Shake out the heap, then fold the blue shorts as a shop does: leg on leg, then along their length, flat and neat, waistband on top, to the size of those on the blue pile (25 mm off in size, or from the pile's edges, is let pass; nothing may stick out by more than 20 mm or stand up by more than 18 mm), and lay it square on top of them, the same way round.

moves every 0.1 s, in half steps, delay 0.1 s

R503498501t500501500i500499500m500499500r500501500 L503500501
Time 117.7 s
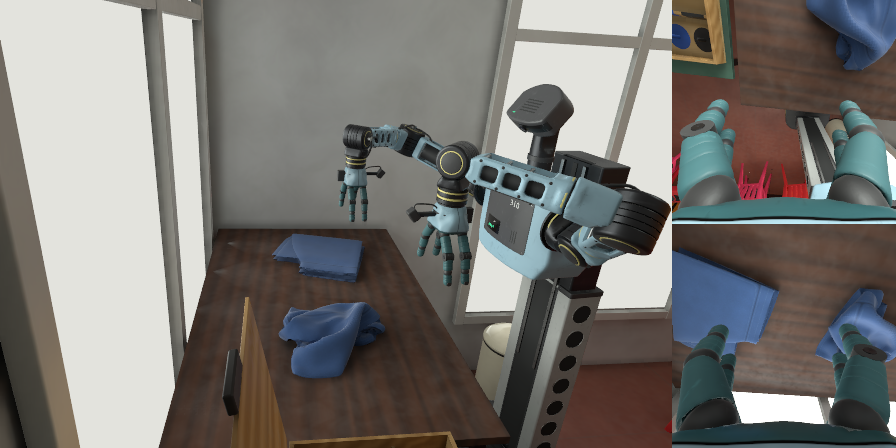C521 R519616581500600500524500403112t519434631i519566631m481566631r481434631e565573641 L561603467500600500476500597112t519566631i519434631m481434631r481566631e628561431

R508504491t500503501i500496502m500496502r500504502
R514512479t500507502i500490503m500490503r500510503
R527524460t500502501i500496501m500496501r500504501 L502498499
R540534441t500508502i500488503m500488503r500513503
R548542426t500501499i500501498m500501498r500499498
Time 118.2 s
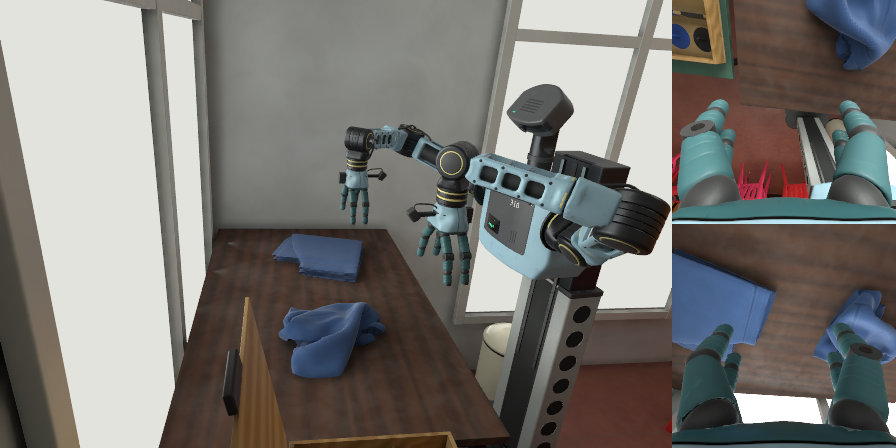C521 R520618578500600500524500403104t519439633i519559633m481559633r481441633e564573640 L561603467500600500476500597112t519566631i519434631m481434631r481566631e628561431

R552548419t500500498r500498497
R553548416t500499498i500503497m500503497r500496497
R554550418t500502499i500500498m500500498r500501498
R554548418t500504499i500497499m500497499r500504499
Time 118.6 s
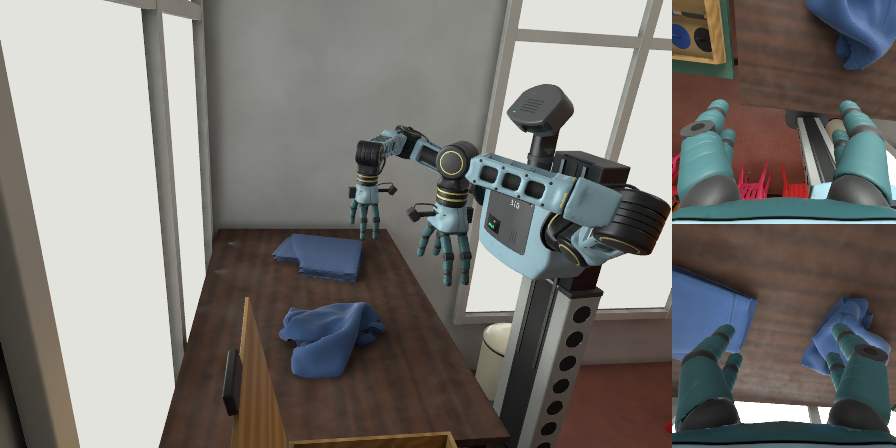C521 R528625565500600501524501403102t519441631i519559632m481559632r481441632e561574634 L561603467500600500476500597112t519566631i519434631m481434631r481566631e628561431

R554548418t500504500i500496500m500496500r500505500
R554548418t500505500i500495500m500495500r500505500e477500438
R554548418t500506500i500495500m500495500r500506500
R554550418i500495500m500495500r500505500
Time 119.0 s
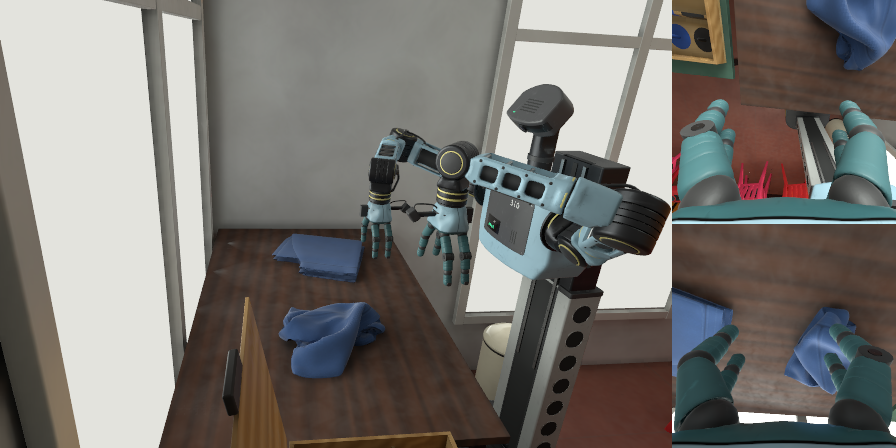C521 R537633551500600501524501403093t519446631i519555631m481555631r481446631e556574625 L561603467500600500476500597112t519566631i519434631m481434631r481566631e628561431

R554548418t500505500i500495500m500495500r500505500
R552548419t500505500i500495500m500495500r500505500
R552548419t500505500i500495500m500495500r500505500
R548544426t500505500i500495500m500495500r500505500
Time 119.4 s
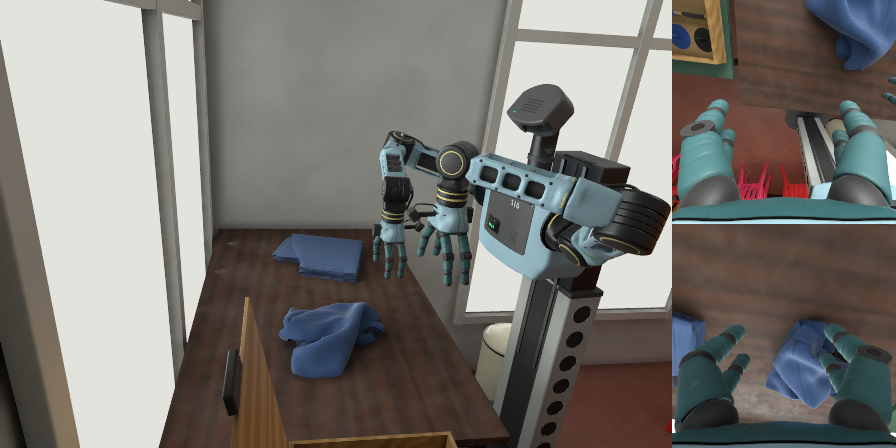C521 R545642538500600501524501403081t519452631i519549631m481549631r481452631e553575613 L561603467500600500476500597112t519566631i519434631m481434631r481566631e628561431

R542536439t500501500i500499500m500499500r500501500
R527524460t500505500i500493500m500493500r500508500
R516514478t500501500i500499500m500499500r500501500
R506504494t500505500i500493500m500493500r500507500
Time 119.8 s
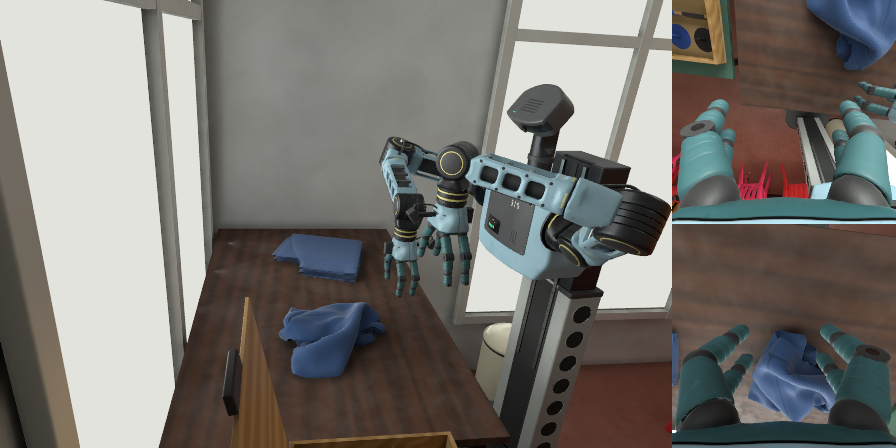C521 R552648527500600501524501403072t519457631i519545631m481545631r481456631e552577601 L561603467500600500476500597112t519566631i519434631m481434631r481566631e628561431

Rt500499500i500499500m500499500r500498500
Ri500501500m500501500r500498500
Ri500502500m500502500
hold
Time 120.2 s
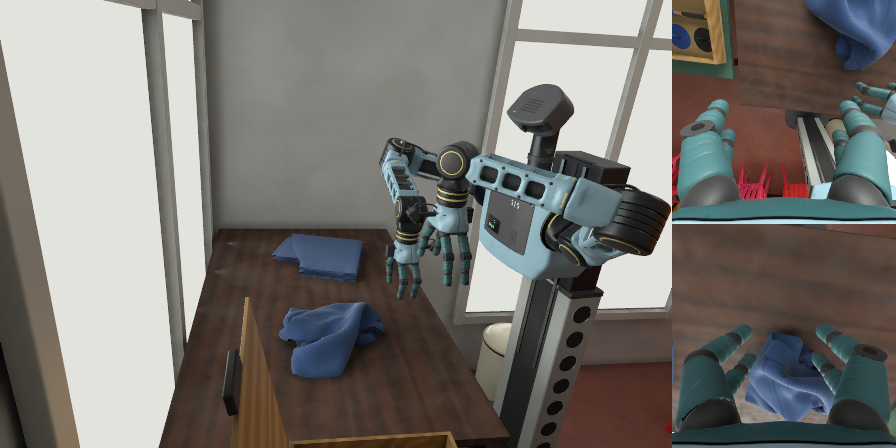C521 R553649526500600500524500403067t519458631i519542631m481542631r481458631e552578600 L561603467500600500476500597112t519566631i519434631m481434631r481566631e628561431

hold
hold
R501498504
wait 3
R485504505
R464510505
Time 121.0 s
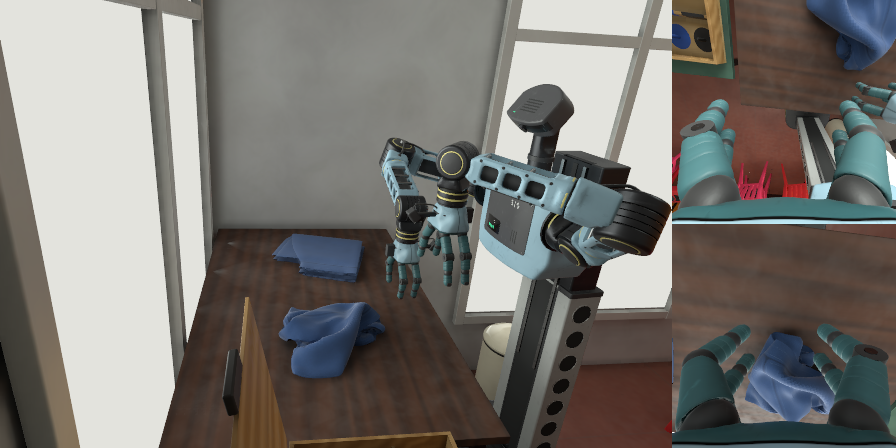C521 R553649526500600500524500403069t519457631i519543631m481543631r481457631e552578601 L561603467500600500476500597112t519566631i519434631m481434631r481566631e628561431

R437520507
R423528507
R423536509
R433538508
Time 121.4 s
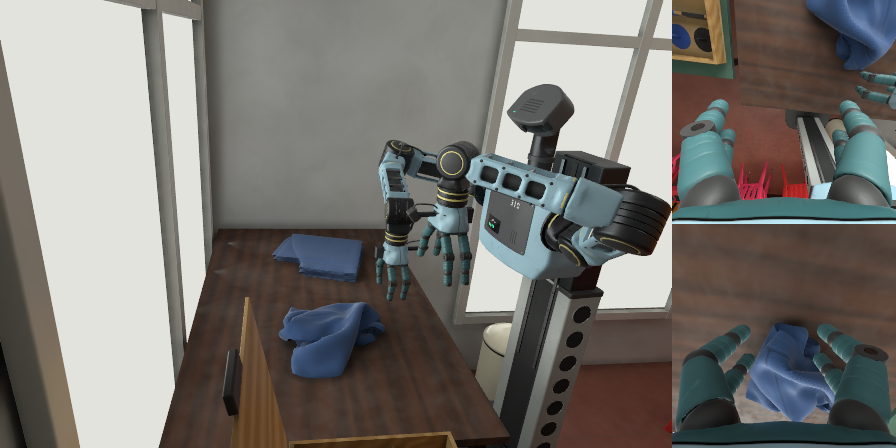C521 R544651526501600500524500403069t519457631i519543631m481543631r481457631e551580601 L561603467500600500476500597112t519566631i519434631m481434631r481566631e628561431

R454542508
R470544505
R482548503
R489550504
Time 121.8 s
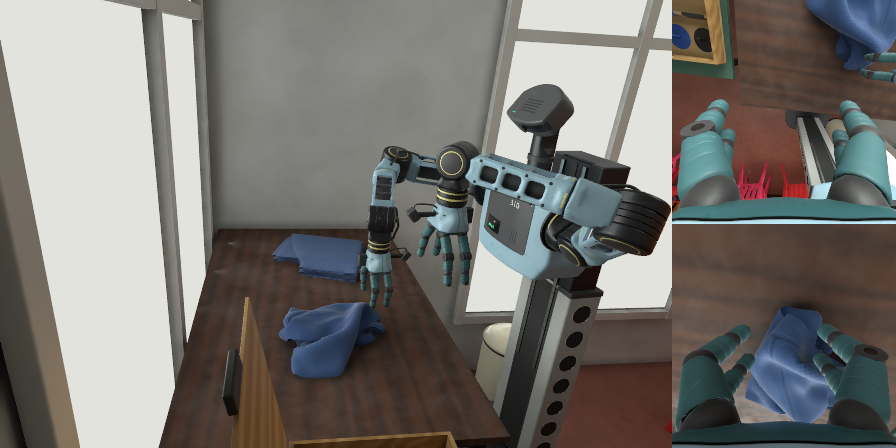C521 R535658527501600500524500403069t519457631i519543631m481543631r481457631e550585600 L561603467500600500476500597112t519566631i519434631m481434631r481566631e628561431

R491554505
R495556504
R497550503
R501540502
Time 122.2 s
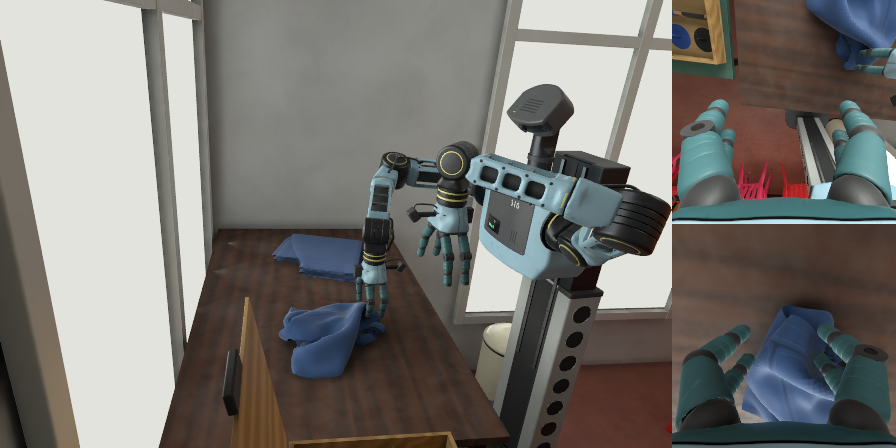C521 R533667528501600500524500403069t519457631i519543631m481543631r481457631e550589599 L561603467500600500476500597112t519566631i519434631m481434631r481566631e628561431

R501524502
hold
hold
hold
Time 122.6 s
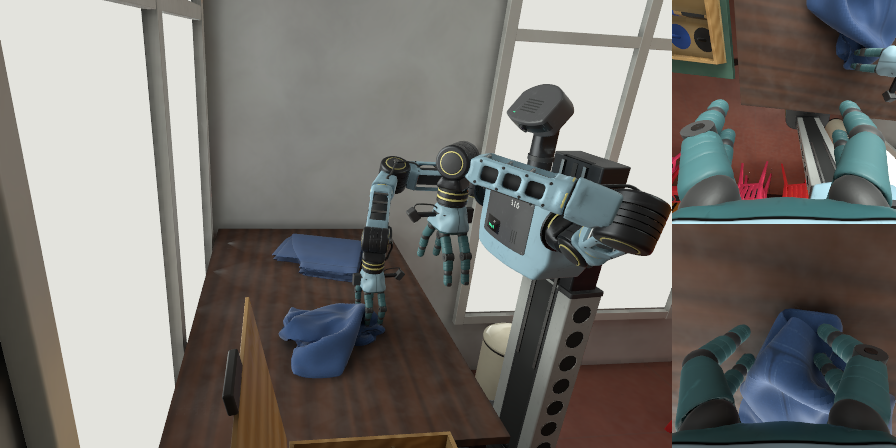C521 R533672528500600500524500403069t519457631i519543631m481543631r481457631e550592598 L561603467500600500476500597112t519566631i519434631m481434631r481566631e628561431

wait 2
Rt500505500i500495500m500495500r500505500
hold
Rt500505500i500495500m500495500r500505500
Rt500505500i500495500m500495500r500505500
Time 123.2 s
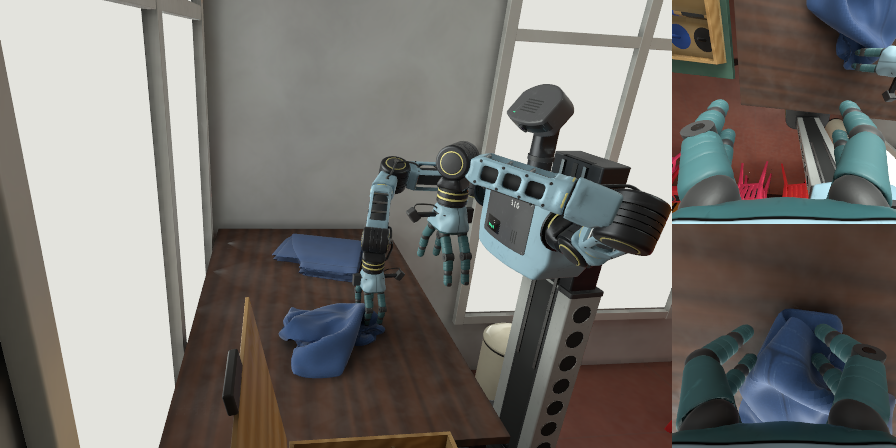C521 R533673528500600500524500403062t519462631i519539631m481540631r481461631e550592598 L561603467500600500476500597112t519566631i519434631m481434631r481566631e628561431

Rt500505500i500495500m500495500r500505500
Rt500505500i500495500m500495500r500505500
Rt500505500i500495500m500495500r500505500
Rt500505500i500495500m500495500r500505500
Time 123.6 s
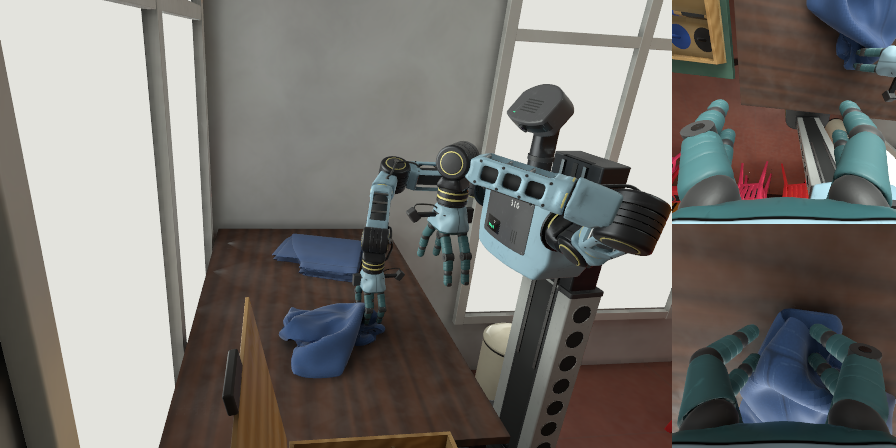C521 R533673528500600500524500403051t519467631i519534631m481536631r481466631e550592598 L561603467500600500476500597112t519566631i519434631m481434631r481566631e628561431

Rt500505500i500495500m500495500r500505500
Rt500505500i500495500m500495500r500505500
Rt500505500i500495500m500495500r500505500
Rt500505500i500495500m500495500r500505500
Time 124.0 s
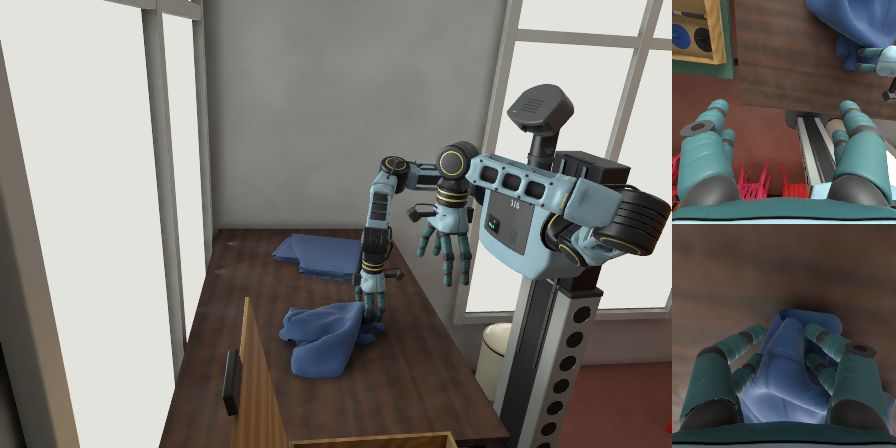C521 R533673528500600500524500403039t519473631i519529631m481532631r481470631e550592598 L561603467500600500476500597112t519566631i519434631m481434631r481566631e628561431

Rt500505500i500495500m500495500r500505500
Rt500505500i500495500m500495500r500505500
Rt500505500i500495500m500494500r500505500
Rt500505500i500494500m500494500r500505500
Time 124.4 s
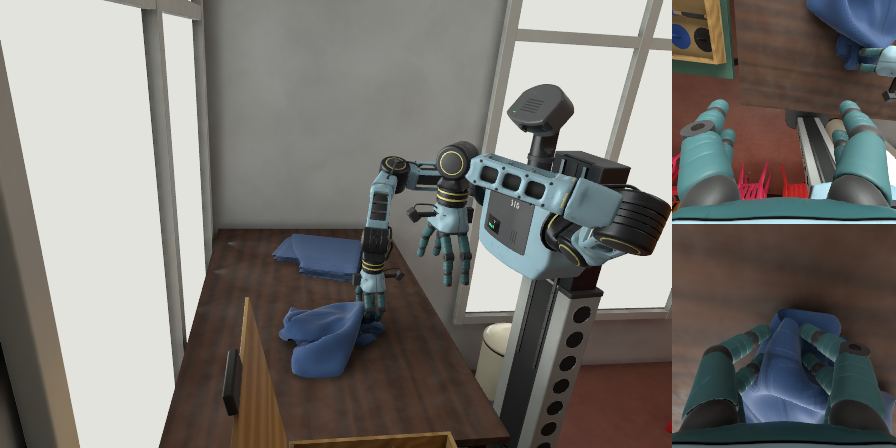C521 R533673528500600500524500403027t519480631i519523631m481529632r481475631e550592598 L561603467500600500476500597112t519566631i519434631m481434631r481566631e628561431

Rt500505500i500494500m500494500r500506500
Rt500505500i500494500m500493499r500506500
Rt500505500i500494500m500493499r500506500
Rt500505500i500494500m500493499r500506500
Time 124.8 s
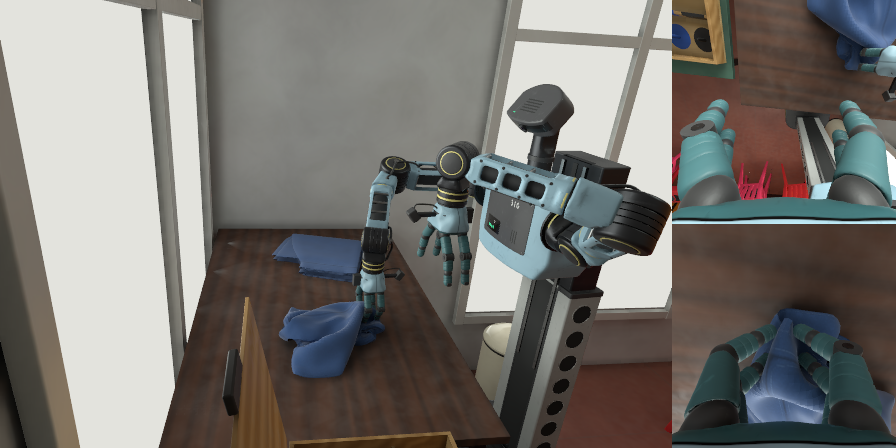C521 R533673528500600500524500403015t519486631i519517631m481524632r481481632e550592598 L561603467500600500476500597112t519566631i519434631m481434631r481566631e628561431

Rt500505500i500494500r500506500
Rt500505500i500494500m500494500r500507500
Rt500505500i500494500m500494500r500507499
Rt500505500i500494500m500494500r500507499
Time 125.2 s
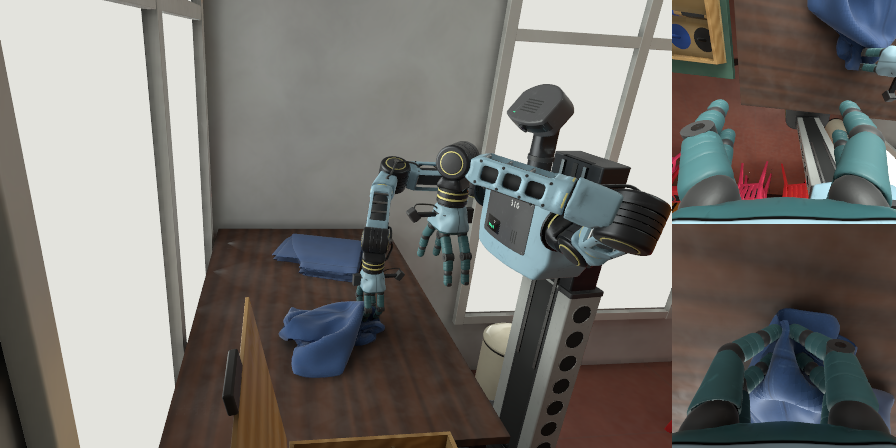C521 R533673528500600500524500403003t519491631i519511632m481520632r481486632e550592598 L561603467500600500476500597112t519566631i519434631m481434631r481566631e628561431

Rt500506499i500493499m500493499r500507499
Rt500507499i500492498m500492499r500507499
Rt500503499i500496498r500507499
Rm500493499r500507499
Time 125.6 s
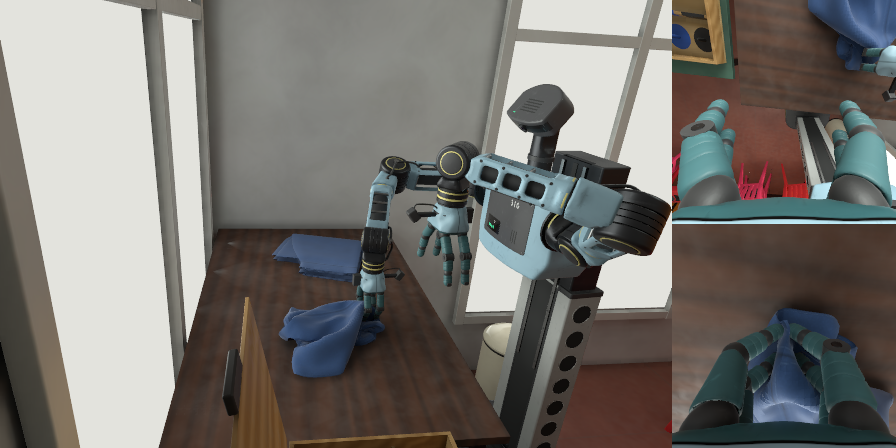C521 R533673528500600500524500403001t519493633i519510633m481516632r481492632e550592598 L561603467500600500476500597112t519566631i519434631m481434631r481566631e628561431

Rm500495499r500507499
Rt500504498i500495498m500496498
Rt500512494i500483492m500484493r500515492
Rt500519490i500472484m500472486r500525484
Rt500525485i500464476m500465479r500532476
hold
Ri500465477
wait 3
R501492502
R499482503
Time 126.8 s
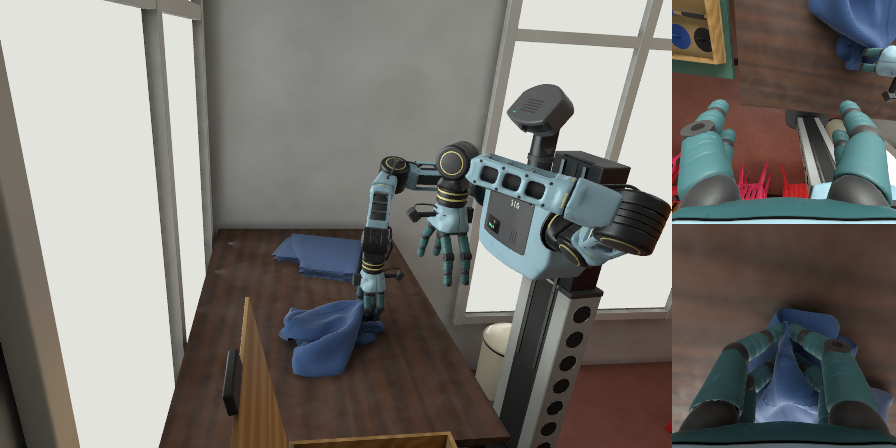C521 R533673528500600500524500403000t518494632i519509632m481513631r481495631e550592598 L561603467500600500476500597112t519566631i519434631m481434631r481566631e628561431

R496466501
R494452500
R492440500
R492432502
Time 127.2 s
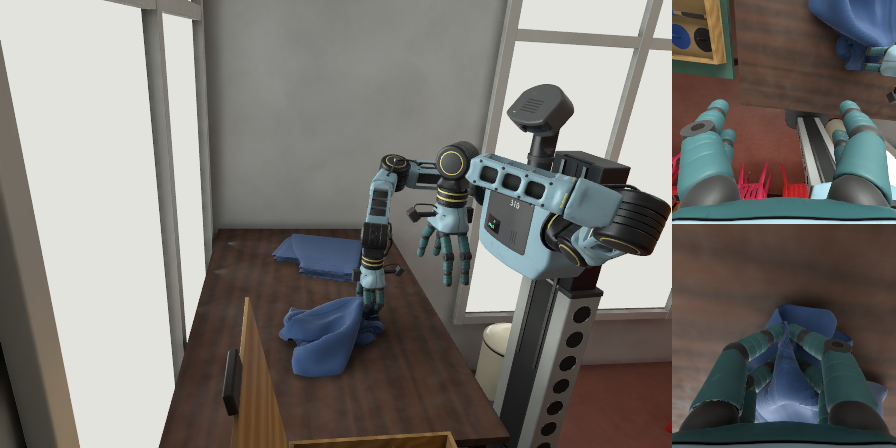C521 R532668528500600500524500403000t518494632i519509632m481513631r481495631e550590599 L561603467500600500476500597112t519566631i519434631m481434631r481566631e628561431

R492426502
R493422504
R493416504
R494412506
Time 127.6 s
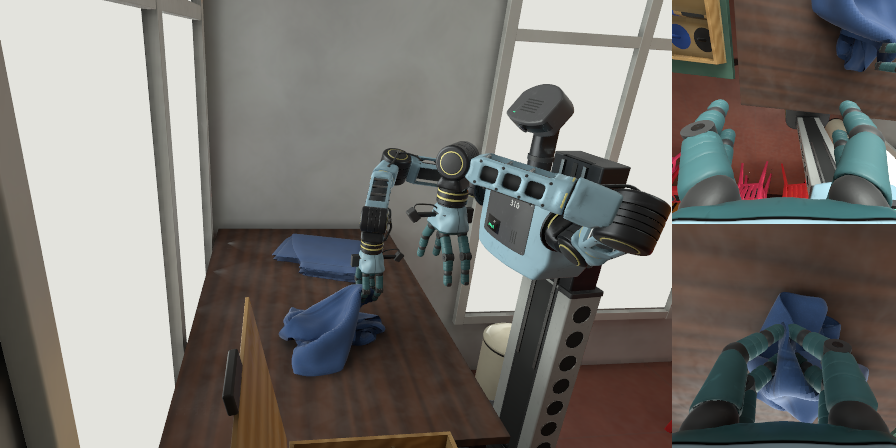C521 R530657528500600500524500403000t518494632i519509632m481513631r481495631e550585600 L561603467500600500476500597112t519566631i519434631m481434631r481566631e628561431

R492406507e509458508
R492400509e510456505
R493396511e511454503
R493390511
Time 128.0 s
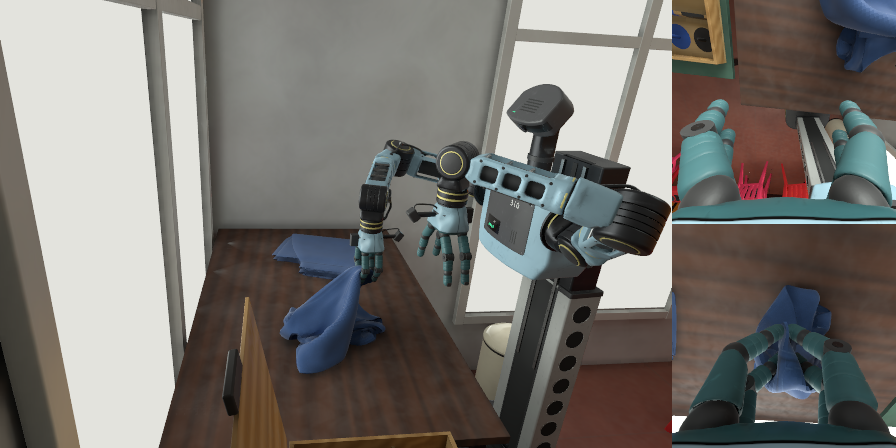C521 R529642528500600500524500403000t518494632i519509632m481513631r481495631e551578601 L561603467500600500476500597112t519566631i519434631m481434631r481566631e628561431

R493386513
R492380515
R493374517
R491368518
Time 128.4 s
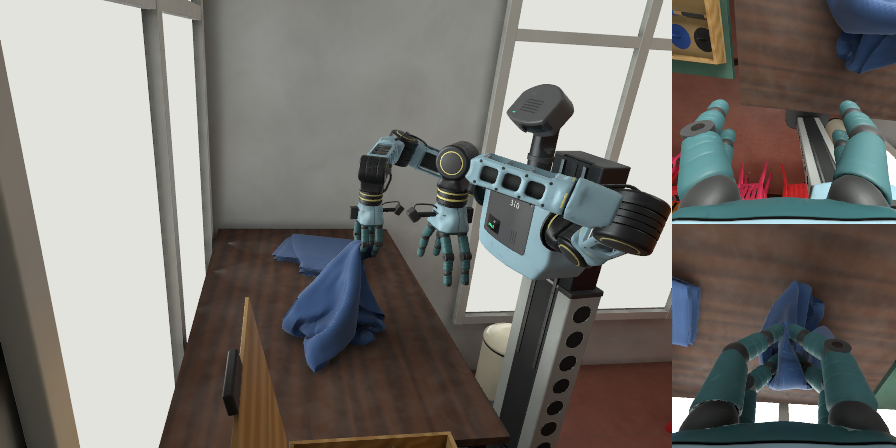C521 R527624530500600500524500403000t518494632i519509632m481513631r481495631e554571602 L561603467500600500476500597112t519566631i519434631m481434631r481566631e628561431

R491362519
R493362519
R495378518
R497402516e524460478
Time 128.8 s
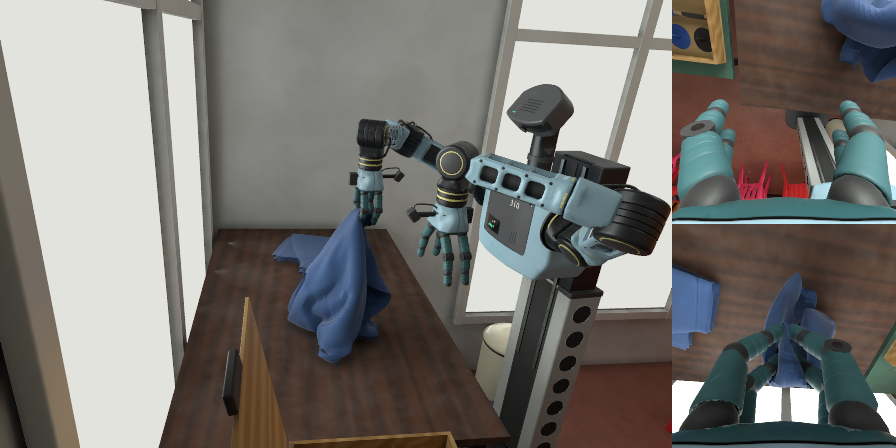C521 R525601533500600500524500403000t518494632i519509632m481513631r481495631e557563601 L561603467500600500476500597112t519566631i519434631m481434631r481566631e628561431

R499438509e520472483
Rt500523486
R501488504
hold
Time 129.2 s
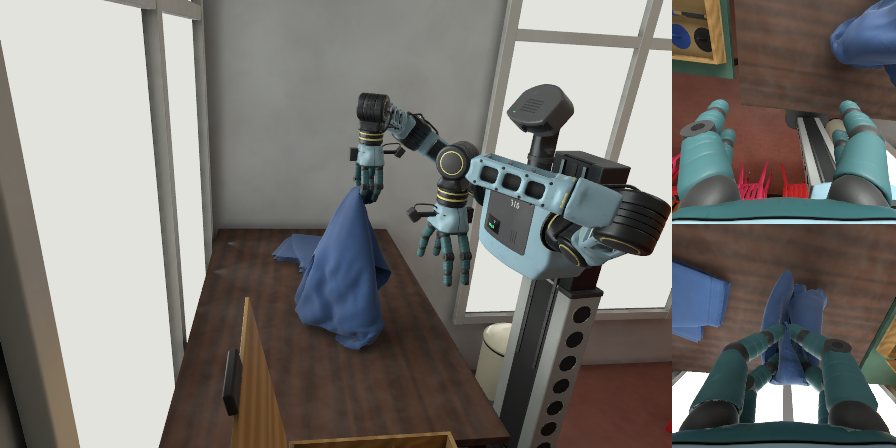C521 R525589534500600500524500403000t518494631i519509632m481513631r481495631e560558598 L561603467500600500476500597112t519566631i519434631m481434631r481566631e628561431

hold
hold
hold
hold
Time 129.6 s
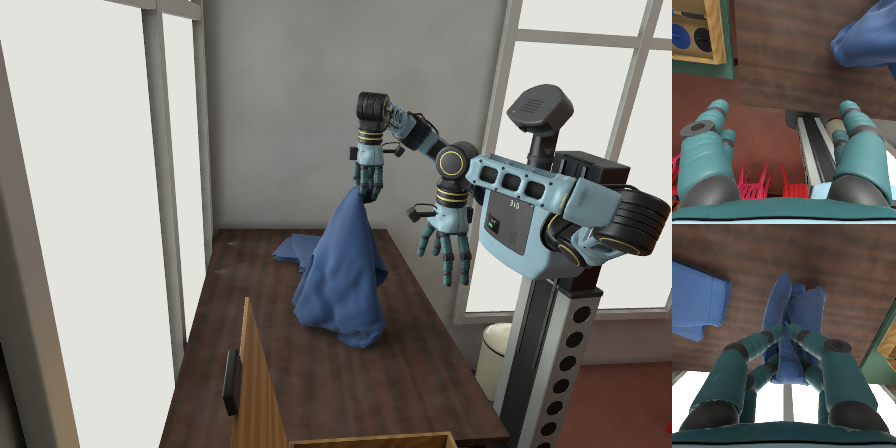C521 R525589534501600500524500403000t518494631i519509632m481513631r481495631e560557598 L561603467500600500476500597112t519566631i519434631m481434631r481566631e628561431

R503498503
hold
hold
hold
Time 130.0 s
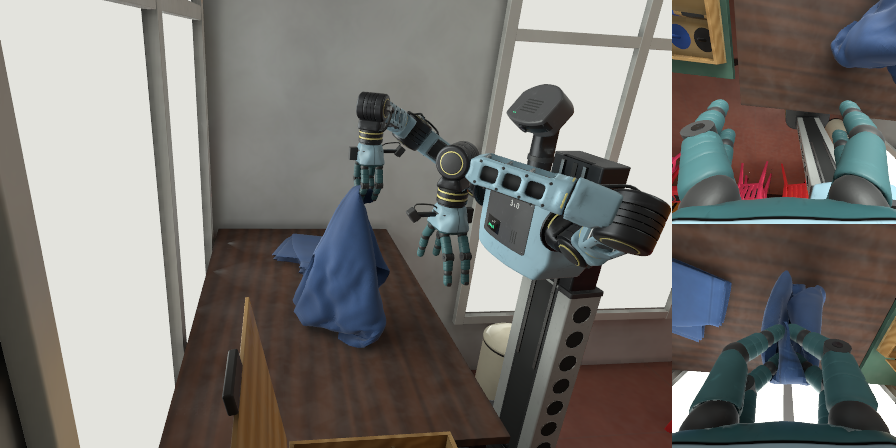C521 R525589535500600500524500403000t518494631i519509632m481513631r481495631e560557598 L561603467500600500476500597112t519566631i519434631m481434631r481566631e628561431

hold
hold
hold
hold
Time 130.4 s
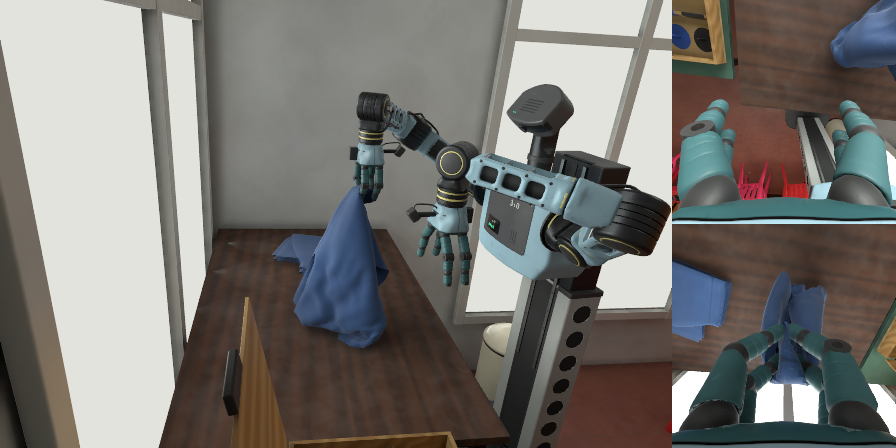C521 R525589535500600500524500403000t518494631i519509632m481513631r481495631e560557598 L561603467500600500476500597112t519566631i519434631m481434631r481566631e628561431

hold
hold
hold
hold
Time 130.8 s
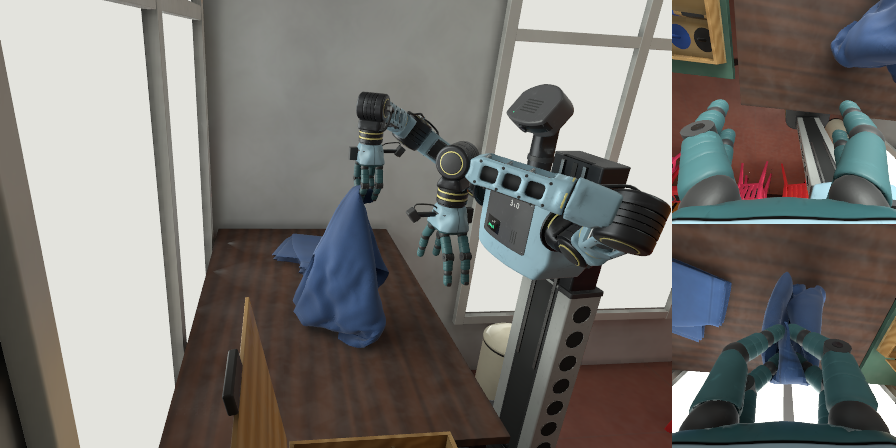C521 R525589535500600500524500403000t518494631i519509632m481513631r481495631e560557598 L561603467500600500476500597112t519566631i519434631m481434631r481566631e628561431

hold
hold
L503498503
R503492503e500494500 L503492503e498492501
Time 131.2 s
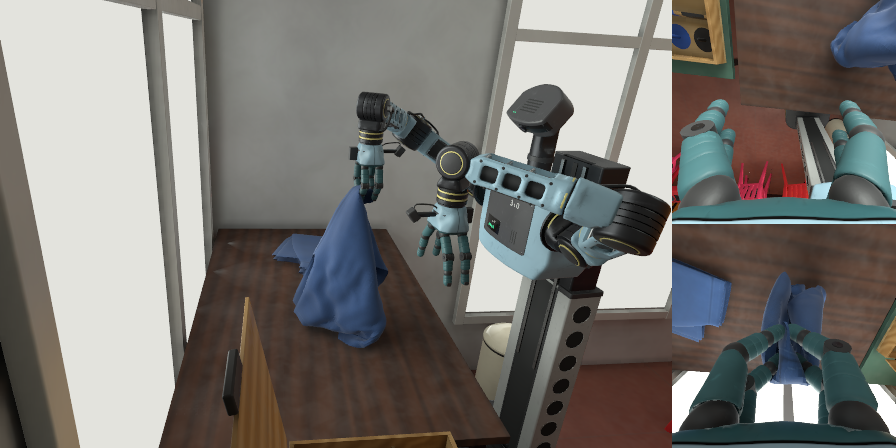C521 R525589535500600500524500403000t518494631i519509632m481513631r481495631e560557598 L561603467500600500476500597112t519566631i519434631m481434631r481566631e628561431

R503482503e500482500 L503482503e498482501
R503466503e499468498 L503468501e496468501
R503454501e499456498 L503454501e496456501
R503442501e501448496 L503442501e496446501
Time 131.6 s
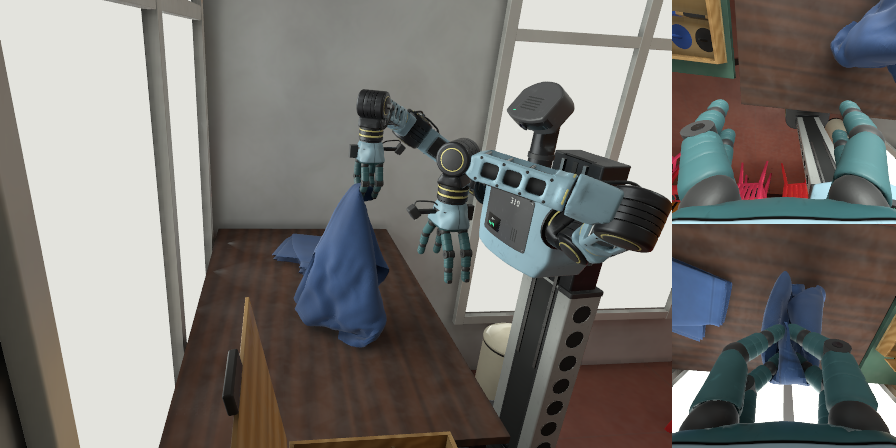C521 R525587535500600500524500403000t518494631i519509632m481513631r481495631e561555598 L561600467500600500476500597112t519566631i519434631m481434631r481566631e628559431

R503432501e502442493 L501432504e497440503
R503430503e503442495 L501432504e497440503
R503434503499500503500e501442496 L501436504e497442503
R503440503e501446497 L503442503e496444501
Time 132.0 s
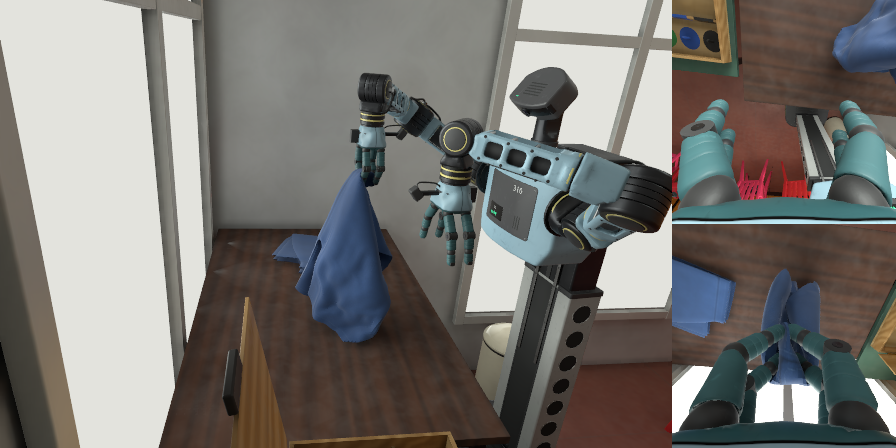C521 R525576534501600500524500403000t518494631i519509632m481513631r481495631e561546598 L561590467500600500476500597112t519566631i519434631m481434631r481566631e628550431

R503446503e499448498 L503446501e498448501
R503448503e499450496 L503448501e498450501
R503450501e499452496 L503450501e498450501
R503450501e499452496 L503450503e498450501
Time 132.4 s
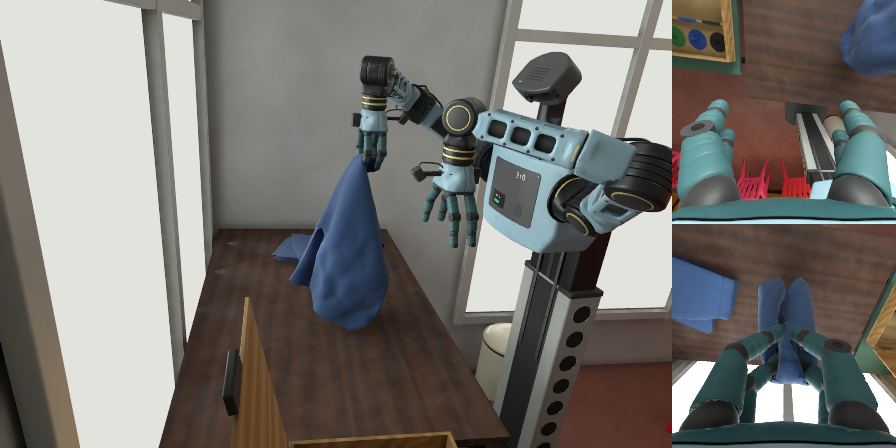C521 R525567535500600500524500403000t518494631i519509632m481513631r481495631e561537598 L561581467500600500476500597112t519566631i519434631m481434631r481566631e628541431

R503446503e499450496 L503448503e496448501
R503446503e499450496 L503448503e496448501
R503448503e499450496 L503448503e496450501
R503448503e499450496 L503448501e496450501
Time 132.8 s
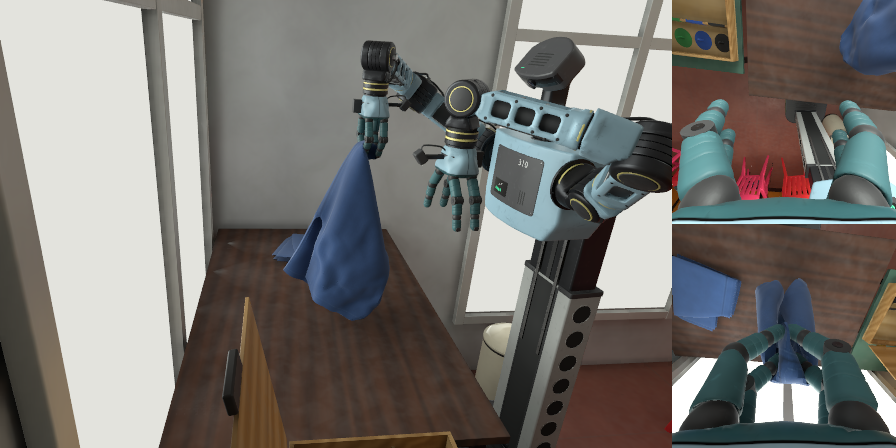C521 R525559534500600500524500403000t518494631i519509632m481513631r481495631e561529598 L561573467500600500476500597112t519566631i519434631m481434631r481566631e628533431

R503450503e499450496 L503450501e496450501
R501448504e499450496 L503450501e496450501
R501448504e499450496 L503450503e496450501
R503446503e499450496 L503448503e496450501
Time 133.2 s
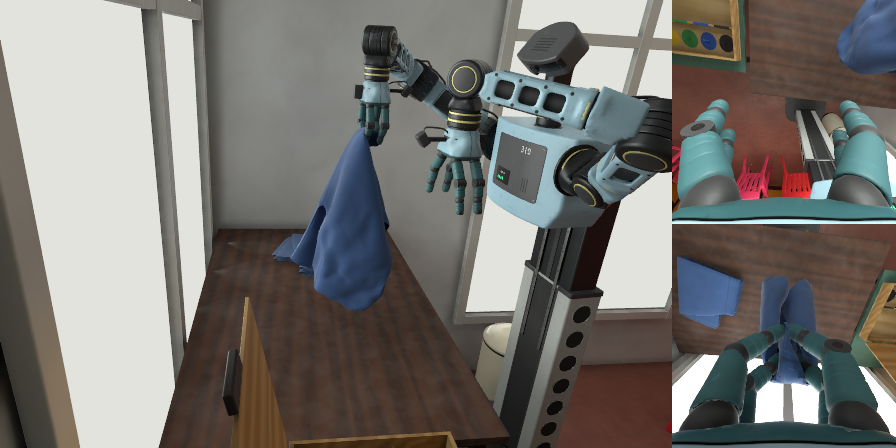C521 R525551534500600500524500403000t518494631i519509632m481513631r481495631e561520598 L561565467500600500476500597112t519566631i519434631m481434631r481566631e628524431

R503446503e499450496 L503448503e496448501
R503446503e499450496 L503448503e496448501
R503450503e499450496 L503450503e496448501
R503456503e497454499 L501456502e496452499
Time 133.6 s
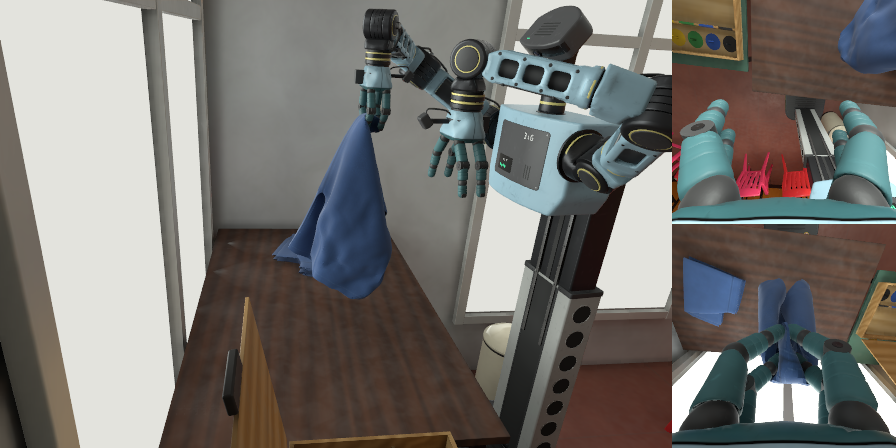C521 R525542534500600500524500403000t518494631i519509632m481513631r481495631e561512598 L561556467500600500476500597112t519566631i519434631m481434631r481566631e628516431

R503466503e496462501 L501466502e497460499
Re496476499 Le497474499
hold
L503496503
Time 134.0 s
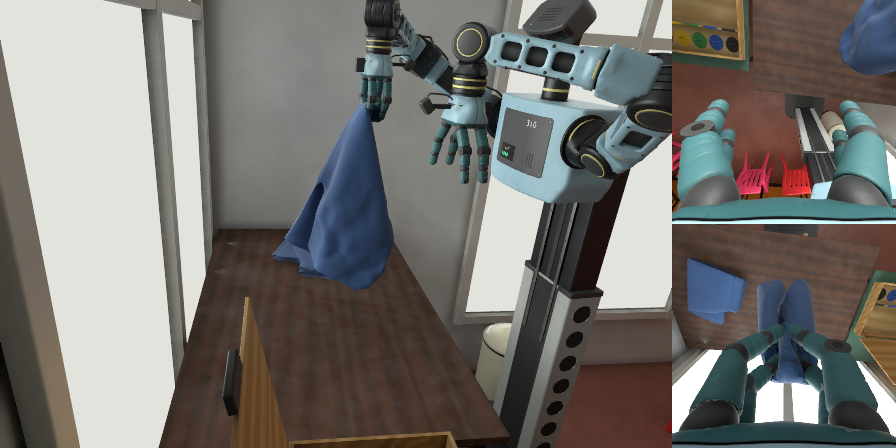C521 R525537534500600500524500403000t518494631i519509632m481513631r481495631e561505599 L561550467500600500476500597112t519566631i519434631m481434631r481566631e628509431

hold
hold
hold
hold
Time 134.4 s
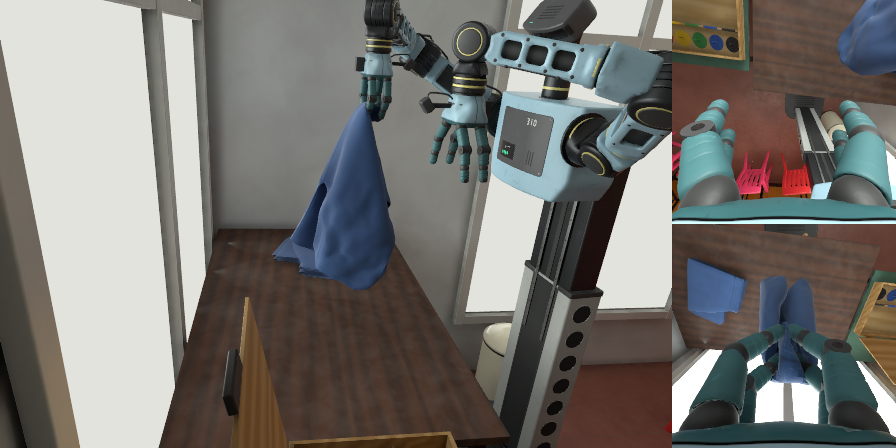C521 R525537534500600500524500403000t518494631i519509632m481513631r481495631e560505599 L561550467500600500476500597112t519566631i519434631m481434631r481566631e628509431

hold
hold
hold
hold
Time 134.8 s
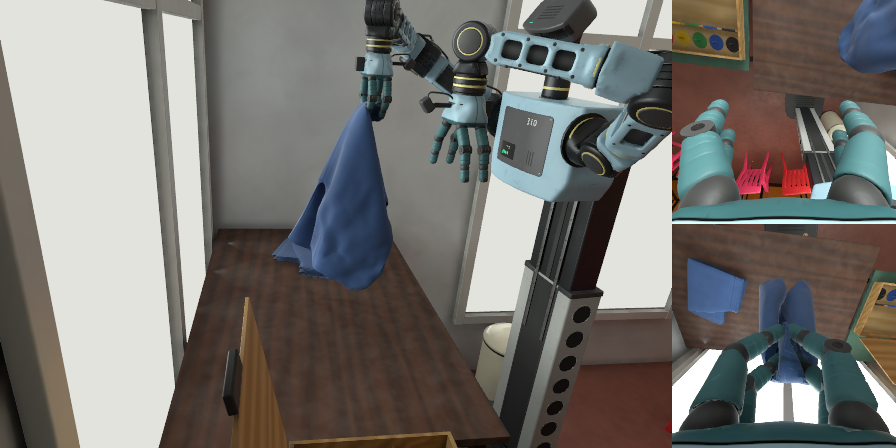C521 R525537534500600500524500403000t518494631i519509632m481513631r481495631e560505599 L561550467500600500476500597112t519566631i519434631m481434631r481566631e628509431

hold
hold
hold
hold
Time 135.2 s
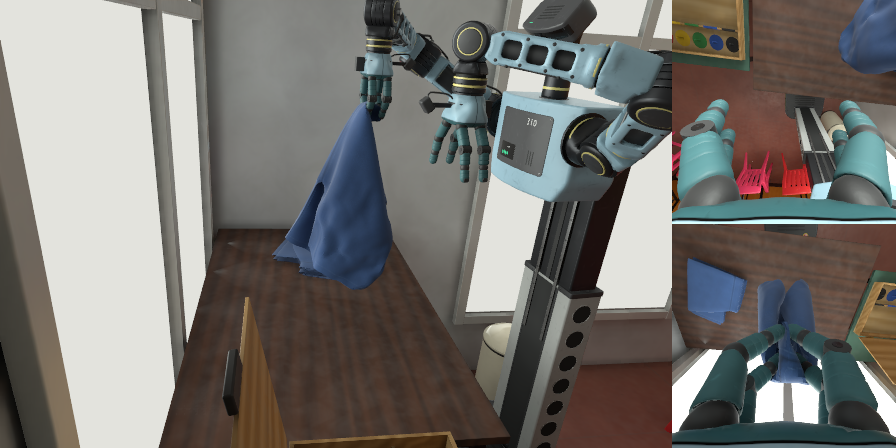C521 R525537534500600500524500403000t518494631i519509632m481513631r481495631e560505599 L561550467500600500476500597112t519566631i519434631m481434631r481566631e628509431

hold
hold
hold
hold
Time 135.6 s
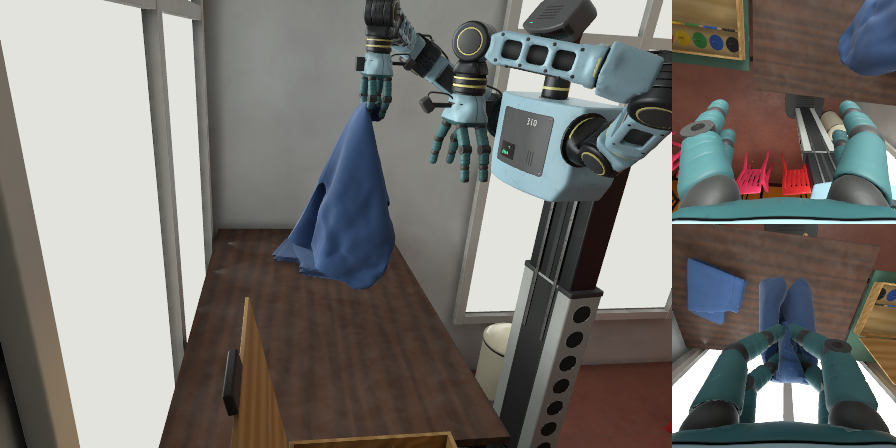C521 R525537534500600500524500403000t518494631i519509632m481513631r481495631e560505599 L561550467500600500476500597112t519566631i519434631m481434631r481566631e628509431

hold
hold
hold
hold
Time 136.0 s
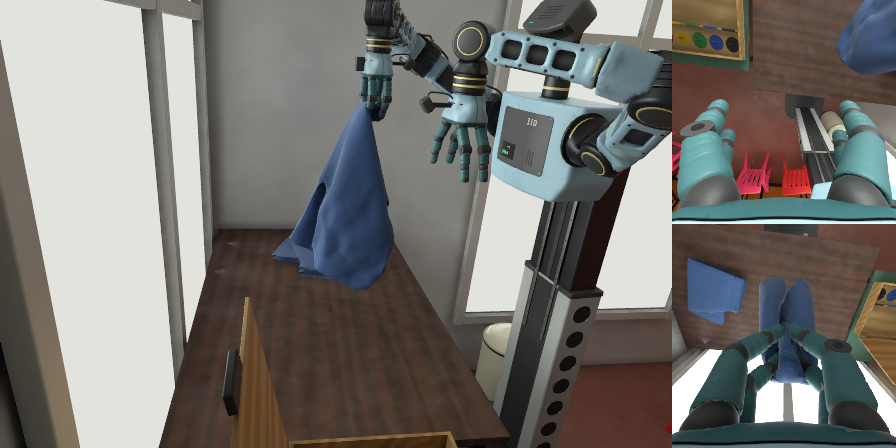C521 R525537534500600500524500403000t518494631i519509632m481513631r481495631e560505599 L561550467500600500476500597112t519566631i519434631m481434631r481566631e628509431

hold
hold
hold
hold
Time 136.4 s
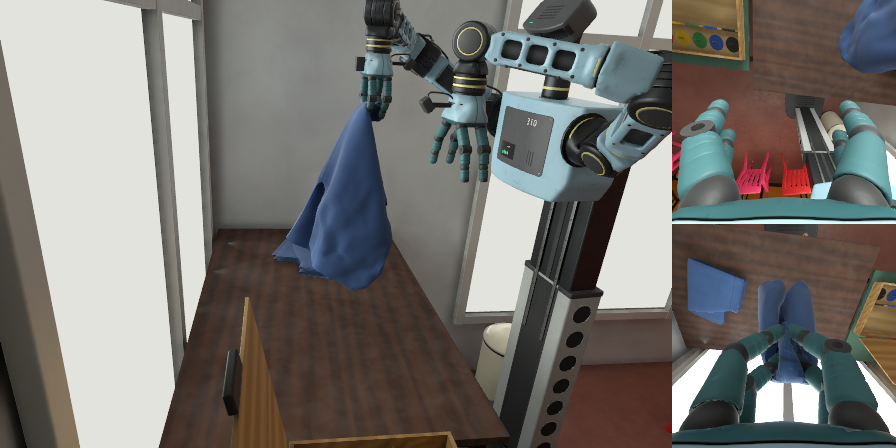C521 R525537534500600500524500403000t518494631i519509632m481513631r481495631e560505599 L561550467500600500476500597112t519566631i519434631m481434631r481566631e628509431

hold
hold
hold
hold
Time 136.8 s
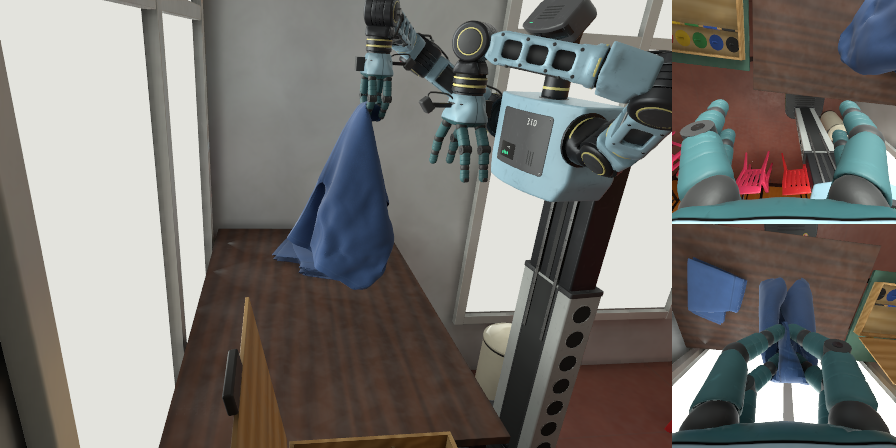C521 R525537534500600500524500403000t518494631i519509632m481513631r481495631e560505599 L561550467500600500476500597112t519566631i519434631m481434631r481566631e628509431

hold
hold
hold
hold
hold
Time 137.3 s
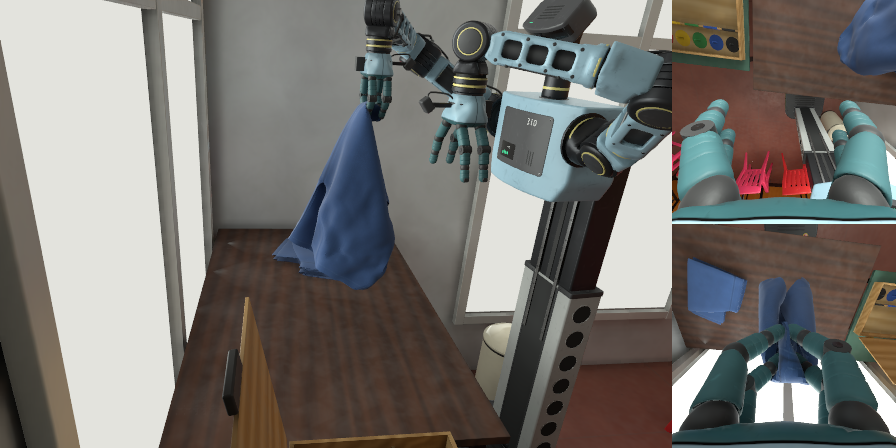C521 R525537534500600500524500403000t518494631i519509632m481513631r481495631e560505599 L561550467500600500476500597112t519566631i519434631m481434631r481566631e628509431

hold
hold
hold
hold
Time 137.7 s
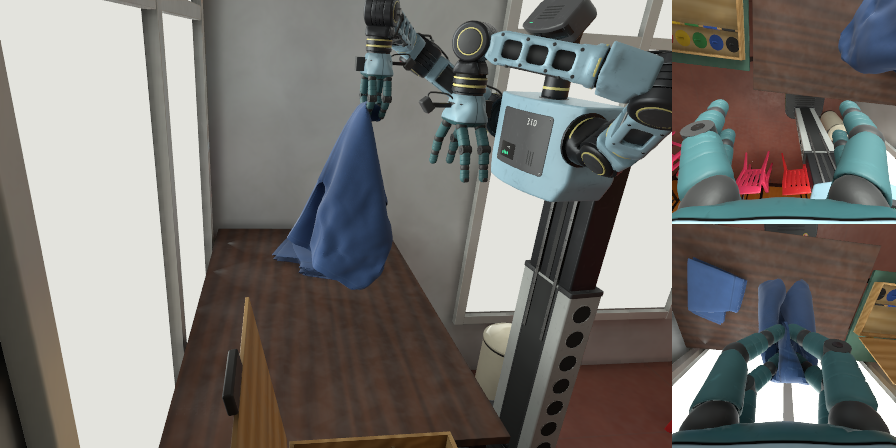C521 R525536534500600500524500403000t518494631i519509632m481513631r481495631e560505599 L561550467500600500476500597112t519566631i519434631m481434631r481566631e628509431

hold
hold
hold
hold
Rr500531477
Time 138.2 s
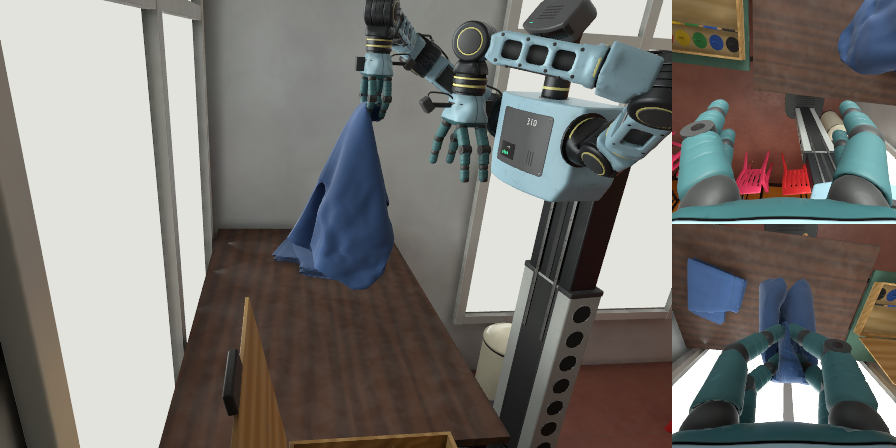C521 R525536534500600500524500403000t518494631i519509632m481513631r481495631e560505599 L561550467500600500476500597112t519566631i519434631m481434631r481566631e628509431

hold
hold
hold
hold
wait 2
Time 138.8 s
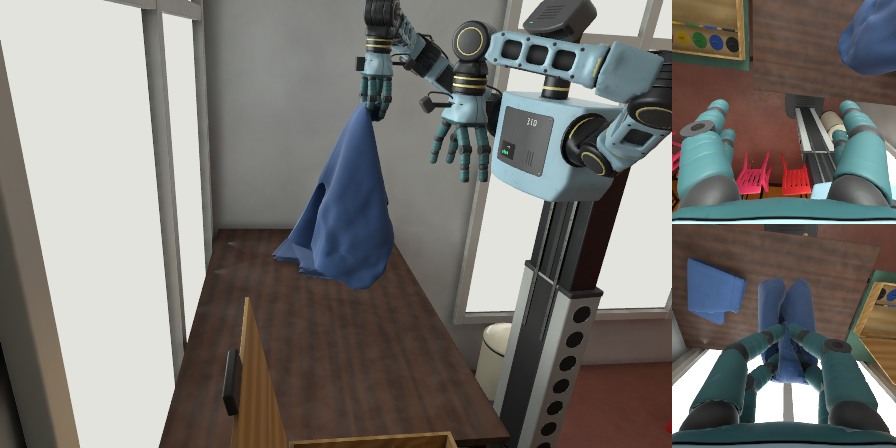C521 R525536534500600500524500403000t518494631i519509632m481513631r481495631e560505599 L561550467500600500476500597112t519566631i519434631m481434631r481566631e628509431

hold
hold
hold
hold
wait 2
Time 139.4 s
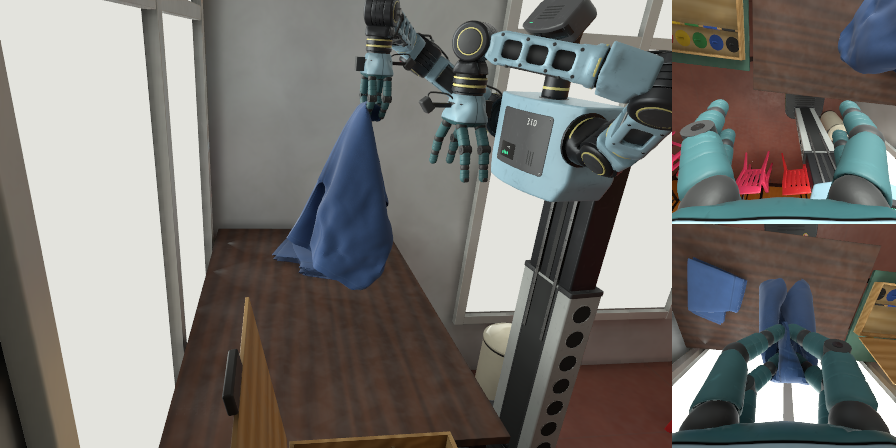C521 R525536534500600500524500403000t518494631i519509632m481513631r481495631e560505599 L561550467500600500476500597112t519566631i519434631m481434631r481566631e628509431

hold
hold
hold
hold
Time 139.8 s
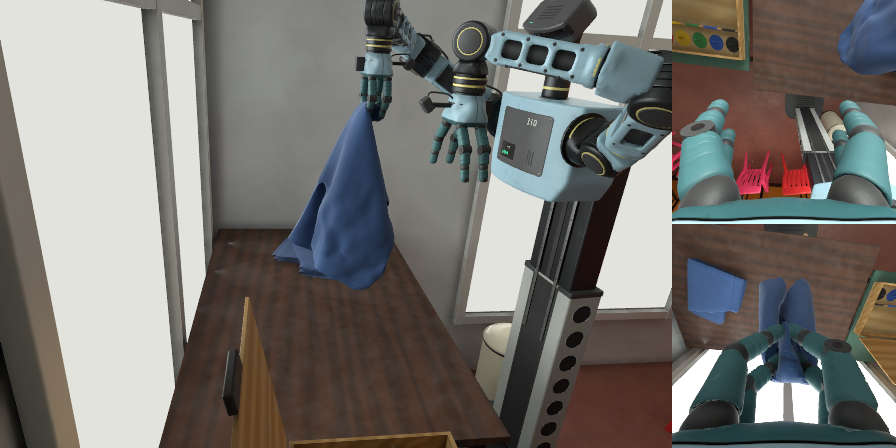C521 R525536534500600500524500403000t518494631i519509632m481513631r481495631e560505599 L561550467500600500476500597112t519566631i519434631m481434631r481566631e628509431

hold
hold
hold
hold
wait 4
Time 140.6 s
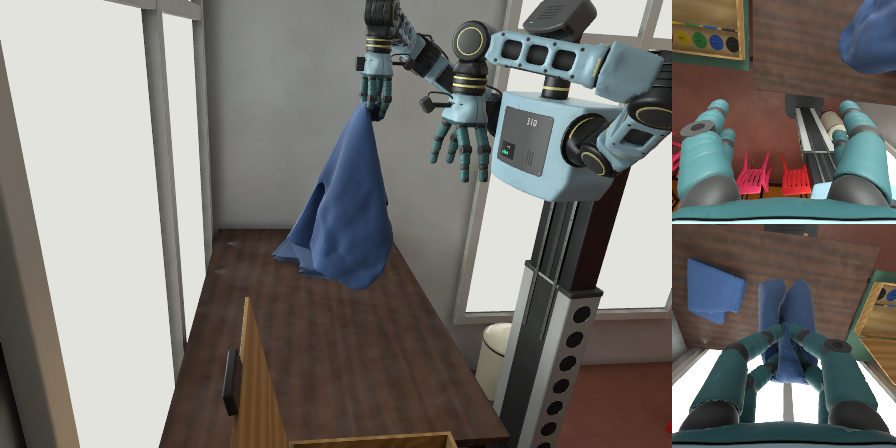C521 R525536534500600500524500403000t518494631i519509632m481513631r481495631e560505599 L561550467500600500476500597112t519566631i519434631m481434631r481566631e628509431

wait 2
R512450505e518474484
R516426505e532456475
R496518501e510484497
R478624496e479526515
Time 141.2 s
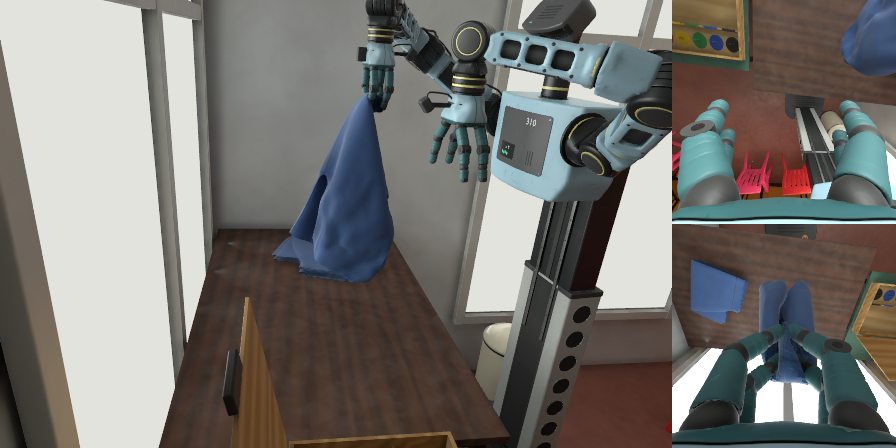C521 R526530535500600500524500403000t518494631i519509632m481513631r481495631e563502597 L561550467500600500476500597112t519566631i519434631m481434631r481566631e628509431

R494546502e494508506
R520408511e526468477
R511450507e510484493
R493580498e478530511
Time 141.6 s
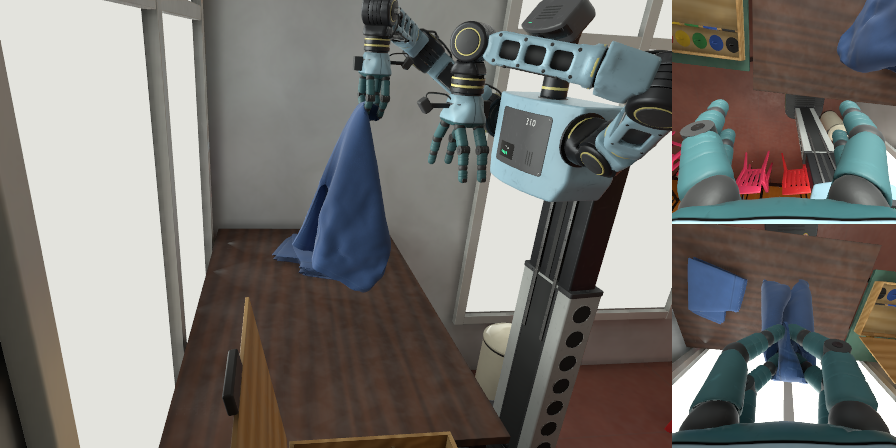C521 R524532535500600500524500403000t518494631i519509632m481513631r481495632e563501598 L560550467500600500476500597112t519566631i519434631m481434631r481566631e628509431

R503540501e487516506
R521414508e522474476
R506456506e510486491
R489584497e478530509
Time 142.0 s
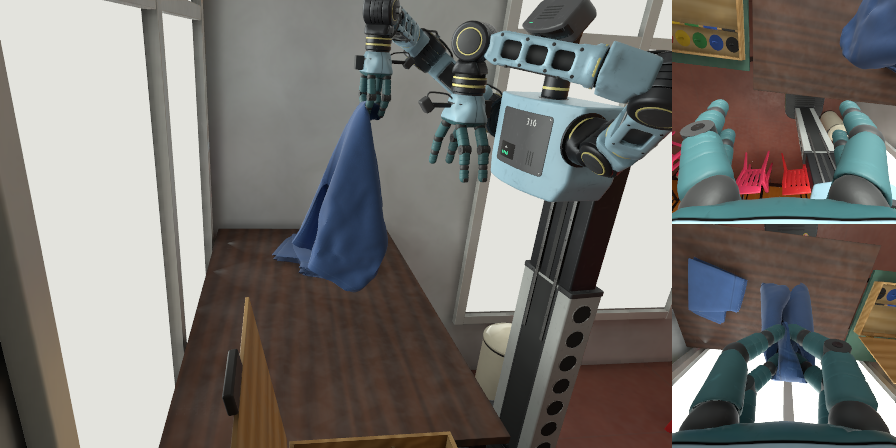C521 R525532535500600500524500403000t518494631i519509632m481513631r481495632e563501598 L561550467500600500476500597112t519566631i519434631m481434631r481566631e628509431

R498544501e487516506
R524410509
R524422509
R512536505
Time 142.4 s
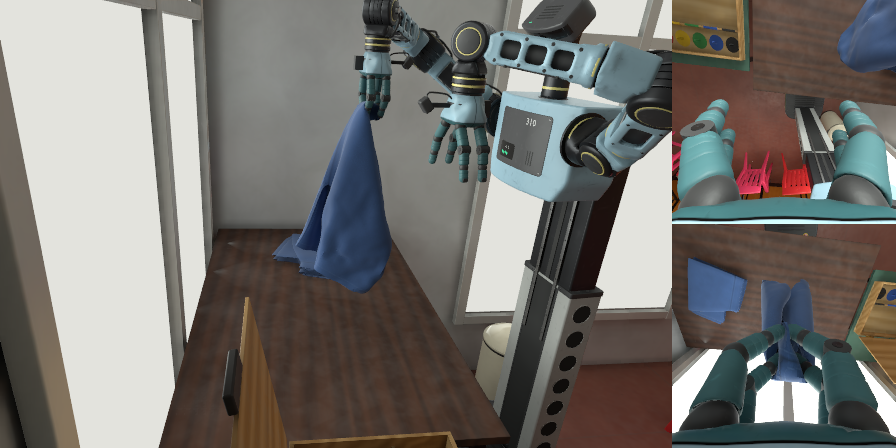C521 R525532535500600500524500403000t518494631i519509632m481513631r481495632e563501598 L561550467500600500476500597112t519566631i519434631m481434631r481566631e628509431

R498580501
R490532503
R494482502
hold
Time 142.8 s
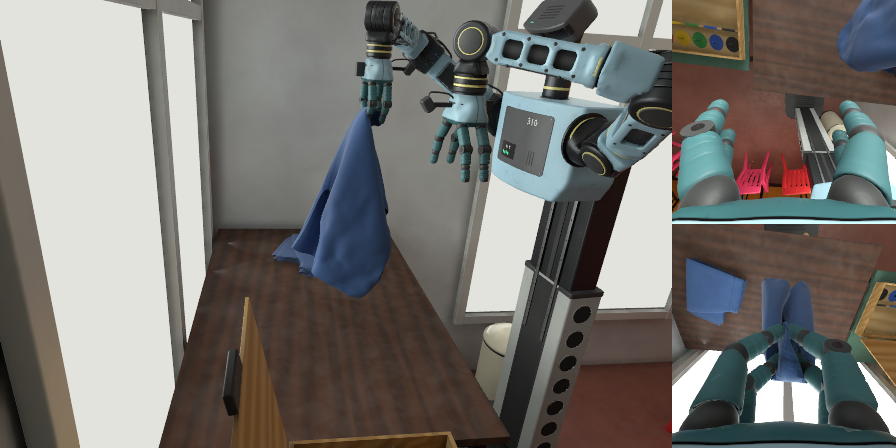C521 R525539535500600500524500403000t518494631i519509632m481513631r481495632e562502599 L561550467500600500476500597112t519566631i519434631m481434631r481566631e628509431

hold
hold
hold
hold
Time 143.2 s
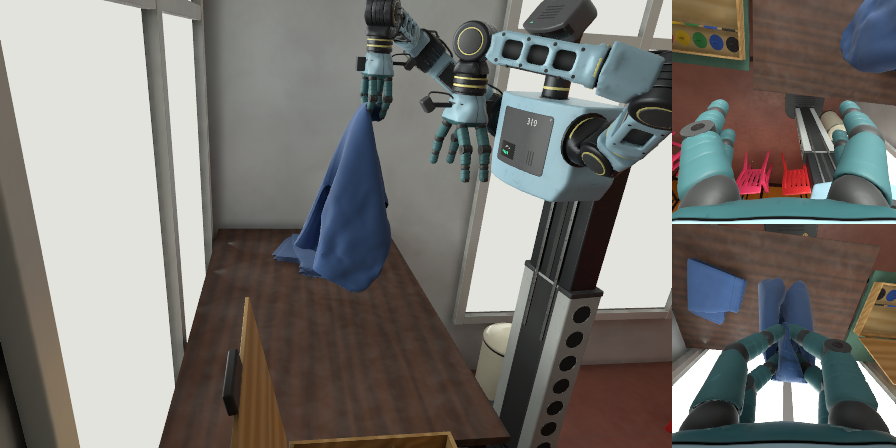C521 R525536534500600500524500403000t518494631i519509632m481513631r481495632e563501599 L562550467500600500476500597112t519566631i519434631m481434631r481566631e628509431

R499498504
hold
hold
hold
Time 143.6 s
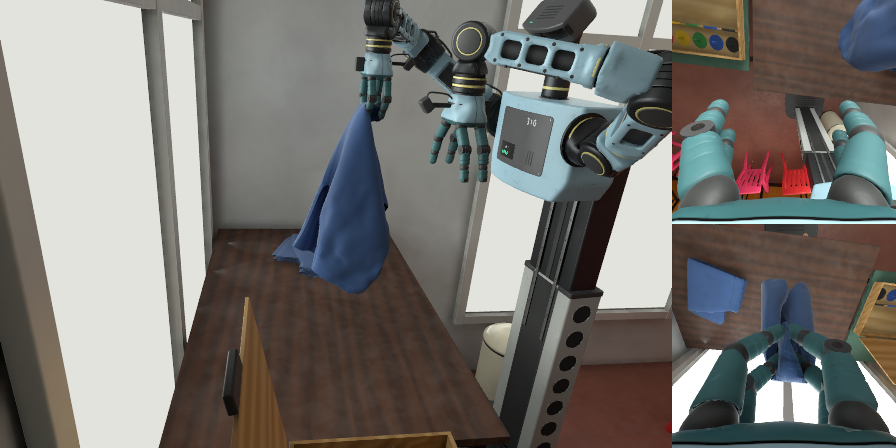C521 R525537534500600500524500403000t518494631i519509632m481513631r481495632e563501598 L561550467500600500476500597112t519566631i519434631m481434631r481566631e628509431

hold
hold
hold
hold
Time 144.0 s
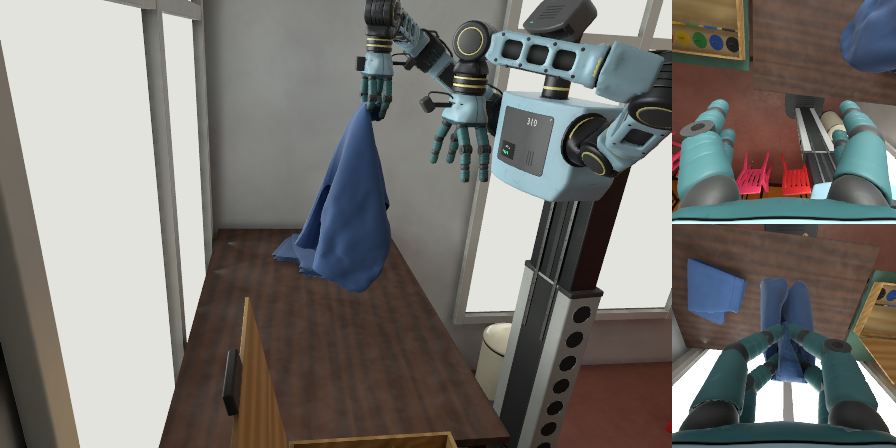C521 R525536534500600500524500403000t518494631i519509632m481513631r481495632e563501599 L561550467500600500476500597112t519566631i519434631m481434631r481566631e628509431

hold
hold
hold
hold
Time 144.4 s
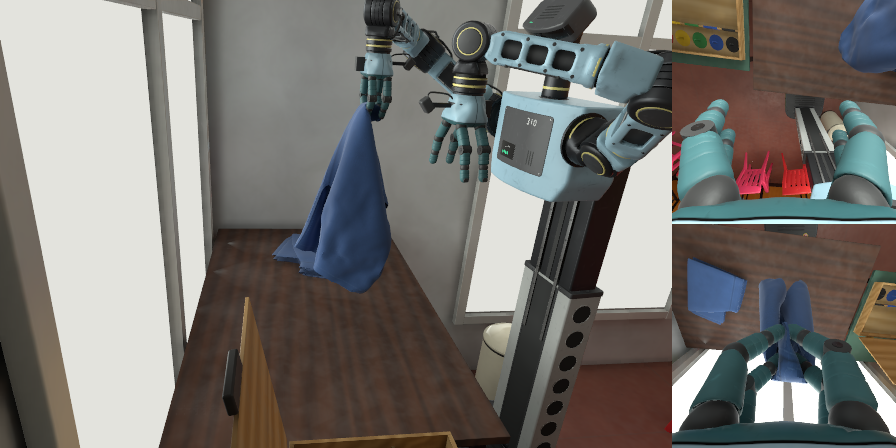C521 R525536534500600500524500403000t518494631i519509632m481513631r481495632e563501599 L561550467500600500476500597112t519566631i519434631m481434631r481566631e628509431

hold
hold
hold
hold
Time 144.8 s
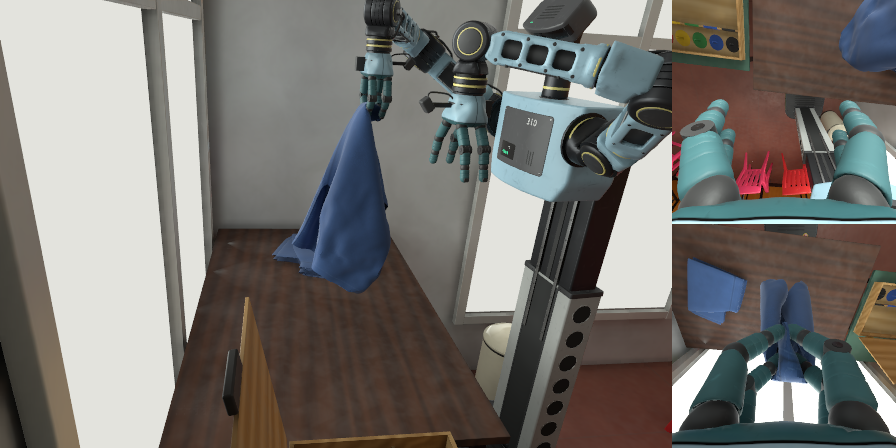C521 R525536534500600500524500403000t518494631i519509632m481513631r481495632e563501599 L561550467500600500476500597112t519566631i519434631m481434631r481566631e628509431

hold
hold
hold
hold
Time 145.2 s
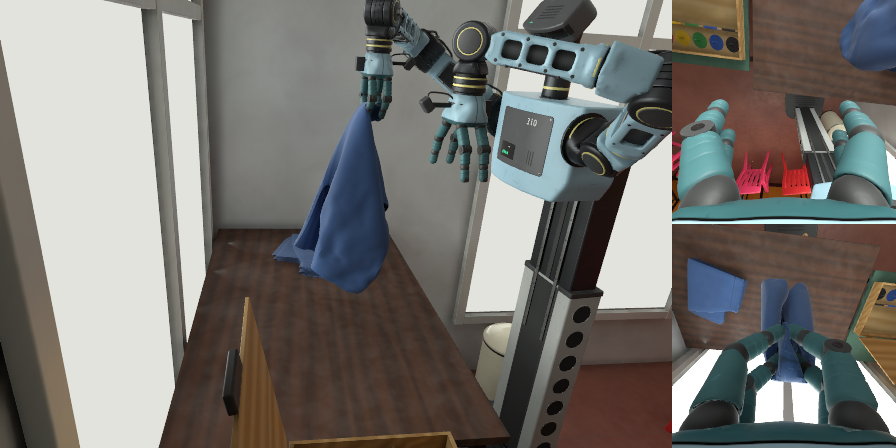C521 R525536534500600500524500403000t518494631i519509632m481513631r481495632e563501599 L561550467500600500476500597112t519566631i519434631m481434631r481566631e628509431

hold
hold
hold
hold
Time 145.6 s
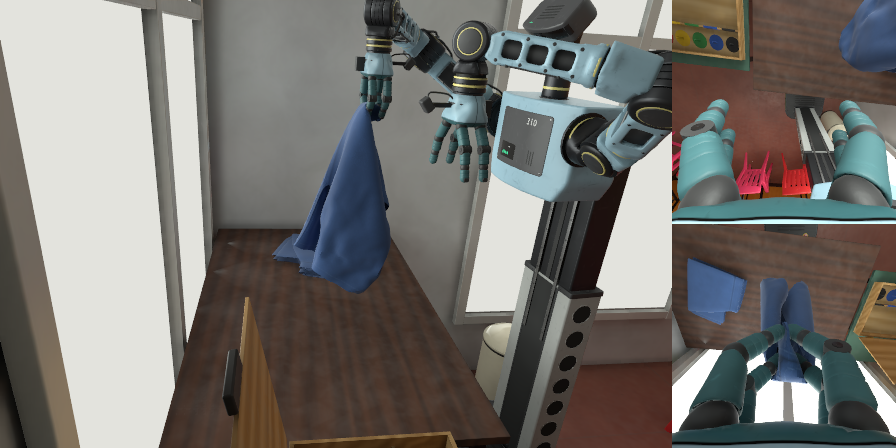C521 R525536534500600500524500403000t518494631i519509632m481513631r481495632e563501599 L561550467500600500476500597112t519566631i519434631m481434631r481566631e628509431

hold
hold
hold
hold
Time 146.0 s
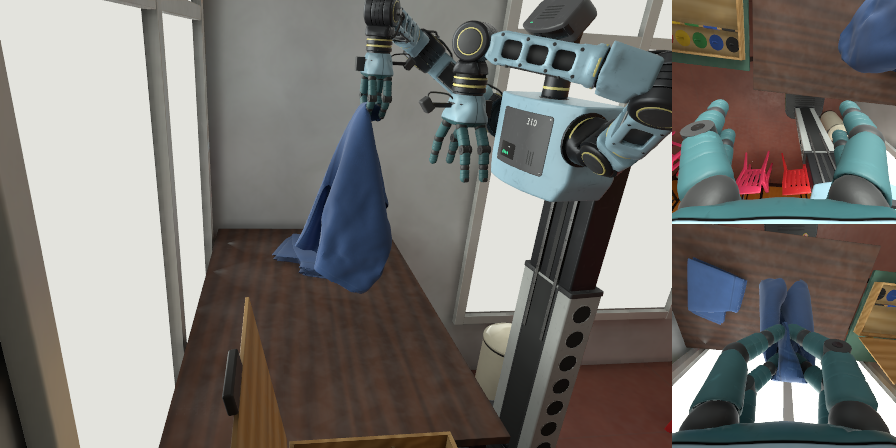C521 R525536534500600500524500403000t518494631i519509632m481513631r481495632e563501599 L561550467500600500476500597112t519566631i519434631m481434631r481566631e628509431

hold
hold
hold
hold
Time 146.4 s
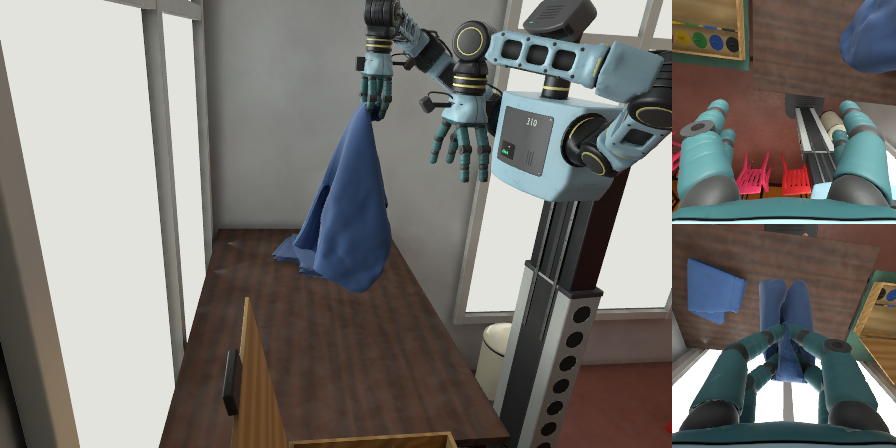C521 R525536534500600500524500403000t518494631i519509632m481513631r481495632e563501599 L561550467500600500476500597112t519566631i519434631m481434631r481566631e628509431

hold
hold
hold
hold
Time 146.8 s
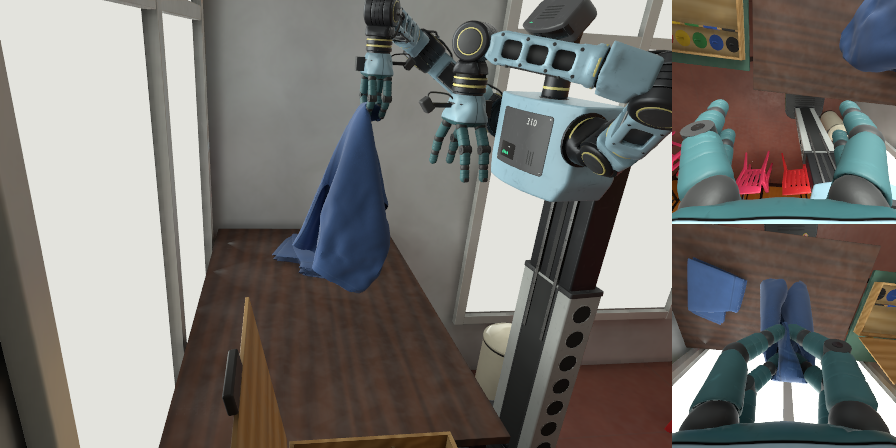C521 R525536534500600500524500403000t518494631i519509632m481513631r481495632e563501599 L561550467500600500476500597112t519566631i519434631m481434631r481566631e628509431

hold
hold
hold
hold
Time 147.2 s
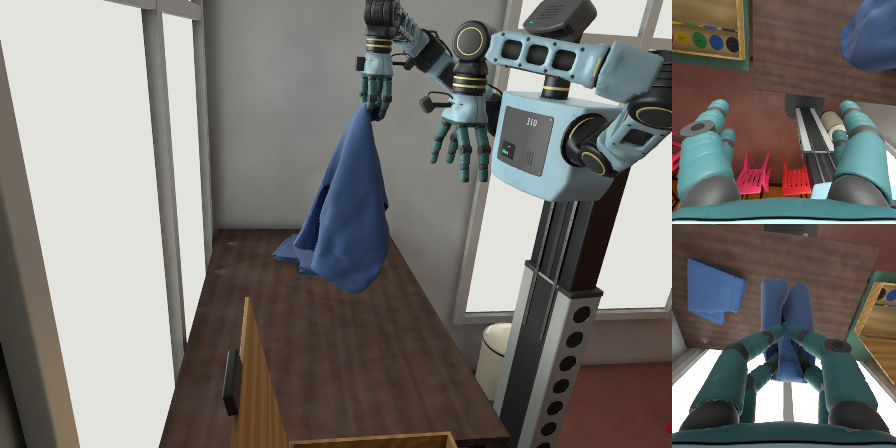C521 R525536534500600500524500403000t518494631i519509632m481513631r481495632e563501599 L561550467500600500476500597112t519566631i519434631m481434631r481566631e628509431

hold
hold
hold
hold
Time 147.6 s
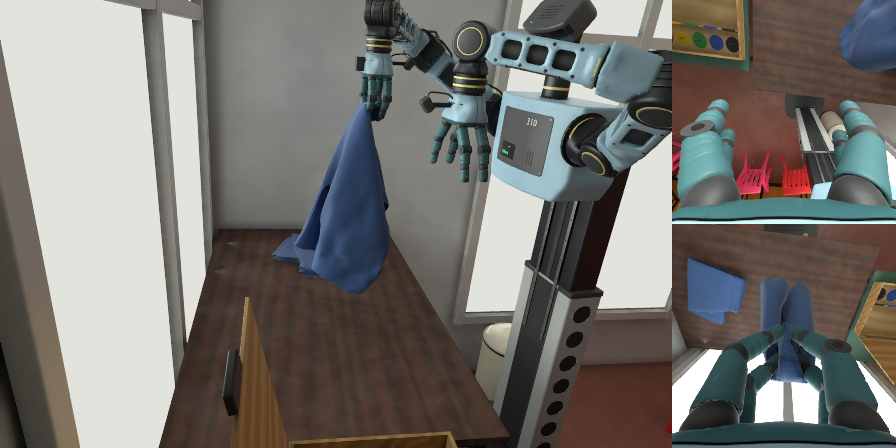C521 R525536534500600500524500403000t518494631i519509632m481513631r481495632e563501599 L561550467500600500476500597112t519566631i519434631m481434631r481566631e628509431

hold
hold
hold
hold
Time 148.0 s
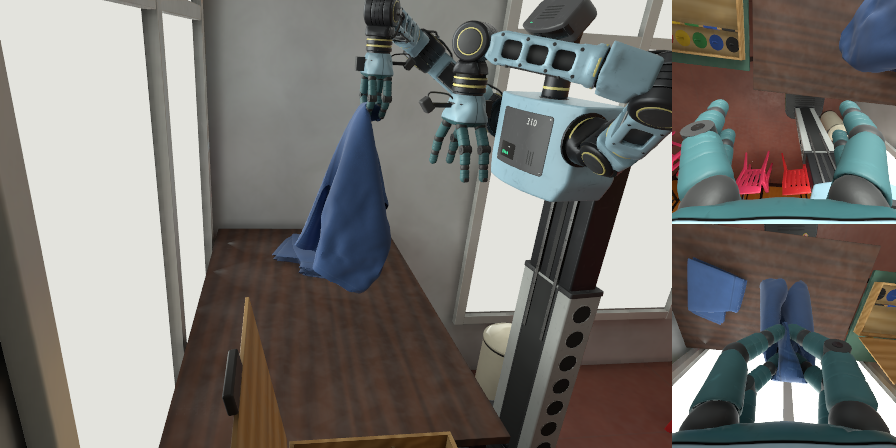C521 R525536534500600500524500403000t518494631i519509632m481513631r481495632e563501599 L561550467500600500476500597112t519566631i519434631m481434631r481566631e628509431

hold
hold
hold
hold
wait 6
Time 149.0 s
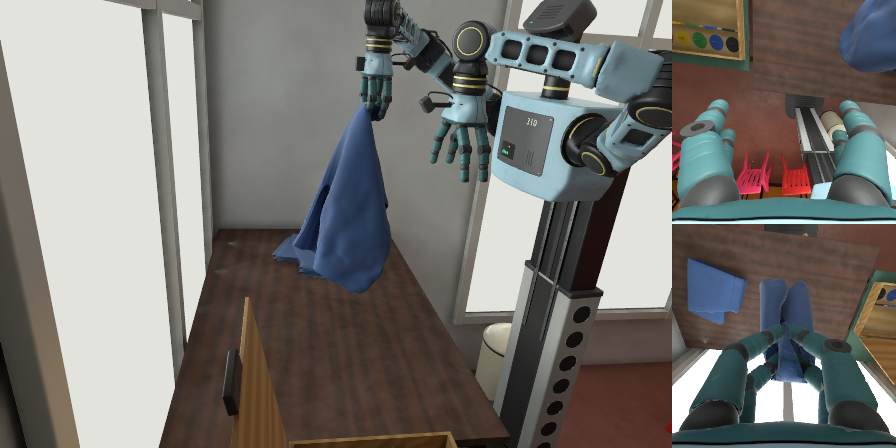C521 R525536534500600500524500403000t518494631i519509632m481513631r481495632e563501599 L561550467500600500476500597112t519566631i519434631m481434631r481566631e628509431

hold
hold
hold
hold
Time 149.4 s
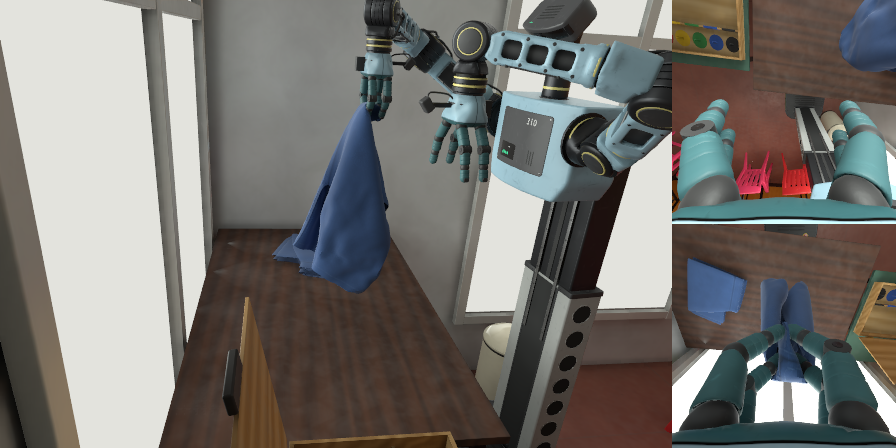C521 R525536534500600500524500403000t518494631i519509632m481513631r481495632e563501599 L561550467500600500476500597112t519566631i519434631m481434631r481566631e628509431

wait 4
R500498506500502500500 L497508505500502506500t500499500i500501500m500501500r500499500
R497498509500504500500 L491520505502504512500t500498500i500502500m500502500r500498500
R492498513500508500500 L482536510502508520500t500496501i500507502m500507502r500493502
R488498516500512500500 L476548512503510529500t500496500i500504500m500504500r500496500
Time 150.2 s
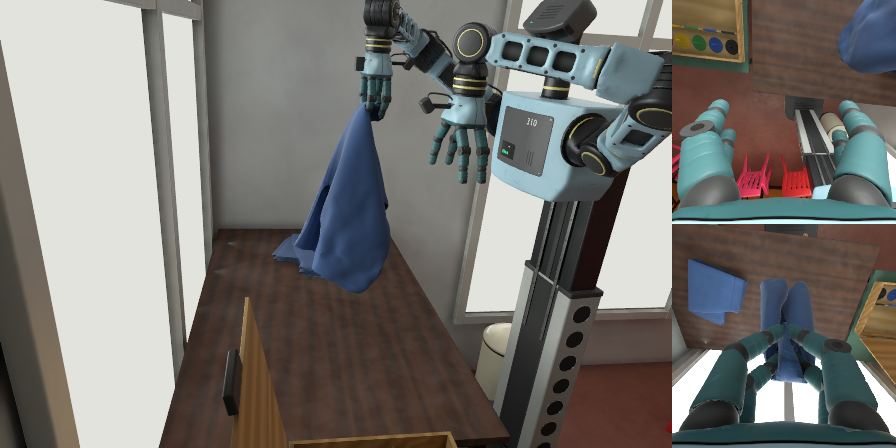C521 R524536535500600500523500403000t518494631i519509632m481513631r481495632e563501599 L560551467497600500477499597112t519565631i519435631m481435631r481565631e628509430

R487498519499514503500 L474554517504512532500t500495501i500508502m500508502r500492502
R485496519499514503500 L472556519504512534500t500497499i500502499m500502499r500498499
R485496519499514503500 L474554523505512536500t500495501i500507501m500507501r500493501
R485496519500514500500 L476552524505512536500t500498500i500501499m500501499r500499499
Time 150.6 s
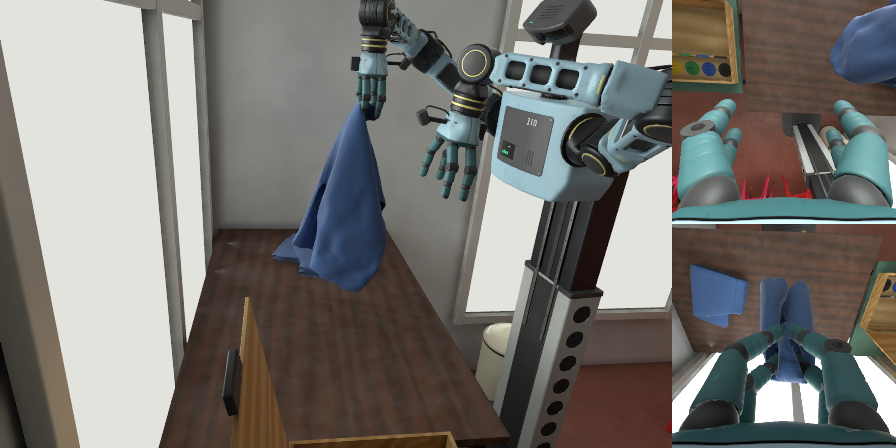C521 R522537537500600500516500401000t518494631i519509632m481513631r481495632e563502600 L555560469482598503483494598102t519560632i519442632m481442632r481558632e631514427

R486498521500516500500 L477550526505514536500t500495501i500506501m500506501r500494501
R485498519500516500500 L480548529505514536500t500498499i500500499m500500499r500499499
R485498519501514502500 L480546531505514536500t500496500i500506501m500506501r500494501
R485498519501514502500 L483542533505512536500t500499499i500501499m500501499r500500499
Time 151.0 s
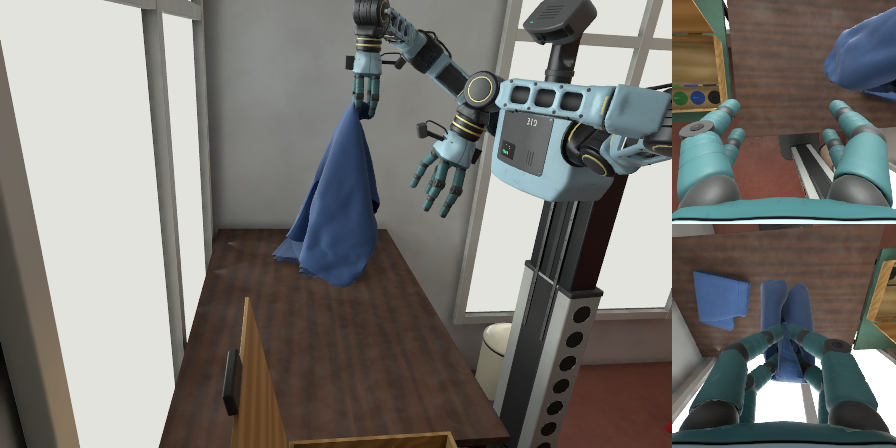C521 R519536540500600500508500400000t518494631i519509632m481513631r481495632e562502600 L551568473463593507492489599093t519555632i519446632m481446632r481554632e633520424

R486498521501514502500 L484538536505512536500t500496501i500507501m500507501r500494501
R486498521499516503500 L487534538505512536500t500498500i500500499m500500499r500500499e510522493
R486498521498516501500 L487532540505514536500t500497500i500503500m500503500r500496500
R483498520500514500500 L490526541505514536500t500491500i500512500m500512500r500488500
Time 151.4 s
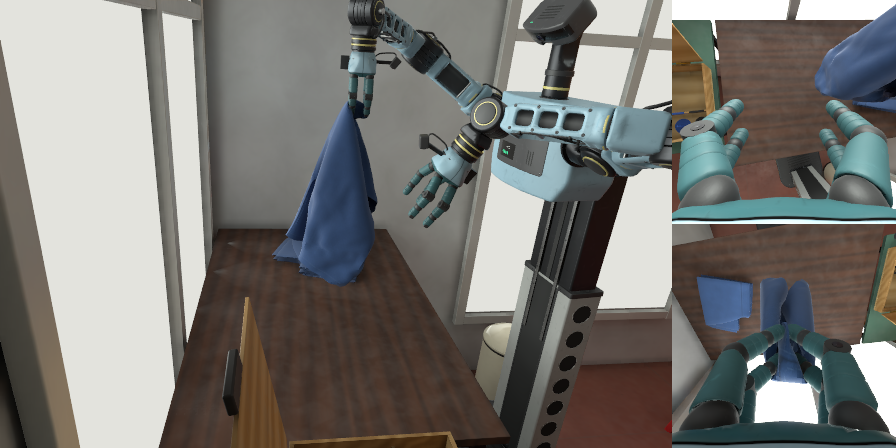C521 R516536543500600500500500400000t518494631i519509632m481513631r481495632e562502601 L547575478446583512501486599086t519552632i519450632m481450632r481550632e636525423

R483498520500514500500 L492522542505514536500t500499500i500502500m500502500r500498500
R485498519501514502500 L495518544505512536500t500493500i500511500m500511500r500489500
R485496519501514502500 L495516545505514536500t500502499i500496499m500496499r500504499
R487496519501514502500 L497516549505514536500t500502499r500504499
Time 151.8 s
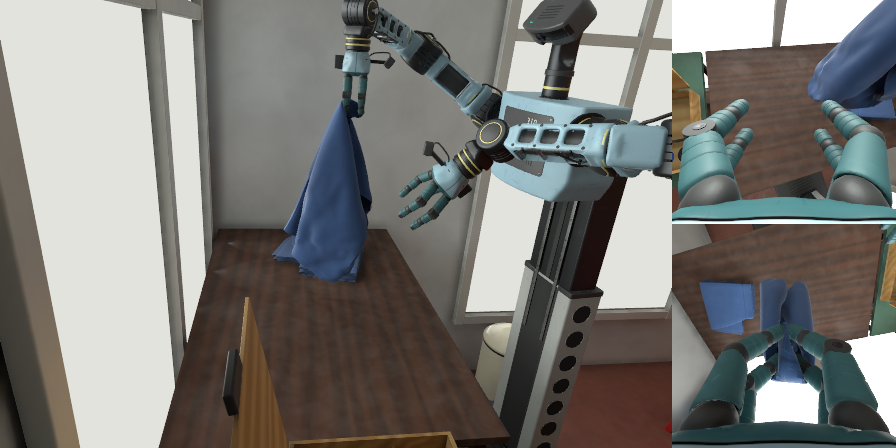C521 R513537546500600500491500400000t518494631i519509632m481513631r481495632e562503601 L544579485432570519512485598075t519547632i519456632m481456632r481544632e637529422

R485496519501514502500 L498514553505514536500t500502500i500496499m500496499r500504499e486536496
R487498519500514500500 L500512554506512534500e482544497
R490498516 L500508542505510524500t500499500e489554497
R497498509498506501500 Le497554497
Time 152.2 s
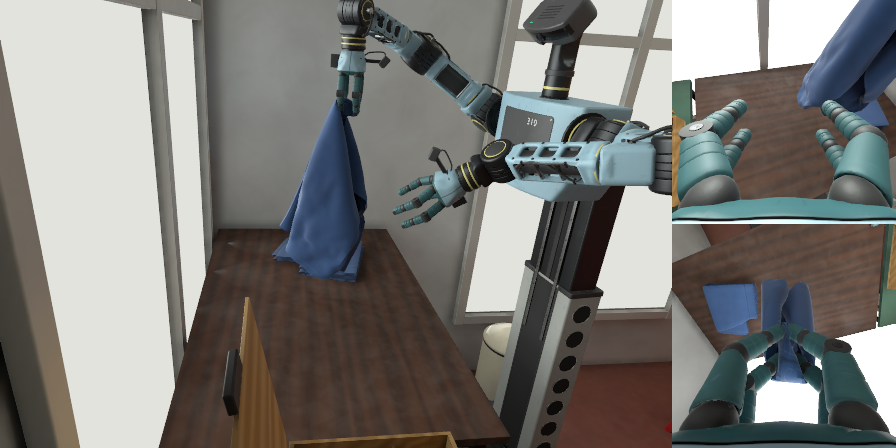C521 R510536548500600501484501401000t518494631i519509632m481513631r481495632e561503601 L543581493421555526522486597078t519547632i519454631m481454631r481546631e635534421

Re498502501 Le506554498
Le510552499
Le512550498
Le509548501
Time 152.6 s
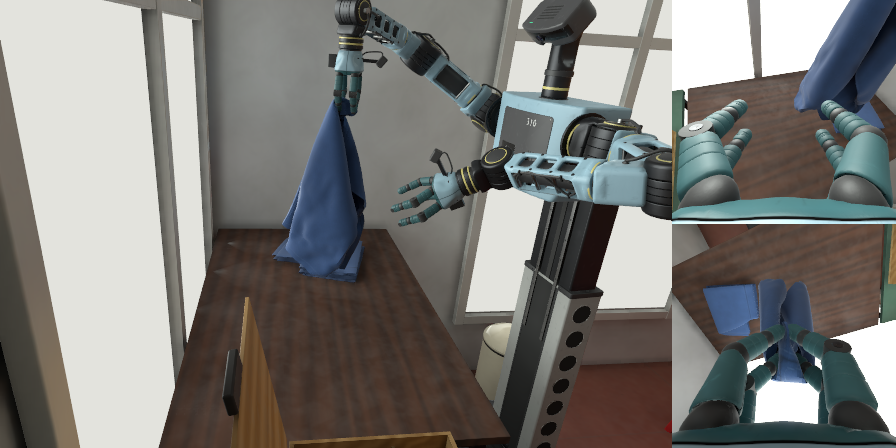C521 R509536549500600500481500402000t518494631i519509632m481513631r481495632e561504602 L543582496419551529525486596077t519547631i519454631m481454631r481546631e635543421

Le508548504
L503500501e508552506
Le509556508
L503498503499500503500e509560510
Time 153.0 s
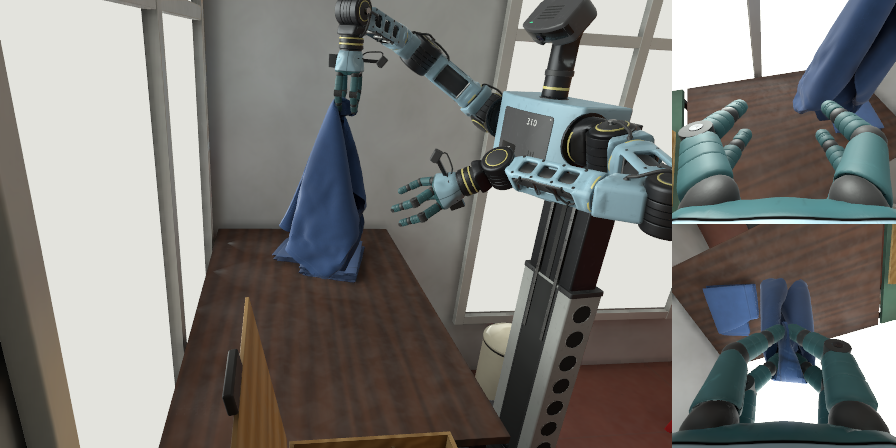C521 R509536549500600500481500402000t518494631i519509632m481513631r481495632e561504602 L543582496419551529525486596077t519547631i519454631m481454631r481546631e637551421

Le508560512
Le509564516
Le509570522
Le511580528
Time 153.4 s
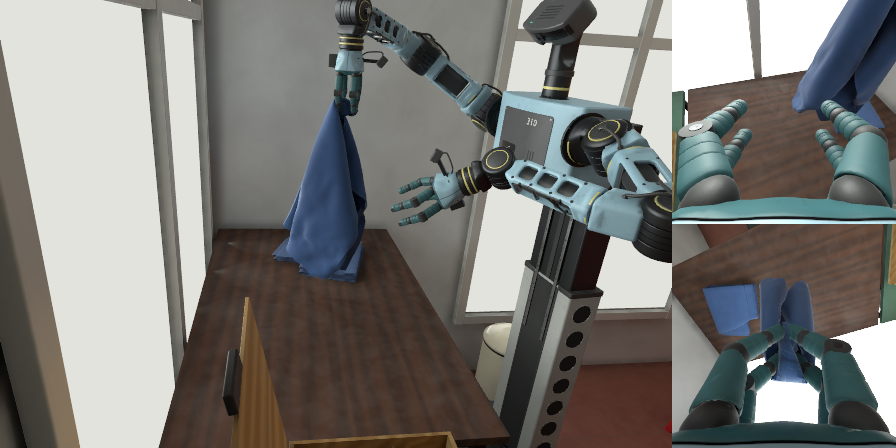C521 R509536549500600500481500402000t518494631i519509632m481513631r481495632e561504602 L543581496419550529525486596077t519547631i519454631m481454631r481546631e638560423

Le511590536
Le511600549
Le511608563
R503498503 L503500503e511610576
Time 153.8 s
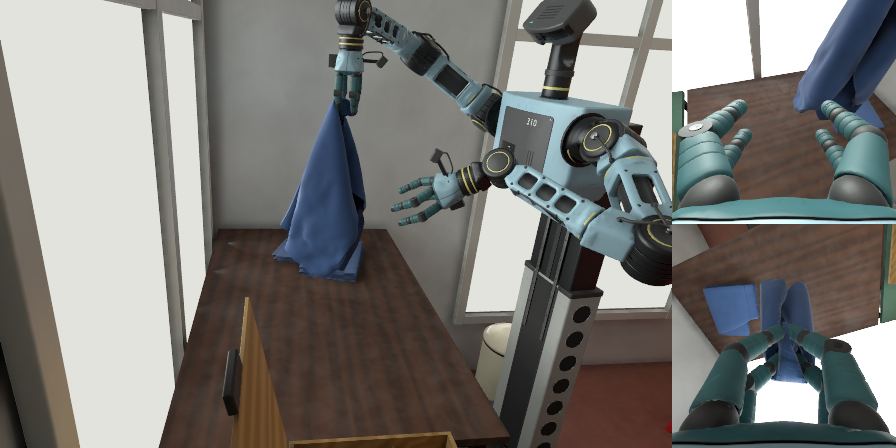C521 R509536549500600500481500402000t518494631i519509632m481513631r481495632e561504602 L543581496419550529526486596077t519547631i519454631m481454631r481546631e640574428

R498498507501504502500 L502504518501502510500t500496500i500505500m500505500r500494500e518592572
R493498513501510502500 L501508537503506522500t500497500i500503500m500503500r500497500e524568557
R489498518500514500500 L501510556503510530500t500495500i500507500m500507500r500493500e529550545
R487498519500514500500 L503508564504512534500t500498500i500502500m500502500r500499500e530542543
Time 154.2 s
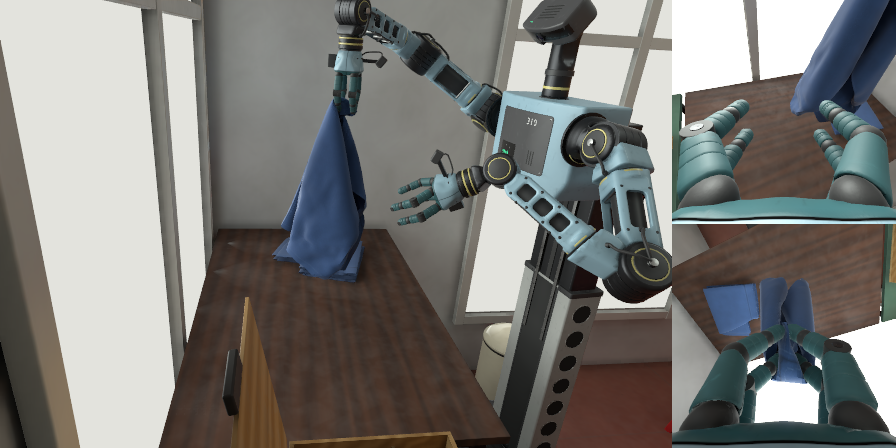C521 R509536550500600500479500402000t518494631i519509632m481513631r481495632e561504602 L543582498417547530527487595072t519544631i519456631m481456631r481543631e643589439

R485498519500514500500 L506508572505512536500t500497500i500504500m500504500r500495500e536552562
R484498517501514502500 L509508575505514536500t500500499i500500499m500500499r500500499e554576611
R485498519501516502500 L509506577505512536500t500496500i500506500m500506500r500494500e562580640
R485496519501516502500 L511504576505512536500t500499500i500501500m500501500r500499500e563564642
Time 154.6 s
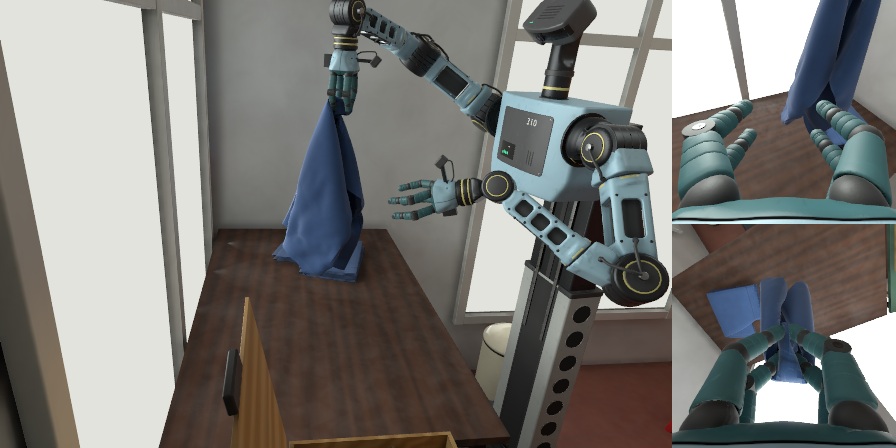C521 R506537553500600500471500404000t518494631i519509632m481513631r481495632e561504601 L543583509412529537536491593065t519541631i519460631m481460631r481540631e649598449

R486496521501514502500 L511504576505510536500t500495500i500506500m500506500r500494500e550540614
R485498519501514502500 L511504576504510534500t500499500i500501500m500501500r500500499e538522582
R488498514501512502500 L511504568503510530500t500499500i500499500m500499500r500501500e524512557
R491498511501510502500 L511502555503508524500i500498500m500498500e515506541
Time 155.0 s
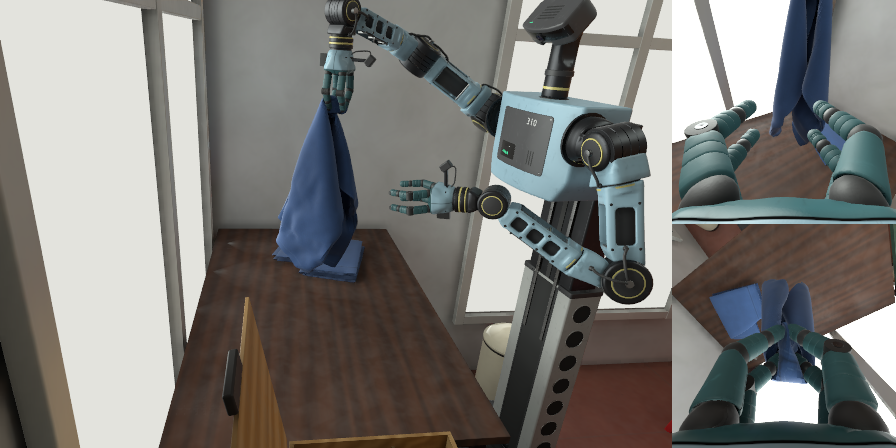C521 R503536556500600500463500407000t518495631i519509632m481513631r481495632e560505601 L544584522411510544544496590058t519538631i519464631m481464631r481536631e659607469

L509502535503506516500e507504523
Le503502510
hold
hold
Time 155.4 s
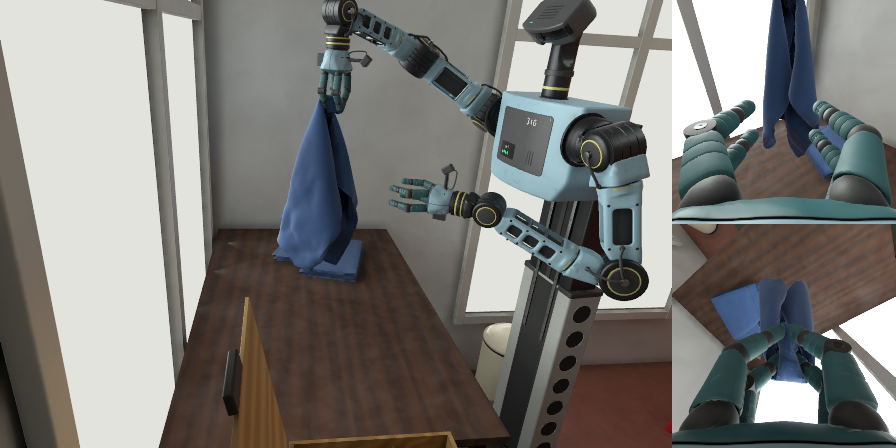C521 R501537557500600500460500409000t518495631i519509632m481513631r481495632e560505600 L545584529412500547547500588059t519538631i519462631m481462631r481538631e661607475

hold
hold
hold
hold
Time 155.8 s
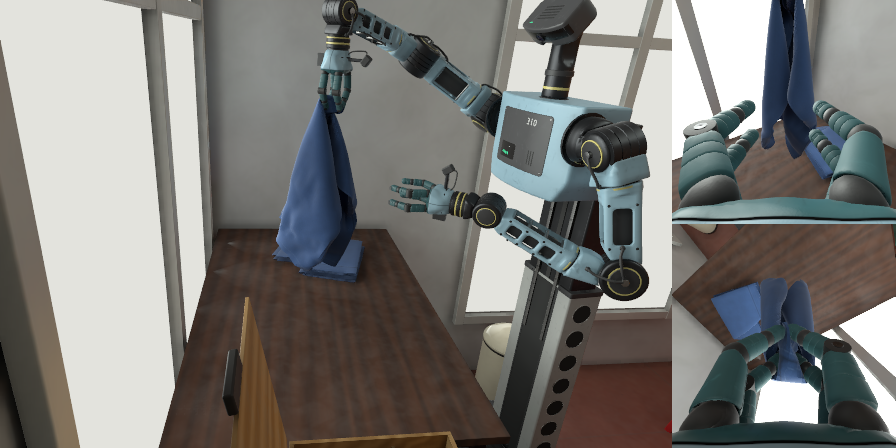C521 R501536557500600501460500409000t518495631i519509632m481513631r481495632e560505600 L545584529412500547547500588060t519538631i519462631m481462631r481538631e661607475

R504496499 L504496501
R506496498
hold
hold
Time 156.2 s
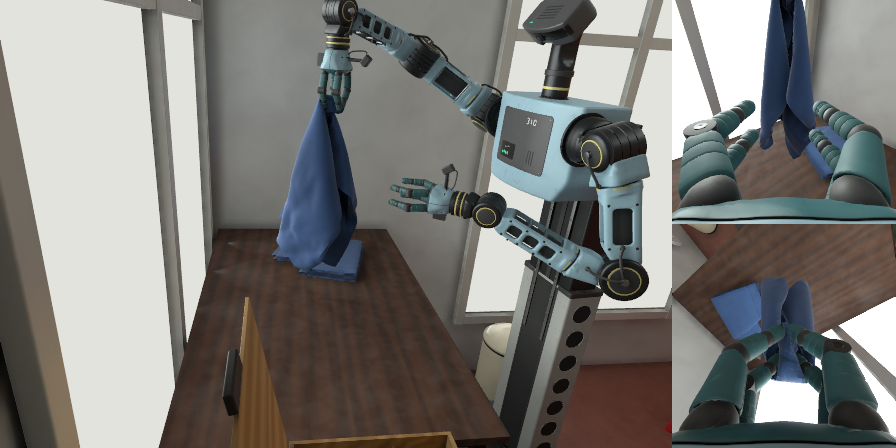C521 R501536557500600500460500409000t518495631i519509632m481513631r481495632e560505600 L545584529412500547547500588060t519538631i519462631m481462631r481538631e661607475

hold
hold
hold
hold
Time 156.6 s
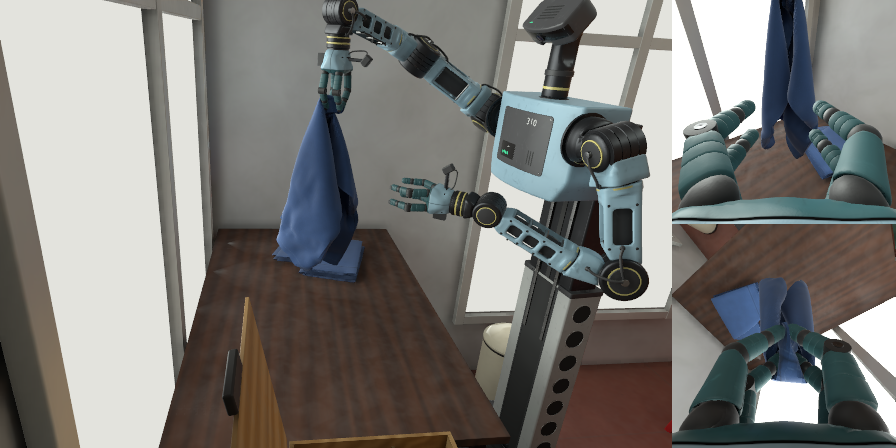C521 R501536557500600501460500409000t518495631i519509632m481513631r481495632e560505600 L545584529412500547547500588060t519538631i519462631m481462631r481538631e661607475

hold
hold
hold
hold
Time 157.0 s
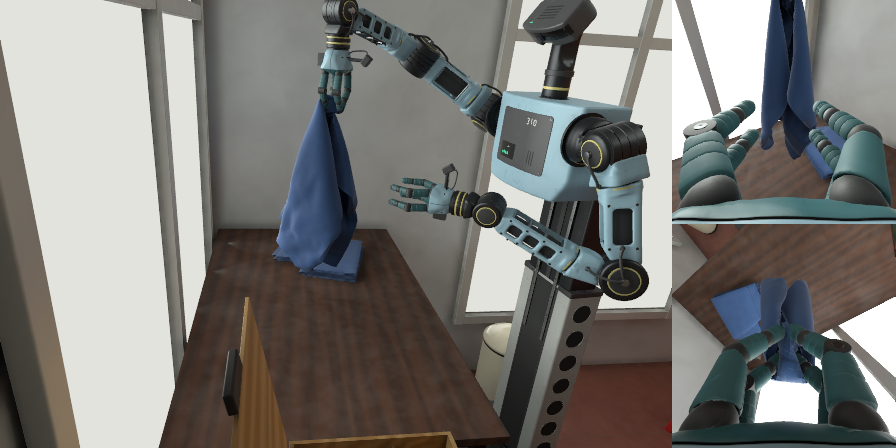C521 R501536557500600501460500409000t518495631i519509632m481513631r481495632e560505600 L545584529412500547547500588060t519538631i519462631m481462631r481538631e661607475

hold
hold
hold
hold
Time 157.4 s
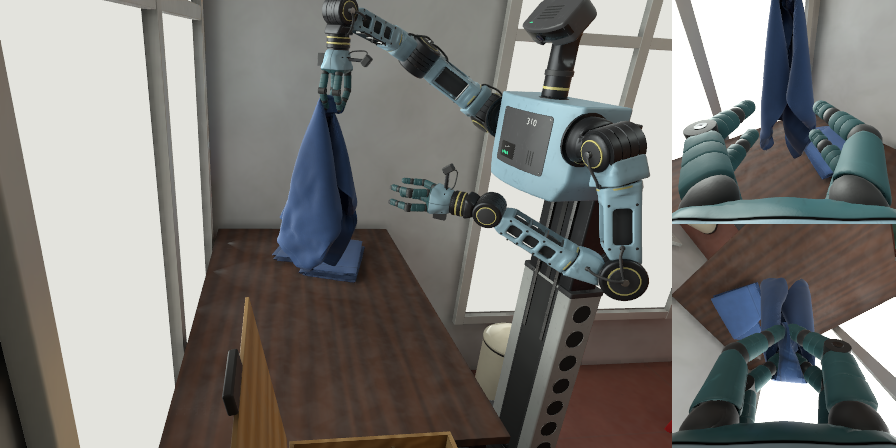C521 R501536557500600501460500409000t518495631i519509632m481513631r481495632e560505600 L545584529412500547547500588060t519538631i519462631m481462631r481538631e661607475

hold
hold
hold
hold
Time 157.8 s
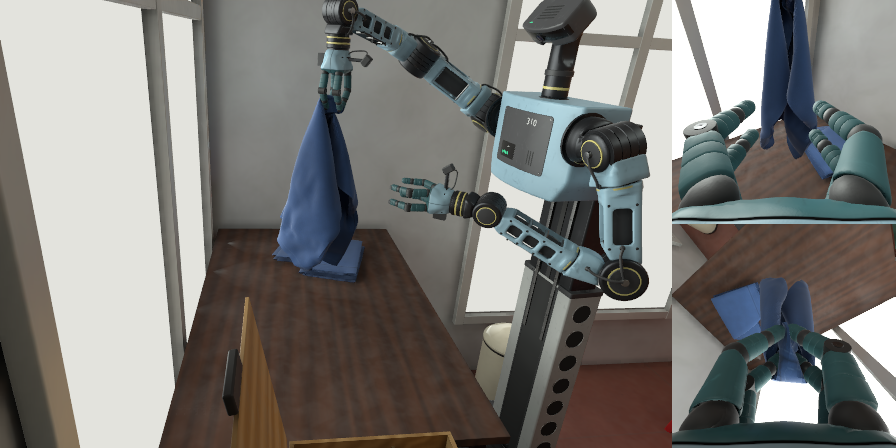C521 R501536557500600501460500409000t518495631i519509632m481513631r481495632e560505600 L545584529412500547547500588060t519538631i519462631m481462631r481538631e661607475

hold
hold
hold
hold
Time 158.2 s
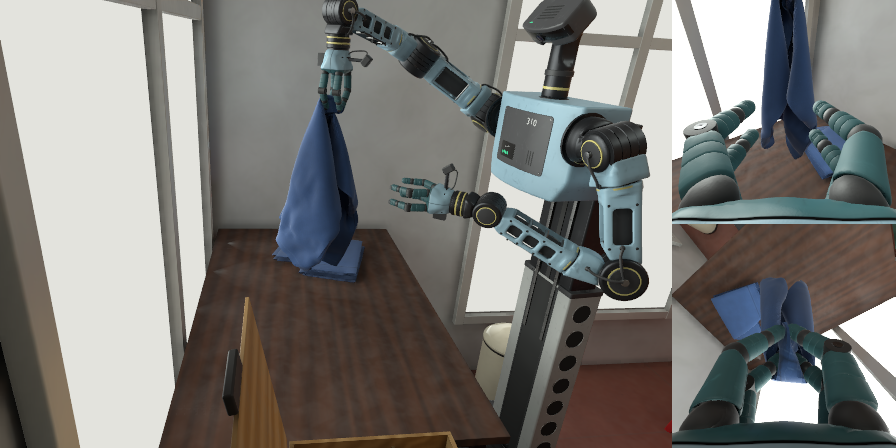C521 R501536557500600501460500409000t518495631i519509632m481513631r481495632e560505600 L545584529412500547547500588060t519538631i519462631m481462631r481538631e661607475

hold
hold
hold
hold
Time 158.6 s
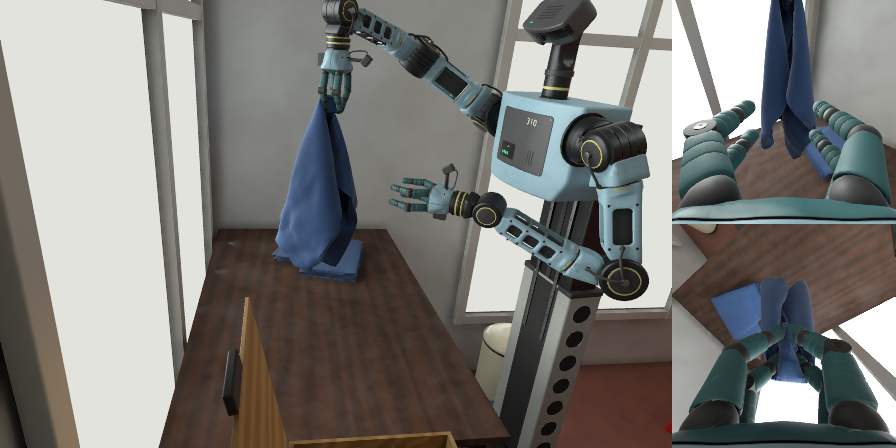C521 R501536557500600501460500409000t518495631i519509632m481513631r481495632e560505600 L545584529412500547547500588060t519538631i519462631m481462631r481538631e661607475

hold
hold
hold
hold
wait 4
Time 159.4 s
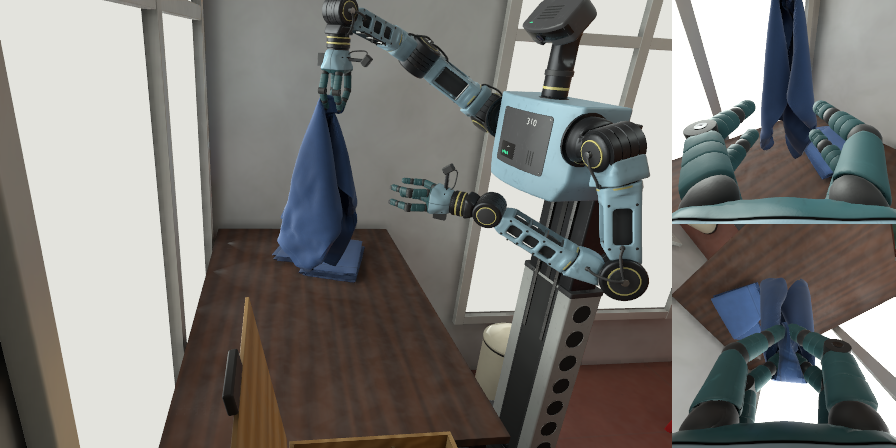C521 R501536557500600501460500409000t518495631i519509632m481513631r481495632e560505600 L545584529412500547547500588060t519538631i519462631m481462631r481538631e661607475

hold
hold
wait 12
R506492498 L505514503500498500500e510500513
R508486498 L506530506501496502500t500499500i500502500m500502500r500498500e523498528
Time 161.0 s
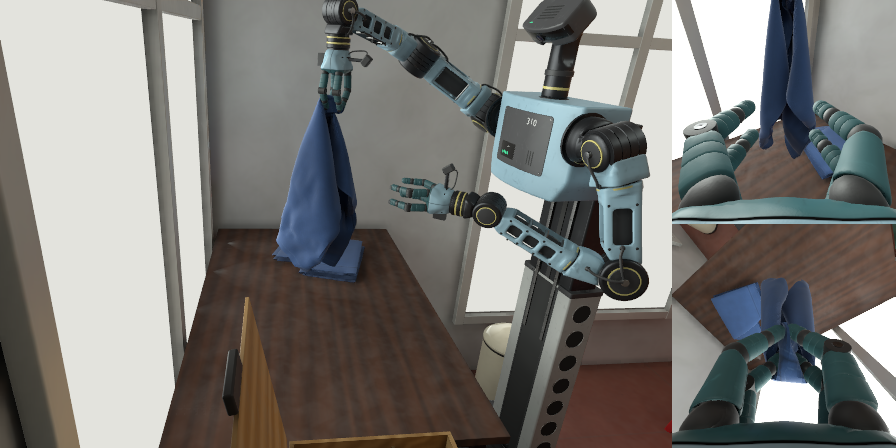C521 R501536557500600501460500409000t518495631i519509632m481513631r481495632e560505600 L545584529412500547547500588060t519538631i519462631m481462631r481538631e661607475

R513478496 L508552512501490504500i500501500m500501500r500499500e536498548
R517472495 L507566517502488506500i500502500m500502500r500498500e538496555
R519470494 L507576521502484508500i500501500m500501500r500499500e534496556
R518468492 L505578524502484508500t500499500i500502500m500502500r500498500e523496554
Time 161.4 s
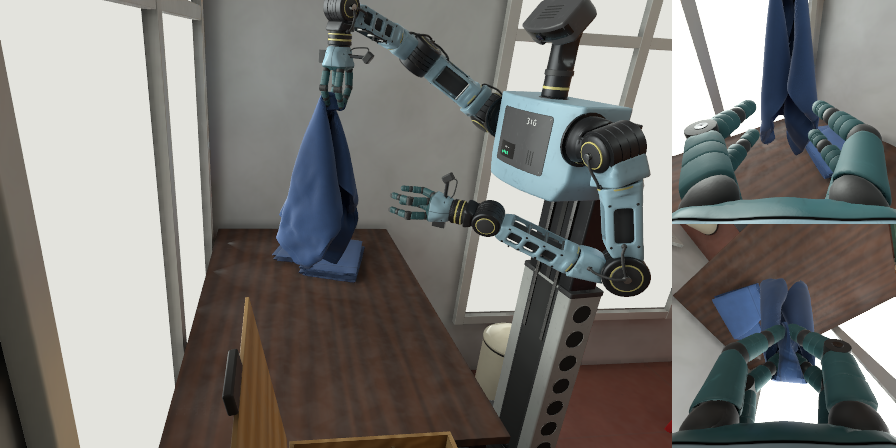C521 R502534556500600501460500409000t518495631i519509632m481513631r481495632e561504600 L546591531410498544544500590058t519537631i519463631m481463631r481537631e666607481

R520470492500502500500 L502578527502484506500i500501500m500501500r500499500
R520472492 L499576530502484506500i500501500m500501500r500499500
R522472491 L497572532502484506500t500499500e487504527
R522472491 L496570535502484508500i500501500m500501500r500499500e477506520
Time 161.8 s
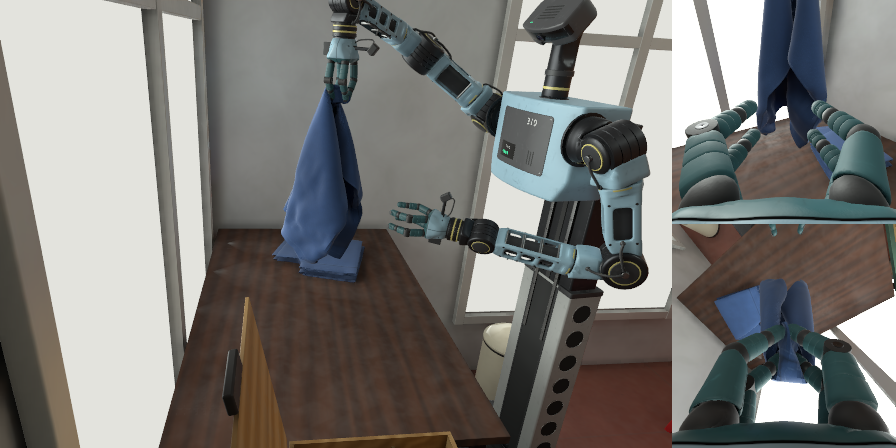C521 R505529555500600500459500409000t518495631i519509632m481513631r481495632e562503598 L546604535407494535535501594056t519536631i519464631m481464631r481536631e669607488

R525472492 L495566537502482506500t500496499i500507499m500507499r500493499e465510515
R524472490e512484492 L492566540502482506500t500499500i500501500m500501500r500499500e458510519
R527474492e514484491 L489564545502482506500t500496500i500506500m500506500r500494500e451510532
R527474492e513484494 L484562549502482508500t500500501i500499500m500499500r500501500e445508546
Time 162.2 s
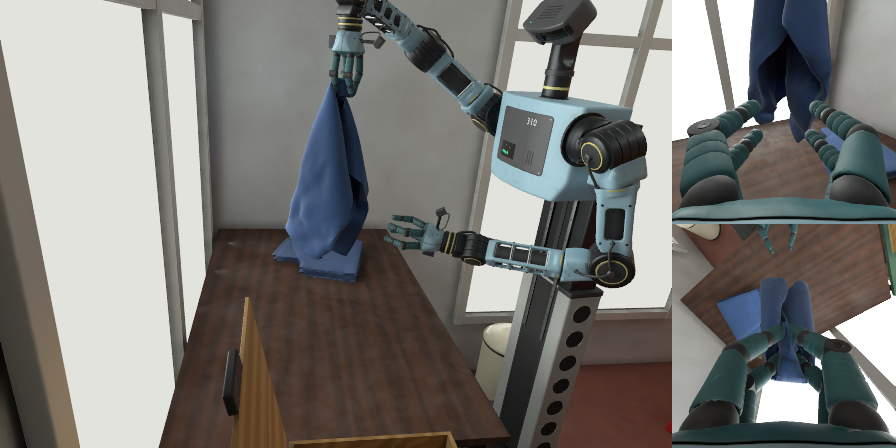C521 R508525554500600500459500409000t518495631i519509632m481513631r481495632e564501597 L545615541404489526526500597050t519534631i519468631m481468631r481532631e664608491

R527474492e513486496 L481558554502482508500e437506553
R527476492e511486496 L480552557502484506500t500501500e429502547
R519482494e509490495 L486536542501488504500e439502525
R513490496e505496496 Le456504501
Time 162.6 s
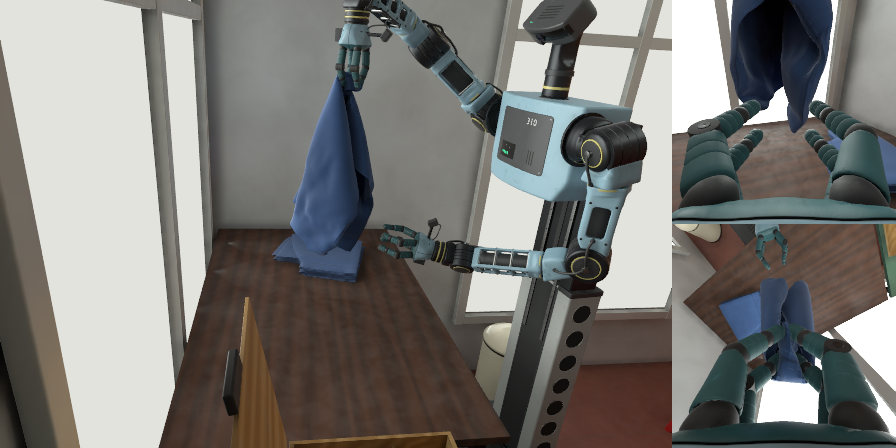C521 R512521552500600500459500409000t518495631i519509632m481513631r481495632e566498597 L541625549402484516516500599050t519534631i519467631m481467631r481533631e654609499

R510494497e503498497 L497508509t500499500
R511492495500500500500 L495512512500498500500e471502501
R513490494 L493514519501496502500e467498515
R511492496 L495512516
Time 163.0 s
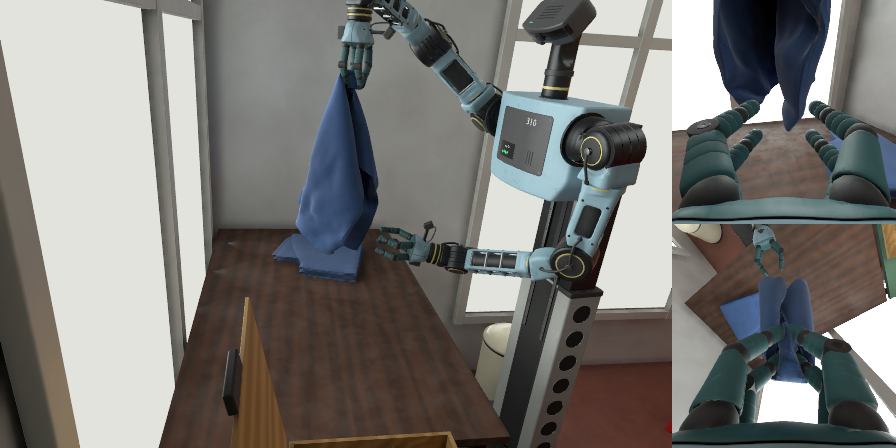C521 R513520552500600500459500409000t518495631i519509632m481513631r481495632e567497597 L540628552402483512513500599050t519533631i519467631m481467631r481533631e648610499

hold
hold
hold
hold
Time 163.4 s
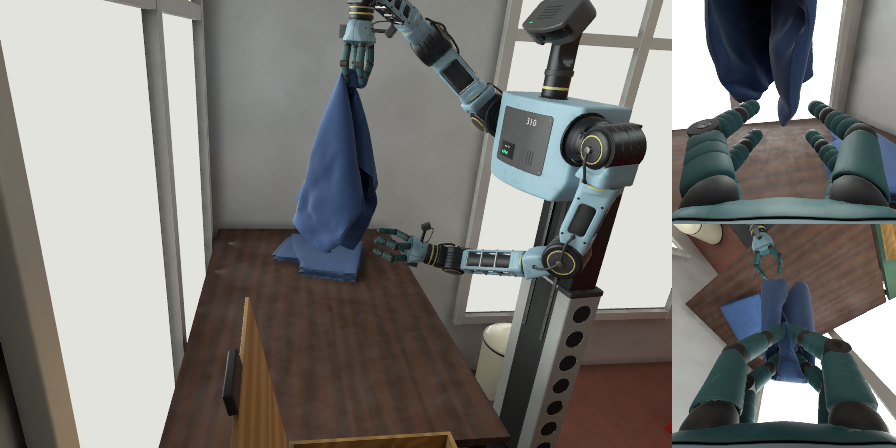C521 R514519551500600500459500409000t518495631i519509632m481513631r481495632e567496597 L539630555402482511511500599050t519533631i519467631m481467631r481533631e645609501

hold
hold
R504498499
L501500497
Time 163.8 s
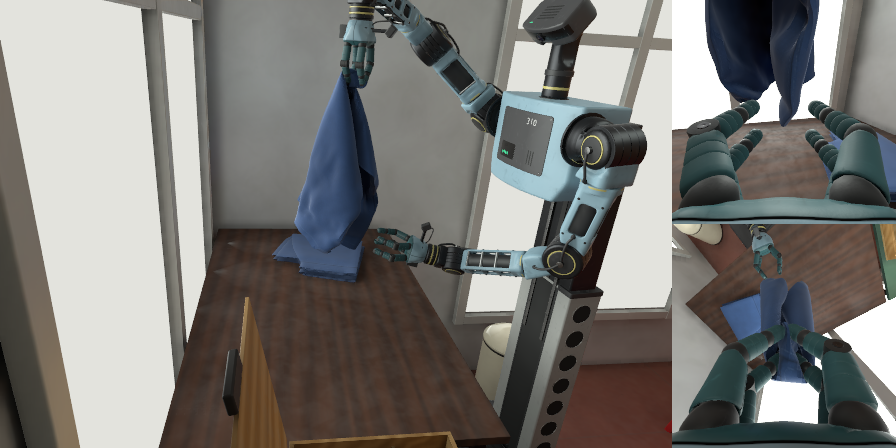C521 R514519551500600500459500409000t518495631i519509632m481513631r481495632e567496597 L539630554402483511511500599050t519533631i519467631m481467631r481533631e645609501

hold
hold
hold
L504498499
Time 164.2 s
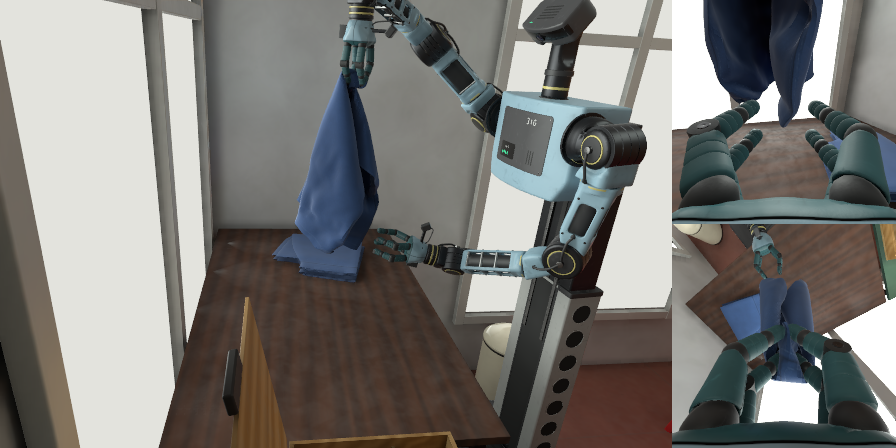C521 R514519551500600500459500409000t518495631i519509632m481513631r481495632e567496596 L539630554402483511511500599050t519533631i519467631m481467631r481533631e645609501

hold
hold
hold
hold
hold
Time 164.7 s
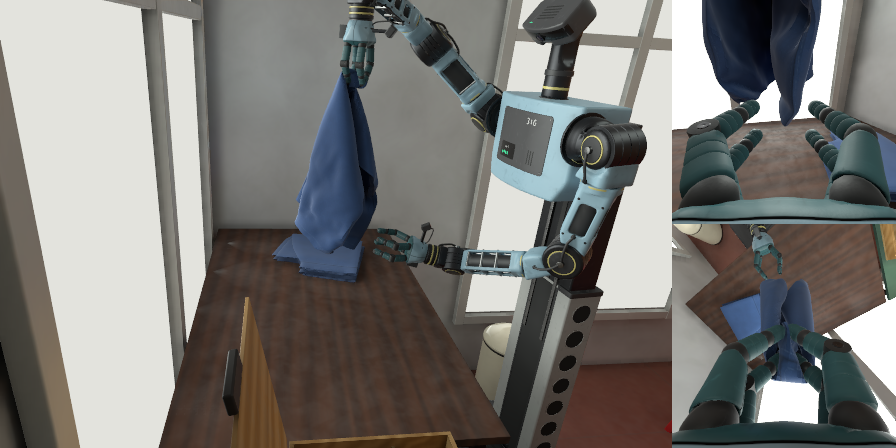C521 R514519551500600500459500409000t518495631i519509632m481513631r481495632e567496596 L539630554402483511511500599050t519533631i519467631m481467631r481533631e645609501

hold
hold
hold
hold
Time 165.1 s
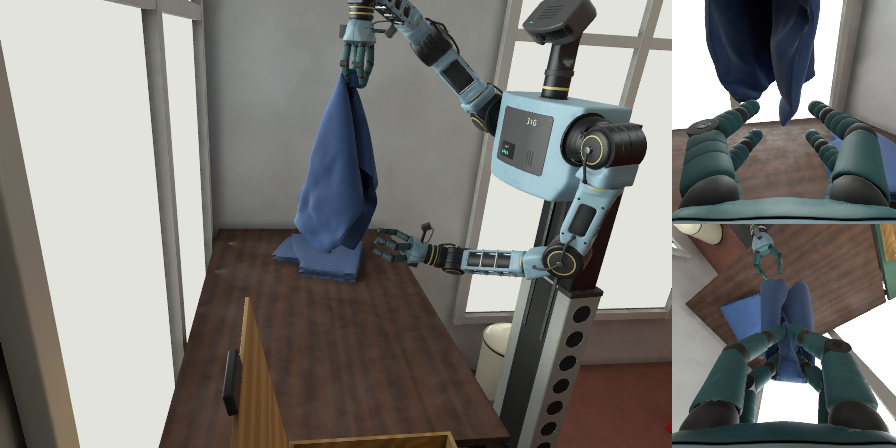C521 R514519551500600500459500409000t518495631i519509632m481513631r481495632e567496596 L539630554402483511511500599050t519533631i519467631m481467631r481533631e645609501

hold
hold
hold
hold
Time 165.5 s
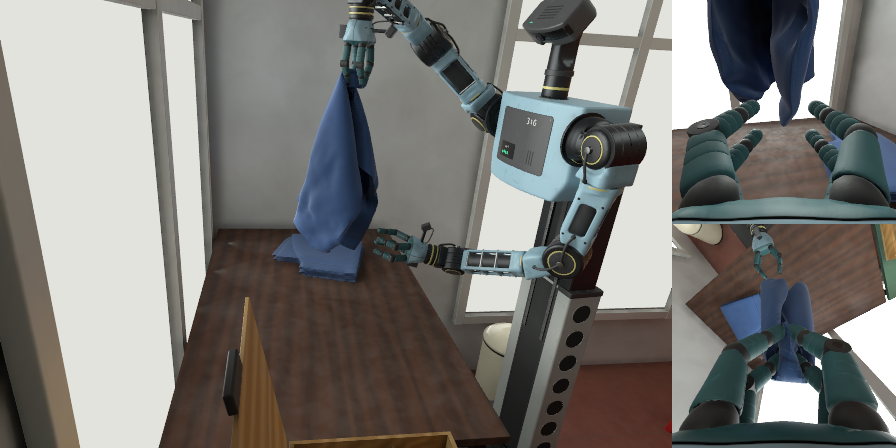C521 R514519551500600500459500409000t518495631i519509632m481513631r481495632e567496596 L539630554402483511511500599050t519533631i519467631m481467631r481533631e645609501

hold
hold
hold
hold
hold
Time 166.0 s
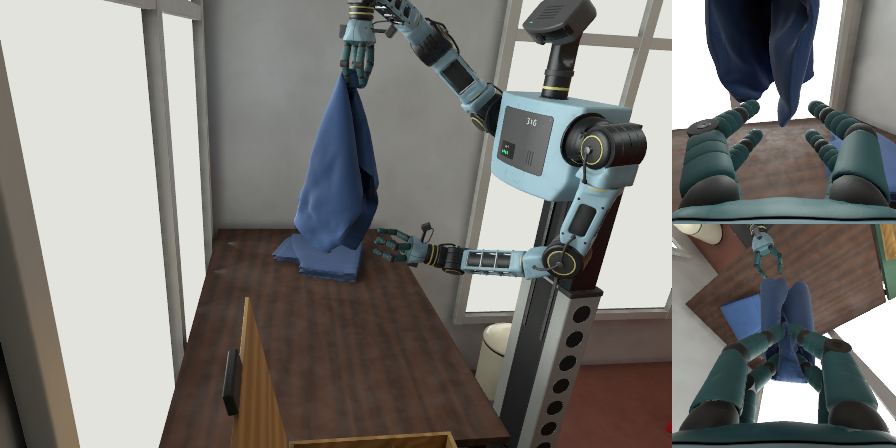C521 R514519551500600500459500409000t518495631i519509632m481513631r481495632e567496596 L539630554402483511511500599050t519533631i519467631m481467631r481533631e645609501

hold
hold
hold
hold
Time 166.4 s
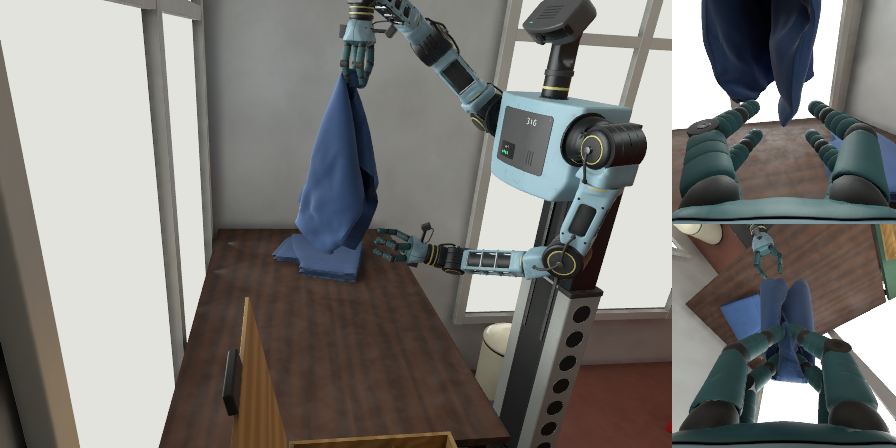C521 R514519551500600500459500409000t518495631i519509632m481513631r481495632e567496596 L539630554402483511511500599050t519533631i519467631m481467631r481533631e645609501

hold
hold
hold
hold
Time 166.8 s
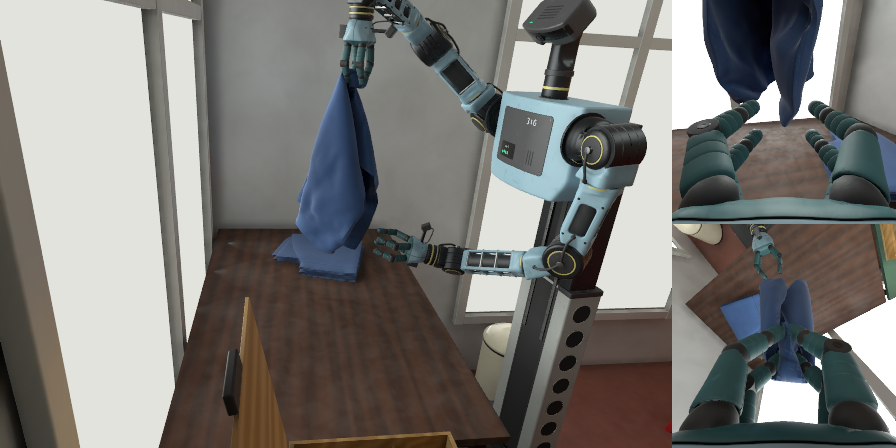C521 R514519551500600500459500409000t518495631i519509632m481513631r481495632e567496596 L539630554402483511511500599050t519533631i519467631m481467631r481533631e645609501

hold
hold
hold
hold
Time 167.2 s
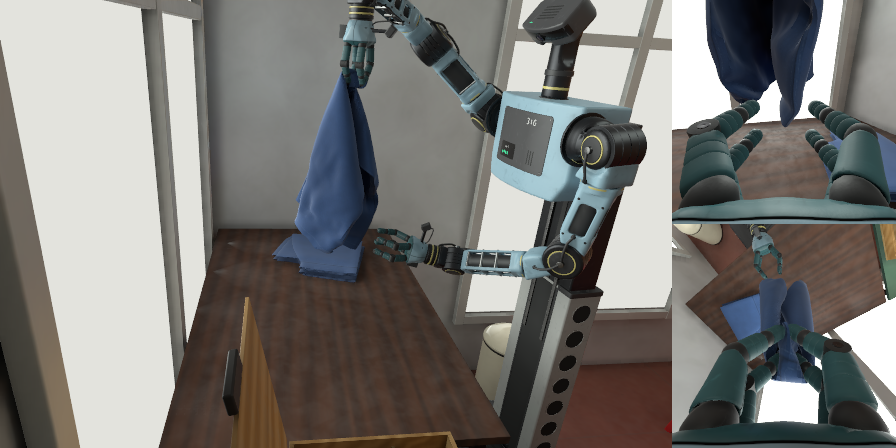C521 R514519551500600500459500409000t518495631i519509632m481513631r481495632e567496596 L539630554402483511511500599050t519533631i519467631m481467631r481533631e645609501

hold
hold
hold
hold
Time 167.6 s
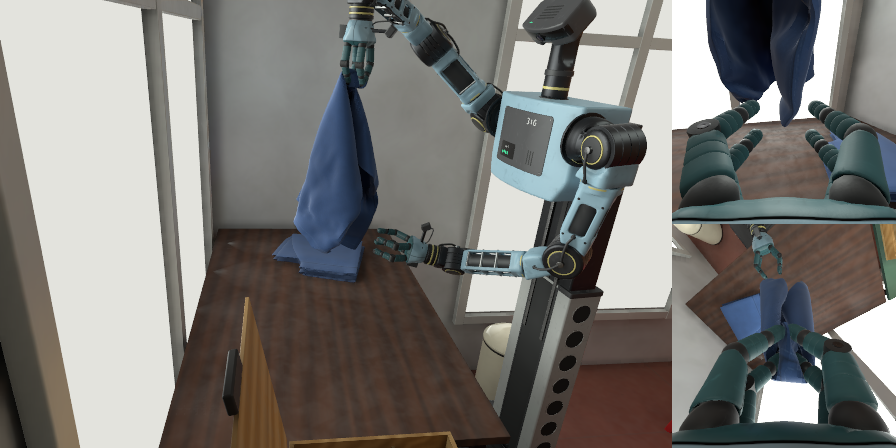C521 R514519551500600500459500409000t518495631i519509632m481513631r481495632e567496596 L539630554402483511511500599050t519533631i519467631m481467631r481533631e645609501

hold
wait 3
L494498500
L488498502499500503500
L488498502e474498498
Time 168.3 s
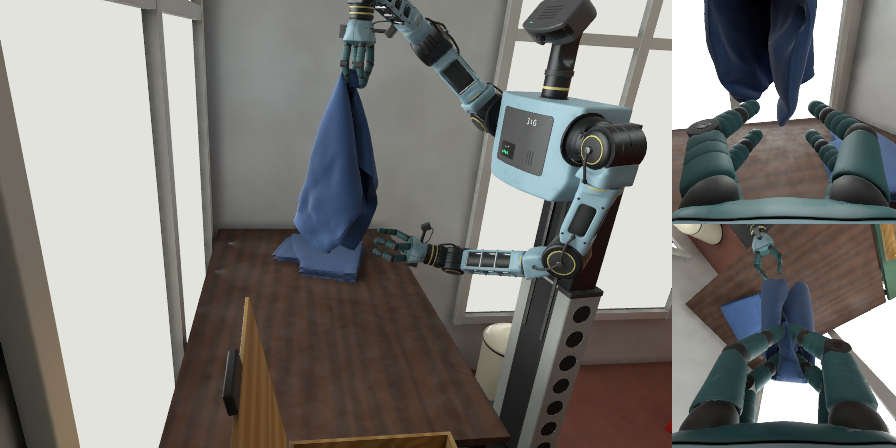C521 R514519551500600500459500409000t518495631i519509632m481513631r481495632e567496596 L538630554402483511511500599050t519533631i519467631m481467631r481533631e645609501

Le473500487
L494498500501500502500t500499500i500502500m500502500r500498500
L482498502501500504500t500495499i500507499m500507499r500493499e462498491
L471496503501500504500t500499500i500501500m500501500r500499500e448494495
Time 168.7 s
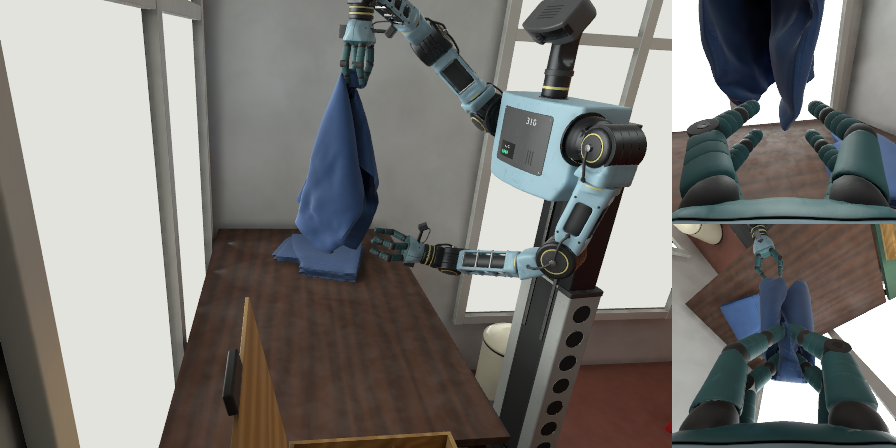C521 R514519551500600500459500409000t518495631i519509632m481513631r481495632e567496597 L536630555402481511511500599048t519532631i519468631m481468631r481532631e641609500

L476496503e443494484
Le445494473
L497500499t500501500e448494466
L499500498500500500500r500500501e446490469
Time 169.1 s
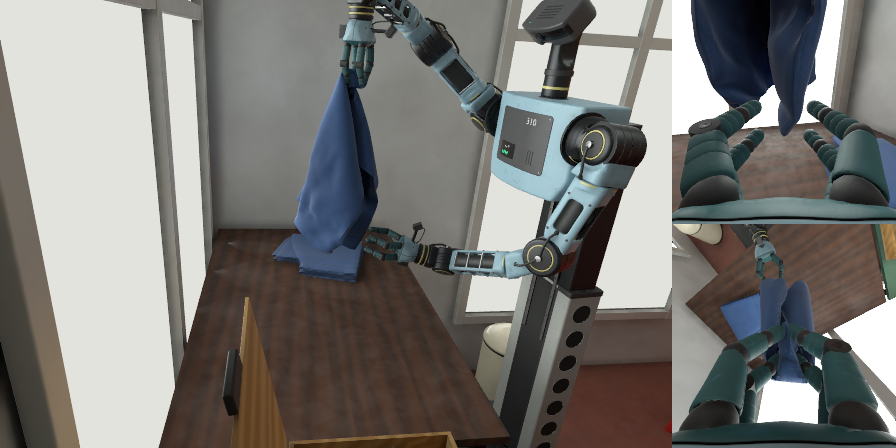C521 R514519551500600500459500409000t518495631i519509632m481513631r481495631e567496597 L532629555403479510511500599047t519531631i519469631m481469631r481531631e633608498

L487498500501500502500e447486485
L473496502499500504500e449484505
L474496504e452482507
Lr500500499e451482498
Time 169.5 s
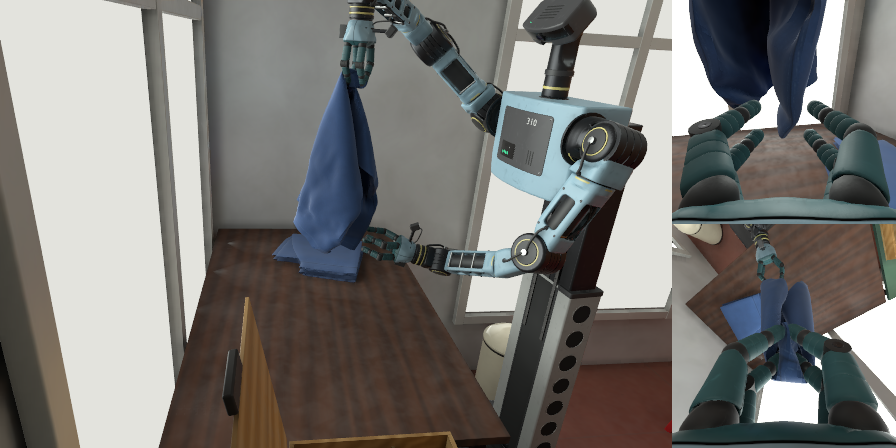C521 R514519551500600500459500409000t518495631i519509632m481513631r481495631e567496597 L530629556403478510511500599047t519532631i519468631m481468631r481531632e624606495

Le450480488
L499498498500500500500e450478486
L493498498501500502500t500498500i500503500m500503500r500496500e453476496
L479498500501500504500t500495499i500508499m500508499r500491499e456476514
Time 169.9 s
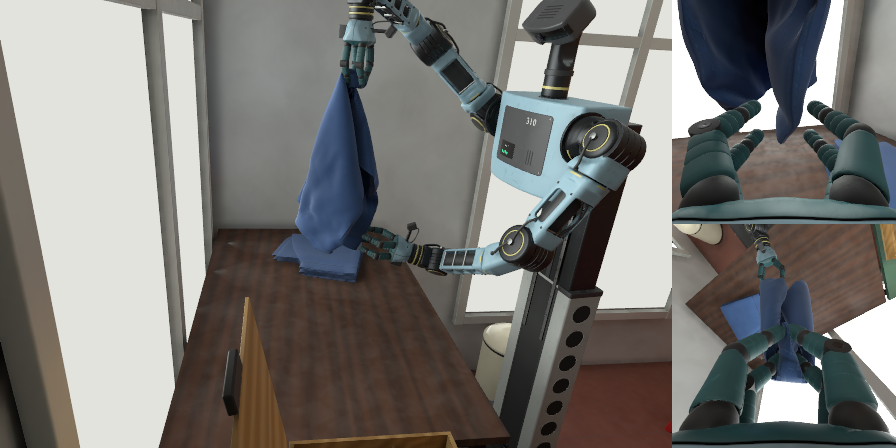C521 R514519551500600500459500409000t518495631i519509632m481513631r481495631e567496597 L528629556403477510511500599047t519532631i519469631m481469631r481531631e617603494

L471496503t500498500i500502500m500502500r500498500e466478525
L478496503i500499500m500499500r500502500e477484522
Lt500502501e489492512
L500498500500500500500
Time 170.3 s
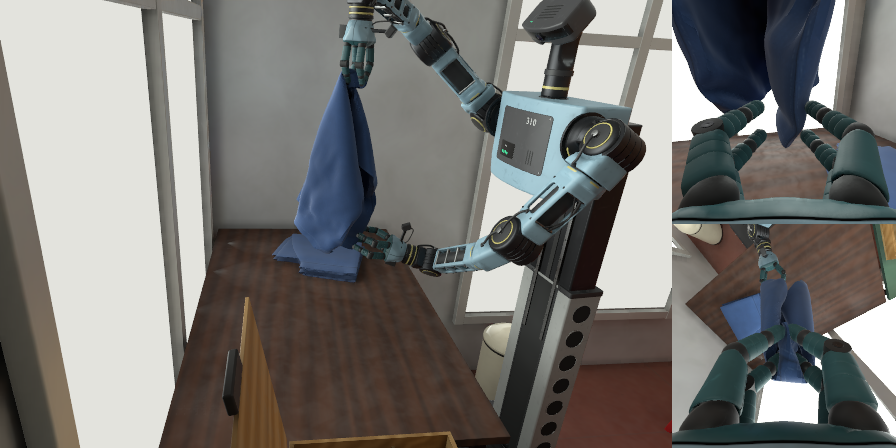C521 R514519551500600500459500409000t518495631i519509632m481513631r481495631e567496597 L524629556404475510511500599042t519529631i519471631m481471631r481528631e611600496

hold
hold
hold
hold
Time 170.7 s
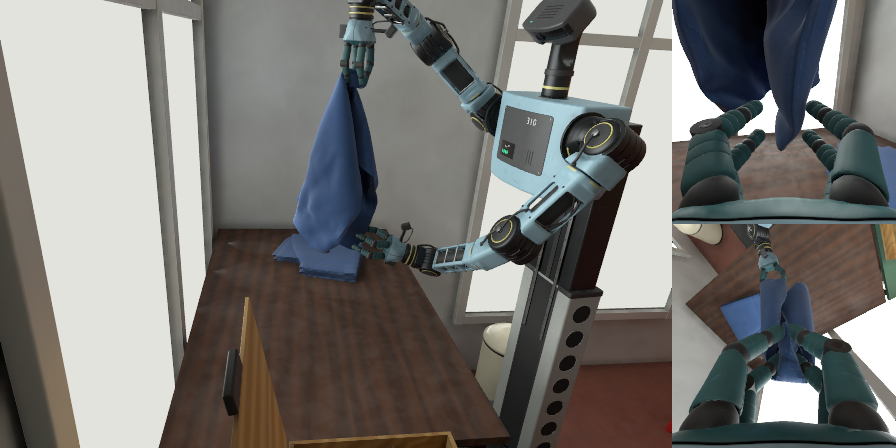C521 R514519551500600500459500409000t518495631i519509632m481513631r481495631e567496597 L524629556404475510511500599044t519530631i519470631m481470631r481530631e610599497

hold
Lt500494499i500504500m500504500r500495500
hold
Li500504500m500504500
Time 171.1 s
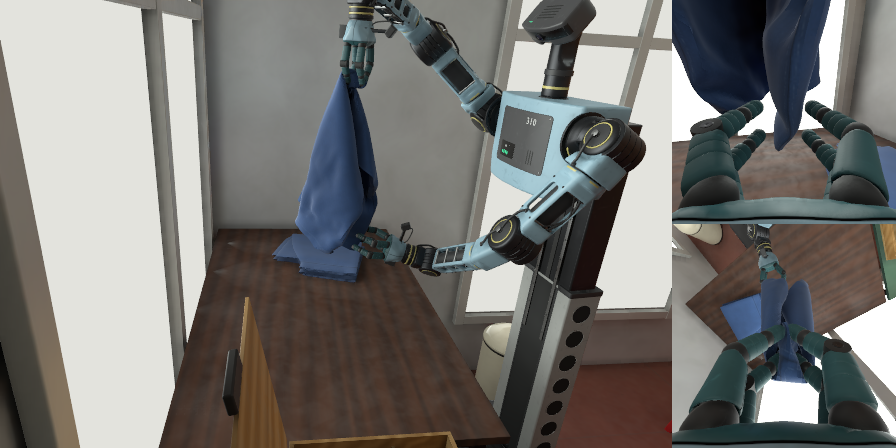C521 R514519551500600500459500409000t518495631i519509632m481513631r481495631e567496597 L524629556404475510511500599040t519528631i519472631m481472631r481528631e610599497

Lt500496500i500504500m500504500r500496500
Lt500496500i500504500m500504500r500496500
Li500504500m500504500r500496500
L502498499t500496500i500504500m500504500r500496500
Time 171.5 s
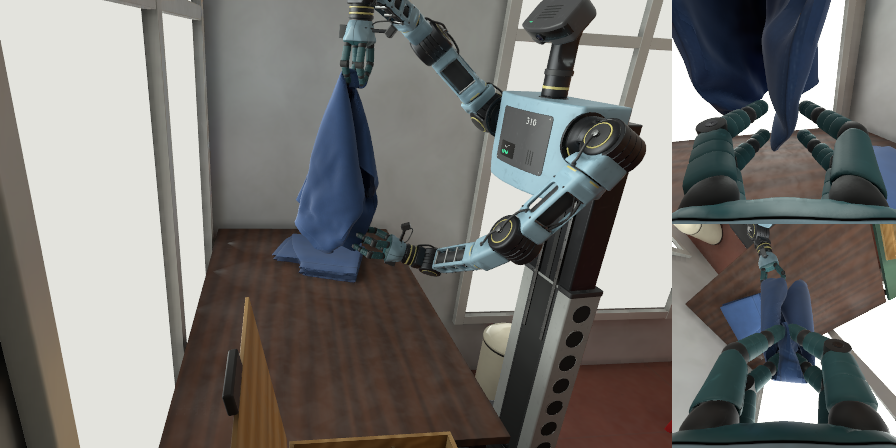C521 R514519551500600500459500409000t518495631i519509632m481513631r481495631e567496597 L524629556404475510511500599030t519522631i519476631m481476631r481523631e610599497

Lt500496500i500504500m500504500r500496500
Li500504500m500504500r500496500
Lt500496500i500504500m500504500r500496500
Lt500496500i500504500m500504500r500496500
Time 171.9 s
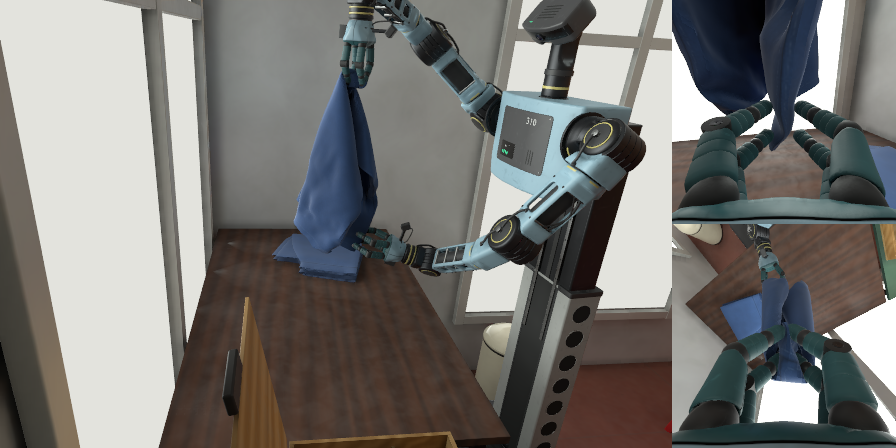C521 R514519551500600500459500409000t518495631i519509632m481513631r481495631e567496597 L524629556404475510511500599021t519518631i519481631m481481631r481518631e610599497

Li500504500m500504500r500496500
Lt500496500i500504500m500504500r500496500
Lt500496500i500504500m500504500r500496500
Li500504500m500504500r500496500
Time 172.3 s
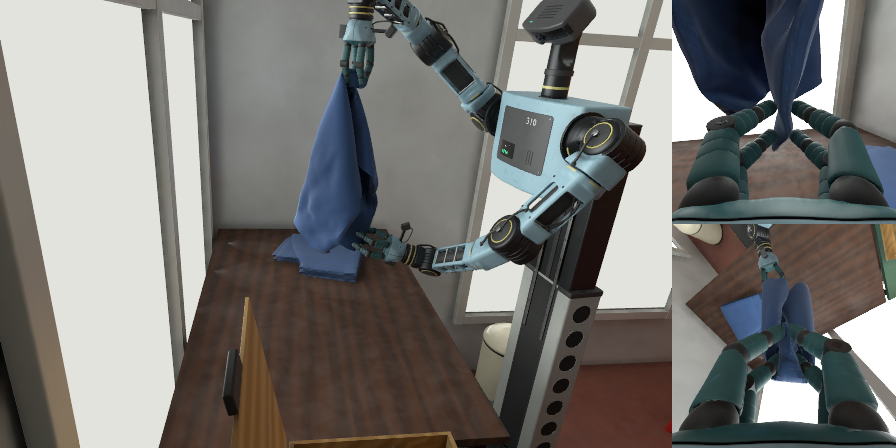C521 R514519551500600500459500409000t518495631i519509632m481513631r481495631e567496597 L524629556404475510511500599012t519513631i519485631m481485631r481514631e610599497

Lt500496500i500498500m500504500r500496500
Lt500496500m500504500r500502500
Lt500496500m500504500
Lt500496500m500504500
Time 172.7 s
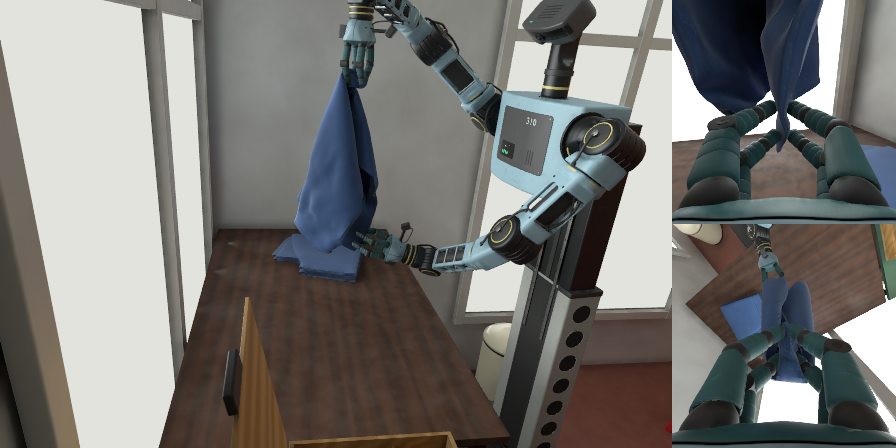C521 R514519551500600500459500409000t518495631i519509632m481513631r481495631e567496597 L524629556404475510511500599007t519508631i519485631m481490631r481512631e610599497

Lt500496500m500504500
Lt500496500m500504500
Lt500496500m500504500
Lt500496500m500504500
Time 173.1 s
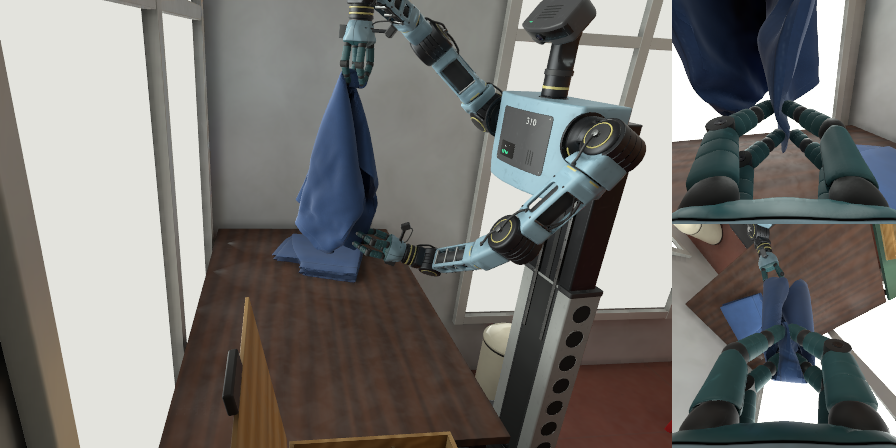C521 R514519551500600500459500409000t518495631i519509632m481513631r481495631e567496597 L524629556404475510511500599004t519504631i519484631m481494631r481514631e610599497

Lm500504500
Lt500499500i500501500m500502500r500499500
Lt500491495i500515494m500513492r500485494
Lt500484490i500527487m500524484r500473487
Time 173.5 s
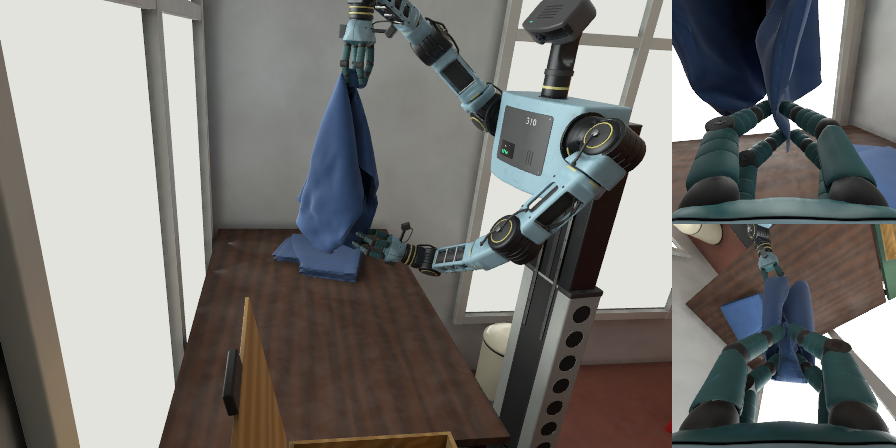C521 R514519551500600500459500409000t518495631i519509632m481513631r481495631e567496597 L524629556404475510511500599001t519501631i519484631m481497631r481514631e610599497

Lt500480487i500532482m500530478r500468481
hold
hold
hold
hold
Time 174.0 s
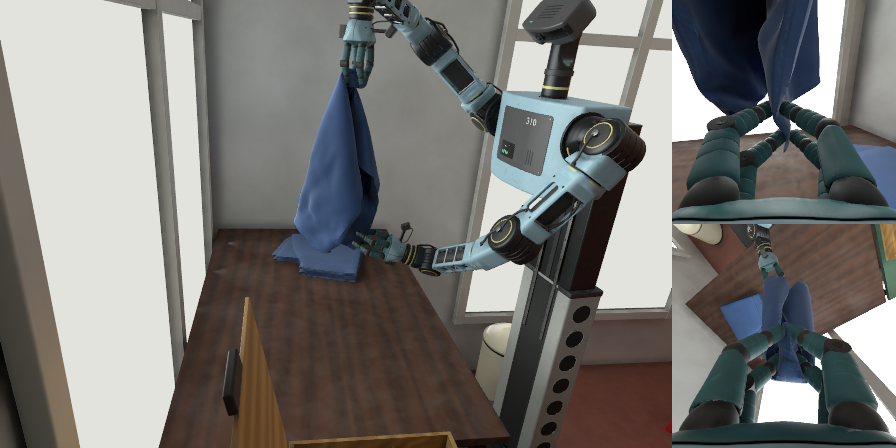C521 R514519551500600500459500409000t518495631i519509632m481513631r481495631e567496597 L524629556404475510511500599000t519501630i519486630m481497631r481513631e610599497

hold
hold
hold
L504496499
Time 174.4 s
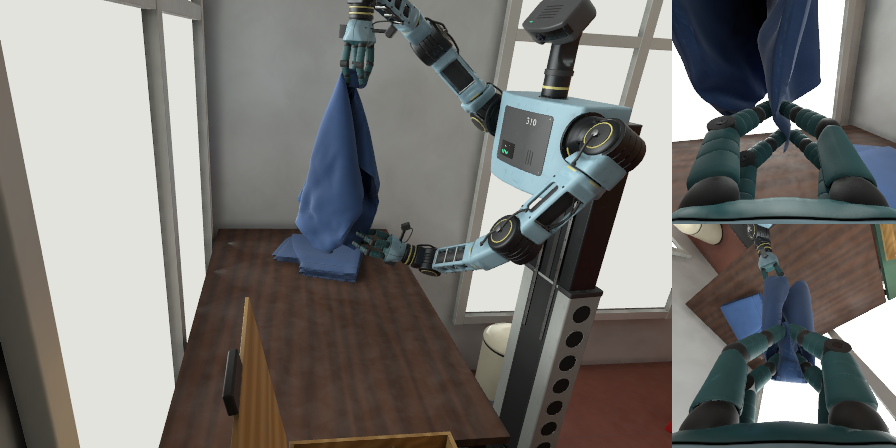C521 R514519551500600500459500409000t518495631i519509632m481513631r481495631e567496597 L524629556404475510511500599000t519501630i519486630m481497631r481513631e610599497

hold
hold
hold
hold
hold
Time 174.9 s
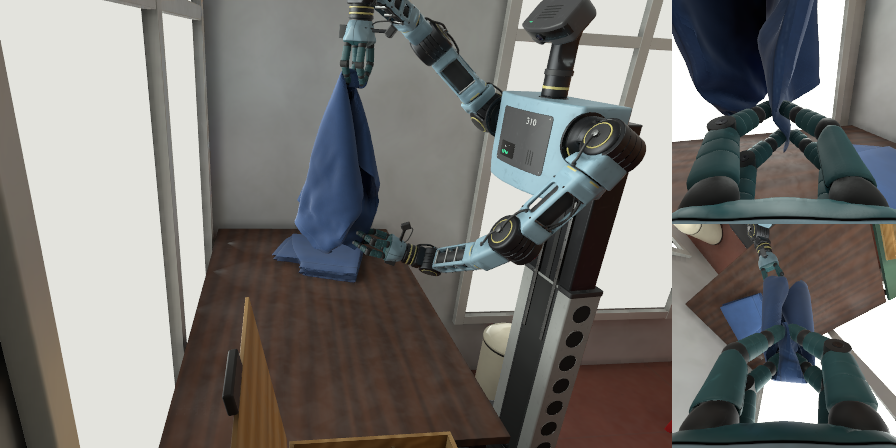C521 R514519551500600500459500409000t518495631i519509632m481513631r481495631e567496597 L524628556404475510511500599000t519500630i519486630m481497631r481513631e610599496

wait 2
R502498499 L506498498497506499500
R501498502 L510498499495512497500
R497500503 L515494495494520494500
R494502506 L521492493491528492500
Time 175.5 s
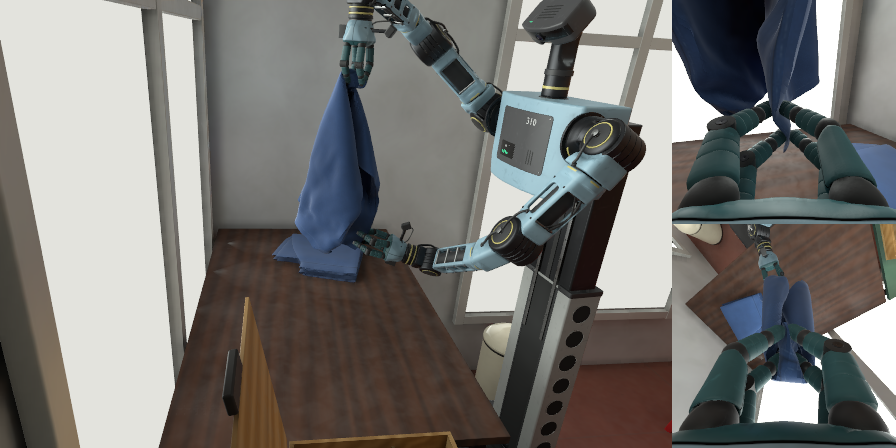C521 R514519552500600500459500409000t518495631i519509632m481513631r481495631e567496597 L524628557404476513513501599000t519500630i519486630m481497631r481513631e610599494

R492502507 L524490490491532490500
R492502509 L526490488489534491500
R492502509 L526488488488536489500
R493502511 L525486486488534487500
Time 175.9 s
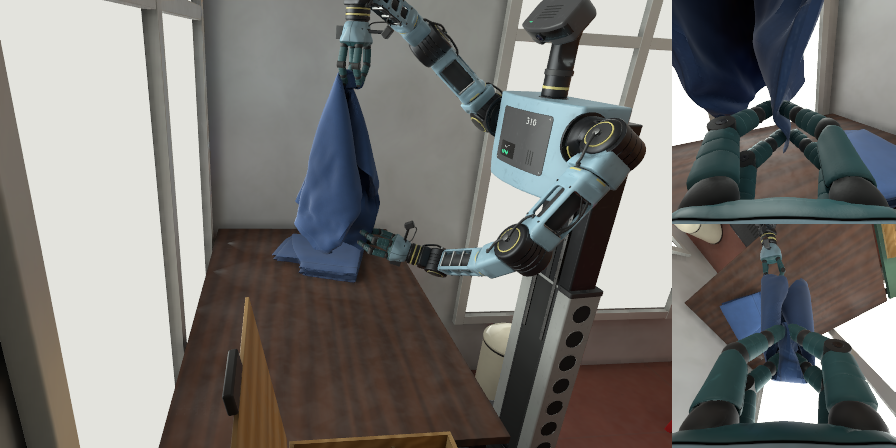C521 R512520553500600500459500409000t518495631i519509632m481513631r481495631e566497596 L528628556406483529529505596000t519500630i519486630m481497631r481513631e609599480

R493502511 L526484482488534487500
R493504511 L527484479486534488500
R493504511 L526482477485534486500
R492504509 L526478475485532486500
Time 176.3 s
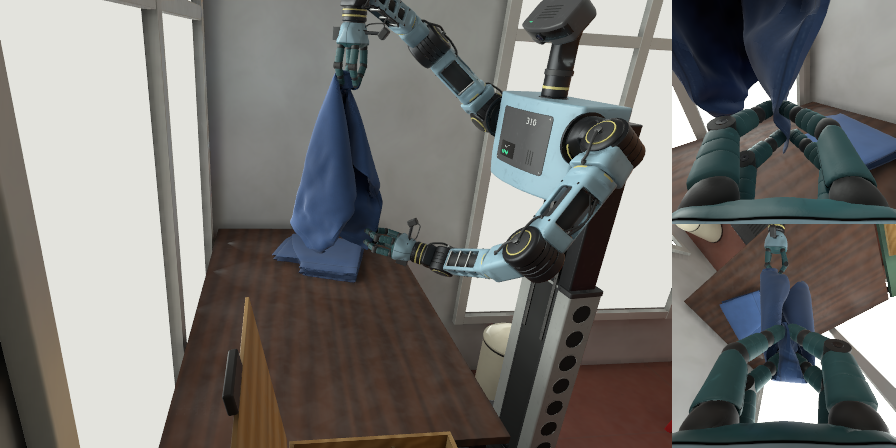C521 R510521554500600500459500409000t518495631i519509632m481513631r481495631e566498597 L532626554412493548547509588000t519500630i519486630m481497631r481513631e608594466

R493504511 L525474473483532484500
R493506511 L527472473483530484500
R495506510 L527468471481530485500
R495506510 L527466471481530485500
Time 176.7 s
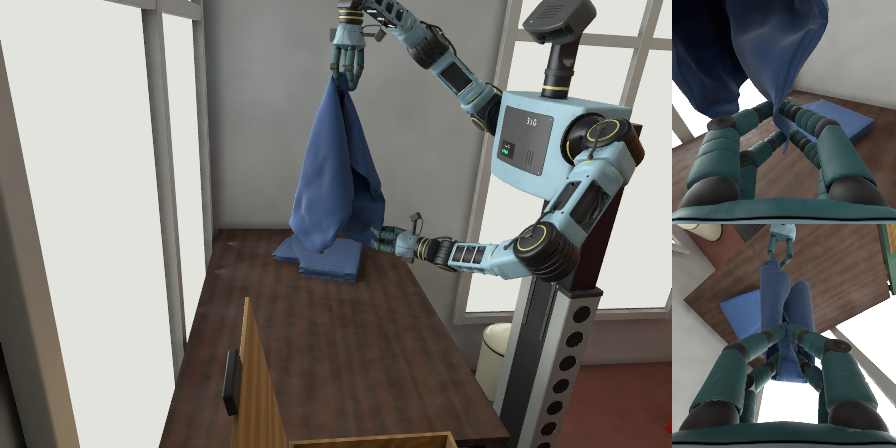C521 R508522556500600500459500409000t518495631i519509632m481513631r481495631e565499597 L536622550422505562563512577000t519501630i519486630m481497631r481513631e608586453

R495506512 L526462469481530485500
R497506511 L525460467481528485500e485408444
R498508513 L525456465478528484500e478394450
R500508513 L523456466476528484500e475384460
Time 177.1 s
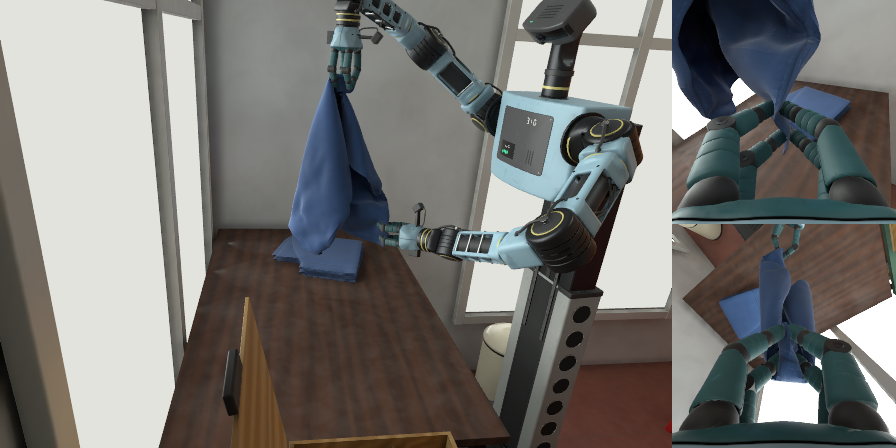C521 R507523557500600500459500409000t518495631i519509632m481513631r481495631e564499598 L540617545434519573575514565000t519500630i519486630m481497631r481513631e607574442

R500508513 L522452464476528484500e479376467
R500508513 L520450462474526485500
R502510512 L519446459474524485500
R502510512 L517444459472524486500
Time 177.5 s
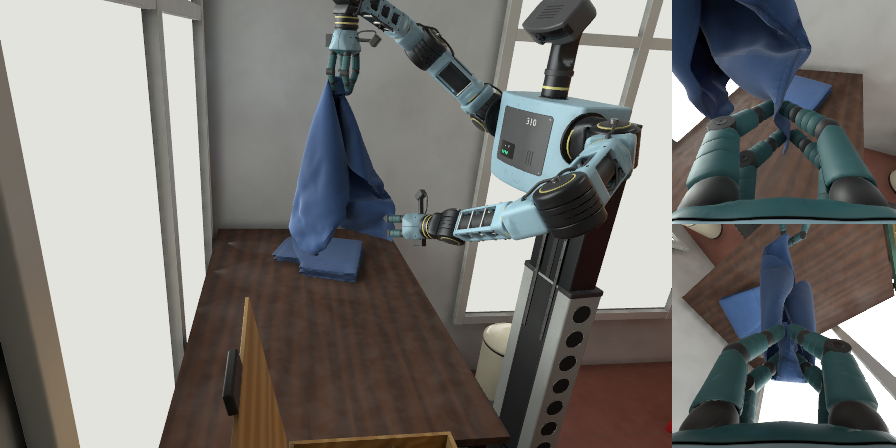C521 R506525559500600500459500409000t518495631i519509632m481513631r481495631e564500600 L544610539448534578585514550000t519500630i519486630m481497631r481513631e604554436

R504512511 L516438457472524486500
R502512514 L514434456471524486500e523406487
R502514514 L511428455471522486500e533424484
R502516514 L510424453469522489500e534440487
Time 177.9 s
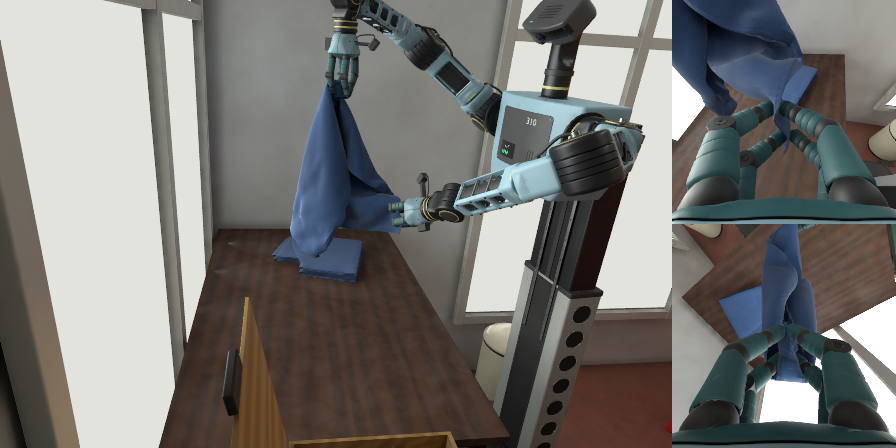C521 R505527561500600500459500409000t518495631i519509632m481513631r481495631e564500603 L547601532462549578592514536000t519500630i519486630m481497631r481513631e606536433

R502516514 L508418451467520489500e536446487
R504518513 L508412451467520489500e530446495
R504518511 L508406451465518490500
R504520511 L508404451465518490500
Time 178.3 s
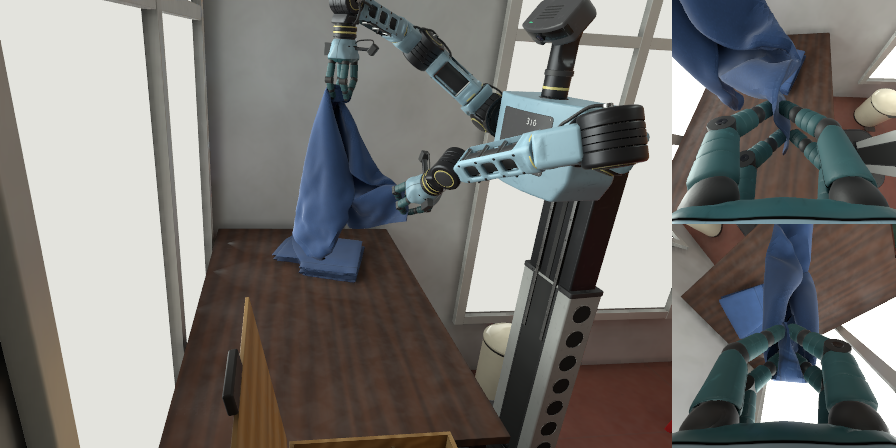C521 R505530563500600500459500409000t518495631i519509632m481513631r481495631e564500607 L549589524474564572596513523000t519501630i519486630m481497631r481513631e612526431

R504520511 L508400453465516490500
R504520511 L507396454465516490500
R505518509 L507392456465514490500e505442524
R506518506 L507392456465512488500e503440529
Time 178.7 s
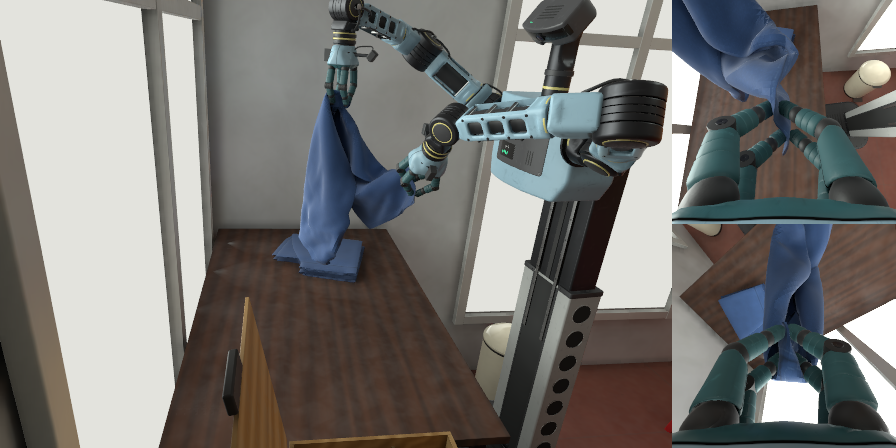C521 R505534565500600500459500409000t518495631i519509632m481513631r481495631e563501610 L550574515484578560599511511000t519500630i519486630m481497631r481513631e616517432

R506518506 L508390458465508488500e499438536
R508520504 L506390460465506488500e496440541
R509518503 L507388462465504488500e493442546
R513518500 L506388465465502488500e490444549
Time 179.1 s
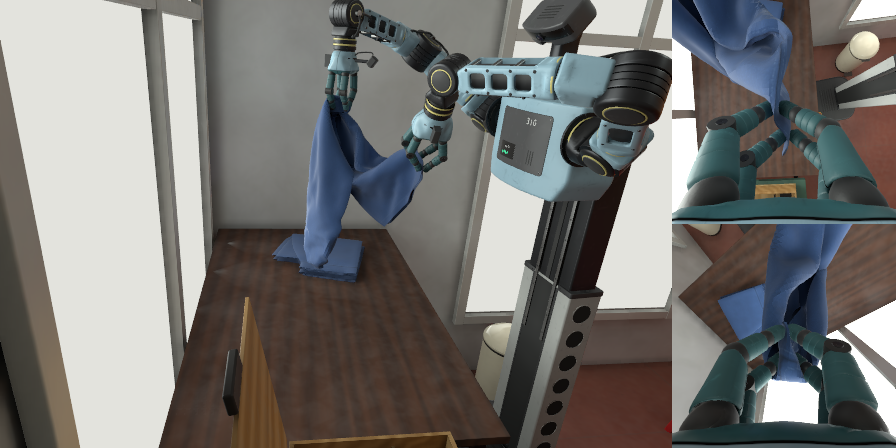C521 R506538565500600500459500409000t518495631i519509632m481513631r481495631e563502613 L551556507492589545600506504000t519500630i519486630m481497631r481513631e617508436

R516518497 L504386465467498489500e489444554
R520518496 L503386468470494491500e490446555
R522518495 L503386470470490491500e489448560
R525518494 L504386472472488492500e488452562
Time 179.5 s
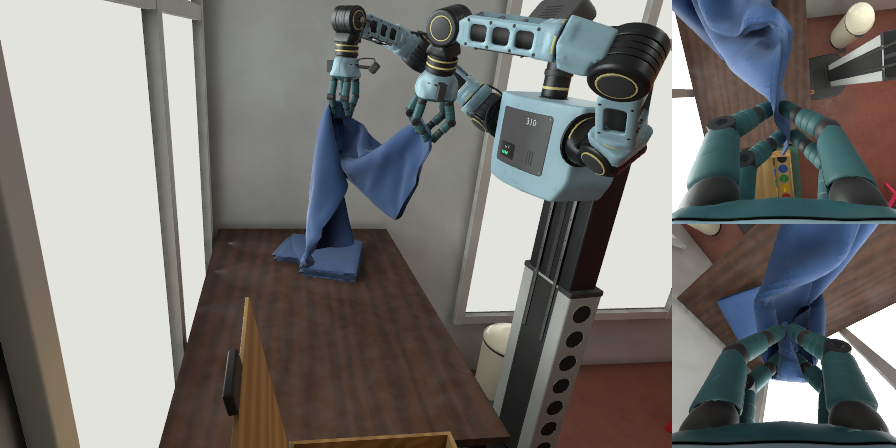C521 R507541565500600500459500409000t518495631i519509632m481513631r481495631e563502615 L552539501498596528600501504000t519500630i519486630m481497631r481513631e616499444

R527518494 L504386474473486494500e492450569
R529518491 L505386475474484496500e494452573
R528516489 L508386479476480497500e496456575
R528516489 L513388481479478500500
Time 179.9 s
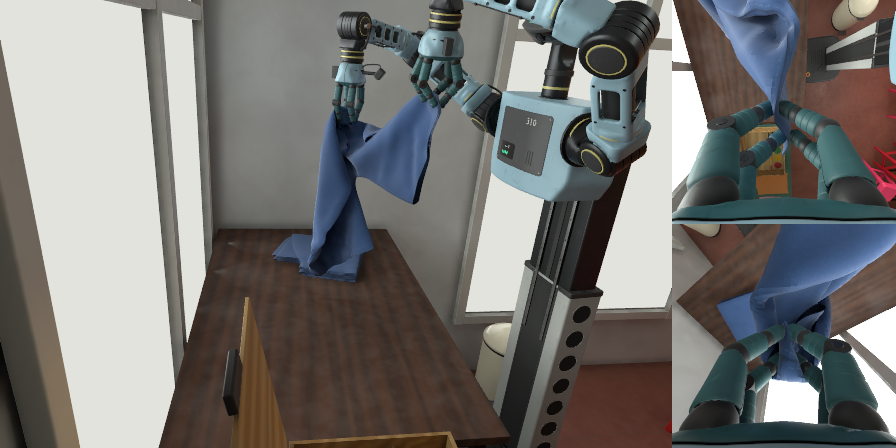C521 R511544564500600500459500409000t518495631i519509632m481513631r481495631e564502618 L552521496501599513599498511000t519500630i519486630m481497631r481513631e616491454

R526514490 L515404487482482502500
R520510492 L514424491486486502500e501474556
R515504495 L511452496e503482543
R508502498 L508476498
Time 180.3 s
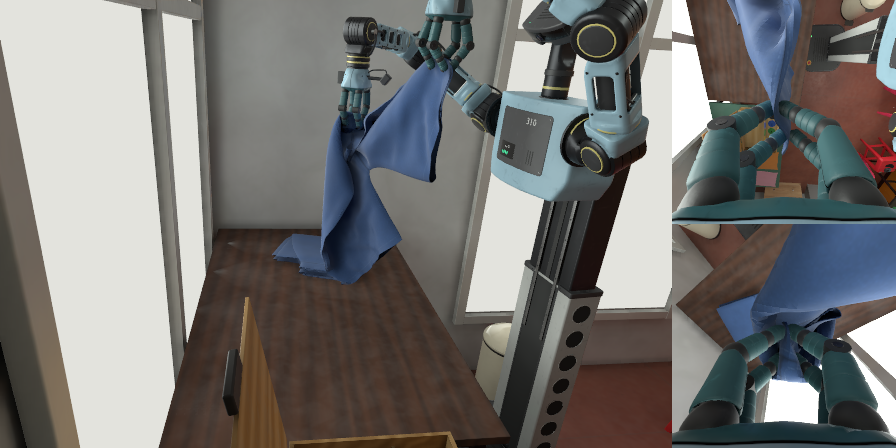C521 R515547562500600500459500409000t518495631i519509632m481513631r481495631e565502620 L553504493500600502598499522000t519500630i519486630m481497631r481513631e616485464

L506490498498498501500
L504498499
hold
hold
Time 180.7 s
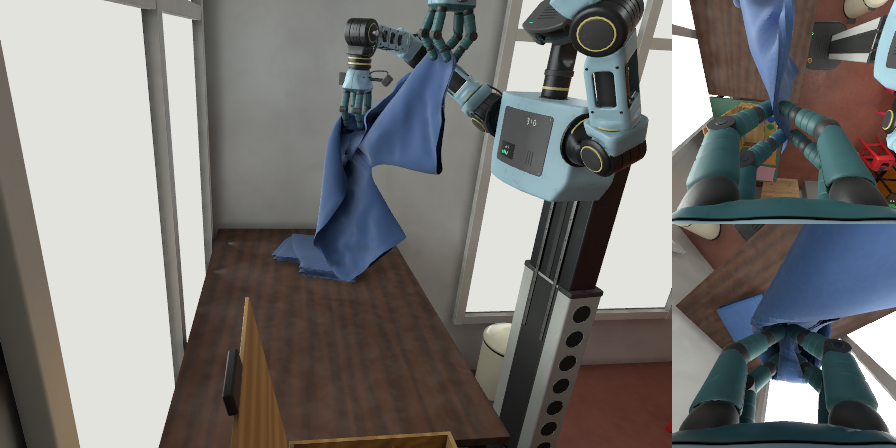C521 R516548562500600500459500409000t518495631i519509632m481513631r481495631e565502620 L554501493500600501597500523000t519500630i519486630m481497631r481513631e616484467

hold
hold
hold
hold
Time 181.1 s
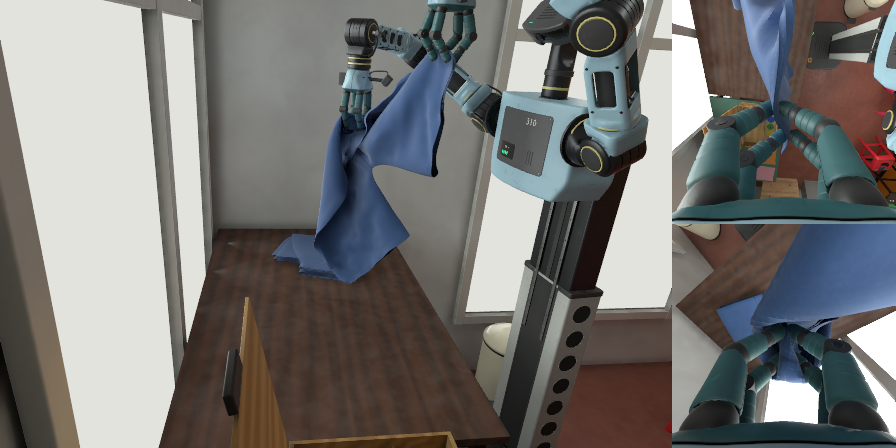C521 R516548562500600500459500409000t518495631i519509632m481513631r481495631e565502620 L554502493500600501597500524000t519500630i519486630m481497631r481513631e616484467

L504498499
hold
hold
hold
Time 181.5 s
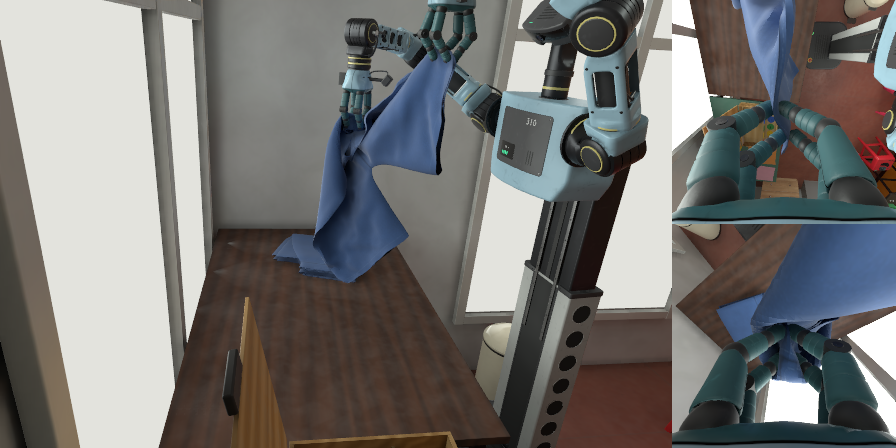C521 R516548562500600500459500409000t518495631i519509632m481513631r481495631e565502620 L554501493500600501597500524000t519500630i519486630m481497631r481513631e616484467

hold
hold
hold
hold
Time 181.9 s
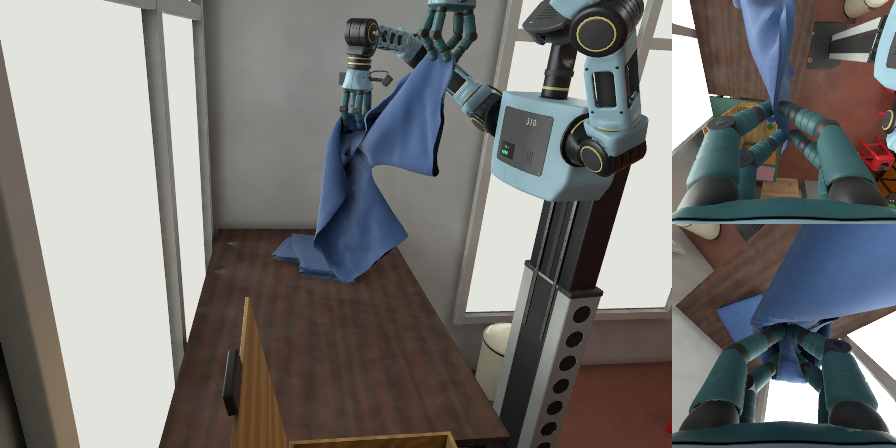C521 R516548562500600500459500409000t518495631i519509632m481513631r481495631e565502620 L554501493500600501597500524000t518500630i519486630m481497631r481513631e616484467

hold
hold
hold
hold
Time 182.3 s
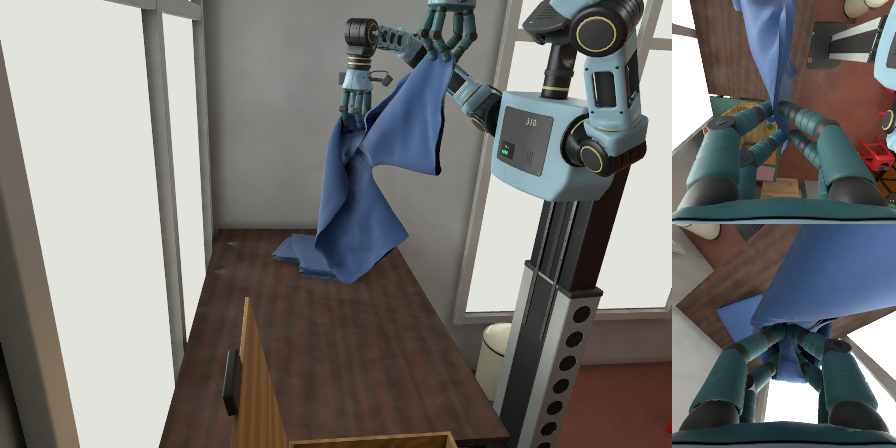C521 R516548562500600500459500409000t518495631i519509632m481513631r481495631e565502620 L554501493500600501597500524000t518500630i519486630m481497631r481513631e616484467

hold
hold
hold
hold
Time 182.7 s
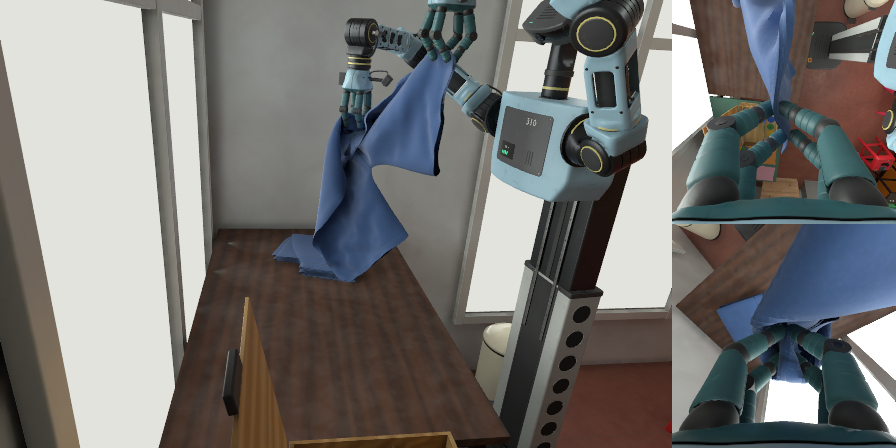C521 R516548562500600500459500409000t518495631i519509632m481513631r481495631e565502620 L554501493500600501597500524000t518500630i519486630m481497631r481513631e616484467

hold
hold
hold
hold
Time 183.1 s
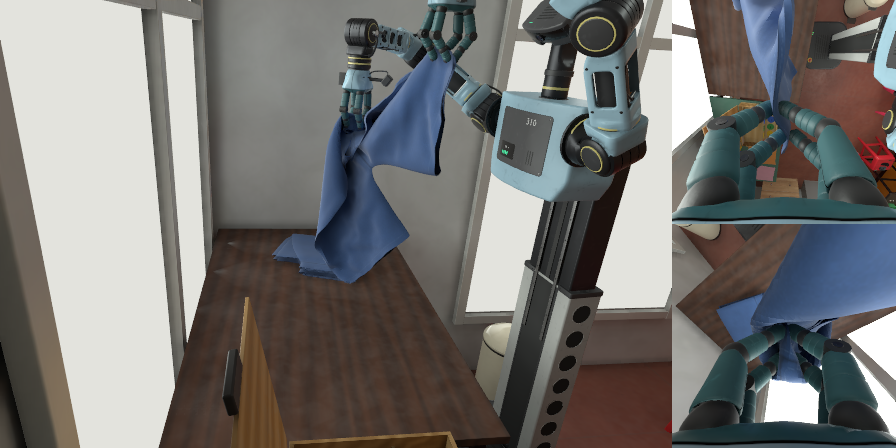C521 R516548562500600500459500409000t518495631i519509632m481513631r481495631e565502620 L554501493500600501597500524000t519500630i519486630m481497631r481513631e616484467

hold
hold
hold
hold
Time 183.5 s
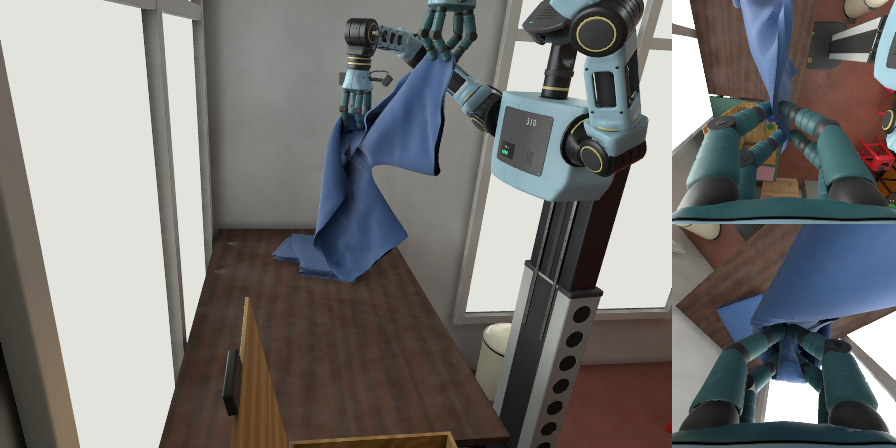C521 R516548562500600500459500409000t518495631i519509632m481513631r481495631e565502620 L554501493500600501597500524000t519500630i519486630m481497631r481513631e616484467

hold
hold
hold
hold
Rt501520488i500468479m500470482r500528480
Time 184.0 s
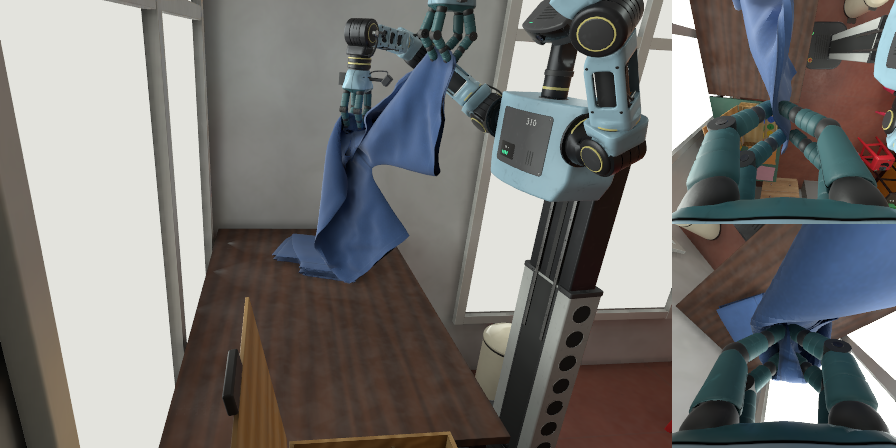C521 R516548562500600500459500409000t518495631i519509632m481513631r481495631e565502620 L554501493500600501597500524000t519500630i519486630m481497631r481513631e616484467

Rt501505495i500485490m500485492r500511491
Rt501487499i500508498m500506499r500488499
Rt501480500i500519499m500515500r500478500
Rt500477501i500522501m500518501r500477500
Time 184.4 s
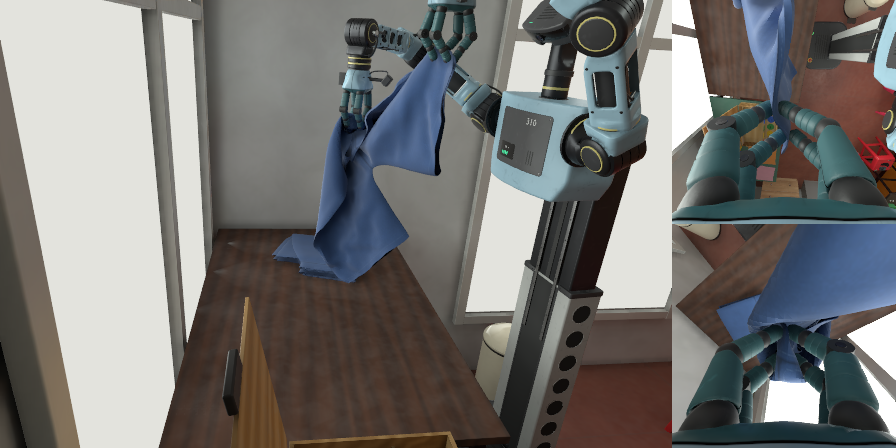C521 R516548562500600500459500409006t519488630i519511630m481515630r481489630e565502620 L554501493500600501597500524000t519500630i519486630m481497631r481513631e616484467

Rt500486501i500515501m500516501
Rt500495500i500506500m500506500r500494500
Ri500501500m500501500
R503496503499502498500t500499500i500502500m500501500r500499500
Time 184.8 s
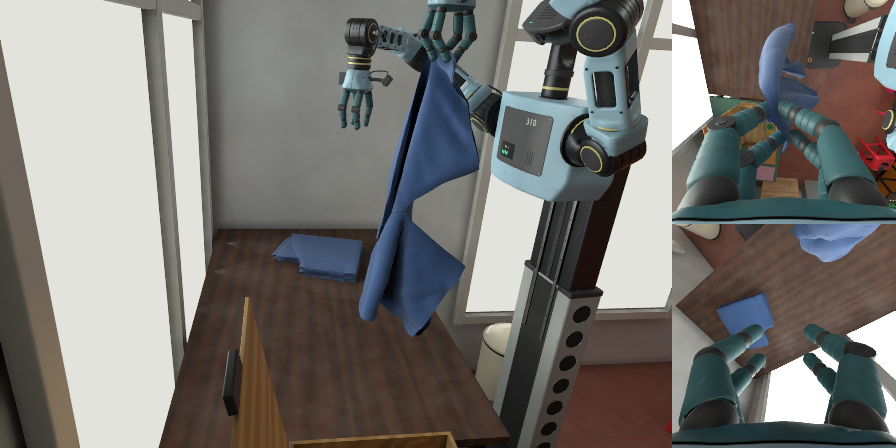C521 R515548562500600500459500409042t519471631i519529631m481530631r481470631e565502620 L554502493500600500597500524000t519500630i519486630m481497631r481513630e616484467

R498490513496506495500m500501500
R493482525493514490500
R487476540491520484500
R483476547488526481500t500497500i500503500m500502500r500497500
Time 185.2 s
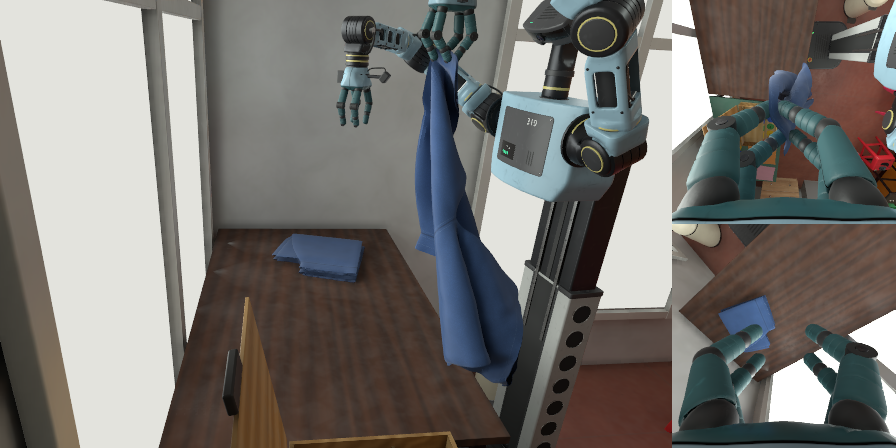C521 R515546564504600498455500411044t519470631i519530631m481531631r481470631e565503621 L554501492500600501597500524000t519500630i519486630m481497631r481513630e616484467

R484480549487530479500
R487490546485530478500t500497500i500503500m500502500
R494500540483528478500
R497510539479528479500m500502500r500499500e499520530
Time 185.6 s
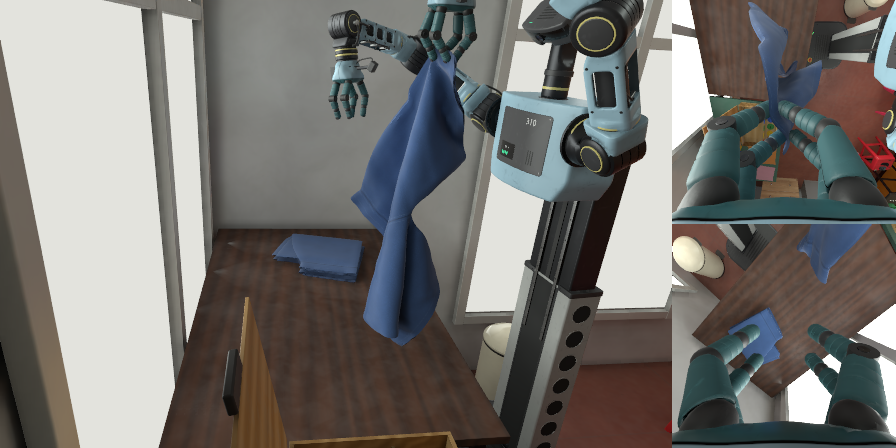C521 R512543571515598488441499419050t519467631i519533631m481533631r481467631e564505623 L554502493500600500597500524000t519500630i519486630m481497631r481513630e616484467

R501520537477526480500t500499500r500499500e504516534
R505530536477526480500i500501500r500498500e509512537
R509536535476526478500e512510538
R510542532476526478500t500499500i500501500m500501500e514510538
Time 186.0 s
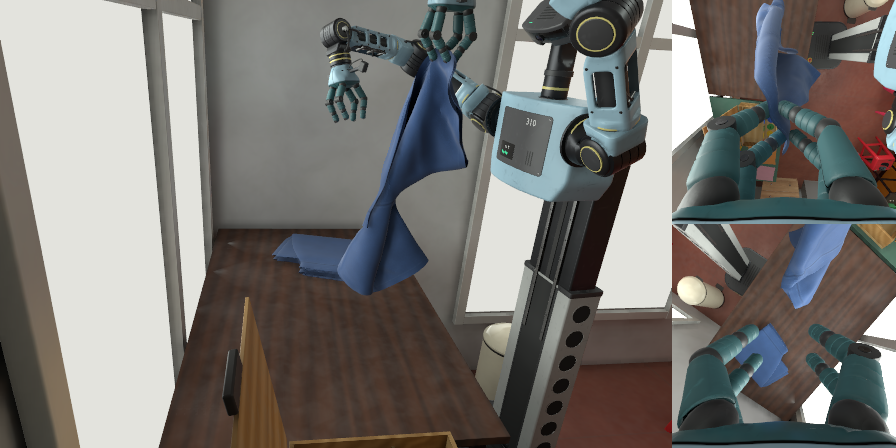C521 R512547577523593473429497429051t519466631i519534631m481534631r481466631e565508629 L554501493500600500597500524000t519500630i519486630m481497631r481513630e616484467

R511546530476526478500i500501500e514512538
R513550527477526480500t500499500i500502500m500501500r500499500e514514538
R515552522477526480500i500501500e514516538
R517552520475526481500i500501500e514520538
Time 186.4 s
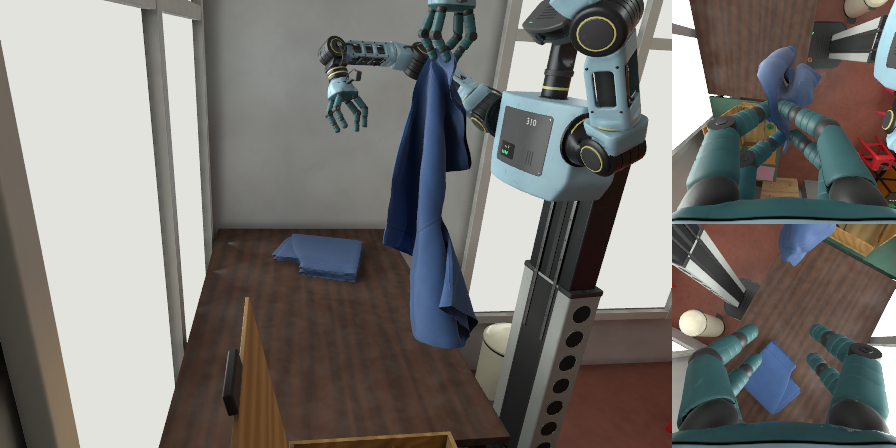C521 R513554582529585457419498441053t519465631i519535631m481535631r481465631e567509636 L554502493500600500597500524000t519500630i519486630m481497631r481513630e616484467

R519552515473524481500e512526538
R519552509471522482500
R522554504470520484500
R522556497469520487500e515558550
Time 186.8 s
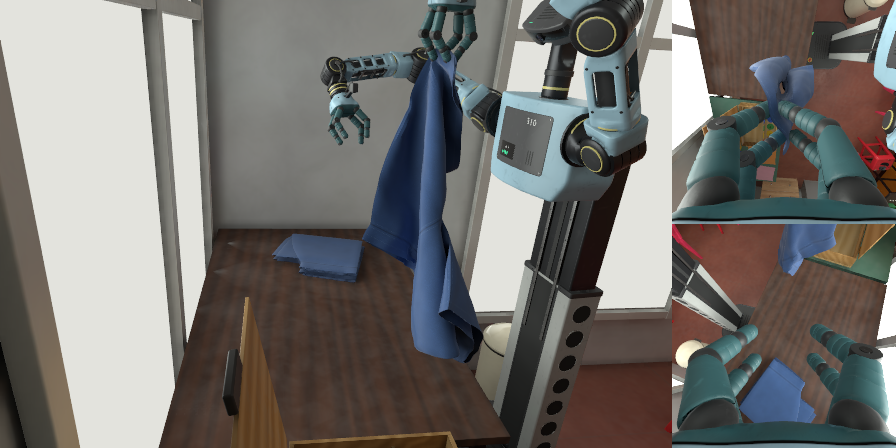C521 R516563584531574440412499453054t519465631i519535631m481535631r481465631e570513643 L554501493500600500597500524000t519500630i519486630m481497631r481513630e616484467

R525558492467520487500e520564552
R527560487467520487500e520574550
R530564482465520490500e523578547
R531566480465520490500e523572539
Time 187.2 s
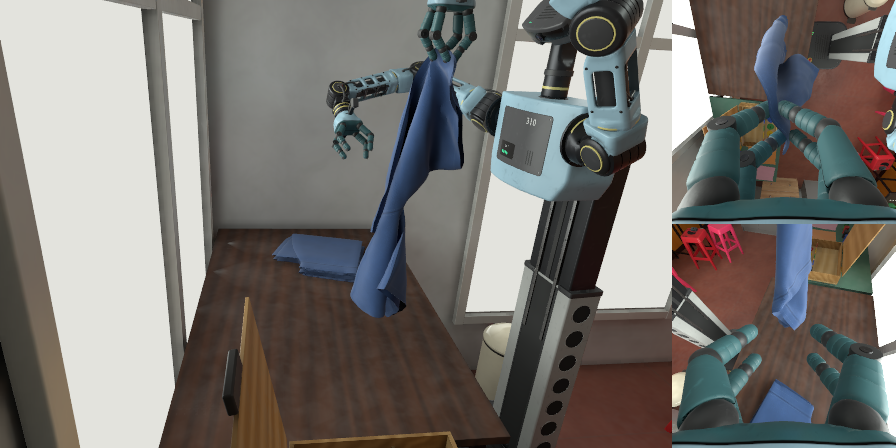C521 R519573582528559425407498464054t519465631i519535631m481535631r481465631e573523651 L554501493500600500597500524000t519500630i519486630m481497631r481513630e616484467

R534570475465522490500e523566533
R534572468465520488500e517556522
R537574463467520487500e514558519
R537570463469518489500e507550508
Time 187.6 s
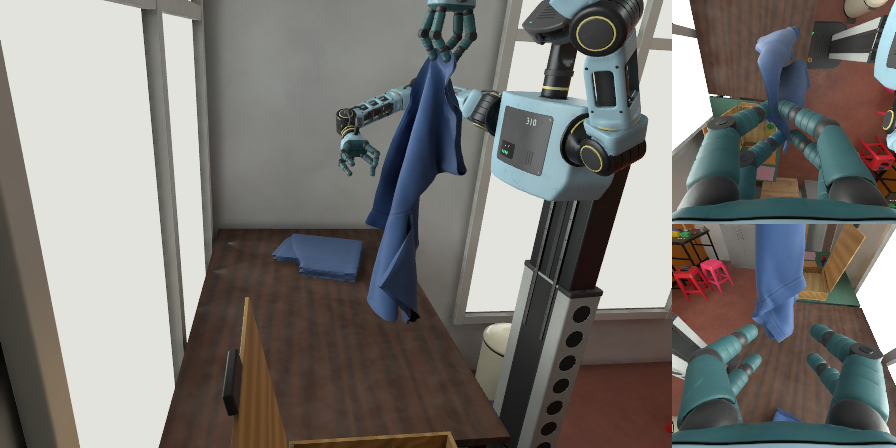C521 R524584577522541412403498475054t519465631i519535631m481535631r481465631e577534657 L554501493500600500597500524000t519500630i519486630m481497631r481513630e616484467

R532560467474516491500
R524544476482512495500
R516526484489508497500
hold
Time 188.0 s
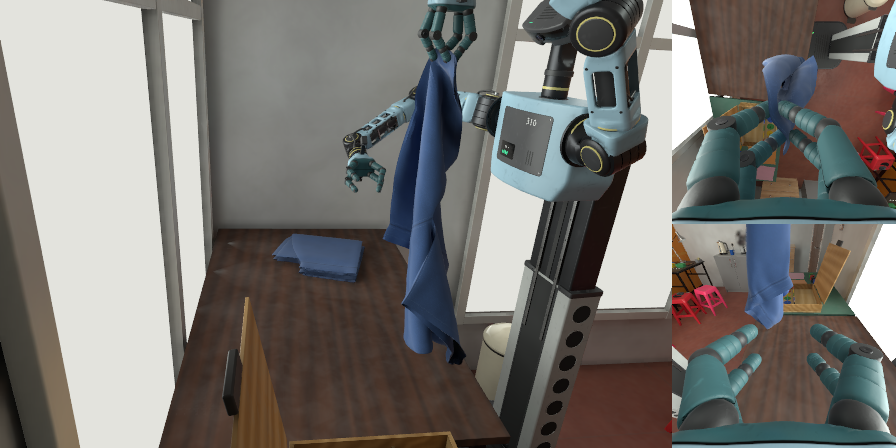C521 R528593572516527405401500483054t519465631i519535631m481535631r481465631e578541659 L554502493500600500597500524000t519500630i519486630m481497631r481513630e616484467

hold
hold
hold
hold
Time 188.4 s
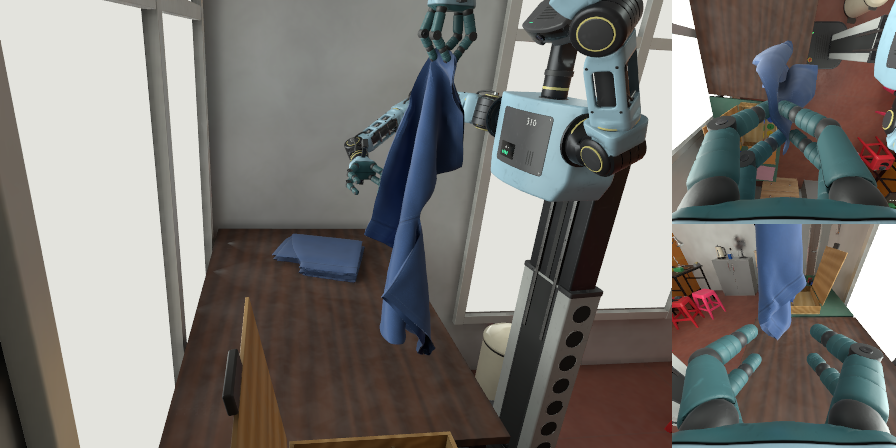C521 R529594572515526405401500485054t519465631i519535631m481535631r481465631e578542659 L554502493500600500597500524000t519500630i519486630m481497631r481513630e616484467

hold
R501496497
hold
hold
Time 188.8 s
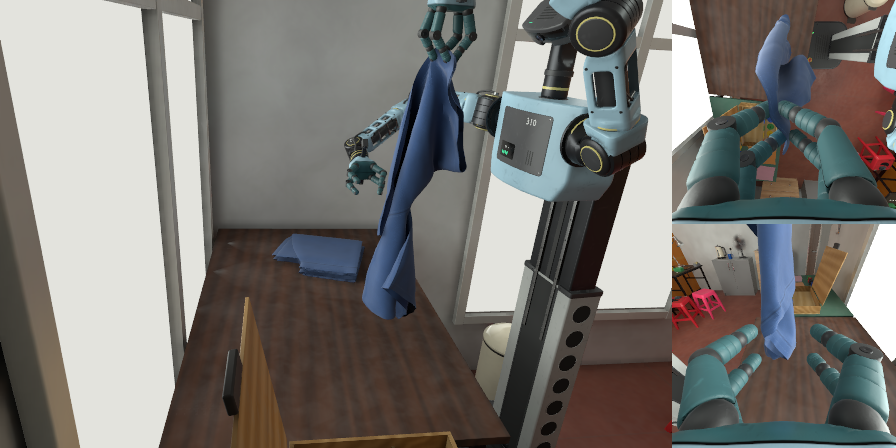C521 R529594572515526405401500485054t519465631i519535631m481535631r481465631e578542659 L554502493500600500597500524000t519500630i519486630m481497631r481513630e616484467

hold
hold
hold
hold
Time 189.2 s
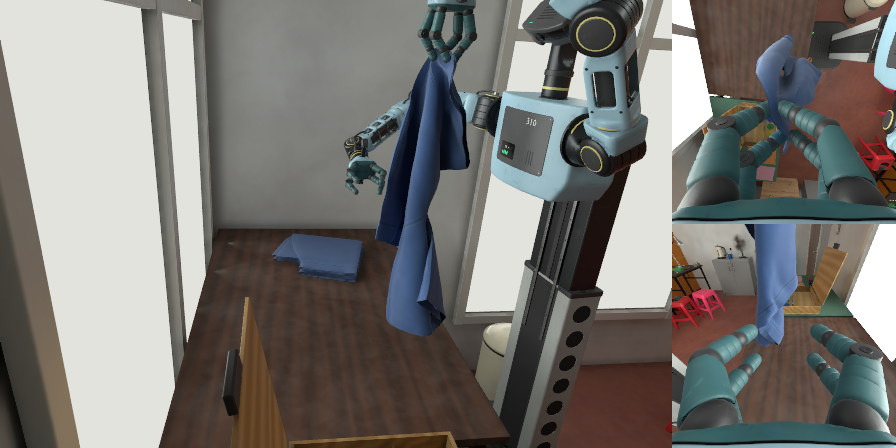C521 R528594572515526405401500485054t519465631i519535631m481535631r481465631e578542659 L554502493500600500597500524000t519500630i519486630m481497631r481513630e616484467

R504498499
hold
hold
hold
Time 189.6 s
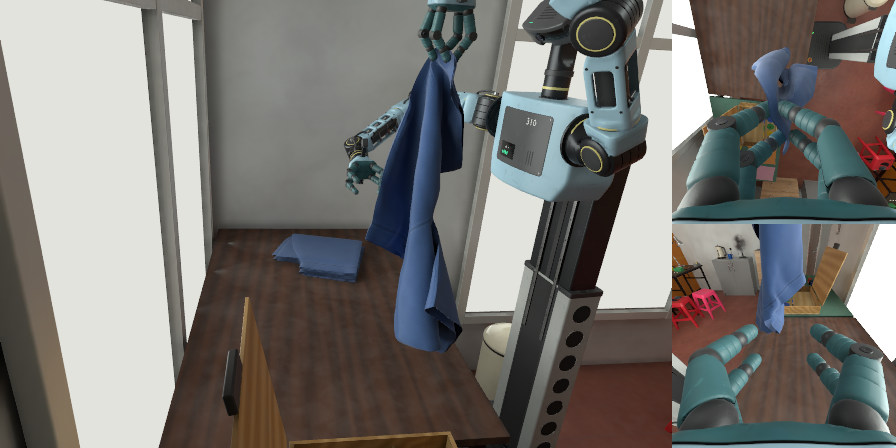C521 R528594572515526405401500485054t519465631i519535631m481535631r481465631e578542659 L554502493500600500597500524000t519500630i519486630m481497631r481513630e616484467

hold
hold
hold
hold
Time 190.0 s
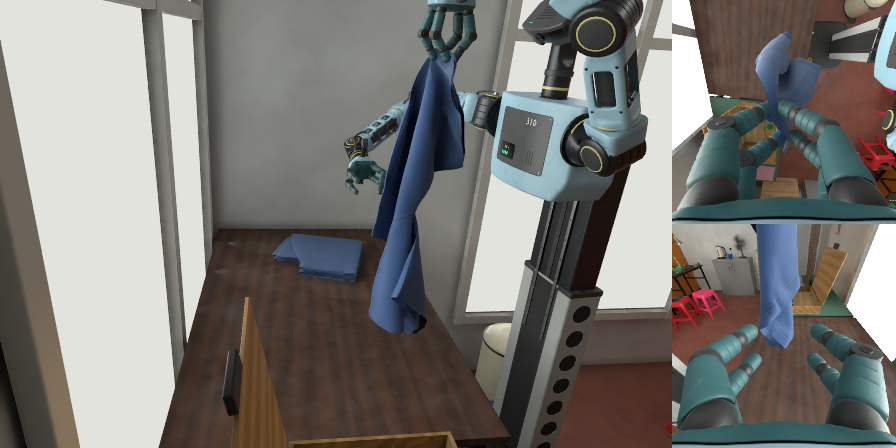C521 R528594572515526405401500485054t519465631i519535631m481535631r481465631e578542659 L554502493500600500597500524000t519500630i519486630m481497631r481513630e616484467

hold
hold
hold
hold
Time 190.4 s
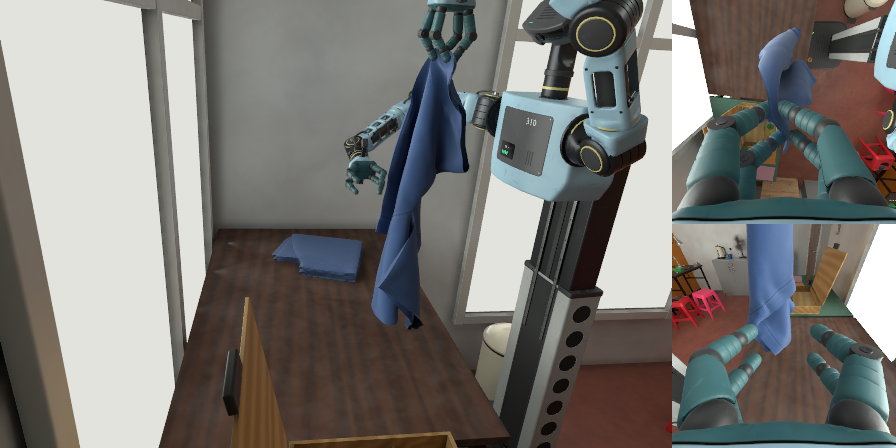C521 R528594572515526405401500485054t519465631i519535631m481535631r481465631e578542659 L554502493500600500597500524000t519500630i519486630m481497631r481513630e616484467

hold
hold
hold
hold
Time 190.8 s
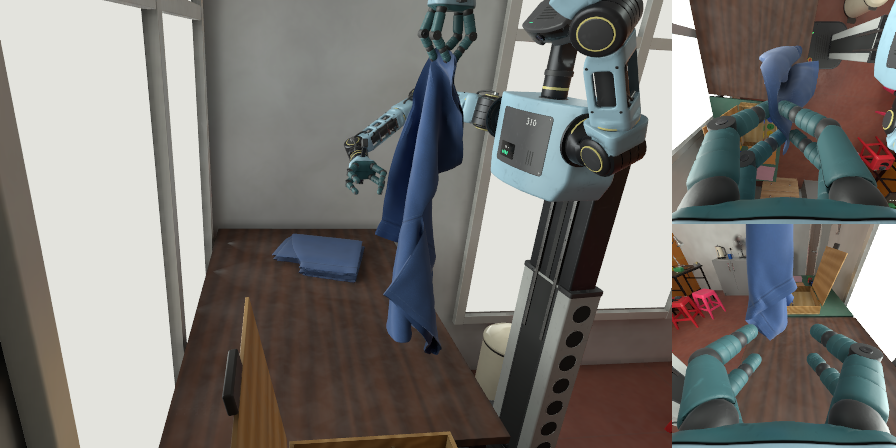C521 R529594572515526405401500485054t519465631i519535631m481535631r481465631e578542659 L554502493500600500597500524000t519500630i519486630m481497631r481513630e616484467

hold
hold
hold
hold
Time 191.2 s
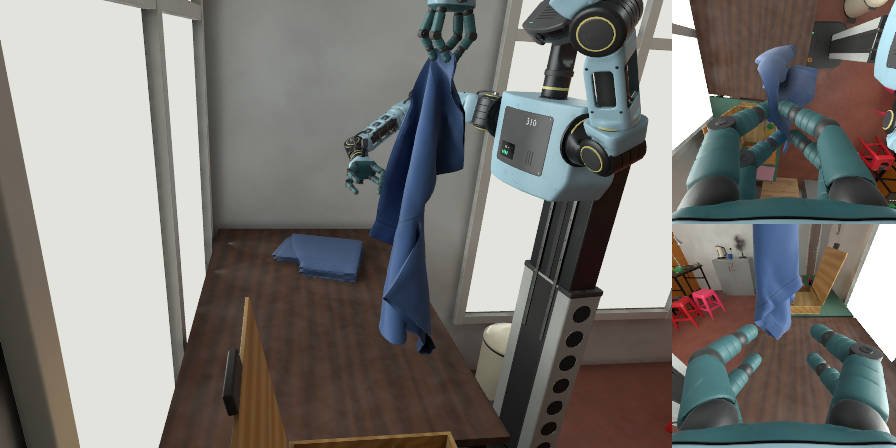C521 R529594572515526405401500485054t519465631i519535631m481535631r481465631e578542659 L554502493500600500597500524000t519500630i519486630m481497631r481513630e616484467

hold
hold
hold
hold
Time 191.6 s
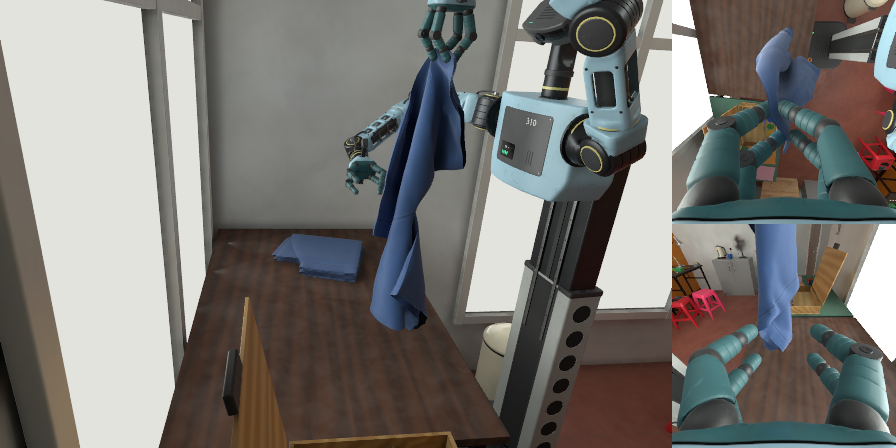C521 R528594572515526405401500485054t519465631i519535631m481535631r481465631e578542659 L554502493500600500597500524000t519500630i519486630m481497631r481513630e616484467

hold
hold
hold
hold
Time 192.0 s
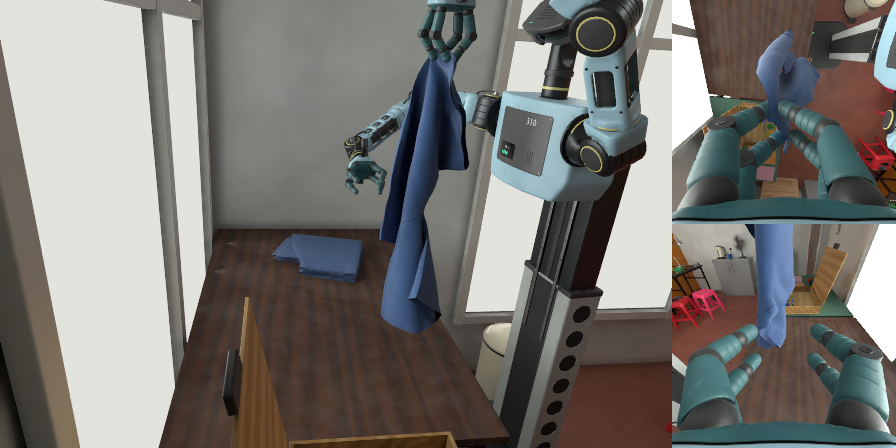C521 R529594572515526405401500485054t519465631i519535631m481535631r481465631e578542659 L554502493500600500597500524000t519500630i519486630m481497631r481513630e616484467

hold
hold
hold
hold
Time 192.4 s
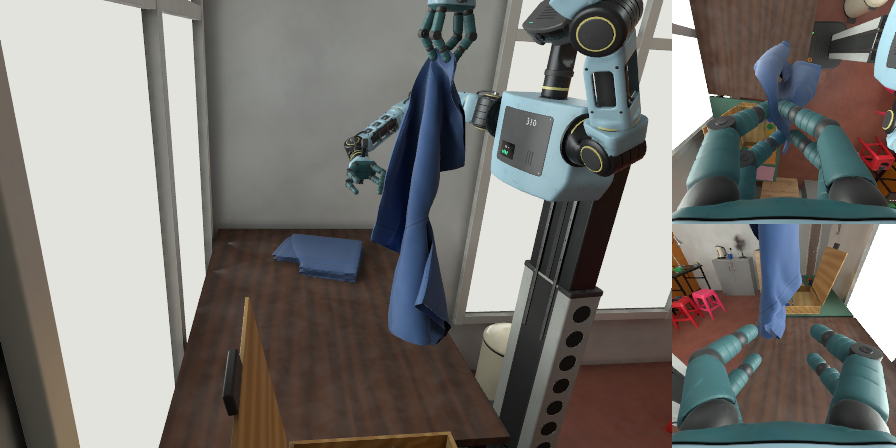C521 R529594572515526405401500485054t519465631i519535631m481535631r481465631e578542659 L554502493500600500597500524000t519500630i519486630m481497631r481513630e616484467

hold
hold
hold
hold
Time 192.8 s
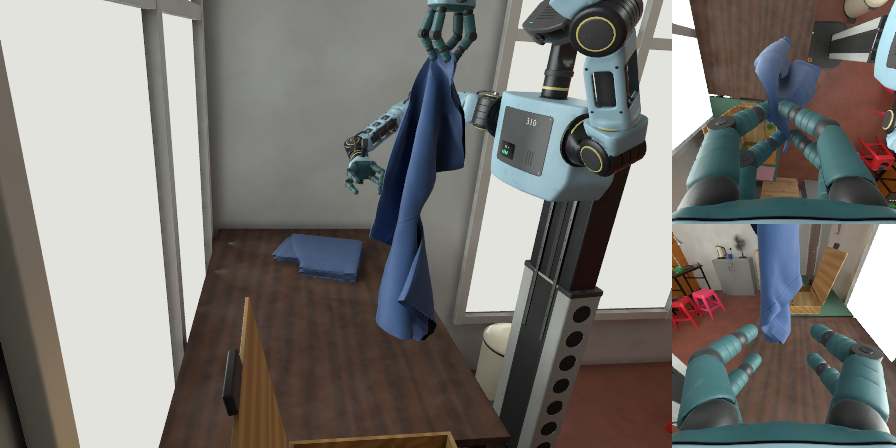C521 R528594572515526405401500485054t519465631i519535631m481535631r481465631e578542659 L554502493500600500597500524000t519500630i519486630m481497631r481513630e616484467

hold
hold
hold
hold
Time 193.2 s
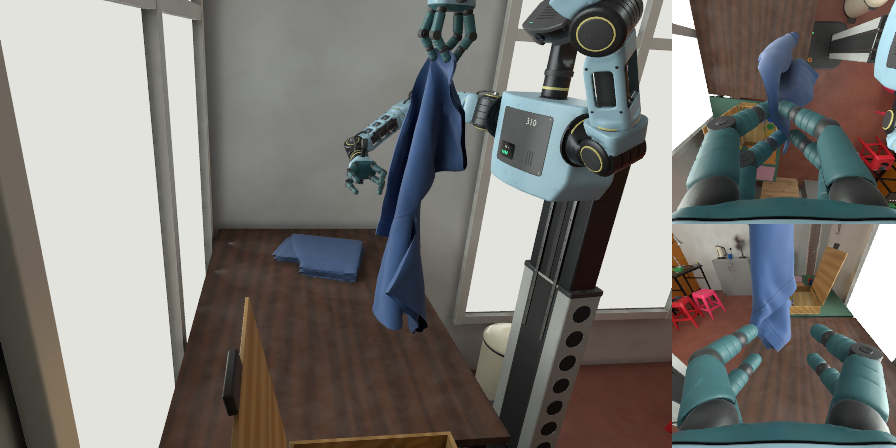C521 R528594572515526405401500485054t519465631i519535631m481535631r481465631e578542659 L554502493500600500597500524000t519500630i519486630m481497631r481513630e616484467

hold
hold
hold
hold
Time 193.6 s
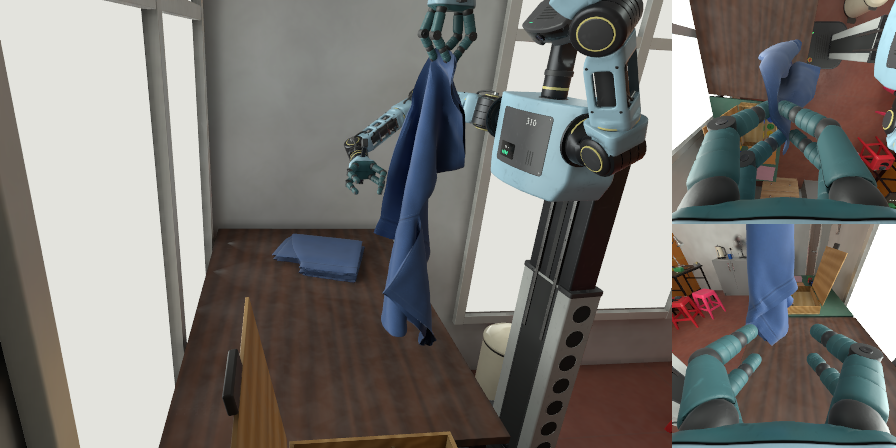C521 R529594572515526405401500485054t519465631i519535631m481535631r481465631e578542659 L554502493500600500597500524000t519500630i519486630m481497631r481513630e616484467

hold
hold
hold
hold
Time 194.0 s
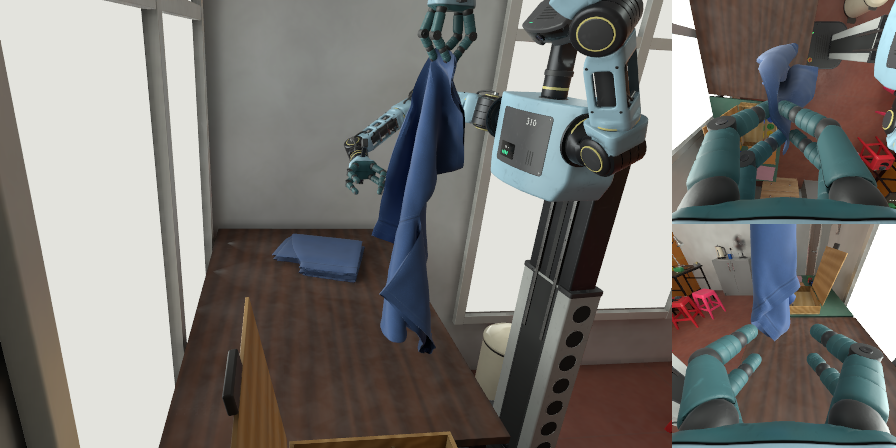C521 R529594572515526405401500485054t519465631i519535631m481535631r481465631e578542659 L554502493500600500597500524000t519500630i519486630m481497631r481513630e616484467

hold
hold
hold
hold
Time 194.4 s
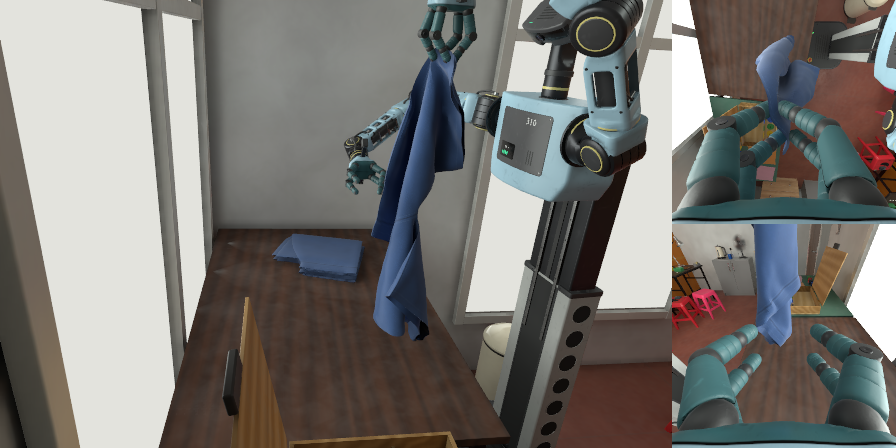C521 R528594572515526405401500485054t519465631i519535631m481535631r481465631e578542659 L554502493500600500597500524000t519500630i519486630m481497631r481513630e616484467

hold
hold
hold
hold
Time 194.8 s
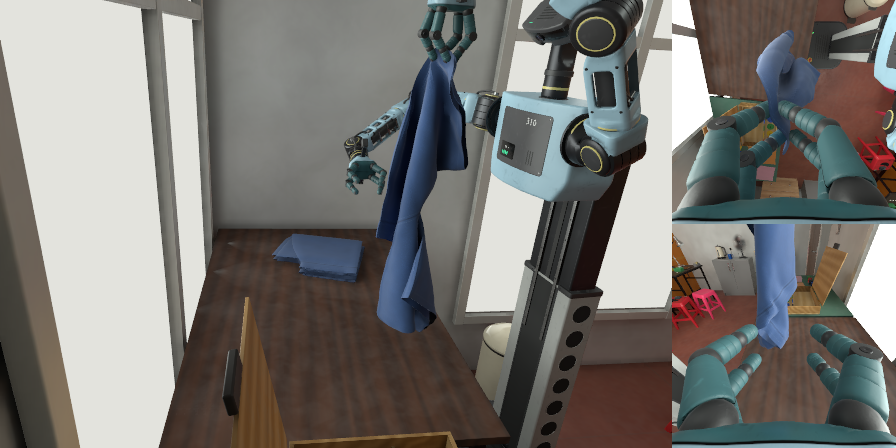C521 R529594572515526405401500485054t519465631i519535631m481535631r481465631e578542659 L554502493500600500597500524000t519500630i519486630m481497631r481513630e616484467

hold
hold
hold
hold
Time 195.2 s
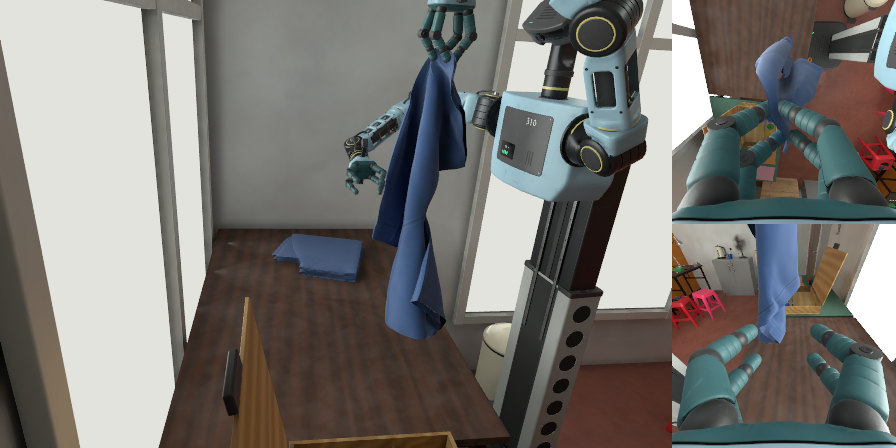C521 R528594572515526405401500485054t519465631i519535631m481535631r481465631e578542659 L554502493500600500597500524000t519500630i519486630m481497631r481513630e616484467

hold
hold
hold
hold
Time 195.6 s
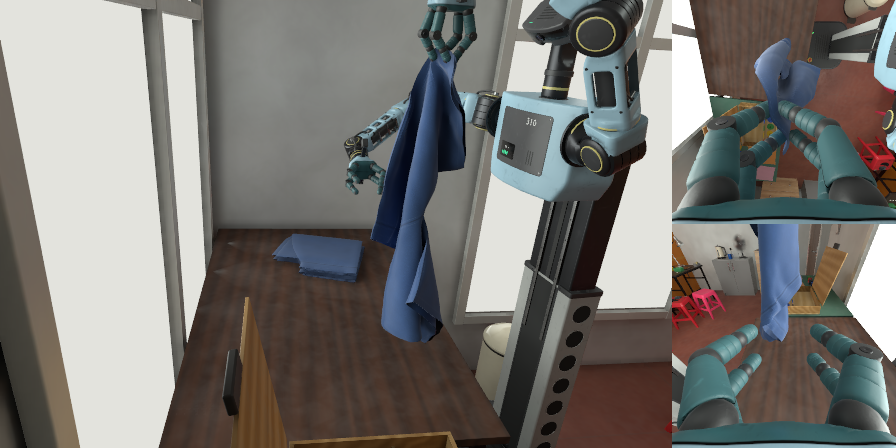C521 R529594572515526405401500485054t519465631i519535631m481535631r481465631e578542659 L554502493500600500597500524000t519500630i519486630m481497631r481513630e616484467

hold
hold
hold
hold
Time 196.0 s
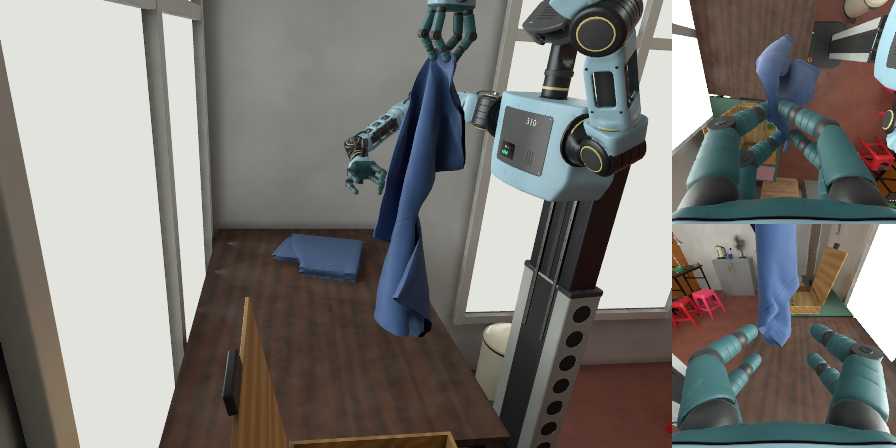C521 R528594572515526405401500485054t519465631i519535631m481535631r481465631e578542659 L554502493500600500597500524000t519500630i519486630m481497631r481513630e616484467

hold
hold
hold
hold
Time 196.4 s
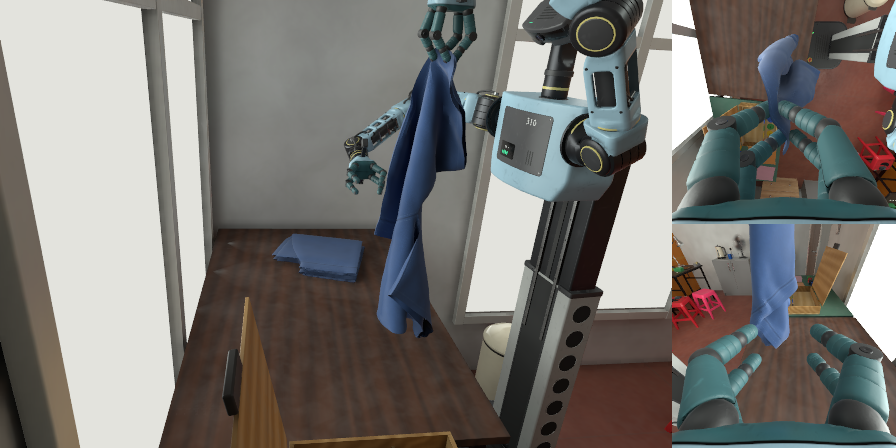C521 R528594572515526405401500485054t519465631i519535631m481535631r481465631e578542659 L554502493500600500597500524000t519500630i519486630m481497631r481513630e616484467

hold
hold
hold
hold
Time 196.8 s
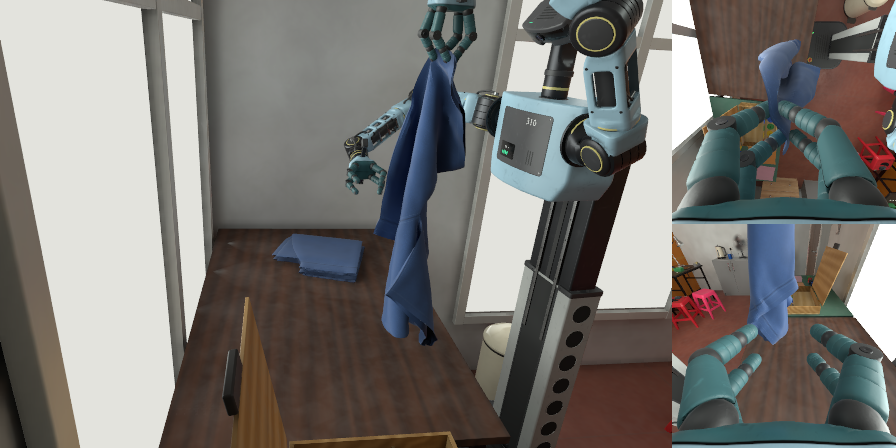C521 R529594572515526405401500485054t519465631i519535631m481535631r481465631e578542659 L554502493500600500597500524000t519500630i519486630m481497631r481513630e616484467

hold
hold
hold
hold
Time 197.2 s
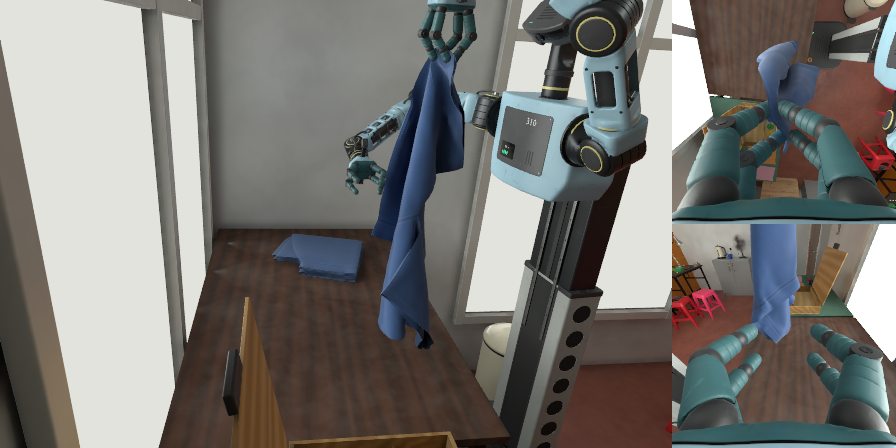C521 R529594572515526405401500485054t519465631i519535631m481535631r481465631e578542659 L554502493500600500597500524000t519500630i519486630m481497631r481513630e616484467

hold
hold
hold
hold
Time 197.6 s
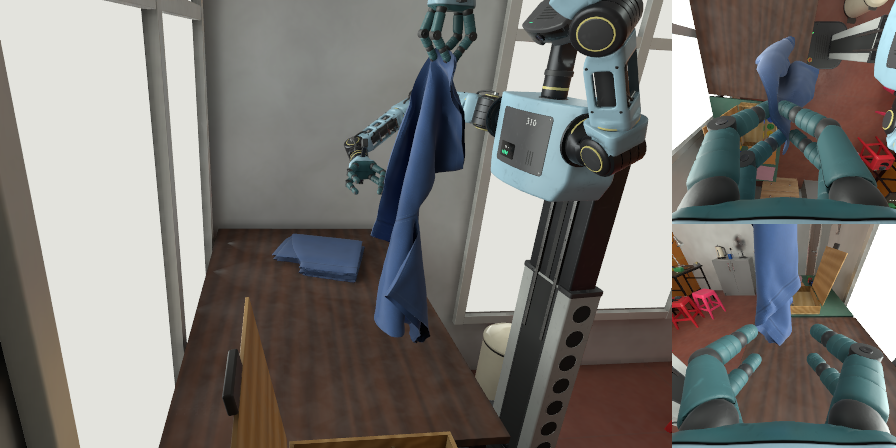C521 R528594572515526405401500485054t519465631i519535631m481535631r481465631e578542659 L554502493500600500597500524000t519500630i519486630m481497631r481513630e616484467

hold
hold
hold
hold
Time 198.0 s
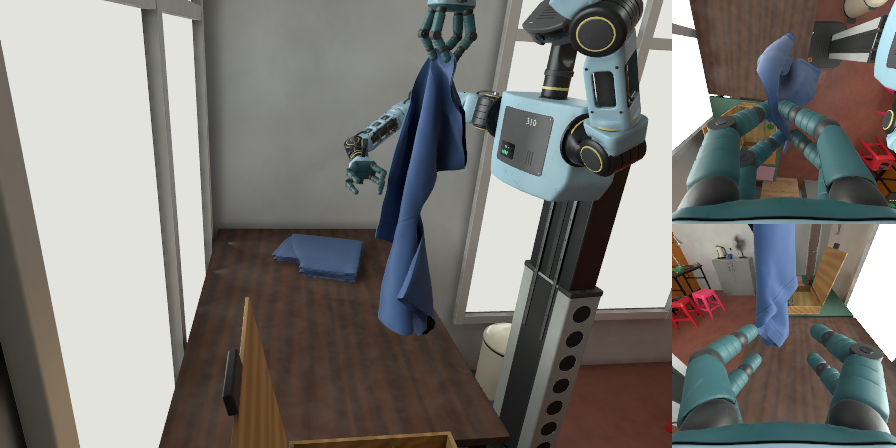C521 R528594572515526405401500485054t519465631i519535631m481535631r481465631e578542659 L554502493500600500597500524000t519500630i519486630m481497631r481513630e616484467

hold
hold
hold
hold
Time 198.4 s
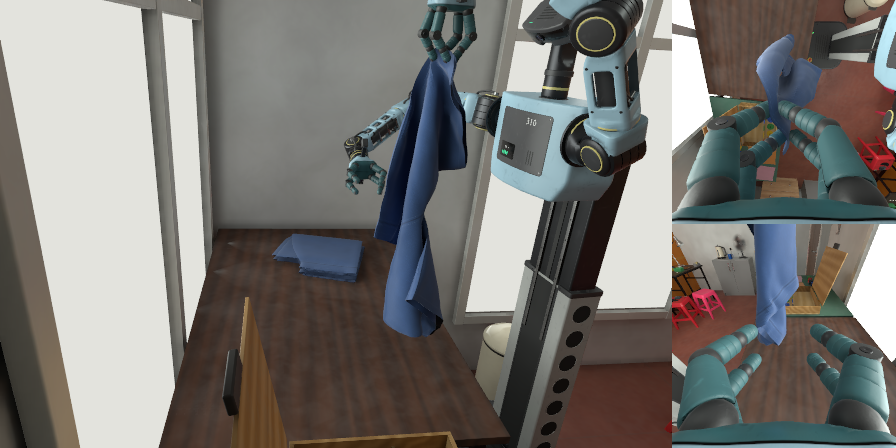C521 R529594572515526405401500485054t519465631i519535631m481535631r481465631e578542659 L554502493500600500597500524000t519500630i519486630m481497631r481513630e616484467

hold
hold
hold
hold
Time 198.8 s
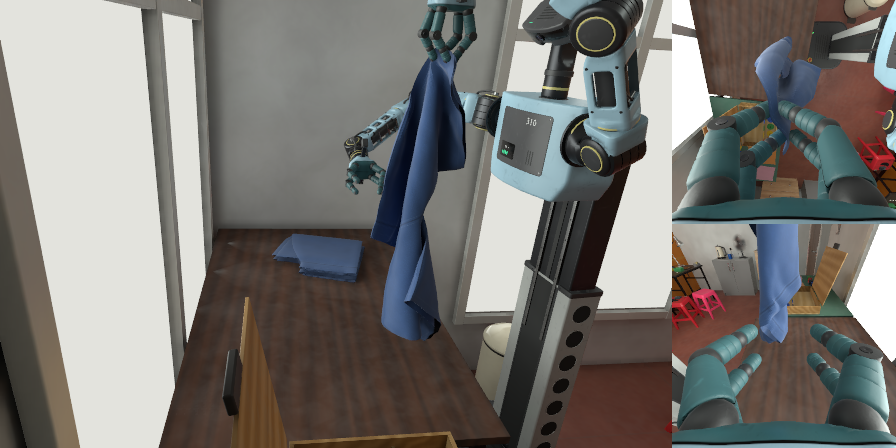C521 R528594572515526405401500485054t519465631i519535631m481535631r481465631e578542659 L554502493500600500597500524000t519500630i519486630m481497631r481513630e616484467

hold
hold
hold
hold
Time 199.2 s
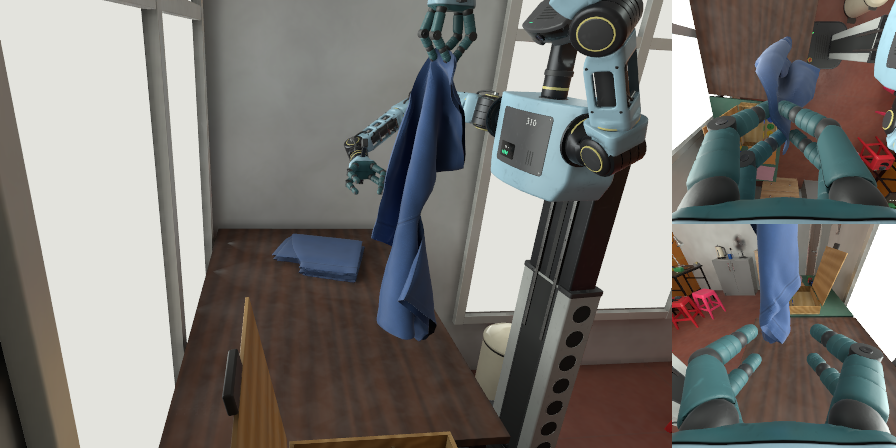C521 R528594572515526405401500485054t519465631i519535631m481535631r481465631e578542659 L554502493500600500597500524000t519500630i519486630m481497631r481513630e616484467

hold
hold
hold
hold
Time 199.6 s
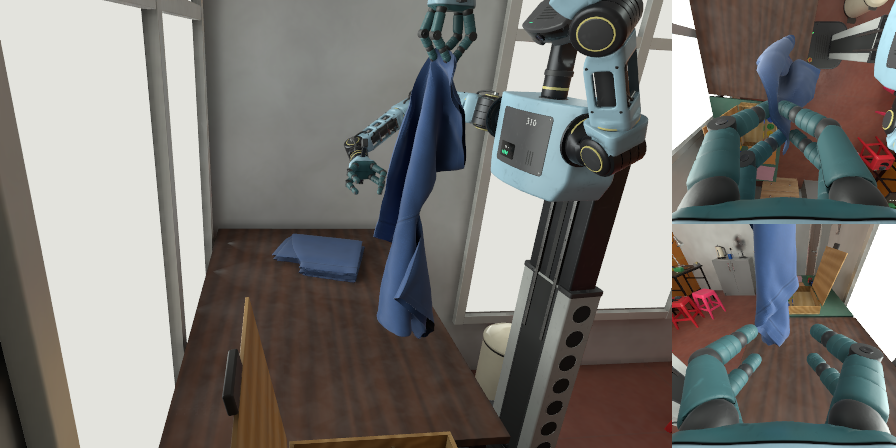C521 R528594572515526405401500485054t519465631i519535631m481535631r481465631e578542659 L554502493500600500597500524000t519500630i519486630m481497631r481513630e616484467

hold
hold
hold
hold
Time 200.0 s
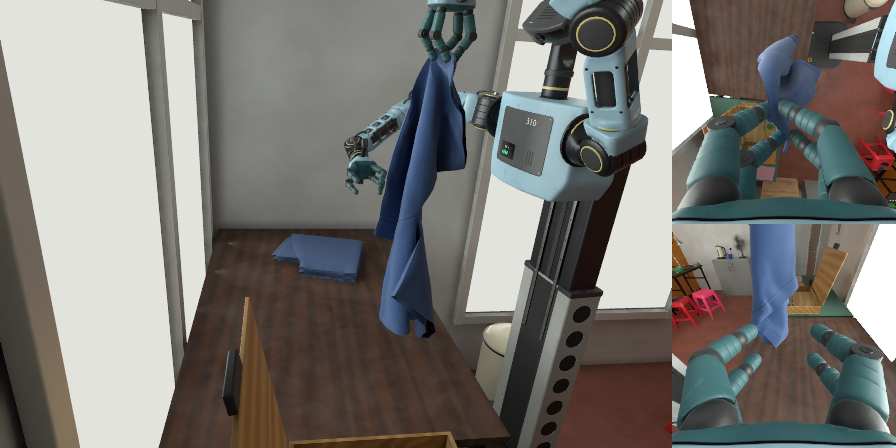C521 R529594572515526405401500485054t519465631i519535631m481535631r481465631e578542659 L554502493500600500597500524000t519500630i519486630m481497631r481513630e616484467

hold
hold
hold
hold
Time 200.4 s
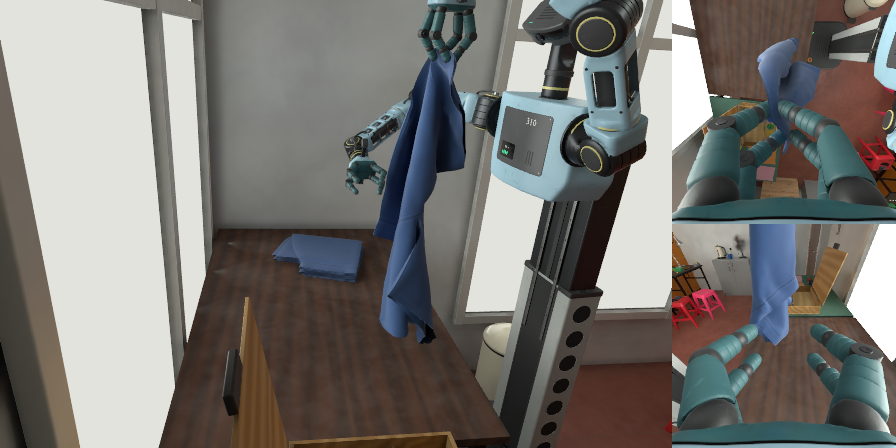C521 R528594572515526405401500485054t519465631i519535631m481535631r481465631e578542659 L554502493500600500597500524000t519500630i519486630m481497631r481513630e616484467

hold
hold
hold
hold
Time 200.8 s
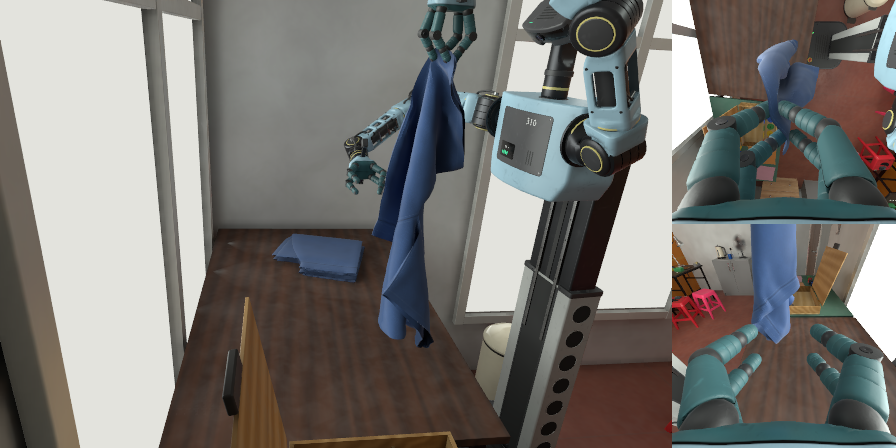C521 R528594572515526405401500485054t519465631i519535631m481535631r481465631e578542659 L554502493500600500597500524000t519500630i519486630m481497631r481513630e616484467

hold
hold
hold
hold
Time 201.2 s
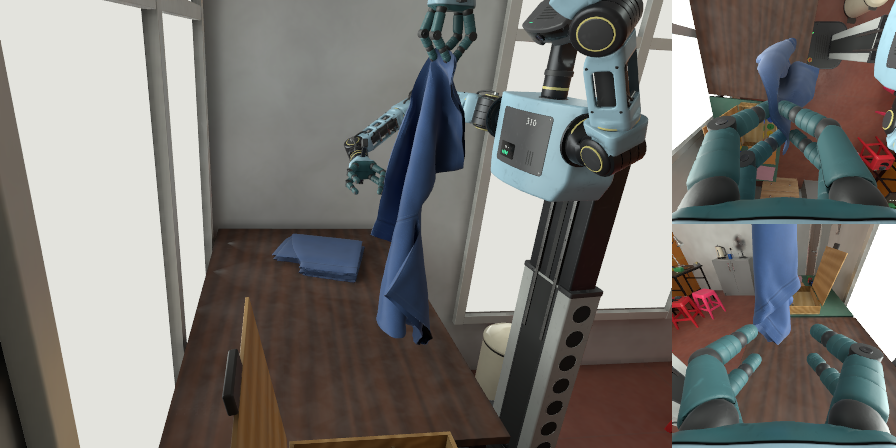C521 R528594572515526405401500485054t519465631i519535631m481535631r481465631e578542659 L554502493500600500597500524000t519500630i519486630m481497631r481513630e616484467

hold
hold
hold
hold
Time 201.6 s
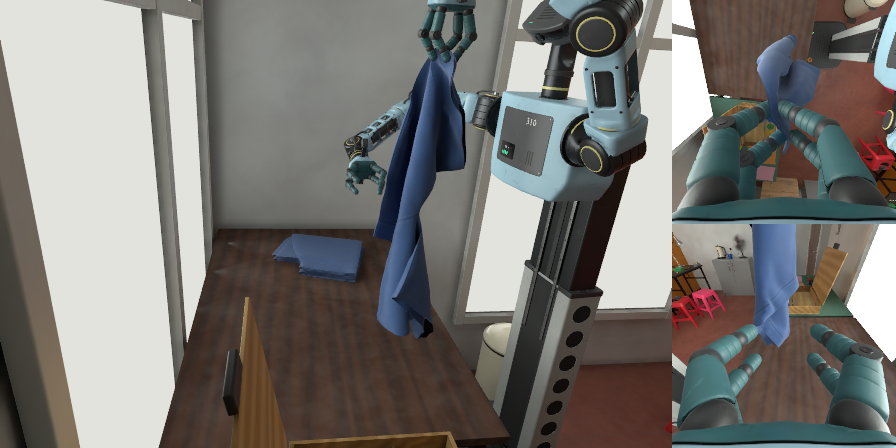C521 R528594572515526405401500485054t519465631i519535631m481535631r481465631e578542659 L554502493500600500597500524000t519500630i519486630m481497631r481513630e616484467

hold
hold
hold
hold
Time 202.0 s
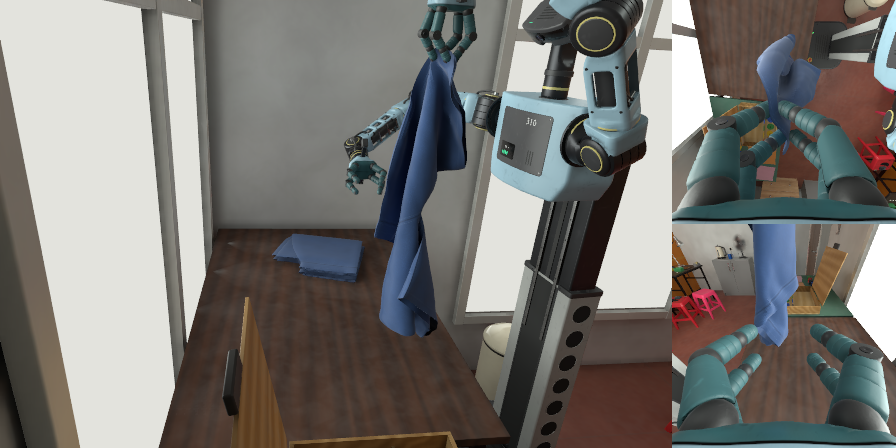C521 R529594572515526405401500485054t519465631i519535631m481535631r481465631e578542659 L554502493500600500597500524000t519500630i519486630m481497631r481513630e616484467

hold
hold
hold
hold
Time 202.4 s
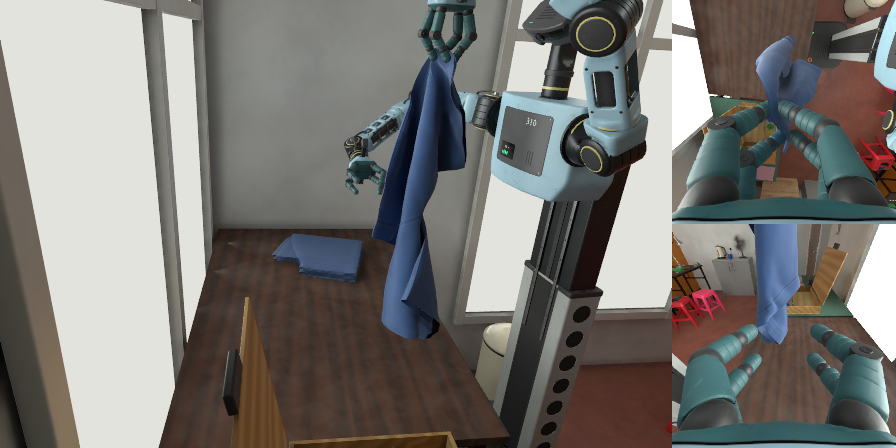C521 R529594572515526405401500485054t519465631i519535631m481535631r481465631e578542659 L554502493500600500597500524000t519500630i519486630m481497631r481513630e616484467

hold
hold
hold
hold
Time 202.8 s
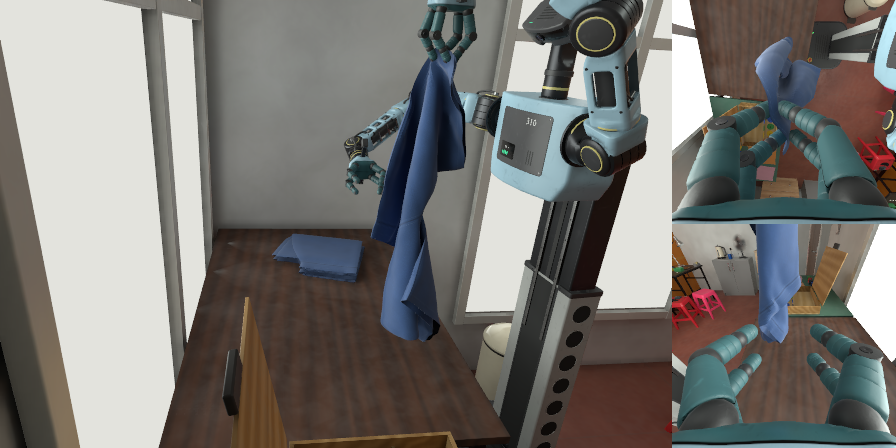C521 R528594572515526405401500485054t519465631i519535631m481535631r481465631e578542659 L554502493500600500597500524000t519500630i519486630m481497631r481513630e616484467

hold
hold
hold
hold
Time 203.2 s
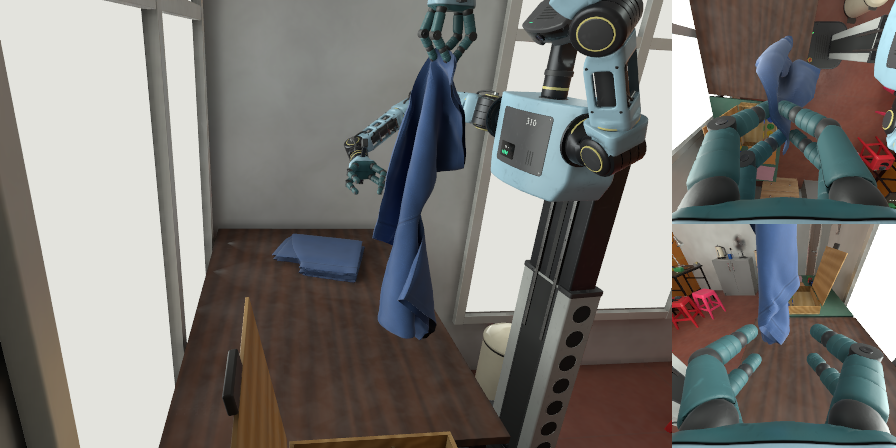C521 R528594572515526405401500485054t519465631i519535631m481535631r481465631e578542659 L554502493500600500597500524000t519500630i519486630m481497631r481513630e616484467

hold
hold
hold
hold
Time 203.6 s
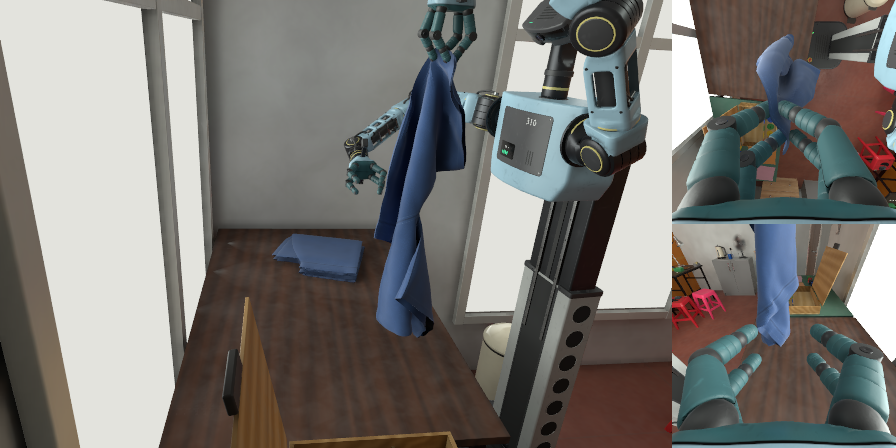C521 R528594572515526405401500485054t519465631i519535631m481535631r481465631e578542659 L554502493500600500597500524000t519500630i519486630m481497631r481513630e616484467

hold
hold
hold
hold
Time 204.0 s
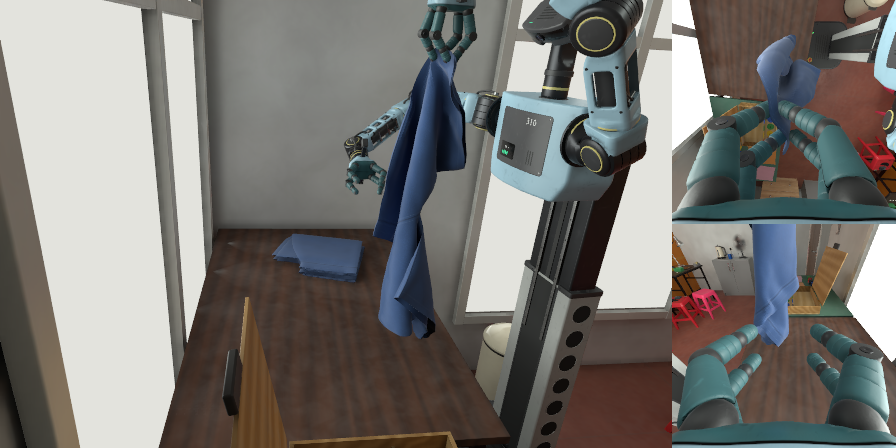C521 R528594572515526405401500485054t519465631i519535631m481535631r481465631e578542659 L554502493500600500597500524000t519500630i519486630m481497631r481513630e616484467

hold
hold
hold
hold
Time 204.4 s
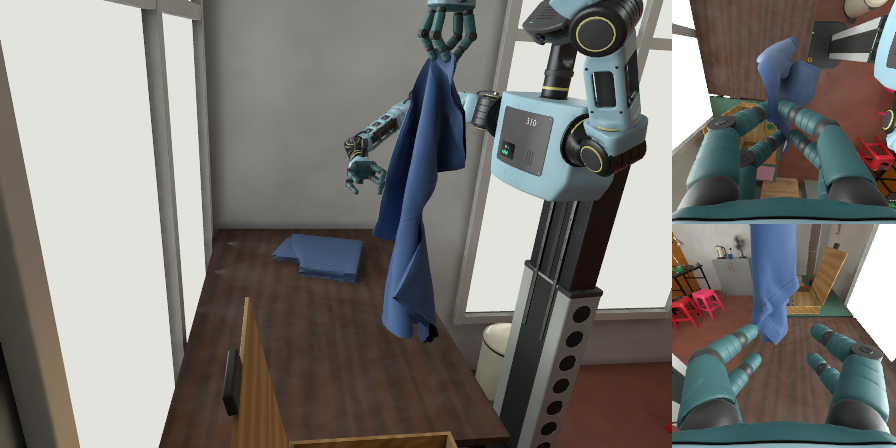C521 R529594572515526405401500485054t519465631i519535631m481535631r481465631e578542659 L554502493500600500597500524000t519500630i519486630m481497631r481513630e616484467

hold
hold
hold
L504498499
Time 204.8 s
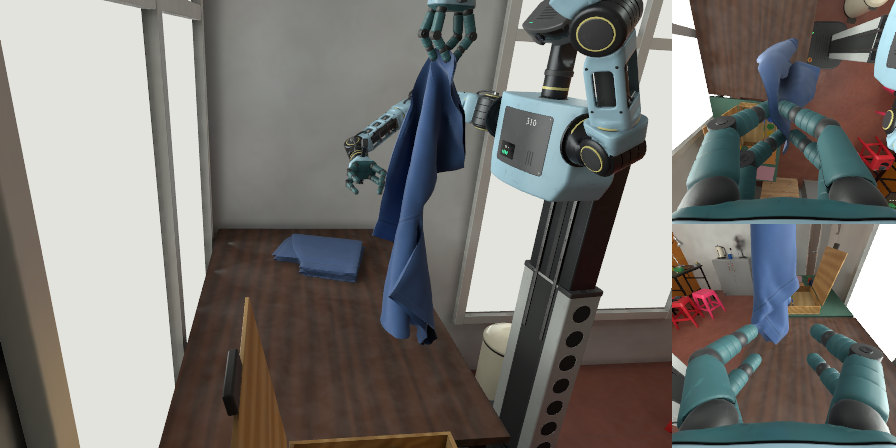C521 R528594572515526405401500485054t519465631i519535631m481535631r481465631e578542659 L554502493500600500597500524000t519500630i519486630m481497631r481513630e616484467

R504498499501498502500 L504498501
R503498497501494502500 L506498505500502500500
R505498496501492502500 L506498506500506500500
R505496496503490501500 L507500510500508500500
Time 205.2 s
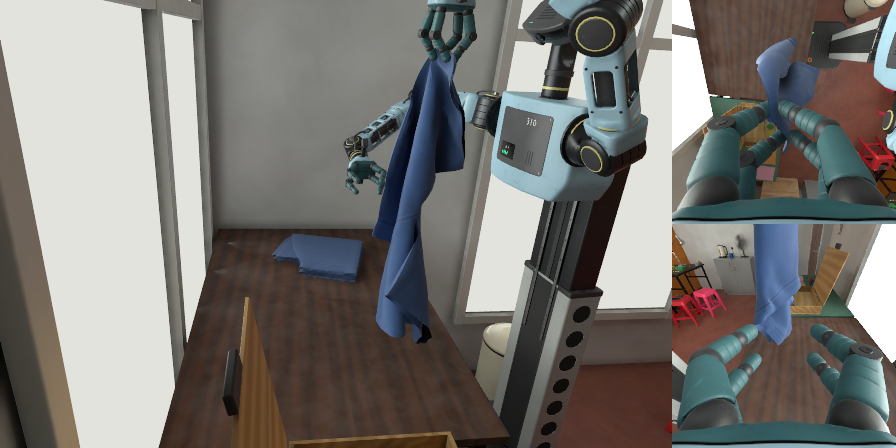C521 R529594572516526405401500483054t519465631i519535631m481535631r481465631e578542658 L554501493500600500597500523000t519500630i519486630m481497631r481513630e616484467

R505496496503488501500 L508500512500510500500
R505496496503484501500 L509500516501510502500
R507496496503482503500 L510498520501512502500
R507496496503480503500 L512498524503514501500
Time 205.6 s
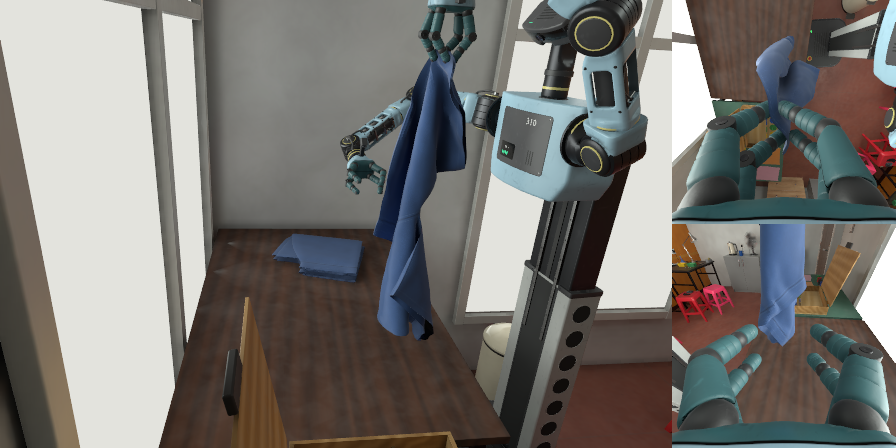C521 R529594571523527407403499476054t519465631i519535631m481535631r481465631e576542657 L555502496500600500598500518000t519500630i519486630m481497631r481513630e616484468

R507494496504478505500 L510500526502516499500
R507494496503474503500 L511500528502518499500
R506494494504472505500 L511502530500518500500
R508496493504470505500 L512502532500520500500
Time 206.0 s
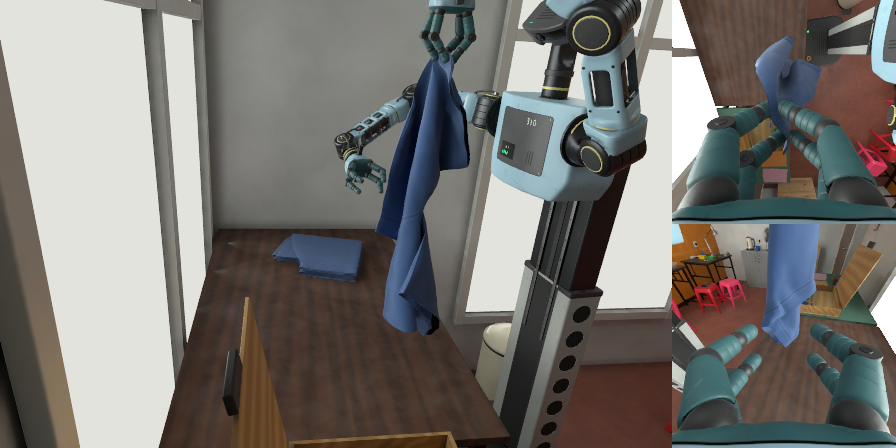C521 R530593571534530411407498463054t519465631i519535631m481535631r481465631e572541653 L556502501500600500600500509000t519500630i519486630m481497631r481513630e616483469

R510494493504470505500 L513502536503522501500
R510494493504468505500 L514500538503522501500
R510494493506466505500 L514500539502524499500
R510494493506464506500 L514502539500524500500e495496518
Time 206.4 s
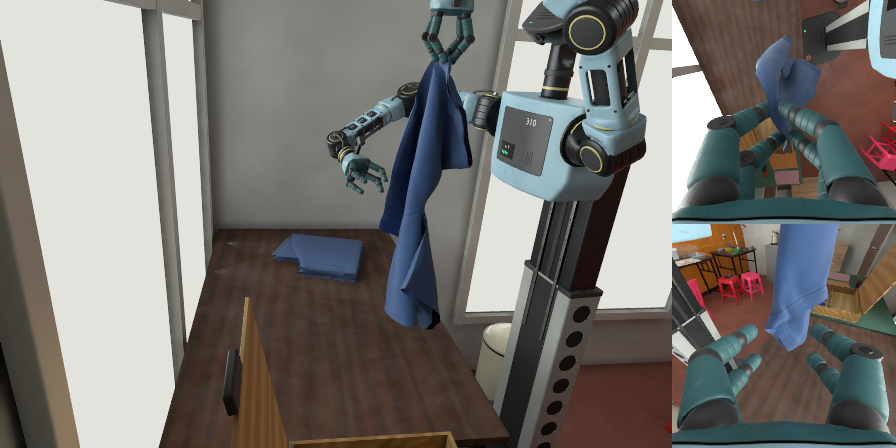C521 R531593570549532419415496447054t519465631i519535631m481535631r481465631e566540648 L557503507500600500600500496000t519500630i519486630m481497631r481513630e615483470

R510494491506464506500 L515502541500526500500e496496520
R510492491506462506500 L515502541502526499500e496496520
R510492491506462505500 L516502543502526499500
R512492492506462505500 L513502542503526501500
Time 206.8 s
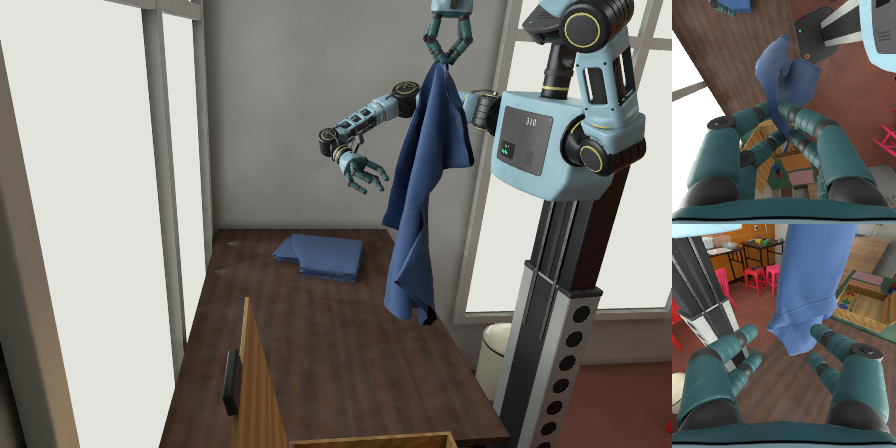C521 R533592570563537432428495431054t519465631i519535631m481535631r481465631e561539640 L559503514500600500598500482000t519500630i519486630m481497631r481513630e615483473

R512494490504462505500 L514502544503526501500
R512494490504462507500 L516502543502526499500
R512494490504462507500 L516502543500526500500
R512492492506464506500 L515502541500526500500
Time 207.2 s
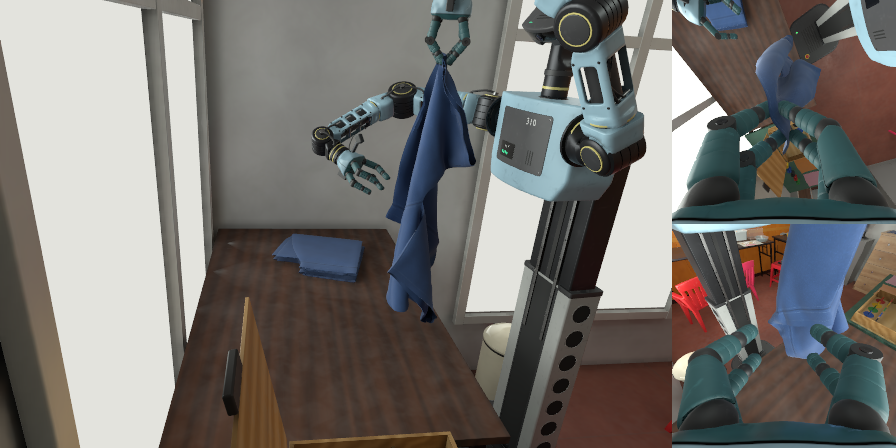C521 R534591569575540448445495417054t519465631i519535631m481535631r481465631e556539632 L561504521500600500595500468000t518500630i519486630m481497631r481513630e614482476

R512492492506464506500 L514502539500524500500
R512494492506466506500 L514502538502524499500
R512494490504466505500 L514502538502522499500
R510494491504468505500 L513500536503522501500
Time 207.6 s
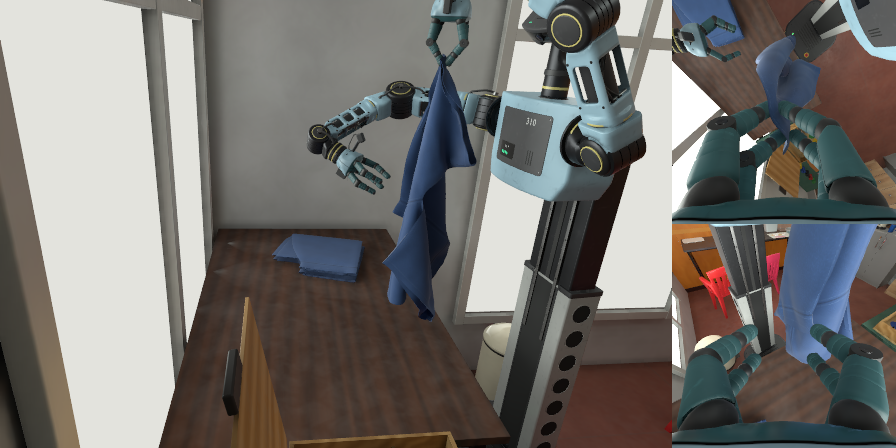C521 R536590568582545465463496407054t519465631i519535631m481535631r481465631e553538624 L562505528501600500589500455000t518500630i519486630m481497631r481513630e612483480

R510494493504470505500 L513500534503520501500
R510494493504472505500 L512500532502520499500
R510496493506474505500 L511502530500518500500
R509496495505476503500 L510502526500516500500
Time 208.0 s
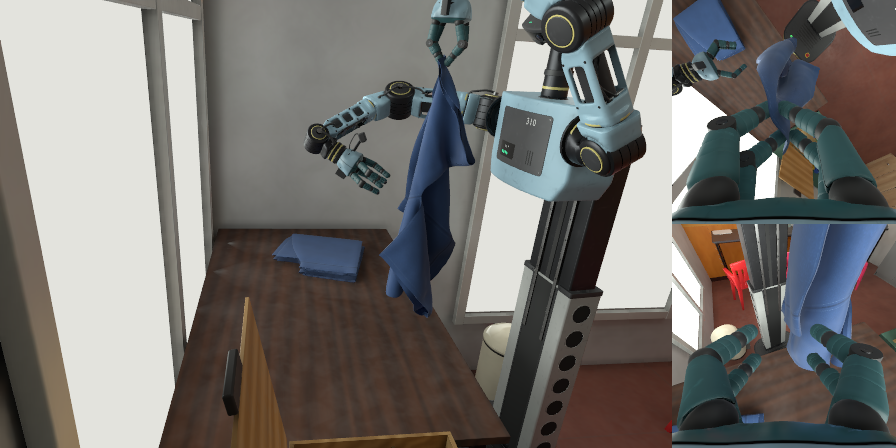C521 R537590567586547480479497402054t519465631i519535631m481535631r481465631e551538617 L564505534500600500583500444000t518500630i519486630m481497631r481513630e611483483

R509496495503478503500 L509500522500514500500e500500519
R509496495503482503500 L510500520502512499500
R509496495503484503500 L510498518502512499500
R509496495503486501500 L509498514503510501500
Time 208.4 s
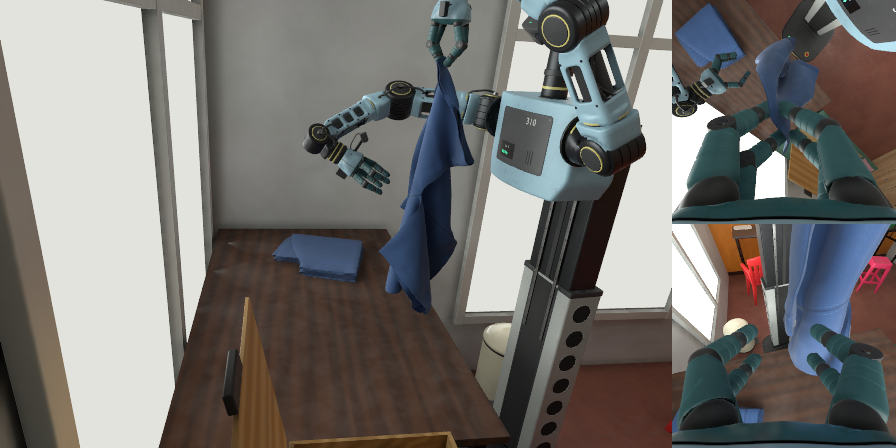C521 R537589567587549492491499400054t519465631i519535631m481535631r481465631e550537612 L565505538501600500578500438000t518500630i519486630m481497631r481513630e611483486

R507496496501490502500 L507498510501508502500
R505498496501492502500 L504500507
L506500505500504500500
hold
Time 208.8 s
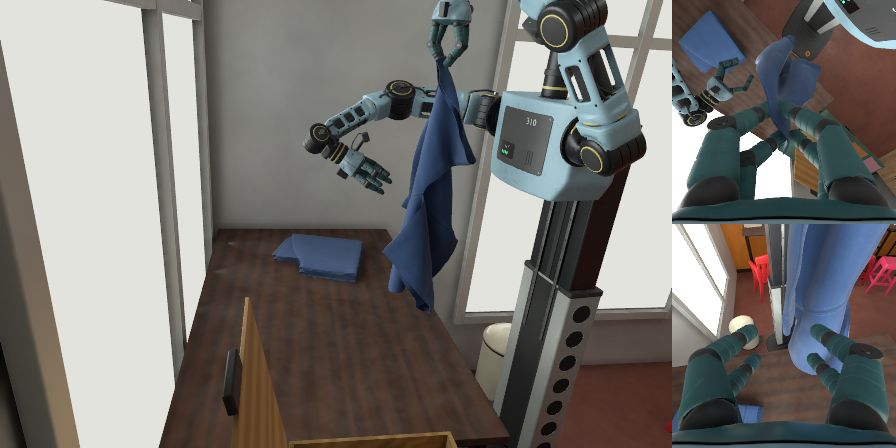C521 R538589567587550497497500400054t519465631i519535631m481535631r481465631e550537610 L565506540500600500576500435000t518500630i519486630m481497631r481513630e611483487

hold
hold
hold
hold
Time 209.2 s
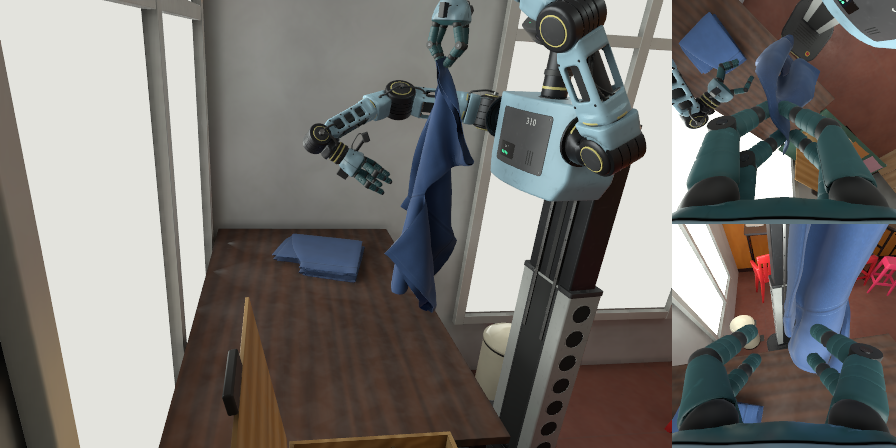C521 R538589567587550498498500400054t519465631i519535631m481535631r481465631e550537610 L565506541500600500575500434000t518500630i519486630m481497631r481513630e611483488

hold
hold
hold
L505498496
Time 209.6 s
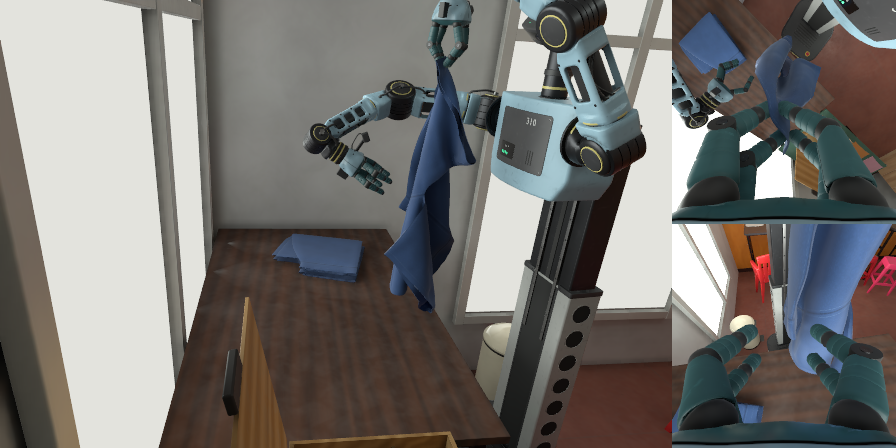C521 R538589567587550498498500400054t519465631i519535631m481535631r481465631e550537610 L565506541500600500575500434000t518500630i519486630m481497631r481513630e611483488

hold
hold
hold
L504498499
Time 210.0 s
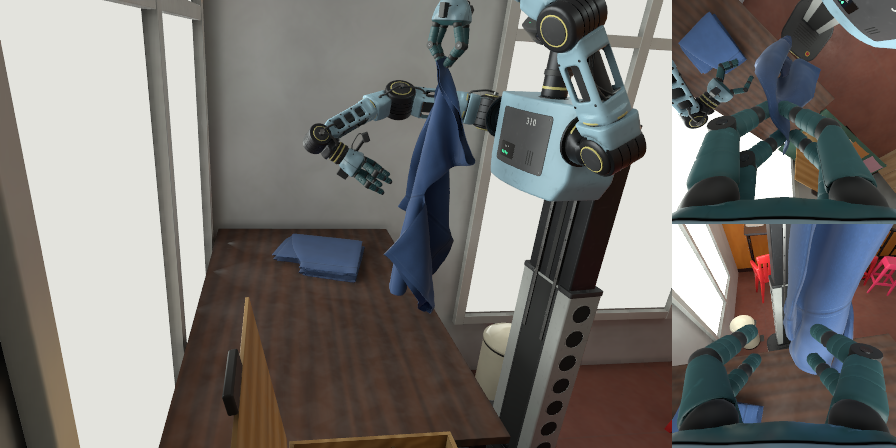C521 R538589567587550498498500400054t519465631i519535631m481535631r481465631e550537610 L565506540500600500575500434000t518500630i519486630m481497631r481513630e611483487

hold
hold
hold
hold
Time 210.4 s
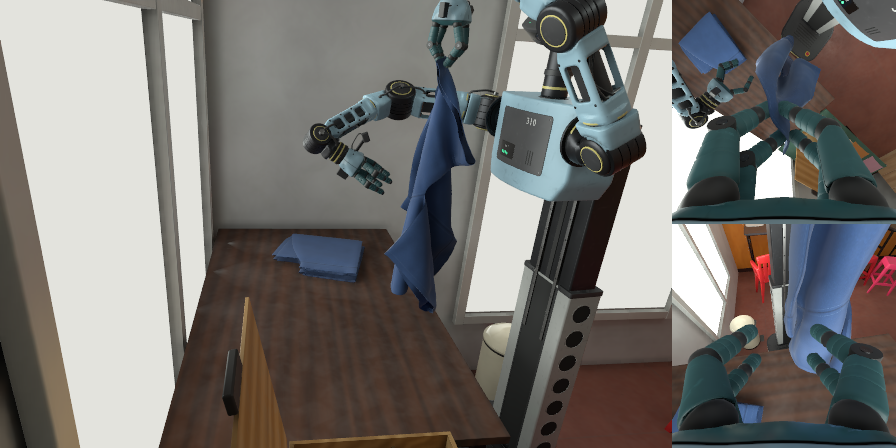C521 R538589567587550498498500400054t519465631i519535631m481535631r481465631e550537610 L565506541500600500575500434000t518500630i519486630m481497631r481513630e611483487

hold
hold
hold
hold
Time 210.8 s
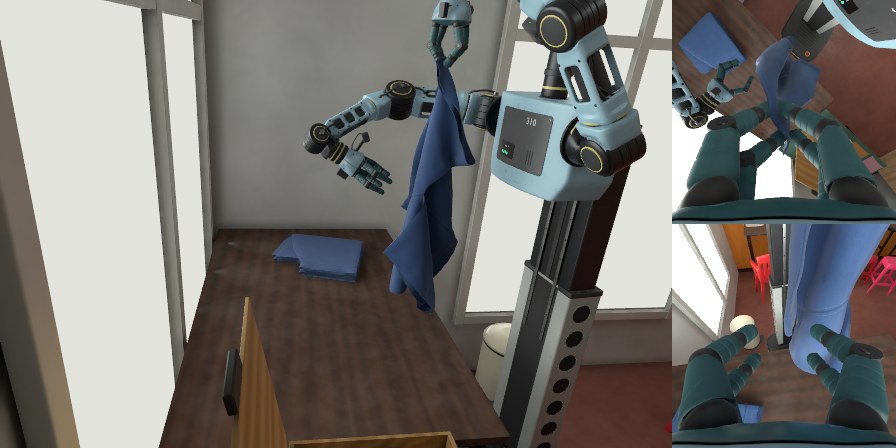C521 R538589567587550498498500400054t519465631i519535631m481535631r481465631e550537610 L565506541500600500575500434000t518500630i519486631m481497631r481513630e611483487

hold
hold
hold
hold
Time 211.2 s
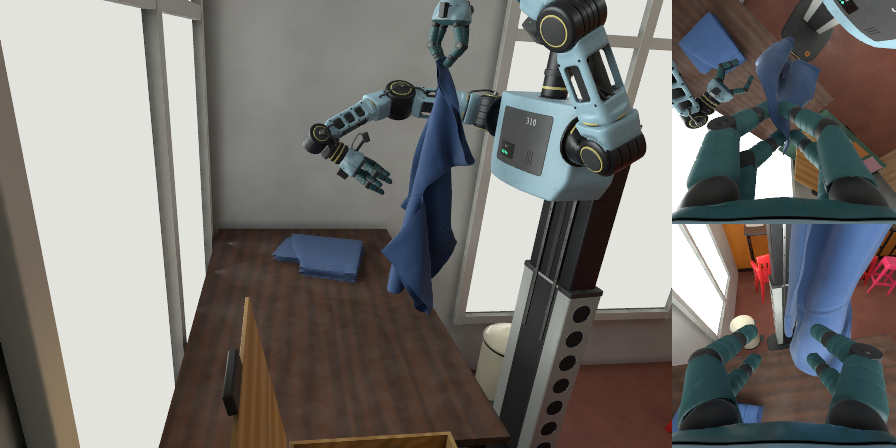C521 R538589567587550498498500400054t519465631i519535631m481535631r481465631e550537610 L565506541500600500575500434000t518500630i519485631m481497631r481513630e611483487

hold
hold
hold
hold
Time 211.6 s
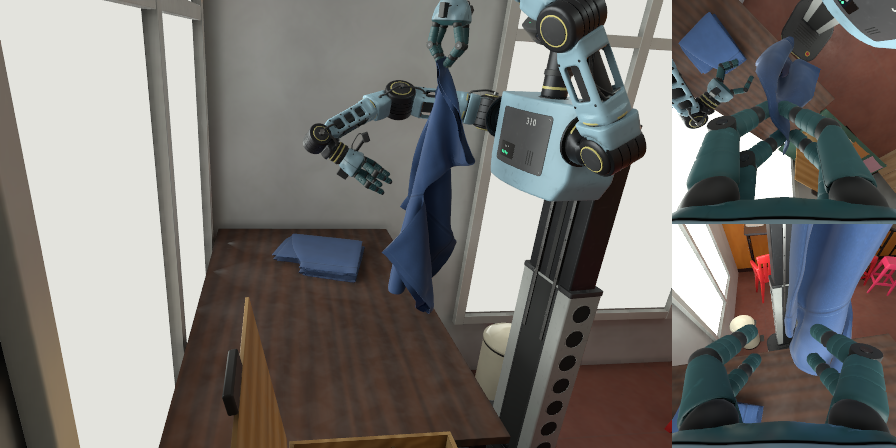C521 R538589567587550498498500400054t519465631i519535631m481535631r481465631e550537610 L565506541500600500575500434000t518500630i519485631m481497631r481513630e611483487

hold
hold
hold
hold
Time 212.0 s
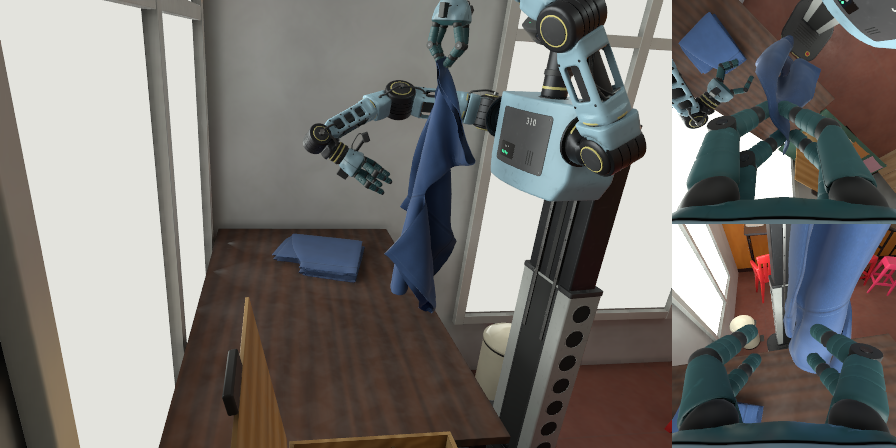C521 R538589567587550498498500400054t519465631i519535631m481535631r481465631e550537610 L565506541500600500575500434000t518500630i519485631m481497631r481513630e611483487

hold
hold
hold
hold
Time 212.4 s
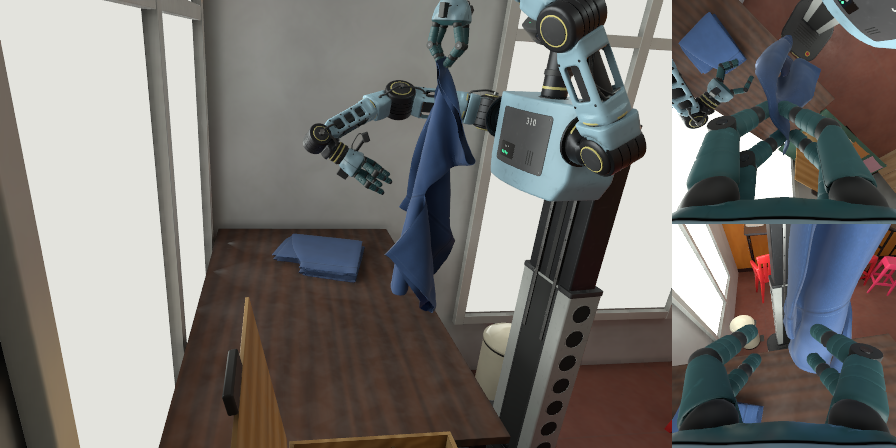C521 R538589567587550498498500400054t519465631i519535631m481535631r481465631e550537610 L565506541500600500575500434000t518500630i519485631m481497631r481513630e611483487

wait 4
R508500498t500501500i500498500m500498500r500502500
R513502496t500504500i500496500m500496500r500504500e499496496
R519506494t500505499i500493499m500493499r500507499
R525510492t500504500i500496500m500496500r500504500
R529512493t500503500i500495500m500495500r500505500
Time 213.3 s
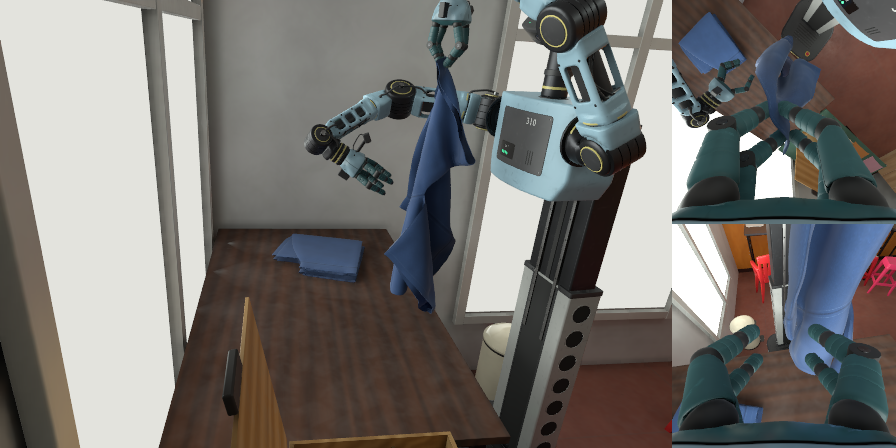C521 R539590566587550498498500400047t519468631i519532631m481532631r481468631e550536610 L565506541500600500575500434000t518500630i519485631m481497631r481513630e611483487

R531514492t500509499i500487498m500487498r500513498
R534516494t500502500i500497500m500497500r500503500
R534518494t500508499i500488498m500489498r500511498
R536518495t500502501i500500501m500501501r500500501
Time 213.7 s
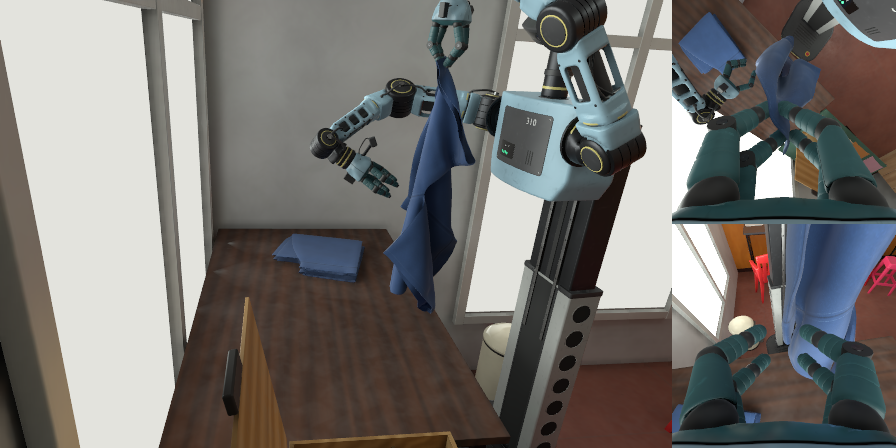C521 R544592565587550498498500400032t519475630i519523630m481523630r481477630e551536612 L565506541500600500575500434000t518500630i519485631m481497631r481513630e611483487

R536518495t500504499i500494499m500494499r500506499
R539518496t500499501i500503501m500503501r500497501
R541520496i500503501r500497501
R543522497
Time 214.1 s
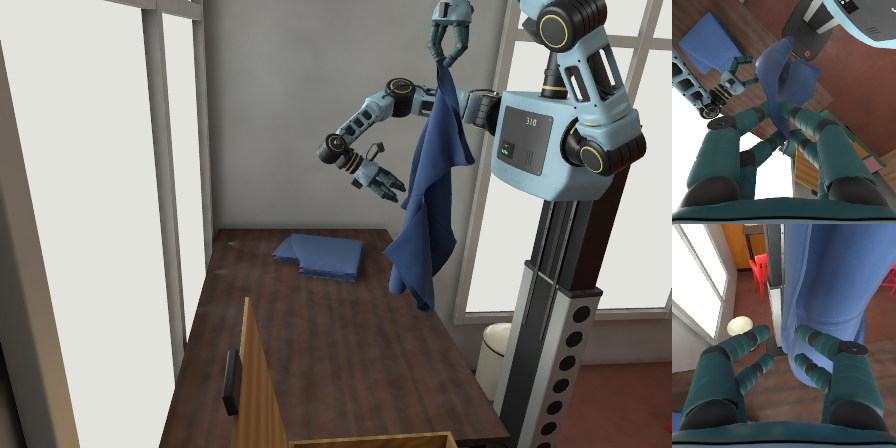C521 R549595565587550498498500400025t519478630i519519630m481519630r481480630e551536615 L565506541500600500575500434000t518500630i519485631m481497631r481513630e611483487

R543522497
R539518498
R532514501
R521508500
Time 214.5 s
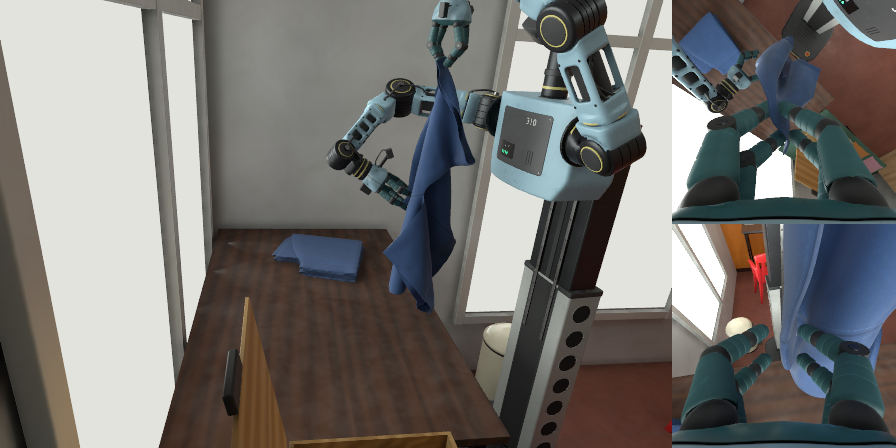C521 R556599564587550498498500400030t519477631i519523631m481523631r481477631e551536618 L565506541500600500575500434000t518500630i519485631m481497631r481513631e611483487

hold
hold
R504500499
hold
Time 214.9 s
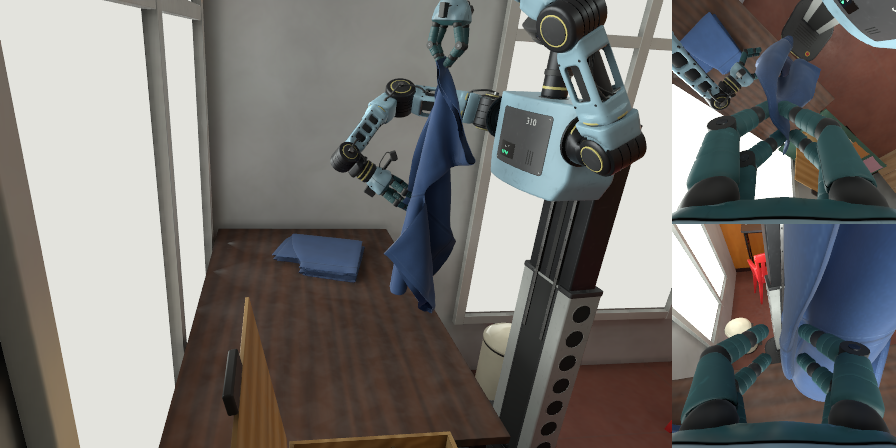C521 R558600564587550498498500400030t519477631i519523631m481523631r481477631e552536619 L565506541500600500575500434000t518500630i519485631m481497631r481513631e611483487

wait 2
Rt500505500i500495500m500496500r500504500
hold
Rt500505500i500495500m500496500r500504500
Rt500505500i500495500m500496500r500504500
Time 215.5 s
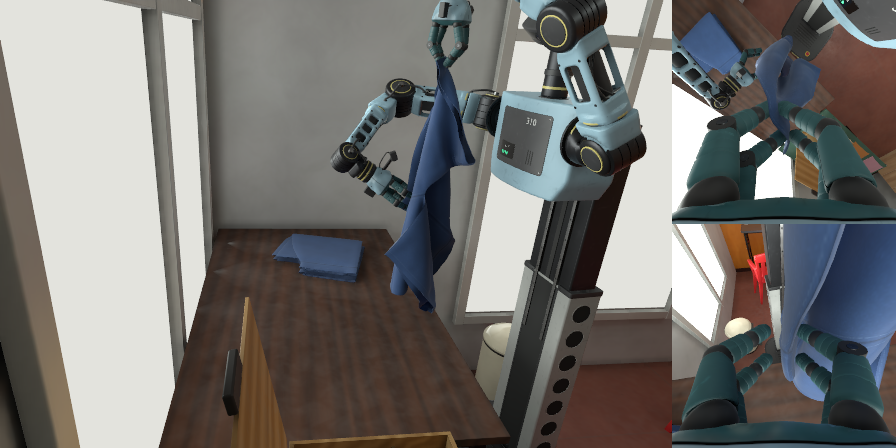C521 R558600564587550498498500400023t519480631i519520631m481520631r481479631e552536619 L565506541500600500575500434000t518500630i519485631m481497631r481513631e611483487

Rt500505500i500495500m500496500r500504500
Rt500505500i500495500m500496500r500504500
Rt500505500i500495500m500496500r500504500
Rt500505500i500495500m500496500r500504500
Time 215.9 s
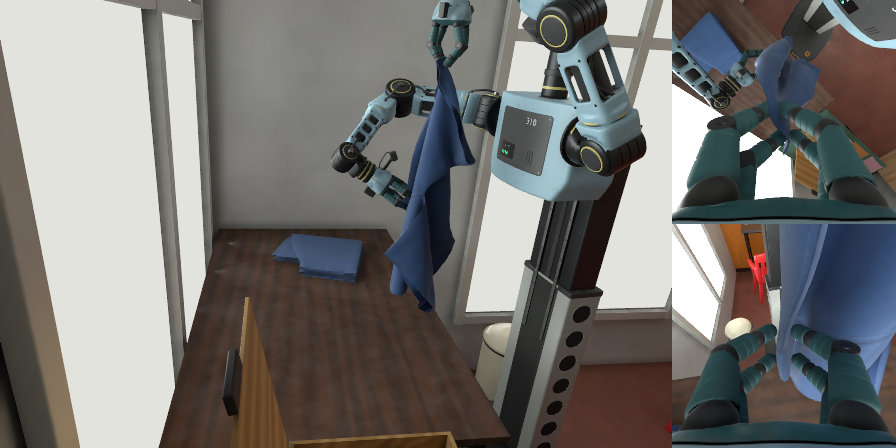C521 R558600564587550498498500400012t519486631i519514631m481516631r481484631e552536619 L565506541500600500575500434000t518500630i519485631m481497631r481513631e611483487

Rt500505500i500495500m500496500r500504500
Rt500505500i500495500m500496500r500504500
Rt500505500i500495500m500496500r500504500
Rt500506500i500494500m500496501r500504501
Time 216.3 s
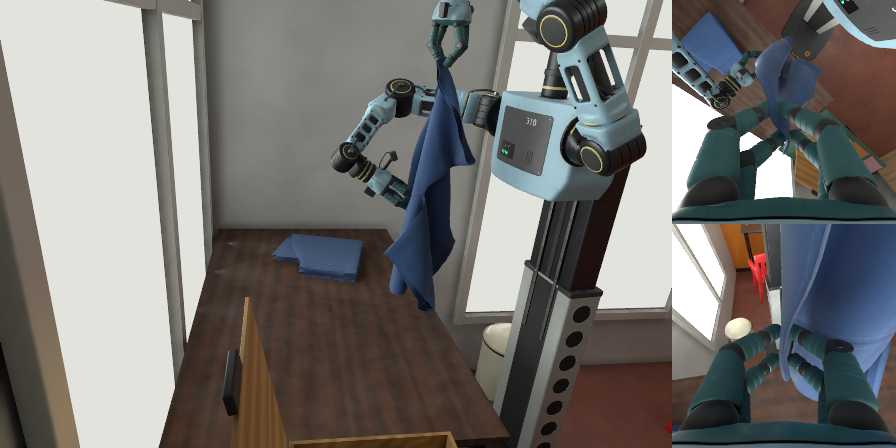C521 R558600564587550498498500400002t519492631i519509631m481511631r481488631e552536619 L565506541500600500575500434000t518500630i519485631m481497631r481513631e611483487

Rt500507499i500493499m500496500r500499500
Rt500503499i500497499m500495500
Rm500494499
Rm500494500
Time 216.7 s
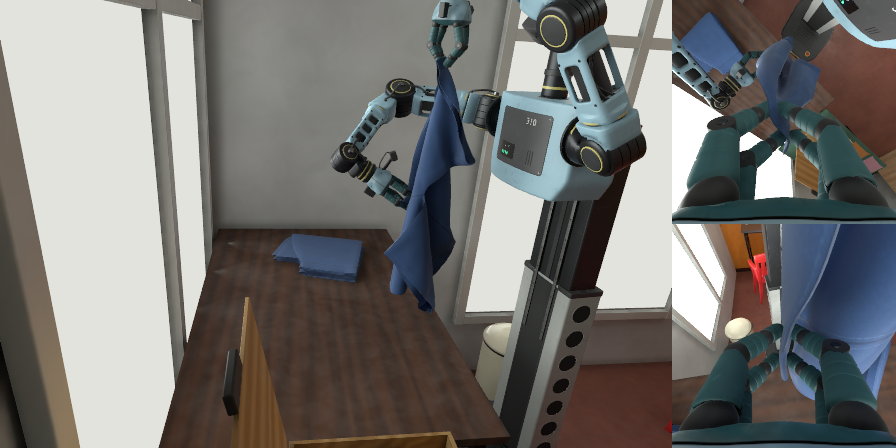C521 R558600564587550498498500400001t519493633i519510633m481508631r481489631e552536619 L565506541500600500575500434000t518500630i519485631m481497631r481513631e611483487

Rm500494499
Rt500507497i500490496m500494497r500506498
Rt500516492i500478488m500482489r500520491
Rt500523487i500468480m500472481r500530483
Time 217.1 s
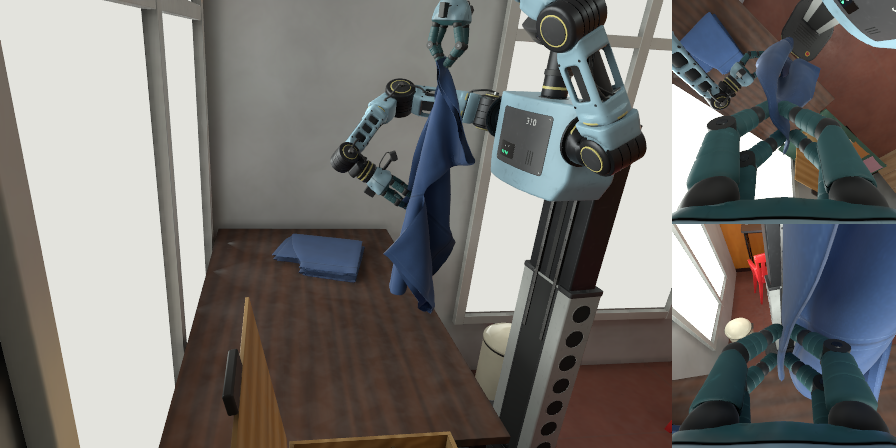C521 R558600564587550498498500400001t519493633i519510633m481505632r481486632e552536619 L565506541500600500575500434000t518500630i519485631m481497631r481513631e611483487

Rt500525484i500464476m500469477r500533479
hold
Rt500525485r500532480
hold
hold
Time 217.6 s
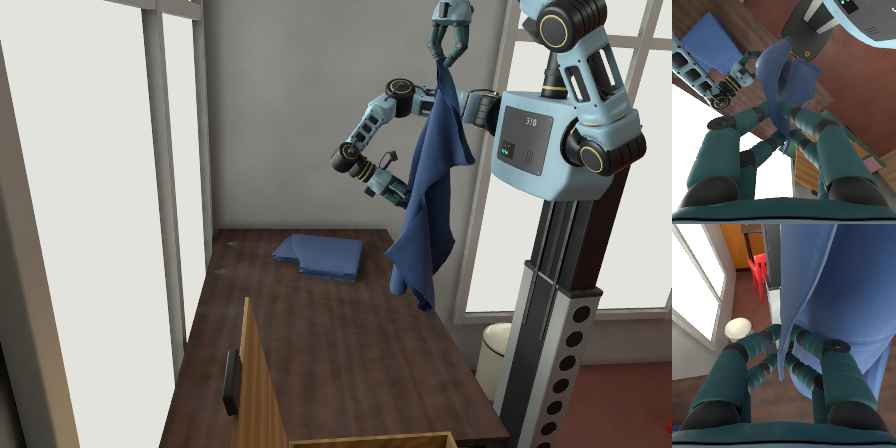C521 R558600564587550498498500400000t519493632i519509632m481505631r481488631e552536619 L565506541500600500575500434000t518500630i519485631m481497631r481513631e611483487

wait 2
R502498499498504501500 L503498497
R499498498494510500500 L503498497500498500500
R495498497488520502500 L501498496500496500500
R492498496484526501500 L498498494500494500500
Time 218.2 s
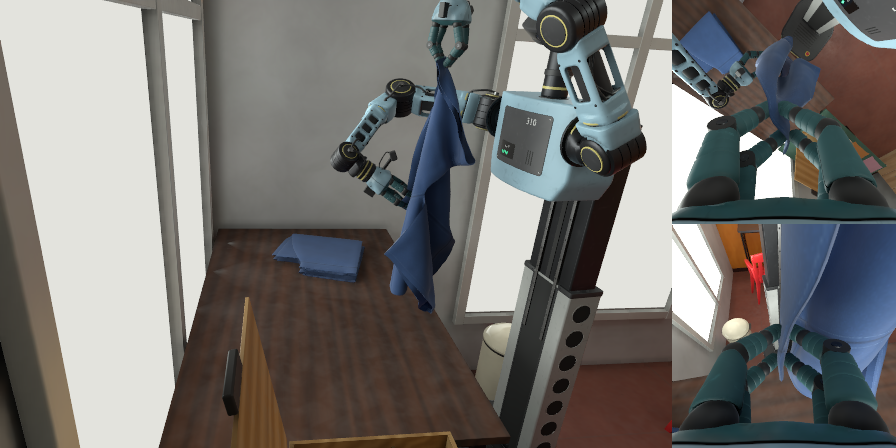C521 R558600564586550494495498400000t519493632i519509632m481505631r481488631e552536620 L565506540500600500575500434000t518500630i519485631m481497631r481513631e611483487

R491498497480530502500 L498498494
R489498497480532502500 L498498492502494499500
R487498498480534502500 L498498492
R486496496482534502500 L497498490500494500500
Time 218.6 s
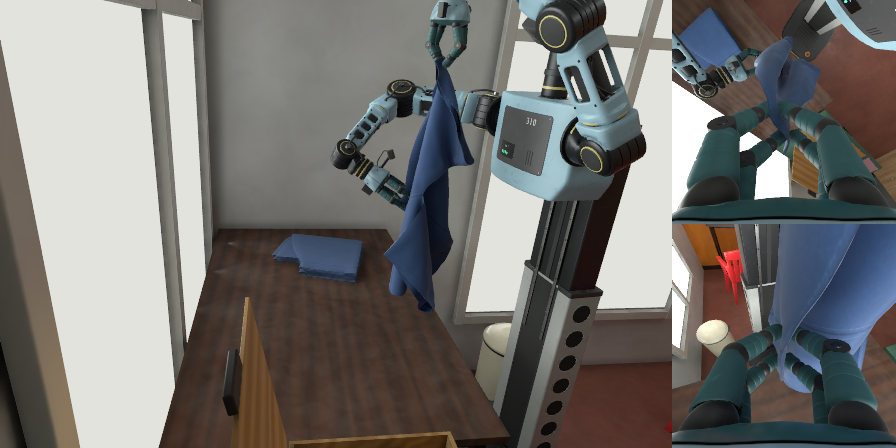C521 R556600563583549475478487403000t519493632i519509632m481505631r481488631e554537627 L564506540501600500578500437000t518500630i519485631m481497631r481513631e610483487

R484496497482534502500i500465476 L497498490500494500500
R484498497482534502500 L499498490500494500500
R482498497482534502500 L499498490500494500500
R482498497482534503500 L499500490501494502500
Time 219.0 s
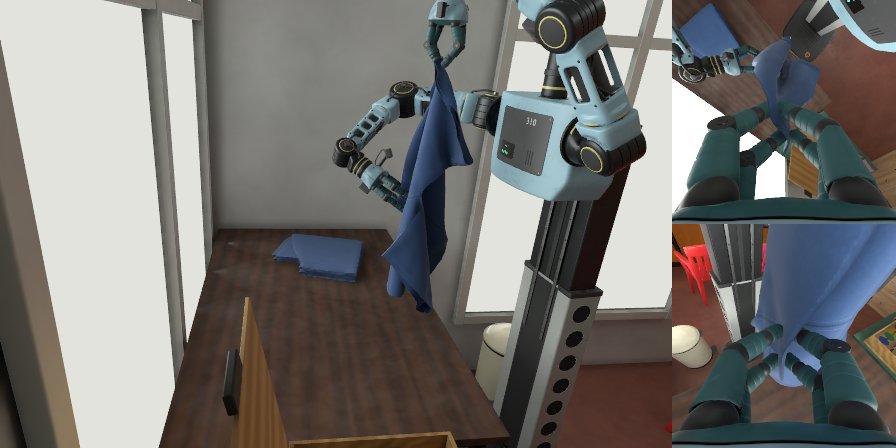C521 R552600563576546454460477411000t519493632i519509632m481505631r481488631e558539635 L563506539501600500580500439000t518500630i519485631m481497631r481513631e610483487

R482496495482534503500 L497500490501494502500
R482496495482534503500 L496500489500494500500
R482496495484534501500 L496498489500494500500
R482496497484536501500 L496500489500494500500
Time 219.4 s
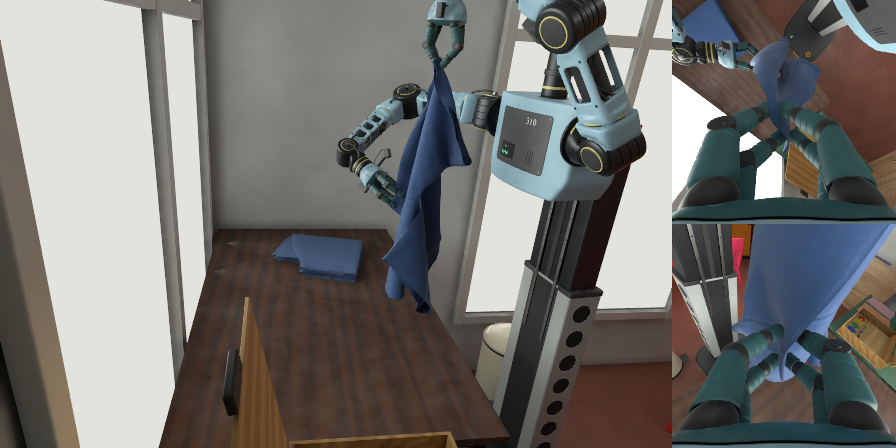C521 R549600562565542436445468423000t519493632i519509632m481505631r481488631e562541643 L562506537500600500582500442000t518500630i519485631m481497631r481513631e610484486

R482496497484536501500 L496500487500492500500
R484496497485536500500 L496500487
R484496495485536500500 L496498487500492500500
R484494495487536500500 L495498485501492502500
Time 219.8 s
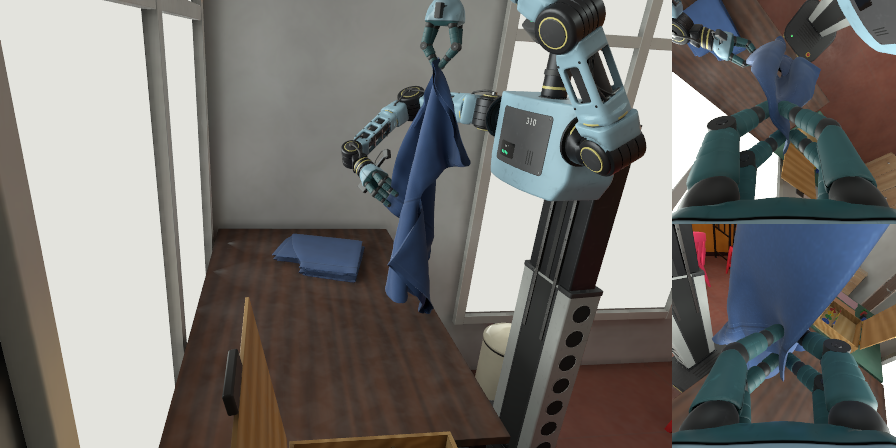C521 R545599561550535421431462439000t518494632i519509632m481505631r481488631e567543649 L561506536501600500584499445000t518500630i519485631m481497631r481513631e609484486

R484494495487536500500 L495500485501492502500
R484494495487538498500 L495500483502492499500
R484494495489538497500 L495500483502492499500
R483496493491538497500 L494500481502492499500
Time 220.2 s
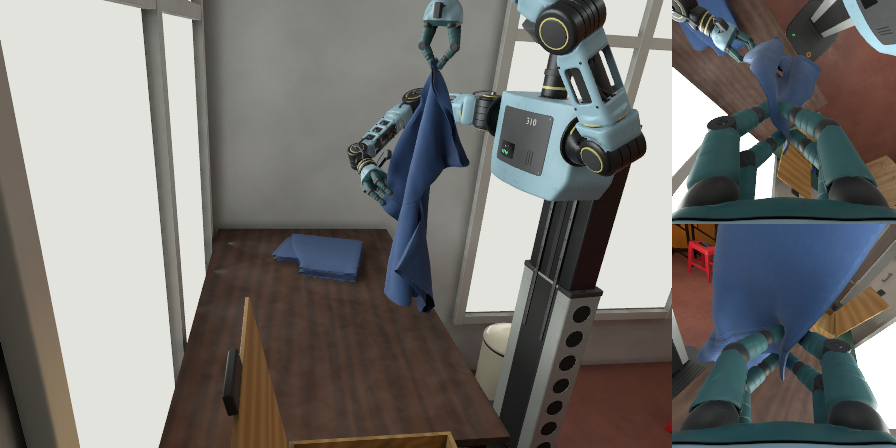C521 R541598560533529410420458457000t518494632i519510633m481505631r481489631e572545654 L559507533500600500586500449000t518500630i519485631m481497631r481513631e609484485

R483494493491538499500 L494502481500492500500
R483494493493538498500 L494502481500492500500
R482494491492538496500 L493502479500492500500
R482494491496538495500 L493500479501490502500
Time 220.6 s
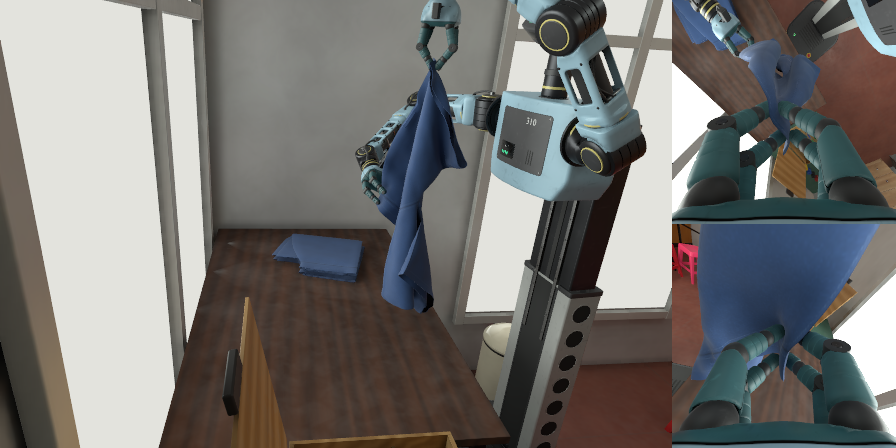C521 R537597559513524404412458478000t518494631i519510633m481505631r481489631e578546658 L557507531501600500589500454000t518500630i519485631m481497631r481513631e609484483

R482492489498538494500 L490500476501490502500
R481490487501538496500 L490502474501488502500
R479488486503538495500 L489502470500488500500e498502494
R476488484505536494500 L487504466500488500500e500502494
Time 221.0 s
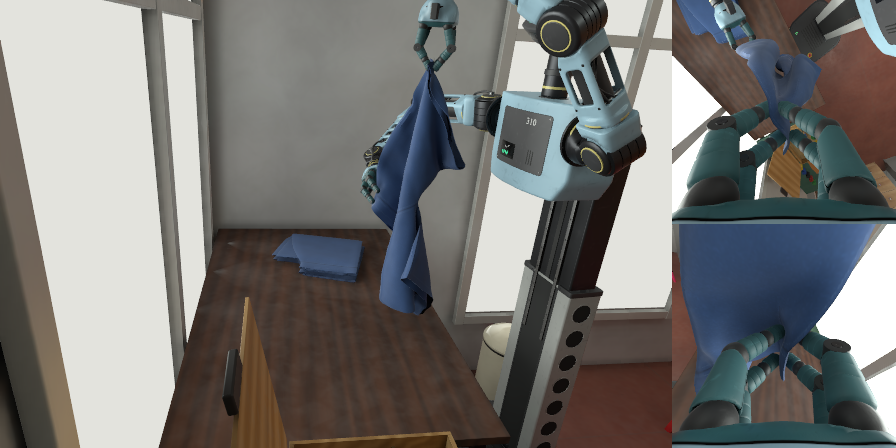C521 R533596557493523403408461497000t518494631i519510633m481505631r481489630e581547661 L555508527500600500591500459000t518500630i519485631m481497631r481513631e608485481

R476486482511536495500 L484504463500488500500
R475484481515534493500 L483504459500486500500
R476480478519532494500 L481506453500484500500
R476478476524528495500 L482508449501484502500
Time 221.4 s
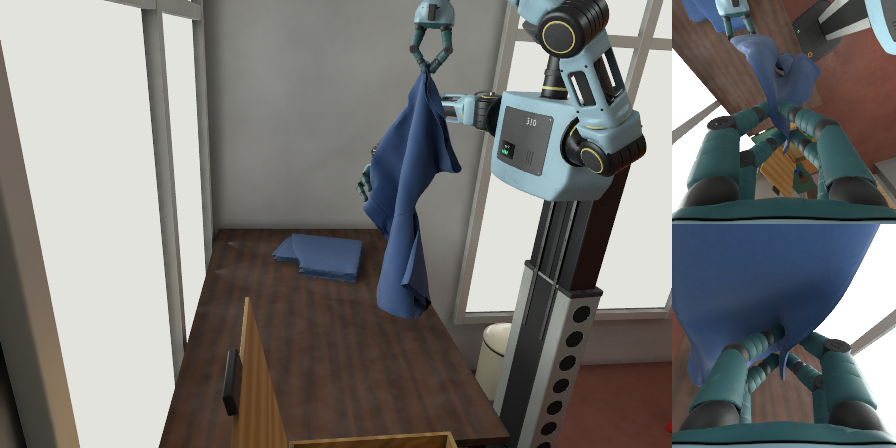C521 R528595554475530408408464513000t518494631i519510633m481505631r481489630e583546662 L552509521501600500594500466000t518500630i519485631m481497631r481513631e608485480

R478476476528524495500 L481508445501484502500
R477474480531520499500 L483508445500486500500
R479474488531516499500e465402461 L485508450500486500500
R485478492529512499500e474422464 L489506457500488500500
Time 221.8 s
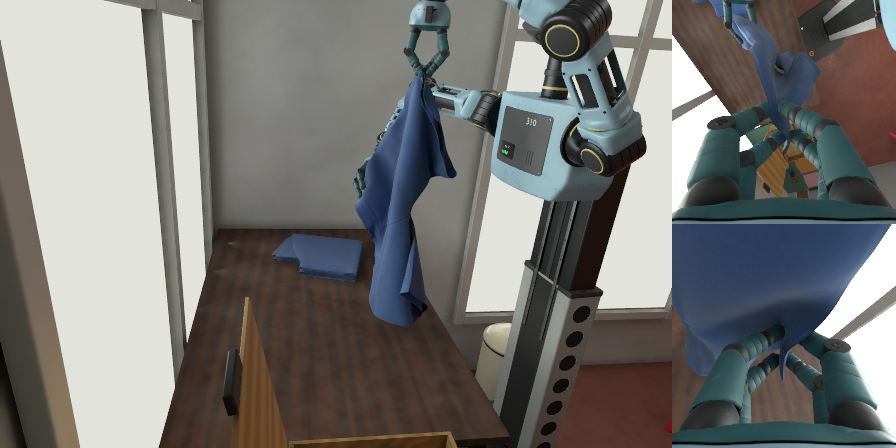C521 R524591550465543417409463520000t518494631i519510633m481505631r481489630e577536658 L548510513500600500597500474000t518500630i519485631m481497631r481513631e608486476

R491482492529506497500e479440465 L491506465500490500500
R498482492530504497500e482438464 L491506463500490500500
R497478490534502496500e482434457 L489508457500490500500
R497474490537502497500e485428452 L489508451501488502500
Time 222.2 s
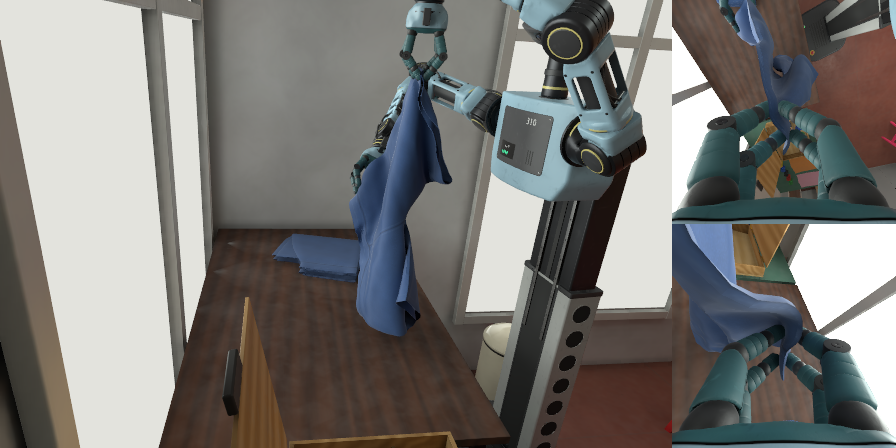C521 R522589550462556427410461518000t518494631i519510633m481505631r481489630e574524652 L546512507501600501598500480000t519500630i519485631m481497631r481513631e607487473

R500472492539500496500e488430449 L490510449501488502500
R500470494539500496500e492440454 L490510449500488500500
R503468497538498494500e492456461 L491512450500488500500
R502464499537498493500e489472466 L491512452498488501500
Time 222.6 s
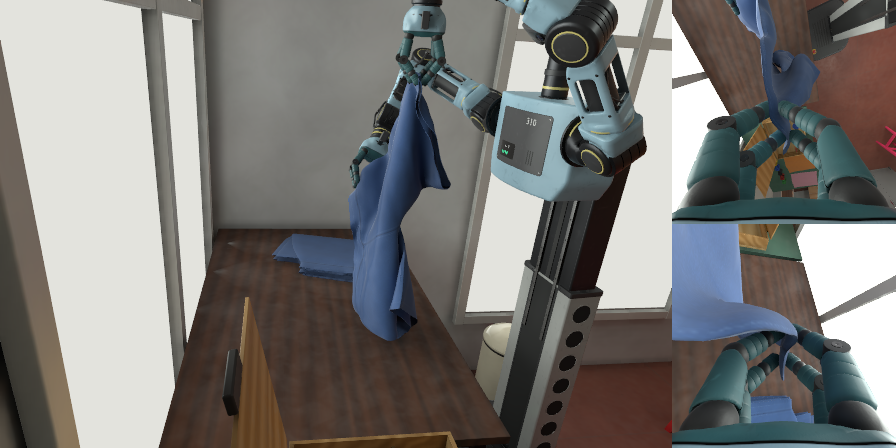C521 R521585549463572441409460509000t518494631i519510633m481505631r481489631e572513645 L543514498500600501599500487000t519500630i519485631m481497631r481513631e608488469

R503462501537498493500e487482471 L493512452498488501500
R503458503537498491500e484488469 L493514450500488500500
R504456505537498491500e484490469 L493516445500488500500
R502452506536498489500e483492466 L493518444500488500500
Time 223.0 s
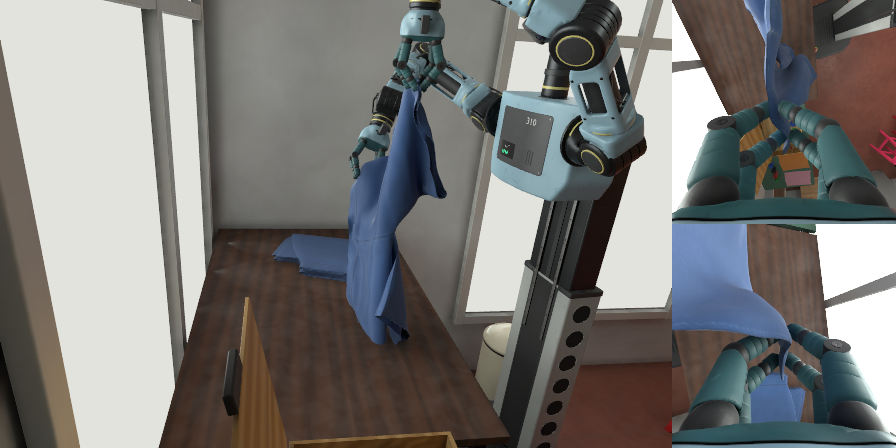C521 R521579550467584457407463500000t518494631i519510633m481505631r481489631e570509640 L541516490500600500600500494000t519500630i519485631m481497631r481513631e608490465

R502448508536498487500e484486461 L494520441500486500500
R503444510534498483500 L494520441501486502500
R504442513534500481500 L494520439501486502500
R507440515531500480500 L495520439498488501500
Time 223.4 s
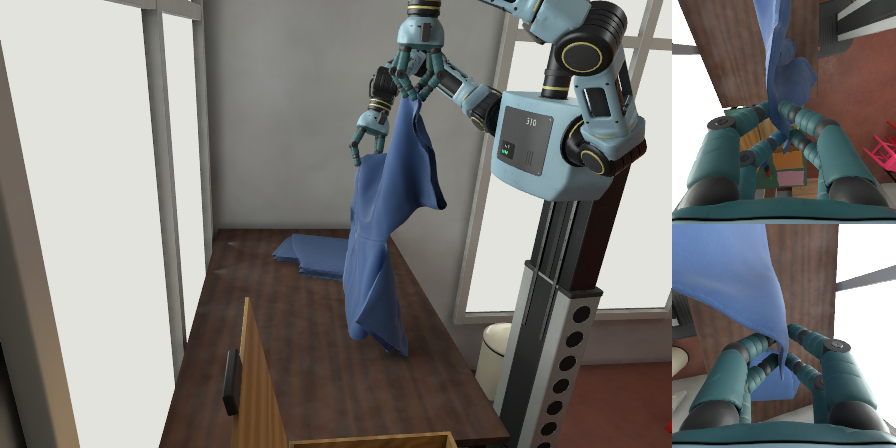C521 R521571552475593475404472492000t518494631i519510633m481505631r481489631e568507635 L539520481500600501600500502000t519500630i519485631m481497631r481513631e608491461

R507438517531500478500 L495522437500488500500
R510434518528498475500 L495524437498488501500e500512481
R512434519525498471500 L495524437500488500500e500512481
R514440517521498474500 L497520444500490500500e502512485
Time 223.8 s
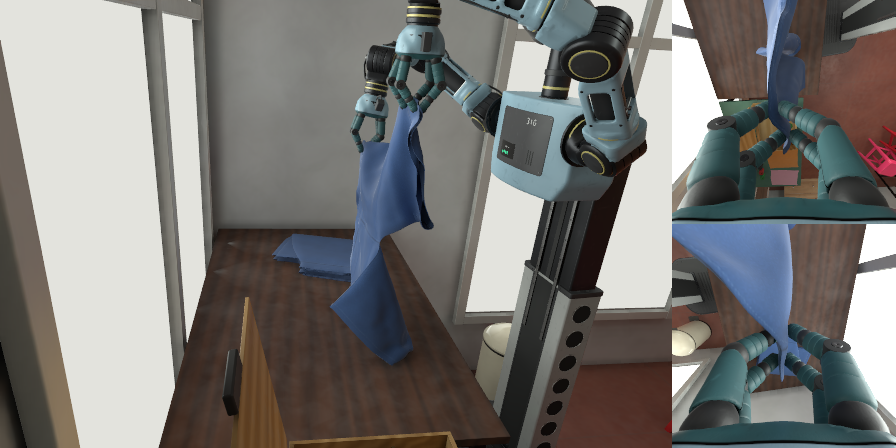C521 R522561555488599491402487487000t518494631i519510633m481505631r481489631e567503628 L538524470500600500600500508000t519500630i519485631m481497631r481513631e609494456

R515450514516500478500 L499516456500490500500
R511466509510500486500 L502510472
hold
hold
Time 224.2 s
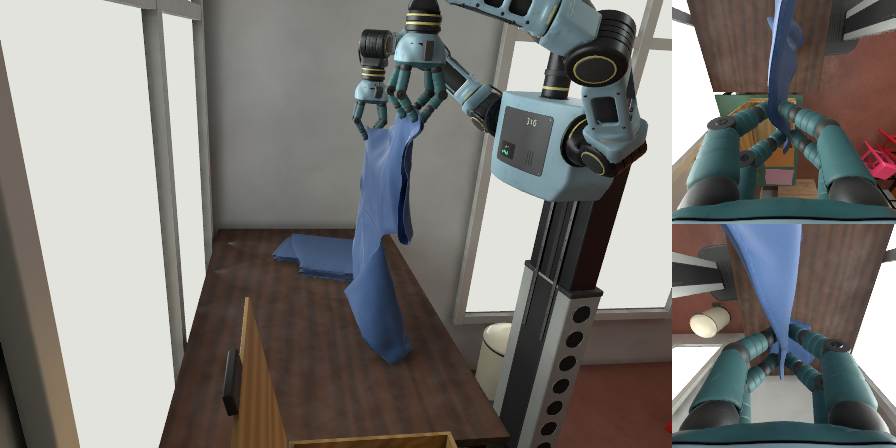C521 R524553557499600499401499486000t518494631i519510633m481505631r481488631e567501622 L537526463500600501599500513000t519500630i519485631m481497631r481513631e610495454

R503498503502500499500
hold
L503498501
hold
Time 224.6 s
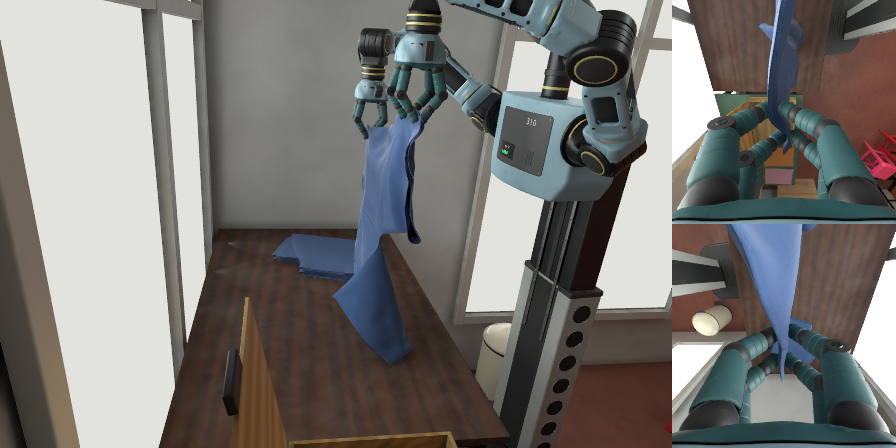C521 R524553557500600500401500486000t518494631i519510633m481505631r481488631e566501621 L537526463500600500599500514000t519500630i519485631m481497631r481513631e610495453

hold
hold
hold
hold
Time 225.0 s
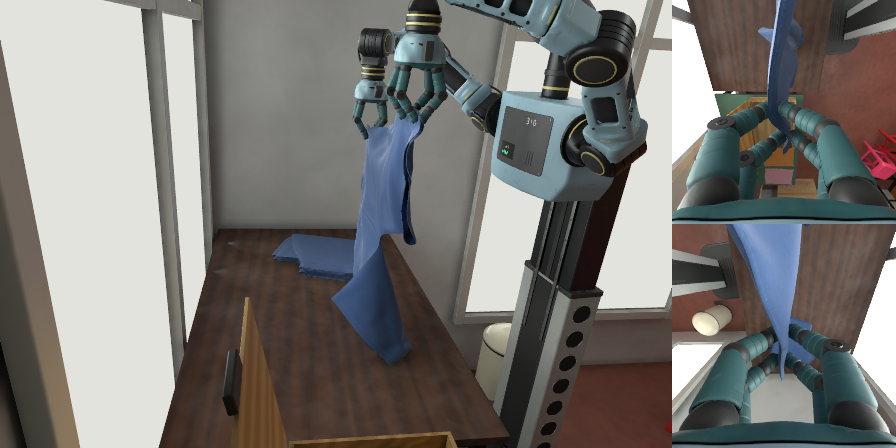C521 R524553557500600500401500486000t518494631i519510633m481505631r481488631e566501621 L537527463500600500599500514000t519500630i519485631m481497631r481513631e610495453

hold
hold
hold
hold
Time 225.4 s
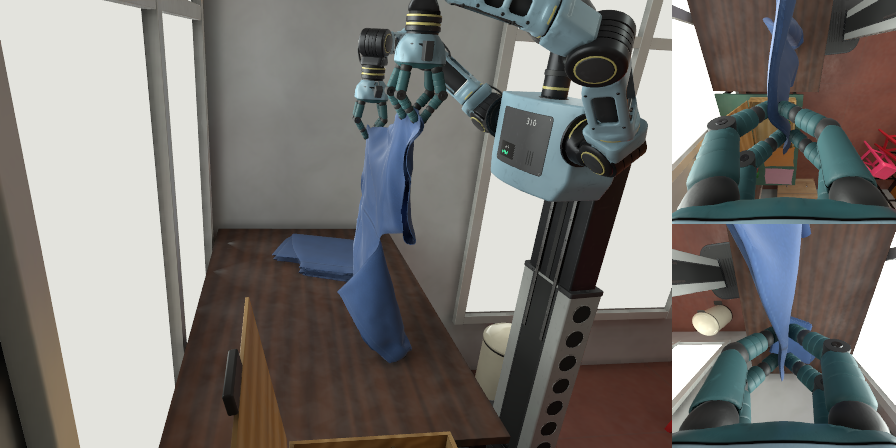C521 R524553557500600500401500486000t518494631i519510633m481505631r481488631e566501621 L537527463500600500599500514000t518500630i519485631m481497631r481513631e610495453

hold
hold
hold
hold
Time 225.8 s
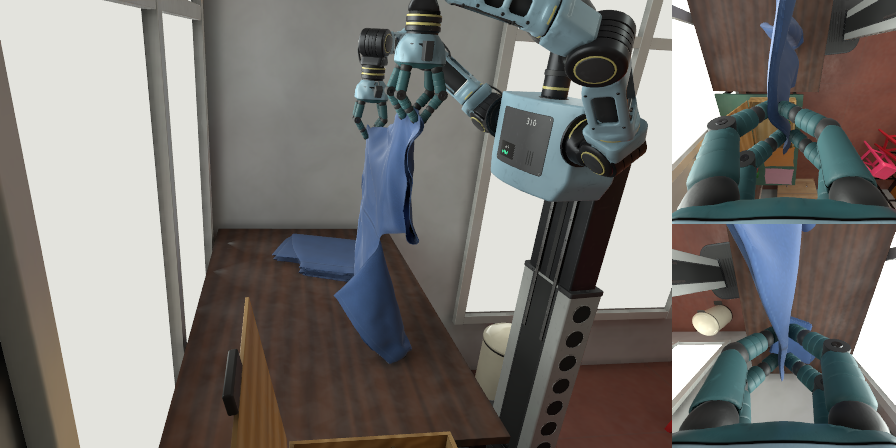C521 R524553557500600500401500486000t518494631i519510633m481505631r481488631e566501621 L537527463500600500599500514000t518500630i519485631m481497631r481513631e610495453

hold
hold
hold
hold
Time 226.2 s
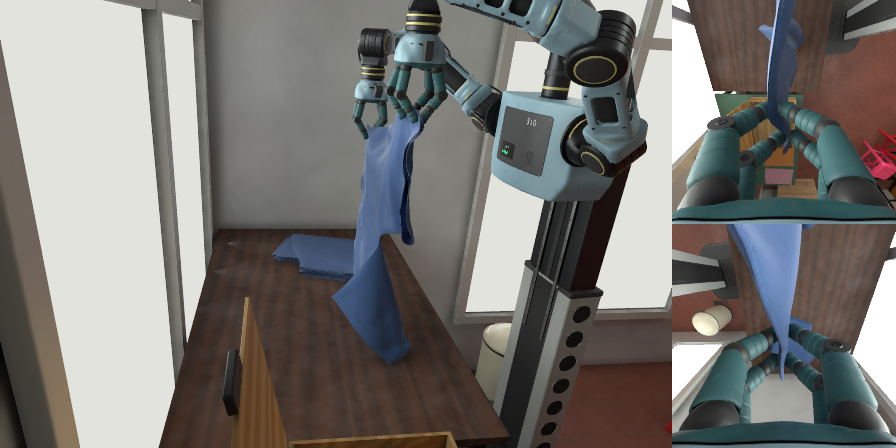C521 R524553557500600500401500486000t518494631i519510633m481505631r481488631e566501621 L537527463500600500599500514000t518500630i519485631m481497631r481513631e610495453

hold
hold
hold
hold
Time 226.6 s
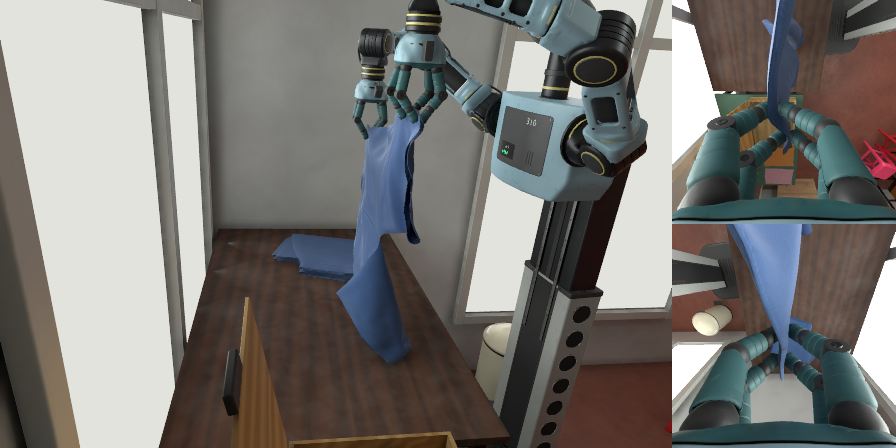C521 R524553557500600500401500486000t518494631i519510633m481505631r481488631e566501621 L537527463500600500599500514000t518500630i519485631m481497631r481513631e610495453

hold
hold
hold
hold
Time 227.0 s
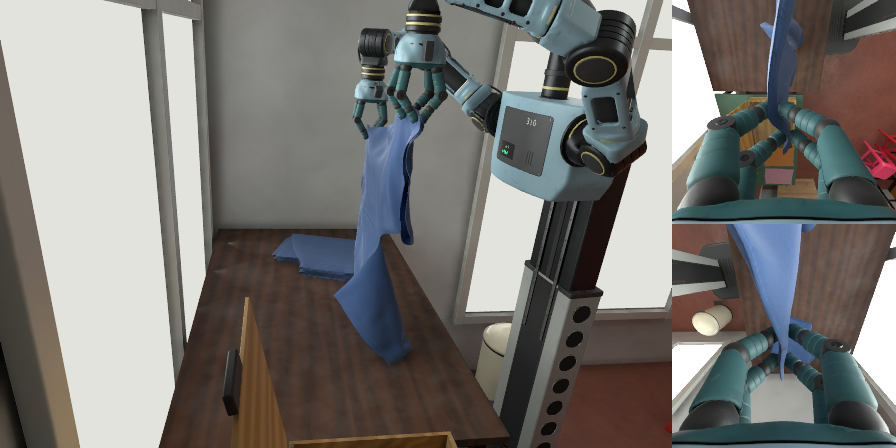C521 R524553557500600500401500486000t518494631i519510633m481505631r481488631e566501621 L537527463500600500599500514000t518500630i519485631m481497631r481513631e610495453

hold
hold
hold
hold
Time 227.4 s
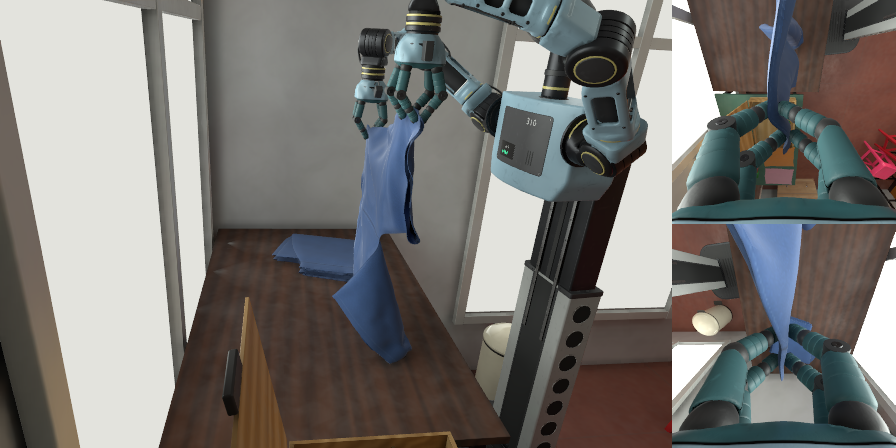C521 R524553557500600500401500486000t518494631i519510633m481505631r481488631e566501621 L537527463500600500599500514000t518500630i519485631m481497631r481513631e610495453

hold
hold
hold
hold
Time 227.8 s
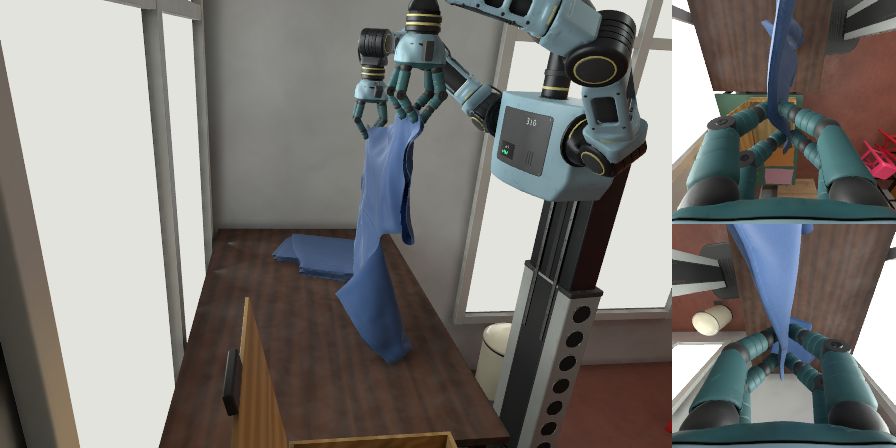C521 R524553557500600500401500486000t518494631i519510633m481505631r481488631e566501621 L537527463500600500599500514000t518500630i519485631m481497631r481513631e610495453

hold
hold
hold
hold
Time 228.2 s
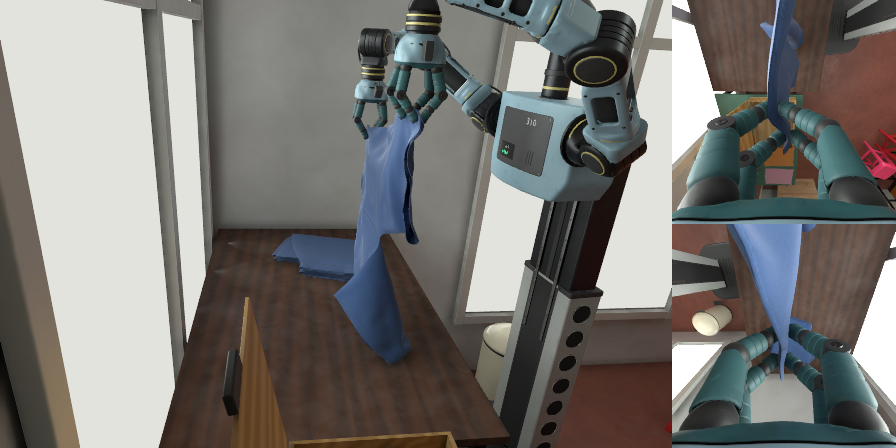C521 R524553557500600500401500486000t518494631i519510633m481505631r481488631e566501621 L537527463500600500599500514000t518500630i519485631m481497631r481513631e610495453

hold
hold
hold
hold
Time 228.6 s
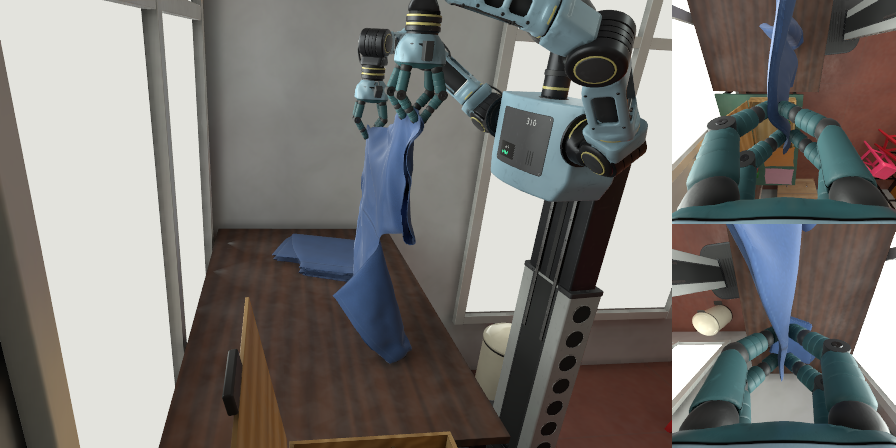C521 R524553557500600500401500486000t518494631i519510633m481505631r481488631e566501621 L537527463500600500599500514000t518500630i519485631m481497631r481513631e610495453

hold
hold
hold
hold
hold
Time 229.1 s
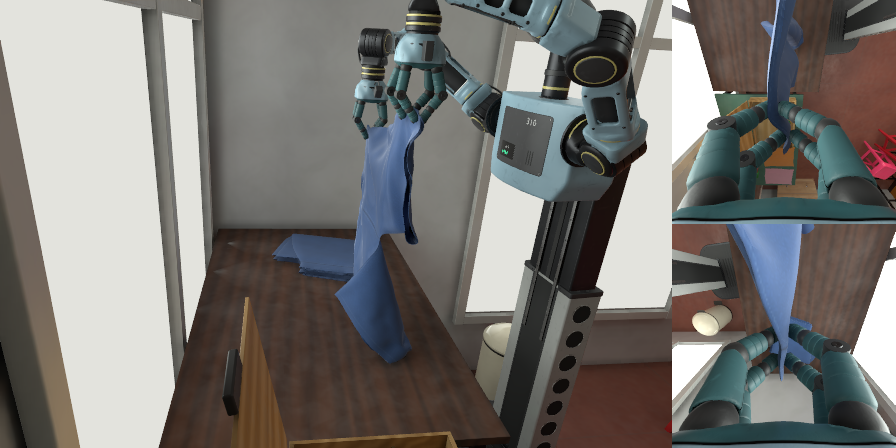C521 R524553557500600500401500486000t518494631i519510633m481505631r481488631e566501621 L537527463500600500599500514000t518500630i519485631m481497631r481513631e610495453

hold
hold
hold
hold
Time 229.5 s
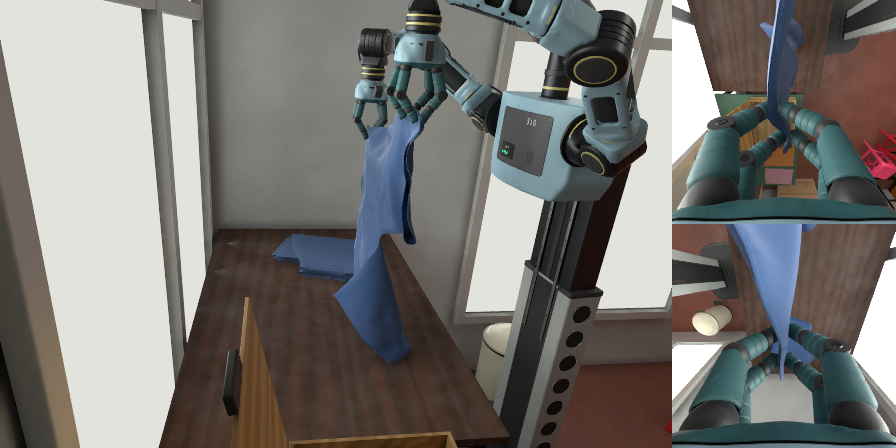C521 R524553557500600500401500486000t518494631i519510633m481505631r481488631e566501621 L537527463500600500599500514000t518500630i519485631m481497631r481513631e610495453

hold
R501496502 L503494501499500503500
R499492503499500504500 L500490500499500504500
R496484501498500507500 L498484501499500509500
R494478500497500511500 L494478500499500511500
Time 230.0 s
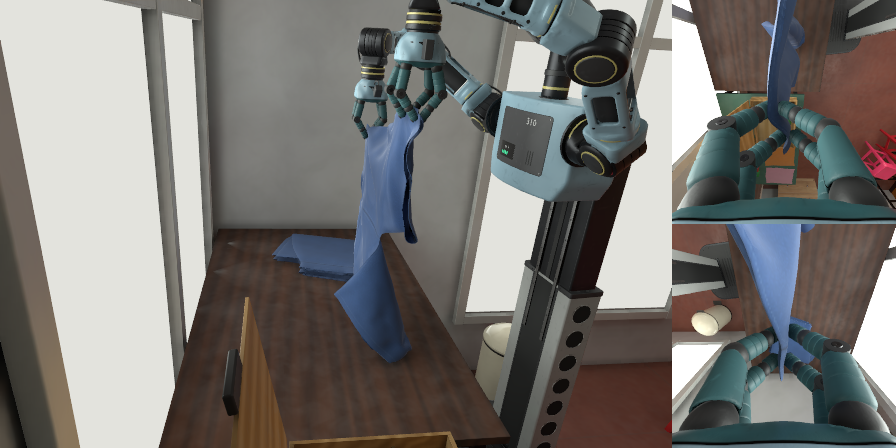C521 R524552557499600500401499486000t518494631i519510633m481505631r481488631e566501621 L537526463499600500599501514000t518500630i519485631m481497631r481513631e610495454

R489472499497500516500 L489472499498500515500
R482466497498500520500e512484498 L483468499498500520500
R476462497497500524500e514482498 L478464496497500524500
R472462496496500528500e514482498 L474464496496500528500
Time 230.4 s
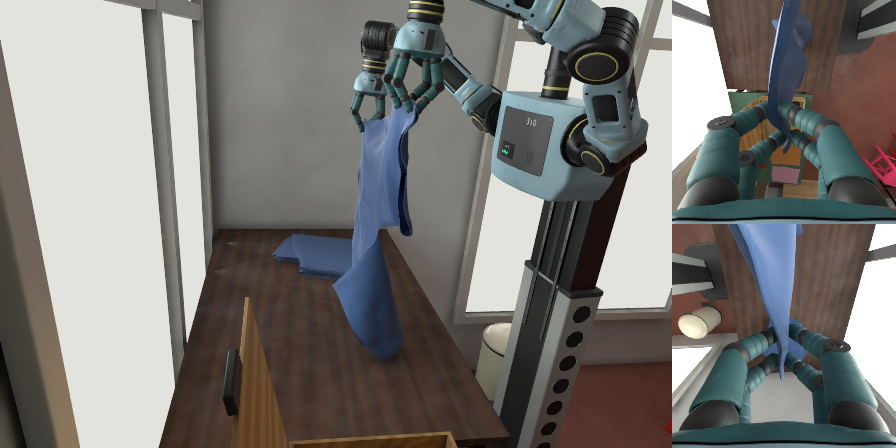C521 R521548557490600499401490486000t518494631i519510633m481505631r481488631e568499622 L534522463490600499599510513000t518500630i519485631m481497631r481513631e611494454

R465468496497500530500e513488500 L467468496495500531500
R461474495495500531500e508492500 L461474495494500535500e503506489
R454480493495500531500 L454480493495500537500
R448484493496500533500 L448484493495500539500
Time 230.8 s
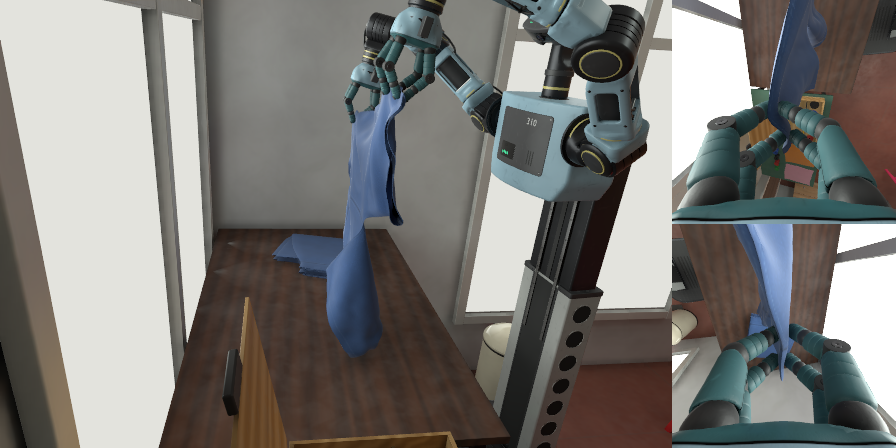C521 R514543556474597497404474487000t518494631i519510633m481505631r481488631e570497622 L527517462473596496595527513000t518500630i519485631m481497631r481513631e612493454

R441488491496500533500 L441488493495500539500
R436490491496500533500 L437490492495500539500
R434492491496500533500 L435492493494500540500
R432494492495500531500e492502488 L434494491494500540500
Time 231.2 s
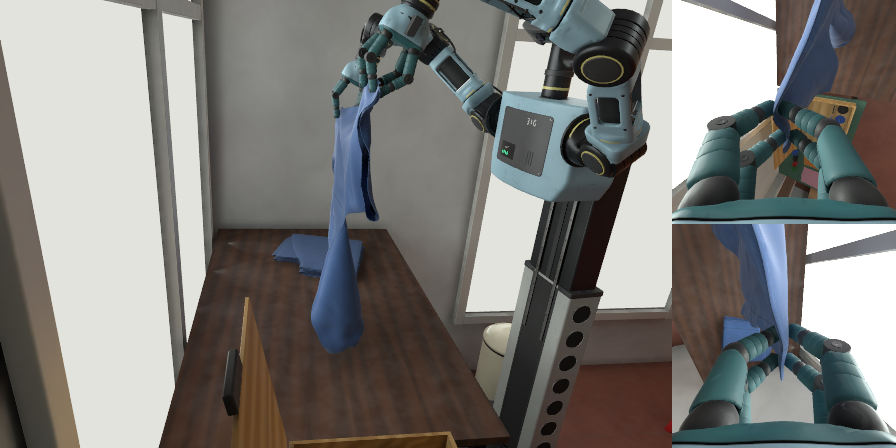C521 R504541554458591495410458488000t518494631i519510633m481505631r481488631e570497621 L517515460454588494588547512000t518500630i519485631m481497631r481513630e613495451

R435496493494500529500e491504486 L436498491495500539500
R437500492496500526500e489506485 L439500492496502535500
R441506493496500522500e486512483 L443506493497500530500
R446512494497498518500e481514481 L446512494496500526500
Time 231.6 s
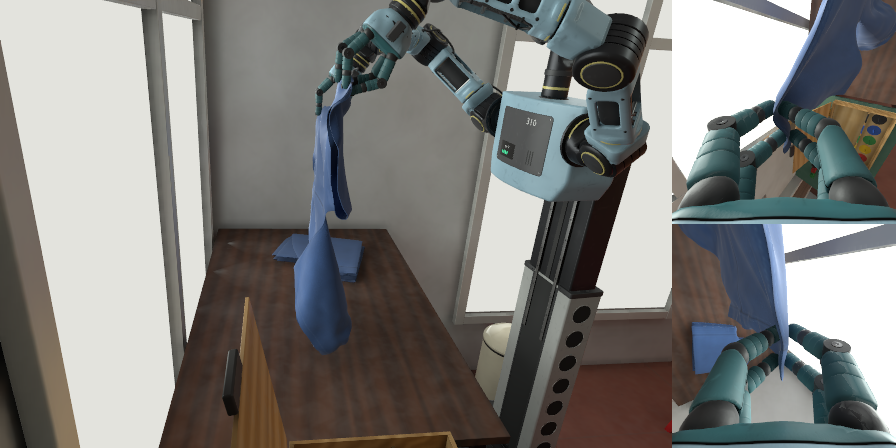C521 R492541553444583493418444489000t518495631i519510633m481505631r481488631e569497619 L505514458437577492576564510000t518500630i519485631m481497631r481513630e612497450

R452516494498498513500 L450518495497500524500
R457518497499500511500 L456518495496500520500
R463518497499500509500 L465518496497500518500
R472516496498500507500 L474516498498500513500
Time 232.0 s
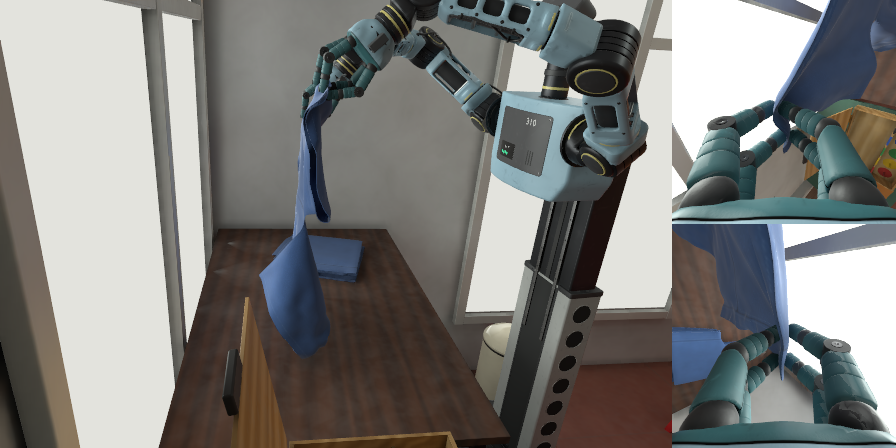C521 R483543552439579492422438489000t518495631i519510633m481505631r481489631e566499617 L496517457428569490568573509000t518500630i519486631m481497631r481513630e610499449

R480510498 L483512499499500511500
R489506499499500504500 L489508499
hold
R501500502
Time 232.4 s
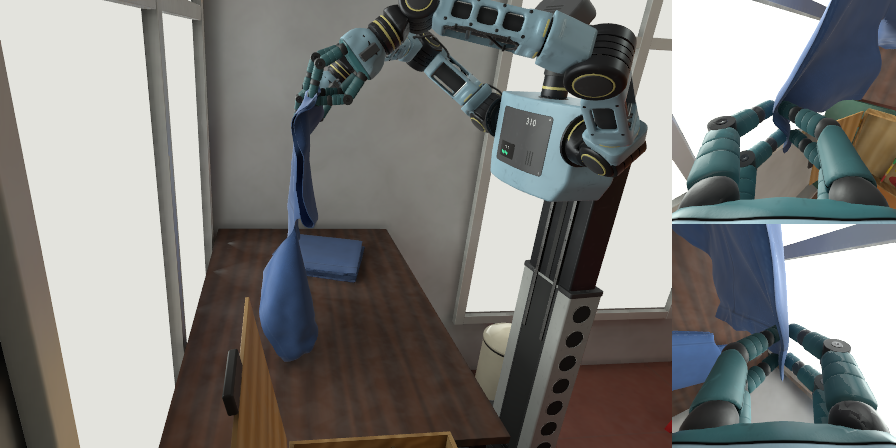C521 R480545551437577492424436489000t518495631i519510633m481505631r481489631e564501615 L492519457425565489564576509000t518500630i519486631m481497631r481513630e608500449

hold
hold
hold
hold
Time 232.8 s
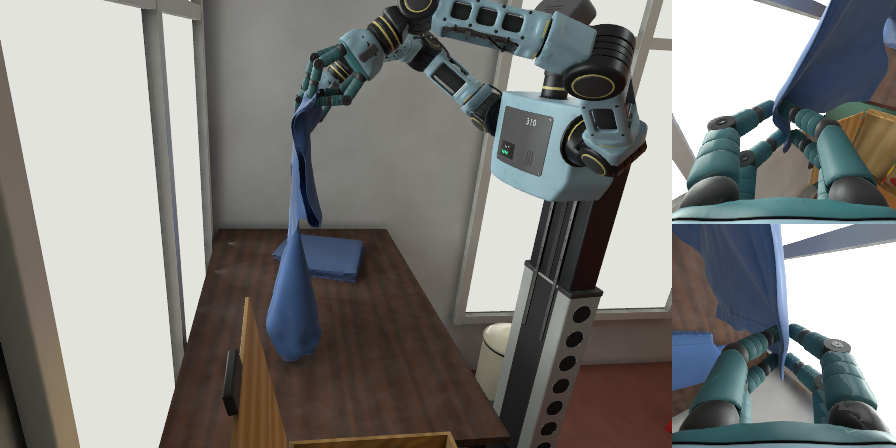C521 R479546551437577492424436489000t518495631i519510633m481505631r481489631e564501615 L492519457424565490564576509000t518500630i519486631m481497631r481513630e608501449

R504498505 L504498505
hold
hold
hold
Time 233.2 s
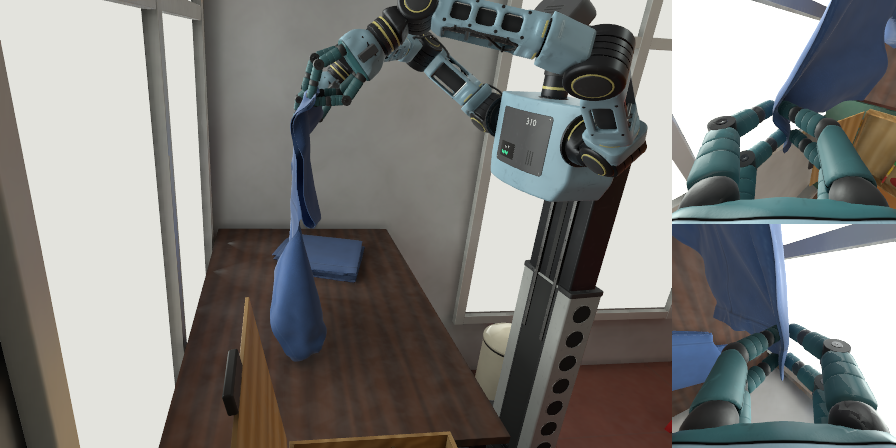C521 R479546551437577492424436489000t518495631i519510633m481505631r481489631e564501615 L492519457424565490564576509000t518500630i519486631m481497631r481513630e608501449

hold
hold
hold
hold
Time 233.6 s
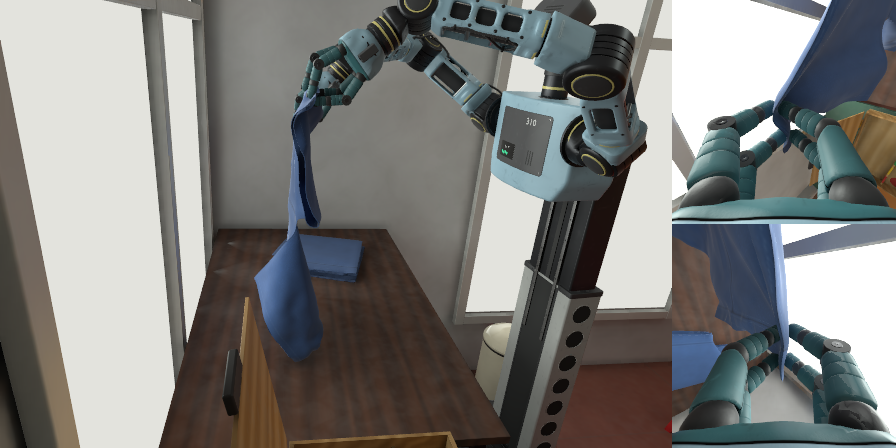C521 R479546551437577492424436489000t518495631i519510633m481505631r481489631e564501615 L492519457424565490564576509000t518500630i519486631m481497631r481513630e608500449

hold
hold
hold
hold
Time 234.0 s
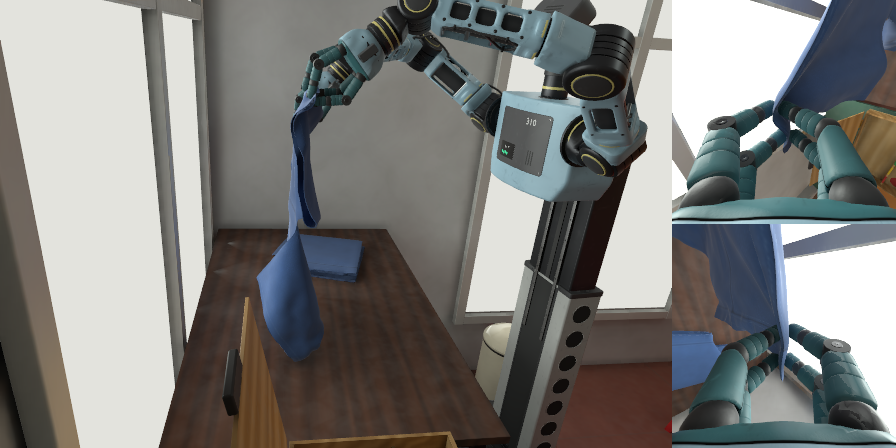C521 R479546551437577492424436489000t518495631i519510633m481505631r481488631e564501615 L492519457424565490564576509000t518500630i519486631m481497631r481513630e608500449

hold
hold
hold
hold
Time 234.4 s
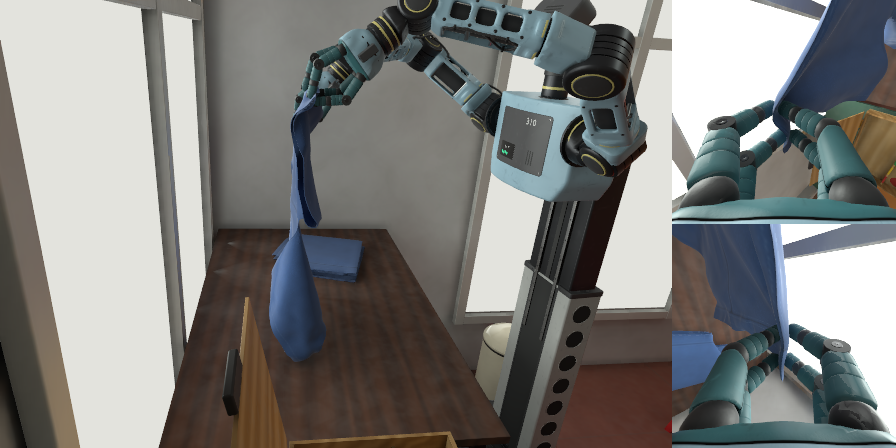C521 R479546551437577492424436489000t518495631i519510633m481505631r481488631e564501615 L492519457424565490564576509000t518500630i519486631m481497631r481513630e608500449

hold
hold
hold
hold
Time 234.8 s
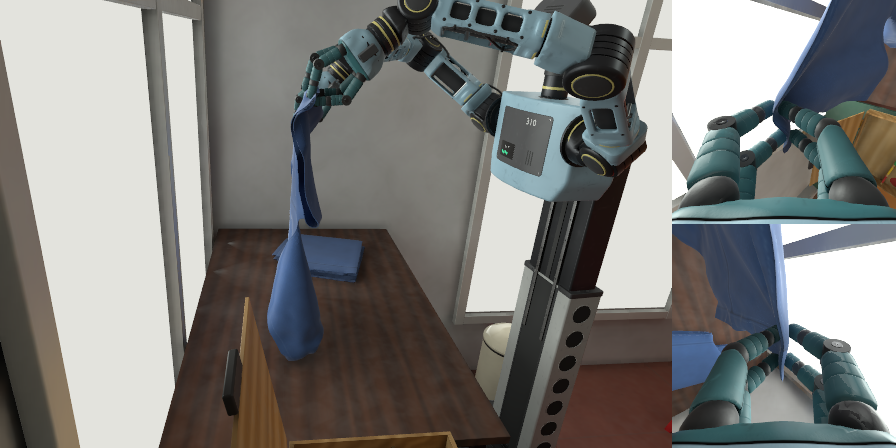C521 R479546551437577492424436489000t518495631i519510633m481505631r481488631e564501615 L492519457424565490564576509000t518500630i519486631m481497631r481513630e608500449

hold
hold
hold
hold
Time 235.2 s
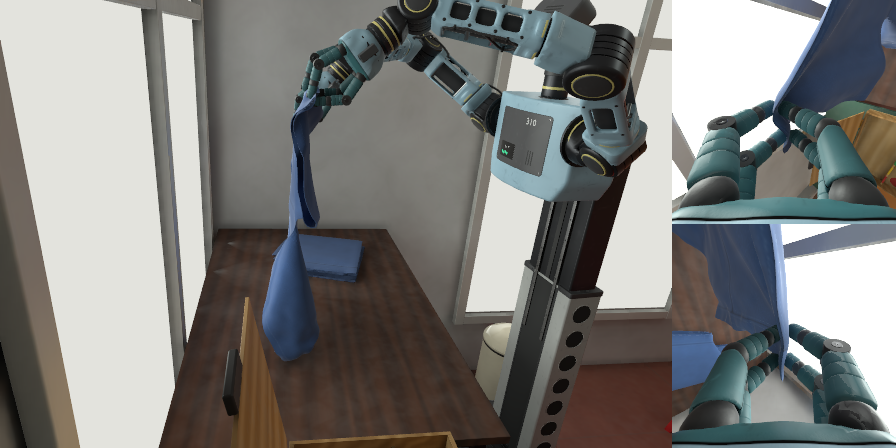C521 R479546551437577492424436489000t518495631i519510633m481505631r481488631e564501615 L492519457424565490564576509000t518500630i519486631m481497631r481513630e608500449

hold
hold
hold
hold
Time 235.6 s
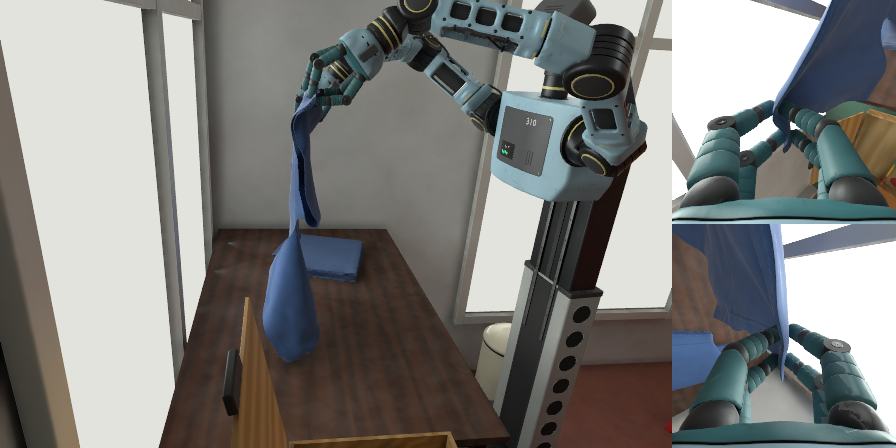C521 R479546551437577492424436489000t518495631i519510633m481505631r481488631e564501615 L492519457424565490564576509000t518500630i519486631m481497631r481513630e608500449

hold
hold
hold
hold
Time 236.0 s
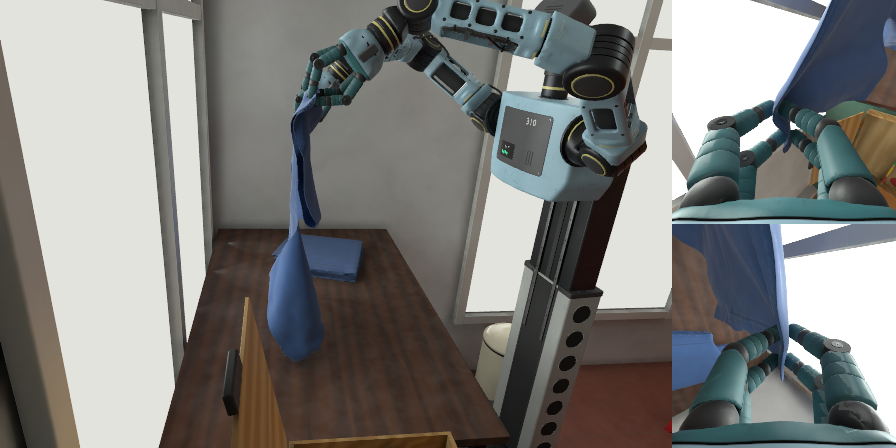C521 R479546551437577492424436489000t518495631i519510633m481505631r481488631e564501615 L492519457424565490564576509000t518500630i519486631m481497631r481513630e608500449

hold
hold
hold
hold
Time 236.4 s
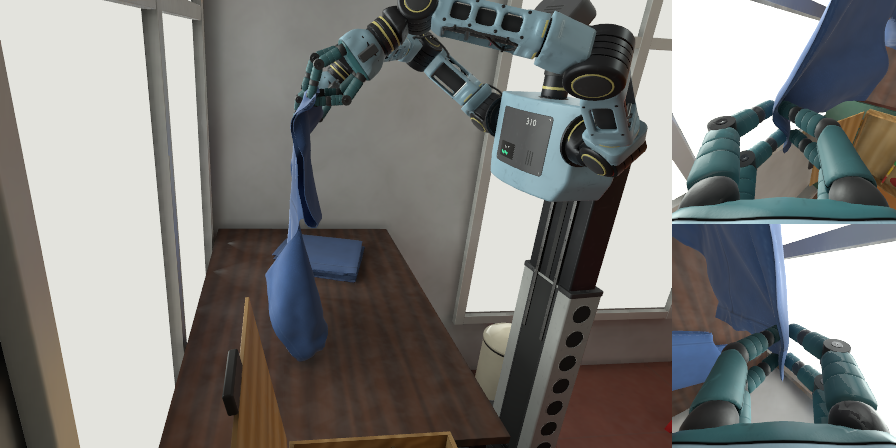C521 R479546551437577492424436489000t518495631i519510633m481505631r481488631e564501615 L492519457424565490564576509000t518500630i519486631m481497631r481513630e608500449

R504500501
R509508501 L509508503
R516520503499500498500 L516520503501500497500
R525534505501500496500 L526536504502500493500
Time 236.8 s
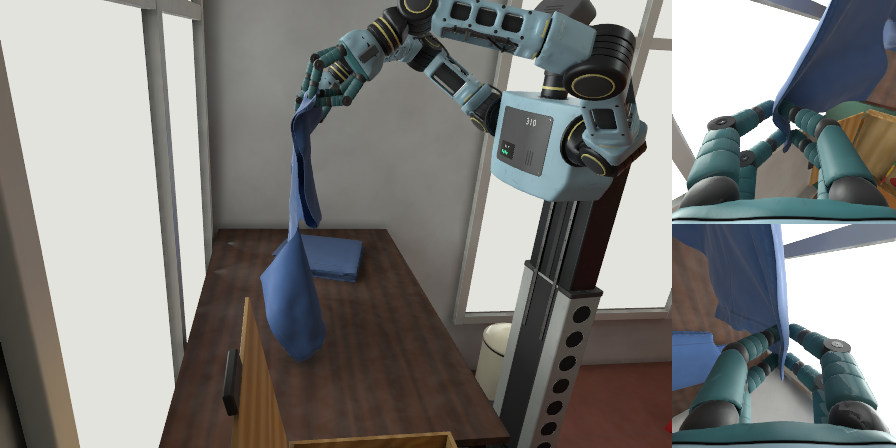C521 R480546551437577492424436489000t518495631i519510633m481505631r481488631e564501615 L492520457424565490564576509000t518500630i519486631m481497631r481513630e608501449

R533546506501500491500 L535546506501500489500
R540554506501500489500 L542552506502500487500
R544554507502500487500e491520519 L544552507502502485500
R549550508502500485500e488526523 L549550508503500482500e511514480
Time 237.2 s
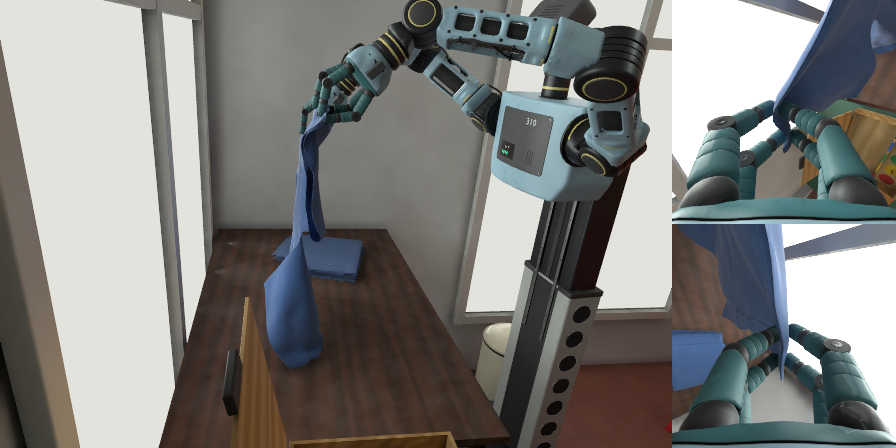C521 R485554552440580492421440489000t518495631i519510633m481505631r481488631e564502617 L498528458428569490568573509000t518500630i519485631m481497631r481513630e611501446

R553546509501500483500 L551546509504500478500
R555544510503500482500 L555544508504500478500
R557542509503500482500 L557540509504500478500
R559540509503500482500 L561540508504500478500
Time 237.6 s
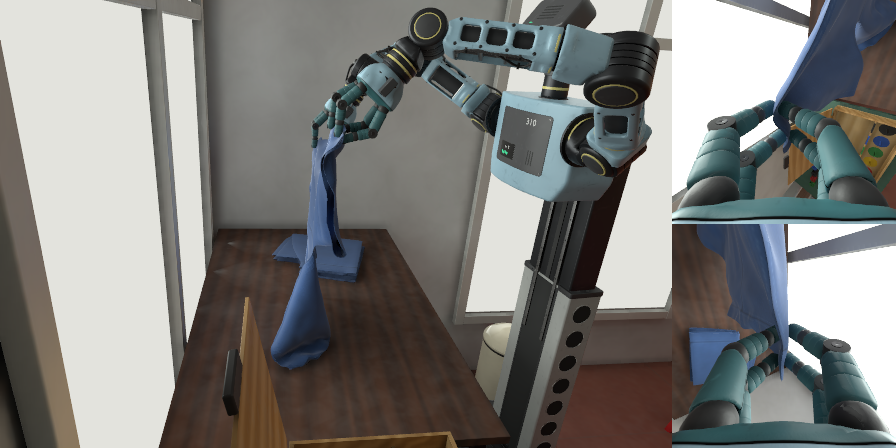C521 R493562553448585493416447488000t518495631i519510633m481505631r481488631e563506621 L505536459436576491576565510000t518500630i519485631m481497631r481513630e614503442

R562540510503500482500 L562538510503500476500
R562540510503500482500 L562538510503500476500
R562540510502500480500 L562538510503500476500
R560540511502500480500 L562540510504500478500
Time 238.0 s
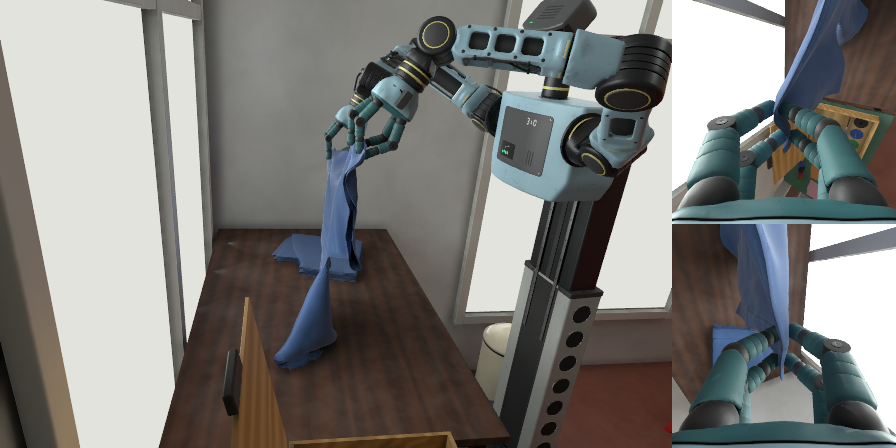C521 R503569554456590494411456487000t518495631i519510633m481505631r481488631e563507624 L515543460446584492583555511000t518500630i519485631m481497631r481513630e617504439

R560540511502500480500e500506508 L559540509504500478500
R559542509503500482500e500504506 L559542509504500478500
R557542509502500485500 L559542509504500480500e507518483
R557542507502500485500 L557544509504500480500e509522481
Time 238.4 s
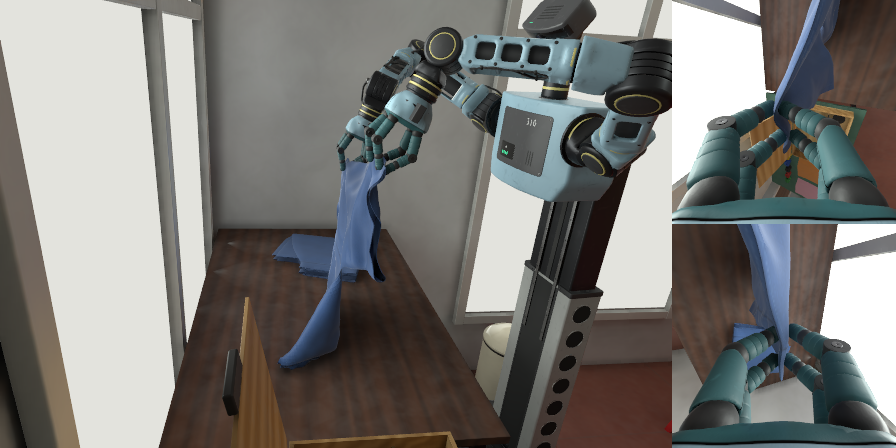C521 R512577556465594495407465487000t518494631i519510633m481505631r481488631e563508626 L525550462456590494589544512000t518500630i519485631m481497631r481513630e620505437

R555544510502500485500m500469478 L557544509503500482500e509520482
R555546510502500485500 L555546508503500482500
R555546510502500485500 L555546508503500482500
R555546508502500487500 L555546510503500482500
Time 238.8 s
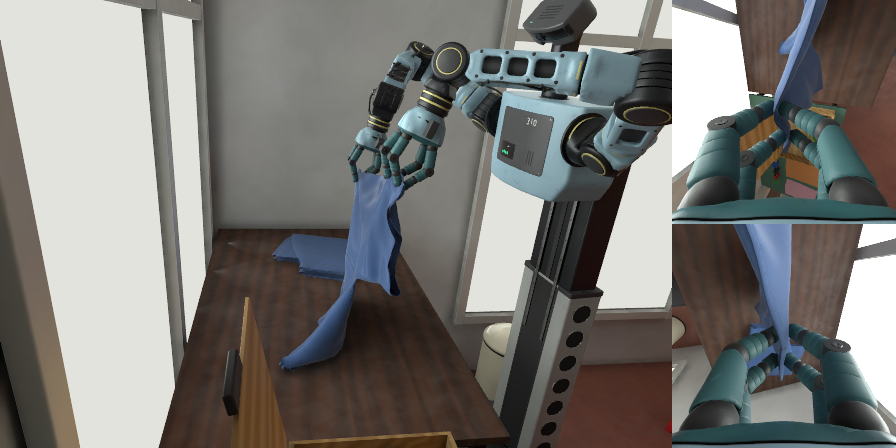C521 R521584557473596496405473487000t518494631i519510633m481505631r481488631e563509628 L534558463465594496593535513000t518500630i519485631m481497631r481513631e623508433

R555546508502500487500 L555546510503500484500
R555546508502500487500 L554546511502500485500
R553548509502500485500 L553548509502500485500
R553548509502500485500e487534506 L553548509501500483500e505528484
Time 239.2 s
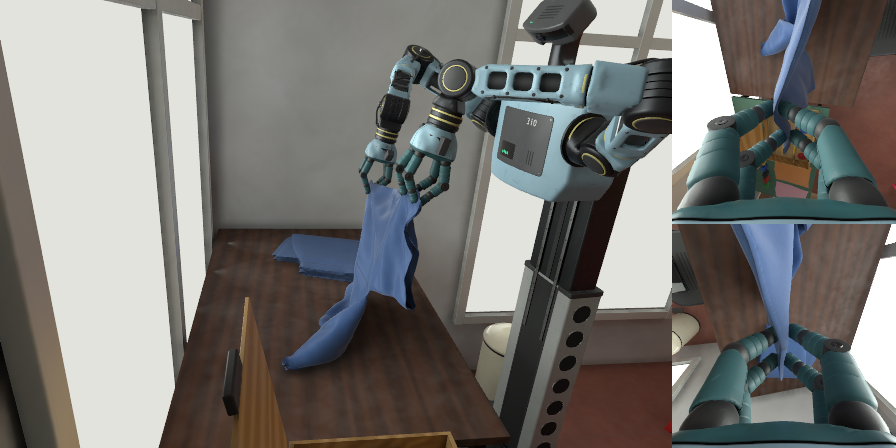C521 R530592558480598498403480486000t518494631i519510633m481505631r481488631e562512629 L543566464474596497596527513000t518500630i519485631m481497631r481513631e625511431

R551548509502500485500 L552546507503500482500
R545540509502500487500 L544540507502500485500
R536532508 L535530506503500489500
R523518505 L523518505
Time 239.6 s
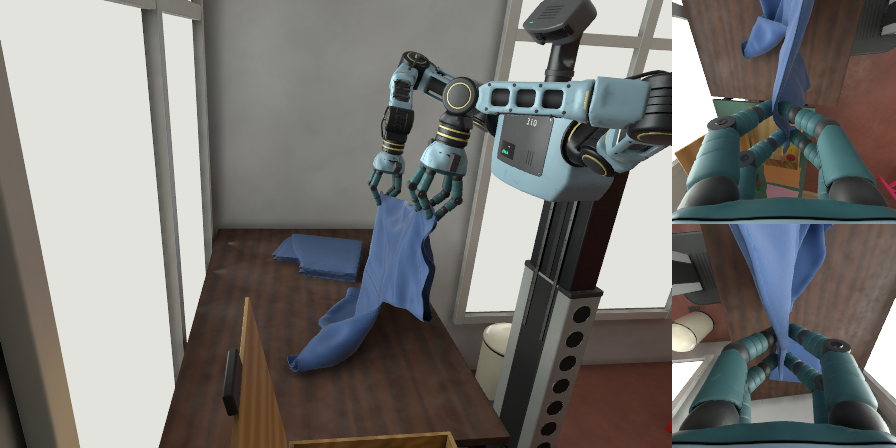C521 R538600559488599499402488486000t518494631i519510633m481505631r481488631e560516630 L551573465482598497597518513000t518500630i519485631m481497631r481513631e627515428

L514508504
R507500502499500498500
hold
hold
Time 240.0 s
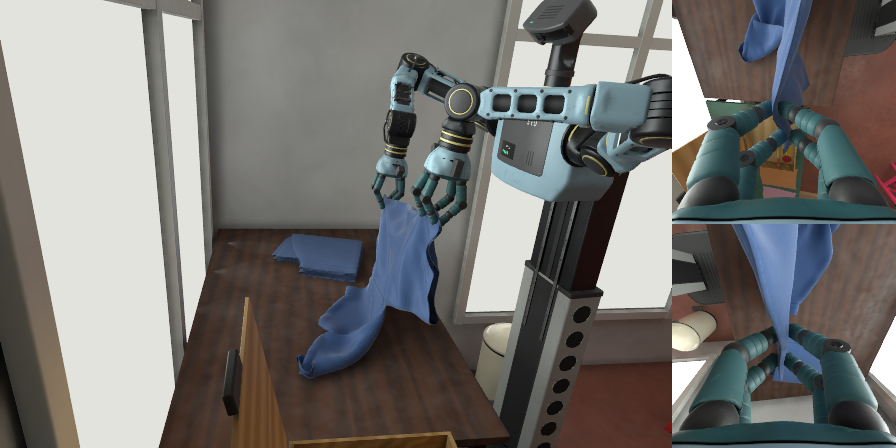C521 R540602560489599499402489486000t518494631i519510633m481505631r481488631e560517630 L553575465484599498598516514000t518500630i519485631m481497631r481513631e628516427

hold
hold
hold
hold
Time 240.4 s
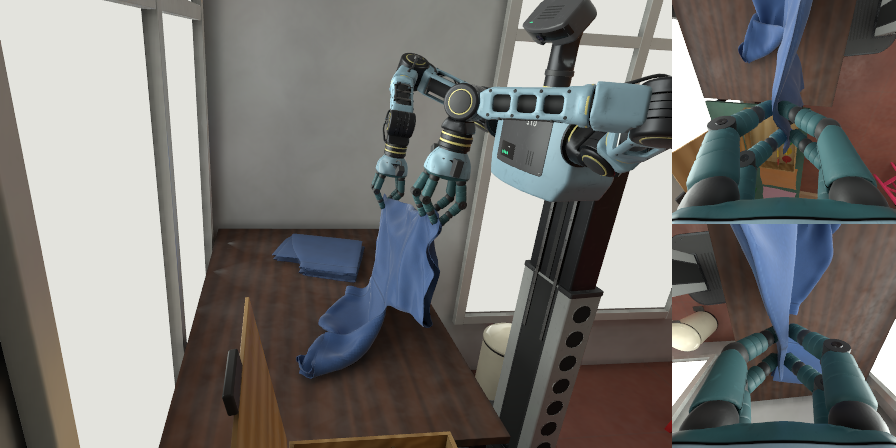C521 R540602560490599499401490486000t518494631i519510633m481505631r481488631e560517630 L553575466484599498598516514000t518500630i519485631m481497631r481513631e627516427

hold
hold
hold
hold
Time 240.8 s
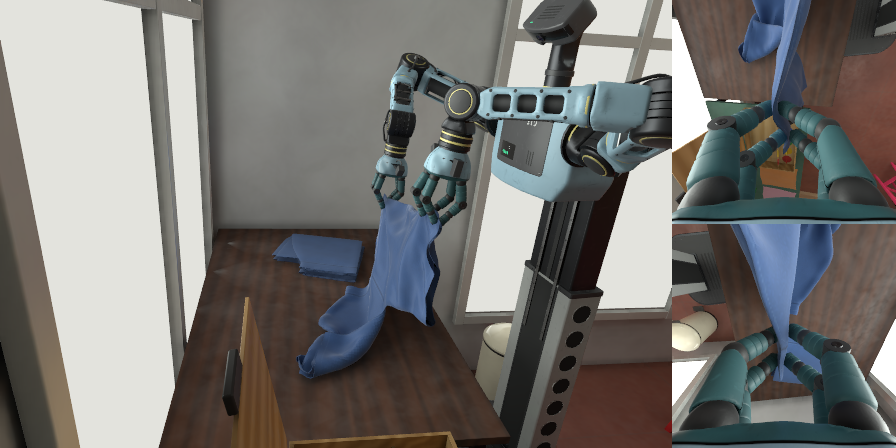C521 R540602560490599499402490486000t518494631i519510633m481505631r481488631e560517630 L553575466484599498598516513000t518500630i519485631m481497631r481513631e627516427

hold
hold
hold
hold
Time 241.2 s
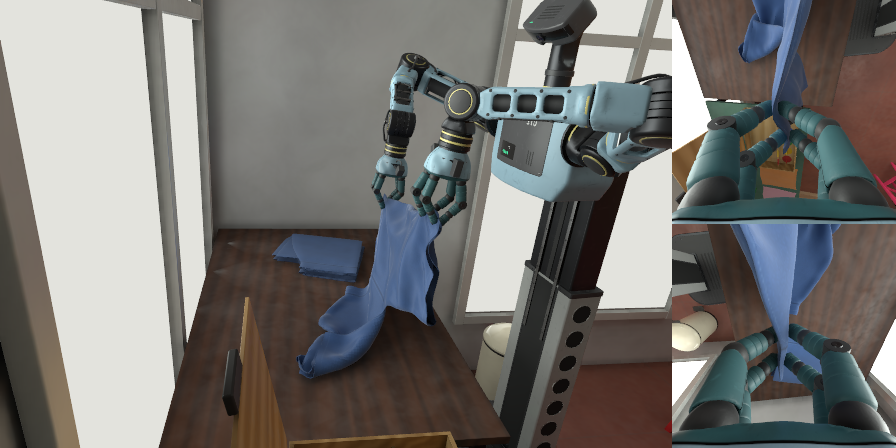C521 R540602560490599499402490486000t518494631i519510633m481505631r481488631e560517630 L553575466484599498598516513000t518500630i519485631m481497631r481513631e627516427

hold
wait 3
R494488500501500502500 L494486500499500503500
R485474498499500504500 L485472498499500504500
R472454496498500507500 L472452496498500507500
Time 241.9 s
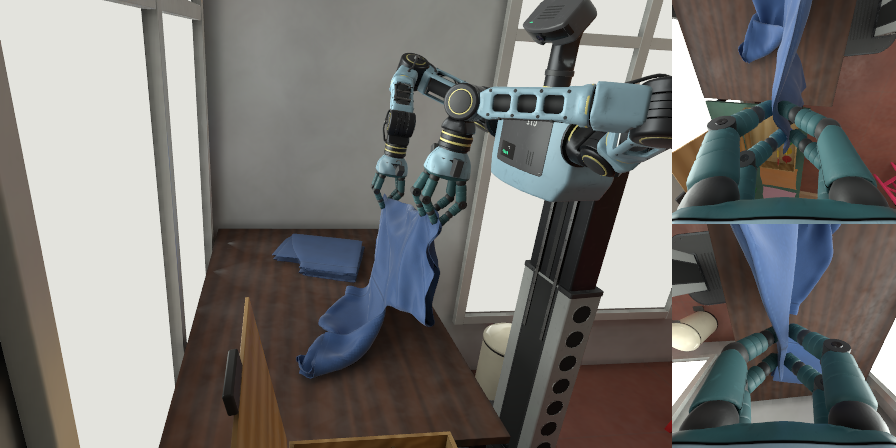C521 R540601560490599499402490486000t518494631i519510633m481505631r481488631e560517630 L553575465484599498598516513000t518500630i519485631m481497631r481513631e627516427

R463438497499500509500 L463438495499500511500
R457430497499500511500 L458430494498500513500
R455424495499500511500 L456426495498500513500
R455424495499500511500e509476495 L456424495498500513500e481472521
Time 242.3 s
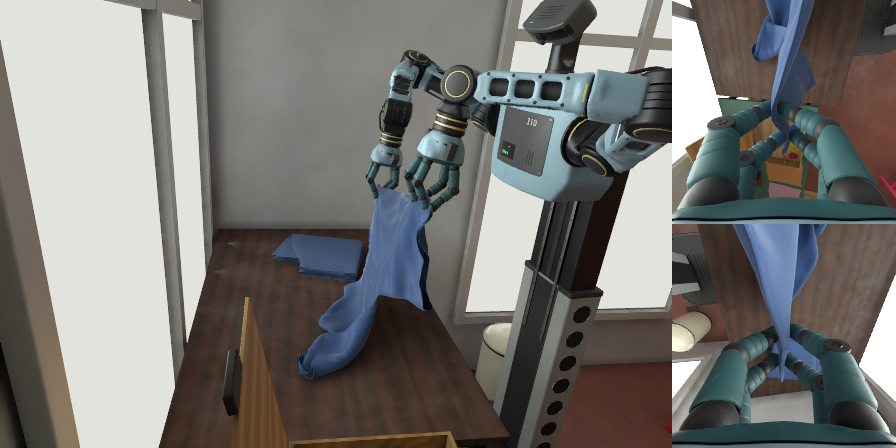C521 R534593559485599498402485486000t518494631i519510633m481505631r481488631e561515631 L547566465479598497597521513000t518500630i519485631m481497631r481513631e626514429

R455424495497500511500e510474493 L455424495498500513500e480470523
R455424495498500513500 L455424495498500513500e481470525
R455424495498500513500 L455424495498500515500
R456424495498500515500 L456422495497500516500
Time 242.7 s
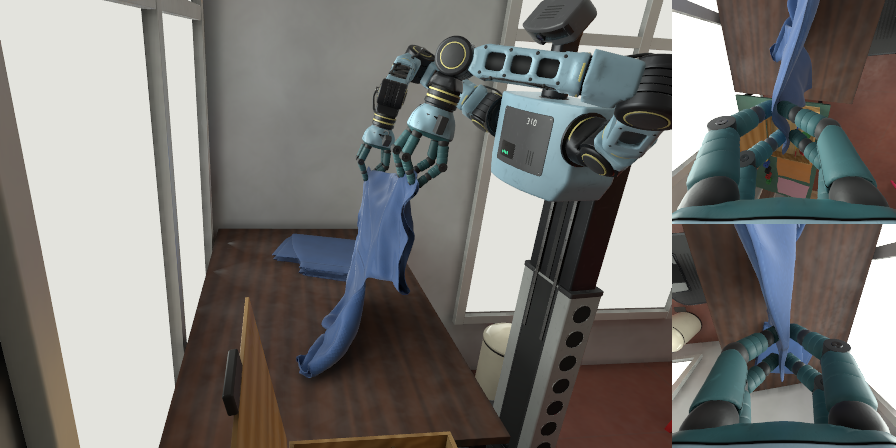C521 R526580558479598497403479486000t518494631i519510633m481505631r481488631e563511630 L539554463473596497595528513000t518500630i519485631m481497631r481513631e623509432

R456424493498500515500 L456422495497500518500
R456424495498500515500 L456424495497500518500
R456422495497500516500 L456424495497500518500
R456422495497500518500 L456424495497500518500
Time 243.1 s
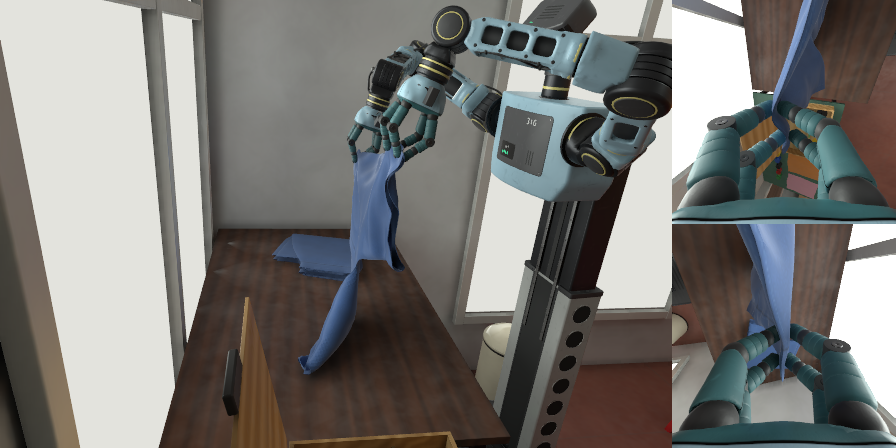C521 R518568557471596496405471487000t518494631i519510633m481505631r481488631e564508629 L531541462465593495593536513000t518500630i519485631m481497631r481513631e620506436

R456424495497500518500e507478483 L456422495497500518500
R456424495499500517500 L457422497497500518500
R459422496498500515500 L458422494498500520500
R459422496497500518500 L458422494498500520500e481478533
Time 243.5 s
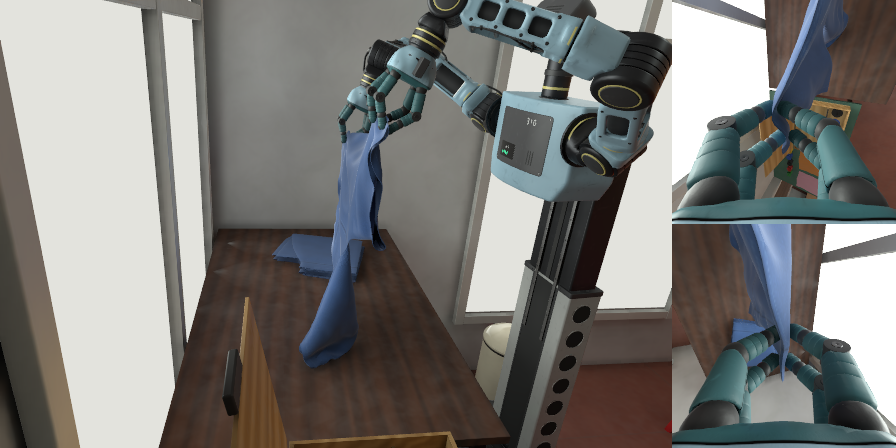C521 R510556555463593495408463487000t518495631i519510633m481505631r481488631e566505627 L523529461456590494589544512000t518500630i519485631m481497631r481513630e616503441

R461422495496500520500 L461424495496500522500
R467434496498500520500 L468434497496500520500
R476448497498500515500 L477448499497500516500
R487468500499500511500 L487466498499500511500
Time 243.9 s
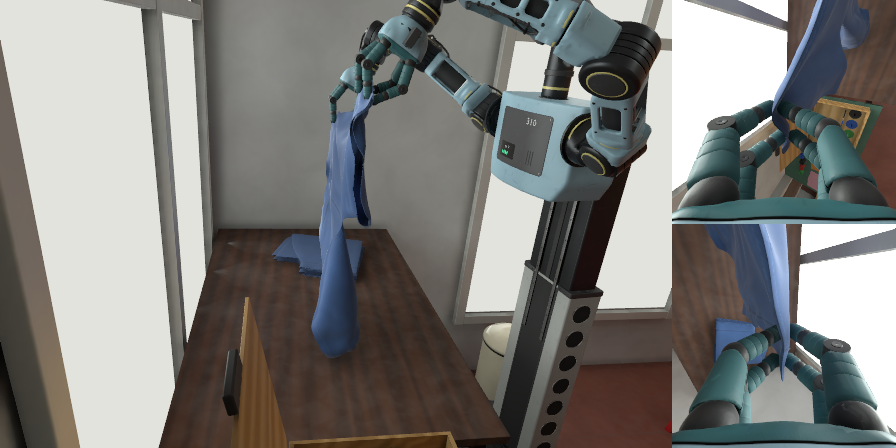C521 R503543555454589494412454488000t518495631i519510633m481505631r481488631e566502624 L515517460447584493584553511000t518500630i519485631m481497631r481513630e614499445

R496482499
hold
R503496501
hold
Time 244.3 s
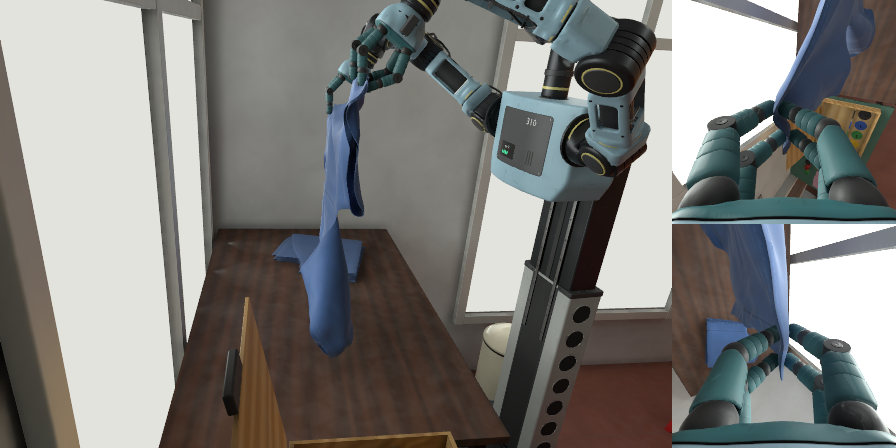C521 R500539554451587494414450488000t518495631i519510633m481505631r481488631e567501624 L513513460443582493581557511000t518500630i519485631m481497631r481513630e613499447

hold
hold
R526464504 L529464506
R540450506 L540450506
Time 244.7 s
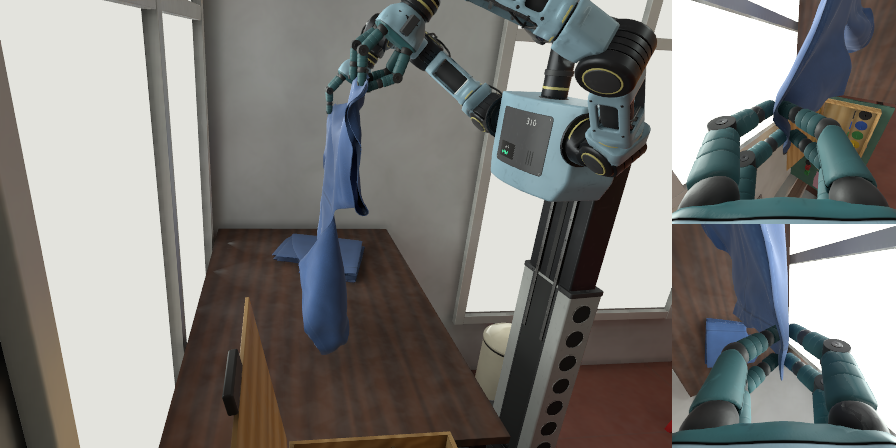C521 R500539554450587494414450488000t518495631i519510633m481505631r481488631e567501624 L513513460443582493581557511000t518500630i519485631m481497631r481513630e613499447

R496522499e494506494 L496522499
R448600493e466534479 L450600493
R480536498e489510491 L482536497
R540428506e526472509 L538428507
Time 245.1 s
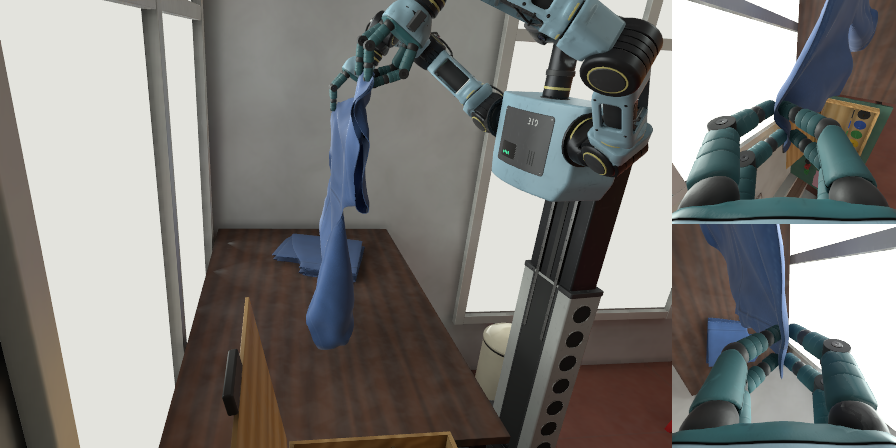C521 R501540554450586493414450488000t518495631i519510633m481505631r481488631e566502623 L514514460443582493581558511000t518500630i519485631m481497631r481513630e613499446

R518462505498500501500e512486505 L518462505
R471560501e474526483 L473558500
R492528502e484514488 L494528502
R539434505e520478504 L539436505
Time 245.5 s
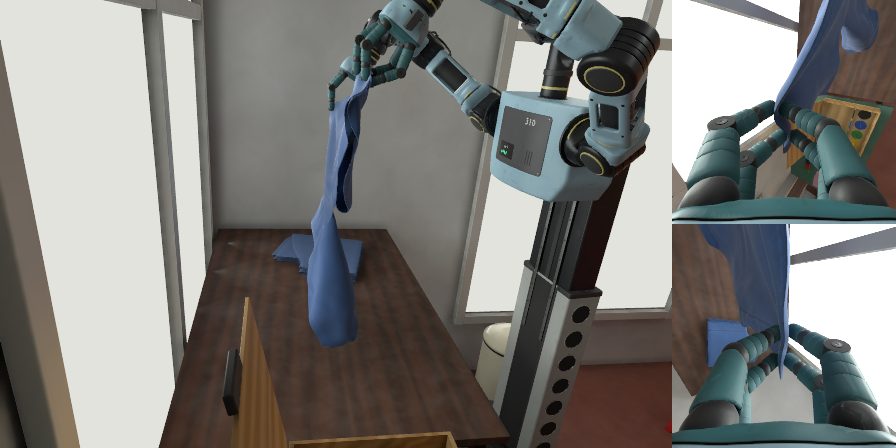C521 R501540554450586493414450488000t518495631i519510633m481505631r481488631e567501624 L514513460443582493581558511000t518500630i519485631m481497631r481513630e613499446

R511470501e509490503 L511472501
R461570497e474528483 L463568497
R479550500 L479548500
R526456504 L526456504
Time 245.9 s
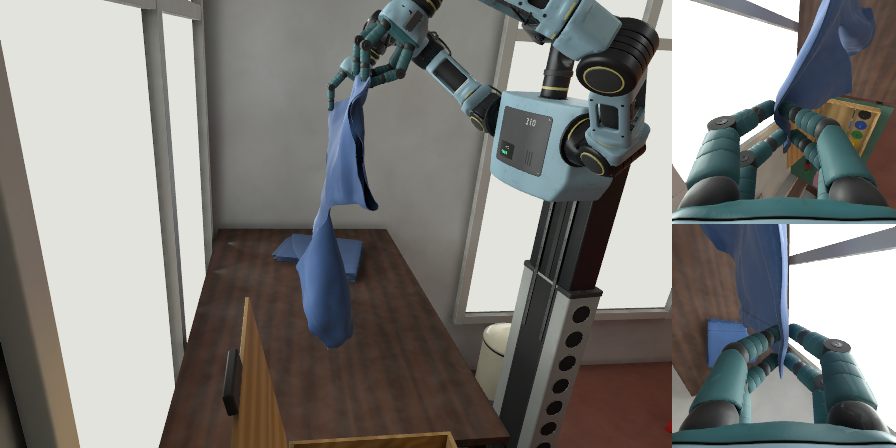C521 R500540554450587493414450488000t518495631i519510633m481505631r481488631e567501623 L513513460443582493581557511000t518500630i519485631m481497631r481513630e613499446

R542428506 L541428504
R525470507 L526470504
R505514503 L505512503
hold
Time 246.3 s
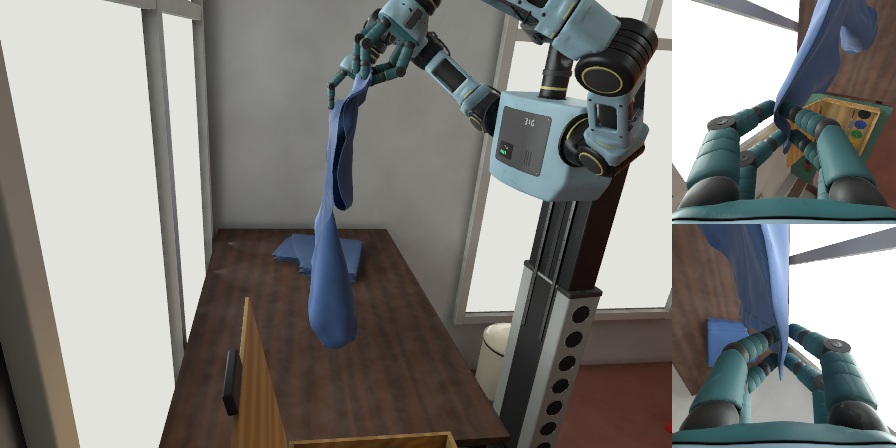C521 R502536554450587493414450488000t518495631i519510633m481505631r481488631e568500624 L515510460443582493581557511000t518500630i519485631m481497631r481513630e614498446

R487514498
hold
hold
hold
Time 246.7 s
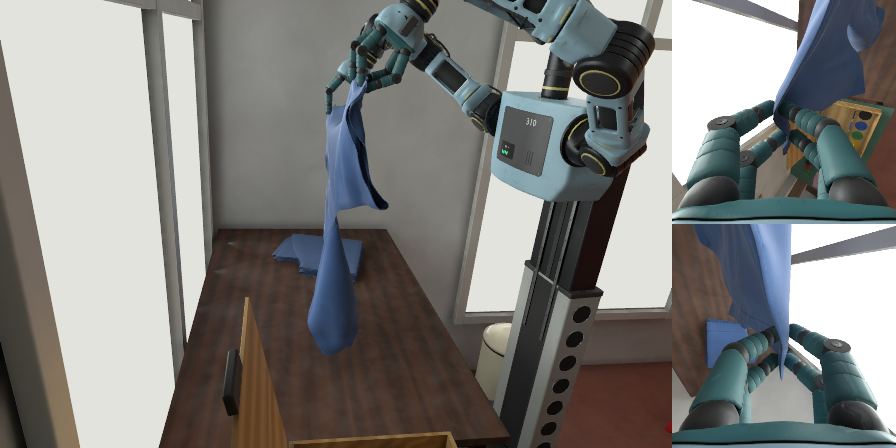C521 R500540554451587493414450488000t518495631i519510633m481505631r481488631e566502623 L512513460444582493581557511000t518500630i519485631m481497631r481513631e612499447

hold
L507498502
R503498501 L504500501
R503498501 L503500501
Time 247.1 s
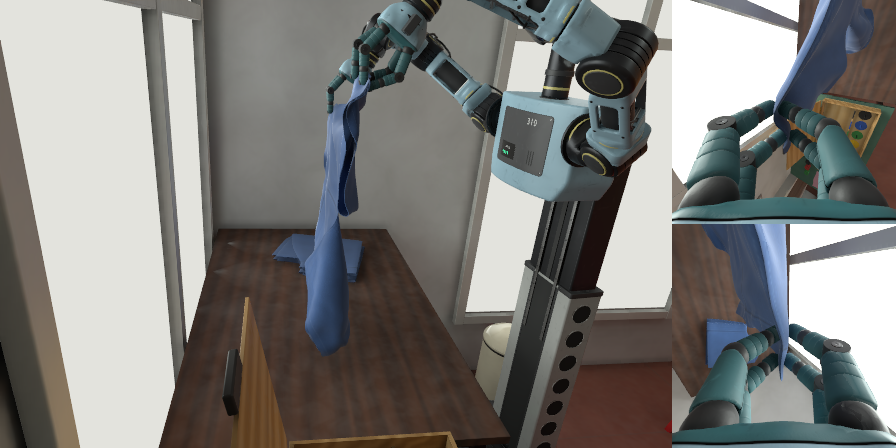C521 R501539554450587493414450488000t518495631i519510633m481505631r481488631e567502624 L514512460443582493581557511000t518500630i519485631m481497631r481513631e613499446

hold
hold
hold
hold
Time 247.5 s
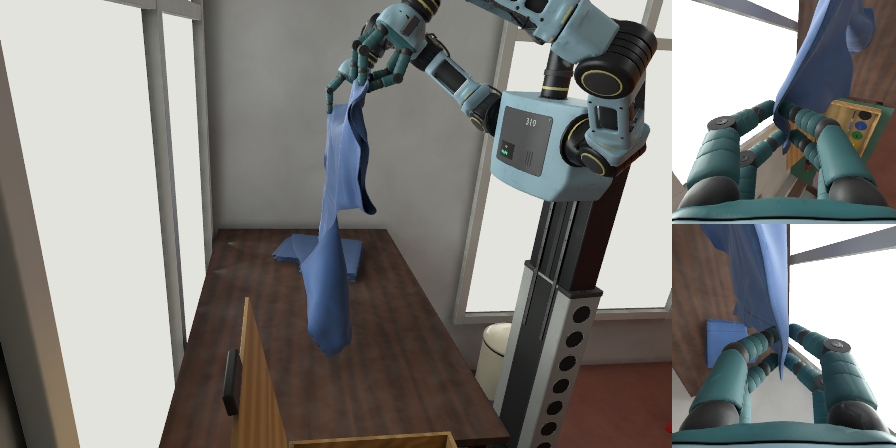C521 R501539554451587493414450488000t518495631i519510633m481505631r481488631e567501624 L513513460443582493581557511000t518500630i519485631m481497631r481513631e613499446

hold
hold
hold
hold
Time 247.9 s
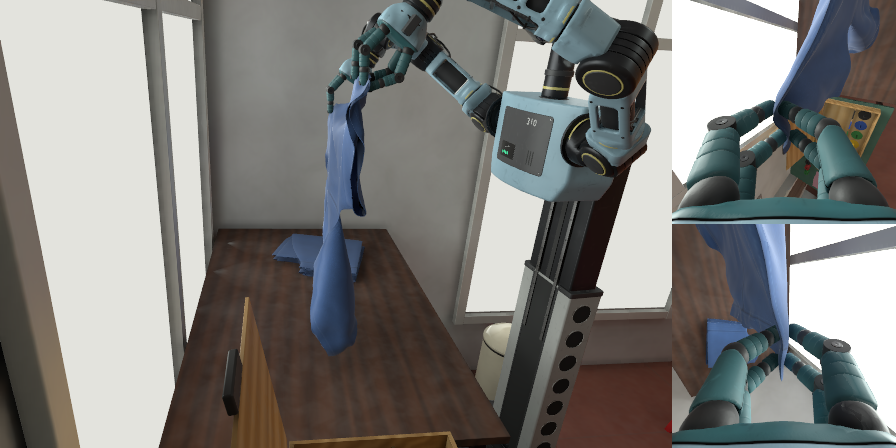C521 R501539554451587493414450488000t518495631i519510633m481505631r481488631e567501624 L514513460443582493581557511000t518500630i519485631m481497631r481513631e613499446

hold
B502500500
B510500500
B520500500
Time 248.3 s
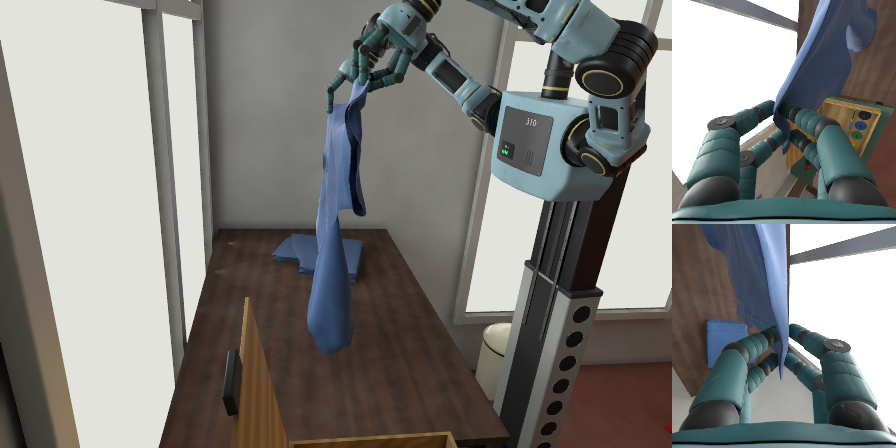C521 R501539554451587493414450488000t518495631i519510633m481505631r481488631e567501624 L514512460443582493581557511000t518500630i519485631m481497631r481513631e613499446

B530500500
L489504497 B538500500
B544500500
B547500501
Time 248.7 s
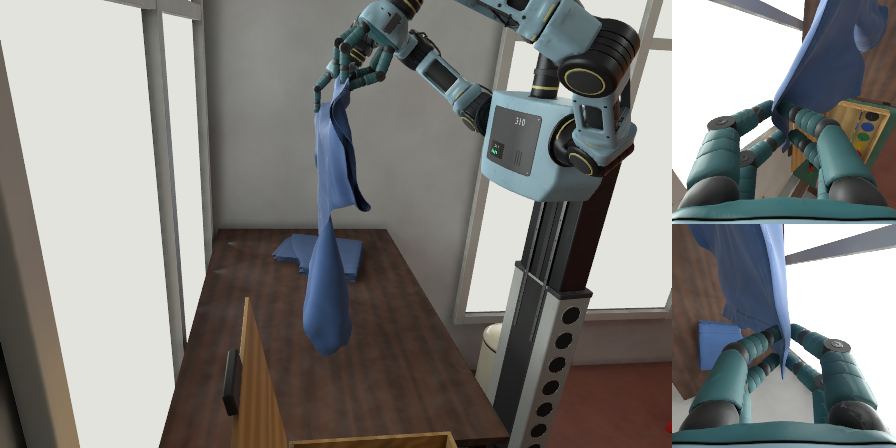C521 R490539552450587493414450488000t518495631i519510633m481505631r481488631e555502621 L503512458443582493581557511000t518500630i519485631m481497631r481513630e601499444

B548500501
B546500500
B541500500
B534500500
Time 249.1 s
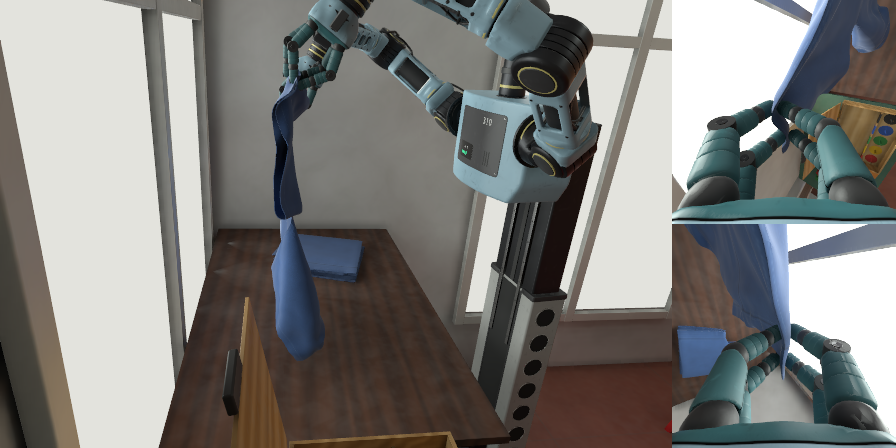C521 R470539546451587493414450488000t518495631i519510633m481505631r481488631e536501616 L483513452443582493581557511000t518500630i519485631m481497631r481513630e583499438

B525500500
B515500500
hold
hold
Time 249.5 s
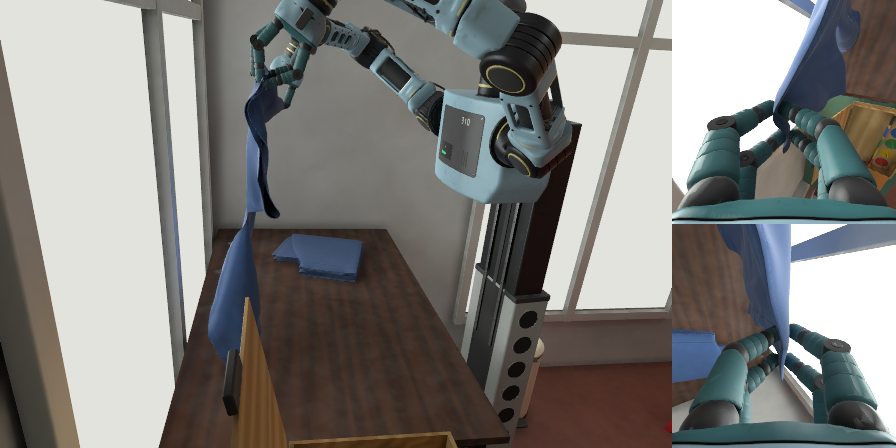C521 R458539544451587493414450488000t518495631i519510633m481505631r481488631e525501614 L471513449443582493581557511000t518500630i519485631m481497631r481513630e572499435

hold
hold
hold
hold
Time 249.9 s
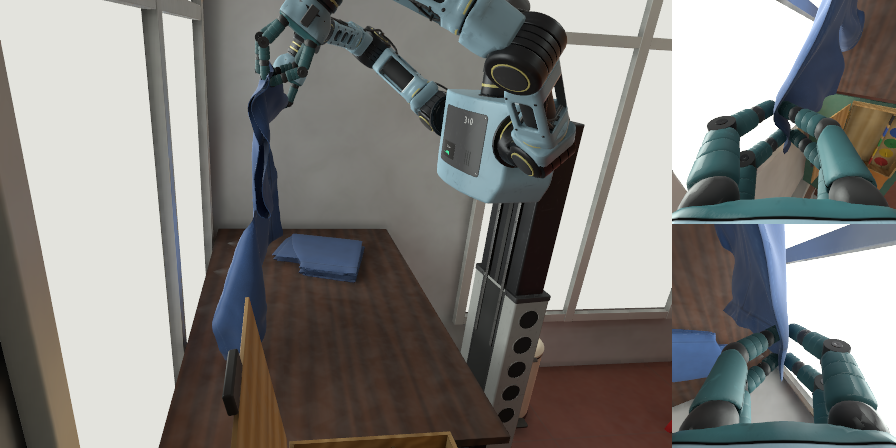C521 R461538544450587493414450488000t518495631i519510633m481505631r481488631e525501614 L474512450443582493581558511000t518500630i519485631m481497631r481513630e572499436

hold
hold
hold
hold
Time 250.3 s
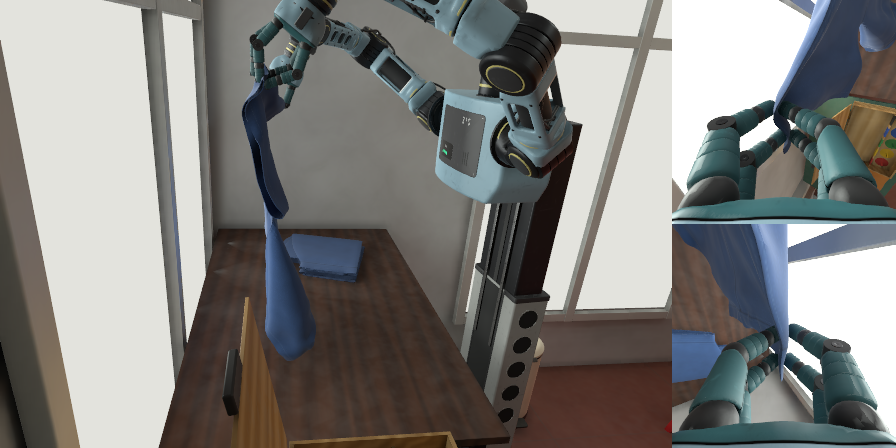C521 R459539544451587493414450488000t518495631i519510633m481505631r481488631e525501614 L472513449443582493581557511000t518500630i519485631m481497631r481513631e572499436

hold
hold
hold
hold
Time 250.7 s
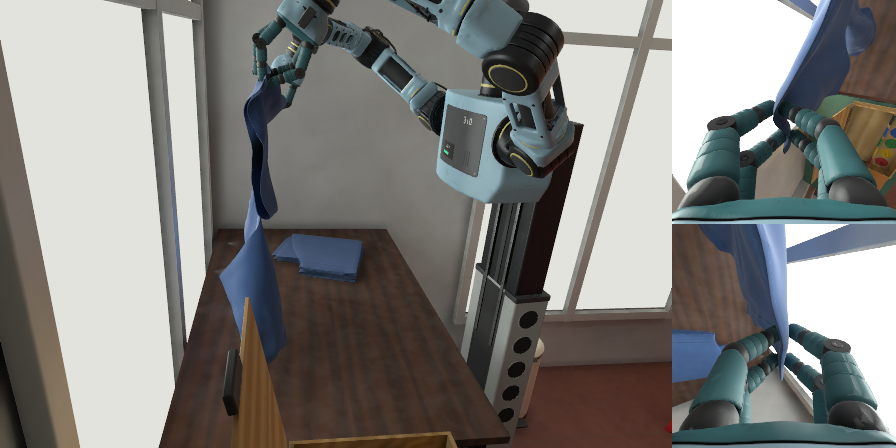C521 R459539544451587493414450488000t518495631i519510633m481505631r481488631e525501613 L472512450443582493581557511000t518500630i519485631m481497631r481513631e571499436

L507496502
hold
hold
hold
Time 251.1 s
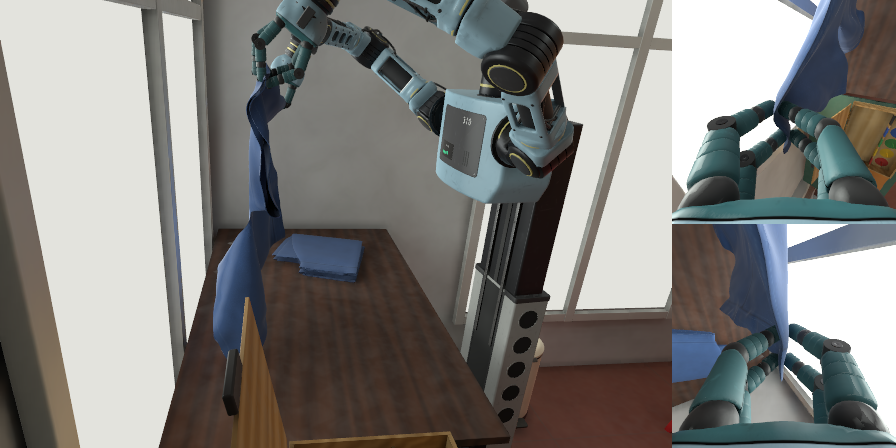C521 R459539544451587493414450488000t518495631i519510633m481505631r481488631e525501614 L472512450443582493581557511000t518500630i519485631m481497631r481513631e572499436

hold
hold
hold
hold
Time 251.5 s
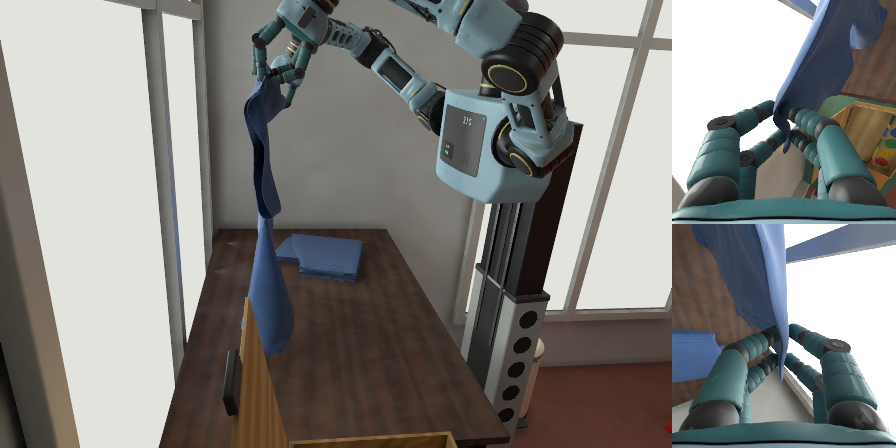C521 R459539544451587493414450488000t518495631i519510633m481505631r481488631e525501613 L472512450443582493581557511000t518500630i519485631m481497631r481513631e572499436

hold
hold
hold
hold
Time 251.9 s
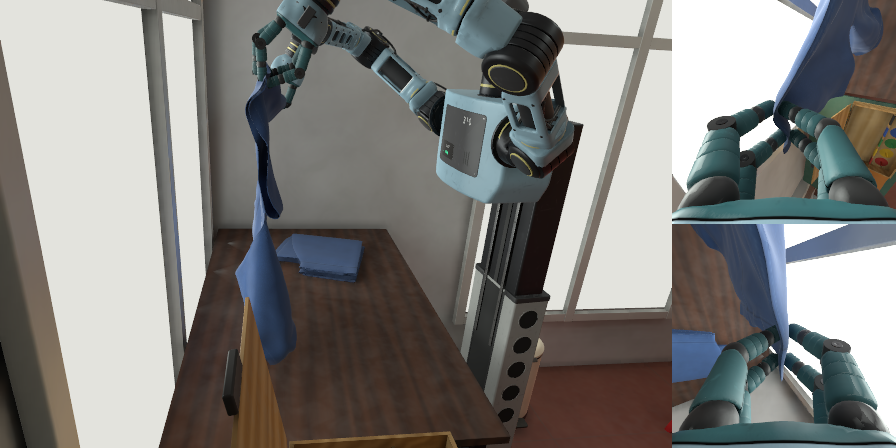C521 R459539544451587493414450488000t518495631i519510633m481505631r481488631e525501614 L472512450443582493581557511000t518500630i519485631m481497631r481513631e572499436

L503498501
hold
hold
hold
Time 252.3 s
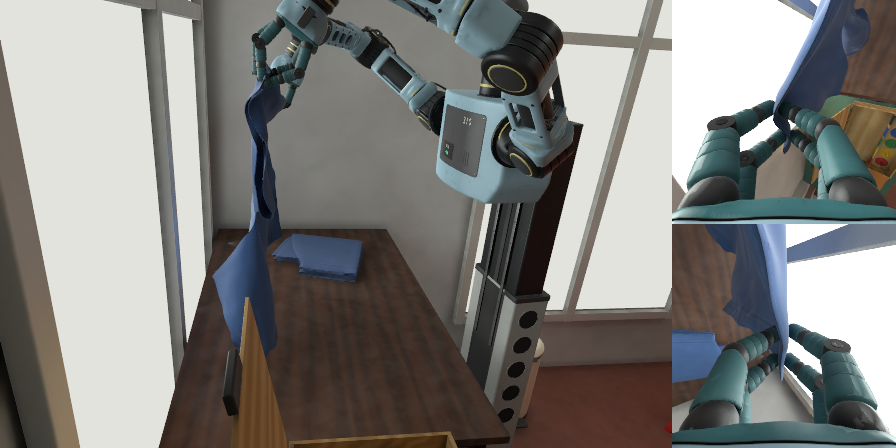C521 R459539544451587493414450488000t518495631i519510633m481505631r481488631e525501613 L472512450443582493581557511000t518500630i519485631m481497631r481513631e572499436

hold
hold
hold
hold
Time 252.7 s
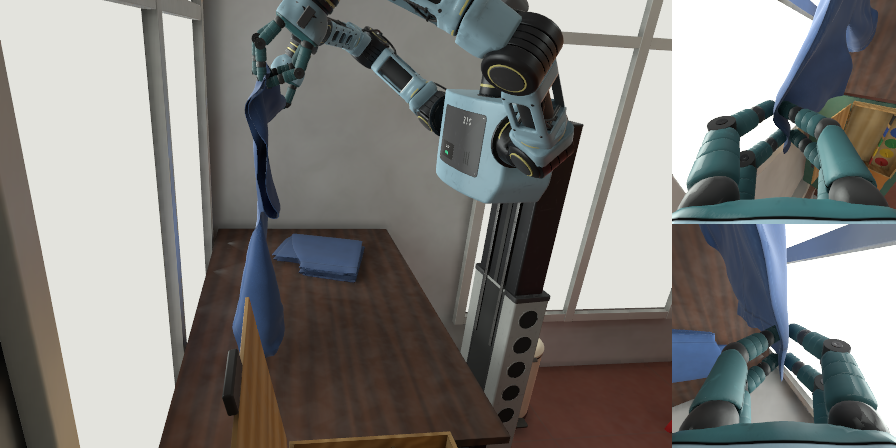C521 R459539544451587493414450488000t518495631i519510633m481505631r481488631e525501613 L472512450443582493581557511000t518500630i519485631m481497631r481513631e572499436

hold
hold
hold
hold
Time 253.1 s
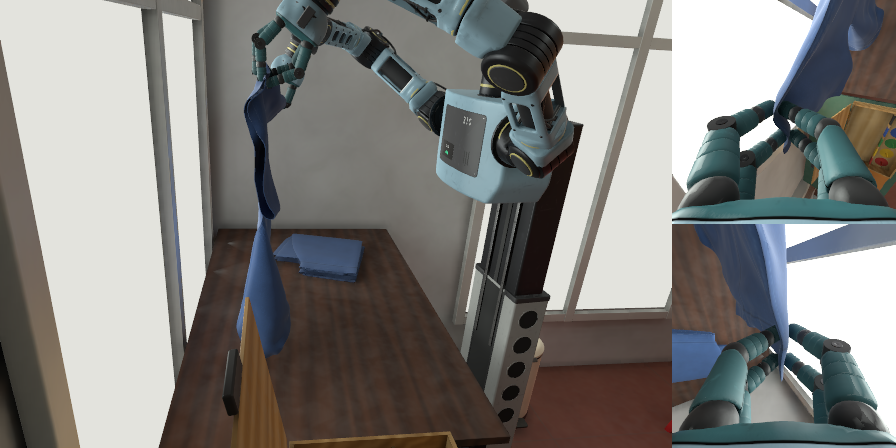C521 R459539544451587493414450488000t518495631i519510633m481505631r481488631e525501613 L472512450443582493581557511000t518500630i519485631m481497631r481513631e572499436

hold
hold
hold
hold
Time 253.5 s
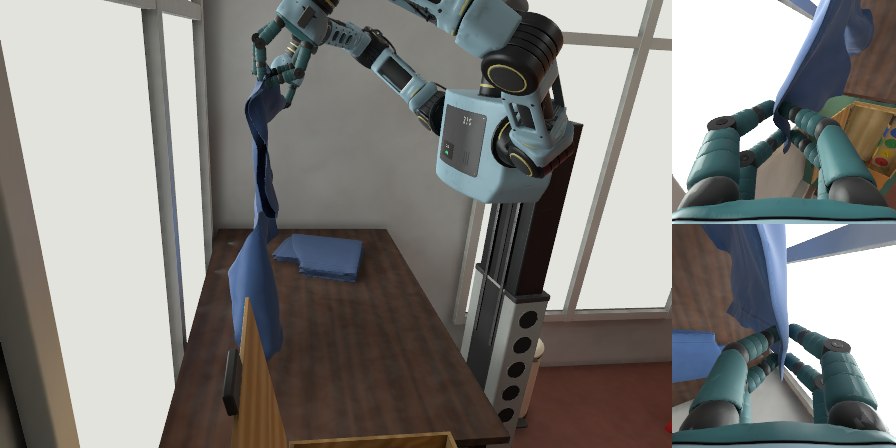C521 R459539544451587493414450488000t518495631i519510633m481505631r481488631e525501613 L472512450443582493581557511000t518500630i519485631m481497631r481513631e572499436

hold
hold
hold
hold
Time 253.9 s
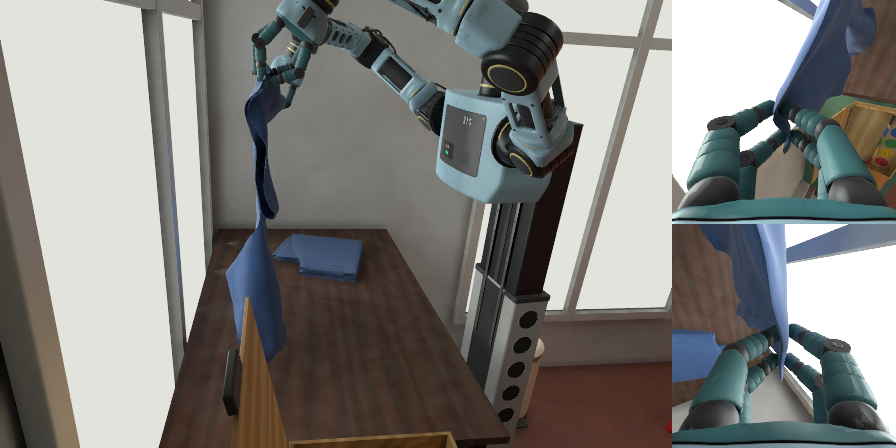C521 R459539544451587493414450488000t518495631i519510633m481505631r481488631e525501613 L472512450443582493581557511000t518500630i519485631m481497631r481513631e572499436

hold
hold
hold
hold
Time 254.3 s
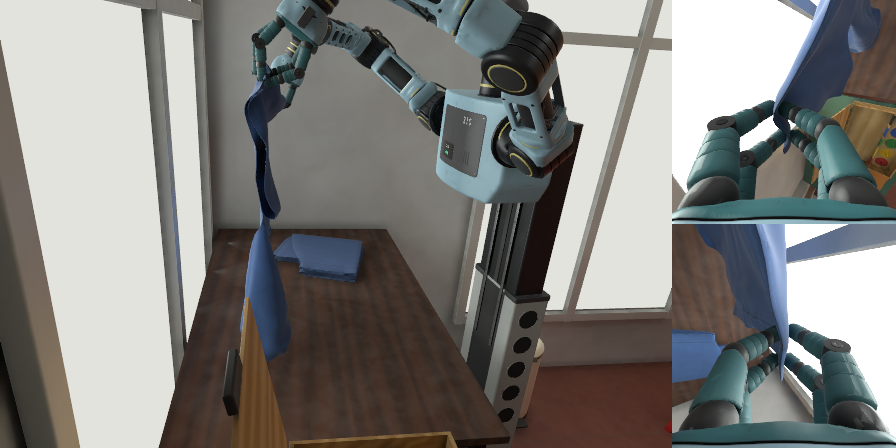C521 R459539544451587493414450488000t518495631i519510633m481505631r481488631e525501613 L472512450443582493581557511000t518500630i519485631m481497631r481513631e572499436

hold
hold
hold
hold
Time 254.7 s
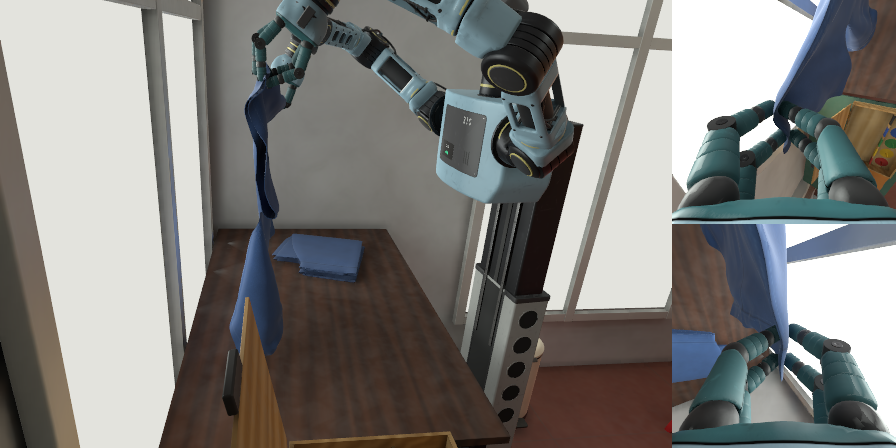C521 R459539544451587493414450488000t518495631i519510633m481505631r481488631e525501613 L472512450443582493581557511000t518500630i519485631m481497631r481513631e572499436

hold
hold
hold
hold
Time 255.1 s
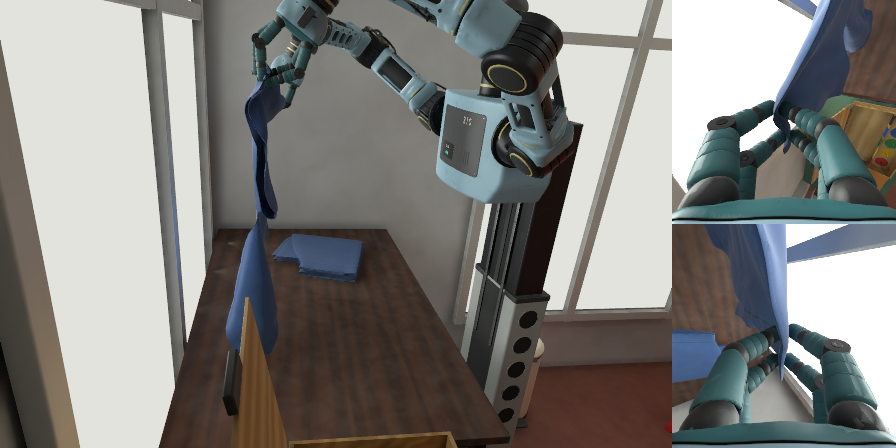C521 R459539544451587493414450488000t518495631i519510633m481505631r481488631e525501613 L472512450443582493581557511000t518500630i519485631m481497631r481513631e572499436

hold
hold
hold
hold
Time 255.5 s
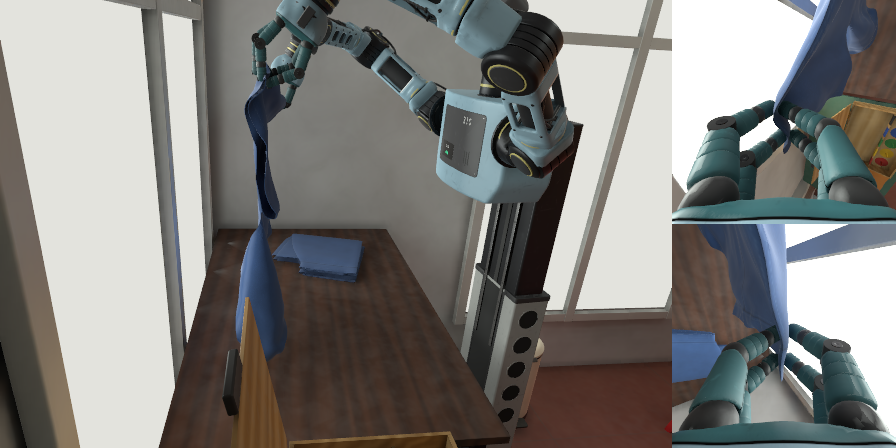C521 R459539544451587493414450488000t518495631i519510633m481505631r481488631e525501613 L472512450443582493581557511000t518500630i519485631m481497631r481513631e572499436

hold
hold
hold
hold
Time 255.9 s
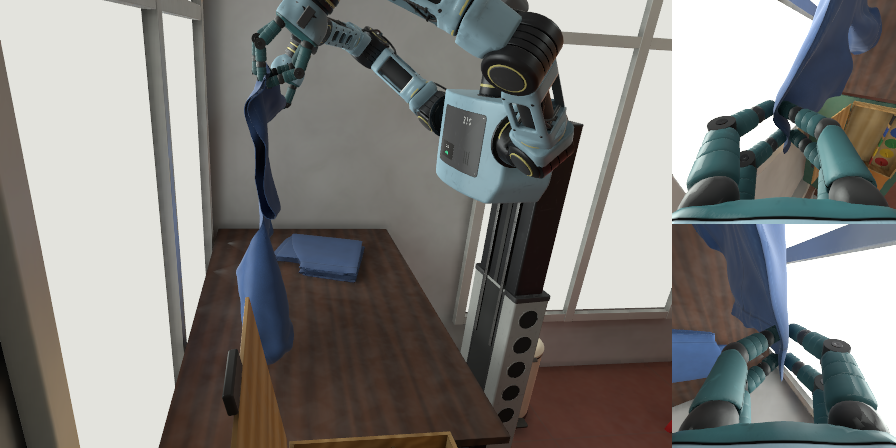C521 R459539544451587493414450488000t518495631i519510633m481505631r481488631e525501613 L472512450443582493581557511000t518500630i519485631m481497631r481513631e572499436

hold
hold
hold
hold
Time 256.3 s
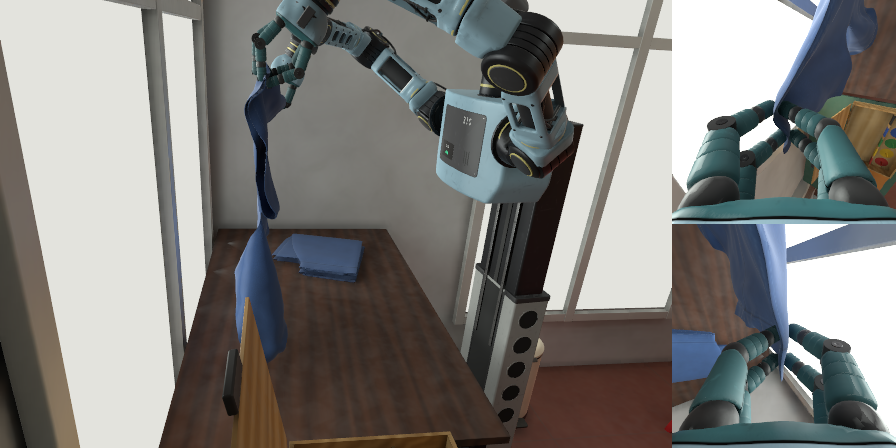C521 R459539544451587493414450488000t518495631i519510633m481505631r481488631e525501613 L472512450443582493581557511000t518500630i519485631m481497631r481513631e572499436

hold
hold
hold
hold
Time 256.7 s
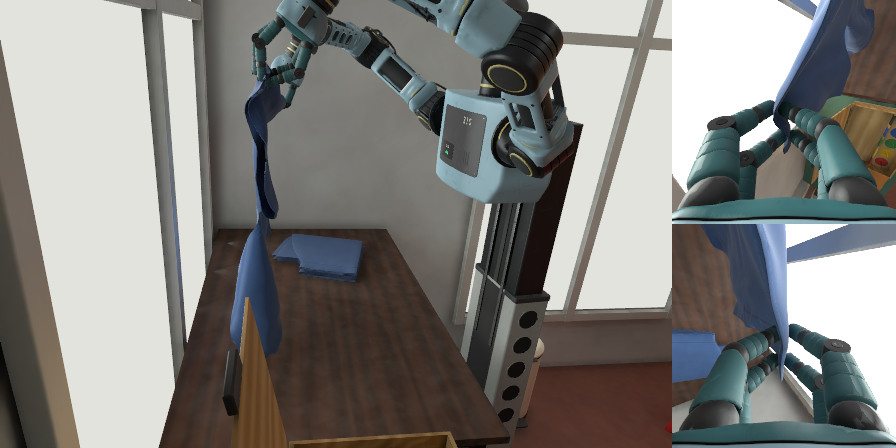C521 R459539544451587493414450488000t518495631i519510633m481505631r481488631e525501613 L472512450443582493581557511000t518500630i519485631m481497631r481513631e572499436

R491498505499500504500 L490498503499500504500
R475498508499500509500 L475496508499500509500
R453496510498500515500 L453496510497500516500
R437496513498500520500 L437496513496500522500
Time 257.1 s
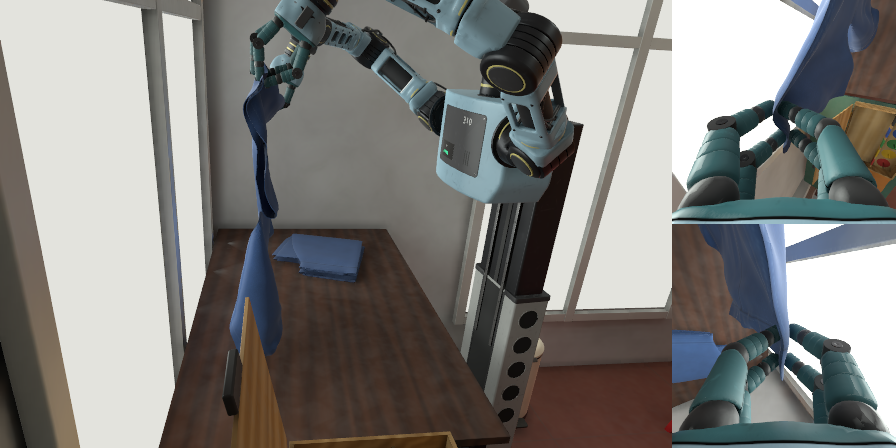C521 R458539544449586493415449488000t518495631i519510633m481505631r481488631e525502614 L471512450442581492580559511000t518500630i519485631m481497631r481513631e571499436

R430498511496500522500 L430498511497500524500
R430500509495500525500 L430498509498500526500
R432502504495500525500e488510489 L432500504496500528500
R435506499496500526500 L435506499497500530500
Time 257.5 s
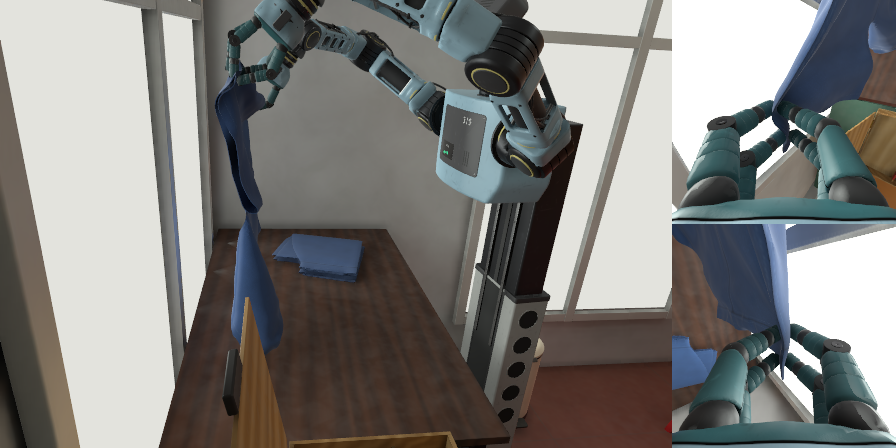C521 R446539546440580492421440489000t518495631i519510633m481505631r481488631e523504613 L459512452433574491573568510000t518500630i519485631m481497631r481513630e566501440

R436520495498500526500 L437522494495500531500
R443538493497500524500 L443540493497500530500
R463554495 L465556494
R489562499498500507500 L489564497499502511500
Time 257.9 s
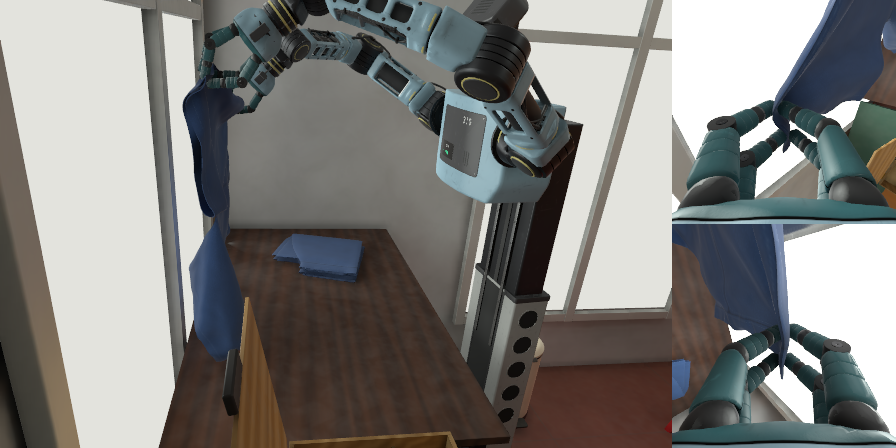C521 R435542545430571491430430490000t518495631i519510633m481505631r481488631e521506611 L448515451422562489561578508000t518500630i519485631m481497631r481513630e562504440

R516566503499500496500 L516566503499502498500
R533566506501500491500e495514510 L535566504501500491500e516508478
R544562507502500485500e496510508 L546560507503500484500
R549556508502500480500e497508505 L550556507504500478500
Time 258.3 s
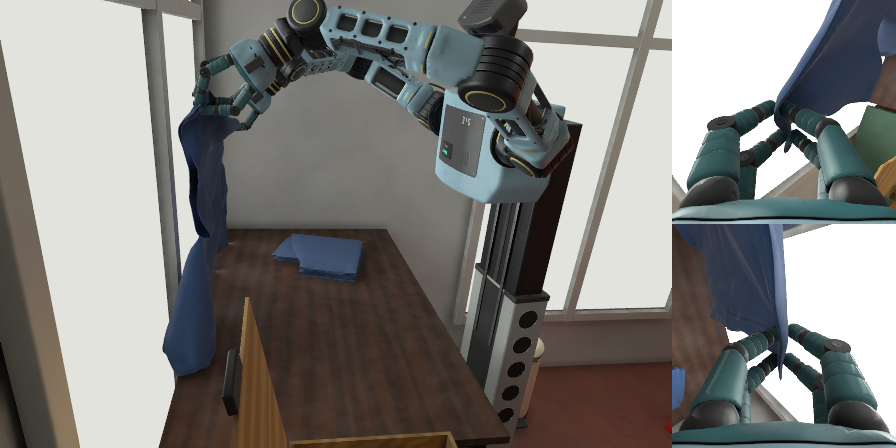C521 R434552545430571491430429491000t518495631i519510633m481505631r481488631e519510613 L447526451421560490560580508000t518500630i519485631m481497631r481513630e564507435

R552552507504500478500e498508507 L552552507504500474500
R555550508504500478500e499508509 L555550508504500472500
R559546509504500478500e502508512 L559546509504500472500
R564542511503500476500e502508514 L566542511504500472500
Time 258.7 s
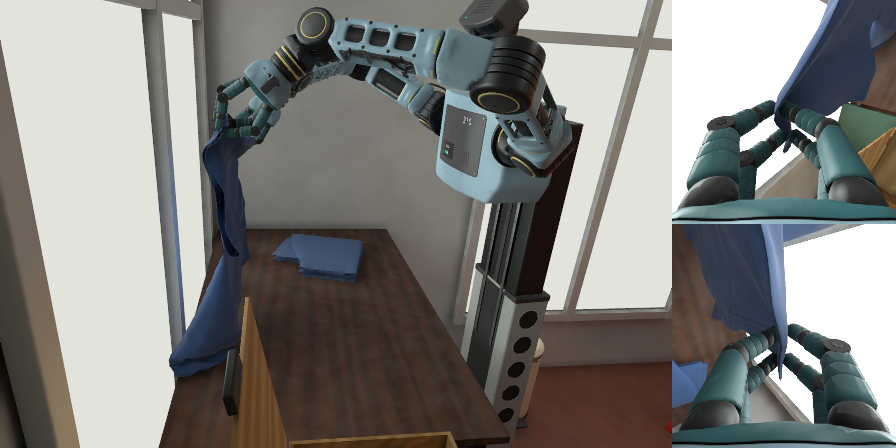C521 R442562546438578492423437489000t518495631i519510633m481505631r481488631e519511614 L455535452429570491569572509000t518500630i519485631m481497631r481513630e567507433

R569540512503500476500e502508514 L571540511504500472500
R571540511503500476500e502506514 L573540511504500472500
R570542510503500476500 L570542510504500472500
R568544510503500476500 L566542509504500472500
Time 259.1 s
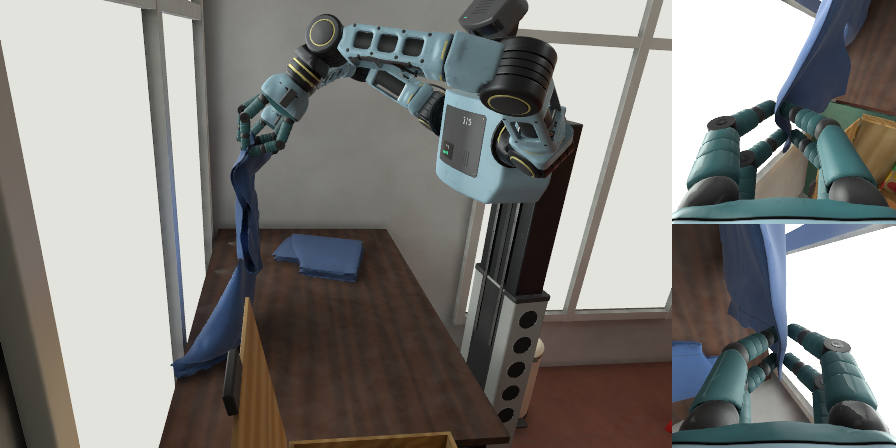C521 R453569548448585493416448488000t518495631i519510633m481505631r481488631e520512617 L466543454441580492579560511000t518500630i519485631m481497631r481513631e570507430

R564546509504500478500 L564544509504500474500
R562546510502500480500 L562544510504500474500
R562548510503500482500 L562546510505500475500
R562548510501500483500 L562548510505500475500
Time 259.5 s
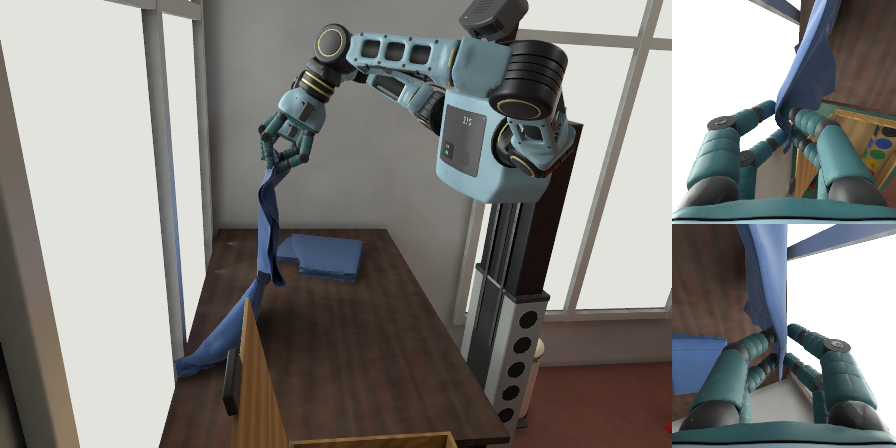C521 R464577549459591495410459487000t518495631i519510633m481505631r481488631e520513620 L476551455453588494587548511000t518500630i519485631m481497631r481513631e573508427

R561550508503500484500e497510505 L561550508504500478500
R559550509502500485500e499506504 L559550509504500478500
R559550509502500485500e497510503 L559550509504500478500
R559550509502500485500e497512505 L559550509504500478500
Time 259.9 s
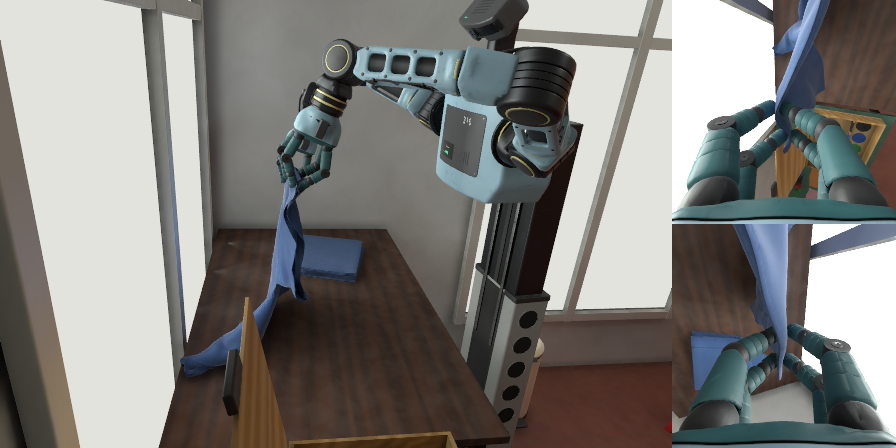C521 R474586550467594496407467487000t518495631i519510633m481505631r481488631e520515622 L486559456464593496592536512000t518500630i519485631m481497631r481513631e575510425

R557550509502500485500 L559550509504500478500
R557552509503500484500 L557550509504500478500
R557552509503500484500 L557552509504500478500
R557552509502500485500 L557552509504500478500e502510493
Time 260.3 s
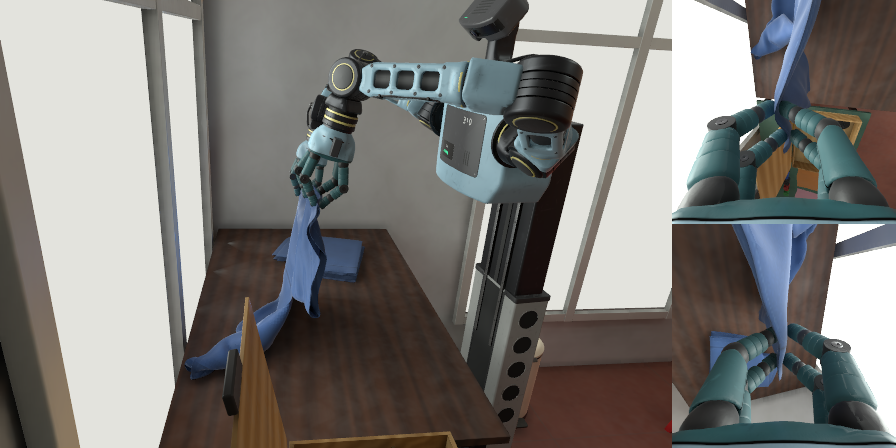C521 R483594552475597497404475487000t518495631i519510633m481505631r481488631e520517623 L496568458476597497596525513000t518500630i519485631m481497631r481513631e577513422

R557552509502500487500 L557552509502500480500e504510492
R557550509501500489500e494528506 L557550509503500482500e506510492
R557552509501500491500e492536507 L557552509502500485500
R555552510500500492500e493540511 L557552509502500485500
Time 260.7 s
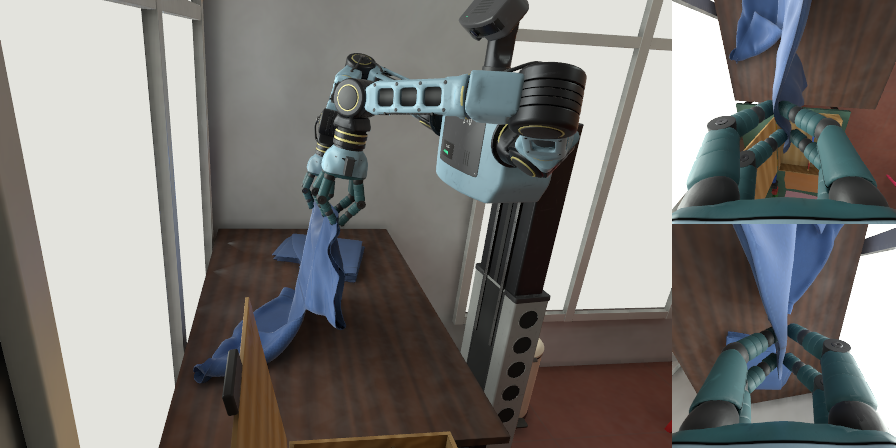C521 R492603553483598498402482486000t518494631i519510633m481505631r481488631e519520623 L505577459487599499598513513000t519500630i519485631m481497631r481513631e578514421

R555552508500500492500e492532502 L557552507502500485500
R555552508500500492500e492530502 L557552507504500486500
R555552508502500493500e492534500 L555554508504500486500e507534483
R553552509502500493500e492542502 L555554508502500487500e505538484
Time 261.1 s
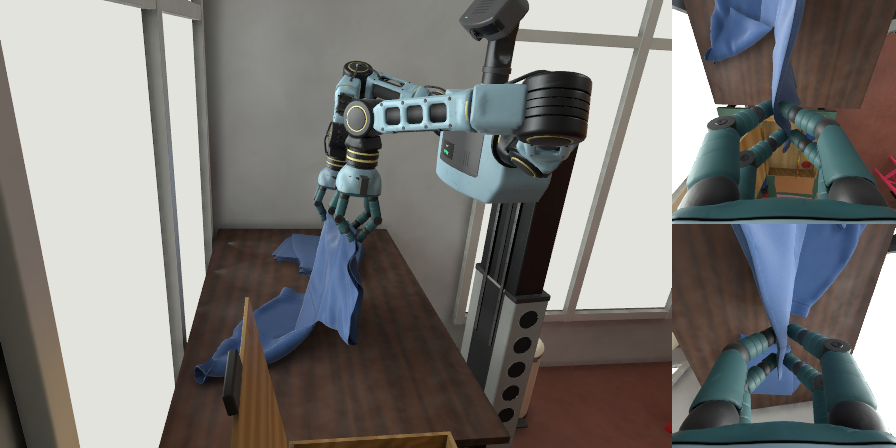C521 R501612554487599498402487486000t518494631i519510633m481505631r481488631e518526624 L514585460495600500599505513000t519500630i519485631m481497631r481513631e580517419

R553552509500500494500 L555554508502500487500
R553552509500500494500 L555554510502500487500
R553552509500500494500 L555554510502500487500
R551552509e492540496 L555554510501500489500e510536486
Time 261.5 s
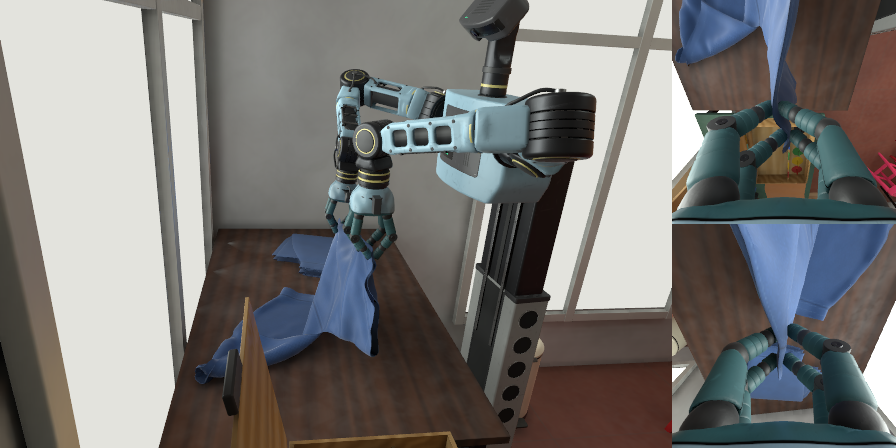C521 R510621555491600499401491486000t518494631i519510633m481505631r481488631e517532625 L523595461502600501599498513000t518500630i519485631m481497631r481513631e582523416

R550552507e496548499 L555554508
R549552508499500498500e496550501 L555554508
R549552508 L555556508e524542484
R549554508 L555556510
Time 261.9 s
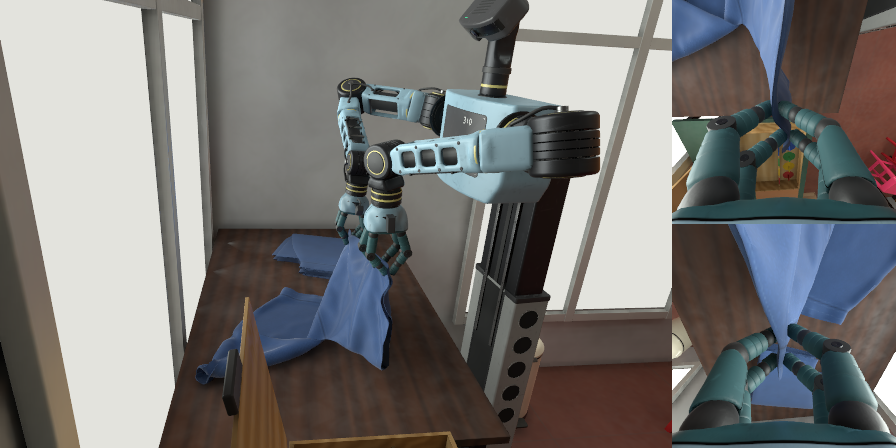C521 R518630556493600499401493487000t518494631i519510633m481505631r481488631e516539624 L532604462506600501599494513000t518500630i519485631m481497631r481513631e585529414

R549554508e502554499 L555556510
R546552507 L555556508
R544552507 L553556509e522536491
R544550507e505548496 L551554509e523538493
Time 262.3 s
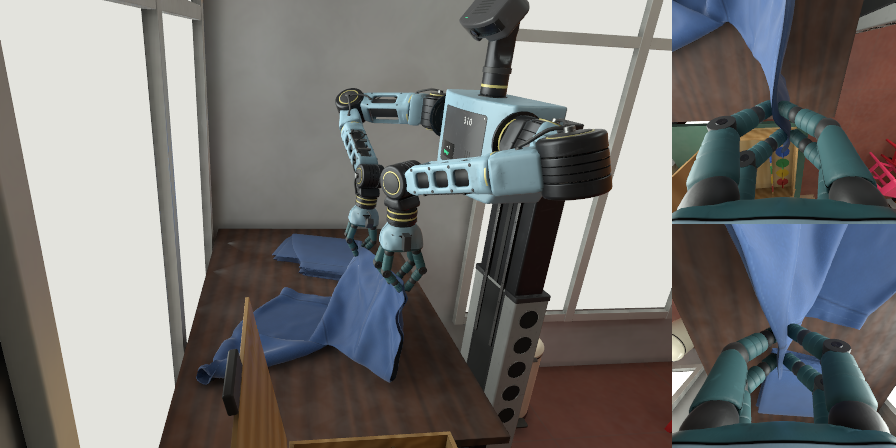C521 R525639557493600499401493486000t518494631i519510633m481505631r481488631e516547624 L541614464506600501599493513000t518500630i519485631m481497631r481513631e588535412

R538544507e508548500 L544548507e518536492
R531534505e510542505 L535538506e518530497
R520520504 L524522503
hold
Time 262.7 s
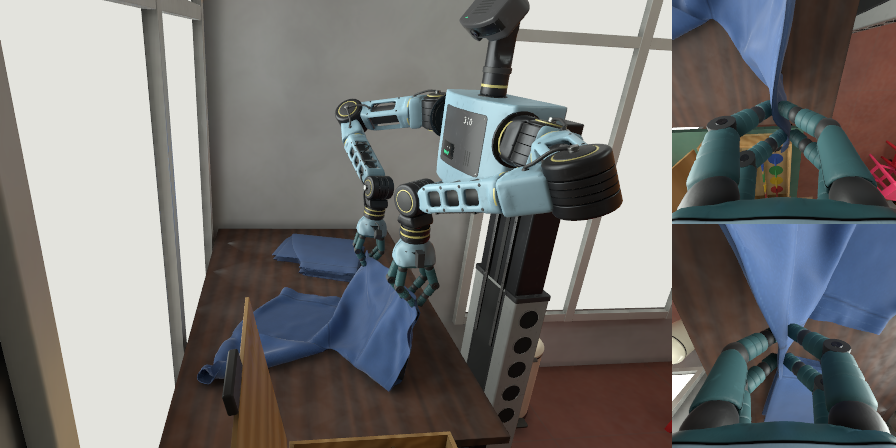C521 R531647558493600499401493486000t518494631i519510633m481505631r481488631e517555623 L548622465507600501599493513000t518500630i519485631m481497631r481513631e592541410

L505502503
R501500502
hold
hold
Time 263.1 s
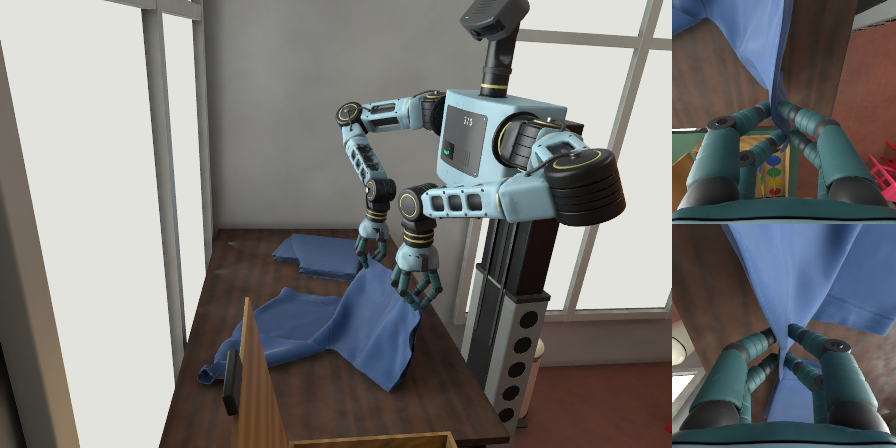C521 R532648558493600499401493486000t518494631i519510633m481505631r481488631e517557623 L549624465507600501599493513000t518500630i519485631m481497631r481513631e593542410

hold
hold
R498502501
R496502501
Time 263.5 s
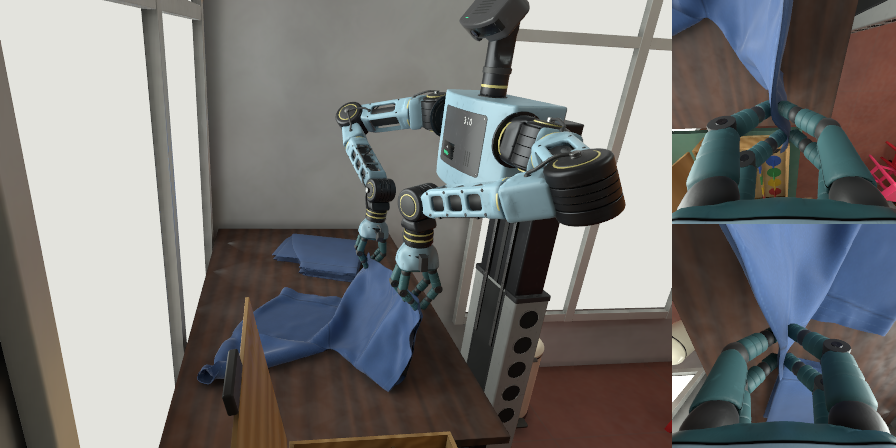C521 R532648559493600499401493486000t518494631i519510633m481505631r481488631e517557623 L549624465507600501599493513000t518500630i519485631m481497631r481513631e593542410

R496502501
hold
R500500500
hold
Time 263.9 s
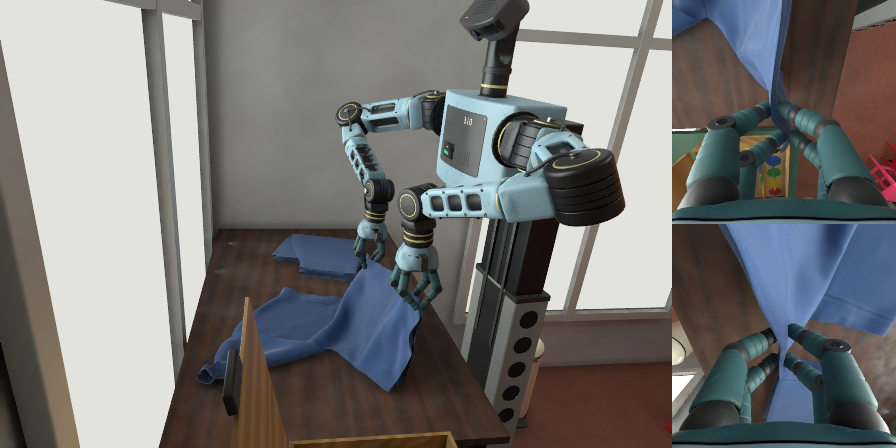C521 R531649558493600499401493487000t518494631i519510633m481505631r481488631e517557623 L549624465507600501599493513000t518500630i519485631m481497631r481513631e593542410

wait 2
R503500501 L503500501
R508504504 L509506501
R516510503499500498500 L518514503
R525518505501502496500 L528526504501502502500
R533526506 L537536505501504504500
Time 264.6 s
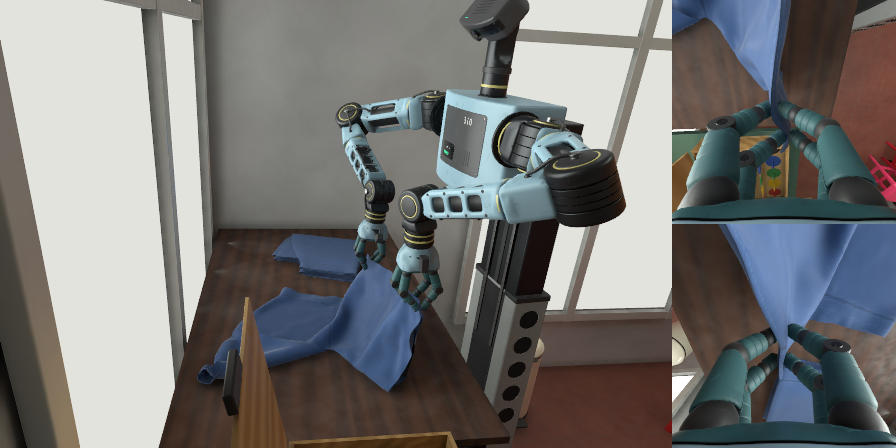C521 R532649559493600499401493486000t518494631i519510633m481505631r481488631e517557623 L550625465507600501599493513000t518500630i519485631m481497631r481513631e593542410

R536530508501504496500 L544544505499504504500e527528498
R536532508501504496500 L545546505499504504500
R536530508501504496500 L545546505499504504500
R536530508501504496500e511530501 L545546505500504506500
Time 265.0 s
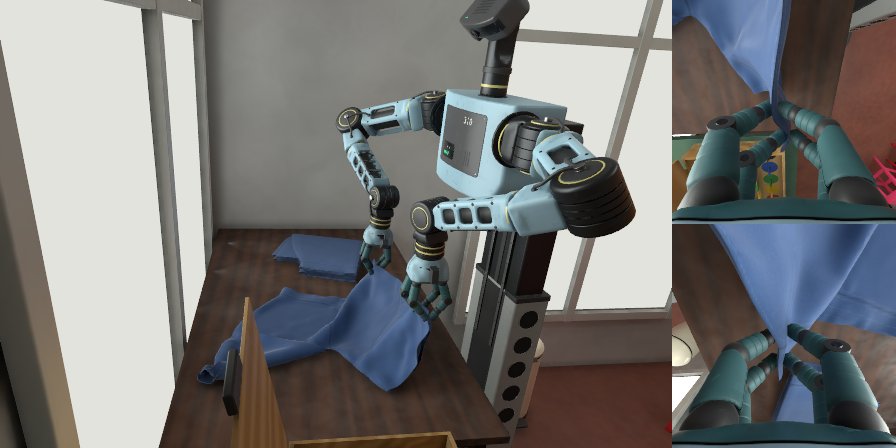C521 R537654559496600500401496488000t518494631i519510633m481505631r481488631e518561622 L556631466505600501599495511000t518500630i519485631m481497631r481513631e597546410

R533530506500504494500e517536507 L545546505500504506500e525522500
R533530506e519534509 L545546505e525526499
R532530509499504496500 L545548505499504504500e520526504
R532528509499504498500 L543548503e516522503
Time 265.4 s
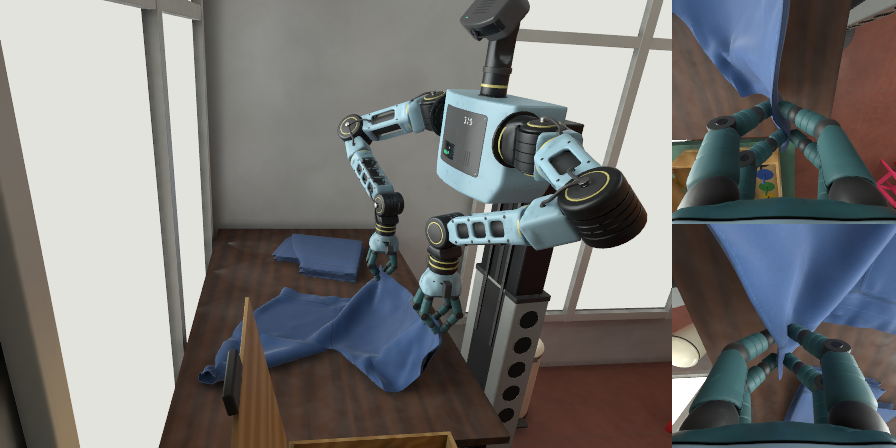C521 R543659560499600500400499490000t518494631i519510633m481505631r481488631e520567622 L563639466502600501600498509000t518500630i519485631m481497631r481513631e601549410

R530528508499504498500 L543548503501504502500
R531528507499504498500 L543548503501504502500
R530528508500504500500 L543548503500504500500
R530528508500504500500 L543548503500504500500e506522505
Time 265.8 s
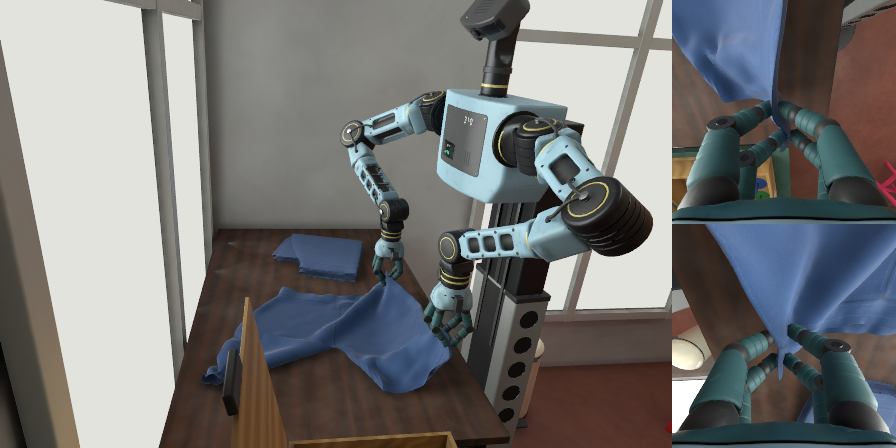C521 R548664561500600500400500493000t518494631i519510633m481505631r481488631e522571622 L570648466500600501600500507000t518500630i519485631m481497631r481513631e603553410

R528526508500504500500 L543548503500504500500
R528526508500504500500 L543548503500506500500
R526524509500504500500 L541548504e504524505
R525524507e515522502 L539550505500504500500
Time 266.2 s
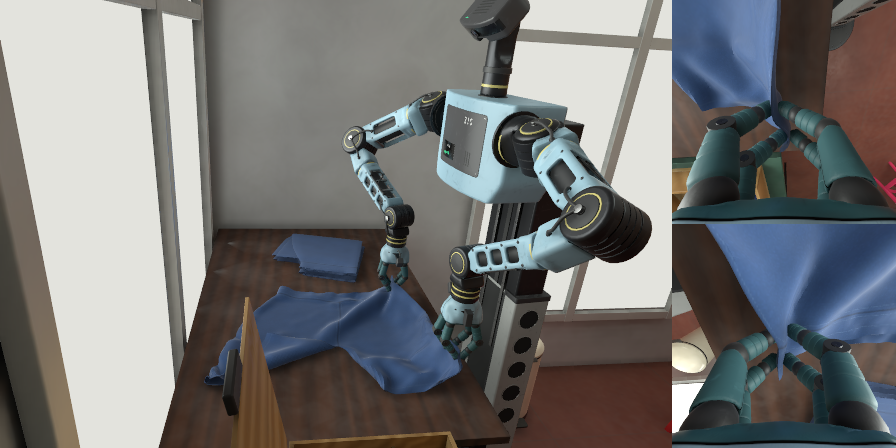C521 R552669562500600500400500495000t518494631i519510633m481505631r481488631e524575621 L577656467500600501600500505000t518500630i519485631m481497631r481513631e604556411

R523522505e519522507 L537552503
R521522506e521524508 L537552503
R519520507 L535552504
R518518505 L533552504
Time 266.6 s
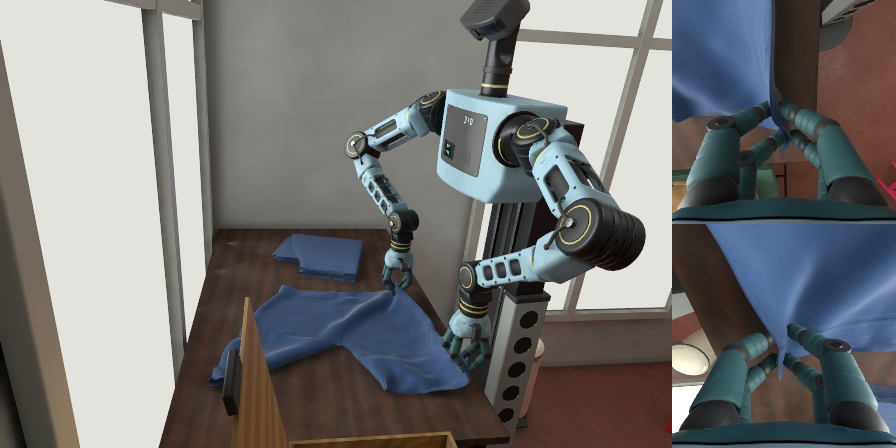C521 R556673563500600500400500496000t518494631i519510633m481505631r481488631e526579622 L583665467500600501600500503000t518500630i519485631m481497630r481513631e603561412

R516514503 L528546504e499530511
R511512503 L524536503e505524509
L515522502
hold
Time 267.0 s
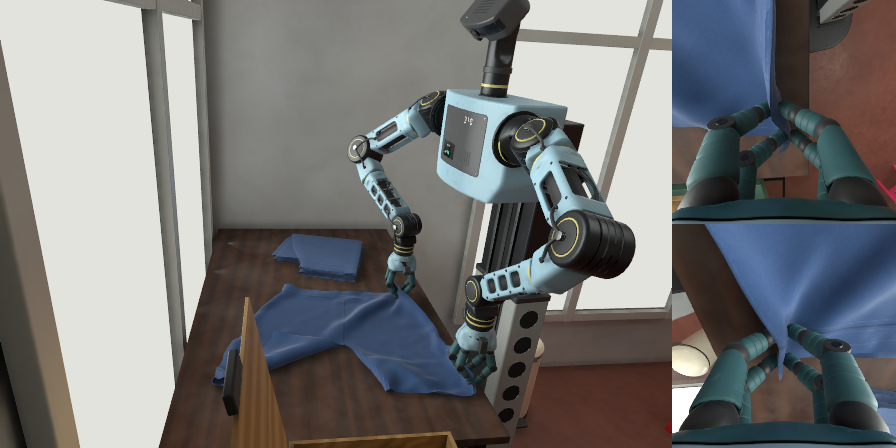C521 R558675564500600500400500496000t518494631i519510633m481505631r481488631e528581622 L587673468500600501600500503000t518500630i519485631m481497630r481513631e603566414

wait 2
Lt500482488i500531482m500529479
L503500501t500490493i500524488m500520487r500476488
R503500501 Lt500506499i500509496m500500496r500492496
Lt500517501i500497500m500486500r500504500
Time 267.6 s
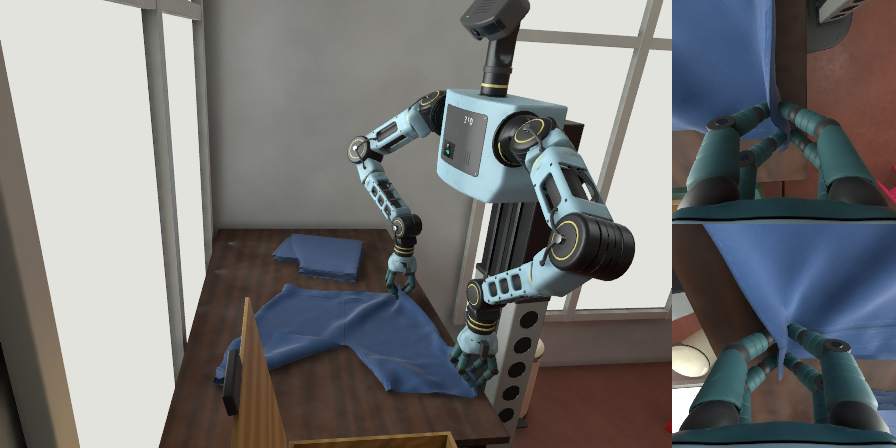C521 R558676564500600500400500496000t518494631i519510633m481505631r481488631e528581621 L588674468500600501600500503000t518500630i519485631m481497630r481513631e603566414

Lt500519502i500494501m500483501r500507501
Lt500515502i500492502m500484502r500509502
Lt500506501i500496501m500493501r500505501
Lt500501500
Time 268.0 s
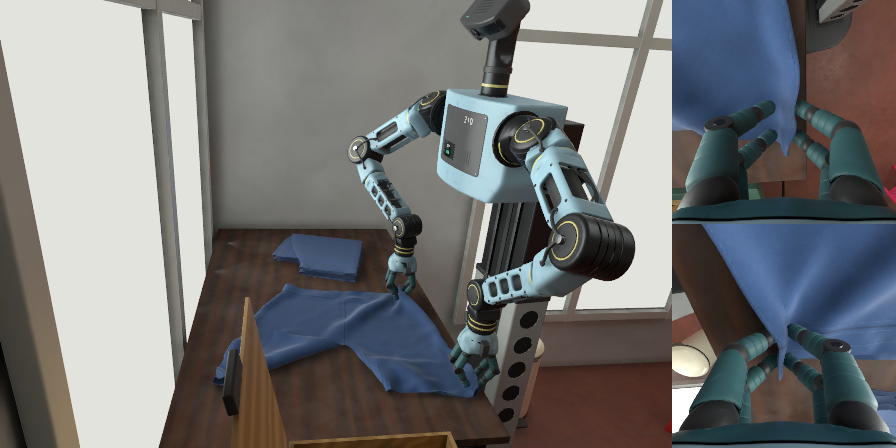C521 R558676564500600500400500496000t518494631i519510633m481505631r481488631e528581621 L588674467500600501600500503021t518519631i519482631m481482631r481518631e603566414

L501498502t500499500
L501488502m500501500
L501476502t500499500
L500460500
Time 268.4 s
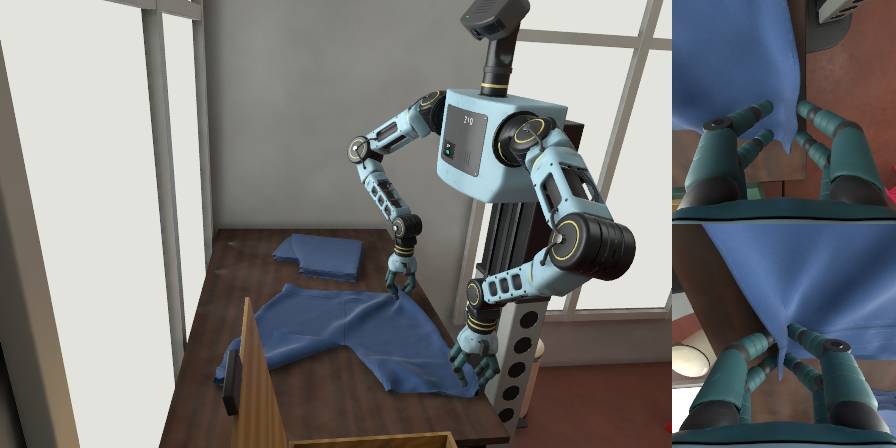C521 R558676564500600500400500496000t518494631i519510633m481505631r481488631e528581621 L588673468500600501600500503023t518520631i519481631m481481631r481520631e603566414

L500448500t500502500i500497500m500497500r500503500
L498442501
L496440501t500504500i500495500m500495500r500504500
L488442502500494500500m500497500
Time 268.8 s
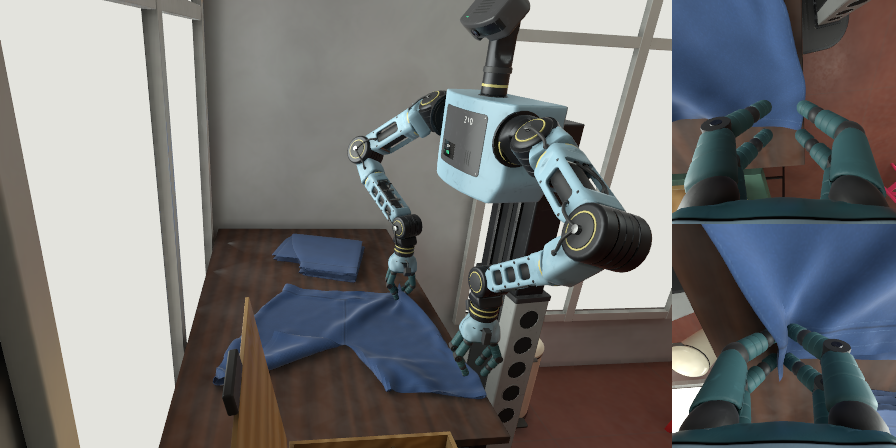C521 R558676564500600500400500496000t518494631i519510633m481505631r481488631e528581621 L588665467500600501600500503026t518521631i519479631m481479631r481522631e607562412

L478442505500490500500t500503500i500497500m500497500r500503500
L457442509500484500500i500498500
L434442516498482501500t500502500i500498500m500498500r500502500
L413444523498480501500
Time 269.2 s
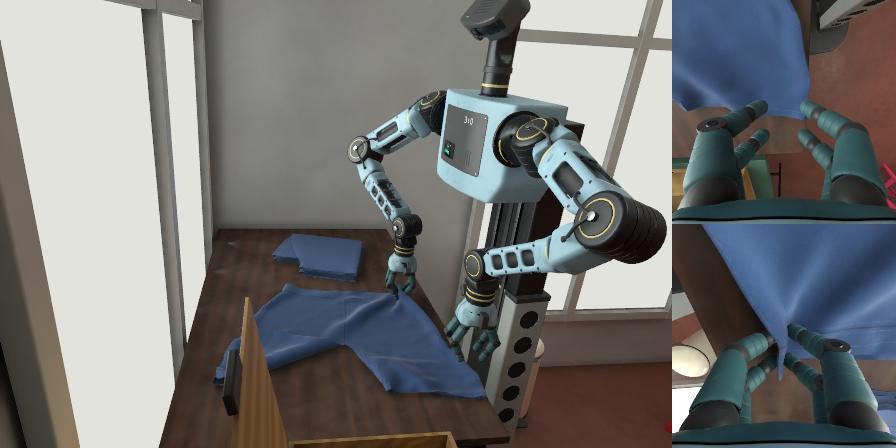C521 R558676564500600500400500496000t518494631i519510633m481505631r481488631e528581621 L583655468500600501600500509033t518525631i519475631m481475631r481525631e610557411

L398448528500480500500t500502500i500498500m500498500r500502500
L388452531500480500500i500498500m500498500
L383458534500480500500t500502500i500498500m500498500r500502500
L385468536500480500500i500498500m500498500
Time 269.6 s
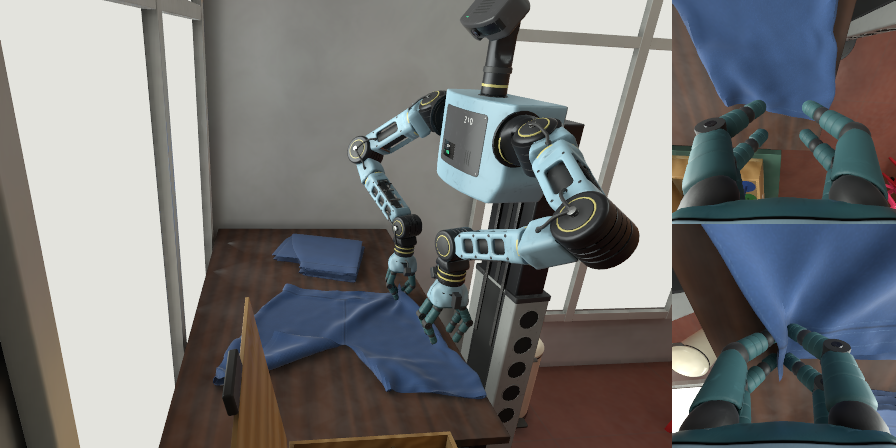C521 R558676564500600500400500496000t518494631i519510633m481505631r481488631e528581621 L566647472500600501598499520037t518527631i519473631m481473631r481527631e601559411

L392478536501480502500t500502500r500502500e407518525
L398486536501478502500
L403492537499478503500i500499500m500499500
L405494538501478502500
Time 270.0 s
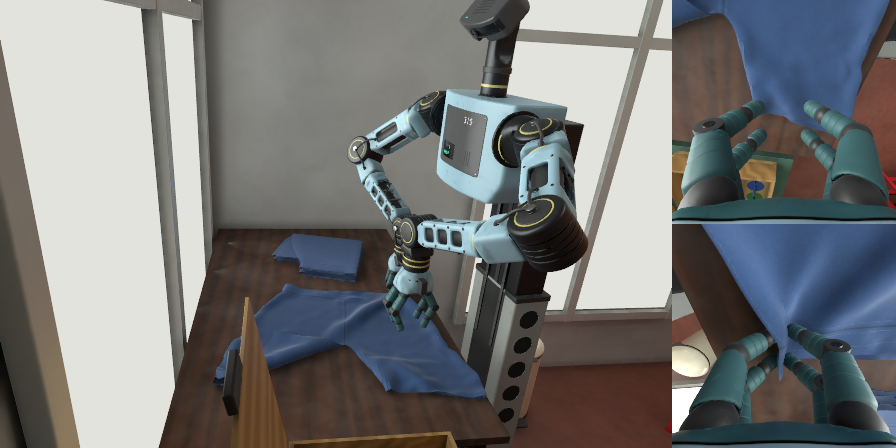C521 R558676564500600500400500496000t518494631i519510633m481505631r481488631e528581621 L548644478500600501595499532041t518529631i519472631m481472631r481528631e586562415

L406494540501478502500i500499500m500499500
L404494541501478502500
L404496542501478502500t500501500i500499500m500499500r500501500
L405496544501478502500
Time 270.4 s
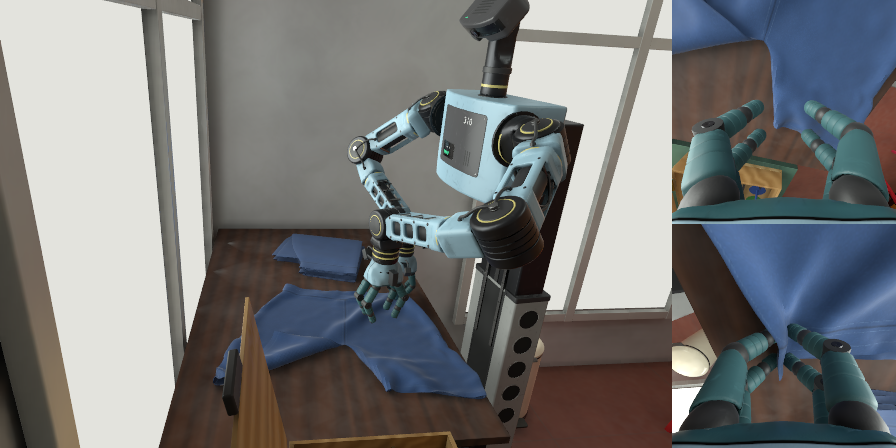C521 R558676564500600500400500496000t518494631i519510633m481505631r481488631e528581621 L532643484500600501590499544042t518529631i519471631m481471631r481529631e573565422

L405496544501478502500i500499500m500499500
L404496547499478503500
L402498549499478503500t500501500i500499500m500499500r500501500
L403498551499478503500
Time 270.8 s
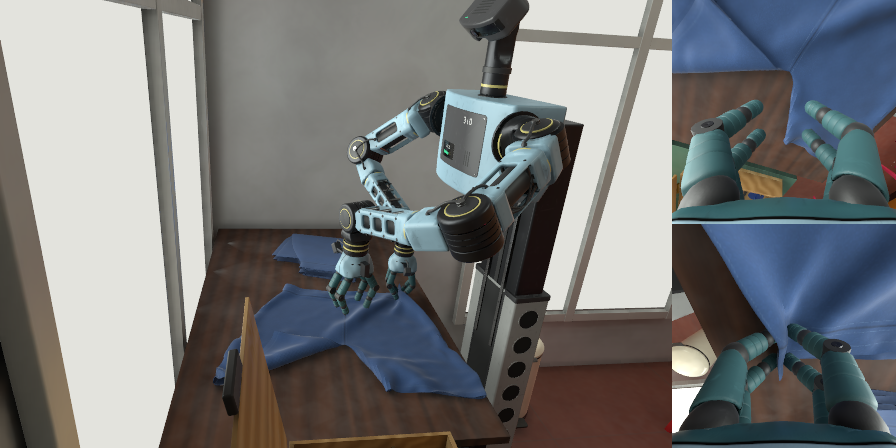C521 R558676564500600500400500496000t518494631i519510633m481505631r481488631e528581621 L516643492501600501584499555043t518530631i519470631m481471631r481529631e562568431

L405498551501478502500
L419498544501482502500
L437498534501486502500
L462498520
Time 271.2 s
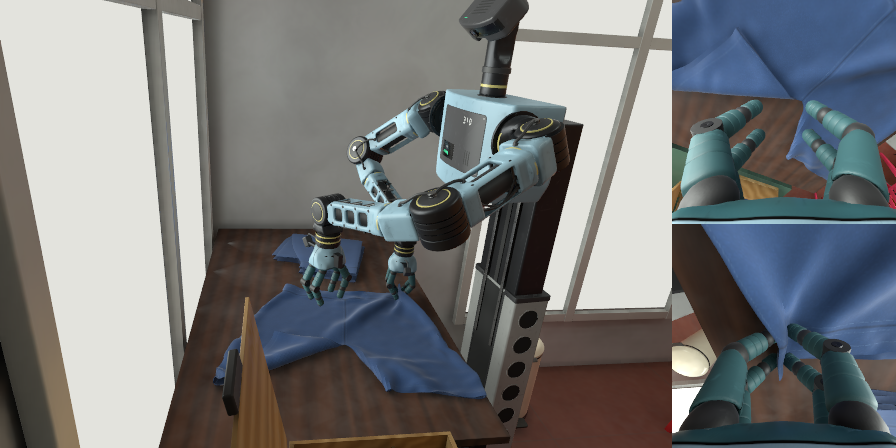C521 R558676564500600500400500496000t518494631i519510633m481505631r481488631e528581621 L501643500501600500577499564044t518530631i519470631m481470631r481530631e552569444

R502498499500502500500
hold
hold
L502500499
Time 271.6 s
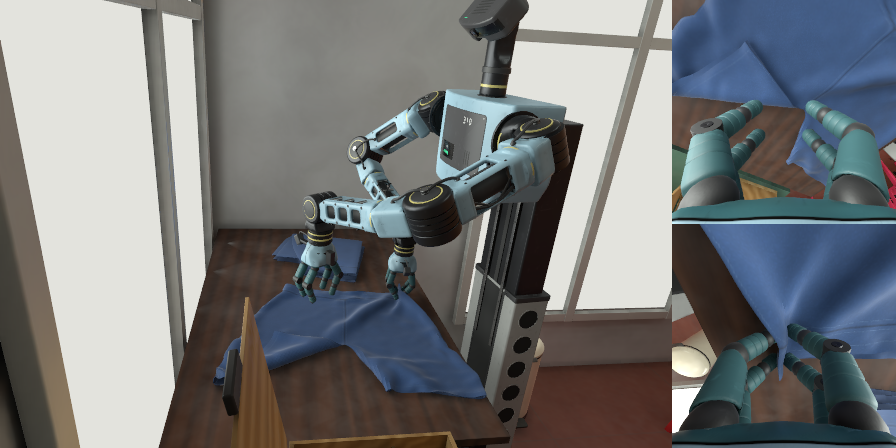C521 R558676564500600500400500497000t518494631i519510633m481505631r481488631e528581622 L497642502500600501575499566044t518530631i519470631m481470631r481530631e549569449

R503500501
hold
L502498499
R502498499e497506503 Le499506496
Re494512508 L502496499e498512494
R502498499e493518511 Le498520492
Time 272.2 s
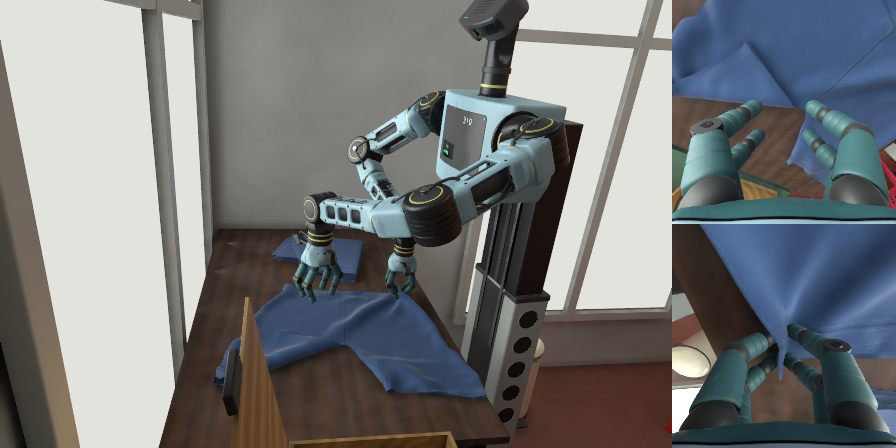C521 R558676564500600500400500497000t518494631i519510633m481505631r481488631e528581622 L497642502500600501575500566044t518530631i519470631m481470631r481530631e549569449

Re493522513 Le498524492
Re493524513 Le497526490
Re493528513 Le495528491
Re492530513 Le495530491
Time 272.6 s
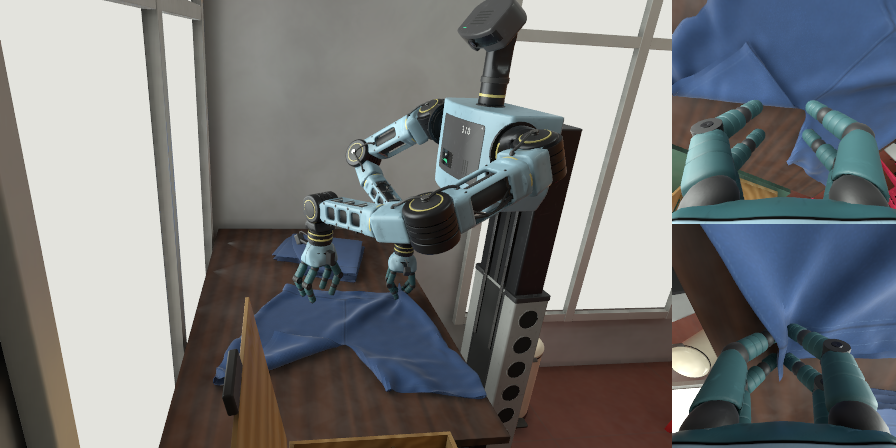C521 R558676564500600500400500497000t518494631i519510633m481505631r481488631e528585624 L497642502500600501575500566044t518530631i519470631m481470631r481530631e549573447

Re493532513 L503498501500498500500e496534493
Re493532513 Le496534493
Re493532513 Le496532493
Re495532510 L502500499e496530495
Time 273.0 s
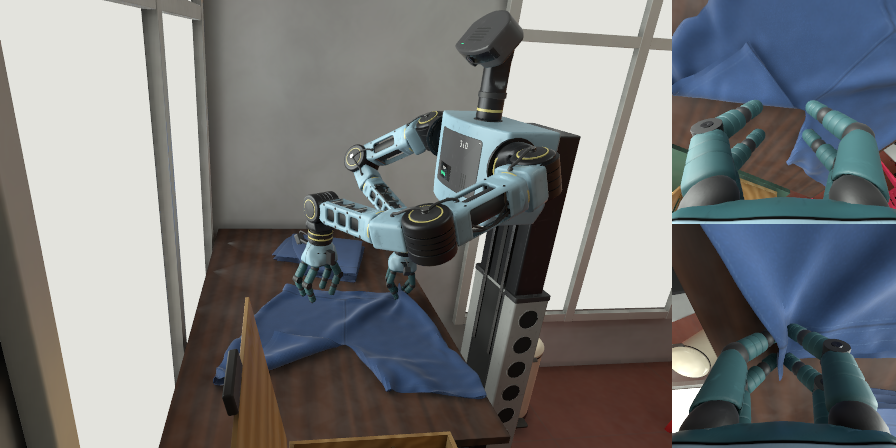C521 R558676564500600500400500497000t518494631i519510633m481505631r481488631e527590626 L497642502500600501575500567044t518530631i519470631m481470631r481530631e549578445

Re495528510 L502500499e495528497
Re496526508 Le497526497
Re495522506 Le497522499
R503502501 L502500499
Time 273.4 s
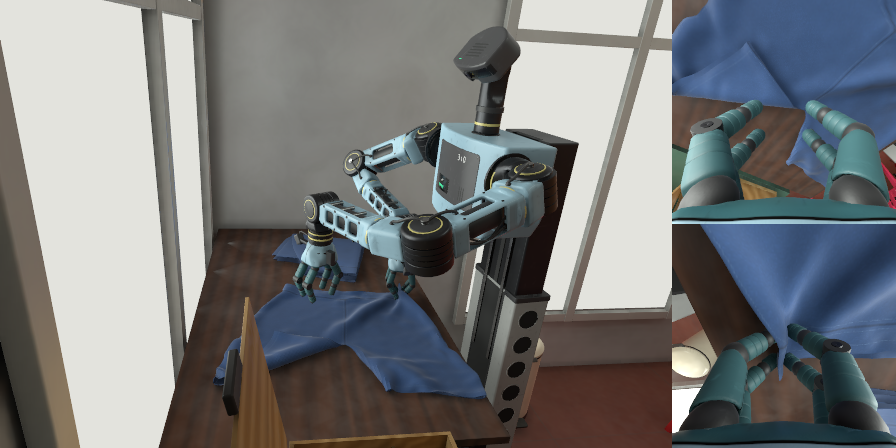C521 R558675564500600500400500497000t518494631i519510633m481505631r481488631e526595628 L497642502500600501574500567044t518530631i519470631m481470631r481530631e548583444

R502502499e497512503 Le498512501
hold
hold
hold
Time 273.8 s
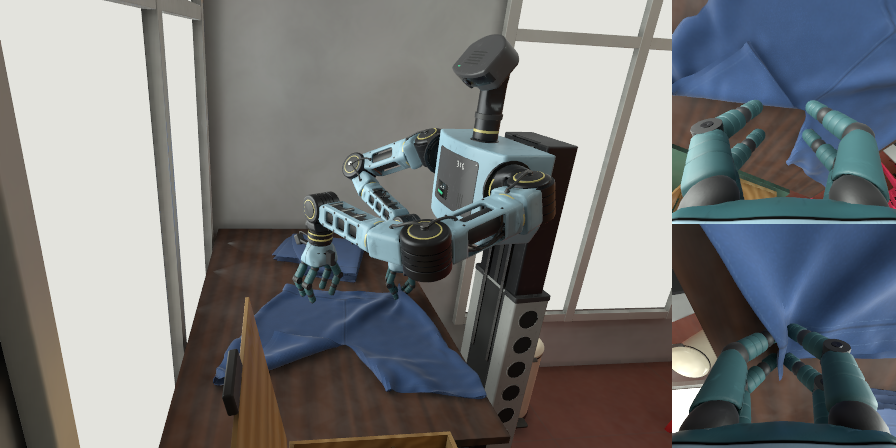C521 R558676564500600500400500497000t518494631i519510633m481505631r481488631e526597628 L497642502500600501574500567044t518530631i519470631m481470631r481530631e548585444

hold
L494508500500494500500
L483516499500488500500t500499500i500502500m500502500r500498500
L468528497500478500500t500495499i500507499m500507499r500493499
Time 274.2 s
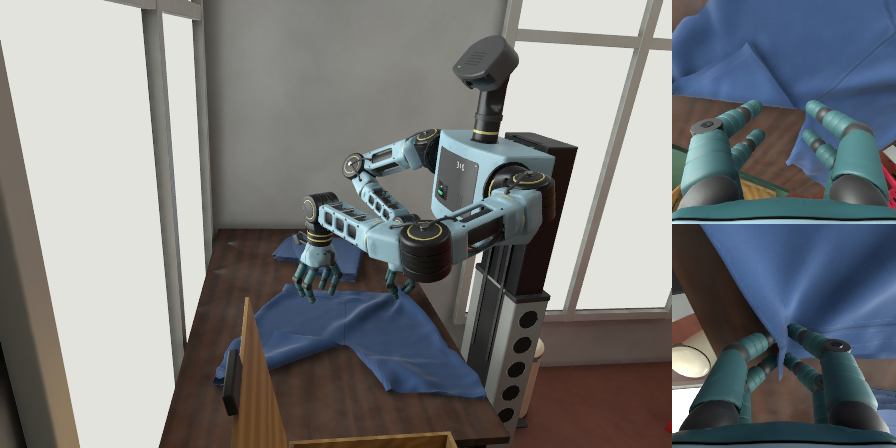C521 R558676564500600500400500497000t518494631i519510633m481505631r481488631e525597628 L496643502500600501573500568044t518530631i519470631m481470631r481530631e548585444

L457536497501470502500t500497500i500503500m500503500r500497500
L451540497499464503500t500496499i500505499m500505499r500494499
L451542497499462503500t500499500i500501500m500501500r500499500
L455542497499462503500i500500501m500500501r500501500
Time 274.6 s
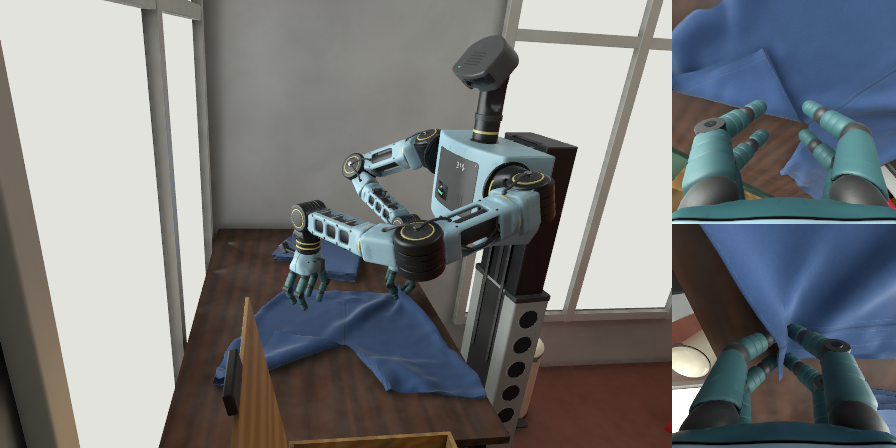C521 R558676564500600500400500497000t518494631i519510633m481505631r481488631e525598628 L489649502500600500561500579035t518526631i519475631m481475631r481525631e546587449

L459544496501462502500i500500501m500500501r500499500
L465544496501462502500t500497500i500506499m500505499r500494499
L470544497501462502500i500502500m500502500r500498500
L474542498499460503500t500496499i500506498m500506498r500495499
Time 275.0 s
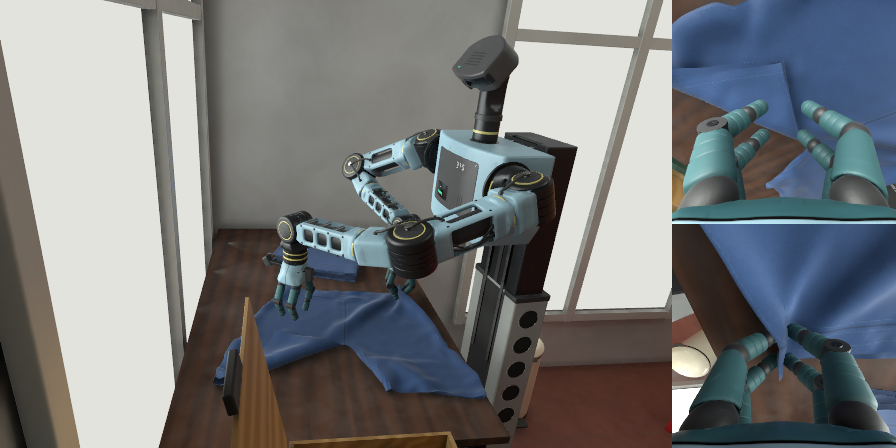C521 R558676564500600500400500497000t518494631i519510633m481505631r481488631e525598628 L482656501501600500543499590031t518525631i519477631m481477631r481522631e544590456

L481542500499462503500t500501500i500499500m500500501r500501500
L485544500499472503500t500500501m500499500
L490544501r500502501
L494542500
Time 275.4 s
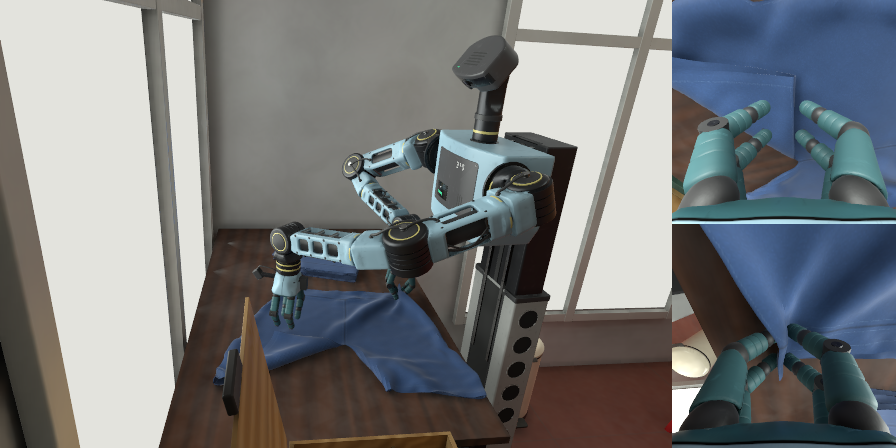C521 R558676564500600500400500497000t518494631i519510633m481505631r481488631e525598628 L478664501500600500524500597030t518524631i519478631m481478631r481522630e543593461

L496542499
L497542499
L497542499
L500536500
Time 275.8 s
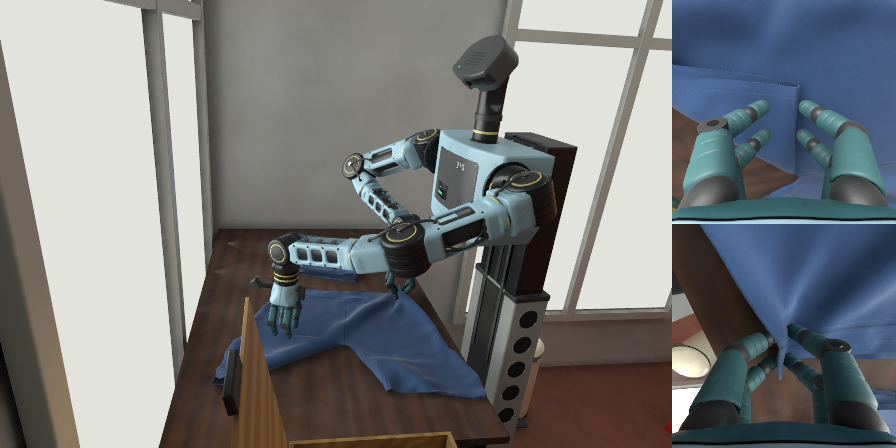C521 R558676564500600500400500497000t518494631i519510633m481505631r481488631e525598628 L477671501500600500523500597030t518523631i519477631m481477631r481523631e543595466

L500526500
L502514499
hold
L504502499
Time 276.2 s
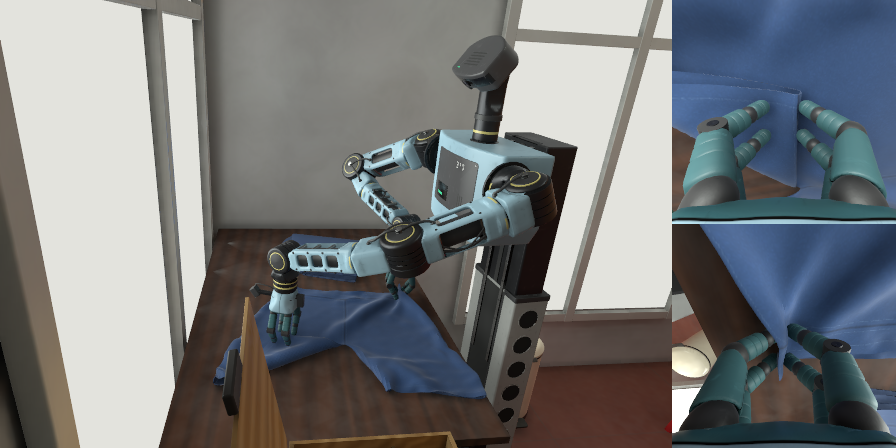C521 R558676564500600500400500497000t518494631i519510633m481505631r481488631e525598628 L477675501500600500523500597030t518523631i519477631m481477631r481523631e543597469

hold
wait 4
L499500498
L497500497
L497500497
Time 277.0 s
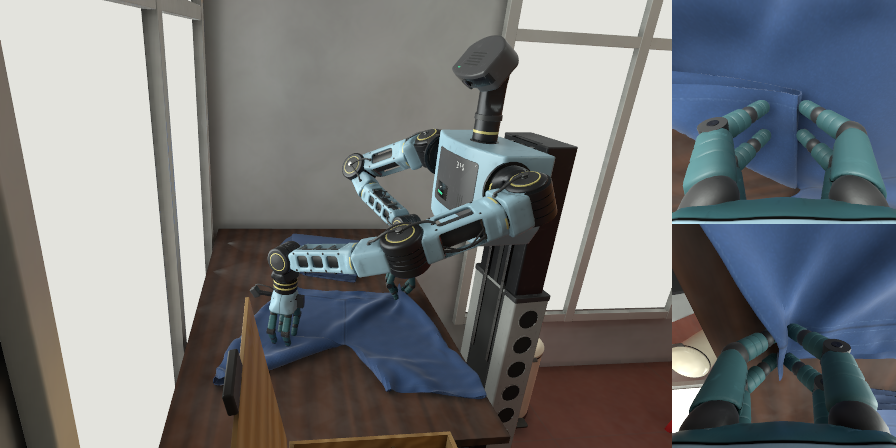C521 R558676564500600500400500497000t518494631i519510633m481505631r481488631e525598628 L477676501500600500523500597030t518523631i519477631m481477631r481523631e543597469

hold
hold
hold
Lt500494500i500504501m500504501r500495500
hold
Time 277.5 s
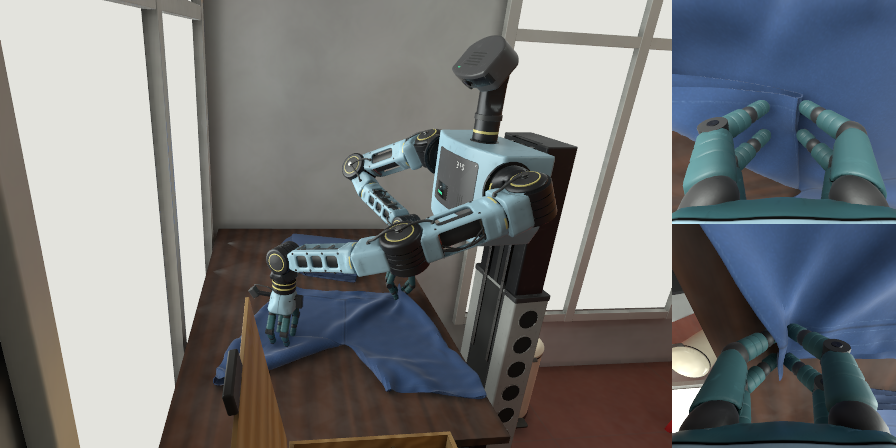C521 R558676564500600500400500497000t518494631i519510633m481505631r481488631e525598628 L476676501500600500523500597030t518523631i519477631m481477631r481523631e543597471

Lt500494500i500505500m500505500r500495500
Lt500494500i500506500m500506500r500495500
Lt500494500i500506500m500506500r500495500
Lt500494500i500506500m500506500r500495500
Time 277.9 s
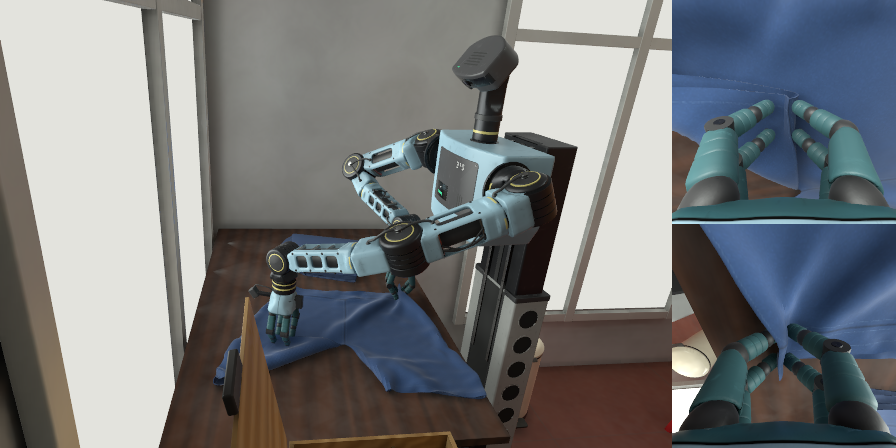C521 R558676564500600500400500497000t518494631i519510633m481505631r481488631e525598628 L476676501499600500523500597016t518515632i519483631m481483631r481517631e543597470

Lt500494500i500506500m500506500r500495500
Lt500494500i500506500m500506500r500495500
Lt500494500i500506500m500506500r500495500
Lt500494500i500506500m500506500r500495500
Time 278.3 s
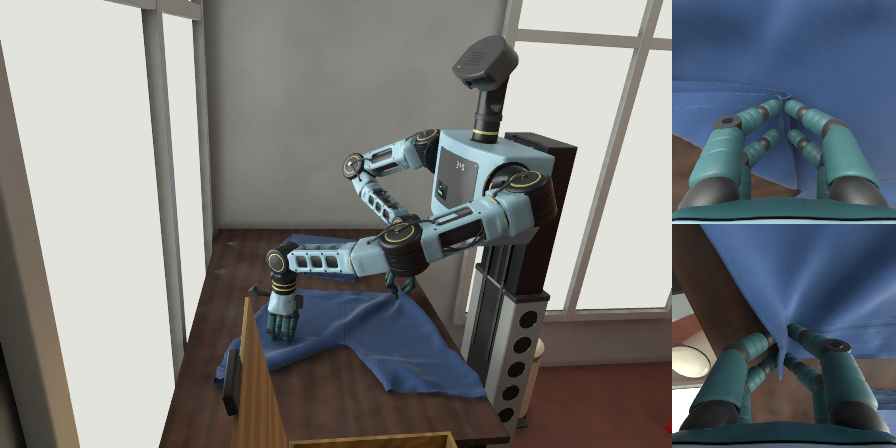C521 R558676564500600500400500497000t518494631i519510633m481505631r481488631e525598628 L476676501499600500523500597002t518508632i519490632m481490631r481511631e543597470

Lt500493499i500507499m500506500r500495500
Li500508499m500506500r500494500
Lt500496498i500504498m500507499r500493499
Lr500492499
Lt500492496i500510496m500509496r500491496
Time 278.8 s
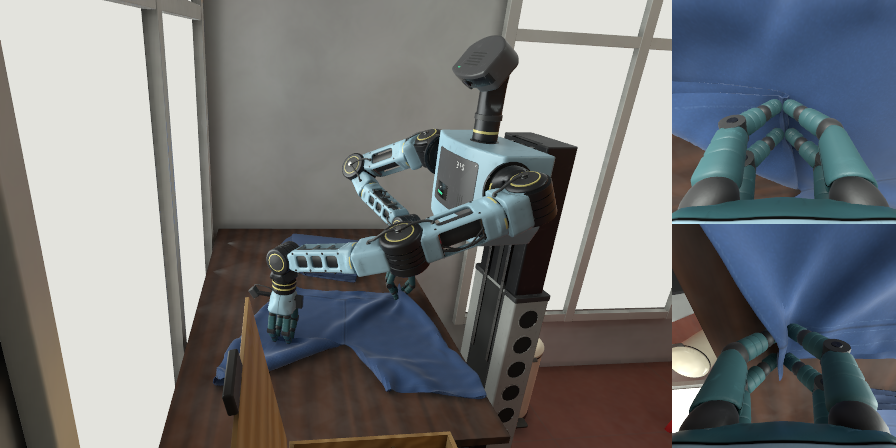C521 R558676564500600500400500497000t518494631i519510633m481505631r481488631e525598628 L476676501499600500523500597000t518506633i519490633m481493633r481509633e543597470

Lt500484492i500523489m500522488r500479489
Lt500476487i500533480m500532478r500469479
Lt500473484i500537475m500536474r500465475
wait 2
L503494497
L505488494
L506480492
L508472491
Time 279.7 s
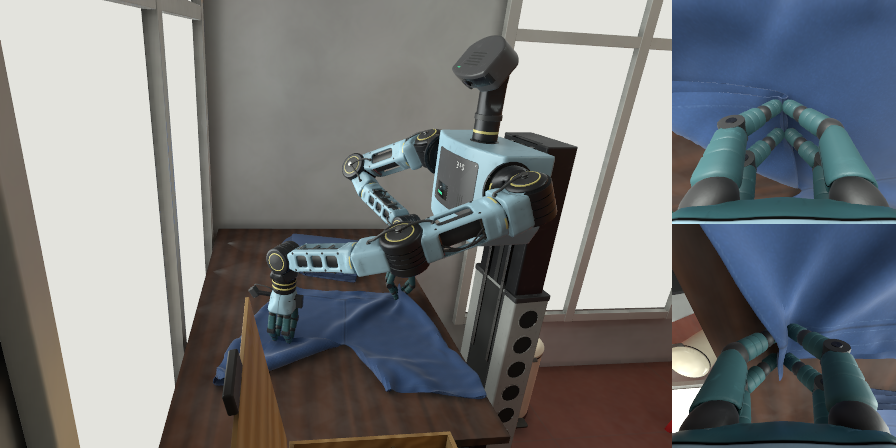C521 R558676564500600500400500497000t518494631i519510633m481505631r481488631e525598628 L476675501499600500523500597000t518506633i519491632m481493633r481508633e543597470

L508468491
L508466491
L507468489
L507468489
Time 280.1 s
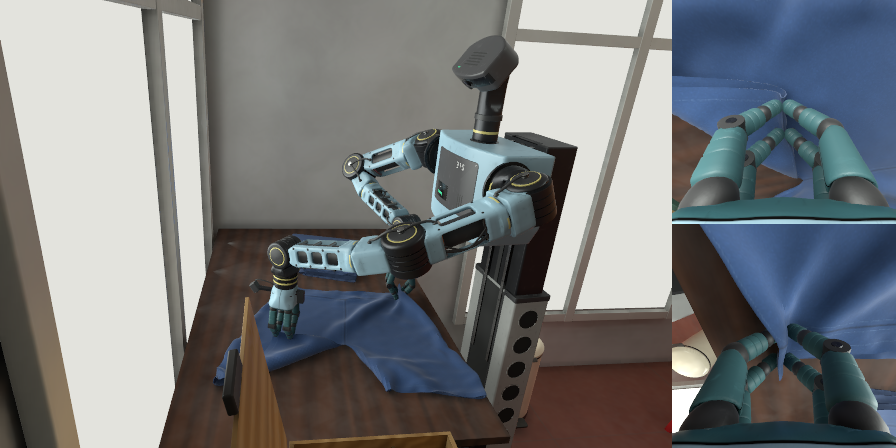C521 R558676564500600500400500497000t518494631i519510633m481505631r481488631e525598628 L477671499499600500523501597000t519506633i519491632m481493633r481508633e543595465

L507472489
L506478492
L505486494
hold
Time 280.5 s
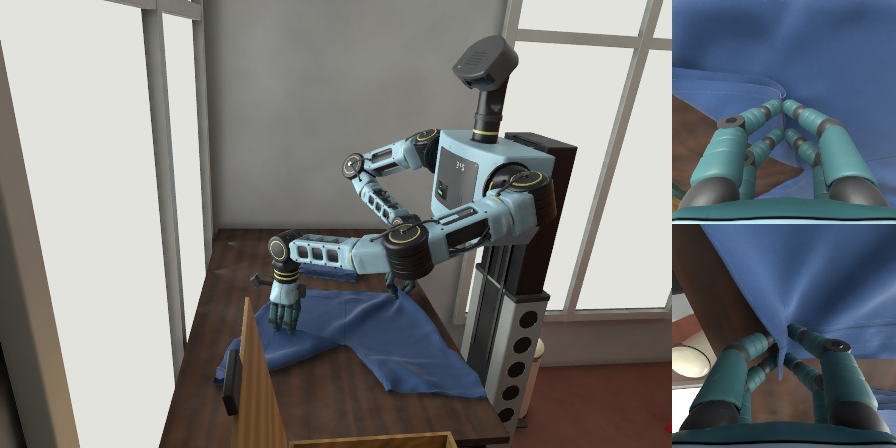C521 R558676564500600500400500497000t518494631i519510633m481505631r481488631e525598628 L478666498499600500523500597000t519506633i519491632m481493633r481508633e543594461

hold
hold
hold
hold
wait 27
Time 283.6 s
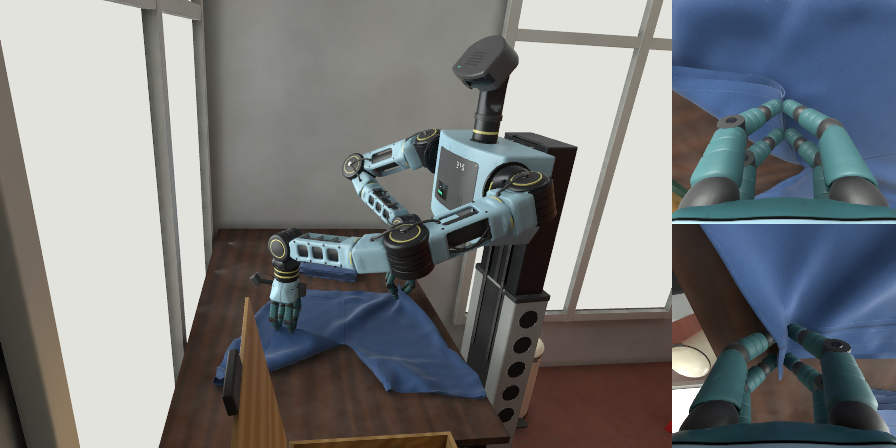C521 R558676564500600500400500497000t518494631i519510633m481505631r481488631e525598628 L478665498499600500523500597000t519506633i519491632m481493633r481508633e543593461

hold
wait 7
L505492494500494500500
L509484489500488500500
L513474481500478500500
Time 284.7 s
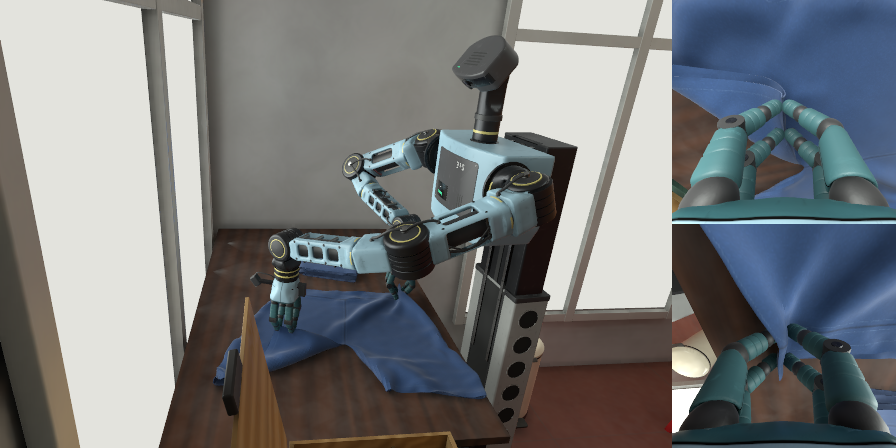C521 R558676564500600500400500497000t518494631i519510633m481505631r481488631e525598628 L478665497499600500522500598000t519506633i519491632m481493633r481508633e543593460

L518470476500470500500
L518468471502466499500
L520472469502464499500
L521476468500464500500
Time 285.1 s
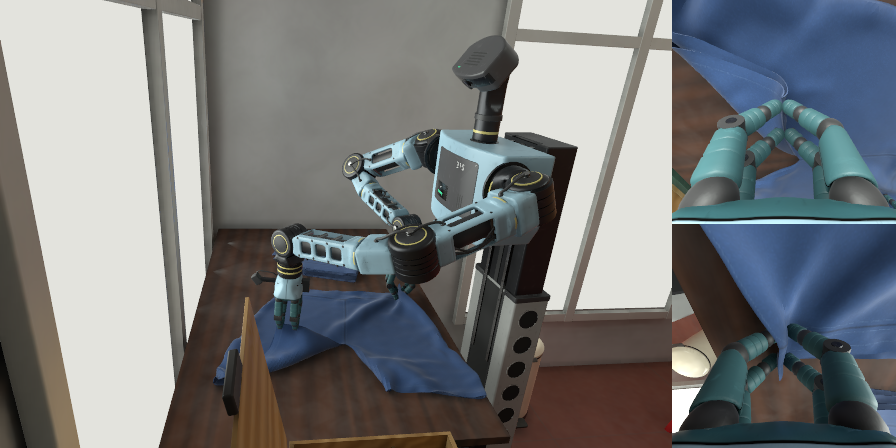C521 R558676564500600500400500497000t518494631i519510633m481505631r481488631e525598628 L480660493499600500506500600000t518505633i519491632m481493633r481508633e545592455

L521480468500464500500
L521482466500464500500
L521486466500464500500
L523488466499464498500
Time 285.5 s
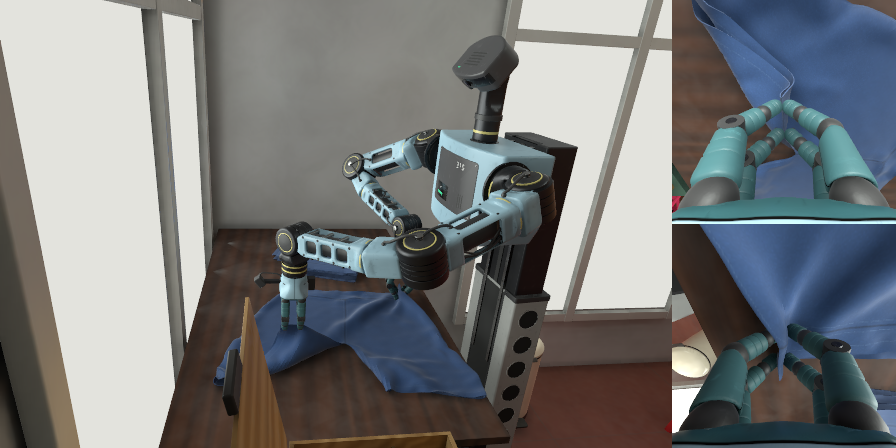C521 R558676564500600500400500497000t518494631i519510633m481505631r481488631e525598628 L483657488499600500485500599000t518505633i519491632m481493633r481508633e548591448

L523490466499464498500
L523492466499464498500
L522496464500464500500t500474484
L522500464500466500500
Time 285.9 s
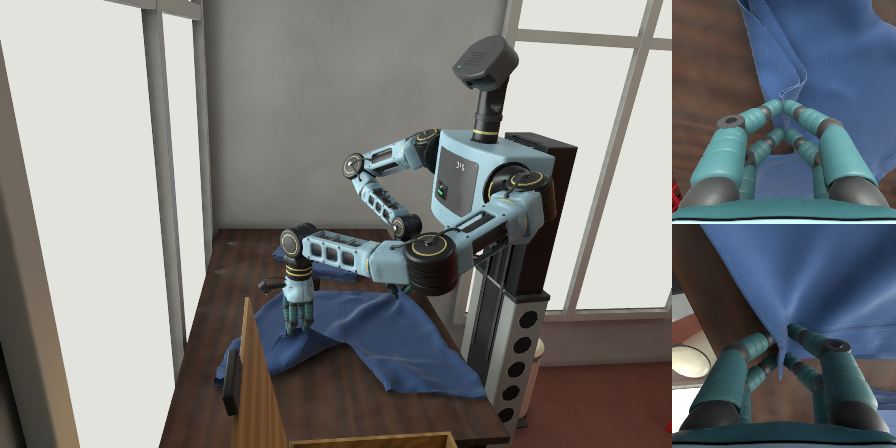C521 R558676564500600500400500497000t518494631i519510633m481505631r481488631e525598628 L486656482499600500465500594000t518505633i519491632m481493633r481508633e551591442

L522506462500464500500
L522512462500464500500
L522518462500464500500
L522522462500464500500
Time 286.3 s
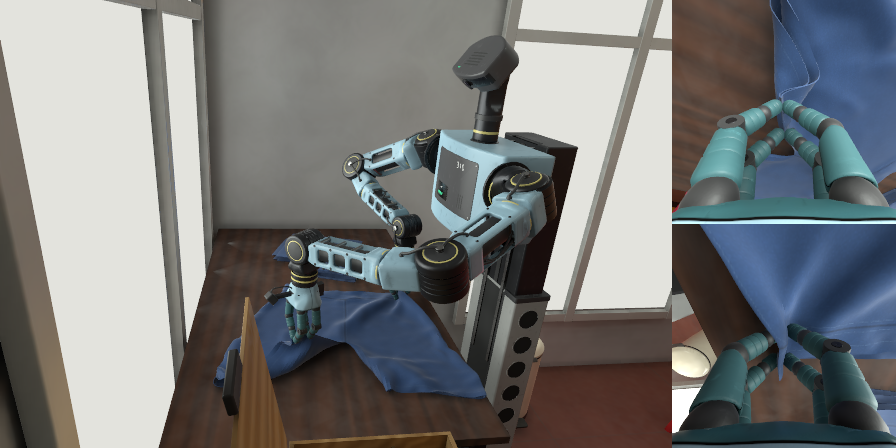C521 R558676564500600500400500497000t518494631i519510633m481505631r481488631e525598628 L490657476499600500447500585000t518506633i519491632m481493633r481508633e555592437

L524524461499464498500
L522526462499464498500
L520526464500466500500
L519528467500468500500
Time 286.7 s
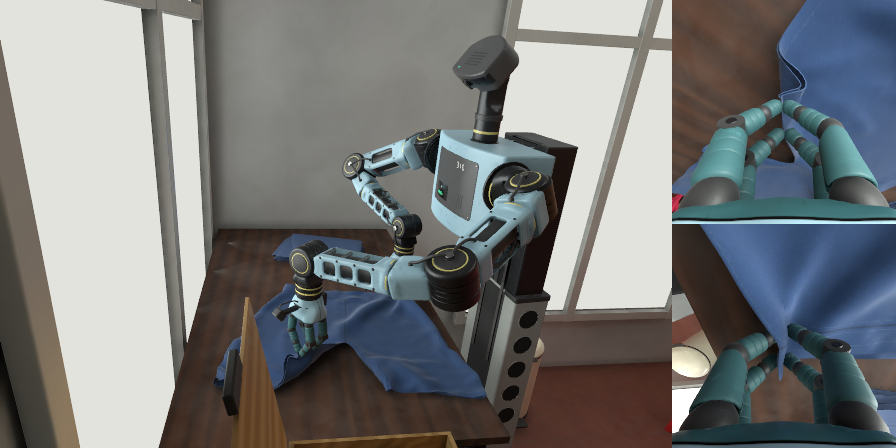C521 R558676564500600500400500497000t518494631i519510633m481505631r481488631e525598628 L493661470500600499431500572000t518506633i519491632m481493633r481508633e559593434

L520530469500468500500
L518532469500470500500
L518536469500470500500
L516538470500470500500
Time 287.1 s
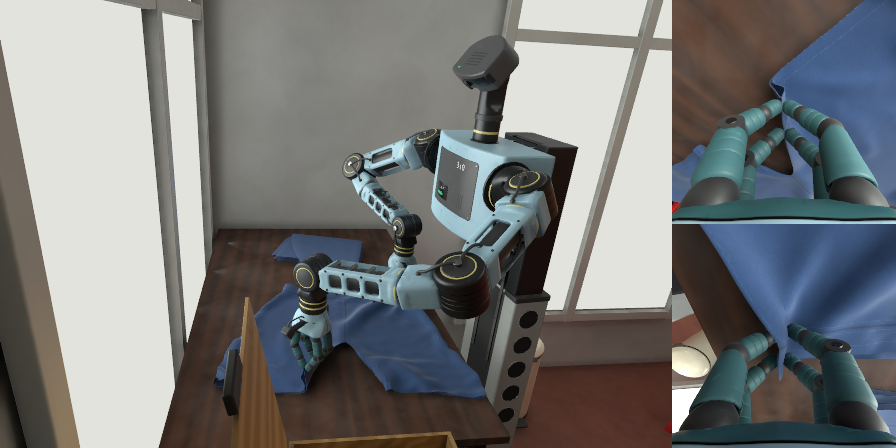C521 R558676564500600500400500497000t518494631i519510633m481505631r481488631e525598628 L496666465500600500419500558000t518506633i519491632m481493633r481508633e562595431

L514540472500470500500
L512536477498474501500
L509528482498480501500
L507518489
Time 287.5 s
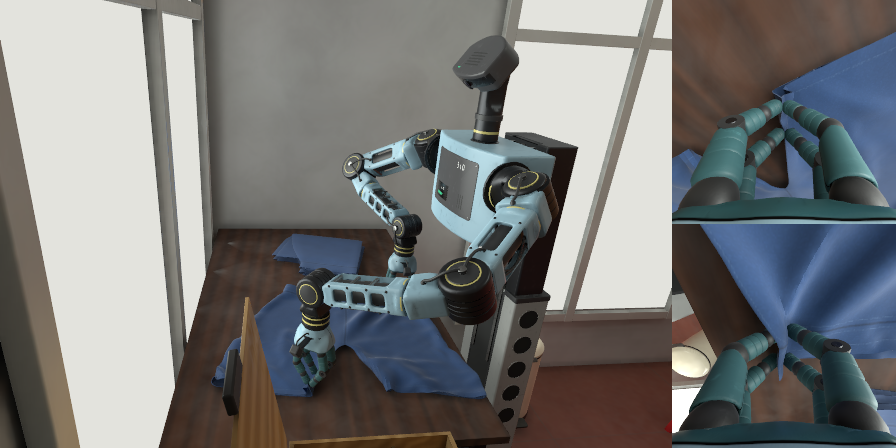C521 R558676564500600500400500497000t518494631i519510633m481505631r481488631e525598628 L498673460500600499410500545000t518506633i519491632m481493633r481508633e565597430

hold
hold
hold
hold
Lt501477486i500533479m500532478r500468479
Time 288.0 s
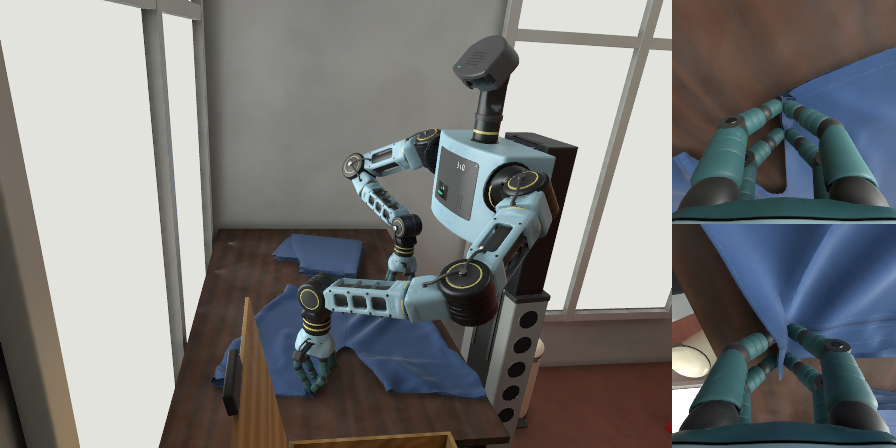C521 R558676564500600500400500497000t518494631i519510633m481505631r481488631e525598628 L498675459500600499409501541000t518506633i519491632m481493633r481508633e566598430

Lt501490493i500518489m500517489r500483489
Lt501506498i500500497m500497497r500502497
Lt501511499i500492499m500490499r500509499
Lt500512500i500490500m500488499r500510500
Lm500491500
Lt500502500i500497500m500496500r500503500
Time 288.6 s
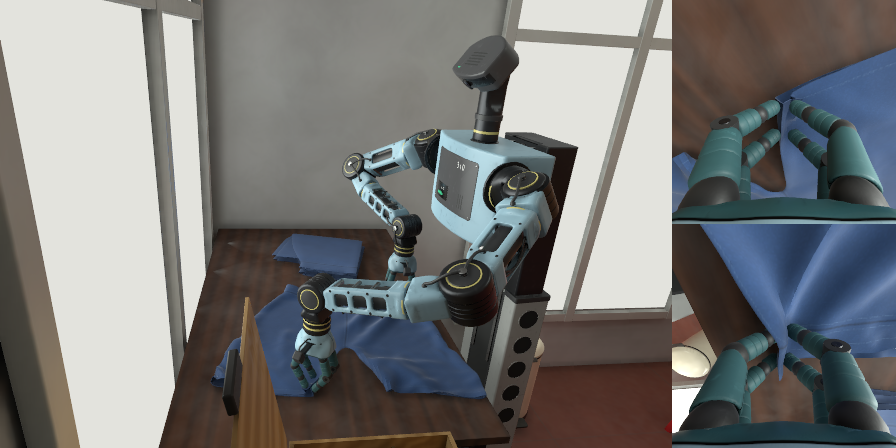C521 R558676564500600500400500497000t518494631i519510633m481505631r481488631e525598628 L498675459500600499409501541013t519515631i519486631m481486631r481514631e566598430

hold
L503494501m500501500
L503484501
L502470499
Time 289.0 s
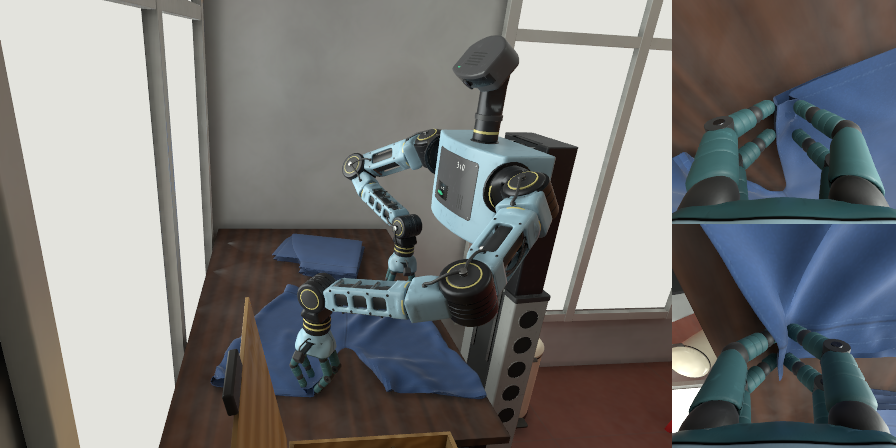C521 R558676564500600500400500497000t518494631i519510633m481505631r481488631e525598628 L498674459500600499409501541019t519517631i519483631m481483631r481517631e566598430

L499458498
L499450498501498502500t500503500i500497500m500496500r500503500
L499450496501496504500
L493452492500490508500t500505500i500495500m500495500r500505500
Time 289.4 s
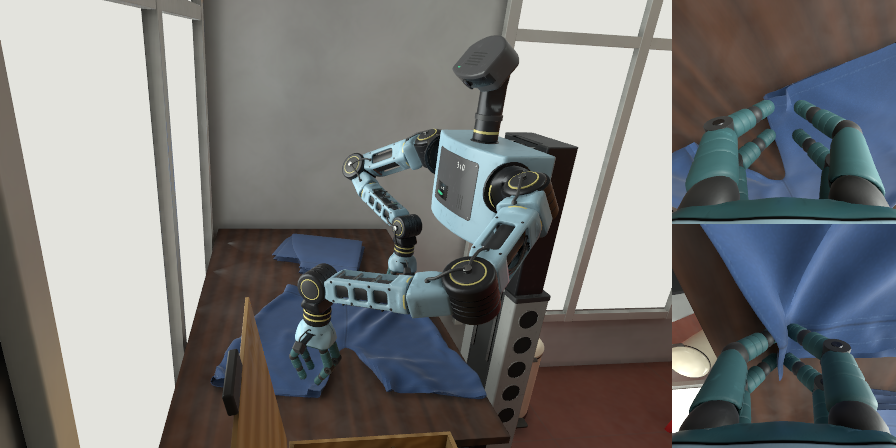C521 R558676564500600500400500497000t518494631i519510633m481505631r481488631e525598628 L498668459499600499409500541021t519519631i519481631m481482631r481518631e566596428

L481456485499484517500
L462458478497476524500t500504500i500495500m500496500r500505500
L442462470498472528500t500503500i500497500
L423464461498472528500t500504500i500496500m500495500r500504500
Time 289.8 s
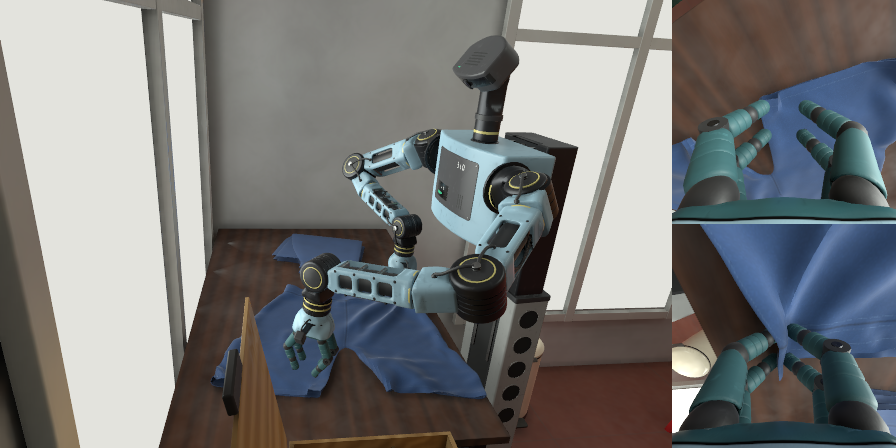C521 R558676564500600500400500497000t518494631i519510633m481505631r481488631e525598628 L494661456490599498406491532031t519523631i519477631m481477631r481523631e568593426

L405466452497472530500
L401470451496474528500t500503500i500497500m500497500r500503500
L412476454497478524500m500498500
L435484468497484518500
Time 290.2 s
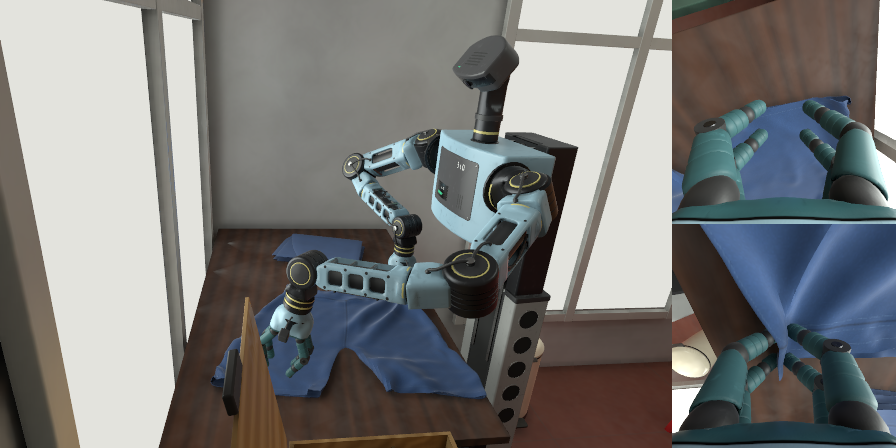C521 R558676564500600500400500497000t518494631i519510633m481505631r481488631e525598628 L478656449476597494404477517038t519527631i519473631m481473631r481527631e565592427

L465490482i500499500
L485496492
hold
hold
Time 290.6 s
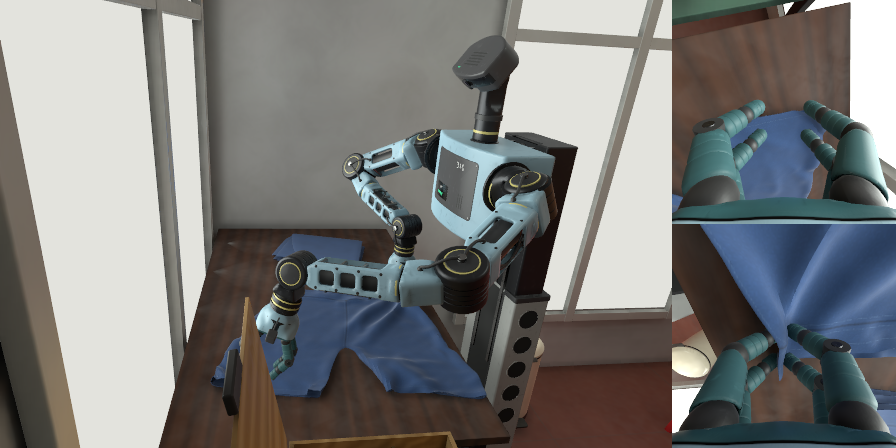C521 R558676564500600500400500497000t518494631i519510633m481505631r481488631e525598628 L471654445470595492405471512040t519528631i519472631m481472631r481528631e562592430

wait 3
L503498501
hold
hold
L494498514501500502500t500501500i500499500m500499500r500502500
L484500528499500504500t500504500i500496500m500496500r500504500
L471500547
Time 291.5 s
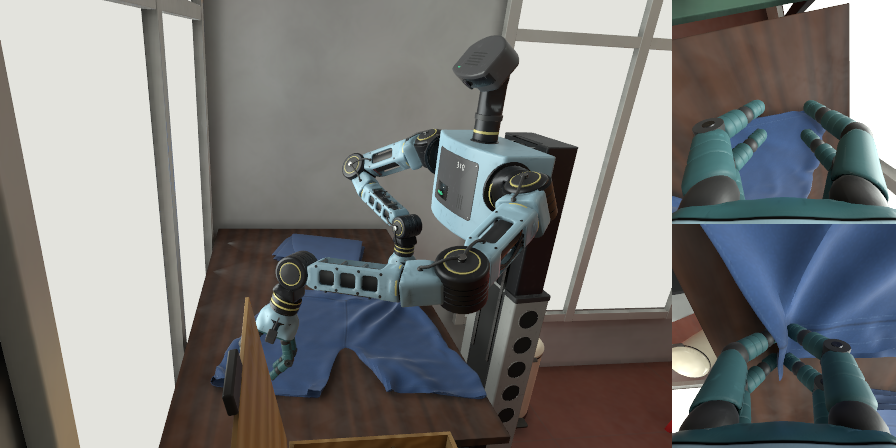C521 R558676564500600500400500497000t518494631i519510633m481505631r481488631e525598628 L471654445470595492405471512040t519528631i519472631m481472631r481528631e561592430

L458502561498500507500t500505500i500494500m500495500r500505500
L452502569499500509500i500496500m500496500
L449502572497500511500t500505500i500495500m500495500r500505500
L450500574497500511500m500496500r500504500
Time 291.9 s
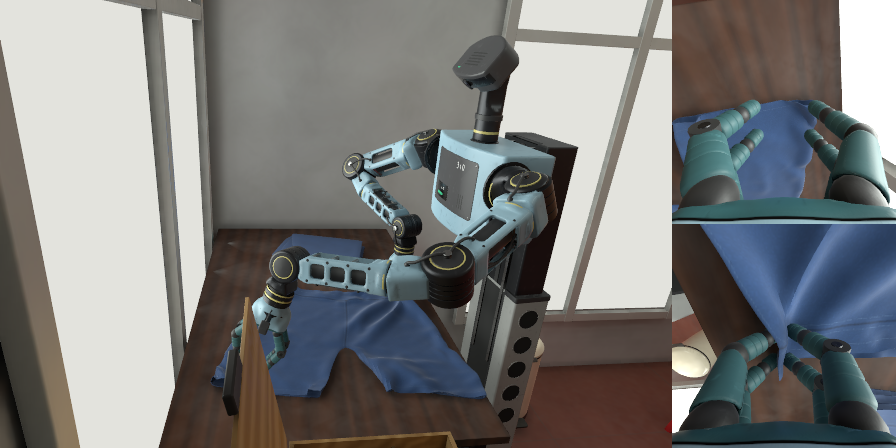C521 R558676564500600500400500497000t518494631i519510633m481505631r481488631e525598628 L465655454467594491406468512050t519533631i519467631m481467631r481533631e556593436

L451500572497500509500t500504500i500496500m500496500r500504500
L459500563499500509500
L469500549498500507500
L482500531
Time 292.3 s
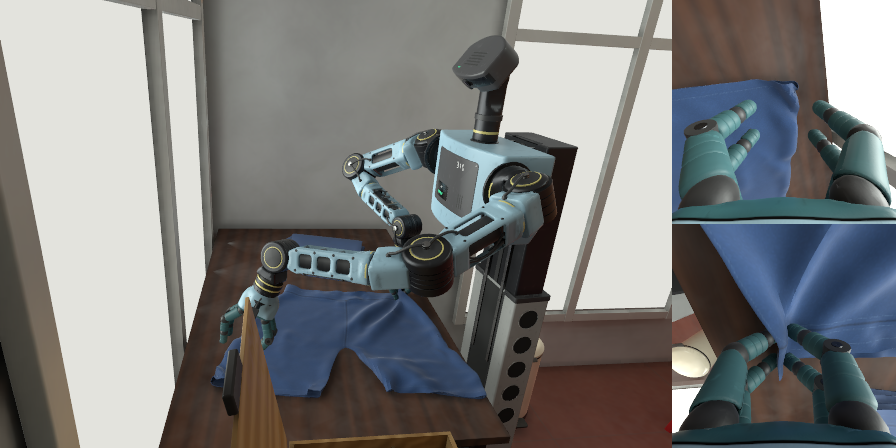C521 R558676564500600500400500497000t518494631i519510633m481505631r481488631e525598628 L456655466463592490408464513059t519538631i519463631m481463631r481537631e549593446

hold
hold
hold
hold
R500500500
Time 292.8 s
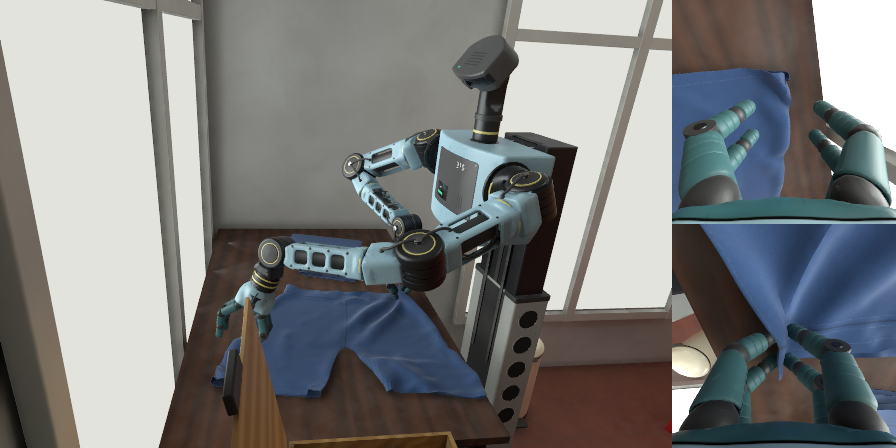C521 R558676564500600500400500497000t518494631i519510633m481505631r481488631e525598628 L454655470461591490408462513060t519538631i519462631m481463631r481537631e547593450

R497500499 B498500500
R491500499 B495500500
R487498498 B492500500
R482498495 B490500500
R477498493 B489500500
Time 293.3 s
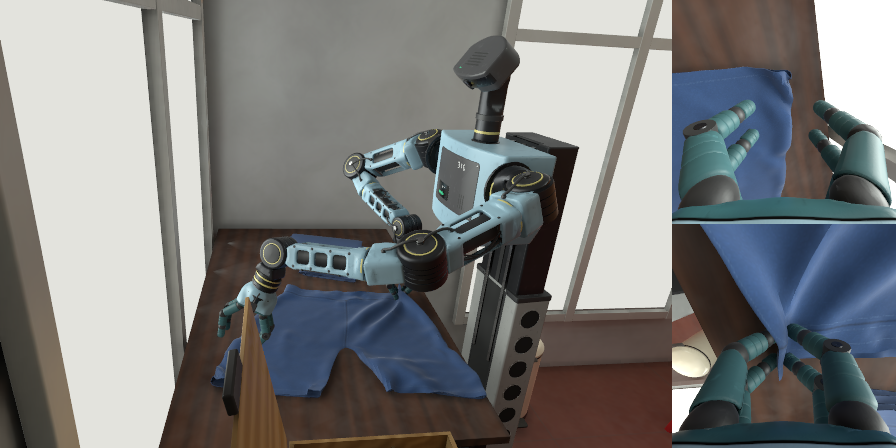C521 R559676564500600500400500497000t518494631i519510633m481505631r481488631e527597629 L455655470461591490408462513060t519538631i519462631m481463631r481537631e549593450

R472500492 B487500500
R468500491 B486500500
R466500492 B485500500
R465498490 B484500500
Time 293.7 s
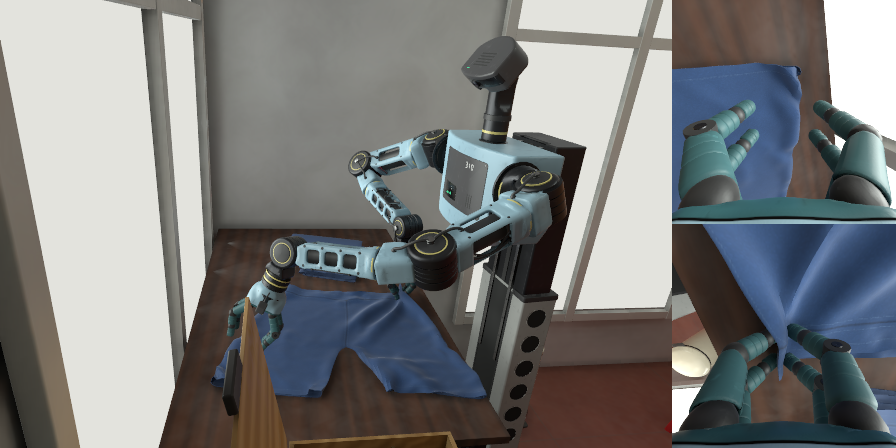C521 R559676564500600500400500497000t518494631i519510633m481505631r481488631e531596630 L461655471461591490408462513060t519538631i519462631m481463631r481537631e554593452

R463498490 B484500500
R463498490e490484495 B484500500
R466500492 B485500500
R469500493 B487500500
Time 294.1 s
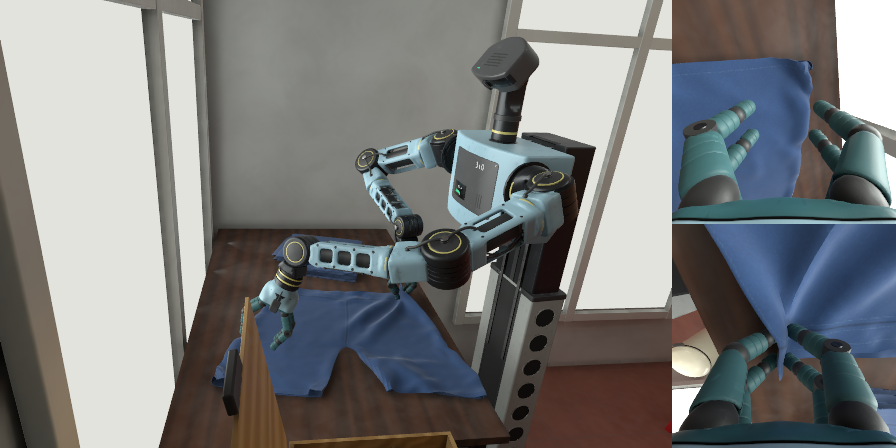C521 R559676564500600500400500497000t518494631i519510633m481505631r481488631e537594632 L467655473461591490408462513060t519538631i519462631m481463631r481537631e561593453

R472500492 B489500500
R475500493 B490500500
R481498493 B492500500
R488498495 B495500500
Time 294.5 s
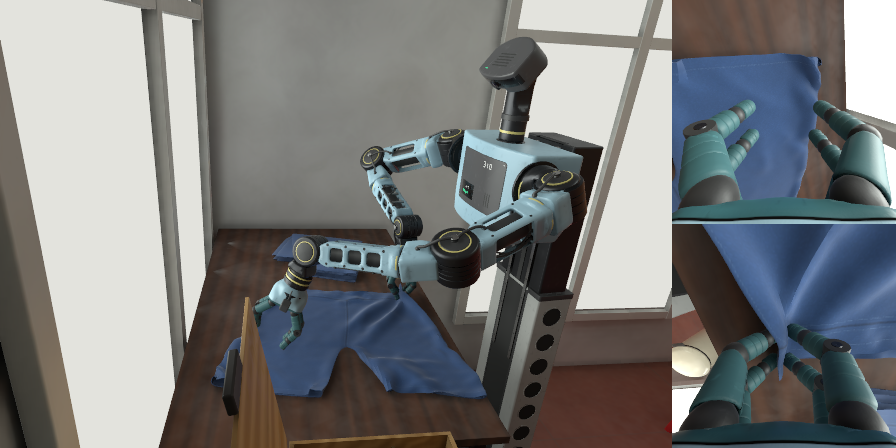C521 R559676564500600500400500497000t518494631i519510633m481505631r481488631e541592632 L472655474461591490408462513060t519538631i519462631m481463631r481537631e565593455

R493498498 B497500500
hold
hold
hold
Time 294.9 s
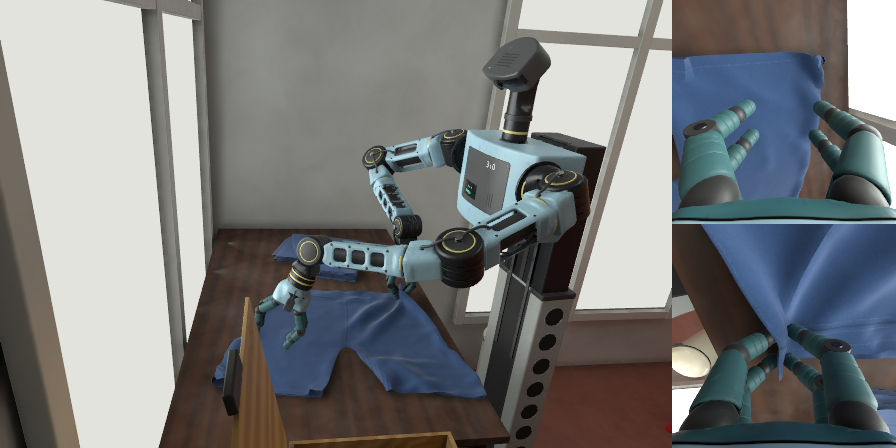C521 R559676564500600500400500497000t518494631i519510633m481505631r481488631e542592632 L474655474461591490408462513060t519538631i519462631m481463631r481537631e567593455

L506498500
L522496497501498497500
L544494493502498493500t500499500i500502500m500502500r500498500
L573490486504496486500i500501500m500501500r500499500
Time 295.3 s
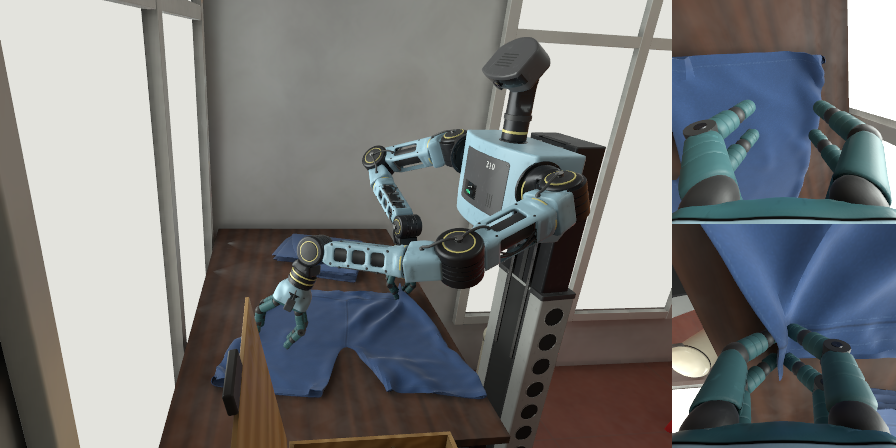C521 R559676564500600500400500497000t518494631i519510633m481505631r481488631e542592632 L474655474461591490408462513060t519538631i519462631m481463631r481537631e567593454

L599490482507494481500
L615490479508494479500t500496499i500507499m500507499r500494499
L620490481507492477500t500499500i500501500m500501500r500499500
L621492483507492477500t500496500i500506500m500506500r500493500
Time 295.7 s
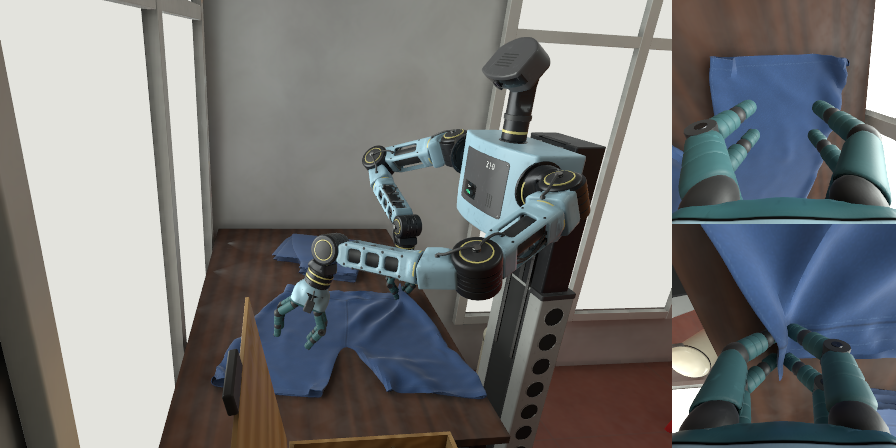C521 R559676564500600500400500497000t518494631i519510633m481505631r481488631e542592632 L488654472469595491405469509056t519536631i519464631m481465631r481536631e574594444

L619494484507492477500t500499500i500499500m500499500r500501500
L619496484507494475500i500499500m500499500r500501500
L619496486507494475500i500499500r500502500
L617496486507494475500
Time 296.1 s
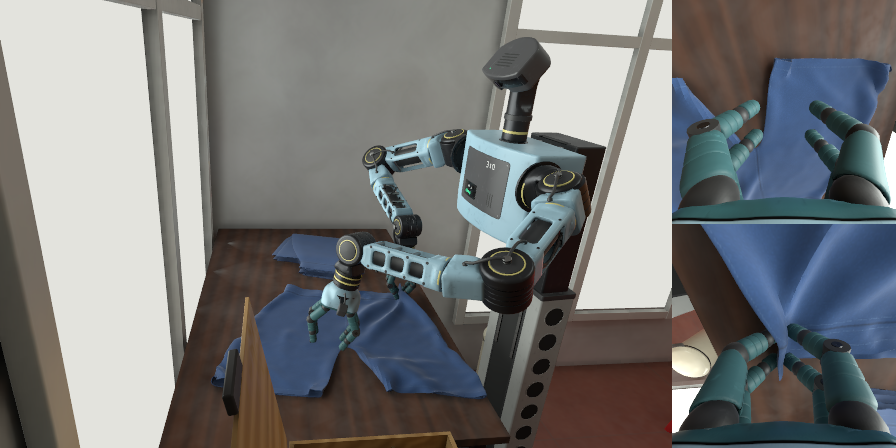C521 R559676564500600500400500497000t518494631i519510633m481505631r481488631e542592632 L507653469480598494402480504051t519534631i519467631m481467631r481533631e584593433

L616498489509492474500t500499500i500501500m500502500r500498500
L614498490509492476500t500495500i500507499m500507499r500493499
L615500491507492477500t500500501i500501500m500501500r500499500
L615504493505492484500t500496500i500506500m500505500r500494500
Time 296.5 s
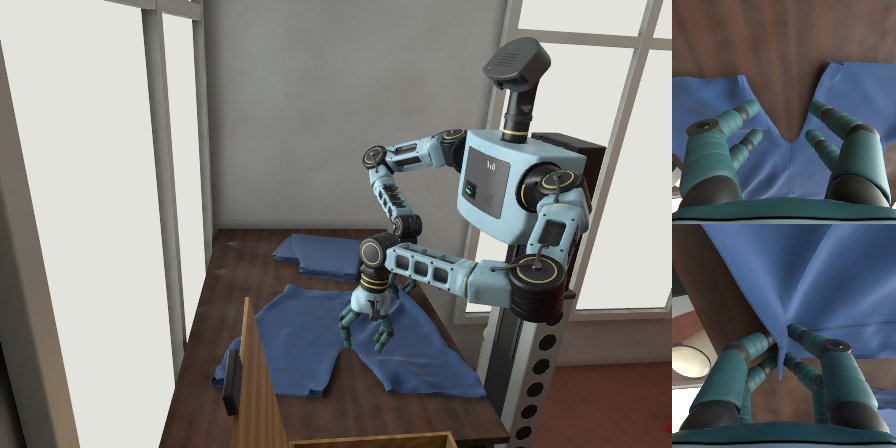C521 R559676564500600500400500497000t518494631i519510633m481505631r481488631e542592632 L526653467493600497400493500049t519533631i519468631m481468631r481532631e594592426

L617510493503492489500t500499500i500501500m500501500r500499500
L618518495i500500501m500500501r500501500
L618526497501494496500t500499500i500500501m500501500r500499500
L615532498501494497500m500500501r500501500
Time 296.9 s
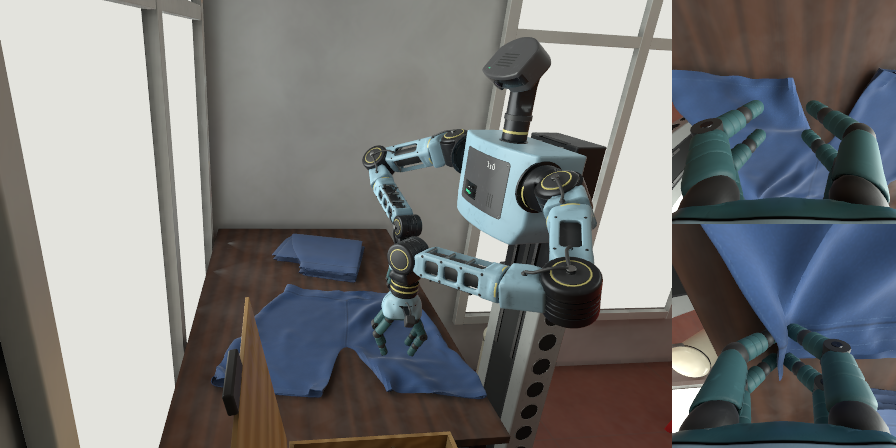C521 R559676564500600500400500497000t518494631i519510633m481505631r481488631e542592632 L545654466499600499400499495044t519530631i519471631m481471631r481529631e606590420

L611534501501492497500i500501500m500501500r500499500
L601534502t500496499i500507498m500506499r500494499
L594532504499496498500t500499500i500502500m500501500r500499500
L585530505t500496500i500506499m500506499r500494499
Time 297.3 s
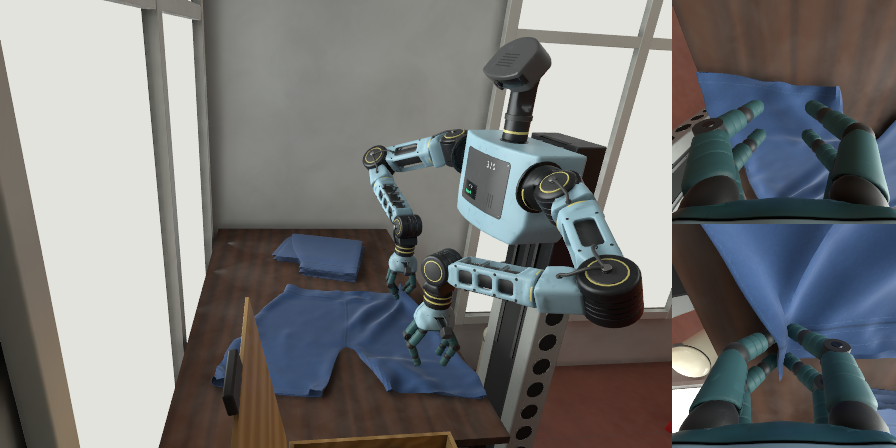C521 R559676564500600500400500497000t518494631i519510633m481505631r481488631e542592632 L563659465500600500400500492041t519529631i519472631m481472631r481528631e619586417

L580528507t500500501i500499500m500501500r500500501
L572528509i500498500m500499500r500501500
L566526509t500501500
L553524509r500501500
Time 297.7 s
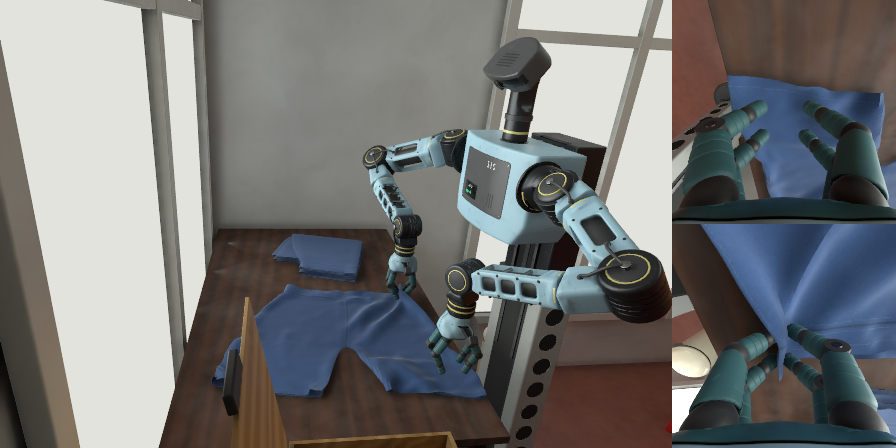C521 R559676564500600500400500497000t518494631i519510633m481505631r481488631e542592632 L576665466500600499400500491037t519527631i519474631m481475631r481526631e627583416

L540518506
L525512505
hold
hold
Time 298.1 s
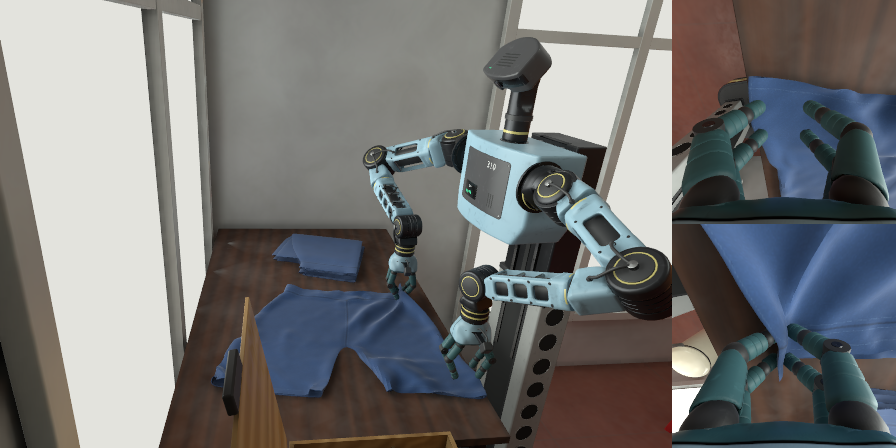C521 R559676564500600500400500497000t518494631i519510633m481505631r481488631e542592632 L584668467500600499400500491038t519527631i519473631m481473631r481527631e630582416

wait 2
L508502500500502500500t500497500i500504500m500504500r500496500
L518506498500504500500t500494498i500509498m500509498r500491498
L529512497500508500500t500498500i500503500m500503500r500498500
L533518498500510500500i500499501m500499501r500502501
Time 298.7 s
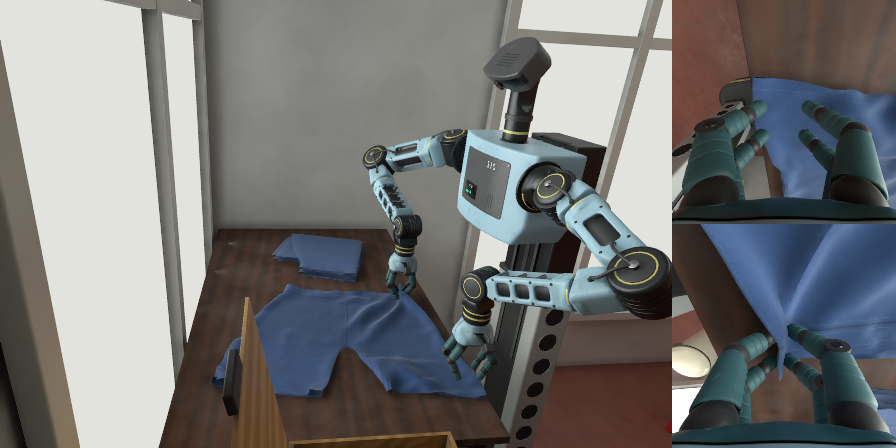C521 R559676564500600500400500497000t518494631i519510633m481505631r481488631e542592632 L585669467500600499400500492033t519525631i519476630m481476630r481523630e631581416

L531522499500508500500
L525524500500506500500
L516526499500504500500r500501500
L513528500m500499500
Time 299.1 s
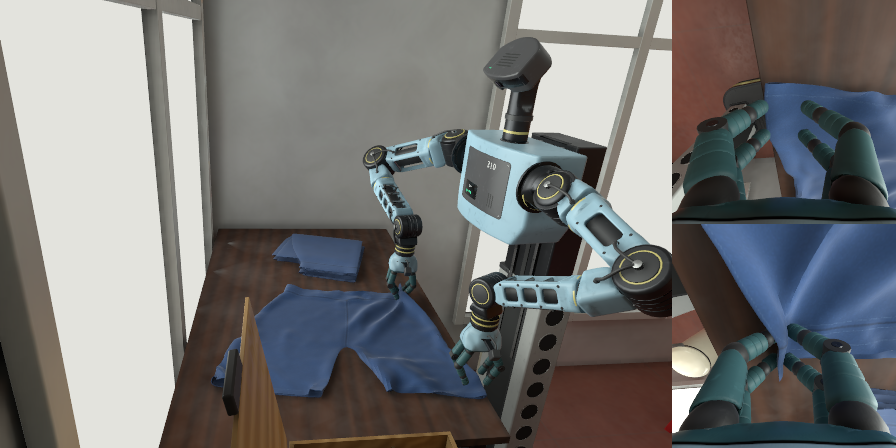C521 R559676564500600500400500497000t518494631i519510633m481505631r481488631e542592632 L590672466500600499400500496033t519525631i519476631m481476631r481525631e633580416

L506524500
L504518501
L503512501
hold
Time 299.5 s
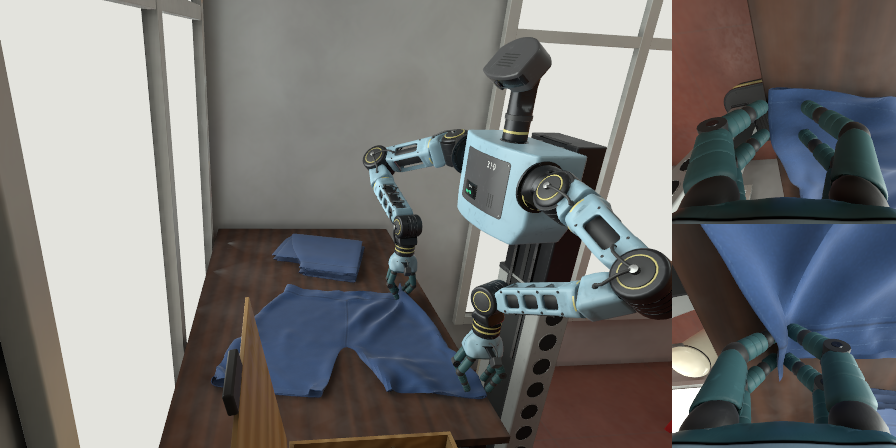C521 R559676564500600500400500497000t518494631i519510633m481505631r481488631e542592632 L591676466500600499400500497033t519525631i519475631m481475631r481525631e632582416

hold
hold
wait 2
Lt500495500i500506500m500506500r500495500
hold
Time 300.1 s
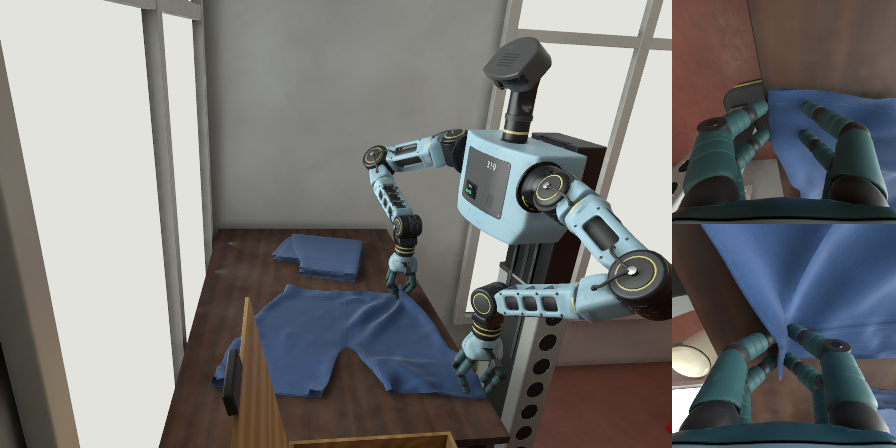C521 R559676564500600500400500497000t518494631i519510633m481505631r481488631e542592632 L591677466500600499400500497033t519525631i519476631m481475631r481525631e632583416

Lt500495500i500506500m500506500r500495500
Lt500495500i500506500m500506500r500495500
Lt500495500i500506500m500506500r500495500
Lt500495500i500506500m500506500r500495500
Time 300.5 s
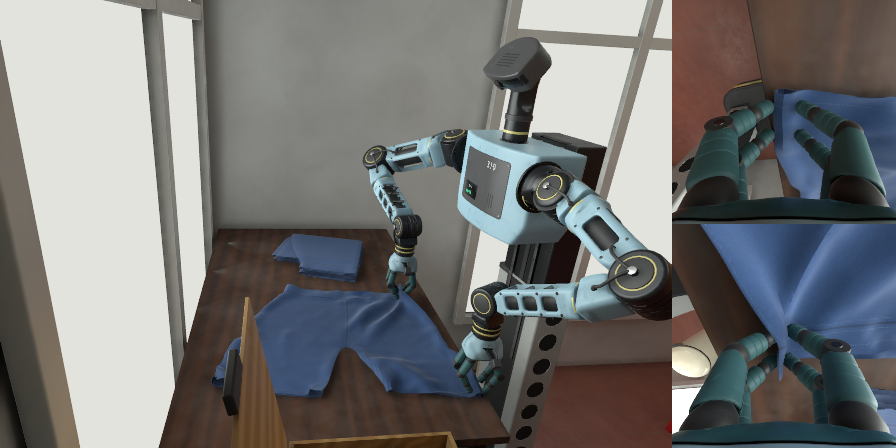C521 R559676564500600500400500497000t518494631i519510633m481505631r481488631e542592632 L591677466500600499400500497020t519518631i519482632m481482631r481519631e632583416

Lt500495500i500506500m500506500r500495500
Lt500495500i500507500m500506500r500495500
Lt500495500i500506500m500506500r500495500
L503500501t500495500i500506499m500506499r500495500
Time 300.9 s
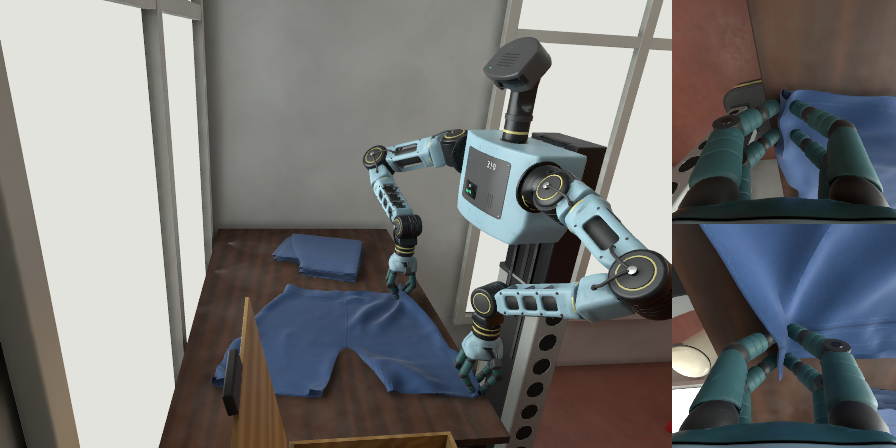C521 R559676564500600500400500497000t518494631i519510633m481505631r481488631e542592632 L591677466500600499400500497007t519512631i519489632m481489632r481514631e632583416

Lt500495500i500507499m500506499r500494500
Lt500495500m500506500r500494500
Lt500498499i500506499r500493499
Li500502499m500507499r500492499
Lt500493497i500509496m500509496r500491496
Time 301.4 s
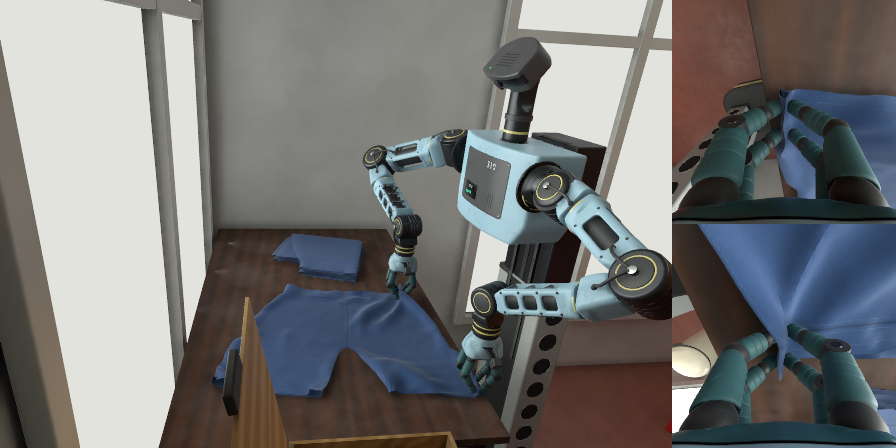C521 R559676564500600500400500497000t518494631i519510633m481505631r481488631e542592632 L591677466500600499400500497002t519511632i519492632m481492633r481511633e632582416

Lt500485493i500521489m500521488r500479489
Lt500478488i500531480m500532478r500468479
Lt500476487i500534477m500534476r500465477
Lm500534476r500466477
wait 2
R498496501 L496494499
R496492499 L487484500
R492484500 L475470501
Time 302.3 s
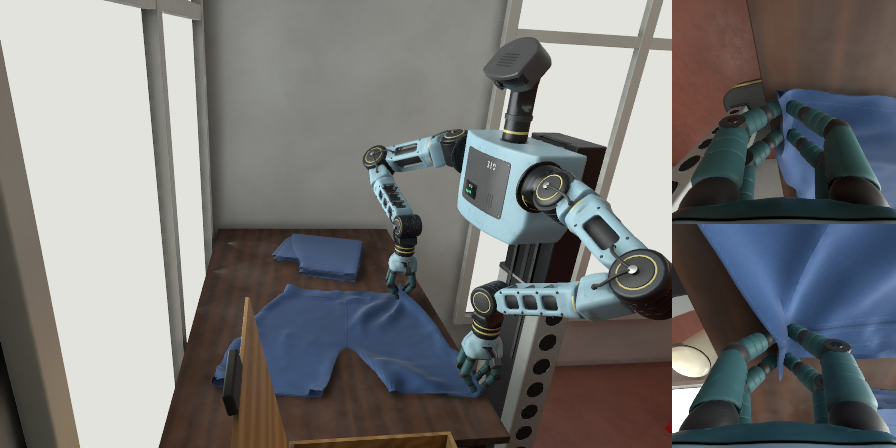C521 R559675564500600500400500497000t518494631i519510633m481505631r481488631e542592632 L591676466500600499400500497000t519509631i519493632m481493632r481510632e632582416

R489480499 L465458502
R485476500 L459450502
R485474500 L458448500
R484470501 L458446500
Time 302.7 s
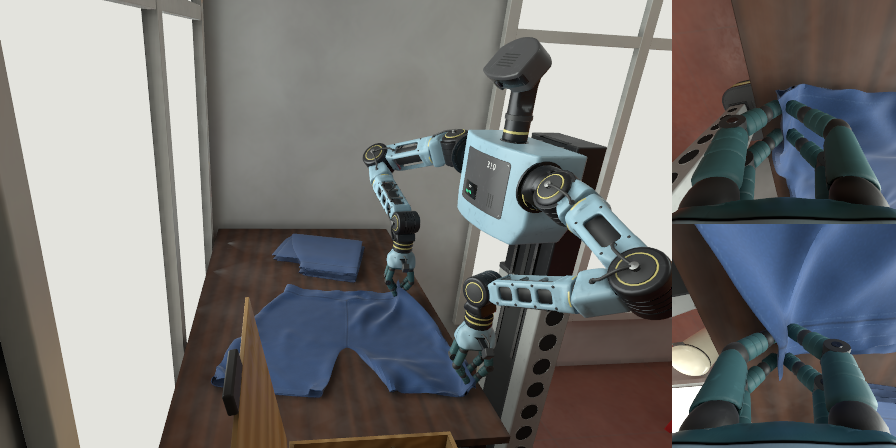C521 R557672564500600500400500497000t518494631i519510633m481505631r481488631e542590633 L585670466500600499400500497000t519509631i519493632m481493632r481510632e631582416

R485470500 L459446502
R483468499 L461444502
R483468499 L461444502
R484468501 L461444502
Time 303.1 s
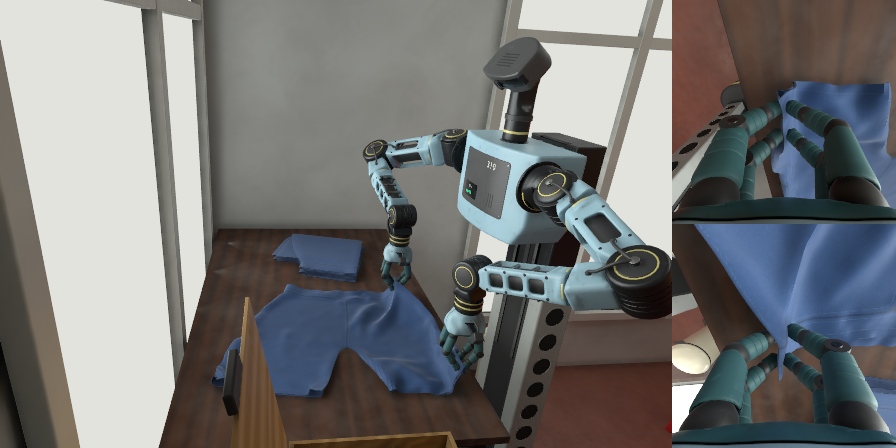C521 R554667563500600500400500497000t518494631i519510633m481505631r481488631e542587634 L578661466501600499400500497000t519509631i519493632m481493632r481510632e629581415

R484470501 L461446502
R484470501 L460446500
R483472499 L458446500e470496499
R483472499 L458446500
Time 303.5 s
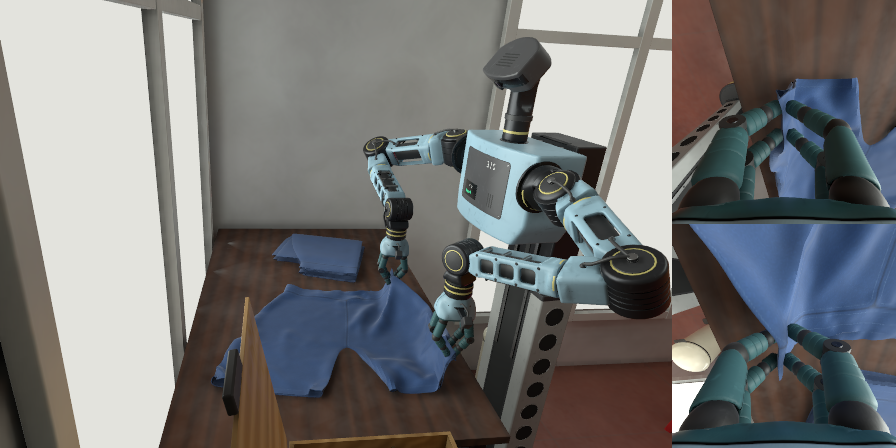C521 R551662563500600500400500497000t518494631i519510633m481505631r481488631e541585635 L571652466501600499400501497000t519509631i519493632m481493632r481509632e626581415

R483472499 L458446500
R484472501 L456446501
R484472501 L457446503
R483474499e496480501 L457448503
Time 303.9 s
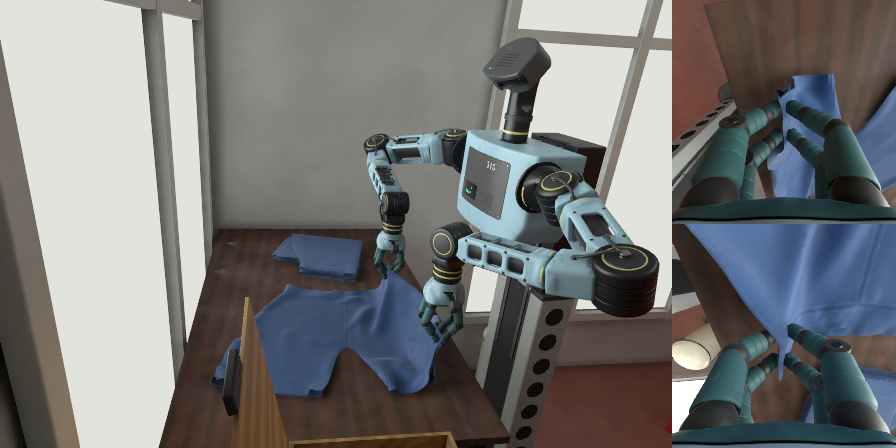C521 R548658563500600500400500497000t518494631i519510633m481505631r481488631e541582636 L564643466501600500400501497000t519509631i519493632m481493632r481509632e621580415

R483476499 L456450501
R481476500 L454452500
R481478500 L452454500
R479478500 L450456501
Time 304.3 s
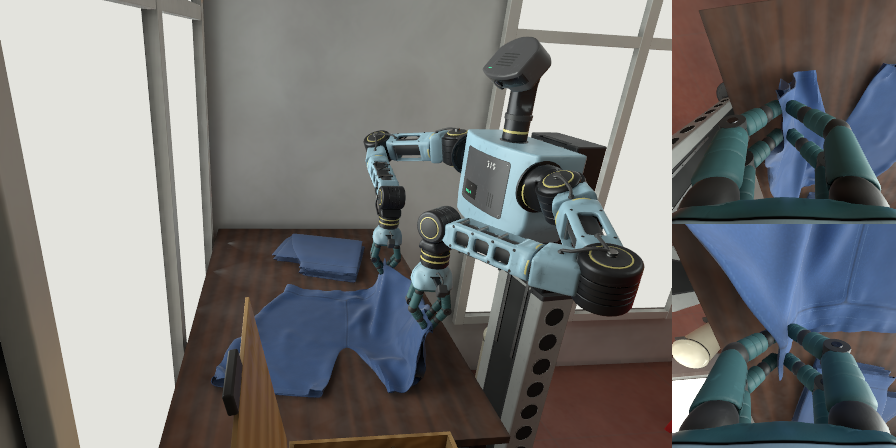C521 R544654563500600500400500497000t518494631i519510633m481505631r481488631e541580637 L556635466501600500400501497000t519509631i519493632m481493632r481509632e614581416

R477480499 L448458502
R477482499 L446460502
R475482500 L444462501
R475482500 L444464501
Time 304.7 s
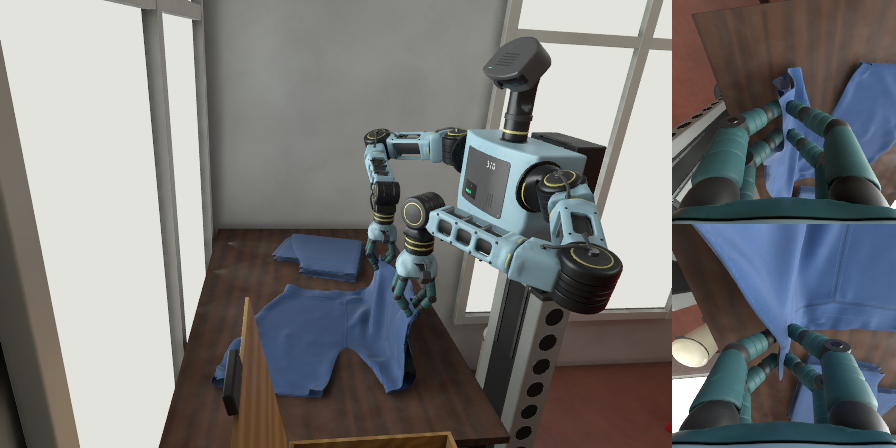C521 R540651563500600500400500497000t518494631i519510633m481505631r481488631e541578637 L547628466501600500400501497000t519509631i519493632m481493632r481509632e607582418

R473484500 L444466501
R477488501 L453472502
R484490501 L461478502
R490494501
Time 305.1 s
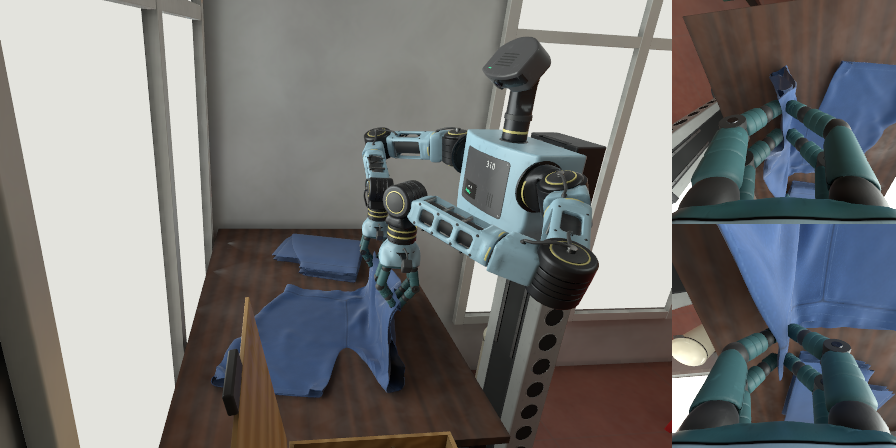C521 R536648562500600500400500497000t518494631i519510633m481505631r481488631e541577637 L538623466501600500400501498000t519509631i519493632m481493632r481509632e599582421

L490492501
R500498500
hold
hold
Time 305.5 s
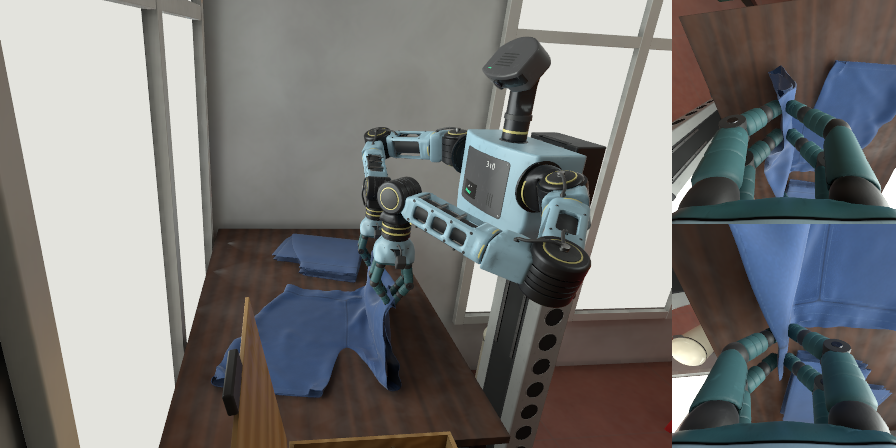C521 R535648562500600500400500497000t518494631i519510633m481505631r481488631e541576637 L536622467501600500400501497000t519508631i519493632m481493632r481509632e596582422

hold
hold
B502500500
B510498500
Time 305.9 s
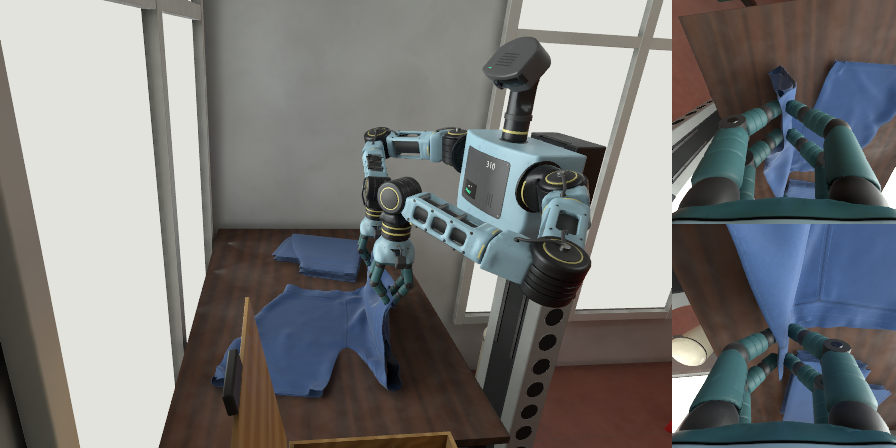C521 R535648562500600500400500497000t518494631i519510633m481505631r481488631e541576637 L536622467501600499400501497000t519508631i519493632m481493632r481509632e596582422

B522495500
B534493499
B542491499
B547490499
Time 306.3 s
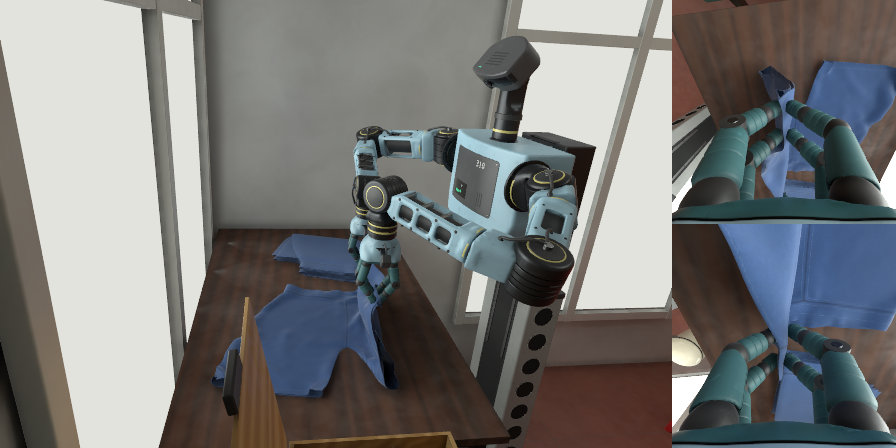C521 R525647562500600500400500497000t518494631i519510633m481505631r481488631e532576636 L526622466500600500400500498000t519508631i519493632m481493632r481509632e587582422

B547490499
B543491499
B534493499
B522495500
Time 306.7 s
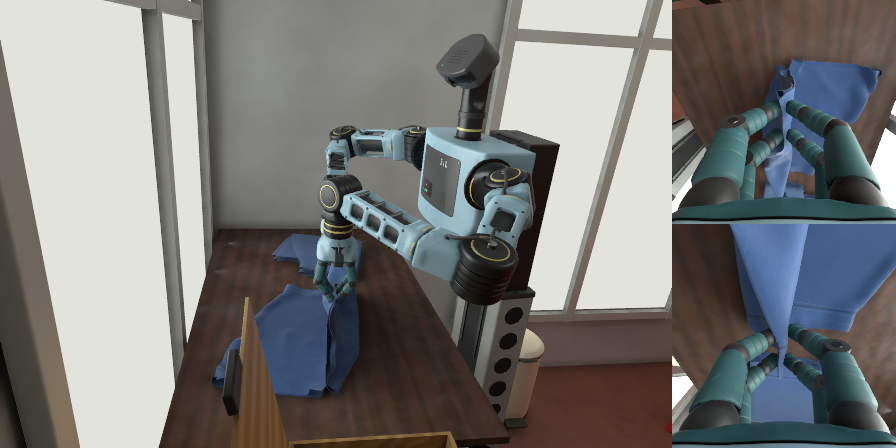C521 R504648562500600500400500497000t518494631i519510633m481505631r481488631e513576636 L505622466501600499400501498000t519508631i519493632m481493632r481509632e567582421

B510498500
hold
hold
hold
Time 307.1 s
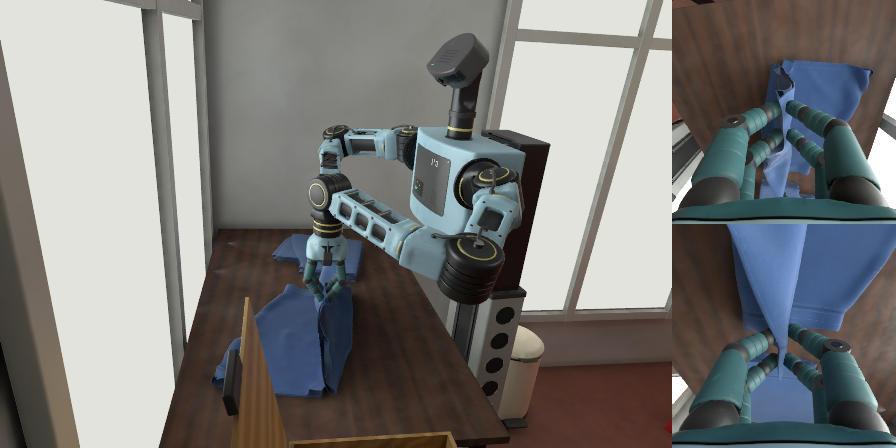C521 R501648562500600500400500497000t518494631i519510633m481505631r481488631e507576636 L502622466500600499400500498000t519508631i519493632m481493632r481509632e562581421

hold
hold
hold
hold
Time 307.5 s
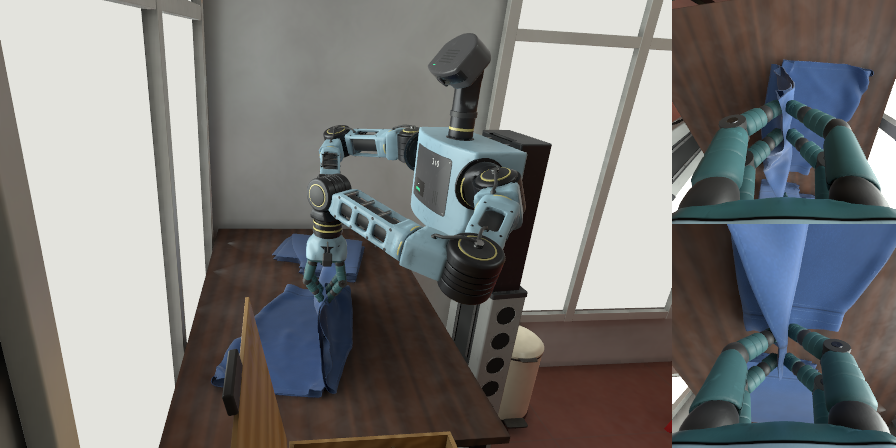C521 R501648562500600500400500497000t518494631i519510633m481505631r481488631e507576636 L501622466501600500400501498000t519508631i519493632m481493632r481509632e561582421

hold
hold
hold
hold
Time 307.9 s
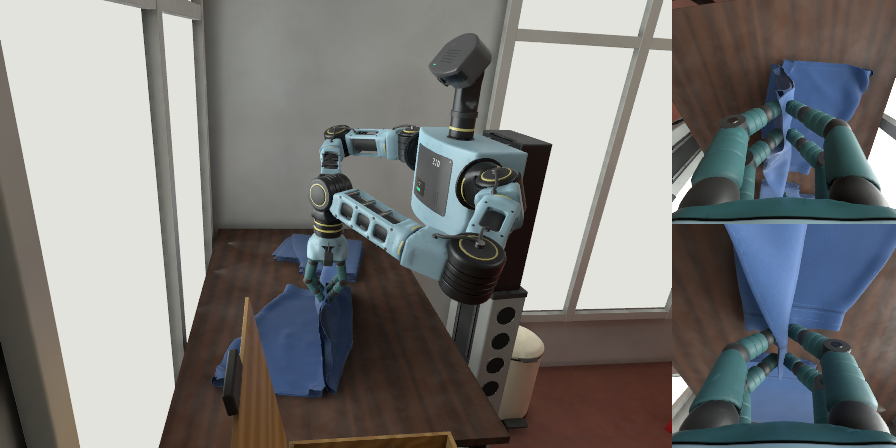C521 R501648562500600500400500497000t518494631i519510633m481505631r481488631e507576636 L502622466500600499400500498000t519508631i519493632m481493632r481509632e561582421

hold
hold
hold
hold
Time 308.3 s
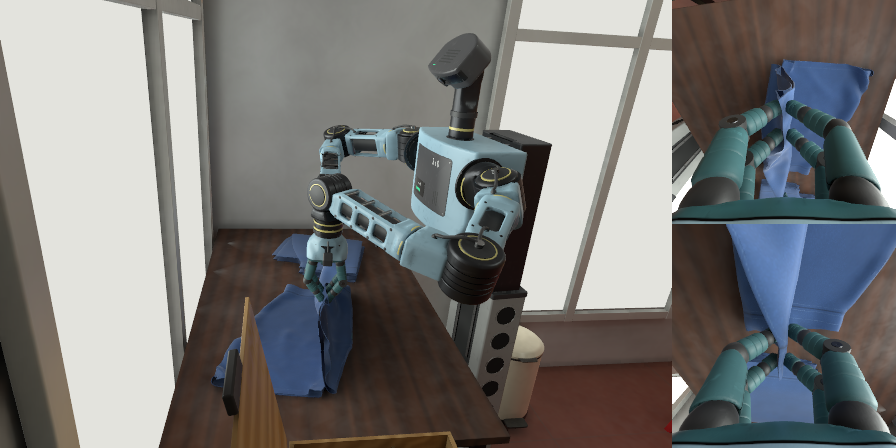C521 R501648562500600500400500497000t518494631i519510633m481505631r481488631e507576636 L502622466501600499400501498000t519508631i519493632m481493632r481509632e561582421

hold
hold
hold
R498502501 L490502501
R492504500 L477506501
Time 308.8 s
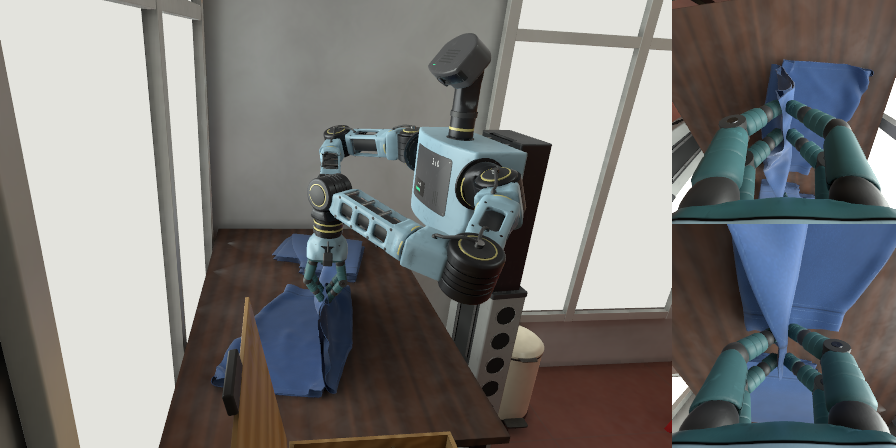C521 R501648562500600500400500497000t518494631i519510633m481505631r481488631e507576636 L502622466501600499400501498000t519508631i519493632m481493632r481509632e561582421

R485506500 L461514502501500502500
R481510500 L446520502
R477512499 L440524502499500504500
R477512499 L435526501
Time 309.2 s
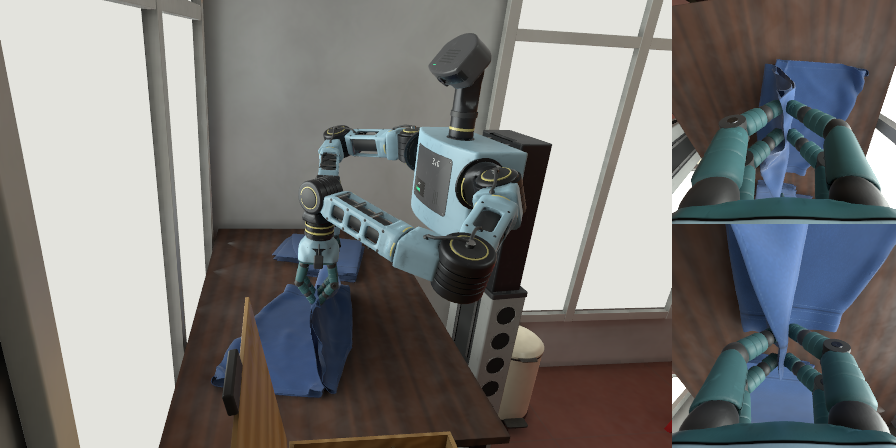C521 R499649561500600500400500498000t518494631i519510633m481505631r481488631e507577635 L496624466501600500400501498000t519508631i519493632m481493632r481509632e558583423

R477514499 L438528503500500506500
R477514501 L440530502
R477516501 L442532501500500506500
R477514501 L442534501499500509500
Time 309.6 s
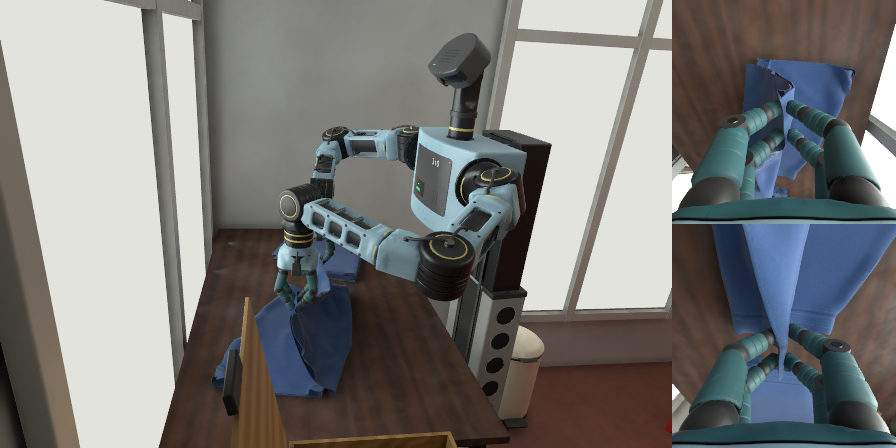C521 R495651561500600500400500497000t518494631i519510633m481505631r481488631e506578634 L485629466499600500400499498000t519508631i519493632m481493632r481509632e551584428

R479516498 L442536501499502509500
R479516498500502500500 L444540503499504511500
R479518498500504500500 L446542500499506511500
R477520501 L448546502498506513500
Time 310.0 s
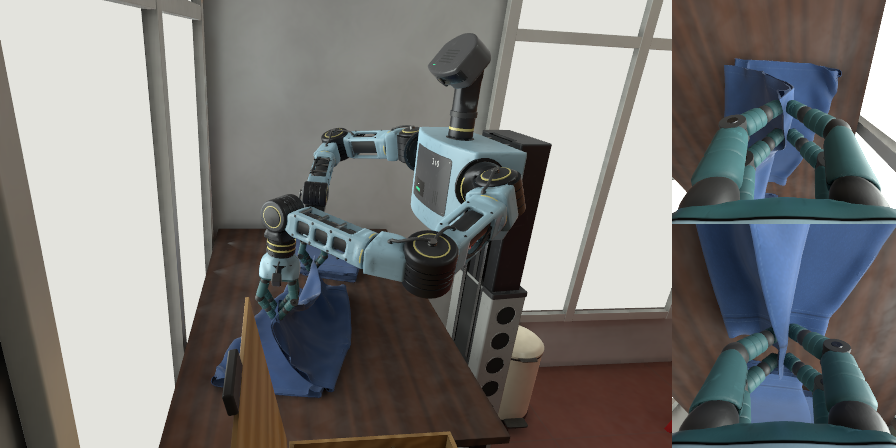C521 R491654561500600500400500498000t518494631i519510633m481505631r481488631e505579633 L475635466496600500400496499000t519508631i519493632m481493632r481509632e546586432

R477520501499506503500 L448548502498506513500
R479520500 L451550503498506513500
R481520500500504500500 L454548502500504513500
R481522500500504500500 L456548501500504513500
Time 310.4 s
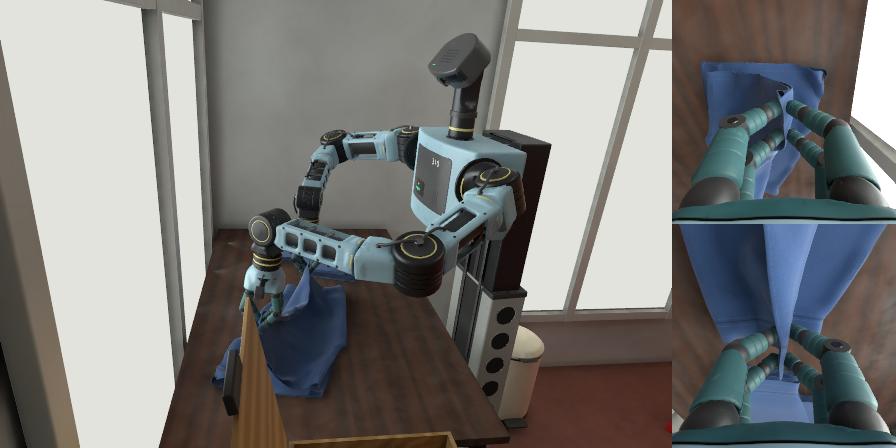C521 R487658561500600500400500501000t518494631i519510633m481505631r481488631e505580632 L466643466490600499401490502000t519508631i519493632m481493632r481509632e543589437

R483522499 L458548500500504513500
R484522501 L460548500500502513500
R485522500 L463548501500502513500
R485522500 L463548501500500513500
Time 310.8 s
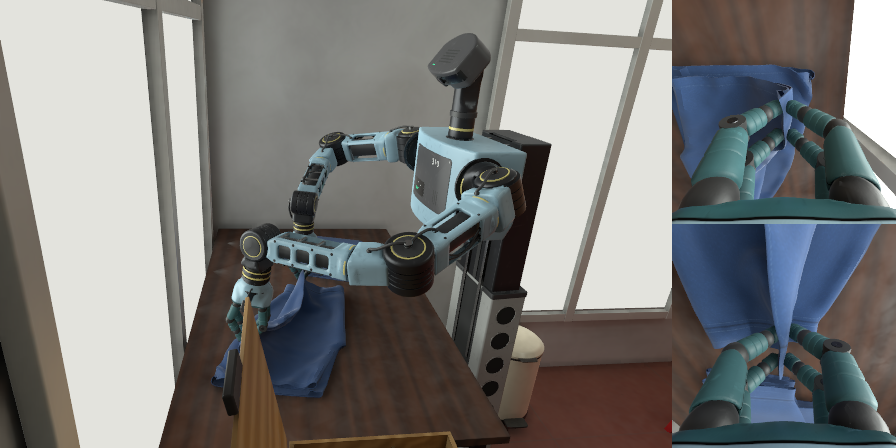C521 R483662561500600500400500502000t518494631i519510633m481505631r481488631e504582630 L459651466485599499401485504000t519508631i519493632m481493632r481509632e540591441

R487522500 L465546501498500513500
R487522500 L467546502500500513500
R487522500 L471544503500500513500
R487522500 L475542500500500513500
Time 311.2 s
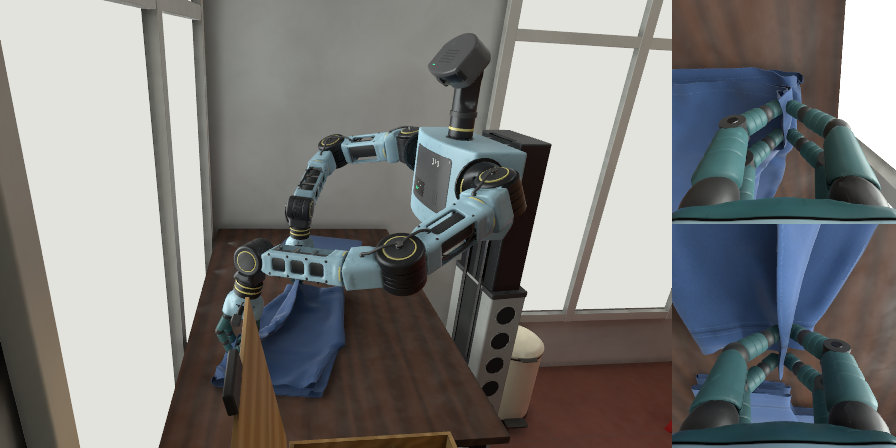C521 R481665561500600500400500502000t518494631i519510633m481505631r481488631e504583629 L452659467479598499402479505000t519508631i519493632m481493632r481509632e537594446

R489522499e494504487 L479538498499500511500
R490522501 L481534500499500509500
R492518500 L485528500500500506500
R494514500 L489522499500500506500
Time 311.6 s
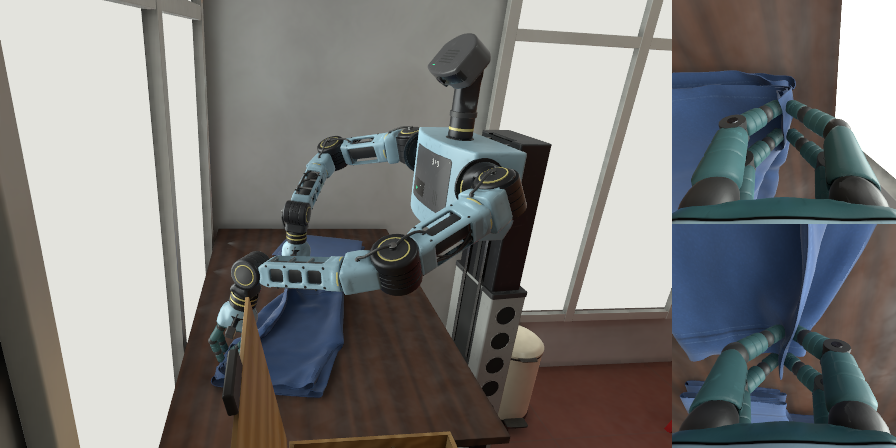C521 R478669561500600500400500502000t518494631i519510633m481505631r481488631e503584627 L448666467474596499404474505000t519508631i519493632m481493632r481509632e536596451

hold
R500504500
hold
hold
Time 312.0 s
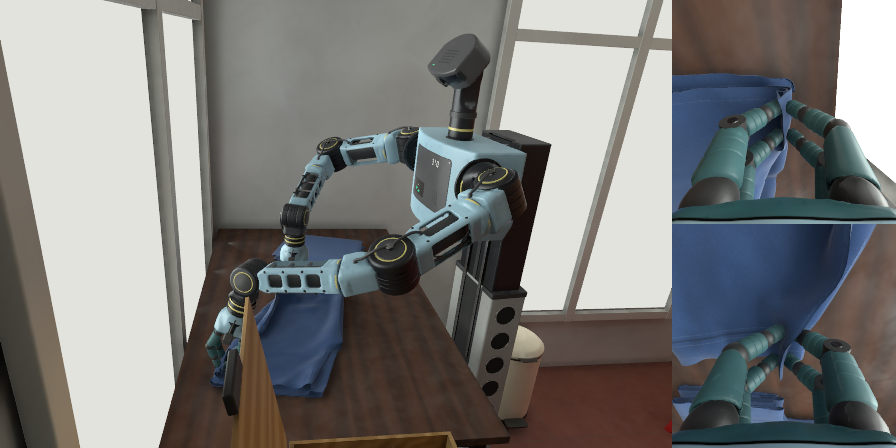C521 R477671561500600500400500502000t518494631i519510633m481505631r481488631e503585626 L446669467472596499404472505000t519508631i519493632m481493632r481509632e535598453

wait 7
R502500499 L507502496
R503504497 L510506491
R503506495 L511508488
R503506495 L511508488
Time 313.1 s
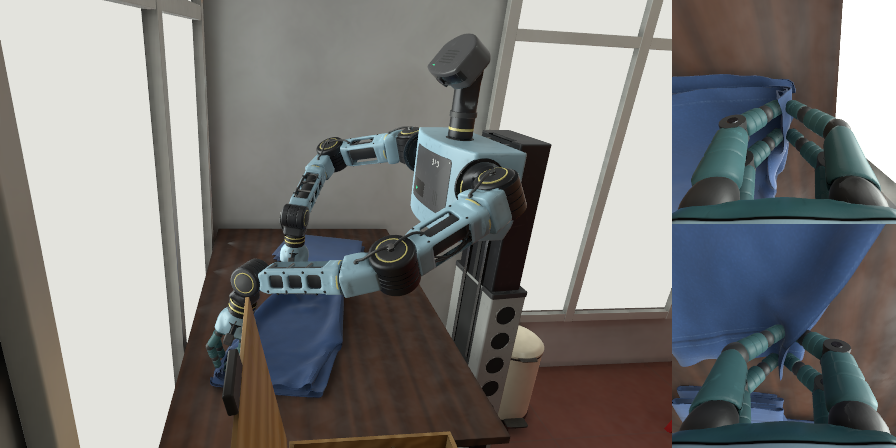C521 R477672561500600500400500502000t518494631i519510633m481505631r481488631e503585626 L447670466471596499404471505000t519508631i519493632m481493632r481509632e536598452

L508506491
hold
hold
hold
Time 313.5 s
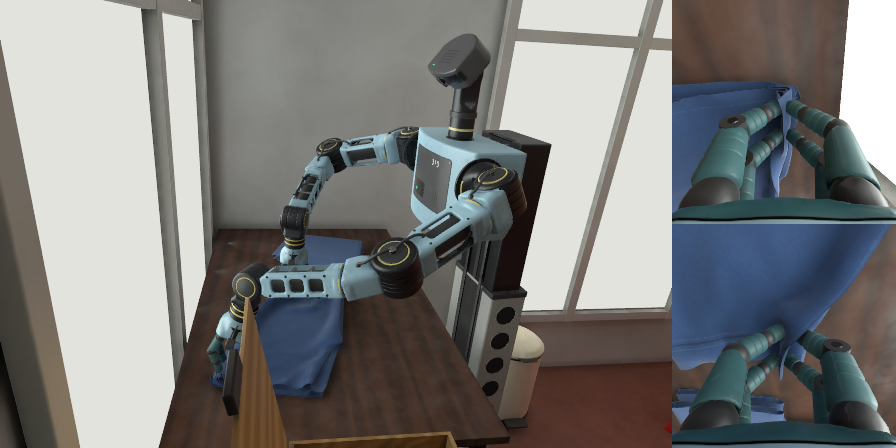C521 R477673560500600500400500502000t518494631i519510633m481505631r481488631e503586625 L448671465471596499404471505000t519508631i519493632m481493632r481509632e537598451

hold
hold
hold
R503498497
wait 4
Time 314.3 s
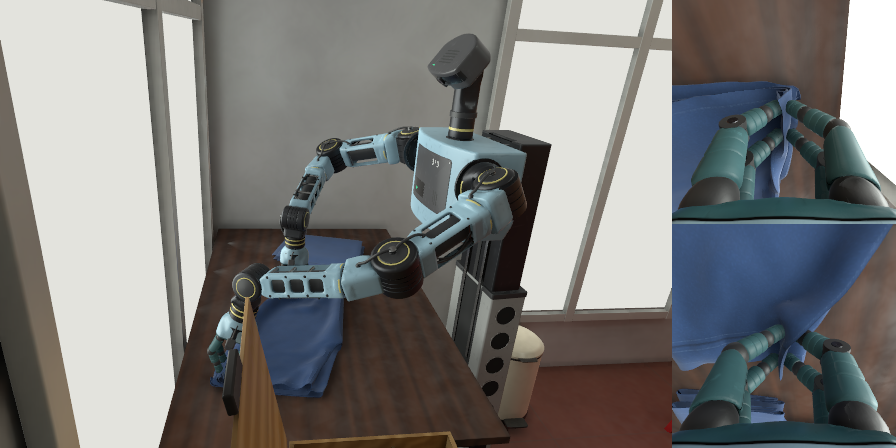C521 R478673560500600500400500502000t518494631i519510633m481505631r481488631e503586625 L448671465471596499404471505000t519508631i519493632m481493632r481509632e537598451

Rt501520488i500467479m500473481r500529483 Lt500480489i500530480m500530479r500470481
Rt500507495i500483490m500489492r500515492 Lt500492495i500514491m500514490r500485491
Rt500491499i500504497m500509499r500498499 Lt500507500i500494498m500493498r500504498
Rt500485500i500511498m500516500r500491500 Lt500512500i500487499m500486499r500512499
Rt501484501i500514499m500517501r500488501 Lt500514501i500485500m500485500r500514500
Rt501491501i500510501m500511501r500491501 L504498501t500508501i500489501m500489501r500510501
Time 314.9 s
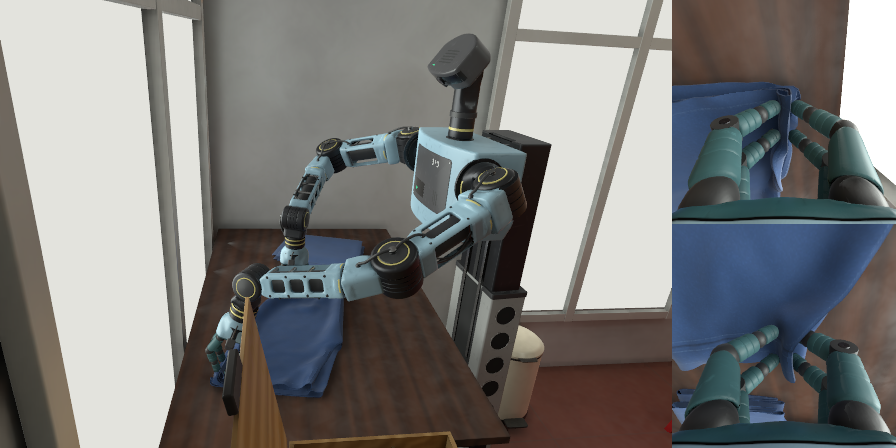C521 R478673560500600500400500502015t518484631i519515630m481515630r481484630e503586625 L448671464471596499404471505015t519517631i519486630m481485631r481515630e537598451

Ri500504500m500504500r500496500 Li500496500m500496500r500504500
Rt500501500r500499500
R500492500t500499500i500502500m500501500r500498500 L504492499t500501500i500498500m500499500r500502500
R500480500 L502478499
R502460499t500498500i500502500m500502500r500498500 L502458499t500502500i500497500m500498500
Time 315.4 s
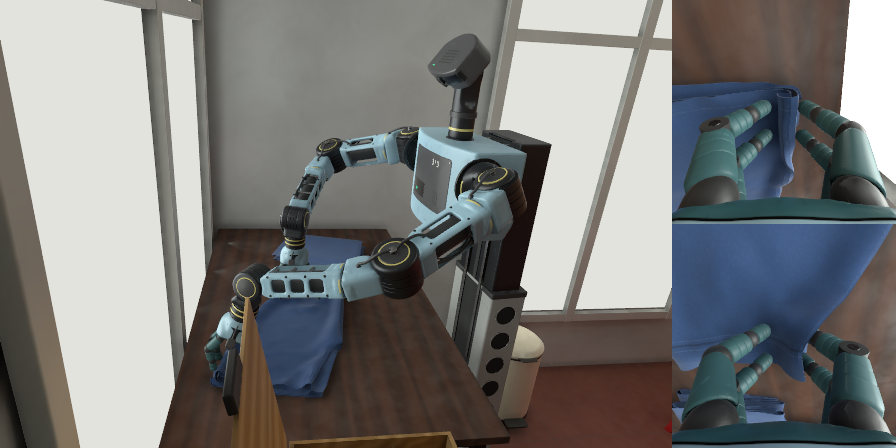C521 R478672560500600500400500502027t519478631i519522631m481522631r481478631e503586625 L448671465471596499404471505027t519522631i519479631m481478631r481522631e537598451

R503438501 L504438501m500498500
R504424501 L508424504i500499500
R507416502 L509416510
R509422501 L509422514
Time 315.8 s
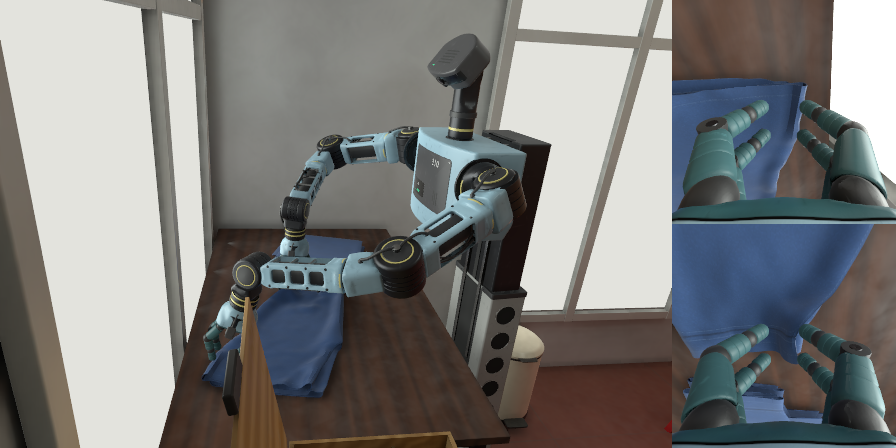C521 R477664560500600500400500502031t519477631i519523631m481523631r481476631e503583627 L448662465471596499404471505032t519524631i519476631m481476631r481523631e538596447

R509434503e502472512 L507432517
R509454501e500478506 L507452515
R507474502
hold
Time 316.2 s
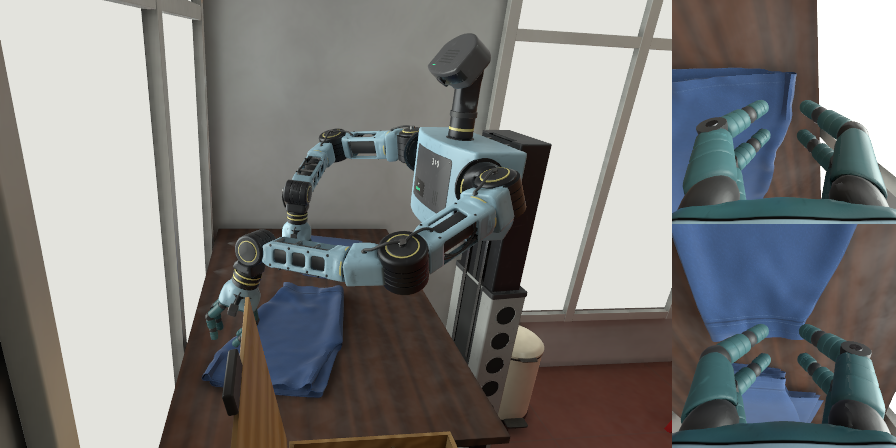C521 R479653560500600500400500502031t519476631i519524631m481524631r481476631e504578630 L449651467471596499404471505032t519524631i519476631m481476631r481523631e538592444

hold
hold
hold
R503498497 B500499500
R506498492 B501497500
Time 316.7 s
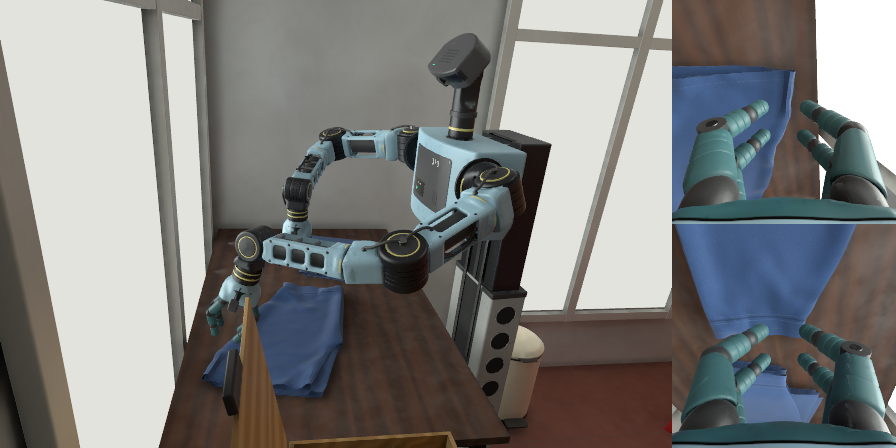C521 R479651560500600500400500502031t519476631i519524631m481524631r481476631e504577630 L449650467471596499404471505032t519524631i519476631m481476631r481523631e538591444

R509500489 B502494500
R512500484 B503492500
R515500481 L501498502 B503490500
R518500476 B504488500
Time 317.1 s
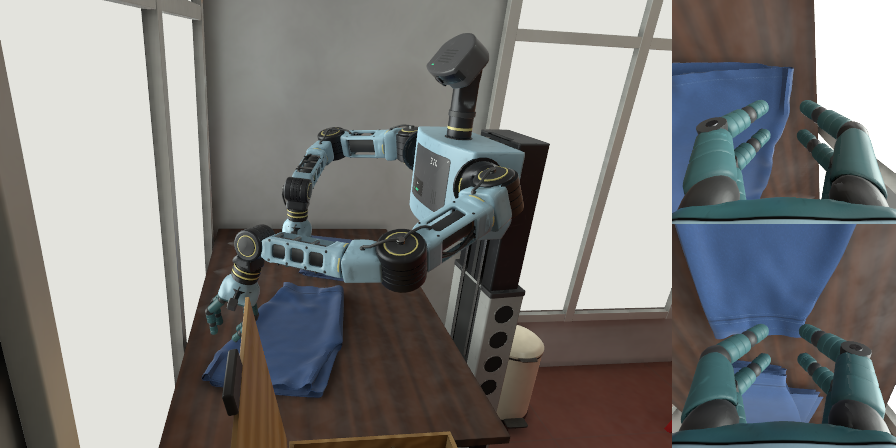C521 R479651560500600500400500502031t519476631i519524631m481524631r481476631e502577631 L448650469471596499404471505032t519524631i519476631m481476631r481523631e537591446

R521498473 B505486500
R521500468 B505486500
R521500468 B505485500
R523500466 B505485500
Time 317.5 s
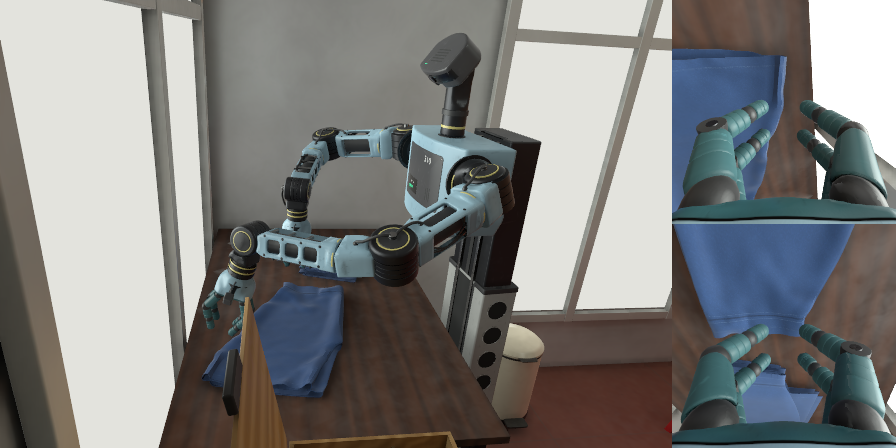C521 R478651561500600500400500502031t519476631i519524631m481524631r481476631e497578633 L445650474471596499404471505032t519524631i519476631m481476631r481523631e534591450

R523498468 B505485500
R523498468 B504486500
R521498468 B504487500
R520498471 B504489500
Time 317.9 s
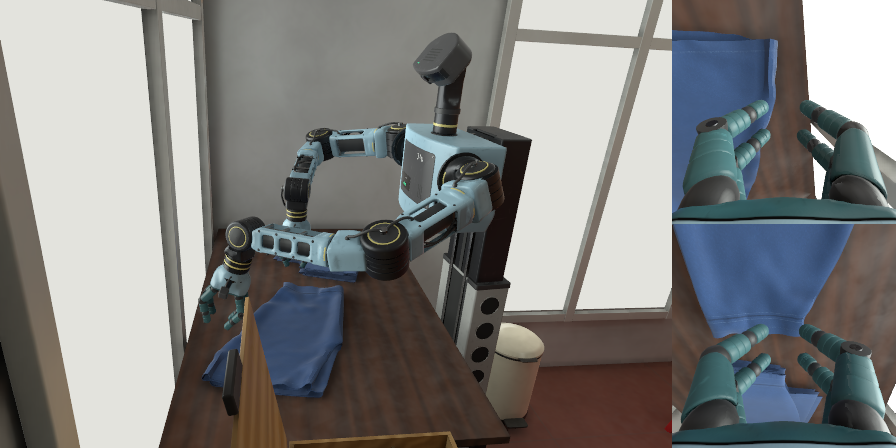C521 R478651561500600500400500502031t519476631i519524631m481524631r481476631e492579634 L441650480471596499404471505032t519524631i519476631m481476631r481523631e530591456

R518498476 B503490500
R514498479e493494483 B503492500
R512498486e495498483 B502494500
Re496498489
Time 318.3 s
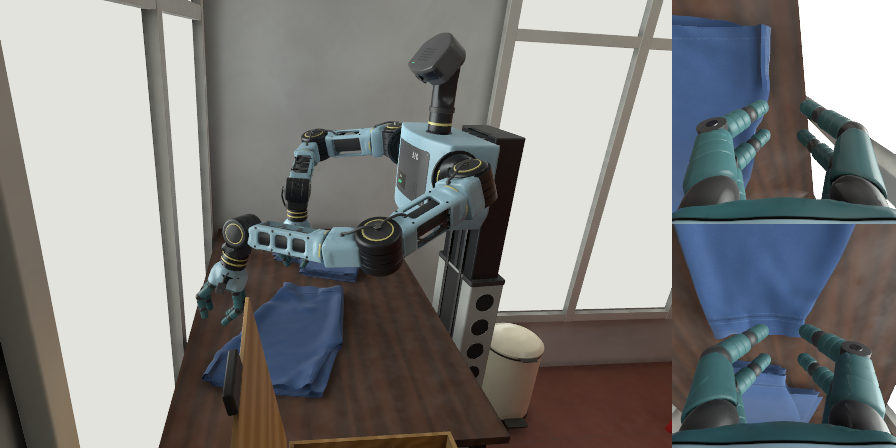C521 R479651560500600500400500502031t519476631i519524631m481524631r481476631e488580634 L439650484471596499404471505032t519524631i519476631m481476631r481523631e528591460

R505500494
hold
hold
hold
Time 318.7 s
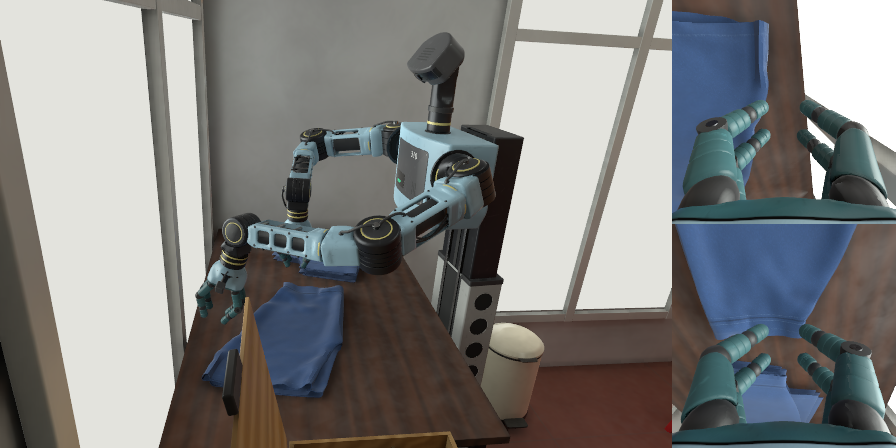C521 R479651560500600500400500502031t519476631i519524631m481524631r481476631e488579634 L439650484471596499404471505032t519524631i519476631m481476631r481523631e528591460

hold
hold
hold
hold
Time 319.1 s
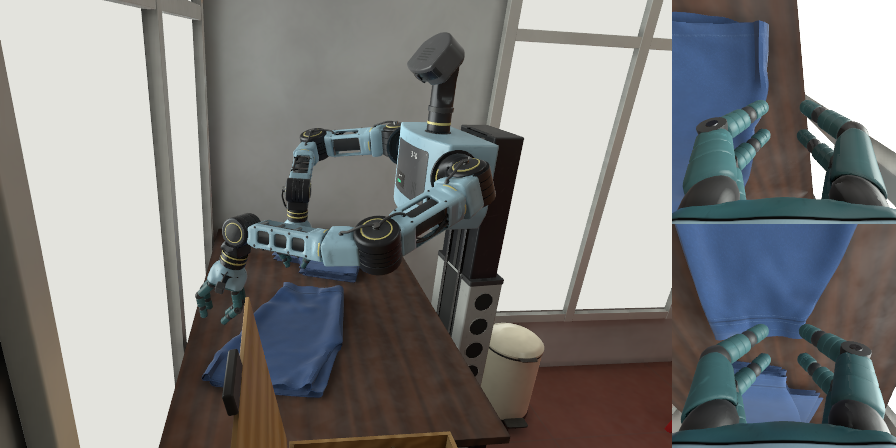C521 R479651560500600500400500502031t519476631i519524631m481524631r481476631e488579634 L439650484471596499404471505032t519524631i519476631m481476631r481523631e528591460

hold
R503498501e500506500 L503496501e496506501
Re498514501 Le497514499
Re499520503 Le497522497
Re499524503 Le495526497
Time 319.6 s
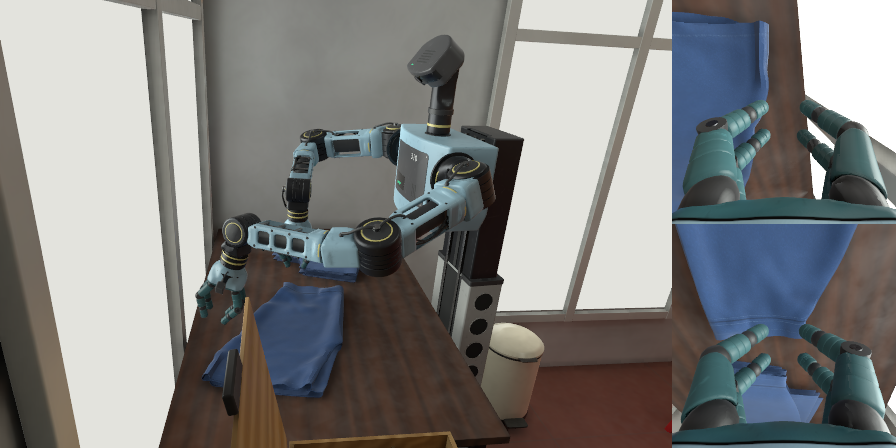C521 R479651560500600500400500502031t519476631i519524631m481524631r481476631e488580634 L439650484471596499404471505032t519524631i519476631m481476631r481523631e528592460

Re499526503 L502498499e495528497
Re498528501 Le495528497
Re498526501 Le496526499
R502500499e498522501 Le496522499
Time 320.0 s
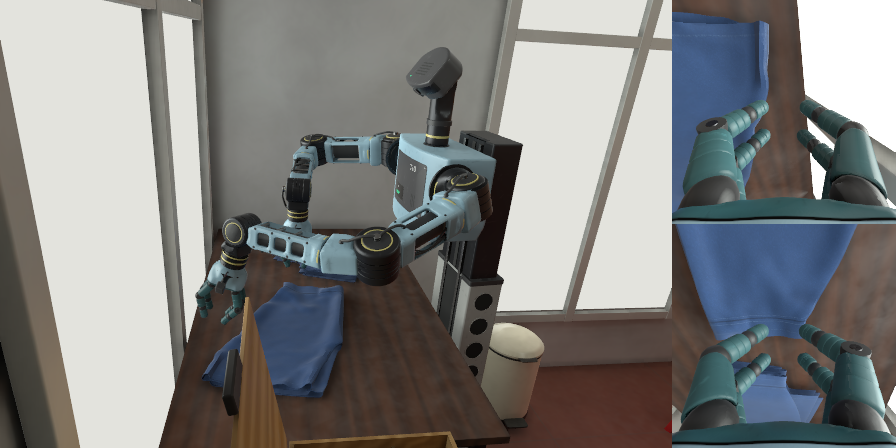C521 R479651560500600500400500502031t519476631i519524631m481524631r481476631e487584635 L439650484471596499404471505032t519524631i519476631m481476631r481523631e527596459

Re499518496 L503500501
Re499512498 Le496510501
hold
hold
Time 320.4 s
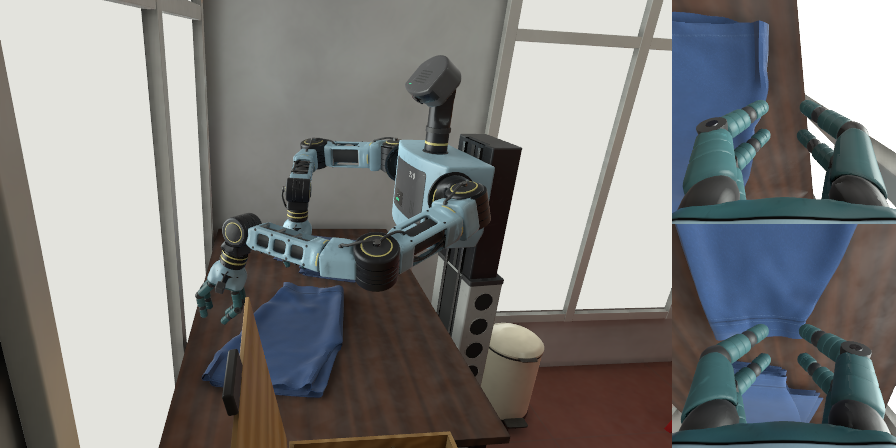C521 R479651559500600500400500502031t519476631i519524631m481524631r481476631e487587635 L439650484471596499404471505032t519524631i519476631m481476631r481523631e527599459

hold
hold
R507500502500494500500 L518500505497506499500
R514502506498486501500t500499500i500501500m500501500r500499500 L535500510497512497500m500499500r500501500
R524502509497474503500 L558500519494522495500
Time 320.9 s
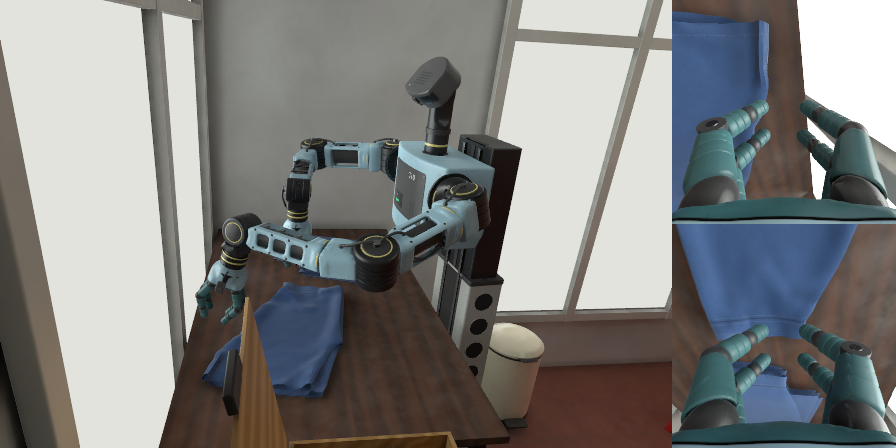C521 R479651560500600500400500502031t519476631i519524631m481524631r481476631e487587635 L439650484471596499404471505032t519524631i519476631m481476631r481523631e527599458

R531504511497464503500 L575498527494530494500t500501500i500499500r500502500
R533504513497458503500m500501500 L584498535493534492500
R533506513497456503500t500499500i500501500r500499500 L583500539493536490500t500501500
R533506511497456503500 L579502545492536488500
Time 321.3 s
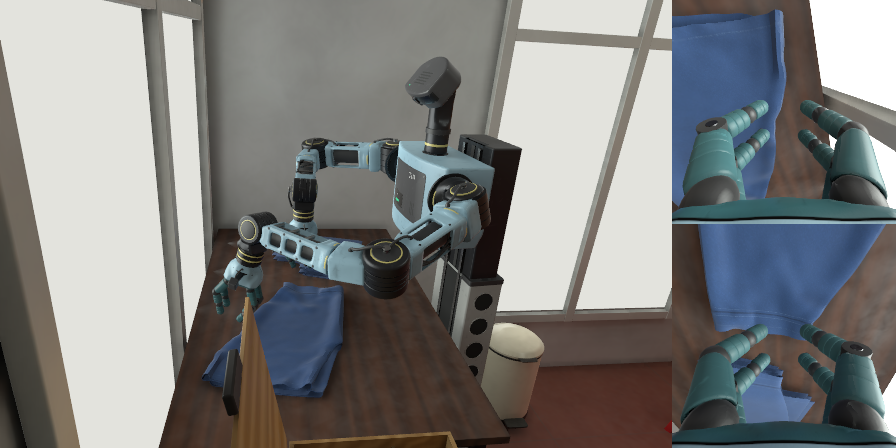C521 R483652561499600498401498484033t519476631i519524631m481524631r481475631e488588638 L450649488473596499406474520033t519525631i519475631m481475631r481525631e532600453

R533506511496456501500m500501500 L576504550490536488500t500501500i500499500m500499500
R533506511496458501500 L571502553491538490500
R533506511496458501500t500499500i500501500m500501500r500499500 L568502556491538490500i500499500r500501500
R532506509497456503500e506498513 L563502560493538490500
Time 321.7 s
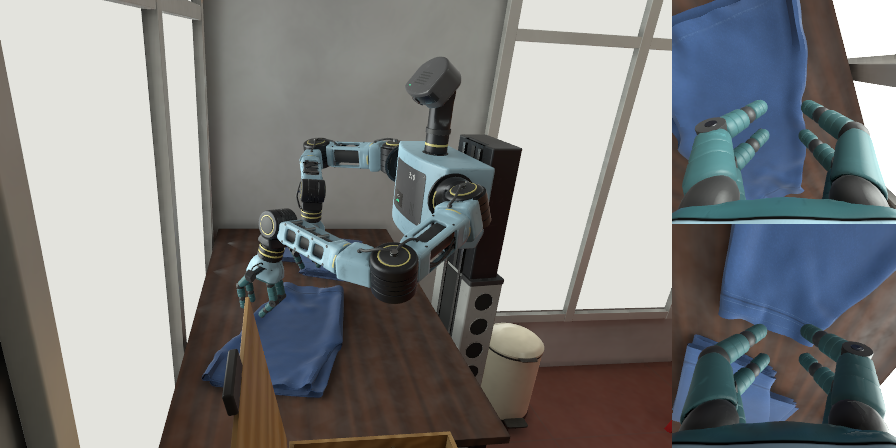C521 R488653563498600496408496460034t519475631i519525631m481525631r481475631e490588641 L462650495478598499410481540035t519526631i519475631m481475631r481525631e535600450

R528506510497456503500i500501500m500501500e506496513 L557502562493536490500t500501500i500499500m500499500
R528506510497456503500e507498515 L552502566493536490500
R528506508497458503500t500499500i500501500r500499500e506500513 L548504567491536490500r500501500
R526506509497458503500e507500515 L542502569491536490500
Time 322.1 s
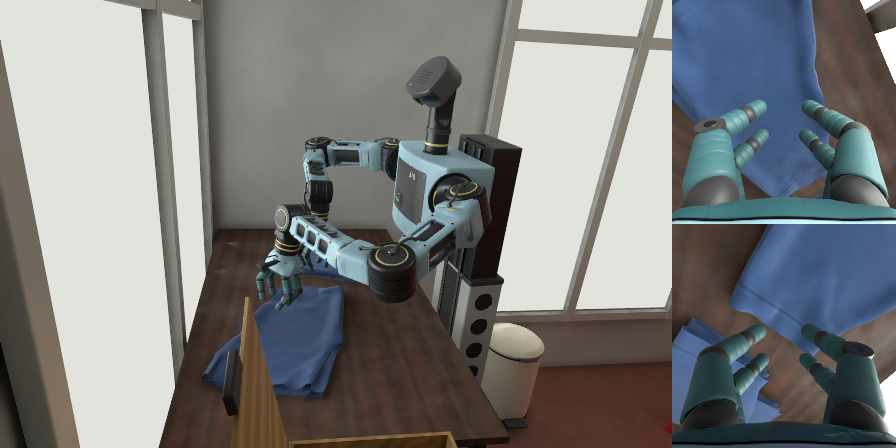C521 R493654564497600493421494439036t519474631i519526631m481526631r481474631e491588643 L472651505483599498420487559036t519526631i519474631m481474631r481526631e534601451

R526506509497458503500i500501500m500501500r500499500e507500515 L539504570491536490500t500501500i500499500m500499500
R525506507496456501500e507500515 L535504571493536490500
R525506505496456501500i500501500r500499500 L531504572493538490500i500499500m500499500r500501500
R523506505496456501500 L525504572493536490500
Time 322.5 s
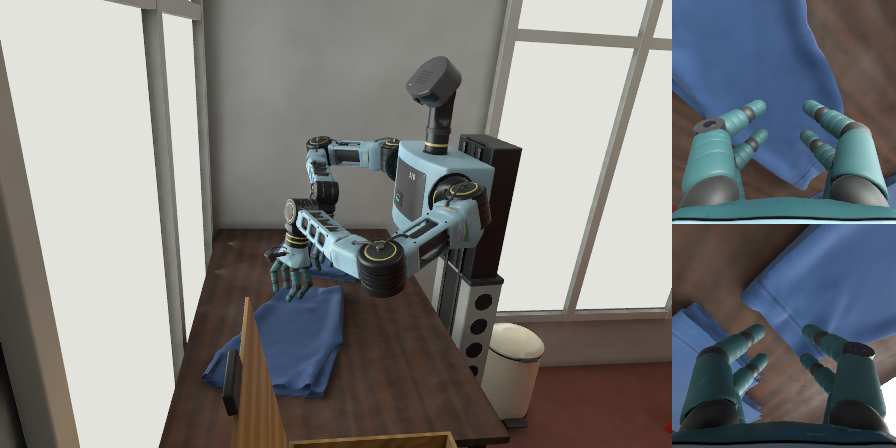C521 R497655565498600490439491422037t519473631i519527631m481527631r481473631e492588646 L478651517488599496433495574038t519527631i519473631m481473631r481527631e529601456

R523506505497456503500t500499500i500501500m500501500r500499500 L519504574491536492500i500499500m500499500
R523506505495456504500 L514506573491536492500
R523506505495458504500 L511506574491536492500
R521506506497460503500 L505506576491538490500
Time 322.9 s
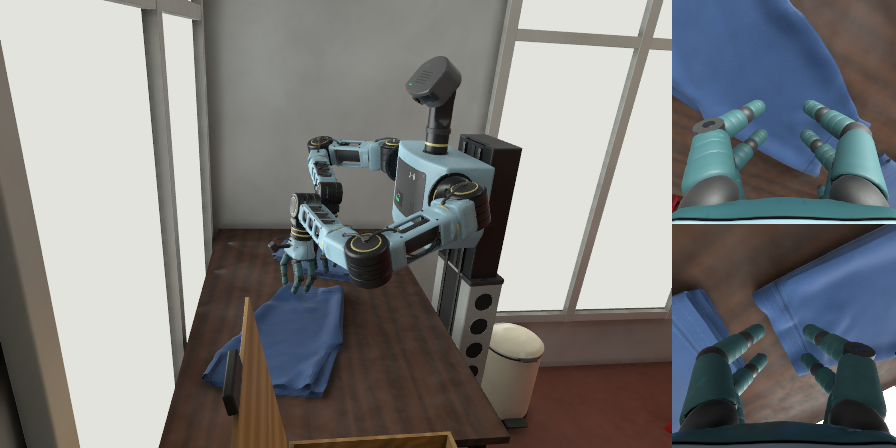C521 R501656566499599488461488409039t519472631i519527631m481527631r481473631e493588648 L482652529492599493450502587039t519527631i519473631m481473631r481527631e523601465

R520506504497464503500 L500508580491538490500
R518508503497468503500 L494512590491538490500
R518508503497472503500 L490518602491538490500
R517508501495472504500 L485522614493540490500
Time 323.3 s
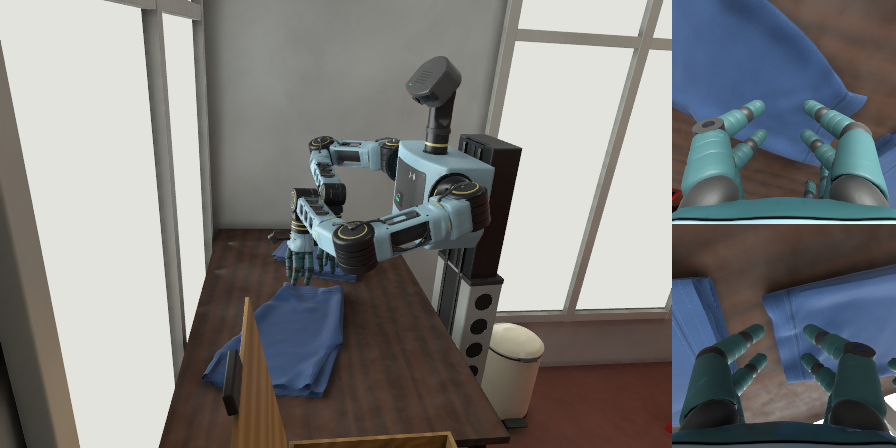C521 R504658567500599485481486403039t519472631i519528631m481528631r481472631e494589649 L482654542496599489470510595039t519527631i519472631m481472631r481527631e517600479

R517506501495474504500 L483524619493538490500
R513506500497478503500 L483522606494534494500
R511504501499482503500 L486518584494526495500
L491510551497516499500
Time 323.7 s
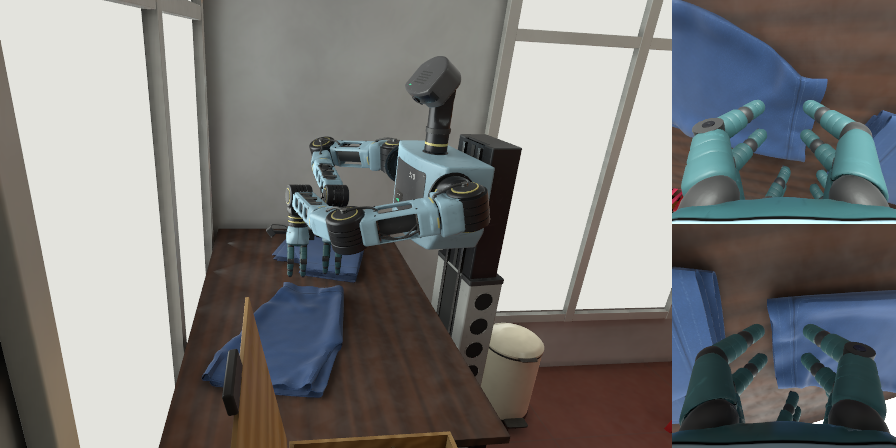C521 R506659567500599483496483402039t519472631i519528631m481528631r481472631e495590650 L479658560500599484492516598039t519527631i519472631m481472631r481527631e514599501

hold
L500500506
hold
hold
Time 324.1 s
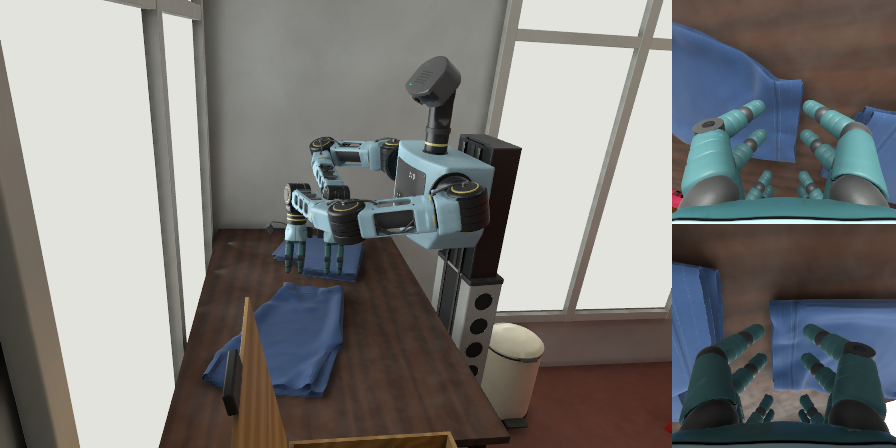C521 R507659567501599483501483401039t519472631i519528631m481528631r481472631e495590650 L478659567500598482499518598039t519527631i519472631m481472631r481527631e514599510

hold
R505518496 L500518500
R506538494e495514489 L499538503
R506558492e493522485 L501558502
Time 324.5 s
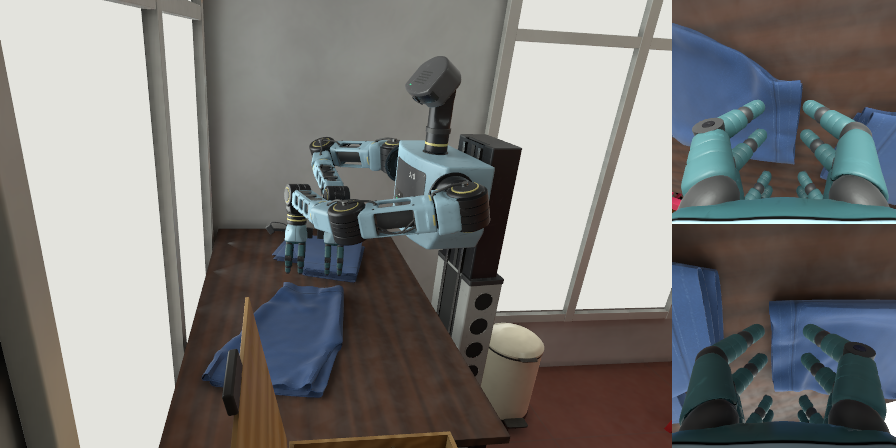C521 R507661567501599483501483401039t519472631i519528631m481528631r481472631e495590650 L477661567500598482499518598039t519527631i519472631m481472631r481527631e514599510

R503568497e496526489 L502566499
R504566499 L502566499
R502558499 L502558499
R504542499 L504544499
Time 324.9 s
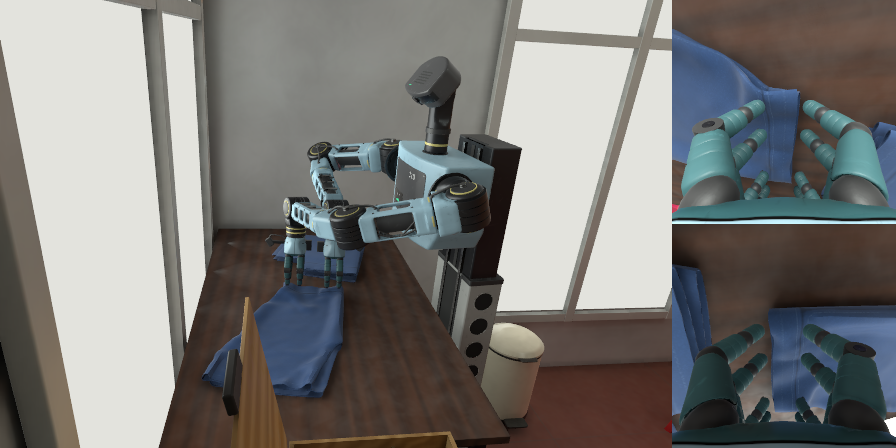C521 R507672567501599483501483401039t519472631i519528631m481528631r481472631e494594648 L477671567500598482499518598039t519527631i519472631m481472631r481527631e516603512

R504530499 L504530499
R502518499 L504518499
R502512499t500501500 L502510499t500499500m500501500
R501506497t500504499i500494499m500494499r500506499 L501504497t500496499i500506499m500506499r500495499
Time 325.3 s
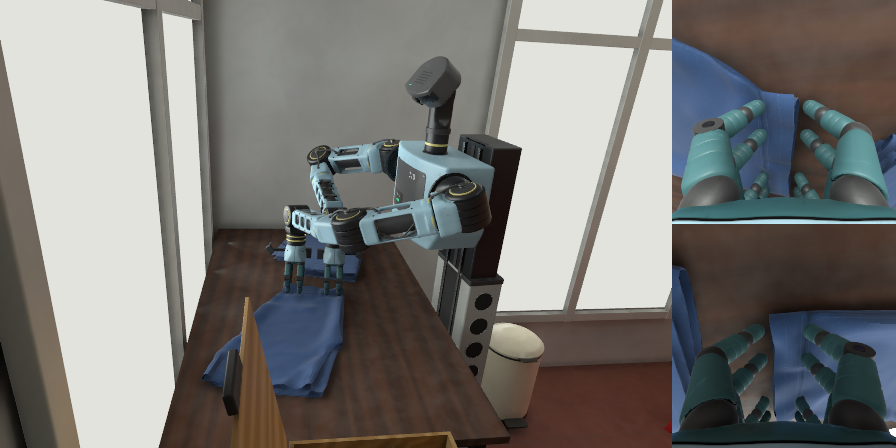C521 R507677567501599483501483401039t519472631i519528631m481528631r481472631e494597647 L477677568500598482499518598039t519527631i519472631m481472631r481527631e517606514

R503504495t500505500i500496500m500496500r500504500 L502502493t500492498i500512497m500512497r500488497
R501504491i500496500m500496500r500504500 L501502491t500486496i500521494m500521494r500479494
R501502491t500505499i500493499m500493499r500507499 L501502491t500485496i500521493m500521493r500479493
R501502491t500513496i500479493m500479493r500521493 L501500491t500482493i500526488m500525488r500475489
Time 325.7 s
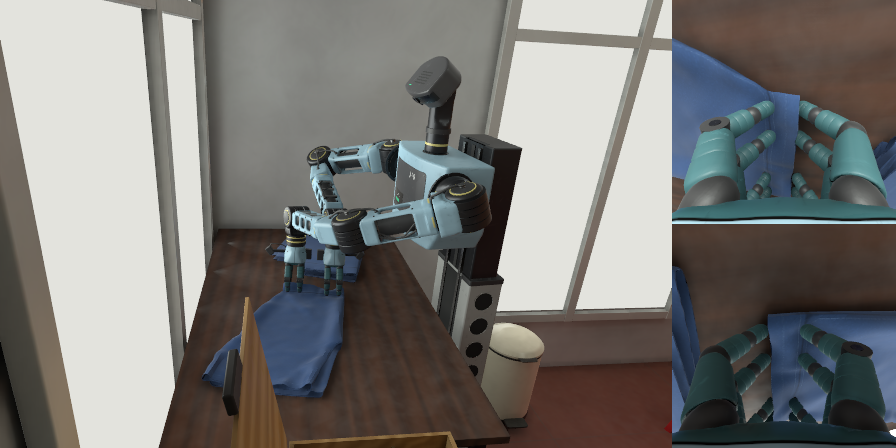C521 R507677566501599483501483401031t519477631i519524631m481524631r481477631e494598646 L477677567500598482499518598014t519516628i519486628m481487628r481513627e517606513

R501502491t500521492i500469486m500469486r500531486 L501500491t500486495i500518492m500518492r500482492
R502502493t500520492i500470486m500471486r500528486 L501500491t500491497i500512495m500514494r500487495
R502502493t500514495r500520490 L501502491t500490497i500513494m500515493r500485494
R502502493i500484493m500480491r500519491 L501502491t500489496i500515493m500517492r500484493
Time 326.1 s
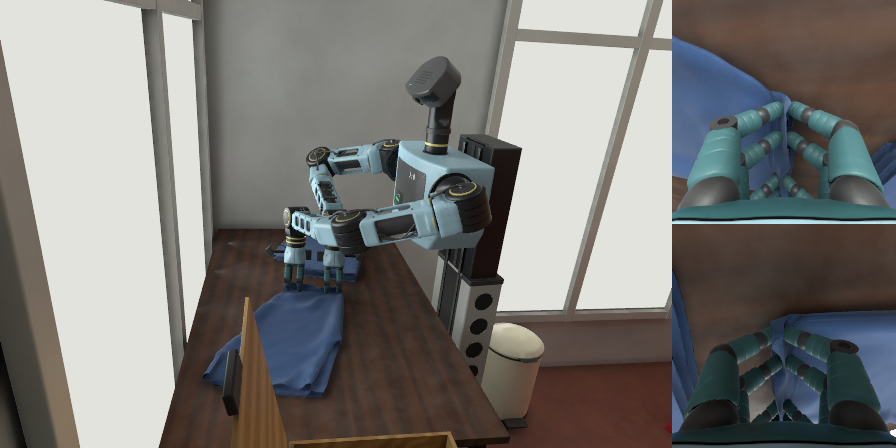C521 R507678565501599483501483401000t519491626i519506625m481508626r481492626e493598645 L477677566500598482499518598002t519510627i519493626m481492627r481508627e517606512

R502500493i500483492m500479490r500520490 L503502491t500487495i500518491m500519490r500481491
R501502491t500513494i500481490m500478488r500522488 L503502491t500485493i500521489m500522488r500479488
R501502491t500515493i500480489m500477487r500523487 L503504491m500523487r500478488
R503502491 L501504489t500484493i500522488
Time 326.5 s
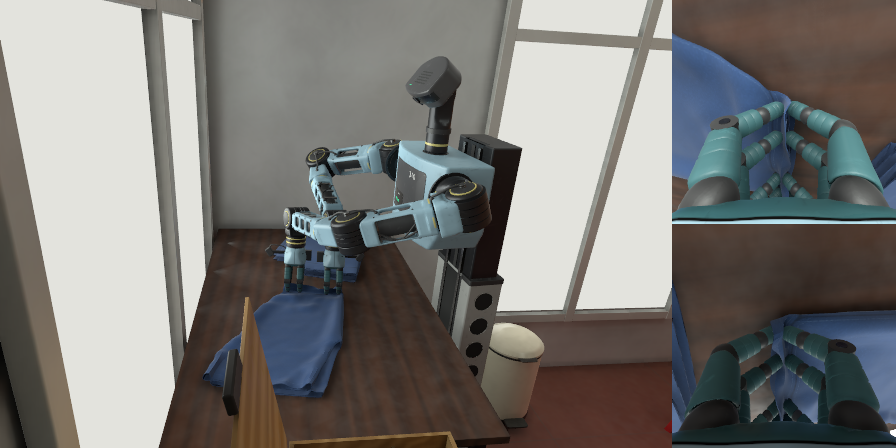C521 R507678564501599483501483401000t519490628i519505626m481508628r481492627e493599644 L477677565500598482499518598001t519510628i519493627m481491627r481508627e517606511

R503502491
Ri500480488m500476486r500524486 L501504491t500484492
Li500522487m500524486r500477487
Lt500483491
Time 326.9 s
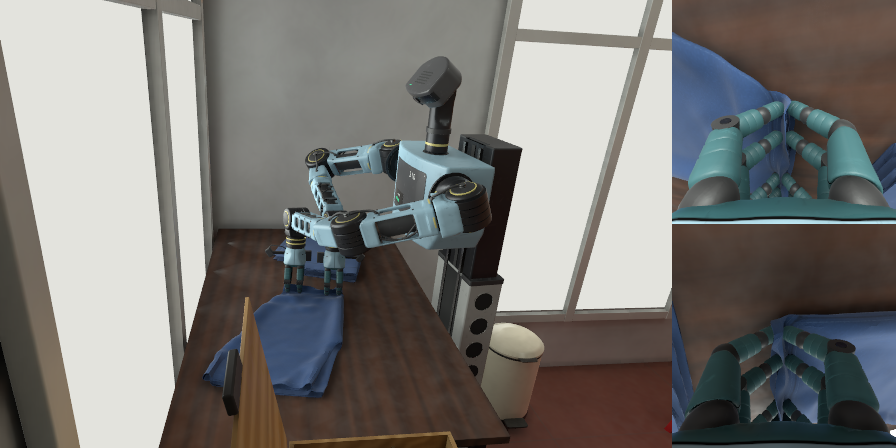C521 R507678563501599483501483401000t519491628i519505626m481508628r481492628e493599643 L477677564500598482499518598001t519510629i519493627m481492628r481508627e517606510

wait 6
R501496497 L501496496
R501486497 L501486496
R501468497503500501500 L501470497504500501500
R502452499507500502500 L502454499509500501500
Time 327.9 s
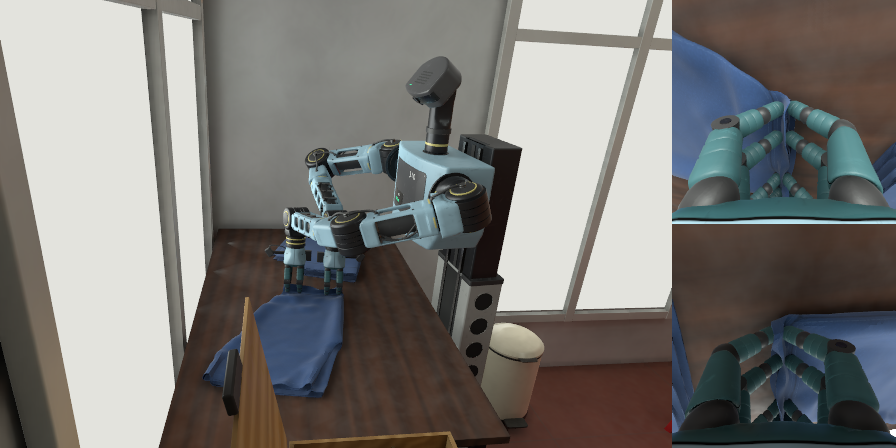C521 R507677563501599483501483401000t519491628i519505626m481508628r481492628e492599643 L477677564500598482499518598001t519510629i519493627m481492628r481508627e517606509

R503436501511500501500 L503436501511500501500
R503428501513500500500t500515493e486460488 L503426503511500501500e491482471
R503426501510500499500e488458489 L503426503510500499500
R503436501508500500500i500479488 L503434501508500500500
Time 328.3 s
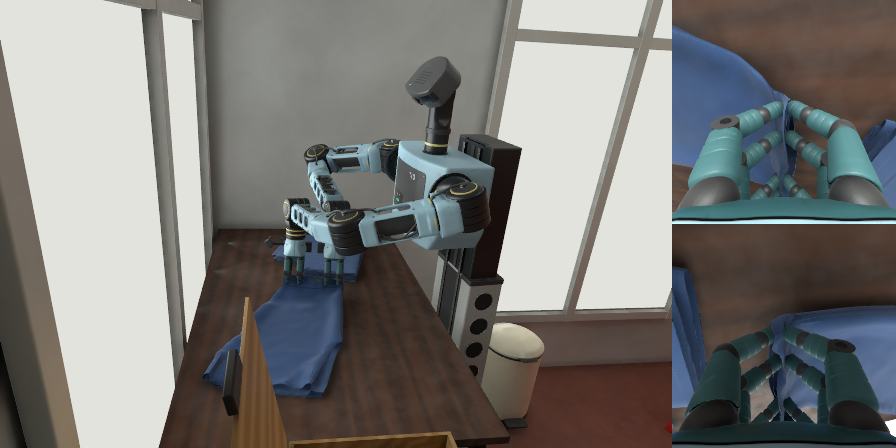C521 R507668563500599487501487401000t519491628i519505627m481508628r481492628e491594642 L477668564499599487499513599001t519510629i519493627m481492628r481508628e515603505

R503456501t500516492 L502456499
hold
Rr500525485
R502498499502500499500
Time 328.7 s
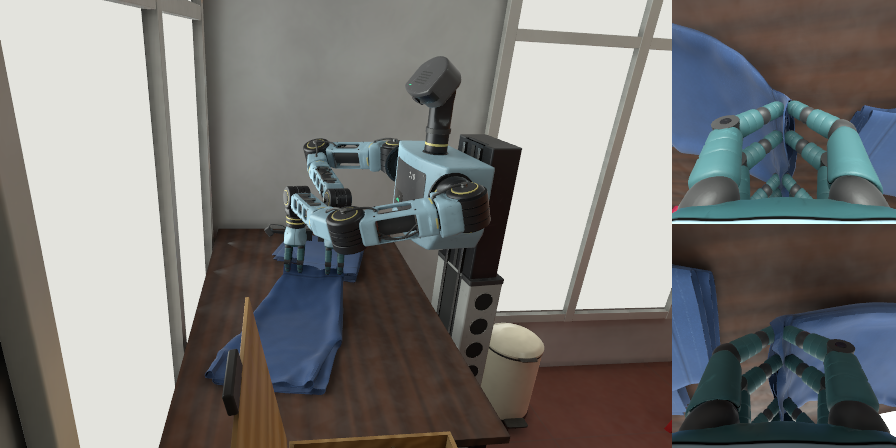C521 R507660564500600490501490400000t519491628i519505627m481508628r481492628e490590641 L477659564499600491499509600001t519510629i519493627m481492628r481508628e514601502

Rm500475485
hold
R504498499
hold
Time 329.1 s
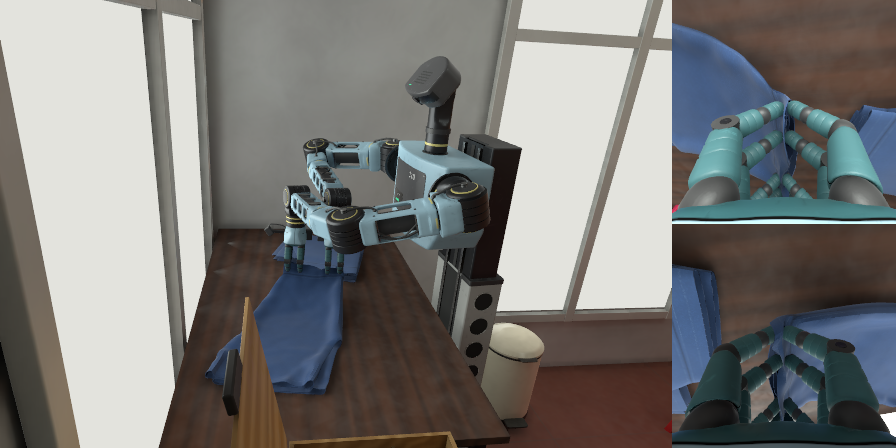C521 R507659564501600491501491400000t519491628i519505627m481508628r481492628e490590641 L477659564500600491499509600001t519510629i519493627m481492628r481508628e514601502

hold
hold
L503498497
hold
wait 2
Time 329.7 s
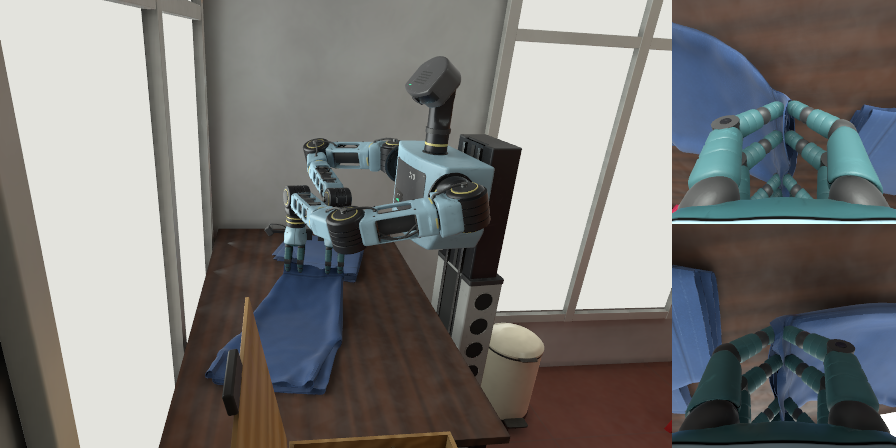C521 R507659564500600491501491400000t519491628i519505627m481508628r481492628e490590641 L477659564500600491499509600001t519510629i519493627m481492628r481508628e514601502

R503486501 L503486501
R501470504503500501500 L501470504502500499500
R502450506 L502448508504500501500
R502434508504500501500 L502432508
R502424508506500500500 L502422508506500500500
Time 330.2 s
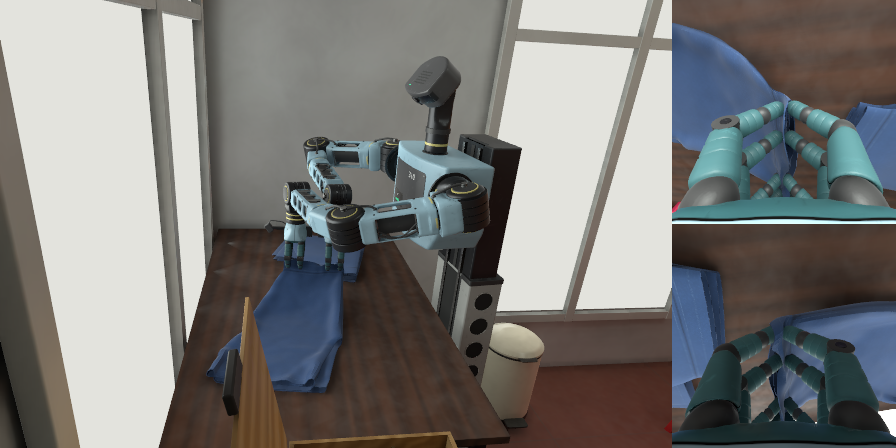C521 R507655564500600492501492400000t519491628i519505627m481508628r481492628e490588642 L477655565500600492499508600001t519510629i519493627m481492628r481508628e514599502

R503418510 L502418508
R502418508506500500500 L500418508506500500500
R502418508506500500500i500478487 L502418508
R502418506e502456499 L502418508504500501500e494448500
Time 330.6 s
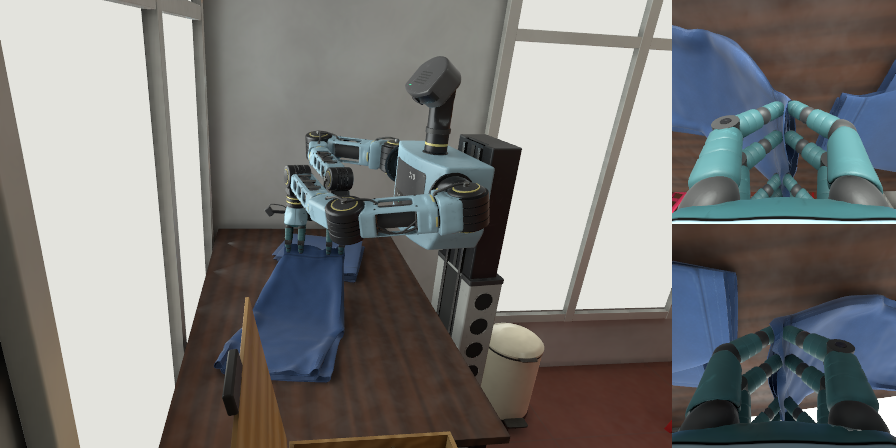C521 R507643566500600494501494400000t519491629i519505627m481508628r481492628e490582643 L477643566500600495499505600001t519510629i519493627m481492628r481508628e512594501

R504418505506500498500 L504418505i500522487e493434504
R504418505 L502416506504500499500e494430502
R504418505504500499500e503474501 L502416506i500522487m500525486e500436506
R501418504e506462498 L502416506504500499500e504434507
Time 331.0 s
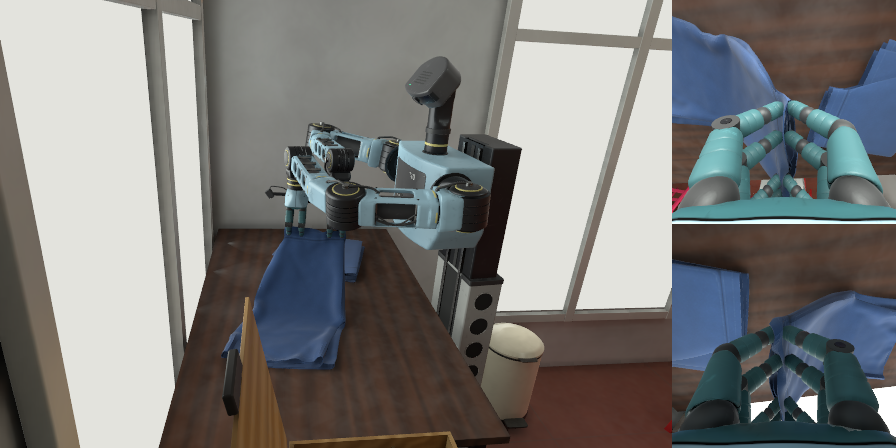C521 R507629567500600497501497400000t519491629i519505627m481508628r481492628e491575643 L477629568499600497499503600000t519510629i519494627m481492628r481508628e511584501

R501418504504500501500 L504416505r500476486e505436509
R503416503 L503416503503500501500e508430506
R503418501 L503418501503500501500m500525485e509434510
R503430501 L503430501
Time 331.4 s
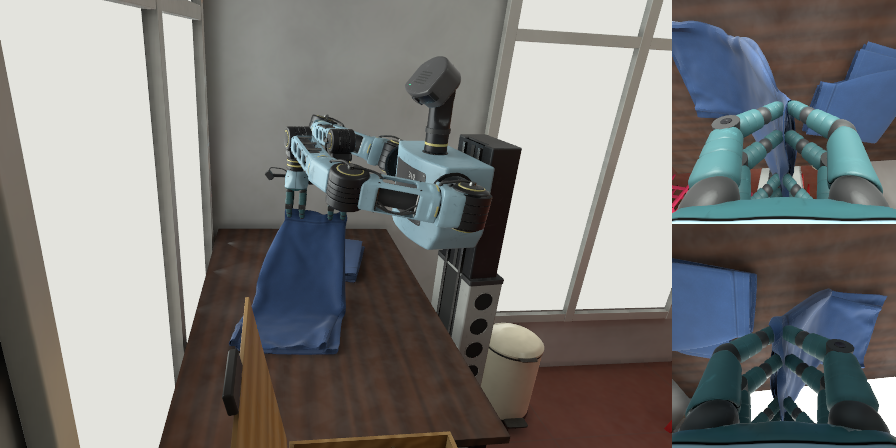C521 R507616568500600498501498400000t519491629i519505627m481508628r481492628e492568643 L477616569500600499499501600000t519510629i519494627m481492629r481508628e512573502

R503446501502500499500 L503444501
R504466499 L502464499502500499500e506478505
R502484499502500499500 Le504484501
R503494497
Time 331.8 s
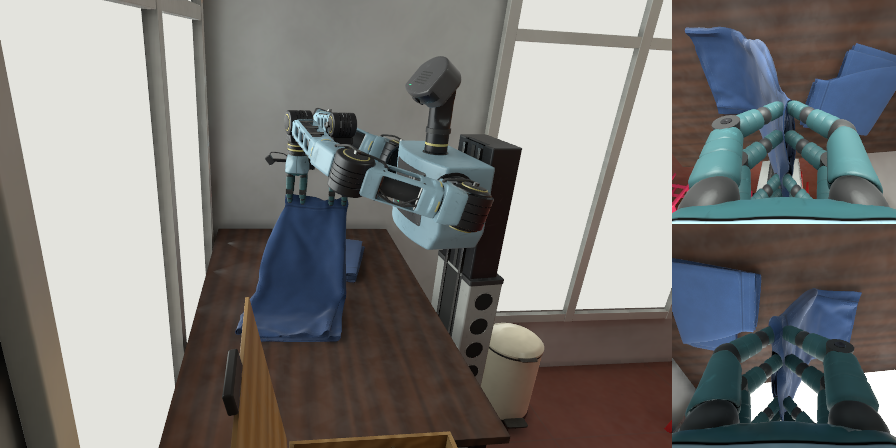C521 R507606569500600499501499400000t519491629i519505627m481508628r481492628e493564643 L477606569500600499499501600000t519510629i519494627m481492629r481508628e513566504

hold
L504498499
hold
hold
hold
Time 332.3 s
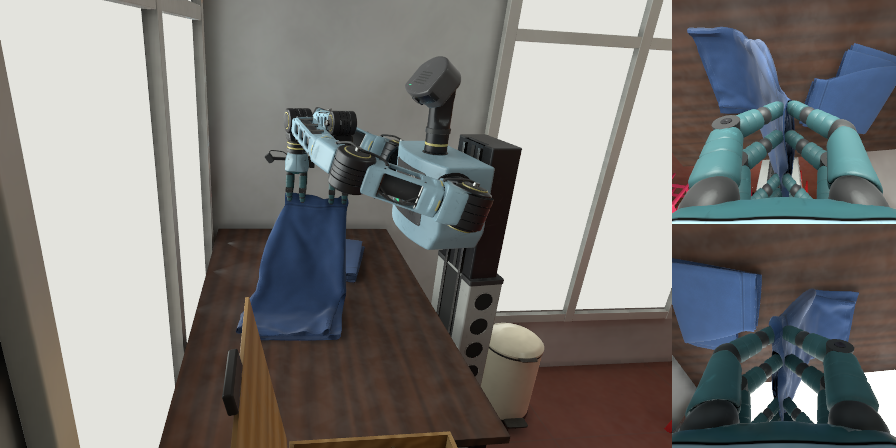C521 R507605569500600500501500400000t519491629i519505627m481508628r481492628e493564642 L477605569500600500499500600000t519510629i519494627m481492629r481508628e514565504

hold
R502512493 L503512489
R503526484500498500500 L504526480
R506544471 L505544463501498502500
R506556460500496500500 L506556452500496500500
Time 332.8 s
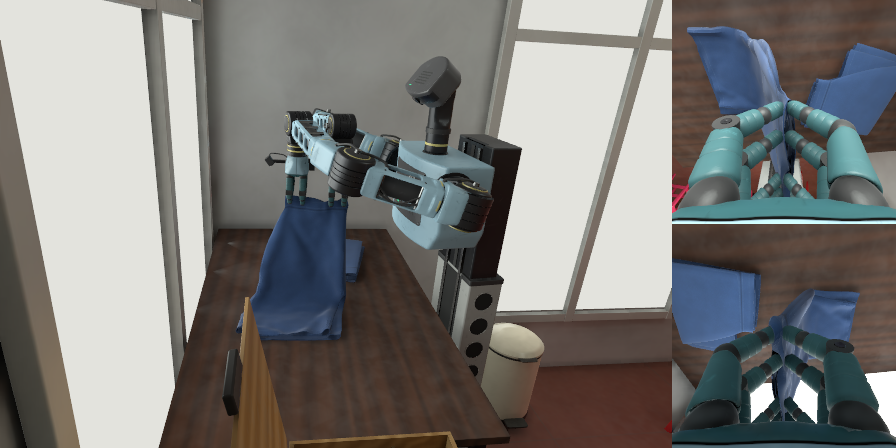C521 R507608567500600500502500400000t519491629i519505627m481508628r481492628e492564641 L477608568500600500499500600000t519510629i519494627m481492629r481508628e513566502

R508558451 L508558439500496500500
R507554443503496501500 L509554434502496499500
R509546436503496501500 L511546427504496501500
R511540427504496501500 L511540421506496500500
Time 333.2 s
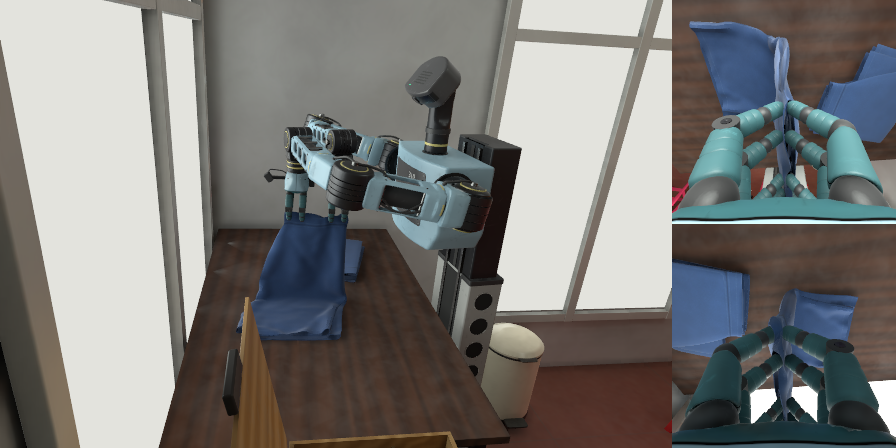C521 R508617560500600501504501400000t519491629i519505627m481508628r481492628e488567634 L478617558499600500497499600000t519510629i519494627m481492629r481508628e513570492

R511534421506498500500 L512534417506498500500
R511530415507498502500e489498399 L511530415506498500500
R513530414507498502500 L512530412506498500500
R514534416507496502500 L513534414508496500500
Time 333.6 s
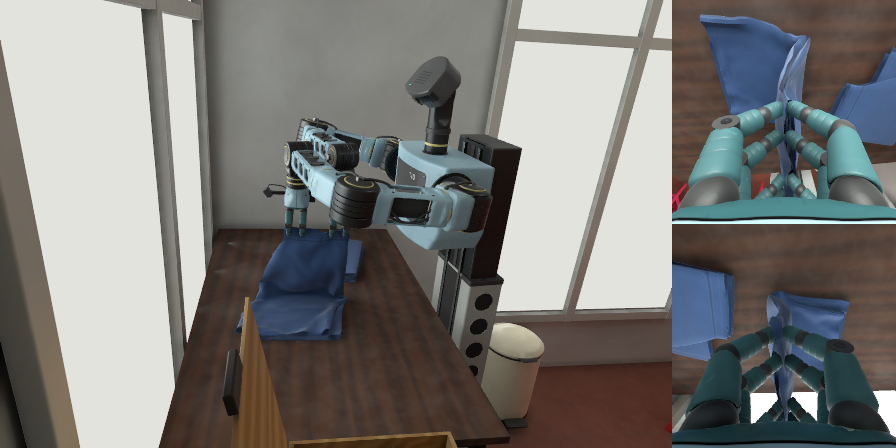C521 R509623547500600505505505400000t519491629i519505627m481508628r481492628e485568619 L479623545499600504495496600000t519510629i519494627m481492629r481508628e515574477

R513538421 L514538418
R512540423504496501500 L513542421506496500500
R513544427504496501500 L512544425506496500500
R511548429504496501500 L513548427
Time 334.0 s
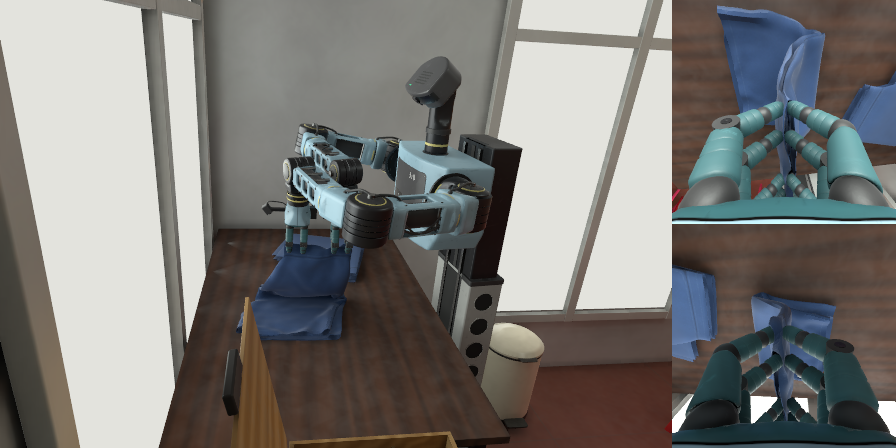C521 R511630534500600509507509401000t519491629i519505627m481508628r481492628e485570602 L481629531498600509493491599000t519510629i519494627m481492629r481508628e521579463

R512550431504498501500 L511550427504498499500
R512552431503498501500 L511552429504498499500
R511554434 L510554432
R511558436501500502500 L511558436503500501500
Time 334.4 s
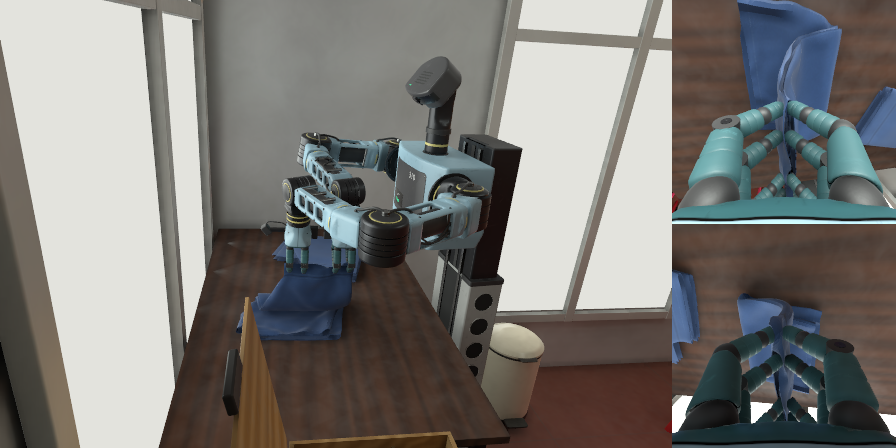C521 R512638522500599513509513401000t519491629i519505627m481508628r481492628e488574589 L482638519499599512492488599000t519510629i519494627m481492629r481508628e529583453

R510560438501500502500e532530434 L512560438503500501500
R511560440e534530435 L511560442i500522487
R509552449 L510552451
R506542460 L507542462500500500500
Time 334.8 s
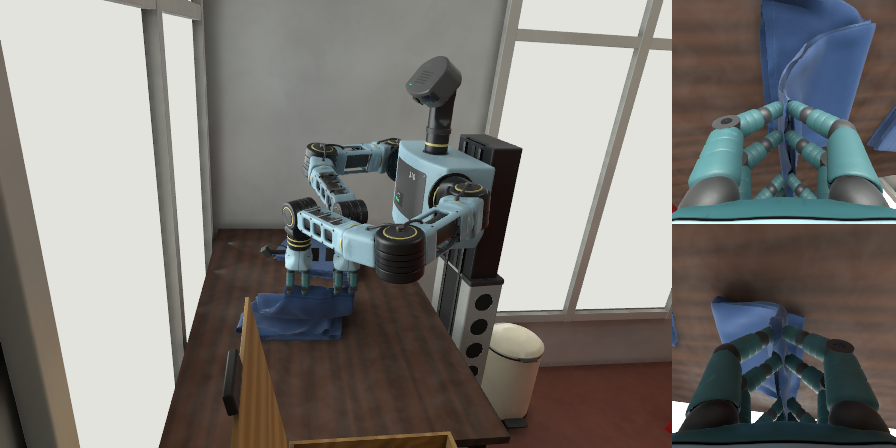C521 R514648512499599514509514401000t519491629i519505627m481508628r481492628e493580578 L484648509498599514492486599000t519510629i519494627m481492629r481508628e536588446

R504526478498500501500 L504526478
hold
hold
R503500501
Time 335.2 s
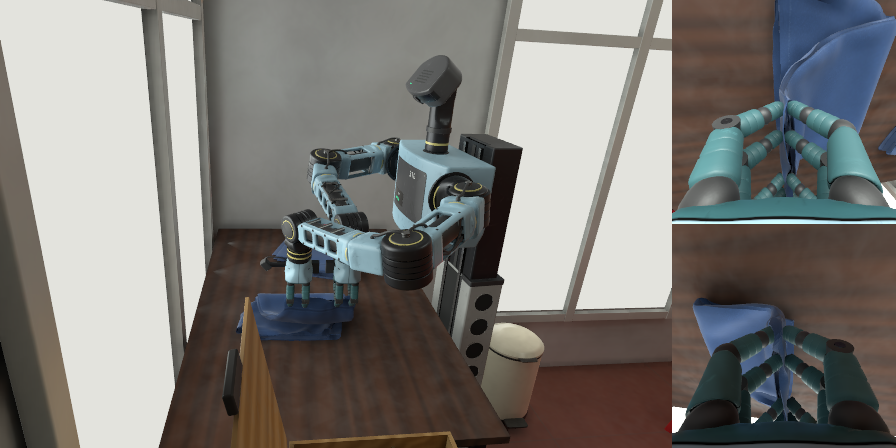C521 R514653508499599514509514401000t519491629i519505627m481508628r481492628e497583573 L484652504498599514492486599000t519510629i519494627m481492629r481508628e539589444

hold
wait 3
R501498504 L502498506
hold
R501498504
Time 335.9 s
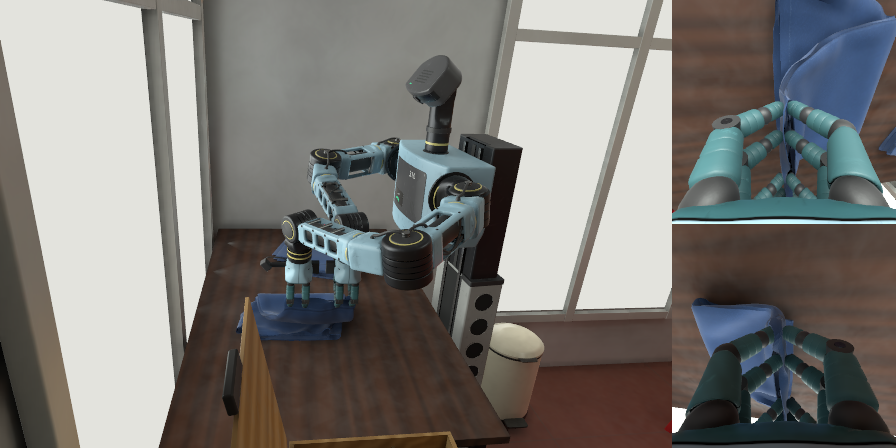C521 R514653507499599514509514401000t519491629i519505627m481508628r481492628e497583573 L484652504498599514492486599000t519510629i519494627m481492629r481508628e539589444

hold
L501498502
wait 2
R503504497498500501500 L503504495498500501500
R503512489494500500500 L503512489494500500500
R505522477489500499500 L505522477489500499500
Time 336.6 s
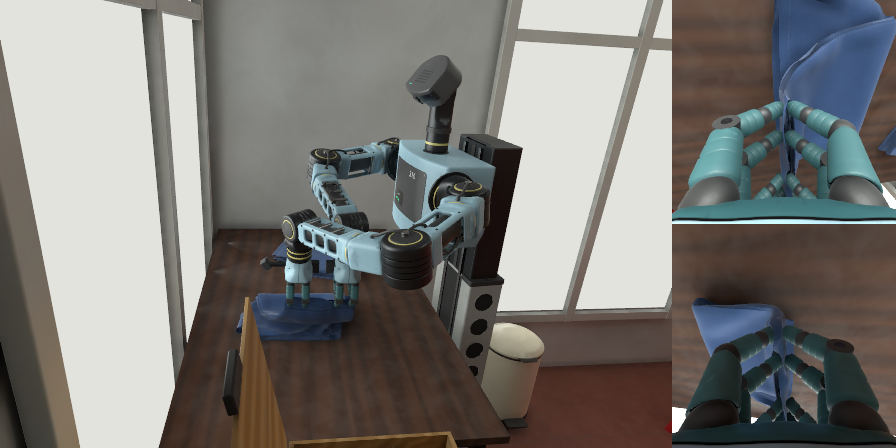C521 R514653507499599513509513401000t519491629i519505627m481508628r481492628e497583573 L484653505498599513492487599000t519510629i519494627m481492629r481508628e539589444

R507530469485500498500 L507530469487500498500
R508536464483500499500 L508536464485500498500
R507538462483500499500 L507538462483500499500
R505540463483500499500 L505538463481500500500
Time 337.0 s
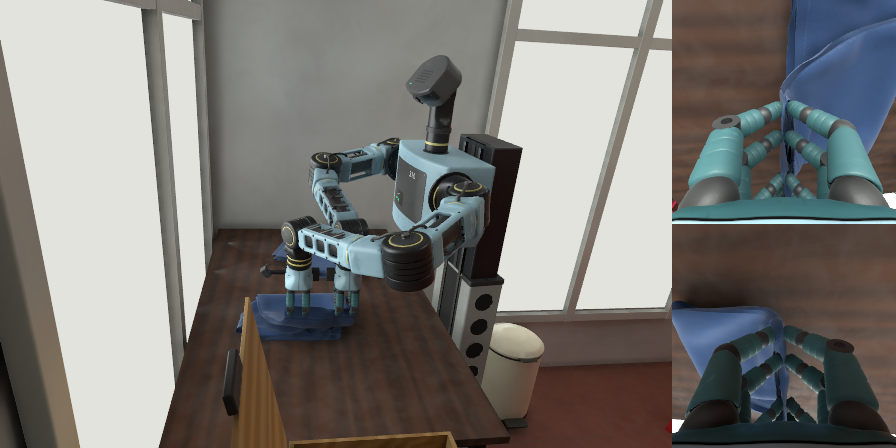C521 R515657503500600507509507401000t519491629i519505627m481508628r481492628e498586572 L485657500499600507492493599000t519510629i519494627m481492629r481508628e540590443

R506540465481500500500 L505538463481500500500
R504542465481500500500 L504540465483500499500
R504542467483500499500 L504542467483500499500
R504538474487500498500 L504538474t500483491
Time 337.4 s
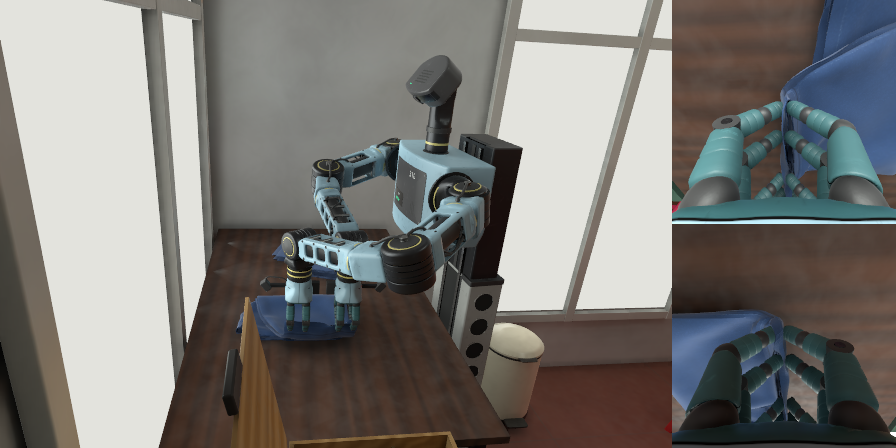C521 R515664496500600498509498400000t519491629i519505627m481508628r481492628e500590570 L486664493500600497492503600000t519510629i519494627m481492629r481508628e540592444

R503530482 L504530480492500500500
R503518491494500500500 L503518489
hold
hold
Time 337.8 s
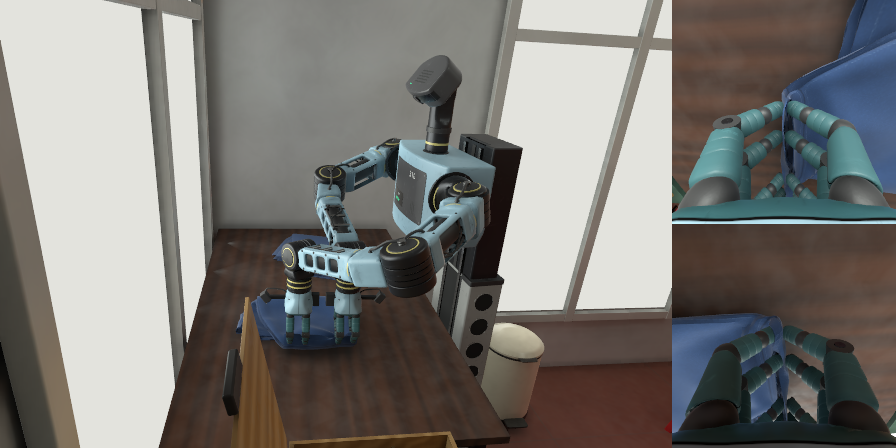C521 R516670492501600492509492401000t519491629i519505627m481508628r481492628e501594569 L486670489500600492492508599000t519510629i519494627m481492629r481508628e540593444

hold
hold
hold
L501498502
R501498502 Lr500475485
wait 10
Li500523486
hold
hold
Rt500515493i500481489m500477487r500523488 Lt500485493i500520488m500522487r500478487
Rt500506497i500493496m500489495r500511495 Lt500494498i500508496m500510495r500490495
Rt500495501i500507502m500504501r500496501 Lt500505502i500494502m500495501r500504501
Rt500491502i500512503m500510502r500490502 Lt500509502i500489503m500490502r500510502
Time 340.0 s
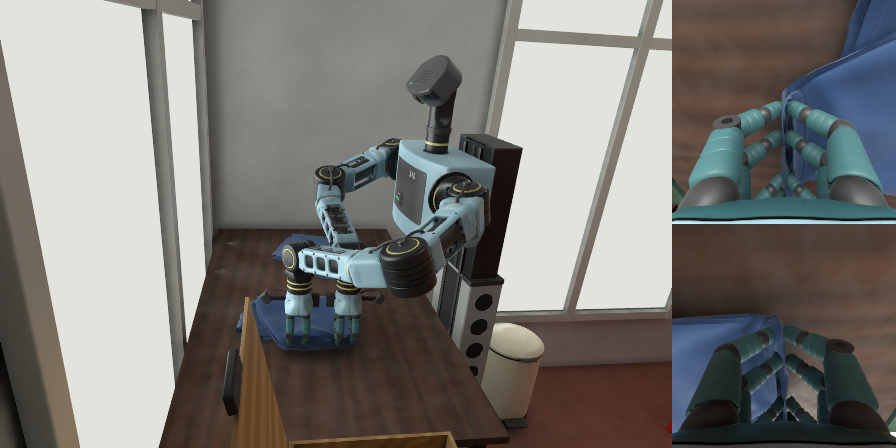C521 R516670492501600491509491401000t519491629i519506628m481508629r481492629e501594569 L486670489500600492492508599000t519509629i519493628m481492629r481508628e540594444

Rt500490503i500514504m500511503r500488503 Lt500509502i500488503m500489502r500511503
Rt500494502i500509502m500508502r500491502 Li500492502m500492502r500508502
Ri500503501m500503501r500497501 Lt500502501i500497501m500497501r500503501
Rt500501500
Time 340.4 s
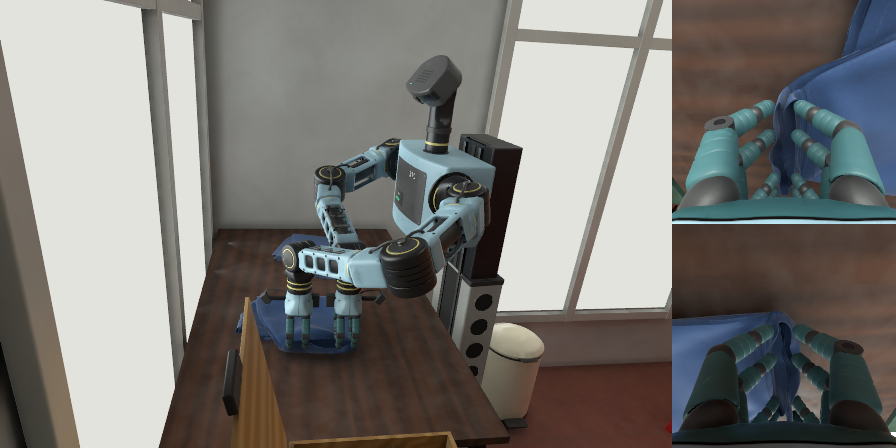C521 R516670492501600491509491401020t519481631i519518631m481518631r481482631e501594569 L486670489500600492492508599020t519518631i519482631m481482631r481517631e540593444

R501498502t500495500i500506500m500506500r500494500 L503498501497500499500t500505500i500494500m500494500r500506500
R501496497498500501500i500506500r500494500 L501494497496500499500
R503488495494500500500t500490500i500510500m500510500r500490500e496488499 L501488496494500500500t500509500i500490500m500490500r500510500
R502480493492500500500e494486500 L502480493492500500500m500493500
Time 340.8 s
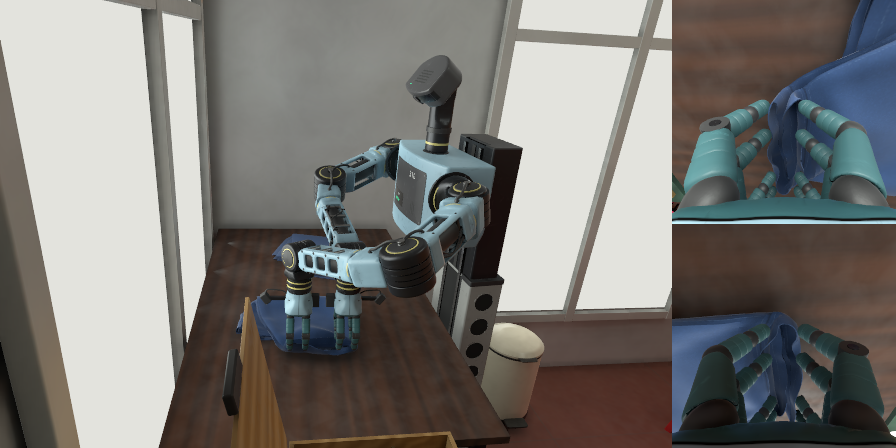C521 R516670491501600491509491401030t519477631i519523631m481523632r481477631e501594569 L486670488500600490492510599030t519523631i519477631m481477631r481523631e540593444

R502468493491500499500t500491500i500509500m500509500r500491500 L502468493t500509500i500491500m500491500r500509500
R501458496 L501458496494500500500m500494500
R501446502496500499500t500494500i500507500m500507500r500493500 L501446502t500507500i500493500m500493500r500507500
R500434513r500495500 L499434511r500505500
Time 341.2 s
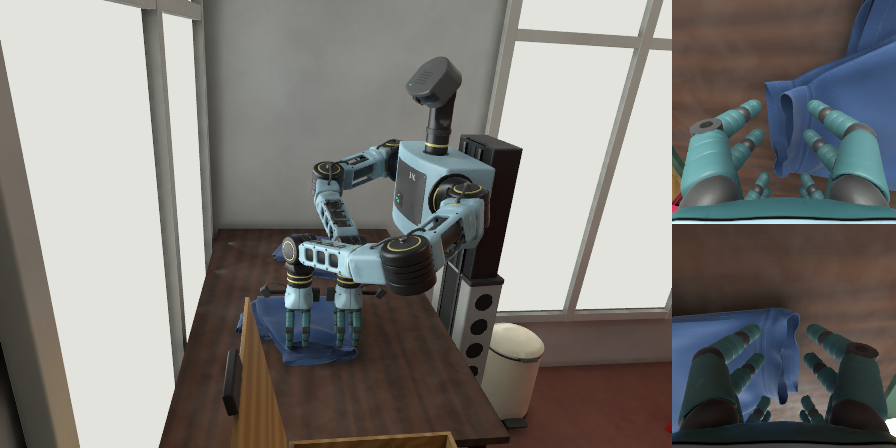C521 R516665490501599487509487401048t519467632i519532631m481532632r481468631e500592570 L486665487500599487492513599049t519533631i519468631m481468631r481532631e540592443

R499426530t500495500i500505500m500505500r500495500 L494424527t500505500i500495500m500495500r500506500
R495420550r500496500 L484418549e465466523
R493420571 L476420570
R491426591e455452577 L467426588e461478529
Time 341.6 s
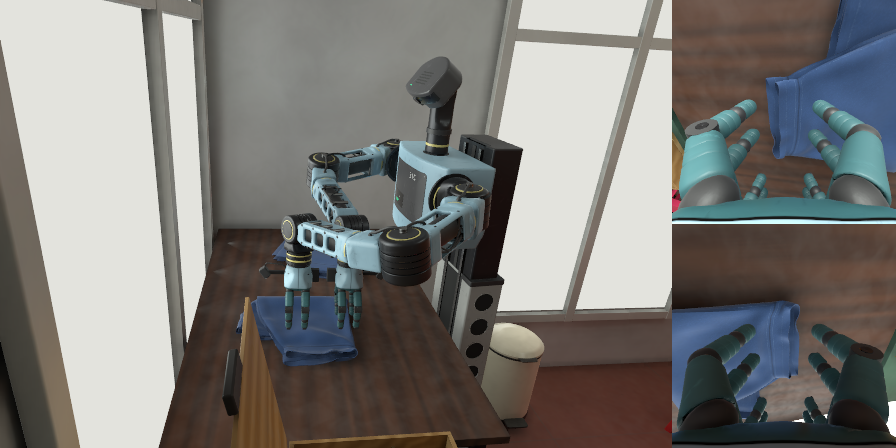C521 R515653495501599486509485401058t519462632i519537631m481537632r481463631e496586574 L484652492500599486492514599059t519538631i519463631m481463631r481537631e538588444

R491440597e459456582 L465442595e436480562
R491458593e465468582 L466458592499500498500
R495476573 L474474571
R497488545 L486486542
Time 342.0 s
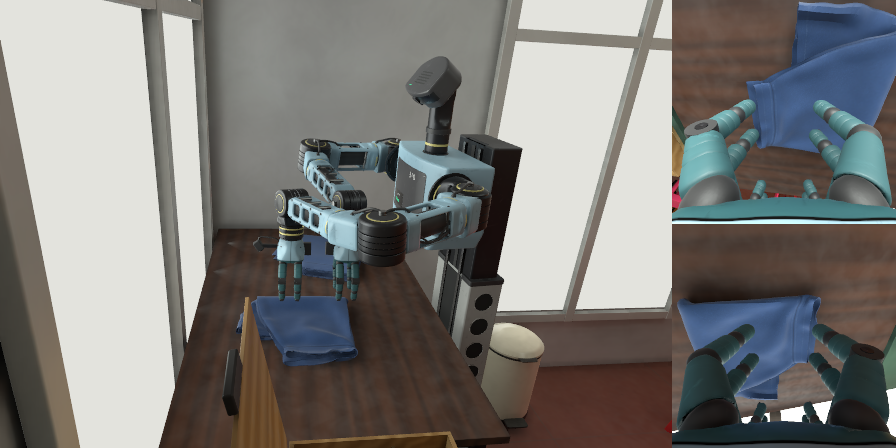C521 R514643509501599485509485402059t519462632i519537631m481537632r481462631e489579587 L479643506501599486492514599060t519538631i519463631m481463631r481538631e528584454

L495494518
R502498506
hold
hold
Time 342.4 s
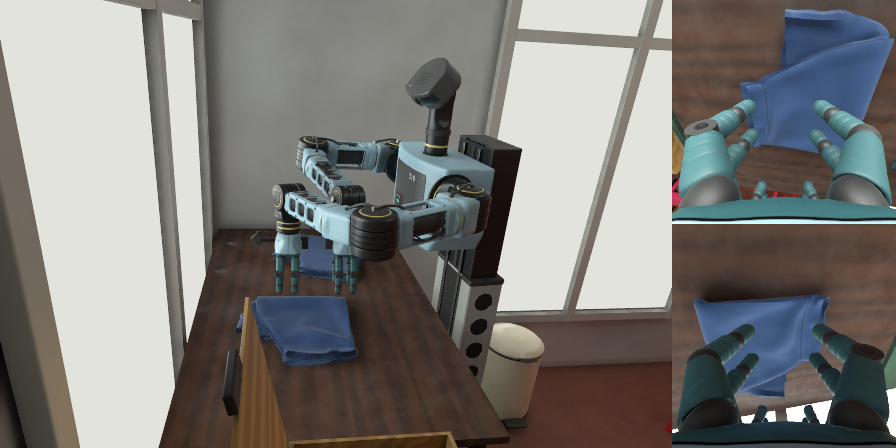C521 R513642513501599486509486401059t519462632i519537631m481537632r481462631e487578592 L477642510501599486492514599060t519538631i519463631m481463631r481538631e525583458

B500500499
B499500491
B496501477
B493502461
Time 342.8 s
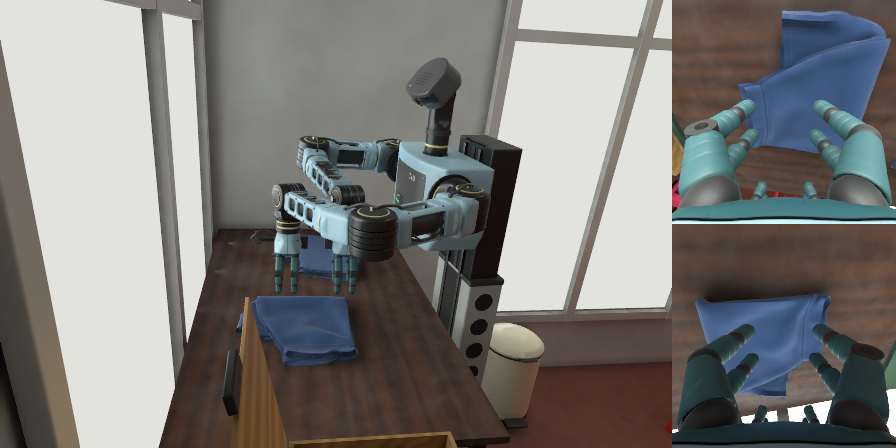C521 R513642514501599486507486401059t519462632i519537631m481537632r481462631e487578593 L477642511501599486494514599060t519538631i519463631m481463631r481538631e524583458

B491503447
B490504437
B489504430
B489504428
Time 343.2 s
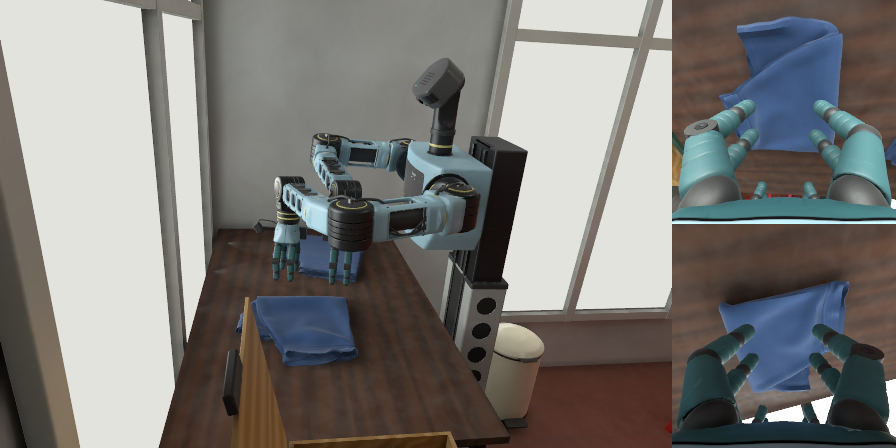C521 R511642526499599486491486401059t519462632i519537631m481537632r481462631e497578606 L474642529498599486510514599060t519538631i519463631m481463631r481538631e514583467

B489504431
B490504438
B492503449
B495502463
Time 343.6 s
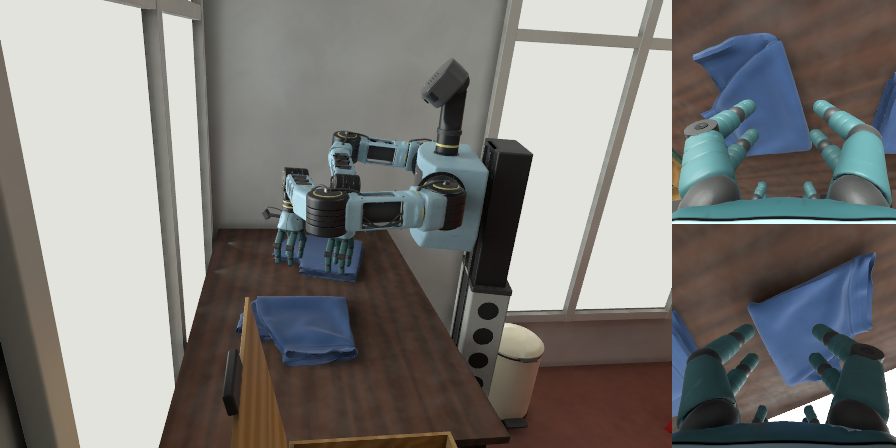C521 R510642540496599486472486405059t519462632i519537631m481537632r481462631e512578622 L475642550496599487529514595060t519538631i519463631m481463631r481538631e501583482

B497501480
hold
hold
hold
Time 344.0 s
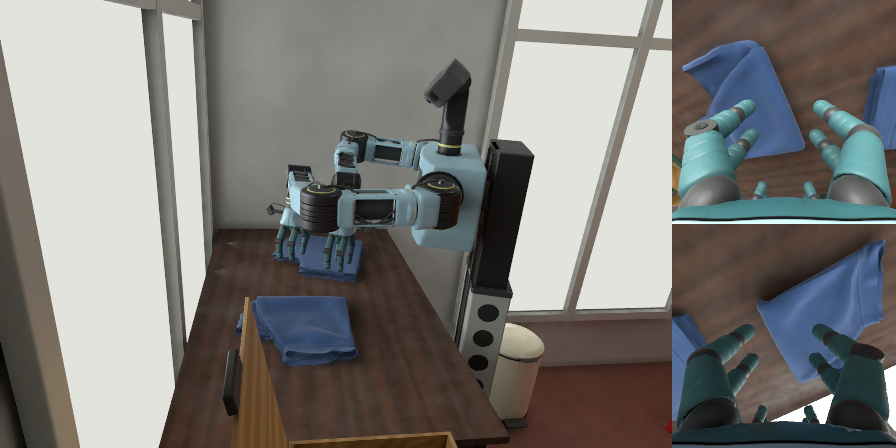C521 R510642544495599487468486406059t519462632i519537631m481537632r481462631e519578626 L476642555495599487534514593060t519538631i519463631m481463631r481538631e498583489

hold
hold
R501506502500494500500 L496506495500494500500
R497516503500488500500 L490516487500488500500
R493530504498478501500 L478528477498478501500
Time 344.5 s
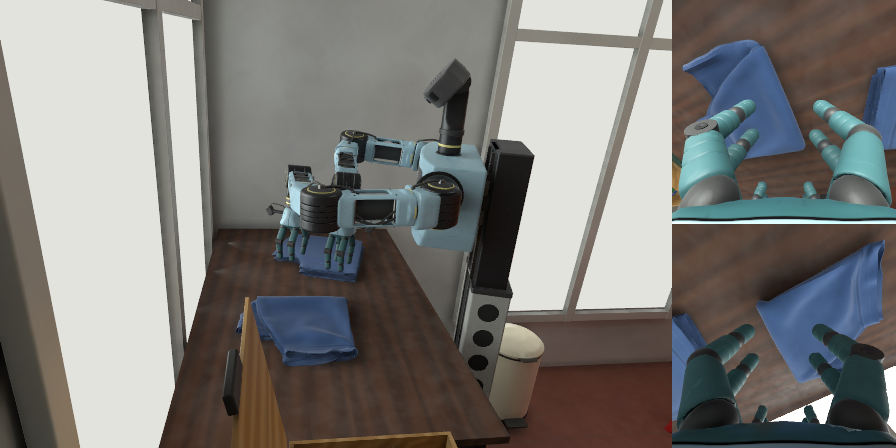C521 R510643543496599487468486406059t519462632i519537631m481537632r481462631e518578626 L476642555495599487533514593060t519538631i519463631m481463631r481538631e498584488

R490538507498472501500 L470538470498472501500
R490544507498468501500 L466544465498466501500
R488546508498466501500 L463546461498466501500
R488548508498464501500 L463546461498464501500
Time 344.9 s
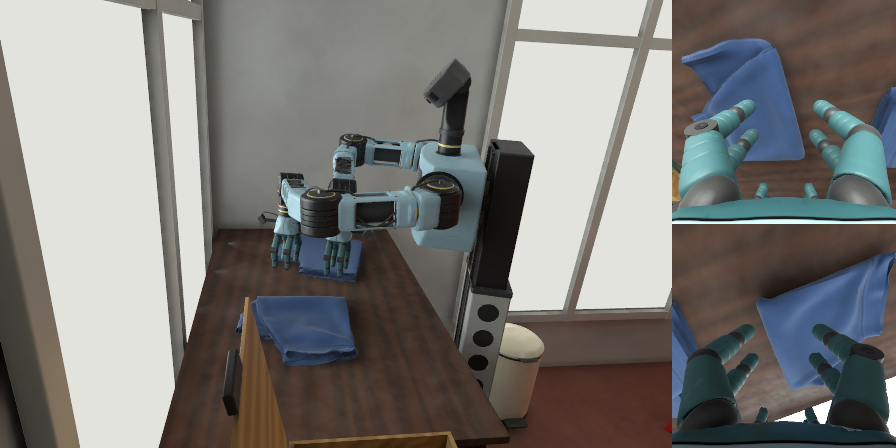C521 R508648544498599485482485403059t519462632i519537631m481537632r481462631e518581627 L471648550497599486519515597060t519538631i519463631m481463631r481538631e498586487

R488546508498466501500 L465546463498466501500
R492540507499470503500 L471540467499470503500
R494530506499478503500 L478530476499476503500
R497518503499486503500 L486518483
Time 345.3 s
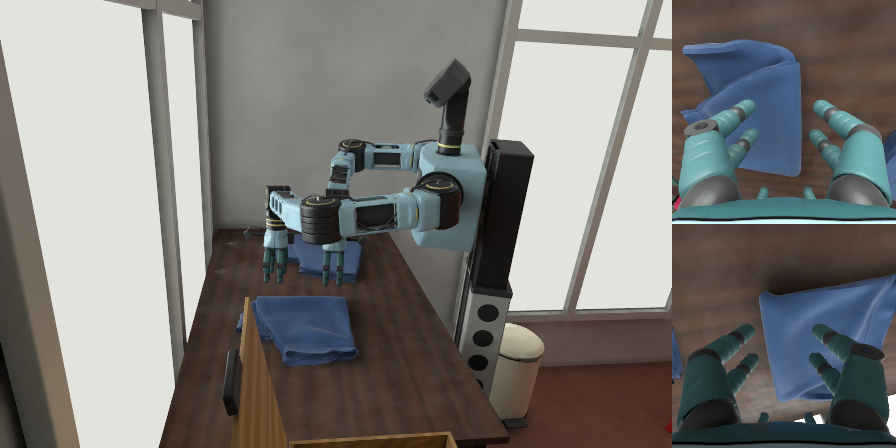C521 R506656545500599484501484401059t519462632i519537631m481537632r481462631e519586628 L465656544501599485500515599060t519538631i519463631m481463631r481538631e499589485

hold
R501502502
hold
hold
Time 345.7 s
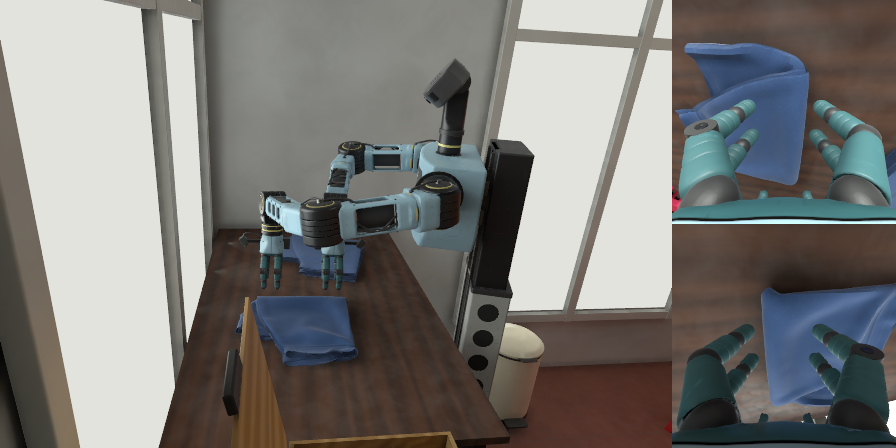C521 R505658545501599484507484402059t519462632i519537631m481537632r481462631e519587628 L463658542501599484494516599060t519538631i519463631m481463631r481538631e499590485

R503516501 L503516503
R503534501 L502534506
R503556501e501524489 L502556506
R503566501 L501566504
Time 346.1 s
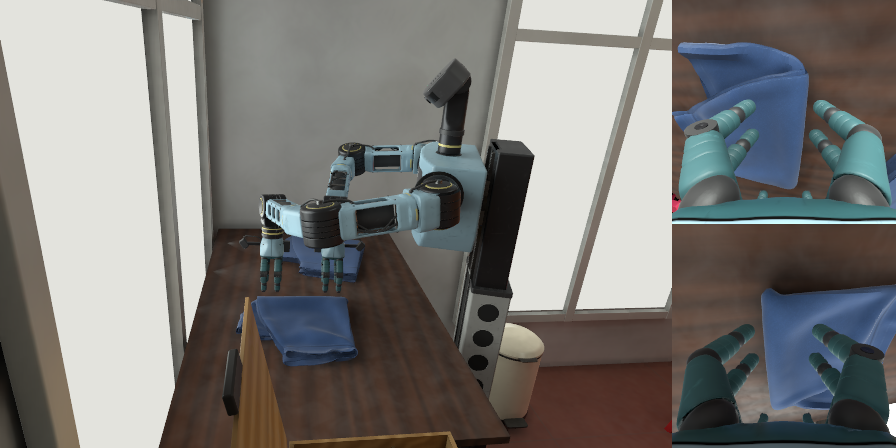C521 R505662545501599484507484402059t519462632i519537631m481537632r481462631e519589628 L463662542501599484494516599060t519538631i519463631m481463631r481538631e499591485

R503566501 L503566501
R503560501 L504558501
R503548501 L504546501
R503536501500500500500 L503534501
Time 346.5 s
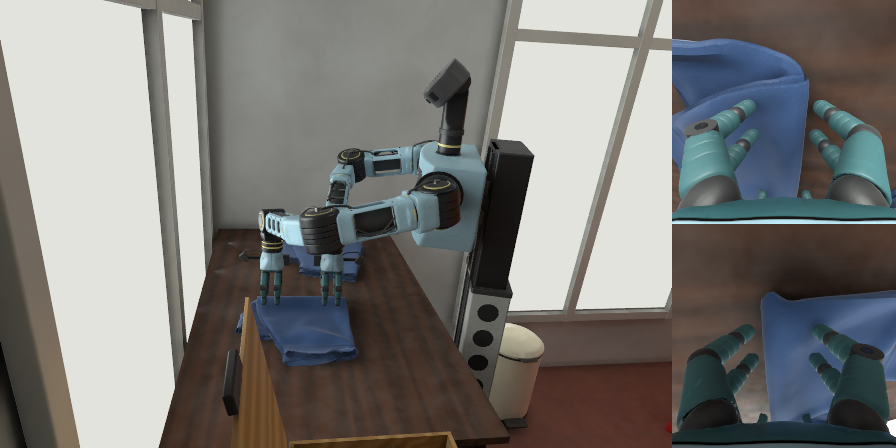C521 R505672545501599484507484402059t519462632i519537631m481537632r481462631e519593626 L463672543501599484494516599060t519538631i519463631m481463631r481538631e499596487

R503524501 L503524501
R503514501i500499500r500501500 L503514501i500501500m500501500r500499500
R502506499t500504499i500493499m500494499r500507499 L502508499t500496499i500506499m500506499r500493499
R503504495t500509499i500486498m500486498r500514498 L503504495t500496500i500505500m500505500r500495500
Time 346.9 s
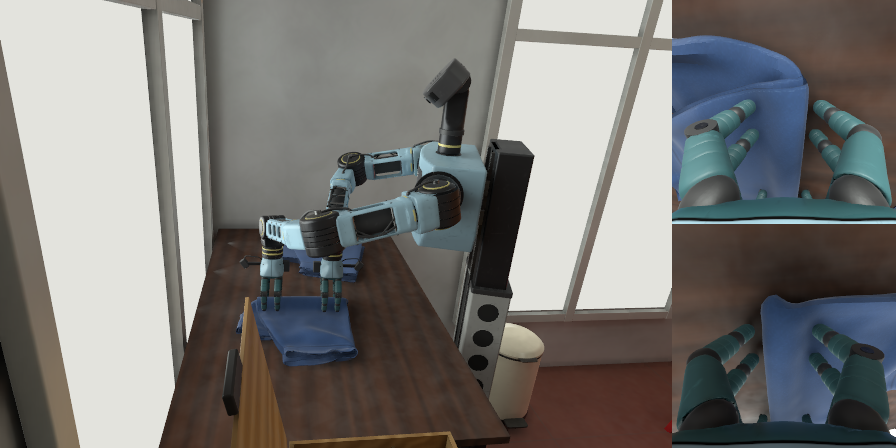C521 R505676546501599484507484402059t519462631i519537631m481537632r481462631e520596625 L463676543501599484494516599059t519538631i519463631m481463631r481538631e499598488

R502504493t500517497i500475495m500475494r500525495 L502502493t500495500i500504500
R502502493t500519496i500474493m500473493r500526493 L502500493t500494500i500509499m500509499r500492500
R502500493t500512498i500485497m500484497r500515497 L502502493t500487498i500520496m500520496r500481496
R502500493t500504500i500496500m500495500r500504500 L502502493t500479494i500531490m500530490r500469490
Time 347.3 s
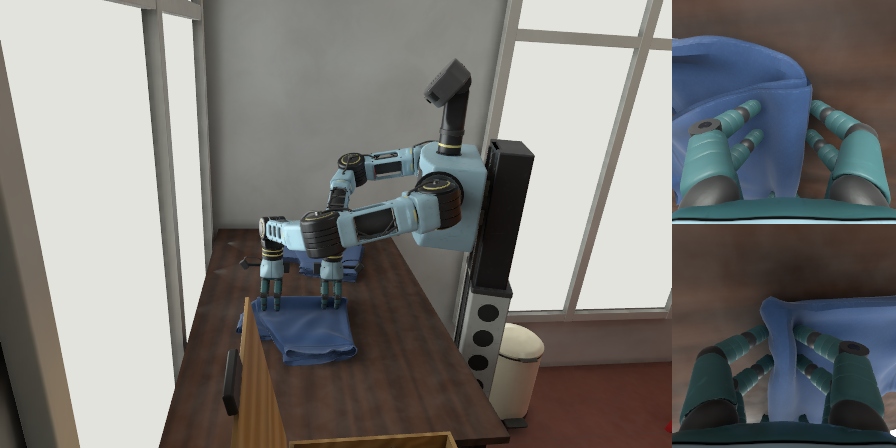C521 R506677544501599484507484402019t519480628i519514627m481516627r481485627e520597624 L463677542501599484494516599045t519532631i519470631m481470631r481530631e500598488

R503502495t500499501i500504502m500502501r500497502 L502500493t500478493i500531488m500531488r500469488
R503504495t500497502i500507503m500506502r500493503 L502500493t500486496i500519493m500519493r500481493
R502504493t500496502i500510503m500509503r500491503 L502502493t500496501i500505500m500508499r500493499
R502502493i500505502m500505502r500496502 L502504493t500499502i500501502m500504501r500497501
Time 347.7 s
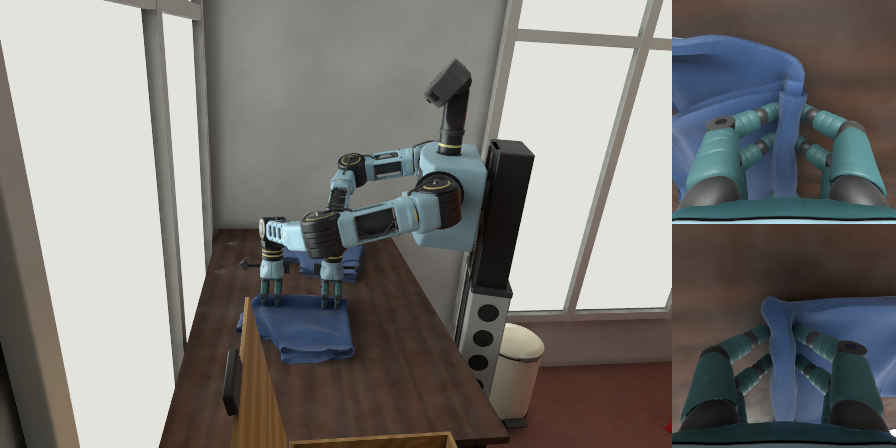C521 R506677543501599484507484402023t519478630i519517629m481518629r481481629e520597623 L463677541501599484494516599006t519514627i519492625m481489626r481511626e500598487

R501502491t500502500i500498500m500498501r500504500 L501504491t500500502i500499502m500502501r500498502
R503502491t500507499i500489498m500490498r500512497 L503504489
R503502491t500514496i500480493m500480493r500522492 L503504489i500500501m500502500r500497500
R504502492t500520492i500472486m500472486r500529485 L503502489t500497500i500501501m500503500r500495499
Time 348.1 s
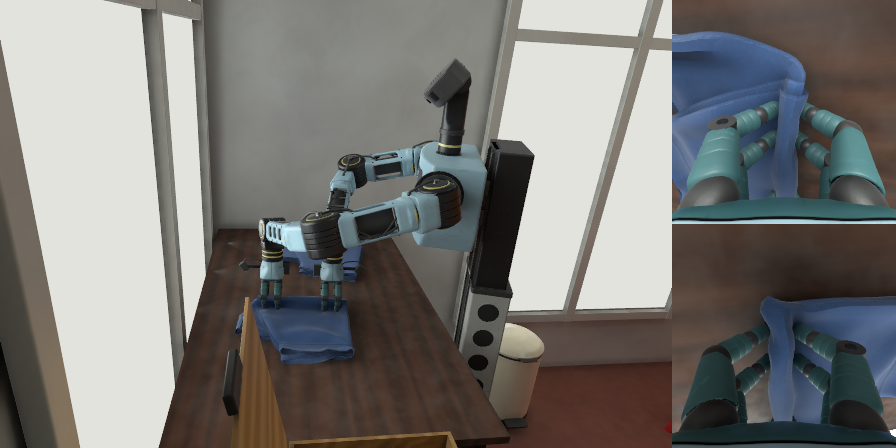C521 R506677542501599484507484402019t519480630i519515629m481515629r481484629e520597622 L463677540501599484494516599010t519516629i519490628m481488628r481513629e500598486

R502502493t500519492i500475487m500475487r500526487 L503502491t500493498i500507498m500509497r500489496
R502502493m500477488 L501502491t500489496i500513494m500515494r500483493
R502504493t500515494i500478488m500476487r500525487 L501502491t500484493i500520489m500522489r500476488
R504504492r500525486 L501504491t500484493i500522488m500524487r500475486
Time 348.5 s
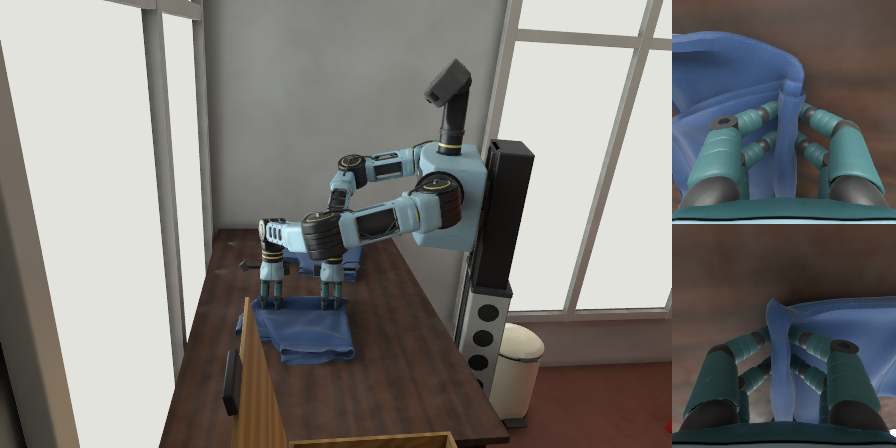C521 R506677541501599484507484402005t519487628i519508627m481510628r481489628e520598621 L463677539500599484494516599006t519513629i519491628m481490628r481512629e500598485

R503504491r500526486 L503504489t500484493i500523487m500525486r500474485
R503504491m500475486 L503504489t500484493i500524487r500473485
R503504491i500477487r500526485 L502504487i500524486
R501504491t500515493
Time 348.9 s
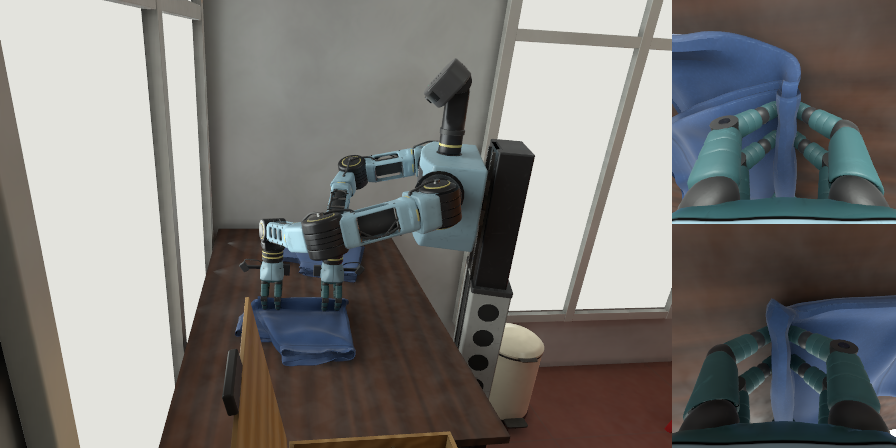C521 R506677540501599484507484402005t519487628i519508627m481510628r481489629e520598620 L464676538500599484494516599004t519512628i519491628m481491628r481511629e501598484

Lm500525485r500473484
hold
L501506496
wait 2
R502496499 L501496496
R502486499 L501486496
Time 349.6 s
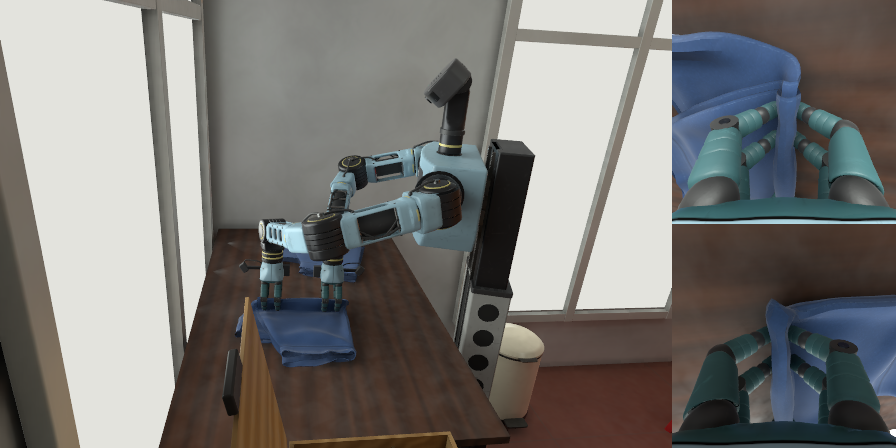C521 R506677539501599484507484402005t519487628i519508627m481510628r481489629e520598619 L464676537500599484494516599004t519512628i519491628m481491628r481511629e501598483

R503470501 L501472497
R503456503502502499500t500516493e494468508 L501458502502500499500t499484492
R504444505e494464508 L502444506502502499500
R502438508503502501500 L503438510502502499500
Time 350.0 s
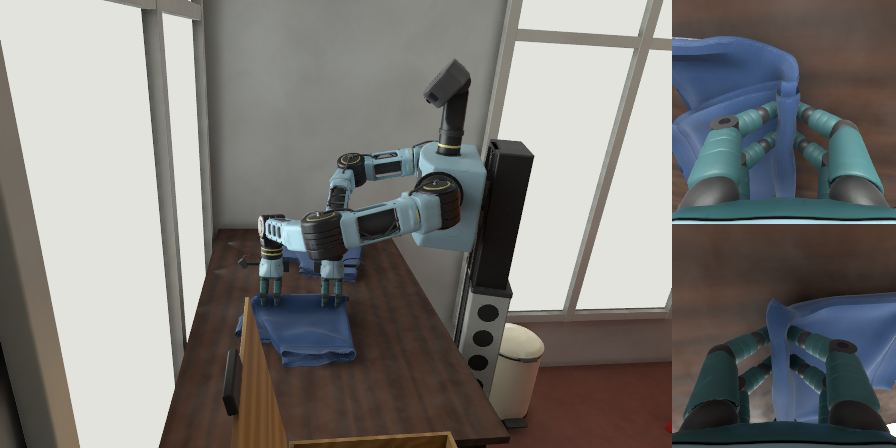C521 R506672539501599484507484401004t519487628i519507627m481510628r481489629e519596620 L463672536501599485494515599004t519512629i519491628m481491628r481511629e501596482

R502434512 L502432514503502501500
R500430515504502501500 L501430516503502501500
R500424519 L500422521504502501500
R501420523504502501500 L500418525504502499500
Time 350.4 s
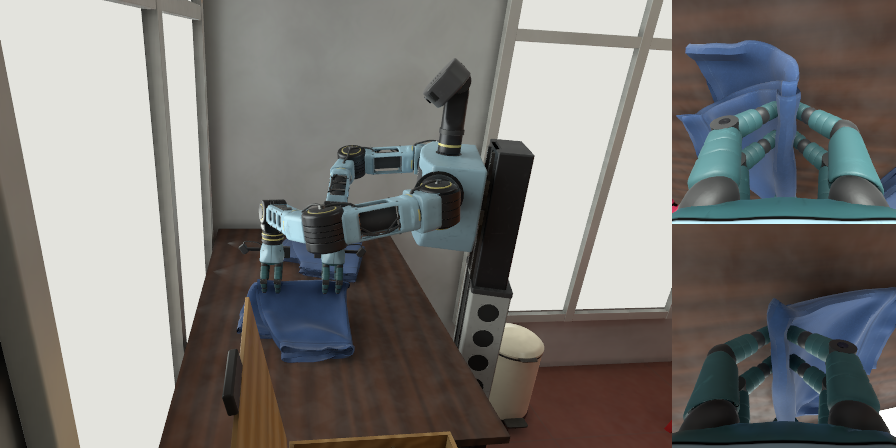C521 R506661541500599486506486401004t519487628i519508627m481510628r481489629e518590622 L463661538500599487495513599004t518512629i519491628m481491628r481511629e501592480

R501420529504502501500 L499418532504504499500
R500422534504502501500 L499422538
R501428537506504498500e505458528 L499428544504504499500
R503436543506506498500 L502434552504506501500e488470535
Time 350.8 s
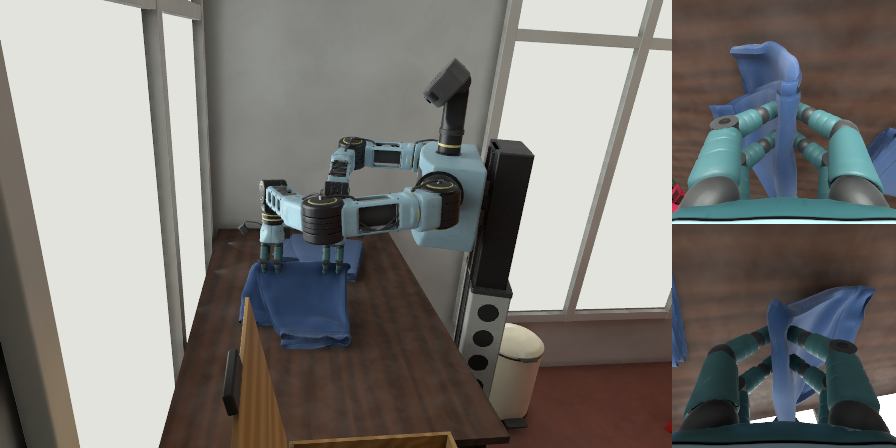C521 R505648545500599488505488401004t519487628i519508627m481510628r481489629e518583626 L463648543500599489497511599004t518512629i519491628m481491628r481511629e500587482

R507440550506506500500 L508440558504506501500e489472539
R511442555504508501500 L510440566504508501500
R515446562504508501500 L515446575504508501500
R517450568504508499500 L517450581504508501500
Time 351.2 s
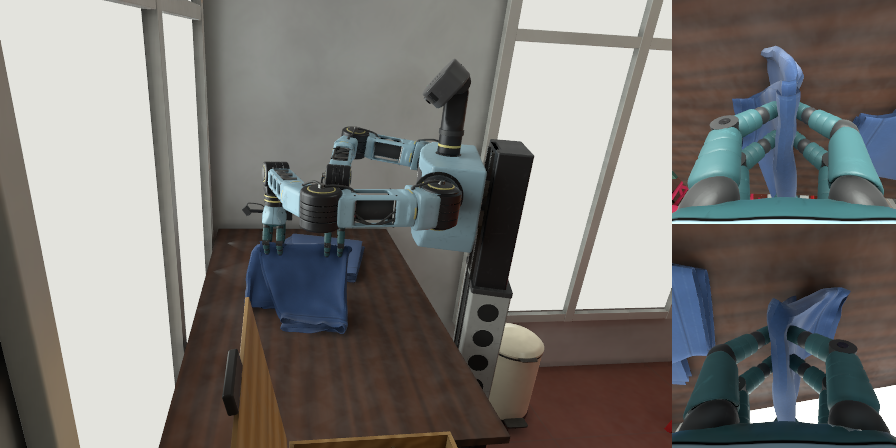C521 R506638554499600491501491400004t519487628i519508627m481510628r481489629e520576632 L464638553500600491500509600004t518512629i519491628m481491628r481511629e498583488

R520458571506508498500 L518456584504508501500
R518464572506508498500 L518462584504508501500
R518472570506508500500m500475485 L518470584504508501500
R515476569506508500500 L515476583504508501500
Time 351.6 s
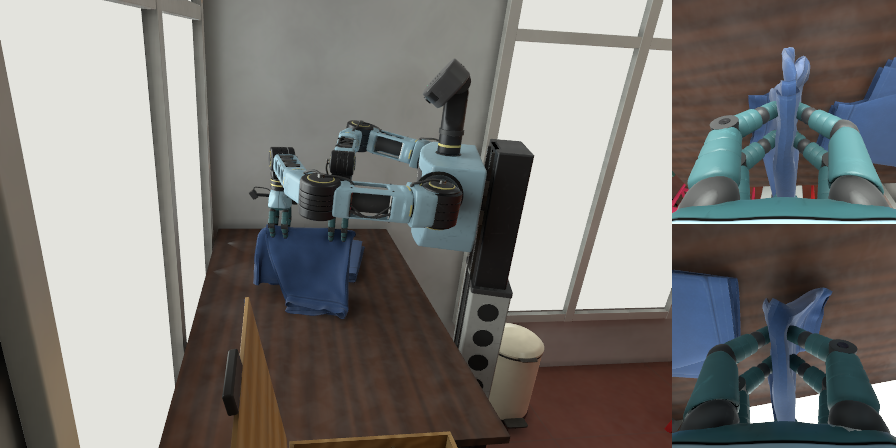C521 R509632565499600493496493400004t519487628i519507627m481510628r481489629e523572643 L466631567499600493505507600004t518512629i519491628m481491628r481511629e496580498

R515480569506508500500 L515482581504508501500
R513484569 L512484580504508501500
R513486569504506499500 L512486580504508501500
R511488570504506499500 L512486580504508501500
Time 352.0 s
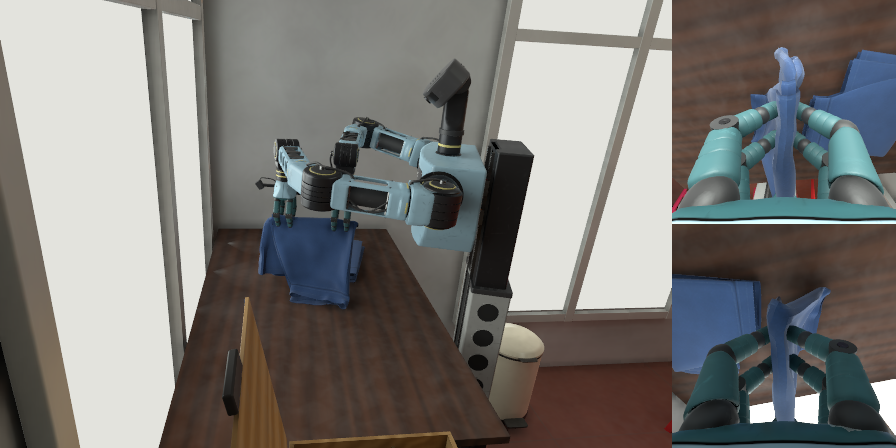C521 R511628577499600495492495400004t519487628i519507627m481510628r481489629e528571652 L468628580500600495509505599004t518512629i519491628m481491628r481511629e497579510

R511490570506508498500 L512488580504506501500
R511490570 L512490580504506501500
R510492572506508498500 L510492581506506500500
R509494570 L510494579506506500500
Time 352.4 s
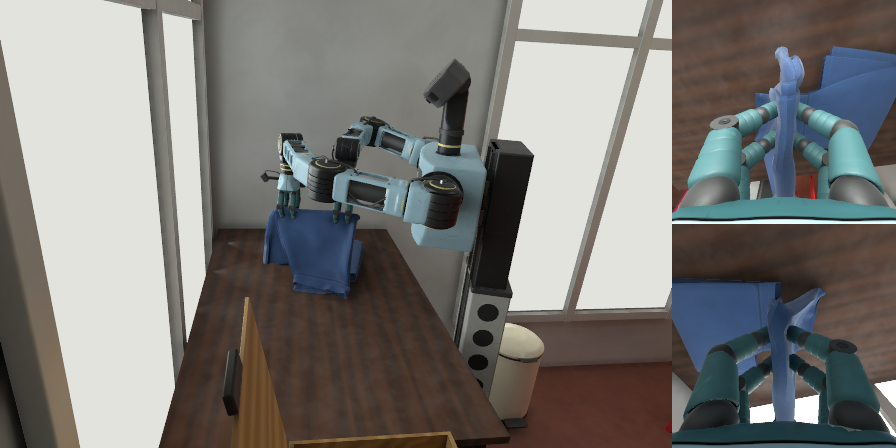C521 R512627589499600497488497401004t519487628i519507627m481510628r481489629e534571662 L470627594500600497513503599004t518512629i519491628m481491628r481511629e500578523

R509496562504506499500 L509496568504506501500
R509496548504504501500 L508496552
R506496527 L507498529503504503500
L504498511
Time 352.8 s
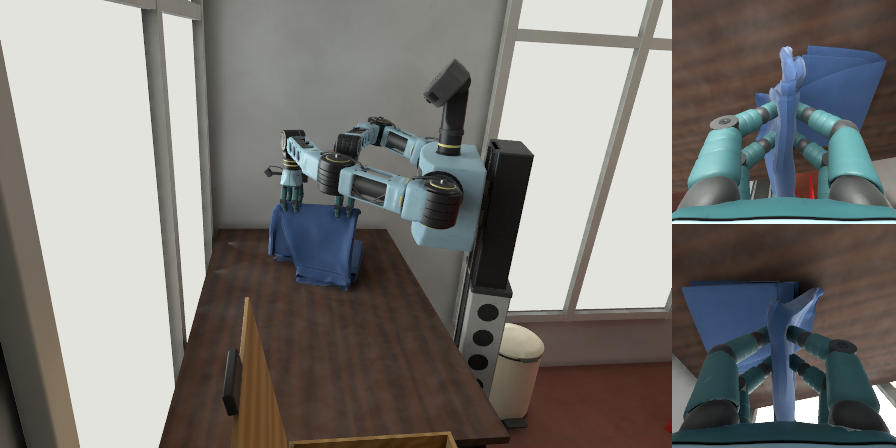C521 R513626599499600499486498401004t518487628i519507627m481510628r481489629e542572670 L471626605501600499516501599004t518512629i519491628m481491628r481511629e505577536

R500498500502502499500
L501498497
L501498497500500500500
Rr500527485 L504498499
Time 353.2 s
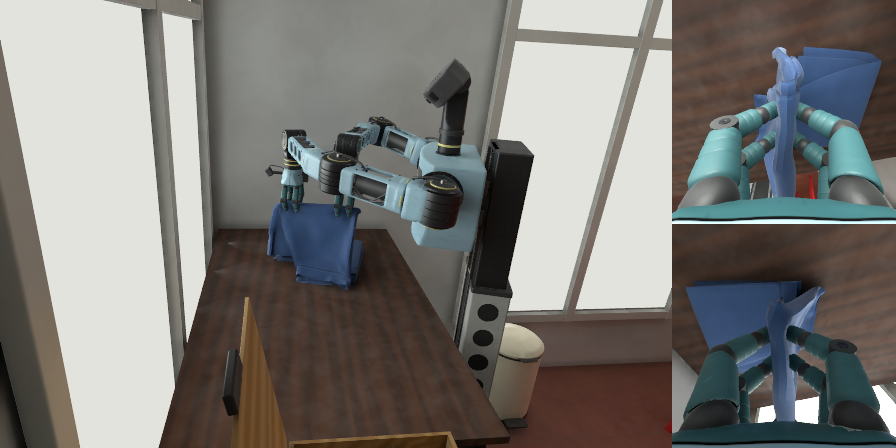C521 R513626600500600499485499401004t518487628i519507627m481510628r481489629e543572670 L471626606499600500516500599004t518512629i519491628m481491628r481511629e506577538

R504498499
hold
Ri500477487
Rm500474485r500527484
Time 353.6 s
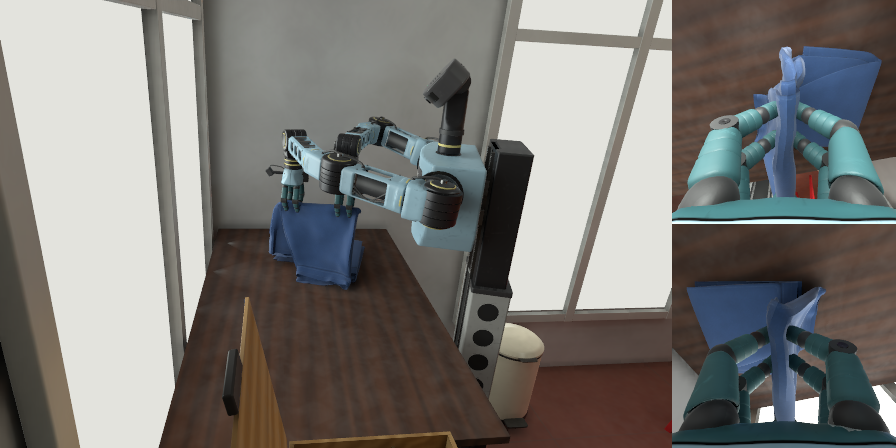C521 R513626600500600499485499401004t518487628i519507627m481510628r481489629e543572670 L471626606500600500516501599004t518512629i519491628m481491628r481511629e506577538

hold
hold
Rt500517492
Ri500477486
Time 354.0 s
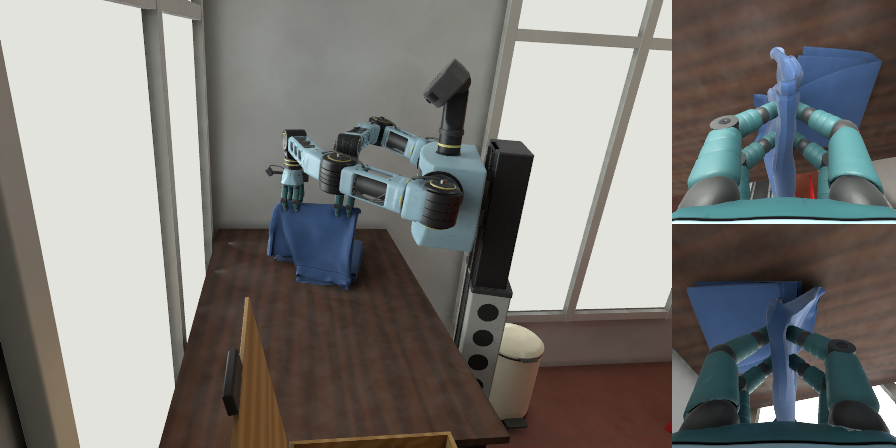C521 R513626600500600499485499401004t518487629i519507628m481510629r481489629e543572670 L471626606500600500516501599004t518512629i519491628m481491628r481511629e506577538

hold
hold
hold
hold
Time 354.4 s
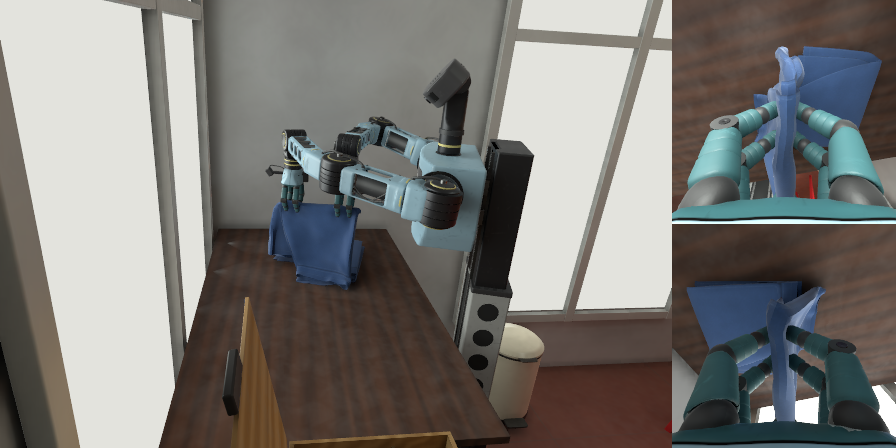C521 R513626600500600499485499401004t518487629i519507628m481510629r481489629e543572670 L471626606500600500516501599004t518512629i519491628m481491628r481511629e506577538

hold
hold
hold
hold
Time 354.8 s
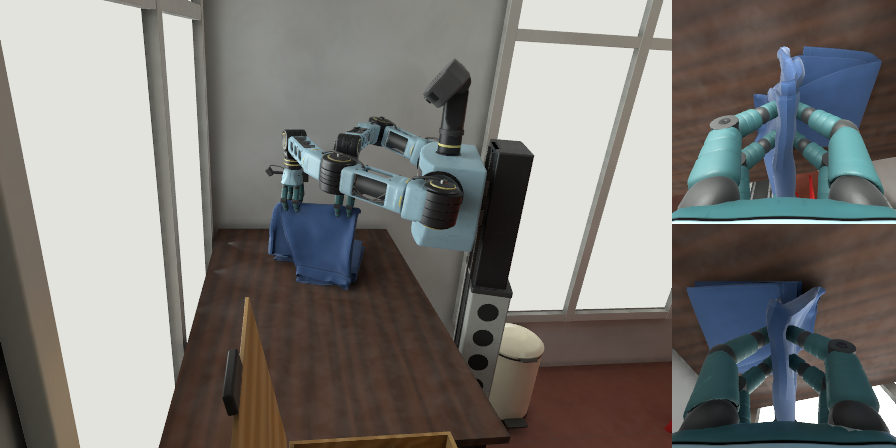C521 R513626600500600499485499401004t518487629i519507628m481510629r481489629e543572670 L471626606500600500516501599004t518512629i519491628m481491628r481511629e506577538

hold
hold
hold
hold
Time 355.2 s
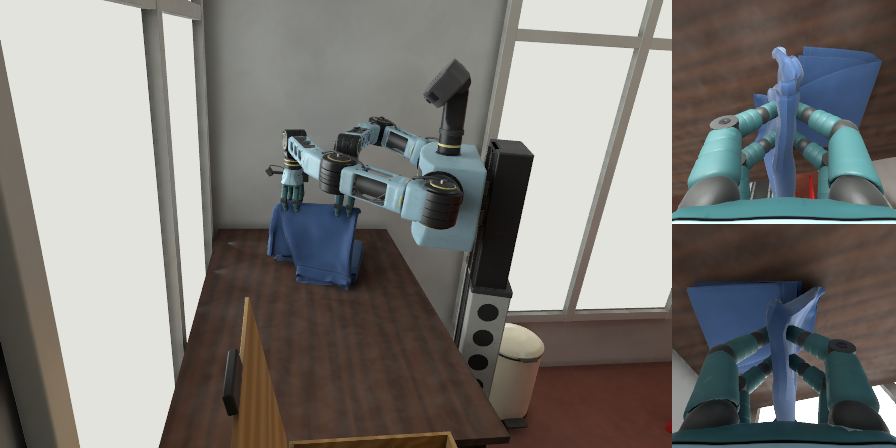C521 R513626600500600499485499401004t518487629i519507628m481510629r481489629e543572670 L471626606500600500516501599004t518512629i519491628m481491628r481511629e506577538

hold
hold
hold
hold
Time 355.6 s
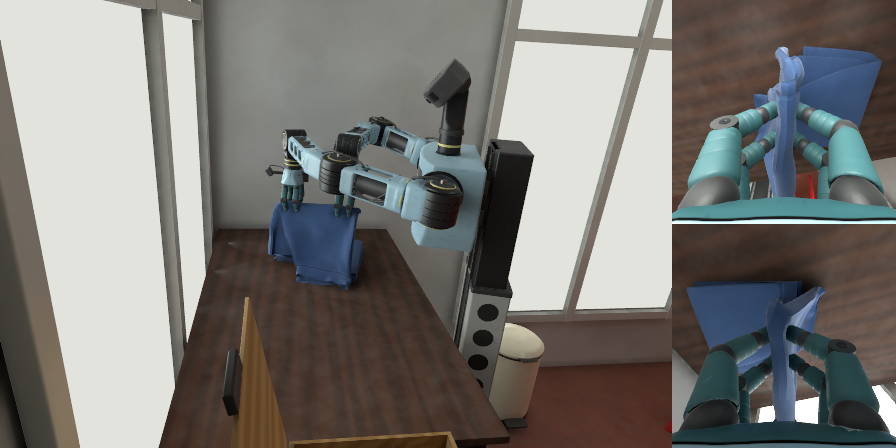C521 R513626600500600499485499401004t518487629i519507628m481510629r481489629e543572670 L471626606500600500516501599004t518512629i519491628m481491628r481511629e506577538

hold
hold
hold
hold
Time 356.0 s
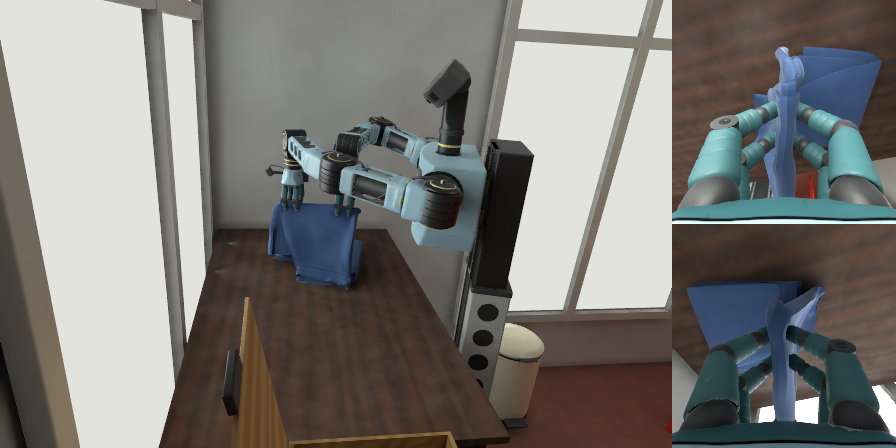C521 R513626600500600499485499401004t518487629i519507628m481510629r481489629e543572670 L471626606500600500516501599004t518512629i519491628m481491628r481511629e506577538

hold
hold
hold
hold
hold
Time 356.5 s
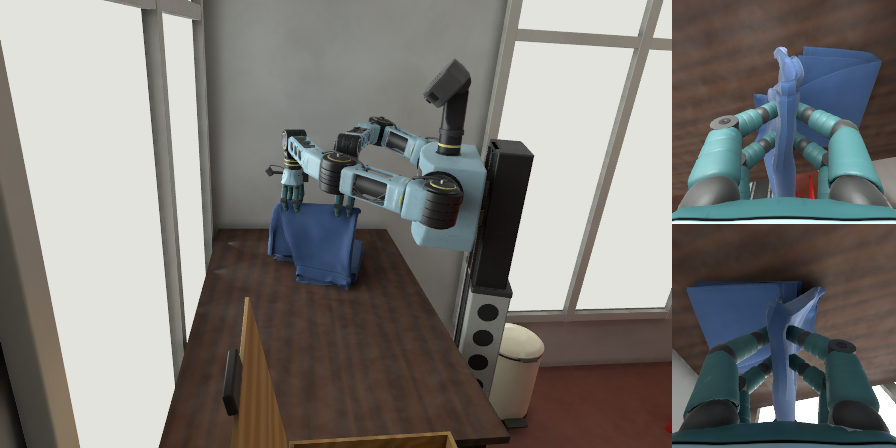C521 R513626600500600499485499401004t518487629i519507628m481510629r481489629e543572670 L471626606500600500516501599004t518512629i519491628m481491628r481511629e506577538

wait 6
L501498496
R500498494 L500498492 B500500498
R500498492500498500500e496490493 L498498488500498500500 B500499496
R498498488e494492494 L497498484 B500499494
R498498486500496500500 L496498480500496500500 B500498493
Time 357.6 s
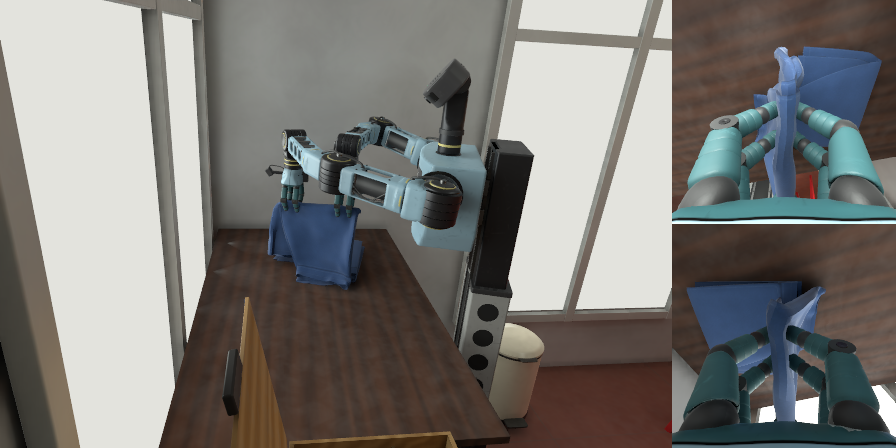C521 R513626600500600499484499401004t518487629i519507628m481510629r481489629e543572670 L471626606500600500516500599004t518512629i519491628m481491628r481511629e506577538

R496498480500496500500 L494498475 B500498491
R493498477500494500500 L492498469500496500500 B500497490
R492498473501494502500 L491498465500494500500 B500497488
R491498471501494502500 L490498461500494500500 B499497487
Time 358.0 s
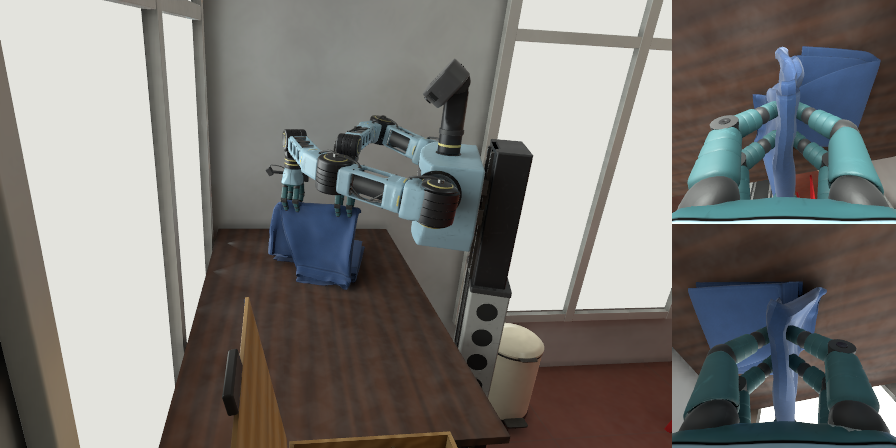C521 R513626600500600499484499401004t518487629i519507628m481510629r481489629e544571670 L471626607500600499517501599004t518512629i519491628m481491628r481511629e504577538

R490498469501494502500 L489498457500492500500 B499497485
R489498466500492500500 L488498454500492500500 B500497484
R489498464500490500500 L486498450500492500500 B500496482
R486500461500490500500 L483500447500492500500 B500496481
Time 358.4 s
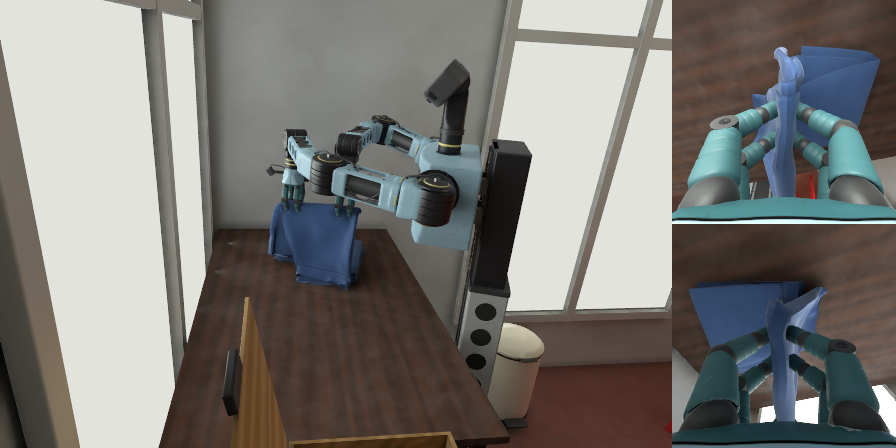C521 R514626601500600500484500401004t518487629i519507628m481510629r481489629e545570670 L472626607499600500517501599004t518512629i519491628m481491628r481511629e500577536

R486498461500490500500 L483498445500490500500 B499495480
R484498457498490501500 L483498440500490500500 B499495479
R484498455498490501500 L482498436500488500500 B499495478
R484498455499490503500 L482498434500488500500 B500495478
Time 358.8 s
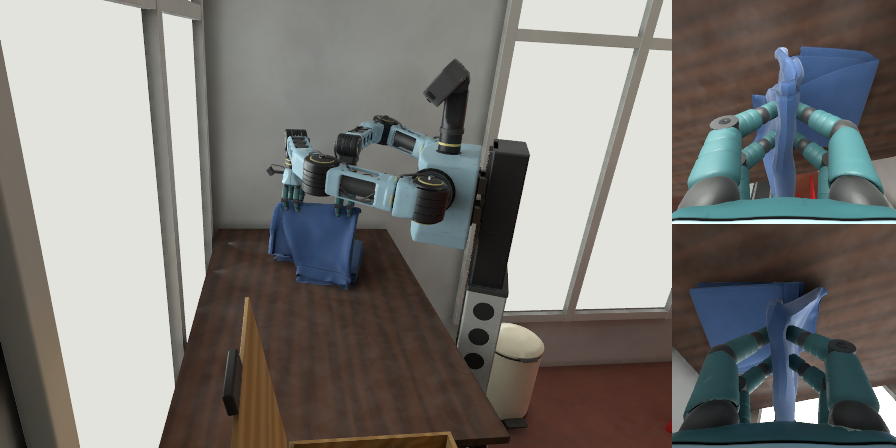C521 R514626601500600500484500401004t518487629i519507628m481510629r481489629e547570669 L472626608499600500517500599004t518512629i519491628m481491628r481511629e495578535

R481498453501488502500 L477498434499488498500 B500495477
R481498452501488502500e469492460 L477498434499488498500 B500495476
R482498449500488500500 L479498431499488498500 B499494475
R482498449500488500500 L480498431500488500500 B499494475
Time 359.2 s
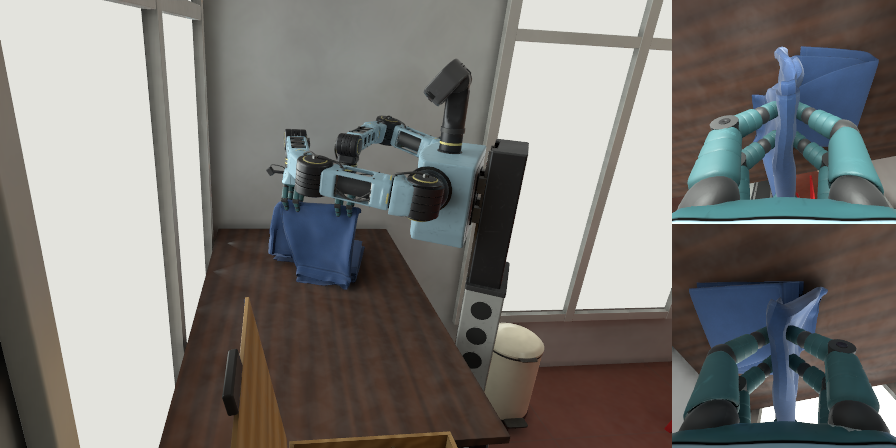C521 R514626601500600500484500401004t518487629i519507628m481510629r481489629e550570668 L472626608499600500517500599004t518512629i519491628m481491628r481511629e491578534

R485498450500488500500 L480498429500488500500 B499494475
R482498449501488502500 L478498429500488500500 B500494475
R480498450499488503500 L476498430499488498500 B500494475
R480498450499486503500 L476498430497488499500 B500495475
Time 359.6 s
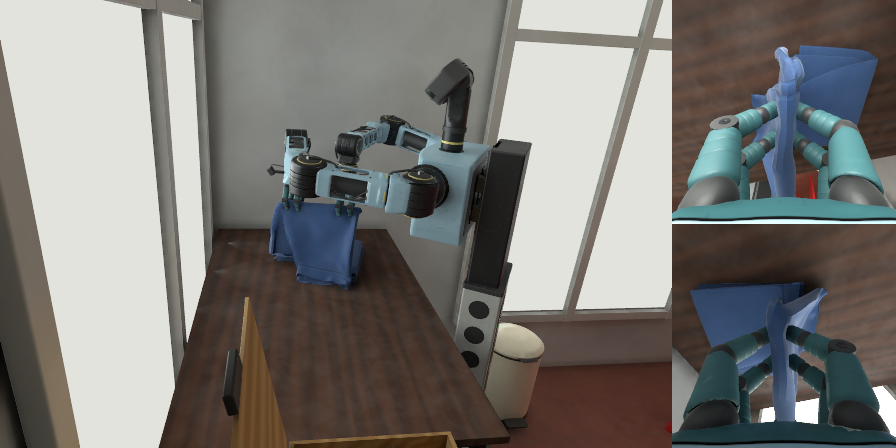C521 R514626601500600500483500401004t518487629i519507628m481510629r481489629e553570667 L472626608499600500517500598004t518512629i519491628m481491628r481511629e487578533

R480498450498486501500 L479498431498488501500 B499495475
R482498449500488500500 L480498431498488501500 B499494475
R483498451500488500500 L481498433500488500500 B499494476
R484498455501488502500 L480498435500488500500 B500495477
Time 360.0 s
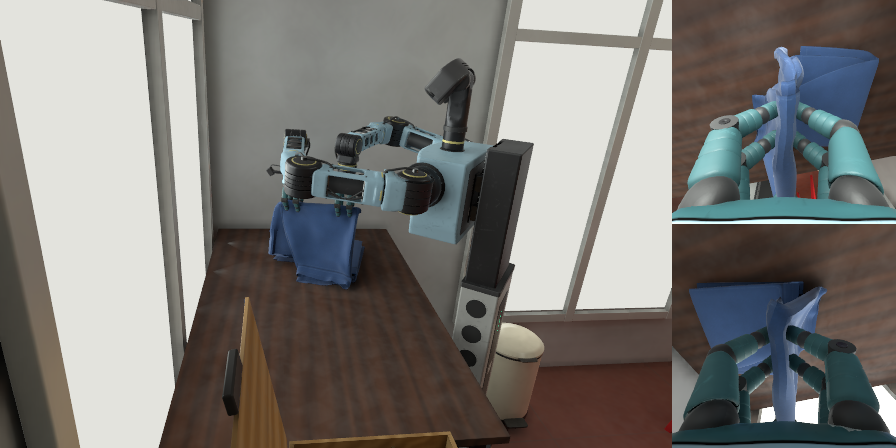C521 R514626601500600500484500401004t518487629i519507628m481510629r481489629e556570665 L472626608499600500518500598004t518512629i519491628m481491628r481511629e484579532

R482498455499488503500 L478498438500488500500 B500495477
R482498455499490503500e480496462 L479498440500488500500 B500495478
R484498457499490503500 L482498443499490498500 B499495479
R487498460501490502500 L485496444500490500500 B499496480
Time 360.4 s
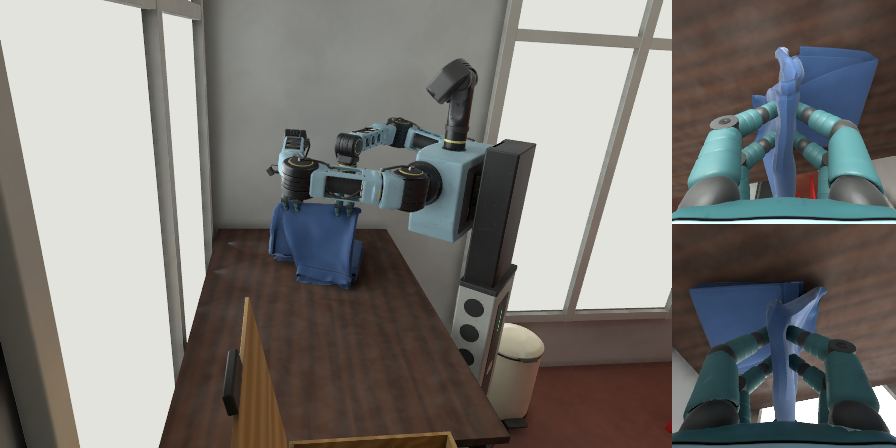C521 R513626601500600499484500401004t518487629i519507628m481510629r481489629e560571662 L471626608499600500517500599004t518512629i519491628m481491628r481511629e483579532

R488498462500490500500 L485498446498490501500 B499496481
R489498464500490500500 L485498450498490501500 B500496482
R487498466500492500500 L486500454497492499500 B500496483
R489498472499492503500 L487498460500492500500 B500497485
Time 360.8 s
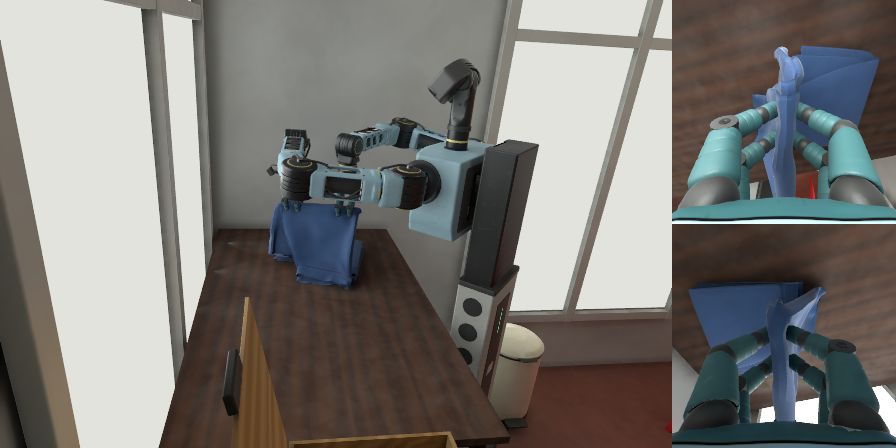C521 R514626600500600500484500401004t518487629i519507628m481510629r481489629e563570660 L472626607499600500517500599004t518512629i519491628m481491628r481511629e482580532

R492498473499494503500 L490498461500494500500 B500497487
R494498475501494502500 L491496465500494500500 B500497488
R495498476500494500500 L492498469 B500497489
R495498483 L494498475498496501500 B499498491
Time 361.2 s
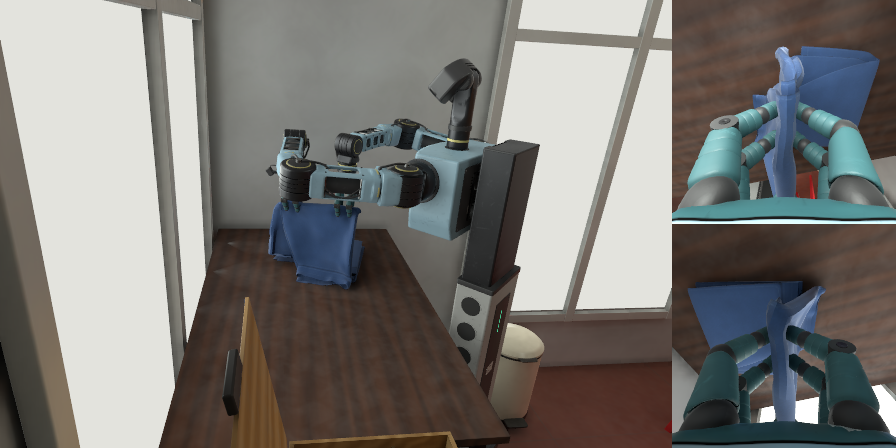C521 R513626600500600499484499401004t518487629i519507628m481510629r481489629e565571658 L471626607500600500517500599004t518512629i519491628m481491628r481511629e481580531

R496498487500496500500 L495498478498496501500 B500498493
R498498488 L497498482500496500500 B500499494
R500498492501498502500 L498498488 B500499496
L500498494
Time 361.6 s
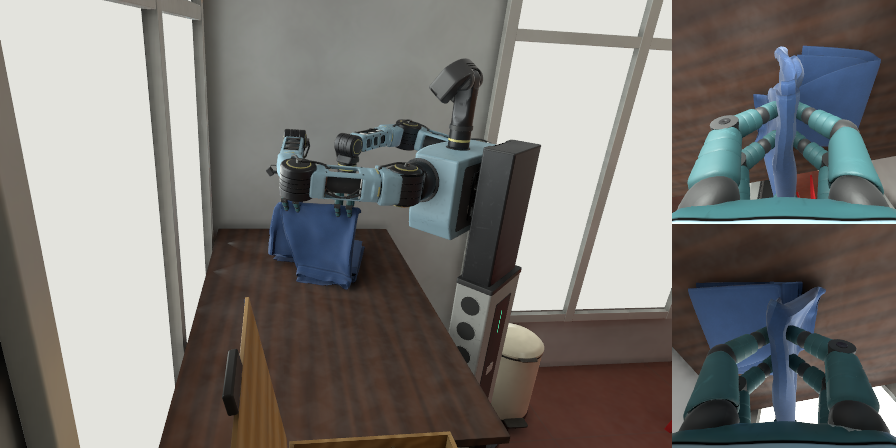C521 R513626600500600500484500401004t518487629i519507628m481510629r481489629e566571656 L471626607499600500517500599004t518512629i519491628m481491628r481511629e481580532

R503498497
R504498499
L502498499
hold
hold
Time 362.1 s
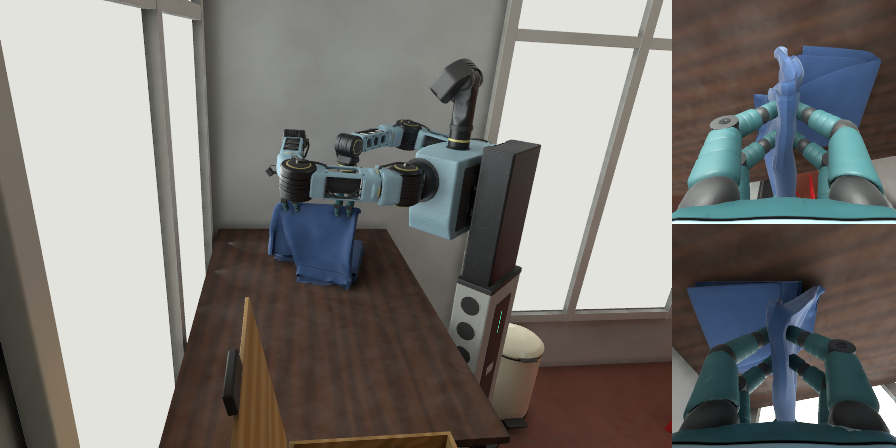C521 R513626600500600500484500401004t518487629i519507628m481510629r481489629e566571656 L471626606500600500517500599004t518512629i519491628m481491628r481511629e481580531

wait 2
R504508505 L504506505
R505516511 L505516511
R508524525 L508524525498500501500
R509526537 L511526536
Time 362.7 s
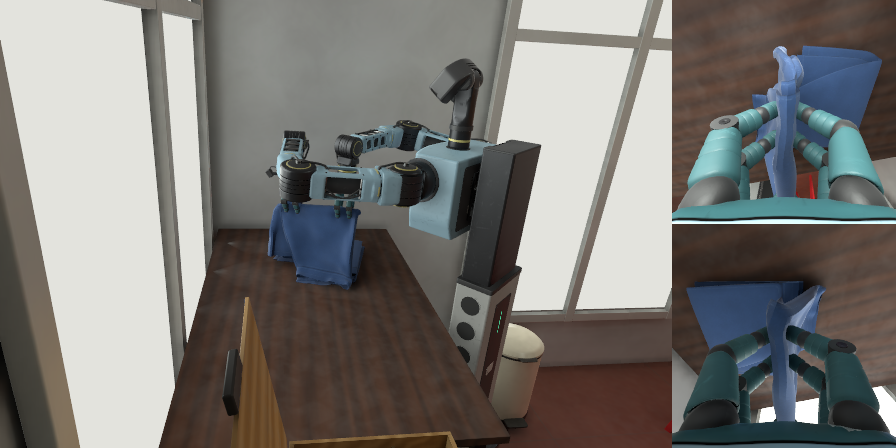C521 R513628601500600500485500401004t518487629i519507628m481510629r481489629e566572657 L471628607500600500517500599004t518512629i519491628m481491628r481511629e481581532

R512524546 L510524547
R512524553 L512524553
R513522555500500500500 L512522553
R512524553 L512522553
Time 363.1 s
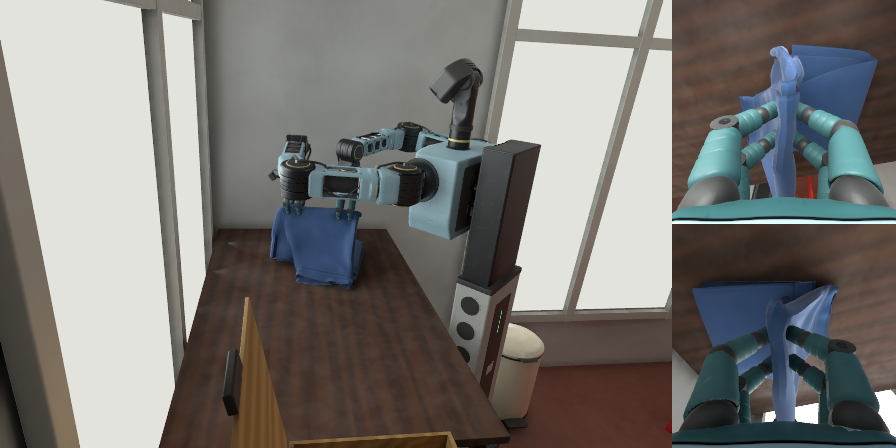C521 R515633608499600500484499401004t518487629i519507628m481510629r481489629e569574662 L473632615500600499517501599004t518512629i519491628m481491628r481511629e481582538

R512524553 L512522553
R512524551 L512524553
R512528551 L512528551
R511530549 L511530549
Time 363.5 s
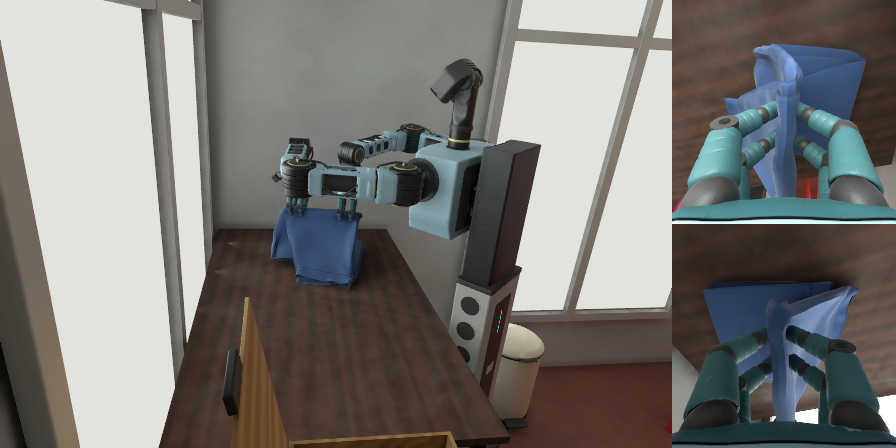C521 R516637617499600499485499401004t518487629i519507628m481510629r481489629e572576668 L474637624500600499516501599004t518512629i519491628m481491628r481511629e481584547

R513532548e521508527 L510532547
R510534547 L510534547
R510534547 L510536545
R510536545 L510536545
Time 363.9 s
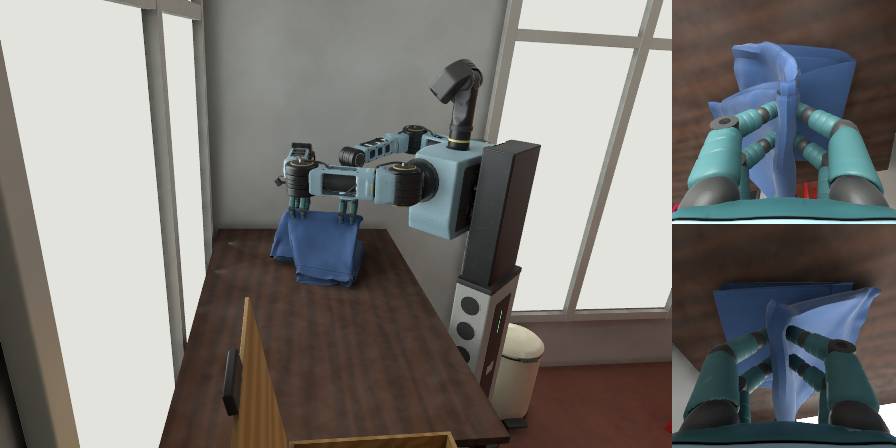C521 R517643625500600499485499401004t518487629i519507628m481510629r481489629e576578673 L476642631500600499516501599004t518512629i519491628m481491628r481511629e483586555

R512536545 L509536543
R511538543 L511536543
R511538543 L511538543
R511540543 L509540541
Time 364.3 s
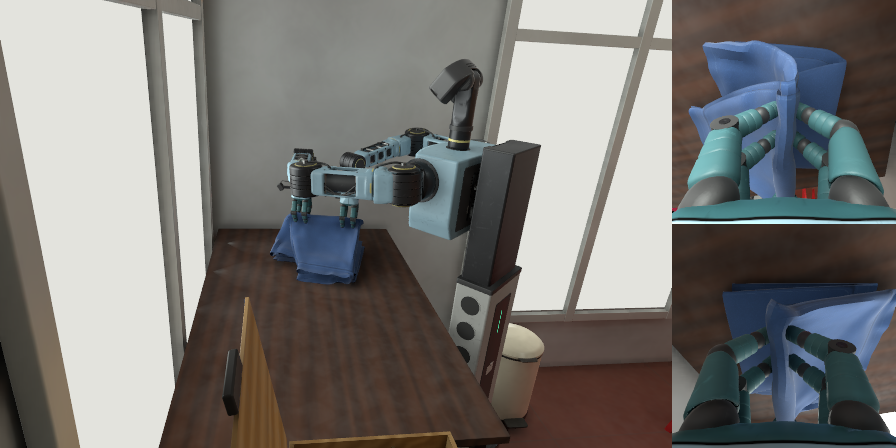C521 R519649632500600499485499401004t518487629i519507628m481510629r481489629e579581677 L477649639500600499516501599004t518512629i519491628m481491628r481511629e485589562

R511540543 L509540541
R509542541 L509540541503500501500
R509542541 L510540539
R508542539 L507540537
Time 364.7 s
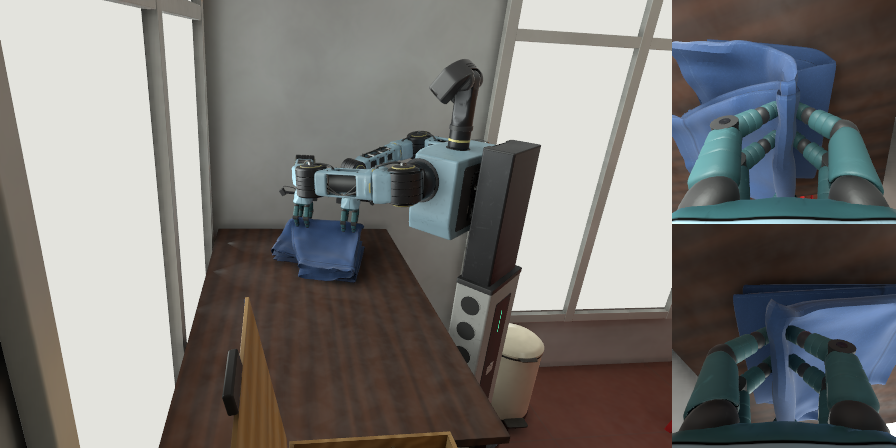C521 R520656639500600499485499401004t518487629i519507628m481510629r481489629e583584680 L478656646500600499516501599004t518512629i519491628m481491628r481511629e488592570

R508534531 L508536531
R508526525 L506528525
R505516515
L504506505
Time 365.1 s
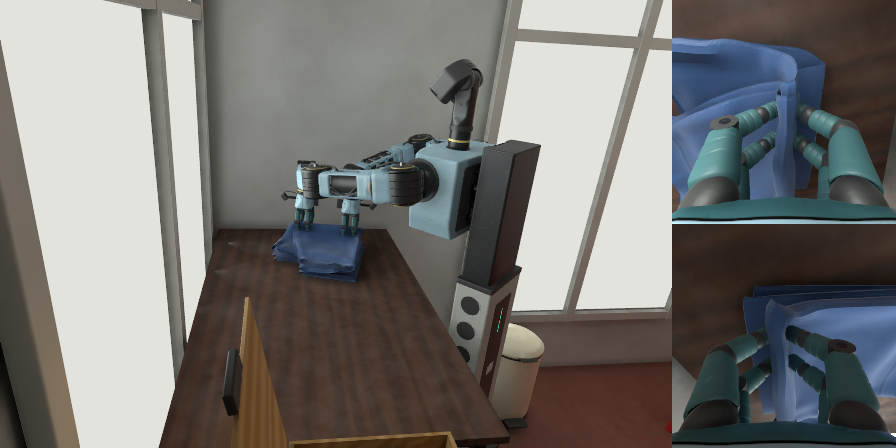C521 R521662645500600499485499401004t518487629i519507628m481510629r481489629e585587682 L479662651500600499516501599004t518512629i519491628m481491628r481511629e493595576

hold
hold
hold
L502498499
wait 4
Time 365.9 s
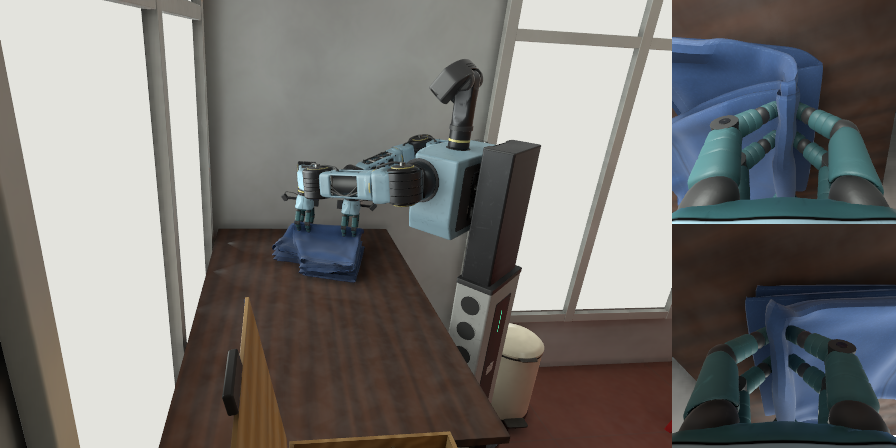C521 R521662645500600499485499401004t518487629i519507628m481510629r481489629e585588682 L479662652500600499516501599004t518512629i519491628m481491628r481511629e493595577

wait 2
R504504505 L503502503
R505508511 L503508510
R504512513 L504512513
R504512513 L504512513
hold
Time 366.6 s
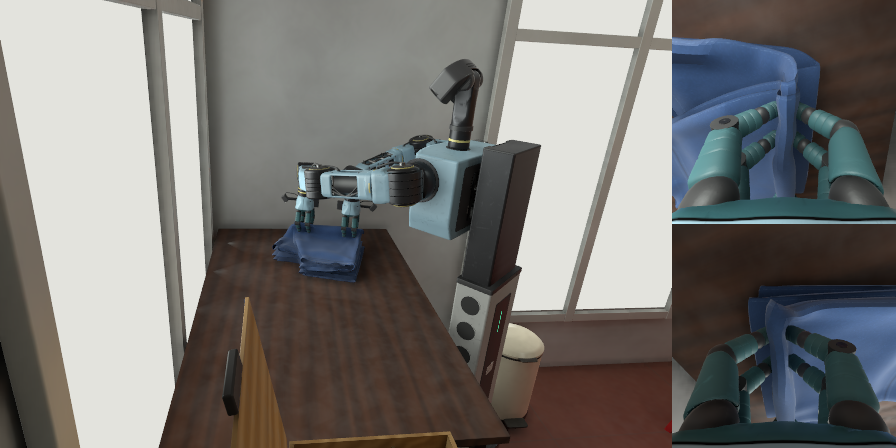C521 R521664647500600499485499401004t518487629i519507628m481510629r481489629e586588683 L479664653500600499516501599004t518512629i519491628m481491628r481511629e495596579

L503502503
hold
hold
Li500524486
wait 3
R503498503 L503498501
R504498505t500516493i500479488m500476486r500525485 L503496503t500485493i500522488m500523487r500475486
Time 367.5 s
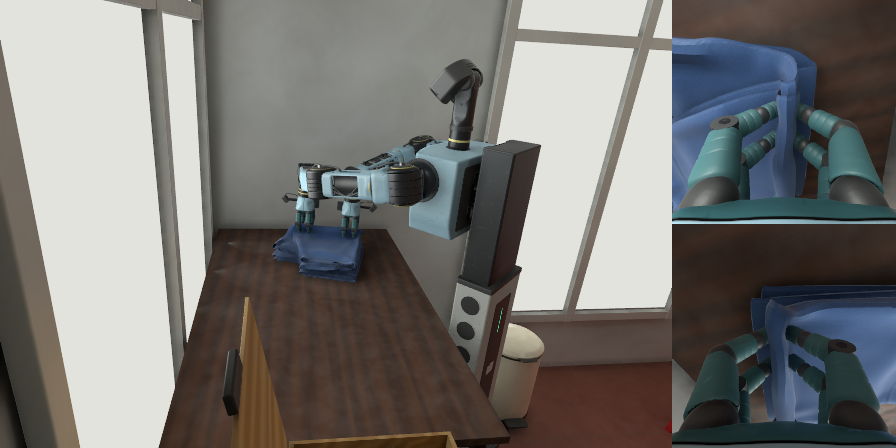C521 R521665647500600499485499401004t518487629i519507628m481510629r481489629e586589683 L479665654500600499516501599004t518512629i519492628m481491628r481511629e496596580

R504496507t500514495i500482490m500479489r500523488 L502496506t500488495i500519491m500520490r500479489
R504498507t500513495i500483491m500480490r500521489 L502496508t500489496i500517492m500518492r500481491
R504496507t501509497i500489495m500486494r500515493 L504496507t500492497i500511495m500512495r500486494
R502498508t501500500i500502501m500499500r500502499e500496500 L504496507t500501500i500499500m500499500r500499499
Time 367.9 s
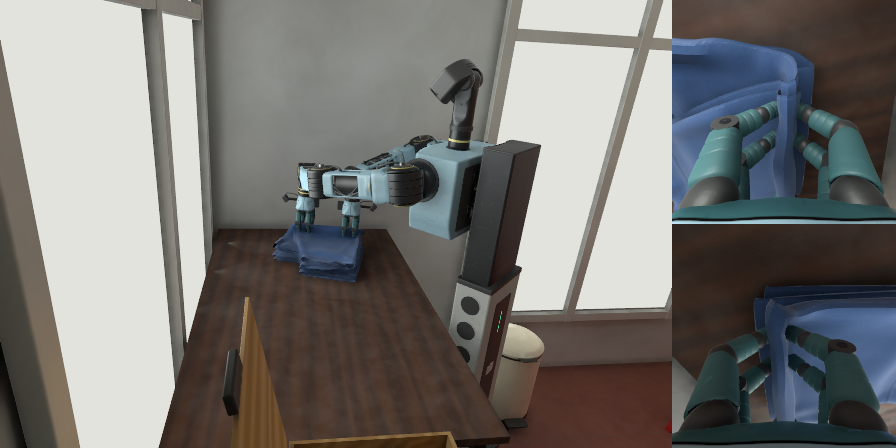C521 R521664649500600499485499401004t518487629i519507628m481510629r481489630e587589683 L479664655500600499516501599005t519512629i519492628m481491629r481511629e497596581

R502496508t500495502i500511503m500508502r500493501e500494500 L504496505t500507502i500490503m500491502r500507502
Rt500491502i500515503m500512502r500488502e500496500 L502498506t500509502i500487503m500488502r500511502
R504498505t500491501i500515502m500513501r500488501 L504498505t500510502i500486503m500487502r500512502
R504498505i500509501 L504498505i500491501m500492501
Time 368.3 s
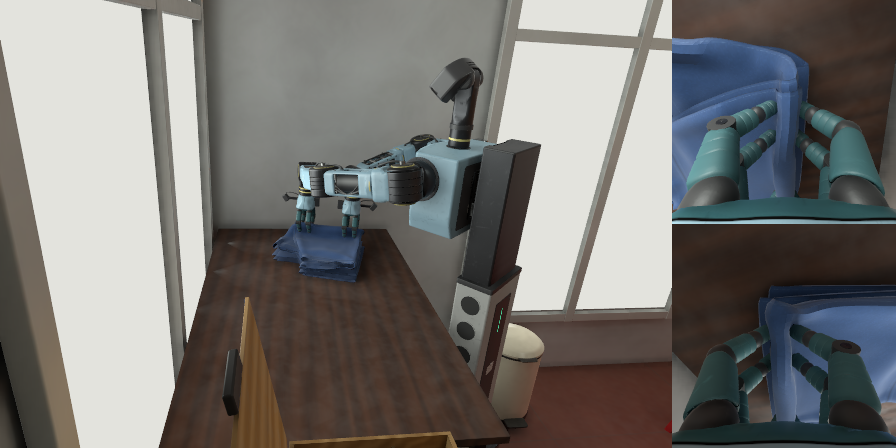C521 R522664650500600499484499401018t518482631i519516630m481516631r481483631e587588684 L480664656500600499516501599018t519518631i519484631m481484630r481517631e498596583

R504496507t500496500i500505500r500495500 L504496505t500504500i500495500m500495500r500505500
R502496506t500495500i500505500m500505500r500495500 L504496505t500504500i500495500m500495500r500504500
R502496506r500497500 L504496505r500504500
R502498506t500495500i500505500m500505500r500495500 L504496505t500504500i500495500m500495500r500504500
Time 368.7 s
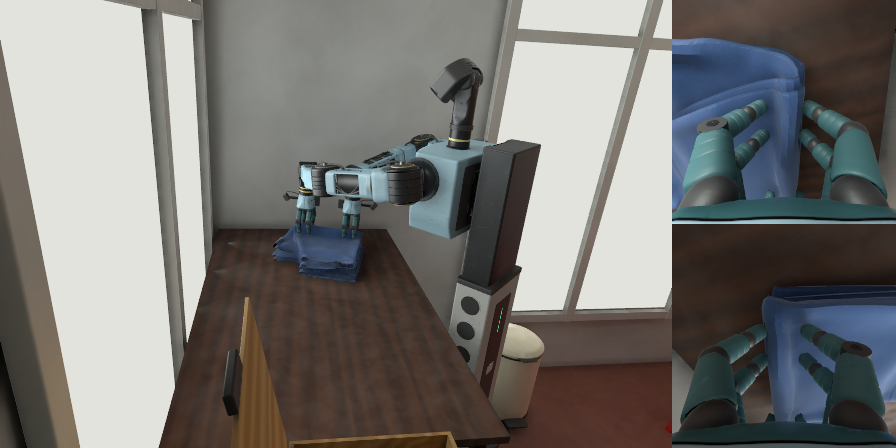C521 R522664651500600499484499401035t519474631i519526631m481525631r481474631e588588684 L480664658500600499516501599035t519525632i519475632m481475631r481525632e499596584

R502498508 L502496506t500504500m500496500r500504500
Rt500495500i500505500m500505500r500495500 Lt500504500i500496500m500496500r500504500
R504498505 L503496503t500504500i500496500m500496500r500504500
R504496505t500497500i500504500m500504500r500496500 L503496503t500504500i500496500m500496500r500504500
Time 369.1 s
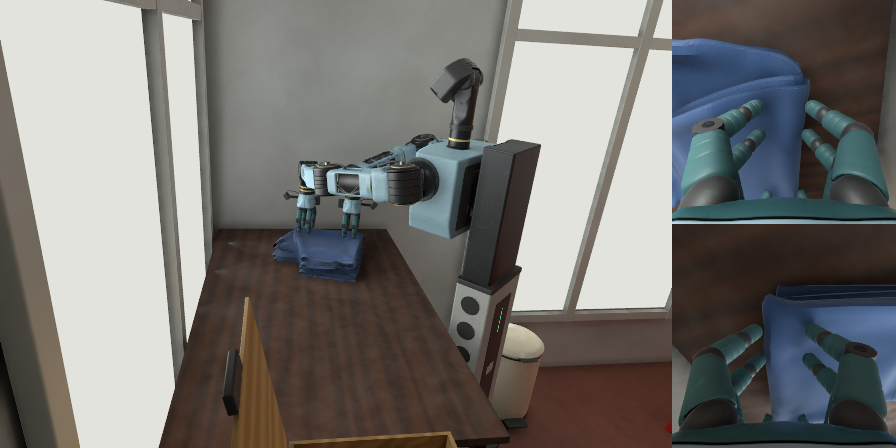C521 R522664652500600499484499401045t519469631i519530631m481530631r481470631e589588685 L480663659500600499516501599044t519530632i519470632m481470631r481530632e501595586

R504488505 L504488505
R502478506 L504478505
R502466506 L503466503
R501460504 L503460501
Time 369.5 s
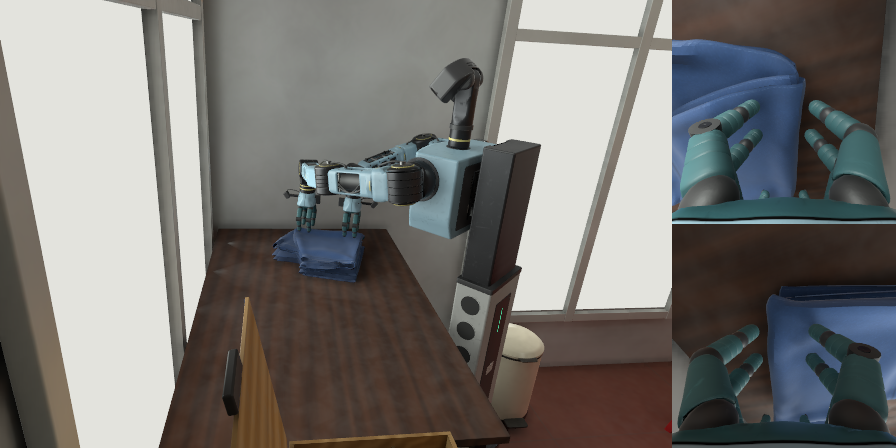C521 R522662653499600499484499401051t519466631i519534631m481534631r481466631e590587685 L480662660500600499516501599051t519534632i519467632m481467631r481533632e502595587

R503468501 L502468499
R502482499
hold
hold
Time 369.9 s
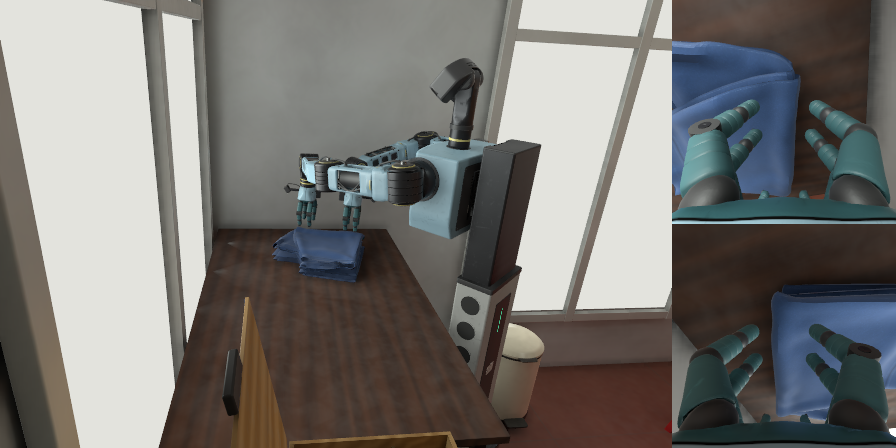C521 R522657654499600500484499401051t519466631i519534631m481534631r481466631e590585686 L480657661500600499516501599051t519534632i519467632m481467631r481533632e501592587

hold
R501498497
hold
L502498493
R501498496
hold
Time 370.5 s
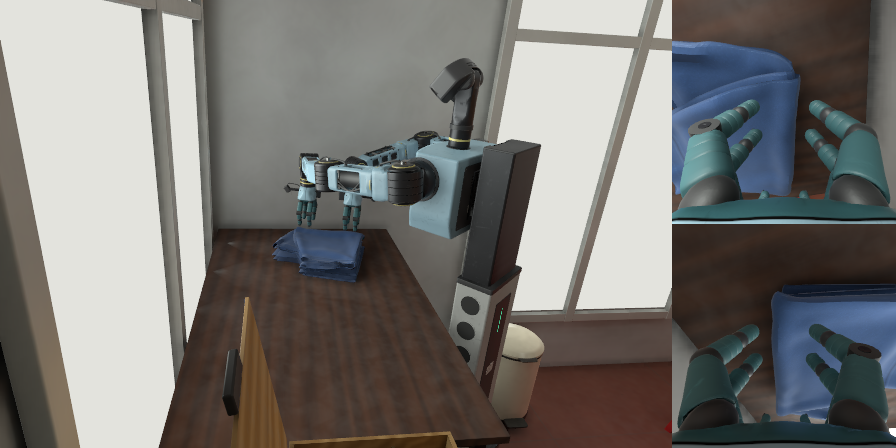C521 R522657654500600499484499401051t519466631i519534631m481534631r481466631e590585686 L480657661500600499516501599051t519534632i519467632m481467631r481533632e501592587

hold
hold
hold
R508500506506500498500t500502500i500497500m500497500r500503500 L504500505506500500500t500497499i500504499m500503499r500496499
R513502515512500498500t500507499i500489498m500489499r500511498 L504502513512500498500t500493499i500511498m500510499r500489498
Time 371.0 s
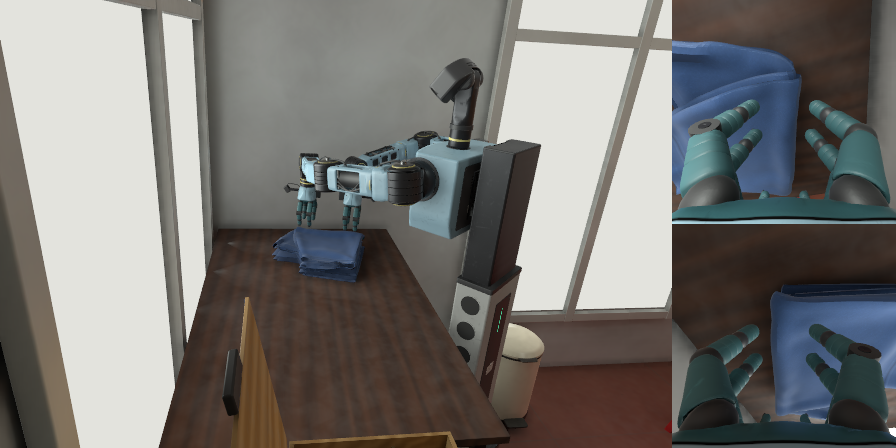C521 R522657654500600500484499401051t519466631i519534631m481534631r481466631e590585686 L480657660500600500516501599051t519534632i519467632m481467631r481533632e500592587

R513506523516500497500t500505500i500495500m500495500r500505500 L507506521516500497500t500495500i500505500m500505500r500495500
R510510526518500497500t500505500i500495500m500495500r500505500e495488497 L505508524518500497500t500497500i500504500m500504500r500496500
R508514525516500497500t500501500 L505514524516500497500t500490498i500513497m500513497r500487497
R506518519514500498500t500507499i500489498m500489498r500511498 L503518518514500498500t500498500i500503500m500503500r500497500
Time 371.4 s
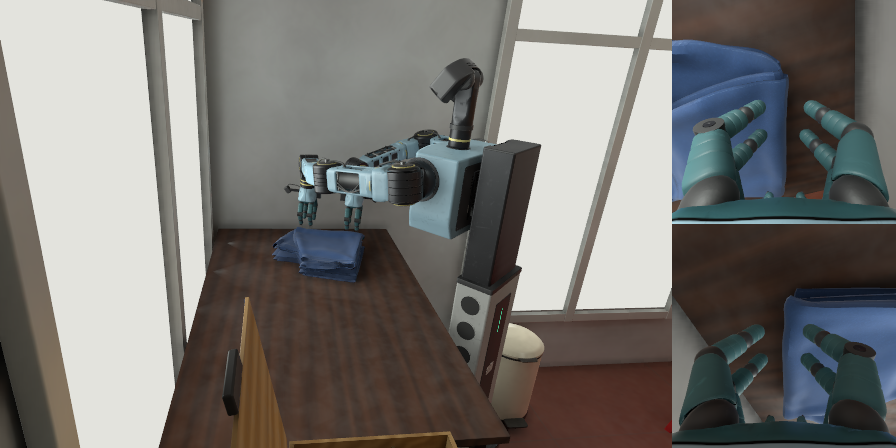C521 R524658658501600508485508402038t519473631i519527631m481527631r481473631e590584686 L481658664501600508516492598038t519528631i519474631m481473631r481526631e500593586

R504522511t500502500i500497500m500497500r500503500 L504522511510500499500t500494499i500509498m500509498r500491498
R502526508t500508498i500489497m500489497r500511497 L504524505t500501501i500496502m500497502r500504502
R503526501t500500501i500503501m500503501r500497501 L503524501i500496501r500504501
R502524499 L504524499
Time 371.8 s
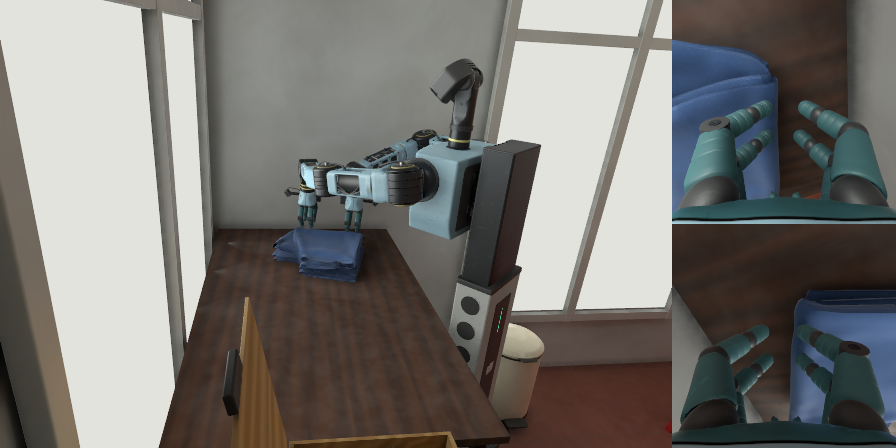C521 R525662660502599513485513402024t519479630i519519629m481519629r481481629e589584685 L481662667502599513516487598027t519523631i519480630m481479630r481520630e501596586

R502520499 L503520497
R502516499 L503516497m500499500
R501512497 L501512497
R501508497 L501508497
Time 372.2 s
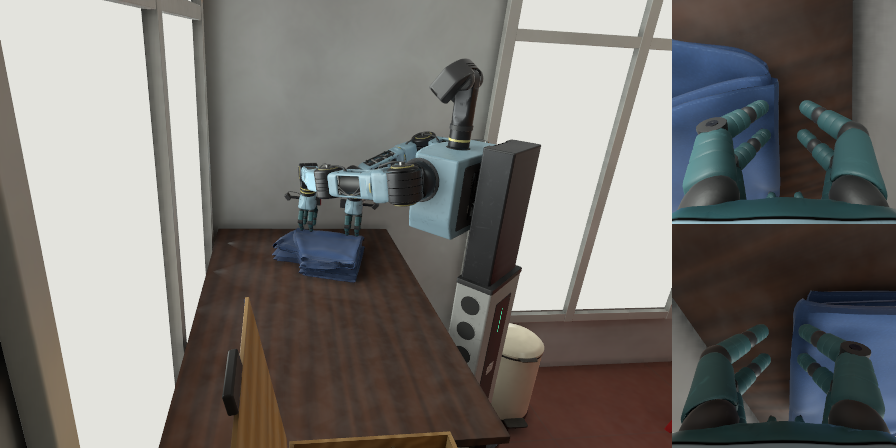C521 R525665660502599513485513402031t519476631i519523631m481523631r481476631e589586685 L481665667502599513516487598032t519524631i519476631m481477631r481524631e501597587

hold
hold
hold
R502492499 L501490497
R502480499i500502501 L501478496
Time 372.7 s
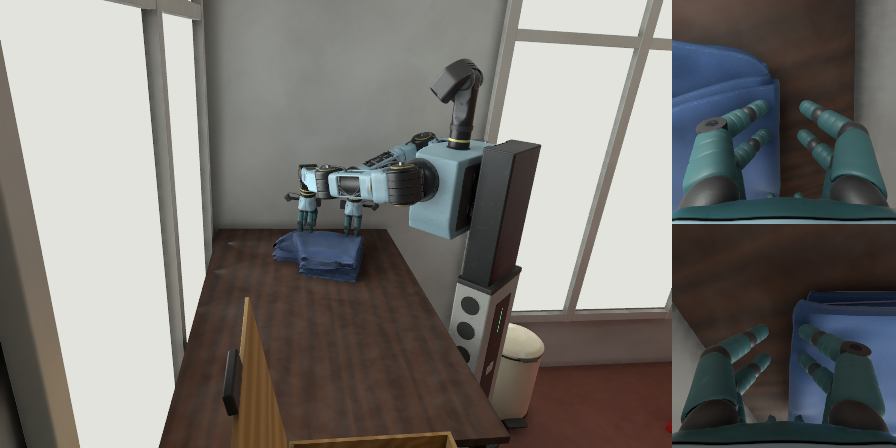C521 R525666660502599513485513402031t519476631i519524631m481524631r481476631e589586685 L481666667502599513516487598032t519524631i519476631m481477631r481524631e502598587

R501462497m500501501 L503460495
R500446494 L501444491
R500434485498500501500i500499500 L502434485496500501500
R499430475494500502500m500499500 L498428473492500500500
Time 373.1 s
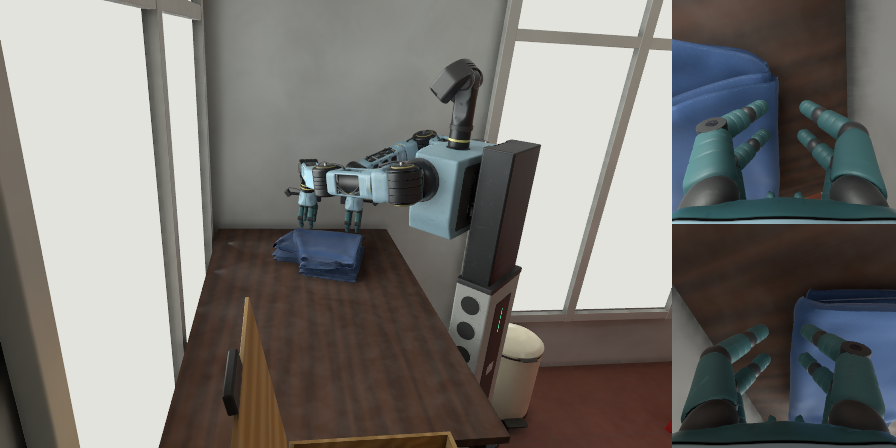C521 R524660660502599513485513402033t519476631i519525632m481525632r481476631e589584685 L481660667502599513516487598032t519524631i519476631m481476631r481524631e500596586

R497428463490500501500e497468497 L498428461488500502500
R493432452488500502500 L495430449488500502500
R492438440488500502500 L494438439488500502500
R490450434488500502500 L492450433487500500500
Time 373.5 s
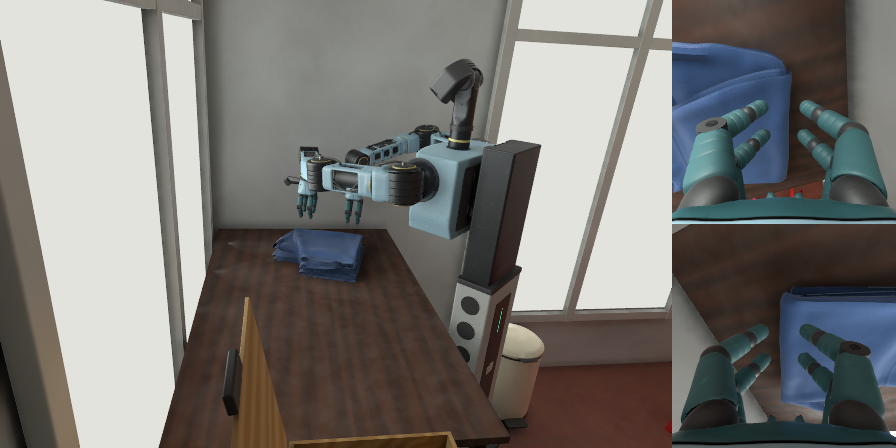C521 R524649654501600507484507401032t519476631i519524631m481524631r481476631e590579685 L480648660500600508516492598032t519524631i519476631m481476631r481524631e495590581

R492462435488500502500 L492462435487500500500
R493474445487500500500 L493474444487500500500
R498486465 L497484463490500501500
R500494481
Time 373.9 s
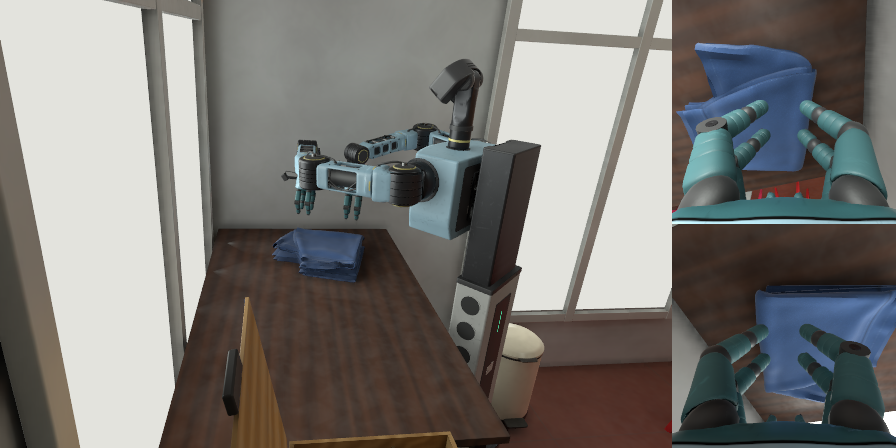C521 R522642644500600501484501401032t519476631i519524631m481524631r481476631e587577683 L479642650500600502516499599032t519524631i519476631m481476631r481524631e490587574

L502498493
hold
hold
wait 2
R503500501
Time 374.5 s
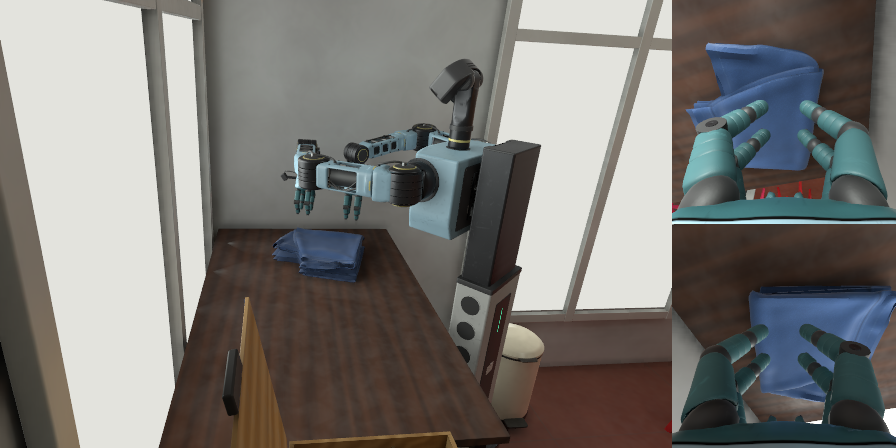C521 R522642642500600500484500401032t519476631i519524631m481524631r481476631e586578683 L479642649499600499516501599032t519524631i519476631m481476631r481524631e490586573

hold
hold
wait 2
R499500484498500501500t500501500i500499500m500499500r500502500 L497498490
R498500465t500504500i500496500m500496500r500505500 L491500484
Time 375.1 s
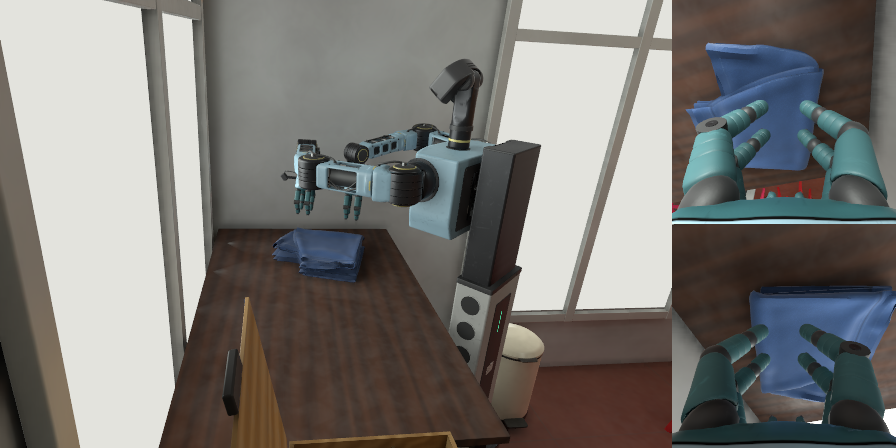C521 R522642643500600500484500401032t519476631i519524631m481524631r481476631e586578683 L479642649499600499516501599032t519524631i519476631m481476631r481524631e490586573

R496502440496500501500t500505499i500492498m500492498r500507499 L481502472
R495506424494500502500t500505500i500495500m500495500r500504500 L475508466
R496510413t500503499i500496499m500496499r500503499 L469512461
R495514411494500502500t500508497i500489496m500489496r500511496e465508467 L469516461
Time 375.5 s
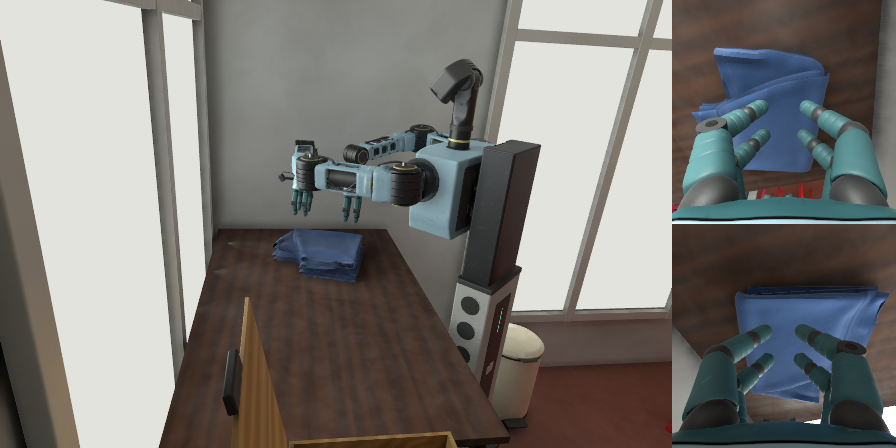C521 R521643635500600498484498401021t519481631i519518631m481518631r481481631e583578680 L476642646499600499516501599032t519524631i519476631m481476631r481524631e488586570

R498516413492500502500t500504500i500496500m500496500r500504500 L471520461
R497520417492500502500i500498501m500498501 L474522462
R498522419492500500500t500501502i500500502m500500502r500500502 L474526464
R498524421t500503501i500498501m500498501r500502501 L475528466
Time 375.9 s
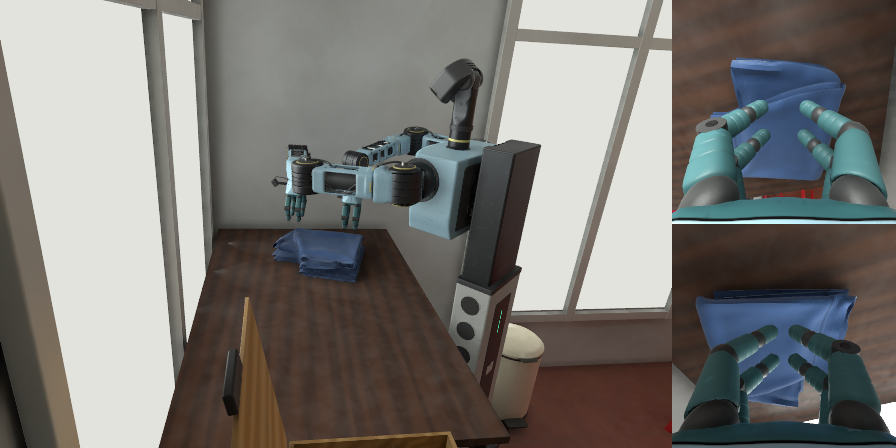C521 R520645621499600494484494401011t519486630i519513630m481513630r481486630e577580675 L471646640500600500516501599032t519524631i519476631m481476631r481524631e486588564

R500528425494498502500t500504500i500496500m500496500r500503500 L477532467
R500534427t500505500i500496500m500496500r500504500 L478536469
R499542429t500505500i500496500m500496500r500504500 L480544471
R502548432498500501500t500505500i500496500m500496500 L481550472
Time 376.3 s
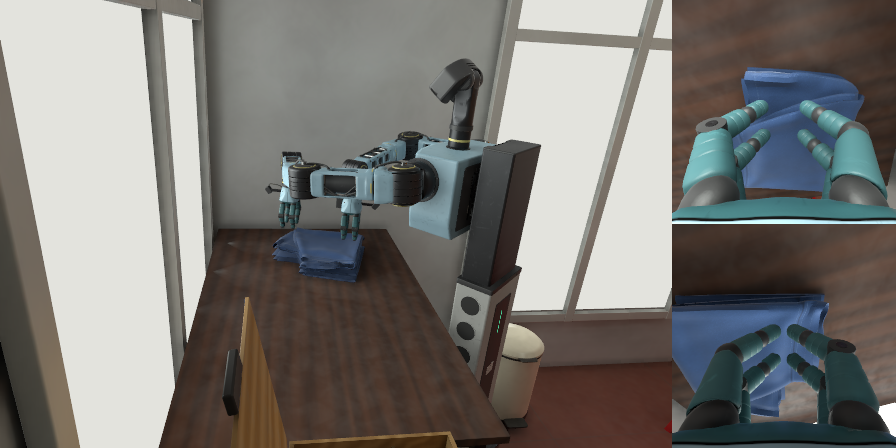C521 R519650608499600492485492402004t519490631i519510631m481510631r481489631e572584668 L466651634500600499516501599032t519524631i519476631m481476631r481524631e484590560

R502548445t500504500i500496500m500496500r500504500e477522459 L485548478
R503542457i500496500m500496500r500504500 L488542483
R502538474r500504500 L494538487
R503540484t500505498i500494497m500495498r500505498 L497536490
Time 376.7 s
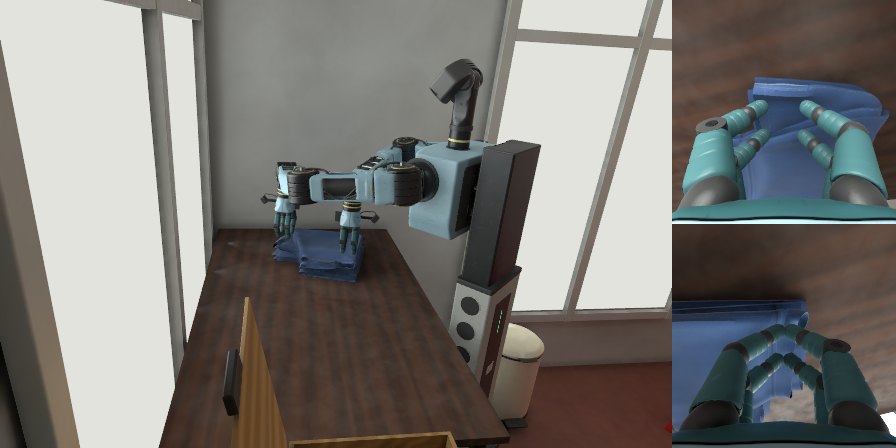C521 R519658598499600491485491402000t519494632i519508631m481507631r481492631e567588661 L463659630500600499516501599032t519524631i519476631m481476631r481524631e484593557

R502540493i500494497m500494497 L500536494
R503540497 L503534497
R502536499t500508496i500489495m500490495r500509495 L504528499
R503532501t500516491i500477487m500479487r500521488 L504522499
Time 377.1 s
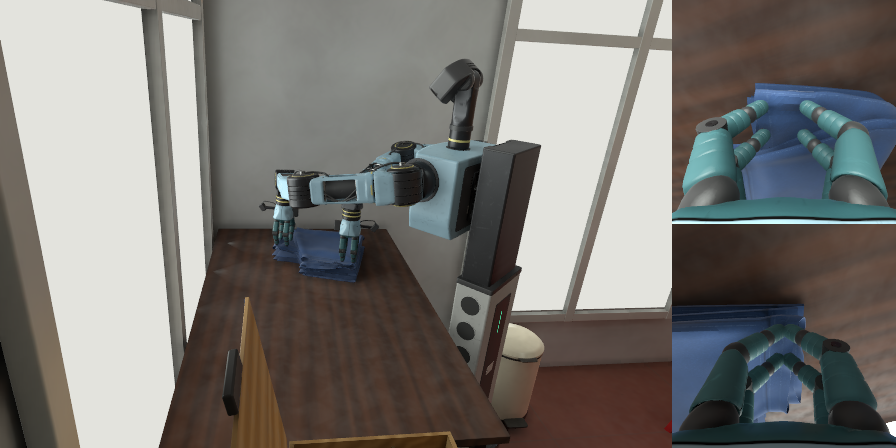C521 R519665596499600491485491402000t519495631i519507631m481506631r481493631e567591658 L462665629500600499516501599032t519524631i519476631m481476631r481524631e484596557

R503524501t500522486i500468478m500469478r500530479 L502516499
R504516499m500470479r500530480 L502512499
R502510499
hold
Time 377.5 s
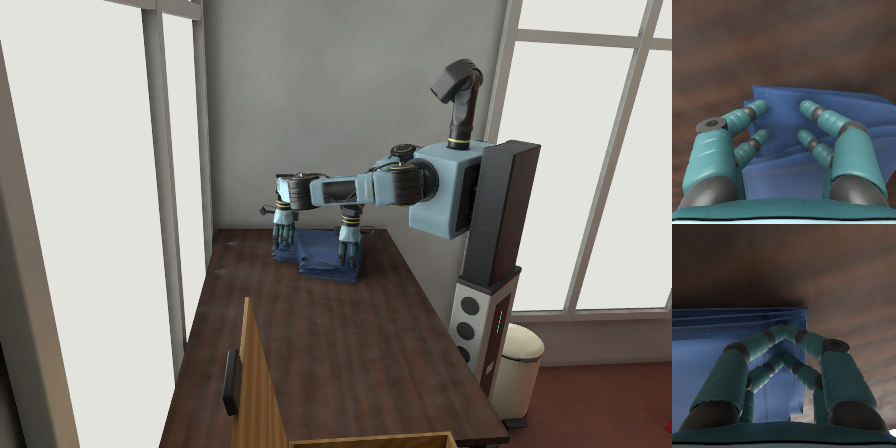C521 R519669596499600491485491402000t519497630i519506631m481504630r481494630e567593658 L462669629500600499516501599032t519524631i519476631m481476631r481524631e485597558

hold
Lm500499500
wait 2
R502498499 L503494501
R502488499 L502484499i500500501r500500501
R502470499 L502468499
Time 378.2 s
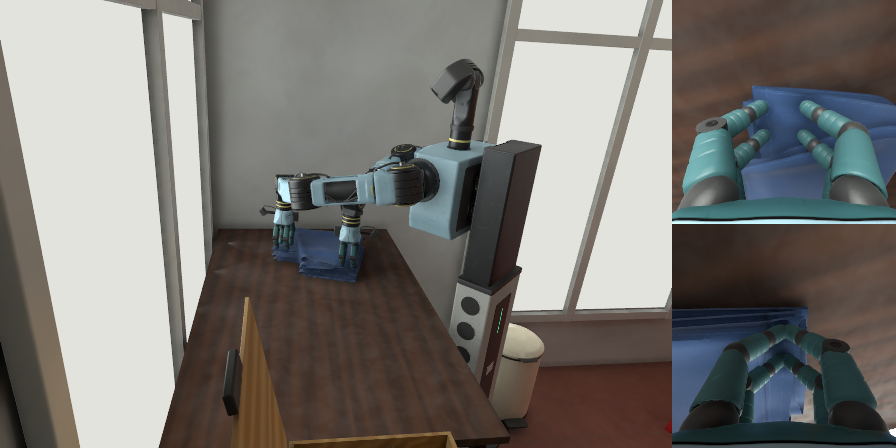C521 R519669596498600491485491402000t519497630i519506631m481504630r481495630e567593658 L462669629499600499516501599032t519524631i519476631m481476631r481524631e485597558

R503450501t500520488i500469479m500471480r500528481 L502450499t500501500i500499500m500498500r500501500
R506430505t500514492i500476485m500478486r500521487e502462514 L506432498m500499500
R505420511t500501498i500492495m500494496r500506496 L510422497t500504500i500496499m500496500r500504499
R505414517t500488501i500509500m500511501r500490501 L511414496t500504500i500496500r500504500
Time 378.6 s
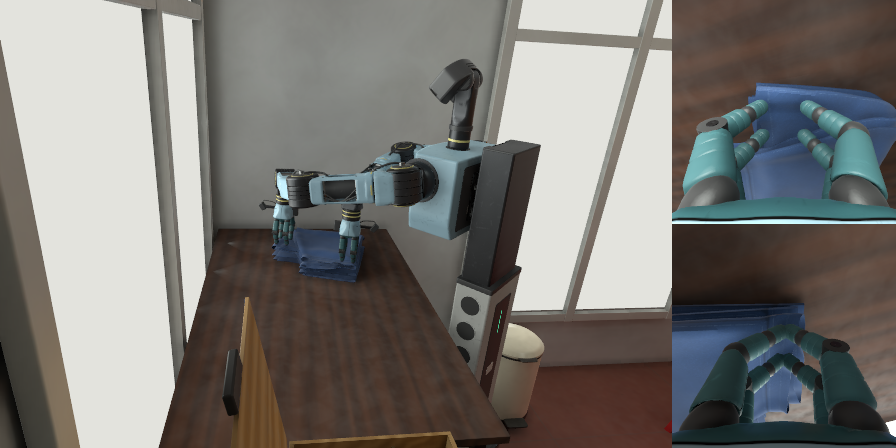C521 R519663596498600491485491402000t519497630i519506631m481504630r481494630e567590659 L462662629499600500516501599033t519525631i519475631m481475631r481524631e484595556

R506412527t500492501i500506500m500508501r500494501 L512412492t500506500i500494500m500495500r500506500
R509414535t500487501i500514501m500514501r500487501 L516412491t500506500i500494500m500494500r500506500
R509418541t500494501i500507501m500507501r500493501 L519418488t500505500i500494500m500494500r500506500
R510432539t500491500i500510500m500510500r500490500 L522430489t500505500i500495500m500494500r500506500
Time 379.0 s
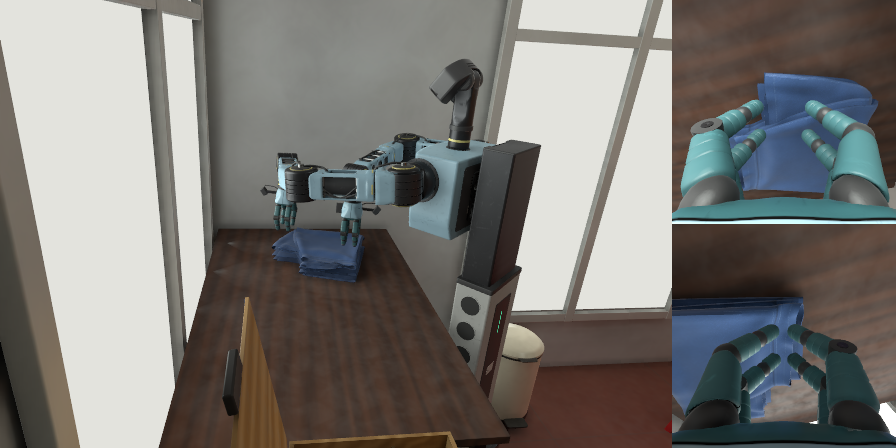C521 R519648600498600491485491402011t519486631i519513631m481513631r481487631e569583664 L464648628499600500516500599045t519531631i519470631m481470631r481530631e482589554

R509444535t500495500i500505500m500505500r500495500 L518444490t500504500i500495500m500495500r500505500
R506462525t500495500i500505500m500505500r500495500 L514462491
R504476520e510482512 L509476495i500498500
R503488510e503488503
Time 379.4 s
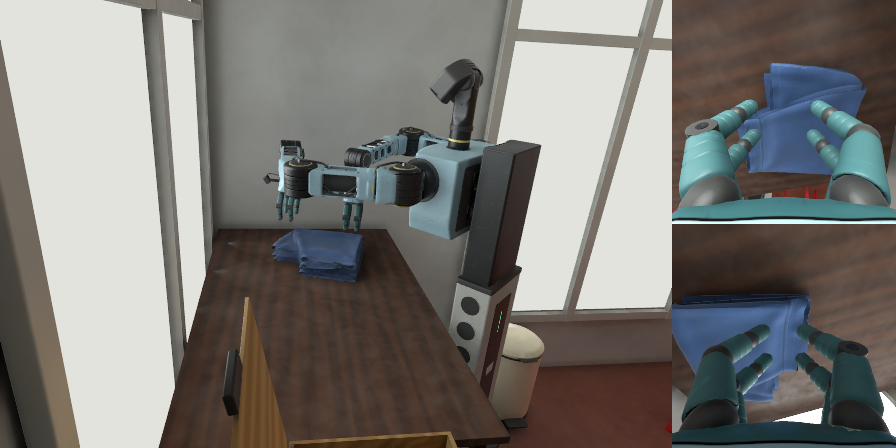C521 R521638606498600491485491402028t519478631i519522631m481521631r481478631e572579668 L466638626499600500516500599055t519536631i519464631m481464631r481536631e482585551

L504492499
hold
L504498499
hold
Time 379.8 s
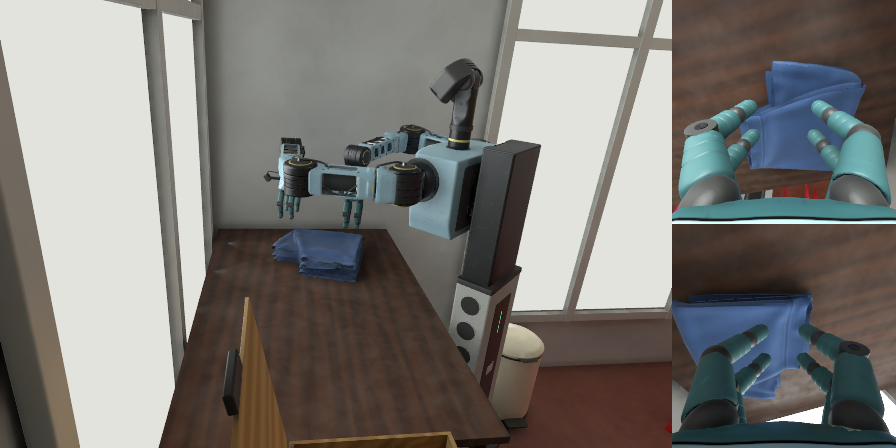C521 R521637607499600491485491402030t519477631i519523631m481523631r481477631e573577669 L467637626499600499516501599056t519536631i519464631m481464631r481536631e482584551

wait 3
L505498503
hold
L503498503
hold
hold
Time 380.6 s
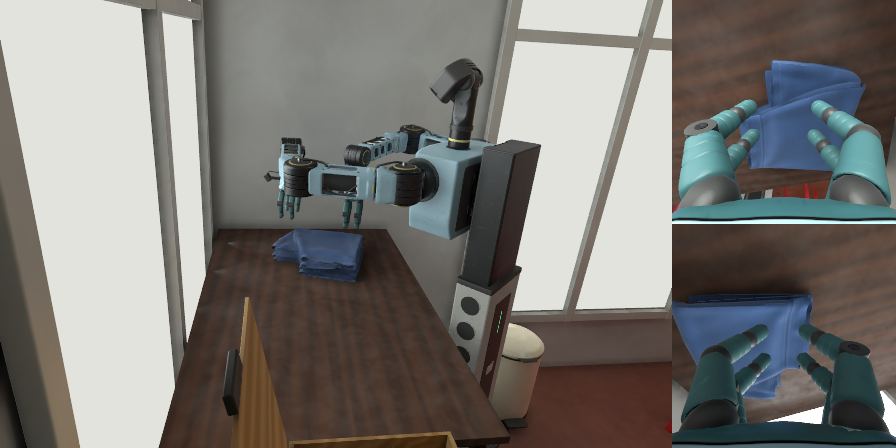C521 R521637607499600491485491402030t519476631i519523631m481523631r481477631e573577669 L467637626499600499516501599056t519536631i519464631m481464631r481536631e482584551

hold
R504494499t500498500i500502500m500502500r500498500 L503494491t500502500i500498500m500499500r500501500
R505488496t500495500i500506500m500506500r500495500 L502488480t500504500i500496500m500496500r500504500
R508480491i500505500r500495500 L500480466
R508474487t500496500i500505500m500505500r500495500 L496474455t500505500i500495500m500495500r500505500
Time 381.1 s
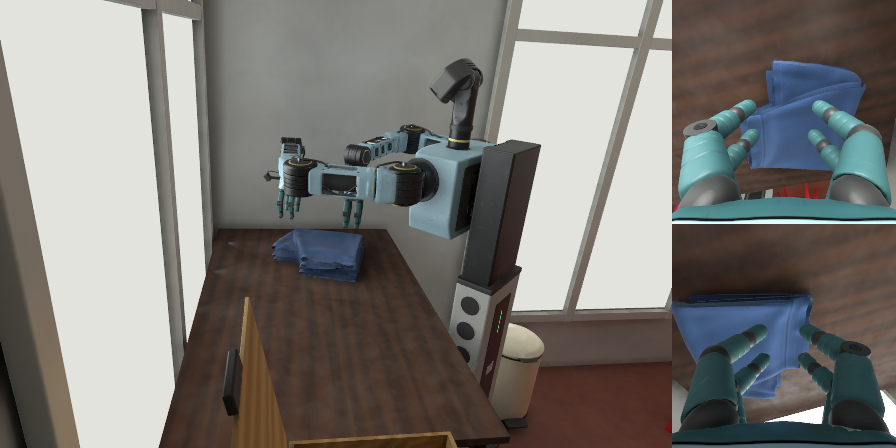C521 R521636607499600491485491402034t519474631i519525631m481525631r481475631e573577669 L467636625499600499516501599059t519538631i519462631m481463631r481537631e482584550

R510470486t500495500i500505500m500505500r500495500 L496470447t500503500
R508468487t500495500i500505500m500505500r500495500 L497468444t500504500i500495500m500495500r500505500
R508468487t500494500i500506500m500506500r500494500 L497468444t500503500
R508468485i500505500m500505500r500495500 L497468444t500505500i500495500m500495500r500505500
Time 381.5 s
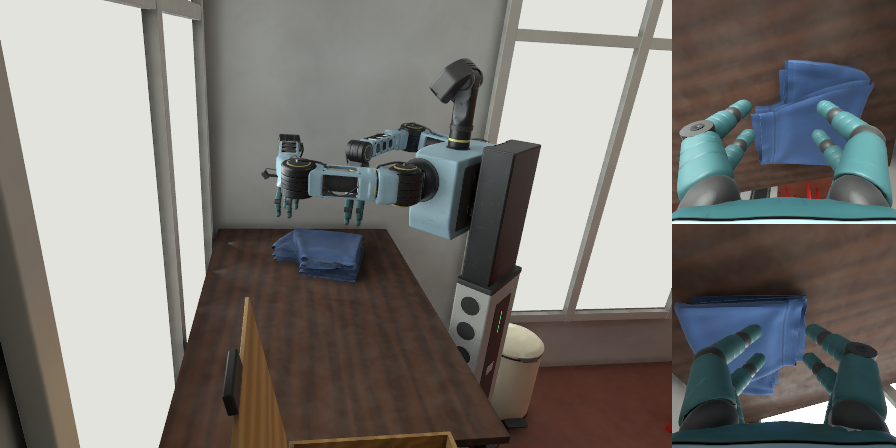C521 R522632605499600491485491402046t519468631i519531631m481531631r481469631e572575668 L466632617499600500516500599069t519542631i519458631m481458631r481542631e481583542

R510468486t500494500i500507500m500507500r500493500 L495468445
R510468486 L495466445t500505500i500495500m500495500r500505500
R510468486t500493500i500507500m500507500r500493500 L495468445t500503500
R508468487r500494500 L497468444t500504500i500495500m500495500r500505500e506484458
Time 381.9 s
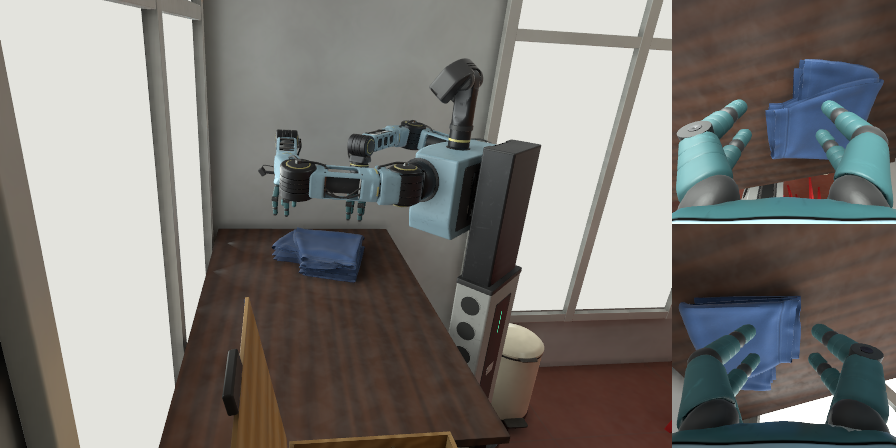C521 R523627603499600491485491402059t519462631i519538631m481538631r481463631e572573667 L465627608499600500516500599079t519548631i519453631m481453631r481547631e481581534

R508468487t500493500i500507500m500507500r500493500 L495468445
R508470487t500495500i500506500m500506500r500494500 L495468445t500503500i500496500m500496500r500504500
R508474487t500495500i500506500m500506500r500495500 L498472453t500502500
R507480489 L499478463
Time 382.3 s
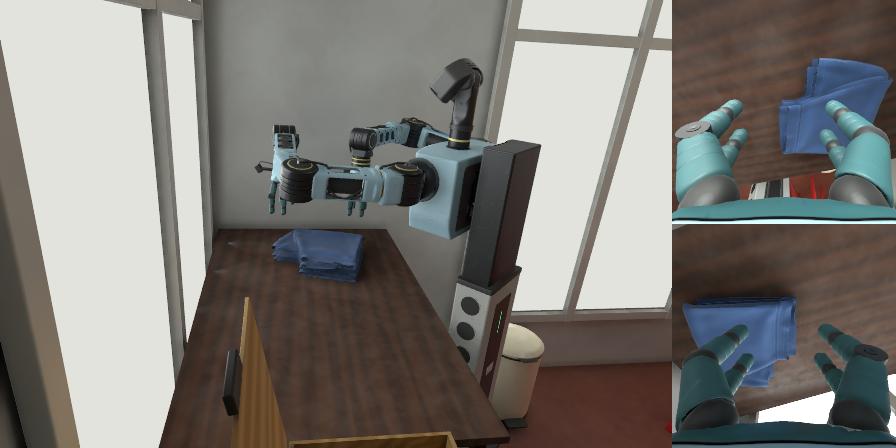C521 R524622600499600491485491402074t519455632i519545631m481545631r481455631e571570666 L463622599499600500516500599087t519552631i519448631m481449631r481551631e482579526

R505486494r500498500 L501486477
hold
hold
hold
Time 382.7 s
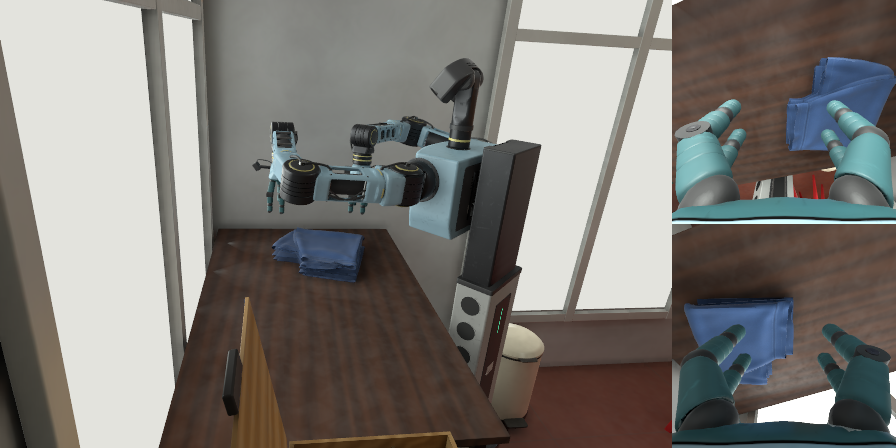C521 R524619599499600491485491402080t519452632i519548631m481548631r481453631e571569665 L463619594499600500516501599090t519553631i519447631m481447631r481553631e483579522

hold
hold
hold
hold
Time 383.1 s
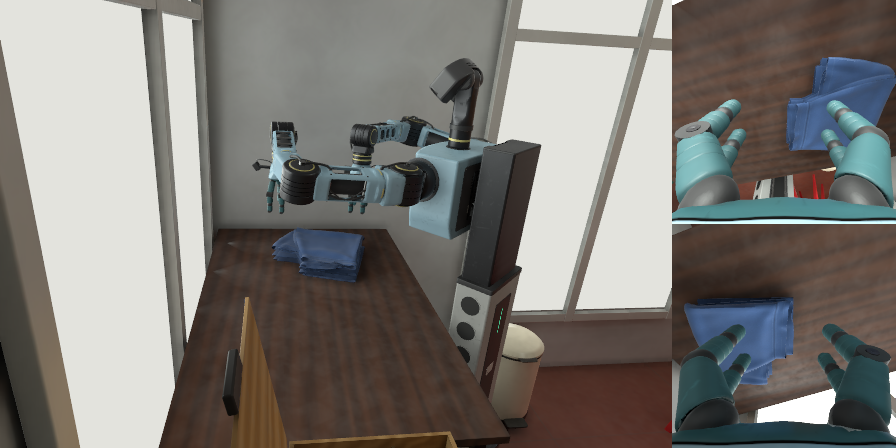C521 R524619599499600491485491402080t519452632i519548631m481548631r481452631e571569665 L463619594499600499516501599090t519553631i519447631m481447631r481553631e483579522

hold
hold
hold
hold
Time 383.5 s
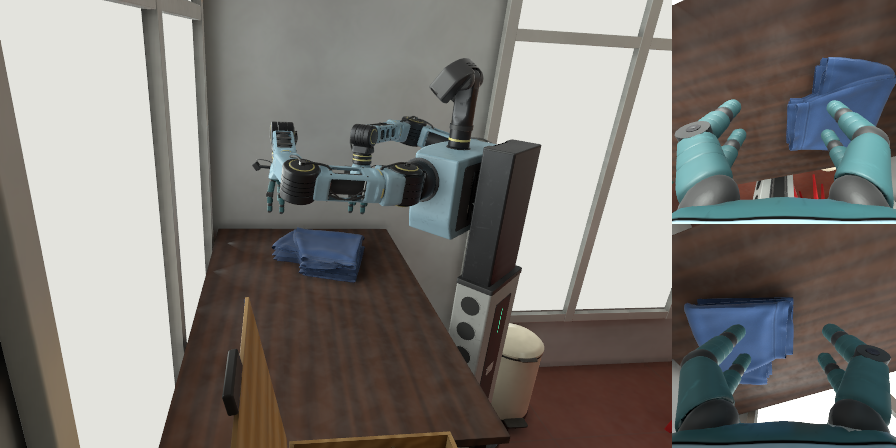C521 R524619599499600491485491402080t519452632i519548631m481548631r481452631e571569665 L463619594499600499516501599090t519553631i519447631m481447631r481553631e483579522

done
